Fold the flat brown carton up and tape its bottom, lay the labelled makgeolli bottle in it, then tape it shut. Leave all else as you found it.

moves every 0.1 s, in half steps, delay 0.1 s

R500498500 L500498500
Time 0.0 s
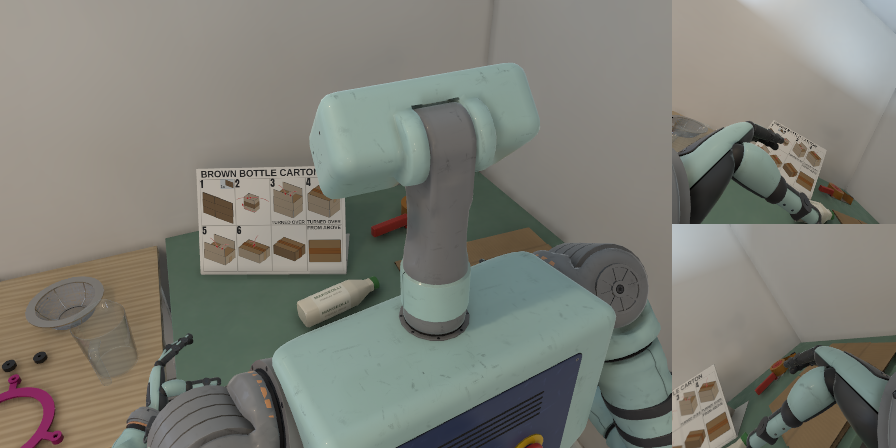C536 R563687450420517557558496582081t513490603i518589604m503590605e605679336 L432675389575511565562525425080t513510603i518411604m503411605e416660274

R500504500 L500504500
R502518501e494518498 L502516501e489508503
R501534502e492536498 L501532502e482518505
R499546502498500499500e492544500 L499546502498500499500e484530506
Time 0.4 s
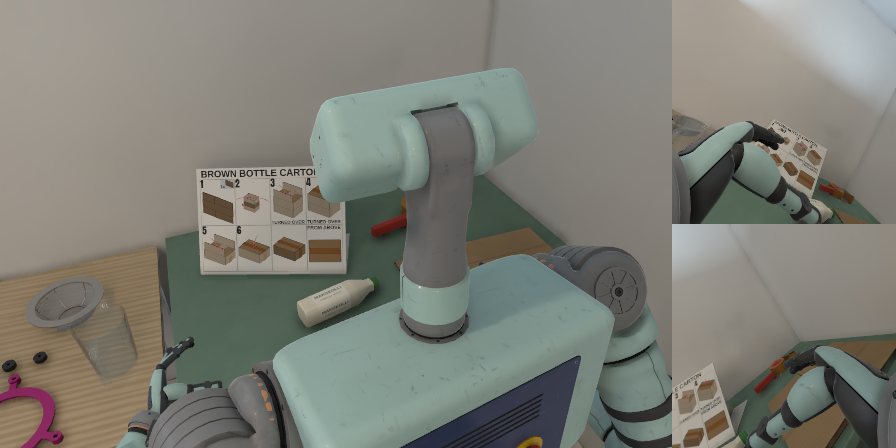C536 R563690450420517557558496582081t513490603i518589604m503590605e604680336 L432678389575511565562525425080t513510603i518411604m503411605e415660274

R499550502e492540498 L499552502e488532507
R502544501e494536498 L499544502e489532507
R502536501e498534499 L500534500e491530503
R500536500e498536499 L502534499e491528503
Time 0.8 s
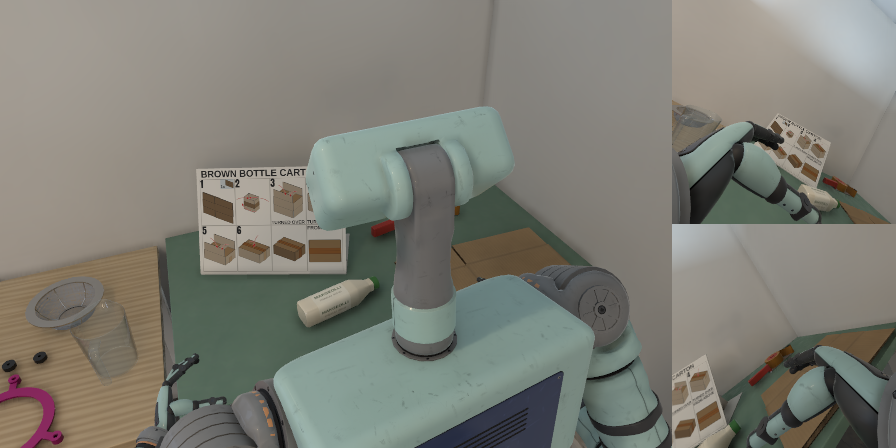C536 R563701450420518557558497582081t513490603i518589604m503590605e603689335 L432689389575511565562524425080t513510603i518411604m503411605e412667275

R500536500e496536499 L502536501e488528505
R500526500e496534499 L502526501e486524504
R500512500502500501500e495526496 L502510501502500501500e487514502
R502500501
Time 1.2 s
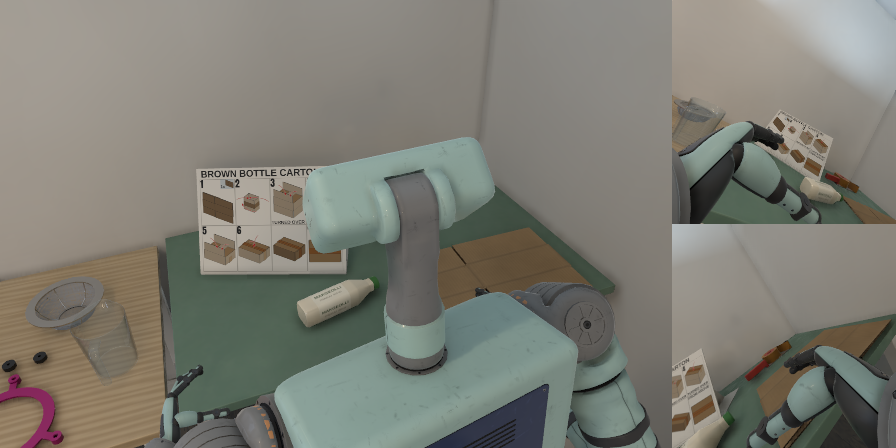C536 R563708450420518557557497582081t513490603i518589604m503590605e602697335 L432697389575511565562524425080t513510603i518411604m503411605e410673276

L501496498
hold
hold
hold
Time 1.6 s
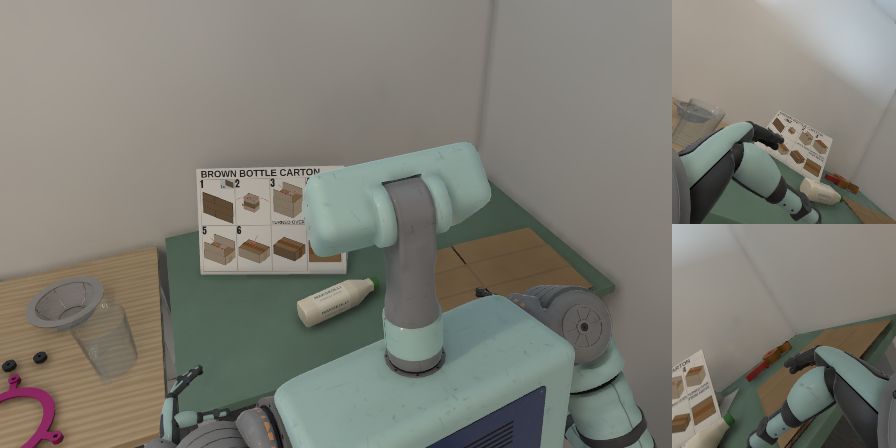C536 R563708450420518557557496582081t513490603i518589604m503590605e602698335 L432696389575511566562525425080t513510603i518411604m503411605e409673276

E508504
E525513
E540520
E540520
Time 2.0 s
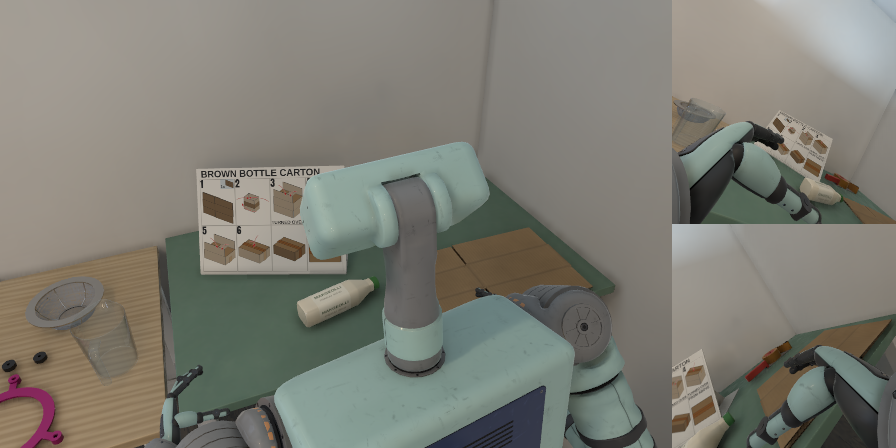C536 R563708450420518557557496582081t513490603i518589604m503590605e602698335 L432696389575511566562525425080t513510603i518411604m503411605e409674276

hold
hold
hold
hold
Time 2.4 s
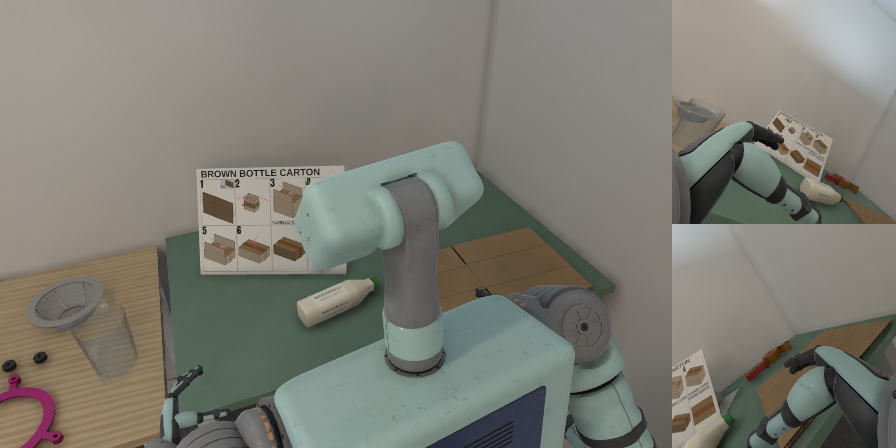C536 R563708450420518557557496582081t513490603i518589604m503590605e602698335 L432696389575511566562525425080t513510603i518411604m503411605e409674276

hold
hold
hold
B501497498
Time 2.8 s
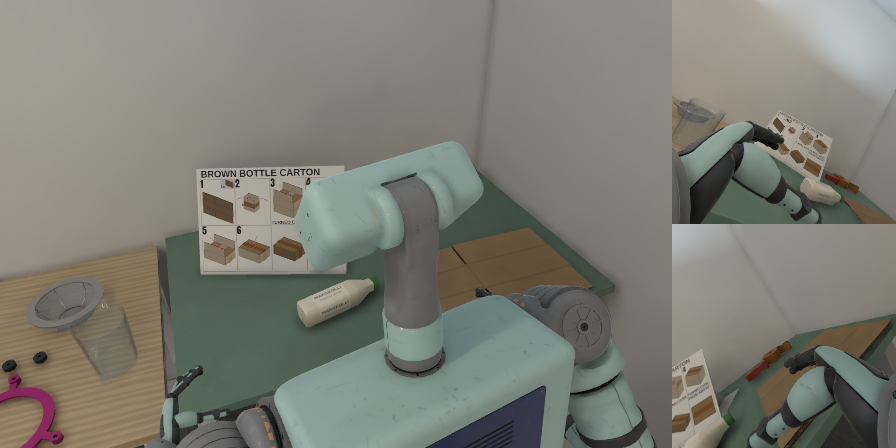C536 R563708450420518557557496582081t513490603i518589604m503590605e602698335 L432696389575511566562525425080t513510603i518411604m503411605e409674276

B506488493
B513475487
B519464480
B523455475
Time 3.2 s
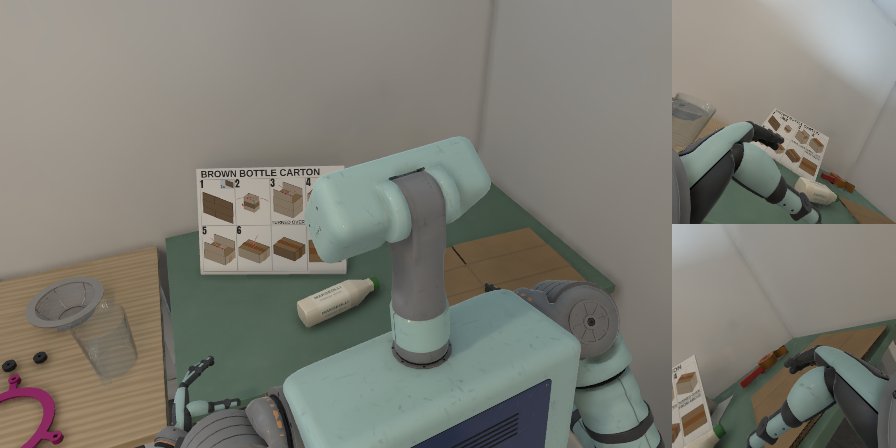C536 R571707454422518560560495580081t513490603i518589604m503590605e606698339 L438696397577510563560525424080t513510603i518411604m503411605e412674284

B525451473
B525451473
R498496495 B522457476
B517466481
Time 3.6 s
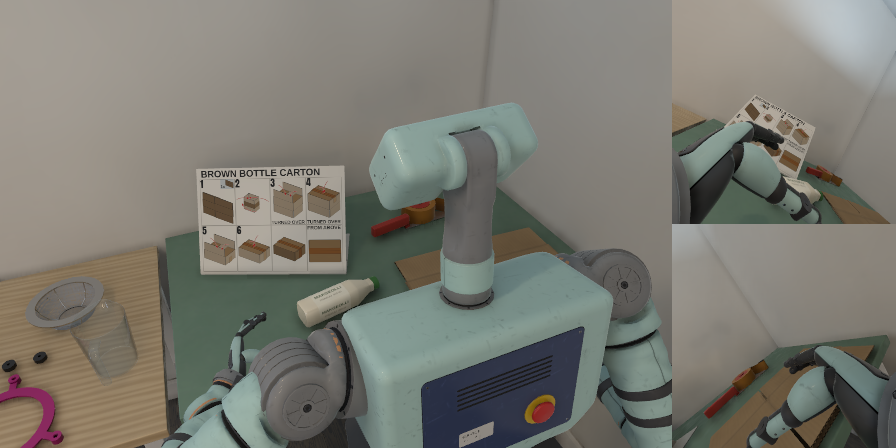C536 R596709471427518566566497575081t513490603i518589604m503590605e620698351 L459696425582511557553525419080t513510603i518411604m503411605e422674311

B511478488
hold
hold
hold
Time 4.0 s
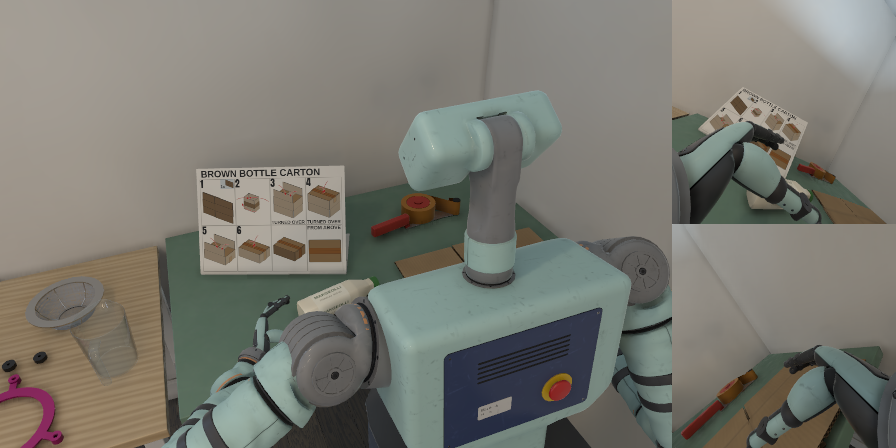C536 R605709475429518568568497573081t513490603i518589604m503590605e627698355 L467696434583511554551525417080t513510603i518411604m503411605e428673324

hold
hold
hold
hold
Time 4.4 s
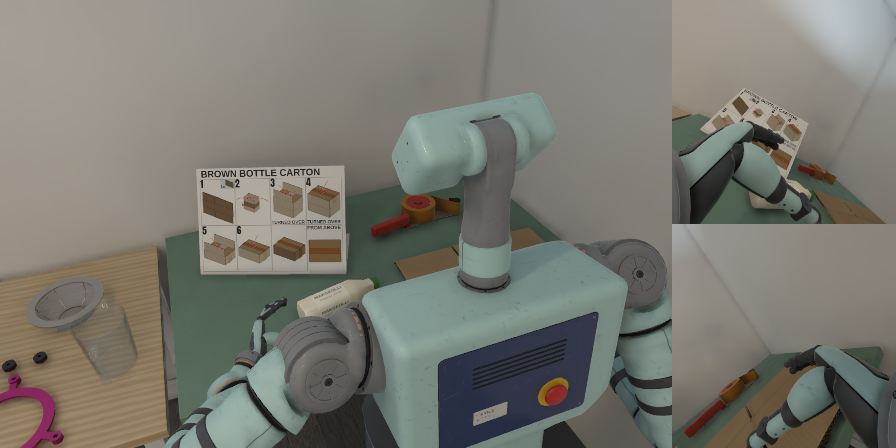C536 R605708475429518568568496573081t513490603i518589604m503590605e627698356 L466696433583511554551525417080t513510603i518411604m503411605e428674324

hold
hold
R497500503499498497500
R490512518496490486500
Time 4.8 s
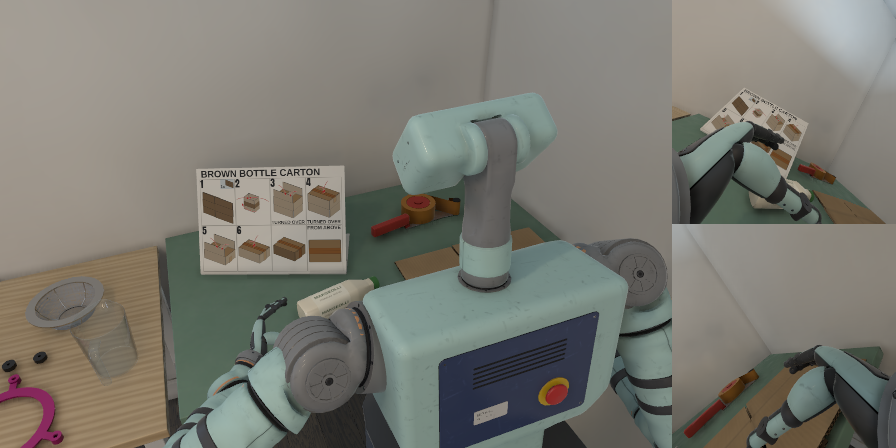C536 R604708475429518568568496573081t513490603i518589604m503590605e627698356 L466696433583511554551525418080t513510603i518411604m503411605e428674324

R476528538491478465500e533516553
R467540560488466441500e544522587
R467546579487454420500e557518623
R482540595488446399500e564504653
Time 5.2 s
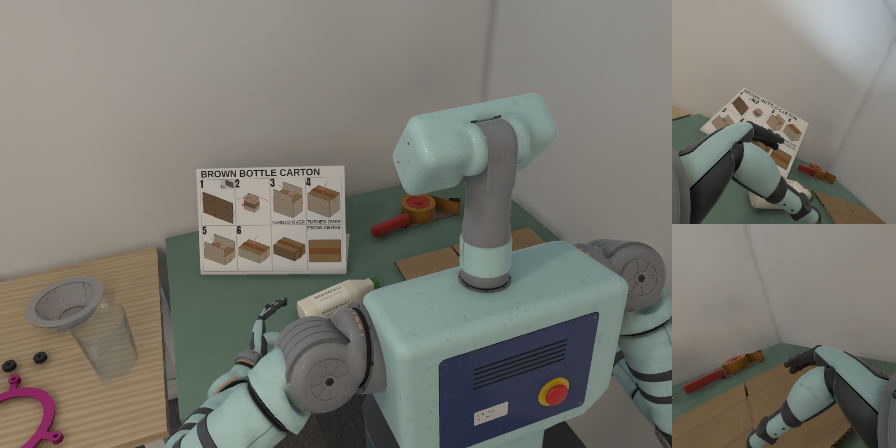C536 R598717485428547551548481586081t513490603i518589604m503590605e633701368 L466696433583511554551525418080t513510603i518411604m503411605e428674324

R511522605491444385500e560486671
R546500607491452385500e549468667
R576478598487466394500e534456649
R593460580482482409500e519452623
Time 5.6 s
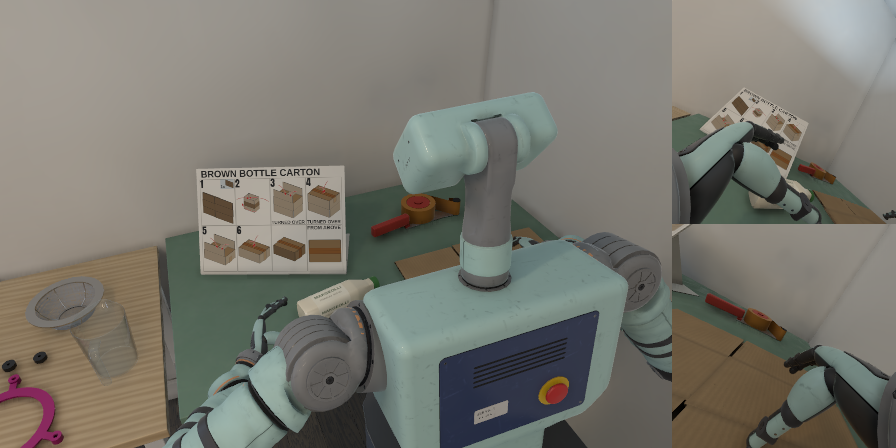C536 R605723507476594524489473596081t513490603i518589604m503590605e646699403 L467697433583511554551525417080t513510603i518411604m503411605e428674324

R593448561483494425500e511456599
R582444545486500440500e506460574
R560452529490504456500e502470551
R533470514495504477500e499482527
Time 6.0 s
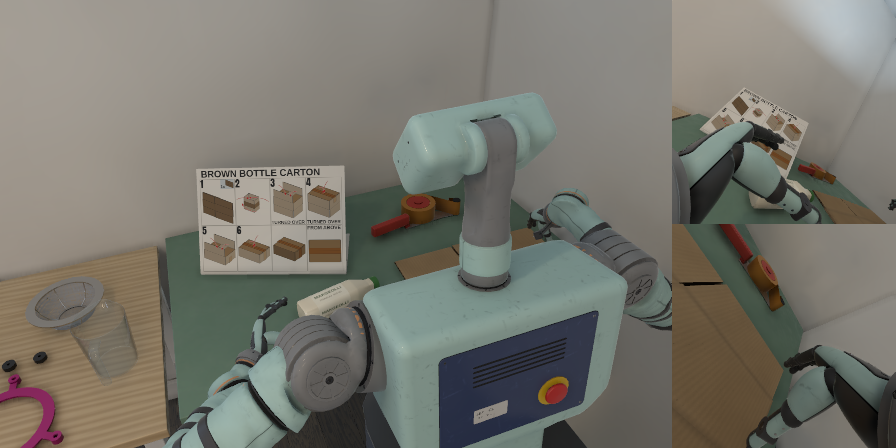C536 R626712520526596513475494597081t513490603i518589604m503590605e649689425 L466696433583511554551525417080t513510603i518411604m503411605e428674324

R512488502499502491500e499496508
hold
R499498497500500500500
hold
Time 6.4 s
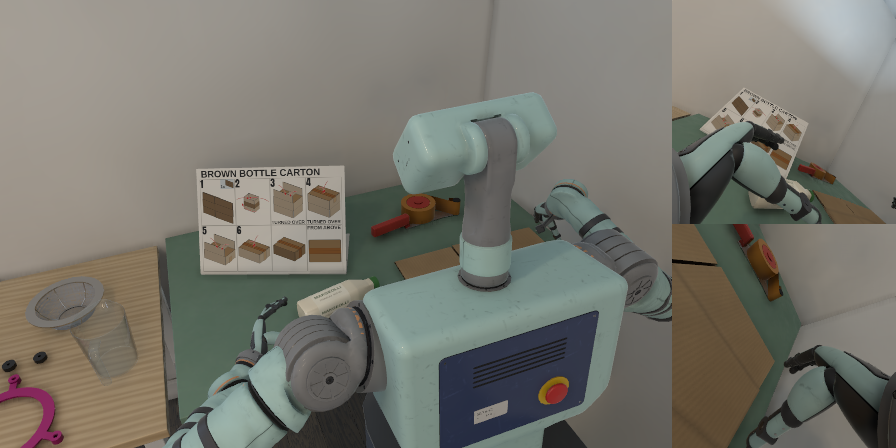C536 R629710521533594511476497597081t513490603i518589604m503590605e649687429 L466696433583511554551525417080t513510603i518411604m503411605e428674324

L501498503497500503500
L509498518488500511500
L514498532478500520500
L514500539475500525500
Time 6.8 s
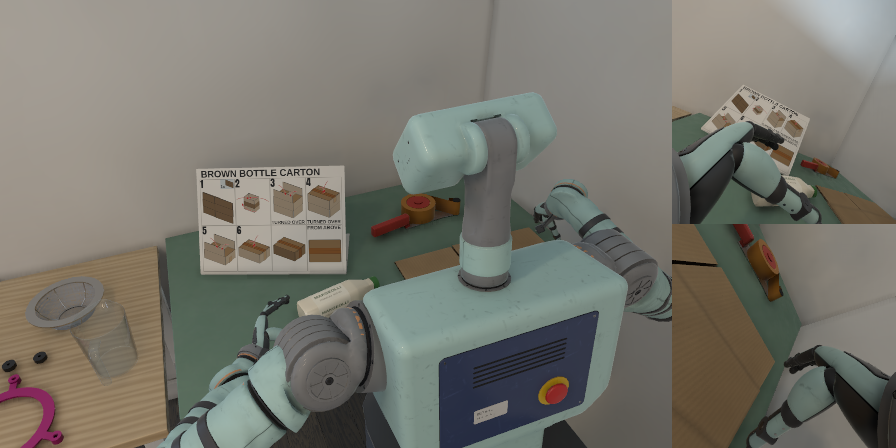C536 R629710521533594511476497597081t513490603i518589604m503590605e649687429 L468697436582519553549522416080t513510603i518411604m503411605e427673325

L516500539475500525500
L516498539475500525500
L514498539473500524500
L514500539473500524500
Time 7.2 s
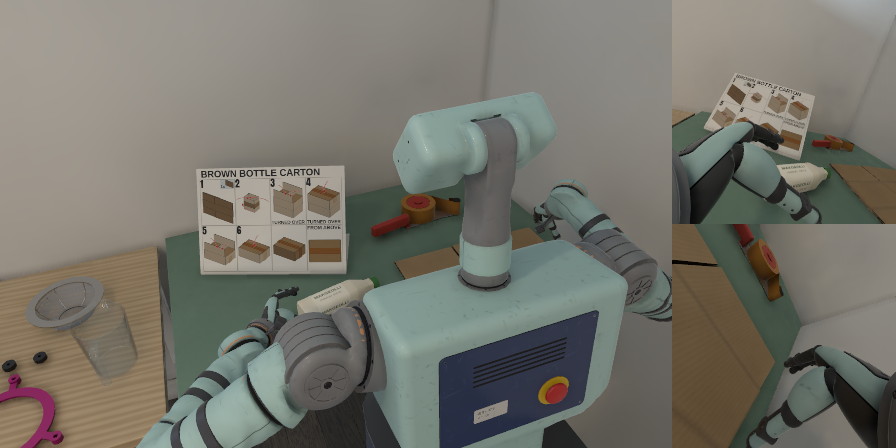C536 R629710521533594511476497597081t513490603i518589604m503590605e649687429 L471698445577544547546514412080t513510603i518411604m503411605e424675334

L516500539474502527500
L516500539474502527500
L516500539473500524500
L516500539473500524500
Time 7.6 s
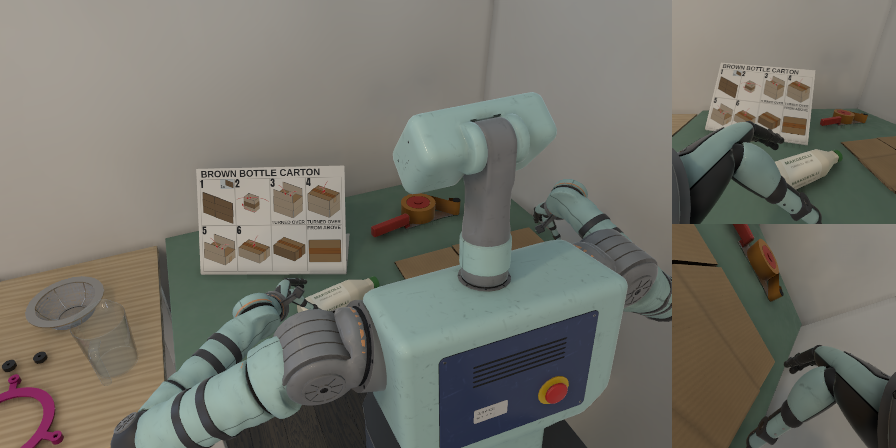C536 R628710521533594511476497597081t513490603i518589604m503590605e649687429 L474700454566566535543504410080t513510603i518411604m503411605e420675350

L516500539474500527500
L516502539474500527500
L516502539473500524500
L516500539473500524500
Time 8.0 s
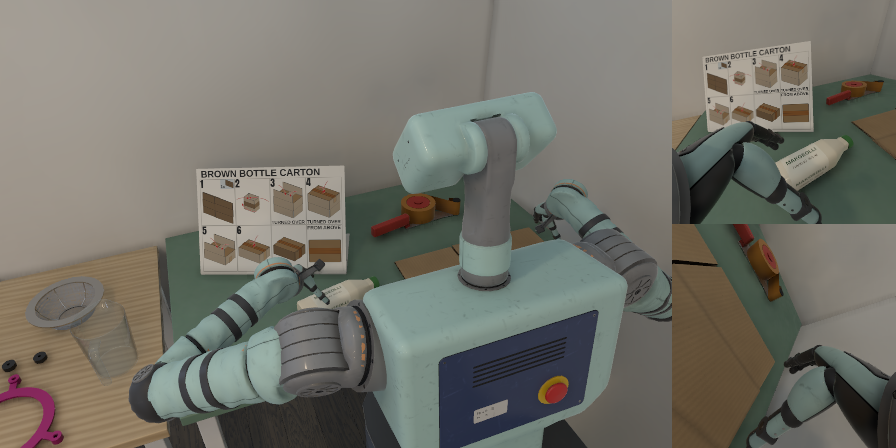C536 R629710521533594511476497597081t513490603i518589604m503590605e649687429 L478702463552583519544494410080t513510603i518411604m503411605e420673371

L518500540475500525500
L517502542474502527500
L517502542474502527500
L518502540475500525500
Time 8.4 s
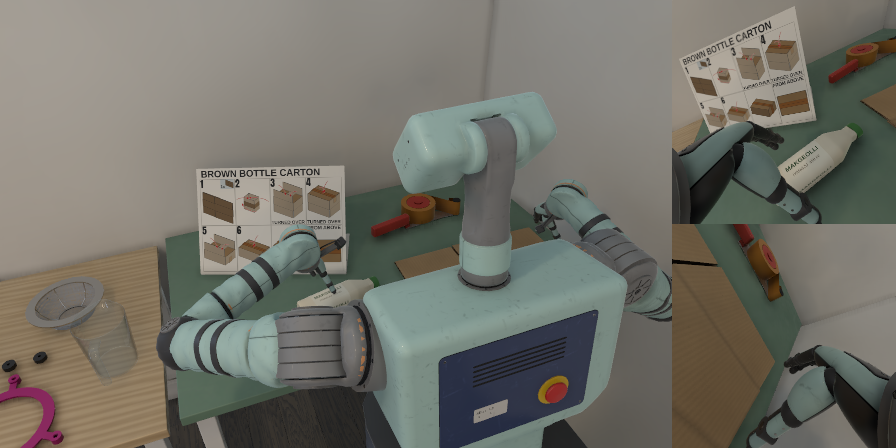C536 R629710521533594511476497597081t513490603i518589604m503590605e650687429 L481703472535594501545484412080t513510603i518411604m503411605e425669393

L518502540475500525500
L516502539475500525500
L516502535478500522500
L510498520487500513500
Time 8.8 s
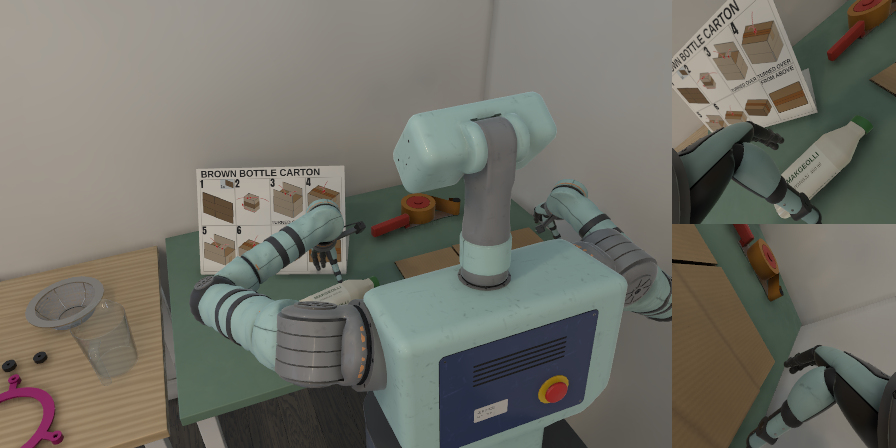C536 R629710521533594511476497597081t513490603i518589604m503590605e650687429 L484705481517597481549475416080t513510603i518411604m503411605e436663412

hold
hold
L498498495502500501500
L499498497
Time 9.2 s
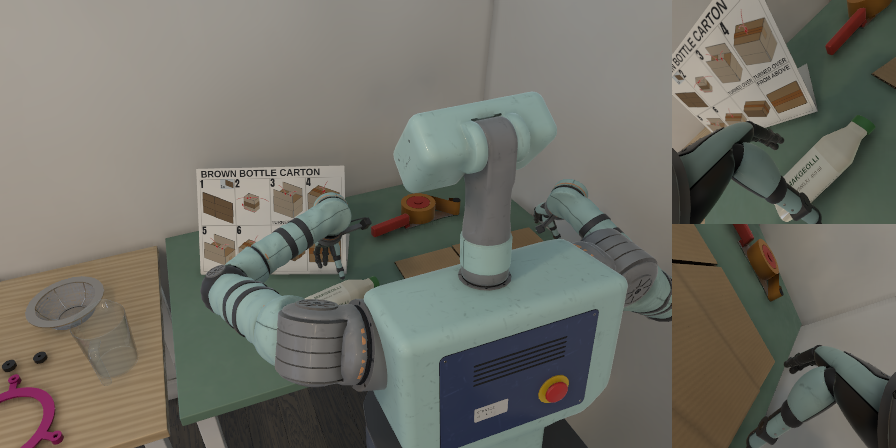C536 R629710521533594511476497597081t513490603i518589604m503590605e650687429 L485705482514597478550474417080t513510603i518411604m503411605e440661417

L500502500
L500522500
L500542500
L499550502500502500500
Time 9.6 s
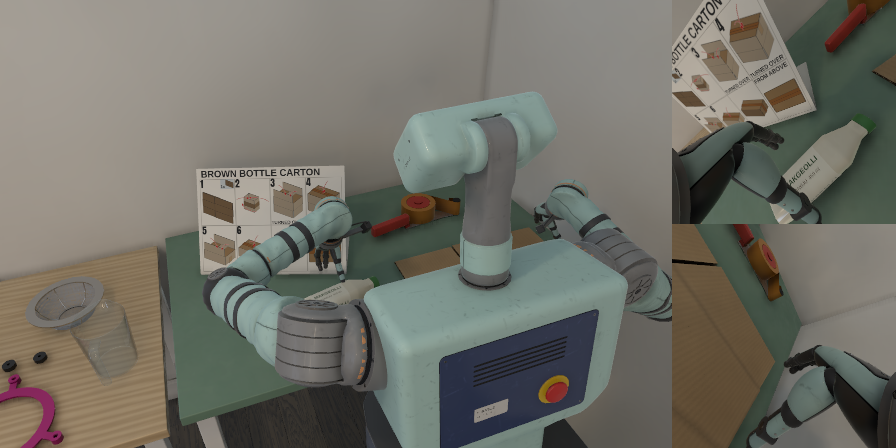C536 R629710521532594511476497597081t513490603i518589604m503590605e650687429 L485709483513597478550474417080t513510603i518411604m503411605e441662417

L501548503
L500544500
L501540498
L499538497
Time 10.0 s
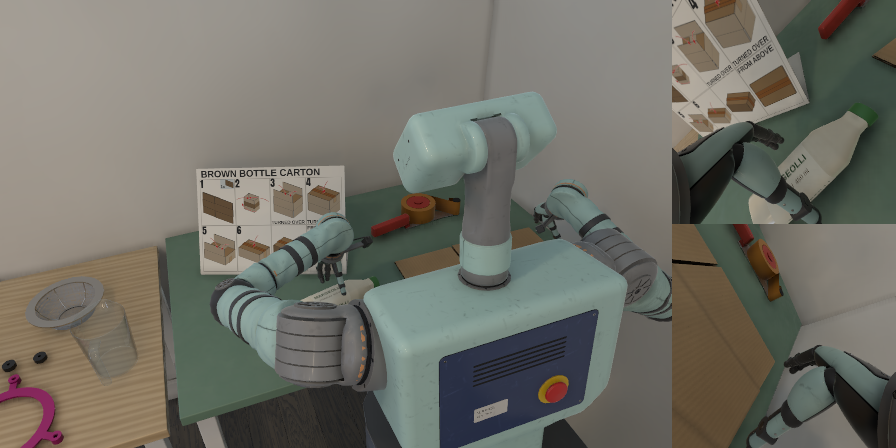C536 R629710521533594511476497597081t513490603i518589604m503590605e650687429 L485720484513596477549474417080t513510603i518411604m503411605e443668416

L499536497
L499536496
L499532497
L499518497
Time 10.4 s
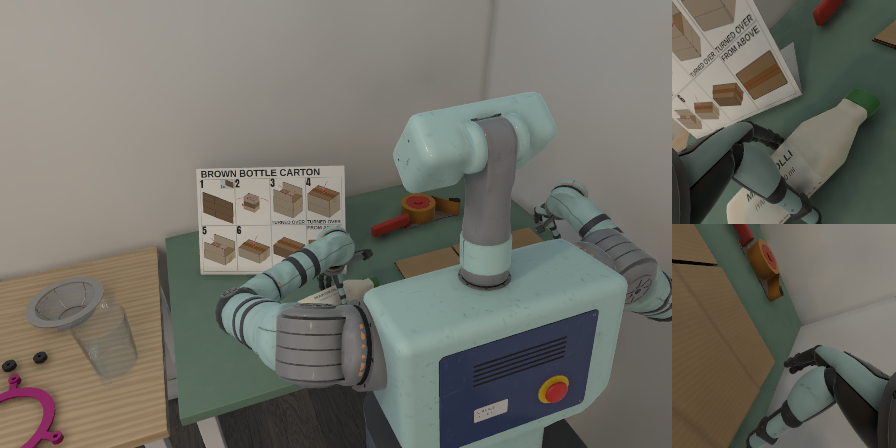C536 R629710521533594511476497597081t513490603i518589604m503590605e650687429 L485728484513597477549474417080t513510603i518411604m503411605e445673415

hold
hold
hold
hold
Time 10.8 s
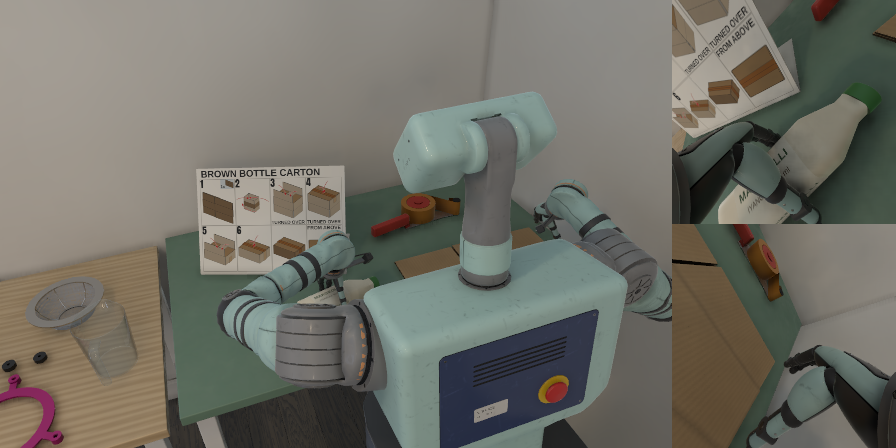C536 R629710521533594511476497597081t513490603i518589604m503590605e650687429 L485730484513597477549474417080t513510603i518411604m503411605e446674414

hold
L499496497
L499494497
hold
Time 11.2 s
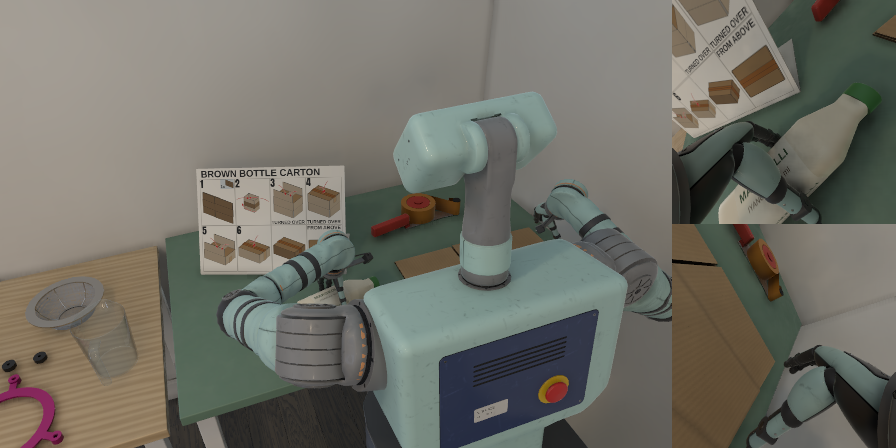C536 R629710521533594511476497597081t513490603i518589604m503590605e650687429 L485730484513597477549474417080t513510603i518411604m503411605e446674414

hold
Lm500501500
Lt500494501i500506501m500506500
Lt500489501i500511501m500512500
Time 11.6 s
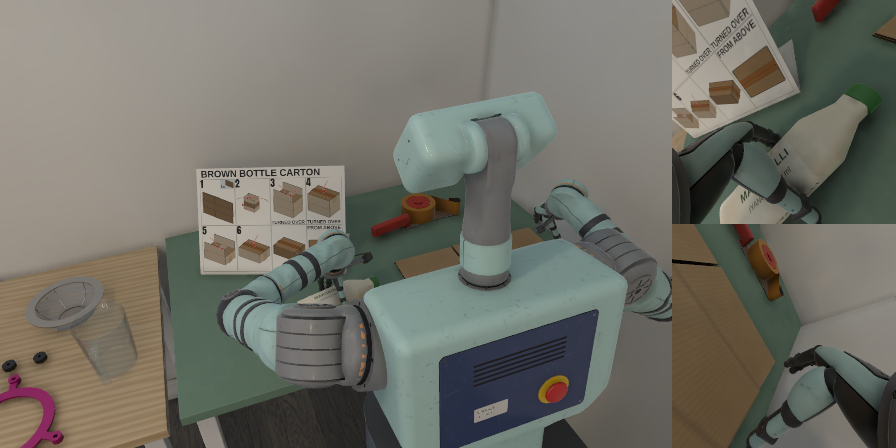C536 R629710521533594511476497597081t513490603i518589604m503590605e650687429 L485730484513597477549474417080t513510603i518411604m503411605e446674414

Lt500489501i500512501m500512500
Lt500488500i500511500m500512500
Li500511500m500512500
Lt500502500i500511500m500512500
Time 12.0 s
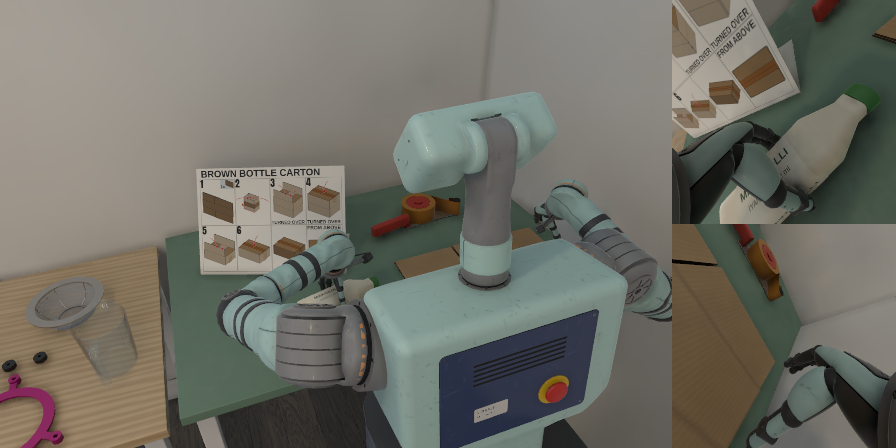C536 R629710521533594511476497597081t513490603i518589604m503590605e650687429 L485730484513597477549474417059t513498605i518426606m504426605e446674414

Lt500498500i500499500m500499500
Lt500482500i500505500m500501500
L499496496t501466496i500512499m500504499
Lt502463493i499519497m500510498
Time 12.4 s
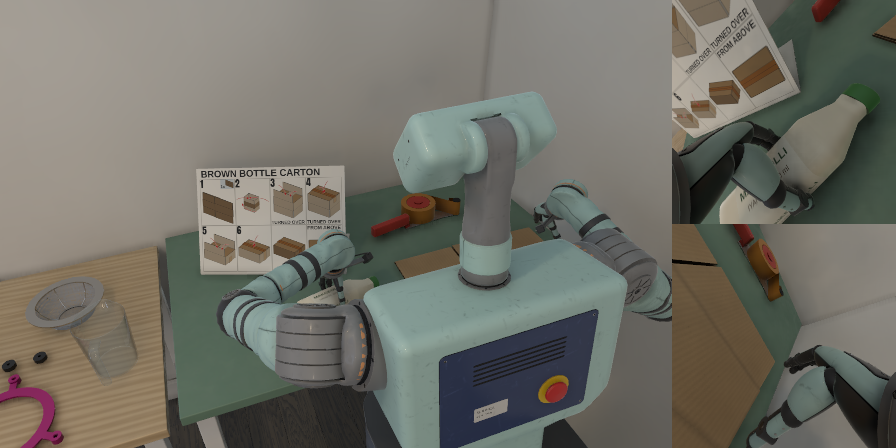C536 R629710521533594511476497597081t513490603i518589604m503590605e650687429 L485730483513597478549474417055t513496605i518428606m503428606e446674414

Lt502467494i499521497m500512498
Lt502467493i499523496m500514497
hold
hold
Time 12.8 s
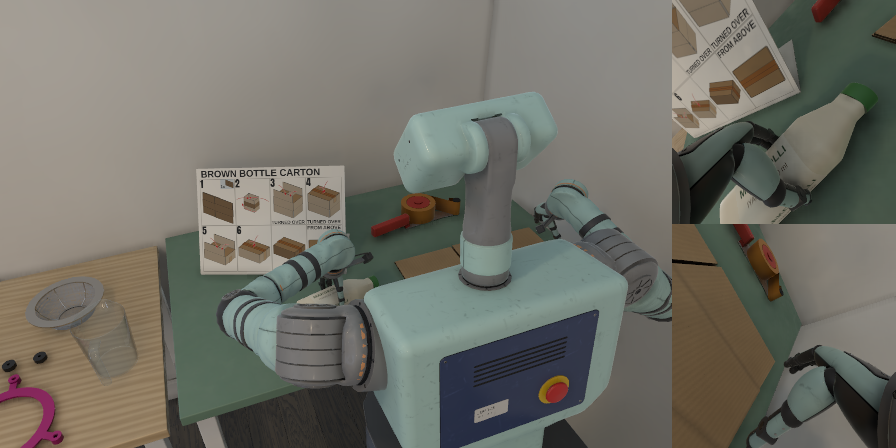C536 R629710521533594511476497597081t513490603i518589604m503590605e650687429 L485730483513597478549474417053t513493605i517428605m503428605e445674414

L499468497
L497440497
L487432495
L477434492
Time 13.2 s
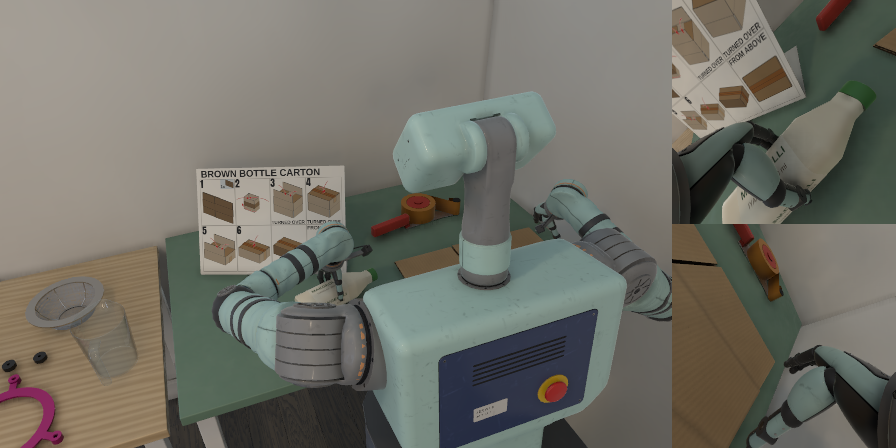C536 R629710521533594511476497597081t513490603i518589604m503590605e650687429 L485723483513597478549474417053t513493605i517428605m503428605e444671414

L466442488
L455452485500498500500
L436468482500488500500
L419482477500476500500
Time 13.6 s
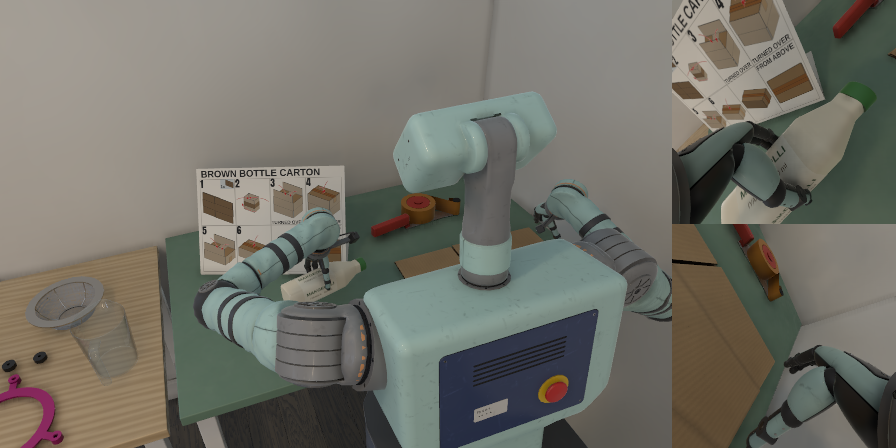C536 R629710521532594511476497597081t513490603i518589604m503590605e650687428 L476712481513597478551475418052t513493605i517429605m503428605e437665412

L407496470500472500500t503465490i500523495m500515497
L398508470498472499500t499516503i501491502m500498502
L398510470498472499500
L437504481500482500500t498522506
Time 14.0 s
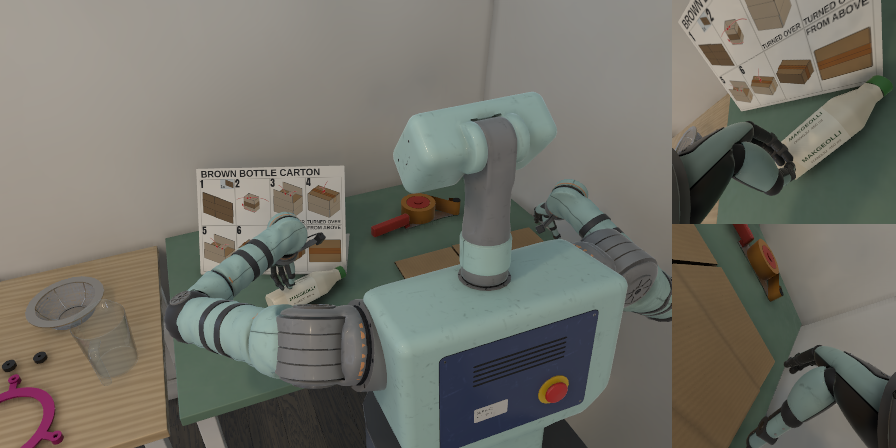C536 R629710521532594511476497597081t513490603i518589604m503590605e650687428 L455712475518596481567474430013t514469601i517446603m503441604e427663402

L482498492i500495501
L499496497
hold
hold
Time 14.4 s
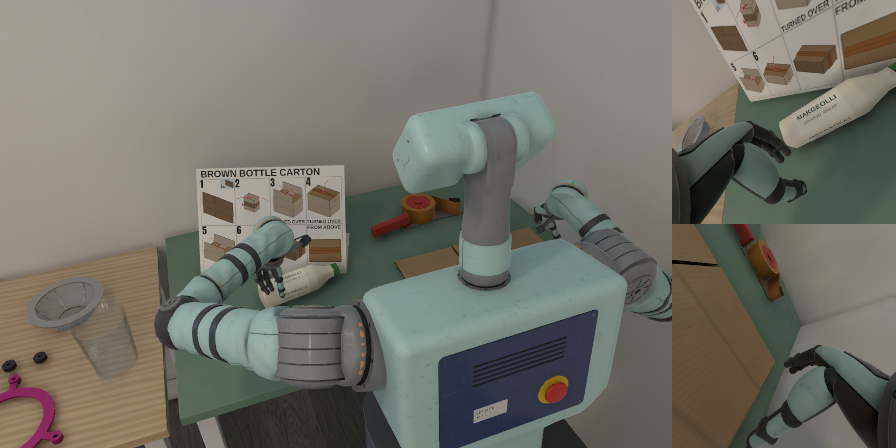C536 R629710521533594511476497597081t513490603i518589604m503590605e650687429 L450713474519597482570474434035t513484605i518437605m503437605e424662398

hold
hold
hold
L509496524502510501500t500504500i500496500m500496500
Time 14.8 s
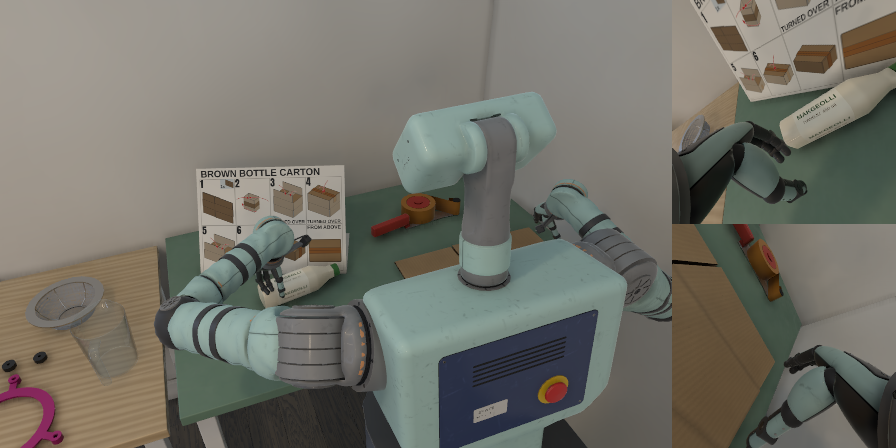C536 R629710521533594511476497597081t513490603i518589604m503590605e650687429 L450713474519597482570474434035t513485605i518437605m503437605e424662398

L517494548503518503500t500502500i500498500m500498500
L520492558505520504500t500507500i500493500m500493500
L520494558507522504500t500502500i500498500m500498500
L519494557507522504500t500507500i500494500m500494500
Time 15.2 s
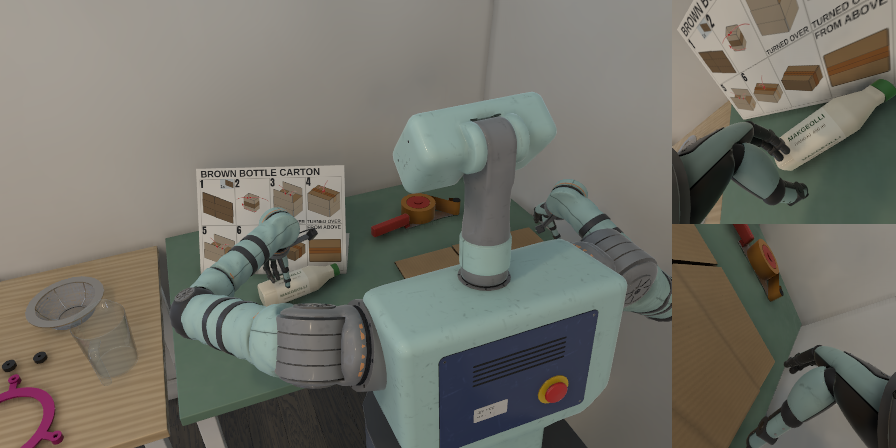C536 R629710521533594511476497597081t513490603i518589604m503590605e650687429 L454712484515597482562477425044t512489605i518432605m503432605e429663405

L519492557507522504500t500502500i500498500m500498500
L519494555507522504500t500507500i500493500m500493500
L518494553506522502500t500511500i500489500m500489500
L511494531504514501500t500515499i500485500m500485500
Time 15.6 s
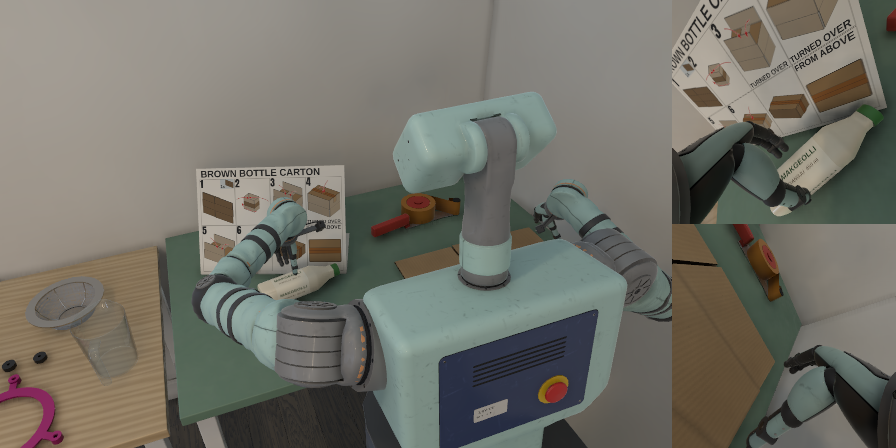C536 R629710521533594511476497597081t513490603i518589604m503590605e650687428 L458712497509598483548481415054t512494605i518427605m503427605e437663413

Lt500514499m500486500
Li500492499
Lt500505499
L499498497
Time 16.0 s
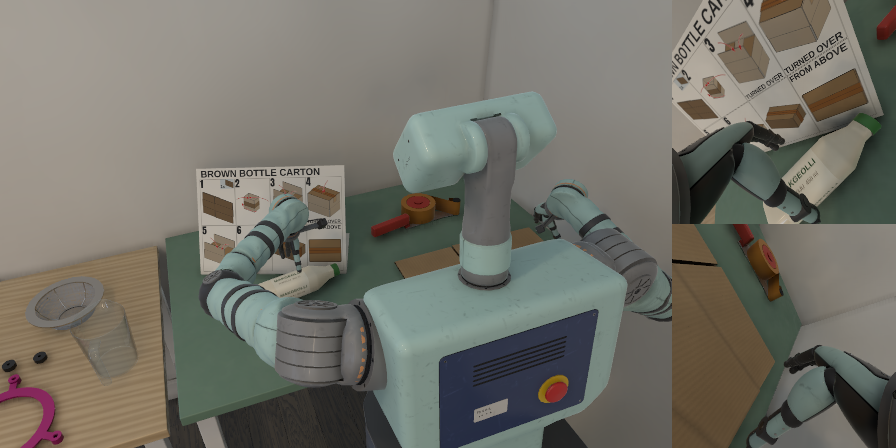C536 R629710521533594511476497597081t513490603i518589604m503590605e650687428 L458711500508598484545482412080t512509604i518413605m503411605e439662416

hold
hold
L499524497
L499558497
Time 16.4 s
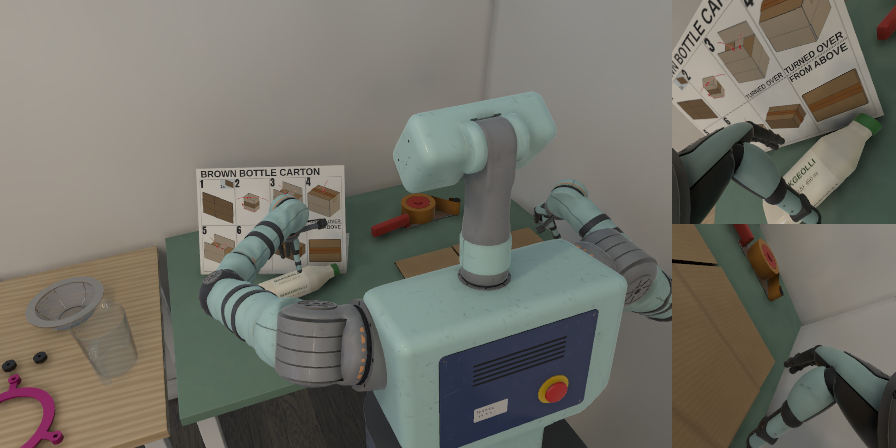C536 R629710521533594511476497597081t513490603i518589604m503590605e650687428 L458712500508598485545483412080t512511603i518413605m503411605e439662416

L501566498
L501552498
L499544497502502501500
L499540497
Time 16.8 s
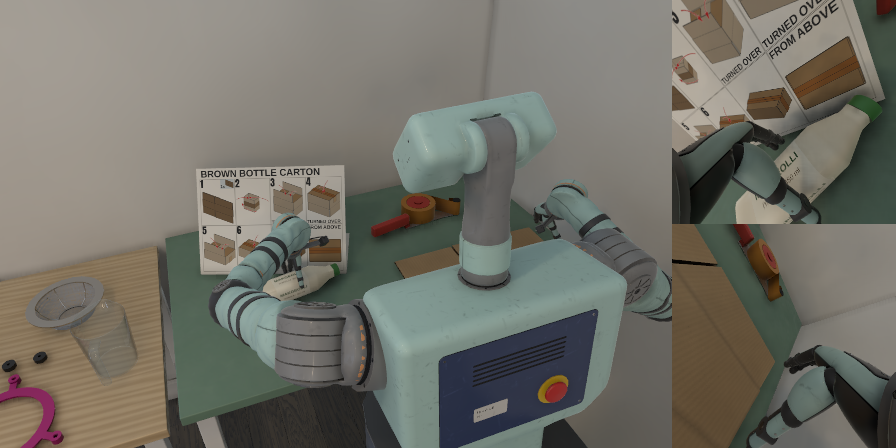C536 R629710521533594511476497597081t513490603i518589604m503590605e650687429 L458726500508598484545482412080t512511603i518413605m503411605e443668415

L499528496
hold
hold
Lt500499500i500501500m500501500
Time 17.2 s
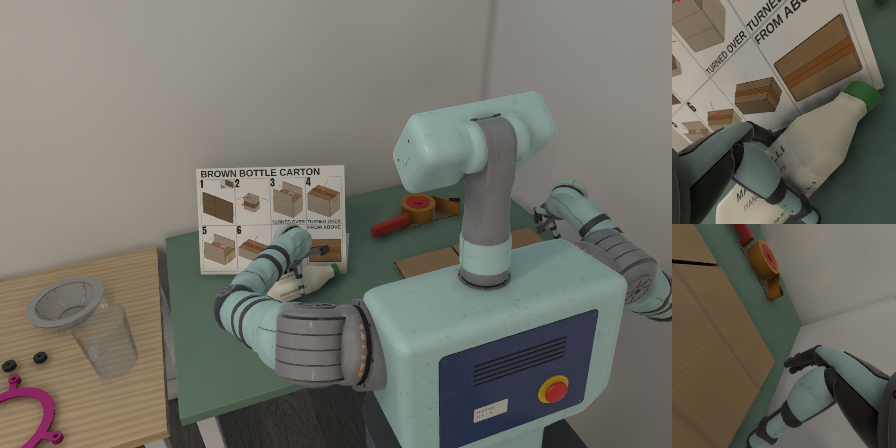C536 R629710521533594511476497597081t513490603i518589604m503590605e650687428 L458731500508599485544483412080t512511603i518413605m503411605e444671415

Lt500494501i500507500m500506500
Lt500488501i500511500m500512500
Lt500485501m500512500
Lt500487500i500510499m500512500
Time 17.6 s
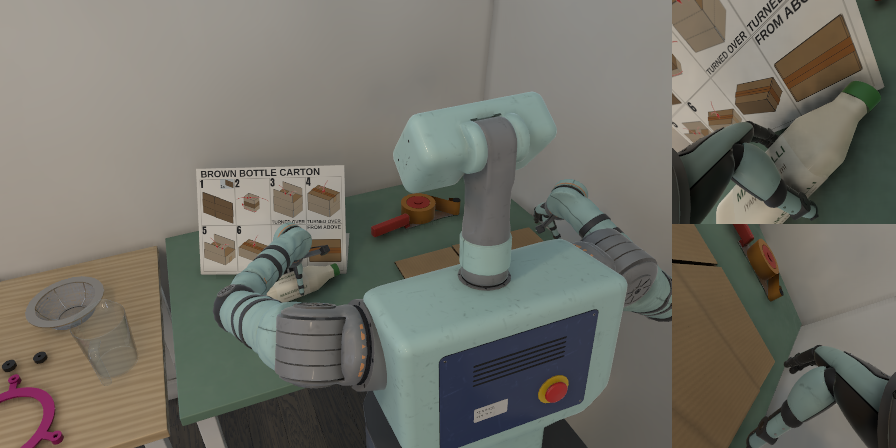C536 R629710521533594511476497597081t513490603i518589604m503590605e650687428 L458731500508599485544483412069t512502604i518422606m503419605e444671415

Lt500502500i500512500m500512500
Lt500505500i500513500m500512500
Lt500501500i500501500
Lt501478499i500505499m500500499
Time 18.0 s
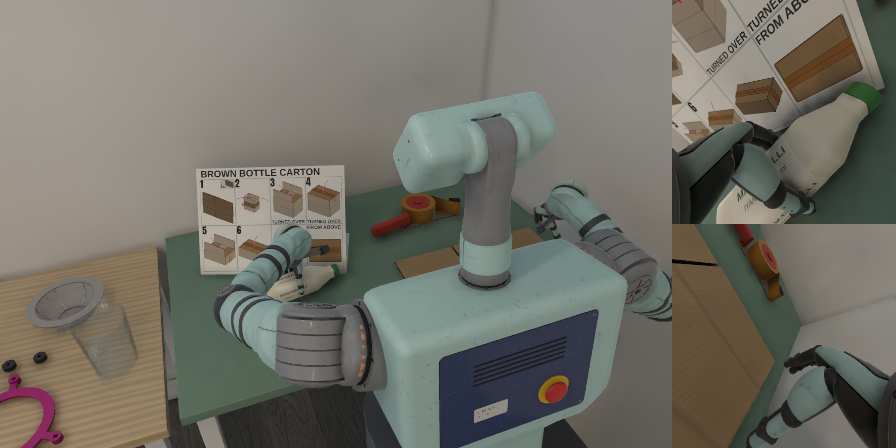C536 R629710521533594511476497597081t513490603i518589604m503590605e650687429 L458731500508599485544483412057t512502604i518432605m503432606e444671415

Lt502463496i500511499m500501499
Lt503459492i499518497m500506498
Lt502466494i499521497m500510498
Lt503467493i499525496m500514498
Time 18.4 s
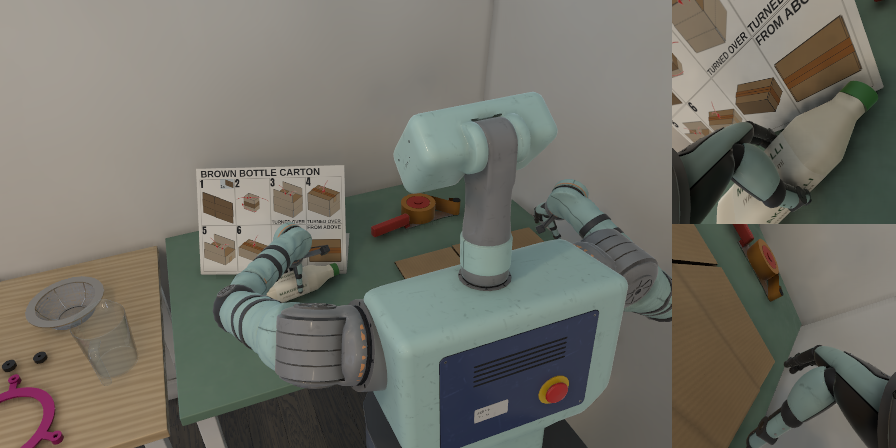C536 R629710521532594511476497597081t513490603i518589604m503590605e650687428 L459731500508599485544483412052t513493604i518429605m503428605e444671415

Lm501513497
hold
hold
L500488494
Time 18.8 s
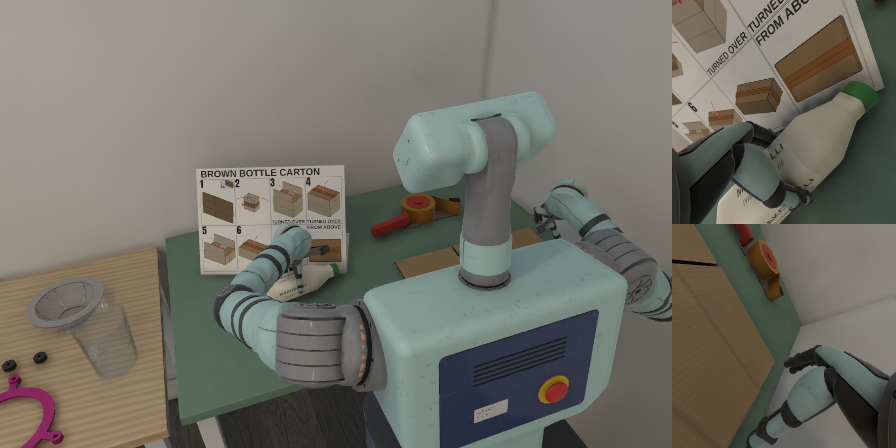C536 R629710521533594511476497597081t513490603i518589604m503590605e650687429 L458731500508599485544483412052t513494605i518430605m504429605e444671415

L502476488
L494470485
L480468485
L470472481
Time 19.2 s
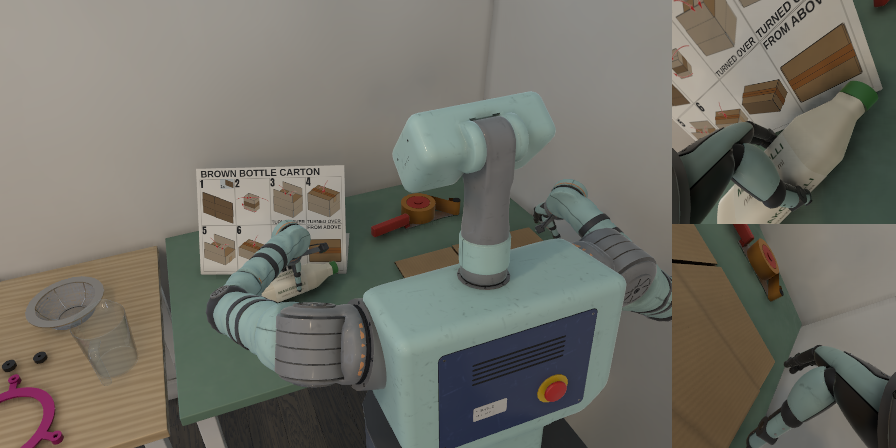C536 R629710521533594511476497597081t513490603i518589604m503590605e650687428 L457727498508599485544483412052t513494605i518429606m504429605e442670413

L463480477
L458486469498490499500
L450488462500476500500
L443492455500470500500e467492468
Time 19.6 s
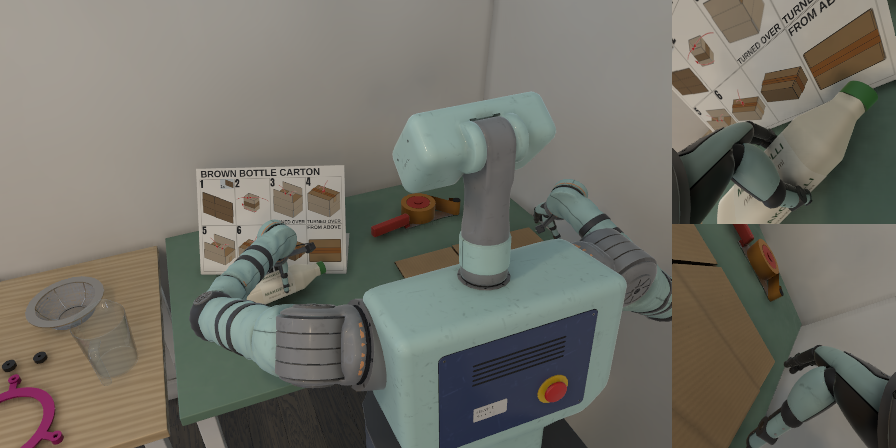C536 R629710521533594511476497597081t513490603i518589604m503590605e650687428 L449724493509598485549483415052t513494605i518429606m504429605e435669408

L439494450500470500500e467490466
L437494449500468500500e471494462
L437494449498468499500e472494463
L438498447498470499500e474492464
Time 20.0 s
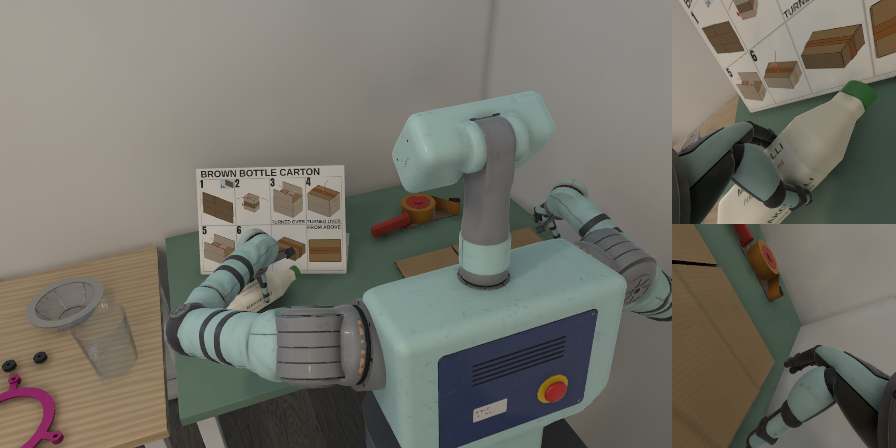C536 R629710521533594511476497597081t513490603i518589604m503590605e650687428 L435724482512599488569483429052t513494605i518429606m504429605e428667399

L437496449500468500500
L437494449499468502500
L437496449497470501500
L442496453500470500500
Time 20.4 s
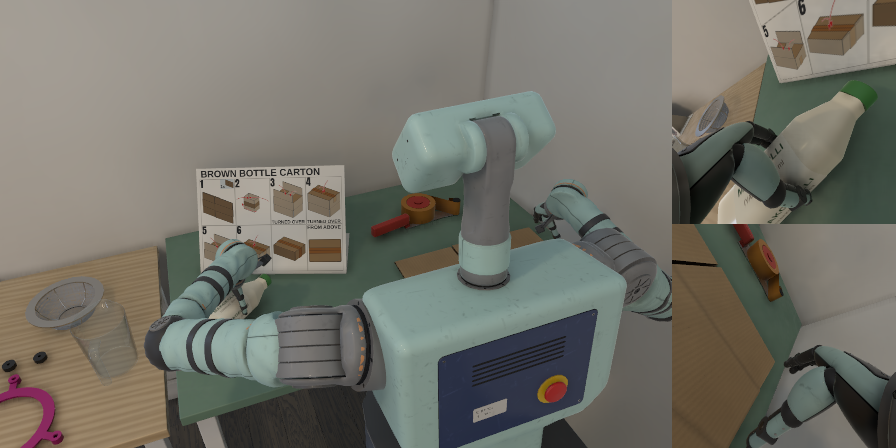C536 R628710521533594511476497597081t513490603i518589604m503590605e650687428 L421724471515599491584483448052t513494605i518429606m504429605e422665390

L449500457500468500500
L462510468499478502500
L477516480499492502500
L489518488
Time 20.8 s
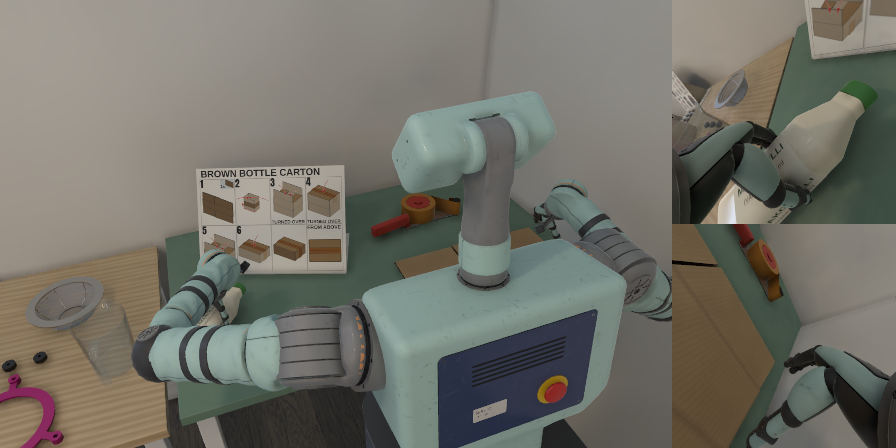C536 R628710521533594511476497597081t513490603i518589604m503590605e650687428 L411727463516599494592483464052t513494605i518429606m504429605e419664384

L498518495t501469494i499522496m500511498
L501510498500500500500t500486499i500510499m500505499
Lt500501500i500499500m500499500
hold
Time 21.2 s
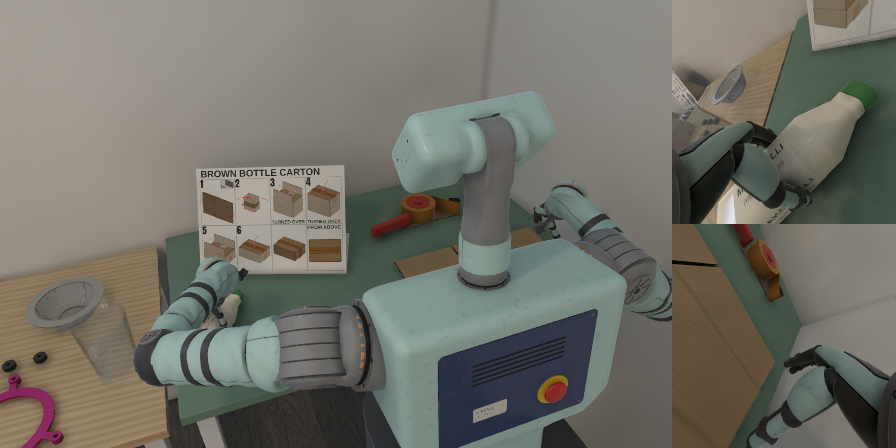C536 R628710521533594511476497597081t513490603i518589604m503590605e650687428 L410731463516598494592483464053t513494604i518429605m504428605e420666383

Lt500501500i500499500m500499500
Lt500501500i500498500m500498500
Lt500503500i500496500m500496500
Lt500509500i500491500m500491500
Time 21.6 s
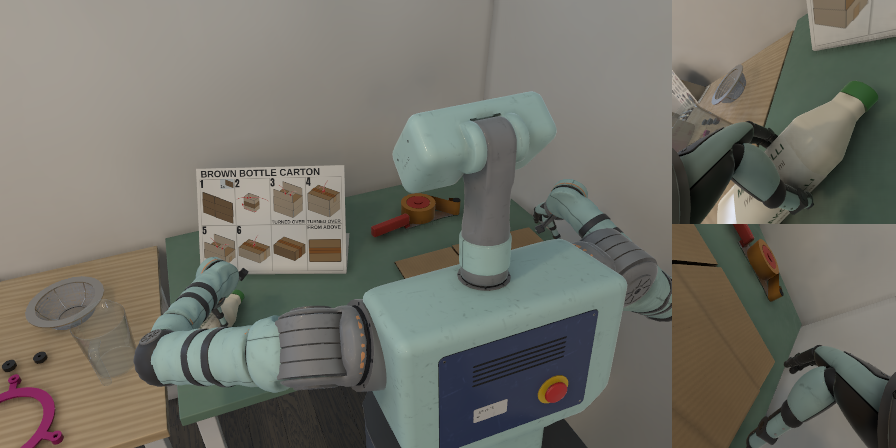C536 R629710521533594511476497597081t513490603i518589604m503590605e650687429 L410731462516598494592483464058t513497604i518426605m504426605e420666383

Lt500515498i500490500m500487500
Lt500511499
Lt500505499i500495499
Lt500500501
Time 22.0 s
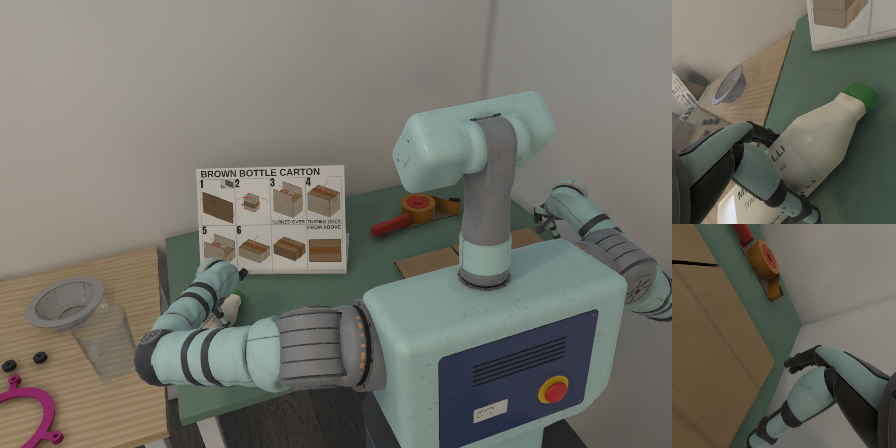C536 R629710521533594511476497597081t513490603i518589604m503590605e650687429 L410730462516598494592483464080t513510603i518415605m504413606e420666383

hold
hold
hold
hold
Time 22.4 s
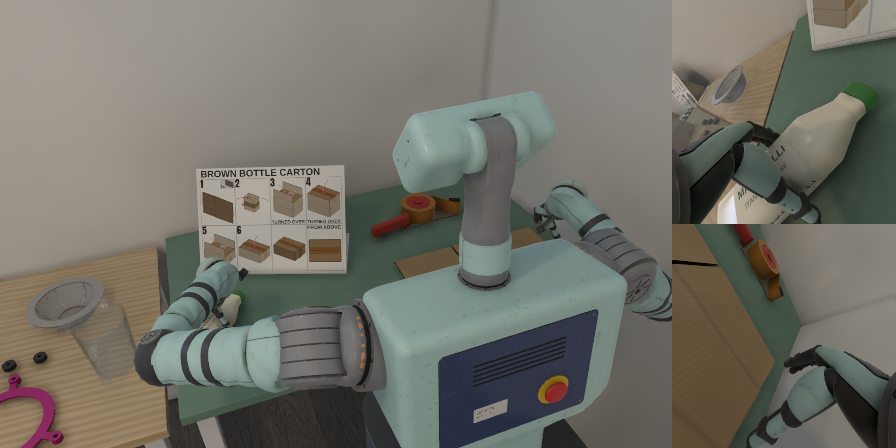C536 R629710521533594511476497597081t513490603i518589604m503590605e650687429 L410730462516598494592483464080t513509604i518413605m504412605e420666383

L501456498t500501500i500498500m500499500
L501418498
L507414498t500501500i500498500m500498500
R503498499 L515426501500502500500t500501500
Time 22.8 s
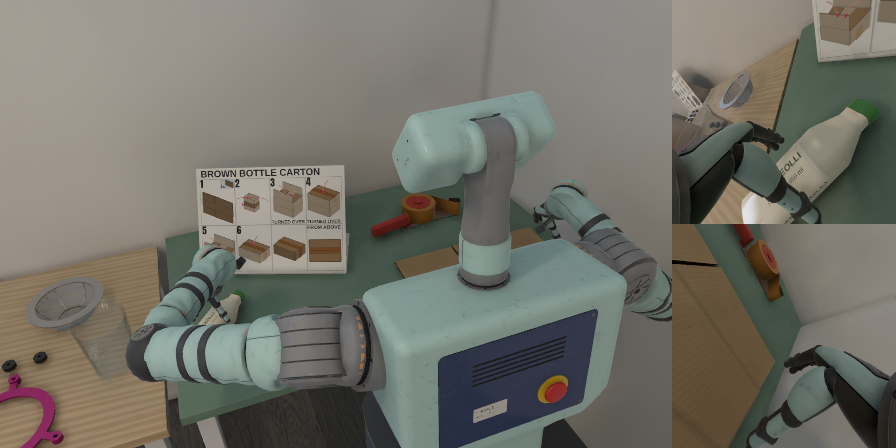C536 R628710521533594511476497597081t513490603i518589604m503590605e650687429 L411720462516599494592483464080t513510603i518411604m504412605e418662382

R506502500 L525446502499516502500
R508504501t500501500 L537468502501528504500
R510504501i500499500m500499500 L548486502501534504500
R512504502i500499500m500499500 L554498502501534504500
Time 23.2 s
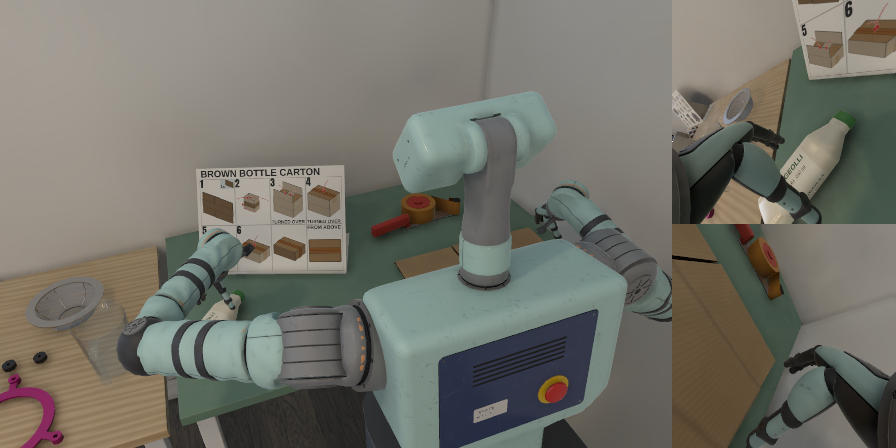C536 R630711521533594511476497597081t513490603i518589604m503590605e650687428 L417710463512599492586485451080t513511603i518412605m504411605e416657382

R512504502 L556502502501534504500
R511504504m500499500 L556502502501534504500
R512506502m500499500 L556502502501534504500
R512506502t500501501i500499501m500498500 L554502502501534504500
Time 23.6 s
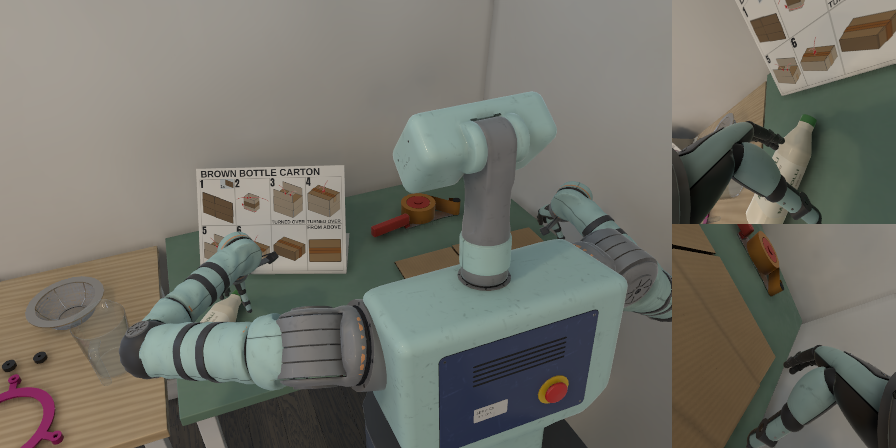C536 R632713522533594511476497597081t513491603i518588604m503589605e650686428 L430711464506599490571489430080t513511603i518412605m504411605e416659381

R512504502m500499500 L554502502502536505500
R512504502m500499500 L556502502503536503500
R510504501 L556502502501534503500e504506512
R510506501t500501500i500499500m500499500 L554502502501534504500
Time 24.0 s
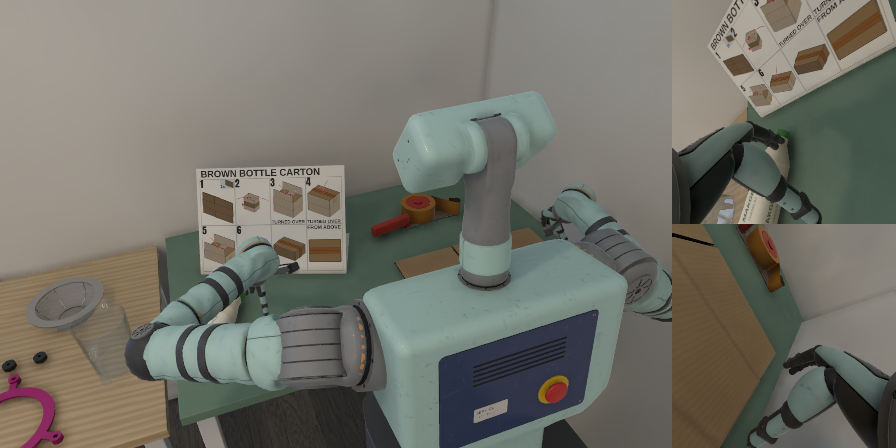C536 R635715523532594511476497597081t513492604i518587605m503587605e651686428 L442712465499600491550492414080t513511603i518412605m504411605e417662382

R511506504 L556502502501534504500
R511504504i500499500m500499500 L556502502501534504500
R510504501 L554502502502534505500
R510504501t500501500m500499500 L552500501502534505500
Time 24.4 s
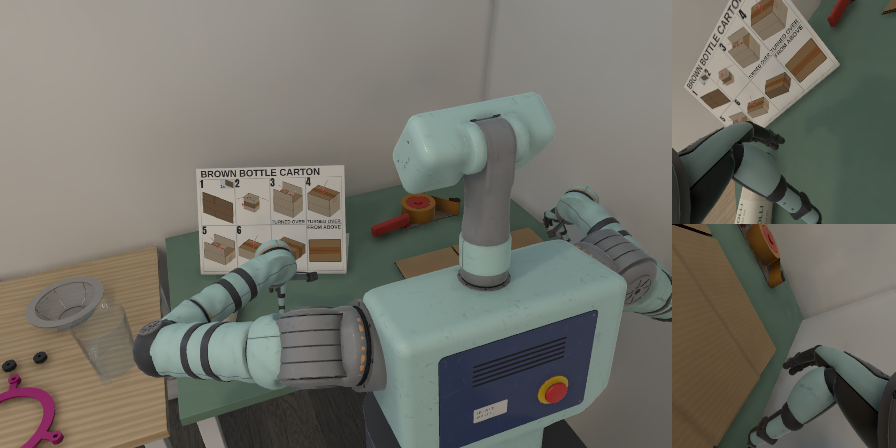C536 R638717524533594511476497597081t513493604i518586605m503587605e651686428 L454713466493599492525494403080t513511603i518412605m504411605e419663385

R512504502 L556502502501534504500
R512504502i500499500m500499500 L554502502501534504500
R510504501m500499500 L555502500501534503500
R510504501m500499500 L554502502502534505500
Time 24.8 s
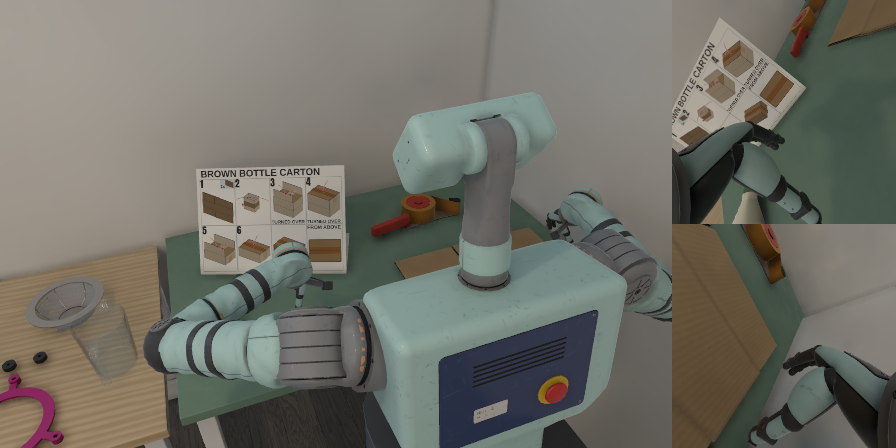C536 R640719525532594511476497597079t513494604i518585605m503586605e651686428 L466714467487599496499496400080t513511603i518412605m504411605e421666389

R510504501m500499500 L554502502502534505500
R512504502t500501500i500499500m500499500 L555502500501534504500
R512504502 L554502502501534504500
R509504503m500499500 L554502502501536504500
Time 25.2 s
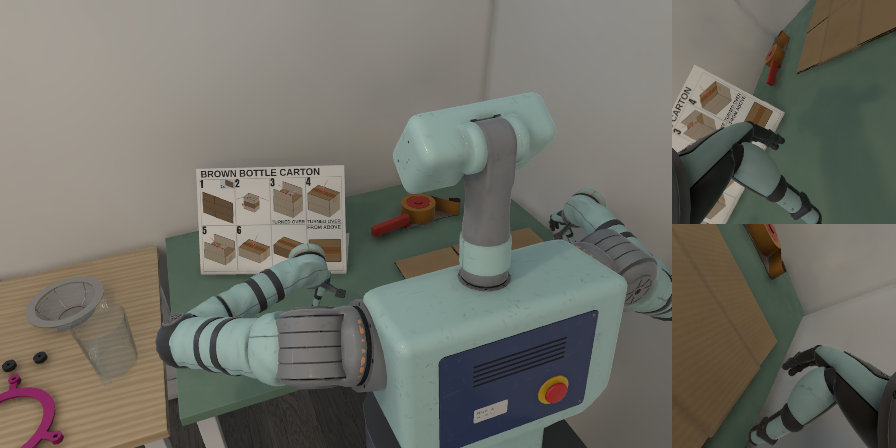C536 R643720526532594511476497597078t513494604i518584605m503585605e651686428 L479715468482598501473496404080t513511603i518412605m504411605e425668394

R509504503 L552502501501534503500
R510504501t500501500m500499500 L555502500501534503500
R510504501m500499500 L555502500502534505500
R510504501 L549502500502532505500
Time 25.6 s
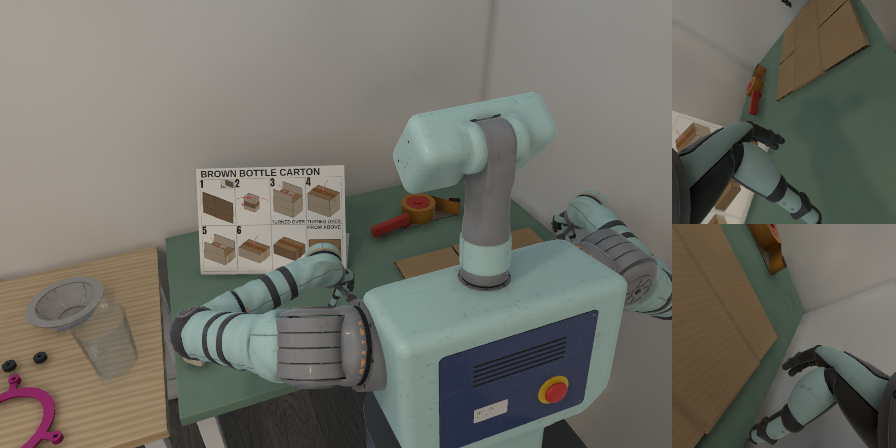C536 R645722527532594511476497597076t513495604i518583605m504584605e651685428 L491716469480598507449495414080t513511603i518412605m504411605e429670399

L530500500501520503500
R501498498
L499496497
hold
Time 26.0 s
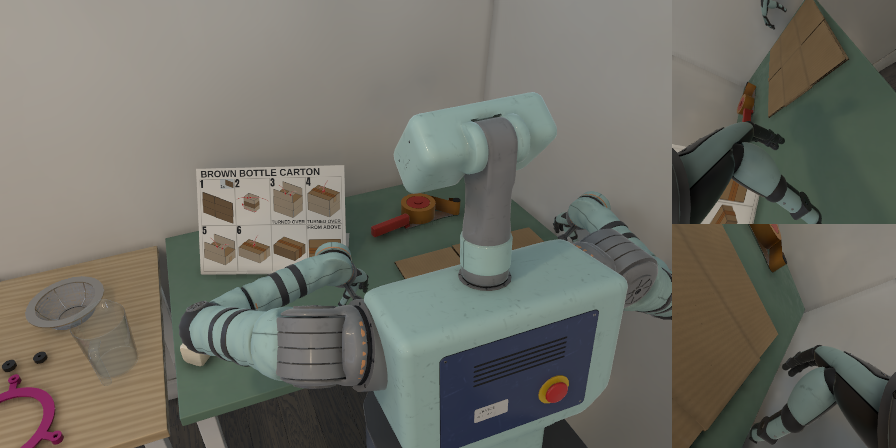C536 R646723528532594511476497597075t513496604i518583605m504583605e651685428 L496717469479597510439495421080t513511603i518412605m504411605e432670403

hold
hold
R499494497
R499492496
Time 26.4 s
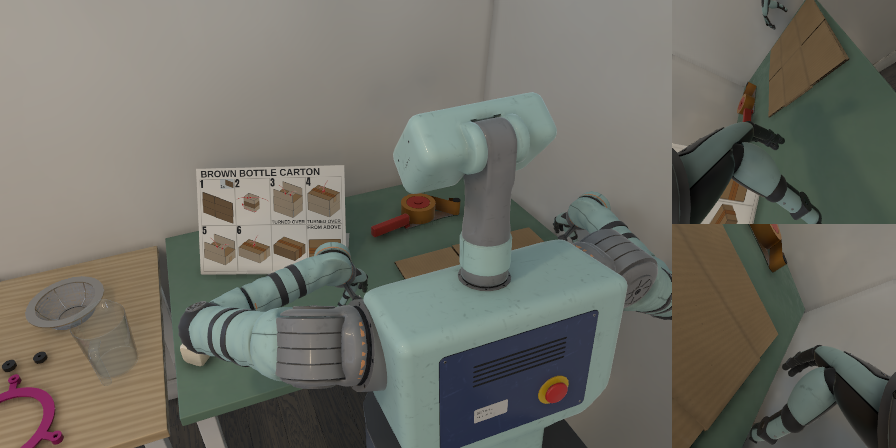C536 R646723528532594511476497597075t513496604i518583605m504583605e651685428 L496717469479597510439495421080t513511603i518412605m504411605e431670403

R499492496
hold
hold
R499510497
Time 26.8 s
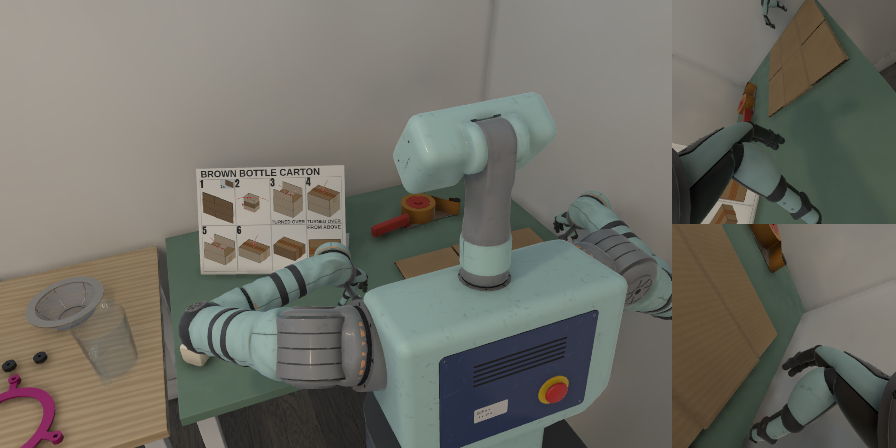C536 R646723527533594511476497597075t513496604i518583605m504583605e651685428 L496717469479597510439495421080t513511603i518412605m504411605e432670403

R499524496
R501530496
R501530496
R499528496
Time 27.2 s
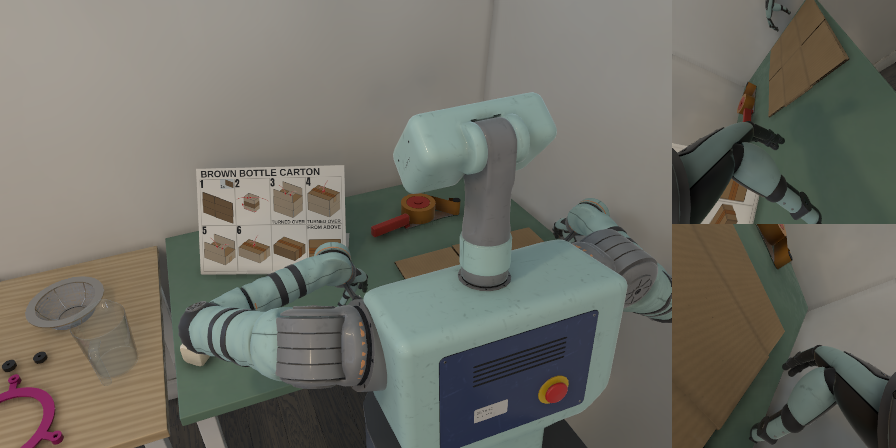C536 R647729527532594511476497597075t513496604i518583605m504583605e650687428 L496717469479597510439495421080t513511603i518412605m504411605e432670403

R498526495
R486514491
R472502488
R458496481
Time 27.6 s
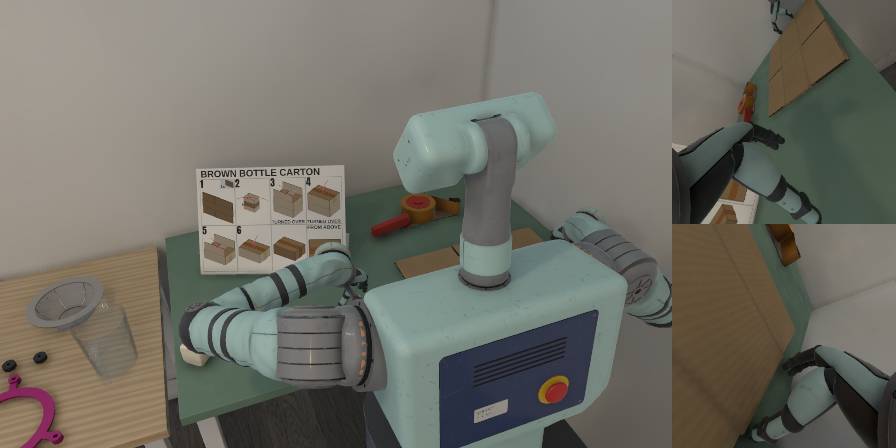C536 R645734526533594511476497597075t513496604i518583605m504583605e649689427 L496717469479597510439495421080t513511603i518412605m504411605e432670403

R448496474
R445496471
R445496471i500499500
R443496470
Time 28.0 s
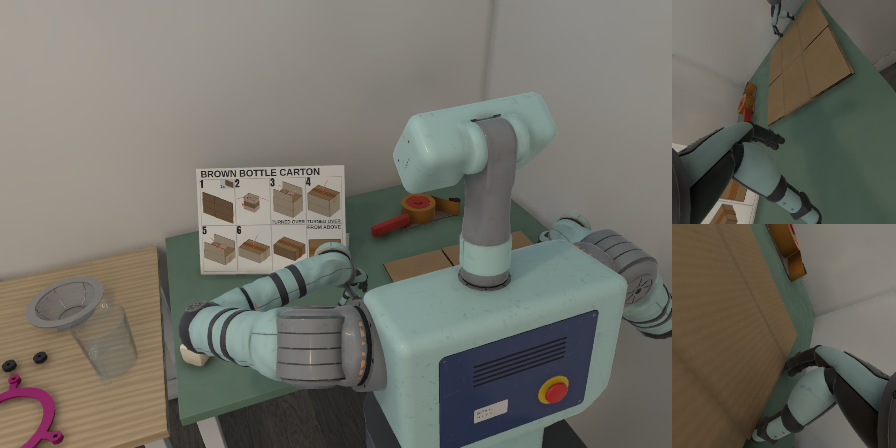C536 R634734521533594511476497597075t513496604i517583605m504583605e646693423 L496717469479597510439495421080t513511603i518412605m504411605e431670403

R443496470
R445496471
R446498473
R457498477
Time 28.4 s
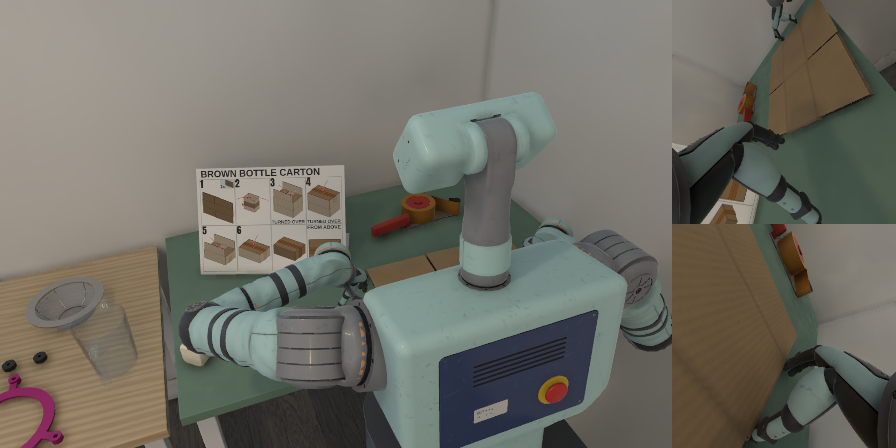C536 R621734514533594511476497597075t513496604i517583605m504583605e642698420 L496717469479597510439495421080t513511603i518412605m504411605e432670403

R472494484
R494482494
R512470502499500504500t500503500i501498500m500497500
R514472503495500515500t500506501i500497501m500498500 L501504498
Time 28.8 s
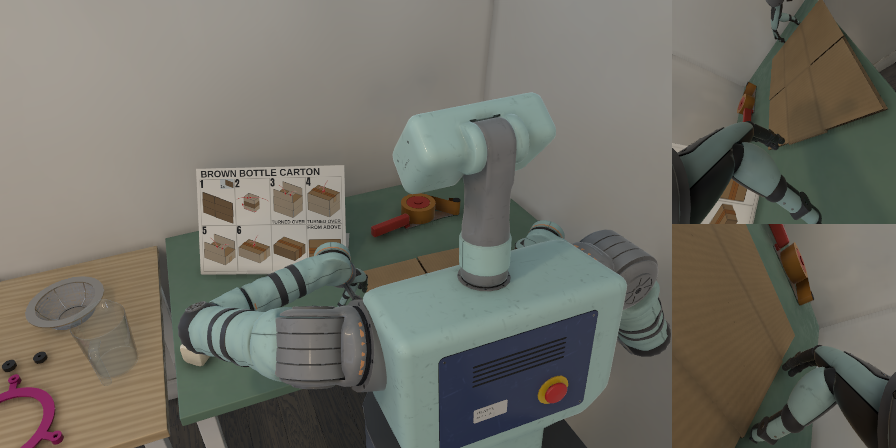C536 R617731512532594511476497597075t513496604i517582605m504583605e640700419 L496717469479597510439495421080t513511603i518412605m504411605e432670403

R510478501491500527500t500512501i500493501m500496500 L501512496
R506482500490500530500t500503500i500497500m500496500 L501514496
R507480498491502533500t500508500i500495500 L501512496
R505480498491502533500t500500499i500501499 L499512496
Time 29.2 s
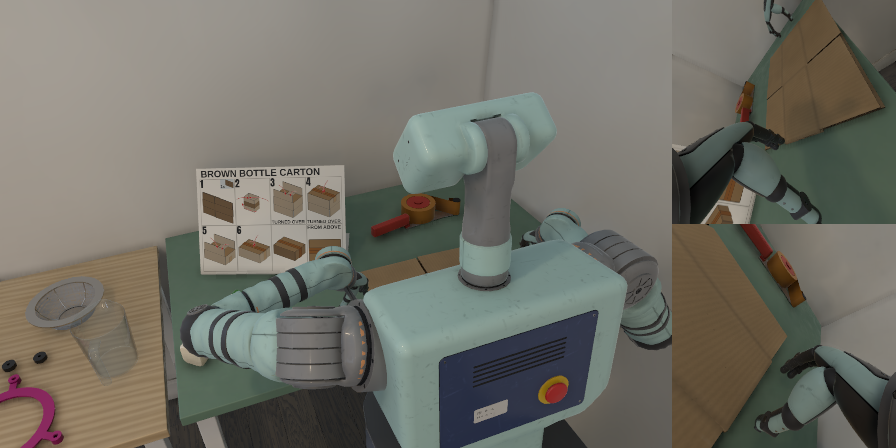C536 R619727513513599504476499597061t513504605i518577606m504579605e643697420 L497720469479597510439495421080t513511603i518412605m504411605e432672402

R504482499489502532500t500503500i500497500m500495500 L499514496
R506482500489502532500i500496500m500495500 L501514496
R504484499490502530500i500499500m500498500 L501512496
R503488499494500517500t500509500i500496500m500499500 L501506496
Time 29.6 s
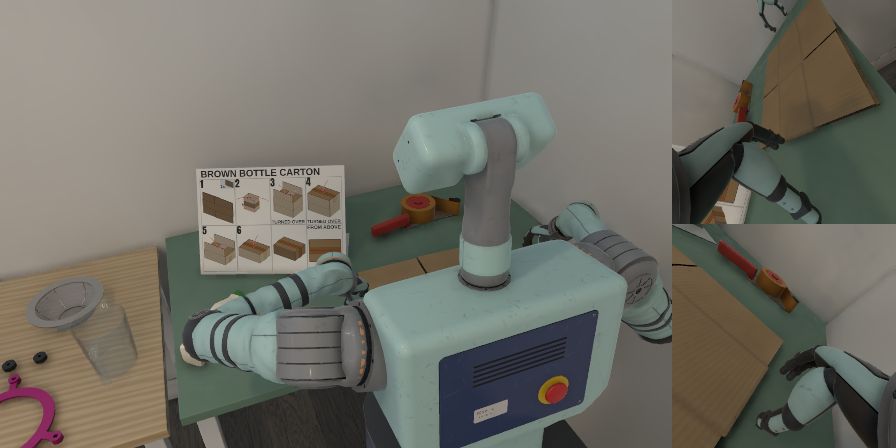C536 R619724512488599496478501598055t513507605i518573606m504574605e646694421 L497723468479597510439495421080t513511603i518412605m504411605e433674402

R501492498500500506500t499500500i500499500m500498500
Rt500505500i500496500m500497500 L499498497
Rt500496500i500500499m500498500
R501500498i500501500 L498500499
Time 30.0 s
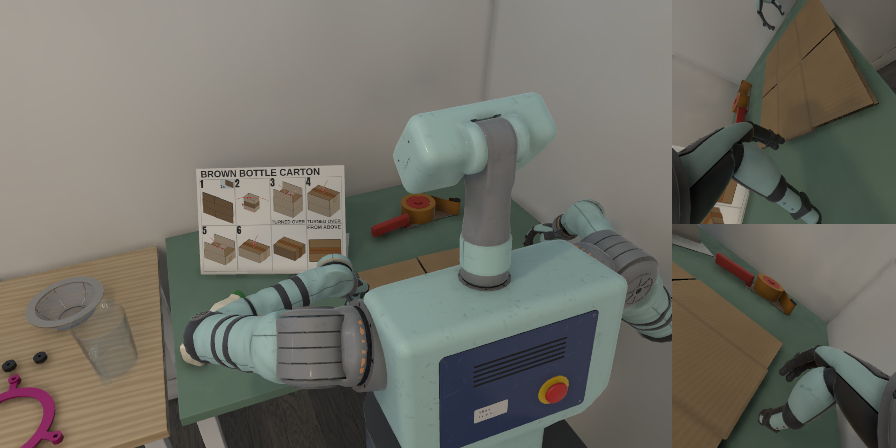C536 R619723513483598495478501598048t513510605i518571605m504572605e647693422 L497724468479597510439495421080t513511603i518412605m504411605e433674401

R501512498i500501500e487508500 L499512504500502500500
R503526499501502498500 L499524510
R504532499501504498500 L497530514500504500500
R503530499499504497500 L498528512
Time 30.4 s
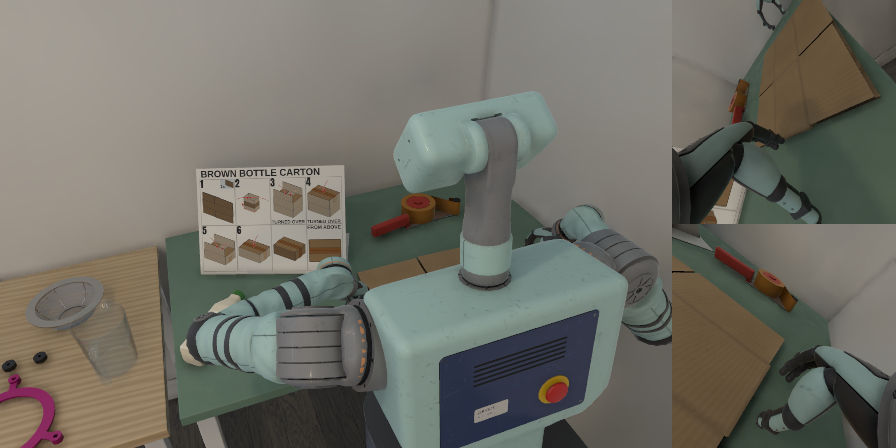C536 R620728513483598495479501598052t513507605i518572605m504572605e645695421 L497728470479597510438494422080t513511603i518412605m504411605e434675401

R501516498 L500514506
hold
L499498497
hold
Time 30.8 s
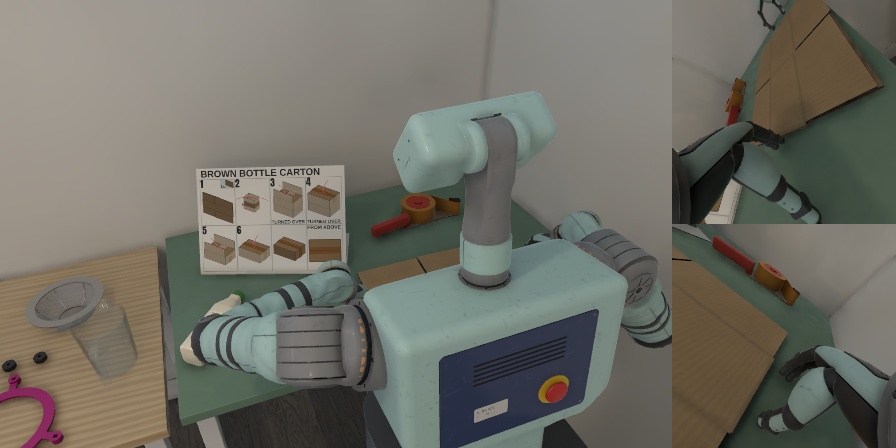C536 R620731513484599495480502598052t513507605i518572605m504572605e643696421 L497732472479597510437494423080t513511603i518412605m504411605e436677402

hold
hold
R501500498 L499500497
R501504498 L499504497
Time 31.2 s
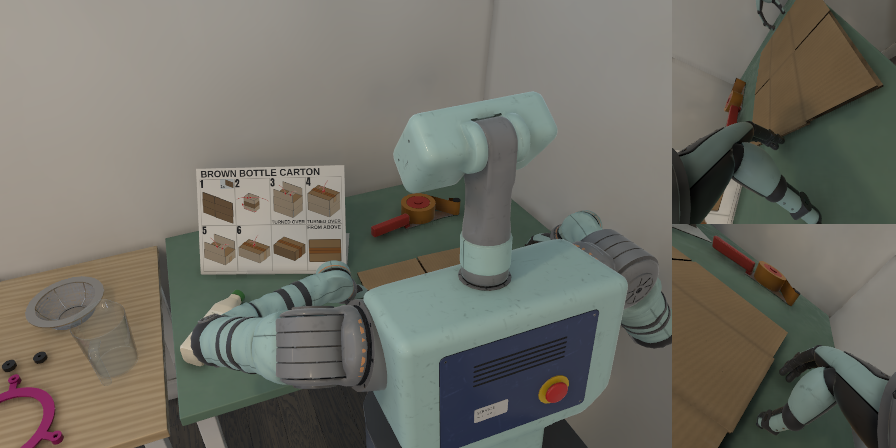C536 R620731513484599495480502598052t513507605i518572605m504572605e643696420 L497732472479597510437495423080t513511603i518412605m504411605e436677402

R499506497 L501506498
R499506497 L501508498
R499506497 L499510497
R499508497 L499508497
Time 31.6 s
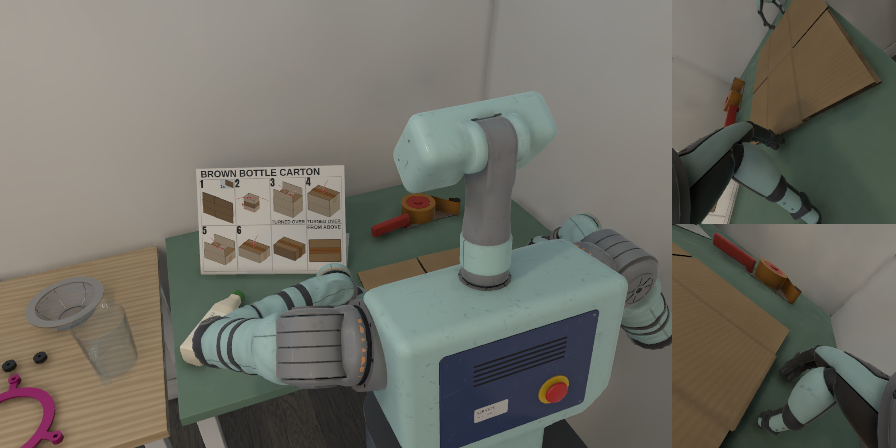C536 R620734513484599495480502598052t513507605i518572605m504572605e643697420 L497734472479597510437495423080t513511603i518412605m504411605e436678401

R499508497 L499508497
R499510497 L499512497
R500496500500500500500m500500501 L500498500
R500496500 L500496500i500498499
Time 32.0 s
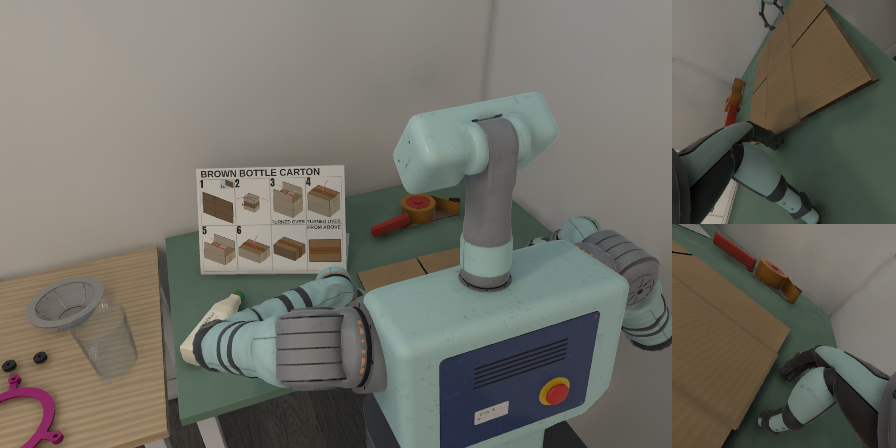C536 R620734513484599496480501598052t513507605i518572605m504572604e642697420 L497735471480597512437496422080t513511603i517412604m502410605e437679401

Rm500500501
L499498497i500498499
Li501497499
Li501496499
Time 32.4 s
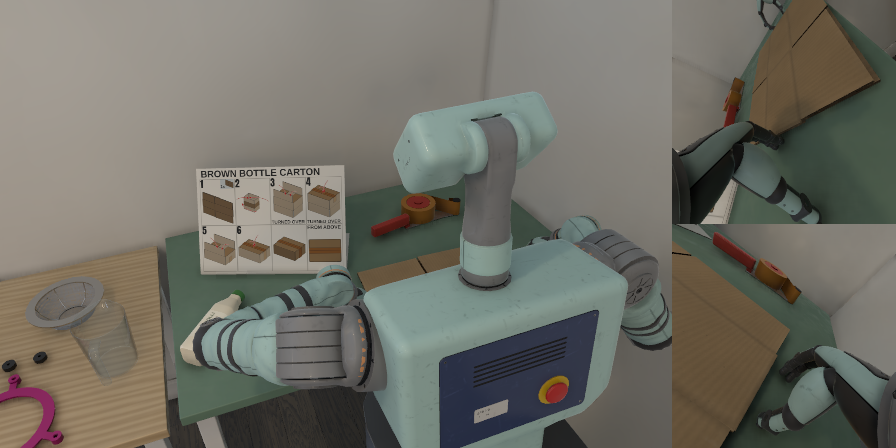C536 R620734513484599496480501598052t513507605i518572605m504571605e643697420 L497735472479597511437495423080t513510603i517413605m503410605e437679401

R499498497
R497498497497500501500
R493496496m500501500 L503500499498502499500
R489498494 L510500501
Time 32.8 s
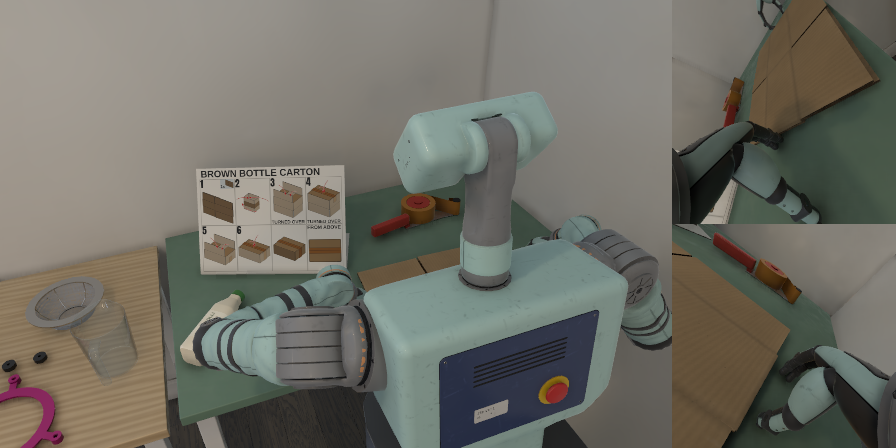C536 R620734513484599495480502598052t513507605i518572605m503572605e643697420 L497735472479597510437495423080t513511603i518410604m503410605e437678401

R487498495 L516500503m501500500
R485498495 L518500504
R485498495 L518500502i500501500
L513500500i501499500
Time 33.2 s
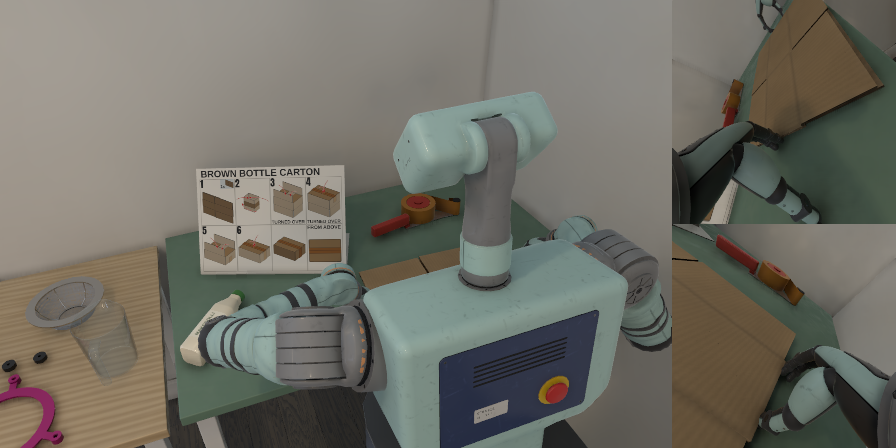C536 R617734512484599495480502598052t511507605i517572605m503572605e642698420 L500734473480597510437495423080t513511603i517412605m503411605e438679403

R493498496499500502500i501500500
Rt503499500 Li503494498
R494498498i502500500 Li504493498
R494496498t504499500 Li504492497
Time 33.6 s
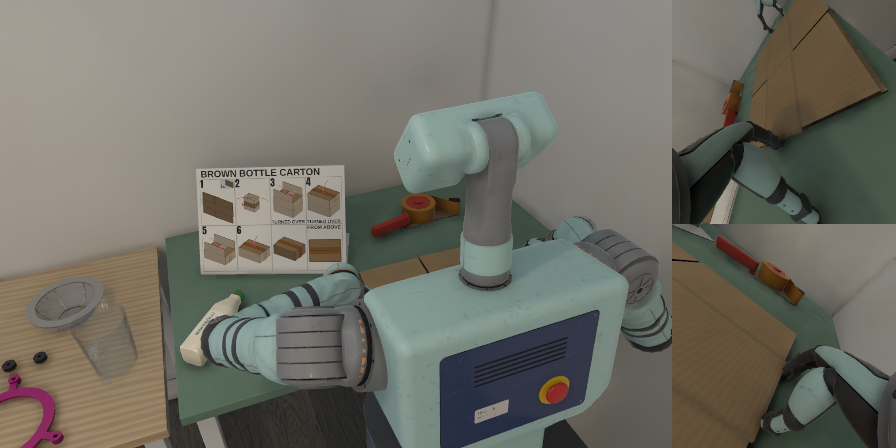C536 R617734512483598495481502598053t510507604i516572605m503573605e642698420 L501734473480597510437495423080t513511603i515415605m504411605e439679403

R494492498500500500500i503500500 Li505491497
R494484498t505499500 Li505491497
R492476497501500498500i503499500m500499500 Li506490496
R491468495t506499500 Li506489496m499500500
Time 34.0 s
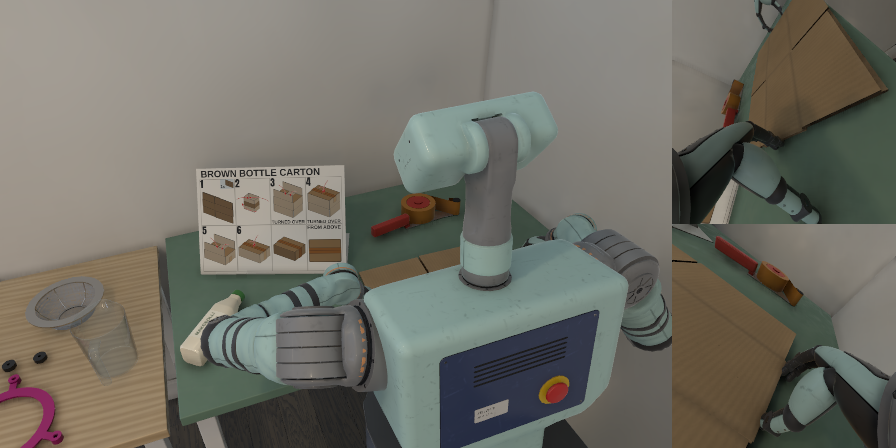C536 R617732512484599495481502598053t511507604i517572605m504573605e642697420 L501734473480597510437495423080t513511603i515415606m504411605e439679403

R489462496501498498500 Li507488495
R485454495502498494500t506498500 L503500497
R477442492504498489500i503499501 L501496496i508487495
R467432491506498483500t507498501e502490518 L503492497i508486494
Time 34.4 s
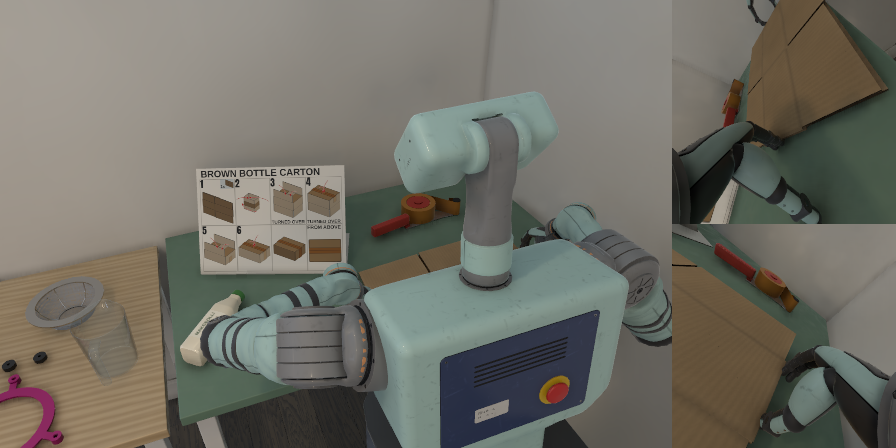C536 R616724511489599496482502598053t511507604i517572605m504572605e645695421 L500734473479597510437495423080t513511603i516415605m503411605e439679403

R458426488505498480500i504499501 Li508485494
R448422484505498480500 L505494498i508482492
R437424481506498481500t509499500 Li509480491
R435428480507500486500t503504500i501499500m500499500 L504492499i506482492
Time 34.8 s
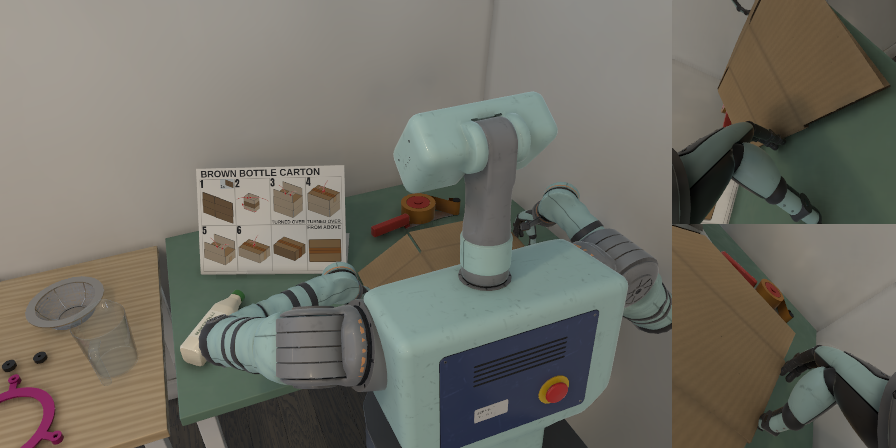C536 R608708509504600501481500598053t512506605i518571606m504572605e646692426 L499734473479597510437494423080t513511603i519414605m503411605e439679403

R445446481510500495500t502512499i500495499m500496499
R457462483516498503500t502519498i499490499m500494499 Li504484492
R461468485521498507500t502516498e484518492 L507494498
R461470485521496507500t503506500i500494500m500499500e482520492 Li502490494
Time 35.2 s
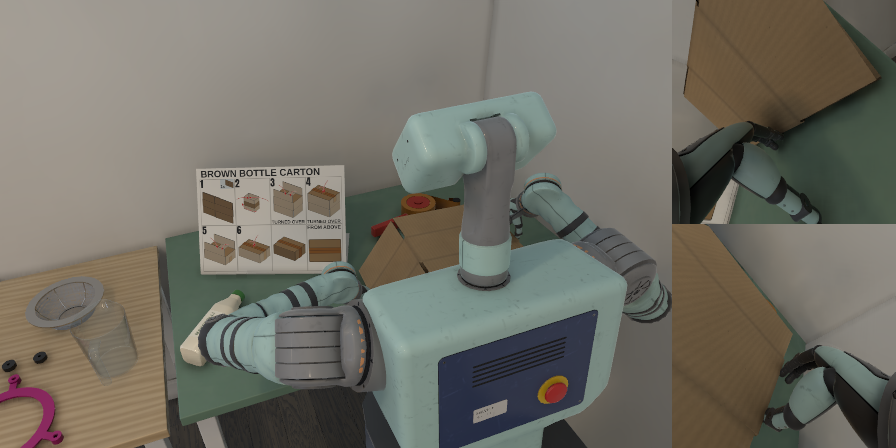C536 R598697506508599511482490598038t510517604i517567605m504567605e644690431 L500734473479597509437494423080t513511603i521406602m503411605e439679403

R457474483513488505500t503496501i500501500m500502500 Li501493496
R453480482508478503500t503492501i500504500m500503500 Li500496497
R453482484505474504500t503491501i501505500m500503500 Li500497498
R453482484505474504500t502492501i501504500 Li499499499
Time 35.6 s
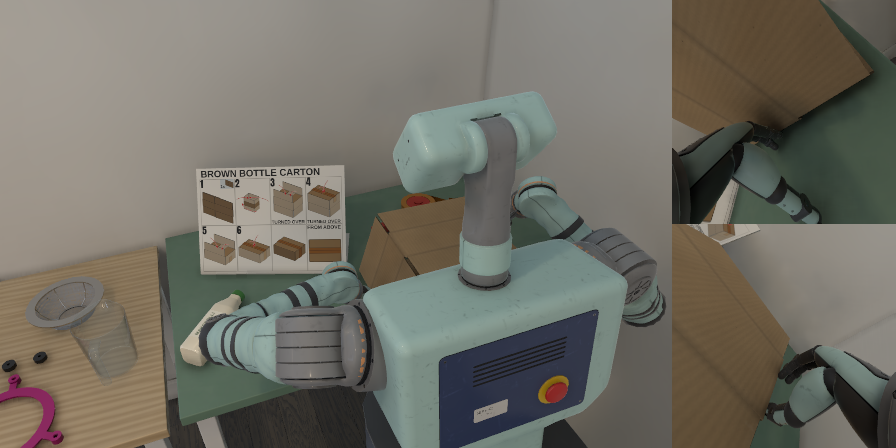C536 R589692503503598521471481594037t511517604i517566605m504569604e641692431 L500734473479597509437494423080t513511603i521404601m503411605e439679404

R455484483504474501500t501494501m500502501 Li499499499
R455488483502476501500t500496500i500503500 Li498499499
R455490483501476503500t500495500i500504500m500502500 Li498498499
R451494483497476501500i501504500m500501500 Li499498499
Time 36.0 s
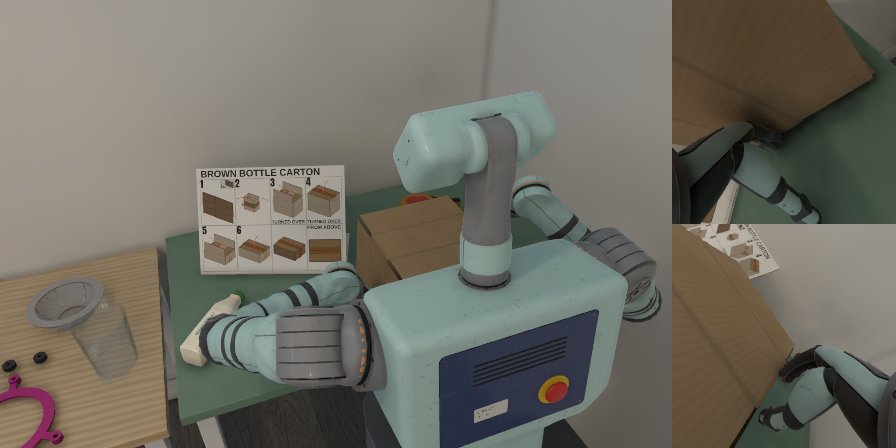C536 R578689500498597523454479586048t512510605i517570605m503571605e640692433 L500734473479597510436494423080t513511603i519408603m503411605e439679404

R437500481491480495500i501503500 L491496495i499500500m501499500
R420506479486484491500e450494553 L481496494i500502501
R417512478482490498500e440502545 L474496491i500502501
R421518477481496506500i501501500e442510527 L466494488m501498499
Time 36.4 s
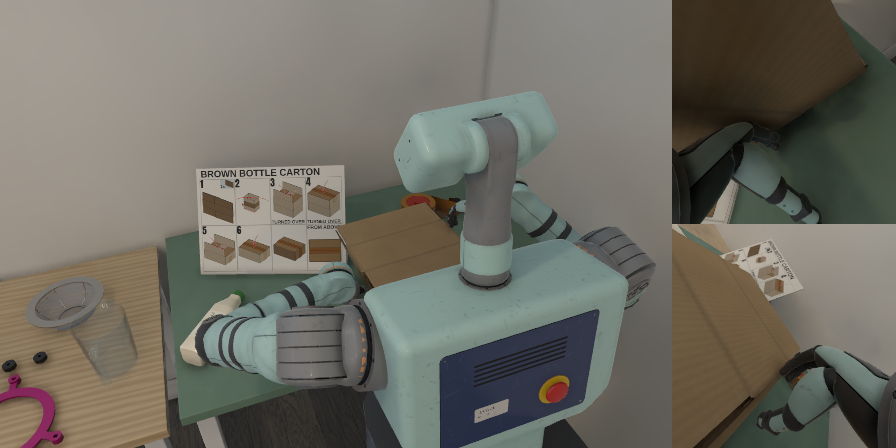C536 R564691496499599515442487581053t512507605i517573605m503572605e634690441 L497733472480597510436494423080t513511603i518409604m503411606e437678402

R431524479486498510500e451518509 L458494486i500502501m500499500
R441526482490498511500i502501500e459522497 L451492483i500501500
R453524484492496512500i503500501e468520493 L435490480
R465520486492496510500e478516490 L421488477m500501500
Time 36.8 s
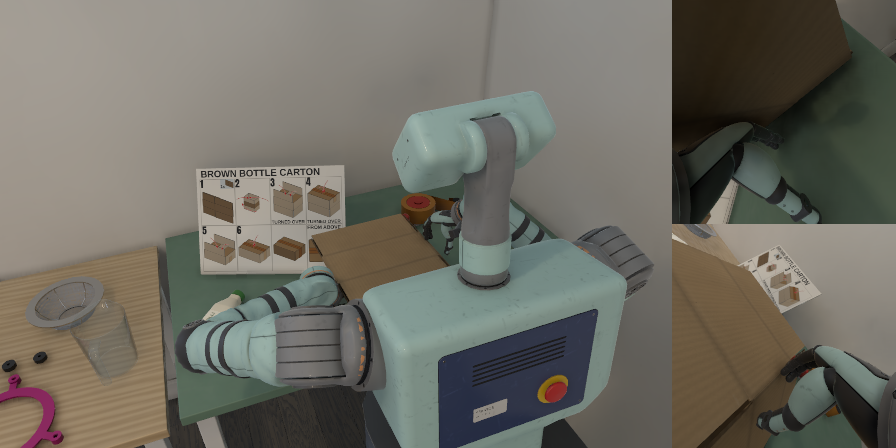C536 R549697492492600504442492581053t512507605i517573605m503572605e623694444 L487733469481598511436496423080t513511603i518412605m504410605e431675397

R475516492496498507500 L417484476497498501500
R483512494496500505500i501499500 L419480477499496497500t500499501i500499500
R493506496 L431474479499492491500t500495501i500501500m500502500
R499500497 L449470483498490489500t500499500i500498499m499500500
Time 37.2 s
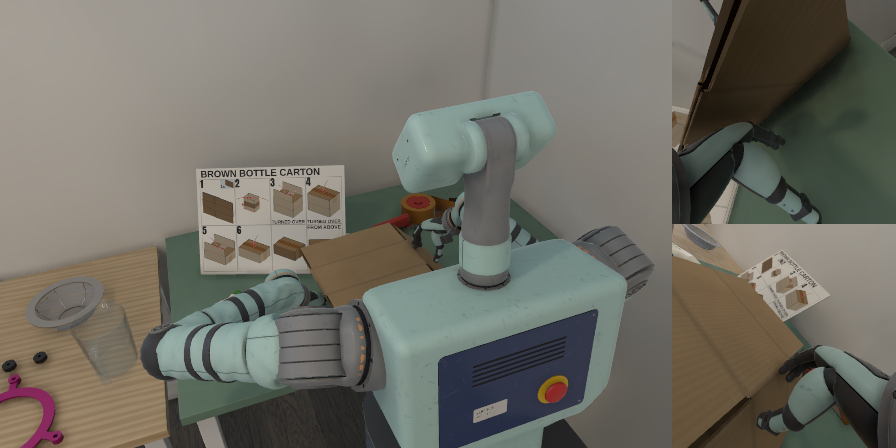C536 R543700491487599500442492581053t512507605i519573606m503572605e619697442 L469729464482598510438496422080t513510603i518414605m504411605e421667387

L472480488496494492500m500501500
Ri499499499 Lt500501500
L501498498500500500500
L503498499
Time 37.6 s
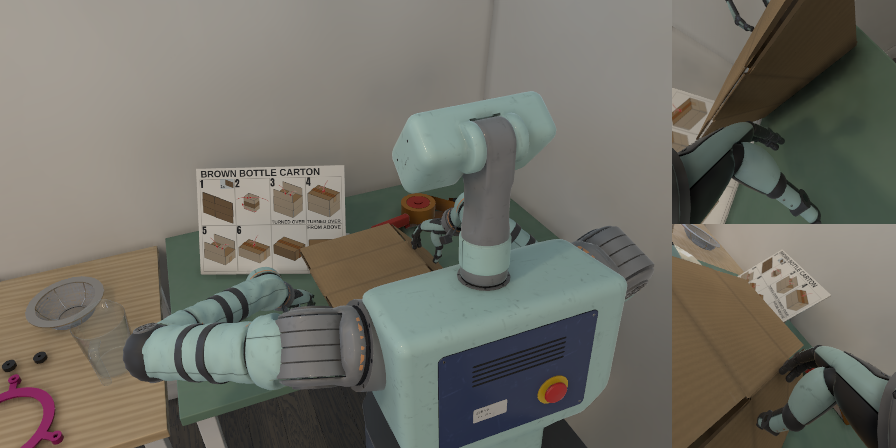C536 R543701491487599500442492581053t512507605i519572605m503572605e619697442 L464726462487599508440498420080t513509604i518413604m504412605e417661382

R501498498
hold
hold
Ri499499501
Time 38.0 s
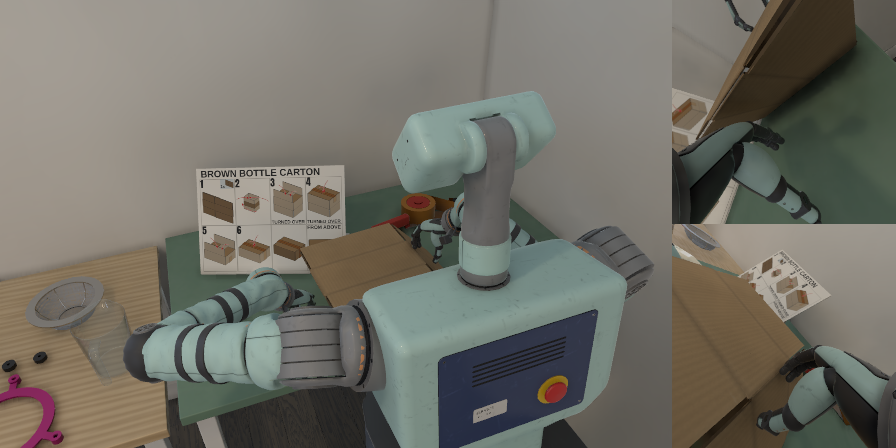C536 R543701491487599500442492581053t512507605i518572605m503572605e619697442 L464726462487599508440498420080t513509604i518412604m504412605e417661382

hold
hold
hold
hold
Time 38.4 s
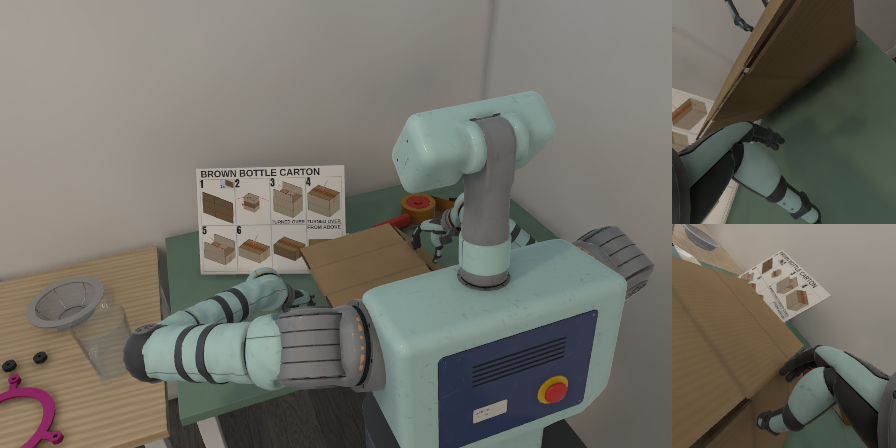C536 R543701490487599500442492581053t512507605i518572606m503572605e619697442 L464726462487599508440498420080t513509604i518412604m504412605e417661382

L503498499
hold
L503498499
hold
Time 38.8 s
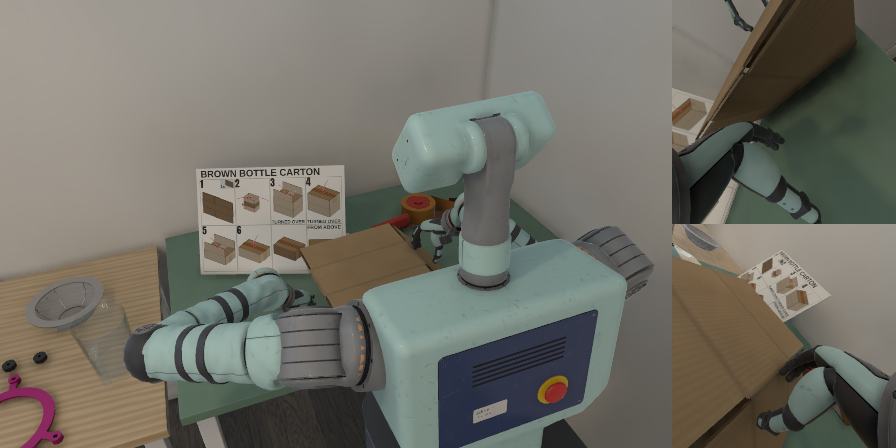C536 R543701490487599500442492581053t512507605i518572606m503572605e619697442 L464726462487599508440498420080t513509604i518412604m504412605e417662382

hold
R512490502504500499500i500499499 L499488497499494491500t500499500i500501501
R522482503508500501500 L495480496498488482500t500497501i500503501m500503500
R524480504510500501500 L494476494496486480500t500495501i500505501m500502500
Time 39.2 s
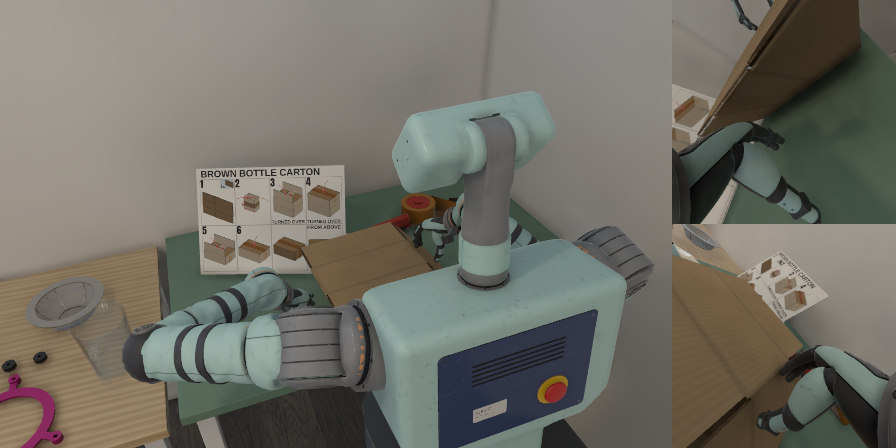C536 R545699491487599503442490581052t512507605i517571605m503572605e620697442 L464725462491599507443500418080t513509604i518413605m504412605e417661381

R524480504511500499500 L496476494496486480500t500489502i500510501m500504500
R532476505513500498500 L509478499497484478500t500497500i500502500m500504500
R544472509515502499500i500501500 L522478503498484476500t500493501i500504501
R548470508517504499500 L527478507498484474500t500502499i500498499
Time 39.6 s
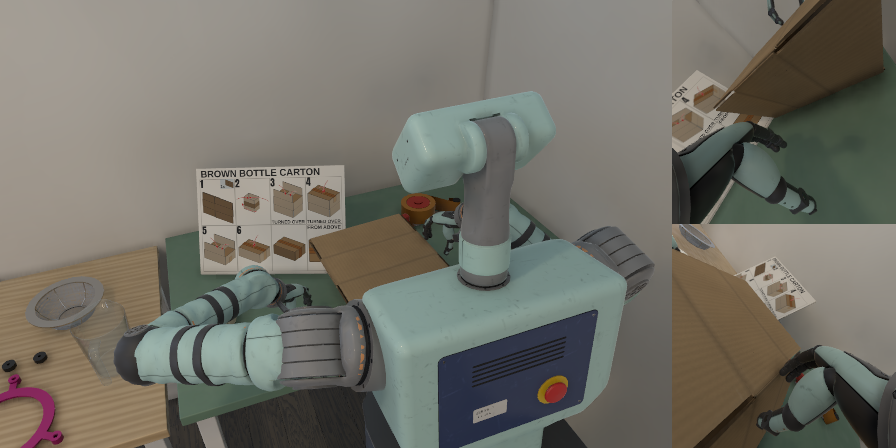C536 R551695493487598512442483579052t512507605i517571605m503572605e625696441 L465721462507600504454507412070t513501605i518420606m504416605e416659379

R548472508517502499500i500501501 L529478508496482475500t500498500i500502500m500501500
R550478509513502498500 L533482509496484475500t500488500i500508500m500505500
R553482512510502497500 L537488510498486476500t500498500i500502500
R553484512508502496500e531492483 L537490510497484478500t500496500i500503500m500503500
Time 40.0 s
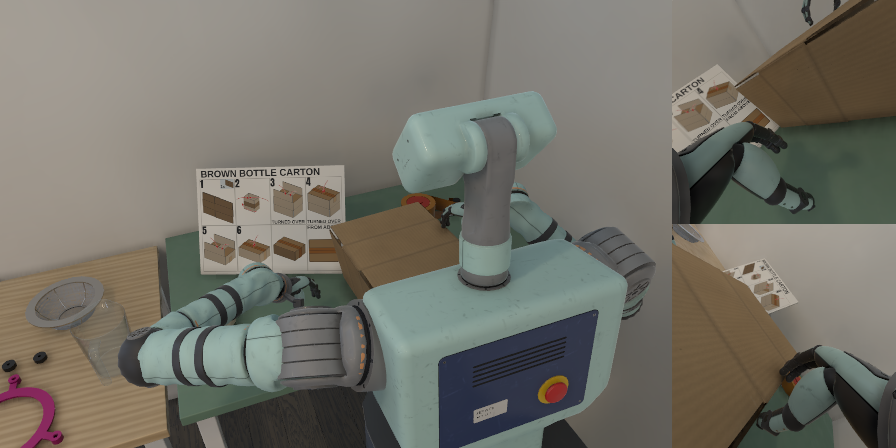C536 R562690496488597523443474578053t512507605i517572606m503572605e634694437 L472717464526597503467512406060t513495605i518424606m504420605e416661379

R553484512507504498500t500501500i500499500m500499500 L536490512496484480500t500490499i500507500m500505500
R558488516499512502500t500504500i500498500 L533492514498488482500t500502500i500499500m500501500
R565494520490522505500t500502500i500499500m500498500 L532496513499490483500t500495500i500504500m500504500
R567496521485526507500t500504500i500498500 L532496513499488485500t500507499i500497499m500501500
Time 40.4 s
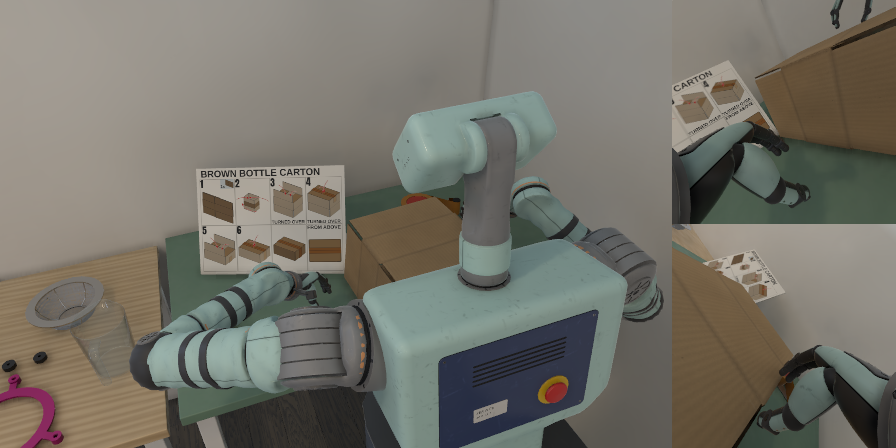C536 R575687499490596525448473581050t512509605i517571606m503571605e641691433 L480716467540592504479514403054t513492605i518427606m504424605e419666381

R563496519485524507500t501510499i500494499m500496499 L530496512499488485500t500503499i500499499m500503500
R554500516488516511500t500501500i500501500m500499500e513496487 L524496510499488483500t500501500i500499500
R543506510490506516500t500505500i500497500m500497500e509504480 L516496510498488480500t500499500i500502500m500503500
R537508508490502516500t500496500i500501500m500500501e509506480 L512496508496486480500t500497500i500503500m500501500
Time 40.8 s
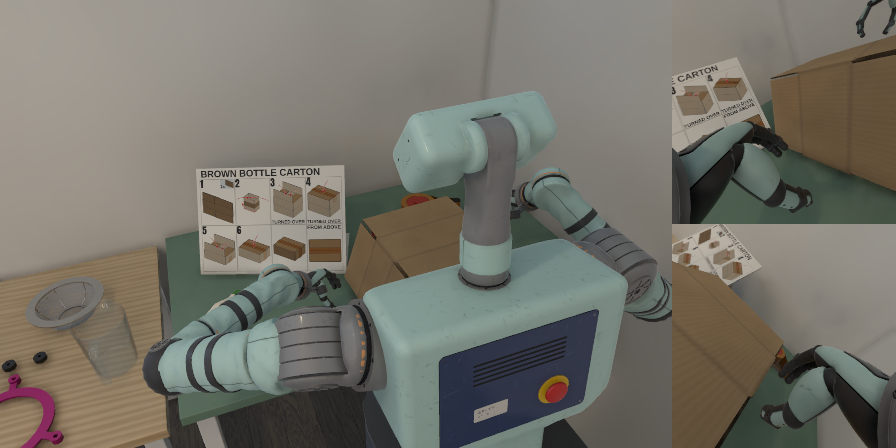C536 R588688503484597516463479590042t513514604i517569605m504569605e646689430 L487715470551586507490514402055t513494605i518426605m504426605e422671383

R537508508490502516500i500498500m500499500 L513498506498486480500t500491500i500506500m500502500
R533508509492502516500t500497500 L512498508498486480500t499500500i500501500m500501500
R529508508492502518500t500499500m500499500 L512496508498486480500t500492500i500506500m500505500
R521510505488502523500 L513498506498486482500t500502500i500501500m500503500
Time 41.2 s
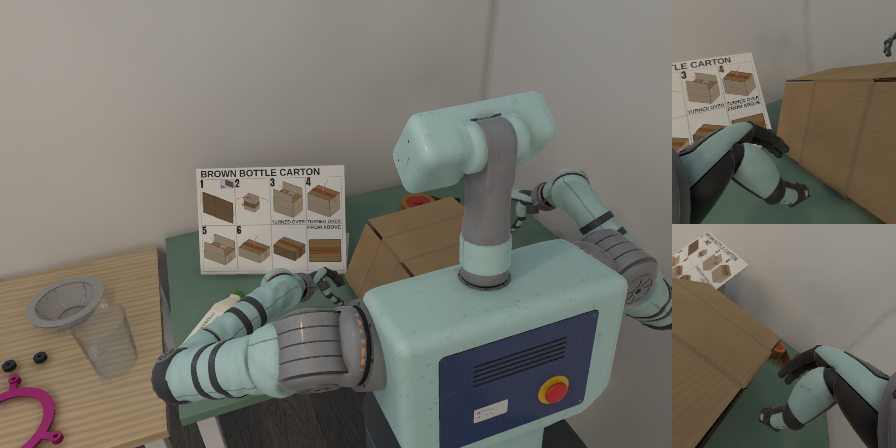C536 R595690505472595509466481592044t513511604i517567605m504568605e648690426 L490715473562577511503512401047t513490605i518431605m504428605e424676382

R512510502485502526500 L513498506498488482500t500500499i500501500
R506510500484502528500t500505500i500497500m500499500 L513498506499490485500t500502500m500501500
R503510499483502530500t500502500i500498500m500498500e487514495 L513498506499490485500t500499500i500501500m500502500
R502510501483502530500t500505500i500496500 L513498506499490485500t500496500i500503500
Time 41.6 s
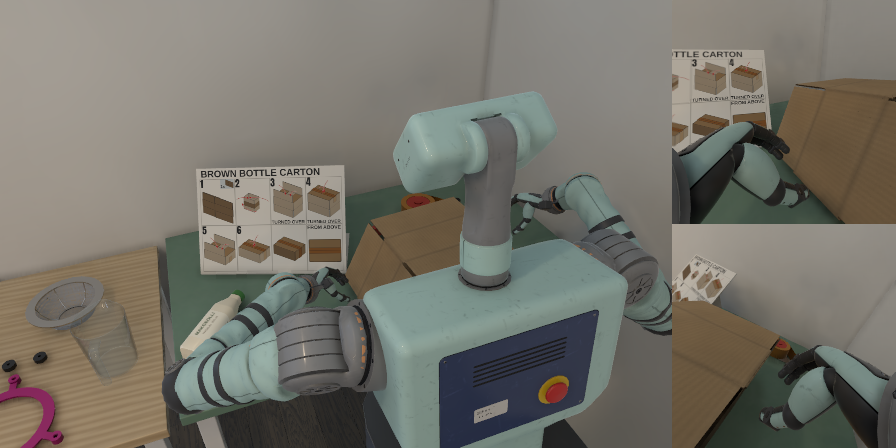C536 R597693506452588499471486595041t513513604i517566606m504567605e648691423 L493714475570569516513510401045t513489605i518432605m504431605e428682381

R500510500484502528500t499500500i500499500 L511498506499490485500t500498500i500502500m500502500
R500510500485502531500m500499500 L513498506499488485500t500495500i500503500m500502500
R500512500485502531500t500499500i500499500 L513498505499488485500t501490498i500507499m500505499
R501512498484502528500i501500500m500499500 L513496505499490485500t500499500i500502500m500501500
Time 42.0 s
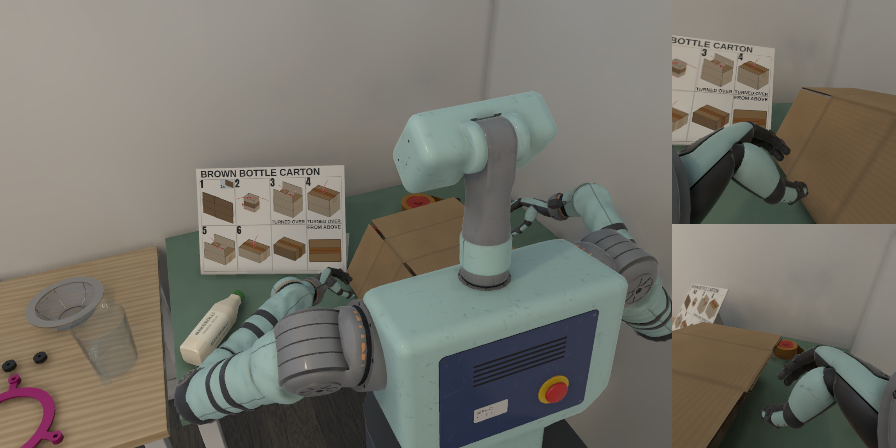C536 R597696506433573489475491596038t512514604i517564606m504565605e646694422 L496714477577561521522506403038t513485605i518435605m504434605e432687380

R501512498484502528500i500499500 L513498506497490484500t500501500m500502500
R500512500483502530500t500505500i500497500m500498500 L513498506497490484500
R498510499484502528500t500501500i500499500m500499500e481514500 L511498504498490487500
R499504497490502516500 L508498503501492492500
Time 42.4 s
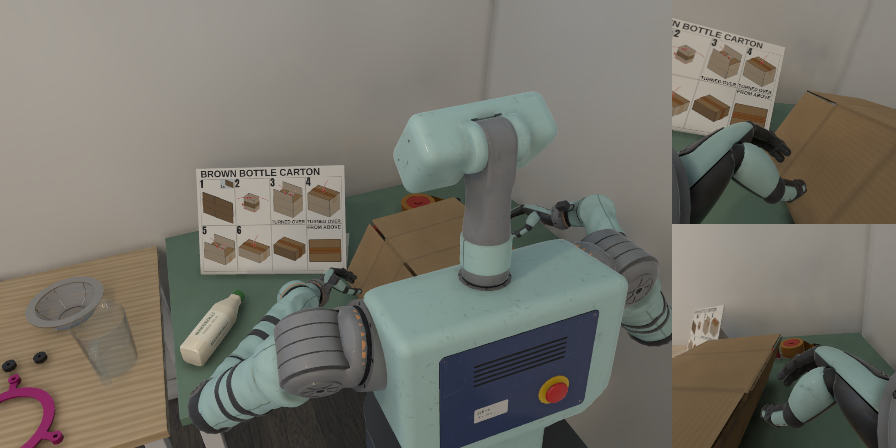C536 R596698506418554482478498597034t513516604i518562606m504564605e643696421 L499714479582552525529501404035t513484604i518437605m504436605e437693379

Ri500501500
L499496497500500500500
R499496497502500501500
hold
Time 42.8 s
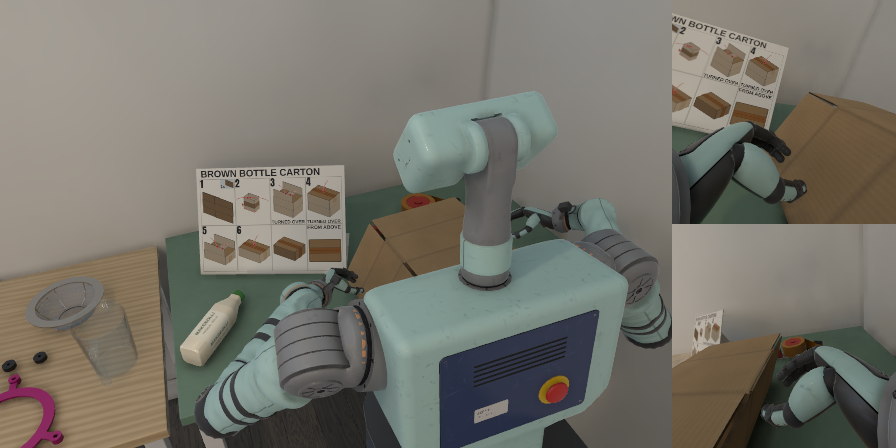C536 R596699506415550481478500598035t513515604i518563606m504563605e642697421 L500714479582550527532500405035t513484604i518437605m504436605e439695378

R500498500500500500500
hold
hold
hold
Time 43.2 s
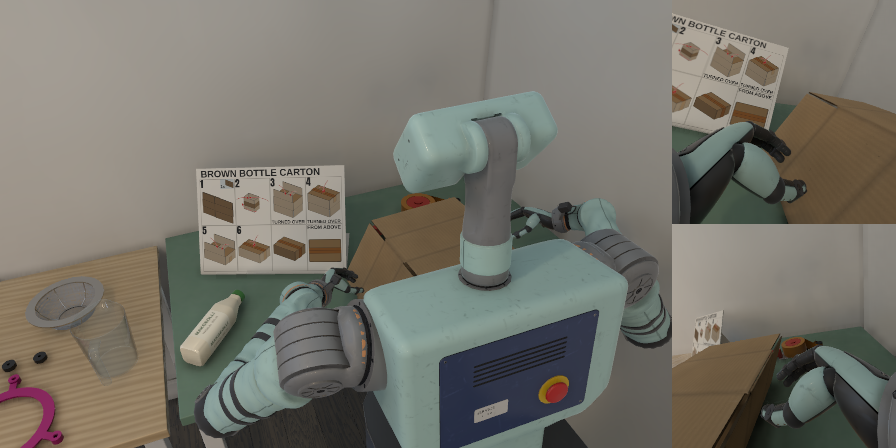C536 R596699506415550481478500598035t513515604i518563606m504563605e642697421 L500714479582550527531500405035t513484604i518437605m504436605e439695378

hold
hold
L497498497
hold
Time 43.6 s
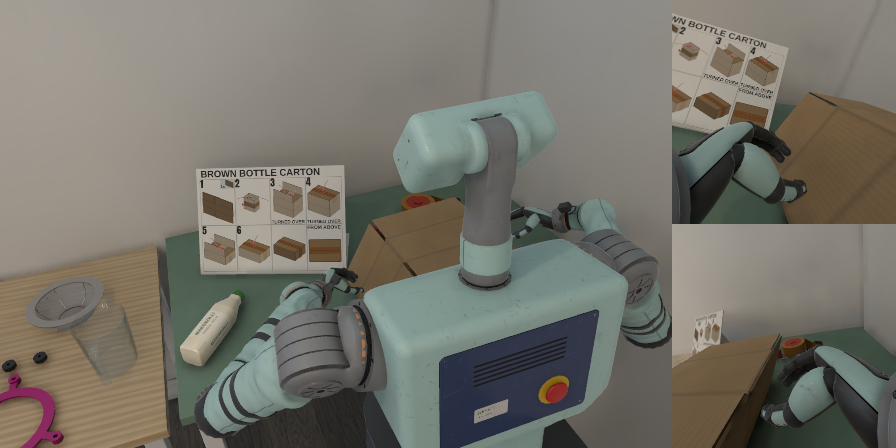C536 R596699506415550481478500598035t513515604i518563606m504563605e642697421 L499714479582550527531500405035t513484604i518437605m504436605e439695378

hold
L501496498
hold
R486498497500498500500 L503496499500498500500
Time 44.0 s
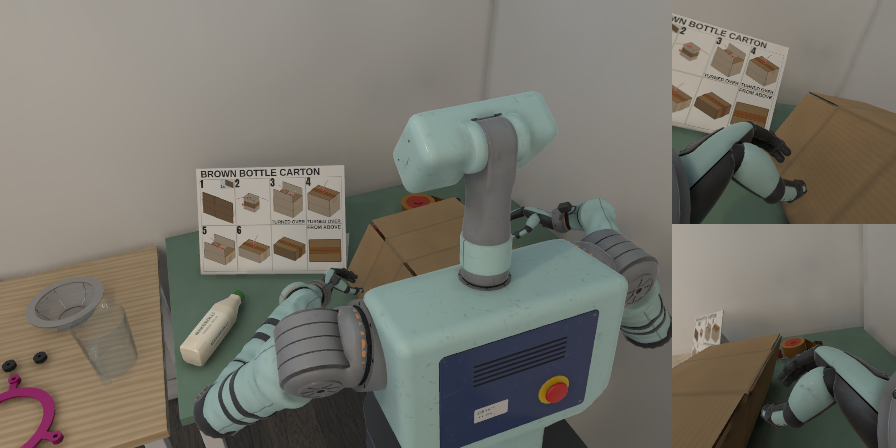C536 R596699506415550481478500598035t513515604i518563606m504563605e642697421 L499714479582550527531500405035t513484604i518437605m504436605e439695378

R465500498500494500500 L509496499500496500500
R451500502500492500500 L511498499500494500500
R446500503500492500500 L513498500500492500500
R444502502501494498500 L513498500500492500500
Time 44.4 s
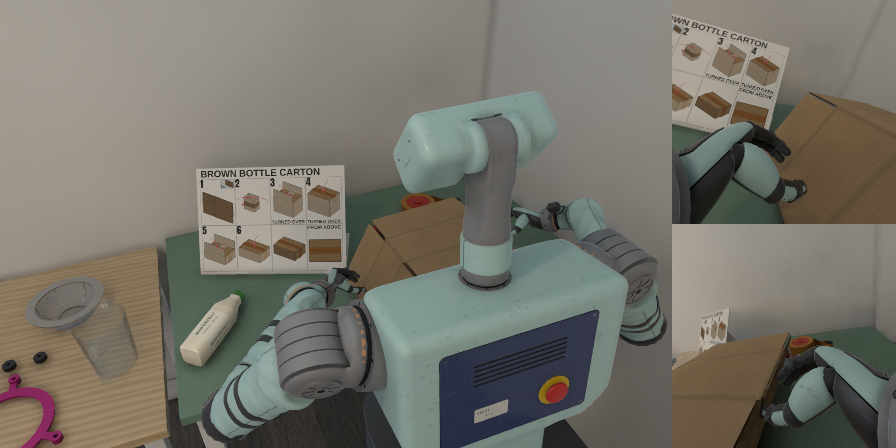C536 R588699507416550477474500597035t512515604i518563606m504563605e639698423 L501714479581550530535500406035t513484604i518437605m504436605e442697377

R444502502500494500500 L513496500502492501500
R447500501500492500500e469508521 L513496500503492499500
R447500501500492500500 L513496500500492500500
R458512500500494500500 L511498499500492500500
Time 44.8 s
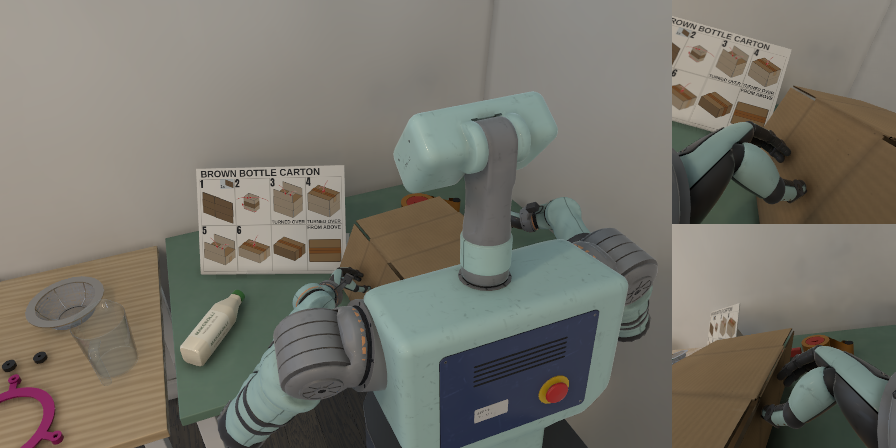C536 R577701508418550473469500595036t512515604i517563605m504563605e634699428 L503714480579550536541500409035t513484604i518437605m504436605e449702376

R475532498
R486546497t502502500i501501500
R491550497t502503500 Li501502500
R491542497i501501500 L514504503t500502500
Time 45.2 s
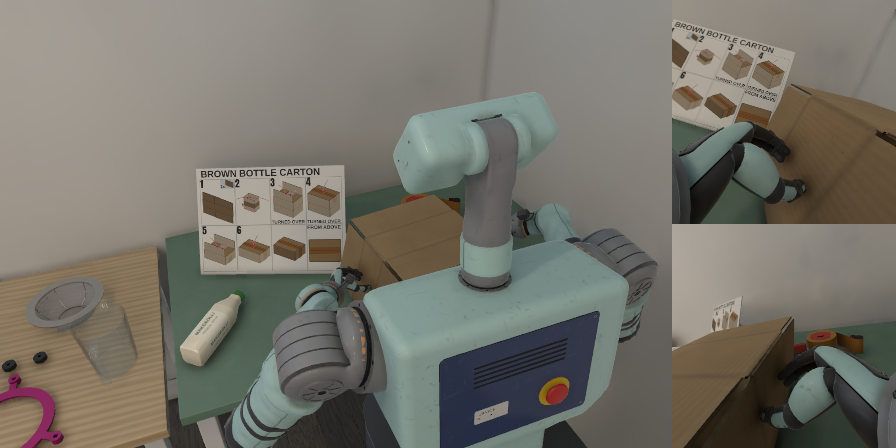C536 R573707508418550471466500594038t512513604i517563605m504563605e630701429 L504713480578550538544501410035t513483604i518436605m504436605e452704375

R487530494t501503500i501500500 L512502502
R487516494t501507500i500496500m500498500 L510502501
Rt501512498i500493499m500496499 L510500501t499502501i500502500
R489504494t501517497i500490498m500495498
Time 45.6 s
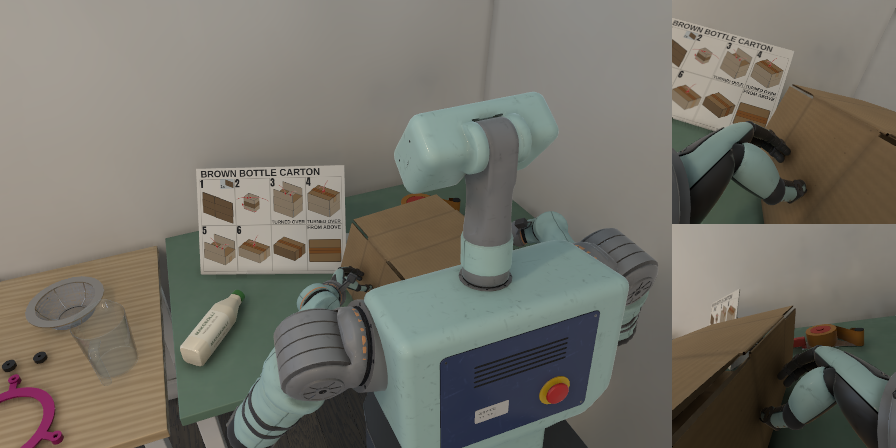C536 R573712508418550471466501594038t513512604i517563605m504562605e628702428 L504714480578550538544501410035t513484604i518436605m504436605e452705375

Rt501516498i500492499m500497499 Li500502501
Rt501509499i501496499m500499500 Li501502501
Rt501502500i501499500m500502501 Li501503501
Rt501499500i501500500 Lt500499500i501503500
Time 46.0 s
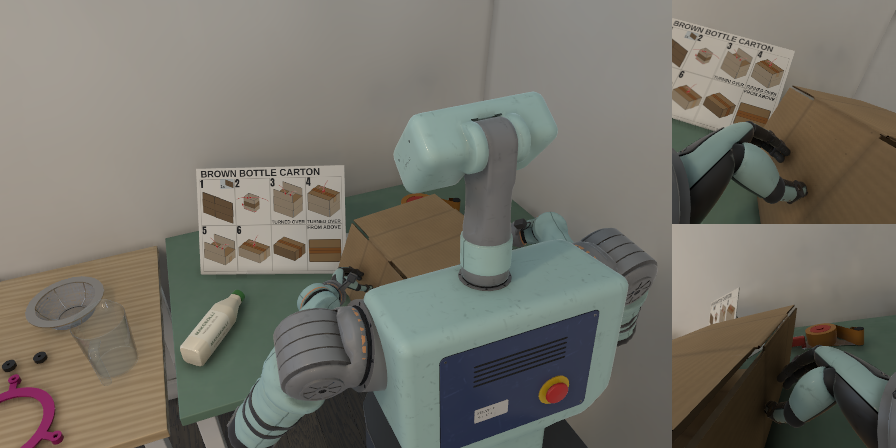C536 R573713508419550471466501594026t512520603i517560605m504559604e628702428 L504714481578550539544501410037t512486605i517436606m504436605e453705375

R489486494t501497501i501501501m500503501 L511488499
R489462494t501496501i501502501 L511464499
R491452495496500501500e507490511 L509452499496504494500i502503500
R497458497483500501500m500501500 L507456498486504485500
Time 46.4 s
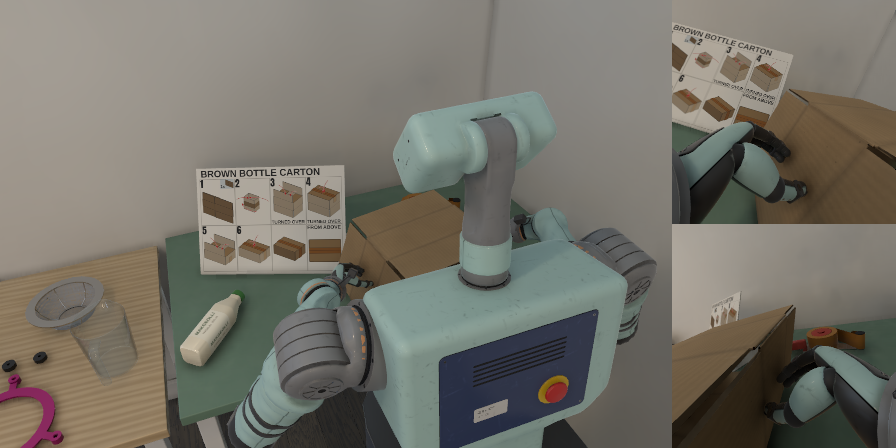C536 R572708508419550470467501594029t512519604i517559605m504562605e629702428 L505709481578550538544500410035t512485605i517438605m504436605e453705376

R498466499472502501500t501497500i501503500 L503464499480502478500
R499468502468502502500 L500468500478500478500i501500500
R500468500468502502500t501499500i500502500m500501500 L496470499478500478500
R496470499470502500500i500501500 L492470497480500478500i500498500
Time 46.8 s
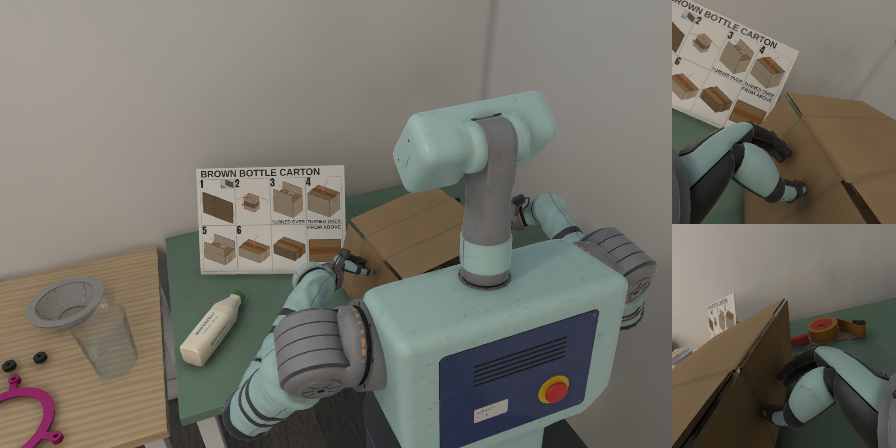C536 R571701508418542461468521592034t512516604i518562605m504563605e633697433 L506702481585542531542479412034t512485605i519439606m504436605e450701380

R494476498477502500500 L494478498482498483500i499498500
L496488499
Rt502499501
hold
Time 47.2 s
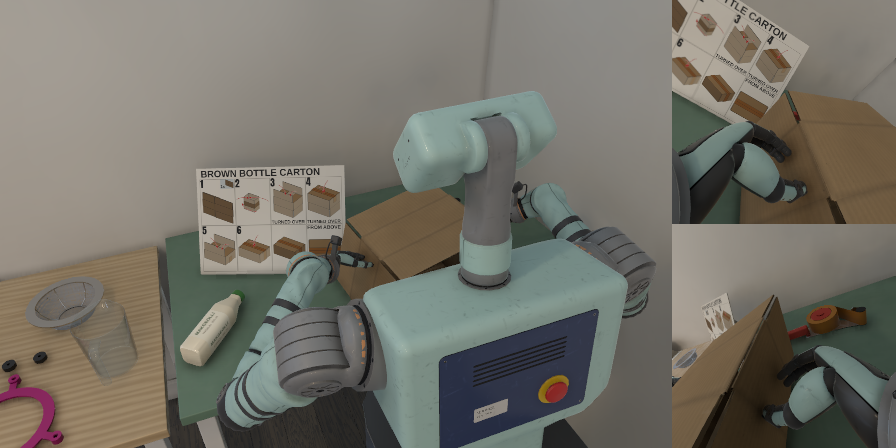C536 R571697508417536457468533589035t512516604i518563605m504563605e636692437 L505698481589537528540467415035t512485605i518438605m504436605e447699383

hold
R499496497 Li500499500
R502498501504500499500 L499500497503500503500
R511500506518500502500t502500500 L495508496513498511500
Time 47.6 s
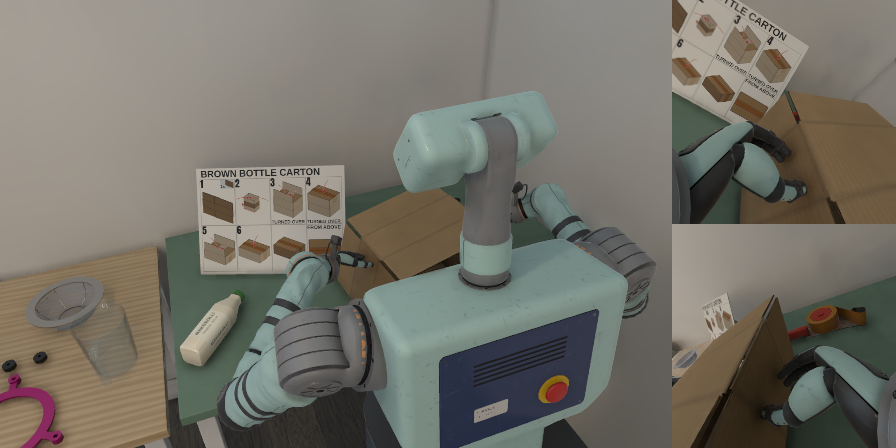C536 R571697508417537457468533589036t513515605i518563605m504563605e636692437 L505698481589537528540467415035t512485605i518437605m504436605e447699383

R520502511528500503500 L492516493523498519500
R521502512532500505500t501501500 L492518493525498521500
R521504512532500505500 L492518493525496521500
R521506513533500503500 L492518493526496522500
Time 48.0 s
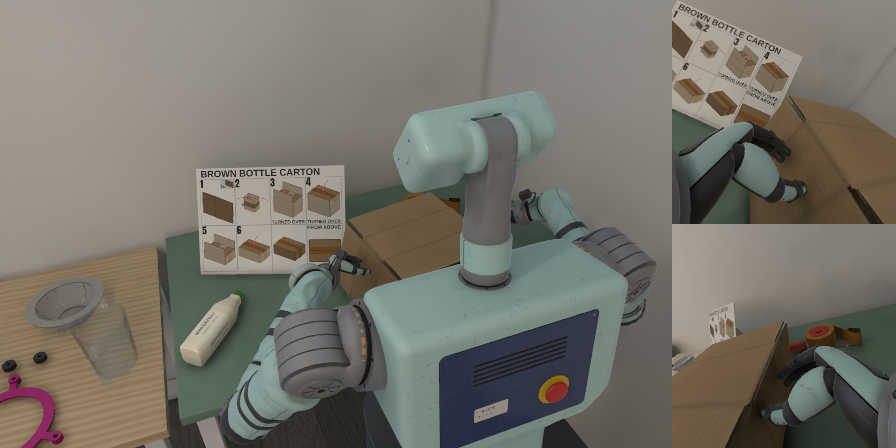C536 R575699511416542465468512594036t513515605i518563605m504563605e634695435 L503702480583544536545487412036t512485605i518437605m504436605e449702379

R521504513533500503500t500500499 L492518493527498520500
R523504514532502505500t499500499 L491520495525498519500
R521504512532502505500t499500500 L491520495525496521500
R521504512532500505500t499500500 L492520493525496521500
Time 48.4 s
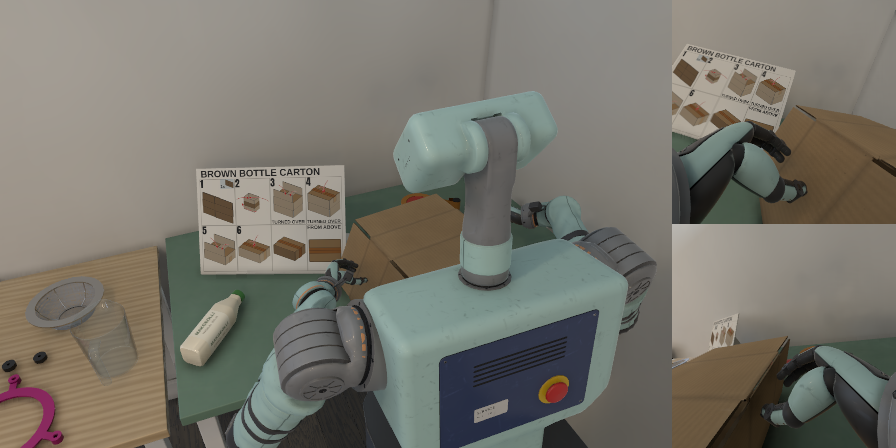C536 R580701515415547477468487594035t513516604i518563605m504563605e630698432 L501707480574548546547512412036t512485605i518437605m504436605e453705372

R521504513533500503500 L491520495525496519500
R521506513533500503500 L491520495525496519500
R521506512530500504500 L491520495525496521500
R521506512530500504500e473504510 L491520495525496521500
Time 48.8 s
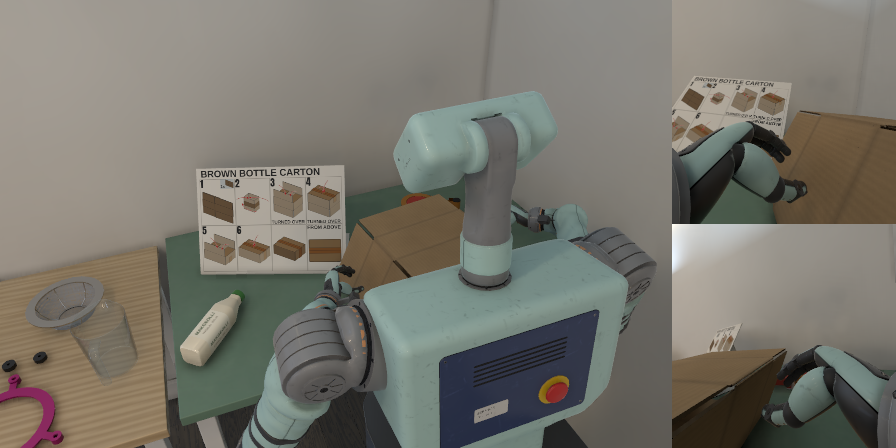C536 R585702519413549489469464588035t513516604i518563605m504563605e626701432 L499712479565550558545536418036t512485605i518437605m504436605e457708366

R518502510527500503500 L494516494521498518500
R507500504515500501500 L498508495
L499500497504500501500
hold
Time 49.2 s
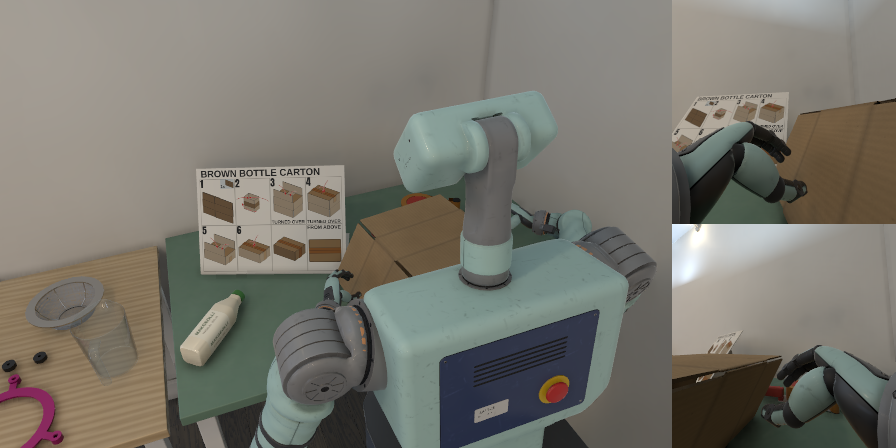C536 R588704521412548497469450581035t513516604i518563605m504563605e622701434 L497715479559549564542550424036t512485605i518437605m504436605e462710362

hold
R479494488 L503494499
R456494481 L504492499
R450494479 L506492500500498500500
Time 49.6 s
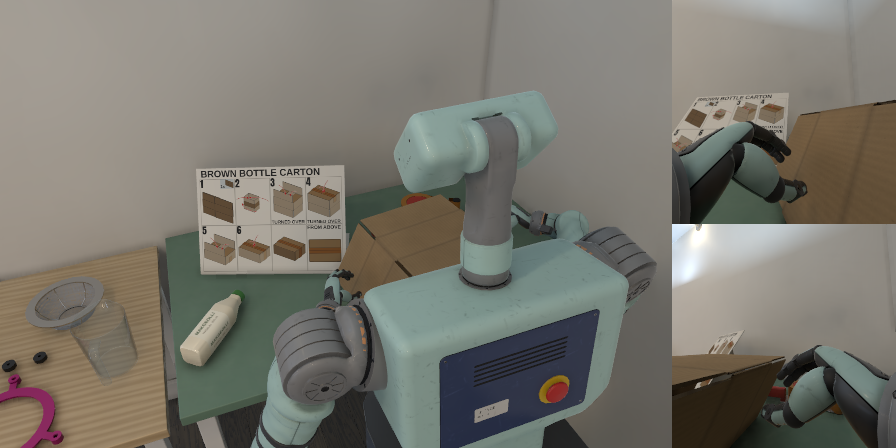C536 R585703520413548497469450581035t513516604i518563605m504563605e622702433 L498715479559548565542550424036t512485605i518437605m504436605e462710362

R451494477500498500500 L506492502
R451494477 L506492502
R450494479 L506492500
R450496479500498500500 L506492500500498500500
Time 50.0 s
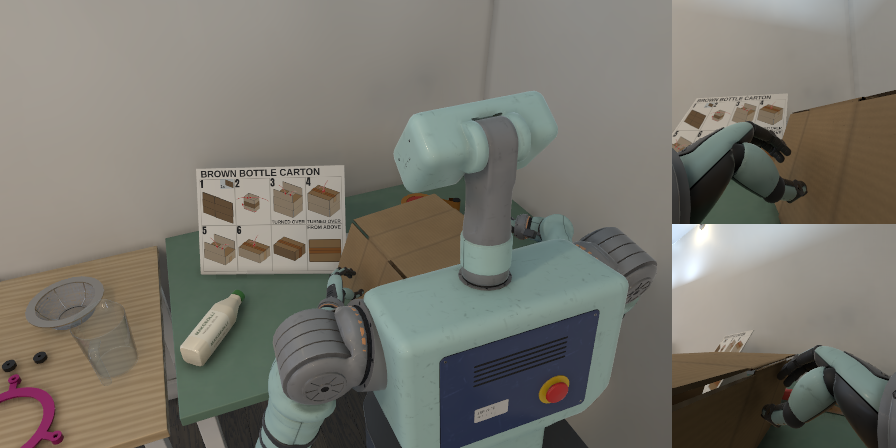C536 R574703515413549496469450581035t513516604i518563605m504563605e617705428 L499714480558549565542550425036t512485605i518437605m504436605e464711363

R455496478 L506492500
R469506485 L504494499
R487520494 Lt501501500
R497526497
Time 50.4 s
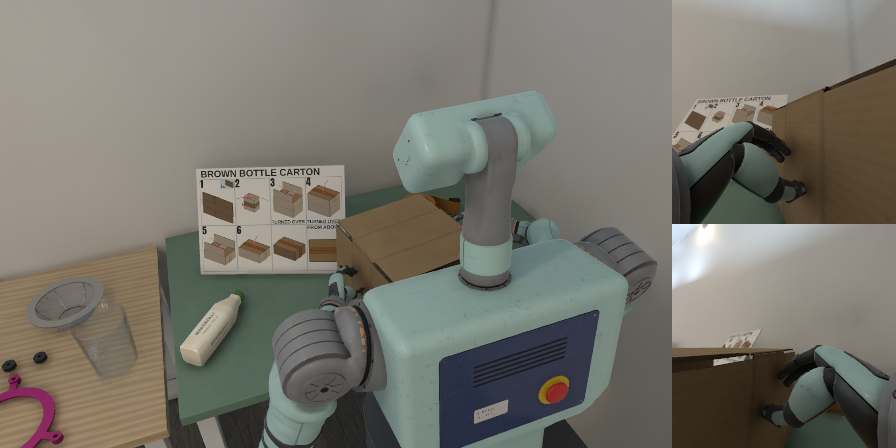C536 R566704512413549496468450581035t512516604i518564605m504563605e613708425 L500713480558549566543550425035t511484605i517437605m504436605e465711363

R497524497 L504498501t502500499
R495520496e485504499 L506498502
R493512496t501499500 L508498503t503500500
R493506496
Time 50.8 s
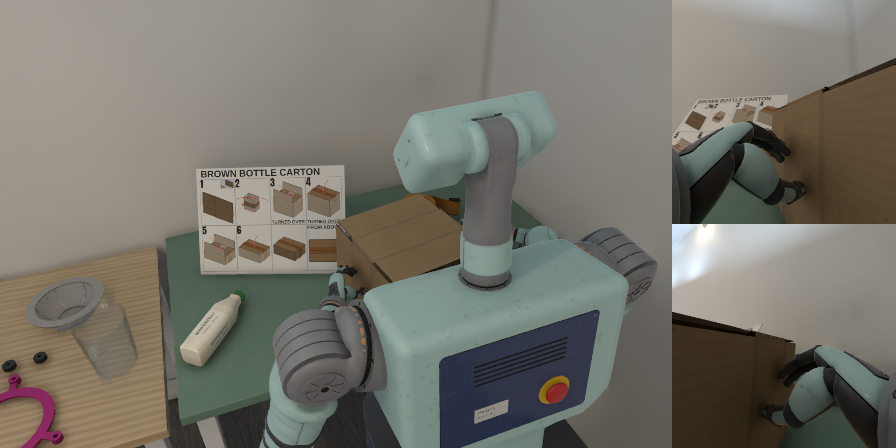C536 R566709512413548496469450581035t512516604i517565605m504563605e611708424 L500713480557549566543550425035t511485604i517437605m504436605e466711363

Ri501498501 Li501500500
Rt502498501i501497501
Lt504501500
R492498497t502497501i501496500 L508494503
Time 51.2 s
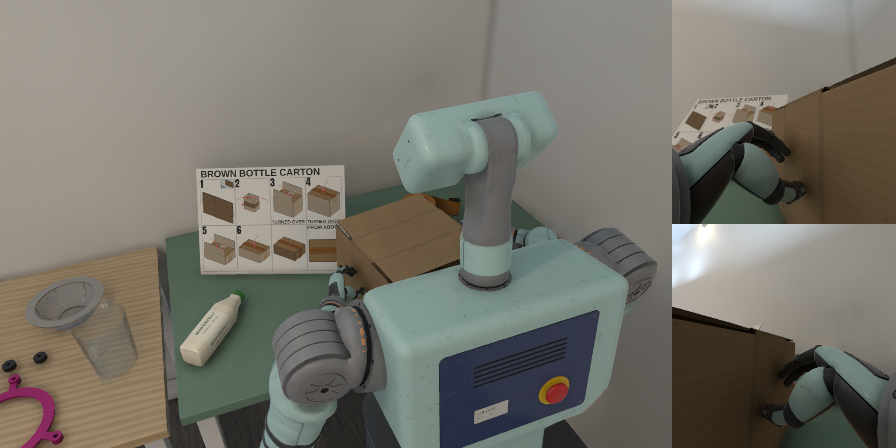C536 R566709512412548496469450581035t512516604i517565606m504563605e611709424 L500713480557549566543550425035t511484604i517437605m504436605e466711363

R492478497 L509474503i502500500
R493456496498498499500 L509454503499502497500t505500501
R491454497488496498500 L508452503491502490500i502500501
R490462499478496497500t505501500 L506458502482504483500
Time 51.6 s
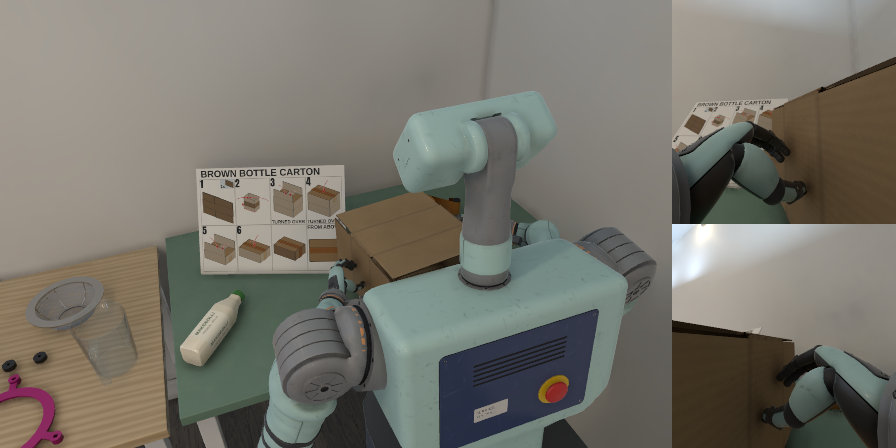C536 R566703512413549494468452582036t510513605i517561606m504563605e613708425 L500707480558549565544548424036t512485604i517437605m504436605e465711364

R491464501474496495500i501501500 L505464504479506480500t504500500
R489466502472496495500t506502500 L505466504479506480500
R487470502470496496500t507503500i501502500 L503468503477506480500i502501500e468482533
R485470499470498496500t508503500 L502468501477506480500i502502500
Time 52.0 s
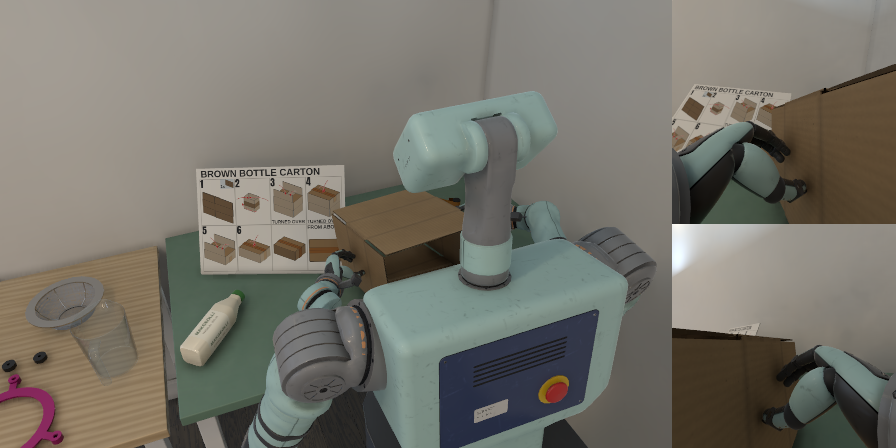C536 R565697513416550481464471589037t509513604i517561605m504563605e620704431 L500700481567549556548529417035t513484604i517436606m504436605e460709369

R485472499472500497500t508503500i501503500e511480529 L499470502477506480500t503501500
R484472499472500497500t509503500e507480528 L497470501479506480500
R477476494469500498500t509503500i501502500 L492474499479504480500i502503500
R471480492469502498500 L485478499477504480500t502501500
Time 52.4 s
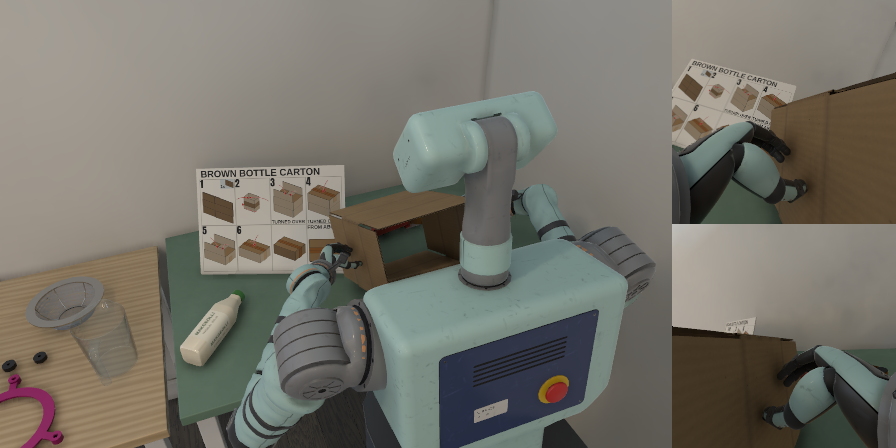C536 R563691513417547469462493592036t510515604i518563605m504563605e624698437 L498694481576547546548507413035t514484604i518436605m504436605e453705375

R470480490470504496500t509502500 L483480501477506480500i502503500
R468480489472504497500t510502501 L481480500477506480500
R466480488472504497500 L482476498477504480500i502503500
R468478489470506496500t510502501 L482472498479502480500
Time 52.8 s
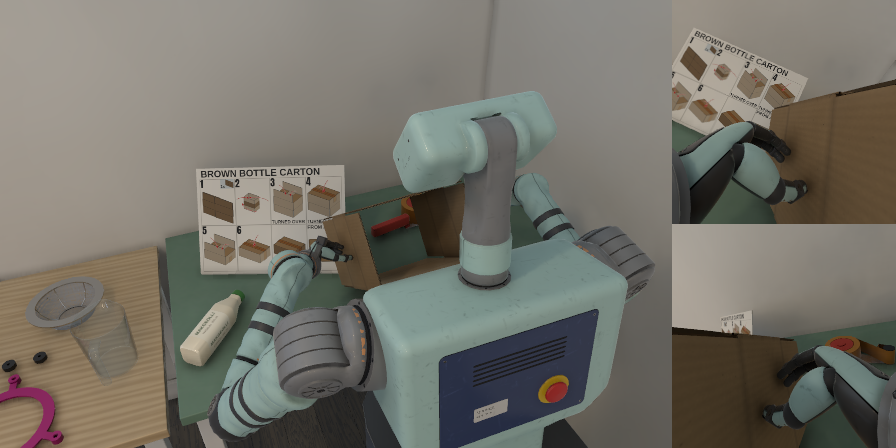C536 R558688512418542461464515592035t511516604i518564605m504563605e626694442 L492690480584542536545484412036t514485604i518436605m504436605e445699378

R468476489470506496500 L484474499479502480500t502501501
R468478487469506498500t510501500i500499500 L484474499477502480500t502501501i501503500
R467482486469506498500i499499500 L484478499477502480500
R467486486470508496500t509500500e490488518 L484482499477502482500
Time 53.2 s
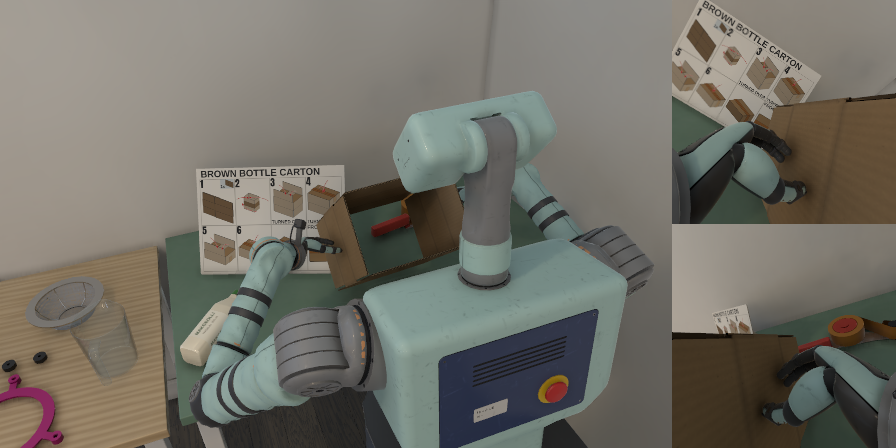C536 R553683510418534455467537587034t513517604i519564605m504563605e628689447 L486685480590534529541463417036t512485605i519437605m504436605e437692381

R468490487470508496500t509499500 L484484497477500481500i500502500
R467490486472508497500t508498500 L484486497477500481500t504500500
R469494485472510495500t506497500 L485490499477500481500t505500500
R470500483470510494500t504496501 L485496499476498483500
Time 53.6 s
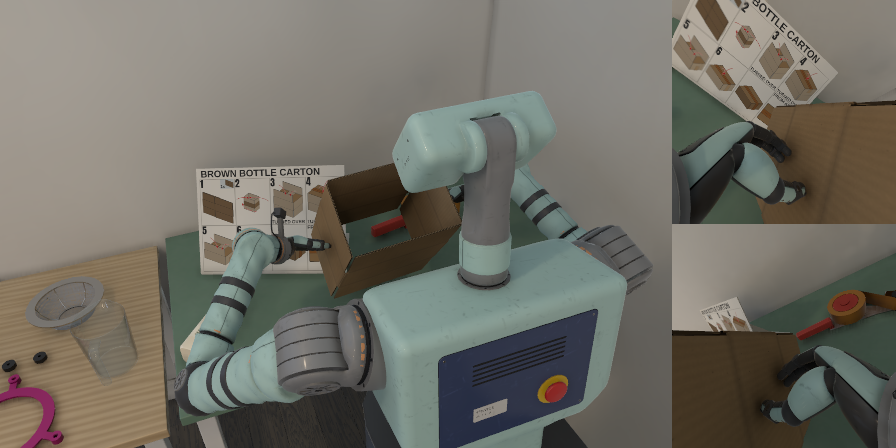C536 R548681509416525452473557578032t517518604i518563605m504563605e627685451 L481683479594526523534443425036t511485604i518438605m504436605e432686382

R470504483470508496500t503496501 L484498497476498483500
R469502485472508497500t502496501 L484498497476498483500t506499501i500501500
R469502485472510495500t501496501 L484498497476496483500
R470502483471512492500t500496501 L486498497474496485500
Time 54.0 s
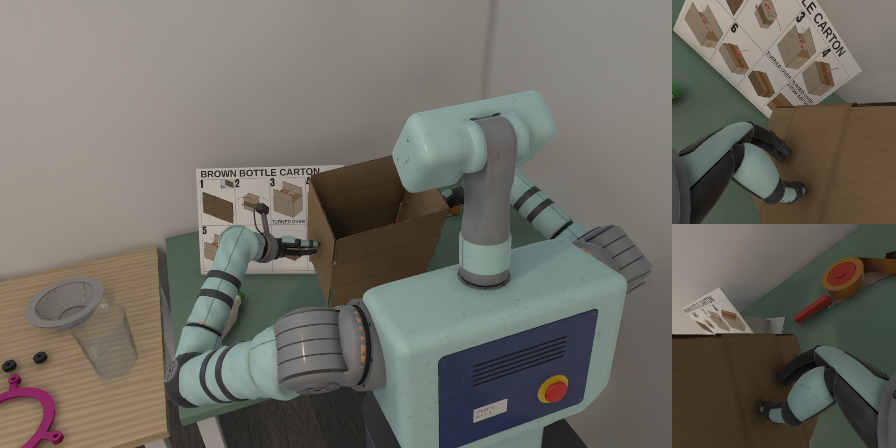C536 R543682507414517452479574564034t517516604i518563605m504563605e626683453 L475683478596517521527426438035t512485605i518437605m504436605e428681383

R470502483471510492500 L486498497474496485500
R472502484474510495500t500497501e483498511 L488496498477496486500t505500500
R479500488484508497500t500498501e485502506 L496496499486498493500t505500500
R488498492t500500501
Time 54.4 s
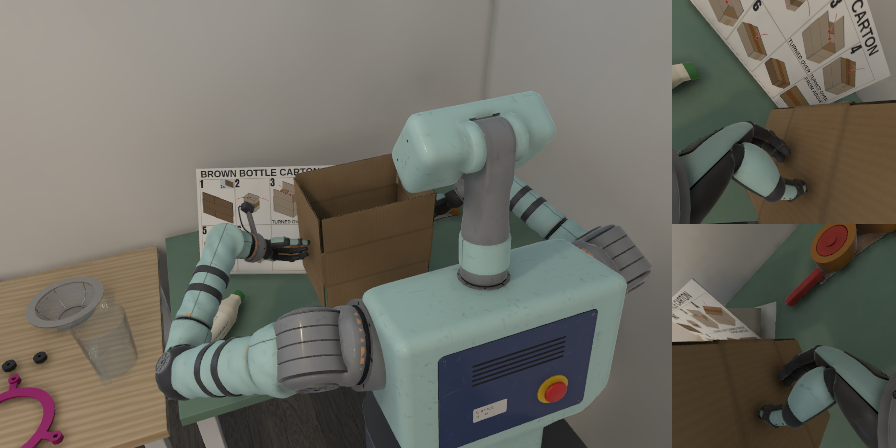C536 R538683505411510456485586549038t515513605i518563605m504563605e625681455 L470683477597510521519414453035t514484605i518436605m504436605e426677384

L511494499
Rt501503500 Lt503501500
Lt502502500
Rt502504500 Lt501502500i500502500
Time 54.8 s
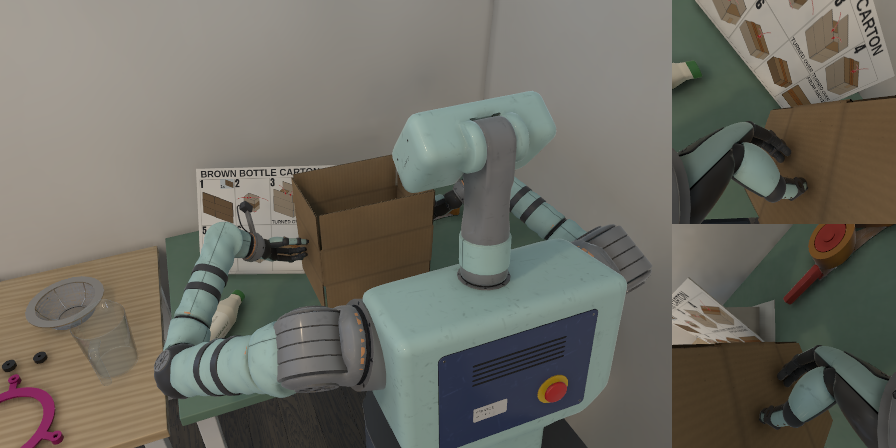C536 R538683504411509456486586548038t512512605i518563605m504563605e625681455 L470683477597510521519413454034t515483604i518437605m504436605e425676384

Lt500503500
Rt503503500
Lt500503500
R493496496501500498500t504503499 Lt500503501i500502500
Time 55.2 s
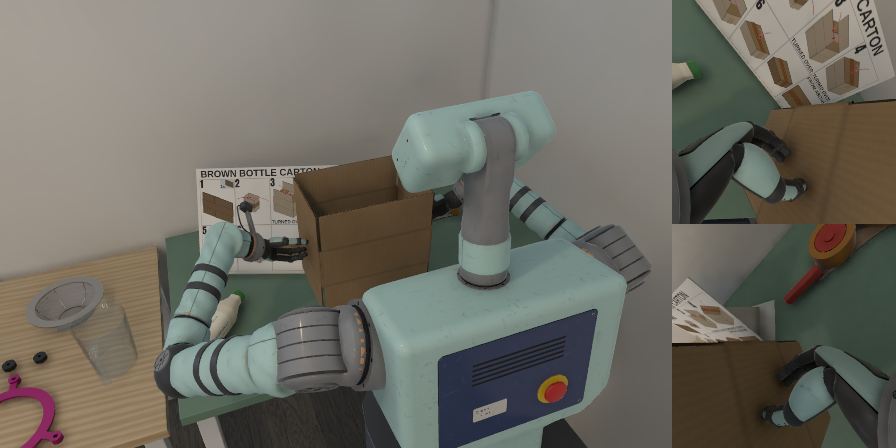C536 R538683504411510456486586548036t512515605i518563605m504563605e625681455 L470683477597511521520413454034t514484604i518437605m504436605e425676384

Lt500503501
Lt500503501i500501500
Rt503498501
Li500499500
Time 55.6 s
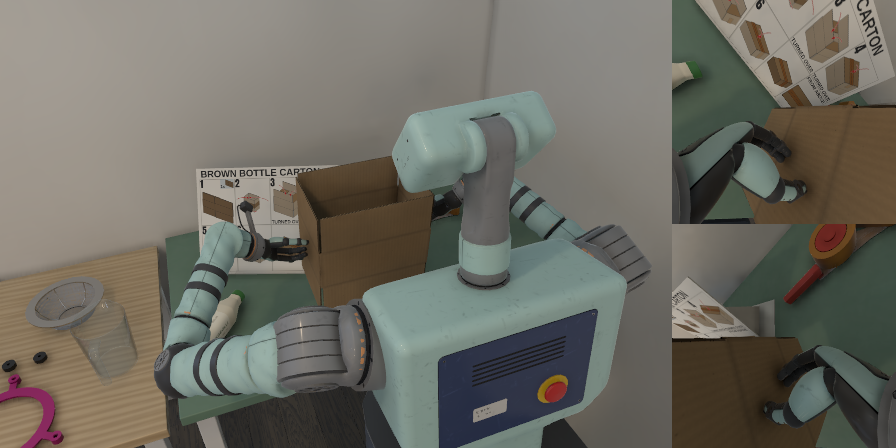C536 R538683505411510456486587548031t513519603i518563605m504563605e625681456 L470683477597511521520413454034t513485605i518439605m504436605e425676384

Rt503496501
R494508492t503495501 L511510498
R496536486 L513538492e518530496
R498558482t502495501 L515558488i500498501
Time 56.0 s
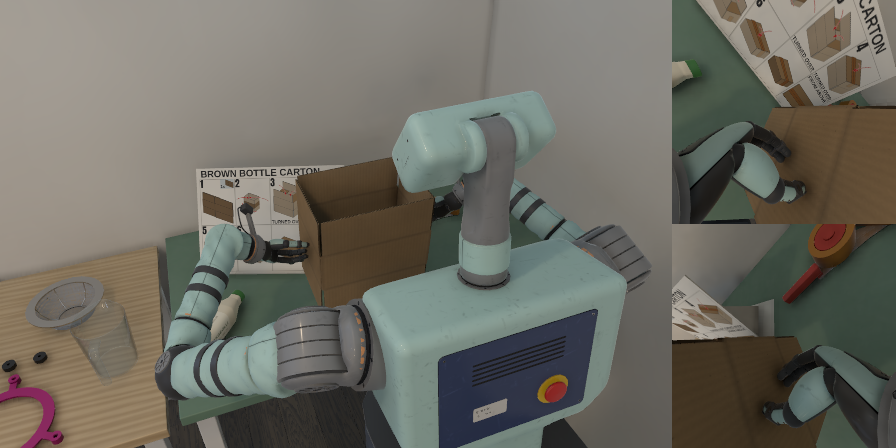C536 R538686504411510456486586548033t514518604i518563605m504563605e625682455 L470686477597511521519413454034t512484605i517439605m504436605e425677384

R499564483t501495501 L517564489
R499554485 L516554491t503503500i500497501
R495536490t501496501 L512534496
R494522494 L511520499
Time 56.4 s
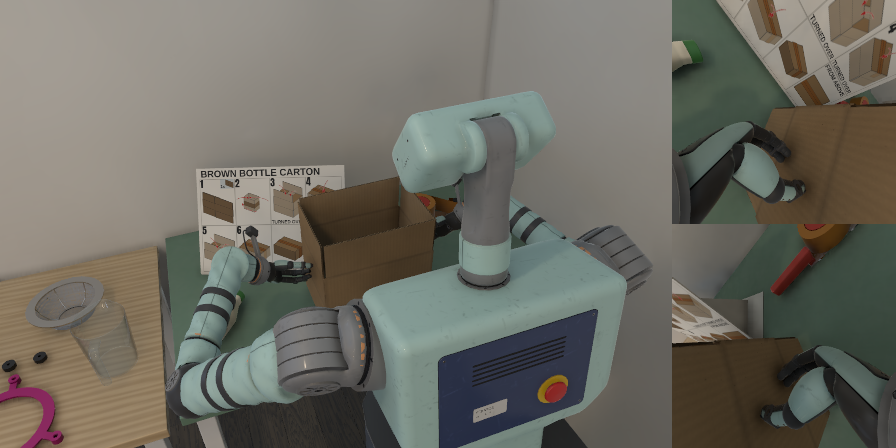C536 R539698502411509456485586548037t513514604i518563605m504563605e625688450 L471699475597510521519413454034t512483604i517437606m504436605e429684380

R493516496t501499501 L511516499i501498500
R497510497t502495501i500505500m500504500 L507510498t503510501i501493500m500496500
R504504499 L499504496t501511501i501492500
R520494505t502494500i500506500m500506500e504498499 L482494492t500511501i501492500m500496500
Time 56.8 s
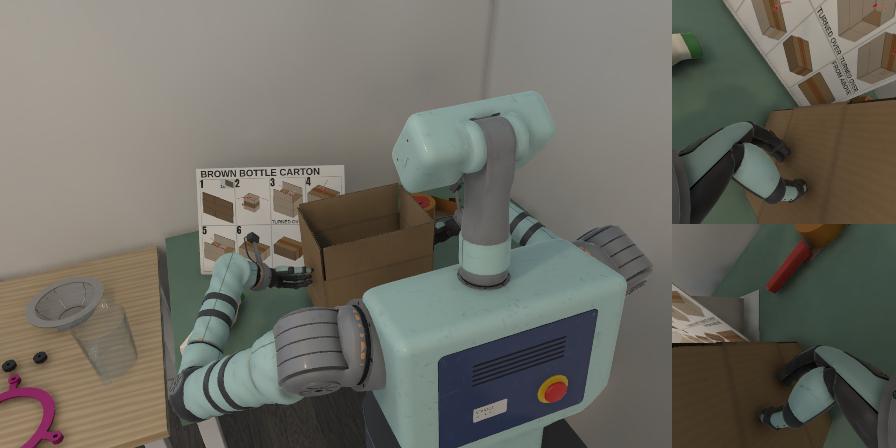C536 R539702502411510456485587548042t513510605i518565605m504565605e624689448 L471702475597510521519413454039t514486604i518434606m504435605e431686380

R542478512t501491499i500509500m500509500e516490501 L459480484t499511499i500492499m500492500
R548472514506496500500t499495499i500507500m500507500 L453472482505504504500t498502500i500497500m500495500
R539476511516488501500t498495499i500507500m500507500 L463474485514514509500t499504500i500495500m500492500
R527480507523480501500i500504500m500505500 L473480491520522511500i500496500m500494500
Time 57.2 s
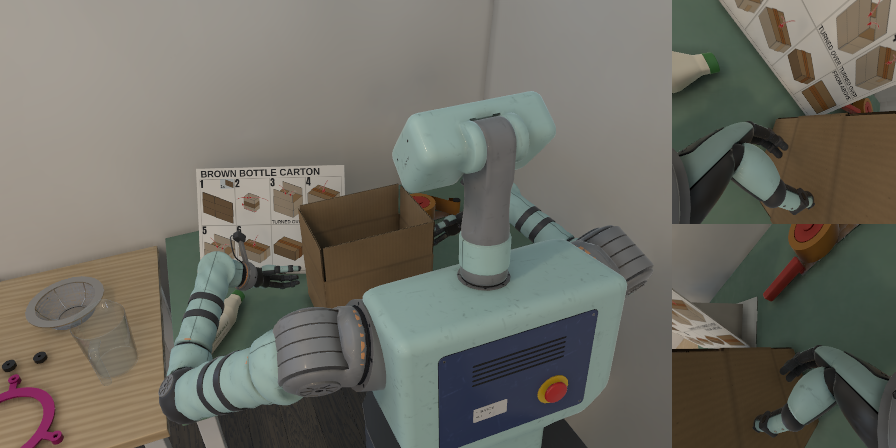C536 R547699504412512454484585551058t514503605i518574605m503574605e627688448 L463698472598512518520415451057t513497605i518426605m504428605e428683377

R518482504525476502500t499498500 L483484494521524513500
R512486502525476502500i500502500 L489486496521522513500t500502500i500498500m500497500
R511488499525478502500t500499500m500501500 L489486494521522513500
R511486499527478503500t500499500i500502500m500502500 L489486494523524514500i500498500m500498500
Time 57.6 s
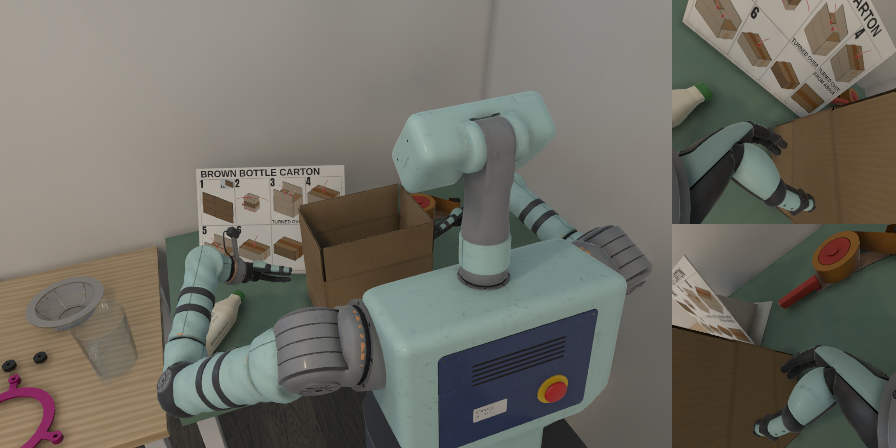C536 R551696505421520442473574562065t513501604i518578605m503578605e628685451 L459696470598520504518426435065t513499605i518422605m504422605e427681379

R511484499527478503500i500501500 L491486495523524514500t500501500
R511486499527478503500t500498500i500501500 L491486495521522513500t500501500e506500515
R511488499525476500500i500501500 L491486495520522515500e506500515
R509486499525476500500m500501500 L492486493522524516500t500501500i500499500m500499500
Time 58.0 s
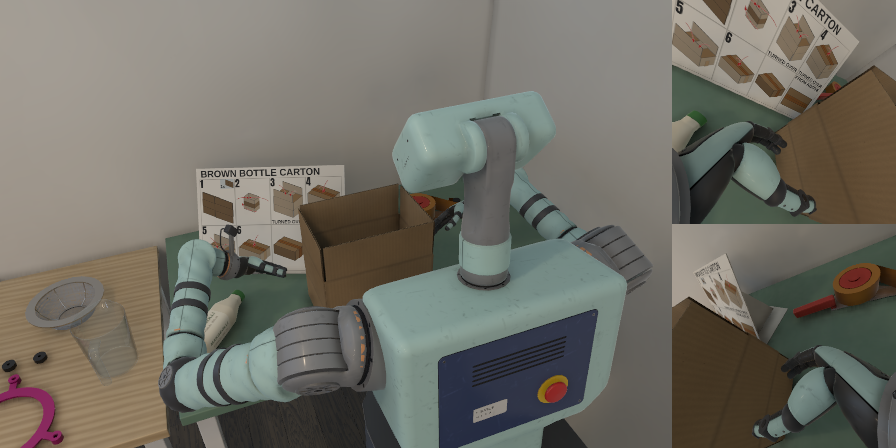C536 R554694505431531435461559570068t513499604i518579605m503579605e627684452 L456694469595531491512440421067t513501605i518421605m504421605e427681381

R509484499525478502500i500501500 L492486493523524514500
R511486499527478503500t500499500i500502500m500502500 L491486495521522513500t500502500i500498500m500498500
R511486499527476503500 L491486495521522513500
R509486499525476502500t500498500 L492484493521522513500m500498500
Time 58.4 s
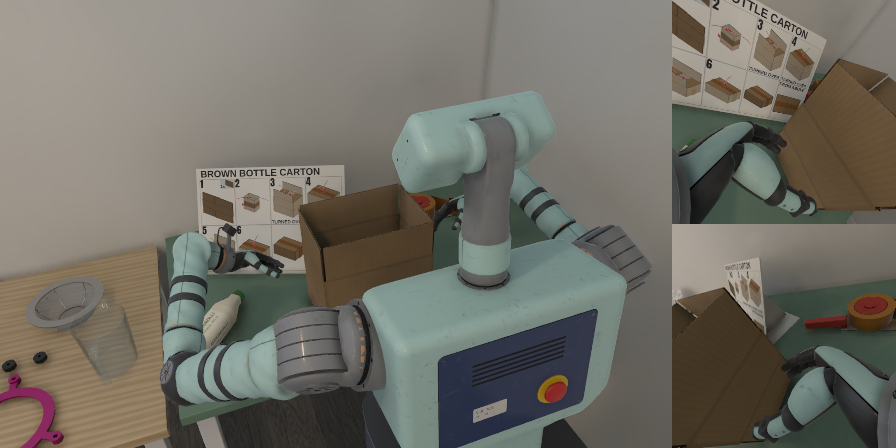C536 R556692505443544431447544572070t513498604i518581605m503581605e626682454 L454692468588544481503455411070t513502605i518419605m504419605e427680383

R510486497525478502500t500499500m500501500 L492486493521522513500
R511486498525478502500t500499500i500501500m500501500e487498506 L492486493523524514500t500501500i499499500
R511484498525478502500m500501500 L492486493523524514500
R510486497525478502500t500499500i500501500m500502500 L492486493521522513500t500501500i500499500m500499500
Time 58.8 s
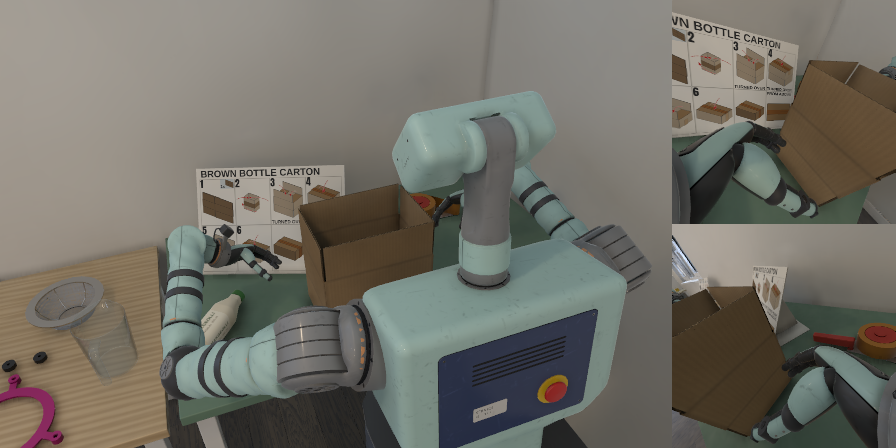C536 R559690505454557432434529569073t512496604i518582605m503582605e625681455 L452690466578557474490471405073t513504605i518418605m504418605e427678385

R510486497527476503500 L492486493520522515500t500501500i500499500
R511486498527476503500t500498500i500501500 L492486493520522515500t500501500i500499500m500498500
R511486498525478502500m500501500 L492486493521524513500t500501500i500499500
R511486498525478500500i500501500m500501500 L492486493523524514500t500501500i500499500m500498500
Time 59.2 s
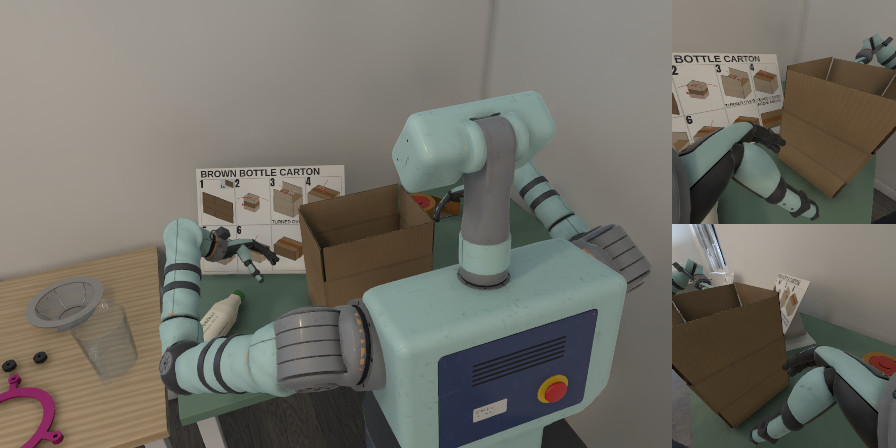C536 R561688505464569437422515561076t512495604i518584605m503583605e624680457 L449688465567569472476484404076t513505605i518416605m504417605e427677387

R510486497525476500500i500501500m500501500 L492484491523522514500t500501500
R510486497525476502500t500499500i500501500m500502500 L492486491521522513500t500501500i500499500e505500510
R510484497527478503500 L492486491521522513500m500499500
R510486495527478503500t500499500i500501500 L492486493521522513500t500501500i500499500m500499500
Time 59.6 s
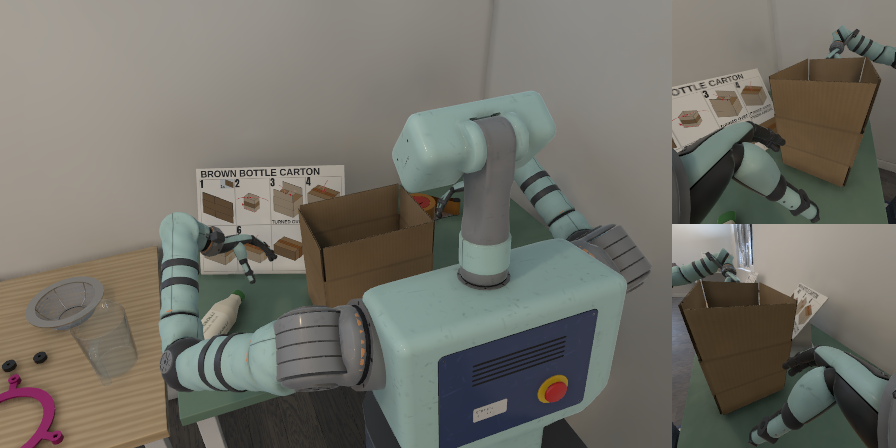C536 R564686506474580447412503547079t512494604i518585605m503585605e624679458 L447685464554580474460497408078t513506605i518415605m504415605e427676388

R512488496525476502500 L492488491520524515500m500499500
R512486496525476502500t500499500i500501500m500501500e492500506 L492486491520524515500t500502500i500499500m500498500
R512486496525478502500 L492486491521522513500
R510488495525478502500t501499500i500501500m500502500 L492486491521522513500i500499500
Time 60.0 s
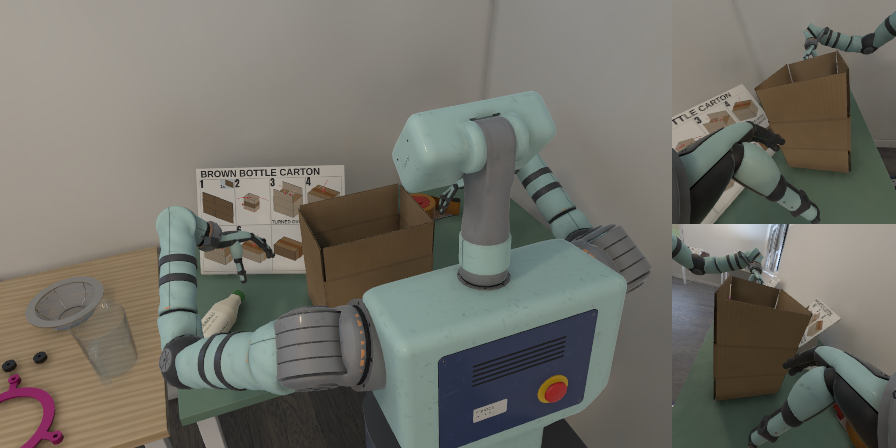C536 R566683505481590460405493531081t512492604i518586605m503586605e623679458 L444683463540589480444506417080t513508604i518413605m504414605e427676388

R512486496525478502500 L492486491523524514500t500501500
R512488496525476502500t500499500i500501500 L491486490523524514500i500499500m500499500
R512488496525476502500m500501500 L491488490521522513500
R512486496525478502500t500498500i500502500m500501500 L492488491521522513500t500501500i500499500m500498500
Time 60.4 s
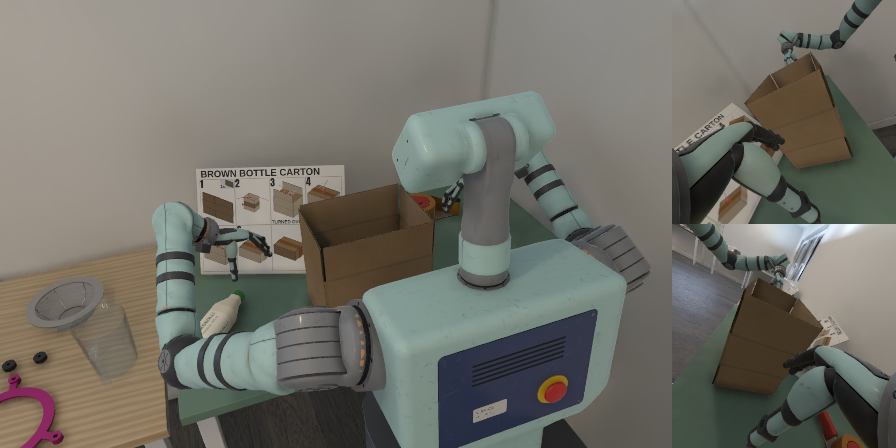C536 R569682505485596475401488511081t513492604i518587605m503588605e624678458 L442681461527596490429512430080t513509604i518413605m504413605e426675388

R512488496525478502500m500501500 L493488489521524513500e506502506
R512488496527478503500m500502500 L493488489520524515500t500502499i500498499
R512488496527478503500 L492488491520522515500m500499500
R510490495521482501500i500502499e493504502 L494490492518518510500
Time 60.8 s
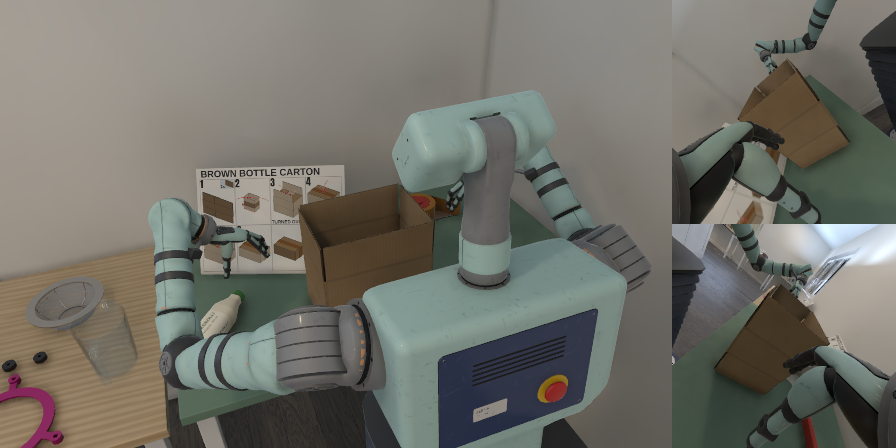C536 R572679506486599492401485492081t513490603i518587605m503589606e624678458 L440679460515599502417514446080t512510603i518412605m504411605e427676388

R505494498509490499500
R501496498 L499496497
hold
L501498498
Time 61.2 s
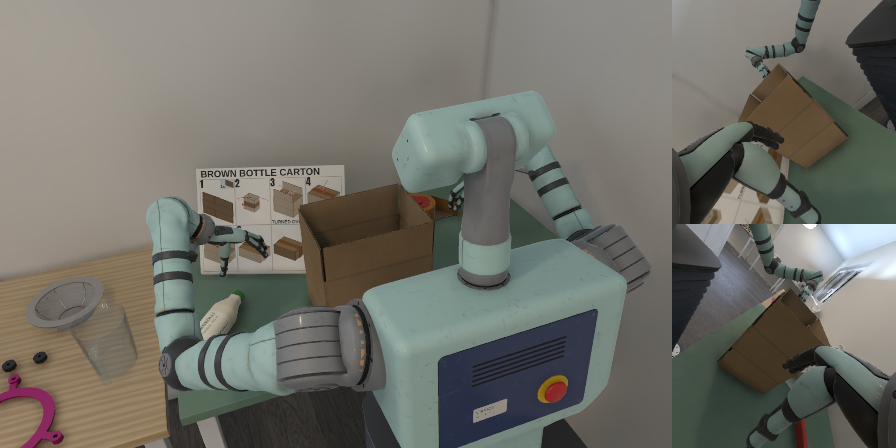C536 R572679505486599498402486484081t513490603i518586605m503590606e624679458 L439679460513599507413514452080t512511603i518411604m504411606e427676388

hold
hold
L503498497
R503498497
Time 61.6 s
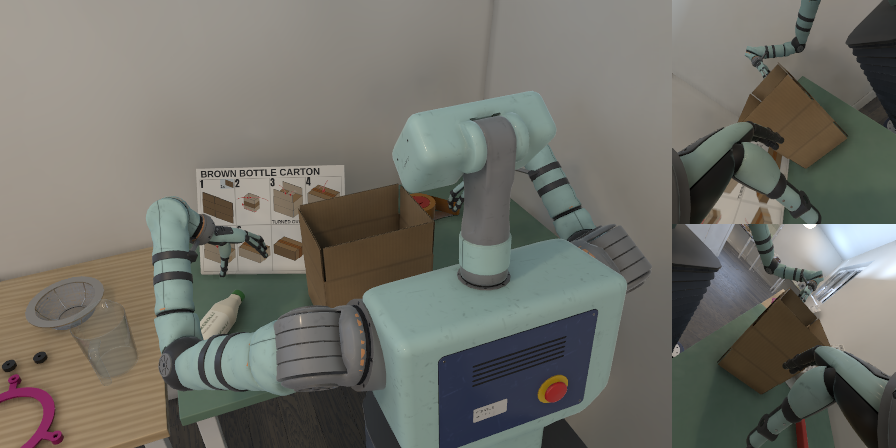C536 R573679505486599498402486484081t513490603i518586605m503590606e624679458 L439679459513599507413514452080t512511603i518411604m504411606e427676388

hold
hold
hold
Lt503500501
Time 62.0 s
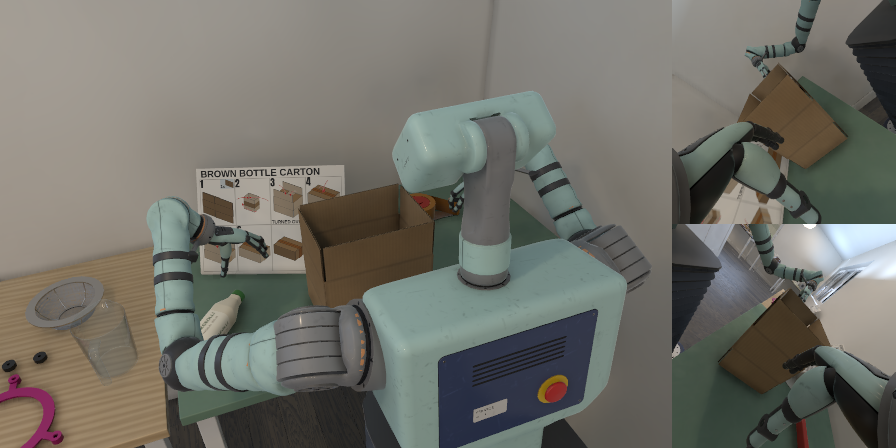C536 R573679505486599498402486484081t513490603i518586605m503590606e624679457 L439679459513599506413514452080t512511603i518411604m504411606e427676388

Lt526483502i501491496m500494499
Lt547457493i503479488m500483496
Lt547433476i504474482m500469487
Lt518423461i504478482m500472486
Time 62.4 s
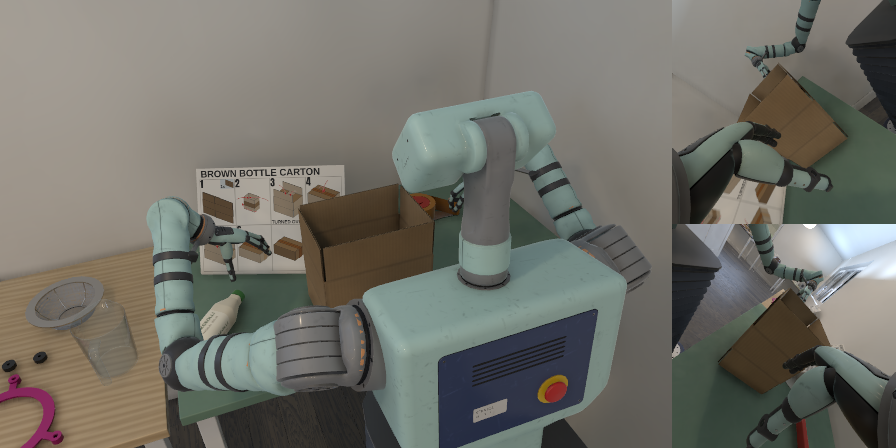C536 R573679505486599498402486484081t513490603i518586605m503590606e624679457 L439679459513599506413514452076t549487602i520397597m504399604e427676388

Lt490438465i502487488m500479485
Lm500490491
Lt488486491i500498497m500494494
Lt492495499
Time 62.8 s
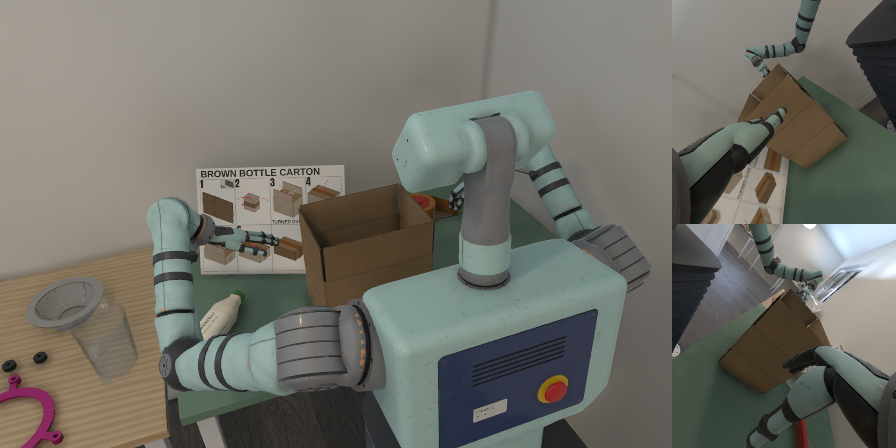C536 R573679505486599498402486484081t513490603i518586605m503590606e624679457 L439679459513599506413514452027t552416564i522380582m503373587e427676388

Rt502500501i500505498
Rt526516502i501512495m500506499
Rt547542492i503524487m500519495 Lt498499499
Rt547567475i504529480m500531487
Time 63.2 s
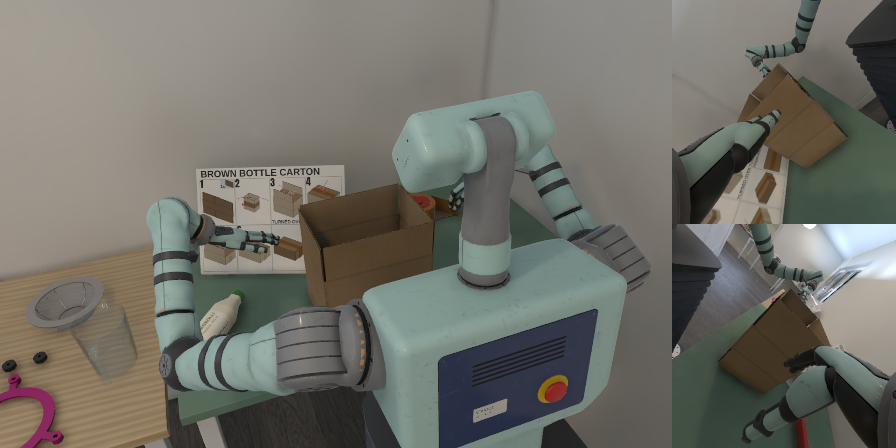C536 R573679505486599498402486484081t527497605i518592603m503593605e624679457 L439679459513599506413514452025t547413564i522380581m503371585e427676388

Rt518577461i504524481m500527486
Rt490562465i502515485m501517488
Rt480536479i501506493m501509492
Ri500502497m500506494
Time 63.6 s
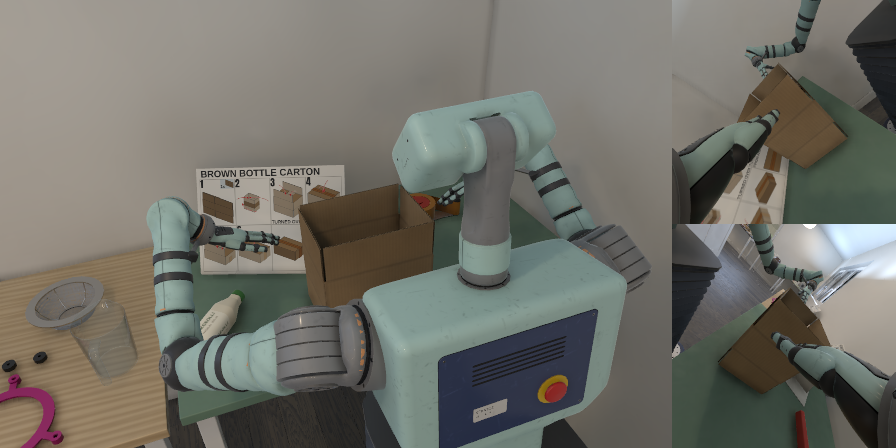C536 R573679505486599498402486484030t559579566i522619583m504624591e624679457 L439679459513599506413514452025t546413562i522380581m503371585e427676388

Rt492505499i500500499m500504496
R493496496i500500499 L510496501
R477496486i500500499 L530496504
R467498480t501500500i500503496 L544498507501500503500
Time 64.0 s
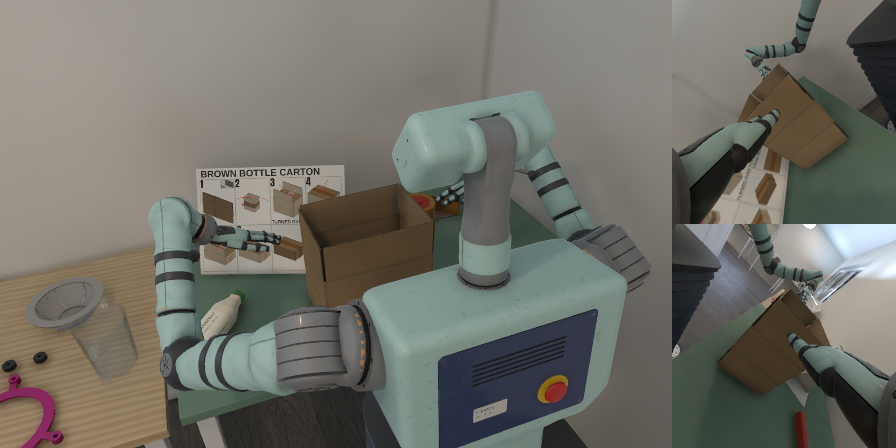C536 R571679505486599498402486484023t547587563i522617586m504629586e624679458 L441679460513599506413514452025t546413562i522380581m503371585e427676388

R465498478t499500500 L548498508
R465498478t499500500 L548498508500502500500e519514519
R465498478t498501500 L548496508e521514520
R461498478 L550496509e521512520
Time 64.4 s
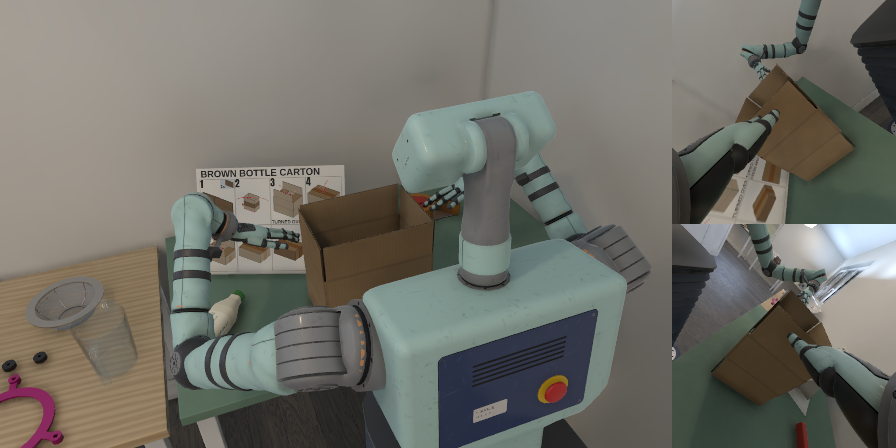C536 R563679500487599498402487484024t547587563i522618585m504629586e621681457 L451679462511599506413513453025t546413562i522380581m503371585e430679391

R454498480 L553498512
R450504479e459520497 L554504514
R451516481t501500500 L552512516
R461524485501500503500 L544518513
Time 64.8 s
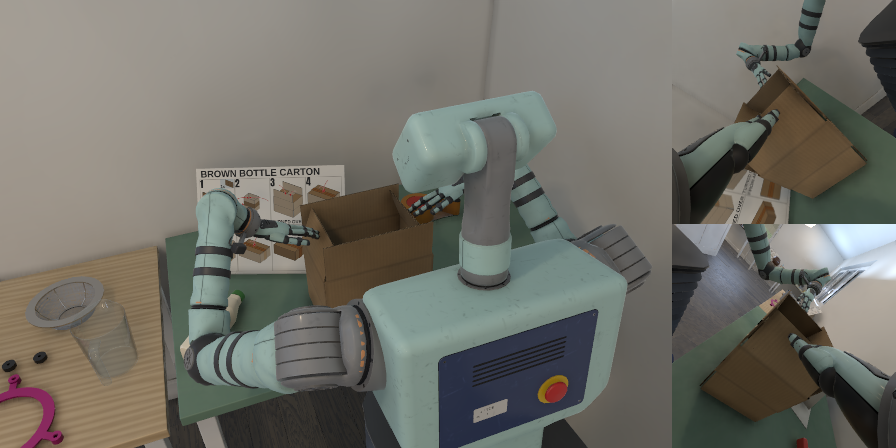C536 R553680496486599498402486485023t546587563i522618585m503627587e615684457 L462680465512599507413513452024t546413562i522380581m502373587e434681395

R476526490m501502497 L533522509503500499500m502498497
R486526493499500504500m500502497 L525522506503500497500m502497497
R487526494499500504500m500502498 L521522505501502496500m502497497
R491526495501500504500m500501500 L518524504501502496500e529524501
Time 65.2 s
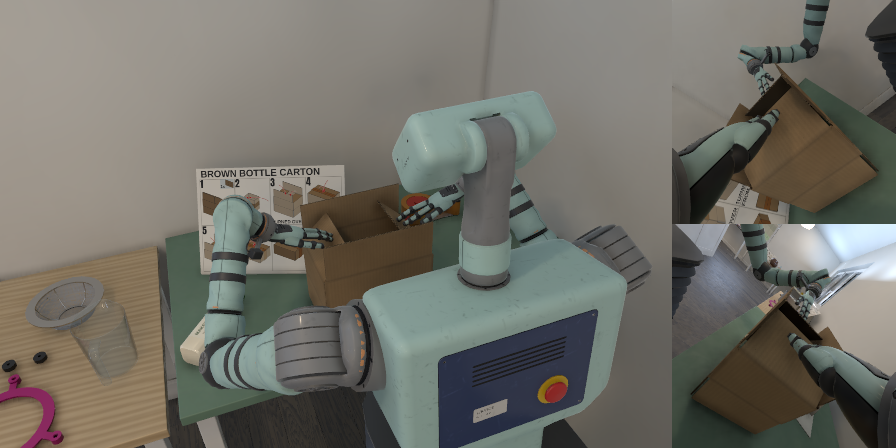C536 R548686494483599497403483485024t547587563i522618585m504629584e609689454 L469685468514599508414516452025t546413562i522380581m503371586e440686396

R497526497501500504500m500501500 L512528502504500495500m502498497
R499528497498500506500m500499501 L508528501504500493500m502499498
R501530498498500506500m500497504e480522478 L508530501504502493500m502498497
R500536500499500508500i501502498m500496505 L506536500504502493500m502501501
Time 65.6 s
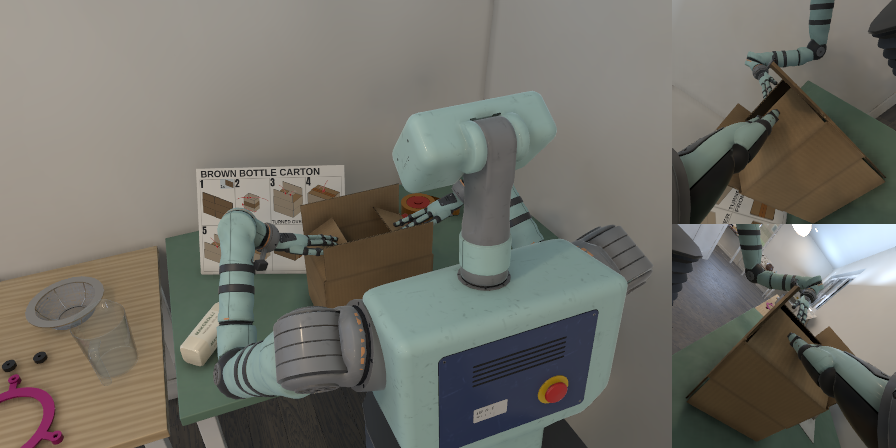C536 R546691494477597497404477485026t547587563i522619583m503632581e607694449 L472691468519597511415522453026t546413562i522380581m504369582e446692395

R500544500498500512500i501501498m501496505 L502548501506500489500i500499500m501502502
R500542500499500510500i501501498m500496505 L508542507506502489500i500499500m500504505
R503524499i501498501m500495505 L525516521504506493500i500502502m499505507
R504508499i500497502m500494506 L540494533501510496500m499505507e527492539
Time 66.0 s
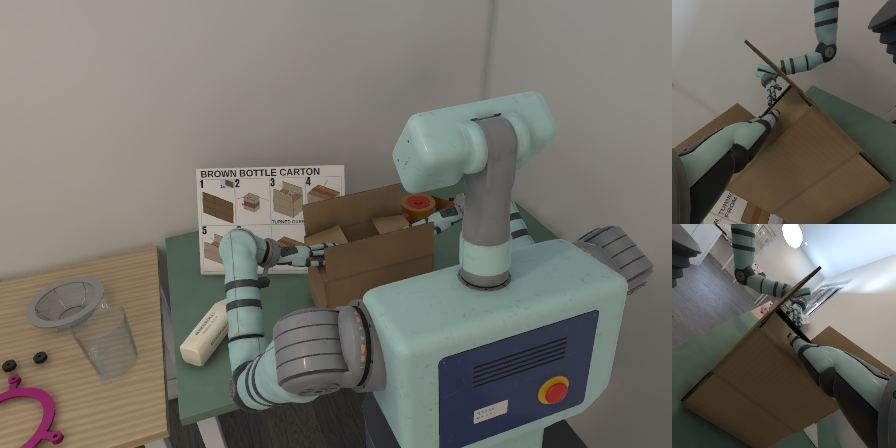C536 R545699494468595495406468486026t547587563i522621581m504630584e602699443 L474699470528595515416532456028t546413562i523377578m505368581e452698392

Ri501500498m500494505 L547486537501512496500i500502502m499505506e529486546
Ri501502496m500499499 L557488536503510497500i500502503e533490541
R503502499i501503495m500500498 L575496534503506497500i500501501e535494533
Ri500502495m500501497 L586502533501504496500e523492525
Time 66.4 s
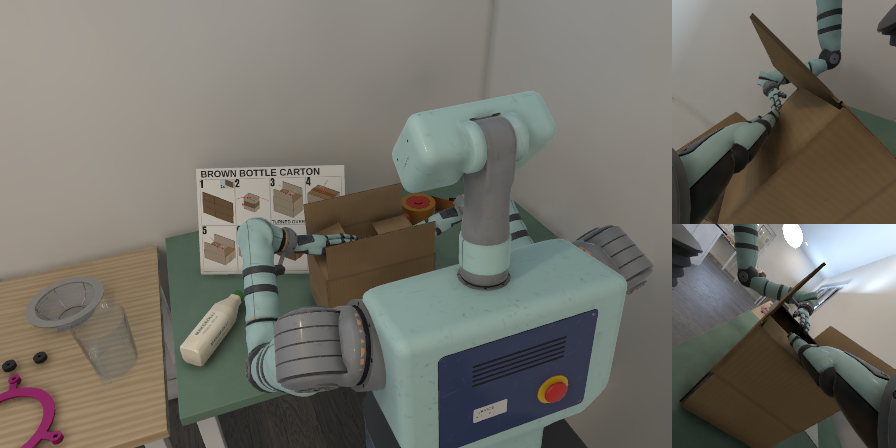C536 R546699494469595495406468486023t547587563i523619584m504627588e602700442 L486697478534593515415537463024t546413562i523379581m504372587e458696401

Ri500502497m499500497 L590504535504504495500t501500500m500499499e511486523
L573510527504504495500e507490517
Ri500499501 L538514513t499500501i500499500m500498498e508498507
Ri500499501m500497502 L512516502t499500501
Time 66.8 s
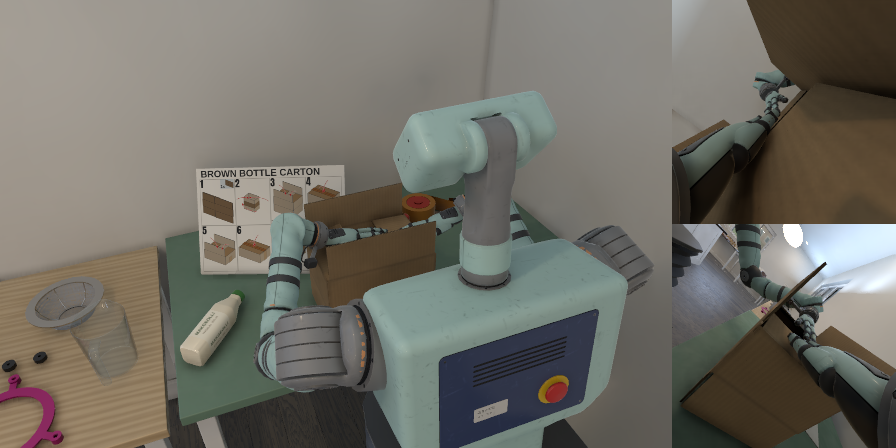C536 R546700494469595496406468486026t547587563i523622580m504630582e602700442 L503699485537592515415540467024t548413562i523380581m504372587e462693406

Rm500497503 L503516499
Ri499499501 L503512499i500500499
Ri499499502m500498503 Li500503502
Rm500498503 Lt501500500i500503503m500501501
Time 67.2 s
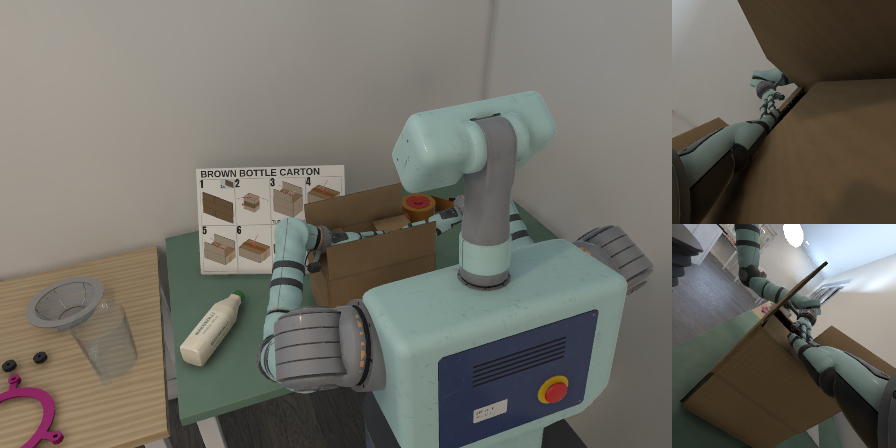C536 R546700494469595496406469486025t547587563i522621580m503628583e602700442 L504701485538591515415541467025t547413563i523379581m504370585e463694405

Ri500500501m500498503 L501502498i500500499
Rm500498503
Rm500501500 Lt499500500i500498496
Rm500501500 Li500498497
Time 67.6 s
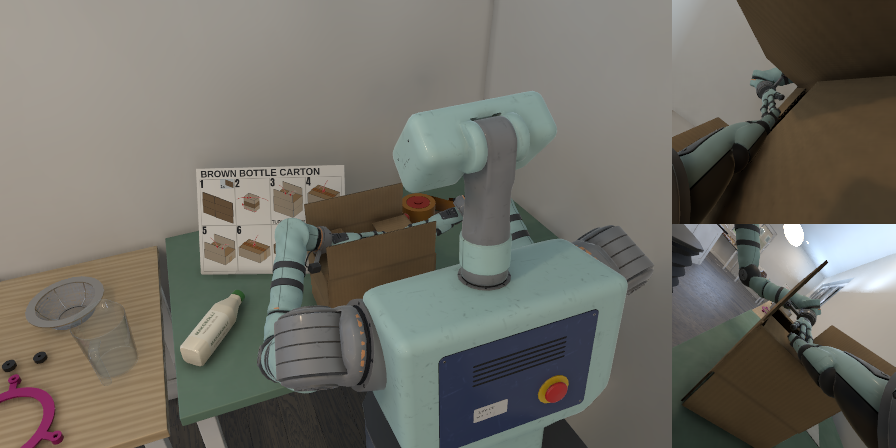C536 R546700494469595496406469486025t547587563i522621581m503628585e602700442 L504702485538591515415541467024t548413563i522381583m504371586e463694405

R500498500m500500501 Lt499500500i500499496
Rm500498504
Ri500497503m500498503 Lt499499500i500501499
Rm500497504 Li500500499
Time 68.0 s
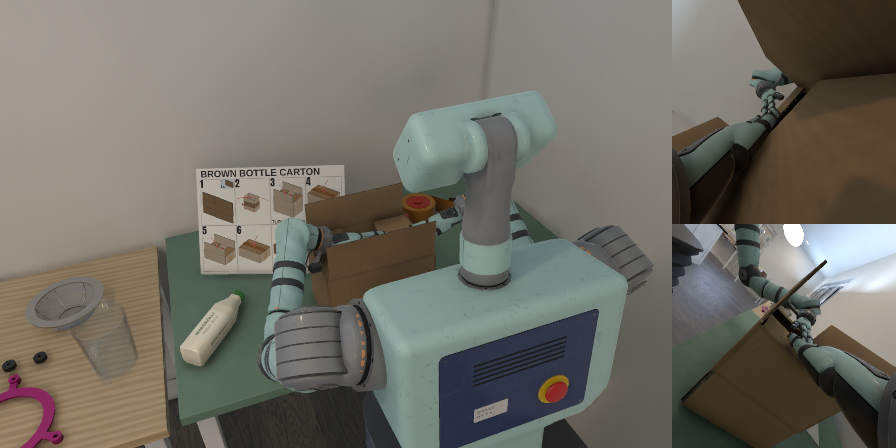C536 R546700494469595496406469486026t547587563i522621581m504630585e602700442 L504702485538591515415541467025t546413563i522380580m504371585e463694405

Ri500498501m500498503 Li500499500
Ri500501499 Lt501500500i500499501
R502494501i500502498m500499501
R516466503m500499501
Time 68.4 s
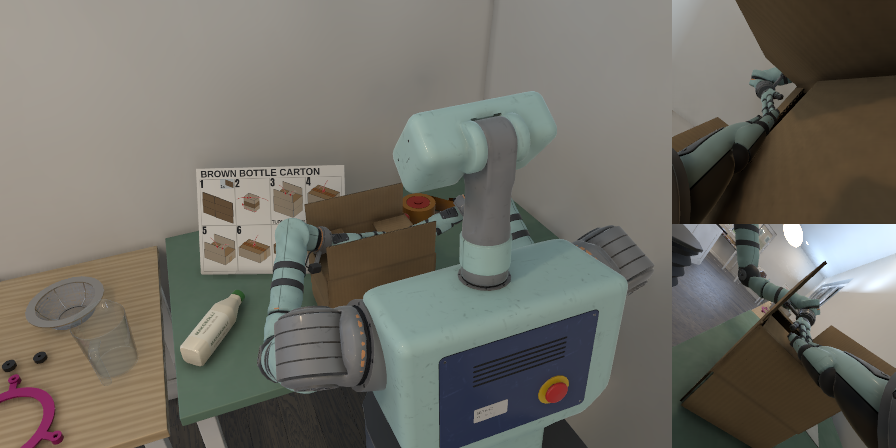C536 R546700494469595496406469486025t547587563i522620582m504629586e602700442 L504702485537591515415540467025t547413562i522379580m504371585e463695405

R529436508m500500499e531472534 Lt501500500
R530424510500502500500m500501499e531466538 Li500501501
R523428512497504501500m500501498e528462537 Lm500502502
R510438514491508501500e516464535 L498500499t501500500
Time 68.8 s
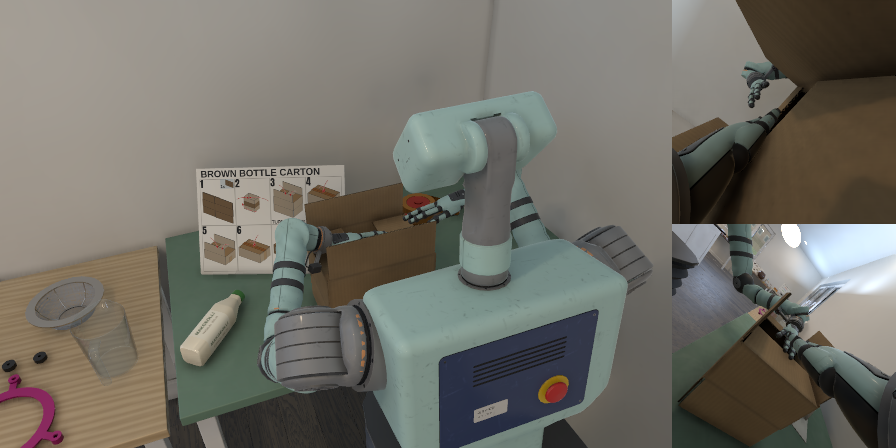C536 R551687496469595496406469487025t547587563i522621581m504629586e608695448 L504702485538591515415541467026t548413562i522379580m504370584e463695405

R498448518485514501500 Lt499500500i500501501m499502503
R488456521480518502500 Lt499500500
R482460521478520501500 Lt499500500i500502502
R480462521480520502500 Lm500501501
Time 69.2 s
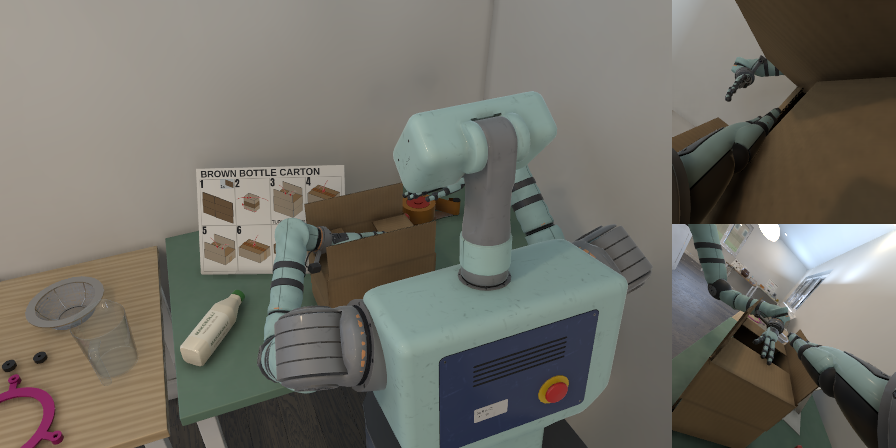C536 R550676501468594487405467501025t547587563i522621581m504628586e610687455 L504702485538591515415541467026t548413562i522379580m503370585e463695405

R480462521480518502500 Lt498499500m500501501
R480462521480518502500 Lt497499500
R479466518480520502500e479478518 Lt498500500m500502502
R476482509483518494500e479486512 Lt500501500
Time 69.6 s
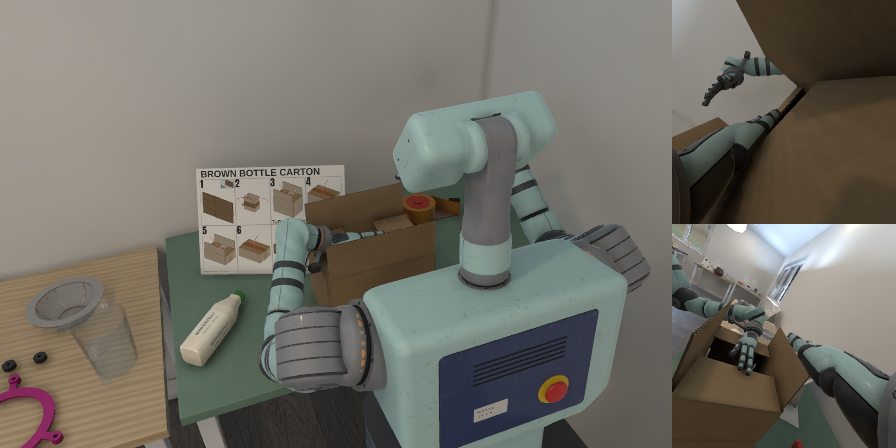C536 R546668506464591477407469520025t547587563i522621581m504628585e608681461 L504702486538591515415541467025t545412562i523379581m504370585e463695405

R473496499483518488500
R472504495484518486500 Lt504502500m499502503
R473504493484518486500 Lt505502500i500502502
R471506492482518485500 Lt501500500
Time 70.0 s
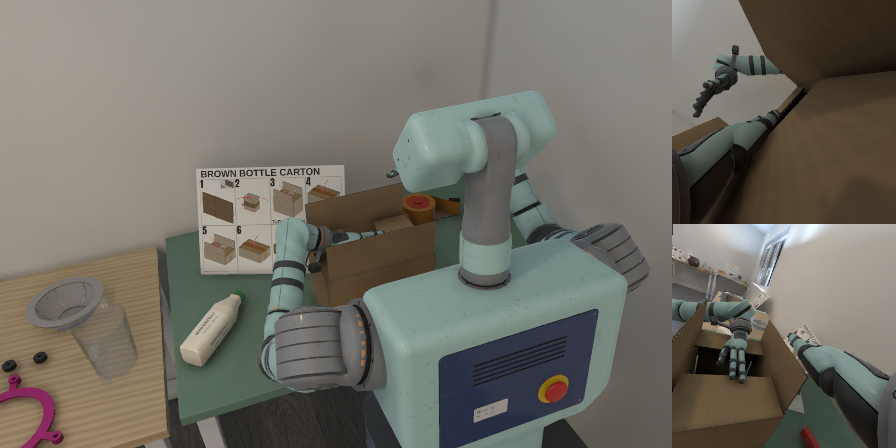C536 R540668506469590469409481537025t547587563i522621581m504628585e606678463 L504702486538591515415541467026t546413562i522380581m504370585e463694405

R472506495484516486500 Lt498499500
R484508497491510490500 Li500502502m500502502
R495512496
R497510490 Lt503501500m500502501
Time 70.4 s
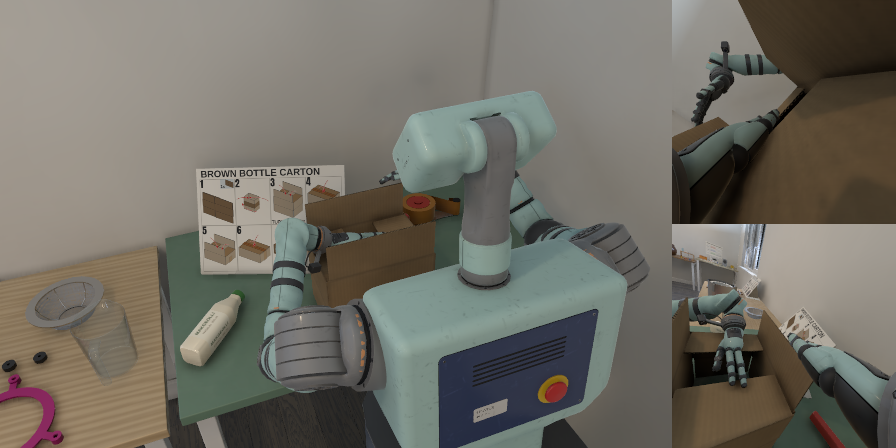C536 R536670505473589463412493547025t547587563i522621581m504628585e604676465 L504702486538591515415541467024t546413562i522381582m503371586e463694405

R495508484 L499500497i500501502m500501500
R491508478 Lm500502501
R489510475 Li500501501
R491514471e493522485 Li500500501m501503502
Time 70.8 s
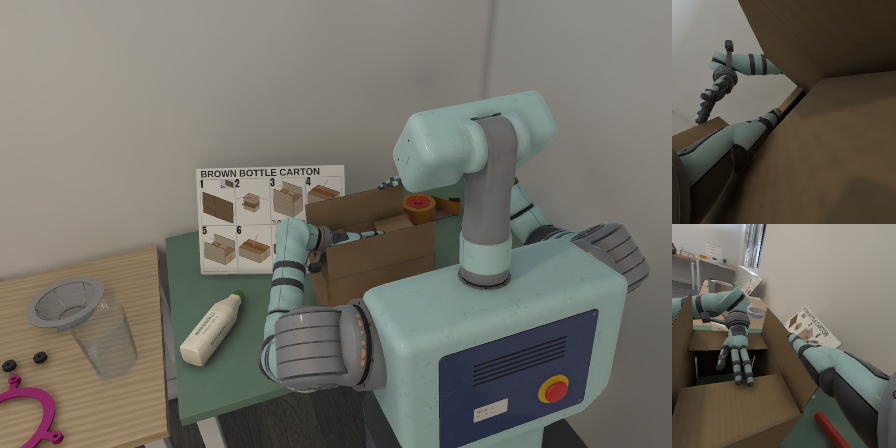C536 R534673502473589464412493547025t547587563i522621581m503629584e604679463 L504702486538591515415541467025t548414562i522380582m503372586e463695405

R494518468i500501499m501500501
R499522466m501497505 Lm500502502
R502528463 Li500500499m499501501
R506532464m501494509 Lt499499501i500500499
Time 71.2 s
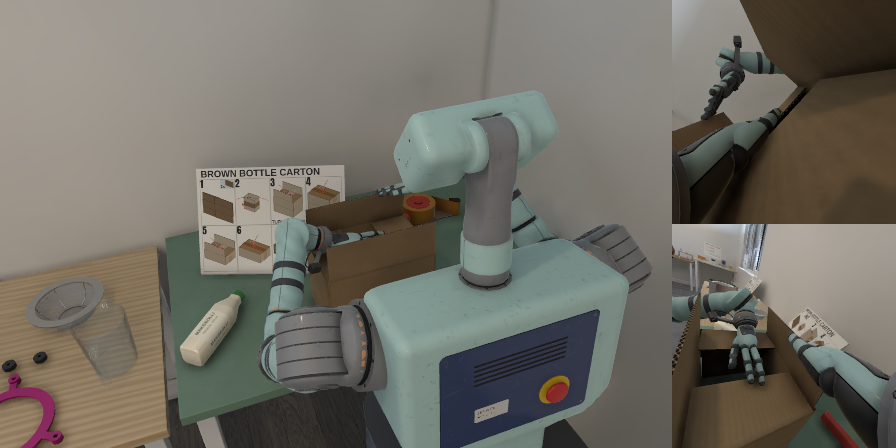C536 R534676495471589465413490548030t547587563i523623579m503636576e605684459 L504702485538591515415541467025t549414562i523380582m505373586e463694405

R505536466 L491500497m498501502
R501532477496496492500i497498502m499492512 L455494483500494500500
R498524489496496492500m498490513 L419488466500490500500t496498500i500501501
R496516494498498493500i496499501m497490512 L401484456501490498500i500500501
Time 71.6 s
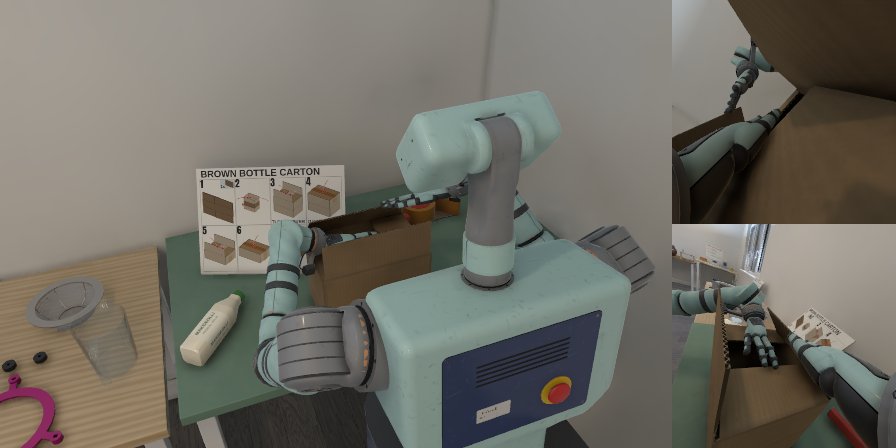C536 R536681490470589467412488547028t547587563i525621581m506634579e608690453 L498701483537591516416541464025t547413563i523380581m503372586e461695403

R496512494499498496500i495498501m497491511 L402482454501492498500t497499500m501499500e448502455
R498512493501498496500m498490511 L407480451501496498500t500500499m501498498e451496458
R502514494501500496500i494498501m499489512 L412480449t501500500e447490457
R501514496501500496500 L414480448t502501500e447484457
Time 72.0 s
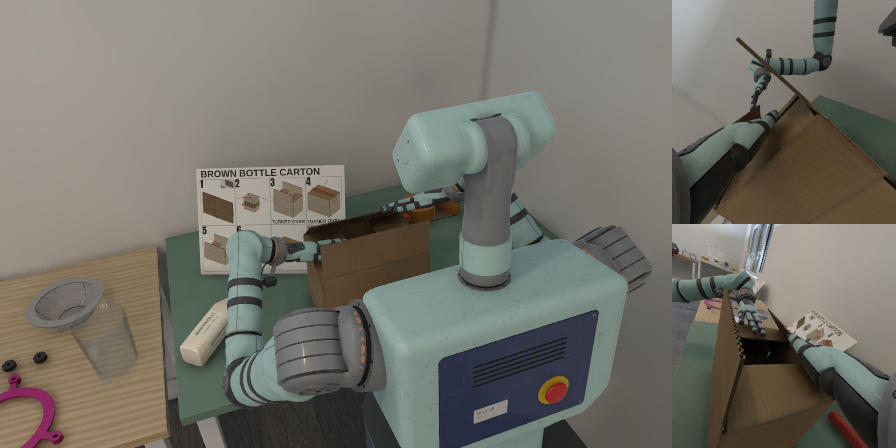C536 R536682489469590469412486546026t547587563i524619581m503631583e608692451 L477697473538591519418542460023t544412562i523379582m504372586e449696393

R501514496502500494500m499489511 L414482448e449480457
R501516496502500494500i494499501m499488512 L414482448e451478458
R501518496503500497500i493500501 L421482452t501500500e454478461
R501522496509500499500m500488512e487520481 L451486471e472484478
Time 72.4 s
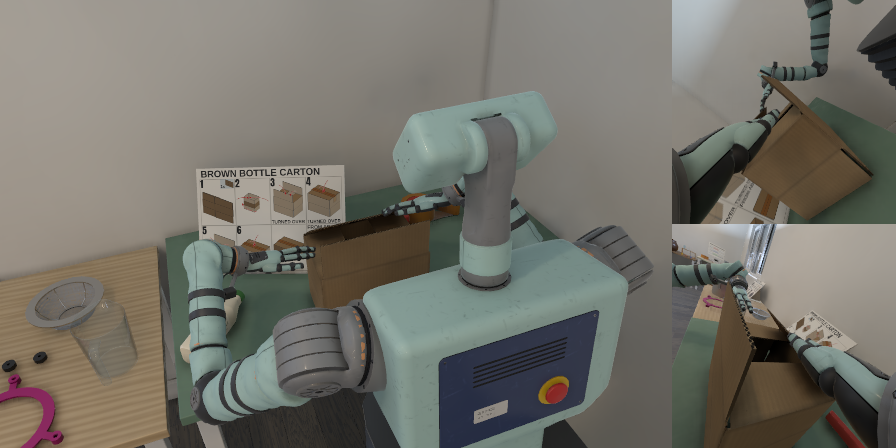C536 R536684488468591473413483545025t547587563i524619582m503630584e608694449 L458694461538591519418542461024t546413562i523380582m504372586e438692382

R501528498513500500500m500487512e484526471
R503530499517500499500i493499501e488526466
R503530499517500499500i493500500m501487512e489526465
R503530499518500502500i493501499
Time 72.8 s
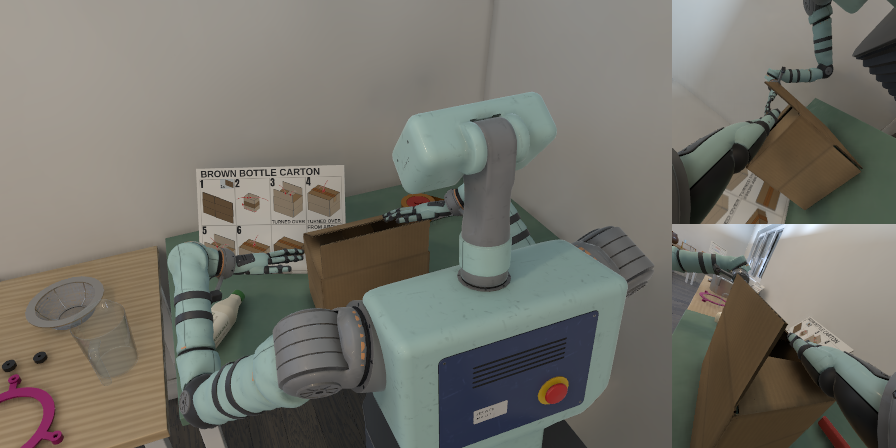C536 R536689488464592486413473542023t547587563i523617584m502629585e606700442 L454693459538591519418542461024t547413562i523380582m504372586e434690379

R503530499518502502500i493502498 L501498498
R502528501518502502500i494503497m502488512
R501530503518502502500i494504496e499518466
R501538504522500503500i494504495m503488511e511516461
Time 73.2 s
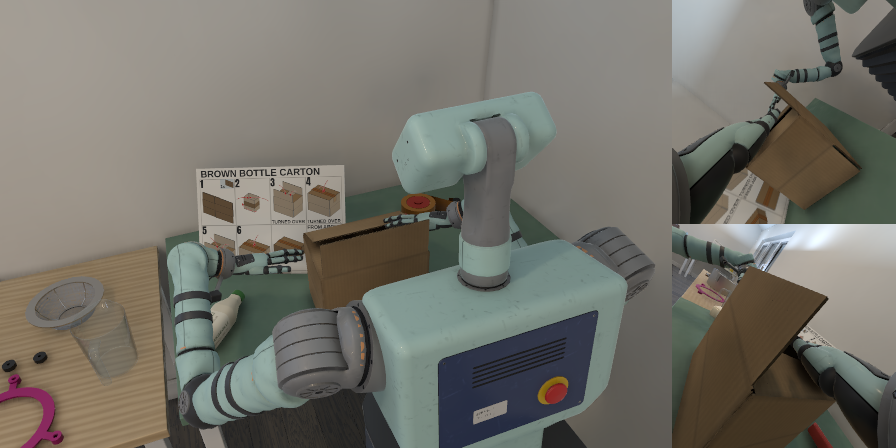C536 R536694488459591501415462537024t547587563i522618585m502629586e603706432 L454693459538591519418542461024t547413562i523380582m504372586e434690379

R501542504524500504500i494503496e515516461
R501528503515502501500i496501498m503489510e510510476
Ri500502497
Ri505501499m500493506
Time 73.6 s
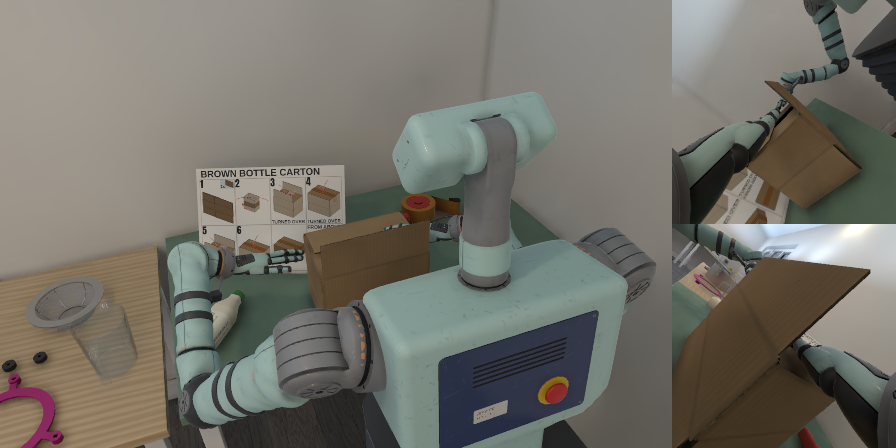C536 R535700489456589514417454531022t547587563i517619584m505624590e605709425 L454693459538591519418542460024t547413562i523380582m504372586e434690379

R502504501499500497500i505502497
Ri504502497m499493506
Rm499495504
R500500500m498496504
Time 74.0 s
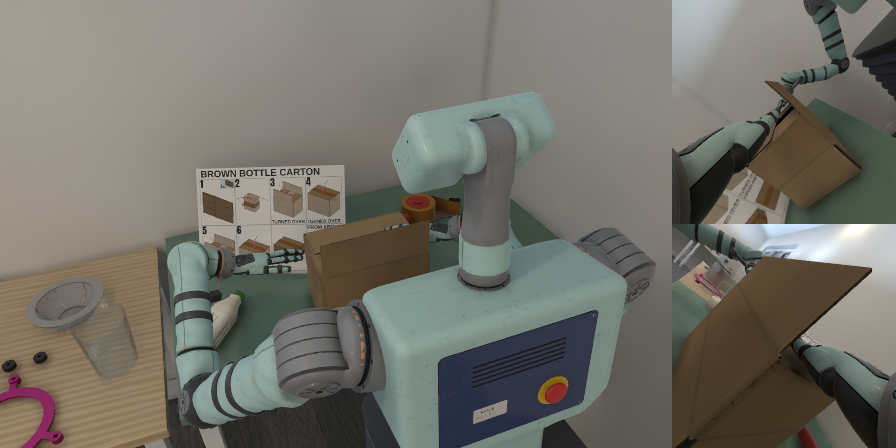C536 R535700490456589514417454531022t547587563i522619584m506624591e605709425 L454693459538591519418542461024t547413562i523380582m504372586e434690379

R496484505m498497503
R492468510m498498502
R488460511499498497500m498497503
R488456511i501502498m498498502 L498492499
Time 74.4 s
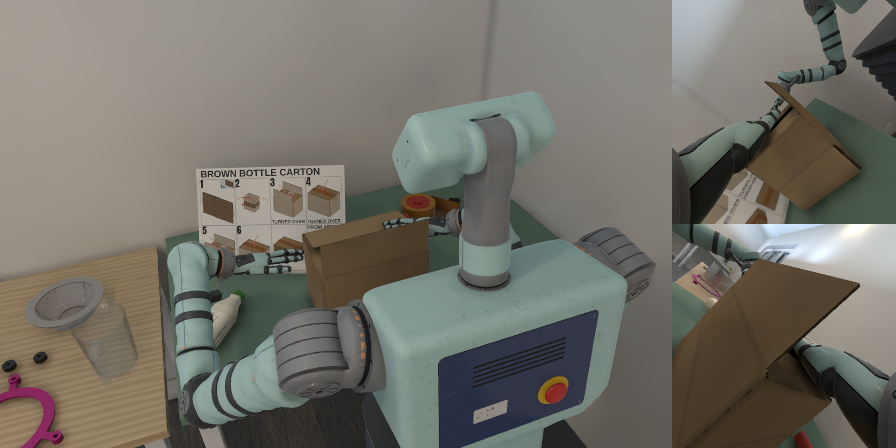C536 R534695491456589514417454531022t547587563i522619583m504624591e605708428 L454693459538591519418542460024t547413562i523380582m504372586e434690379

R492448512e491478544 L486468497
R495440513i501501498e490472547 L472442495500498500500
R497434514i501502497m501503498e495468551 L464432494
R496438511i500502497m501506494e497468547 L468434493
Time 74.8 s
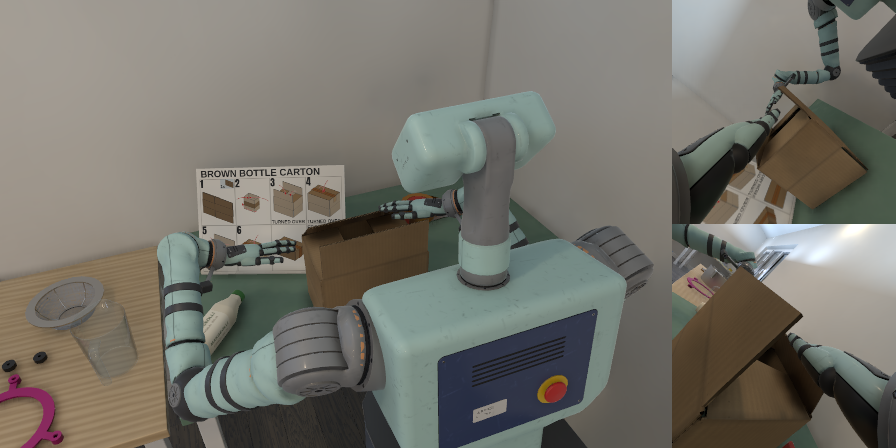C536 R532684494457589513416455531022t547587563i523620582m502623592e604703438 L449684458537591519419542460024t547413562i523380582m504372586e431686380

R499462508i500502498 L482460496
L494486498
R503496499i500502498m500503497
Ri500501498
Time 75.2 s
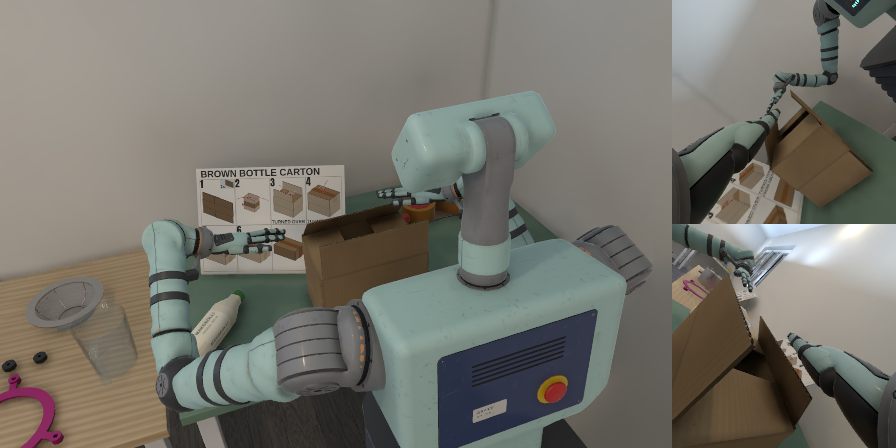C536 R531677496457589513416455531024t547587563i523621581m503626589e604698444 L445678458538591519419542460024t547413562i523380582m504371586e426680381

Ri500499501m500500499
Rt511493502i499498501m500497502
Rt524469514i498498502m500495503
Rt519440528i497496503m500490504 L503496499
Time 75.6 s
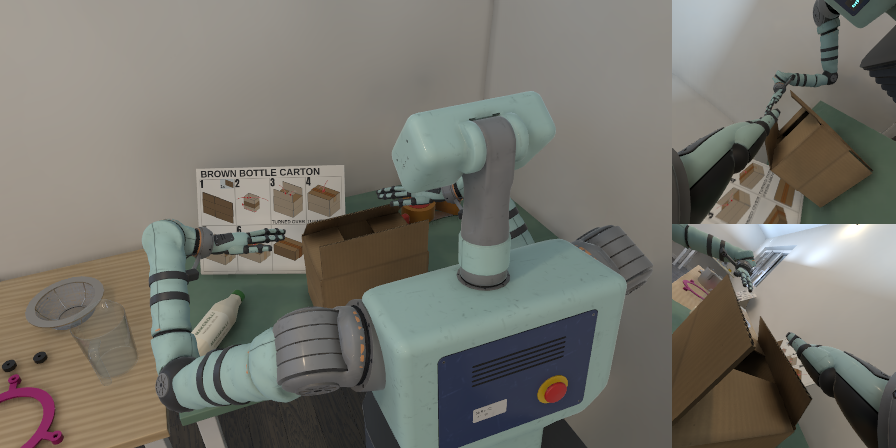C536 R531677496457589513416455531026t552584564i522618584m503626589e604698444 L445678458538591519419542460024t547413562i523380582m504371586e426680381

Rt490417532i496495504m500487502
Rt452412518i497496502m500492500
Rt448438504i499499499
Rt463465492i500501497m500497499
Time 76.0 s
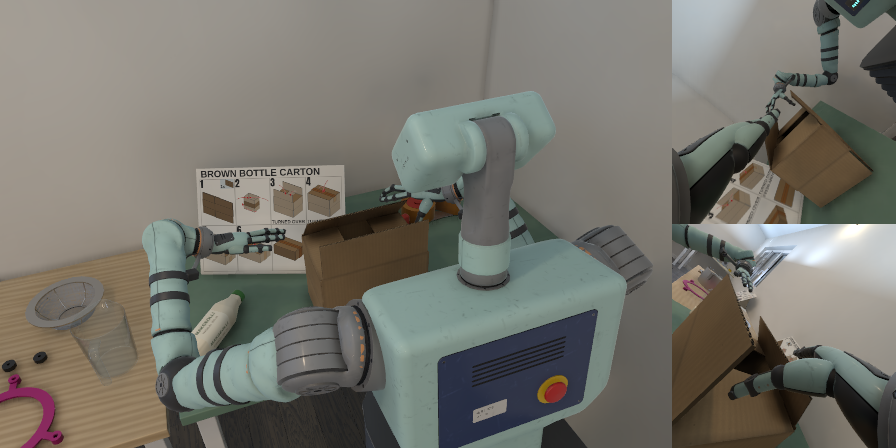C536 R531677496457589513416455531081t541494600i518611592m503613591e604698444 L446678458538591519419542460024t547413562i523380582m504371586e426680381

Rt483483491m500497500
Rt493492494
Rt497496497i500499500
R520484515498510499500t500498498
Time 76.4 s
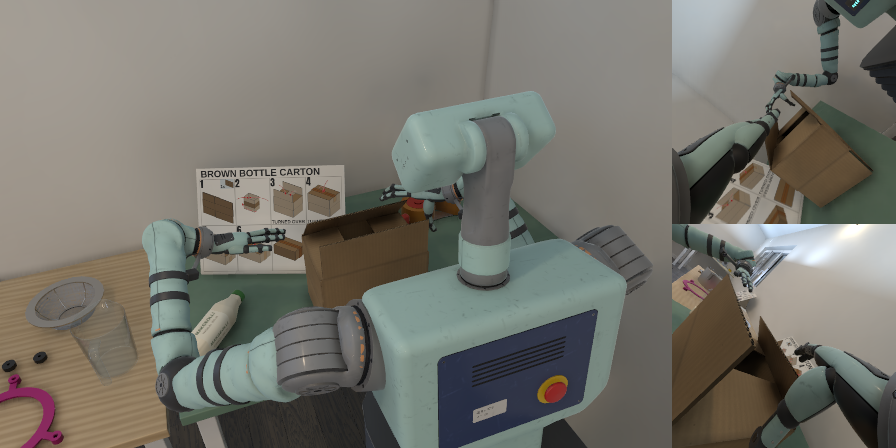C536 R531677496457589513416455531081t514469591i518612589m503611591e604698444 L446678458538591519419542460024t547413562i523380582m504371586e426680381

R547464537493526496500t498500499
R560454546491534495500t499500499i500499500e524468536
R564454547491536495500e523466533
R562460548489536494500e525464532
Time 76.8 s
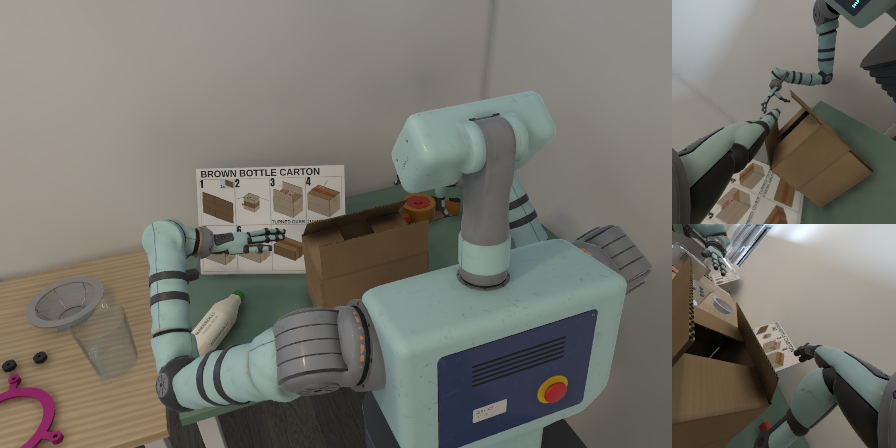C536 R541670504463591516423460549081t513469589i518610590m503611591e608694449 L446678458538591519419542460024t547413562i523380582m504371586e426680381

R562466548489536494500e524464529
R564484549491536495500e521476518
R564504549492534493500e516488508
R562518548492536493500
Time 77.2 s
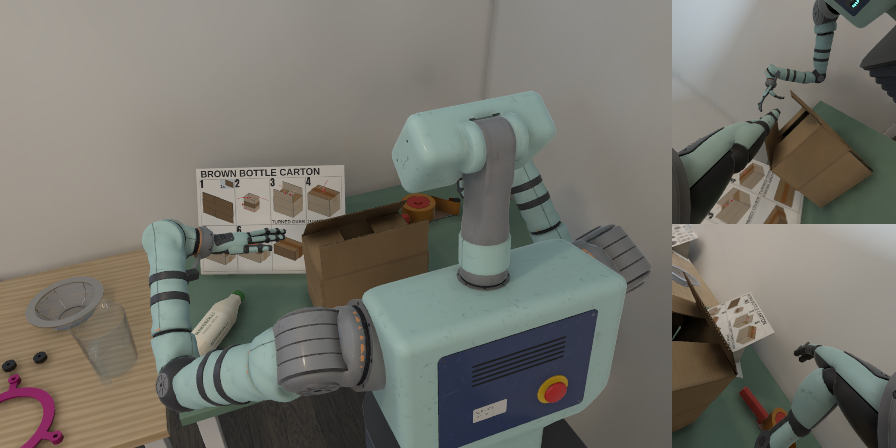C536 R556666516471594517438468571081t513469589i518610590m503611591e613687455 L446678458538591519419542460024t547413562i523380582m504371586e426680381

R562524548492536493500
R562526548492536493500
R562526548492536493500
R562524548490536492500
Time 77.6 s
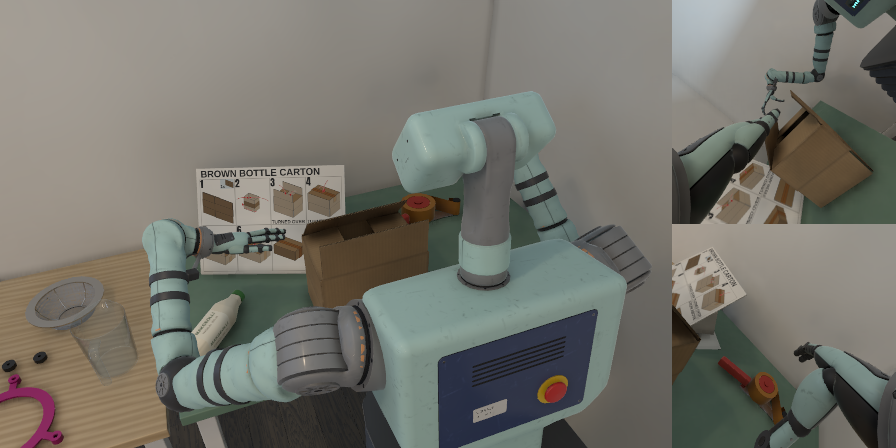C536 R569671527481597517458476588081t513469589i518610590m503611591e617685455 L446678458538591519419542460024t547413562i523380582m504371586e426680381

R561526550490536492500e497490509
R561534550492536493500e494494506
R560544548492536493500
R560558548492534493500
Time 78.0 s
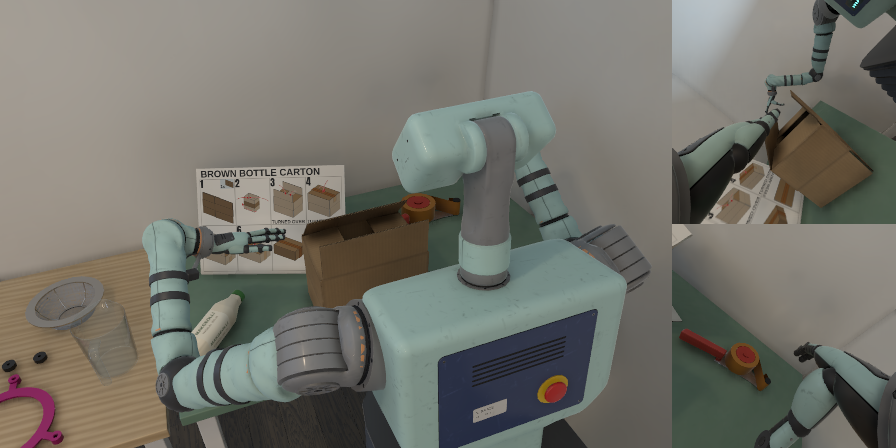C536 R583679539489599513484485598081t513469589i518610590m503611591e617683457 L446678458538591519419542460024t547413562i523380582m504371586e426680381

R558570547492532493500
R555578544494532494500
R553582543494532494500
R553584541494530494500
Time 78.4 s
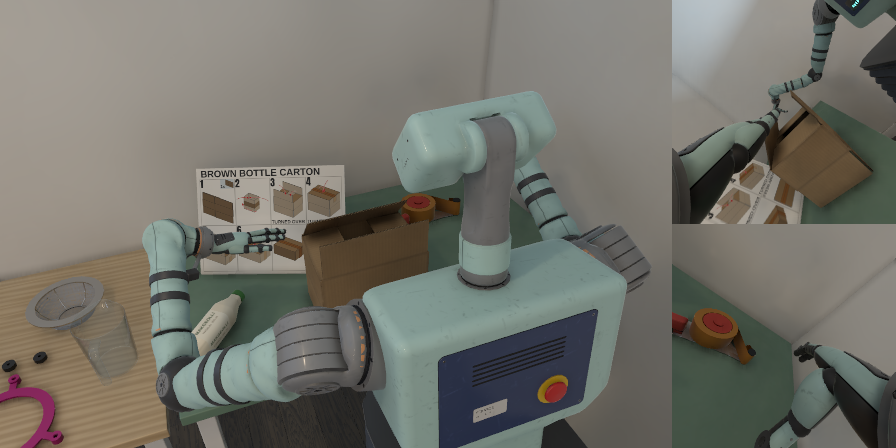C536 R596695549496600508508493599081t513469589i518610590m503611591e617682458 L446678458537591519419542460024t547413562i523380582m504371586e426680381

R552582541494530494500
R535558527496520494500
R514522509499508496500
hold
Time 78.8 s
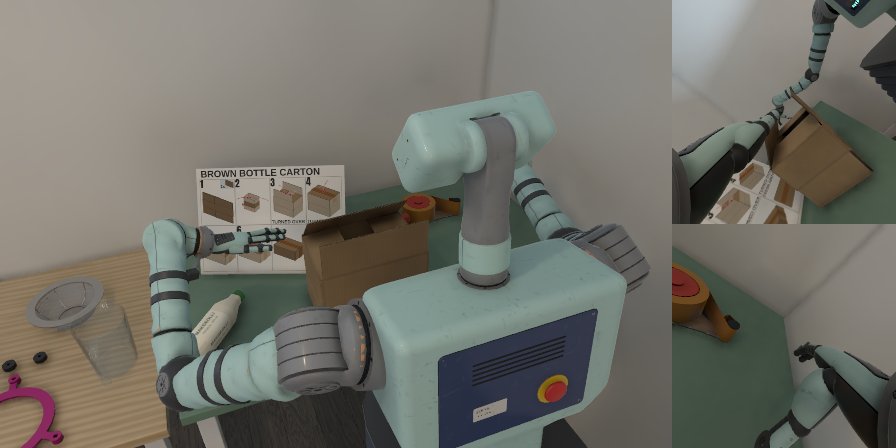C536 R605710557500600503526497597081t513469589i518610590m503611591e615679461 L446678458537591519419542460024t547413562i523380582m504371586e426680381

hold
hold
hold
R499498497
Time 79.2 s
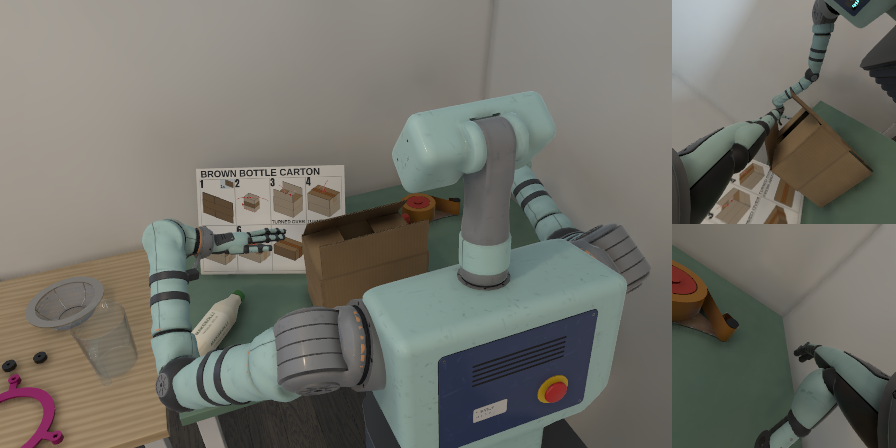C536 R605709557501600504526496597081t513469589i518610590m503611591e615679461 L446678458537591519419542460024t547413562i523380582m504371586e426680380

R499498497
hold
hold
hold
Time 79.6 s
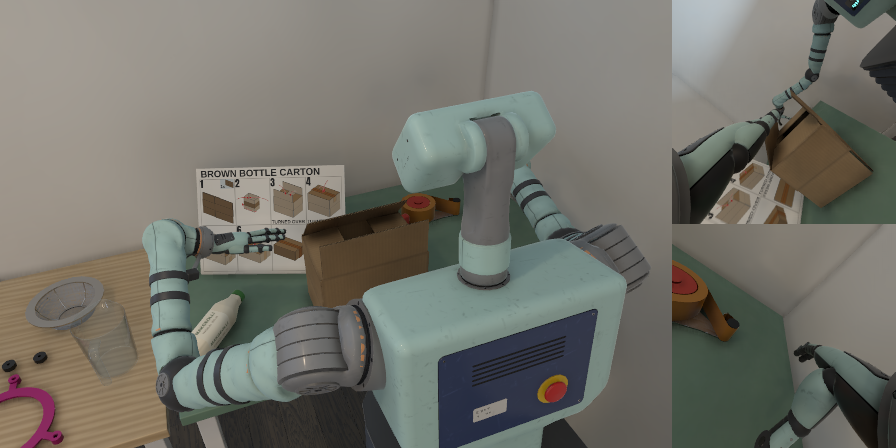C536 R605710557501600504526496597081t513469589i518610590m503611591e615679461 L446678458538591519419542460024t547413562i523380582m504371586e426680381

B504499507
B511497522
B520495539
B528494551
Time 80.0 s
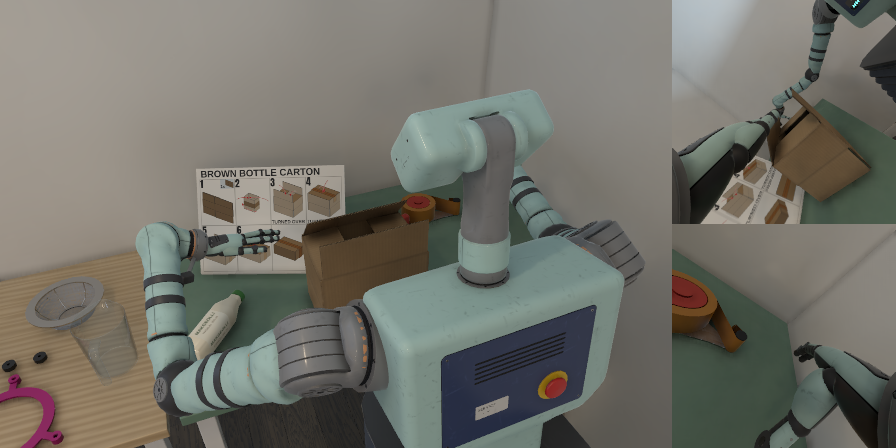C536 R596709562501600504521496598081t513469589i518610590m503611591e611679465 L441677456536591521421542456024t547413562i523380582m504371586e426680379

B531494558
B530494557
B526495548
R503490490 B518496534
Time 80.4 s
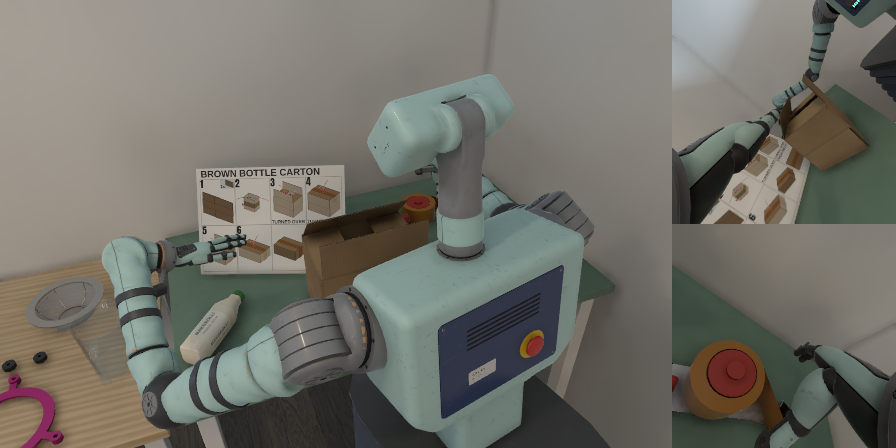C536 R559710582501600503504497600081t513469589i518610590m503611591e592679487 L425678452533591526429542443024t547413562i523380582m504371586e423680372

B508498516
hold
hold
hold
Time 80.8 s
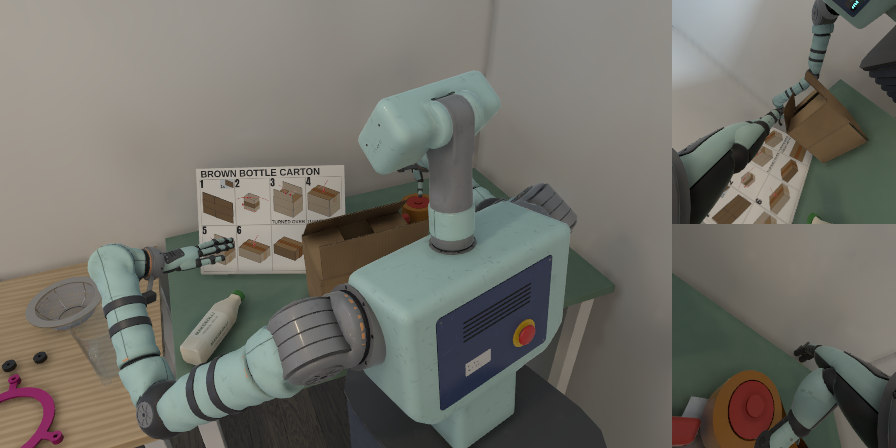C536 R550709585500600504500496600081t513469589i518610590m503611591e584679494 L421678448531591528432542440024t547413562i523380582m504371586e422680368

hold
hold
hold
hold
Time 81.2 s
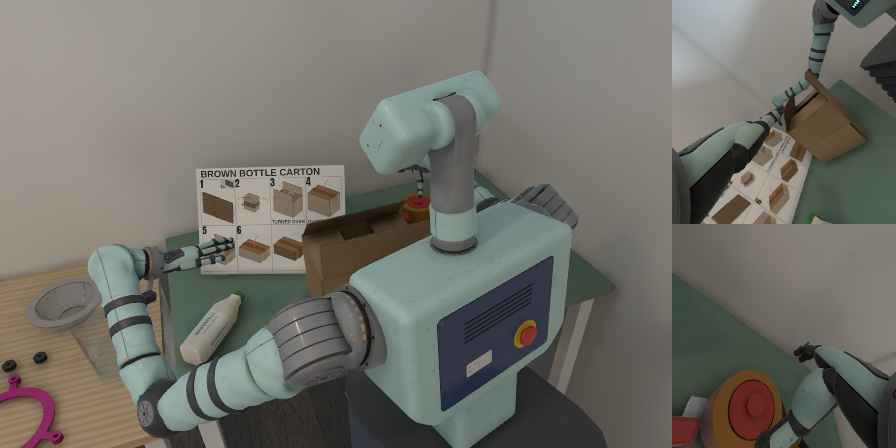C536 R549710585500600504500496600081t513469589i518610590m503611591e583679495 L421678449531591528432542440024t547413562i523380582m504371586e422680369

hold
hold
R504530498
R507558497500498500500
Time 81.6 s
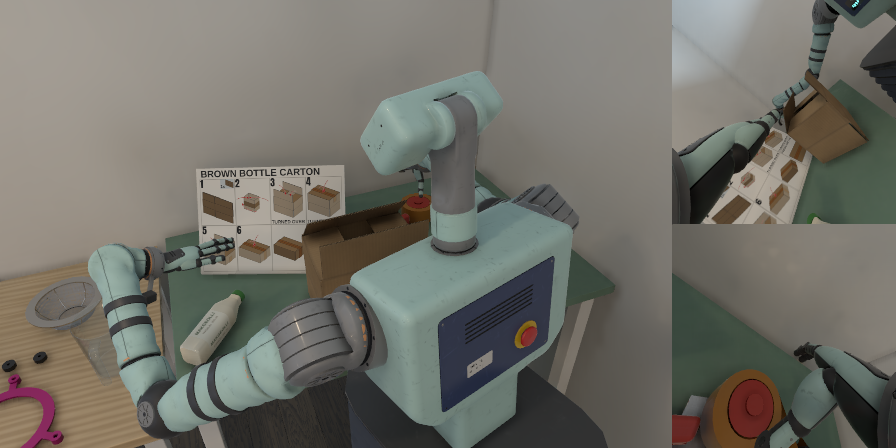C536 R550711585500600504500496600081t513469589i518610589m503611591e584679494 L421678448531591528432542440024t547413562i523380582m504371586e422680369

R506556499
R504544498
R502536497
R499532497
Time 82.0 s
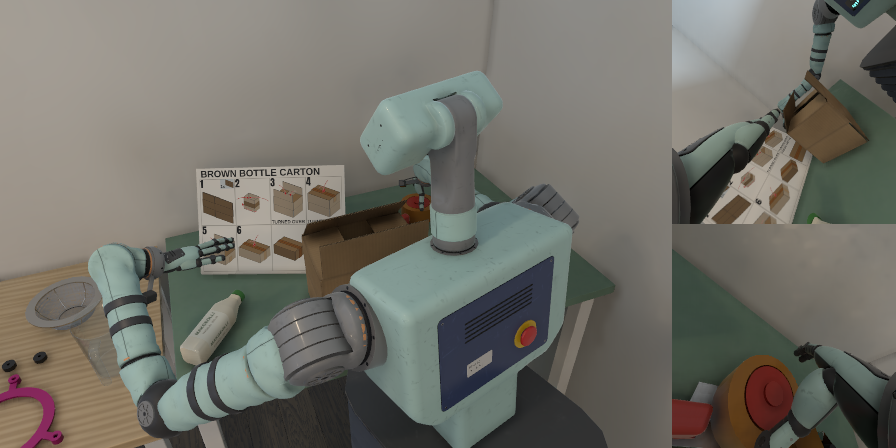C536 R551723585500600504499496600081t513469589i518610589m503611591e584681493 L421678449531591528432542440024t547413562i523380582m504371586e422680369

R499518497
R501504498
hold
hold
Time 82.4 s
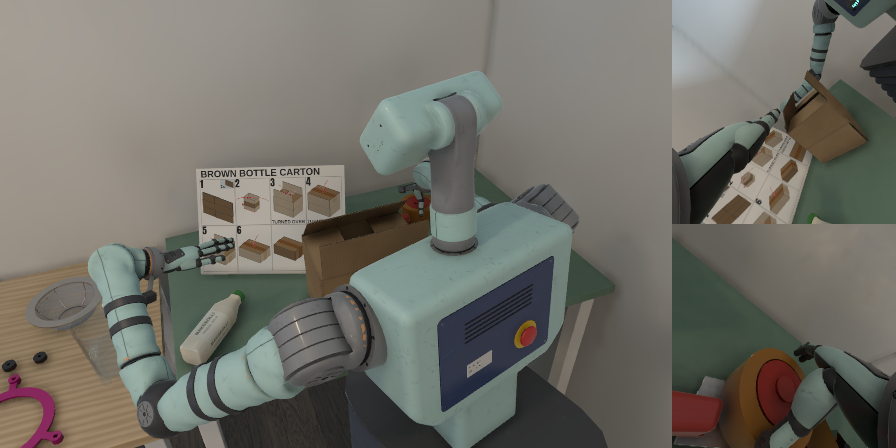C536 R551727585500600504499496600081t513469589i518610589m503611591e583682493 L421678448531591528432542440024t547413562i523380582m504371586e422680369

hold
hold
hold
R502494497
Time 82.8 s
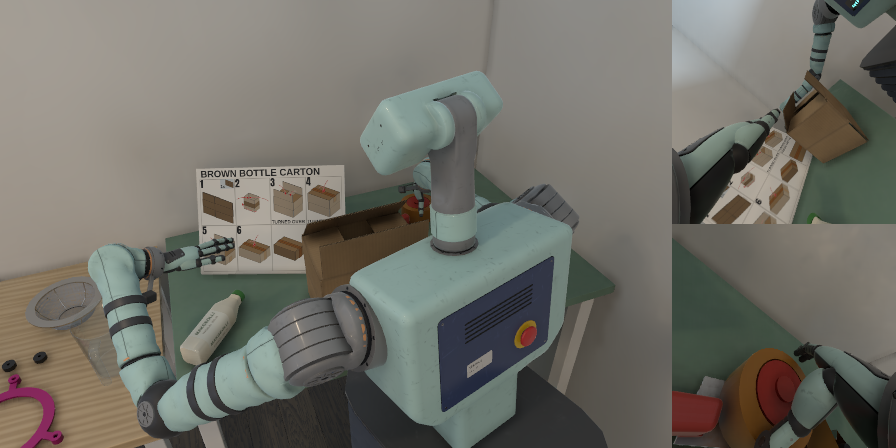C536 R551727585500600504499496600081t513469589i518610589m503611591e583682493 L421678448531591528432542440024t547413562i523380582m504371586e422680369

hold
hold
hold
Rt500505505i500495504m500495504
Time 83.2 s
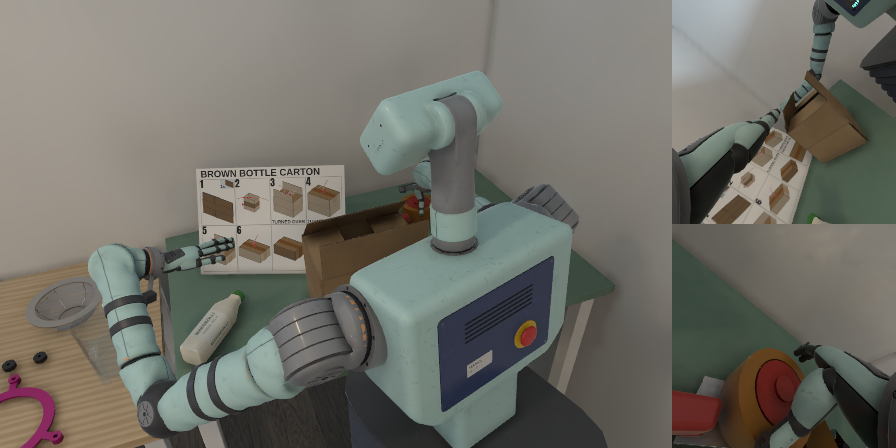C536 R551727585500600504499496600081t513469589i518610589m503611591e583682492 L421678448531591528432542440024t547413562i523380582m504371586e422680369

hold
Rm500495504
Rt500499499i500496503m500495504
R503498499t500498498i500497503m500495504
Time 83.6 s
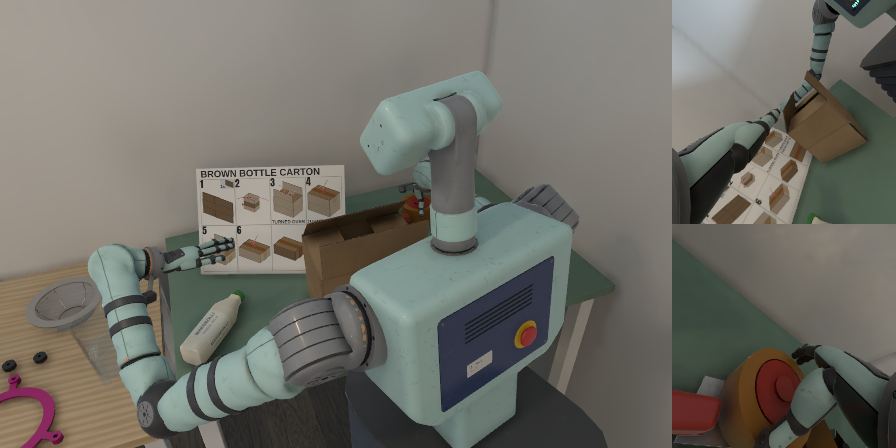C536 R551727585500600504499496600081t513472592i518605593m503606595e583682492 L421678448531591528432542440024t547413562i523380582m504371586e422680369

Ri500497503m500495504
Ri500496503m500495504
Ri500495503m500494503
Ri500495503m500494503
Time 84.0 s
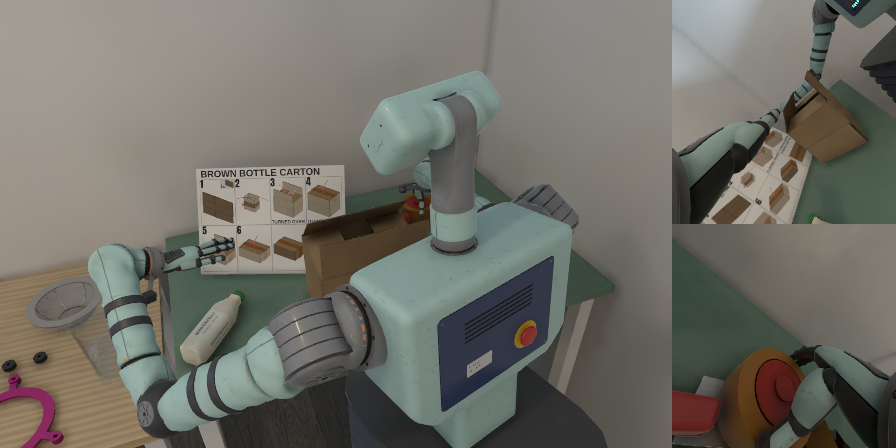C536 R551727585500600504499496600081t513470590i518601597m504599600e583682493 L421678449531591528432542440024t547413562i523380582m504371586e422680369

Ri500496503m500494503
Ri500496503m500495503
Ri500495503m500501500
Rt500508505i500494502m500497500
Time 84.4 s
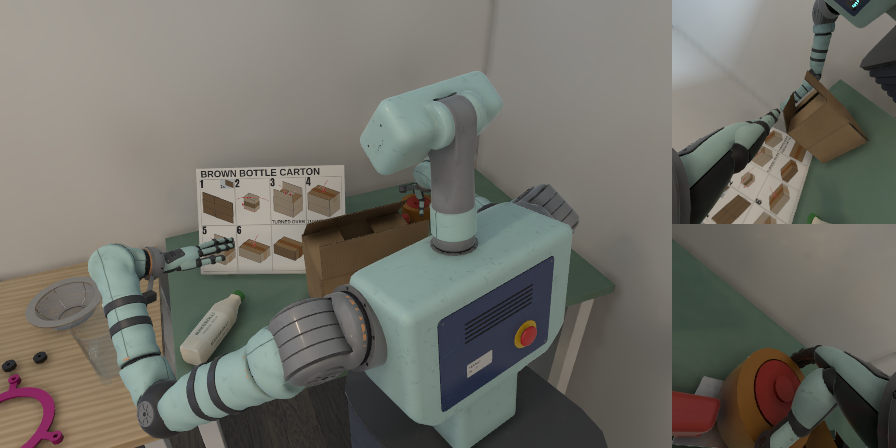C536 R551727585500600504499496600081t513470590i518597600m503594603e583682493 L421678448531591528432542440024t547413562i523380582m504371586e422680369

Rt500517510i500487504m500492501
Rt500523512i500481504m500489501
Rt500519509i499483504
Rt500522508i499478505m500485503
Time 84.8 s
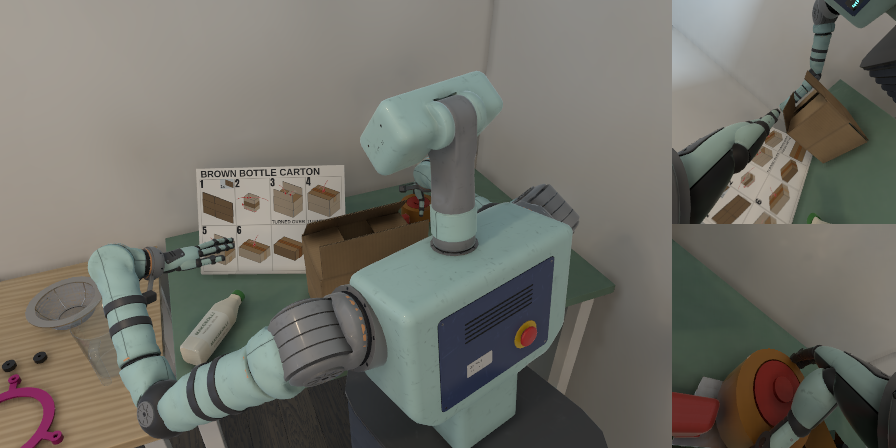C536 R551727585500600504499496600081t514477596i518593601m503593603e583682493 L421678448531591528432542440024t547413562i523380582m504371586e422680369

Ri499477505m501484503
Rt499520507i499475506m501483503
hold
hold
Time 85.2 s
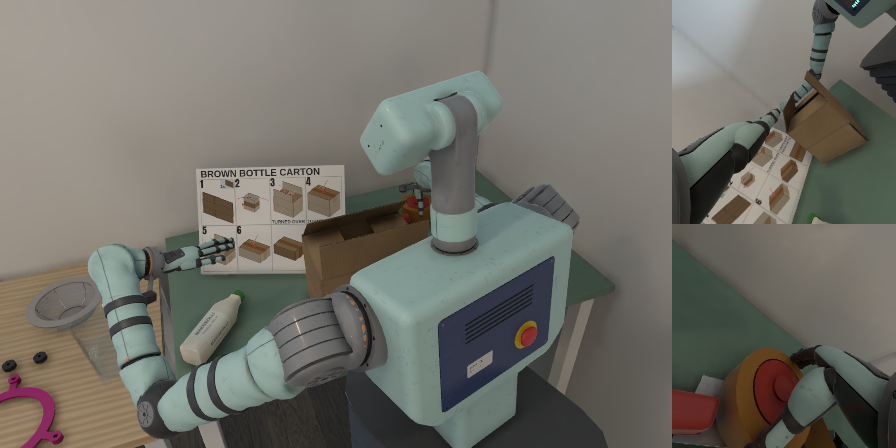C536 R551726585500600504499496600081t514479598i518594601m503592604e583682493 L421678448531591528432542440024t547413562i523380582m504371586e422680369

R499496497
R501492496499496502500t498519506i499474505
R509494487499484502500
R517494475500472500500
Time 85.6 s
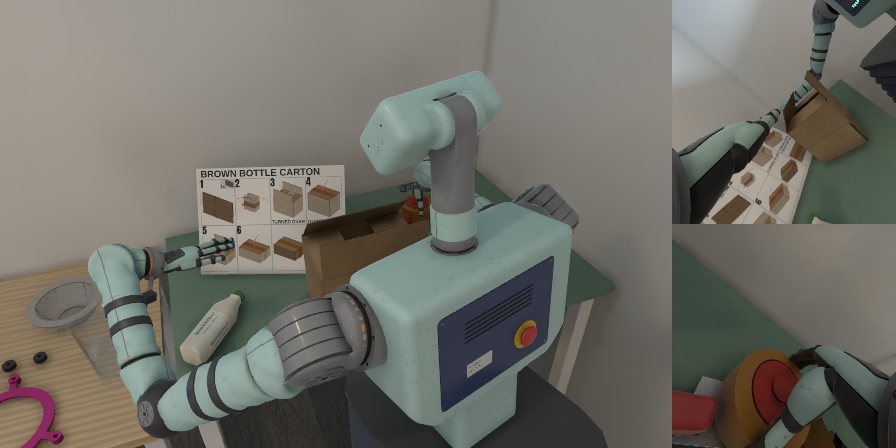C536 R551726584500600503496497600081t514478598i518593602m503592604e584682492 L421678449531591528432542440024t547413562i523380582m504371586e422680369

R519492467500466500500
R521492468500466500500t497517506
R520494470500466500500
R520492470500466500500
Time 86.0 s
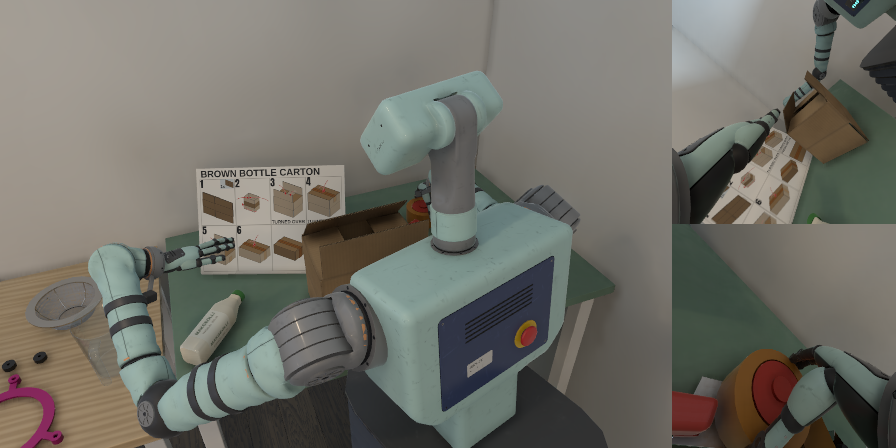C536 R555726578499600504472496596081t514478598i518593602m503592604e594686488 L421678448531591528432542440024t547413562i523380582m504371586e422680368

R518492469499466502500t497517506i499474505
R518492469499468502500
R518494469500468500500t497516506
R520494470500466500500
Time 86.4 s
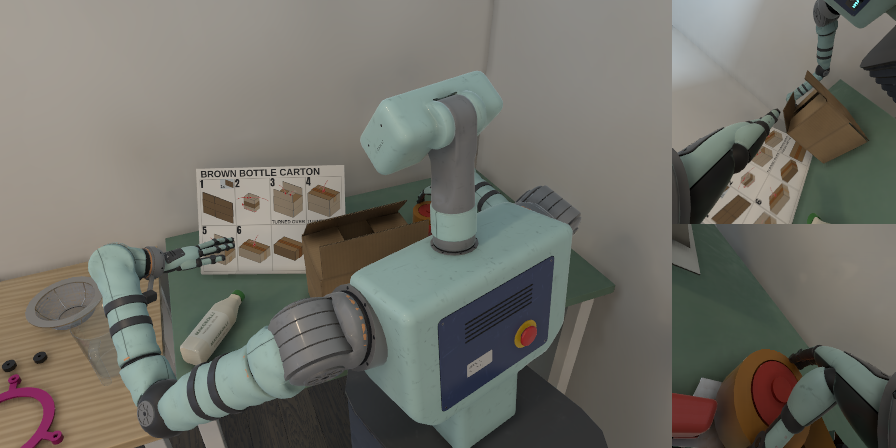C536 R559726572498600504449496586081t513478598i519593602m503591604e603687485 L421678449531591528432542440024t547413562i523380582m504371586e422680369

R520492470499466502500t497515505
R520492470497466501500
R518494469498466499500
R518494469500466500500i498473505m501484502
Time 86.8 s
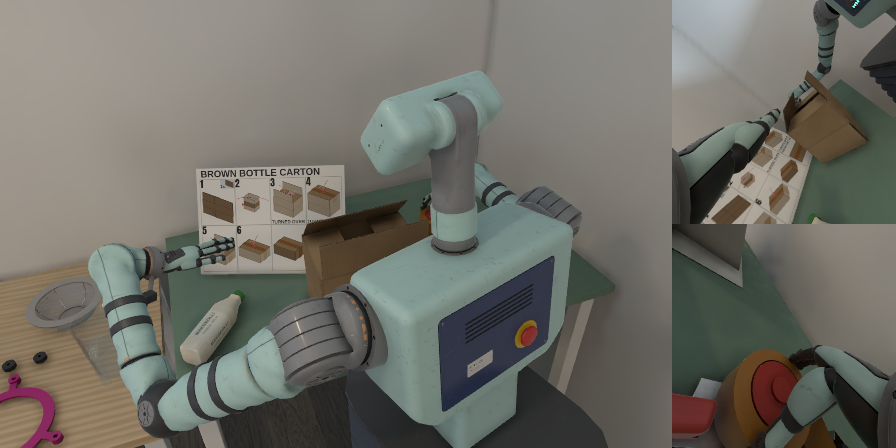C536 R563726565498600502428497570081t513478598i519593602m503591604e610687482 L421678449531591528432542440024t547413562i523380582m504371586e422680369

R518494469500466500500
R518492469500466500500
R519494465500466500500
R518494459499468502500
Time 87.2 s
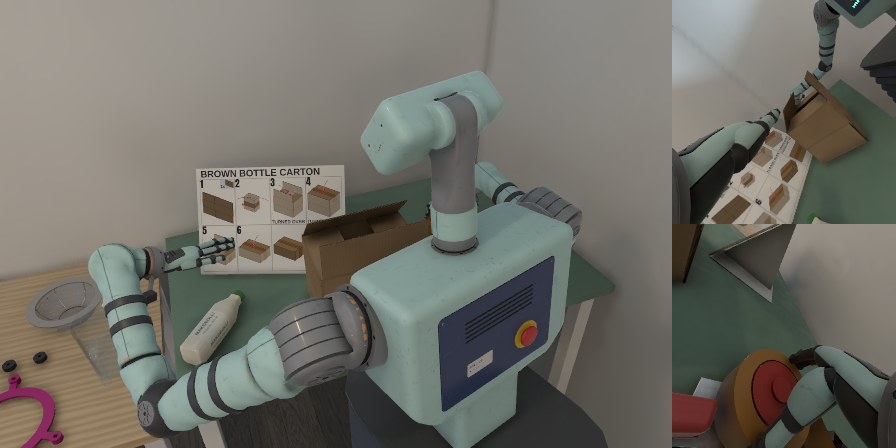C536 R567726559497600502413496549081t513478598i518593602m503591605e615686480 L421678449531591528432542440024t547413562i523380582m504371586e422680369

R516494455497468501500i498471504
R516492455498466499500
R517492456500466500500
R517494456500466500500t498514505i498473504m502483501
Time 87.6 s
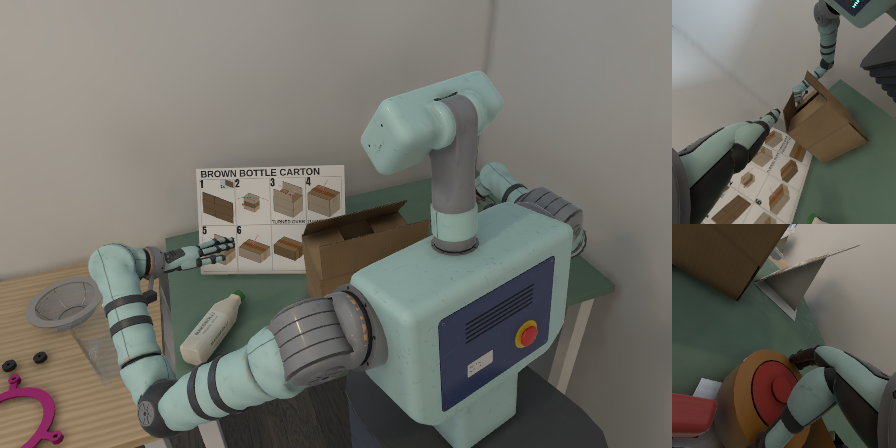C536 R571726549497600501403496526081t513478598i518592602m503591605e620686478 L421678449531591528432542440024t547413562i523380582m504371586e422680369

R516494455500466500500
R516494455498466499500
R516494455498466499500i498471504
R516494455498466499500
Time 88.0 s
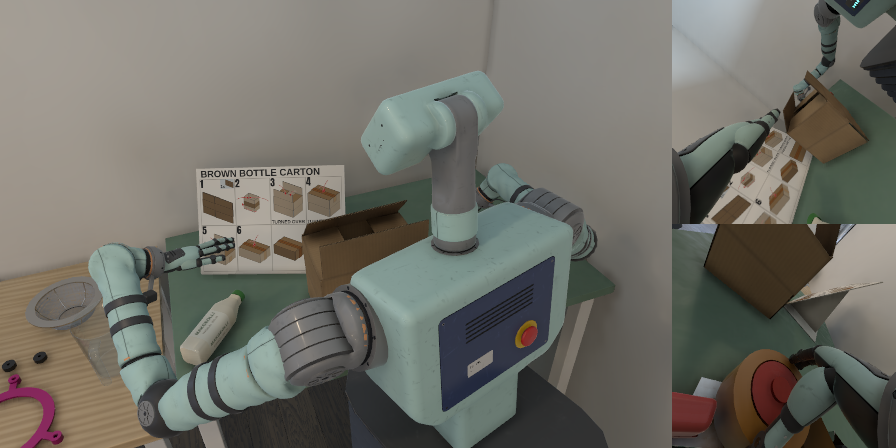C536 R574726540497600501400497500081t514478598i518592602m504591605e625685475 L421678449531591528432542440024t547413562i523380582m504371586e422680369

R516494455497466501500
R516494455500466500500
R516494455500466500500
R516494455498466499500
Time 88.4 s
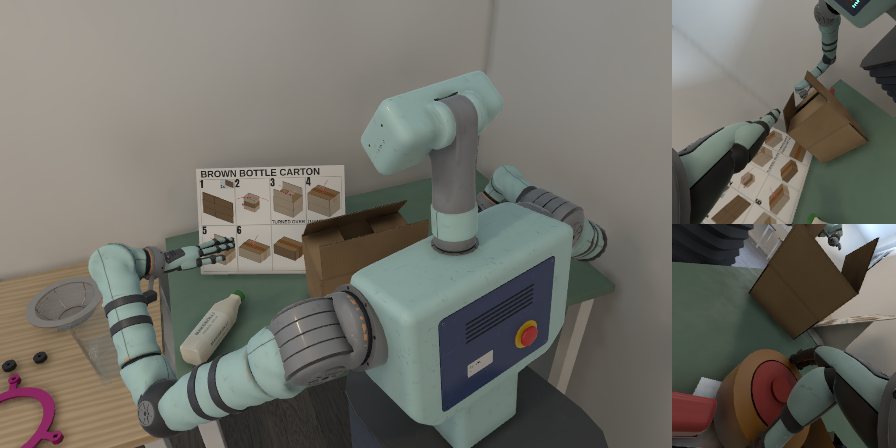C536 R578726530496600500403497475081t514478598i518592602m504591605e629684472 L421678449531591528432542440024t547413562i523380582m504371586e422680369

R517494456498466499500
R516494458498470499500
R509496472500482500500
R502502489500492500500t501512505i499478505m501487502
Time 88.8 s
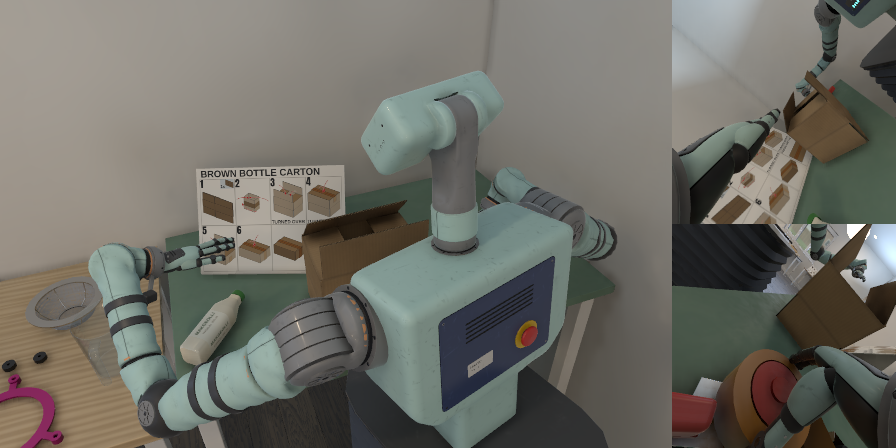C536 R581726521497600499412497453081t514478598i518592602m504591605e633681470 L421678449531591528432542440024t547413562i523380582m504371586e422680369

Rt498504502i500493503m500496501
R501500498498500499500t499500500i500501500m500501500
R501500498t498499499i500500499m500501499
Rt500498498i500500499m500501498
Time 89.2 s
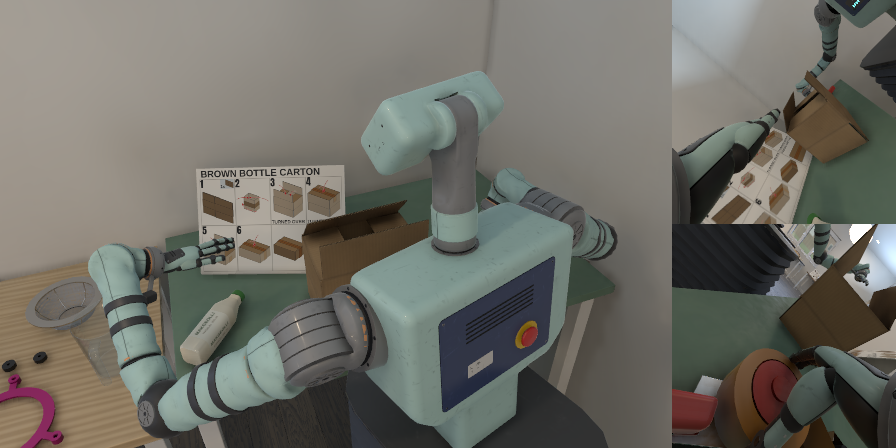C536 R582726521497600498412496452081t515477597i518596601m503593605e633681471 L421678449531591528432542440024t547413562i523380582m504371586e422680369

Rt499497498i500500499m500501498
Rt498496496i499504497m500506496
Rt496493491i499512491m500515488
Rt496493490i499514489m500516488
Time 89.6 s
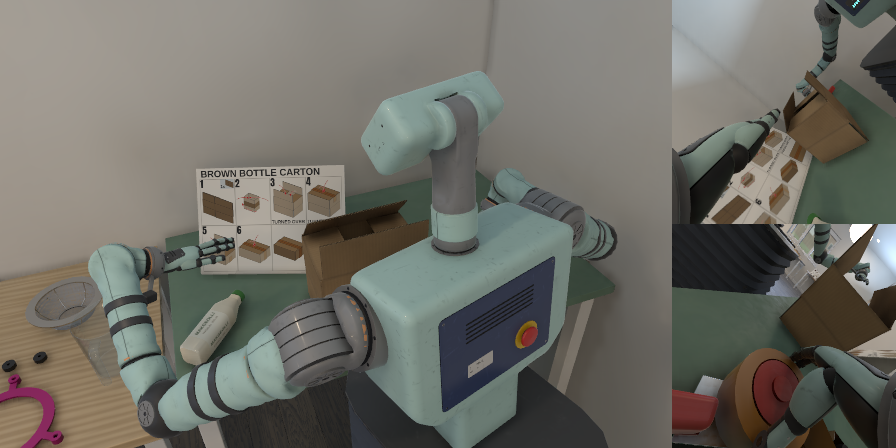C536 R582726521497600498412497452081t514472594i518598598m503597601e633681471 L421678449531591528432542440024t547413562i523380582m504371586e422680369

Rt499496493i500510492m500511491
Rt501499499i500504497m500504497
hold
hold
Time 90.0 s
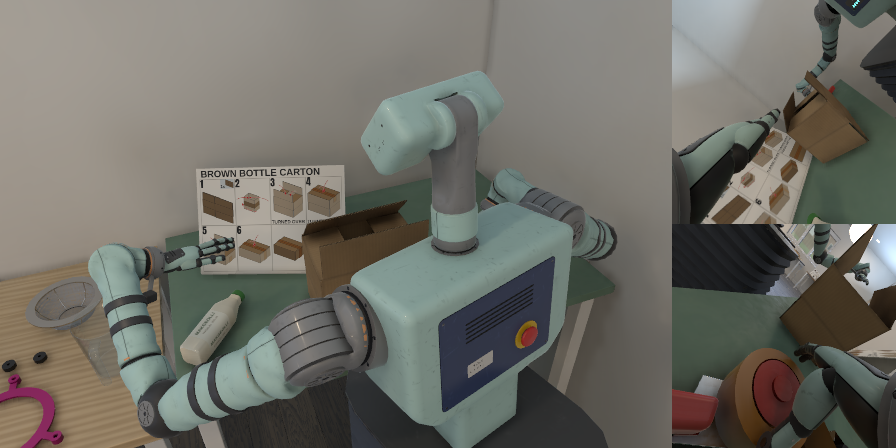C536 R581727521497600498412496452081t512469588i518610589m503611591e633681471 L421678449531591528432542440024t547413562i523380582m504371586e422680369

hold
R499476497e501496503
R498456499
R498452503
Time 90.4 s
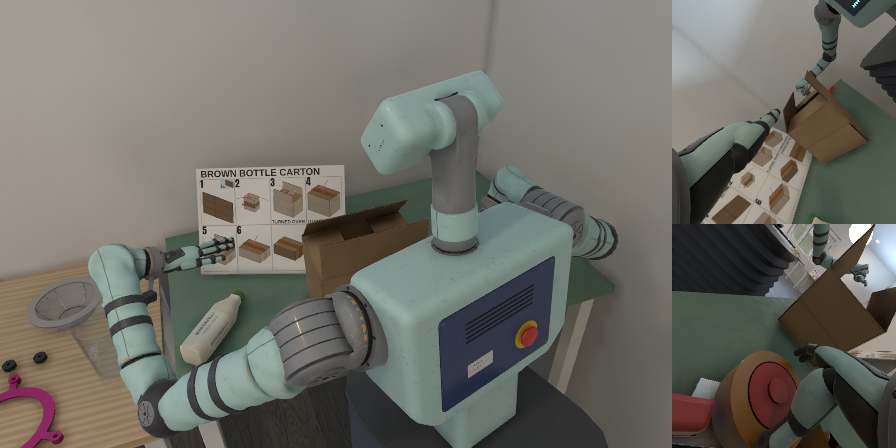C536 R581723521497600498412497452081t513469588i518610590m503610591e633681471 L421678449531591528432542440024t547413562i523380582m504371586e422680369

R496458509500502500500
R489468519500514500500
R484478528500528500500
R478486536499534502500
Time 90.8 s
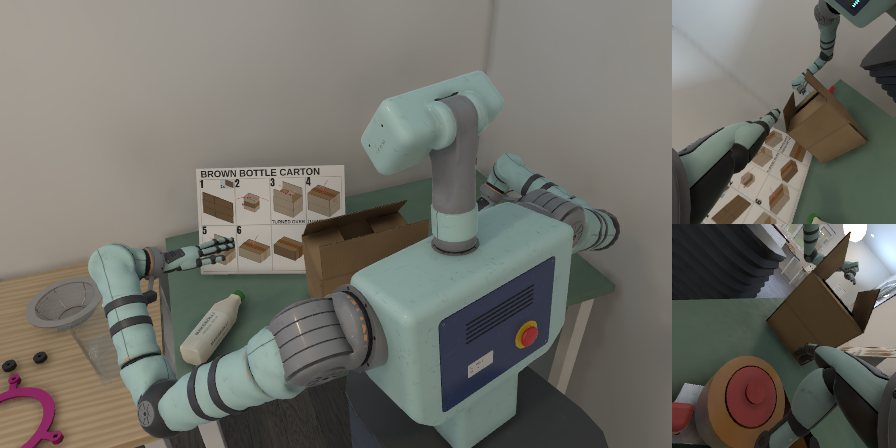C536 R580716525497600498409497459081t513469588i518610590m503610591e634677473 L421678449531591528432542440024t547413562i523380582m504371586e422680369

R476492539502536501500
R477492542502534501500
R477492542502534501500
R474492543502536501500
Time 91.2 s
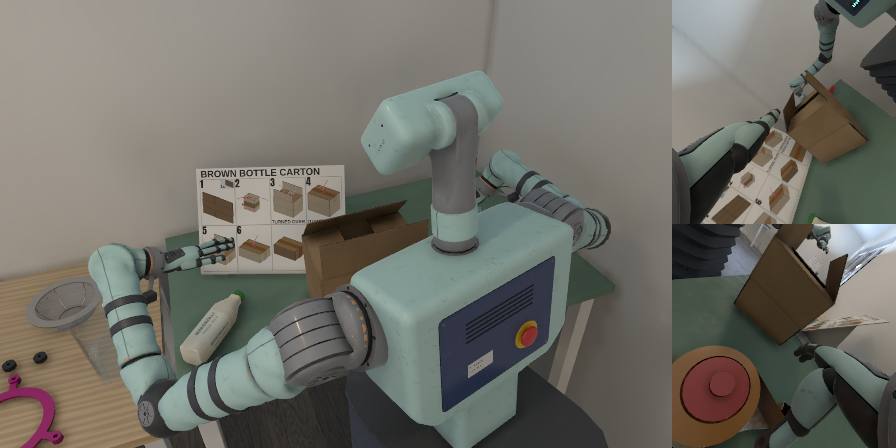C536 R574714534496600499401496484081t513469588i518610590m503610591e631678476 L421678449531591528432542440024t547413562i523380582m504371586e422680369

R474492543502536501500e474512514
R475492541501534498500e473512516
R475492541501534498500
R477494542502534501500
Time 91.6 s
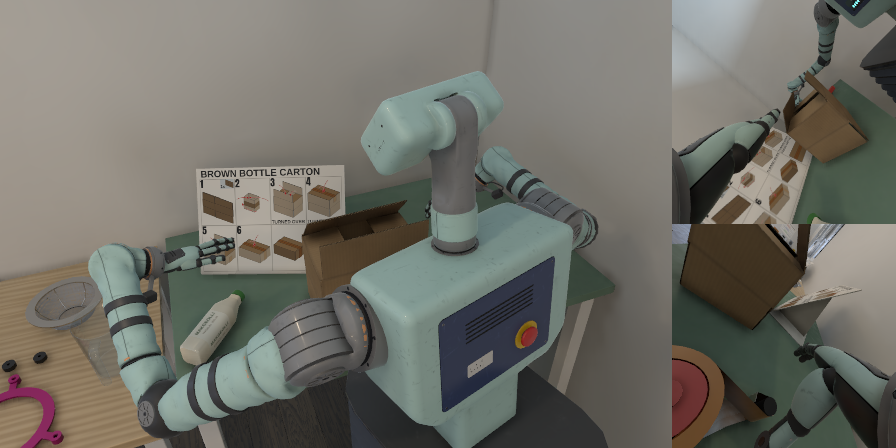C536 R569713544497600499401497511081t513469588i518610590m503610591e626679479 L421678449531591528432542440024t547413562i523380582m504371586e422680369

R477492542502534501500
R475492541503536499500
R474492543503536499500
R474492543503534499500
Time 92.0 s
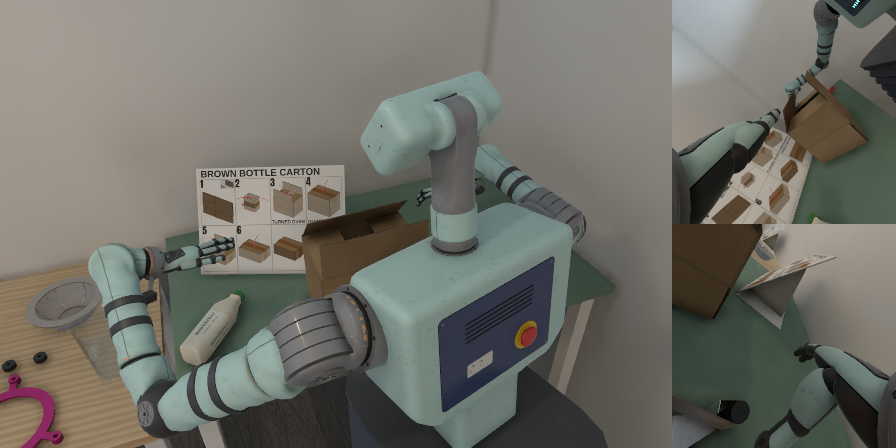C536 R563712554497600500407497537081t513469588i518610590m503610591e621680483 L421678449531591528432542440024t547413562i523380582m504371586e422680369

R477492542502534501500
R477492542502536501500
R474492543503536499500
R474492543501534498500
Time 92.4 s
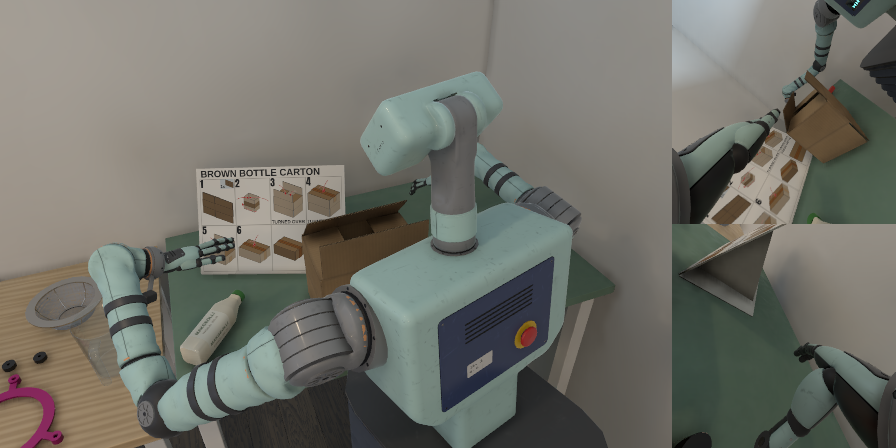C536 R557711564497600501420496560081t513469588i518610590m503610591e614679487 L421678449531591528432542440024t547413562i523380582m504371586e422680369

R477492538501532498500
R486494522503520499500
hold
hold
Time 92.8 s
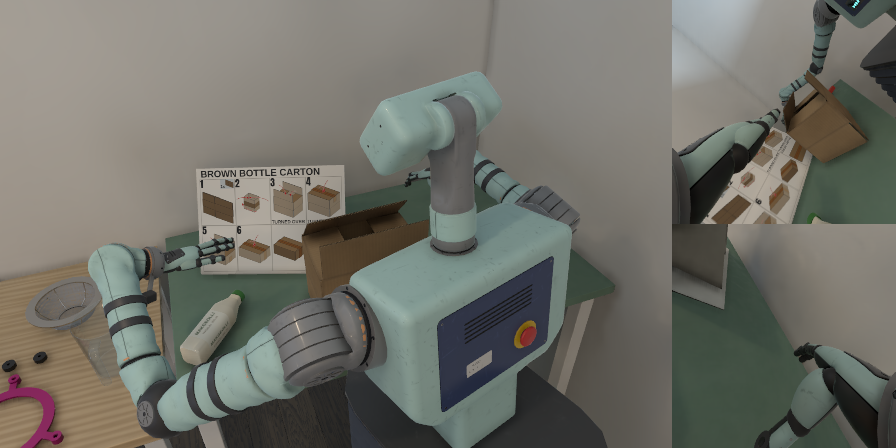C536 R553711571498600502433497574081t513469588i518610590m503610591e608678491 L421678449531591528432542440024t547413562i523380582m504371586e422680369

hold
B498503497
B491510489
B481521479
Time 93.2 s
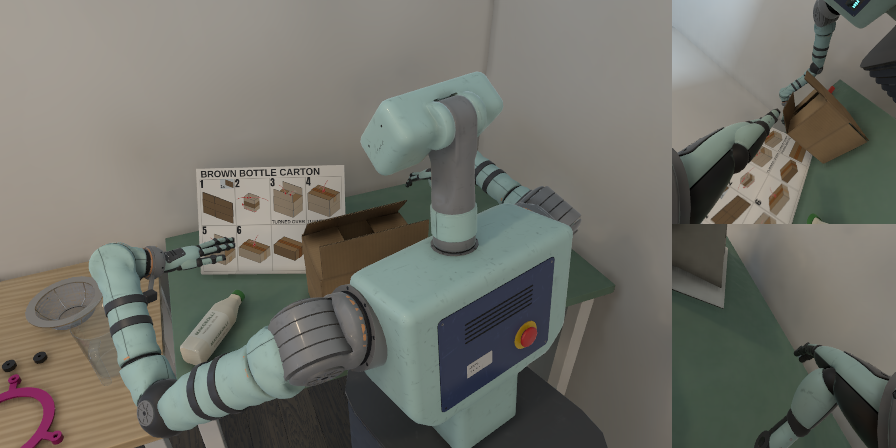C536 R555711570498600502433497574081t513469588i518610590m503610591e608678490 L421678449531591527431542441024t547413562i523380582m504371586e422680368

B473531469
B468539461
B464543457
B463544456
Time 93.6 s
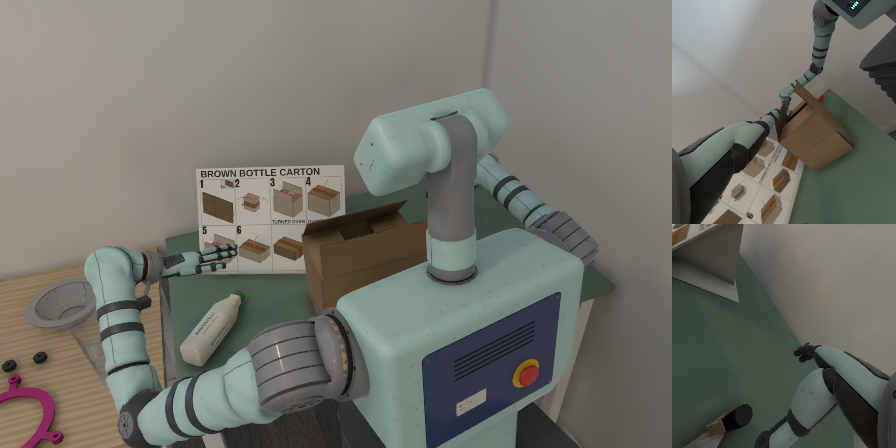C536 R568710548498600503441496581081t513469588i518610590m503610591e613678467 L423677441534591525425542448024t547413562i523380582m504371586e416680363

B465541459
B470535464
B477527472
B486517483
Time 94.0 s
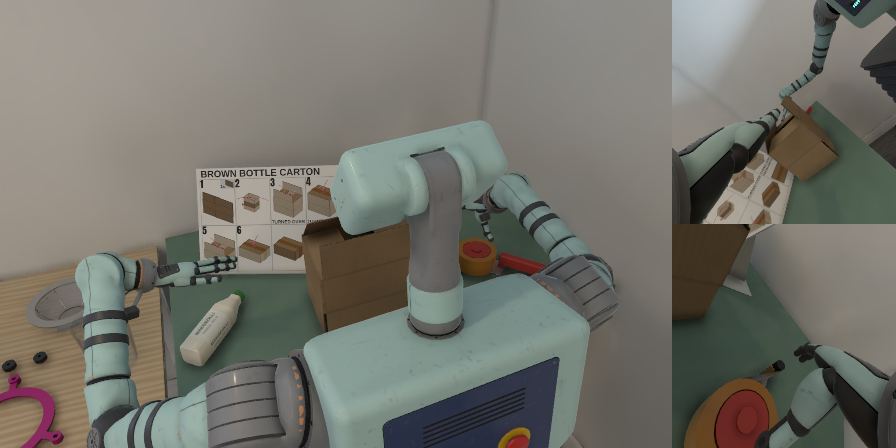C536 R580710523499600503451496587081t513469588i518610590m503610591e615678436 L423678434537591520420542457024t547413562i523380582m504371586e408680357

hold
hold
hold
R503496499
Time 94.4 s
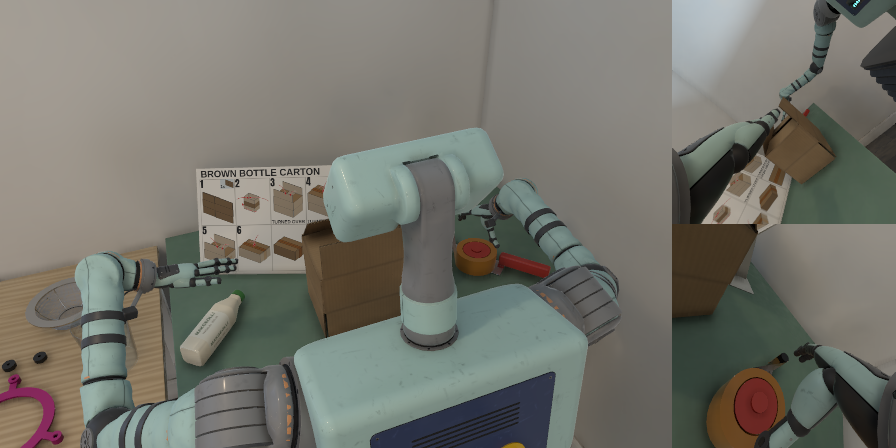C536 R582711520499600503453497588081t513469588i518610590m503610591e615678429 L424678434537591519419542459024t547413562i523380582m504371586e405680356

hold
hold
hold
hold
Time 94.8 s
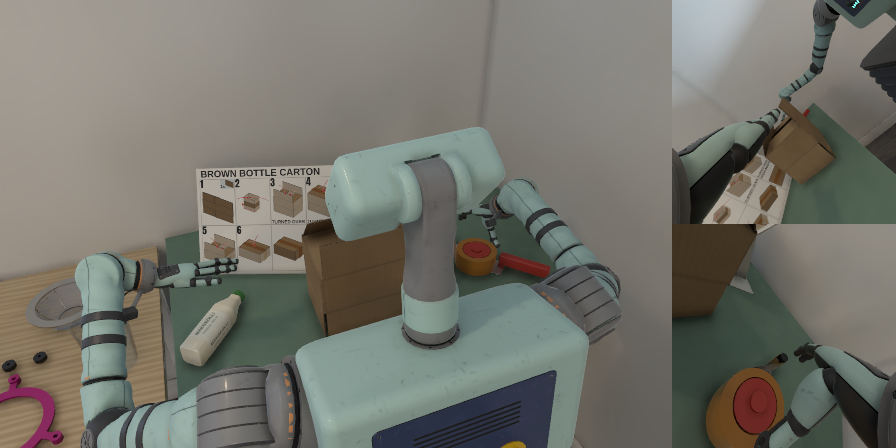C536 R582710519499600503453496588081t513469588i518610590m503610591e615678429 L424678433537591520419542459024t547413562i523380582m504371586e405680356

hold
hold
R504524501
R506552506
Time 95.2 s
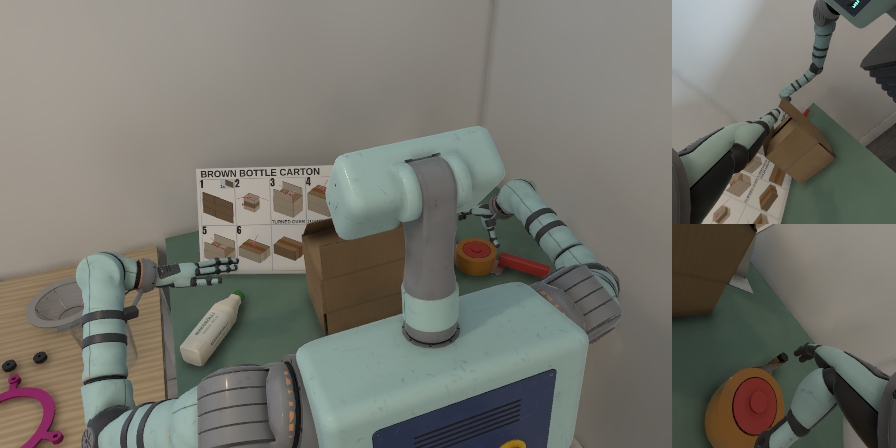C536 R582711520498600503453496588081t513469588i518610590m503610591e615678429 L424678434537591519419542459024t547413562i523380582m504371586e405680356

R502552505500502500500
R500542500
R501538498
R501534498
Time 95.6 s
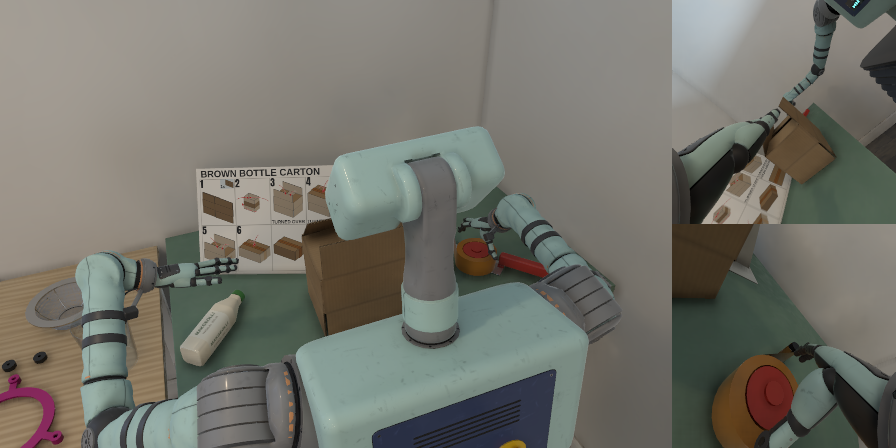C536 R583723521498600503454497588081t513469588i518610590m503610591e612681429 L424678434537591519419542459024t547413562i523380582m504371586e405680356

R501518496
R499504496
R499498497
hold
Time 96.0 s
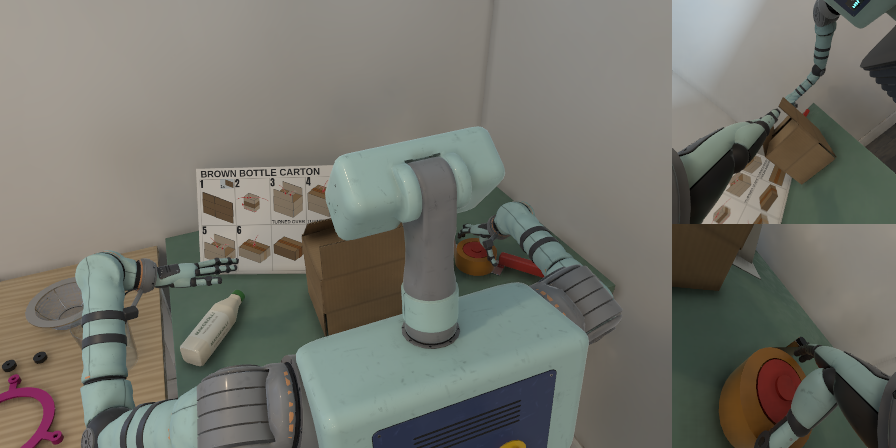C536 R583727521498600503454497588081t513469588i518610590m503610591e610683428 L424678434537591519419542459024t547413562i523380582m504371586e405680356

Rt500503503i500497502m500497502
Rt500505505i500495504m500495504
hold
Ri500496504m500496504
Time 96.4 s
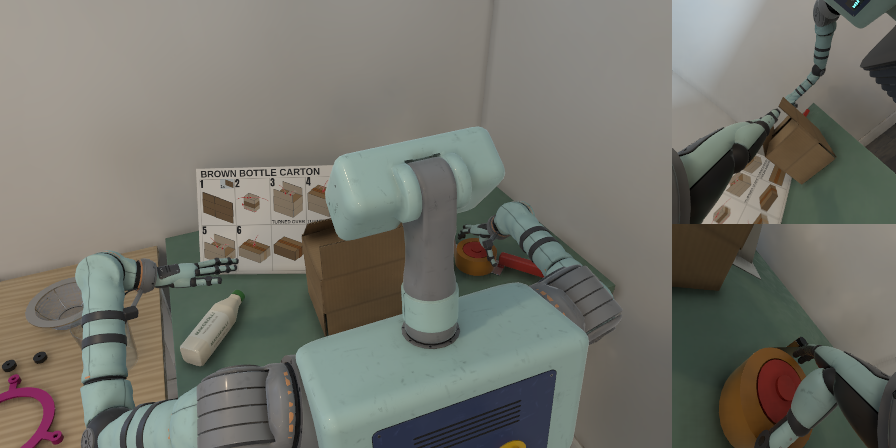C536 R583727521499600503454497588081t513471591i517607592m503607593e610683428 L424678434537591519419542459024t547413562i523380582m504371586e405680356

Rt500499499i500496504m500496504
Rt500498498i500495504m500495504
Ri500493505m500494504
Ri500493505m500494504
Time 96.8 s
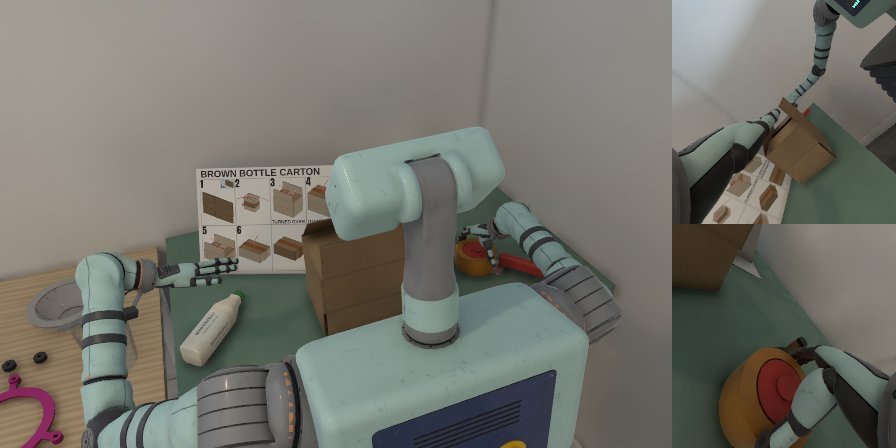C536 R583727521499600503454497589081t513470591i517602597m503602598e610683428 L424678434537591519419542459024t547413562i523380582m504371586e405680356

Ri500495503m500495503
Ri500498500m500495503
Rm500494503
Rm500495503
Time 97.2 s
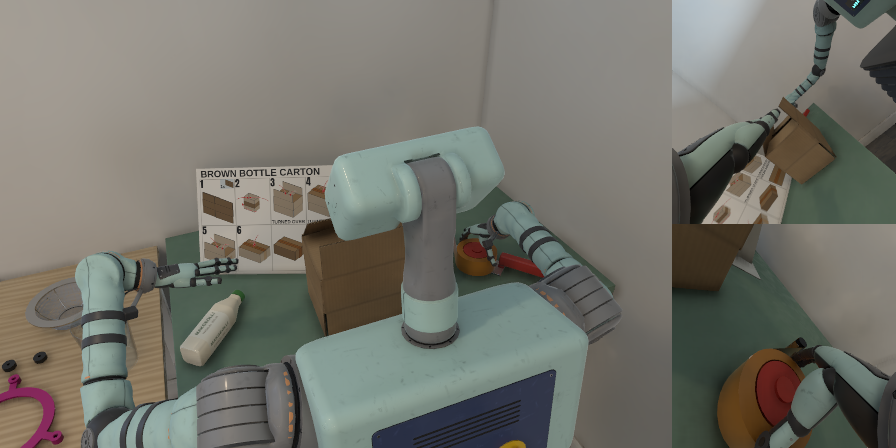C536 R583727521498600503454497588081t513470590i517599599m503595602e610683428 L424678434537591519419542459024t547413562i523380582m504371586e405680356

hold
Rt500508505i500493503m500497500
Rt500517510i500485505m500492500
Rt501524513i500480506m500488501
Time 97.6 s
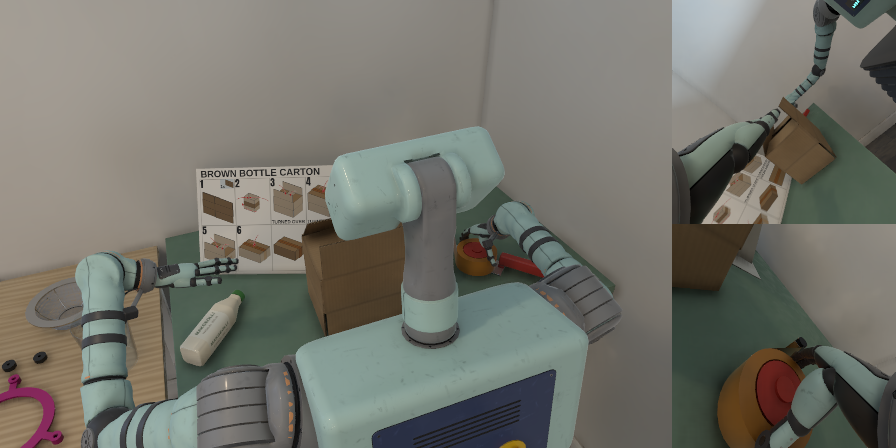C536 R583727521499600503454497589081t513471591i517597599m503594603e610683428 L424678434537591519419542459024t547413562i523380582m504371586e405680356

Rt500521510
Rt499523509i499478506m501485502
Ri499477506m501484503
Rm501483502
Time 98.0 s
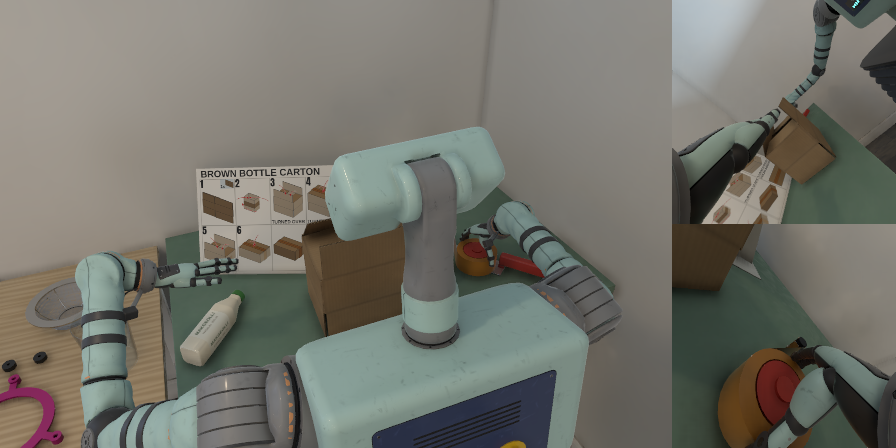C536 R583727521499600503453497588081t514479598i518596600m503593603e610683428 L424678433537591519419542459024t547413562i523380582m504371586e405680356

Rt499519506i498476506
R501496498
R501474498t498518506i498475506m501483502
R501448498
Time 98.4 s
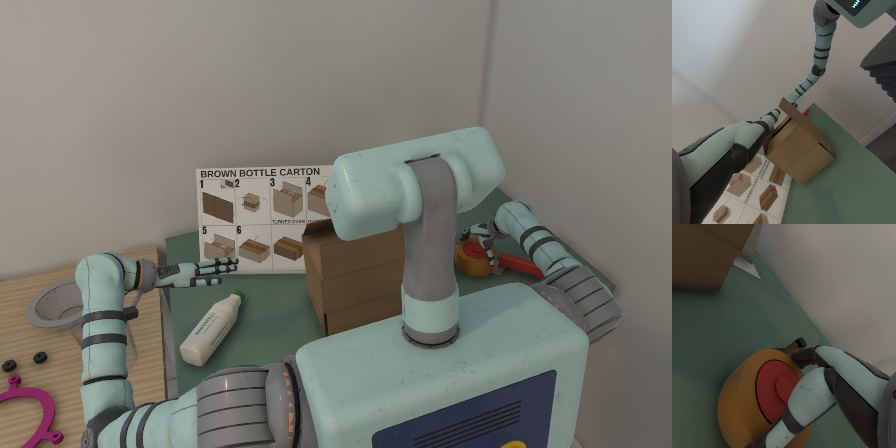C536 R583726521499600503453497588081t514479598i518596600m503593604e610683428 L424678434537591519419542459024t547413562i523380582m504371586e405680356

R501420498
R499402497t497516506m501483502
R497402497 L503492497
R497412497503498499500 L506486500
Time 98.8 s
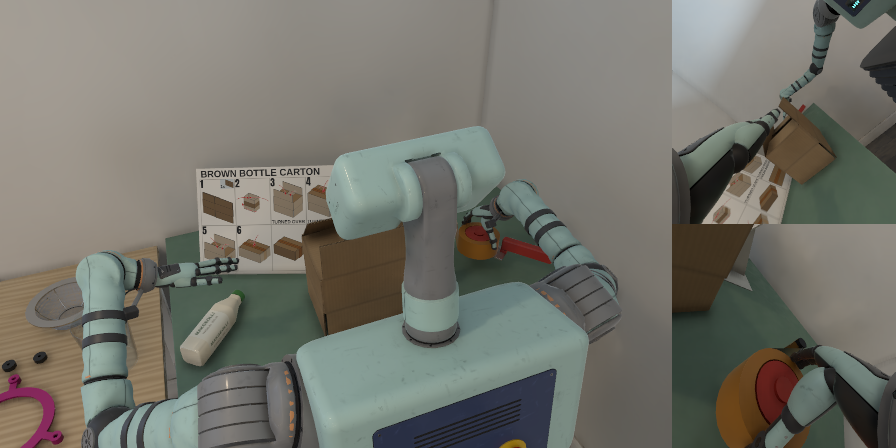C536 R583710521499600503454497589081t514478598i518595600m503592605e614678429 L424678434537591519419542459024t547413562i523380582m504371586e405680356

R494430494507488492500t497516505 L515476505503494499500
R491446490512478483500 L523468508503488499500
R489458490514474477500 L529460508504486499500
R486466486516474478500t496514505i498474505m501483501 L531454509504486499500
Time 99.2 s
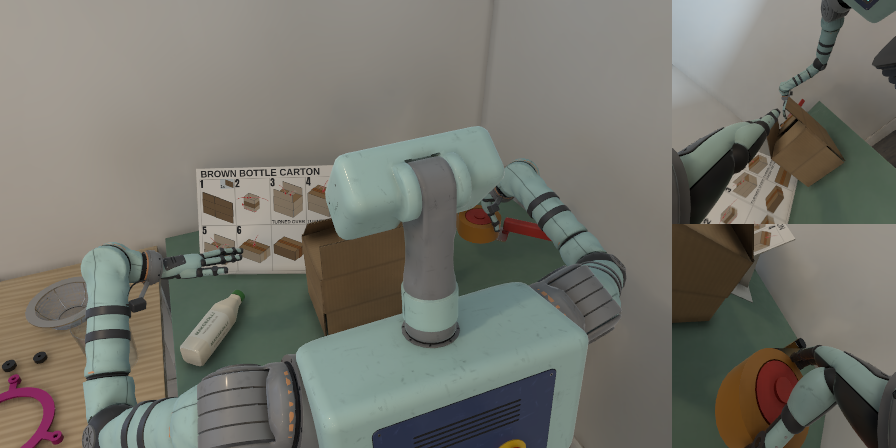C536 R582697520507599510444495582081t514479598i518595600m504592605e617673431 L428672436536590523422543455024t547413562i523380582m504371586e405680357

R486470486516474478500 L532454511505486498500
R488472487516474478500 L531456513505486498500
R486472486514474479500t495513504 L531458513505486498500e507498522
R486472486514476479500 L532458511503486499500e509498522
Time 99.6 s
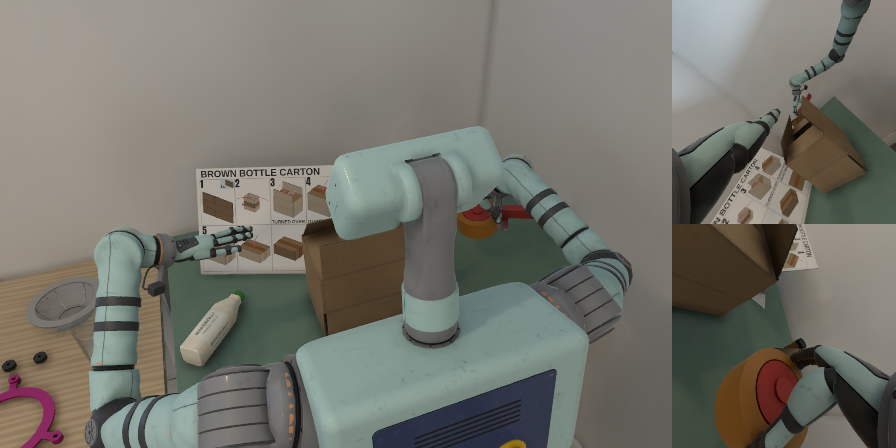C536 R579691518520595525428497569081t514478598i518595601m504592605e620671430 L435663439534589529428545448024t547413562i523380582m504371586e406679359

R488472487516474478500 L532460511504486499500
R488472485516474478500 L532464511505486498500
R486472485516474478500i499473505m501482501 L533470509505486498500
R486472486516474478500e502500501 L532476511504486499500
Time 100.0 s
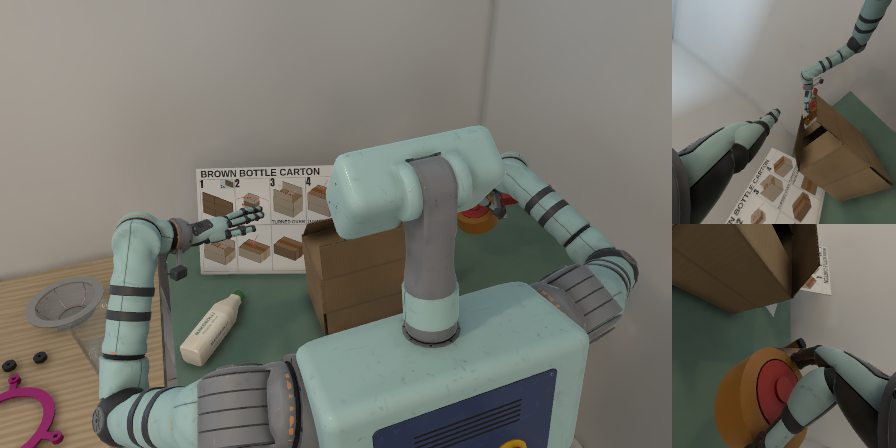C536 R576686516529587541415503553081t514479598i518595600m504592605e621669429 L442655443531588535434547441024t547413562i523380582m504371586e407678364

R488472487516476478500 L532484511504486499500
R488472487514476477500 L532490511505486498500
R488472485514474477500 L532492511505486498500
R488472485516474478500 L532492511504486499500
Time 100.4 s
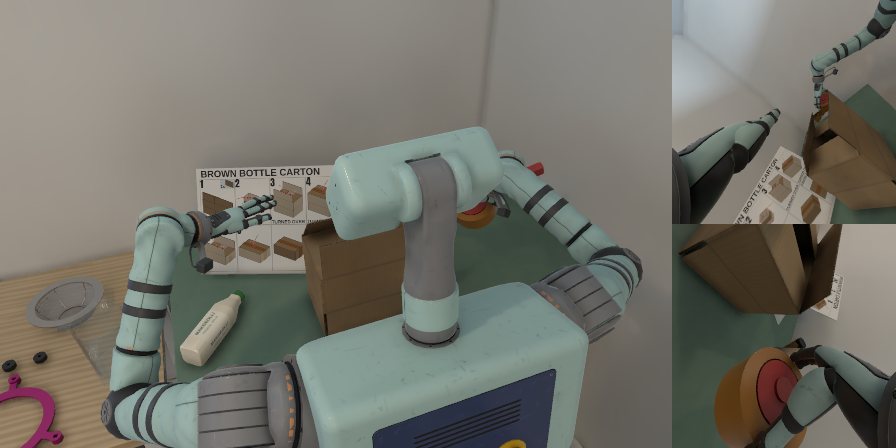C536 R574681514533576557408513537081t514479598i519595600m504592605e623668429 L450652446528587541441549436024t547413562i523380582m504371586e409678367

R490472486516474478500 L532494511504486499500e522510521
R488474485516474478500i498472505m500481501 L532494511505486498500e524512521
R488474485516474478500 L532492511504486499500e522510521
R490474486516474478500 L532494511504486499500
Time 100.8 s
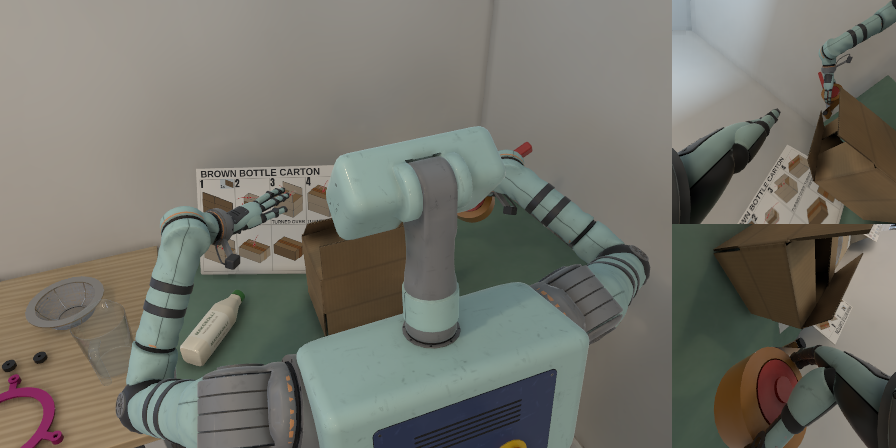C536 R571676512532562572405525520081t514479598i519595600m504592605e625666428 L457651450524585546449551431024t547413562i523380582m504371586e413680371

R489474488516474480500 L532494511504486499500
R489474488516476480500 L532494511504486499500
R490472486516476478500 L533492509504486499500
R490472486517474476500 L532492511503486497500
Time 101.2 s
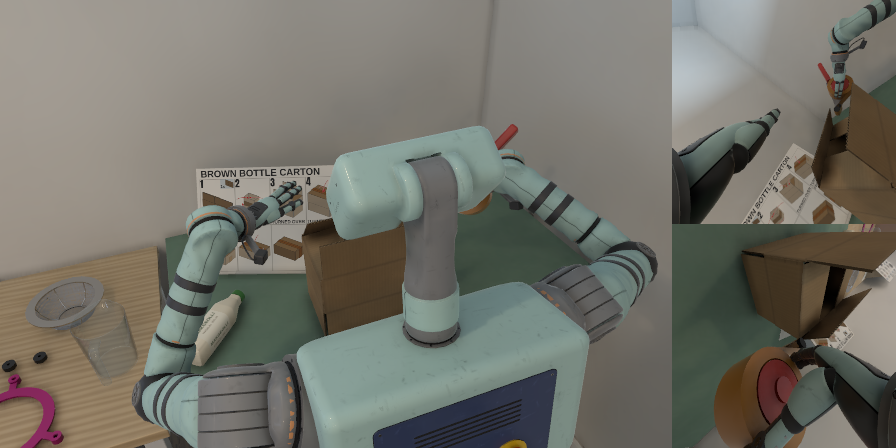C536 R569670511525548584408539505081t514479598i519595600m504592605e627664427 L464650454518584551457553427024t547413562i523380582m504371586e417681376

R489472488516474478500 L532492511505486498500
R489474488516474478500i498471506m500480502e503496499 L532494511504486499500
R492474487516474478500 L532502511504486499500
R490472486516474478500 L532508511504486499500
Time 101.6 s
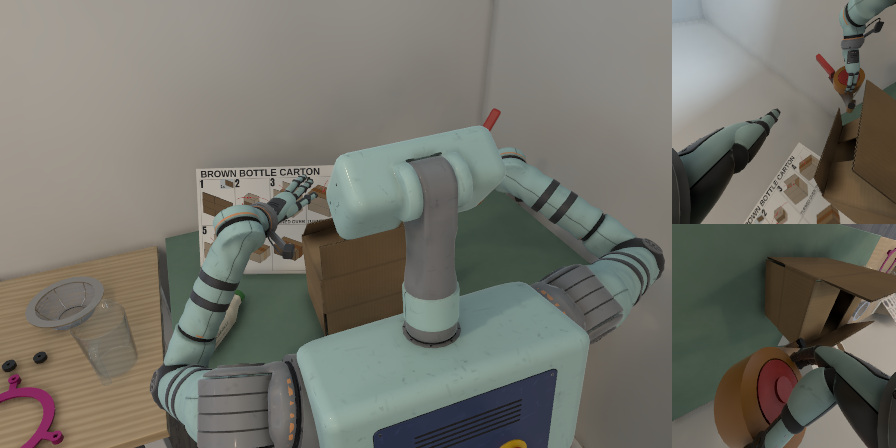C536 R567665509514534593417555493081t514479598i519595600m504592605e629661426 L471650457514583555466556424024t547413562i523380582m504371586e423682381

R489472488516476478500i499469505 L530514511504486499500
R489474488516476478500 L530520511504486499500
R491474488516474478500 L532526511504486499500
R491472488516474478500 L532528511504486499500
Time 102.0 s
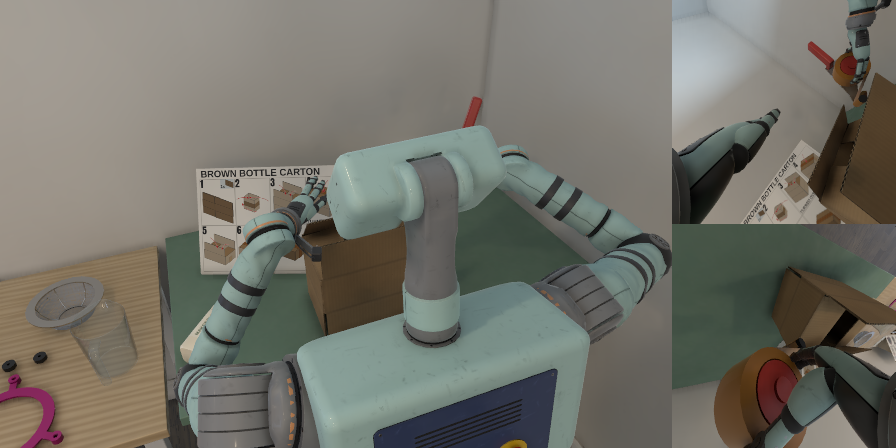C536 R564660507500521598429569485081t514479598i519595601m504592605e631658426 L478654461508581558475558423024t547413562i523380582m504371586e431686384

R491472488516474480500 L532528511504486499500
R491472488517474481500 L532530511503486499500
R491472488518474479500e502494501 L532532511503486499500
R491472490516474478500e501494503 L532534511504486499500e526514499
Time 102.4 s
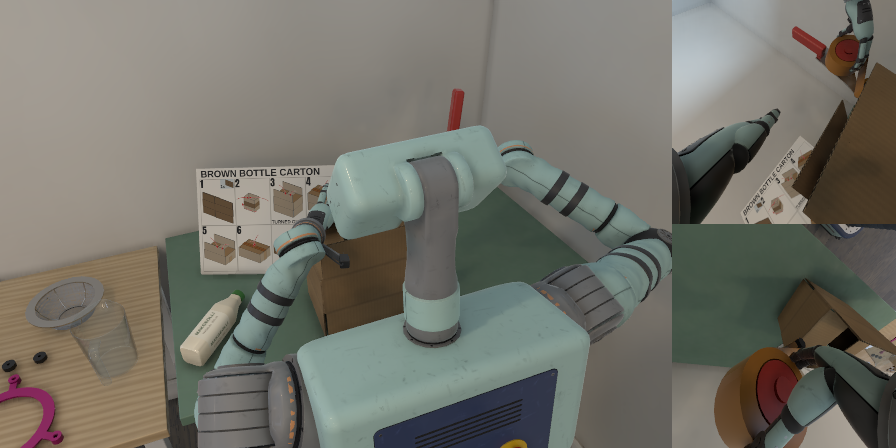C536 R562654505482510598445582482081t514479598i519595601m504592605e633655425 L486662464502580561484560422024t547413562i523380582m504371586e440691384

R491472490516476478500 L532532511504488499500e510504501
R491472490516478480500 L528530510504488499500e505496504
R493482491510486489500t496513504i497470505m501480501 L518518504503492499500e502498505
R498490495
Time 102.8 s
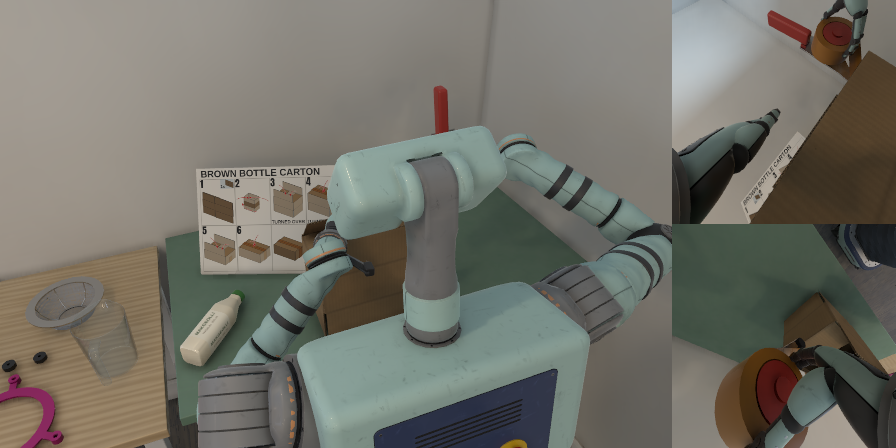C536 R560649504466503594462591483081t514479598i519595601m504592605e634652425 L492669467496578563492562422024t547413562i523380582m504372586e444693384

L499498497
R499494497500500500500
hold
hold
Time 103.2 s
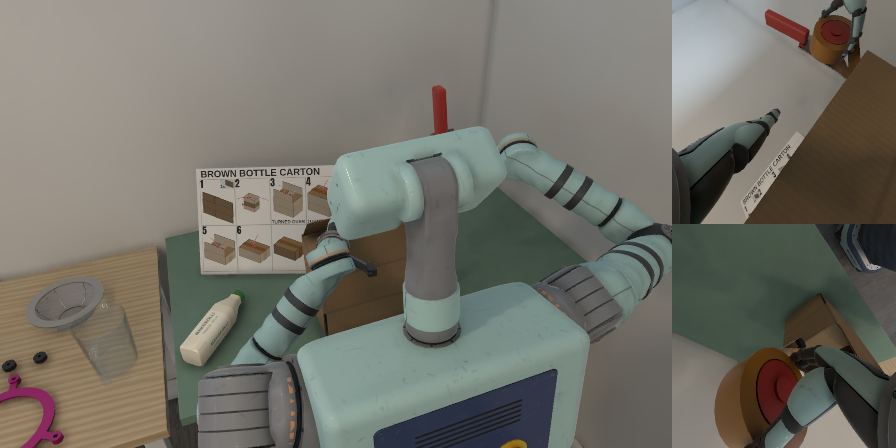C536 R560649504465503594462591483081t514479598i519595601m504592605e634652425 L493669468496578563492562422024t547413562i523380582m504372586e445693385

hold
hold
R498494495 L498496495
L496496494
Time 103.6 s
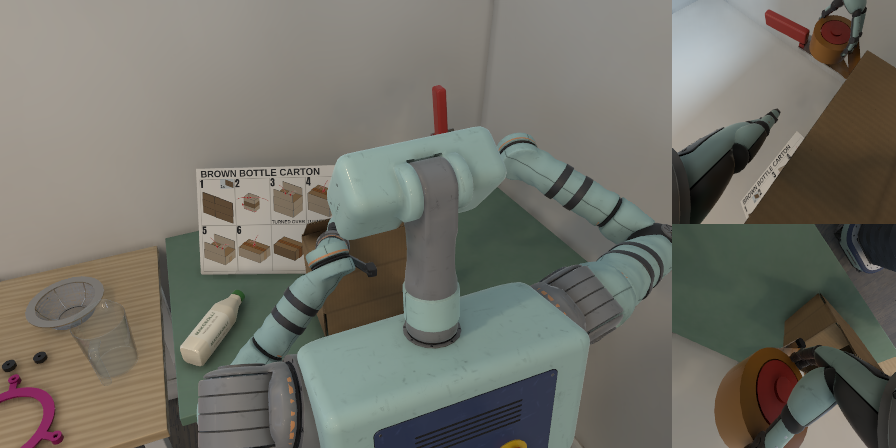C536 R560649503465503594462591483081t514479598i519595601m504592605e634652425 L493669468496578563492562422024t547413562i523380582m504371586e445693385

R498494495
hold
L499496497
hold
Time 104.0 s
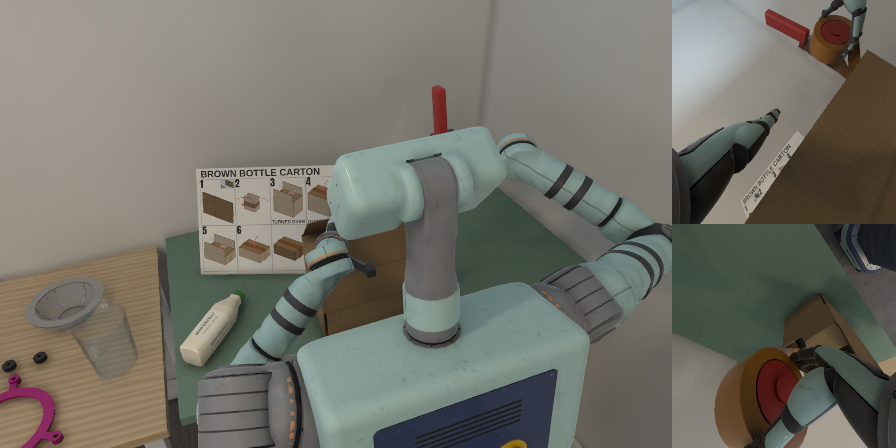C536 R560649503465503594462591483081t514479598i519595601m504592605e634652425 L492669467496578563492562422024t547413562i523380582m504372586e444693384

L499506497
L497522497
L495534496502502501500
L497536497
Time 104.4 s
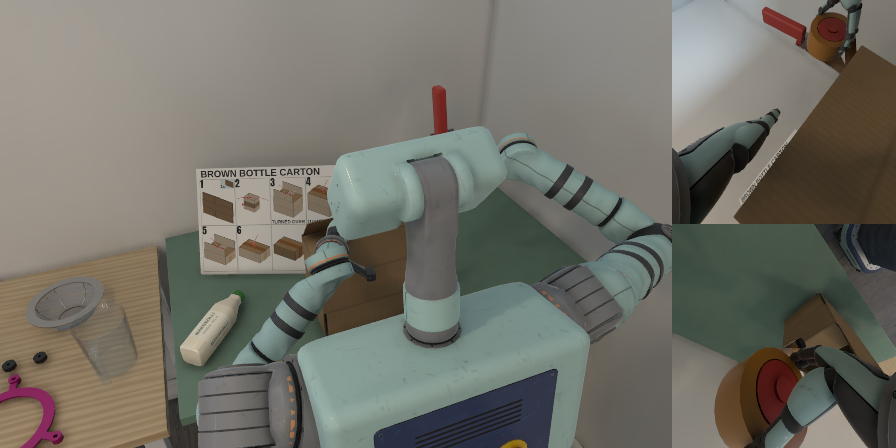C536 R560649503465503594462591483081t514479598i519595601m504592605e634652425 L492673468496578563492562422024t547413562i523380582m504371586e444694383

L496532499500502500500
L495522502
L494514511
R499496497 L490514522t501501500
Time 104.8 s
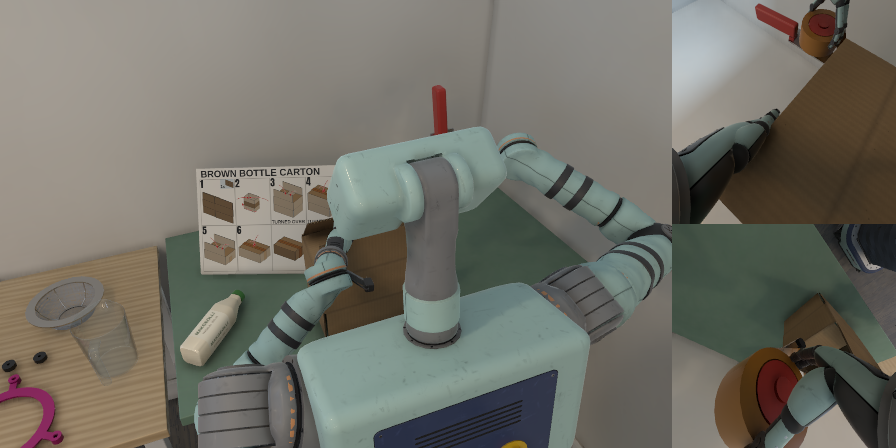C536 R560649503465503594462591483081t514479598i519595601m504592605e634652425 L492679468497577563491563423024t546412562i523380582m504371586e441696380

L487516531e487486512
L484520539497500501500
L483526541496500501500t502502502
L487530538494498500500t504502502
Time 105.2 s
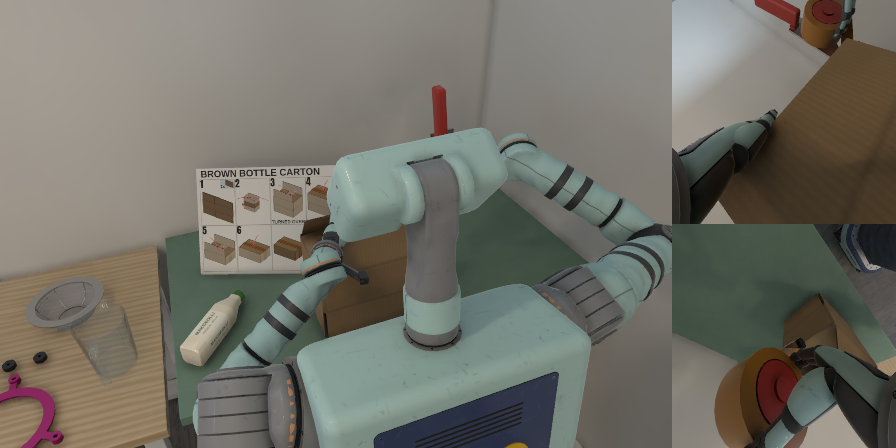C536 R560649503465503594462591483081t514479598i519595601m504592605e634652425 L489680475499579562492561421023t544411561i523380582m504371586e440693383

L490532528492498499500
L491530518488500498500t504502502
L495532507488502498500
L499536496488506498500t503502502i500502502
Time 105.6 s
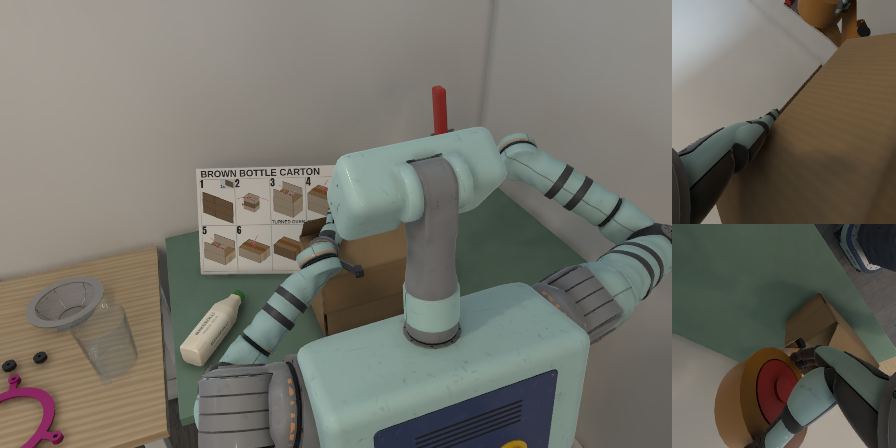C536 R560649503465503594462591483081t514479598i519595601m504592605e634652425 L488686480501584554494554416025t546412562i523378580m504371586e440690385

L503546486485510499500t501502502i500502502
L503548484485512499500t503502502i499502502
R499504497 L503542486490512499500i499501501e482498491
R498516495 L501534492494508500500t504502501e485496495
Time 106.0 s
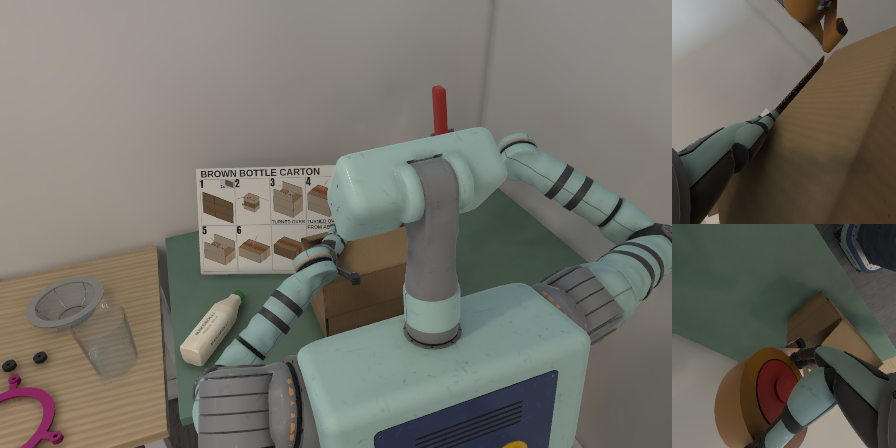C536 R560649503465503594462591483081t514479598i519595601m504592605e634652425 L489694478507589546488546412025t546413563i523379580m504371586e438691384

R498524493 L499524496494506500500t503502501i500502502
R501528492500502500500 L499524496494506500500
R498530493 L499526496494506500500m500500501
R493530495 L499526496t506504502
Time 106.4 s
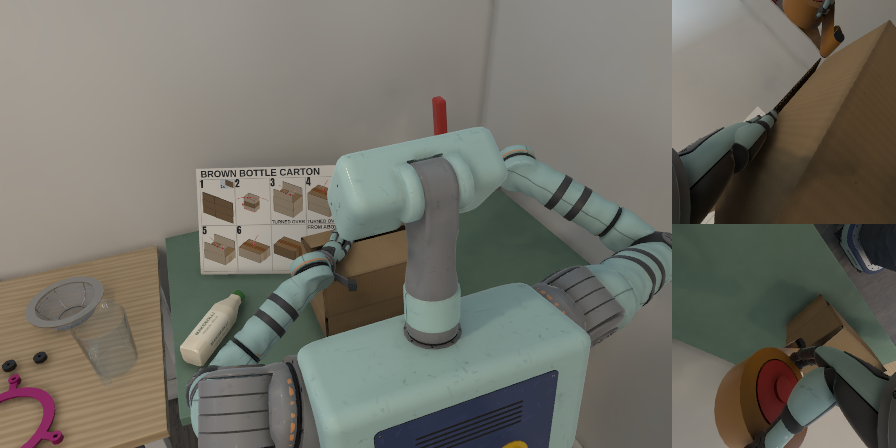C536 R560656502466503594462591483081t514479598i519595601m504592605e635655423 L489698477510590543485544411024t544411562i522378579m504371585e435690383

R491530497 L499528497i500502502m500501501
R492530497t497513504 L498528499494504500500t506503501i500502503
R494520498 L499522497i500504505
R497506497 Lt507502500i499505507m499503504
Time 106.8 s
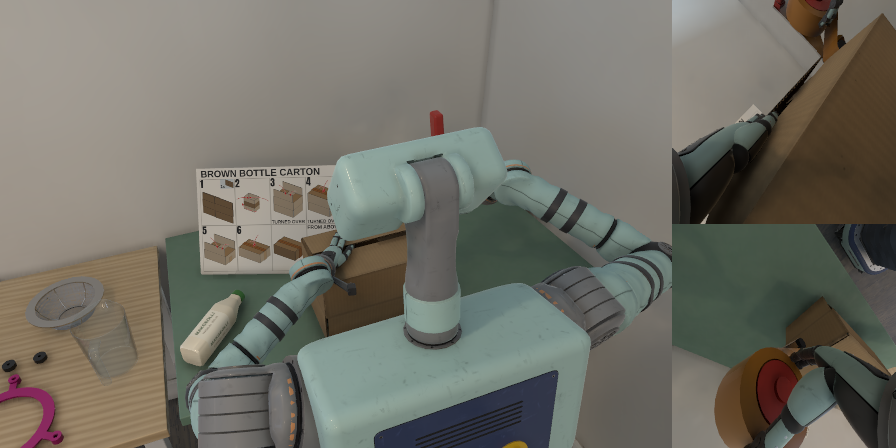C536 R559663502466504594462591483081t514479598i519595601m504592605e634660422 L489701477511590542484543411029t543413564i523375575m504367581e435691382

Lt507502499i499506508m499505507
Lt508502499i499507509m499506508
Lt509502498i499507510
Li499508510m500508509
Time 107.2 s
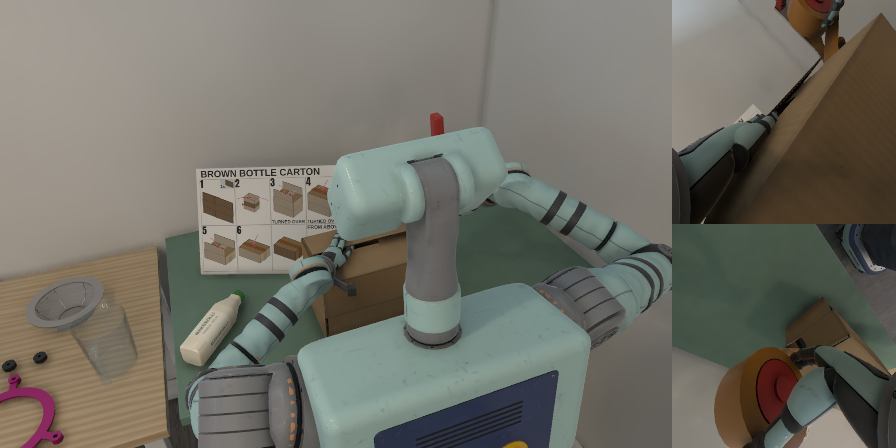C536 R559664501466503594462591483081t515479598i519595601m504592605e634661421 L489702477511590542484543411029t543413564i523375575m504367580e435691382

Lt510502497i499508510m499508509
R497496501 Li499511513m499509510
Lm499508509
Lt509502496i499511513
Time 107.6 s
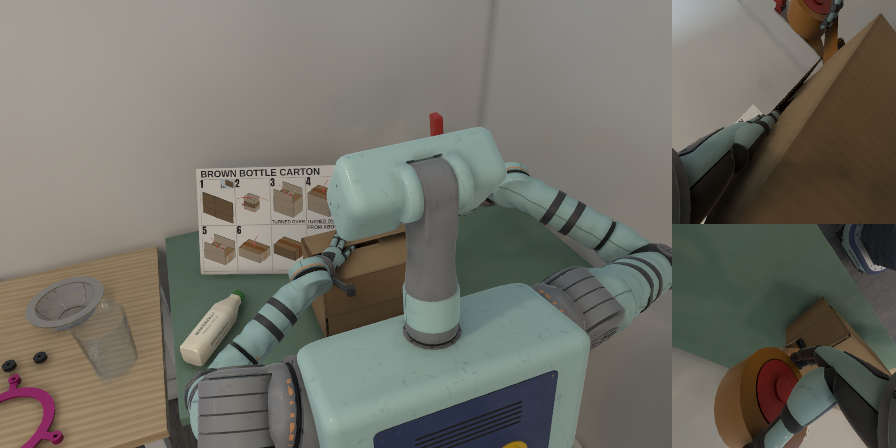C536 R558664502466504594462591483081t515479598i519595601m504592605e634661422 L489702477512590542484544412029t545413564i523375576m504368581e435691382

Lt510502496i498513514m499509510
Li498514515
L499510496t509501495m499510510
L500502494i498514515m499510511
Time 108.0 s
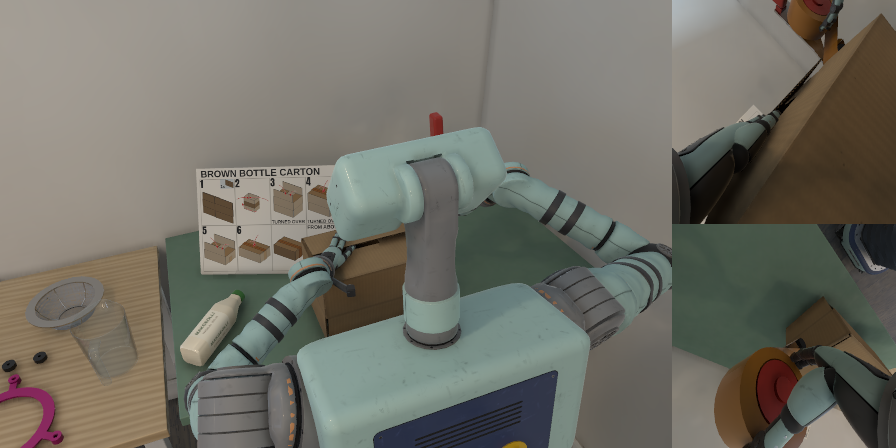C536 R558664502466504594462591483081t515479598i519595601m504592605e634661422 L489702477512590543484544412029t546414564i523376577m504368582e435691382

L501492490493498502500t509501495i497515515
L504492476t509501495i497515515m498510510
L506496464i497516515m498510510
L503506473
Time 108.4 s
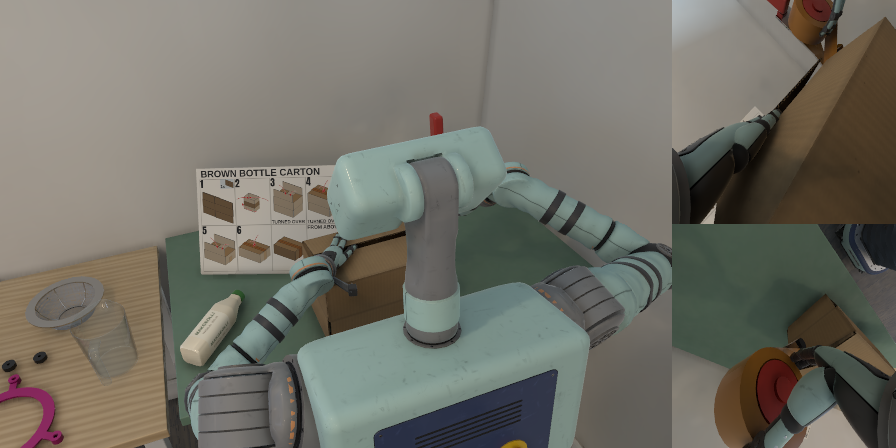C536 R559664502466504594462591483081t515479598i519595601m504592605e634661422 L490699474511590542484544411026t548414564i523379580m504372587e435691381

L501518492m499508508
L497524501t504499495m500507507
L497522503i498511509m500505505
L496522501t501501499m500505505
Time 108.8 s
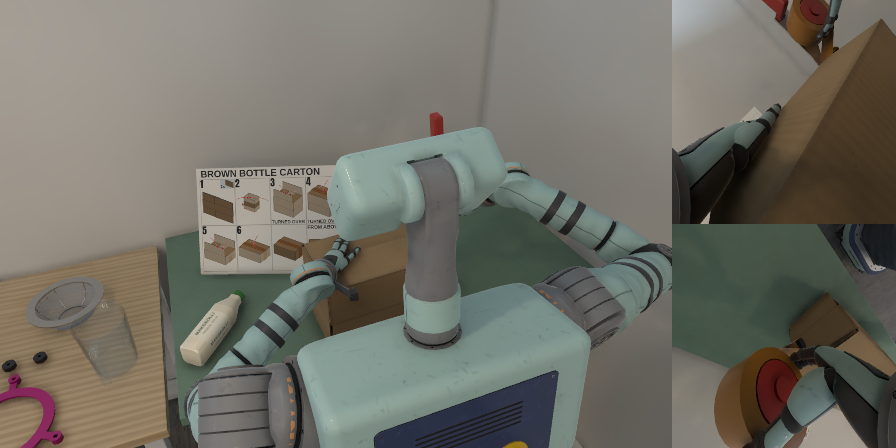C536 R559664502466503594462591483081t515479598i519595601m504592605e634661422 L491700472512590543484544412022t553413558i522383585m503374589e435693379

Rt495513504i498470505 Lt500501501i498510509m500505505
Li498510509m500505505
L497516501t497500503m501505505
Lt496500504m501505505
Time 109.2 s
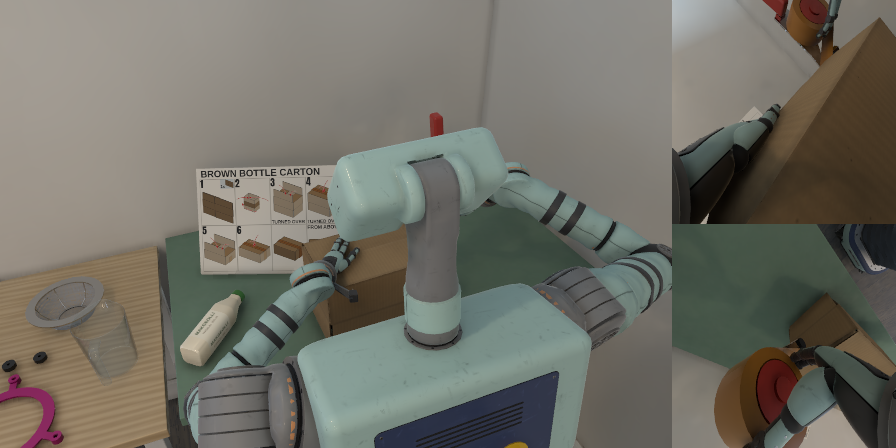C536 R559664502466503594462591483081t515479598i519595601m504592605e634661422 L490701472512590543484544412024t552413558i522381584m503372587e435693379

Li498510509m501505505
Li499510509m501505505
Lt499501502i499510509
Lt498501503i500509508m502505505
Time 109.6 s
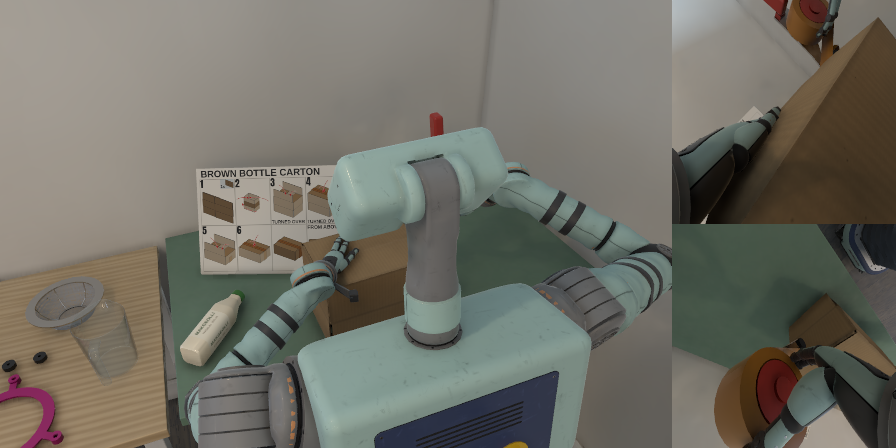C536 R559664502466504594462591483081t515479598i519595601m504592605e634661422 L490701473511590543485544412024t550413561i521381583m503371586e435693379

R497498497
R495510483502498501500 Lt499501502
R493524472502496501500e505524480 Li500509508
R490530467500494500500e505526479 Lt496499501
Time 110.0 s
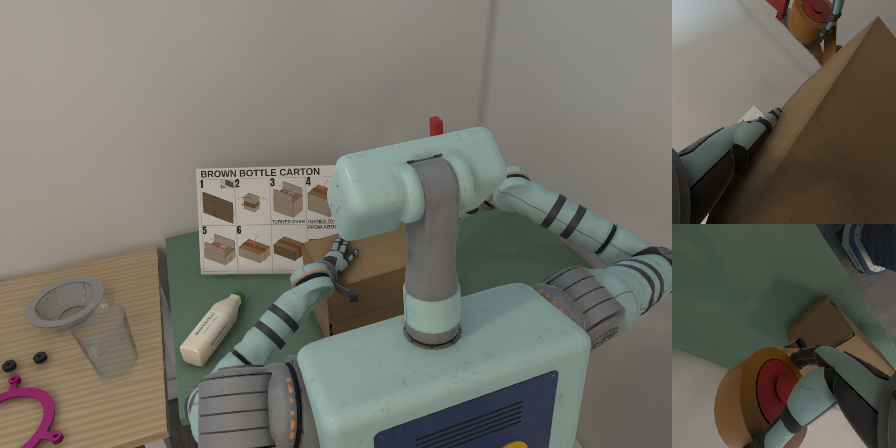C536 R558666500465503594462591483081t515479598i519595601m504592605e634662421 L490701473511590543485544412026t549414562i522380582m503371585e435693379

R489528466e505522480 Li500509508m502505506
R483516475500498500500 Lt494498501
R476502485 Lt497500501
R470496489 Lt497500501m503505505
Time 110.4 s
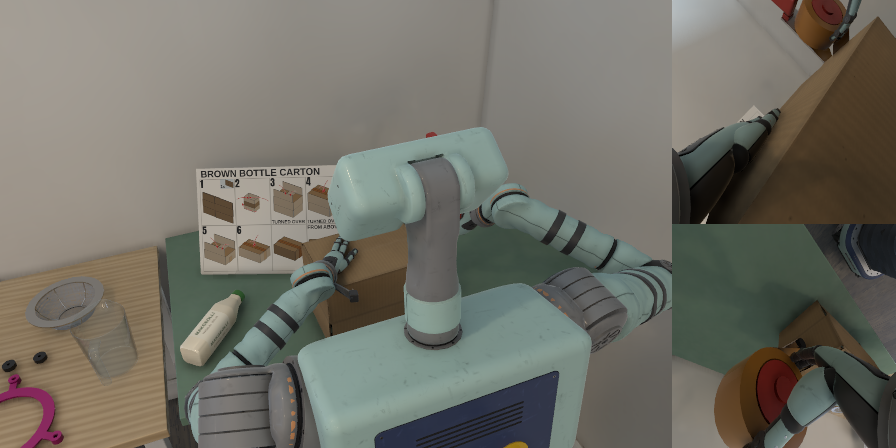C536 R555672494463503593463591482081t515479598i519595601m505592605e635667417 L490701472511590543485544412025t547413562i522380582m503370585e435693379

R472496490 Lt497500501
R483496494 Lt498500501
R493496495500498500500 Lt497499501m502506506
hold
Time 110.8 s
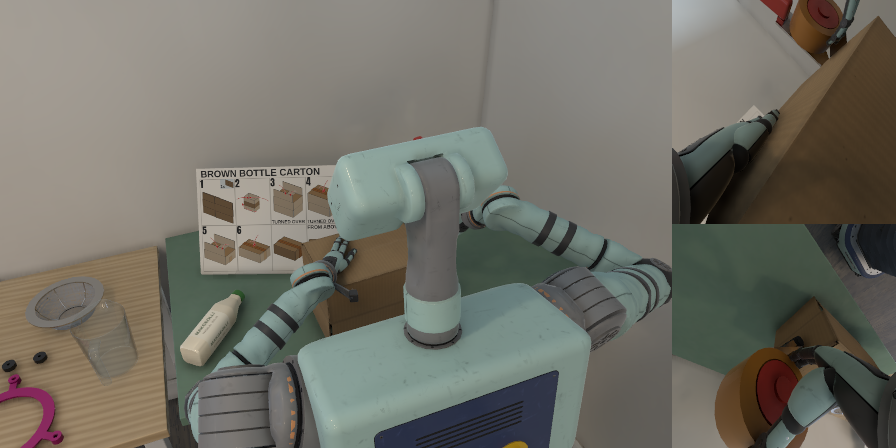C536 R551672492463503593464592482081t511479598i521595601m506592605e632668419 L490701473511590543485544412025t546413562i522380582m504371585e435693379

Lt498500501m502507507
R496492499 Lt497500501
R494478498499500502500t500513504m498480501 Lt498500501i500509509
R493462495500500500500 Lm503507507
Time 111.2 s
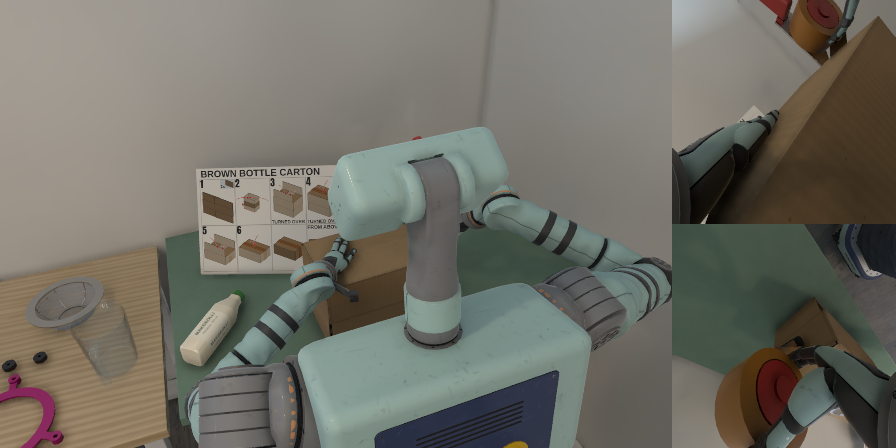C536 R551671492463504593465592482081t511479598i521595601m506592605e632667420 L490701473511590543485544412024t545412563i522380582m503371585e435693379

R491456495501500498500t501513504i495470505
R489454494503500497500e493480519 Lt499500500i501508508
R481458493505500491500 Lm503507508
R474464491506500483500t502513504
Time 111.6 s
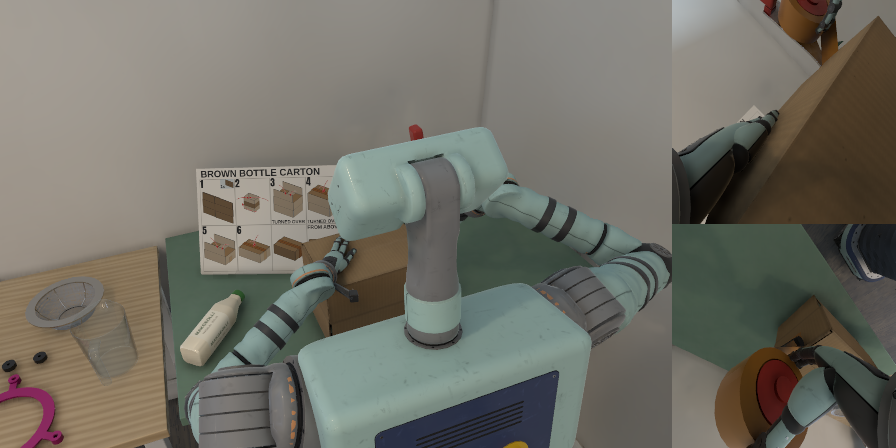C536 R550663492463503593469594484081t513479598i521595601m506592605e632662423 L490701473511590543485544412024t545412562i522380582m504371585e435693379

R472472488506500483500
R474482489504500489500
R476486489503498491500 Lm502507507
R476488489503498491500 Lt499500501i499508508
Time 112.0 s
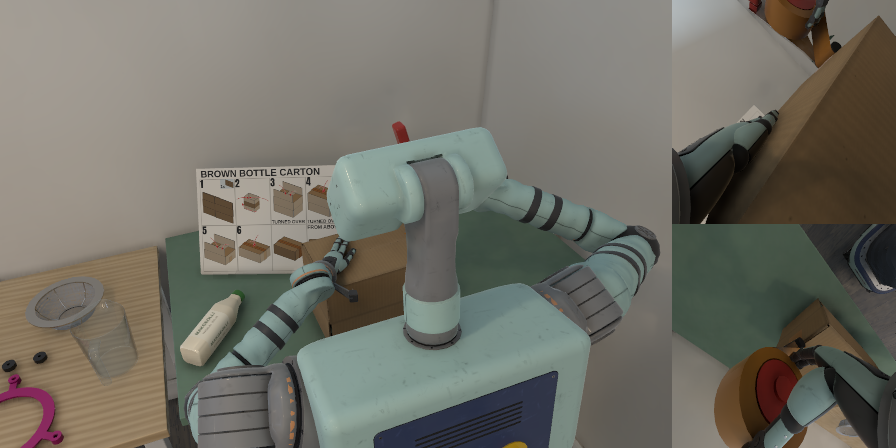C536 R545659490464504593482598489081t515479598i520595601m505592605e627657430 L490701473511590543485544411025t544412562i523380582m504370585e435693379

R474490489503500491500 Lm501507507
R472494490503500491500 Lm501508508
R470496489503500491500 Lt498500500
R470498487503500491500
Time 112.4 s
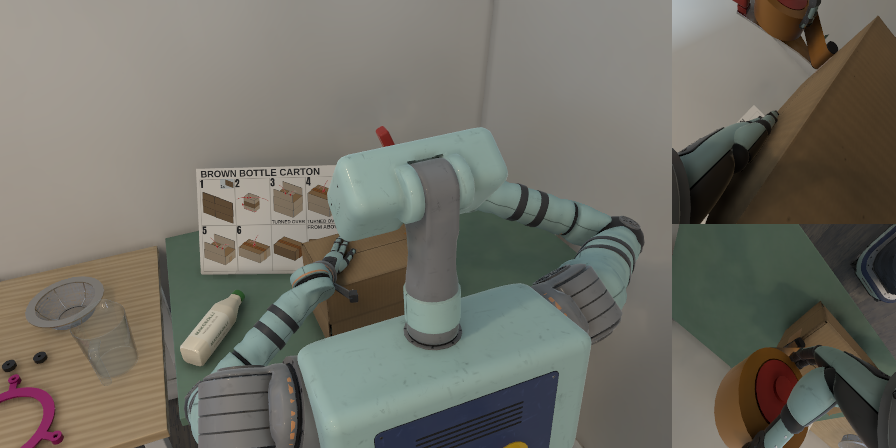C536 R540657488464504593492599493081t516479598i519595601m504592605e622655435 L490702472511590543485544412025t544412563i523380581m504370585e435693379

R469500487505500491500
R467500486503500491500t496513504m502481501 Lt501501500
R465500485503500491500 Lt501500500
R462502487503500491500t494513504 Lt503501500m501509509
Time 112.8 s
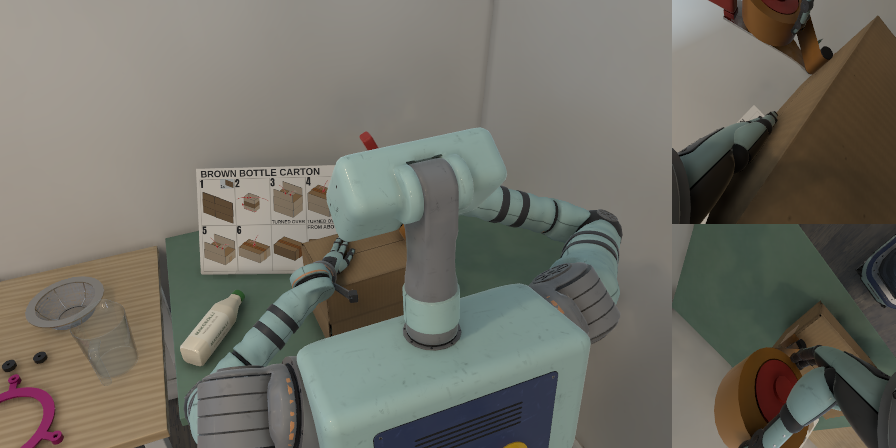C536 R533657485464503593499600496081t518479598i518595601m504591605e615654440 L490702472511590543485544412025t542412562i523380581m504371585e435693379

R455502484503500492500e447510524
R446502479502500494500e438510525 Li499508508
R442502477500500494500e434504523 Lt502501500
R444502478499498496500t495513504 L501506498t497498499
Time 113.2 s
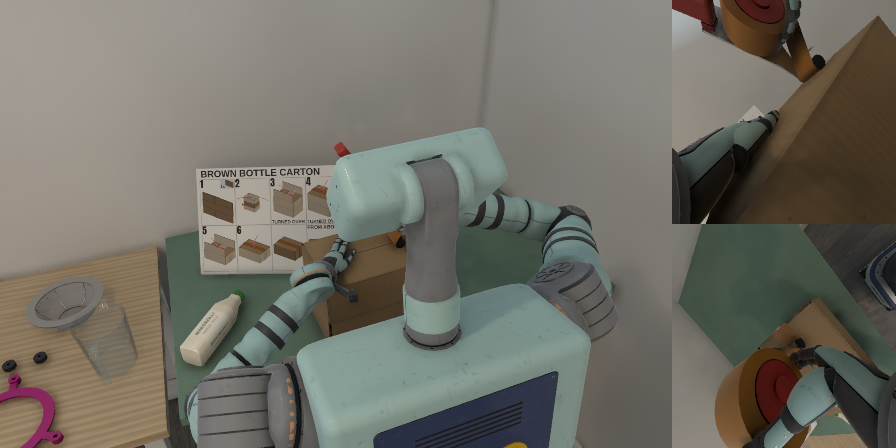C536 R523657481465503593506600499081t515479598i519595601m504592605e603655446 L490702472511590543485544412025t544413562i523380581m504371585e435693379

R452502481501500496500 L501486498t502500500
R461502484501500498500 L503464492t499499500m501509509
R471502486 L509468463t502500500
R481502487498500499500 L518484432499502502500t501500500i500497497m500498498
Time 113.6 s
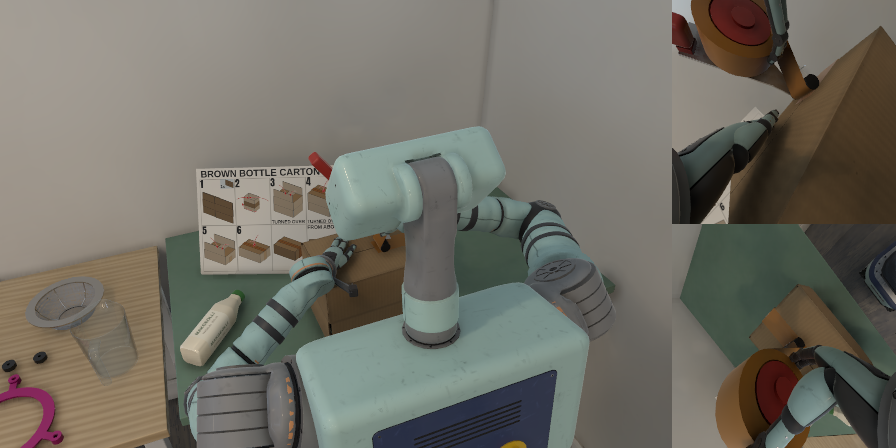C536 R513657478464503593509600501081t513479598i520595601m505592605e591654450 L490697471511591541484542411017t545412562i522387588m505378593e435692380

R485502488 L523492417501502503500t502500500i500494494m499493493e496526464
R484502490500500500500 L524494415503502503500i500494493m499493493
R484502492 L523494417i500496496m499495495
R482502491t499513504 L527496425501502503500t501501500
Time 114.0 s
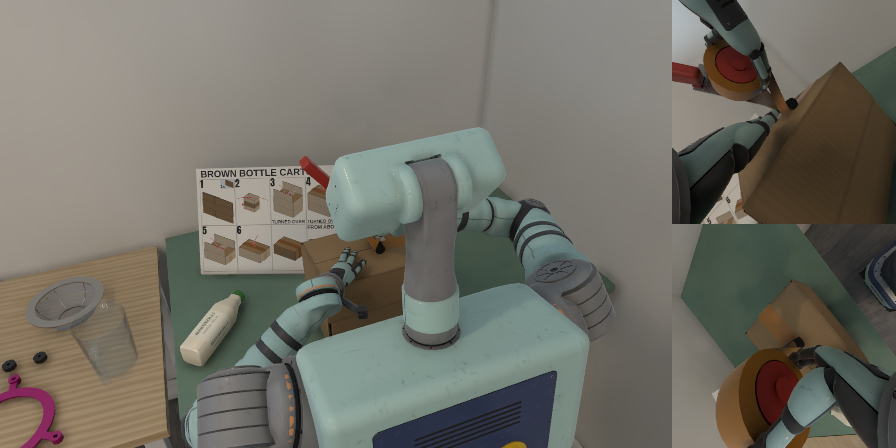C536 R509657476465503593511599501081t512479598i520595601m505592605e586653451 L495696453510590543482544412023t547412562i522381583m504373587e435698372

R467502486498500499500 L545498463501498503500t500500501
R450502478499500497500 L564498504499494502500e563508526
R445502476501500498500t500513504 L573500522497494501500e563496544
R445502476501500498500 L568500530500494500500e545482552
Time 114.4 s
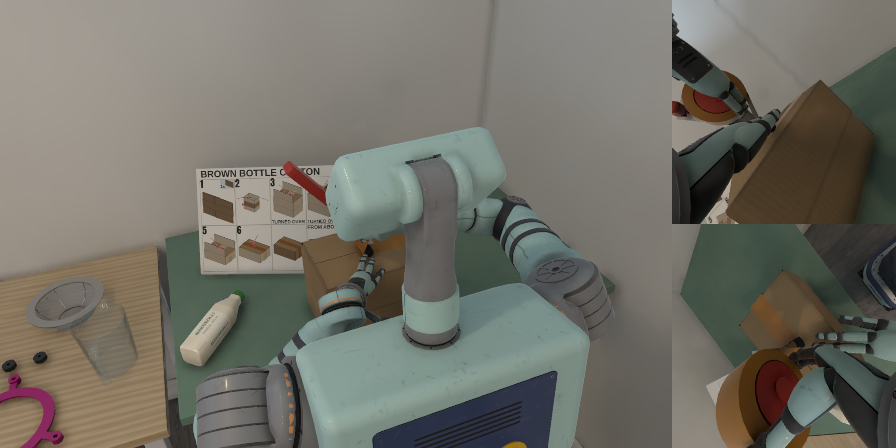C536 R501657473465503594513599502081t512479598i520595601m505592605e578652452 L506696448507590543484544411025t547413563i522380582m504371585e443702371

R449502478501498498500 L539500552e520470556
R451502476501498498500 L510498574e502462554
R452502479499500497500t501513504m500480501 L497498586e499460551
R454502480499500497500 L493500580e499462544
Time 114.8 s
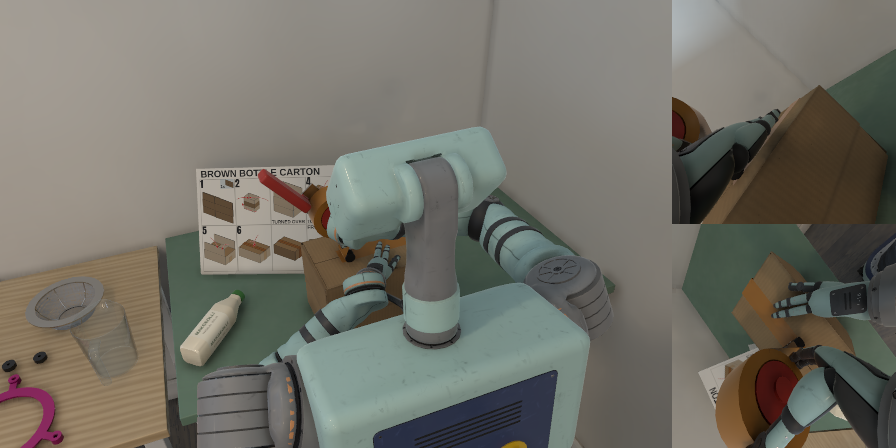C536 R490657469465503593517599503081t513479598i520595601m505592605e565650451 L514697462506590543486543411025t547413563i522380582m504371585e450696382

R461502480501500498500 L495506549
R468502482501500498500 L497514516
R470502483 L498520499
R473502486500500500500 L499520497
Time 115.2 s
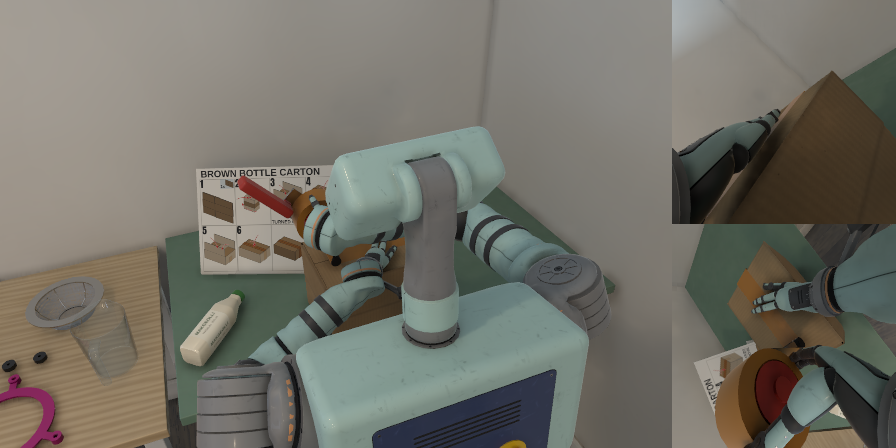C536 R481658466465503594520598504081t514479598i520595601m505592605e555648449 L513700471506590543486543411025t547413563i522380582m504371585e450692388

R484502490 L501510498
Li500500499
R501500498 L500502500
Li501501501
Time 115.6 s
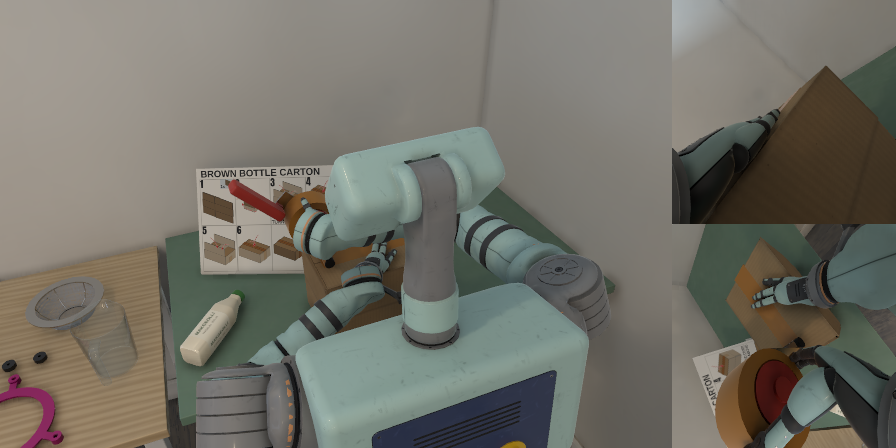C536 R478658464465503594521598505081t514479598i520595601m505592605e550647448 L513701470507590544486544411026t547413563i522379580m504370584e450693387

R497502497497500501500
R482502491499500497500 Li501500501
R465502485502498494500e465478490 L500504500i500501502
R457504483503498492500 Li500502502
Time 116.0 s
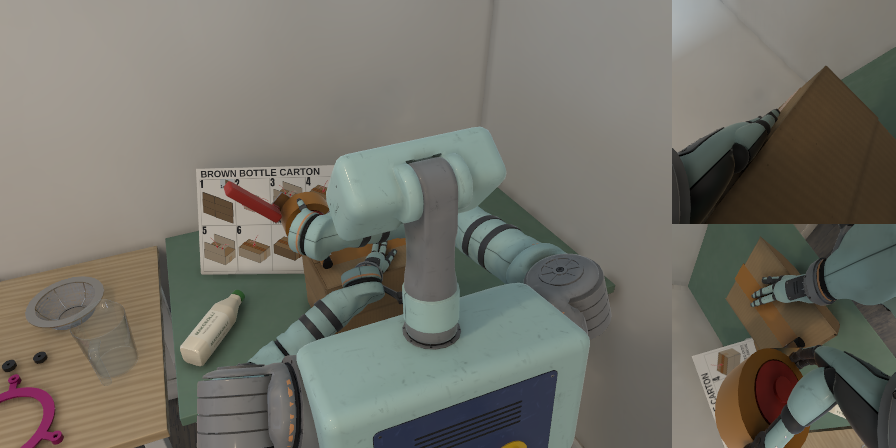C536 R475658463465503594524597506081t514479598i520595601m505592605e548646447 L513702471507590544486544411026t547413562i523378580m504370584e450693387

R457504483503500491500 L499506497
R462508482505500487500e453482477 Li500502502m500502502
R466514484506500483500e457472476
R479518488505500485500e468482482
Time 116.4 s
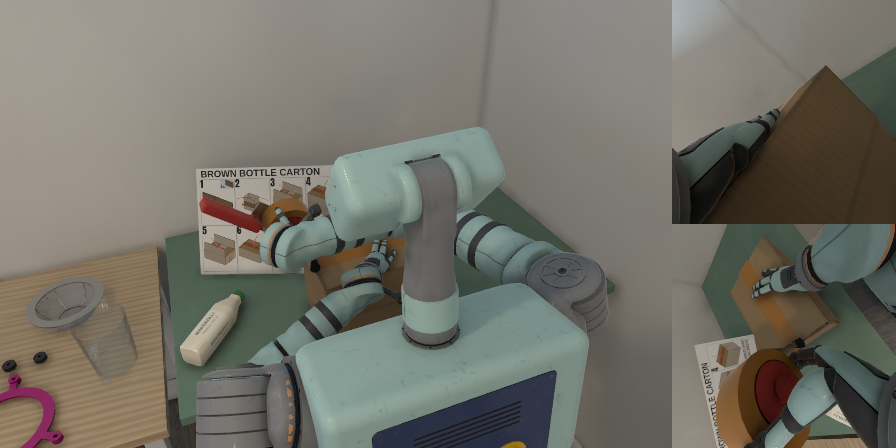C536 R466660460465503594535593510081t515479598i519595601m504592605e538640443 L513702470507590544486544411026t546412562i523378580m504370584e450693387

R490516492504498489500e482490490 Li500503503m500503503
R495520496503498491500e486496491
R498518499503500491500t495513504e486498491 Lm500504504
R501524498e492510493 Li499503503
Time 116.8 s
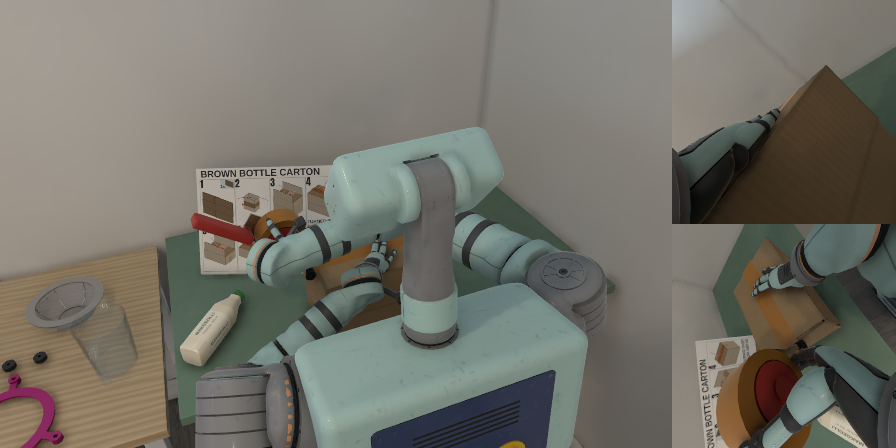C536 R462665459465503594543589513081t518479598i517595600m502592605e532637440 L513702470507590544486544411025t547412562i523379580m504370584e450693387

R503530499
R504530499t493513504m504481501 Li499503504m500503503
R506530500500500500500 Li499503504
R514512503497500509500
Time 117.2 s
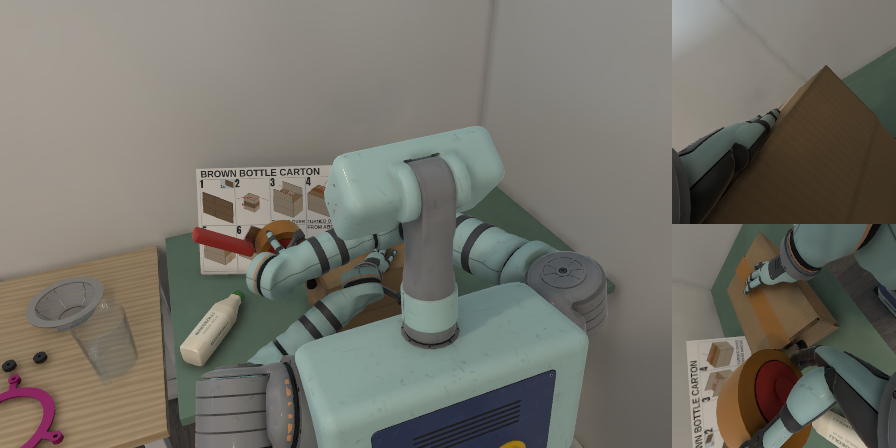C536 R462672458465503594544589513081t517479598i517595600m502592605e531640438 L513702470507590544486545412025t547413562i523379580m504371584e450693386

R523494508493500519500t492513504 Lm499502503
R528486510492500523500
R528486510491500525500 Lt499501502
R526486509491500525500 Li499504504m500504505
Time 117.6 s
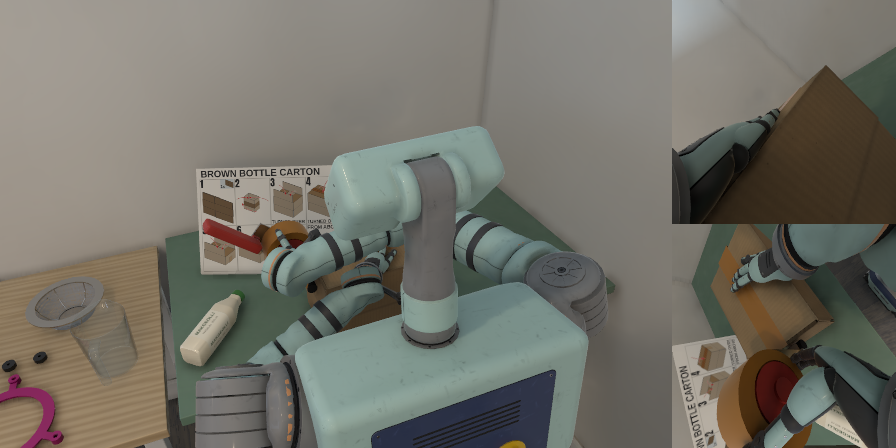C536 R466672460464503593530595508081t515479598i517595601m502592605e537642442 L513702470507590544486545412025t547413562i523379581m504370584e450693386

R523486508492502523500
R500486500496502511500 Li499504504
R475484491500500500500 Lt499500501m499504505
R467478486501500496500 Li499504505
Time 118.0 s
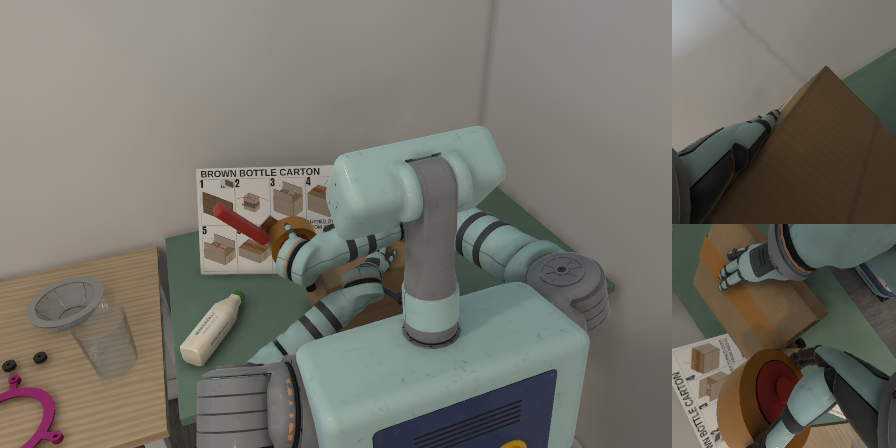C536 R467670460464504593518598503081t512479598i519595601m504592605e543643445 L513702471507589544486545412025t546413563i522380581m504371585e450693386

R469470485503500497500 Lt500500501
R481454489 Lm500506506
R489438494499500502500 L500506500i499504504m500507507
R495428496 Li499503503m500506506
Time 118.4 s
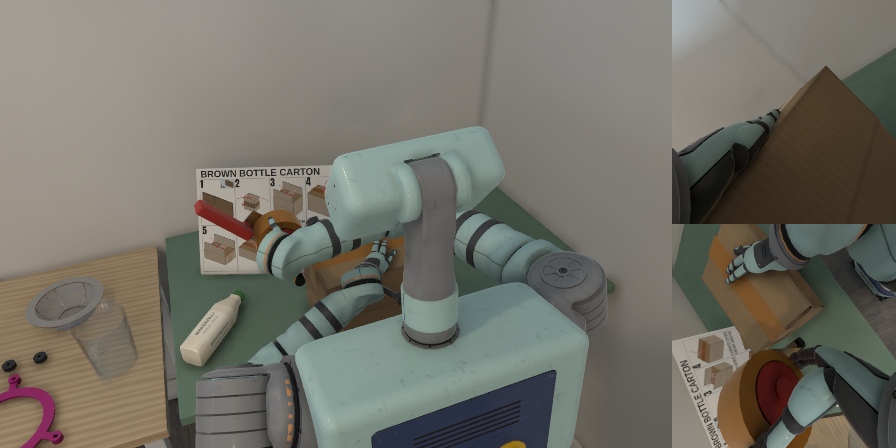C536 R461663458464503593520598504081t511479598i519595601m504592605e536638442 L513701470507589545486545412025t547413563i522380582m503371586e450693386

R499420497501500503500 Lt501501500m500504504
R501416498501500504500 Li500503503m500503503
R503422499499500504500t499513505m502479502 Lt501500500
R503450499 Lt500500501
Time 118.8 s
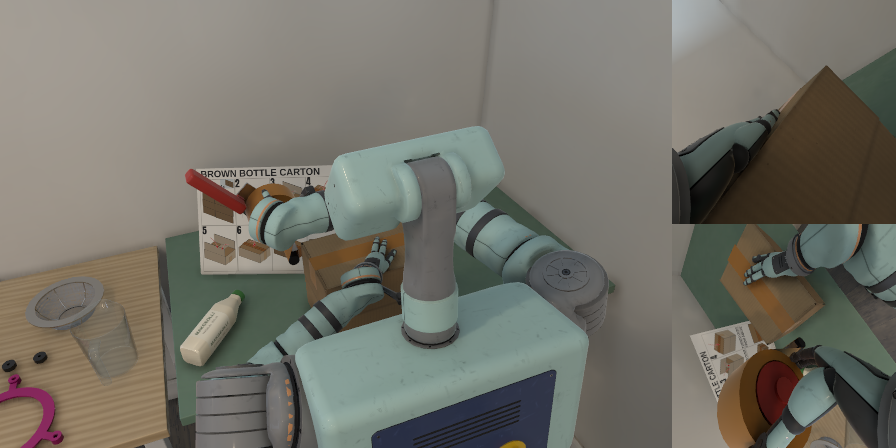C536 R460646458464504593518598503081t511479598i519595601m504592605e535628442 L513701471507589545486545412025t546413563i523380581m504371586e450693386

Lm500504504
Rt499513504 Lt500500501
Lt501501500
Lt500500501
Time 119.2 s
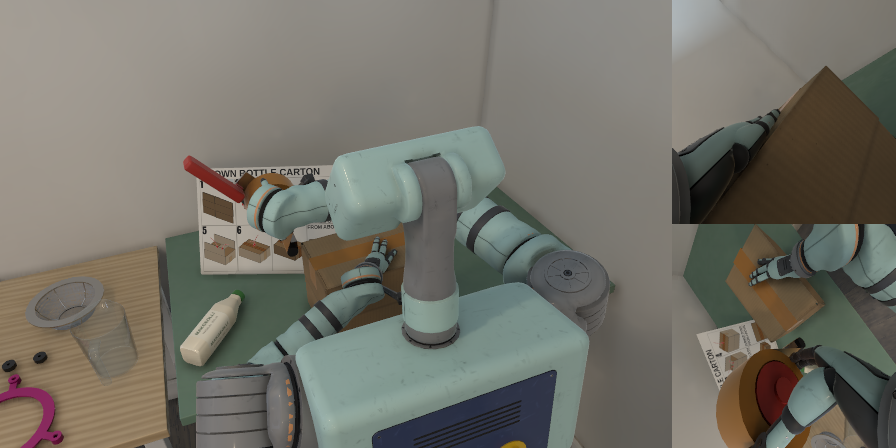C536 R461642458464504593518598503081t512478598i519595601m504592605e536625441 L513702471507589544486545412025t547413563i522380581m503371585e450693386

Rt499513504m501480501 Lt498499500
R503496499 Lt495498501
R504498499 Lt497499500
hold
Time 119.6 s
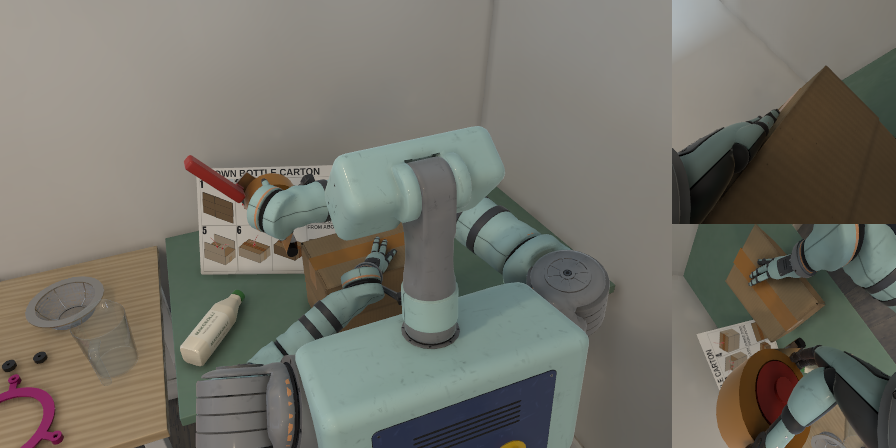C536 R461642458464504593518598503081t513479598i519595601m504592605e536625441 L513702471507589545486545412024t545412562i522379581m504371585e450693386

Lt502501500i499503504
Lt504502501
hold
R506480500 L495492496i499503503m500504505
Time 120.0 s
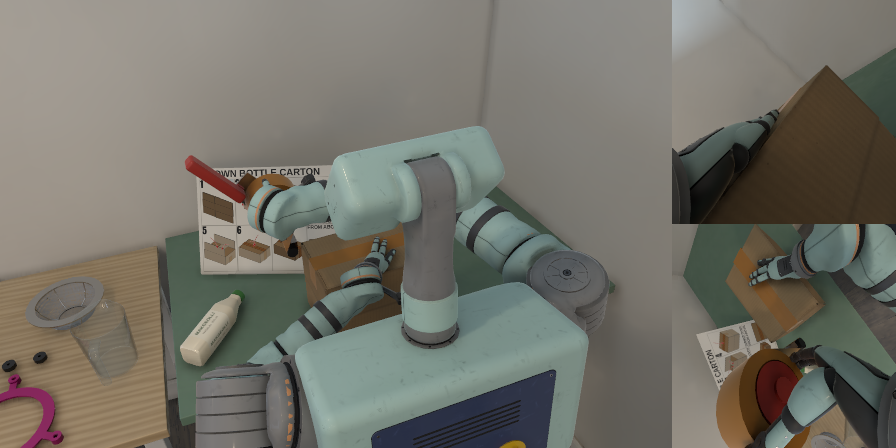C536 R461642458464504593518598503081t513479598i519595601m504592605e536625441 L513702471507589544486545412024t546412562i523379581m504371585e450693386

R511454506e508486503 L488466492t503501500e488490511
R520444509501500504500 L478452479497498501500t501500500i499503503e474486508
R534450512499500510500 L465462462t499499500i500499499m500499498e464496489
R546460514495500513500 L455476446i501498497m500497496e456510469
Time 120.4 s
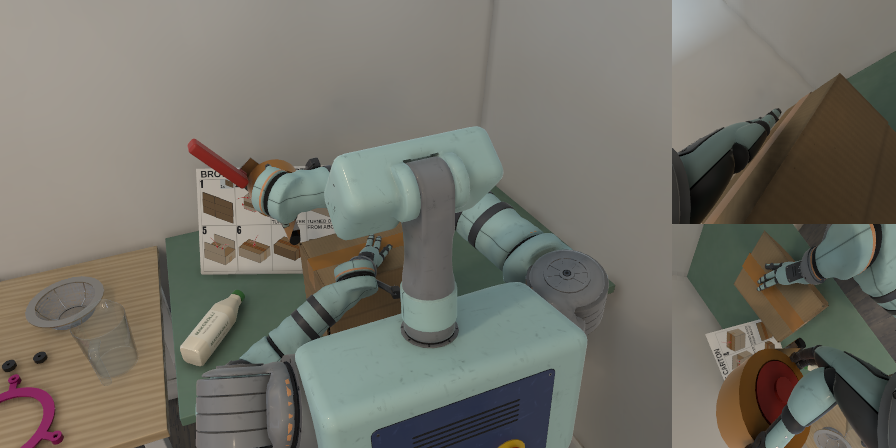C536 R464634460464503593516599502081t513479598i519595601m504592605e538622442 L509695468507590543486544411022t548413563i522382585m504375590e447691387

R555472517495500515500 L447490433i501497497e449518452
R558476521495502515500 L442496429t501500500e446518443
R558476523495502513500 L441498428t500500499e444514438
R558478523495500513500 L439498432e444508438
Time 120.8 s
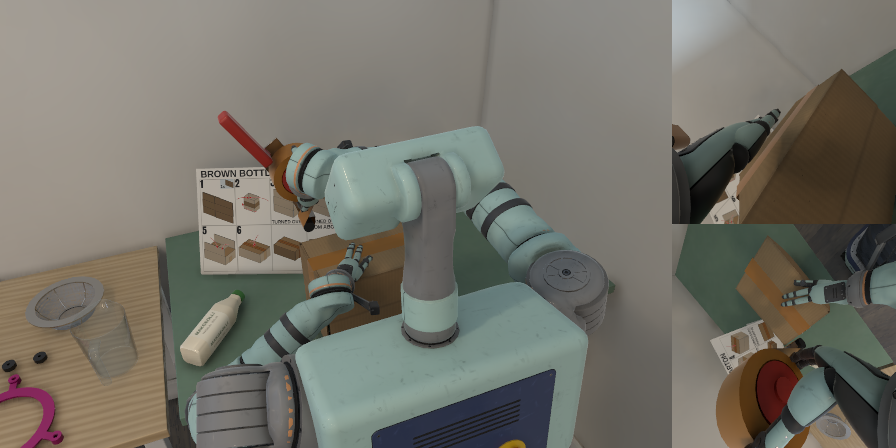C536 R476628464464504593505600498081t514479598i519595601m504592605e550620448 L497693453507590543486544411025t548413563i523379581m504372586e436695377

R558480521495500513500 L438494440t500499500i500500499e440498441
R557480520495502515500 L433490455t499499500i500501500
R553482519494502517500 L426484476
R551486518493500519500 L420478493t501500500
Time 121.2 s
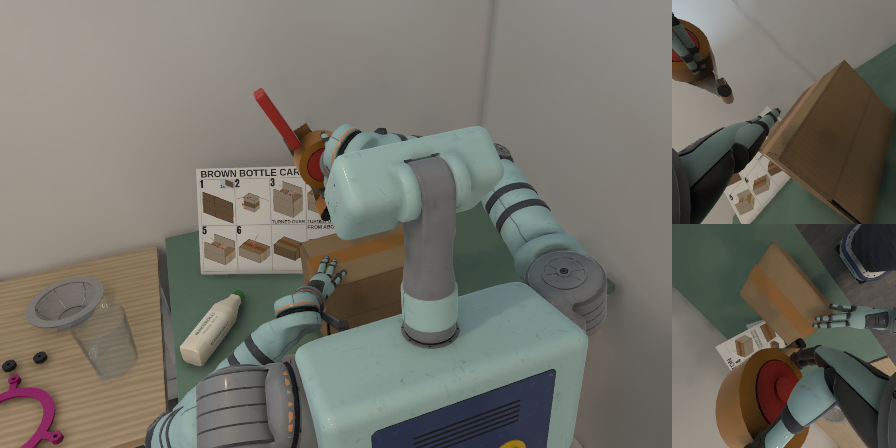C536 R488625469463504593494600494081t514479598i519595601m504592605e565622452 L482692442507590543486544411024t547413562i523380581m504372586e423694364

R551488518493500519500 L417474507i500499500
R551490518494502517500 L415472512
R551490518494502517500e552532502 L415470512
R538490511495500515500 L436476507t498500501
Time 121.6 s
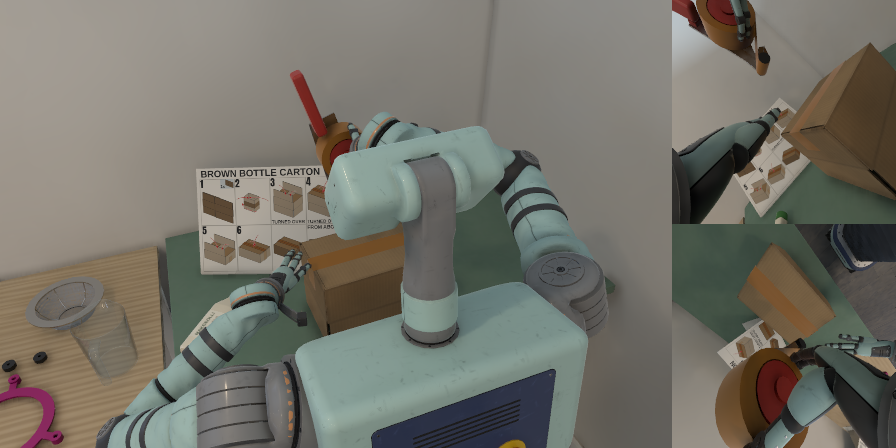C536 R499623474463504593480597488081t514479598i519595601m504592605e578627453 L463687444507590543486543411025t548413562i523379581m504372586e409685356

R520492503 L471488503
L494496500
hold
hold
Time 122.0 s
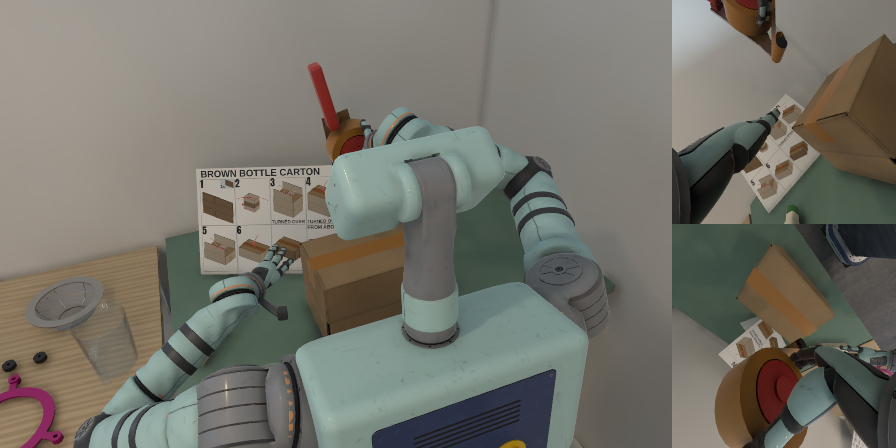C536 R503622475462504593475596486081t515479598i518595601m504592605e583631453 L457685445507590543486543411025t546413563i523379581m504372586e404679353

R501496498
hold
L505498498
hold
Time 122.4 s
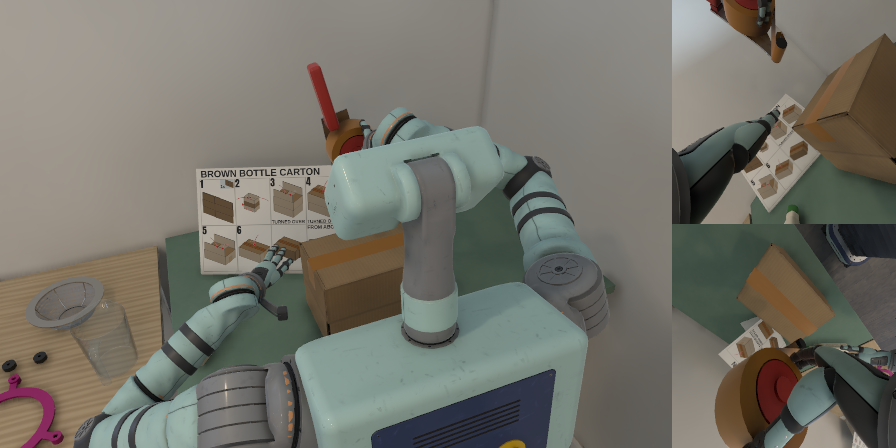C536 R502622475462504593476596486081t515479598i518595601m504592605e583631453 L457685445506590543486543411025t546413563i523379581m504372586e404679353

L504498499
hold
hold
B500499500
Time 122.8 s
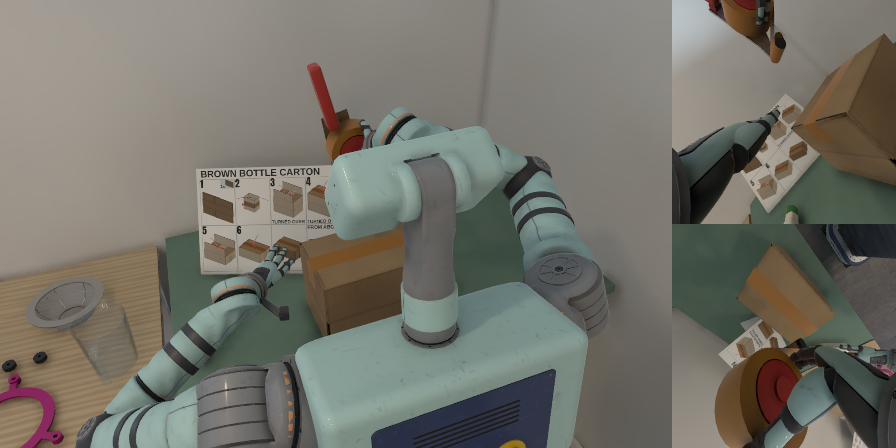C536 R502622475462504593476596486081t515479598i518595601m504592605e583630453 L457685445506590543486543411025t546413563i523379581m504372586e404679353

B502491501
B505477504
B507463506
Rt495513504 B509453507
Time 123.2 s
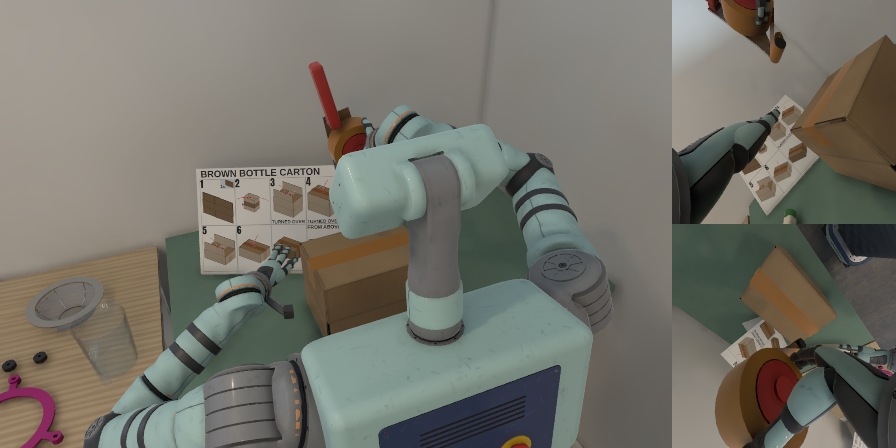C536 R505622477462504592476596486081t515479598i518595601m504592605e587631456 L461685447507590543487544411025t546413563i523379581m504372586e408679355

B510450508
B510453507
B508463505
R485492488503500499500 B504477504
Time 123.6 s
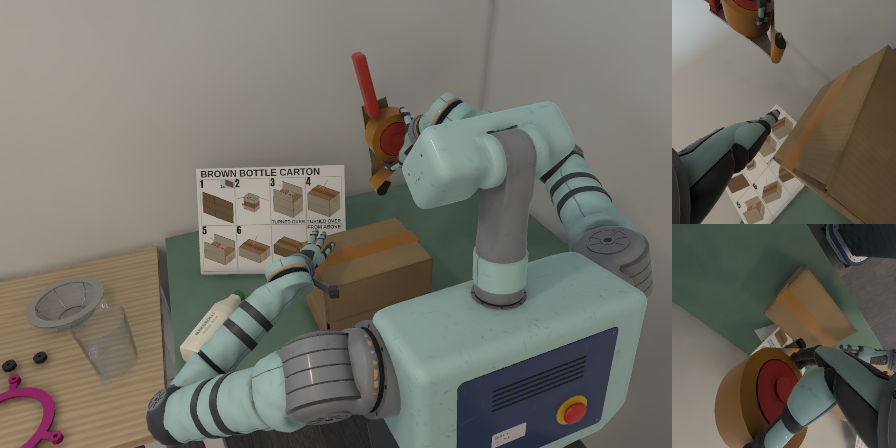C536 R525623490460504591475596485081t515479598i518595601m504592605e603631468 L480685459505590543489543410025t546413563i523379581m504372586e426679364

hold
hold
hold
hold
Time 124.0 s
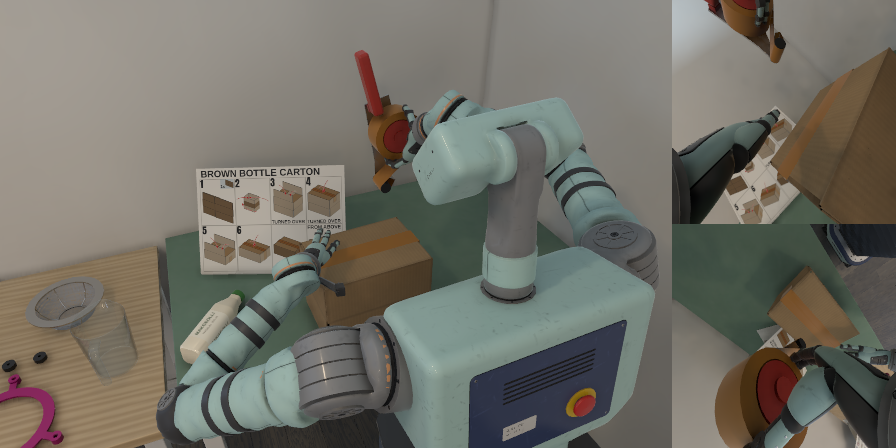C536 R524622490459503591476596486081t514479598i518595601m504592605e606630472 L481685459505590543490544411025t546413563i523379581m504372586e431679365

hold
hold
hold
hold
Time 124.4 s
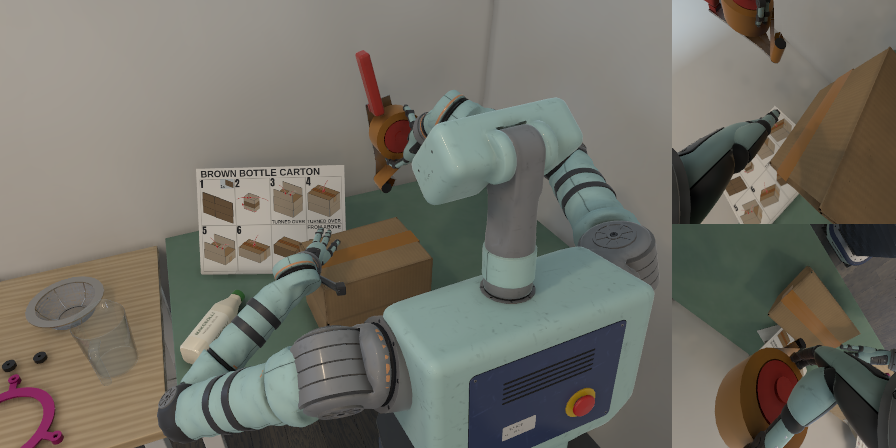C536 R526623491459503591476596486081t514479598i518595601m504592605e607631472 L482685460505590543489543410025t546413563i523379581m504372586e431679366

L498496495
hold
R506502500499504504500 L501498498501500498500
R516516504493514512500 L498498499503500497500
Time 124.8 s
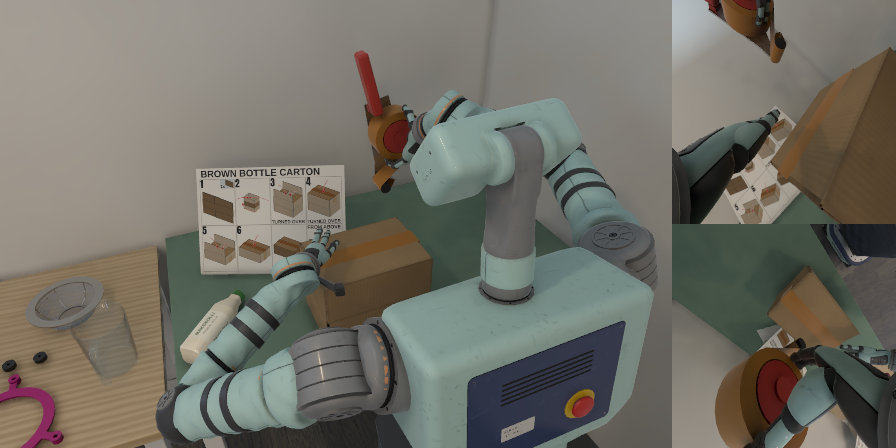C536 R525622491460503591476596486081t514479598i518595601m504592605e607630472 L481685459505590543490544411025t546413563i523379581m504372586e431679366

R522528509487522521500 L492498499509500495500
R524532510485526522500 L490500498509500493500
R525530508485526522500 L491502496509500493500
R524530510485526522500 L491500496509500493500
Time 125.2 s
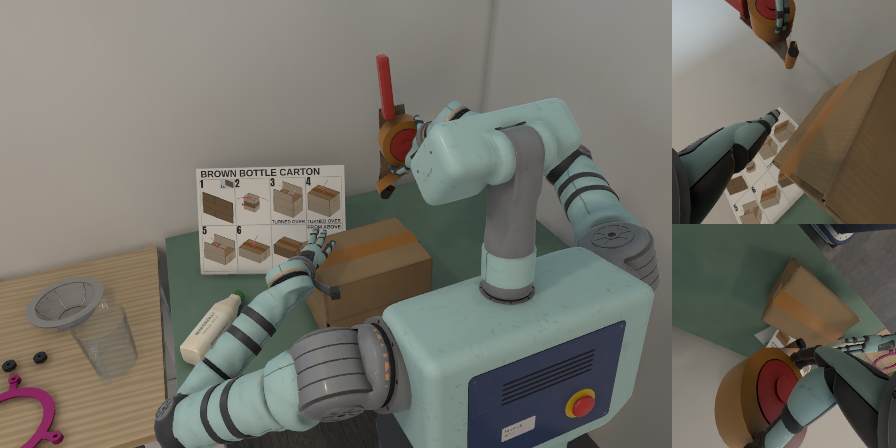C536 R530630493475508597459590482081t514479598i518595601m504592605e610634471 L479685459509587548492549413025t546413563i523379581m504372586e431681362

R524532510485526522500 L490500498507500492500
R524532510486526520500 L490500498507500494500
R525530512486526520500 L490500498509500495500
R525530512485526522500e515530495 L490500498509500493500
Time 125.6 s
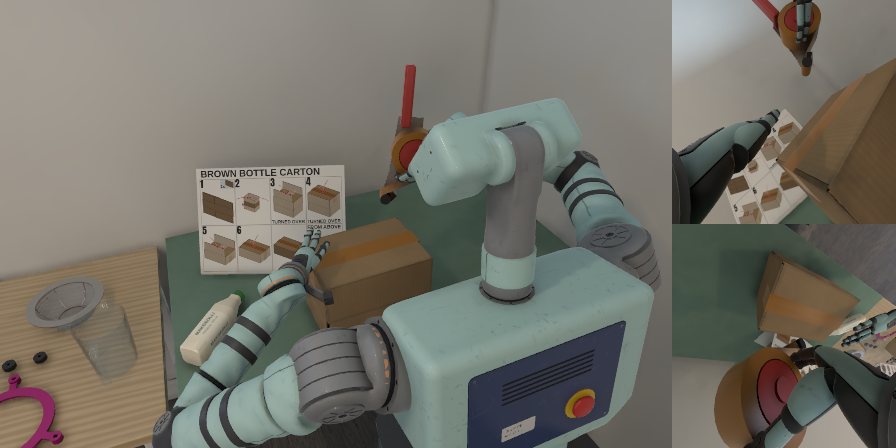C536 R536638496493517598442579482081t514479598i518595601m504592605e614639471 L477686460514584553494554416025t546413563i523379581m504372586e431682357

R524530510487526523500 L492500499509500493500
R524530510487526521500 L493500497507500492500
R526530510486526520500 L491502496507500492500
R524530510485526522500 L490500498509500493500
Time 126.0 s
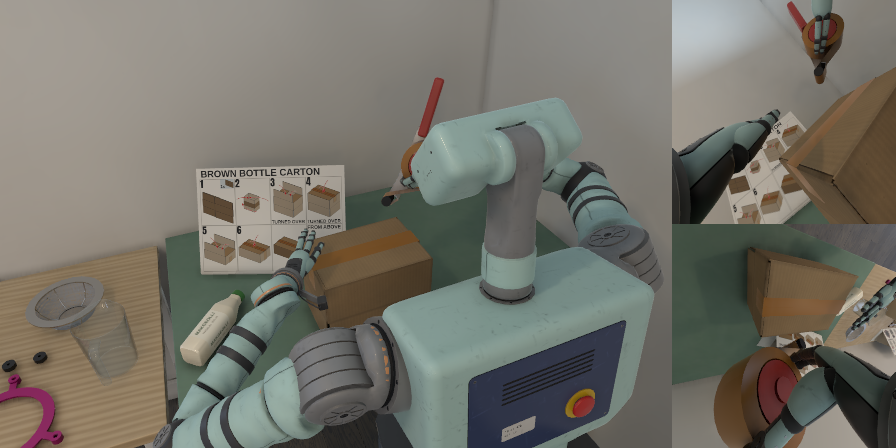C536 R542646500509528596426566488081t515479598i518595601m504592605e618644470 L475686460519579558497559420025t546413563i523379581m504372586e432684352

R523528511485526522500 L490500498509500493500
R525528512486526520500 L490500498509500493500
R525530512487526521500 L490502498507500492500
R525530512487526523500 L490500498507500494500
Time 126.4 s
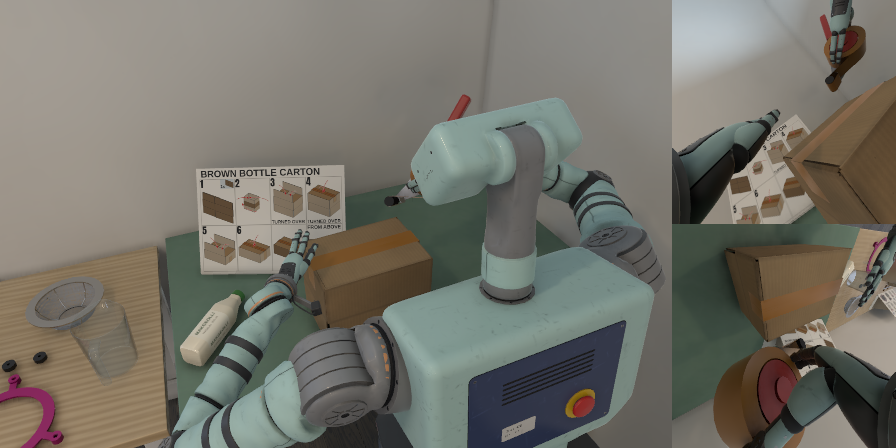C536 R547654502522541588414552497081t515479598i518595601m505592605e623649468 L472687460523574563501565424025t546413563i523379581m504372586e434686349

R525528512485526522500 L490500498509500495500
R525528512486526520500 L490500498509500493500
R525528512487526521500i499470505 L491500496507500492500
R525530512487526521500e516530487 L491500496507500492500
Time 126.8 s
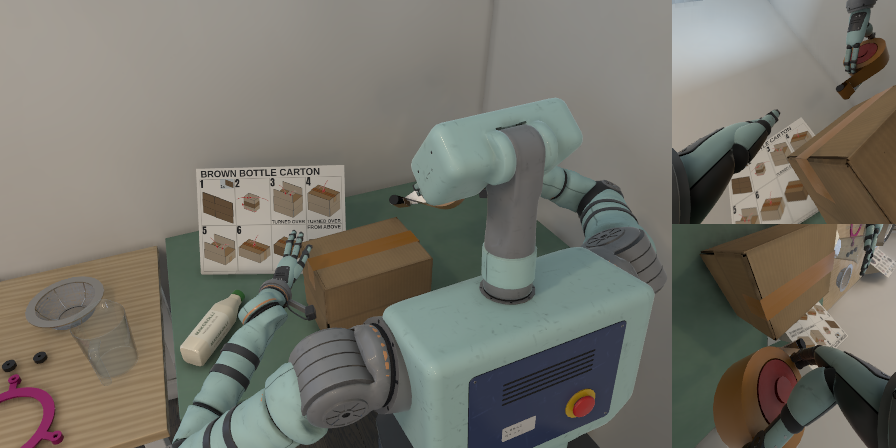C536 R553662506531555577408537510081t515479598i518595601m505592605e627653465 L470688460527569567504569428025t546413563i523379581m504372586e435687346

R525530512486526520500 L490500498509500493500
R525530512485524522500 L490502498509500493500
R525528512487526521500 L490502498507500492500
R528528511487526521500 L492500499509500493500
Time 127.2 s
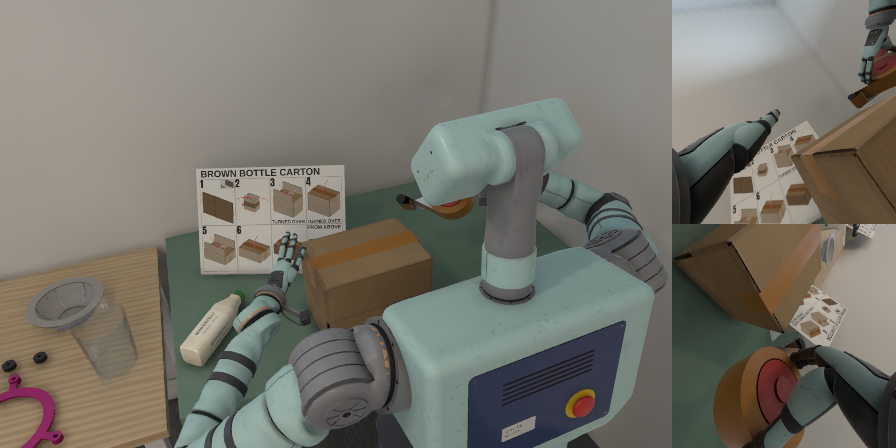C536 R559671509534569564406523525081t515479598i519595601m505592605e631659462 L467688460531563571508573432025t546413563i523379581m504372586e436688343

R527528513485526522500 L490500498509500493500
R527530513486526520500 L490500498507500494500
R527530513487526521500 L490500498507500494500
R527530513487526521500 L490502498509500493500
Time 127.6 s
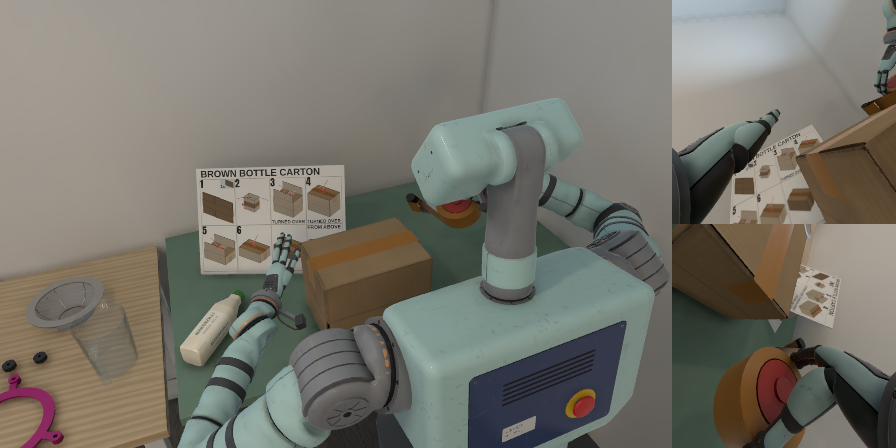C536 R565679512533581548410511542081t515479598i519595601m505592605e635663459 L465689460535557575512576436025t546413563i523379581m504372586e437689342

R527528513486526520500 L490500498509500493500
R527528513485526522500 L490500498507500492500
R527530513487524523500 L490500498507500492500
R527530513487524521500 L490502498509500493500
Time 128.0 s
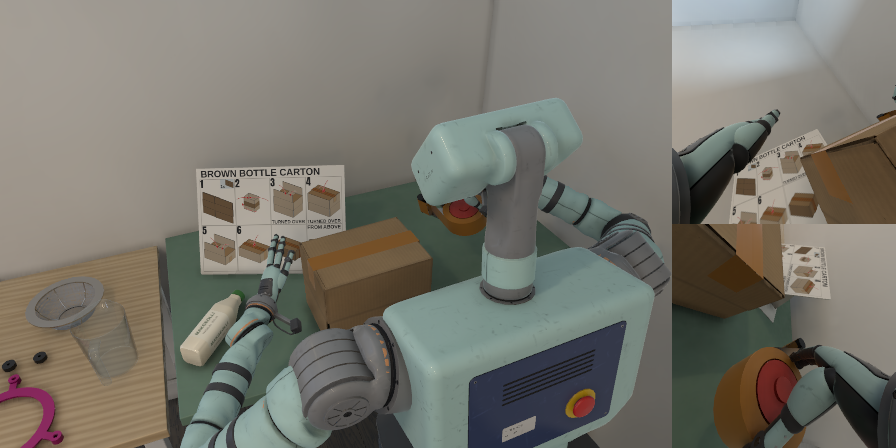C536 R570687515526591532419502559081t515479598i519595601m505592605e639667455 L463689461538550578517579441025t546413563i523379581m504372586e438690341

R527528513486526520500 L491502496509500493500
R527528513486526520500e504524484 L490500498507500492500
R530532512486526520500 L490500498507500492500
R530532512486526520500 L490502498509498493500
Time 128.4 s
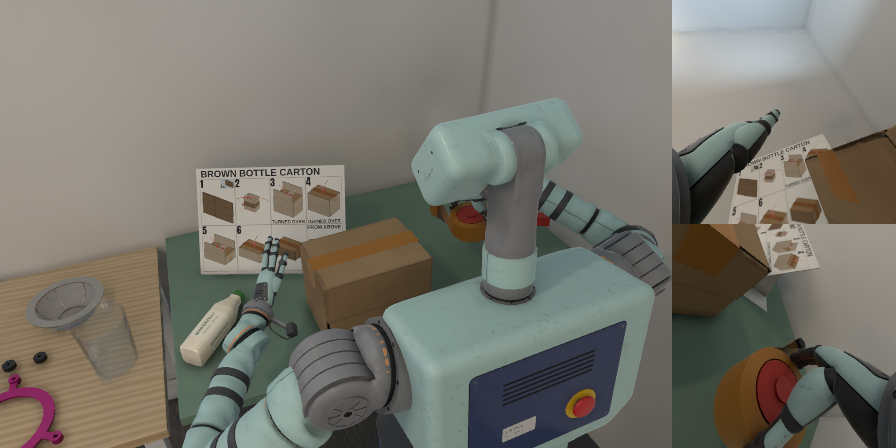C536 R576695518515597517433497574081t515479598i519595601m505592605e642672451 L461690461541543581521582446025t546413563i523379581m504372586e438691341

R529528514487526521500 L490500498509498493500
R527530513487526521500 L490500498507500494500
R522526509489522517500 L493500497507500494500
R512510503494512510500
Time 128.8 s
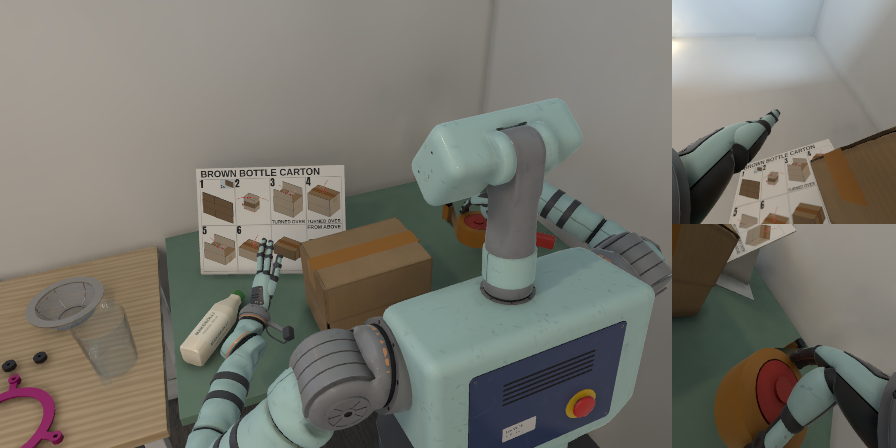C536 R582703521501600505449496586081t514479598i519594601m505592605e643676447 L459691461542536583525583451025t546413563i523379581m504372586e439692341

L499498497
hold
hold
hold
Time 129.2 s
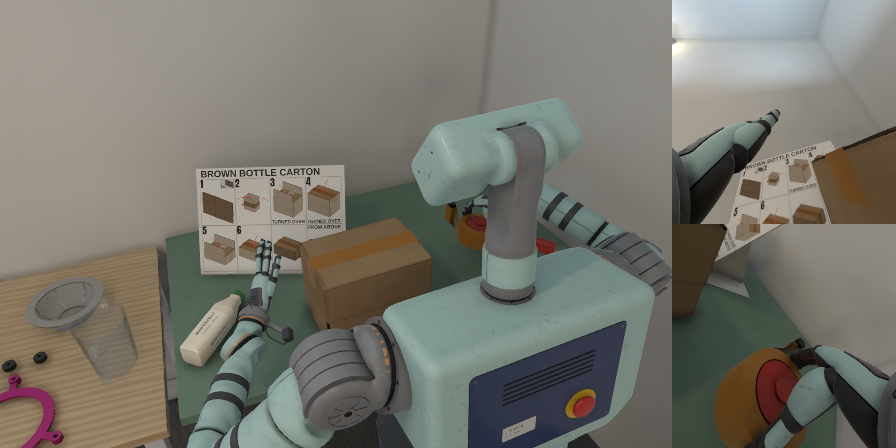C536 R583704521498600503452496588081t514479598i519594601m505592605e644677446 L458691461543534584527584452025t546413563i523379581m504372586e440692341

hold
R499492497 L499496497
L498496499
R499492497
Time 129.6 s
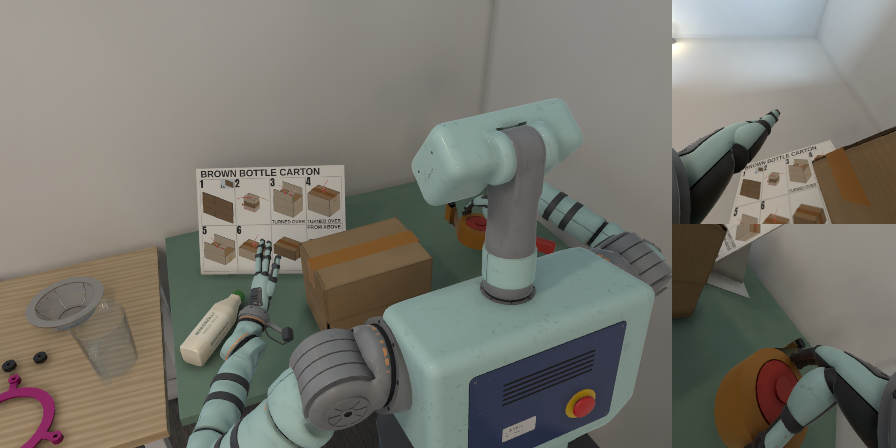C536 R583704521498600503452496588081t514479598i519594601m505592605e644677446 L458691461542534584527584452025t546413563i523379581m504372586e440692341

hold
hold
R501528498
R502562501
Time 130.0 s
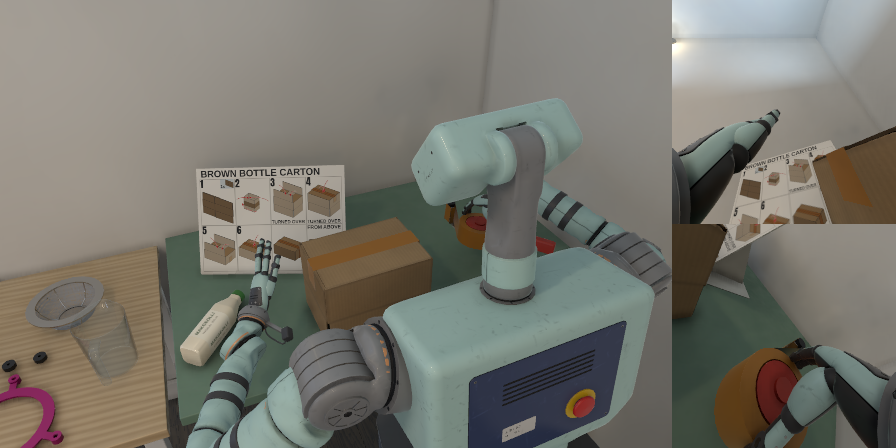C536 R583705521498600503452496588081t514479598i519594601m505592605e644677446 L458691461543534584527584452025t546413563i523379581m504372586e440692341

R502572501
R501568498
R501548496
R501528496
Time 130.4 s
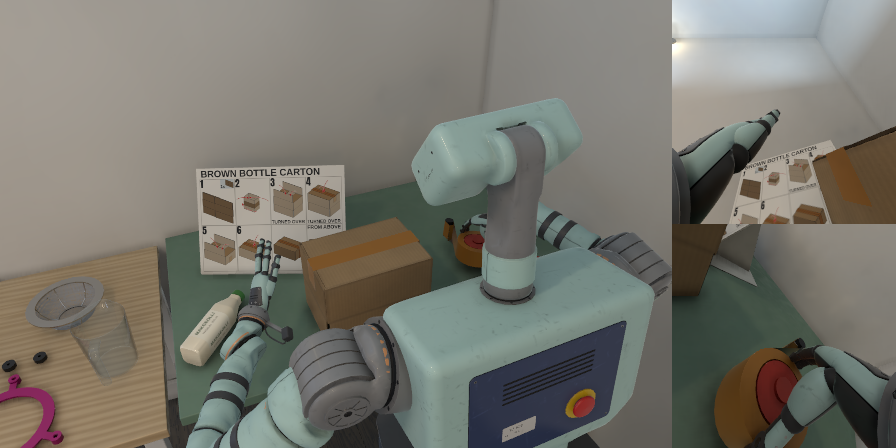C536 R583721522498600503452497588081t514479598i519594601m505592605e641683443 L458691461542534584527584452025t546413563i523379581m504372586e440692341

R499518497
R499516497t501511505i498478506m501485502
R501510498t498503502i499493503m500495501
Rt499500500i500501500m500501500
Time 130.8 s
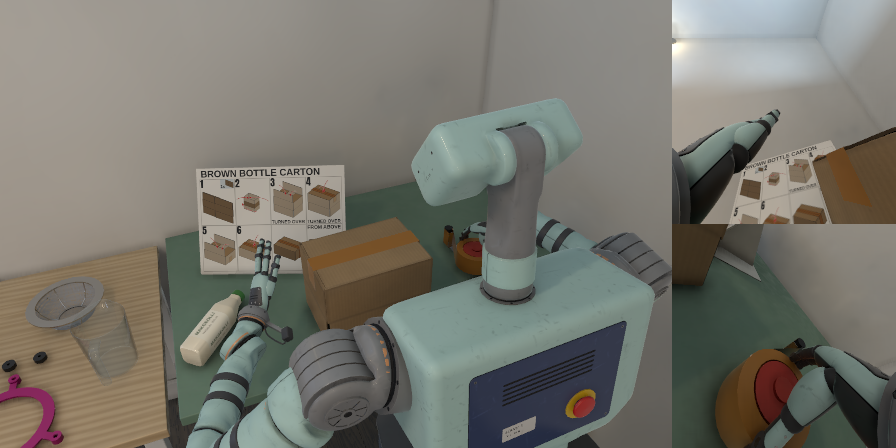C536 R583726522498600503452496588081t515478598i520595601m504592605e640686441 L458691461542534584527584452025t546413563i523379581m504372586e440692341

R501498496t498501500i500501499m500502499
Rt499500499i500501499m500502499
Rt499498498i500500499m501501498
Rt501495496i499504497m500506496
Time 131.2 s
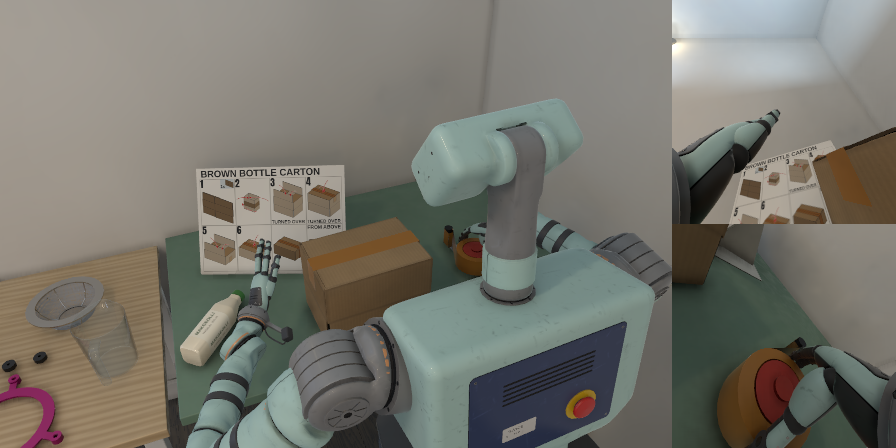C536 R583726521498600503452497588081t515476597i520599599m504595604e640686441 L458691461543534584527584452025t546413563i523379581m504372586e440692342

Rt497491491i498511491m500516487
Rt497492489i498512490m499512489
Rt498496493i499508493m499509491
Rt499499498i500503498
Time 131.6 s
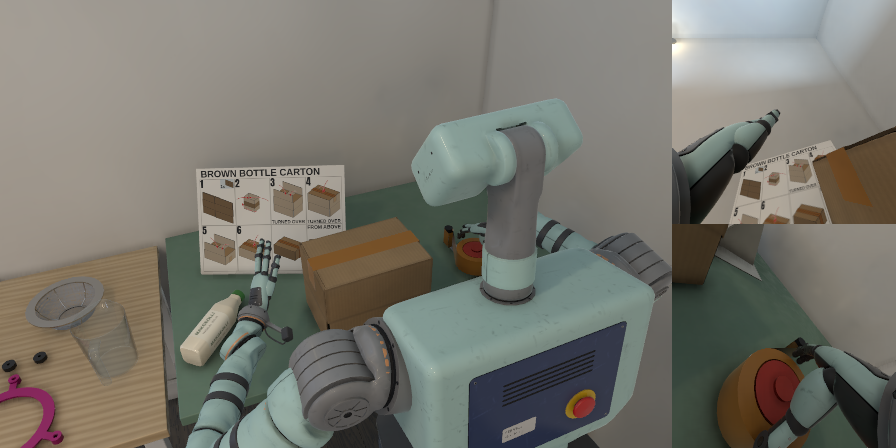C536 R583726521498600503452497588081t513469588i518609590m504608593e640686441 L458691461543534584527584452025t546413563i523379581m504372586e440692342

Rt500500501
hold
hold
R501460498
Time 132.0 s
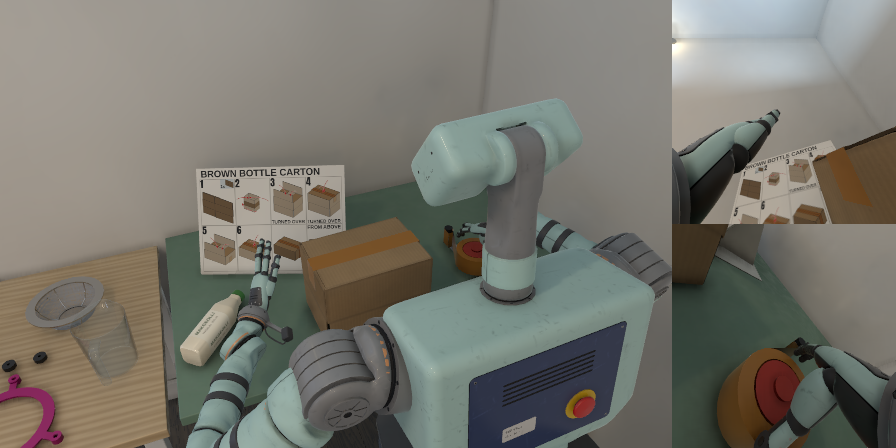C536 R583726521498600503452497588081t513469589i518610590m503610591e640686441 L458691461543534584527584452025t546413563i523379581m504372586e440692342

R501422498
R501404498
R501406498
R501440498
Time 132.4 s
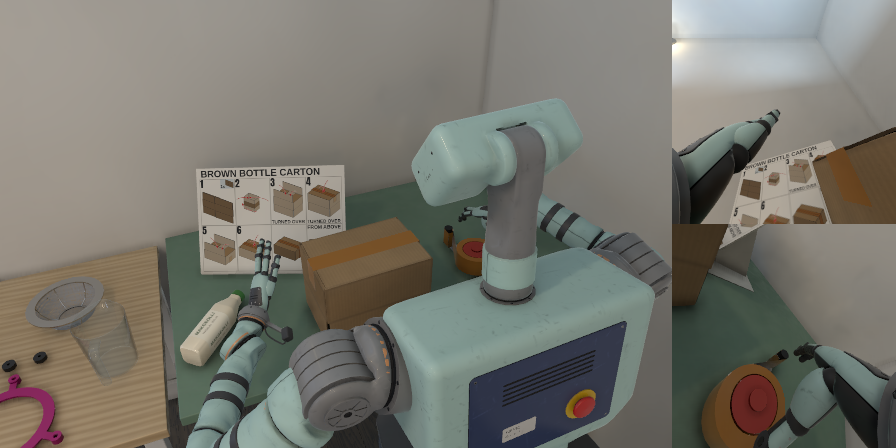C536 R583711521498600503452496588081t513469589i518610590m503610591e642681444 L458691461543534584527584452025t546413563i523379581m504372586e440692341

R500478500
R500494500
hold
Lt501500500i500499499
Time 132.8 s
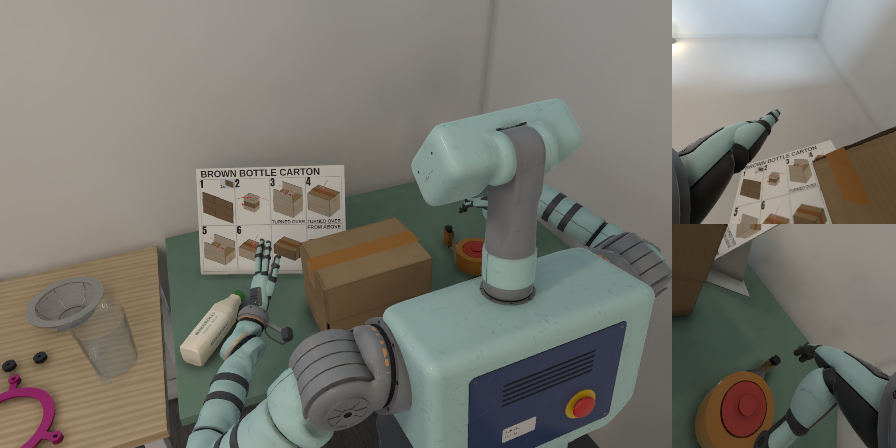C536 R583706521498600503452497588081t513469589i518610590m503610591e643677446 L458691461543534584527584452025t546413563i523379581m504372586e440692342

Lt509506503i499503503m500501502
Lt519527517i497513513m500510510
Lt512553532i496520517m499524516
Lt484573538i496527518m499530516
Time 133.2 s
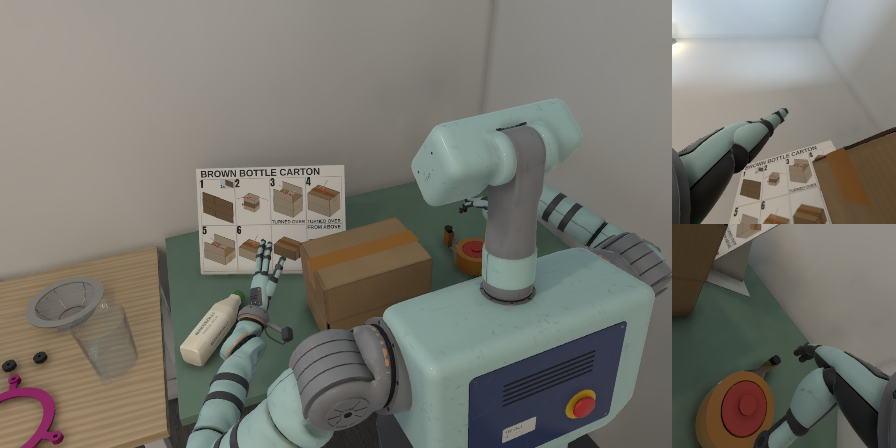C536 R583706521498600503452497588081t513469589i518610590m503610591e643677446 L458691461543534584527584452031t560426571i521386589m504377592e440692341

Lt451575527m500528510
Lt457550512i499513506m500517504
Lt470527500
Lt488512497
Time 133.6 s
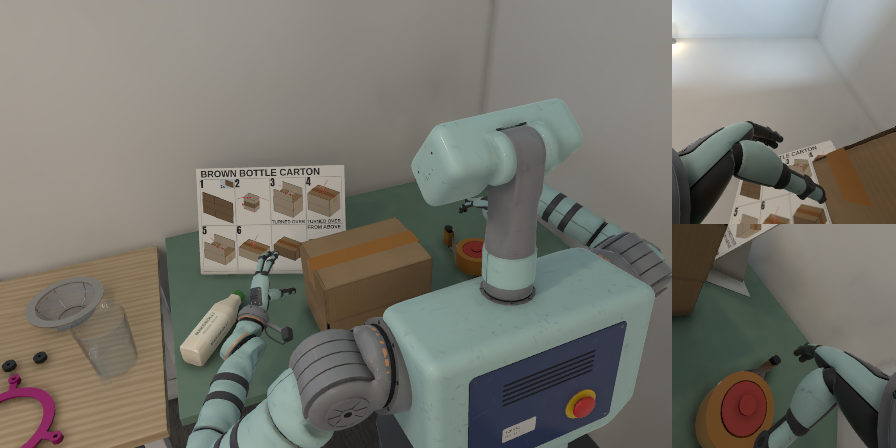C536 R583706521498600503452497588081t513469589i518610590m503610591e643677446 L458691461543534584527584452080t522503606i518410603m503409605e440692342

Lt493505498
hold
Rt500502502i499497503m500499501
Rt500508508i499490509m500494506
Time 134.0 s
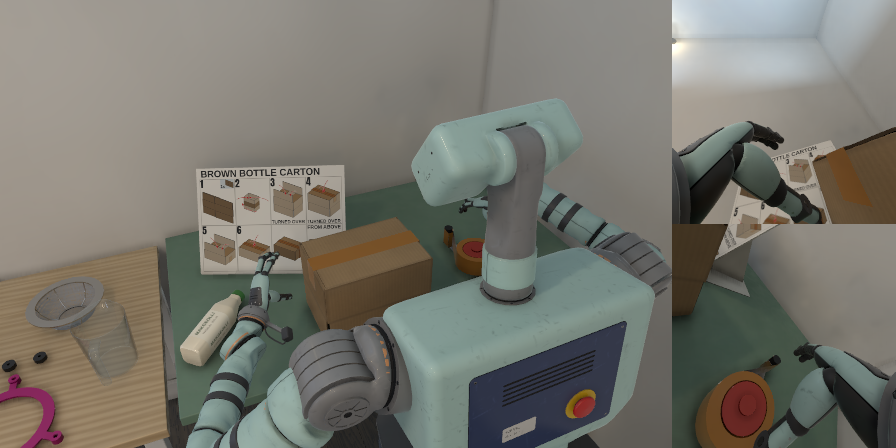C536 R583706521498600503452497588081t513469589i518610590m503610591e643677446 L458691461543534584527584452080t513510603i518411604m503410605e440692341

Rt500515511i500482512m500490509
Rt501517511i500482511m500482512
Rt501514508i500487507
Rt501508504m500489506
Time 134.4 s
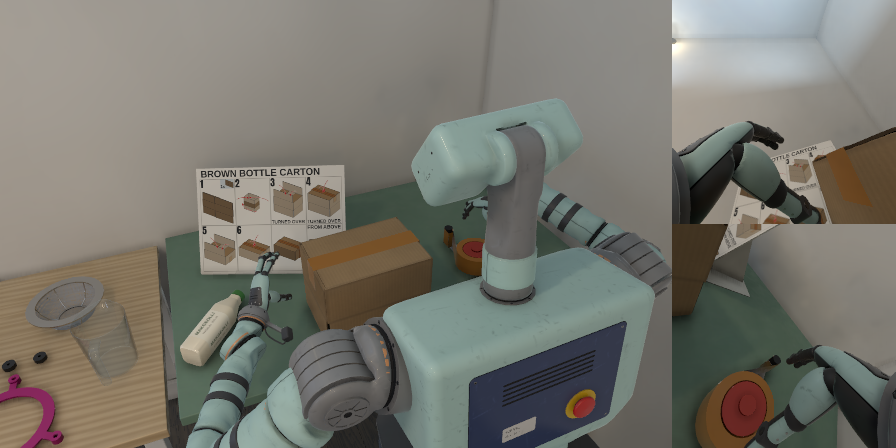C536 R583706521498600503452497588081t513484601i518593602m503597601e643677446 L458691461543534584527584452080t512510603i518411604m503410605e440692341

Rt499504501
Rt499501500
hold
Rt499503501i500499500m500499500 Lt500497501i500503501m500502500
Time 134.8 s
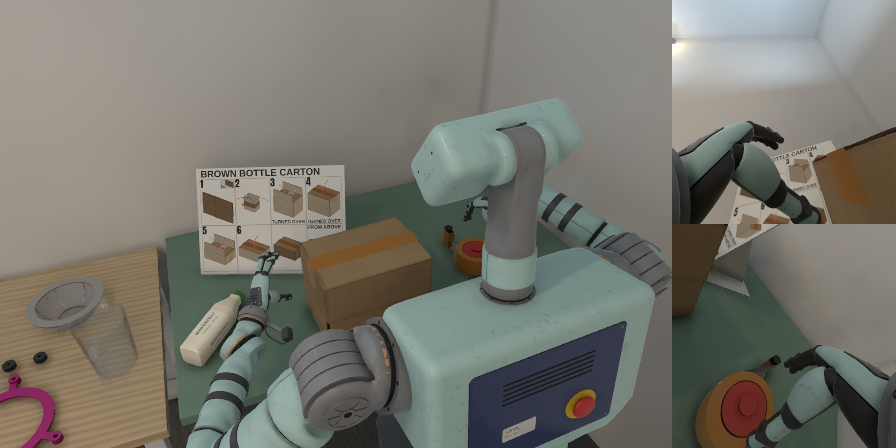C536 R583706521498600503452497588081t513490603i518589604m503590605e643677446 L458691461543534584527584452080t512510603i518411604m503410605e440692341

R491494490503494508500t500512501i500494501m500493500 L501498498t500488501i500512501m500507500
R480490479509488521500t500517501i500489501m500488500e506524474 L503500497t500483501i500516501m500512500
R474488473512486529500i500486501m500488500 L503502497i500514500m500512500
R472488472514484531500t500512500i500488500m500488500 L503502499t500488500i500512500m500512500
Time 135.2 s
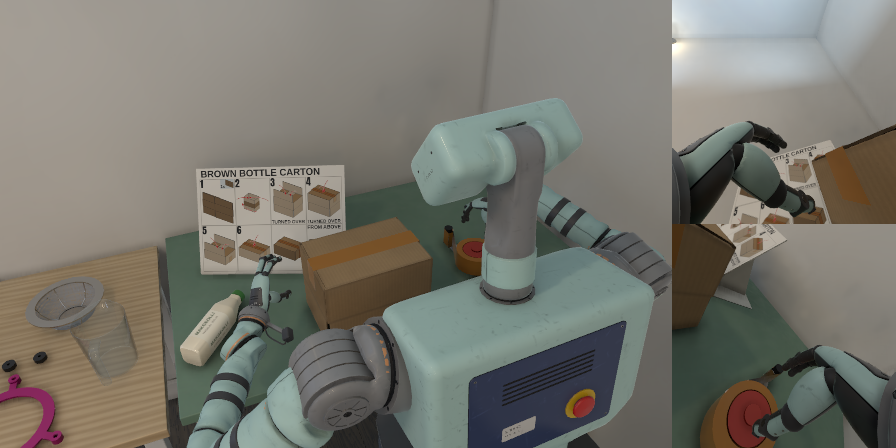C536 R580705519488599507448488584066t513503604i517580605m503581605e644680443 L458691461543534584527584452063t513497604i518424605m503419605e440692341

R472490474514484531500t500511500i500489500m500488500 L503502499500502500500t500494500m500512500
R472490474514486529500t500506500i500489500m500488500 L503502499t500493500i500506500m500512500
R472490474514488531500t500505500i500495500m500495500 L503502499t500495500i500505500m500505500
R472490472514490531500i500496500m500495500 L503502499t500496500m500505500
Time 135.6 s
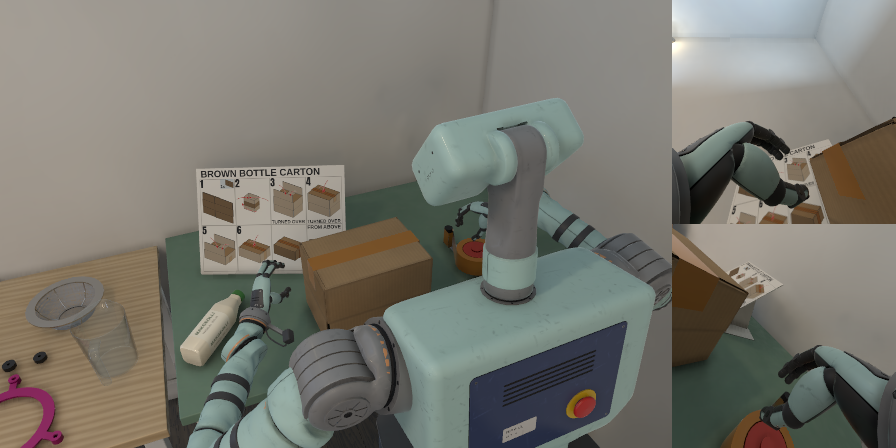C536 R572702514465592515444467576041t513513604i517566606m504567605e646686435 L459692461543534583526584452042t512488604i518434605m503433605e440692342

R474488473515490532500t500505499i500497499m500498499 L503502499t500497500m500502500
R472490474515490532500t500499500i500499500m500499500 L503502499t500501500i500500501m500501500
R472492474513492533500t500504500i500496500m500498500 L503502499t500497500i500502500m500501500
R472492474513494533500t501512498i500491499m500495499 L503502499t501486498i500509499m500505499
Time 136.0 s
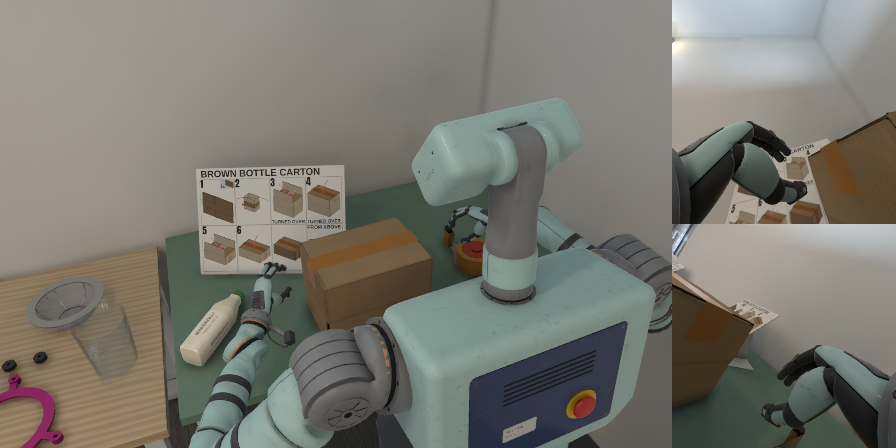C536 R565700508442579521449445567036t513516604i517563605m504565605e645693427 L459693461543534583526584452037t512486604i518436606m503435605e440693342

R470490473515496534500t500499500i501500500m500499500 L503502499t500499500i500500499m500501500
R470490473513498533500t500496500i500503500 L503502499i500498500
R470490473512498535500 L503502499
R470492473512500535500 L503502497
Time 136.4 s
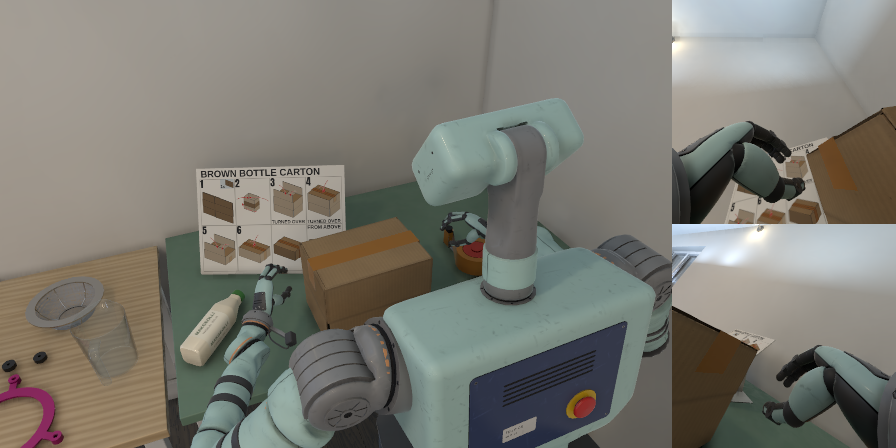C536 R558698503424560526464428559033t513517604i518562605m504563605e639701419 L460695462543534583526584452032t513483604i518438605m503437605e441693342

R470492473510502534500i500501500 L505502498i500499500
R470490473510504534500 L504502500
R479492481508502523500
R493496491503500508500 L501498498
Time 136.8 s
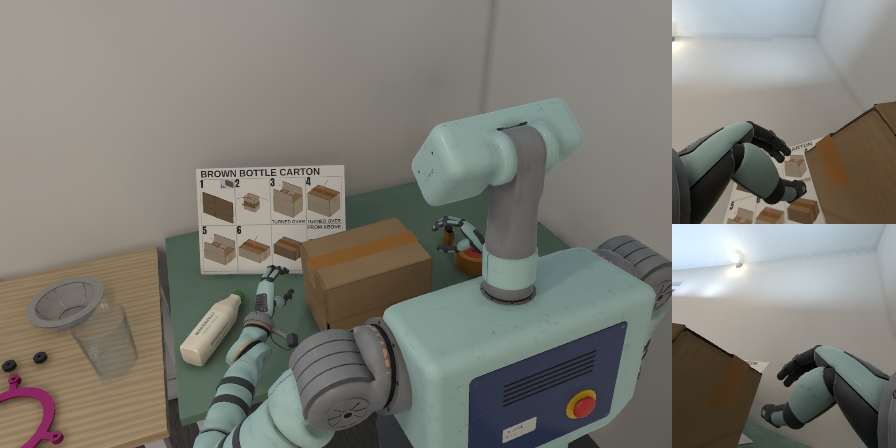C536 R551696497412536531485417554035t513515604i518563605m504563605e623711408 L460696462543534583526584452035t512484604i518437605m503437605e442694342

R501498498501500503500
hold
hold
hold
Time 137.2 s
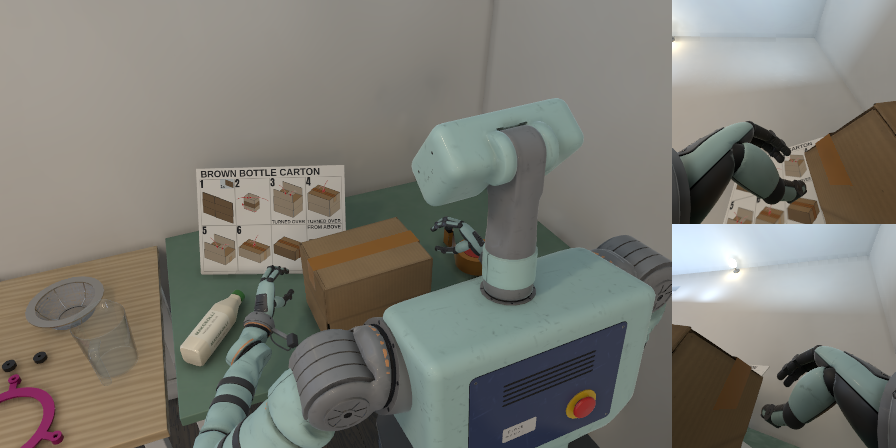C536 R551696497412534532486416553035t513515604i518563605m504563605e620712406 L460696462543534583526584452035t512484604i518437605m503437605e442694342

hold
hold
hold
R503498499
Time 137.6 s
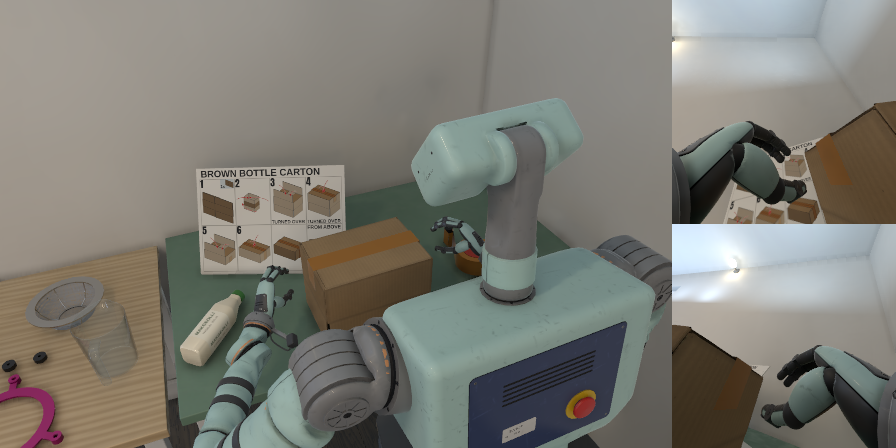C536 R551696497412534532486416553035t513515604i518563605m504563605e620712406 L460696462543534583526584452035t512484604i518437605m503437605e442694342

hold
hold
R490508494 L512508503
R480518490 L523518507
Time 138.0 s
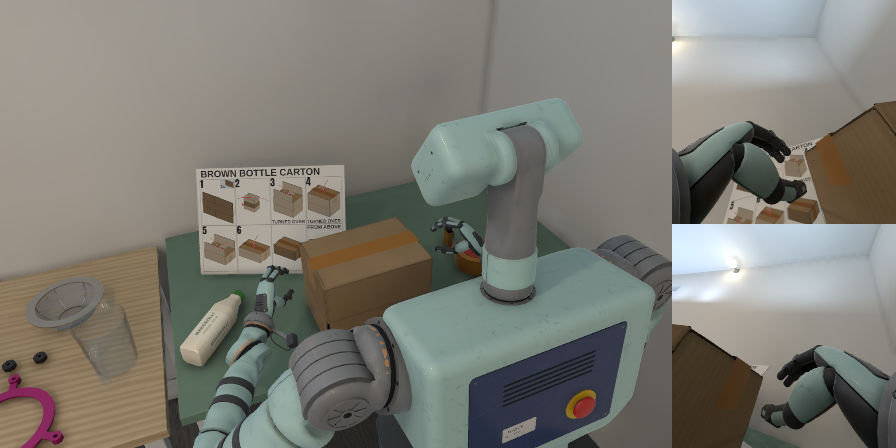C536 R551696497412534532486416553035t513515604i518563605m504563605e620712406 L461696462543534583526584452035t512484604i518437605m503437605e442694342

R474520490e483504493 L527520508
R470520488e493502497 L531520510
R471518486e496502499 L534518511
R474516485e496502499 L532514511
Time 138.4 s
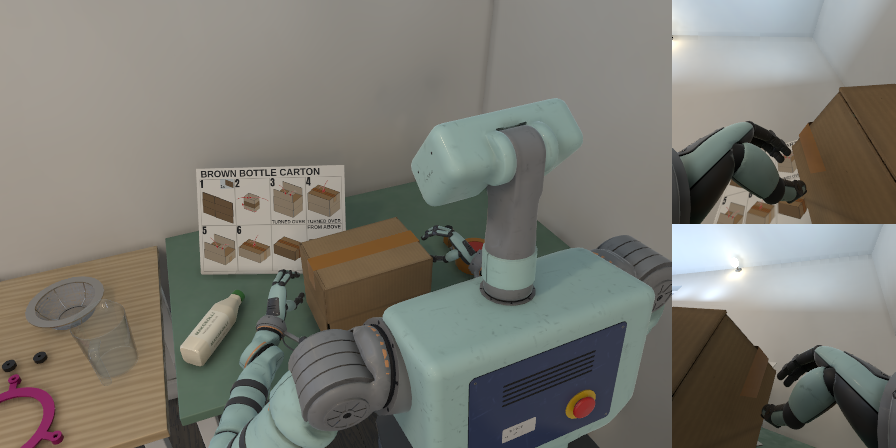C536 R544701495412534532487416553035t513515604i518563605m504563605e616713404 L467701464543534583526584452035t512484604i518437605m503437605e446698345

R478510489e499500502 L525508508
R486500492e504498506 L516500504
R490496494e506498507 L512498503
R491498494e504498506 L513496501
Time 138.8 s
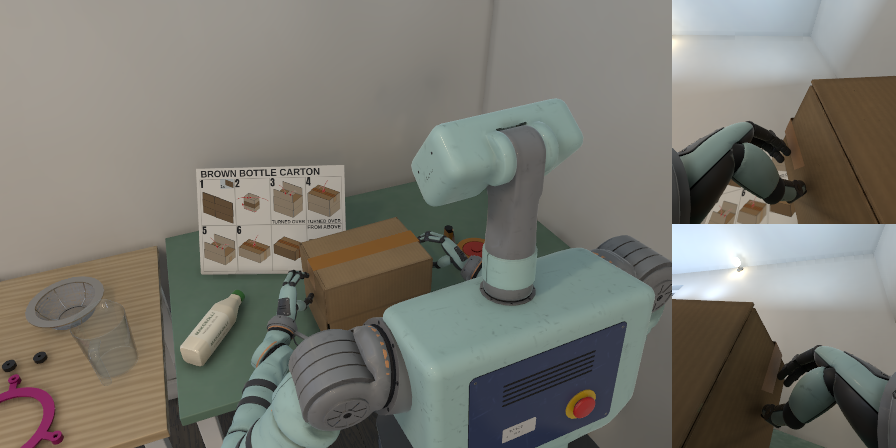C536 R540703493412534532486416553035t513515604i518563605m504563605e616713404 L471703466543534583526584452035t512484604i518437605m503437605e450701347

R495498496e503498503
Re499500502
Rt501500501 Lt502500500
Rt501499501i502499500
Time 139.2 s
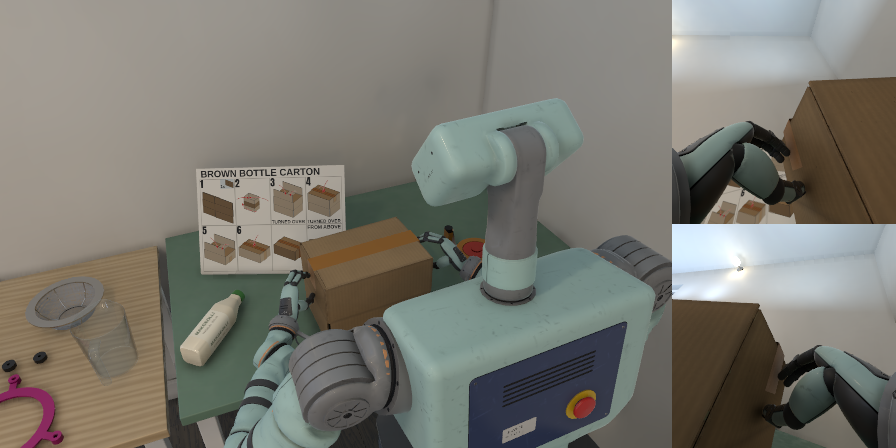C536 R539703493412534532487416553035t512516604i517564605m504563605e617713405 L472703466543534584526584452035t511484604i517437605m503437605e451702347

R495496496 L506496502i502500501
R495486496 L506486502t503501501
R495476496t502499500 L506476500
R493472495 L508472501
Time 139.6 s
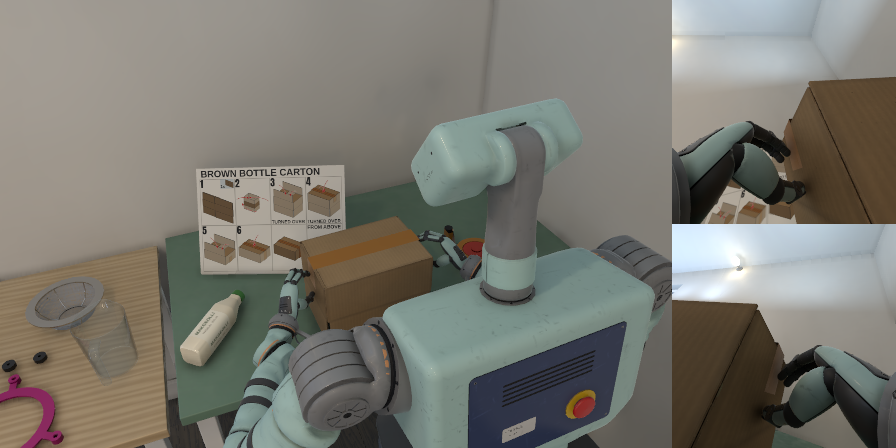C536 R539702493412535532487416553035t511515605i517563605m504563605e618712405 L472702466543534584527584452035t511485605i517437605m503437605e451702347

R493472495498498499500t503500500i502500501 L508472501t504500500i503499500
R494472493489492500500 L510472497491504494500
R495474490481488499500i503500501 L511474494483506489500
R497474486477486499500t504500501 L512474492481508488500t504500500
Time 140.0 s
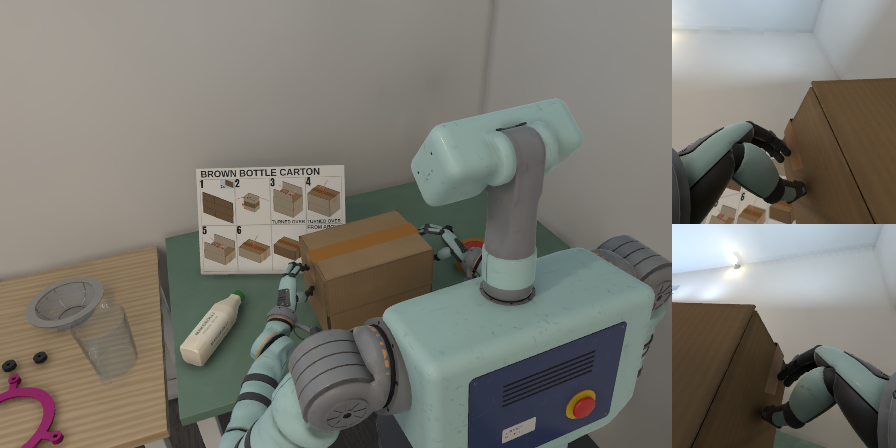C536 R540696492411536528485420558035t511515604i517563605m504563605e625710410 L472697465545537581528580448035t512485605i517437605m503437605e449701346

R498474484477486499500 L512474492481508488500
R497474486477486499500 L514474492481508488500
R497478486477486499500 L514476492479508487500t505500500
R497486486474488501500t505501499 L512484492480506486500
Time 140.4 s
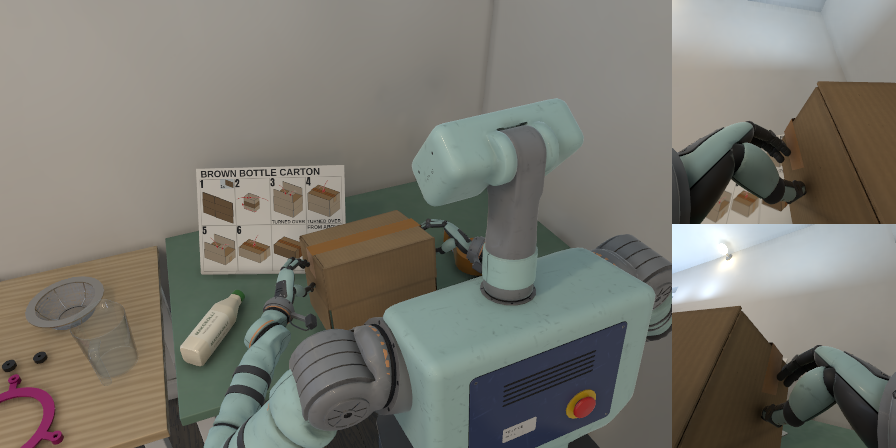C536 R541692490409540513480432570035t512515605i517562605m504563605e643696425 L473692463552544573533569435035t512485604i518437605m503437605e444696345

R495492485474488501500i503501500 L512490492480506486500
R495496485475488503500 L512494492480506486500
R495496485475488503500i502501500 L513496490480506486500t505500500
R497496486474488501500 L514496491481506484500i502499501
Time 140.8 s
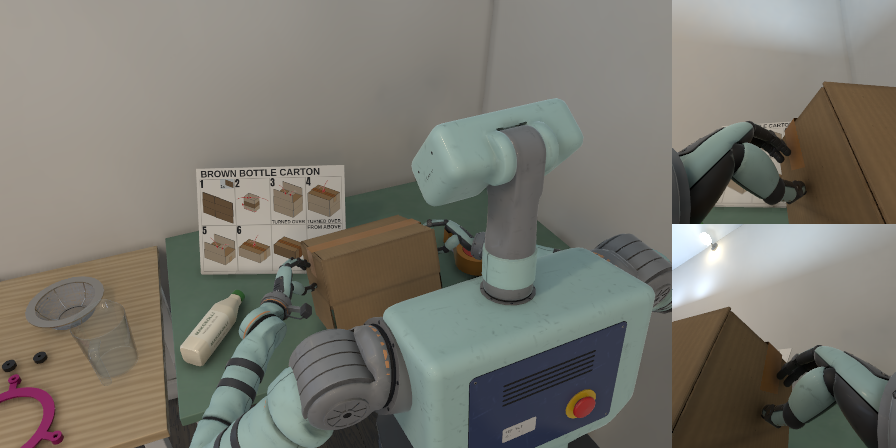C536 R542691488408540498475446580035t513515604i519563605m504563605e650685433 L474691461560549564537554424035t512485604i518437605m503437605e440692344

R497496486474490501500 L514496492481506484500
R496496483470492501500 L513496490477506482500t505500500
R495496479466492499500t504500501i501500501 L513494488472506478500t505500500
R497496480462494498500 L516494487470506478500
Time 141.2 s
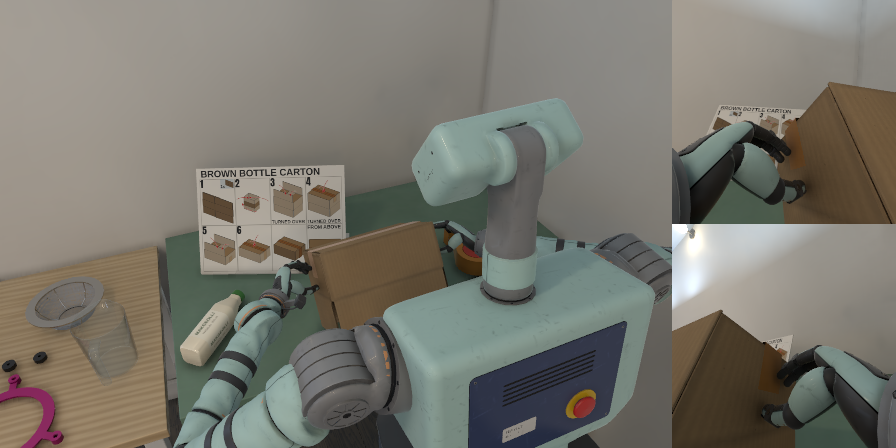C536 R543691485409537484470465589035t513515604i519564605m504563605e654676437 L475691458568550553541535416035t512484604i518436606m503437605e435688344

R497496480462494498500t503500501 L516496487470506478500
R495496485462494498500 L514498492471506476500
R493496491462496498500 L511496500471504476500t506501501
R490496494462496498500i501501500 L510496502471502476500t505502501
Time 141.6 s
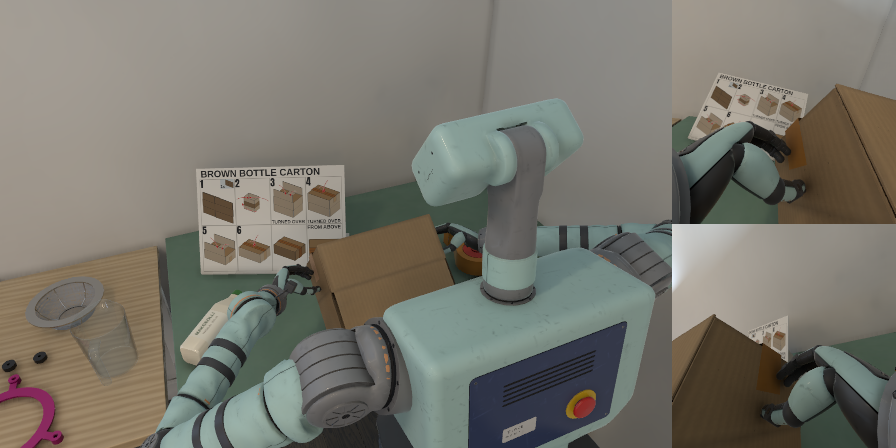C536 R544691482410532471467493594035t513515605i518563606m504563605e656664443 L476690455578548540542508409035t513484604i518436606m503437605e430680346

R490496494462496498500i500501500 L510496502471502476500i502501500
R490494492463498496500 L510496502471502476500
R490494492465500495500 L510496502471500476500i501501500
R490494494464500492500e479450531 L510498502471498476500t505502501
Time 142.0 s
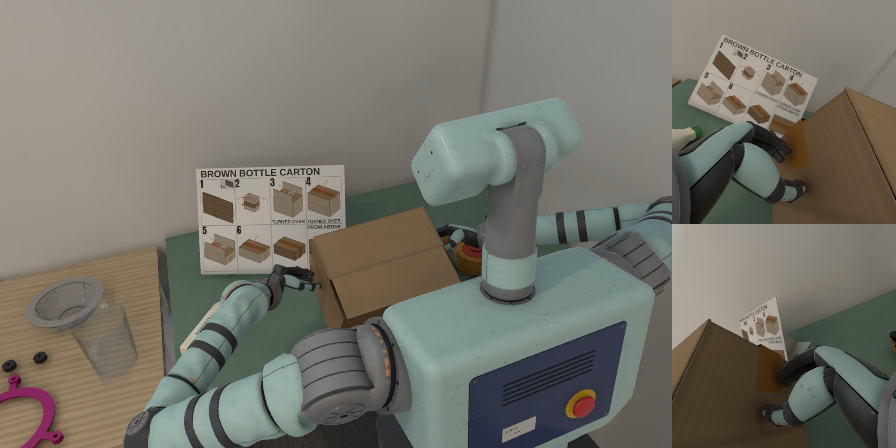C536 R544690483411524462467520592035t512516605i518563605m504563605e655654448 L476690455586540530540480411035t513484604i519437605m503437605e425673350

R490494494464500492500e481454527 L508498501470498478500
R490496492465502491500e480460524 L508496501470498478500
R490496492465502491500e481466521 L510496502470496478500
R491494494464502492500e479470520 L510498502470496478500t505501500i500499500
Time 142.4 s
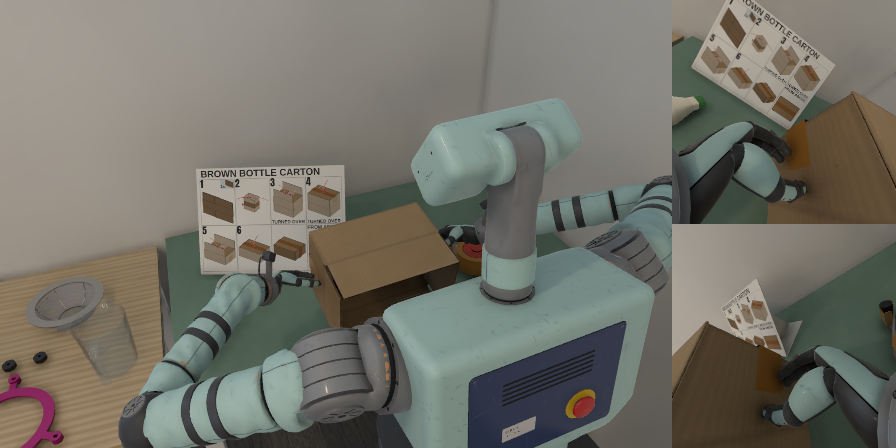C536 R544690482411519457470546583035t512516605i518564605m504563605e652645452 L476690455592530523536454419035t513485605i519437605m503437605e424669354

R491494494464502492500e479472520 L511498500470494478500
R490496494463502490500t504499500e480480518 L511496500470492478500
R490496494464504488500i500499500e481482516 L510496502469492479500i500499500
R490494492465504491500 L510496502469492479500
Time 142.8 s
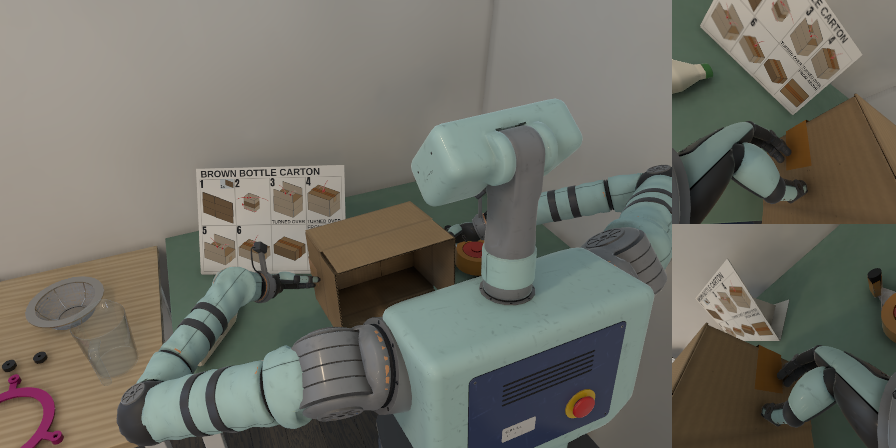C536 R544690483411512455475569568035t513516604i518564606m504563605e650641455 L476690455596519522529431434035t514485605i518437605m503437605e423666357

R490496492465504491500 L511498500469492479500
R490496494465504491500t503498500e482494514 L511496500469492481500
R490494492465506491500i499498500e485502511 L508496501468490483500t503501500
R492496493465508491500t501498501e486506509 L510496502468490483500t502501500
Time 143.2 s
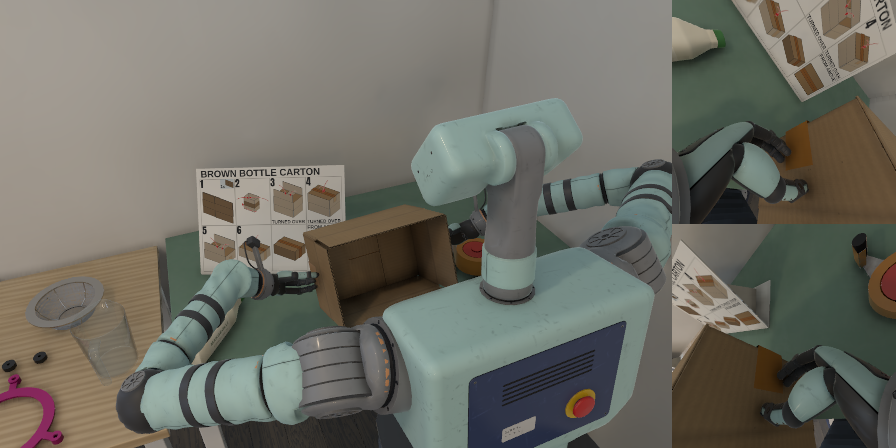C536 R544689483410506456482586548035t515516604i518564605m504563605e648638457 L476689456597509524520414453036t515485605i518437605m503437605e422663360

R491496494465506491500e486508509 L510498502468490483500i499499500
R489502496466506489500t500498501e480514513 L507504503468490483500t501500500
R487510499466508489500e480522513 L506514507467490485500t500500501i499500501
R488514504466508489500t499498500e478528513 L505516510466490487500
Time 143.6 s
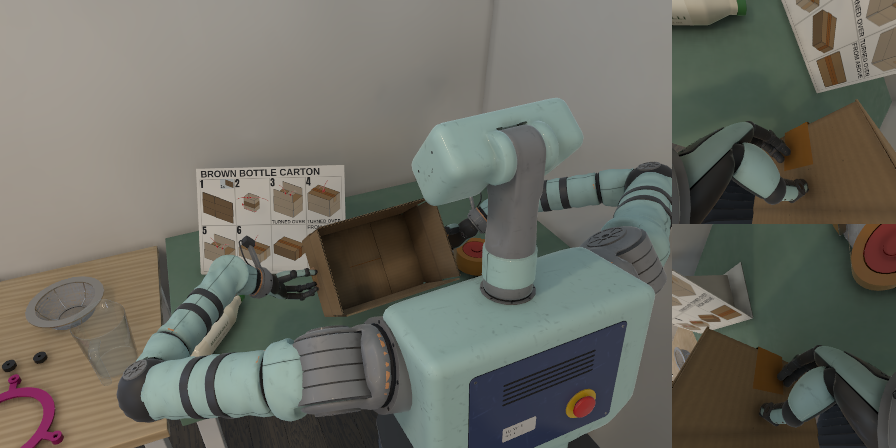C536 R543690483408502461492597524035t515515605i517563605m504563605e646640458 L476691456595503530510403477036t515485604i517436605m503437605e422661363

R488514504466508489500t498498500i501499500e476530512 L505514510466488487500t499501501
R488514504466508487500e473526513 L505514510466488487500
R488514504467508485500t498499500e471524514 L505516510464490488500t499501500i501500500
R487514506467508485500e469528514 L505516510463490490500t499501500
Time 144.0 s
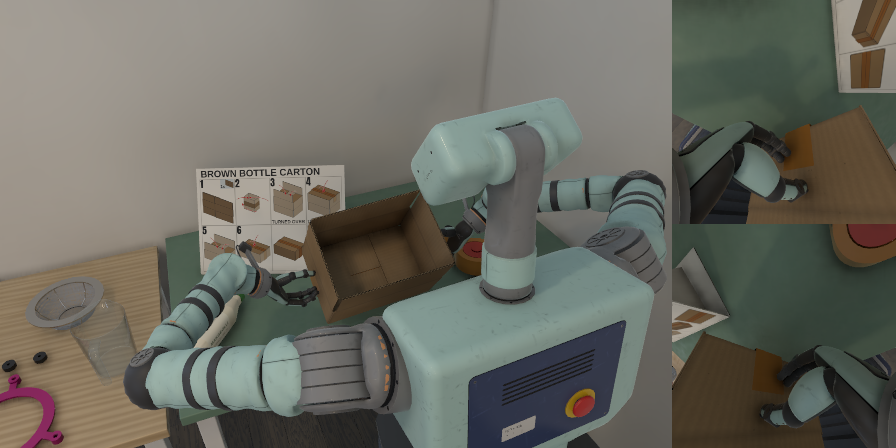C536 R543695486406501467502600498035t514515605i518562605m503563605e642646460 L475695459593501538500400502035t514485605i517437606m503437605e423661368

R486514508467508485500t498499501e470528512 L504514512465488491500i501500499
R486512508468508483500i500501500e464526514 L503514514465490491500t498500500i500500499
R487514506469508481500t499499500e464522514 L503514514464492492500
R487514506469508481500e459514516 L504514512464490494500
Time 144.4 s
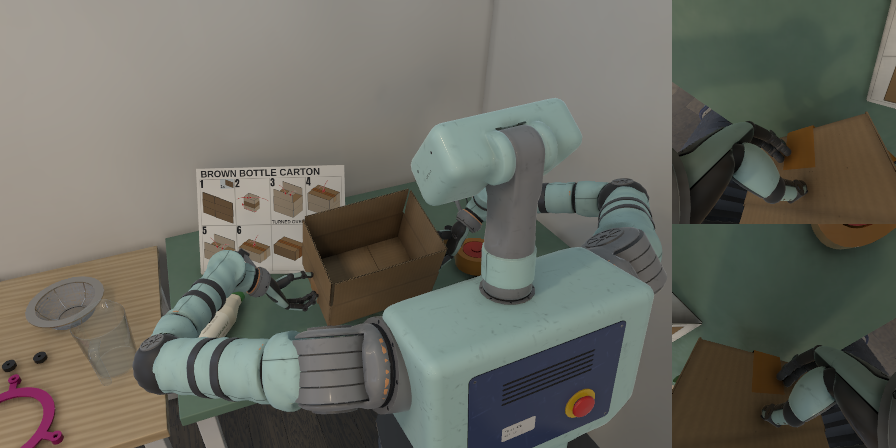C536 R541699489404505472513595473035t512515605i518563605m504564605e637651462 L473699462590504544490405529036t513485605i518437605m503436605e424660375

R486516508471508482500m500499501e457510517 L504516512465490495500m500501500
R486532509479506487500 L503534514475494497500
R486554509488502491500 L502554516485498500500t499500500
R486560509491502494500e452552501 L504562517489498500500
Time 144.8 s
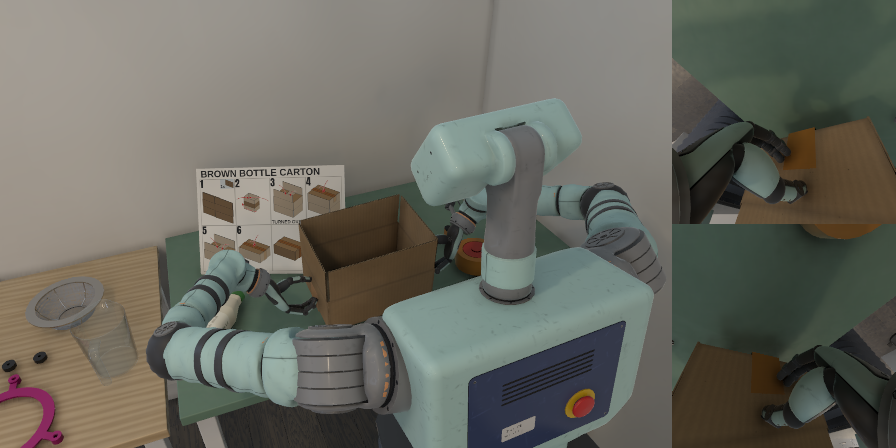C536 R540707492404511475522586455036t512515604i518563605m504564605e630654464 L472706464587510548484413547036t513485605i518437605m503437605e427661381

R486558508493502495500e455558495 L505560515491498501500
R488534502 L507536509t498500500
R491508496500502500500
R490496494t500499500 L509496499499500502500
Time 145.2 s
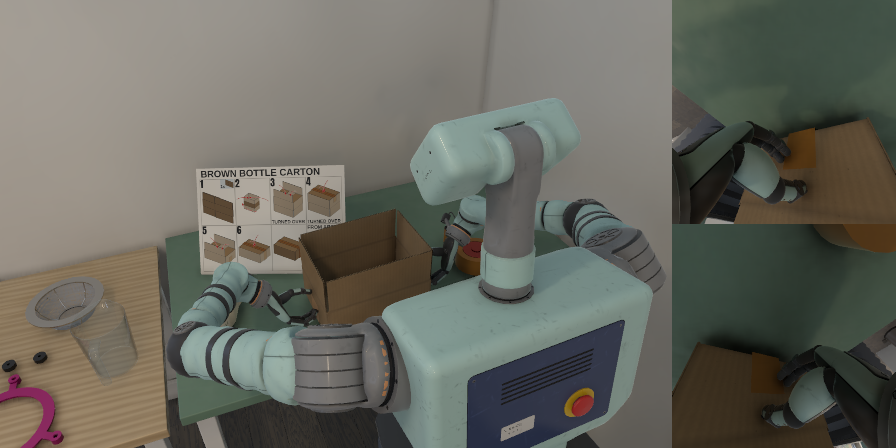C536 R540717494404513475524584451036t512515604i518563605m504564605e623664464 L471717467587512548483416552035t513485604i518437605m503437605e432666387

hold
hold
Rm499499500
R491498496 L510500502
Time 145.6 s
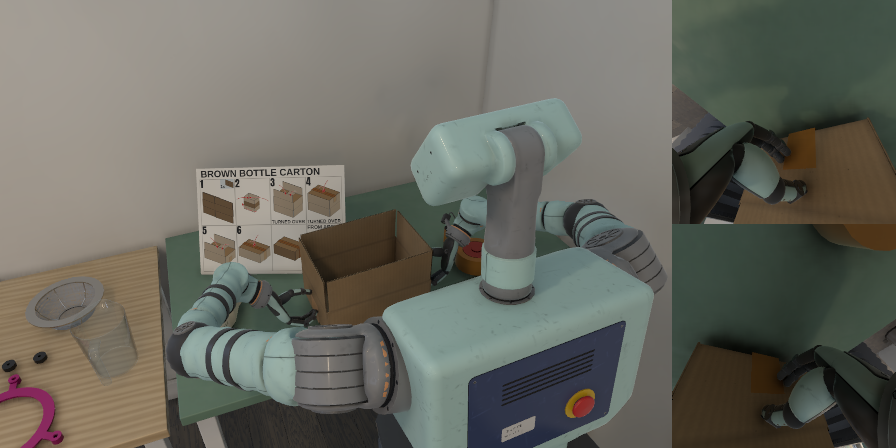C536 R540717494404513475524584451036t513515604i518563605m504564605e623664464 L471717467587512548483416552035t513485604i518437605m503437605e432666387

R491508496t500500501e484520496 L510510502
R490518494e480530492 L508520501
R491520494e481524495 L508522501t497500500
R493514495t500496500i500503500m500502501 L506516500t497505500i500496500m500496500
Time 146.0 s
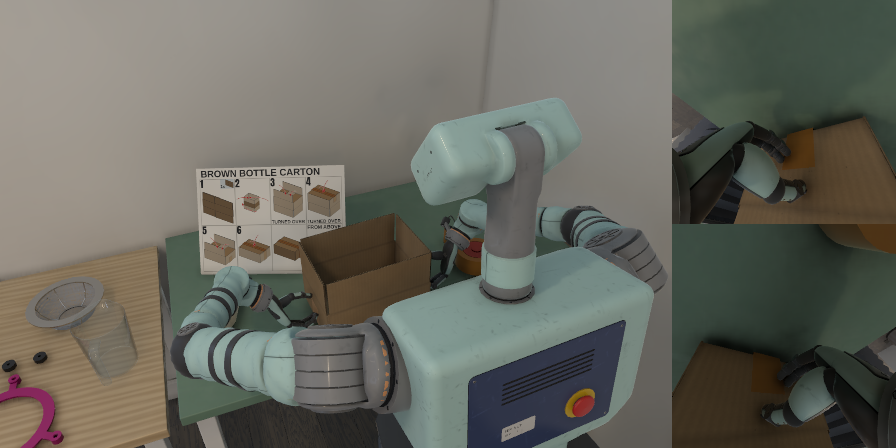C536 R539721494404513475524584451035t513516605i518563605m503564605e621667463 L471721467587512548483416552034t513484604i518437605m503437605e433668387

R501506498t499494500i500504500m500504501 L500506496t497507500m500494500
R508498501t499493500 L492498493m500496500
R510496502t500496500m501504500 L491496494t500505500
Rt500500499m501501500 Lt502500500
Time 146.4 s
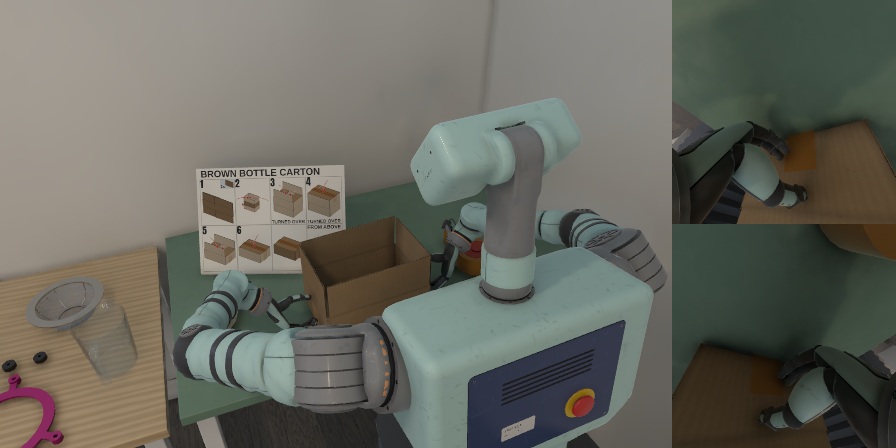C536 R540722494404512475523584451044t512510605i518567605m503567606e621669462 L470722466587513548484416552044t510490604i518433605m503432605e434669388

Rm500500499
L501498498
R503494497502500501500t500497500i500504500m500503499 L497494497502500501500t501503500i500496500m500497500
R516480502509498506500t500496500i500505500m500505500 L485482490510502502500i500495500m500496500
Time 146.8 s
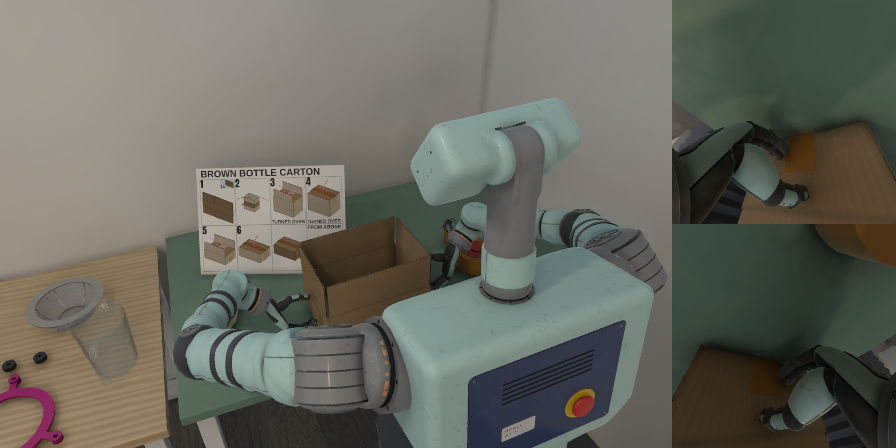C536 R541722495404512475523584451044t513511604i518567605m503568605e621668462 L470722466587513548484416552044t512490604i518433605m503432605e434669388

R531468508515496510500t500497500i500503500m500503500 L474468485520504504500i500497500m500497500
R533462509519496512500t500493500i500506500m500506500 L472460485523506502500t500506500i500494500m500493500
R529460507521496513500t500497500i500502500m500502500 L474460485523506502500t500502500i500498500m500498500
R523456507523494513500t500493500i500507500m500507500 L478458489526508506500t500507500i500493500m500493500
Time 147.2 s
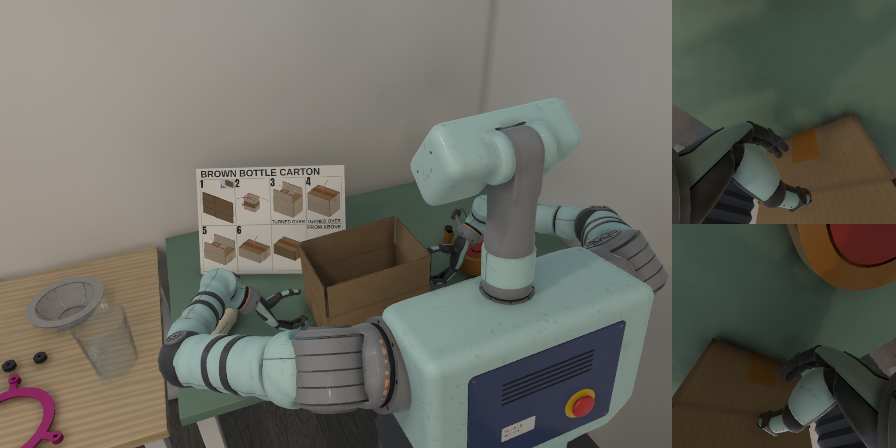C536 R547716497404509474518591462055t512506604i518573606m503573605e628666461 L464716464588508547487409540055t513495604i518427605m503426605e430667382

R517454505525492514500t500498500i500502500m500502500 L481454493529508507500t500502500i500498500m500498500
R514452503526492515500t500493500i500507500m500507500 L486450492529508507500t500507500i500493500m500493500
R512450503526494515500t500497500i500502500m500502500 L490450492529510507500t500502500i500498500m500498500
R512454503526494515500t500493500i500507500m500507500 L491454494529510507500t500507500i500493500m500493500
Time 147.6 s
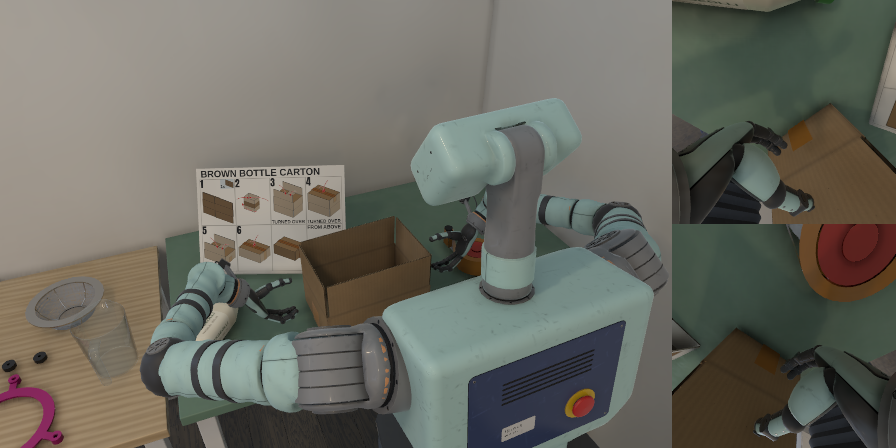C536 R550706498405504471510598482066t512500604i518579606m503579605e636663459 L460706462591504542495402520066t513500604i518421605m503421605e426663376

R510462502526490515500t500497500i500503500m500503500 L489462496526508506500t500503500i500498500m500498500
R508472501525484512500t500493499i499506499m500508500 L484472496515508510500t500507500i500493500m500493500
R509482504524478510500t501493499i500506499m500507500 L484482498505508515500t500507499i500494499m500493500
R509492504525476508500 L483492500500508515500i500494499
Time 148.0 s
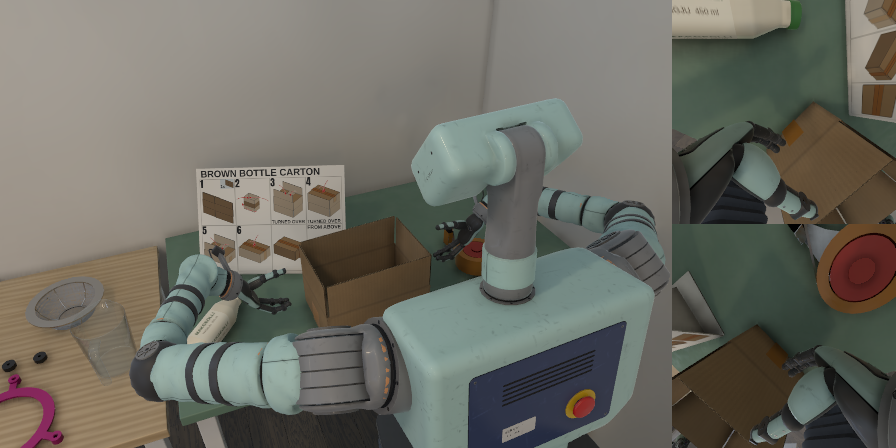C536 R553699498408502462501600503079t512494604i518585605m503585605e640661457 L457699461593505537503400505078t512506604i518415605m503415605e424661372

R507496503525476508500i500503499 L481498499500508515500
R507498503527476508500 L481498499500508517500
R507498503527476508500 L481498499500508517500
R507496503525476508500 L483496500500508517500
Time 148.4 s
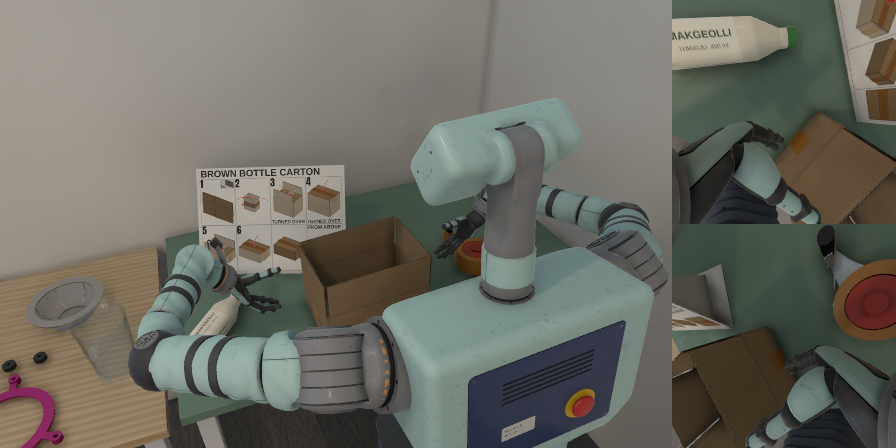C536 R555699499416506446493597522081t513489603i518587605m503589605e638663457 L453699461594517531516401504080t512510603i518411604m503411605e423658374

R506496500525476508500 L484498498500506517500
R506498502527478508500 L482498497502506518500
R507496503527478508500 L481498499502508518500
R508496501525476508500 L483498500500508517500
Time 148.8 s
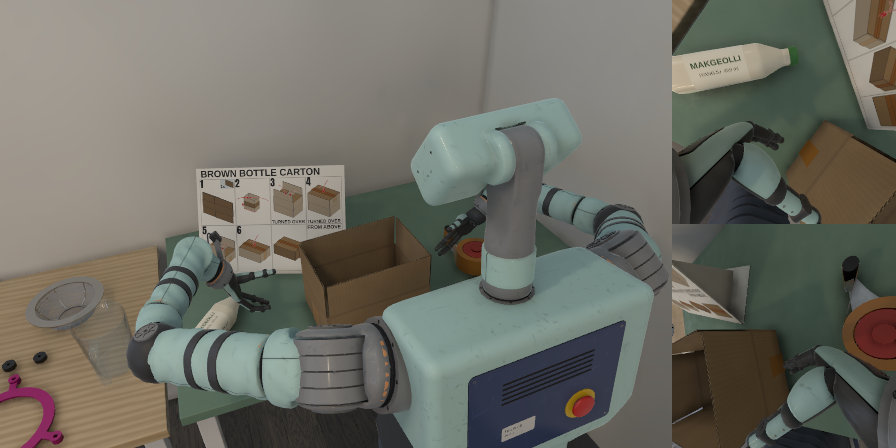C536 R556699500427513433481590539081t513489603i518587605m503589605e636664458 L449700461592529526529404503080t512511603i518411604m503411605e423655376

R506496500525476508500 L483498500500508515500
R506498502527476508500 L481498499500508517500
R508496501527476508500 L484498498500508517500
R508496501525476508500 L484498498500506517500
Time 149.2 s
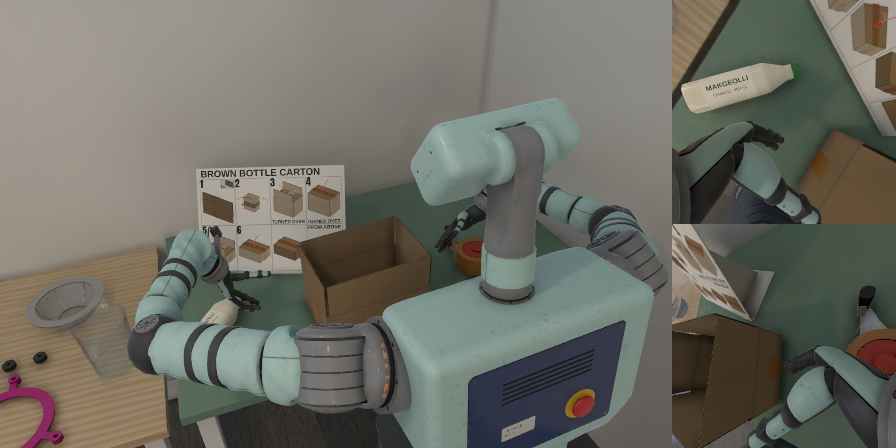C536 R558699500439523424467580551081t513489603i518587605m503589605e634665459 L444700462589540520541409500080t512511603i518411604m503411605e423652378

R506496500525476508500 L484496498500506517500
R506496500527476508500 L483496500500508517500
R506496500527476508500 L481498499502508518500
R506496500527476508500 L484498498502508516500
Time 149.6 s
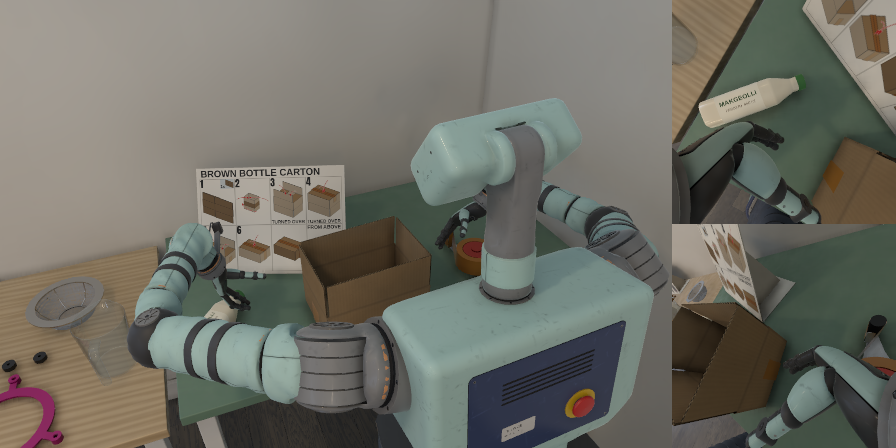C536 R560699501452536420452566558081t513489603i518587605m503589605e632666459 L440701461584552515552415498080t512511603i518411604m503411605e423650379

R507496498525476508500 L484498498500508515500
R509496499525478508500 L483498500500508517500
R508496501527478508500 L483498500500508517500
R507496498527476508500 L484498498500506517500
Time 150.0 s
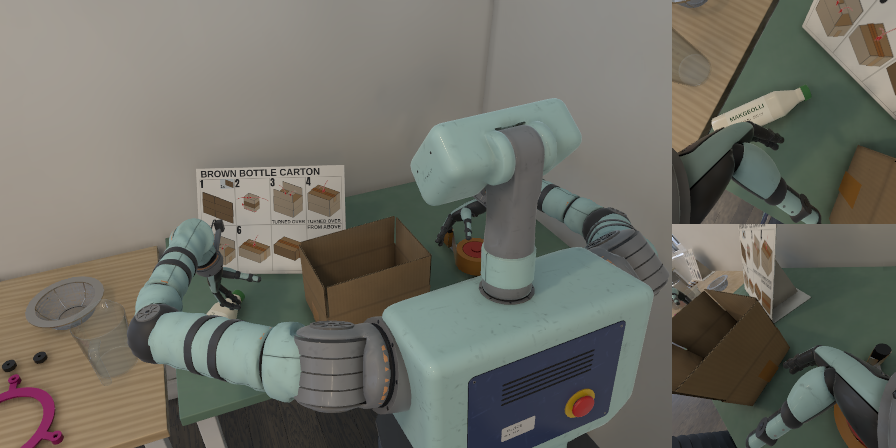C536 R562700501464549421438551560081t513489603i518587605m503589605e632666459 L436702461578562510562422494080t512511603i518411604m503411605e423649380

R507496498525476508500 L484500498500506517500
R507496498525476508500 L484500498502508518500
R507494498527476508500 L484498498502508518500
R507496498527476508500 L484498498500508517500
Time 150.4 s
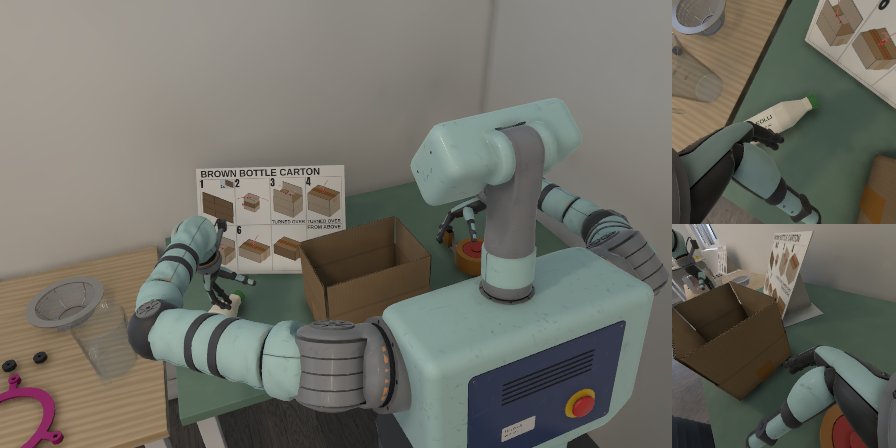C536 R564700502475563427424534556081t513489603i518587605m503589605e631667459 L431702461570572506572431490080t512511603i518411604m503411605e423648381

R507496498525476508500 L481498499500508517500
R508496497526476506500 L483498500500508517500
R510496497525476508500 L484498498500506515500
R509496499525476508500 L484498498502506516500
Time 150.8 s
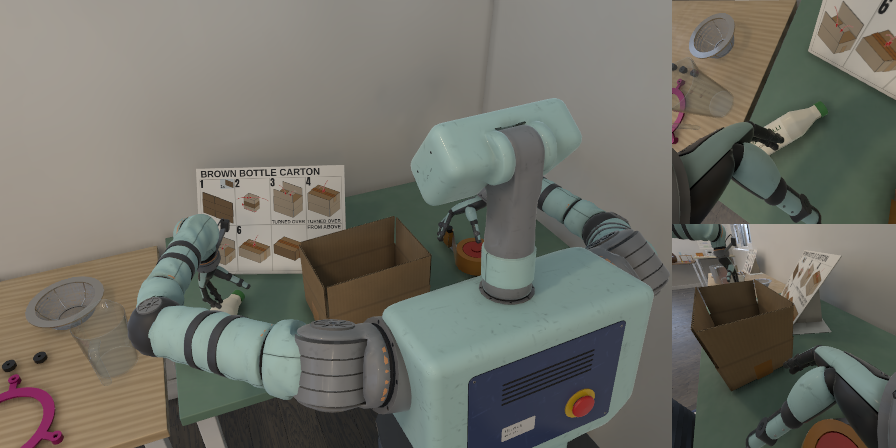C536 R566700502484576437413519546081t513489603i518587605m503589605e632669458 L427703461560580502579441485080t512511603i518411604m503411605e424647382

R507496498527476508500 L484500498502508518500
R508498497527476508500 L484500498500508517500
R510498497525476508500 L484498498500508517500
R510496497525478508500 L484498498500508517500
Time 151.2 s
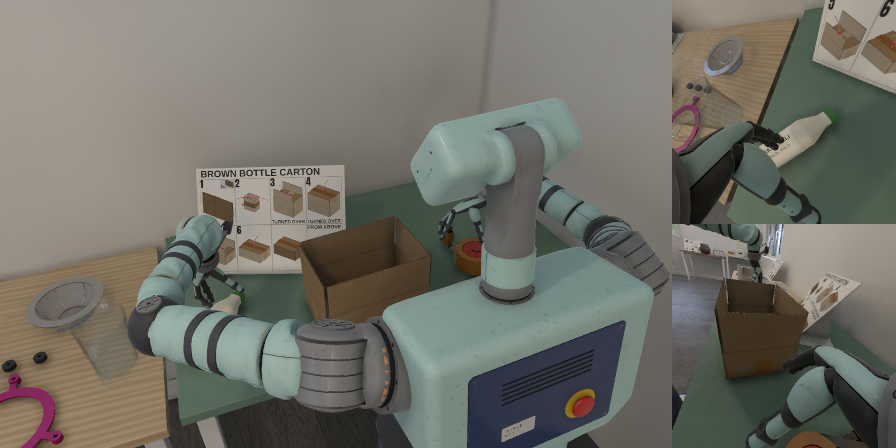C536 R567700503489586451405506531081t513489603i518587605m503589605e632670457 L423704461550587499585451480080t512511603i518411604m503411605e423646381

R508496497527478508500 L484500498500508517500
R510498497525476508500 L486500499500506517500
R510496497525476508500 L484498498502506516500
R510498497525476508500 L484498498502508516500
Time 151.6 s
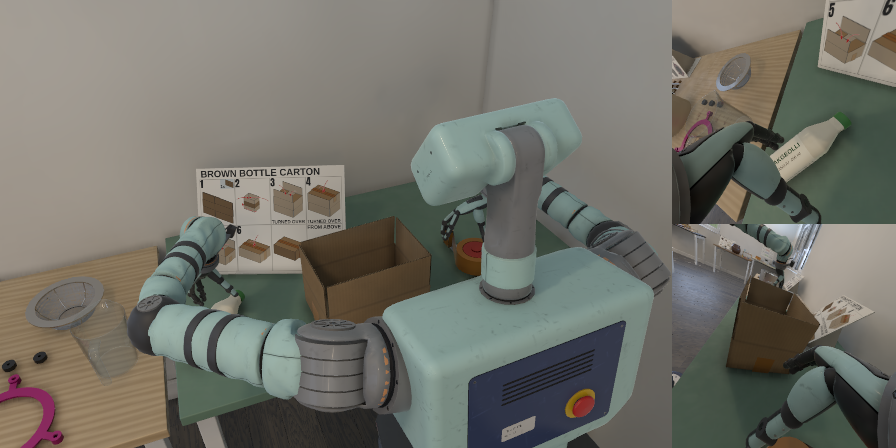C536 R569700503491594467401495514081t513489603i518587605m503589605e634672455 L418704461538593497589463476080t512511603i518411604m503411605e424646382

R508498497528476507500 L484500498500508517500
R508498497527476508500 L484500498500508517500
R510498497525476508500 L484500498500508517500
R512498498525476508500 L484500498500506517500
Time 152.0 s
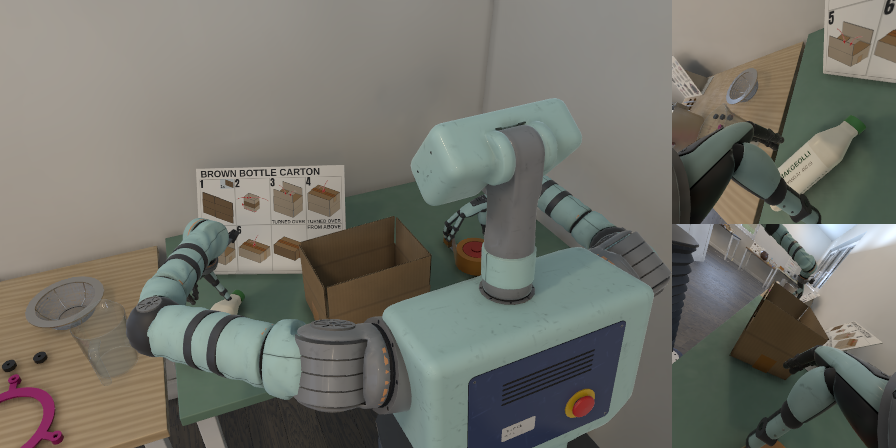C536 R571701504489598485401488493081t513489603i518587605m503589605e635675453 L414705461525597495592474470080t512511603i518411604m503411605e423646381

R510498497523478507500 L486498499500506515500
R505498498514488503500 L493498497501504509500
L499498497
hold
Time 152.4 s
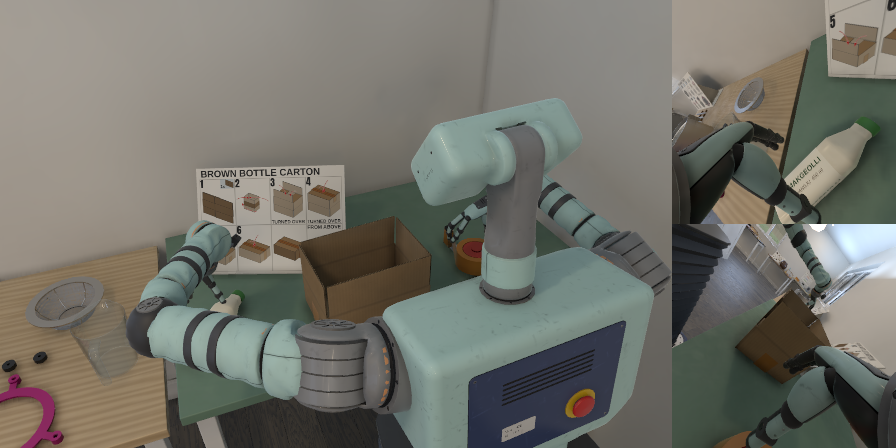C536 R573701504487599497403486479081t513489603i518587605m503589605e636677452 L411705461516598494593482466080t512511603i518411604m503411605e423646381

hold
L501520498500502500500
L500542500
L499550502500502500500
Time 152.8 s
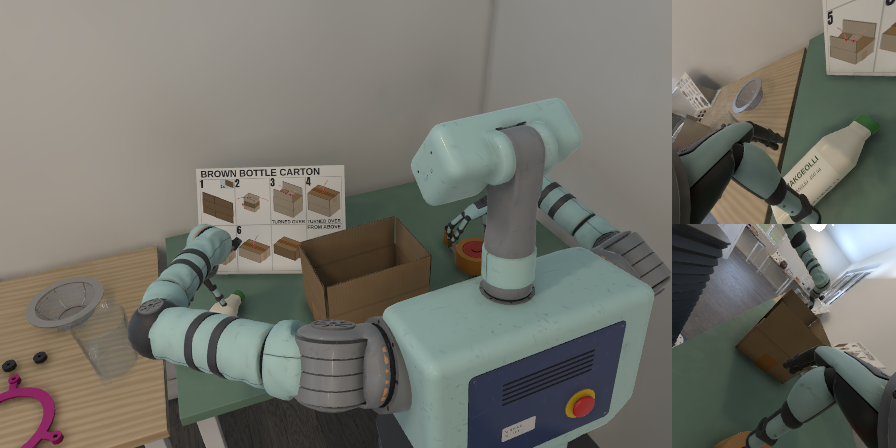C536 R573701504487599497403486479081t513489603i518587605m503589605e636676452 L411709461517598494592482466080t512511603i518411604m503411605e423647381

L500548500502504501500
L501544498
R501496496 L503538499
L501536498
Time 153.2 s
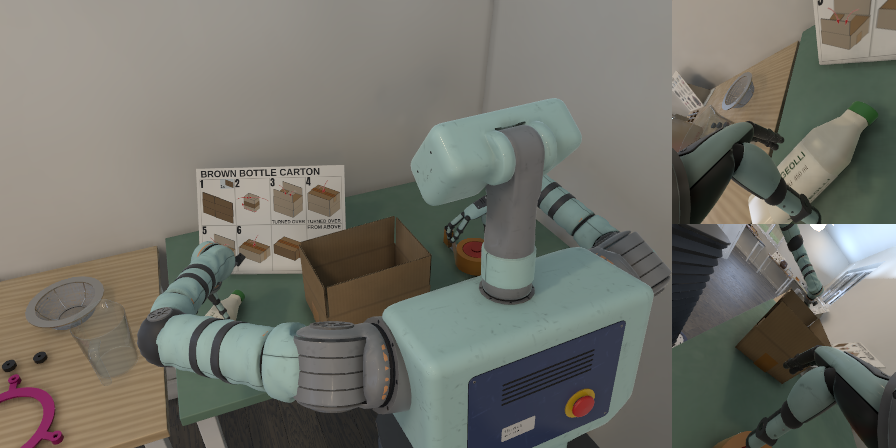C536 R573701504487599497403486480081t513489603i518587605m503589605e636676452 L411720462516598494592483464080t512511603i518411604m503411605e425653382

L501536498500500500500
L499538497
L501534498
L501518498
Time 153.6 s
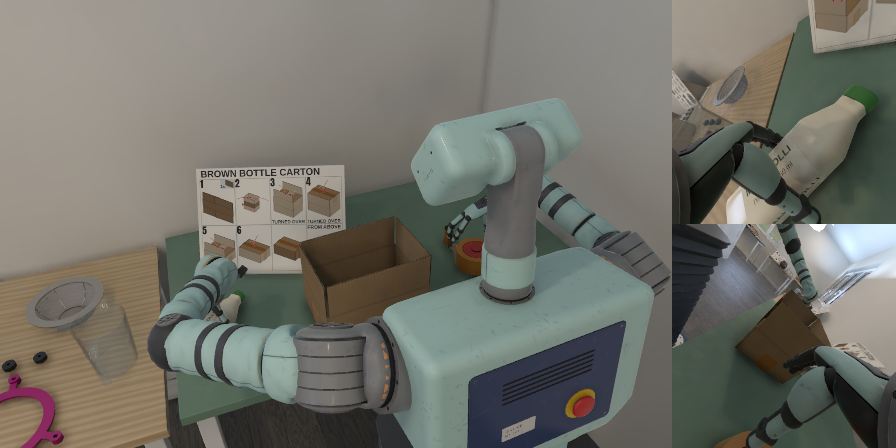C536 R573701504487599497403486480081t513489603i518587605m503589605e636676451 L411729462517598493592482464080t512511603i518411604m503411605e427658384

hold
hold
hold
Lt500490501i500505501m500505500
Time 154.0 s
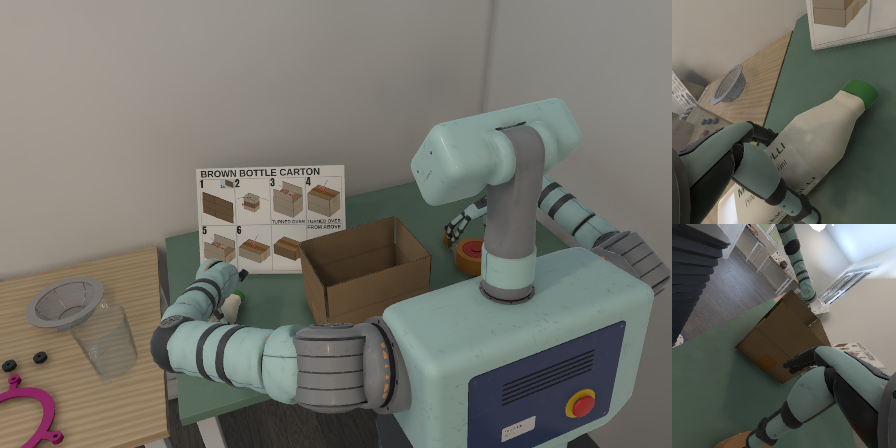C536 R573701504487599497403486480081t513489603i518587605m503589605e636676451 L411731462516598494592482464080t512511603i518411604m503411605e428660384

Lt500485501i500511501m500511500
Lt500485501i500512501m500512500
Lt500488500i500512500m500512500
Lt500488500i500511500m500512500
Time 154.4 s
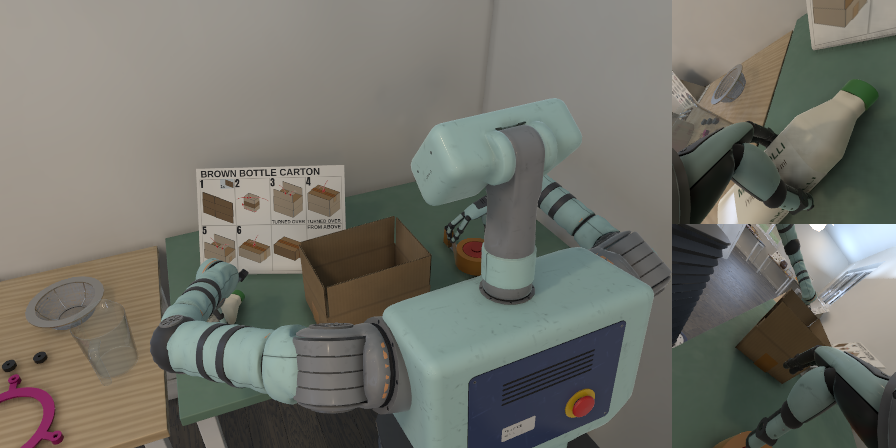C536 R573701504487599497403486480081t513489603i518587605m503589605e636676451 L411731462516598494592483464061t513496605i518422606m503422605e428660384

Lt501500500i500511500m500512500
L501498498t500493500i500503500m500501500
Lt501479498i499509500m500503499
Lt502464493i499515498m500505498
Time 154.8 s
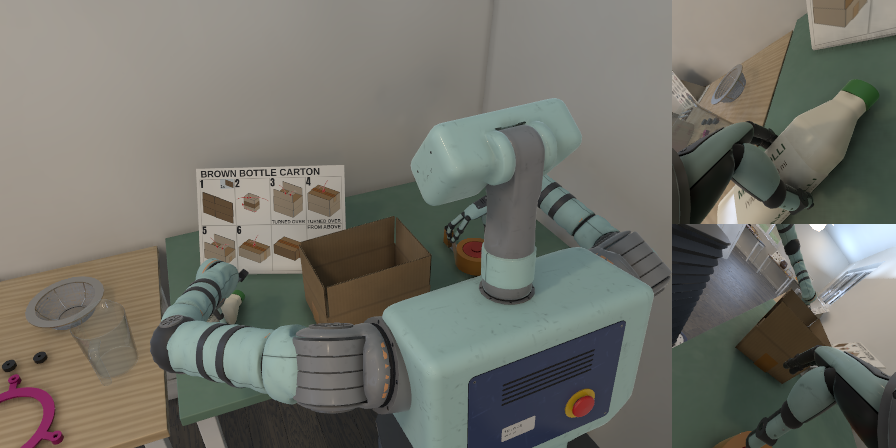C536 R573701504487599497403486480081t513489603i518587605m503589605e636676451 L411731462516598494592483464055t513496604i518428606m503428606e428660384

Lt503463492i499520498m500509498
Li499522497m501512498
Li500523497
hold
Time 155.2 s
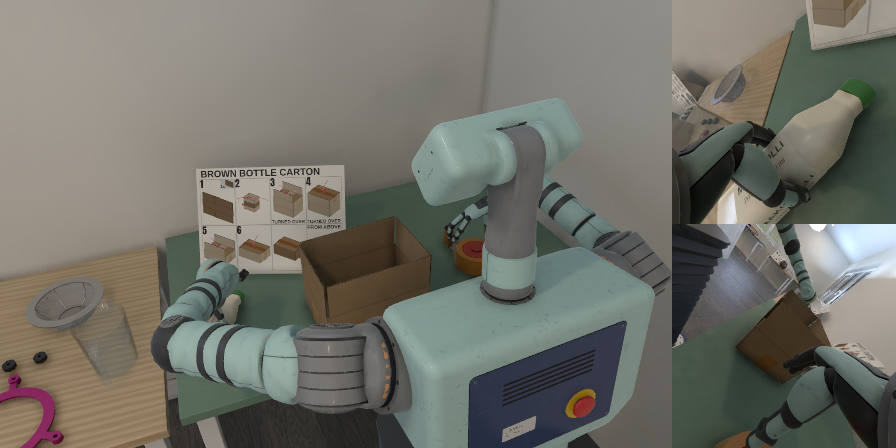C536 R573701504487599497403486480081t513489603i518587605m503589605e636676451 L411731462516598494592483464052t513491605i517427605m503426605e428660384

Lt502466492
hold
L501490498
L501480498
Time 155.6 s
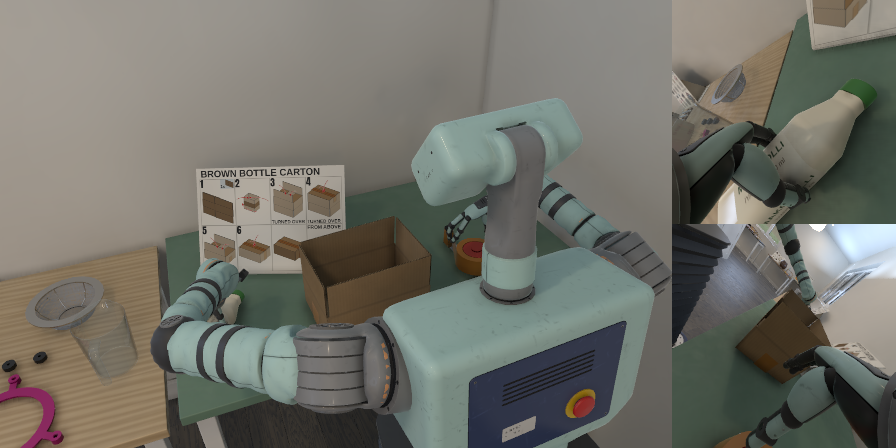C536 R573701504487599497403486480081t513489603i518587605m503589605e636676451 L411731462516598494592483464052t513491605i518427606m504426605e428660384

L501468498
L501464498
L504450500500502500500
L514430501500504500500e491464501
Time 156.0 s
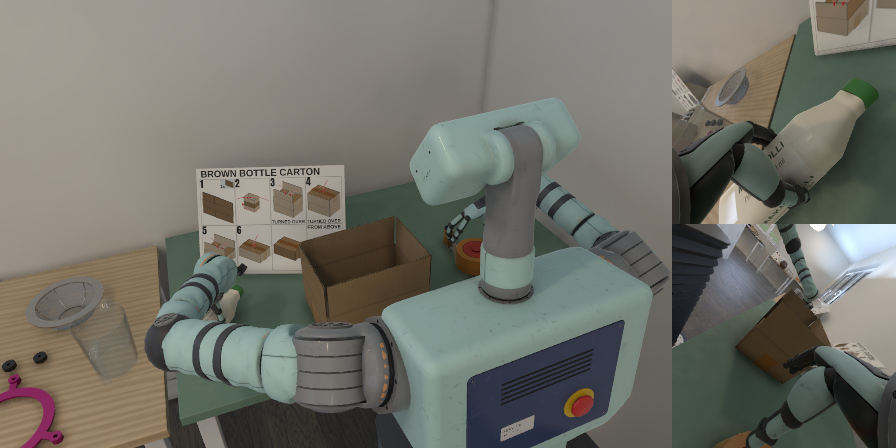C536 R572701504487599497403486480081t513489603i518587605m503589605e636676451 L411725462516598494592482464052t512491605i519427606m504426605e427657383

L520420504500506500500e490458498
L520418504500508500500
L520418504500508500500t504467492m499513498
L520418504500506500500
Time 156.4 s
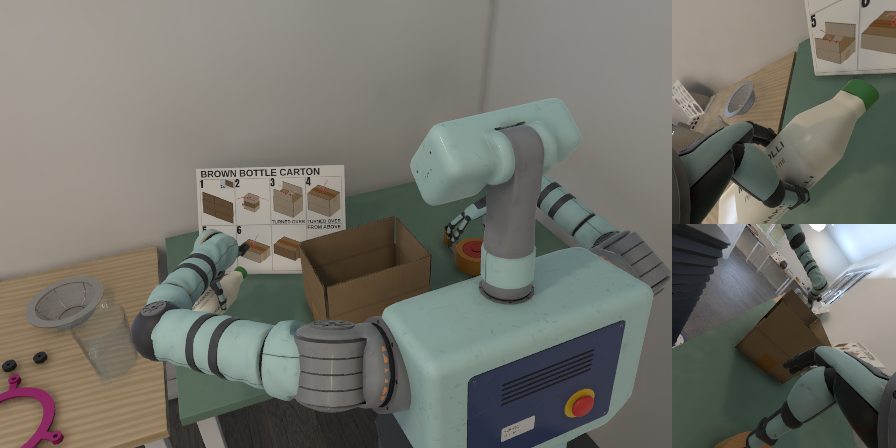C536 R573701504487599497403486480081t513489603i518587605m503589605e636677451 L415709463516599493590483459052t512491605i519427606m504426605e424649382

L526420504498510499500
L535422505498516499500
L540424507500520500500
L541426510500520500500
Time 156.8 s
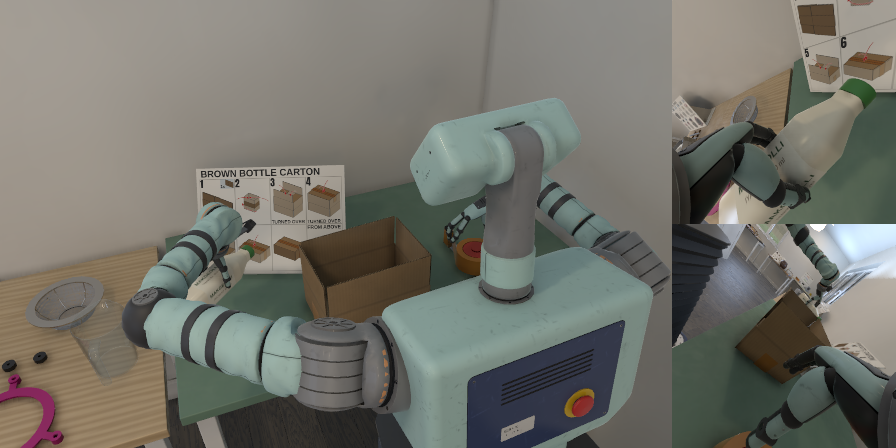C536 R573701504487599497403486480081t513489603i518587605m503589605e636676451 L421693464515599492585483451052t513491605i518427605m503426605e423642381

L543430511500522500500
L548434510500522500500
L554444510498520499500
L561456513499520497500
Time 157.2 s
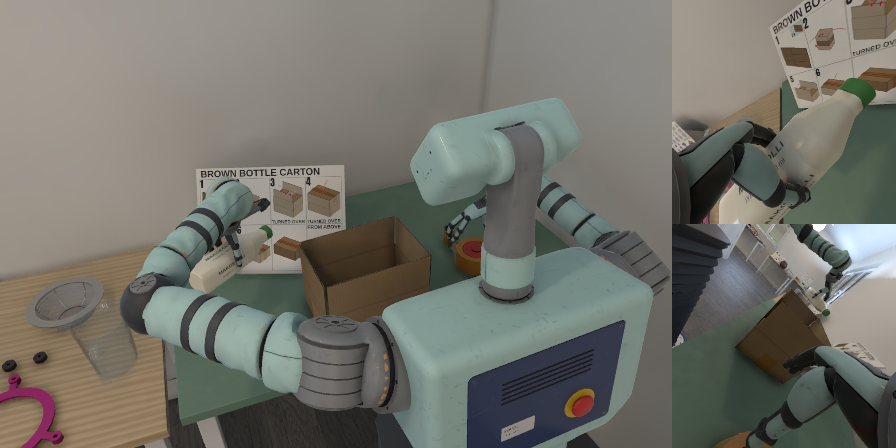C536 R573701504487599497403486480081t513489603i518587605m503589605e636676451 L431679467513599489576483438052t513491605i518427605m503426605e423636383

L569466516501522498500
L573472516500522500500
L576478515500520500500
L578482515500520500500
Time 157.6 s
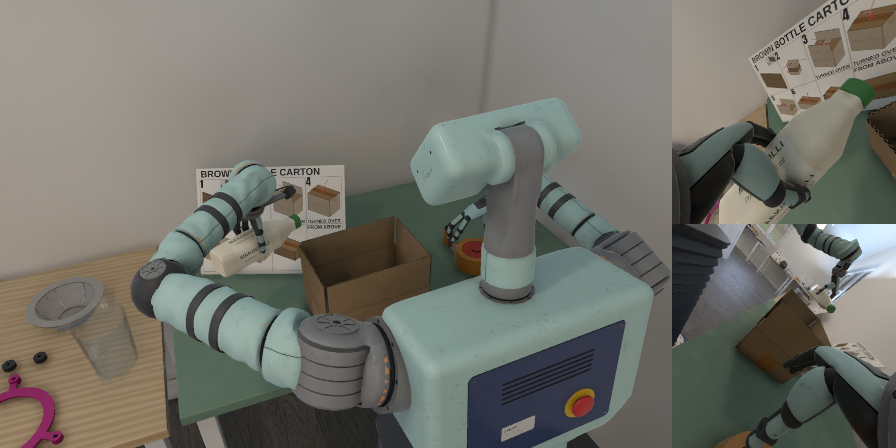C536 R573701504487599497403486480081t513489603i518587605m503589605e636676451 L446674471511598487565483426052t513491605i518427605m503426605e426634389

L578486515500520500500
L580488516500516500500
L580492516501512498500
L580496516501512498500
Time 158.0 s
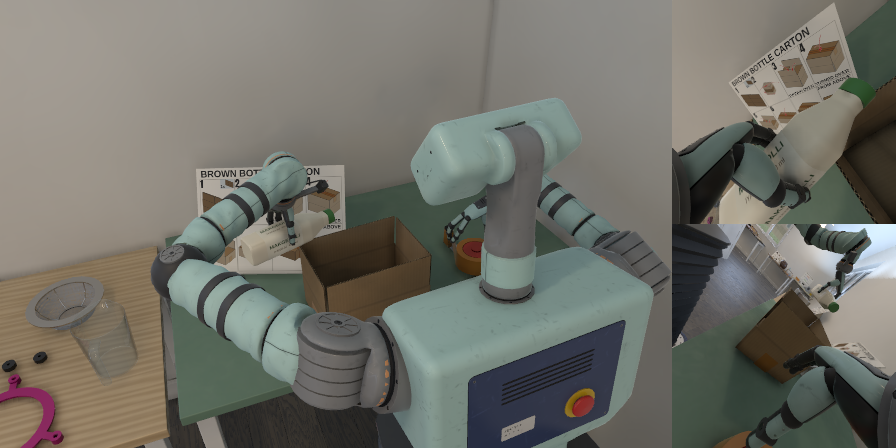C536 R573701504487599497403486480081t513489603i518587605m503589605e636676451 L463672475509598485555482418052t513491605i518427605m503426605e431633397

L579496518502512501500
L580498516502512501500
L580498516500514500500
L580496516501512498500
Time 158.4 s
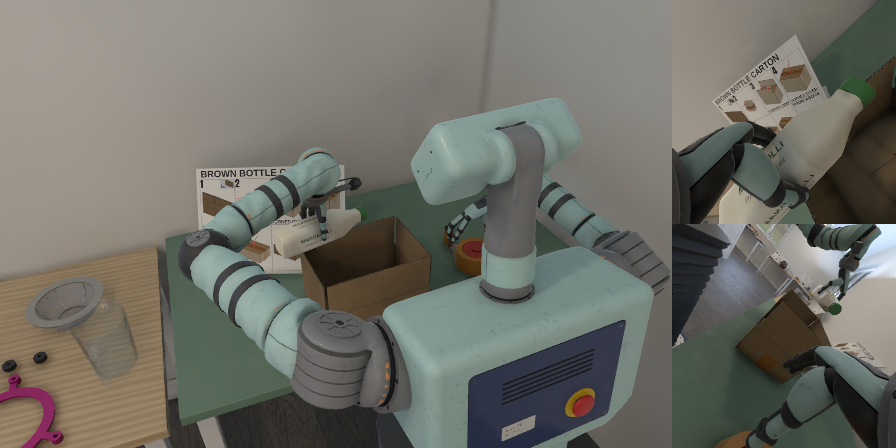C536 R573701504487599497403486480081t513489603i518587605m503589605e636676451 L481673479508598485547483413052t513491605i518427605m503426605e439633406

L580496516501512498500
L580498514500512500500
L562496512502510501500
L529494503
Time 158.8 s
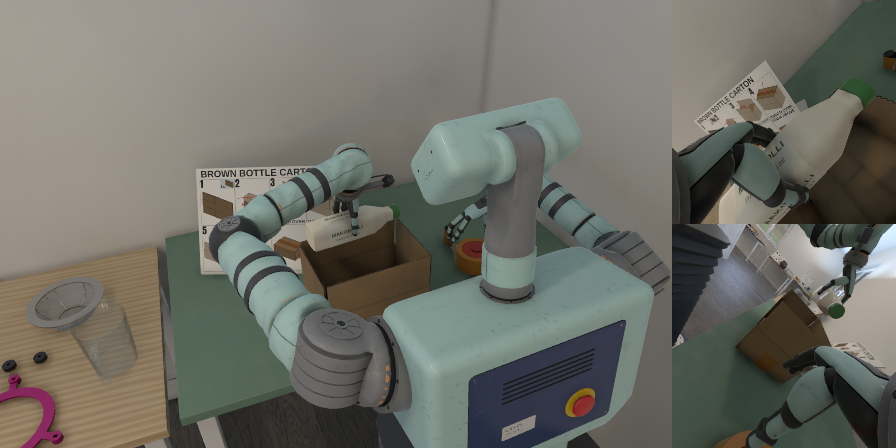C536 R573701504487599497403486480081t513489603i518587605m503589605e636676451 L499674483506598483538482409052t513491605i518427605m503426605e450633416

L503494497
L495494496501500498500
hold
L497512497
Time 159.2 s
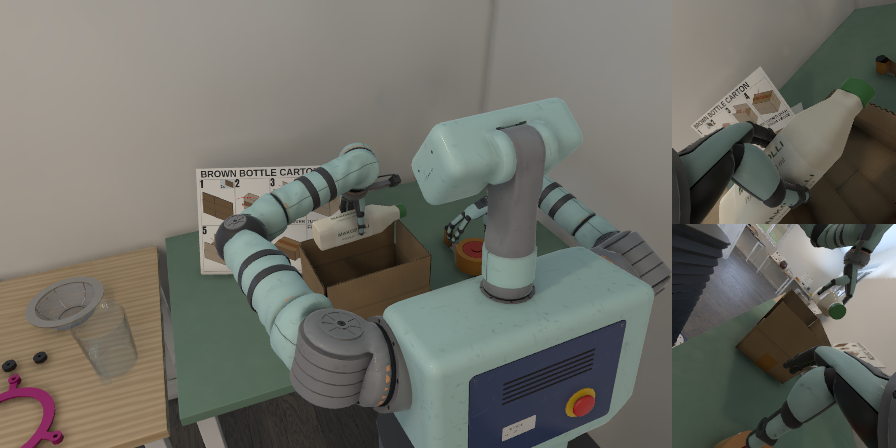C536 R573701504487599497403486480081t513489603i518587605m503589605e636676451 L501674484507598484537482409052t513491605i518427605m503426605e452633417

L497544497
L498566495
L496572494t501467492m501513498
L498576495
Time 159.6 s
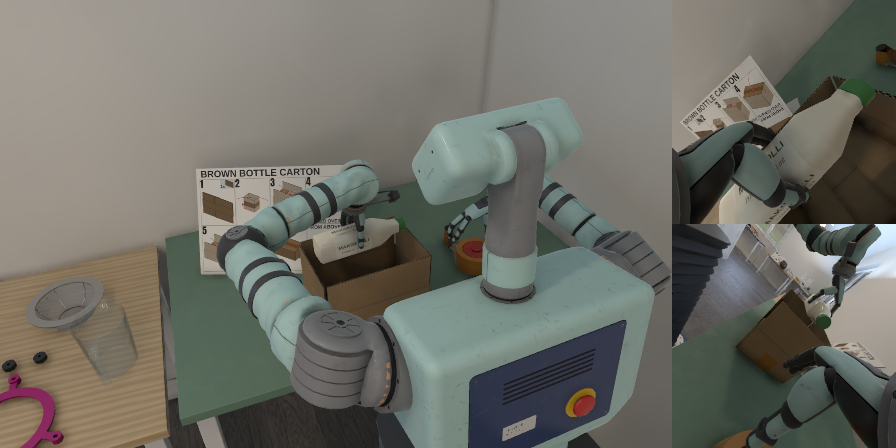C536 R573701504487599497403486480081t513489603i518587605m503589605e636676451 L500685484507598484537482409052t513491605i518427605m503426605e452639417

L500582496
L500588496
L500590496
L497590497
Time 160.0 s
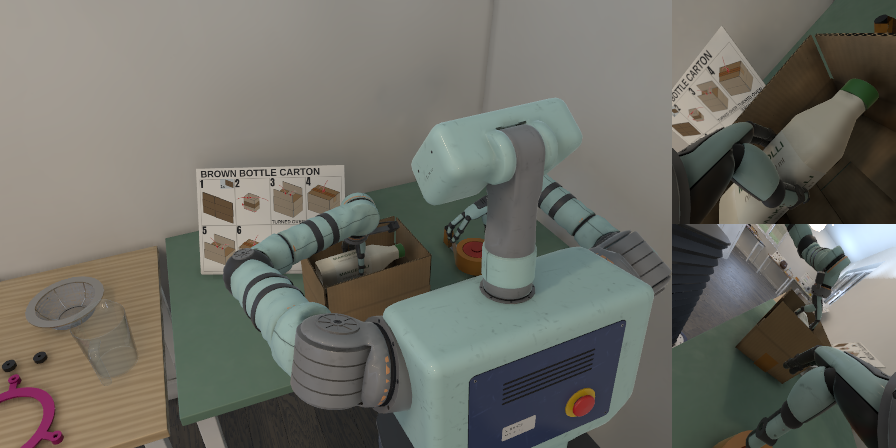C536 R573701504487599497403486480081t513489603i518587605m503589605e636676451 L500705483507598483537482409052t512491604i519427606m504426605e453651415

L499588497
L500572496
L500544496t504467492i498523497
L499524497
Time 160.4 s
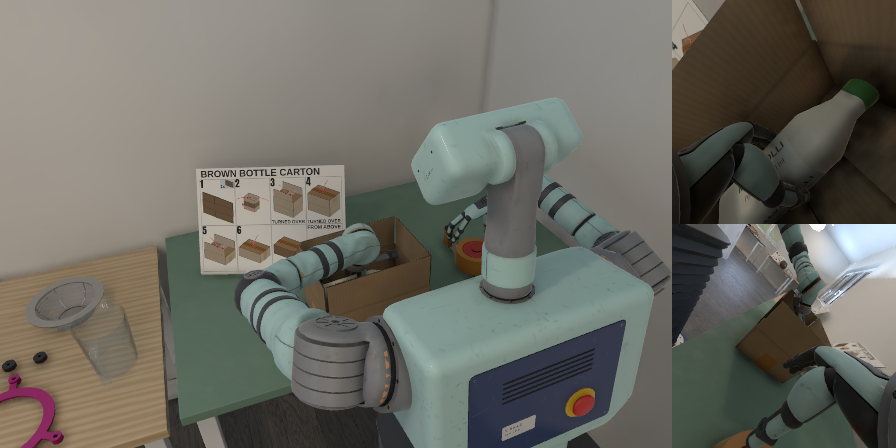C536 R573701504487599497403486480081t513489603i518587605m503589605e636676451 L500724483507598483537482409052t512491604i519427606m504426605e456662414

L499518497
L498514495t501483498i499512499m500507499
L499504497t499500500i501500500m501500500
Lt499501500i501499500m500499500
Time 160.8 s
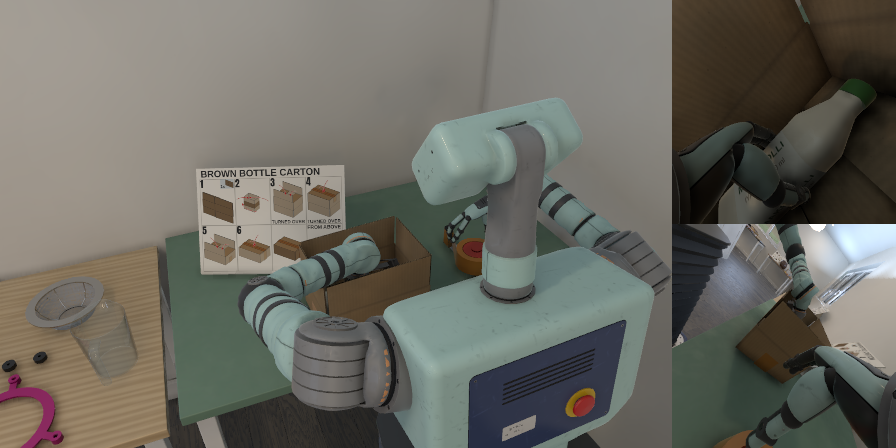C536 R573701504487599497403486480081t513489603i518587605m503589605e636676451 L500729483507598484537482409053t513492605i518426605m504426605e457665413

Lt499501500i501499500m500498500
Lt500501500i500498500m500498500
Lt500502500i500497500m500497500
Lt500510499i500492500m500492500
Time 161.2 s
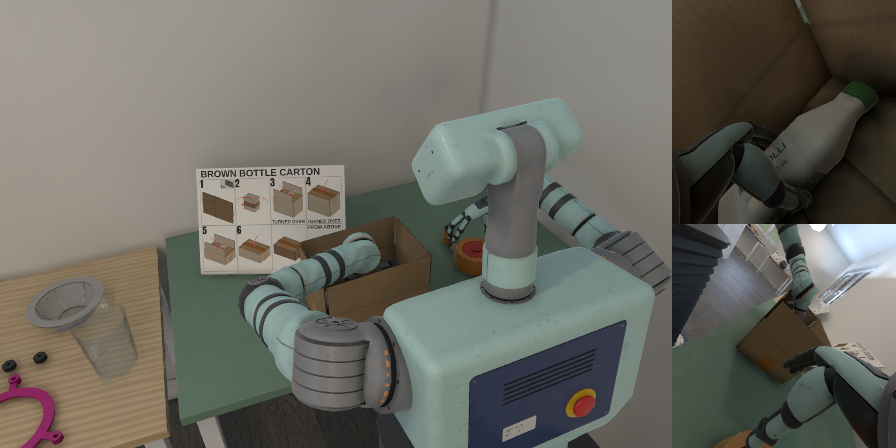C536 R573701504487599497403486480081t513489603i518587605m503589605e636676451 L500728483507598484537483409058t512495605i519424605m504424605e458665413

Lt501512499i499492500m500492500
Lt501508500i499496500m500496500
Lt501502500i499501500m500501500
hold
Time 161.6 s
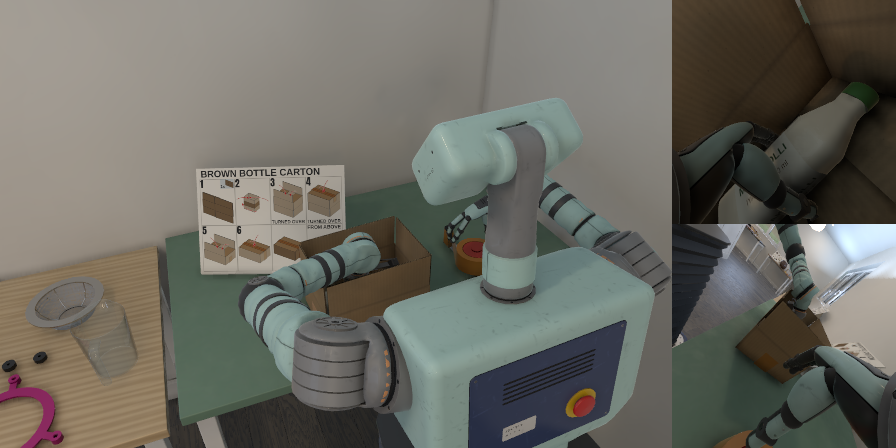C536 R573701504487599497403486480081t513489603i518587605m503589605e636676451 L500728484507598484537483409076t513505604i518416605m504416606e458665413

hold
Lt500499501
hold
Lt500499500
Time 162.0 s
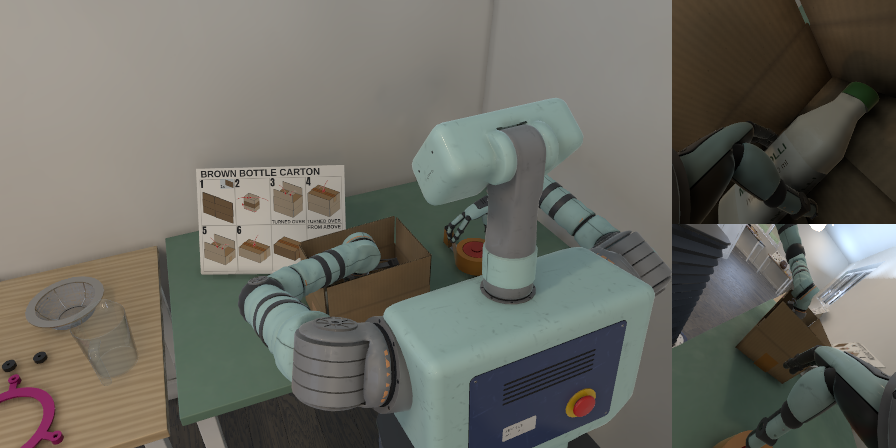C536 R573701504487599497403486480081t513489603i518587605m503589605e636676451 L500728483507598484537483409073t513504605i518418606m504418606e458665413

L500484496
L499460497
L499444497
L499442497
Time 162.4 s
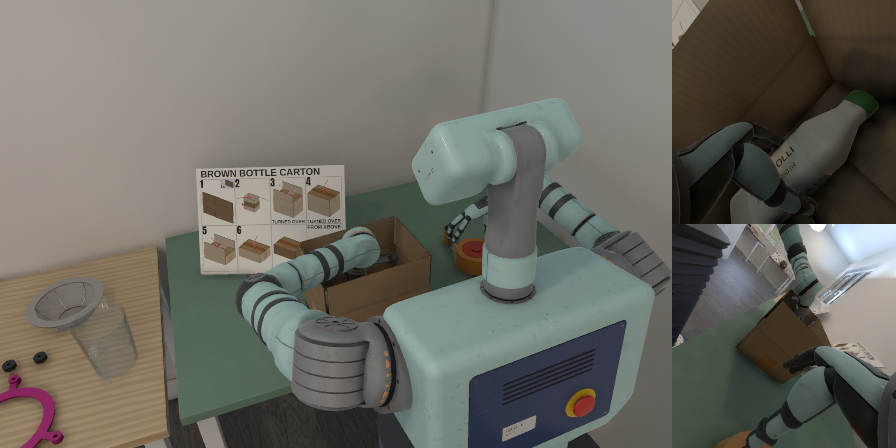C536 R573701504487599497403486480081t513489603i518587605m503589605e636676451 L500723483507598484537483409072t513503604i518418606m504418606e456663413

L501430498
L499410497
L499394497
L499390497
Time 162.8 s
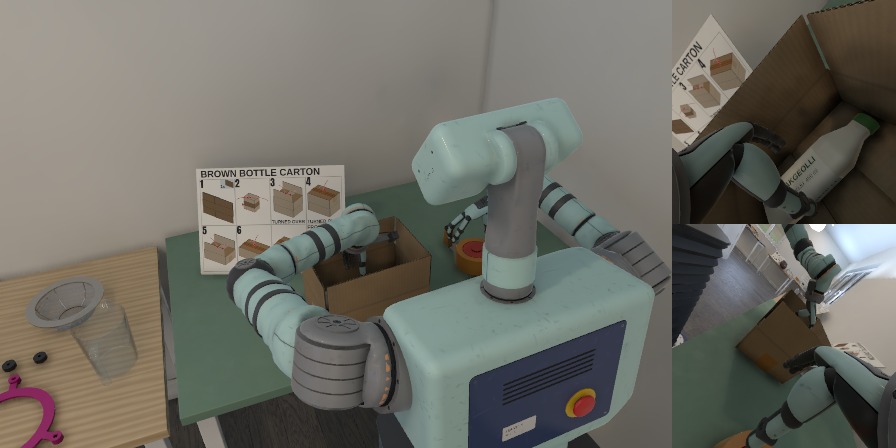C536 R573701504487599497403486480081t513489603i518587605m503589605e636676451 L500706483507599484537483409072t513503604i518418606m504418606e454656414

L495394496
L484404492
L466418482t500504500i500496500m499496500
L446436474
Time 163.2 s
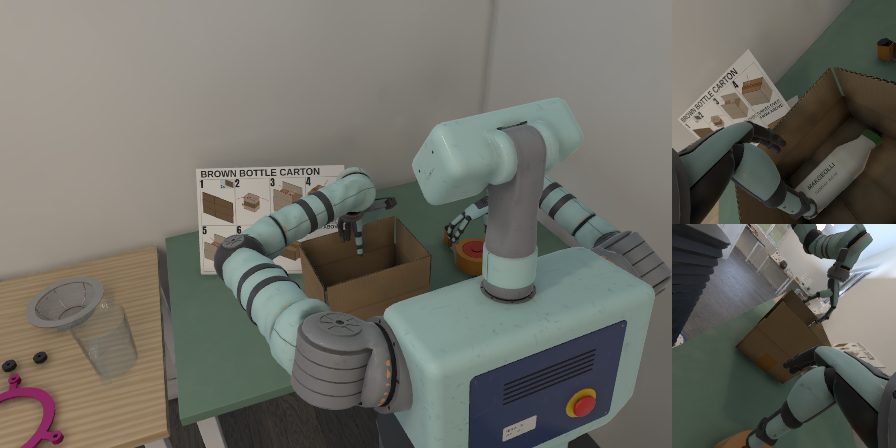C536 R573701504487599497403486480081t513489603i518587605m503589605e636676451 L498684482507599484537483409072t513503604i518418606m504418606e450642415

L430454470t500504499i500496499m500495499
L421470467t500504499i500496499m500495500
L426486464501508498500i500497499m500496500
L440500468505524498500
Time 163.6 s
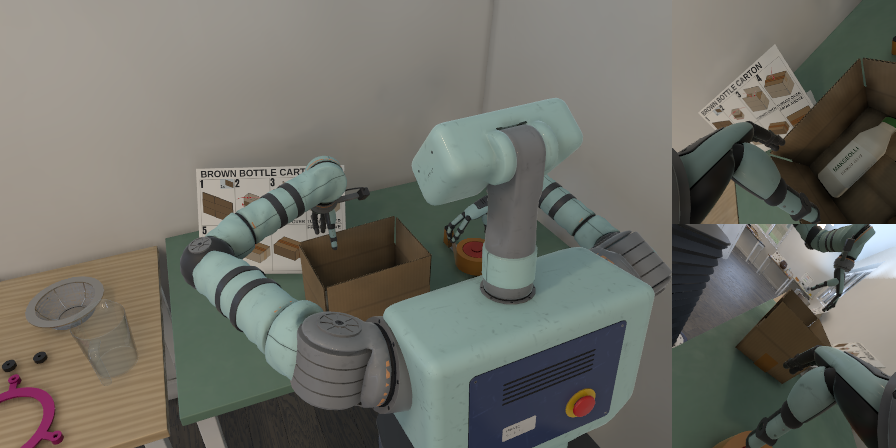C536 R573701504487599497403486480081t513489603i518587605m503589605e636676451 L482676476507599485536483408080t513509604i518414605m503412605e439636407

L451510472507532498500
L461518474507534498500
L465522473507536498500
R499498497 L465522475508536497500
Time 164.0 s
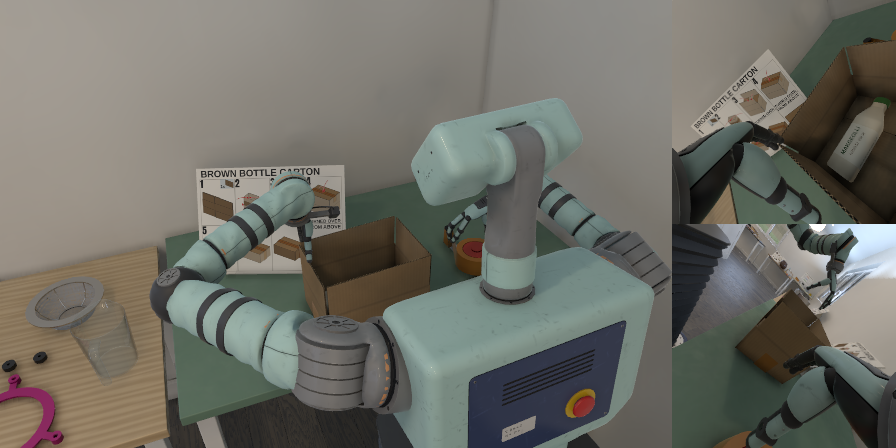C536 R573701504487599497403486480081t513489603i518587605m503589605e636676451 L472679470505599489512488401080t513510603i518411604m503411606e429642394

L465522475508536497500
L465522473508536497500
L467522474508534497500
R500496496500498500500 L466522476508534497500
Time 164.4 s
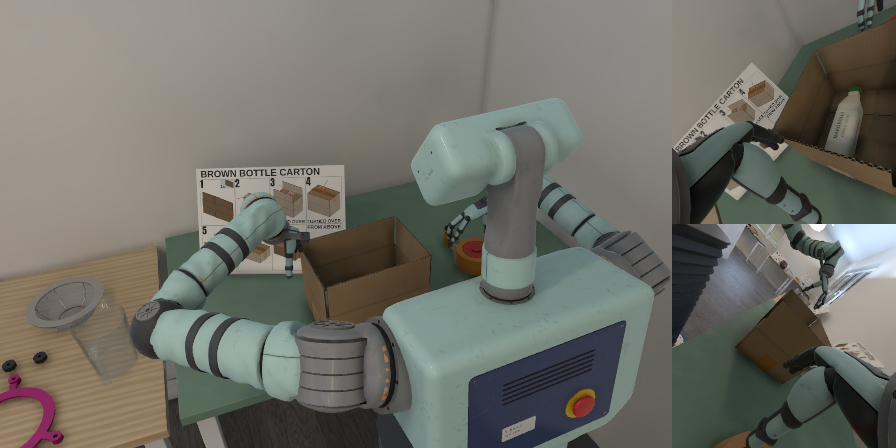C536 R573701504487599497403486480081t513489603i518587605m503589605e636677451 L464685465505600493484494401080t513510603i518411604m503411606e424648382

L466522476508536497500
R501498498 L465522475509536499500
L465522475509536499500
L467522474508536497500
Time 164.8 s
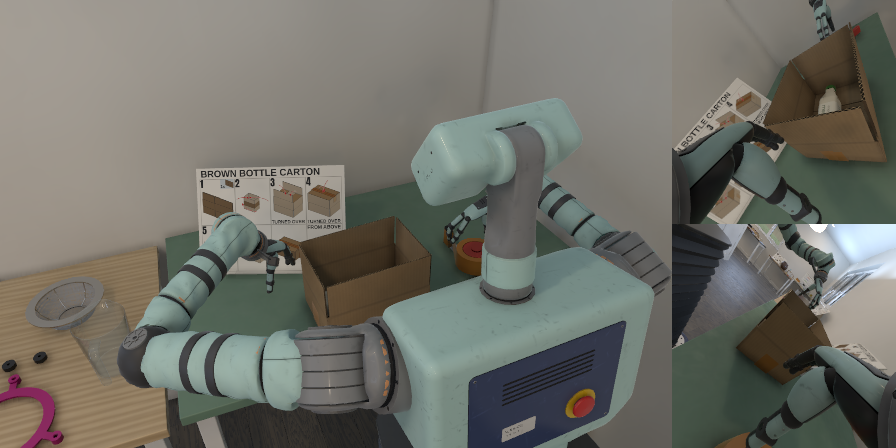C536 R572701504487599497403486479081t513489603i518587605m503589605e636677452 L457690460506600499458501409080t513510603i518411604m503411606e421653372

L467522474508536497500
L466520476507536498500
L466522476507536498500
L466522476510536497500
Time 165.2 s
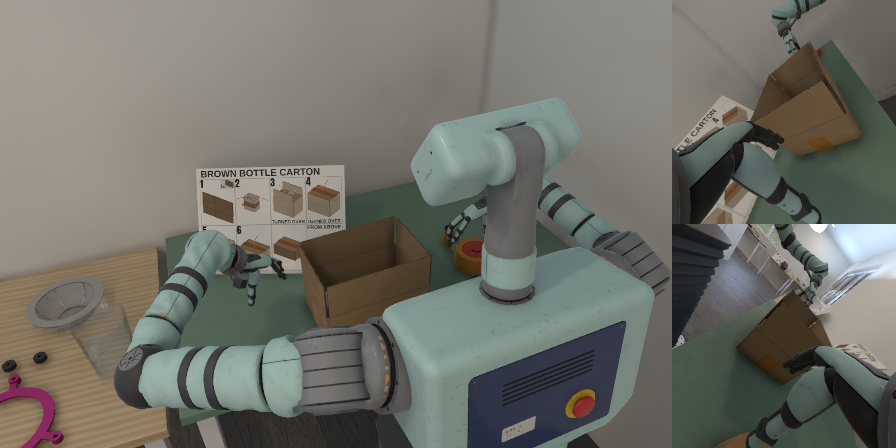C536 R572701504487599497403486479081t513489603i518587605m503589605e636677452 L449695455508600503435507424080t513510603i518411604m503411606e421657366

R499498497 L466522476510536497500
L466522476507536498500
L475516482504526500500
L489506489503512499500
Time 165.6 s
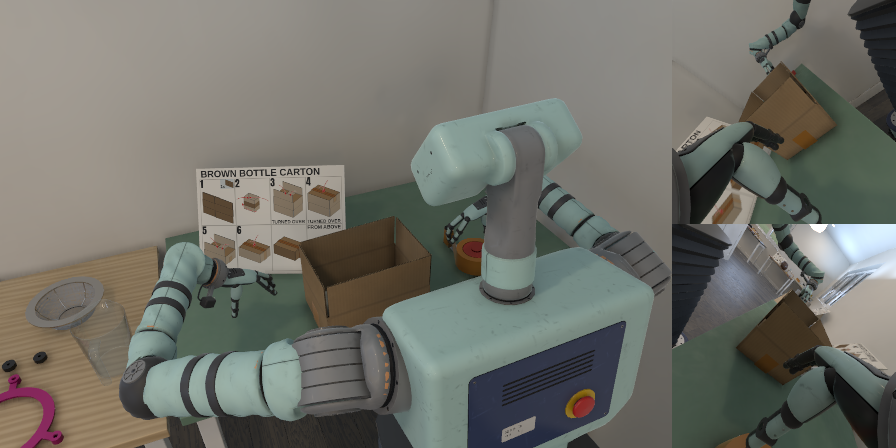C536 R572701504487599497403486479081t513489603i518587605m503589605e636677452 L442701451512599507418514445080t513510603i518411604m503411606e422661365

hold
hold
hold
Lt504498501i500498499m500499500
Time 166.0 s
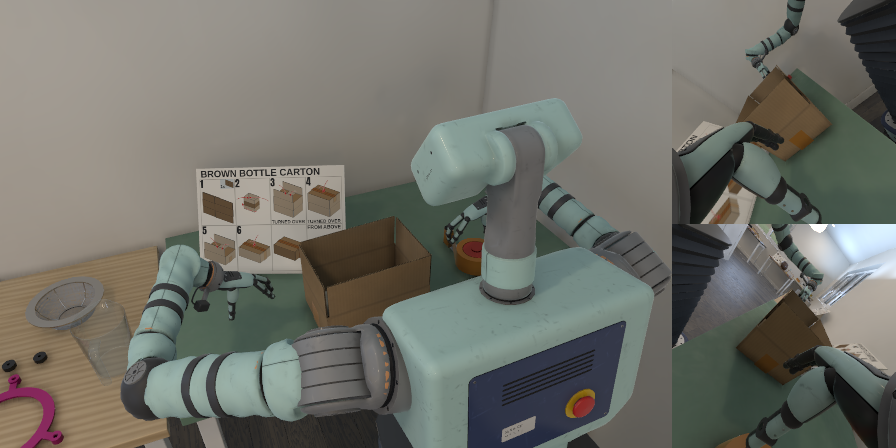C536 R572701504487599497403486479081t513489603i518587605m503589605e636677452 L441701450513599507416514448080t513510603i518411604m503411606e422662365

Lt527482502i501490495m500493499
Lt547456492i503481490m500484496
Lt546433475i504471480m500473489
L501496498t517424461i504475480m500469483
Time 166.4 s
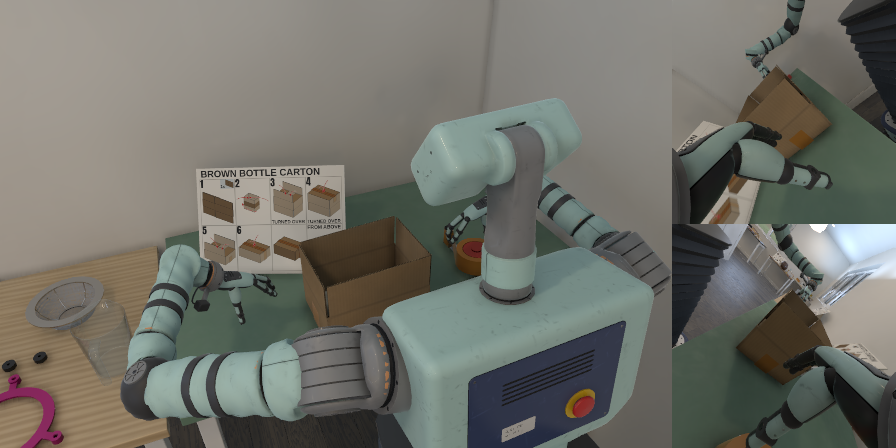C536 R572701504487599497403486479081t513489603i518587605m503589605e636677452 L441701450513599507416514447073t549485602i519400599m503400603e422662365

Lt489439465i502486486m500480487
Li501495494m501490492
Lt486487493i501498497m501495495
Lt492496499
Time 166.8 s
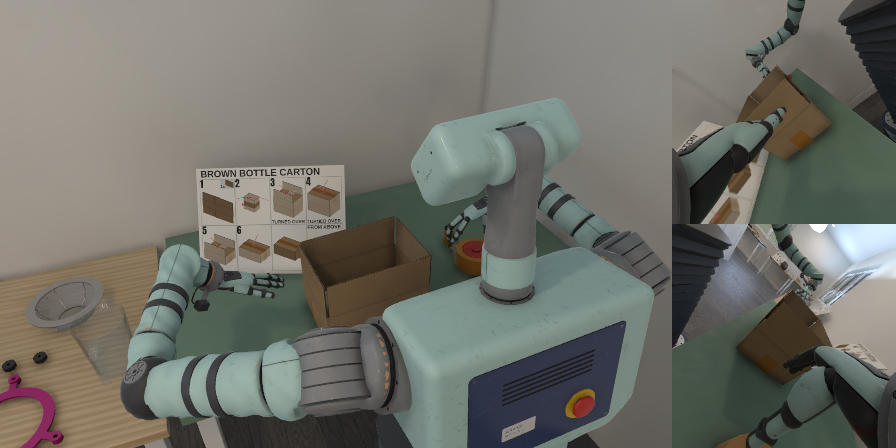C536 R572701504487599497403486479081t513489603i518587605m503589605e636677452 L441701450513599507416514447025t552415563i522382585m504374589e422662365

Rt504503501i500504499m500501500 Lt496498499m500498498
Rt526518502i501510496m500507499
Rt546544492i503522487m500518495
Rt545567475i504527481m500527490
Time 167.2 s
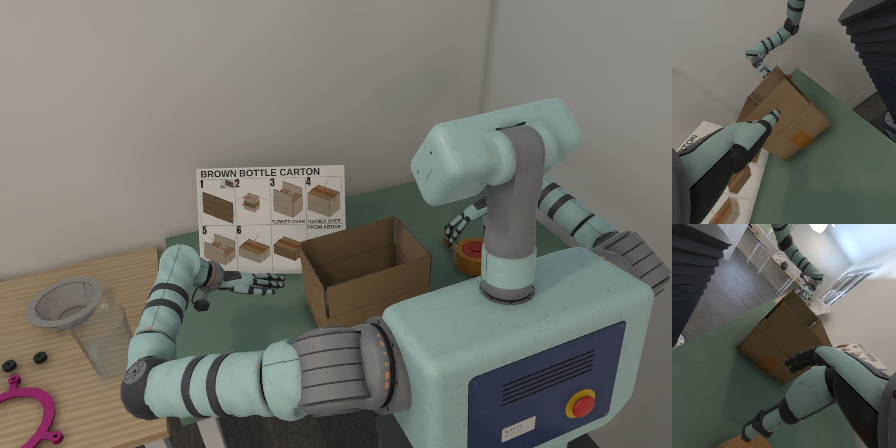C536 R572701504487599497403486479081t528497605i518594602m503593605e636677452 L441701450513599507416514447023t547413562i522382585m504371586e422662365

Rt517576461i504523481m501526487
Rt490561465m501519488
Rt482536477i501507493m501510492
Rt487515491m500506494
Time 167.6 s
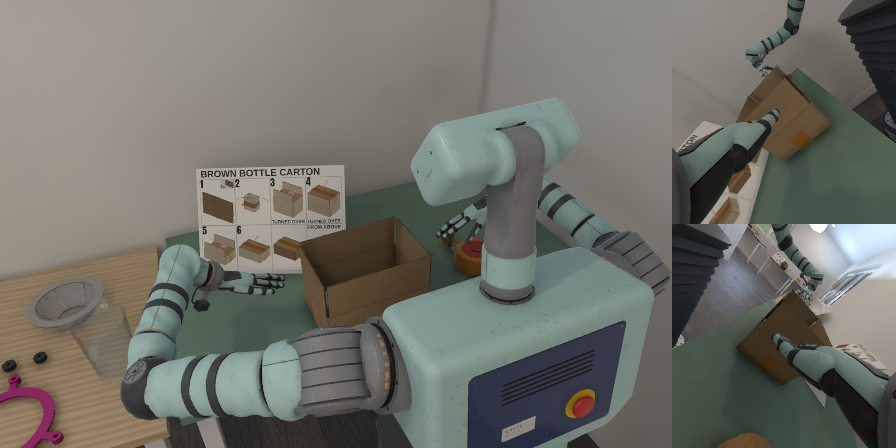C536 R572701504487599497403486479029t558579567i522618585m504623591e636677452 L441701450513599507416514447023t547413562i522382585m504371586e422662365

Rt492505498i500502497m500505495
R487496490m500503497 L516498504
R462496481 L544498515501500503500
R443496475e471518502 L562498522
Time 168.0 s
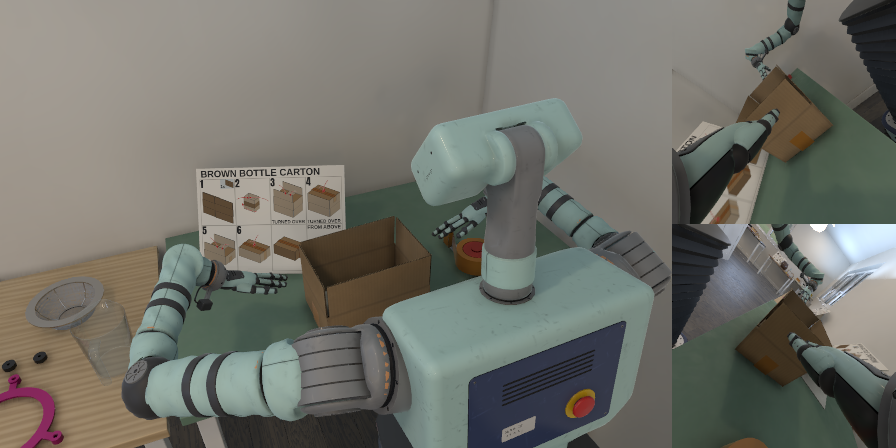C536 R570701502487599497403487479025t547587562i522620582m504629586e635677452 L443701451512599507416514447023t547413562i522382585m504371586e422662365

R439498474 L565496526
R441498475 L561496524500498500500
R445498476 L557498520
R451506477 L555504517
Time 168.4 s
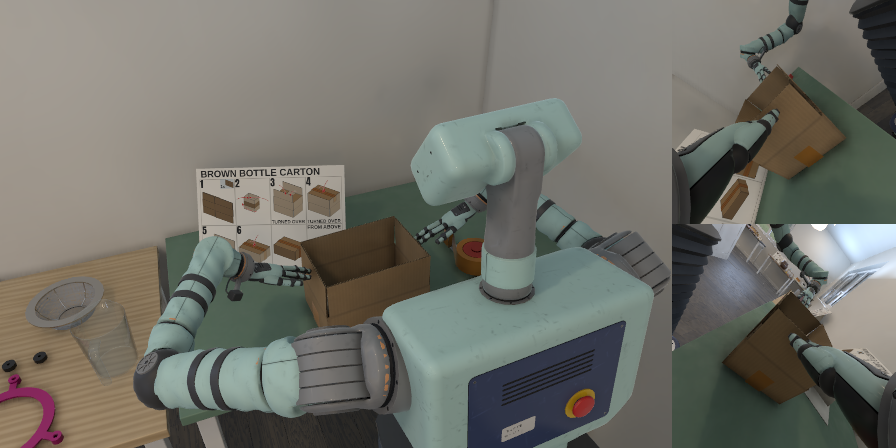C536 R556701497487599497403487479024t546587562i522620581m504628586e629680452 L457701457511599507416513447023t547413562i523382585m504372586e424664371

R453516477 L553512519
R464524484501500503500m500502498 L544520515
R477526489500500504500 L531522510503502499500
R486526492m500502497 L523522507503502497500
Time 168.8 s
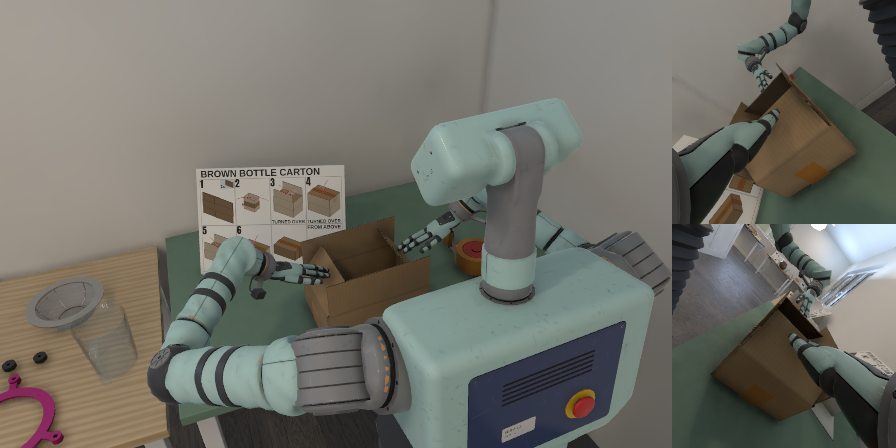C536 R547706494485599497403485479024t546587562i522620581m504628587e624684452 L467705461512599507417514447022t547413562i523382584m503373588e427668376

R490524494499500502500 L521522506503500497500i500498497m501497497
R491526494499500504500 L516524504503500497500m502497496
R497528497500500506500 L512526503504500495500
R501530498500500506500m500500501 L507528503505500493500m502498497
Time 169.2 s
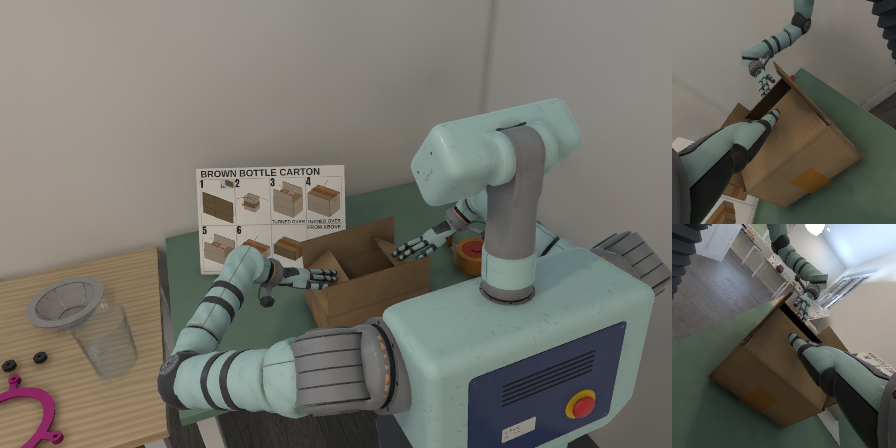C536 R545711492481598496404481479026t546587562i522620581m504631582e622687449 L471710462515598510417518447024t547413562i522382584m503371586e430672376

R501530498497500507500 L507530503505502493500m502499498
R501534498499500508500e484524481 L506538500505502493500m501498497
R501546498497500512500 L503550499506500490500m501499498
R502542501498500510500m500495507 L508540507506502490500i500498497m501499497
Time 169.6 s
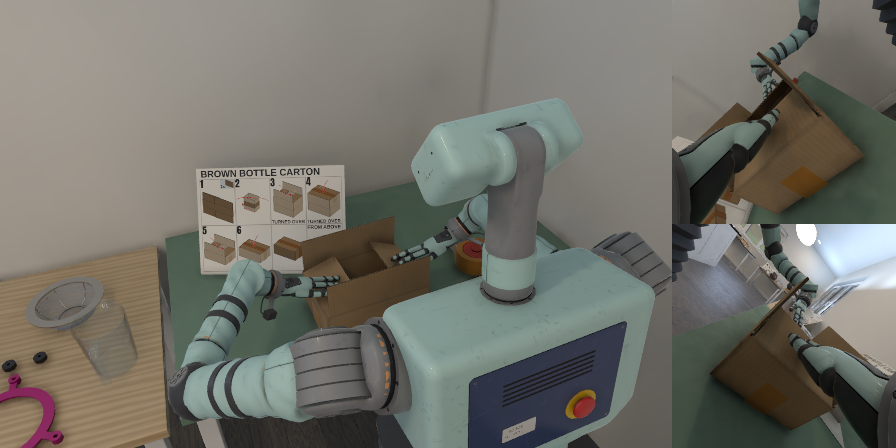C536 R544718492472596494406472480029t546587562i522623578m504635578e620692445 L472717463523596515419527449025t547413562i522381583m504370584e433678375

R503522499m500494508 L525512523505508493500i500499498m501500499
Ri500497504m499493509 L538492534504510495500i500499498m500499497
Ri500496505m500493509 L543486538501510496500i500499497m500500498
Ri500496505m500492509 L556490539501510496500i500499497m500499497
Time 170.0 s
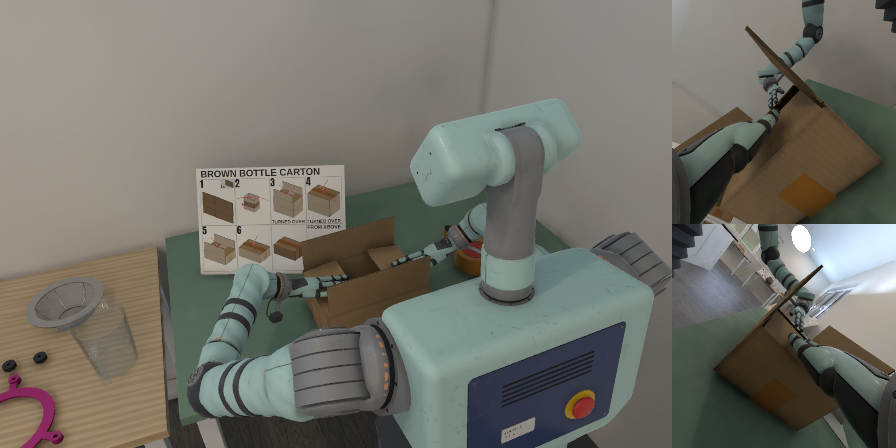C536 R543721492469595494407468480028t546587562i523623578m504633581e619695443 L478720469530594517418535454025t547413562i522380583m505370585e439683380

Ri500495506m500492509 L575498540503508497500i500499497m499498497
Rm499492509 L585502540503504497500i500499496m499499498
Ri500496505m499491509 L589504541504504495500t499500501i500500499
L569508532i500499499
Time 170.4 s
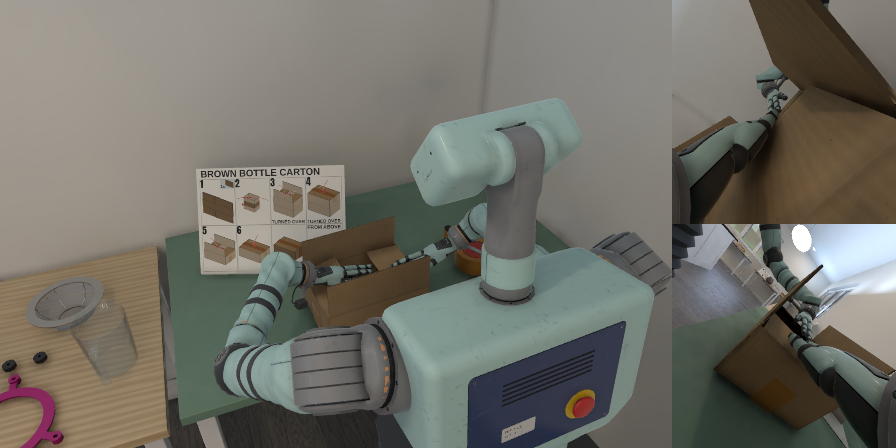C536 R544721492469595494407468480025t546587562i523621581m504630585e619695443 L495720478535592517417539460024t547413562i522380582m504372587e448684391

Rm500492508 L534512513503500499500m500499499
Ri500496504 L510514502m500498498
R504502500i500498502m500493507 L503516499
Ri500498501 L503512499t501500500i500501501m500498497
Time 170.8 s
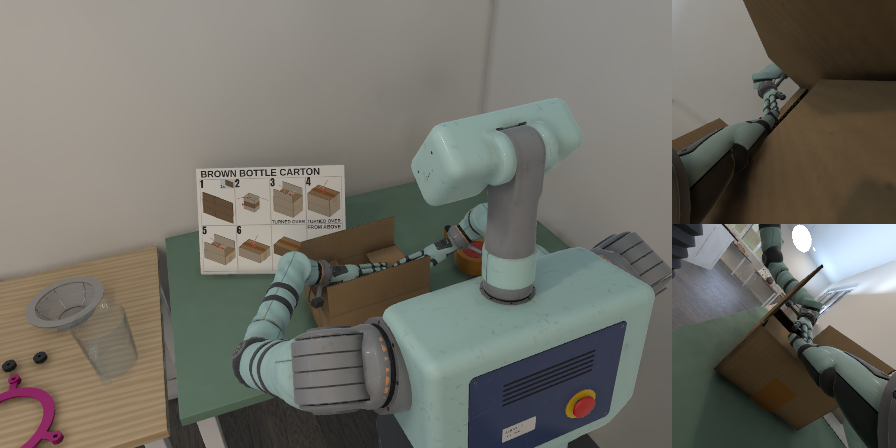C536 R544722492469595494407468480023t546587562i523619584m503627587e619695443 L502723481536592518417540461025t546412563i522379581m504371586e455686396

Ri500498502m500494506
Ri500499501m500495505 L503500499m500501500
Ri499500500 Lt501500500
Ri500500499m500496504
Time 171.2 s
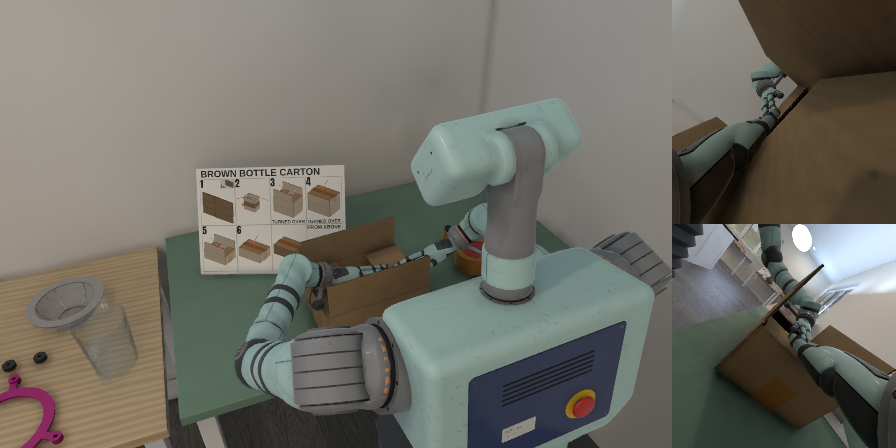C536 R544722492469595494407468480022t546587562i523618584m503627588e619695443 L502724482536591518417540461024t547413563i522380582m504372587e455687396

Ri500501499m500497503 Lt501501500m500499498
Ri500502498 Lt498499500
R509478504m500498503 Lt497499500m500499497
R520446508m500498502 Lt495498500m500499497
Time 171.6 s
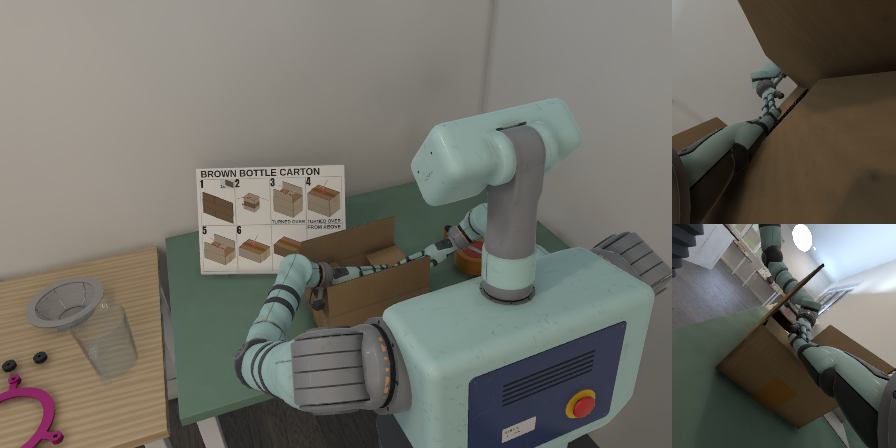C536 R544721492469595494407469480023t546587562i522620582m503627588e619695443 L502724482536591518417541461025t548413562i522380582m504372587e455687396

R522428509m500501499 Lt498500500m500499497
R520426510m500504495 Lt501501500m500499497
R508434512494506500500m500504496 Lt503501500m500499497
R498444516485514500500m500504495 Lt501500500i500500499m500499496
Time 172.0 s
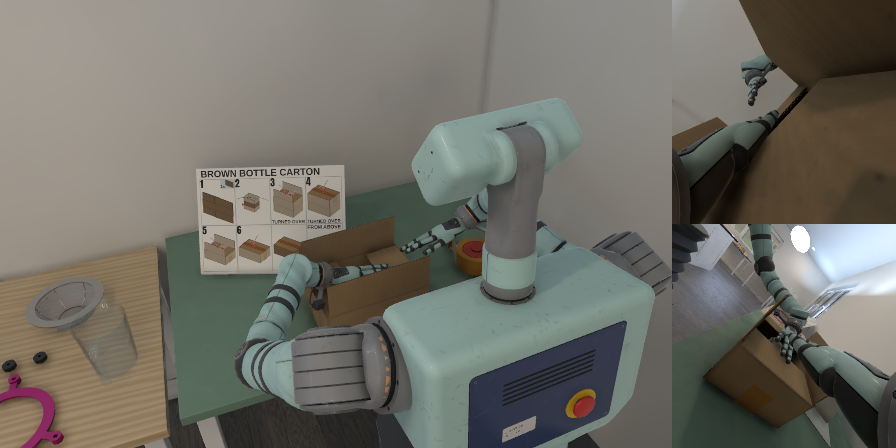C536 R548707495470595494407469481023t546587562i522620582m503626590e624689447 L502724482537591518417541461024t545412562i522379581m504371586e455687396

R488454519480518501500m500503497 Lm500498495
R482460519480518501500m500503497 Lt501500500m500498495
R479462520480518501500m500501499 Lm500500498
R479462522480520501500m500500499 Li501501501m500501502
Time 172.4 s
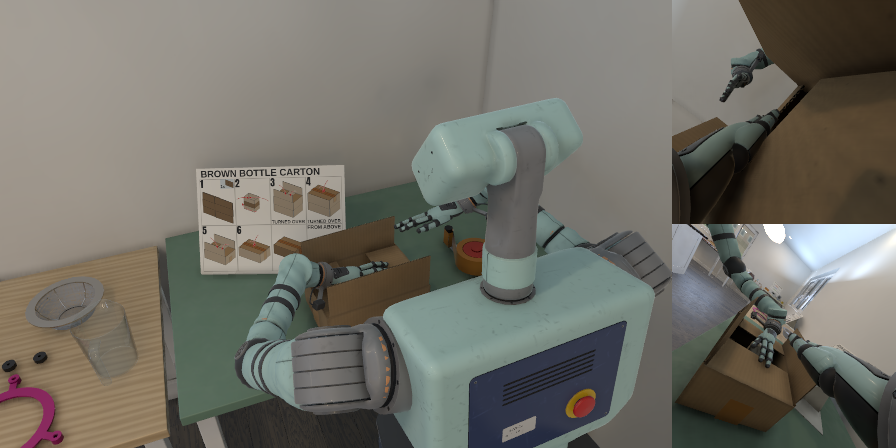C536 R545697499468593484405467498025t546587562i522620582m503630585e623683452 L502724482536591518417541461027t547413563i522378579m504369581e455687396

R479462520480520501500m500501499 Lt501501500i501501502m500502504
R479462520480518501500 Lm500502504
R478474513481518495500m500501498 Lm500502504
R474492501483518489500m500501498 Li500503504
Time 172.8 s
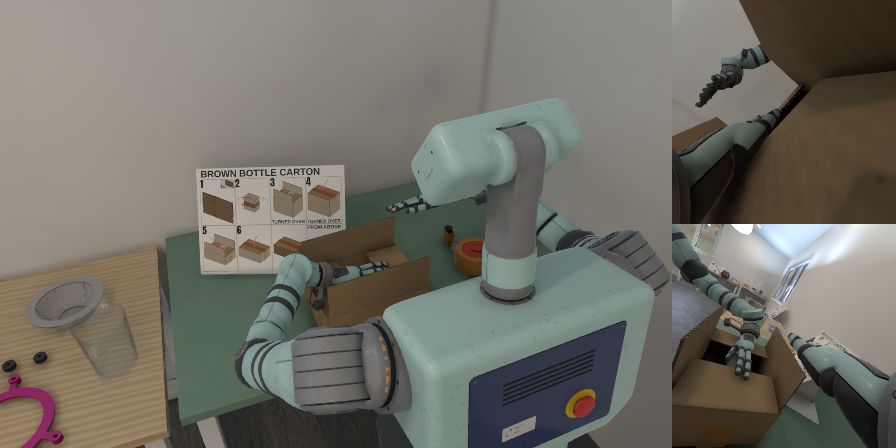C536 R541690504466590474406469517025t546587562i522620582m503630585e620678457 L502724482536591518417541461027t547413562i523377579m504369583e455687396

R472502493484518485500m500500499 Li500504505
R473504492485518483500m500499501 Lt498499500m499503504
R472504493483518483500m500499501 Lm499502503
R472504493482516485500
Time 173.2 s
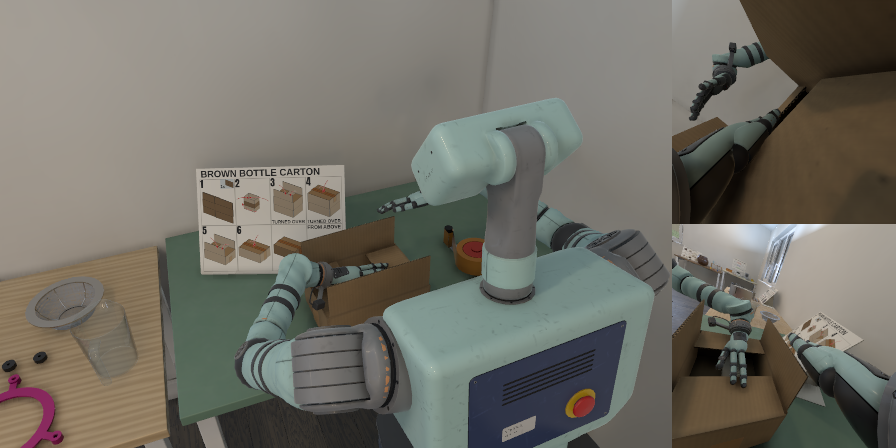C536 R535690503472590466407484533025t546587562i522620582m503629585e617675459 L502724482537591518417541461026t547413562i523379581m504370585e455687396

R481506495489512489500
R493512495496506494500 Lm500502502
R497512490e491514494
R497508486
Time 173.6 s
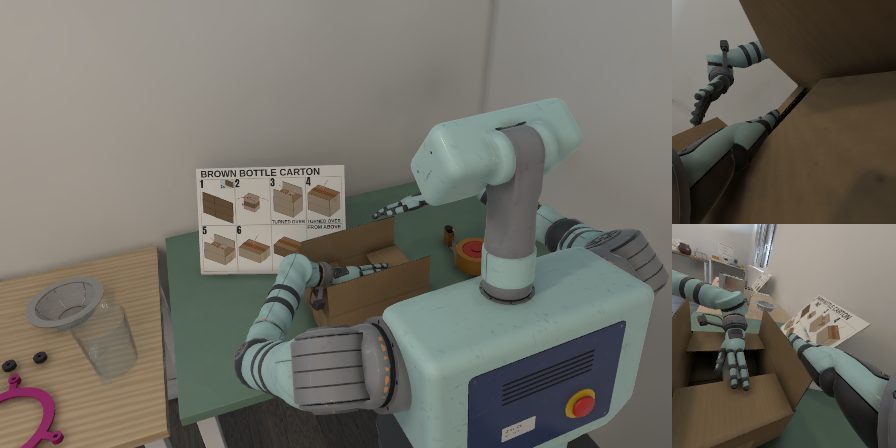C536 R531693502476589461409493541024t546587562i522620582m503629585e614673461 L502724482537591518417541461025t546413562i523380582m504371586e455687396

R493508480 Li500501501m500501501
R492510477 Lm500502501
R493512474m500499501
R495516468m501499502
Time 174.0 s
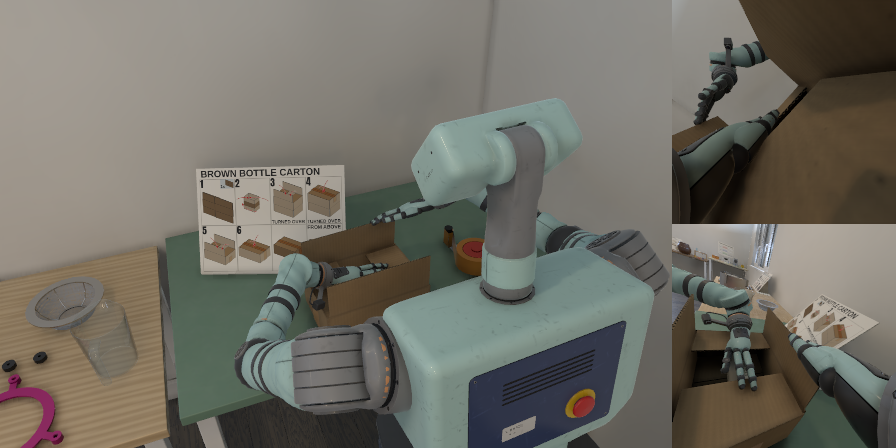C536 R530696498476589462409493541025t546587562i522620582m503630584e614677459 L502724482536591518417541461024t546413562i522380582m504371585e455687396

R499520465m502499502 Lm500503503
R504526463m502498503 Lt501500500
R508532462m503495507 Lm500502502
R508536462i498497503m503493510 Lt501500500m500502502
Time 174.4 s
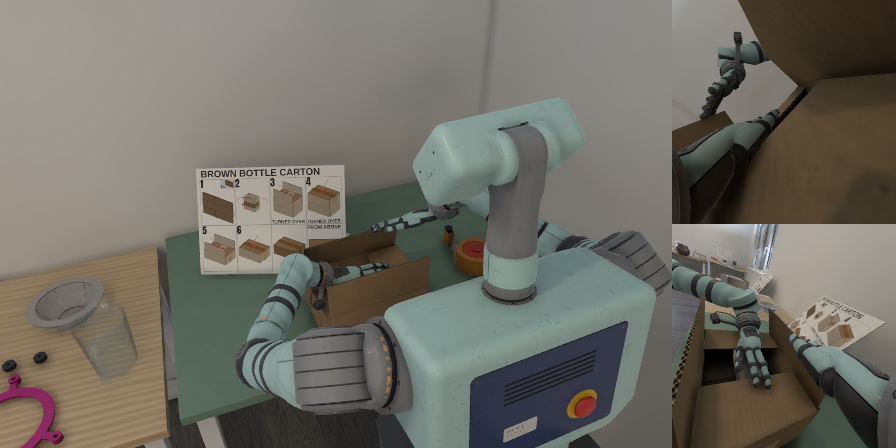C536 R531699491473589463410490542029t546587562i524623579m503635578e618681455 L503724482536591518417541461024t546413563i522380582m503372586e455687396

R507532471i497497504 L478498489500498500500t501500499
R500524485497496492500i496497504m500493509 L450494474500496500500t502501499m501502502
R496518494498498493500m499492510 L431490467500494500500
R496516494i493499502m498493509 L426490464501494498500t501500500m501501502
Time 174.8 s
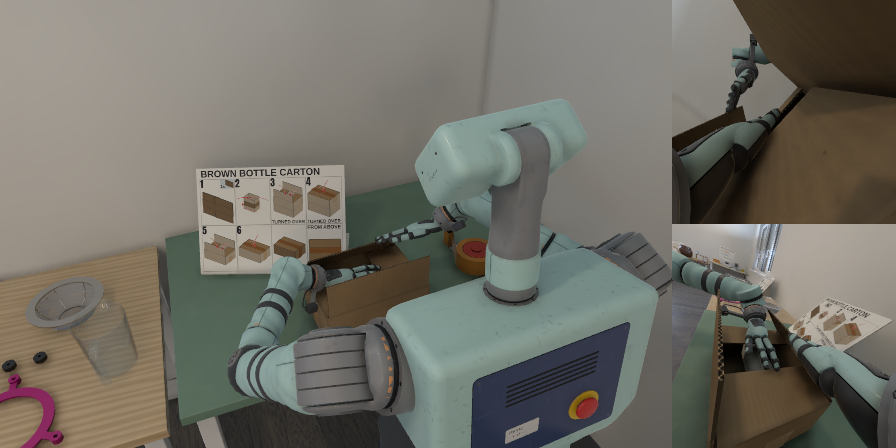C536 R533703487472589464409488541026t546587562i528619583m506632582e622685452 L496723478536591519418541459024t547413562i522380582m503372586e452687392

R498514495498498493500i492500500m497493508 L428488463501494498500t499500501i500499499
R499514497i491500500m497493507 L431488462499494497500m500499500
R499516497498500493500i490499501 L428486459499494497500m500498498
R500516496500502494500i490500499m498494506 L423484450
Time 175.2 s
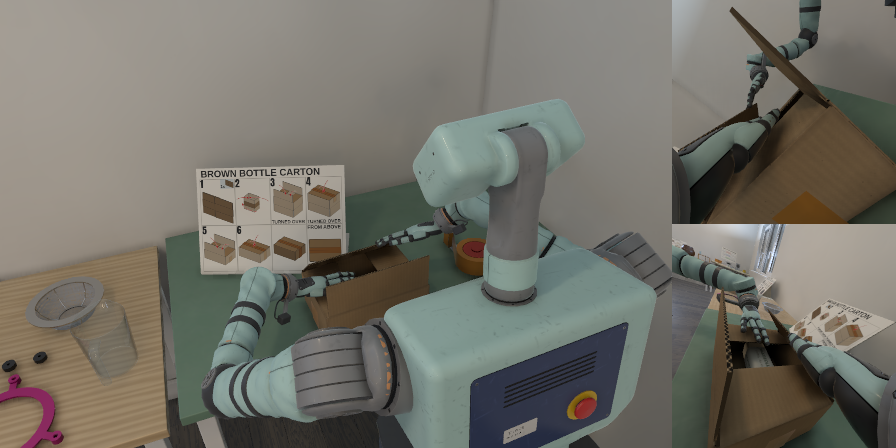C536 R533704486472590466409486540025t546587562i527619582m504630584e622686450 L480721470536591521421542455024t547413562i523380582m504372587e443687382

R500518496500500494500i489500500m498492508 L419484444
R499518497500500494500i491500500 L419482444
R499518497500502494500i490499501m499491509 L419482444
R501520498500502494500i489499501 L419482444
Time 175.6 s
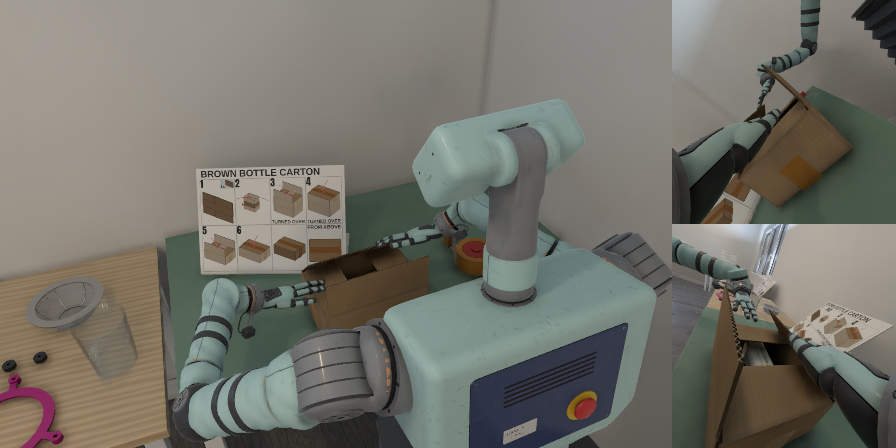C536 R533705485470590470410483539026t546587562i526621581m503631583e623688448 L463717458536591522422542454025t547413563i523379581m504371585e435684370

R501524498506500496500m500491509 L441486460e476476469
R501530498512502496500 L474494483
R501534498514502497500i488498502m501489512
R501536498515502500500m501488512
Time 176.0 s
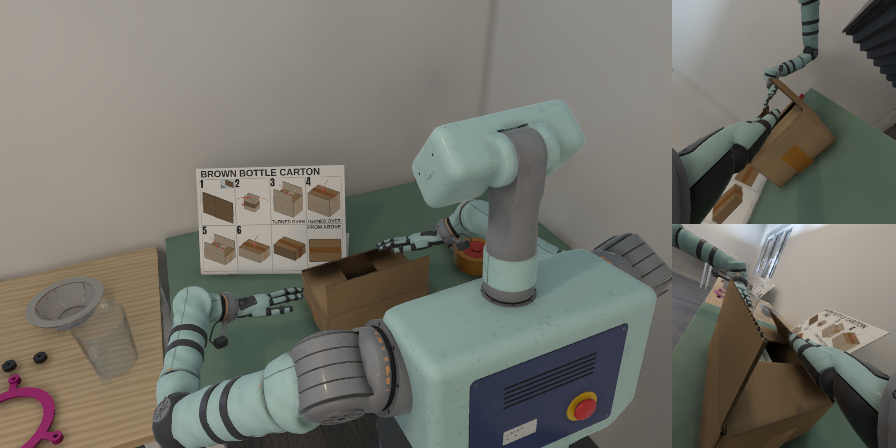C536 R533708485466592479411475537026t546587562i526621580m503631582e624691445 L453715450536591522422542455025t547413563i523379581m504371585e430680363

R500536500515502500500i487497502m501488513
R502534501515502500500i487498502m502490511
R502530501517502500500i487499501m503489511e493524469
R501530503516502502500i488499500m504489511 L501498498
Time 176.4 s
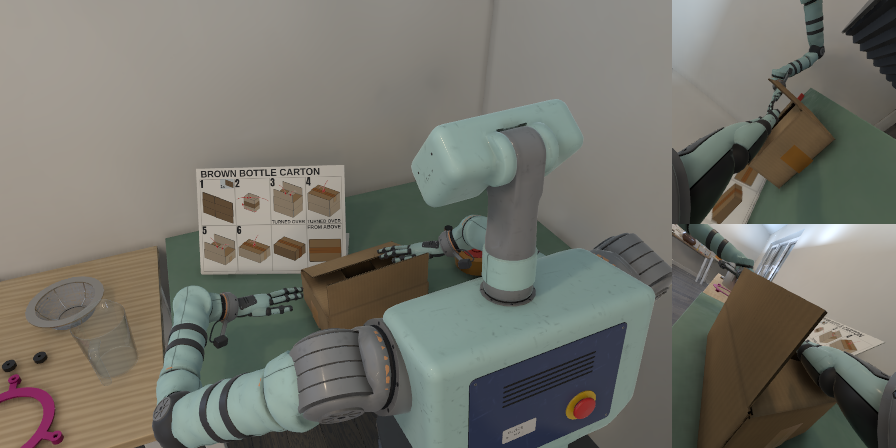C536 R532714485461592493412465533025t546587562i523619583m501630584e625697438 L452715451536591521422542454025t547413563i523379581m504371585e430680363

R501536503520502504500i488499500m504488512
R500542504524502505500i489502496
R500534506518502503500i489500499m505489511
R500520504m506489511
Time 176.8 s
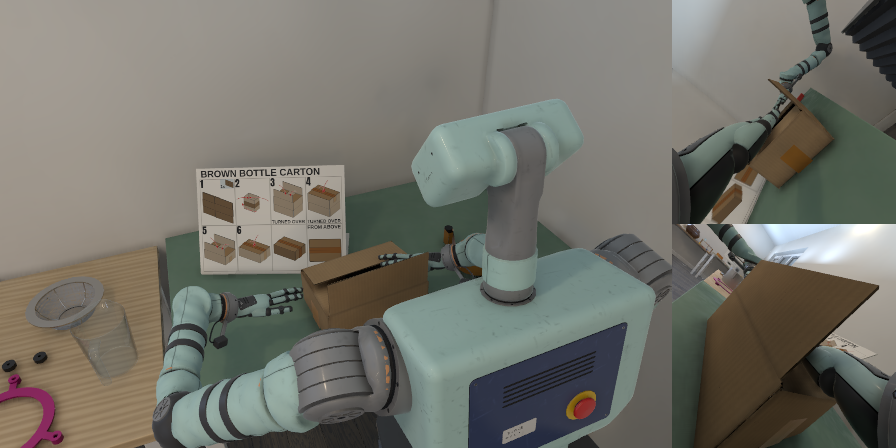C536 R532721486455589509415454525024t546587562i521618584m499629585e624703429 L452715450536591521422542454025t547413563i523379581m504371585e430680363

Ri490501498
Ri490501498m507489511
Ri491502497
Ri491502496m508489511
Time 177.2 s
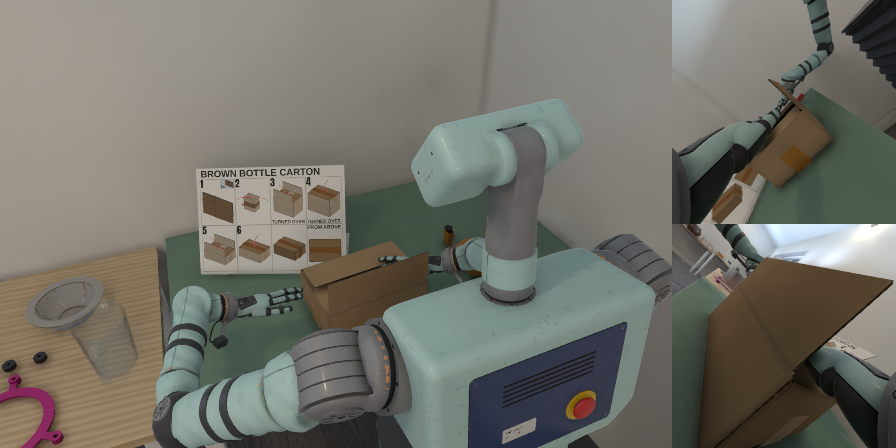C536 R532722486455589511415454525023t546587562i521617585m500629586e624704428 L452715451536591521422542454025t547413563i523379581m504371585e430680363

Ri491503495
Rm509489510 L502498501
Ri491504494m509490510
Ri492505493m510489509 L502498501
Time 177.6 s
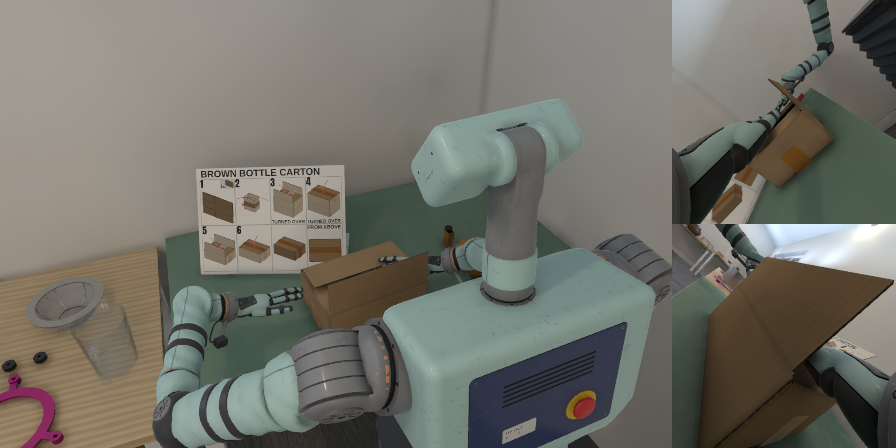C536 R532722486455589511415454525023t546587562i521617585m500629586e624704428 L452715451536591521422542454025t547413563i523379581m504371585e430680363

Rm510489510
Ri492505493m511489510
Rm511488510
R502504501
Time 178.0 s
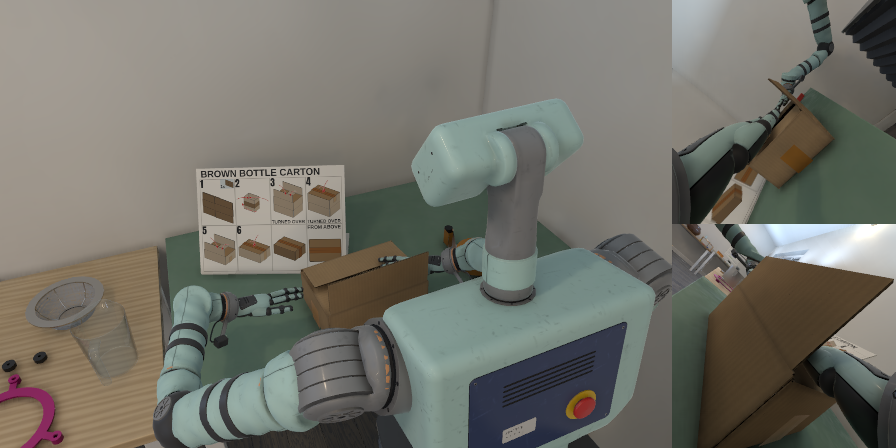C536 R532722486455589511415454525024t546587562i521618583m503629585e624704428 L453715451536591521422542454025t547413563i523379581m504371585e431680363

R501506498i500502499m507490509
R501508496i502500501m506490508
R503502499i502499501m505491508
R500484506499498497500i502498503m505492507
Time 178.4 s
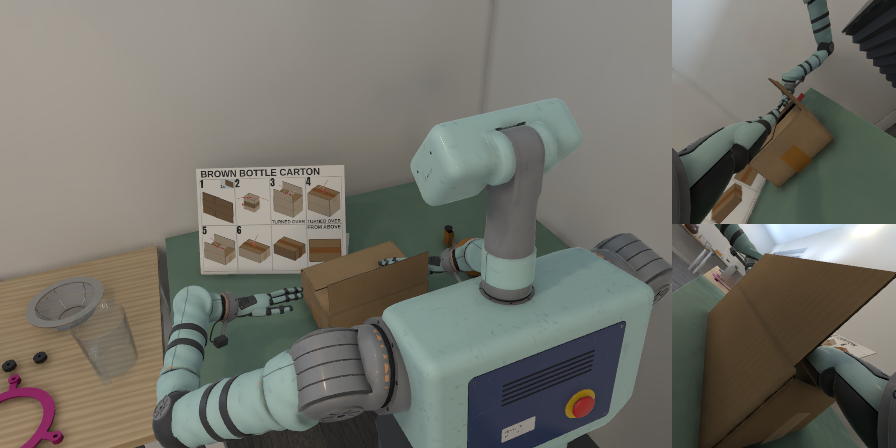C536 R532723487455589511415454526024t546587562i518623578m508626588e623704427 L452715451536591521422542454025t547413563i523379581m504371585e430680363

R497464514501494498500i502499501
R495454517501492498500i502499501m501494505
R495450517i502499502m499495504 L499492497
R494444515m498496503 L490466494500498500500
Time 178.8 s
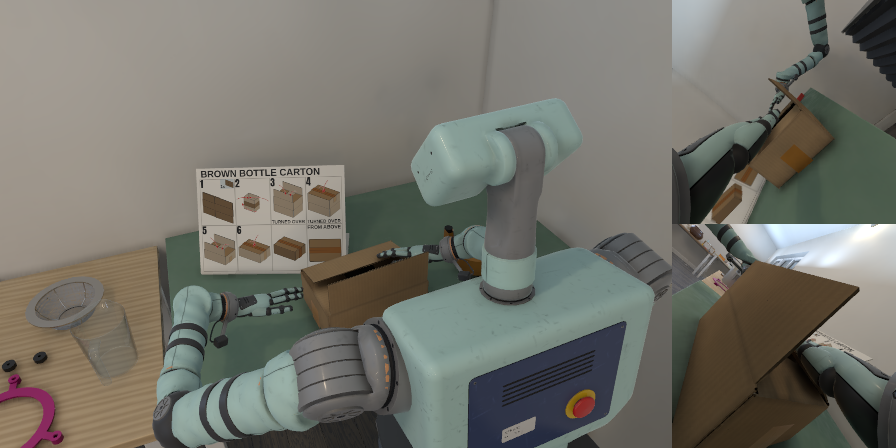C536 R531715490455589509414454523021t546587562i521621580m511621593e623701433 L452715451536591521422542454025t547413563i523379581m504371585e430680363

R494438515m497500501 L482440491500496500500
R494434515500498500500i501500500m497502499e491476535 L479430487500494500500
R495440513i500499500m497506495 L481436488
R498464506m496506494 L490462494500498500500
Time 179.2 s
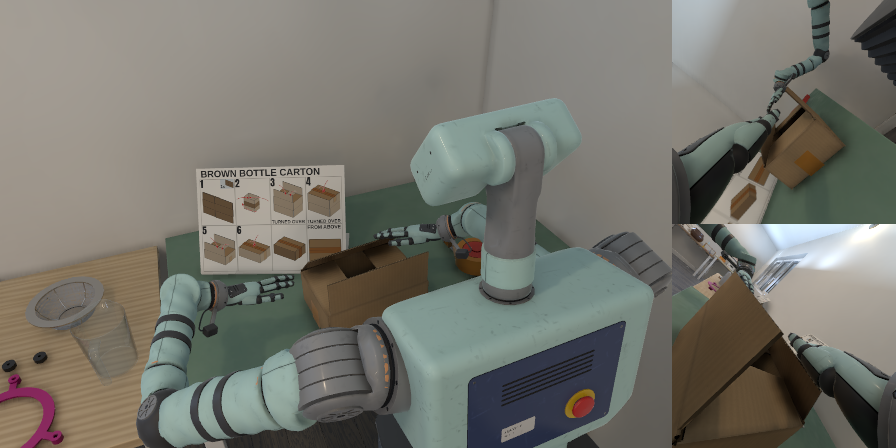C536 R529702493455589509414455523021t546587562i523621581m507621594e623696440 L448703449535591522423542452025t547413563i523379581m504371585e427674359

Rm497506493 L499488497
R503496499500500500500i500499500m498505495
Ri500499500m499503497
Ri500503496
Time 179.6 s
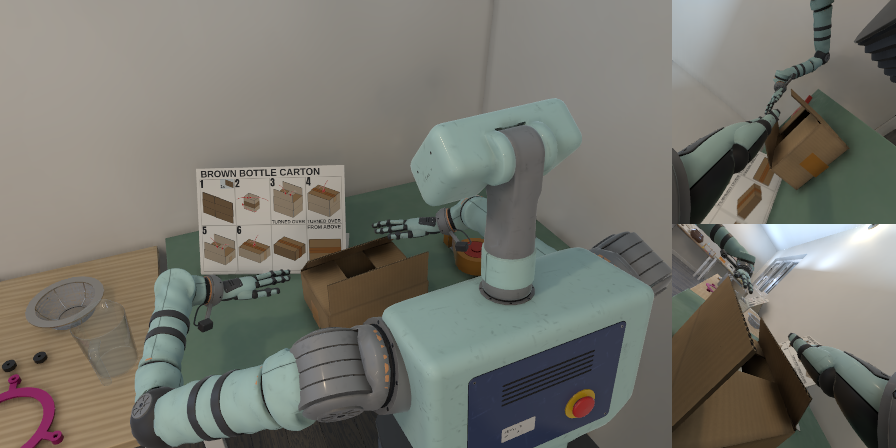C536 R529699494456589508414455522023t546587562i522617586m504629586e622694443 L447700449535591522423542451025t547413563i523379581m504371585e425672359

Rt501500500
Rt513491504i500503497m500499501
Rt525466516i498500499m500495503
Rt517437529i497496502m500490504
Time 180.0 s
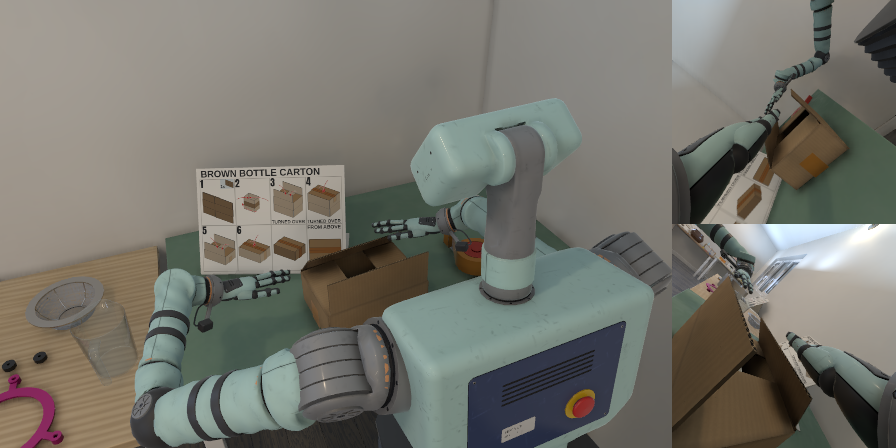C536 R529699494456589508414455522027t553584564i522618584m504628586e622694443 L447700449535591522423542451025t547413563i523379581m504371585e425672359

Rt487415532i496493505m500486504
Rt449413515i498493504m500488501
Rt448438501i499496503
Rt463466490
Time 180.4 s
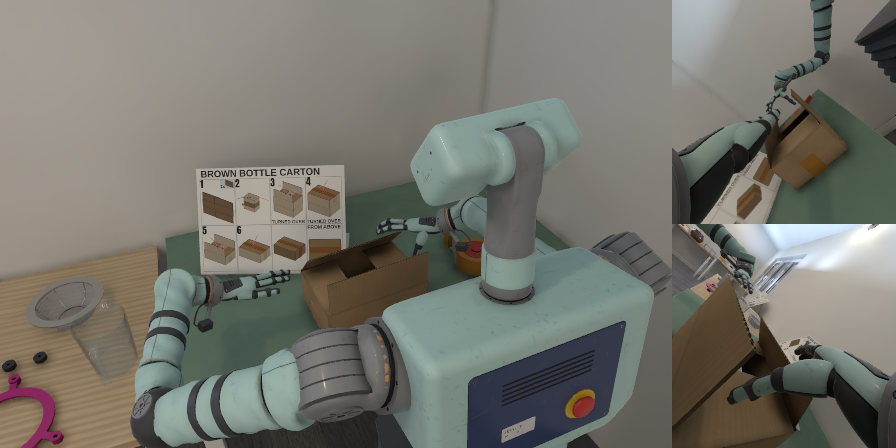C536 R529700494456589508414455522081t538491600i518611589m504612591e622694443 L447700449535591522423542451025t547413563i523379581m504371585e425672359

Rt484486491m500499500
hold
R507490503500502500500
R535464516498510495500
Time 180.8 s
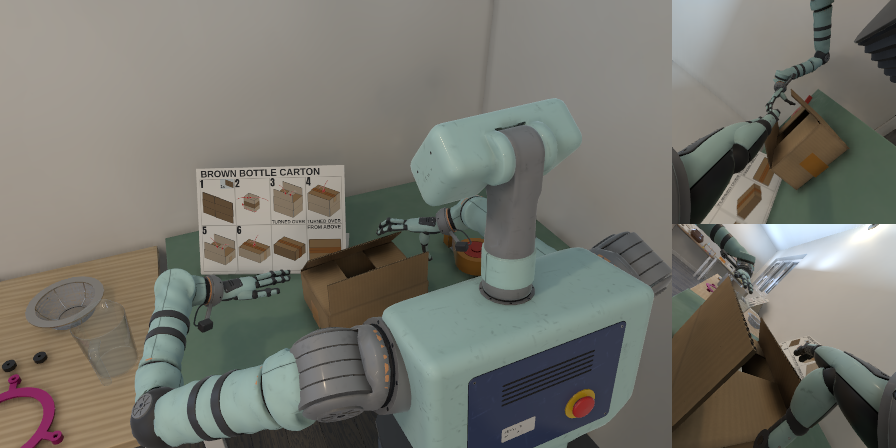C536 R529699494456589508414455523081t513469590i518610590m504611591e622694443 L447700449535591522423542451025t547413563i523379581m504371585e425672359

R561440530495520491500
R572432535493522491500
R576436536493524491500e541452522
R579446540491526490500e539454515
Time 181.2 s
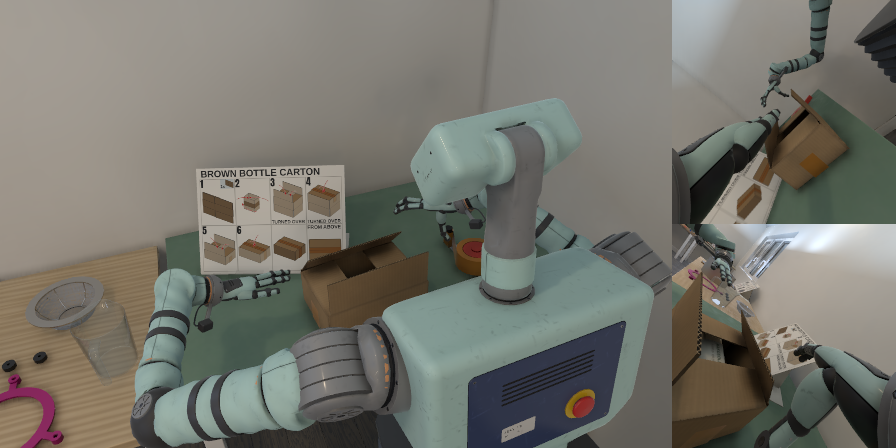C536 R543687501463592511415461537081t513469589i518610590m504611591e630686447 L447700449535591522423542451025t547413563i523379581m504371585e425672359

R582460543492526488500e541456512
R588484545492526488500e540464503
R589502546492528488500e536474495
R591508547492530486500e532476495
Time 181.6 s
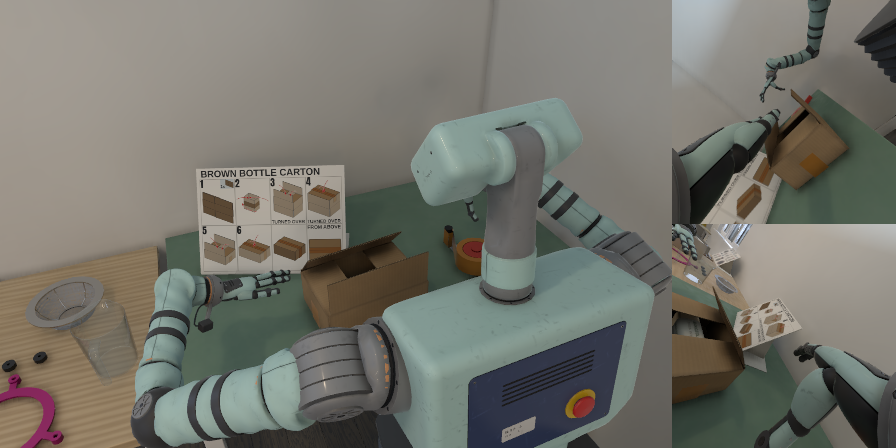C536 R561682511473596511422471556081t513469589i518610590m504611591e640677449 L447700449535591522423542451025t547413563i523379581m504371585e426672359

R591512547492530486500
R589514546492528488500
R588520545492528488500
R581540540492526488500
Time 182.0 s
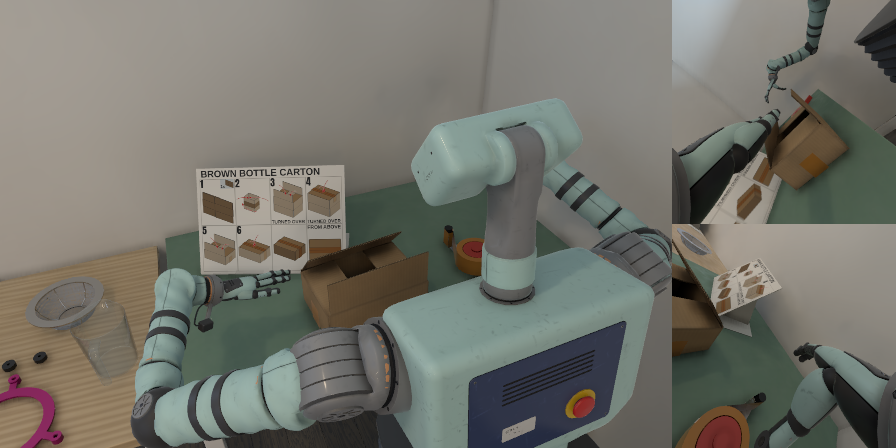C536 R582685522484598509434483573081t513469589i518610590m504611591e647672447 L447700449535591522423542451025t547413563i523379581m504371585e425672359

R572558537494524489500
R566570535495522490500
R563574531495520490500
R561576530495520490500e481524499
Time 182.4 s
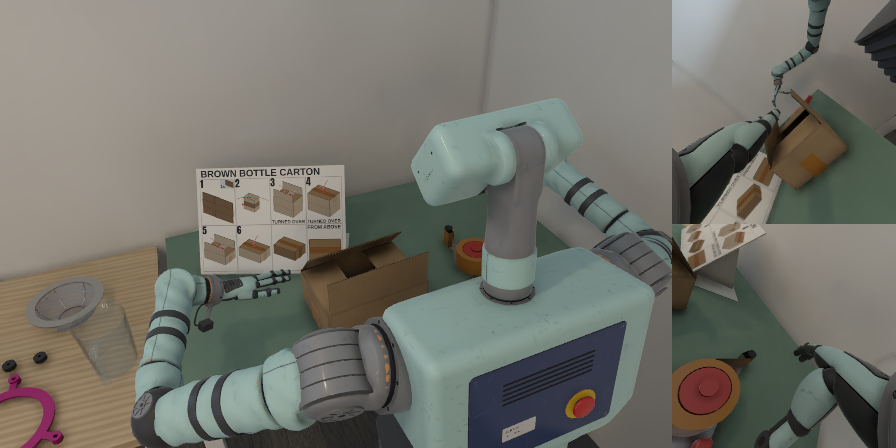C536 R598699530493600505448492585081t513469589i518610590m504611591e648672446 L447700449535591522423542451025t547413563i523379581m504371585e425672359

R556568528495518490500
R531540514498510493500
R508512501
hold
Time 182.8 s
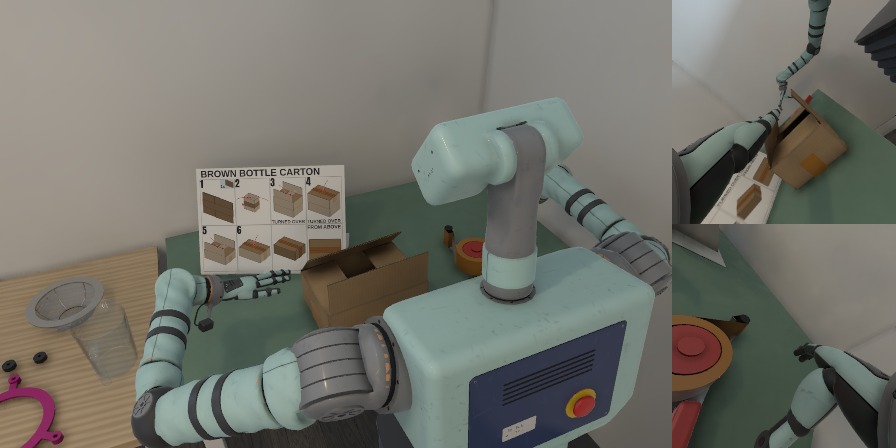C536 R608711535498600503456497590081t513469589i518610590m504611591e646675445 L447700449535591522423542451025t547413563i523379581m504371585e426672359

R499496497
R499498497500500500500
hold
R498498499
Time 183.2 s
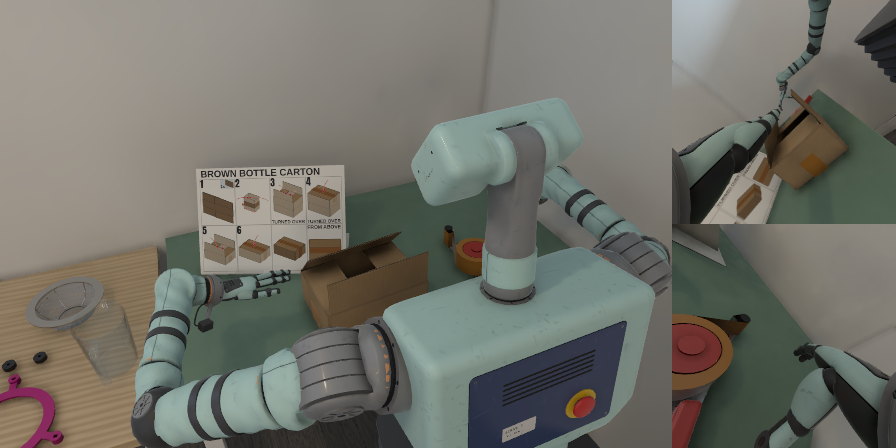C536 R608711535499600503456497590081t513469589i518610590m504611591e646675445 L447700449535591522423542451025t547413563i523379581m504371585e426672359

hold
hold
hold
B498505502
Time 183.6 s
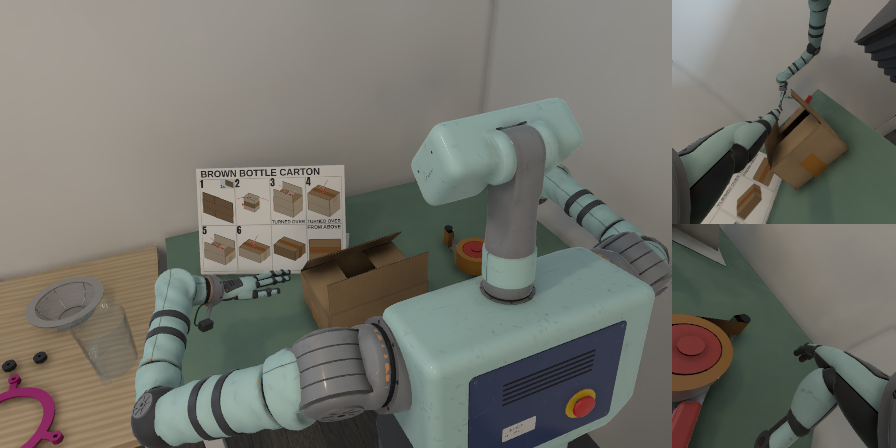C536 R608711535499600503456497590081t513469589i518610590m504611591e645675445 L447700449535591522423542451025t547413563i523379581m504371585e426672359

B493516506
B486529511
B482538514
B482540514
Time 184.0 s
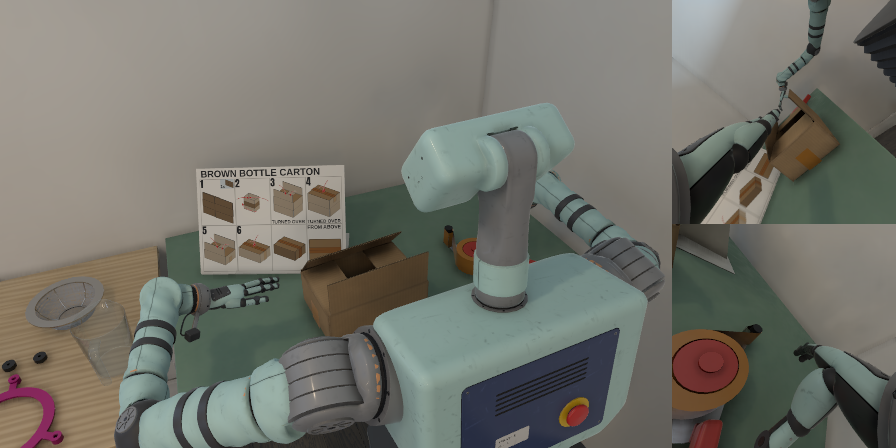C536 R597712530498600503454497589081t513469589i518610590m504611591e639675442 L439700440534591523424541449025t547413563i523379581m504371585e420672350

B485533511
B492519507
hold
hold
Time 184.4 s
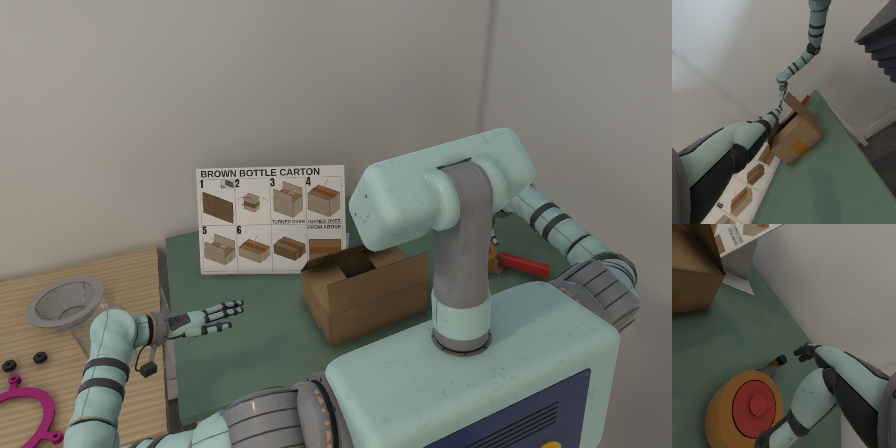C536 R581710520499600504452496587081t513469589i518610590m504611591e625675434 L426701425535590525426543448025t547413563i523379581m504371585e410672336

hold
hold
hold
hold
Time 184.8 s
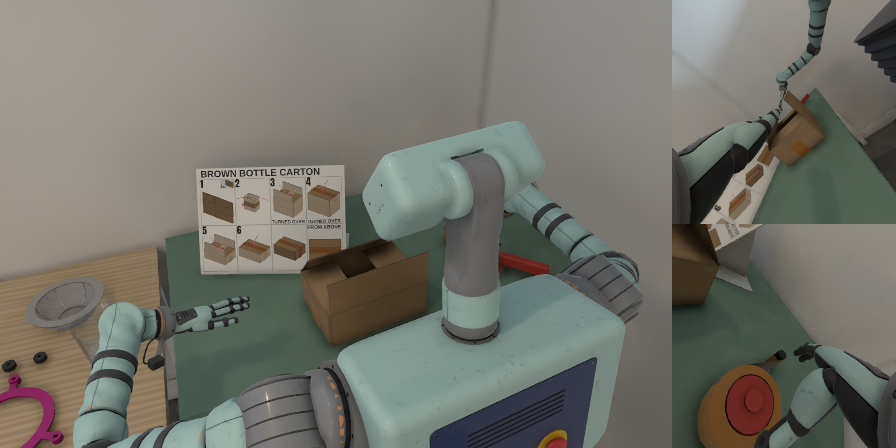C536 R583711522498600503452497587081t513469589i518610590m504611591e625675434 L428700427534591524426542447025t547413563i523379581m504371585e410672335

hold
hold
hold
hold
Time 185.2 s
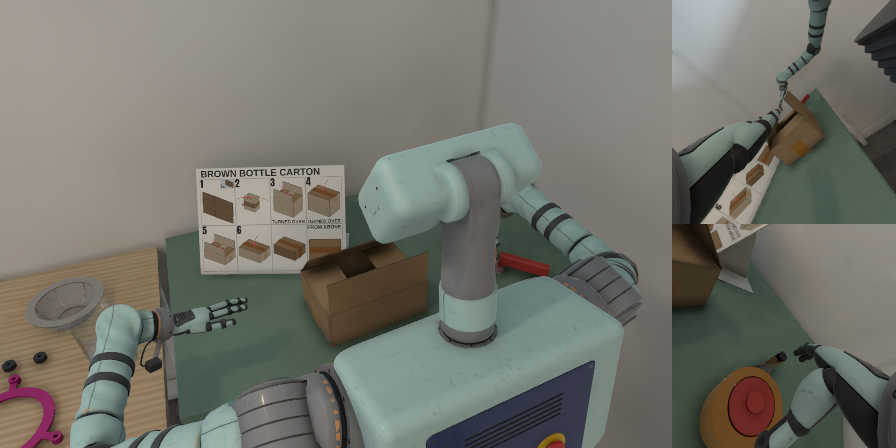C536 R583711522499600503452497587081t513469589i518610590m504611591e625675434 L427700427534591524426542447025t547413563i523379581m504371585e410672335

R500522496
R500546496
R502550496
R501542498
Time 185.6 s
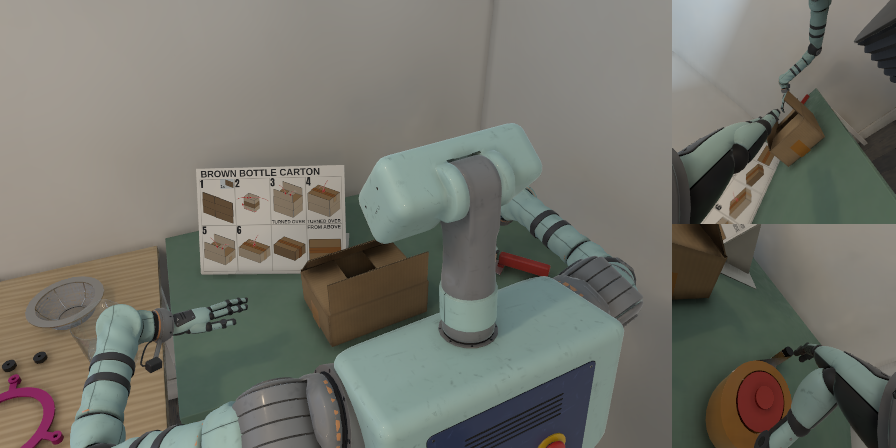C536 R583718521498600503452497587081t513469589i518610590m504611591e624678433 L427700426534591524426542447025t547413563i523379581m504371585e410672335

R501538498
R501534498
R499518497
hold
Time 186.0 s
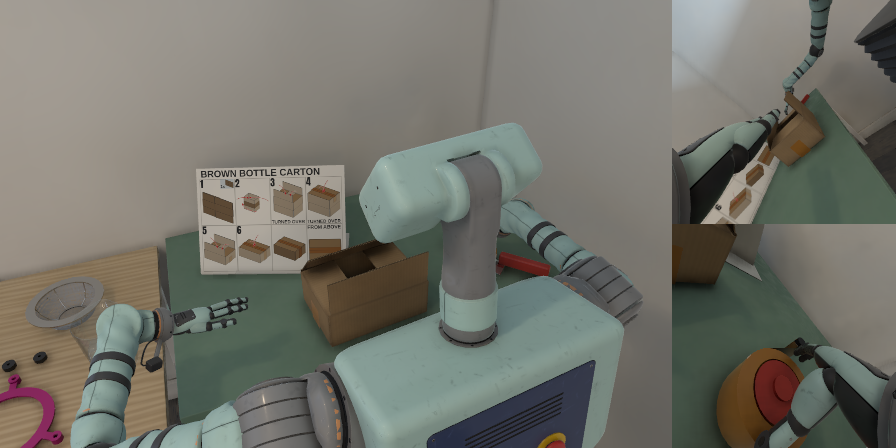C536 R583727521498600503452497587081t513469589i518610590m504611591e622681432 L427700427534591524426542447025t547413563i523379581m504371585e410672335

hold
hold
hold
hold
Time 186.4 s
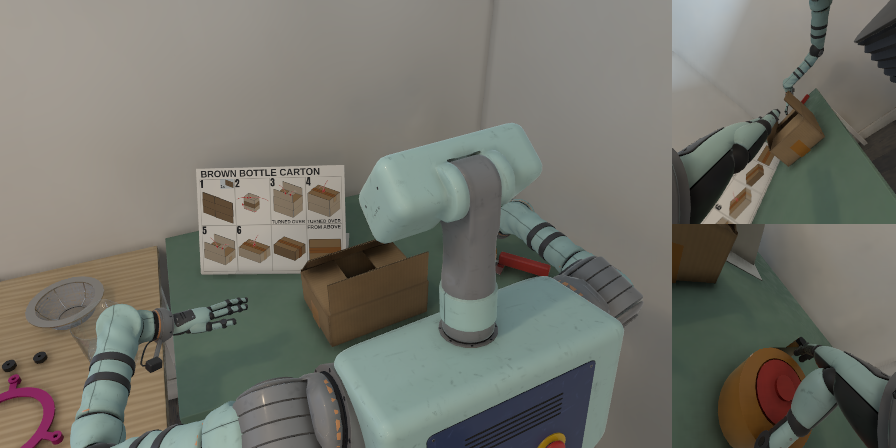C536 R583727521499600503452497587081t513469589i518610590m504611591e622681432 L427700427534591524426542447025t547413563i523379581m504371585e410672335

hold
hold
Rt500504504i500494504m500495504
R501496498
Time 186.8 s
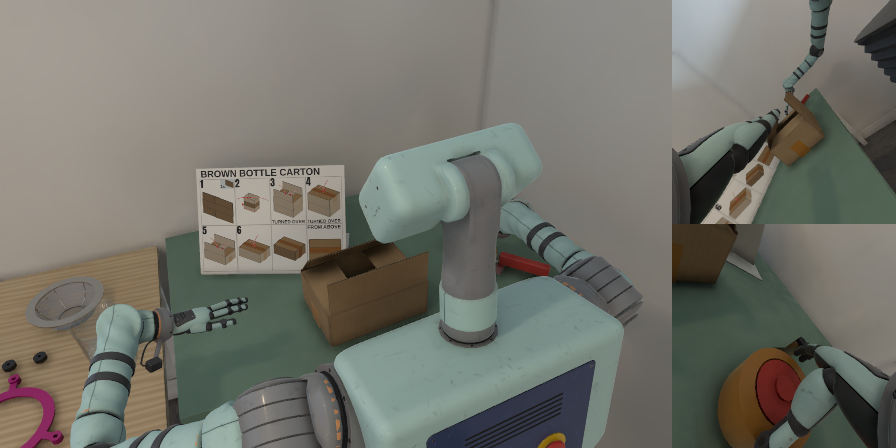C536 R583727521499600503452497587081t513469589i518610590m504611591e622681432 L427700427534591524426542447025t547413563i523379581m504371585e410672335

Rt500504504i500494504m500495504
R501496498t500499499i500496503m500495504
Rt500498498i500497503m500495504
Ri500497503m500495504
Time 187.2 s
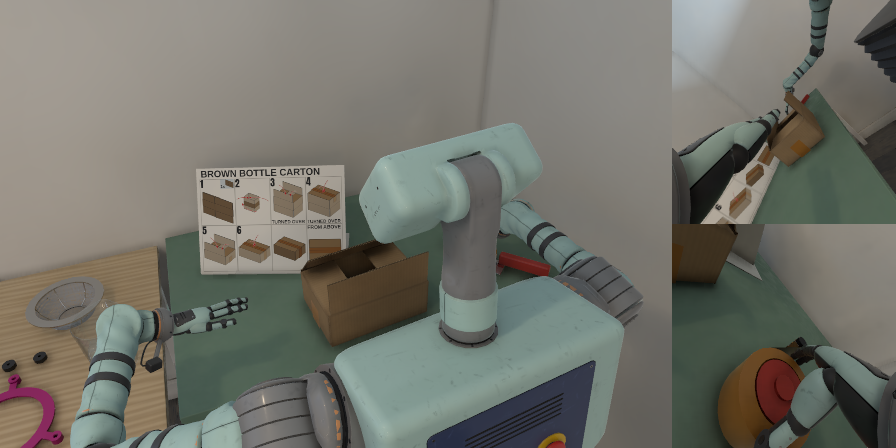C536 R583727521499600503452497587081t513471591i518603595m504604596e622681432 L427700427534591524426542447025t547413563i523379581m504371585e410672335

Ri500496503m500495504
Ri500495503m500495503
Ri500495503m500494503
Ri500499501m500494503
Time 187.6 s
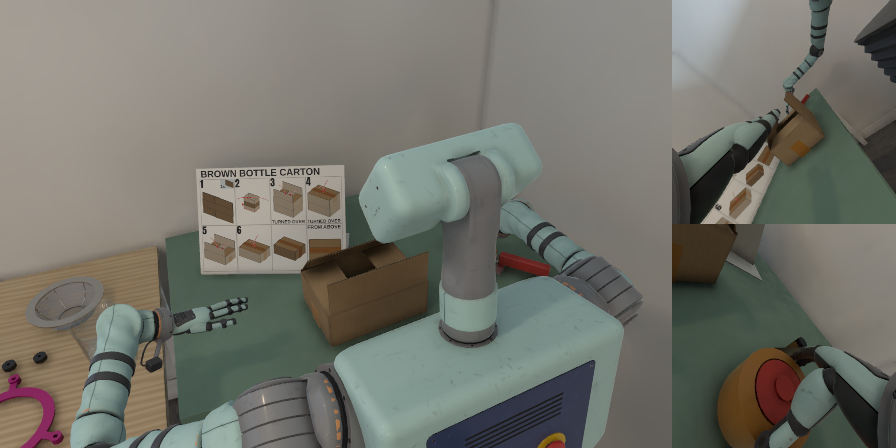C536 R583727521499600503452497587081t513470590i518599598m504598601e622681432 L427700427534591524426542447025t547413563i523379581m504371585e410672335

Ri500501500m500495503
Rm500495503
Rt500503502i500496502m500499500
Rt500509506i500489504m500496500
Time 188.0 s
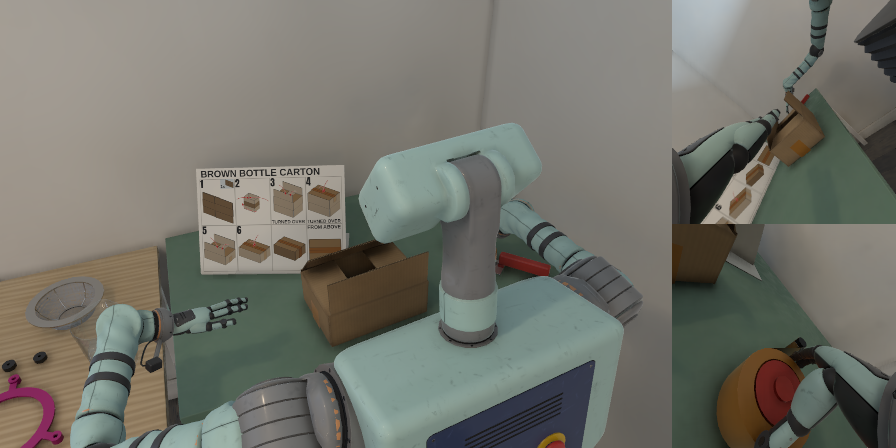C536 R583727521498600503452497587081t513470590i518600598m504594604e622681432 L427700427534591524426542447025t547413563i523379581m504371585e410672335

Rt500518510i499483505m500492500
Rt500523512i499480505m500488501
Ri499481505
Rt500523509i500478506m500485503
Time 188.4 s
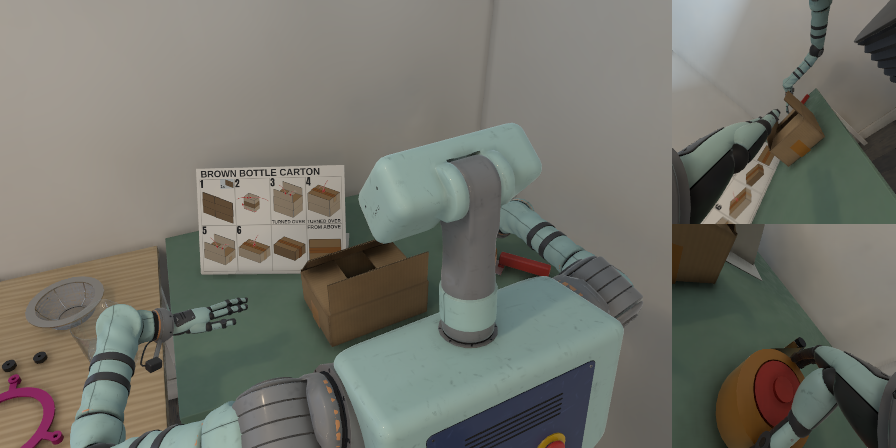C536 R583726521499600503452497588081t514477596i517595600m504592603e622681432 L427700427534591524426542447025t547413563i523379581m504371585e410672335

Rt499522508i500477506
Rt499520507m500484502
hold
R501488498
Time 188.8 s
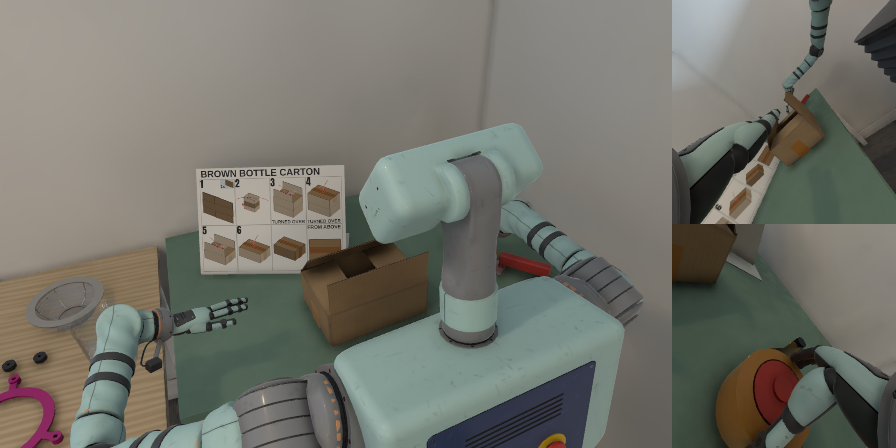C536 R583726521499600503452497587081t514478598i518595600m504592604e622681432 L427700426534591524426542447025t547413563i523379581m504371585e410672336

R499468497t498519506i499476506m500484502
R498438499501502503500
R499410497
R499402497t497517506i500475506m500483502 L502496496
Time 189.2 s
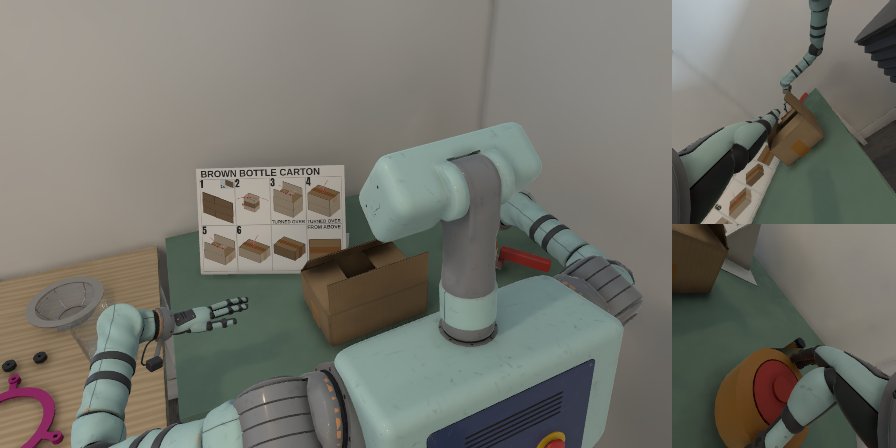C536 R583718521498600503452496588081t514478598i518595601m504592604e624679432 L427700427534591524426542447025t547413563i523379581m504371585e410672335

R497408497 L504496500
R495426496504494495500t496516505 L510496502500496500500
R492444494510482487500 L517496506503492499500
R489460491515476482500 L524494509504490500500
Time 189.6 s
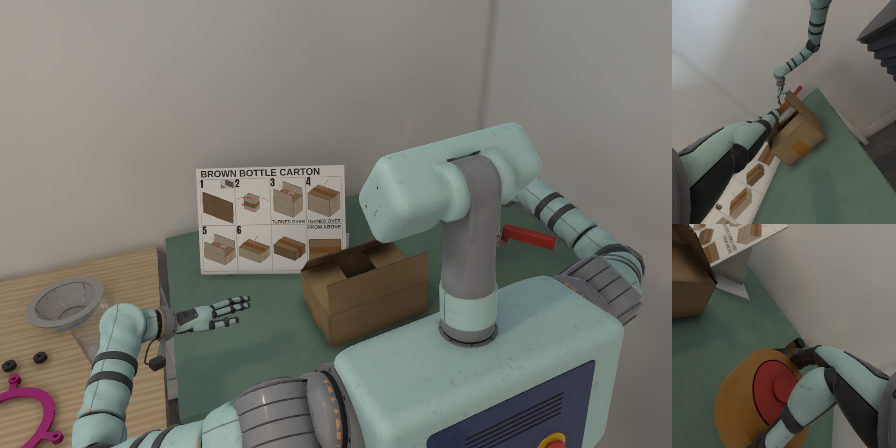C536 R582701521501600506449495586081t513478598i518595601m504592605e628672435 L429700428534591525427542446025t547413563i523379581m504371585e410672335

R488474488516476479500 L528494511504488500500
R487480485516476479500t496515505i500474505 L530492511505486498500
R486482487515474481500 L529492513505486498500
R486482487515474481500t496514504m499482501 L530494511504488500500
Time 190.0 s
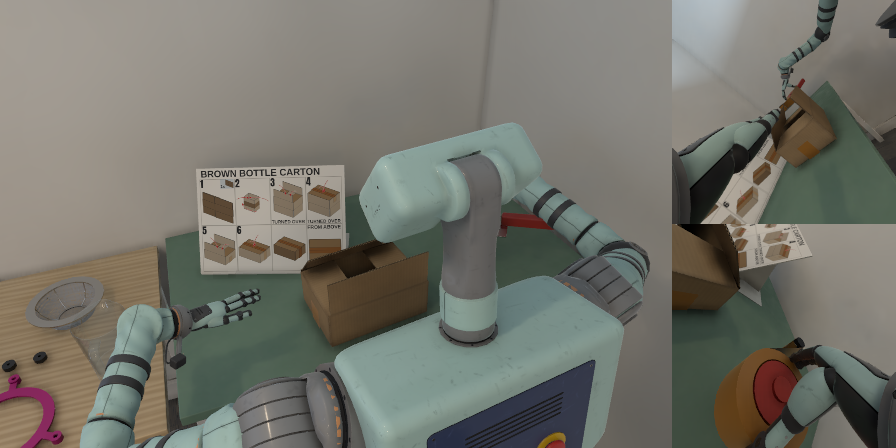C536 R580697519514597519433495574081t513478598i518595601m504592605e629670435 L435699431531590531433544440025t547413563i523379581m504371585e411674333

R486482487516474479500 L530494511504488500500
R486484487516476479500 L530492511503488499500
R486484487515476481500t496512504 L530492511503488499500
R489484486515474481500 L529494513504488500500
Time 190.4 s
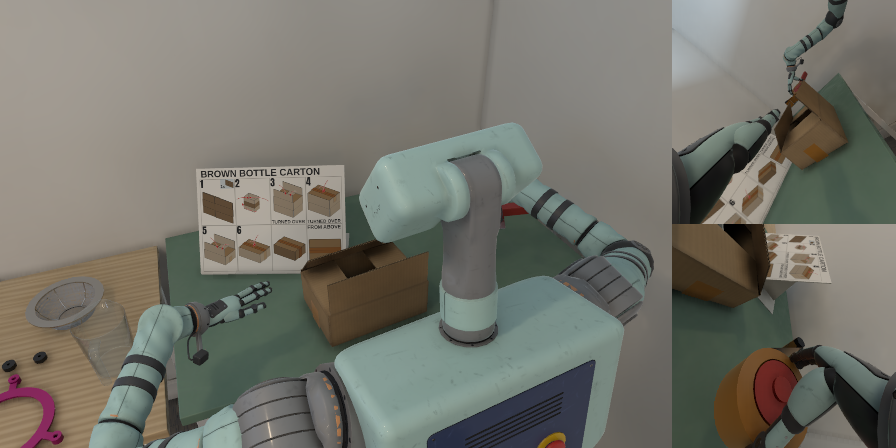C536 R577694518523591535419498559081t513479598i519595601m504592605e631669434 L442698434528589536439545435025t547413563i523379581m504371585e412676333

R489482486515474481500 L529494513505486498500
R489482486515476481500e501504498 L530494511505486498500
R487484485516476479500e499504497 L530494511504488500500
R486484487516476479500i499473505e503498499 L530492511504488500500
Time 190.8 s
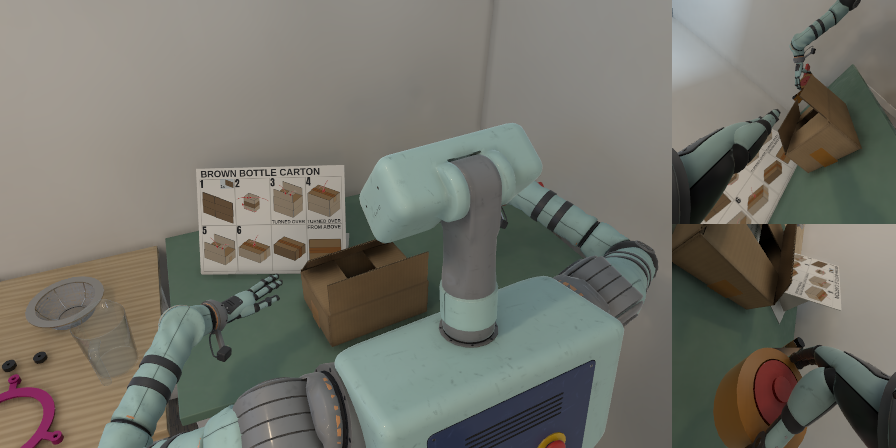C536 R575691516528582550410505542081t514478598i519595601m504592605e632668433 L448698438525588541446548431025t547413563i523379581m504371585e413677333

R488484488518476480500 L532492512504488500500
R489486486515474481500 L530494511504488500500
R489484486515474481500 L530494511504488500500
R491484487516476479500 L532492512504488500500
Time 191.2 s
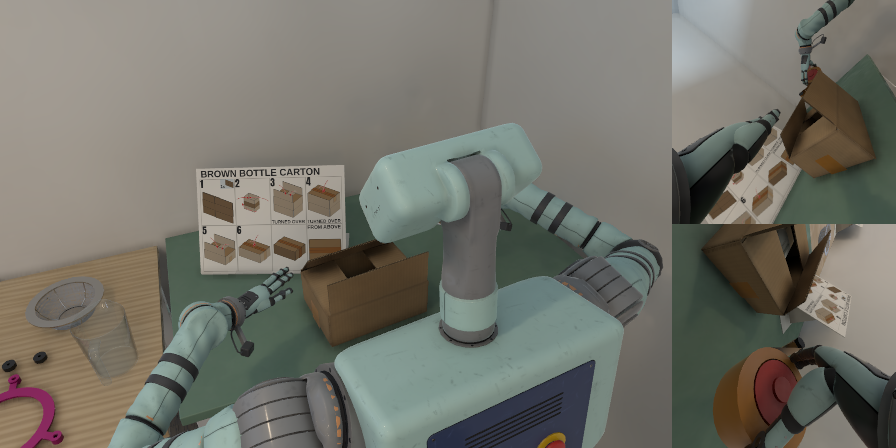C536 R572688514529570565404516525081t514478598i518595601m504592605e633667432 L455697442521586546453550427025t547413563i523379581m504371585e414679335

R490484489516476479500m499481501 L529492513504488500500
R488484488515476481500 L529494513504486500500
R489484486517476481500i500472505 L530494511504486500500
R491484487518474480500 L530492511504488500500
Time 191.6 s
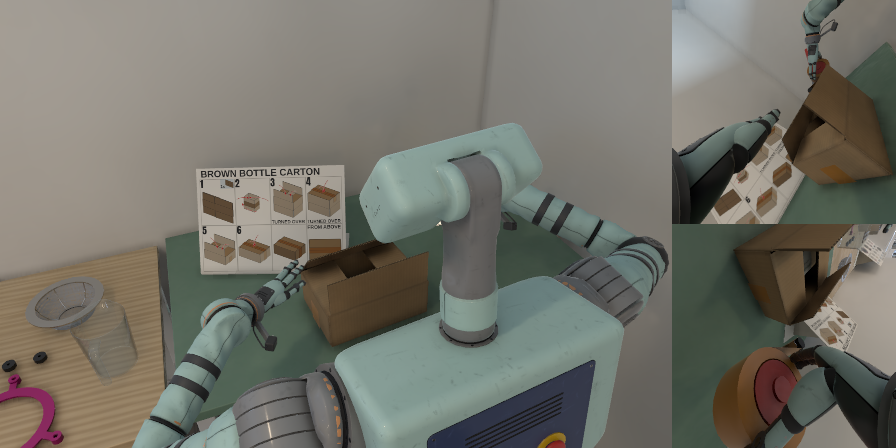C536 R569686512525557578405528510081t514478598i518595601m504592605e635665432 L462696445517585550460552424025t547413563i523379581m504371585e419686339

R491484487516474479500 L530492511504488500500
R490484489515476481500 L530492511503488499500
R490484489515476481500 L529494513503486499500
R491484487518474480500 L529494513504486500500
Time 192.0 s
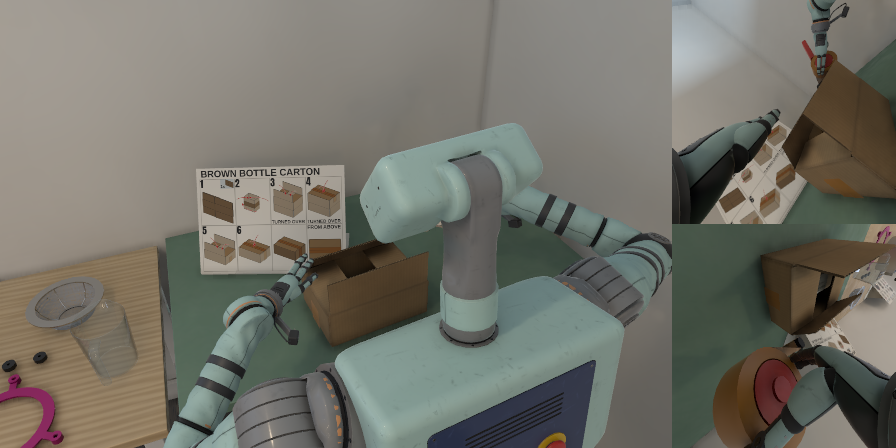C536 R567683511516543589410543496081t514478598i518595601m505592605e637663431 L468695449512584553468554422025t547413563i523379581m504371585e428694343

R491484487518474480500 L530492511504488500500
R490484489516476479500 L530492511504488500500
R490484489515476481500 L530494511504488500500
R490484489517476481500 L530494511504488500500
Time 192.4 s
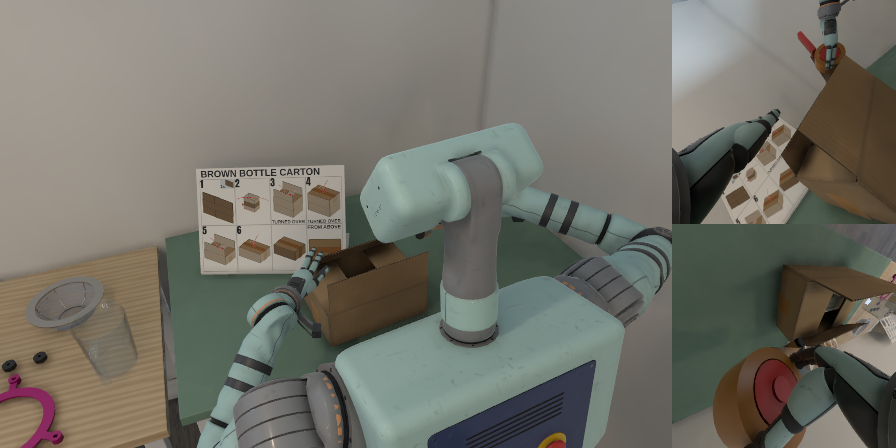C536 R564680509504530595420558485081t514478598i518595601m505592605e639659431 L475694452507582557476556421025t547413563i523379581m504371585e439701347

R492484490518476480500 L529492513504486500500
R491484487516474479500 L529492513504486500500
R491484487516474479500e505488498 L530492511504488500500
R492482490517476481500i500471506m499480502 L530492511504488500500
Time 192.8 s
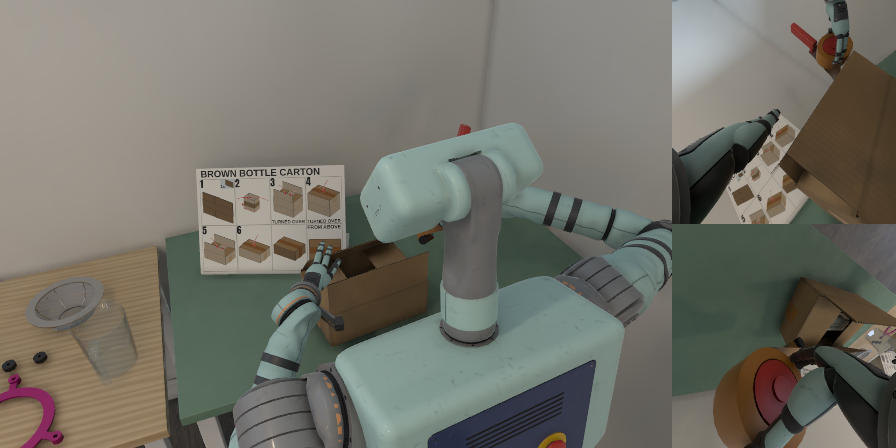C536 R562677507489518598433571479081t514478598i518595601m505592605e641655430 L481693456501581559484559421025t547413563i523379581m504371585e451706351

R491482491517476481500 L530494511504488500500e537504519
R490484489516474479500 L530494511504486500500e521500523
R490484489516474479500 L529492513504486500500e518496524
R491482491517476481500 L529492513504488500500e520494524
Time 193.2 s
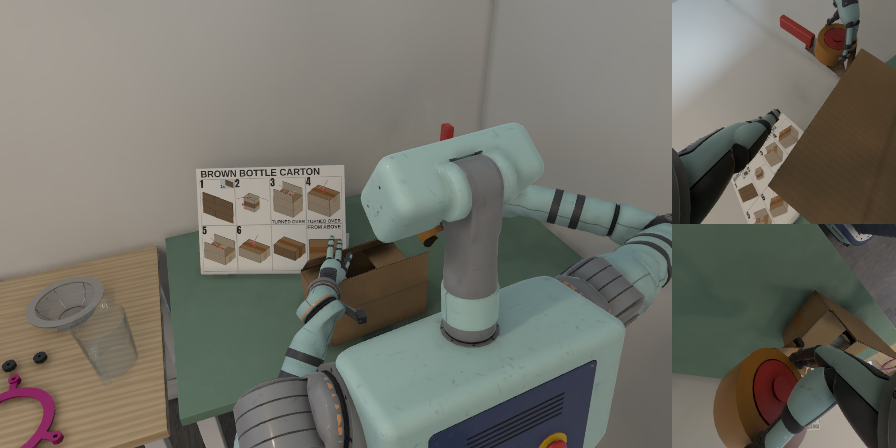C536 R560675505472509595450583477081t514478598i519595601m505592605e642651430 L488692460496579561493561421025t547413563i523379581m504371585e459708355

R491482491517476481500 L530494511504488500500e517494525
R493486490514480484500 L523494508503490499500e512496521
R496490494 L510494502
hold
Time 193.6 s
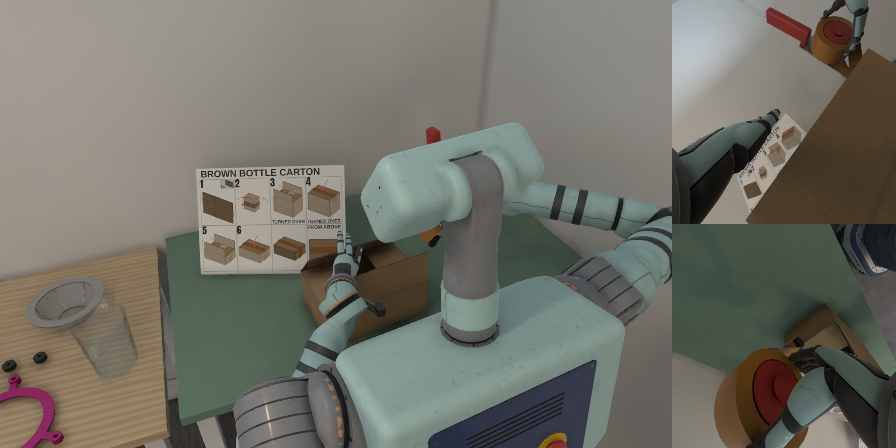C536 R558672504458504591464591480081t513478598i519595601m505592605e643647430 L493692463491578563499563422025t547413563i523379581m504371585e463707360

Rt497513504i499469505m499481501
hold
hold
hold
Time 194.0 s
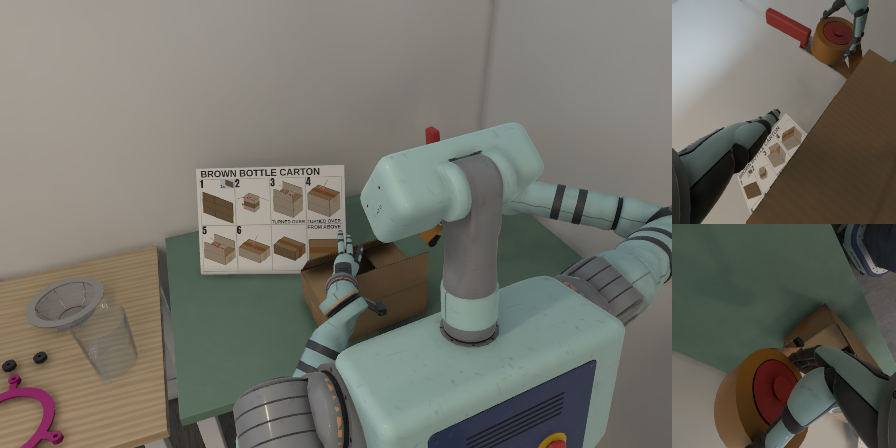C536 R558672504458504591464591480081t514479598i519595601m505592605e643647430 L493691463491578563499563422025t547413563i523379581m504371585e464706360

R498494495 L496498494
hold
hold
hold
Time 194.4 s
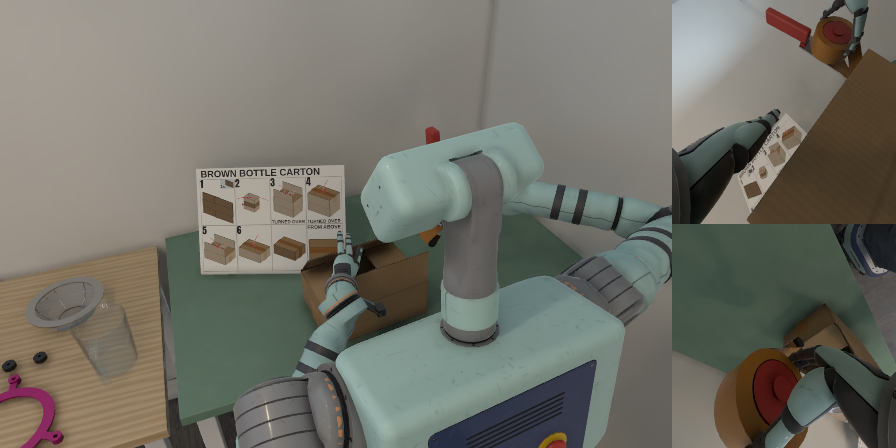C536 R557672504458504591464591480081t514479598i519595601m505592605e643647430 L493692462491578562499563422025t547413563i523379581m504371585e463707360

L499512497e481496498
L497530497500502500500e465492495
L497538497e463492494
L497536497500502500500e476496494
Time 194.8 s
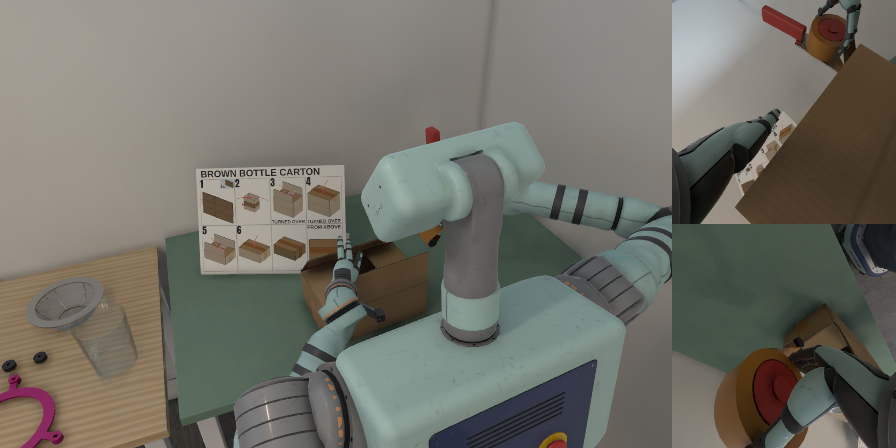C536 R557672504458504591464591480081t514479598i519595601m505592605e643647430 L493696462491578563498563422025t547413563i523379581m504371585e460706359

L496528500
L495518506
L491512516t499500500
L486514526
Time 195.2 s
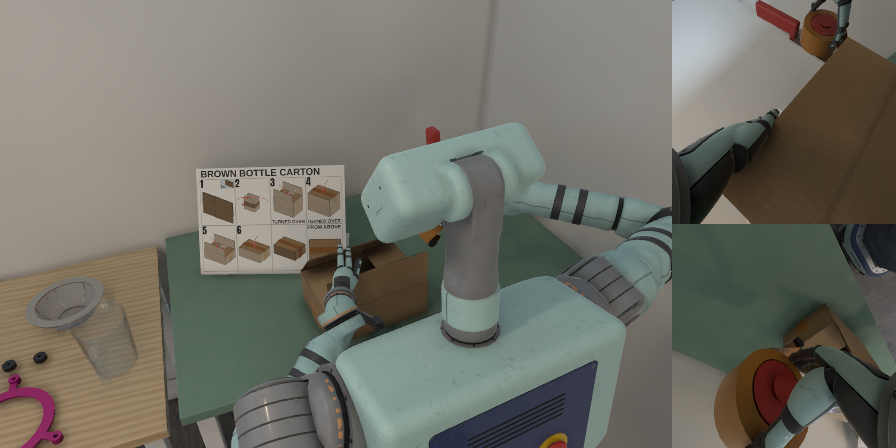C536 R558672503458503591464591480081t514479598i519595601m505592605e643647430 L492701463492577563498563422024t546412562i523379581m504371585e456705358

L482518534t501501501
L481520537497500501500
L482526536494500499500t503502502
Rt498513504i498469505 L484528530492500499500
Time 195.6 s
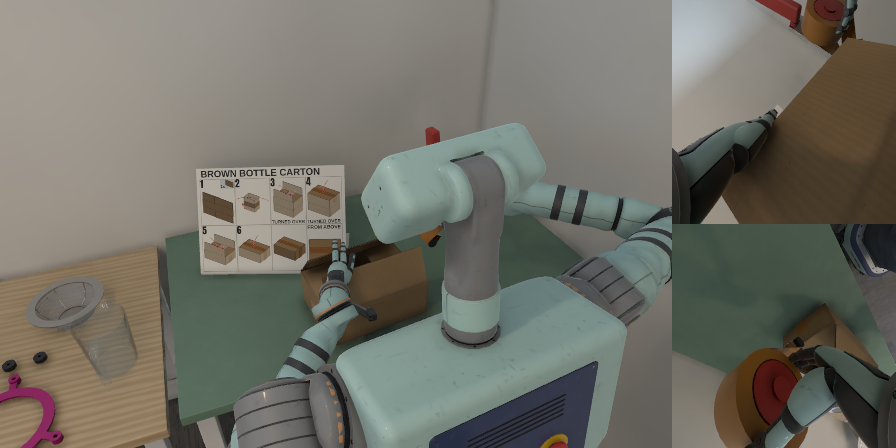C536 R557672504458504591464591480081t514479598i519595601m505592605e643647430 L489703471493579561499561421023t544411561i523379581m504371585e455703363

L489530519490500498500t503502503
L494532508488500497500
L501536494486504498500e489494504
L505540480487508499500t504503503i500500499e483498494
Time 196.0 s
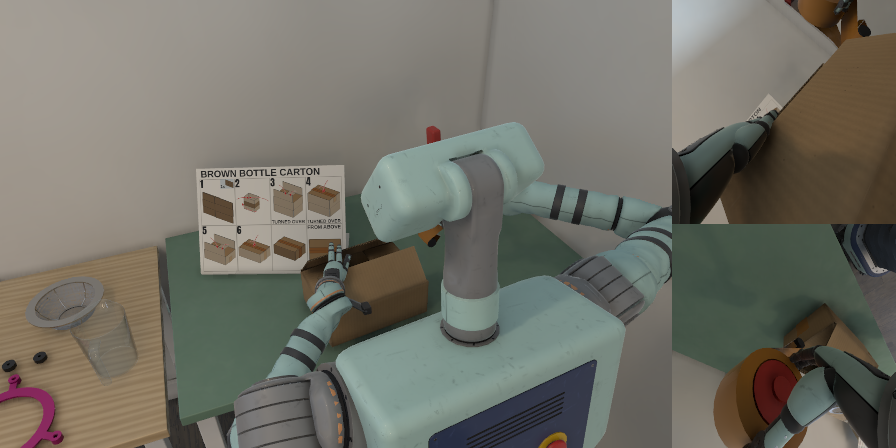C536 R558672504458504591464591479081t515479598i518595601m504592605e643647430 L488709475497585553501553415023t543411562i523379581m504371585e455700367

L505546478490512498500e483500490
R497496497 L506546483490512498500i500502502e481496494
R499510497 L503538488490510498500i500501502e486494498
R500524496 L501528492494508499500t507505503i500502503
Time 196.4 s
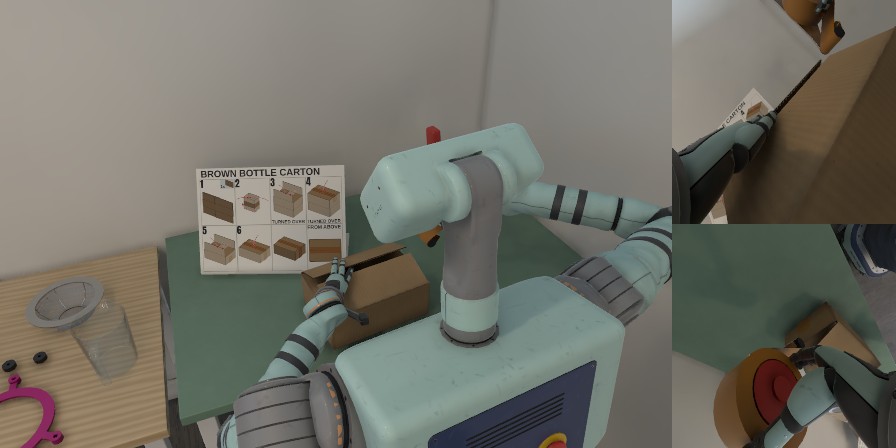C536 R557672504458504591464591480081t515479598i518595601m504592605e643647430 L489717471504589546496546411023t542411562i523379580m504371585e451700366

R501528492500502500500 L503524493496508500500t506504503
R500528491 L501524492496508500500t508505503i499502503
R496528494t495513504i500469505 L501526492496506500500t511506503i499502503
R494528495 L501528494495504502500
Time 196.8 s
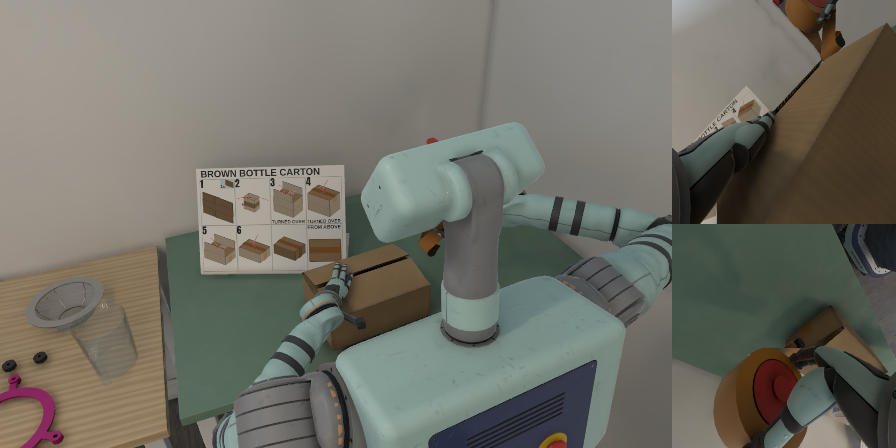C536 R558680503459504591464591480081t515479598i518595601m504592605e643651429 L490721471508590544494544411023t539410561i522377579m504371585e449699366

R494530495 L499530493t515508504i500503503
R493528497 L499534493494504504500t517509504
R495514498 Lt515509505i500504505
R497500497 Lt512507503i500504505
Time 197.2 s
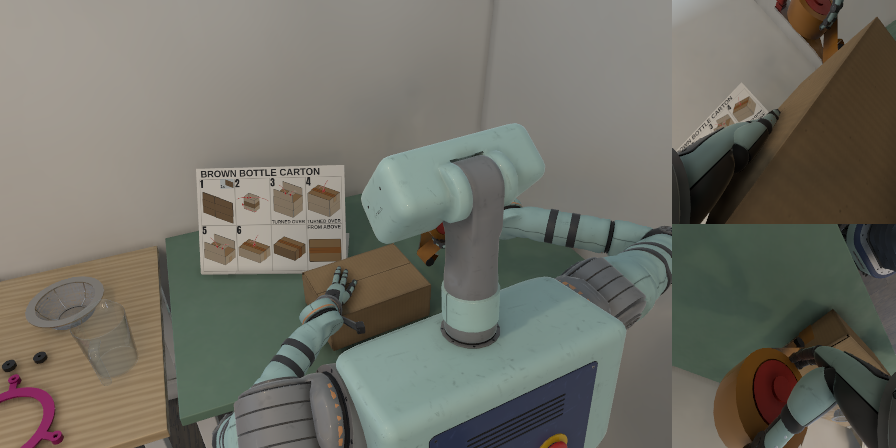C536 R556687502458504591464591480081t515479598i519595601m505592605e642657428 L490724470508590542493543410028t548414563i523378579m504369582e449699366

Lt511507502i500504504m499503504
Li499504504
Lt504504502i499504504m499504505
Lt500502502i500504503
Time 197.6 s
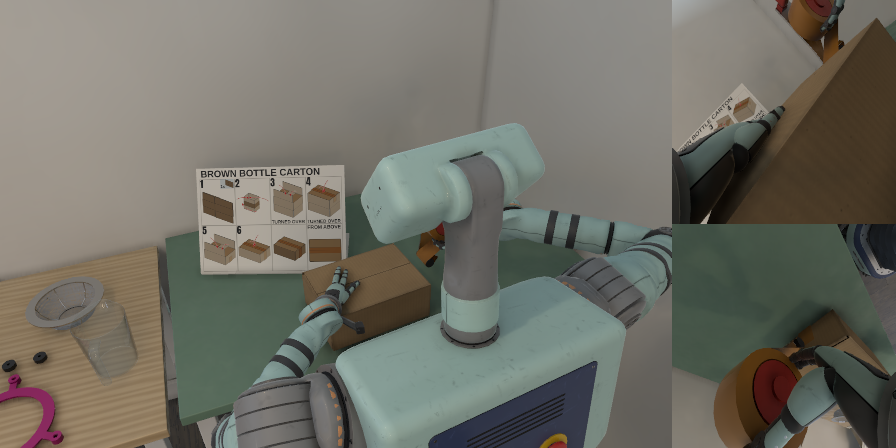C536 R556687502458504591464591480081t515479598i519595601m505592605e642658428 L490724470508590542492543410030t554416563i523378580m504369583e449699366

R497496501 Lt498501502i500505504m499504504
Lt499501502i500504503m499504505
Lt499501502i500505504m499505505
Lt498500502i501504502m499505506
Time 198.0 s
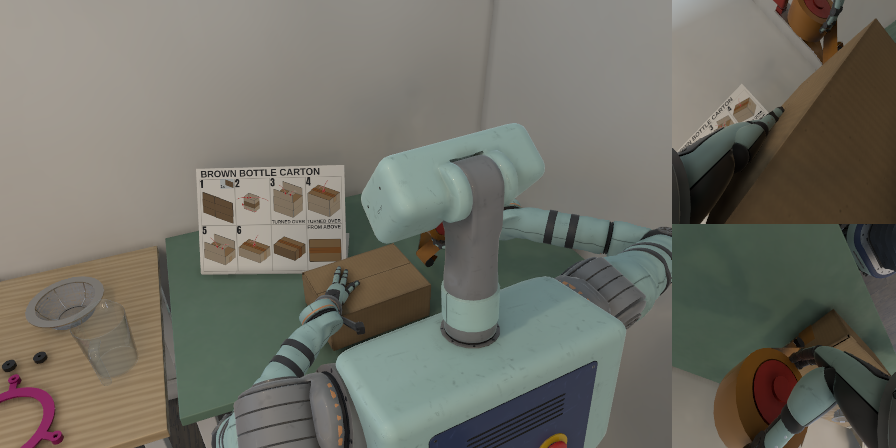C536 R556687503458504591464591480081t515479598i519595601m505592605e642658428 L490724470508590543492543410029t553416563i522379581m503369584e449699366

Lt497499502
Lt495498502i501502500m500505506
R494512489 Lt496499502i501502500
R485542471 Lt497500502i501503502
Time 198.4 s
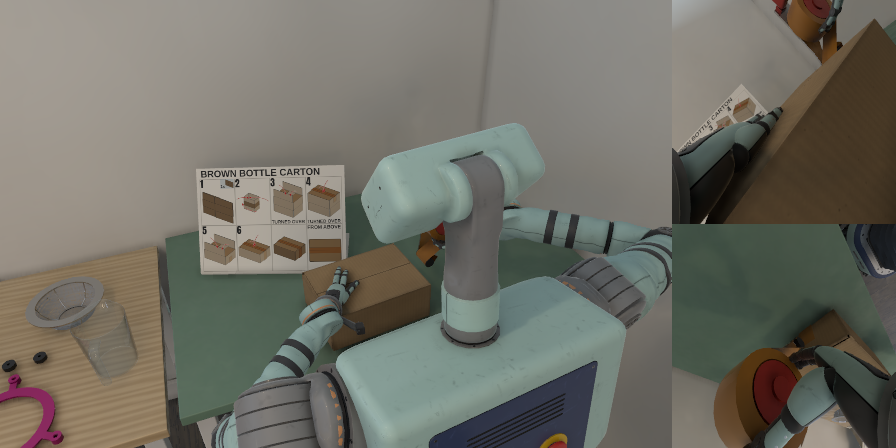C536 R556687502459504591464591480081t515479598i519595601m505592605e642658428 L490724470508590543492543410027t550414563i522379579m503369583e449699366

R478544466 Li501503503
R474520475 Li501503504m501506507
R473502483 Lt498500502m501507507
R474496486500498500500 Lt497500502i500503505
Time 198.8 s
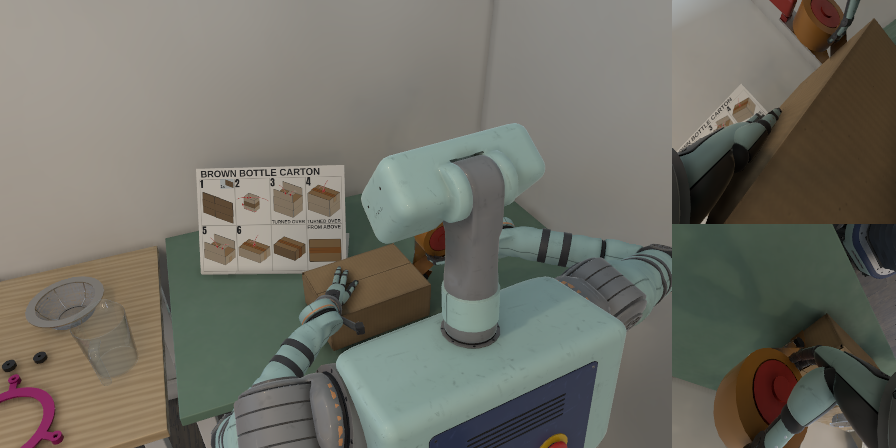C536 R552695497459504591464591480081t514479598i519595601m505592605e640666427 L490724470508590542492543410027t549414563i523379579m503369583e448699366

R479494488e488518503 Lt496500502m501508508
Re491514500 Lt497500502m501508509
R493496497 Lt496500502i501504505m501508508
Lm501508509
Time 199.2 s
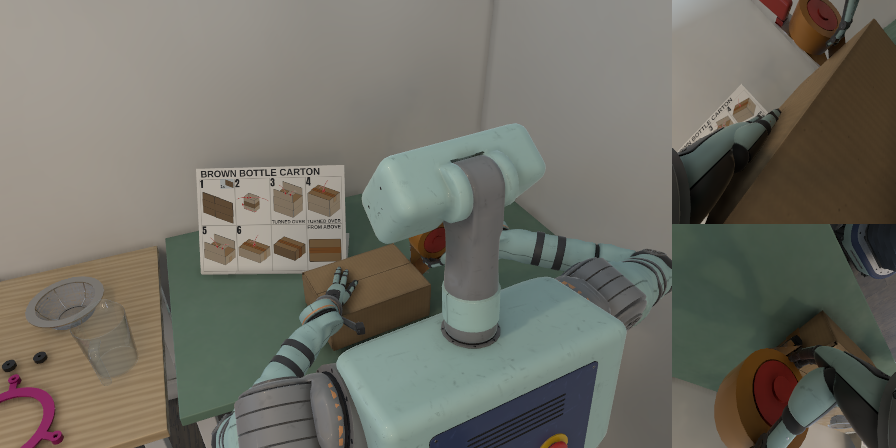C536 R549695495458504591465592480081t511479598i521595601m506592605e637669427 L490724470508590543492543410027t548414563i522379580m503370584e448699366

Lt496499501i501503503m501509509
R496486498t501513504i496470505m497480501 Li500504505
R495470498500500500500 Lm502509510
R494458495501500498500t502513504 Li501503504m502510510
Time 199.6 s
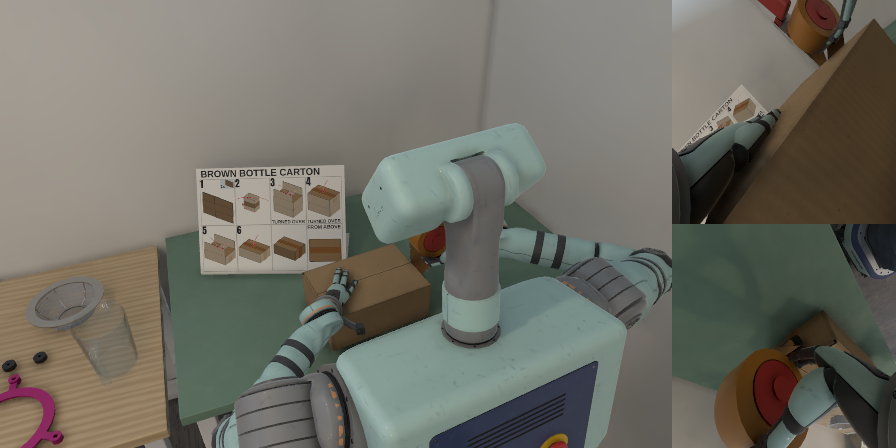C536 R549693495458504591466592480081t511479598i521595601m506592605e637669428 L490724470508590543492544410026t547413563i522379580m503370584e449699366

R492454494 Li501504505
R485458493504500495500t503513504 Li501505505m502510510
R476462491508500486500 Lm502510510
R473468488507500484500
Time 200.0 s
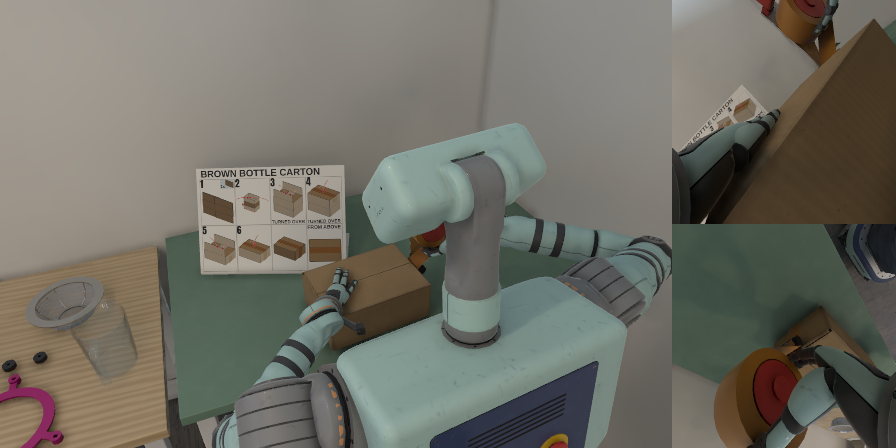C536 R547685494458504591472594483081t513479598i521595601m506592605e637664431 L490724470508590543492544411025t546413563i522379581m503370584e449699365

R473476488506500487500 Lt497499500m502511511
R475484488504500491500 Li501505505
R475488488504500491500 Li500505506m502511511
R473492488504500491500
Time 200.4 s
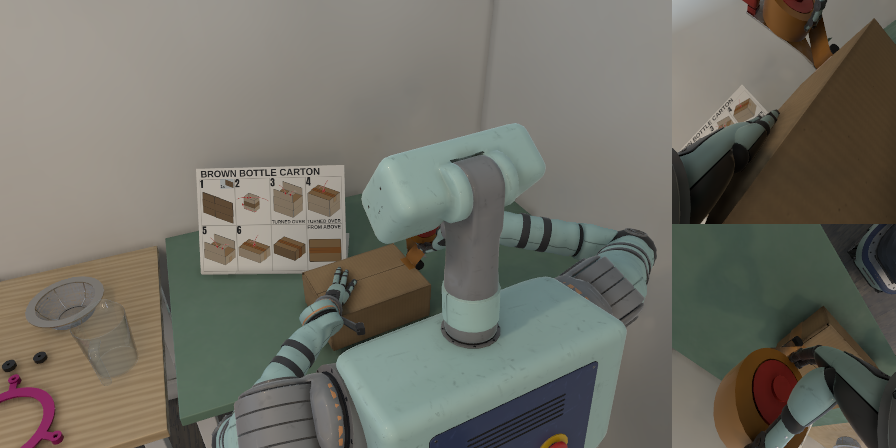C536 R542681492459504591484598489081t514479598i520595601m506592605e631664436 L490724470508590543492544411025t545412563i523379581m503370585e449699366

R473494488504500491500 Lt499500500
R472496485501500492500
R472496485501498492500 Lt501500500m503512511
R467498485503498493500t504513505i495469505 Lt500500501
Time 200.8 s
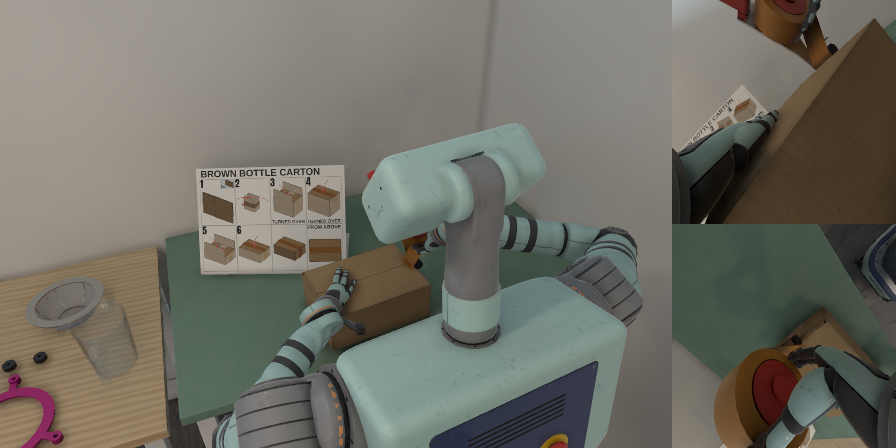C536 R537680490460504591494600493081t511479598i522594601m507592605e624665440 L490724470508590543492544411025t544412563i523379581m503370585e449699366

R462500483502500495500 Lt501500500m502512512
R461502480500500496500 Li500505505
R463506481500500496500t506514505i494471505m496481502
R460506482502500496500 Lt499500500
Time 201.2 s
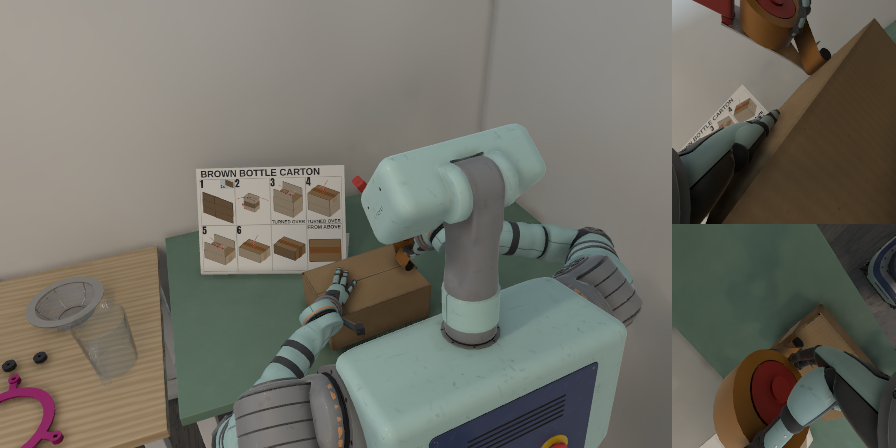C536 R530679487460503591502600497081t516477597i519593602m504590605e616667444 L490724470508590543492544411025t546412563i523379581m504370585e449699366

R451506478500500496500t500514505m499484502
R445506475500500496500e435526508 Lt501501500
R444506474500500496500t496514505i499471505m501484501
R448506474500500496500 L501498498i499505506
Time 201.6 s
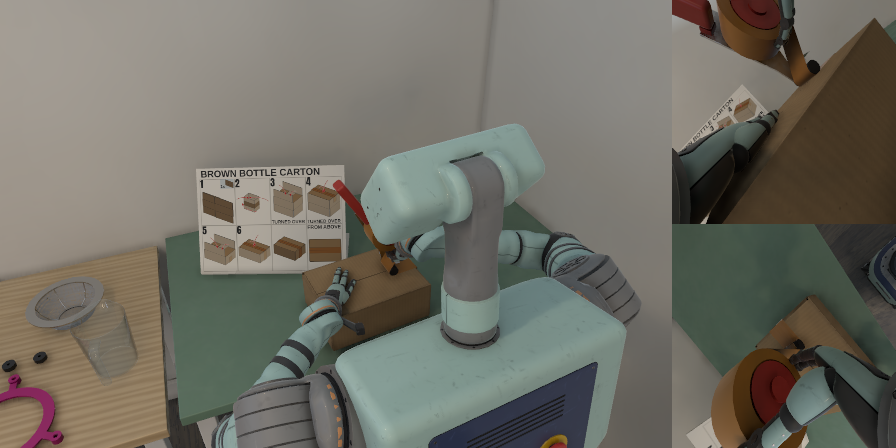C536 R519680482460503592507600499081t519477597i517593602m503589606e604671447 L490724470508590543492544411025t545412563i523379581m504370585e449699366

R455506477500500496500t495514505i500471505 L501474498t503501500
R466506482 L506466481496502500500t501500500
R477506487t495514505 L516476450499504502500i499500499
R483504488499498502500 L523486429501504503500i500497497m500502501
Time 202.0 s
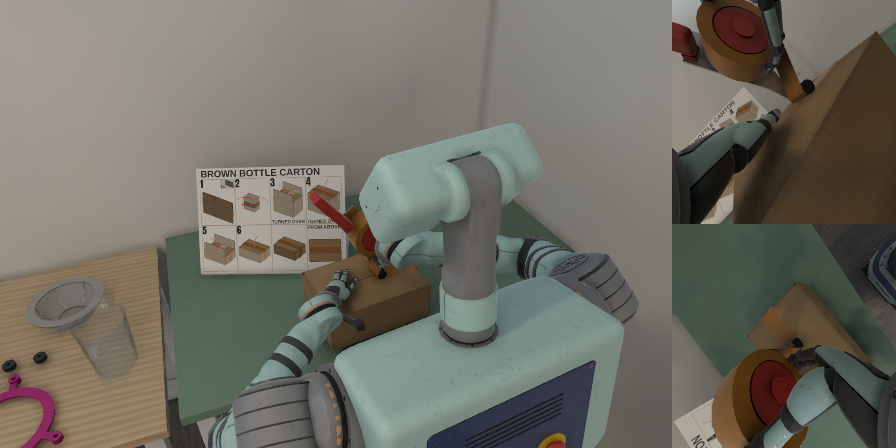C536 R510680479460504592510599501081t515477597i520593602m505590606e592674447 L491719467508590542491542410018t547413563i522384587m505381595e448698365

R485504489 L525492426501504503500i500496495m499492493e496520450
R484504491497500501500 L525494426501504503500m498490490e496518450
R486504492498500499500 L525496426501504503500m498491491e500520447
R475506487498500499500 L537498449501502503500i500499499m499496496e519520467
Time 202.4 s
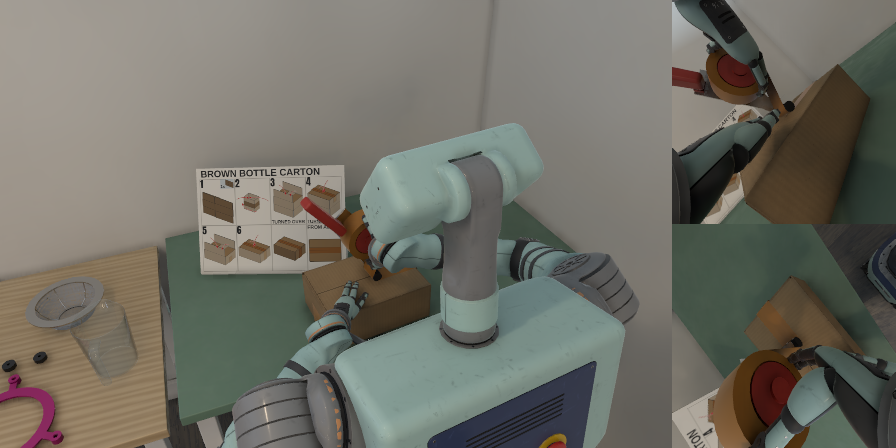C536 R507680477460503592511599501081t513477597i520593602m505590606e588674447 L496718451507590543487544411023t547413563i522380582m504374589e447703354

R459506479498500499500 L557498491501498503500m500498498e548518504
R448504474499500497500 L568500520500494500500e567514531
R446506473 L573500529500492500500m500499498
R448504474500500500500 L553500542500494500500m500498498
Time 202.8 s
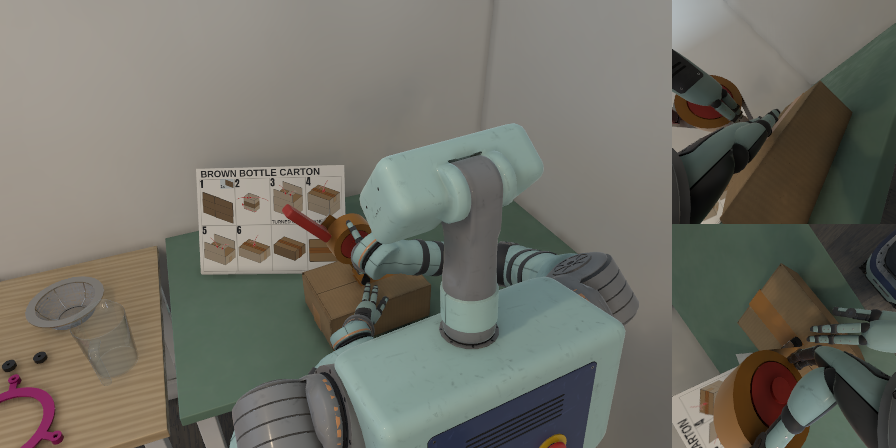C536 R498680473460504592514599502081t512477597i520593602m505590606e578676446 L508718450505590544489544411024t547413562i522380581m504372587e456707353

R451504473501500498500 L519498564m500499498
R452504476499498497500 L496498582m500499498
R454504477499498497500t502514505i496471504 L491498588e500462572
R459504479499500497500 L492504567m500500499
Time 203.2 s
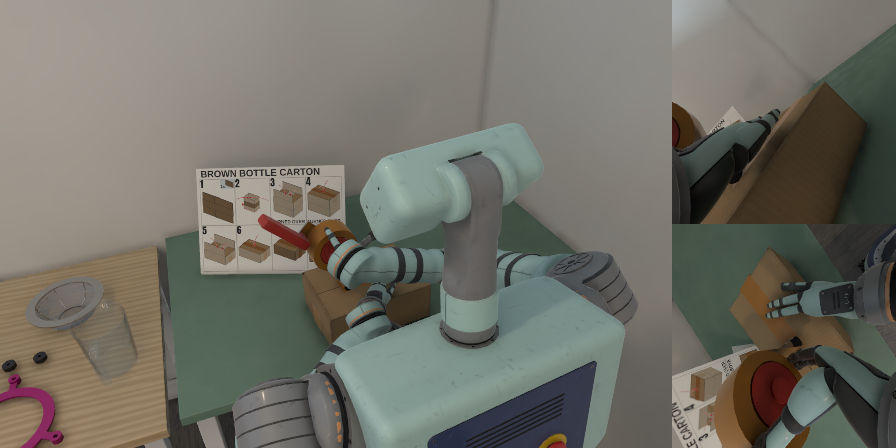C536 R487680468460503592517598504081t512477597i520593602m505591606e565676443 L512719465504590543491543410025t547413562i522380581m504371585e465705365

R467504481 L495512531m500500501
R471504482500500500500 L498516505
R471504482501500498500 L499520497m500500501
R476504485 L499516497m500501500
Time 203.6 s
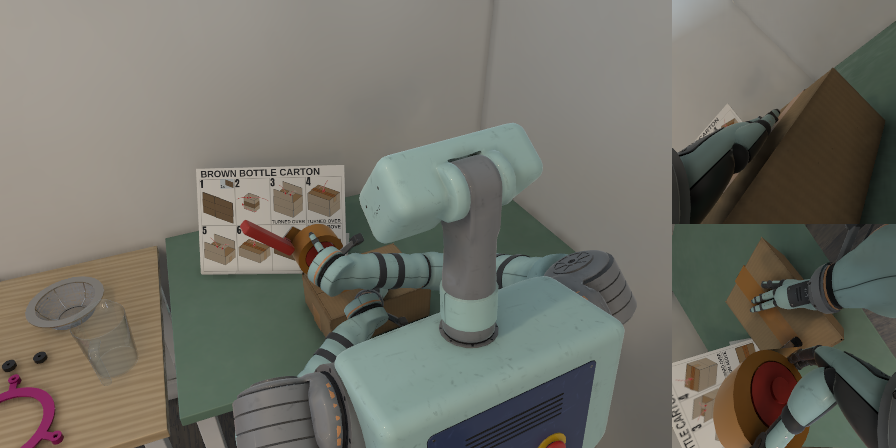C536 R479681465461503592520598505081t512477597i520593602m505591606e557675440 L512722471504590544491544411025t547413562i522380581m504371585e465701371

hold
Rt503514505i496472504 Lm500503503
Lm500501500
Lm500504503
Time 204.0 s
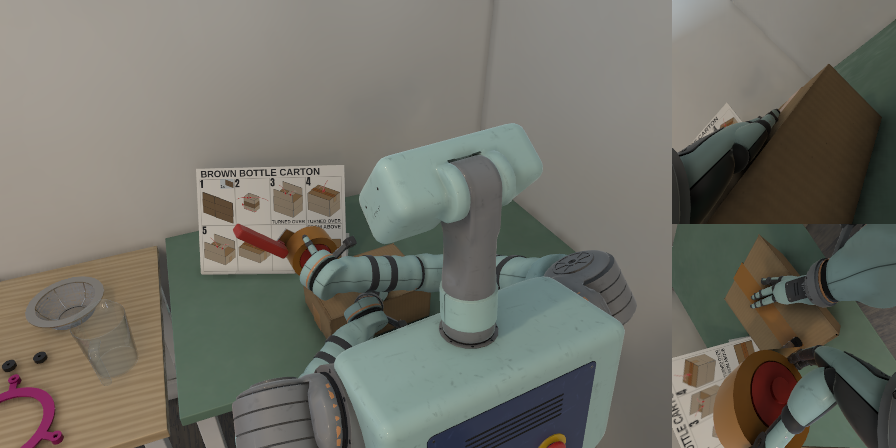C536 R477681463461503592521598506081t513477597i519593602m505591606e553674439 L512723471505590544491544411025t547413562i522379581m504371586e465701371

R489504495498500499500 Lm500500499
R473506488500500496500 L498504499m500500498
R463506481502500495500 L498506499m500500498
R459506479503500493500 L498506499m500503502
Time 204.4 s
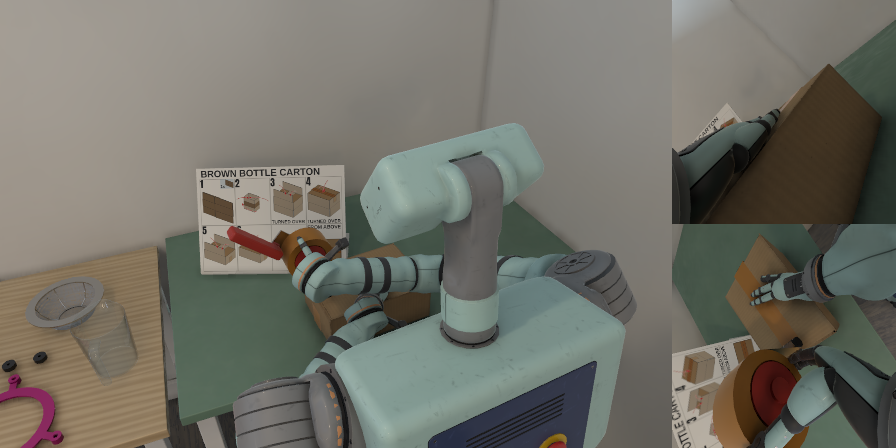C536 R473681462461503592525597507081t514477597i519593602m505590606e550673438 L512724471505589545491545411025t547413562i522379581m504371586e465701370

R458510481502500490500 Lm500504502
R462514483505498485500 Lm500501498
R472520485506498483500 Lm500503500
R484520491506500487500 Lm500500498
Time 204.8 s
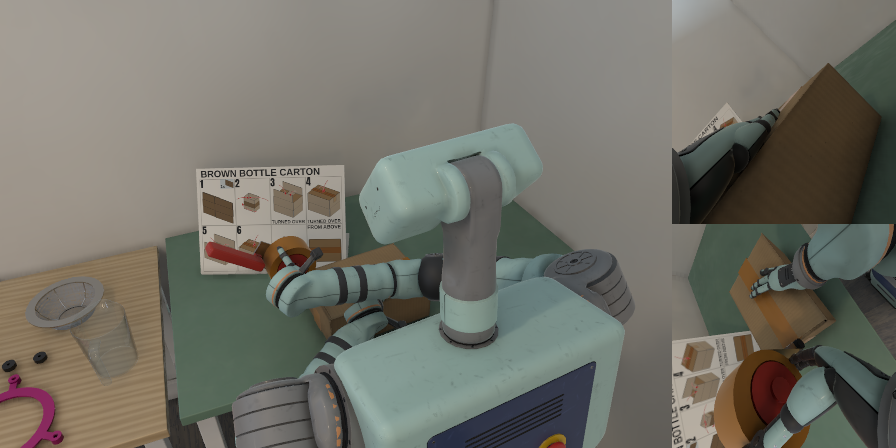C536 R464684458461503592536593512081t516477598i517594601m503591606e540670432 L512724471505589544491545411025t547413562i522379580m504371584e465702370

R494520495504500491500t497514505i500471505 Lt499500501m500501500
R497520497504500491500 Li500502502
R497522497503500493500t494514505m503483501e489486499 Lm500498500
R501528498e492480507 Lm500500502
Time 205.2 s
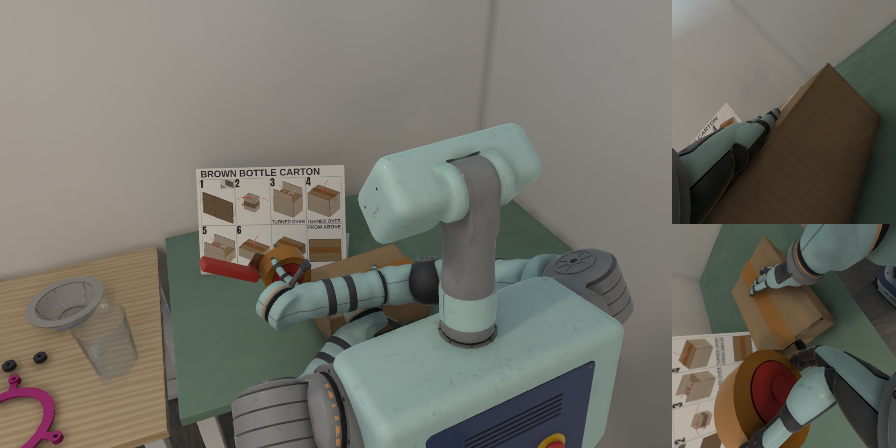C536 R462689457461503592543589515081t518478598i516594601m502590606e536670429 L512724471505590544491545411025t547413562i523379580m504372583e465702370

R504532502t493514505i501470505e497482507 Lm500502504
R504532502e496484505 Lt498500501m500502503
R510520502498500504500e502482514
R519502506494500513500t493514505e520486529 Li500502503
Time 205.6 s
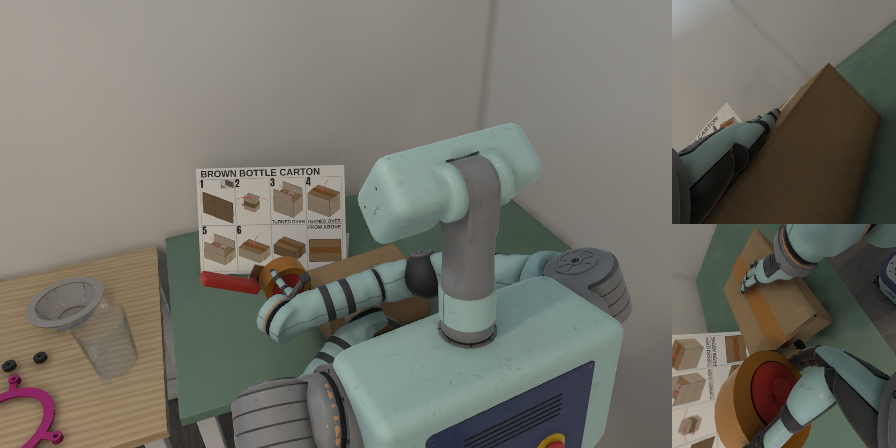C536 R461696457461503592542589515081t515477597i517594601m502591606e535666430 L512724471505589544491545411025t547413562i523379581m504371584e465702370

R525490512489500519500e534492535
R527486512489500524500 Lt499500501i499502503
R527486512489500524500 Li499501502m500501502
R525486512489500524500 Lm500502503
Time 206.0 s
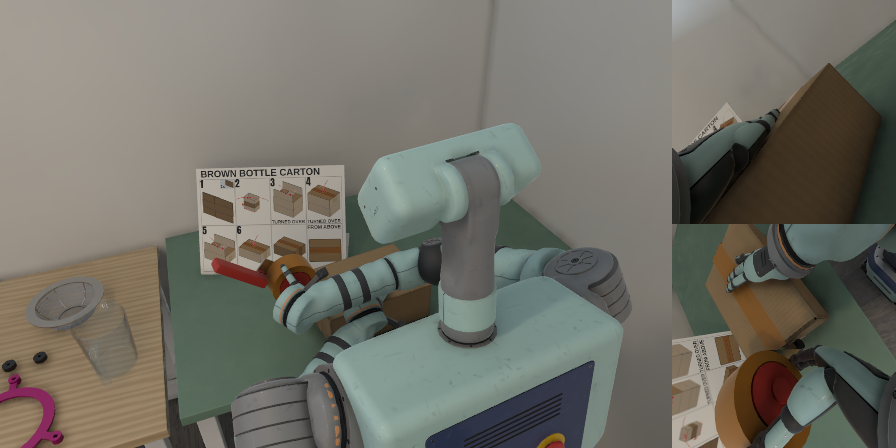C536 R466695458460503592527596508081t514477597i517594601m503591606e541664437 L512724471505589544491545411025t547413562i523379581m504371584e465702370

R511486505493500516500 Li499502502
R485488493498500504500 Lm500502502
R471484487502502496500 Li500503502
R468476483504500495500 L498506499i500502501
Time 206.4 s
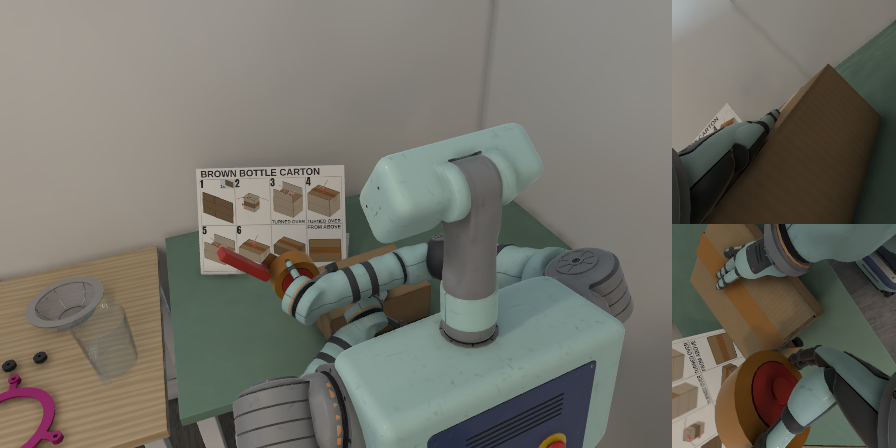C536 R465693459460504592518598503081t511477597i519594602m504591605e545664440 L512724471505589545491545411025t546413563i522380582m503371585e465702370

R475464487 Lt500501501i500501501
R486446492499500502500 Lm500502502
R494432495 Li500501500
R499422497500500504500 Li500501500
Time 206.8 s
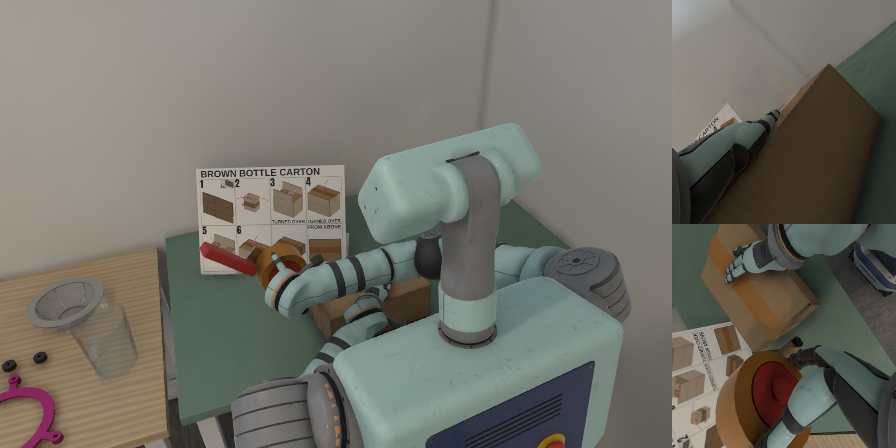C536 R460684456460504592520598504081t510477597i519594602m504591605e539661437 L512724471505589545491545411025t546413563i522380582m504371585e465702370

R501418498t500514505i498471505 Lt499500500i500501500
R500416500501500503500 Li500501499m500502503
R502436501 Lt499499500i500501498
R503470499499500502500t501513505m500481501 Li500500498
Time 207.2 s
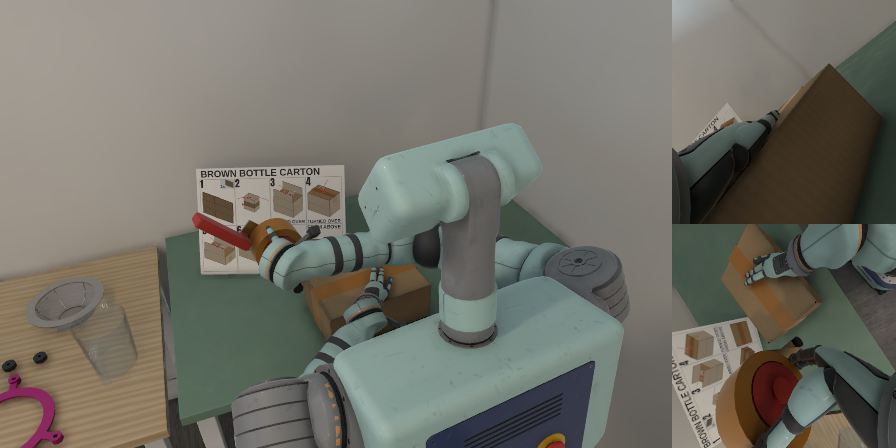C536 R460667456460504592518598504081t511478597i519594601m504591605e537654438 L512724471505589545491545411025t545413563i523380582m504371585e465702370

Li500499497m500501502
R501496498 Lt502501500i500501498m500501501
Li500502501
R506480501502500501500 L495490496i500501502m500503503
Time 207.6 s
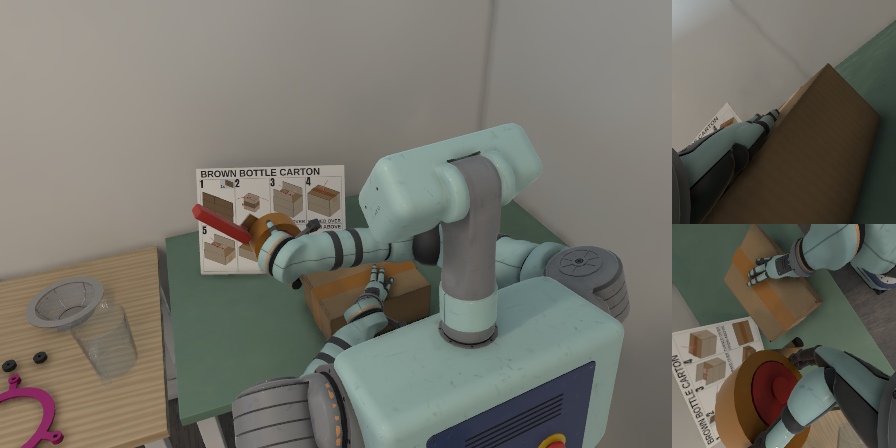C536 R460665456460504592518598503081t513478598i519594601m504591605e537653438 L512724471505589545491545411024t546412562i523380579m504370585e465702370

R514454502504500502500e508464517 L491464487i500500503m500502502
R525442507502500505500e520440529 L481452474i500500502m499501501
R539448511498500510500e536442536 L472462456i500501502m500497497e461504475
R548460515494502513500e549466538 L459478440t499500500i500499500e445506462
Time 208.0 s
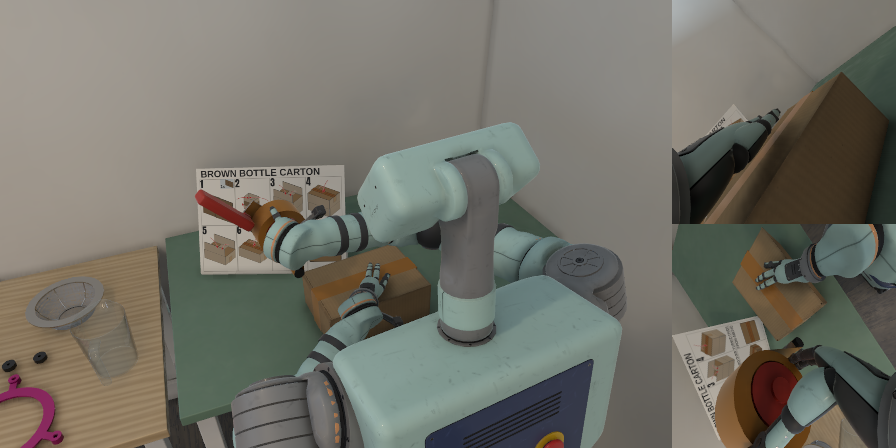C536 R463657458459503591515599504081t513478598i519594601m504591605e539646442 L508717467505590544491544411023t547413562i523380581m504375590e463702369

R554472522493502515500 L450490431i500499500e443510446
R556476526493500515500 L445496427m500498497e447508434
R559476525496500514500 L446500425i500500499m500498497e446504429
R562478524496502514500 L447498428
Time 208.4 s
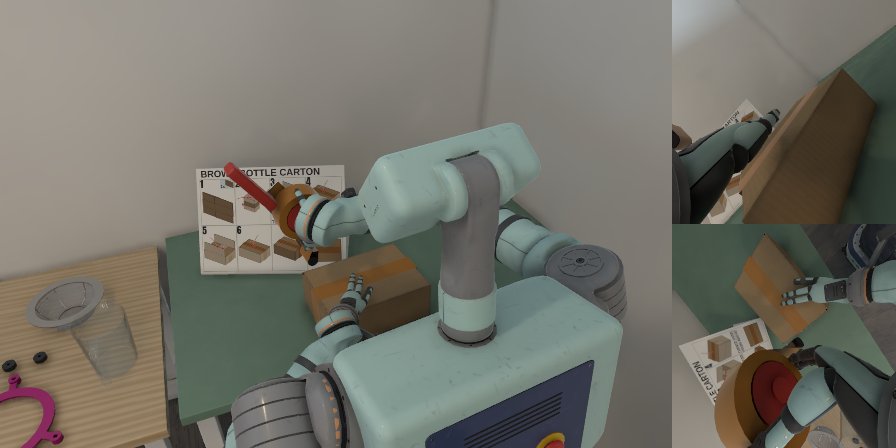C536 R475651463459503591505600499081t513478598i519594601m504591605e551642450 L497715452505590544491544411025t546413562i523379581m504372587e451704357

R566484524493502515500 L448496437i500499498m500498497
R571496522490498507500 L449494453i500499499
R580508521485492493500 L452492470i500498498
R588516520481488483500 L454488486
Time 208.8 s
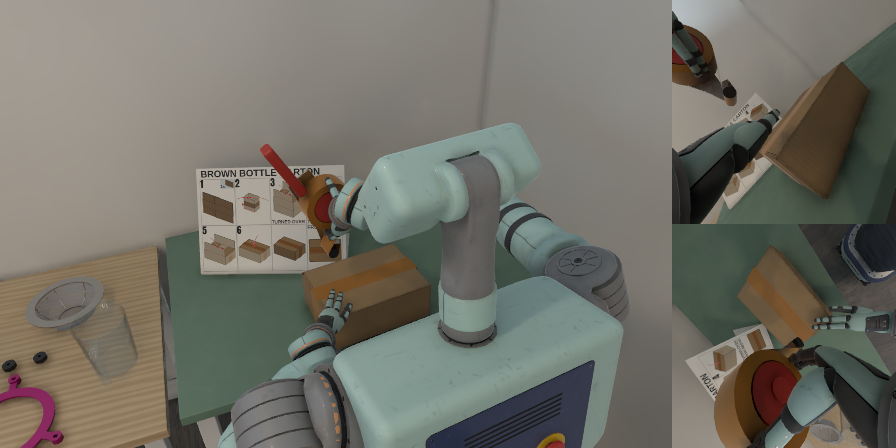C536 R490650467457506590499600492081t513478598i518594601m504591605e567643455 L485715440505590544491544411024t546413562i523380583m504373588e440703342

R593524518479486479500e593512507 L457486498i500498498
R595528517479486479500e597518500 L459484503
R595528517480486482500e597514494 L459484503
R595528517480486482500e596512487 L457484502
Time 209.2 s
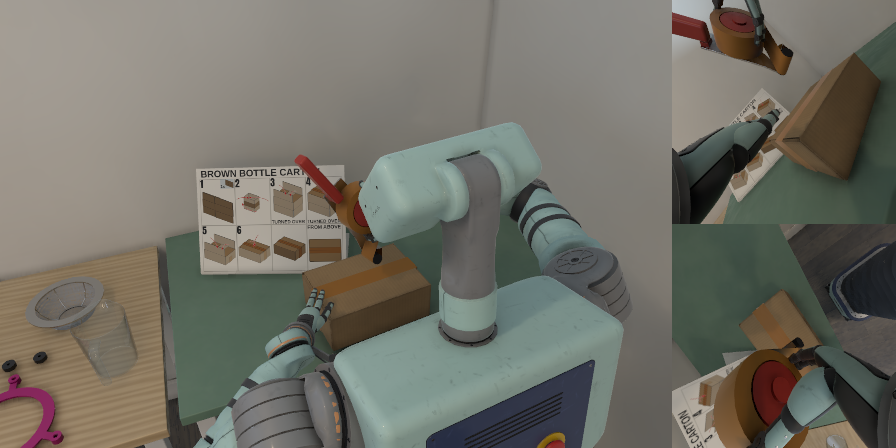C536 R509657471450527582515596477081t514478598i518594601m504591605e588645457 L475712440505590544491544411025t546413562i523379581m504373588e432698339

R594530516479486479500e590510482 L457484502
R594530516479486479500 L457484502
R594530516480486480500 L456484504
R595528514480486480500 L461486504
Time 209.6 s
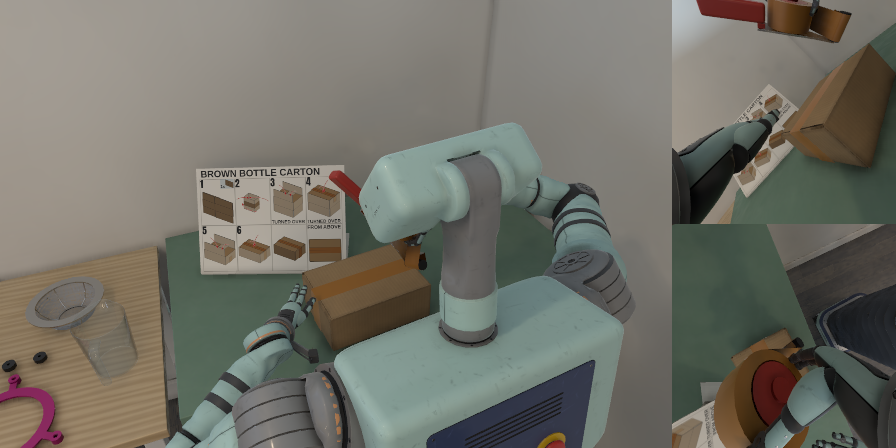C536 R530665475446547570532588465081t514478598i518594601m504591605e608647453 L466709441505590544491544411025t546413562i523379581m504373588e425692338

R594528510479486479500 L466486502
R594526501480494480500e563492467 L473488501
R595526490482508481500 L480492500
R593524483485514480500 L490494498
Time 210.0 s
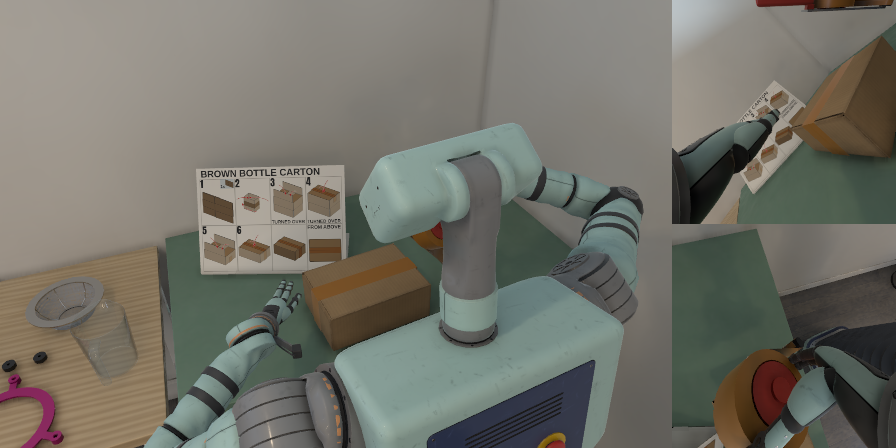C536 R551672476450565558547576455081t514477598i518594601m504591605e625645446 L459707442505590544491544411025t546413562i523379581m504373588e420687337

R594522477486516478500
R594524472484518477500
R594524472484518477500 L501498498
R593522474486518478500
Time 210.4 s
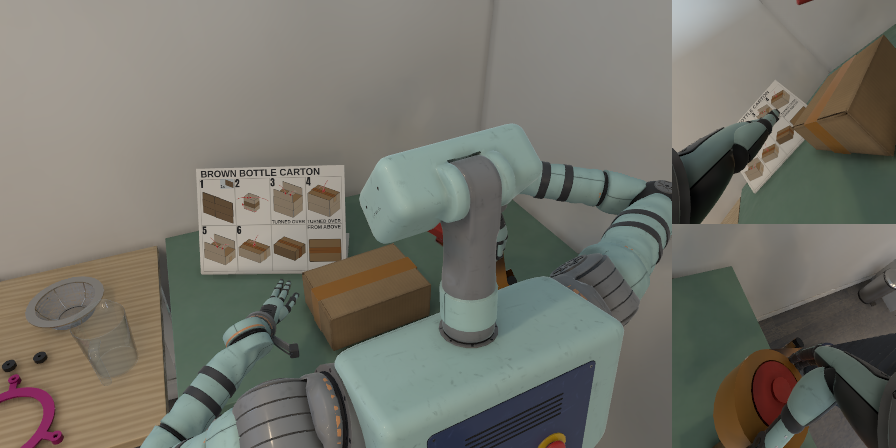C536 R572679472469578555552562441081t514477598i518594601m504591605e637638437 L458707442505590544491544411025t546413562i523379581m504373588e419686337

R593522474486518478500
R594522472483516479500
R594522472483516479500
R593524474486518478500
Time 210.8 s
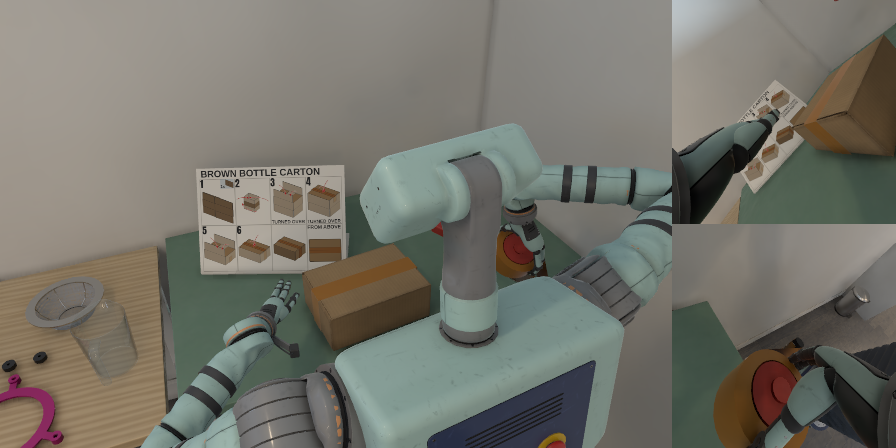C536 R593685466488587548553546429081t514477598i518594601m504591605e645629427 L458707442505590544491544411025t546413562i523379581m504373588e419686337

R594524477486518478500
R595524480484514482500
R595526484482508492500
R595526488483504499500
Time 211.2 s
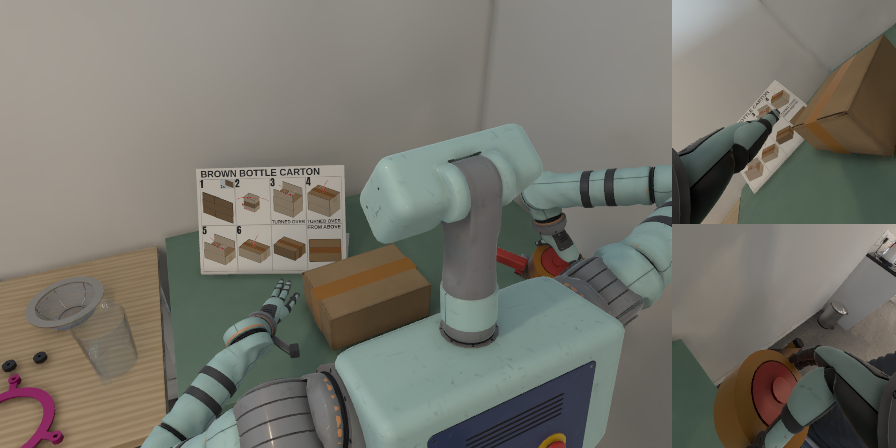C536 R614692462505593537549530418081t514477598i518594601m504591605e648620420 L458707442505590544491544411025t546413562i523379581m504372588e419686337

R595524490482502501500
R595524490482502501500
R594526492485502500500
R594526492485502500500
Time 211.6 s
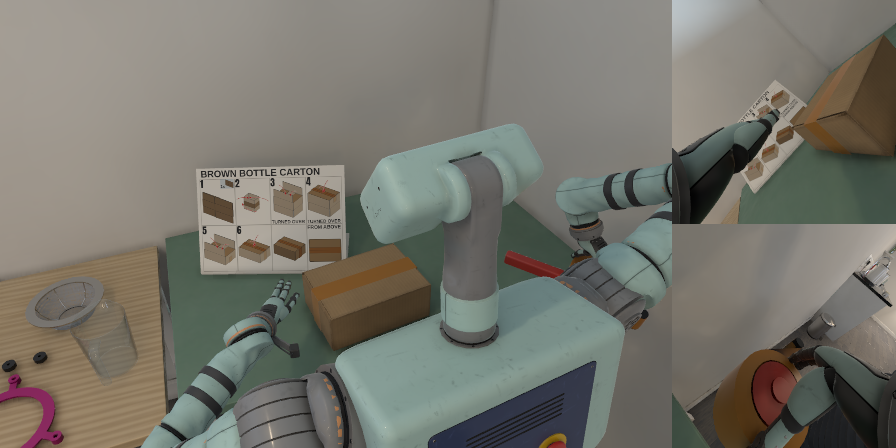C536 R635699460505597524548519414081t514477598i518594601m504591605e649614416 L458707442505590544491544411025t546413562i523379581m504372588e419686337

R594524492482502501500
R571518493487502500500
R531506494
hold
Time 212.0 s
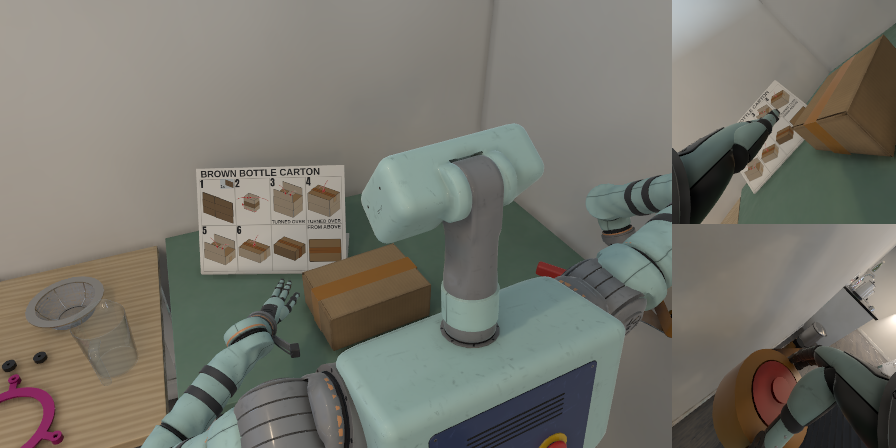C536 R653705459504599512546509412081t514477598i518594602m504591606e649616416 L458707442504590544491544411025t546413562i523379581m504372587e419686337

hold
Lm500499498
hold
Lm500498497
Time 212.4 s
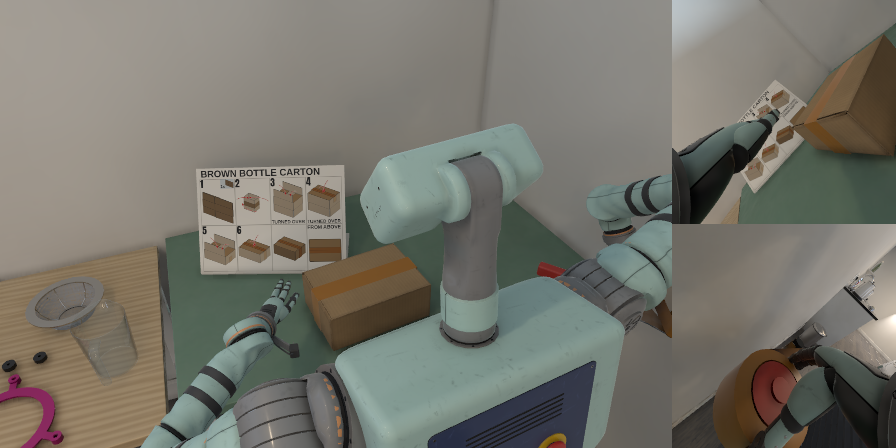C536 R652705459504599513546509412081t514477597i518594602m504591606e650617416 L458707442505590544491544411025t546413562i523379581m504373588e419686337

Rt496514505m500483501 B499497505
B498492513
B498487522
B497482531
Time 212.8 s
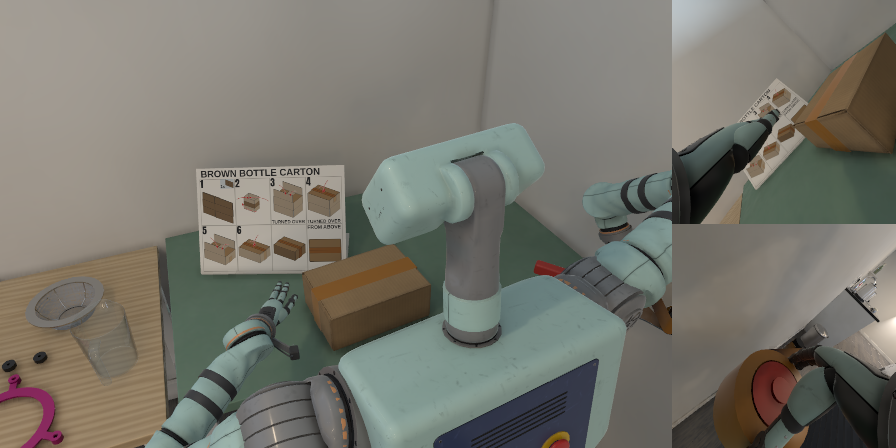C536 R651705462504599513549509413081t514477597i518594602m504591605e650617418 L457707440503590544493544410024t546413562i523379581m504373588e421686335

B497476540
B496471548
R503496499 B495467555
B495463561
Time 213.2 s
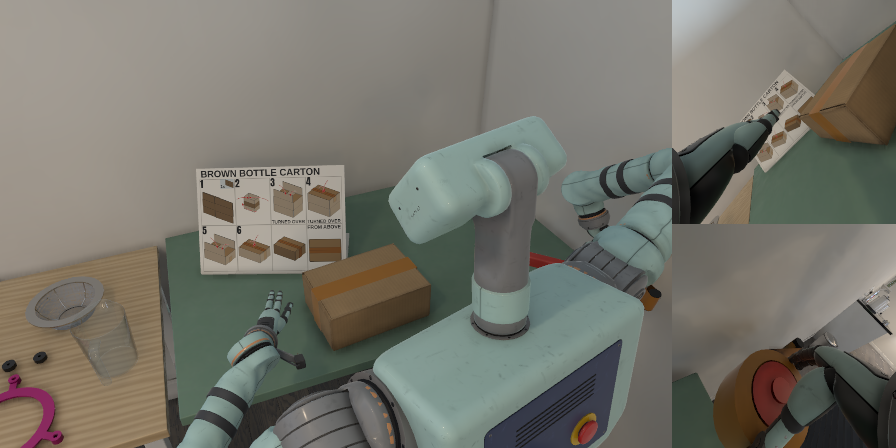C536 R645705480502599513560509420081t513477597i518594602m504591606e650617434 L456707432498590544505544410024t546413562i523379581m504373588e433686324

B495459567
B495457572
B495455575
B495453577
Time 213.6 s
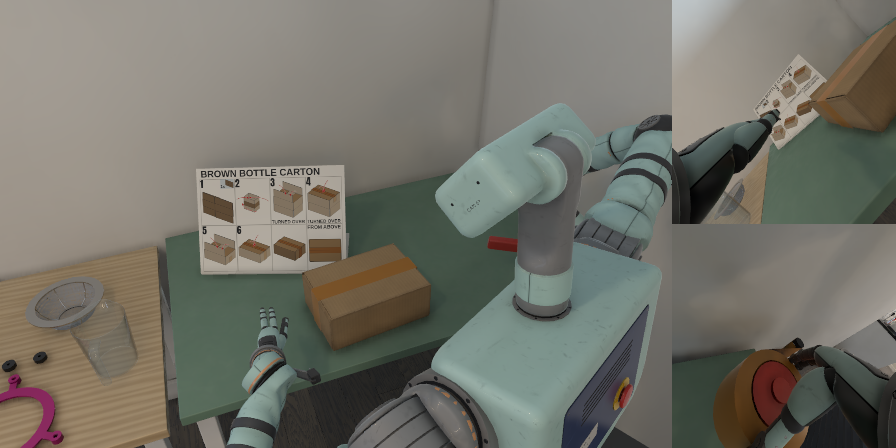C536 R631705506499599514575509435081t513477597i518594602m504591606e645617461 L456707419488590542524544413024t546413562i523379581m504373588e455686309

B494452579
B494452580
B495453579
B495454577
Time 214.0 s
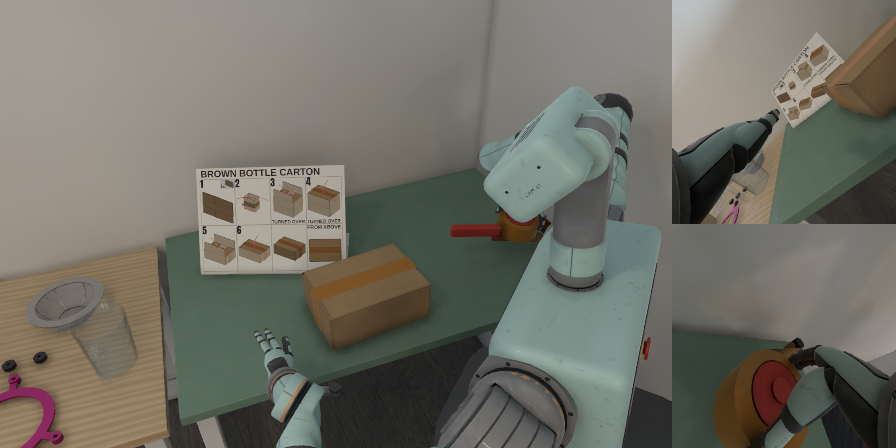C536 R609705531496599513589509455081t513477597i518594602m504591606e633617491 L460707404478590538544544422025t546413562i523379581m504373588e485686297

B495456573
B495458569
B495461564
B495465558
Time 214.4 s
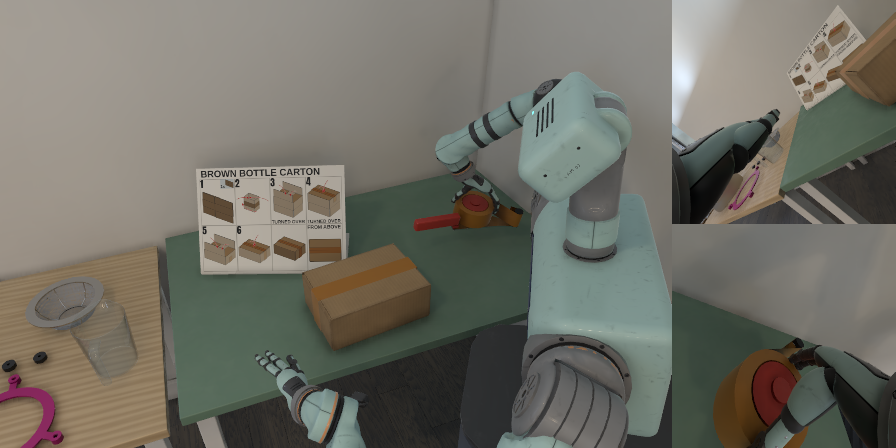C536 R583705549493599512597509476081t513477597i518594602m504591606e615617516 L466707393470590532561544434025t546413562i523379581m504373588e516686293

B496469551
B496474543
B497479536
B498484527
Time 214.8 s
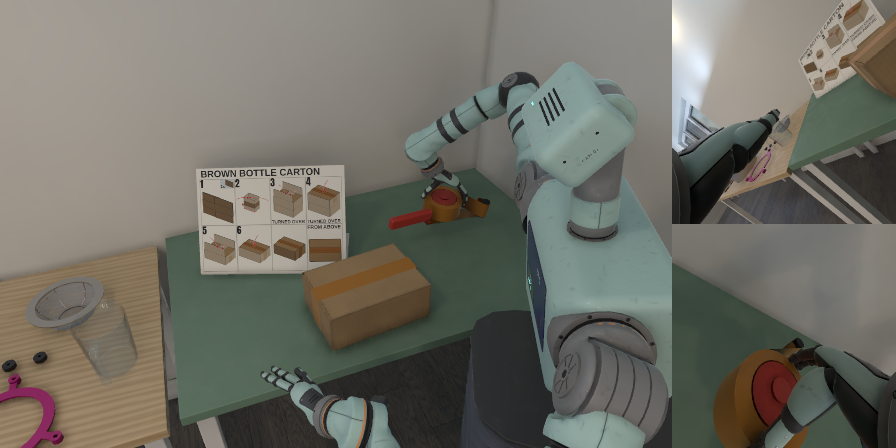C536 R564706558492599510599509491081t513477597i518594602m504591606e600617530 L472707385466590527570544443025t546413562i523379581m504373588e537686295

B498489518
R502492496 B499495508
hold
hold
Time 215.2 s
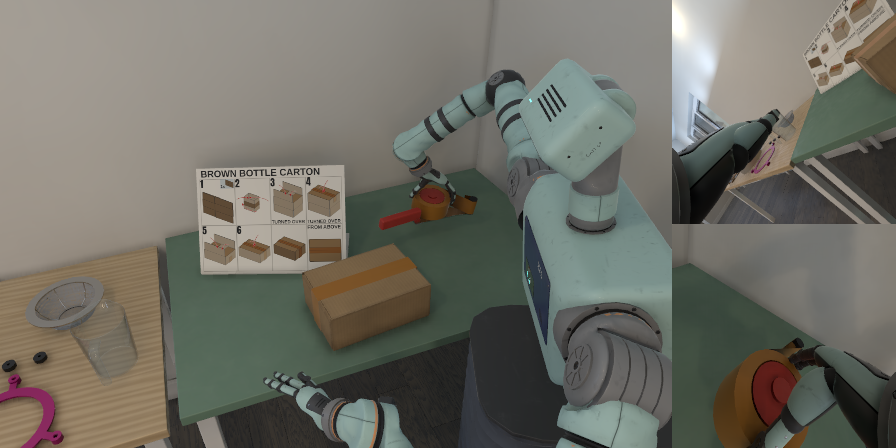C536 R558705560491599510599509495081t513477597i518594602m504591606e593616535 L474707383465590526572544447025t546413562i523379581m504373588e545686296

hold
hold
hold
hold
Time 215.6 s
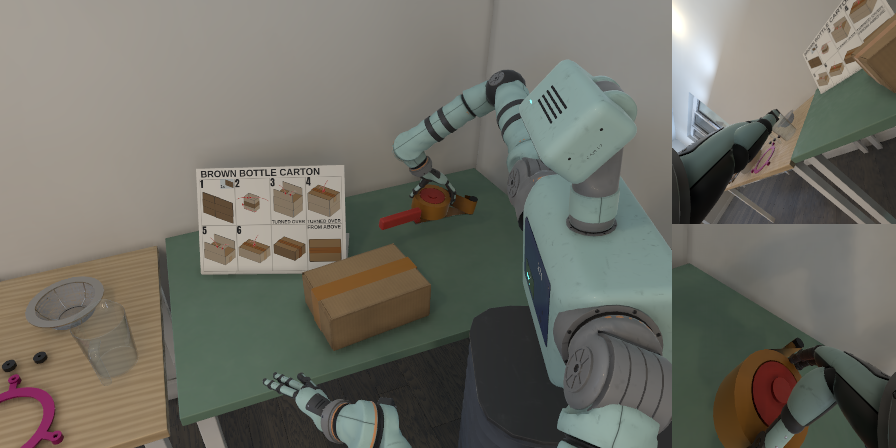C536 R558705559491599510599509495081t513477597i518594602m504591606e593617535 L474707383465590526572544447025t546413562i523379581m504372588e545686296

hold
hold
R497512526498504498500
R492532557493510495500
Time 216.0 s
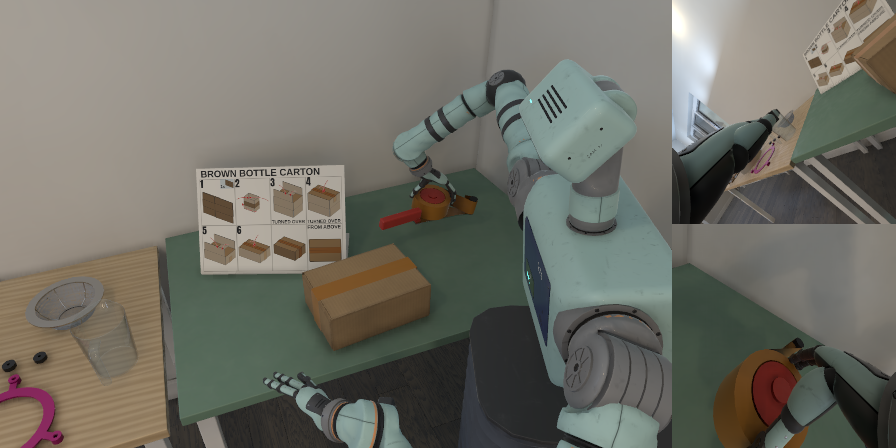C536 R558706560491599510599509495081t513477597i518594602m504591605e593617535 L474707383465590526572544447025t546413562i523379581m504372587e545686296

R489542568491510493500
R489542566493510493500
R492538557495510492500 Lm500499498
R495534545495510492500
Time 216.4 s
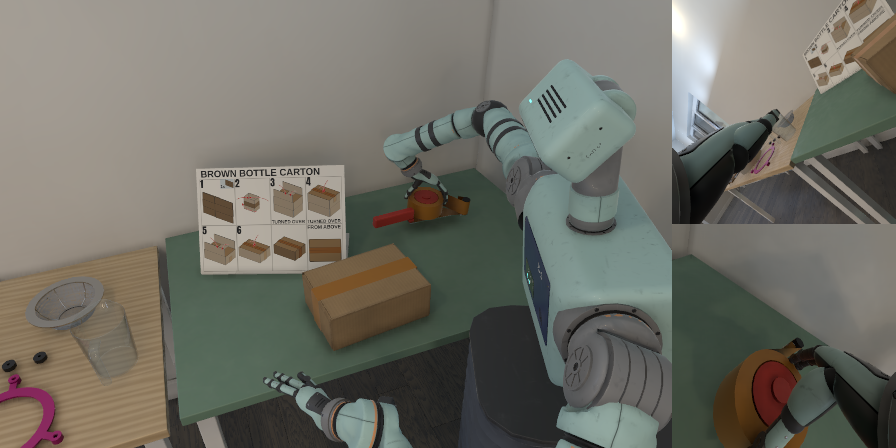C536 R555716575498600503599502486081t513477597i518594602m504591606e588636538 L474707383465590526572544447025t546413562i523379581m504372587e545686296

R495530531497506494500
R498526518500500496500 Lm500497497
R501524508500498498500
R502520500500500498500
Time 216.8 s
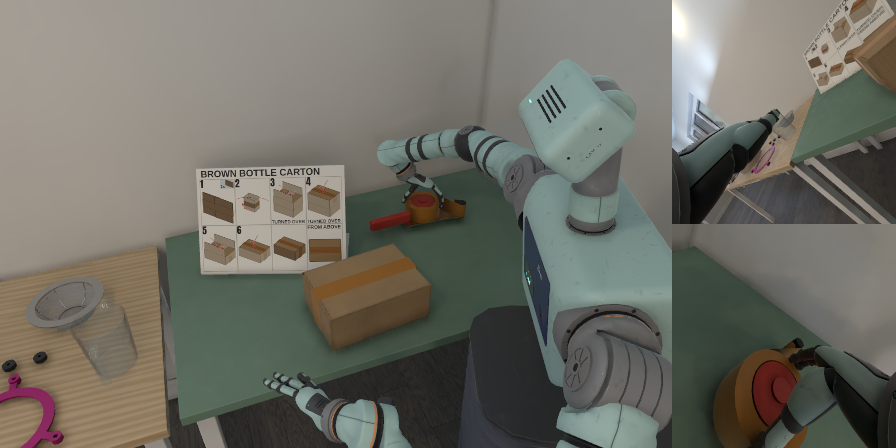C536 R554724581503600500598497482081t513477597i518594602m504591606e578651536 L474707383465590526572544447025t546413562i523379581m504373588e545686296

R502508498
Lm500498497
hold
hold
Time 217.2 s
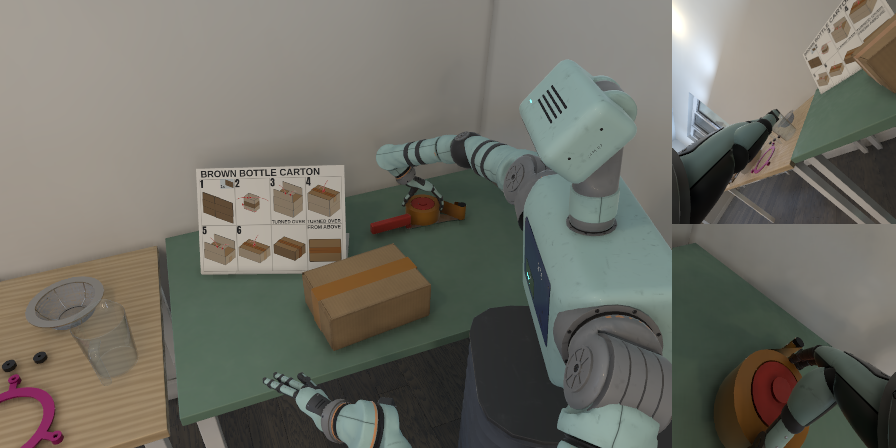C536 R554726581504600500598496482081t513477597i518594602m504591605e575655534 L474707383465590526572544447025t546413562i523379581m504371586e545686296

R500504498t500508504i499485504m500491501 Lm500499498
R500506498498498502500t500499500i500500501m500499500
R500506498i500501500m500501500 Lm500499498
R500506500500500502500t500500499i500500499m500501499 Lm500498497
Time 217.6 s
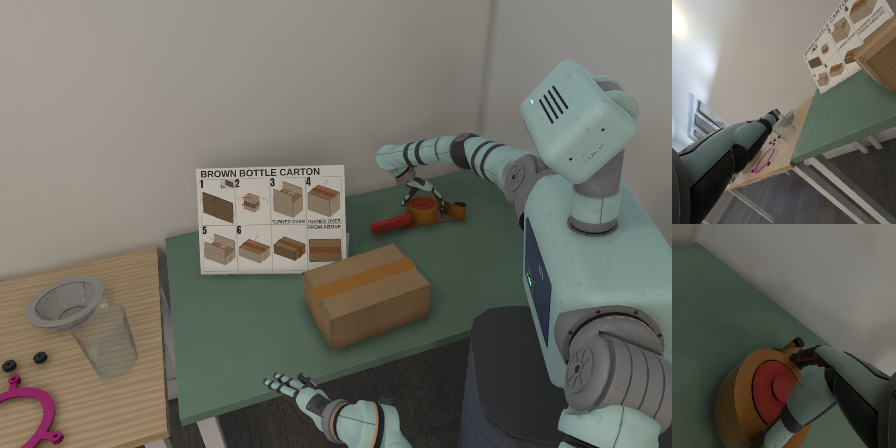C536 R554726581504600499599496483081t514475597i519597601m504592605e574655534 L474707383465590526572544447025t546413562i523379581m504373588e545686296

Rt502499499i500499500m500501499
Rt500499498i500500499m500502498
Rt500496495i500502496m500510492
Rt497493491i500512487m500517487
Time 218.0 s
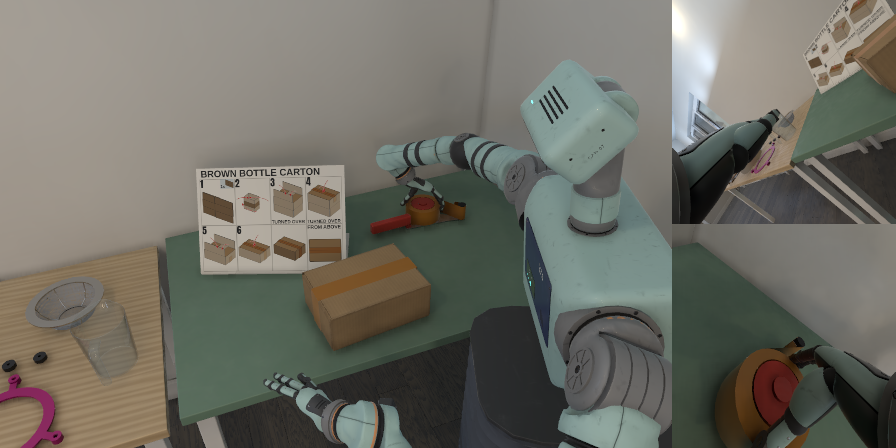C536 R554726581503600499598496483081t514473595i518600599m504595603e574656534 L474707383465590526572544447024t546413562i523379581m504373588e545686296

Rt497494491i500513485m500514489
Ri500510490
R502492496t500497495i500503499
R502480496i499499503
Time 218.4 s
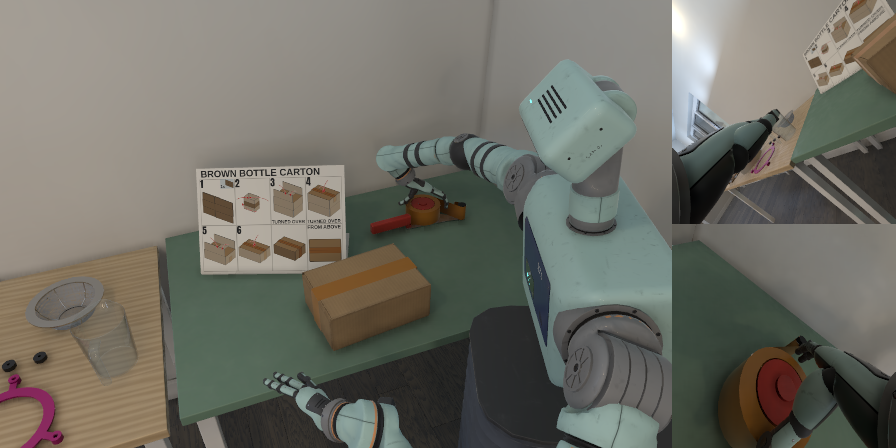C536 R554727582503600499599497483081t511469588i518612586m504610591e574656534 L474707383465590526572544447024t546413562i523379581m504373588e545686296

R504464496t501498498
R505446491t502499500
R508434483502500502500t502500501
R513432468509500509500
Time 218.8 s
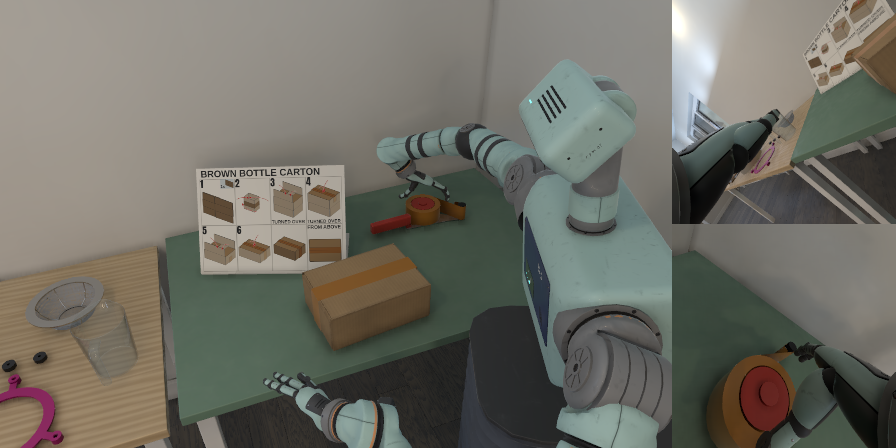C536 R554719580503600500599497483081t512469588i517610589m504610591e578650536 L474707383465590526572544447024t546413562i523379581m504373588e545686296

R517434454518500514500
R522436441520502516500
R523436435518502518500
R523438433518500518500
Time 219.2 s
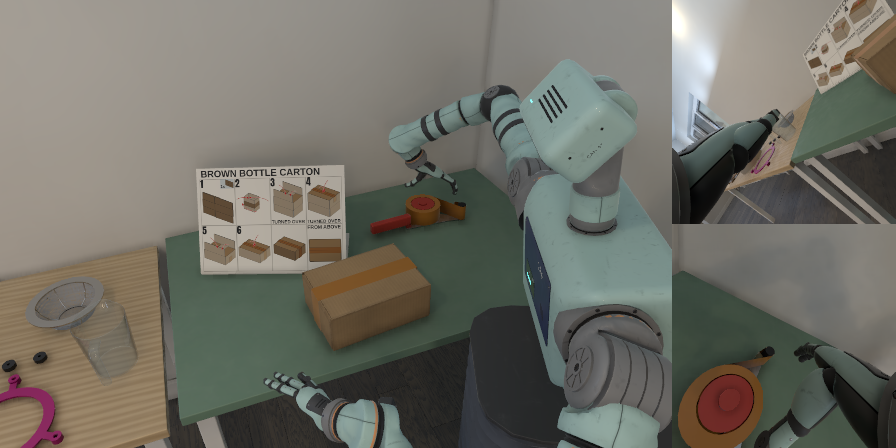C536 R558705571492599514598510484081t513469589i517610589m504610591e591626537 L474707383465590526572544447024t546413562i523379581m504373588e545686296

R522444439516500514500e514390456
R514466464507502507500
R505488489500502502500
hold
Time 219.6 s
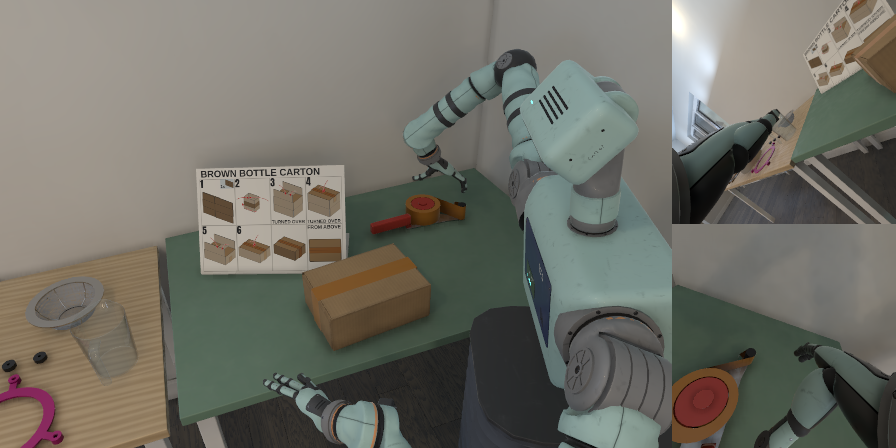C536 R561696561484596524597520485081t513469589i517610589m504610591e595603529 L474707383465590526572544447024t546413562i523379581m504373588e545686296

hold
hold
hold
R504494498
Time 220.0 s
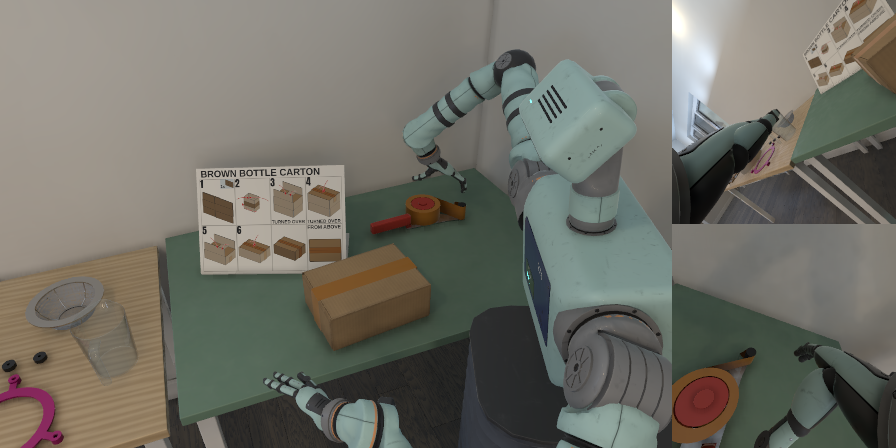C536 R561697561484596523597520485081t513469589i517610589m504610591e595604529 L474707383465590526572544447024t546413562i523379581m504373588e545686296

hold
R504496498
hold
hold
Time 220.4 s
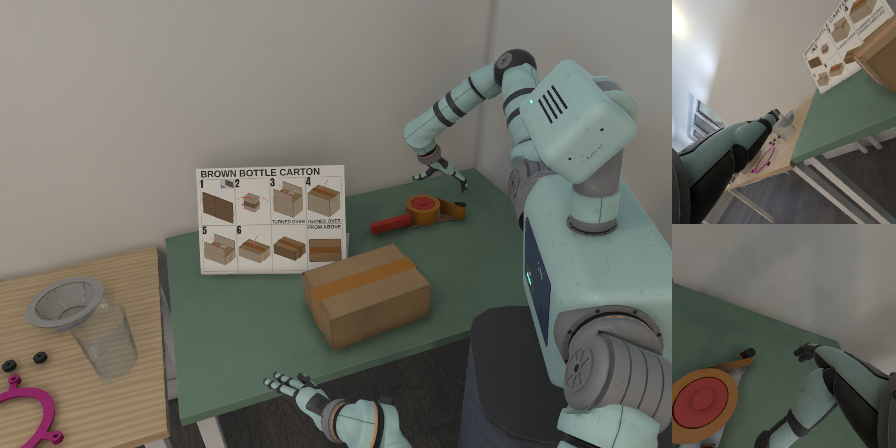C536 R561696561484596523597520485081t513469589i517610589m504610591e595603529 L474707383465590526572544447025t546413562i523379581m504373588e545686296

hold
hold
hold
hold
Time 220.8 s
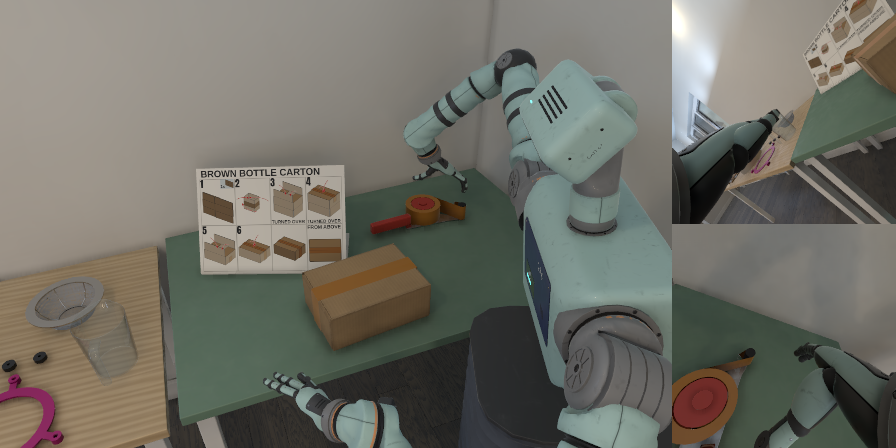C536 R561696561484596523597520485081t513469589i517610589m504610591e595603529 L474707383465590526572544447025t546413562i523379581m504373588e545686296

hold
hold
hold
hold
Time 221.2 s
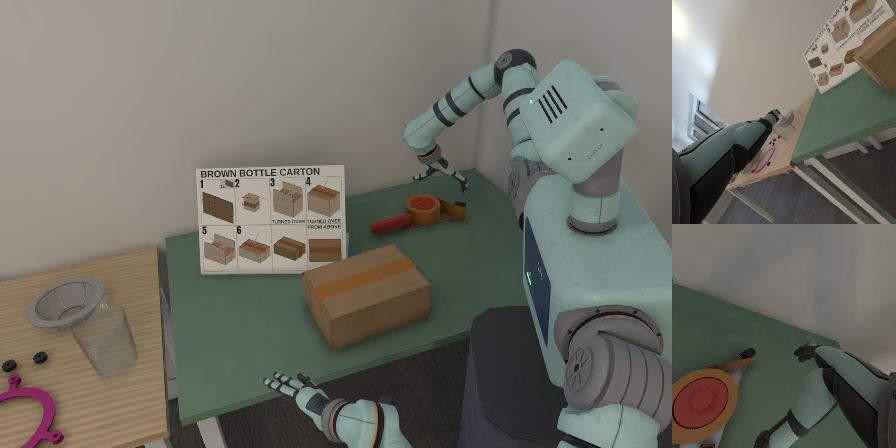C536 R561696561484596523597520485081t513469589i517610589m504610591e595603529 L474707383465590526572544447025t546413562i523379581m504373588e545686296

hold
hold
hold
hold
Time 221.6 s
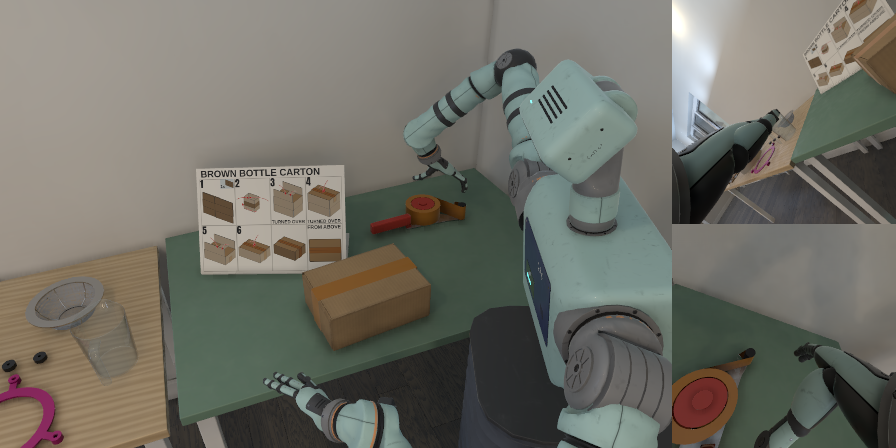C536 R561696561484596523597520485081t513469589i517610589m504610591e595603529 L474707383465590526572544447025t546413562i523379581m504372588e545686296

hold
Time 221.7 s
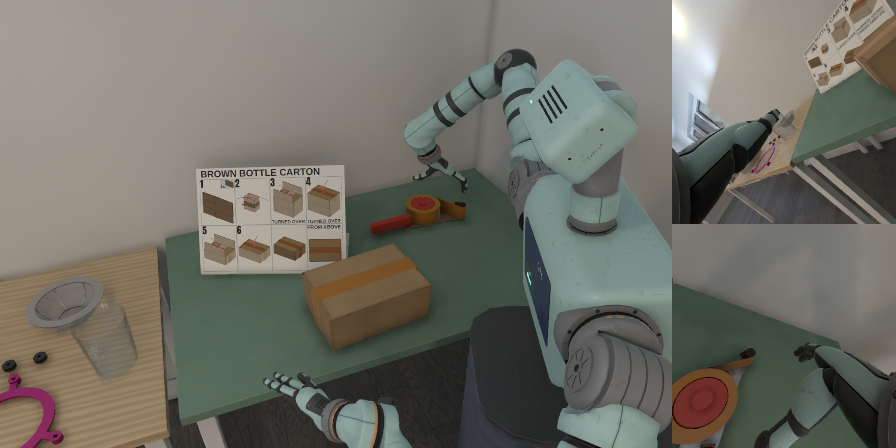C536 R561696561484596523597520485081t513469589i517610589m504610591e595603529 L474707383465590526572544447025t546413562i523379581m504372588e545686296

hold
hold
hold
hold
hold
hold
hold
hold
hold
hold
hold
hold
hold
hold
hold
hold
hold
Lm500498498
hold
Lm500498497
hold
Lm500501500
Lm500501501
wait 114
done
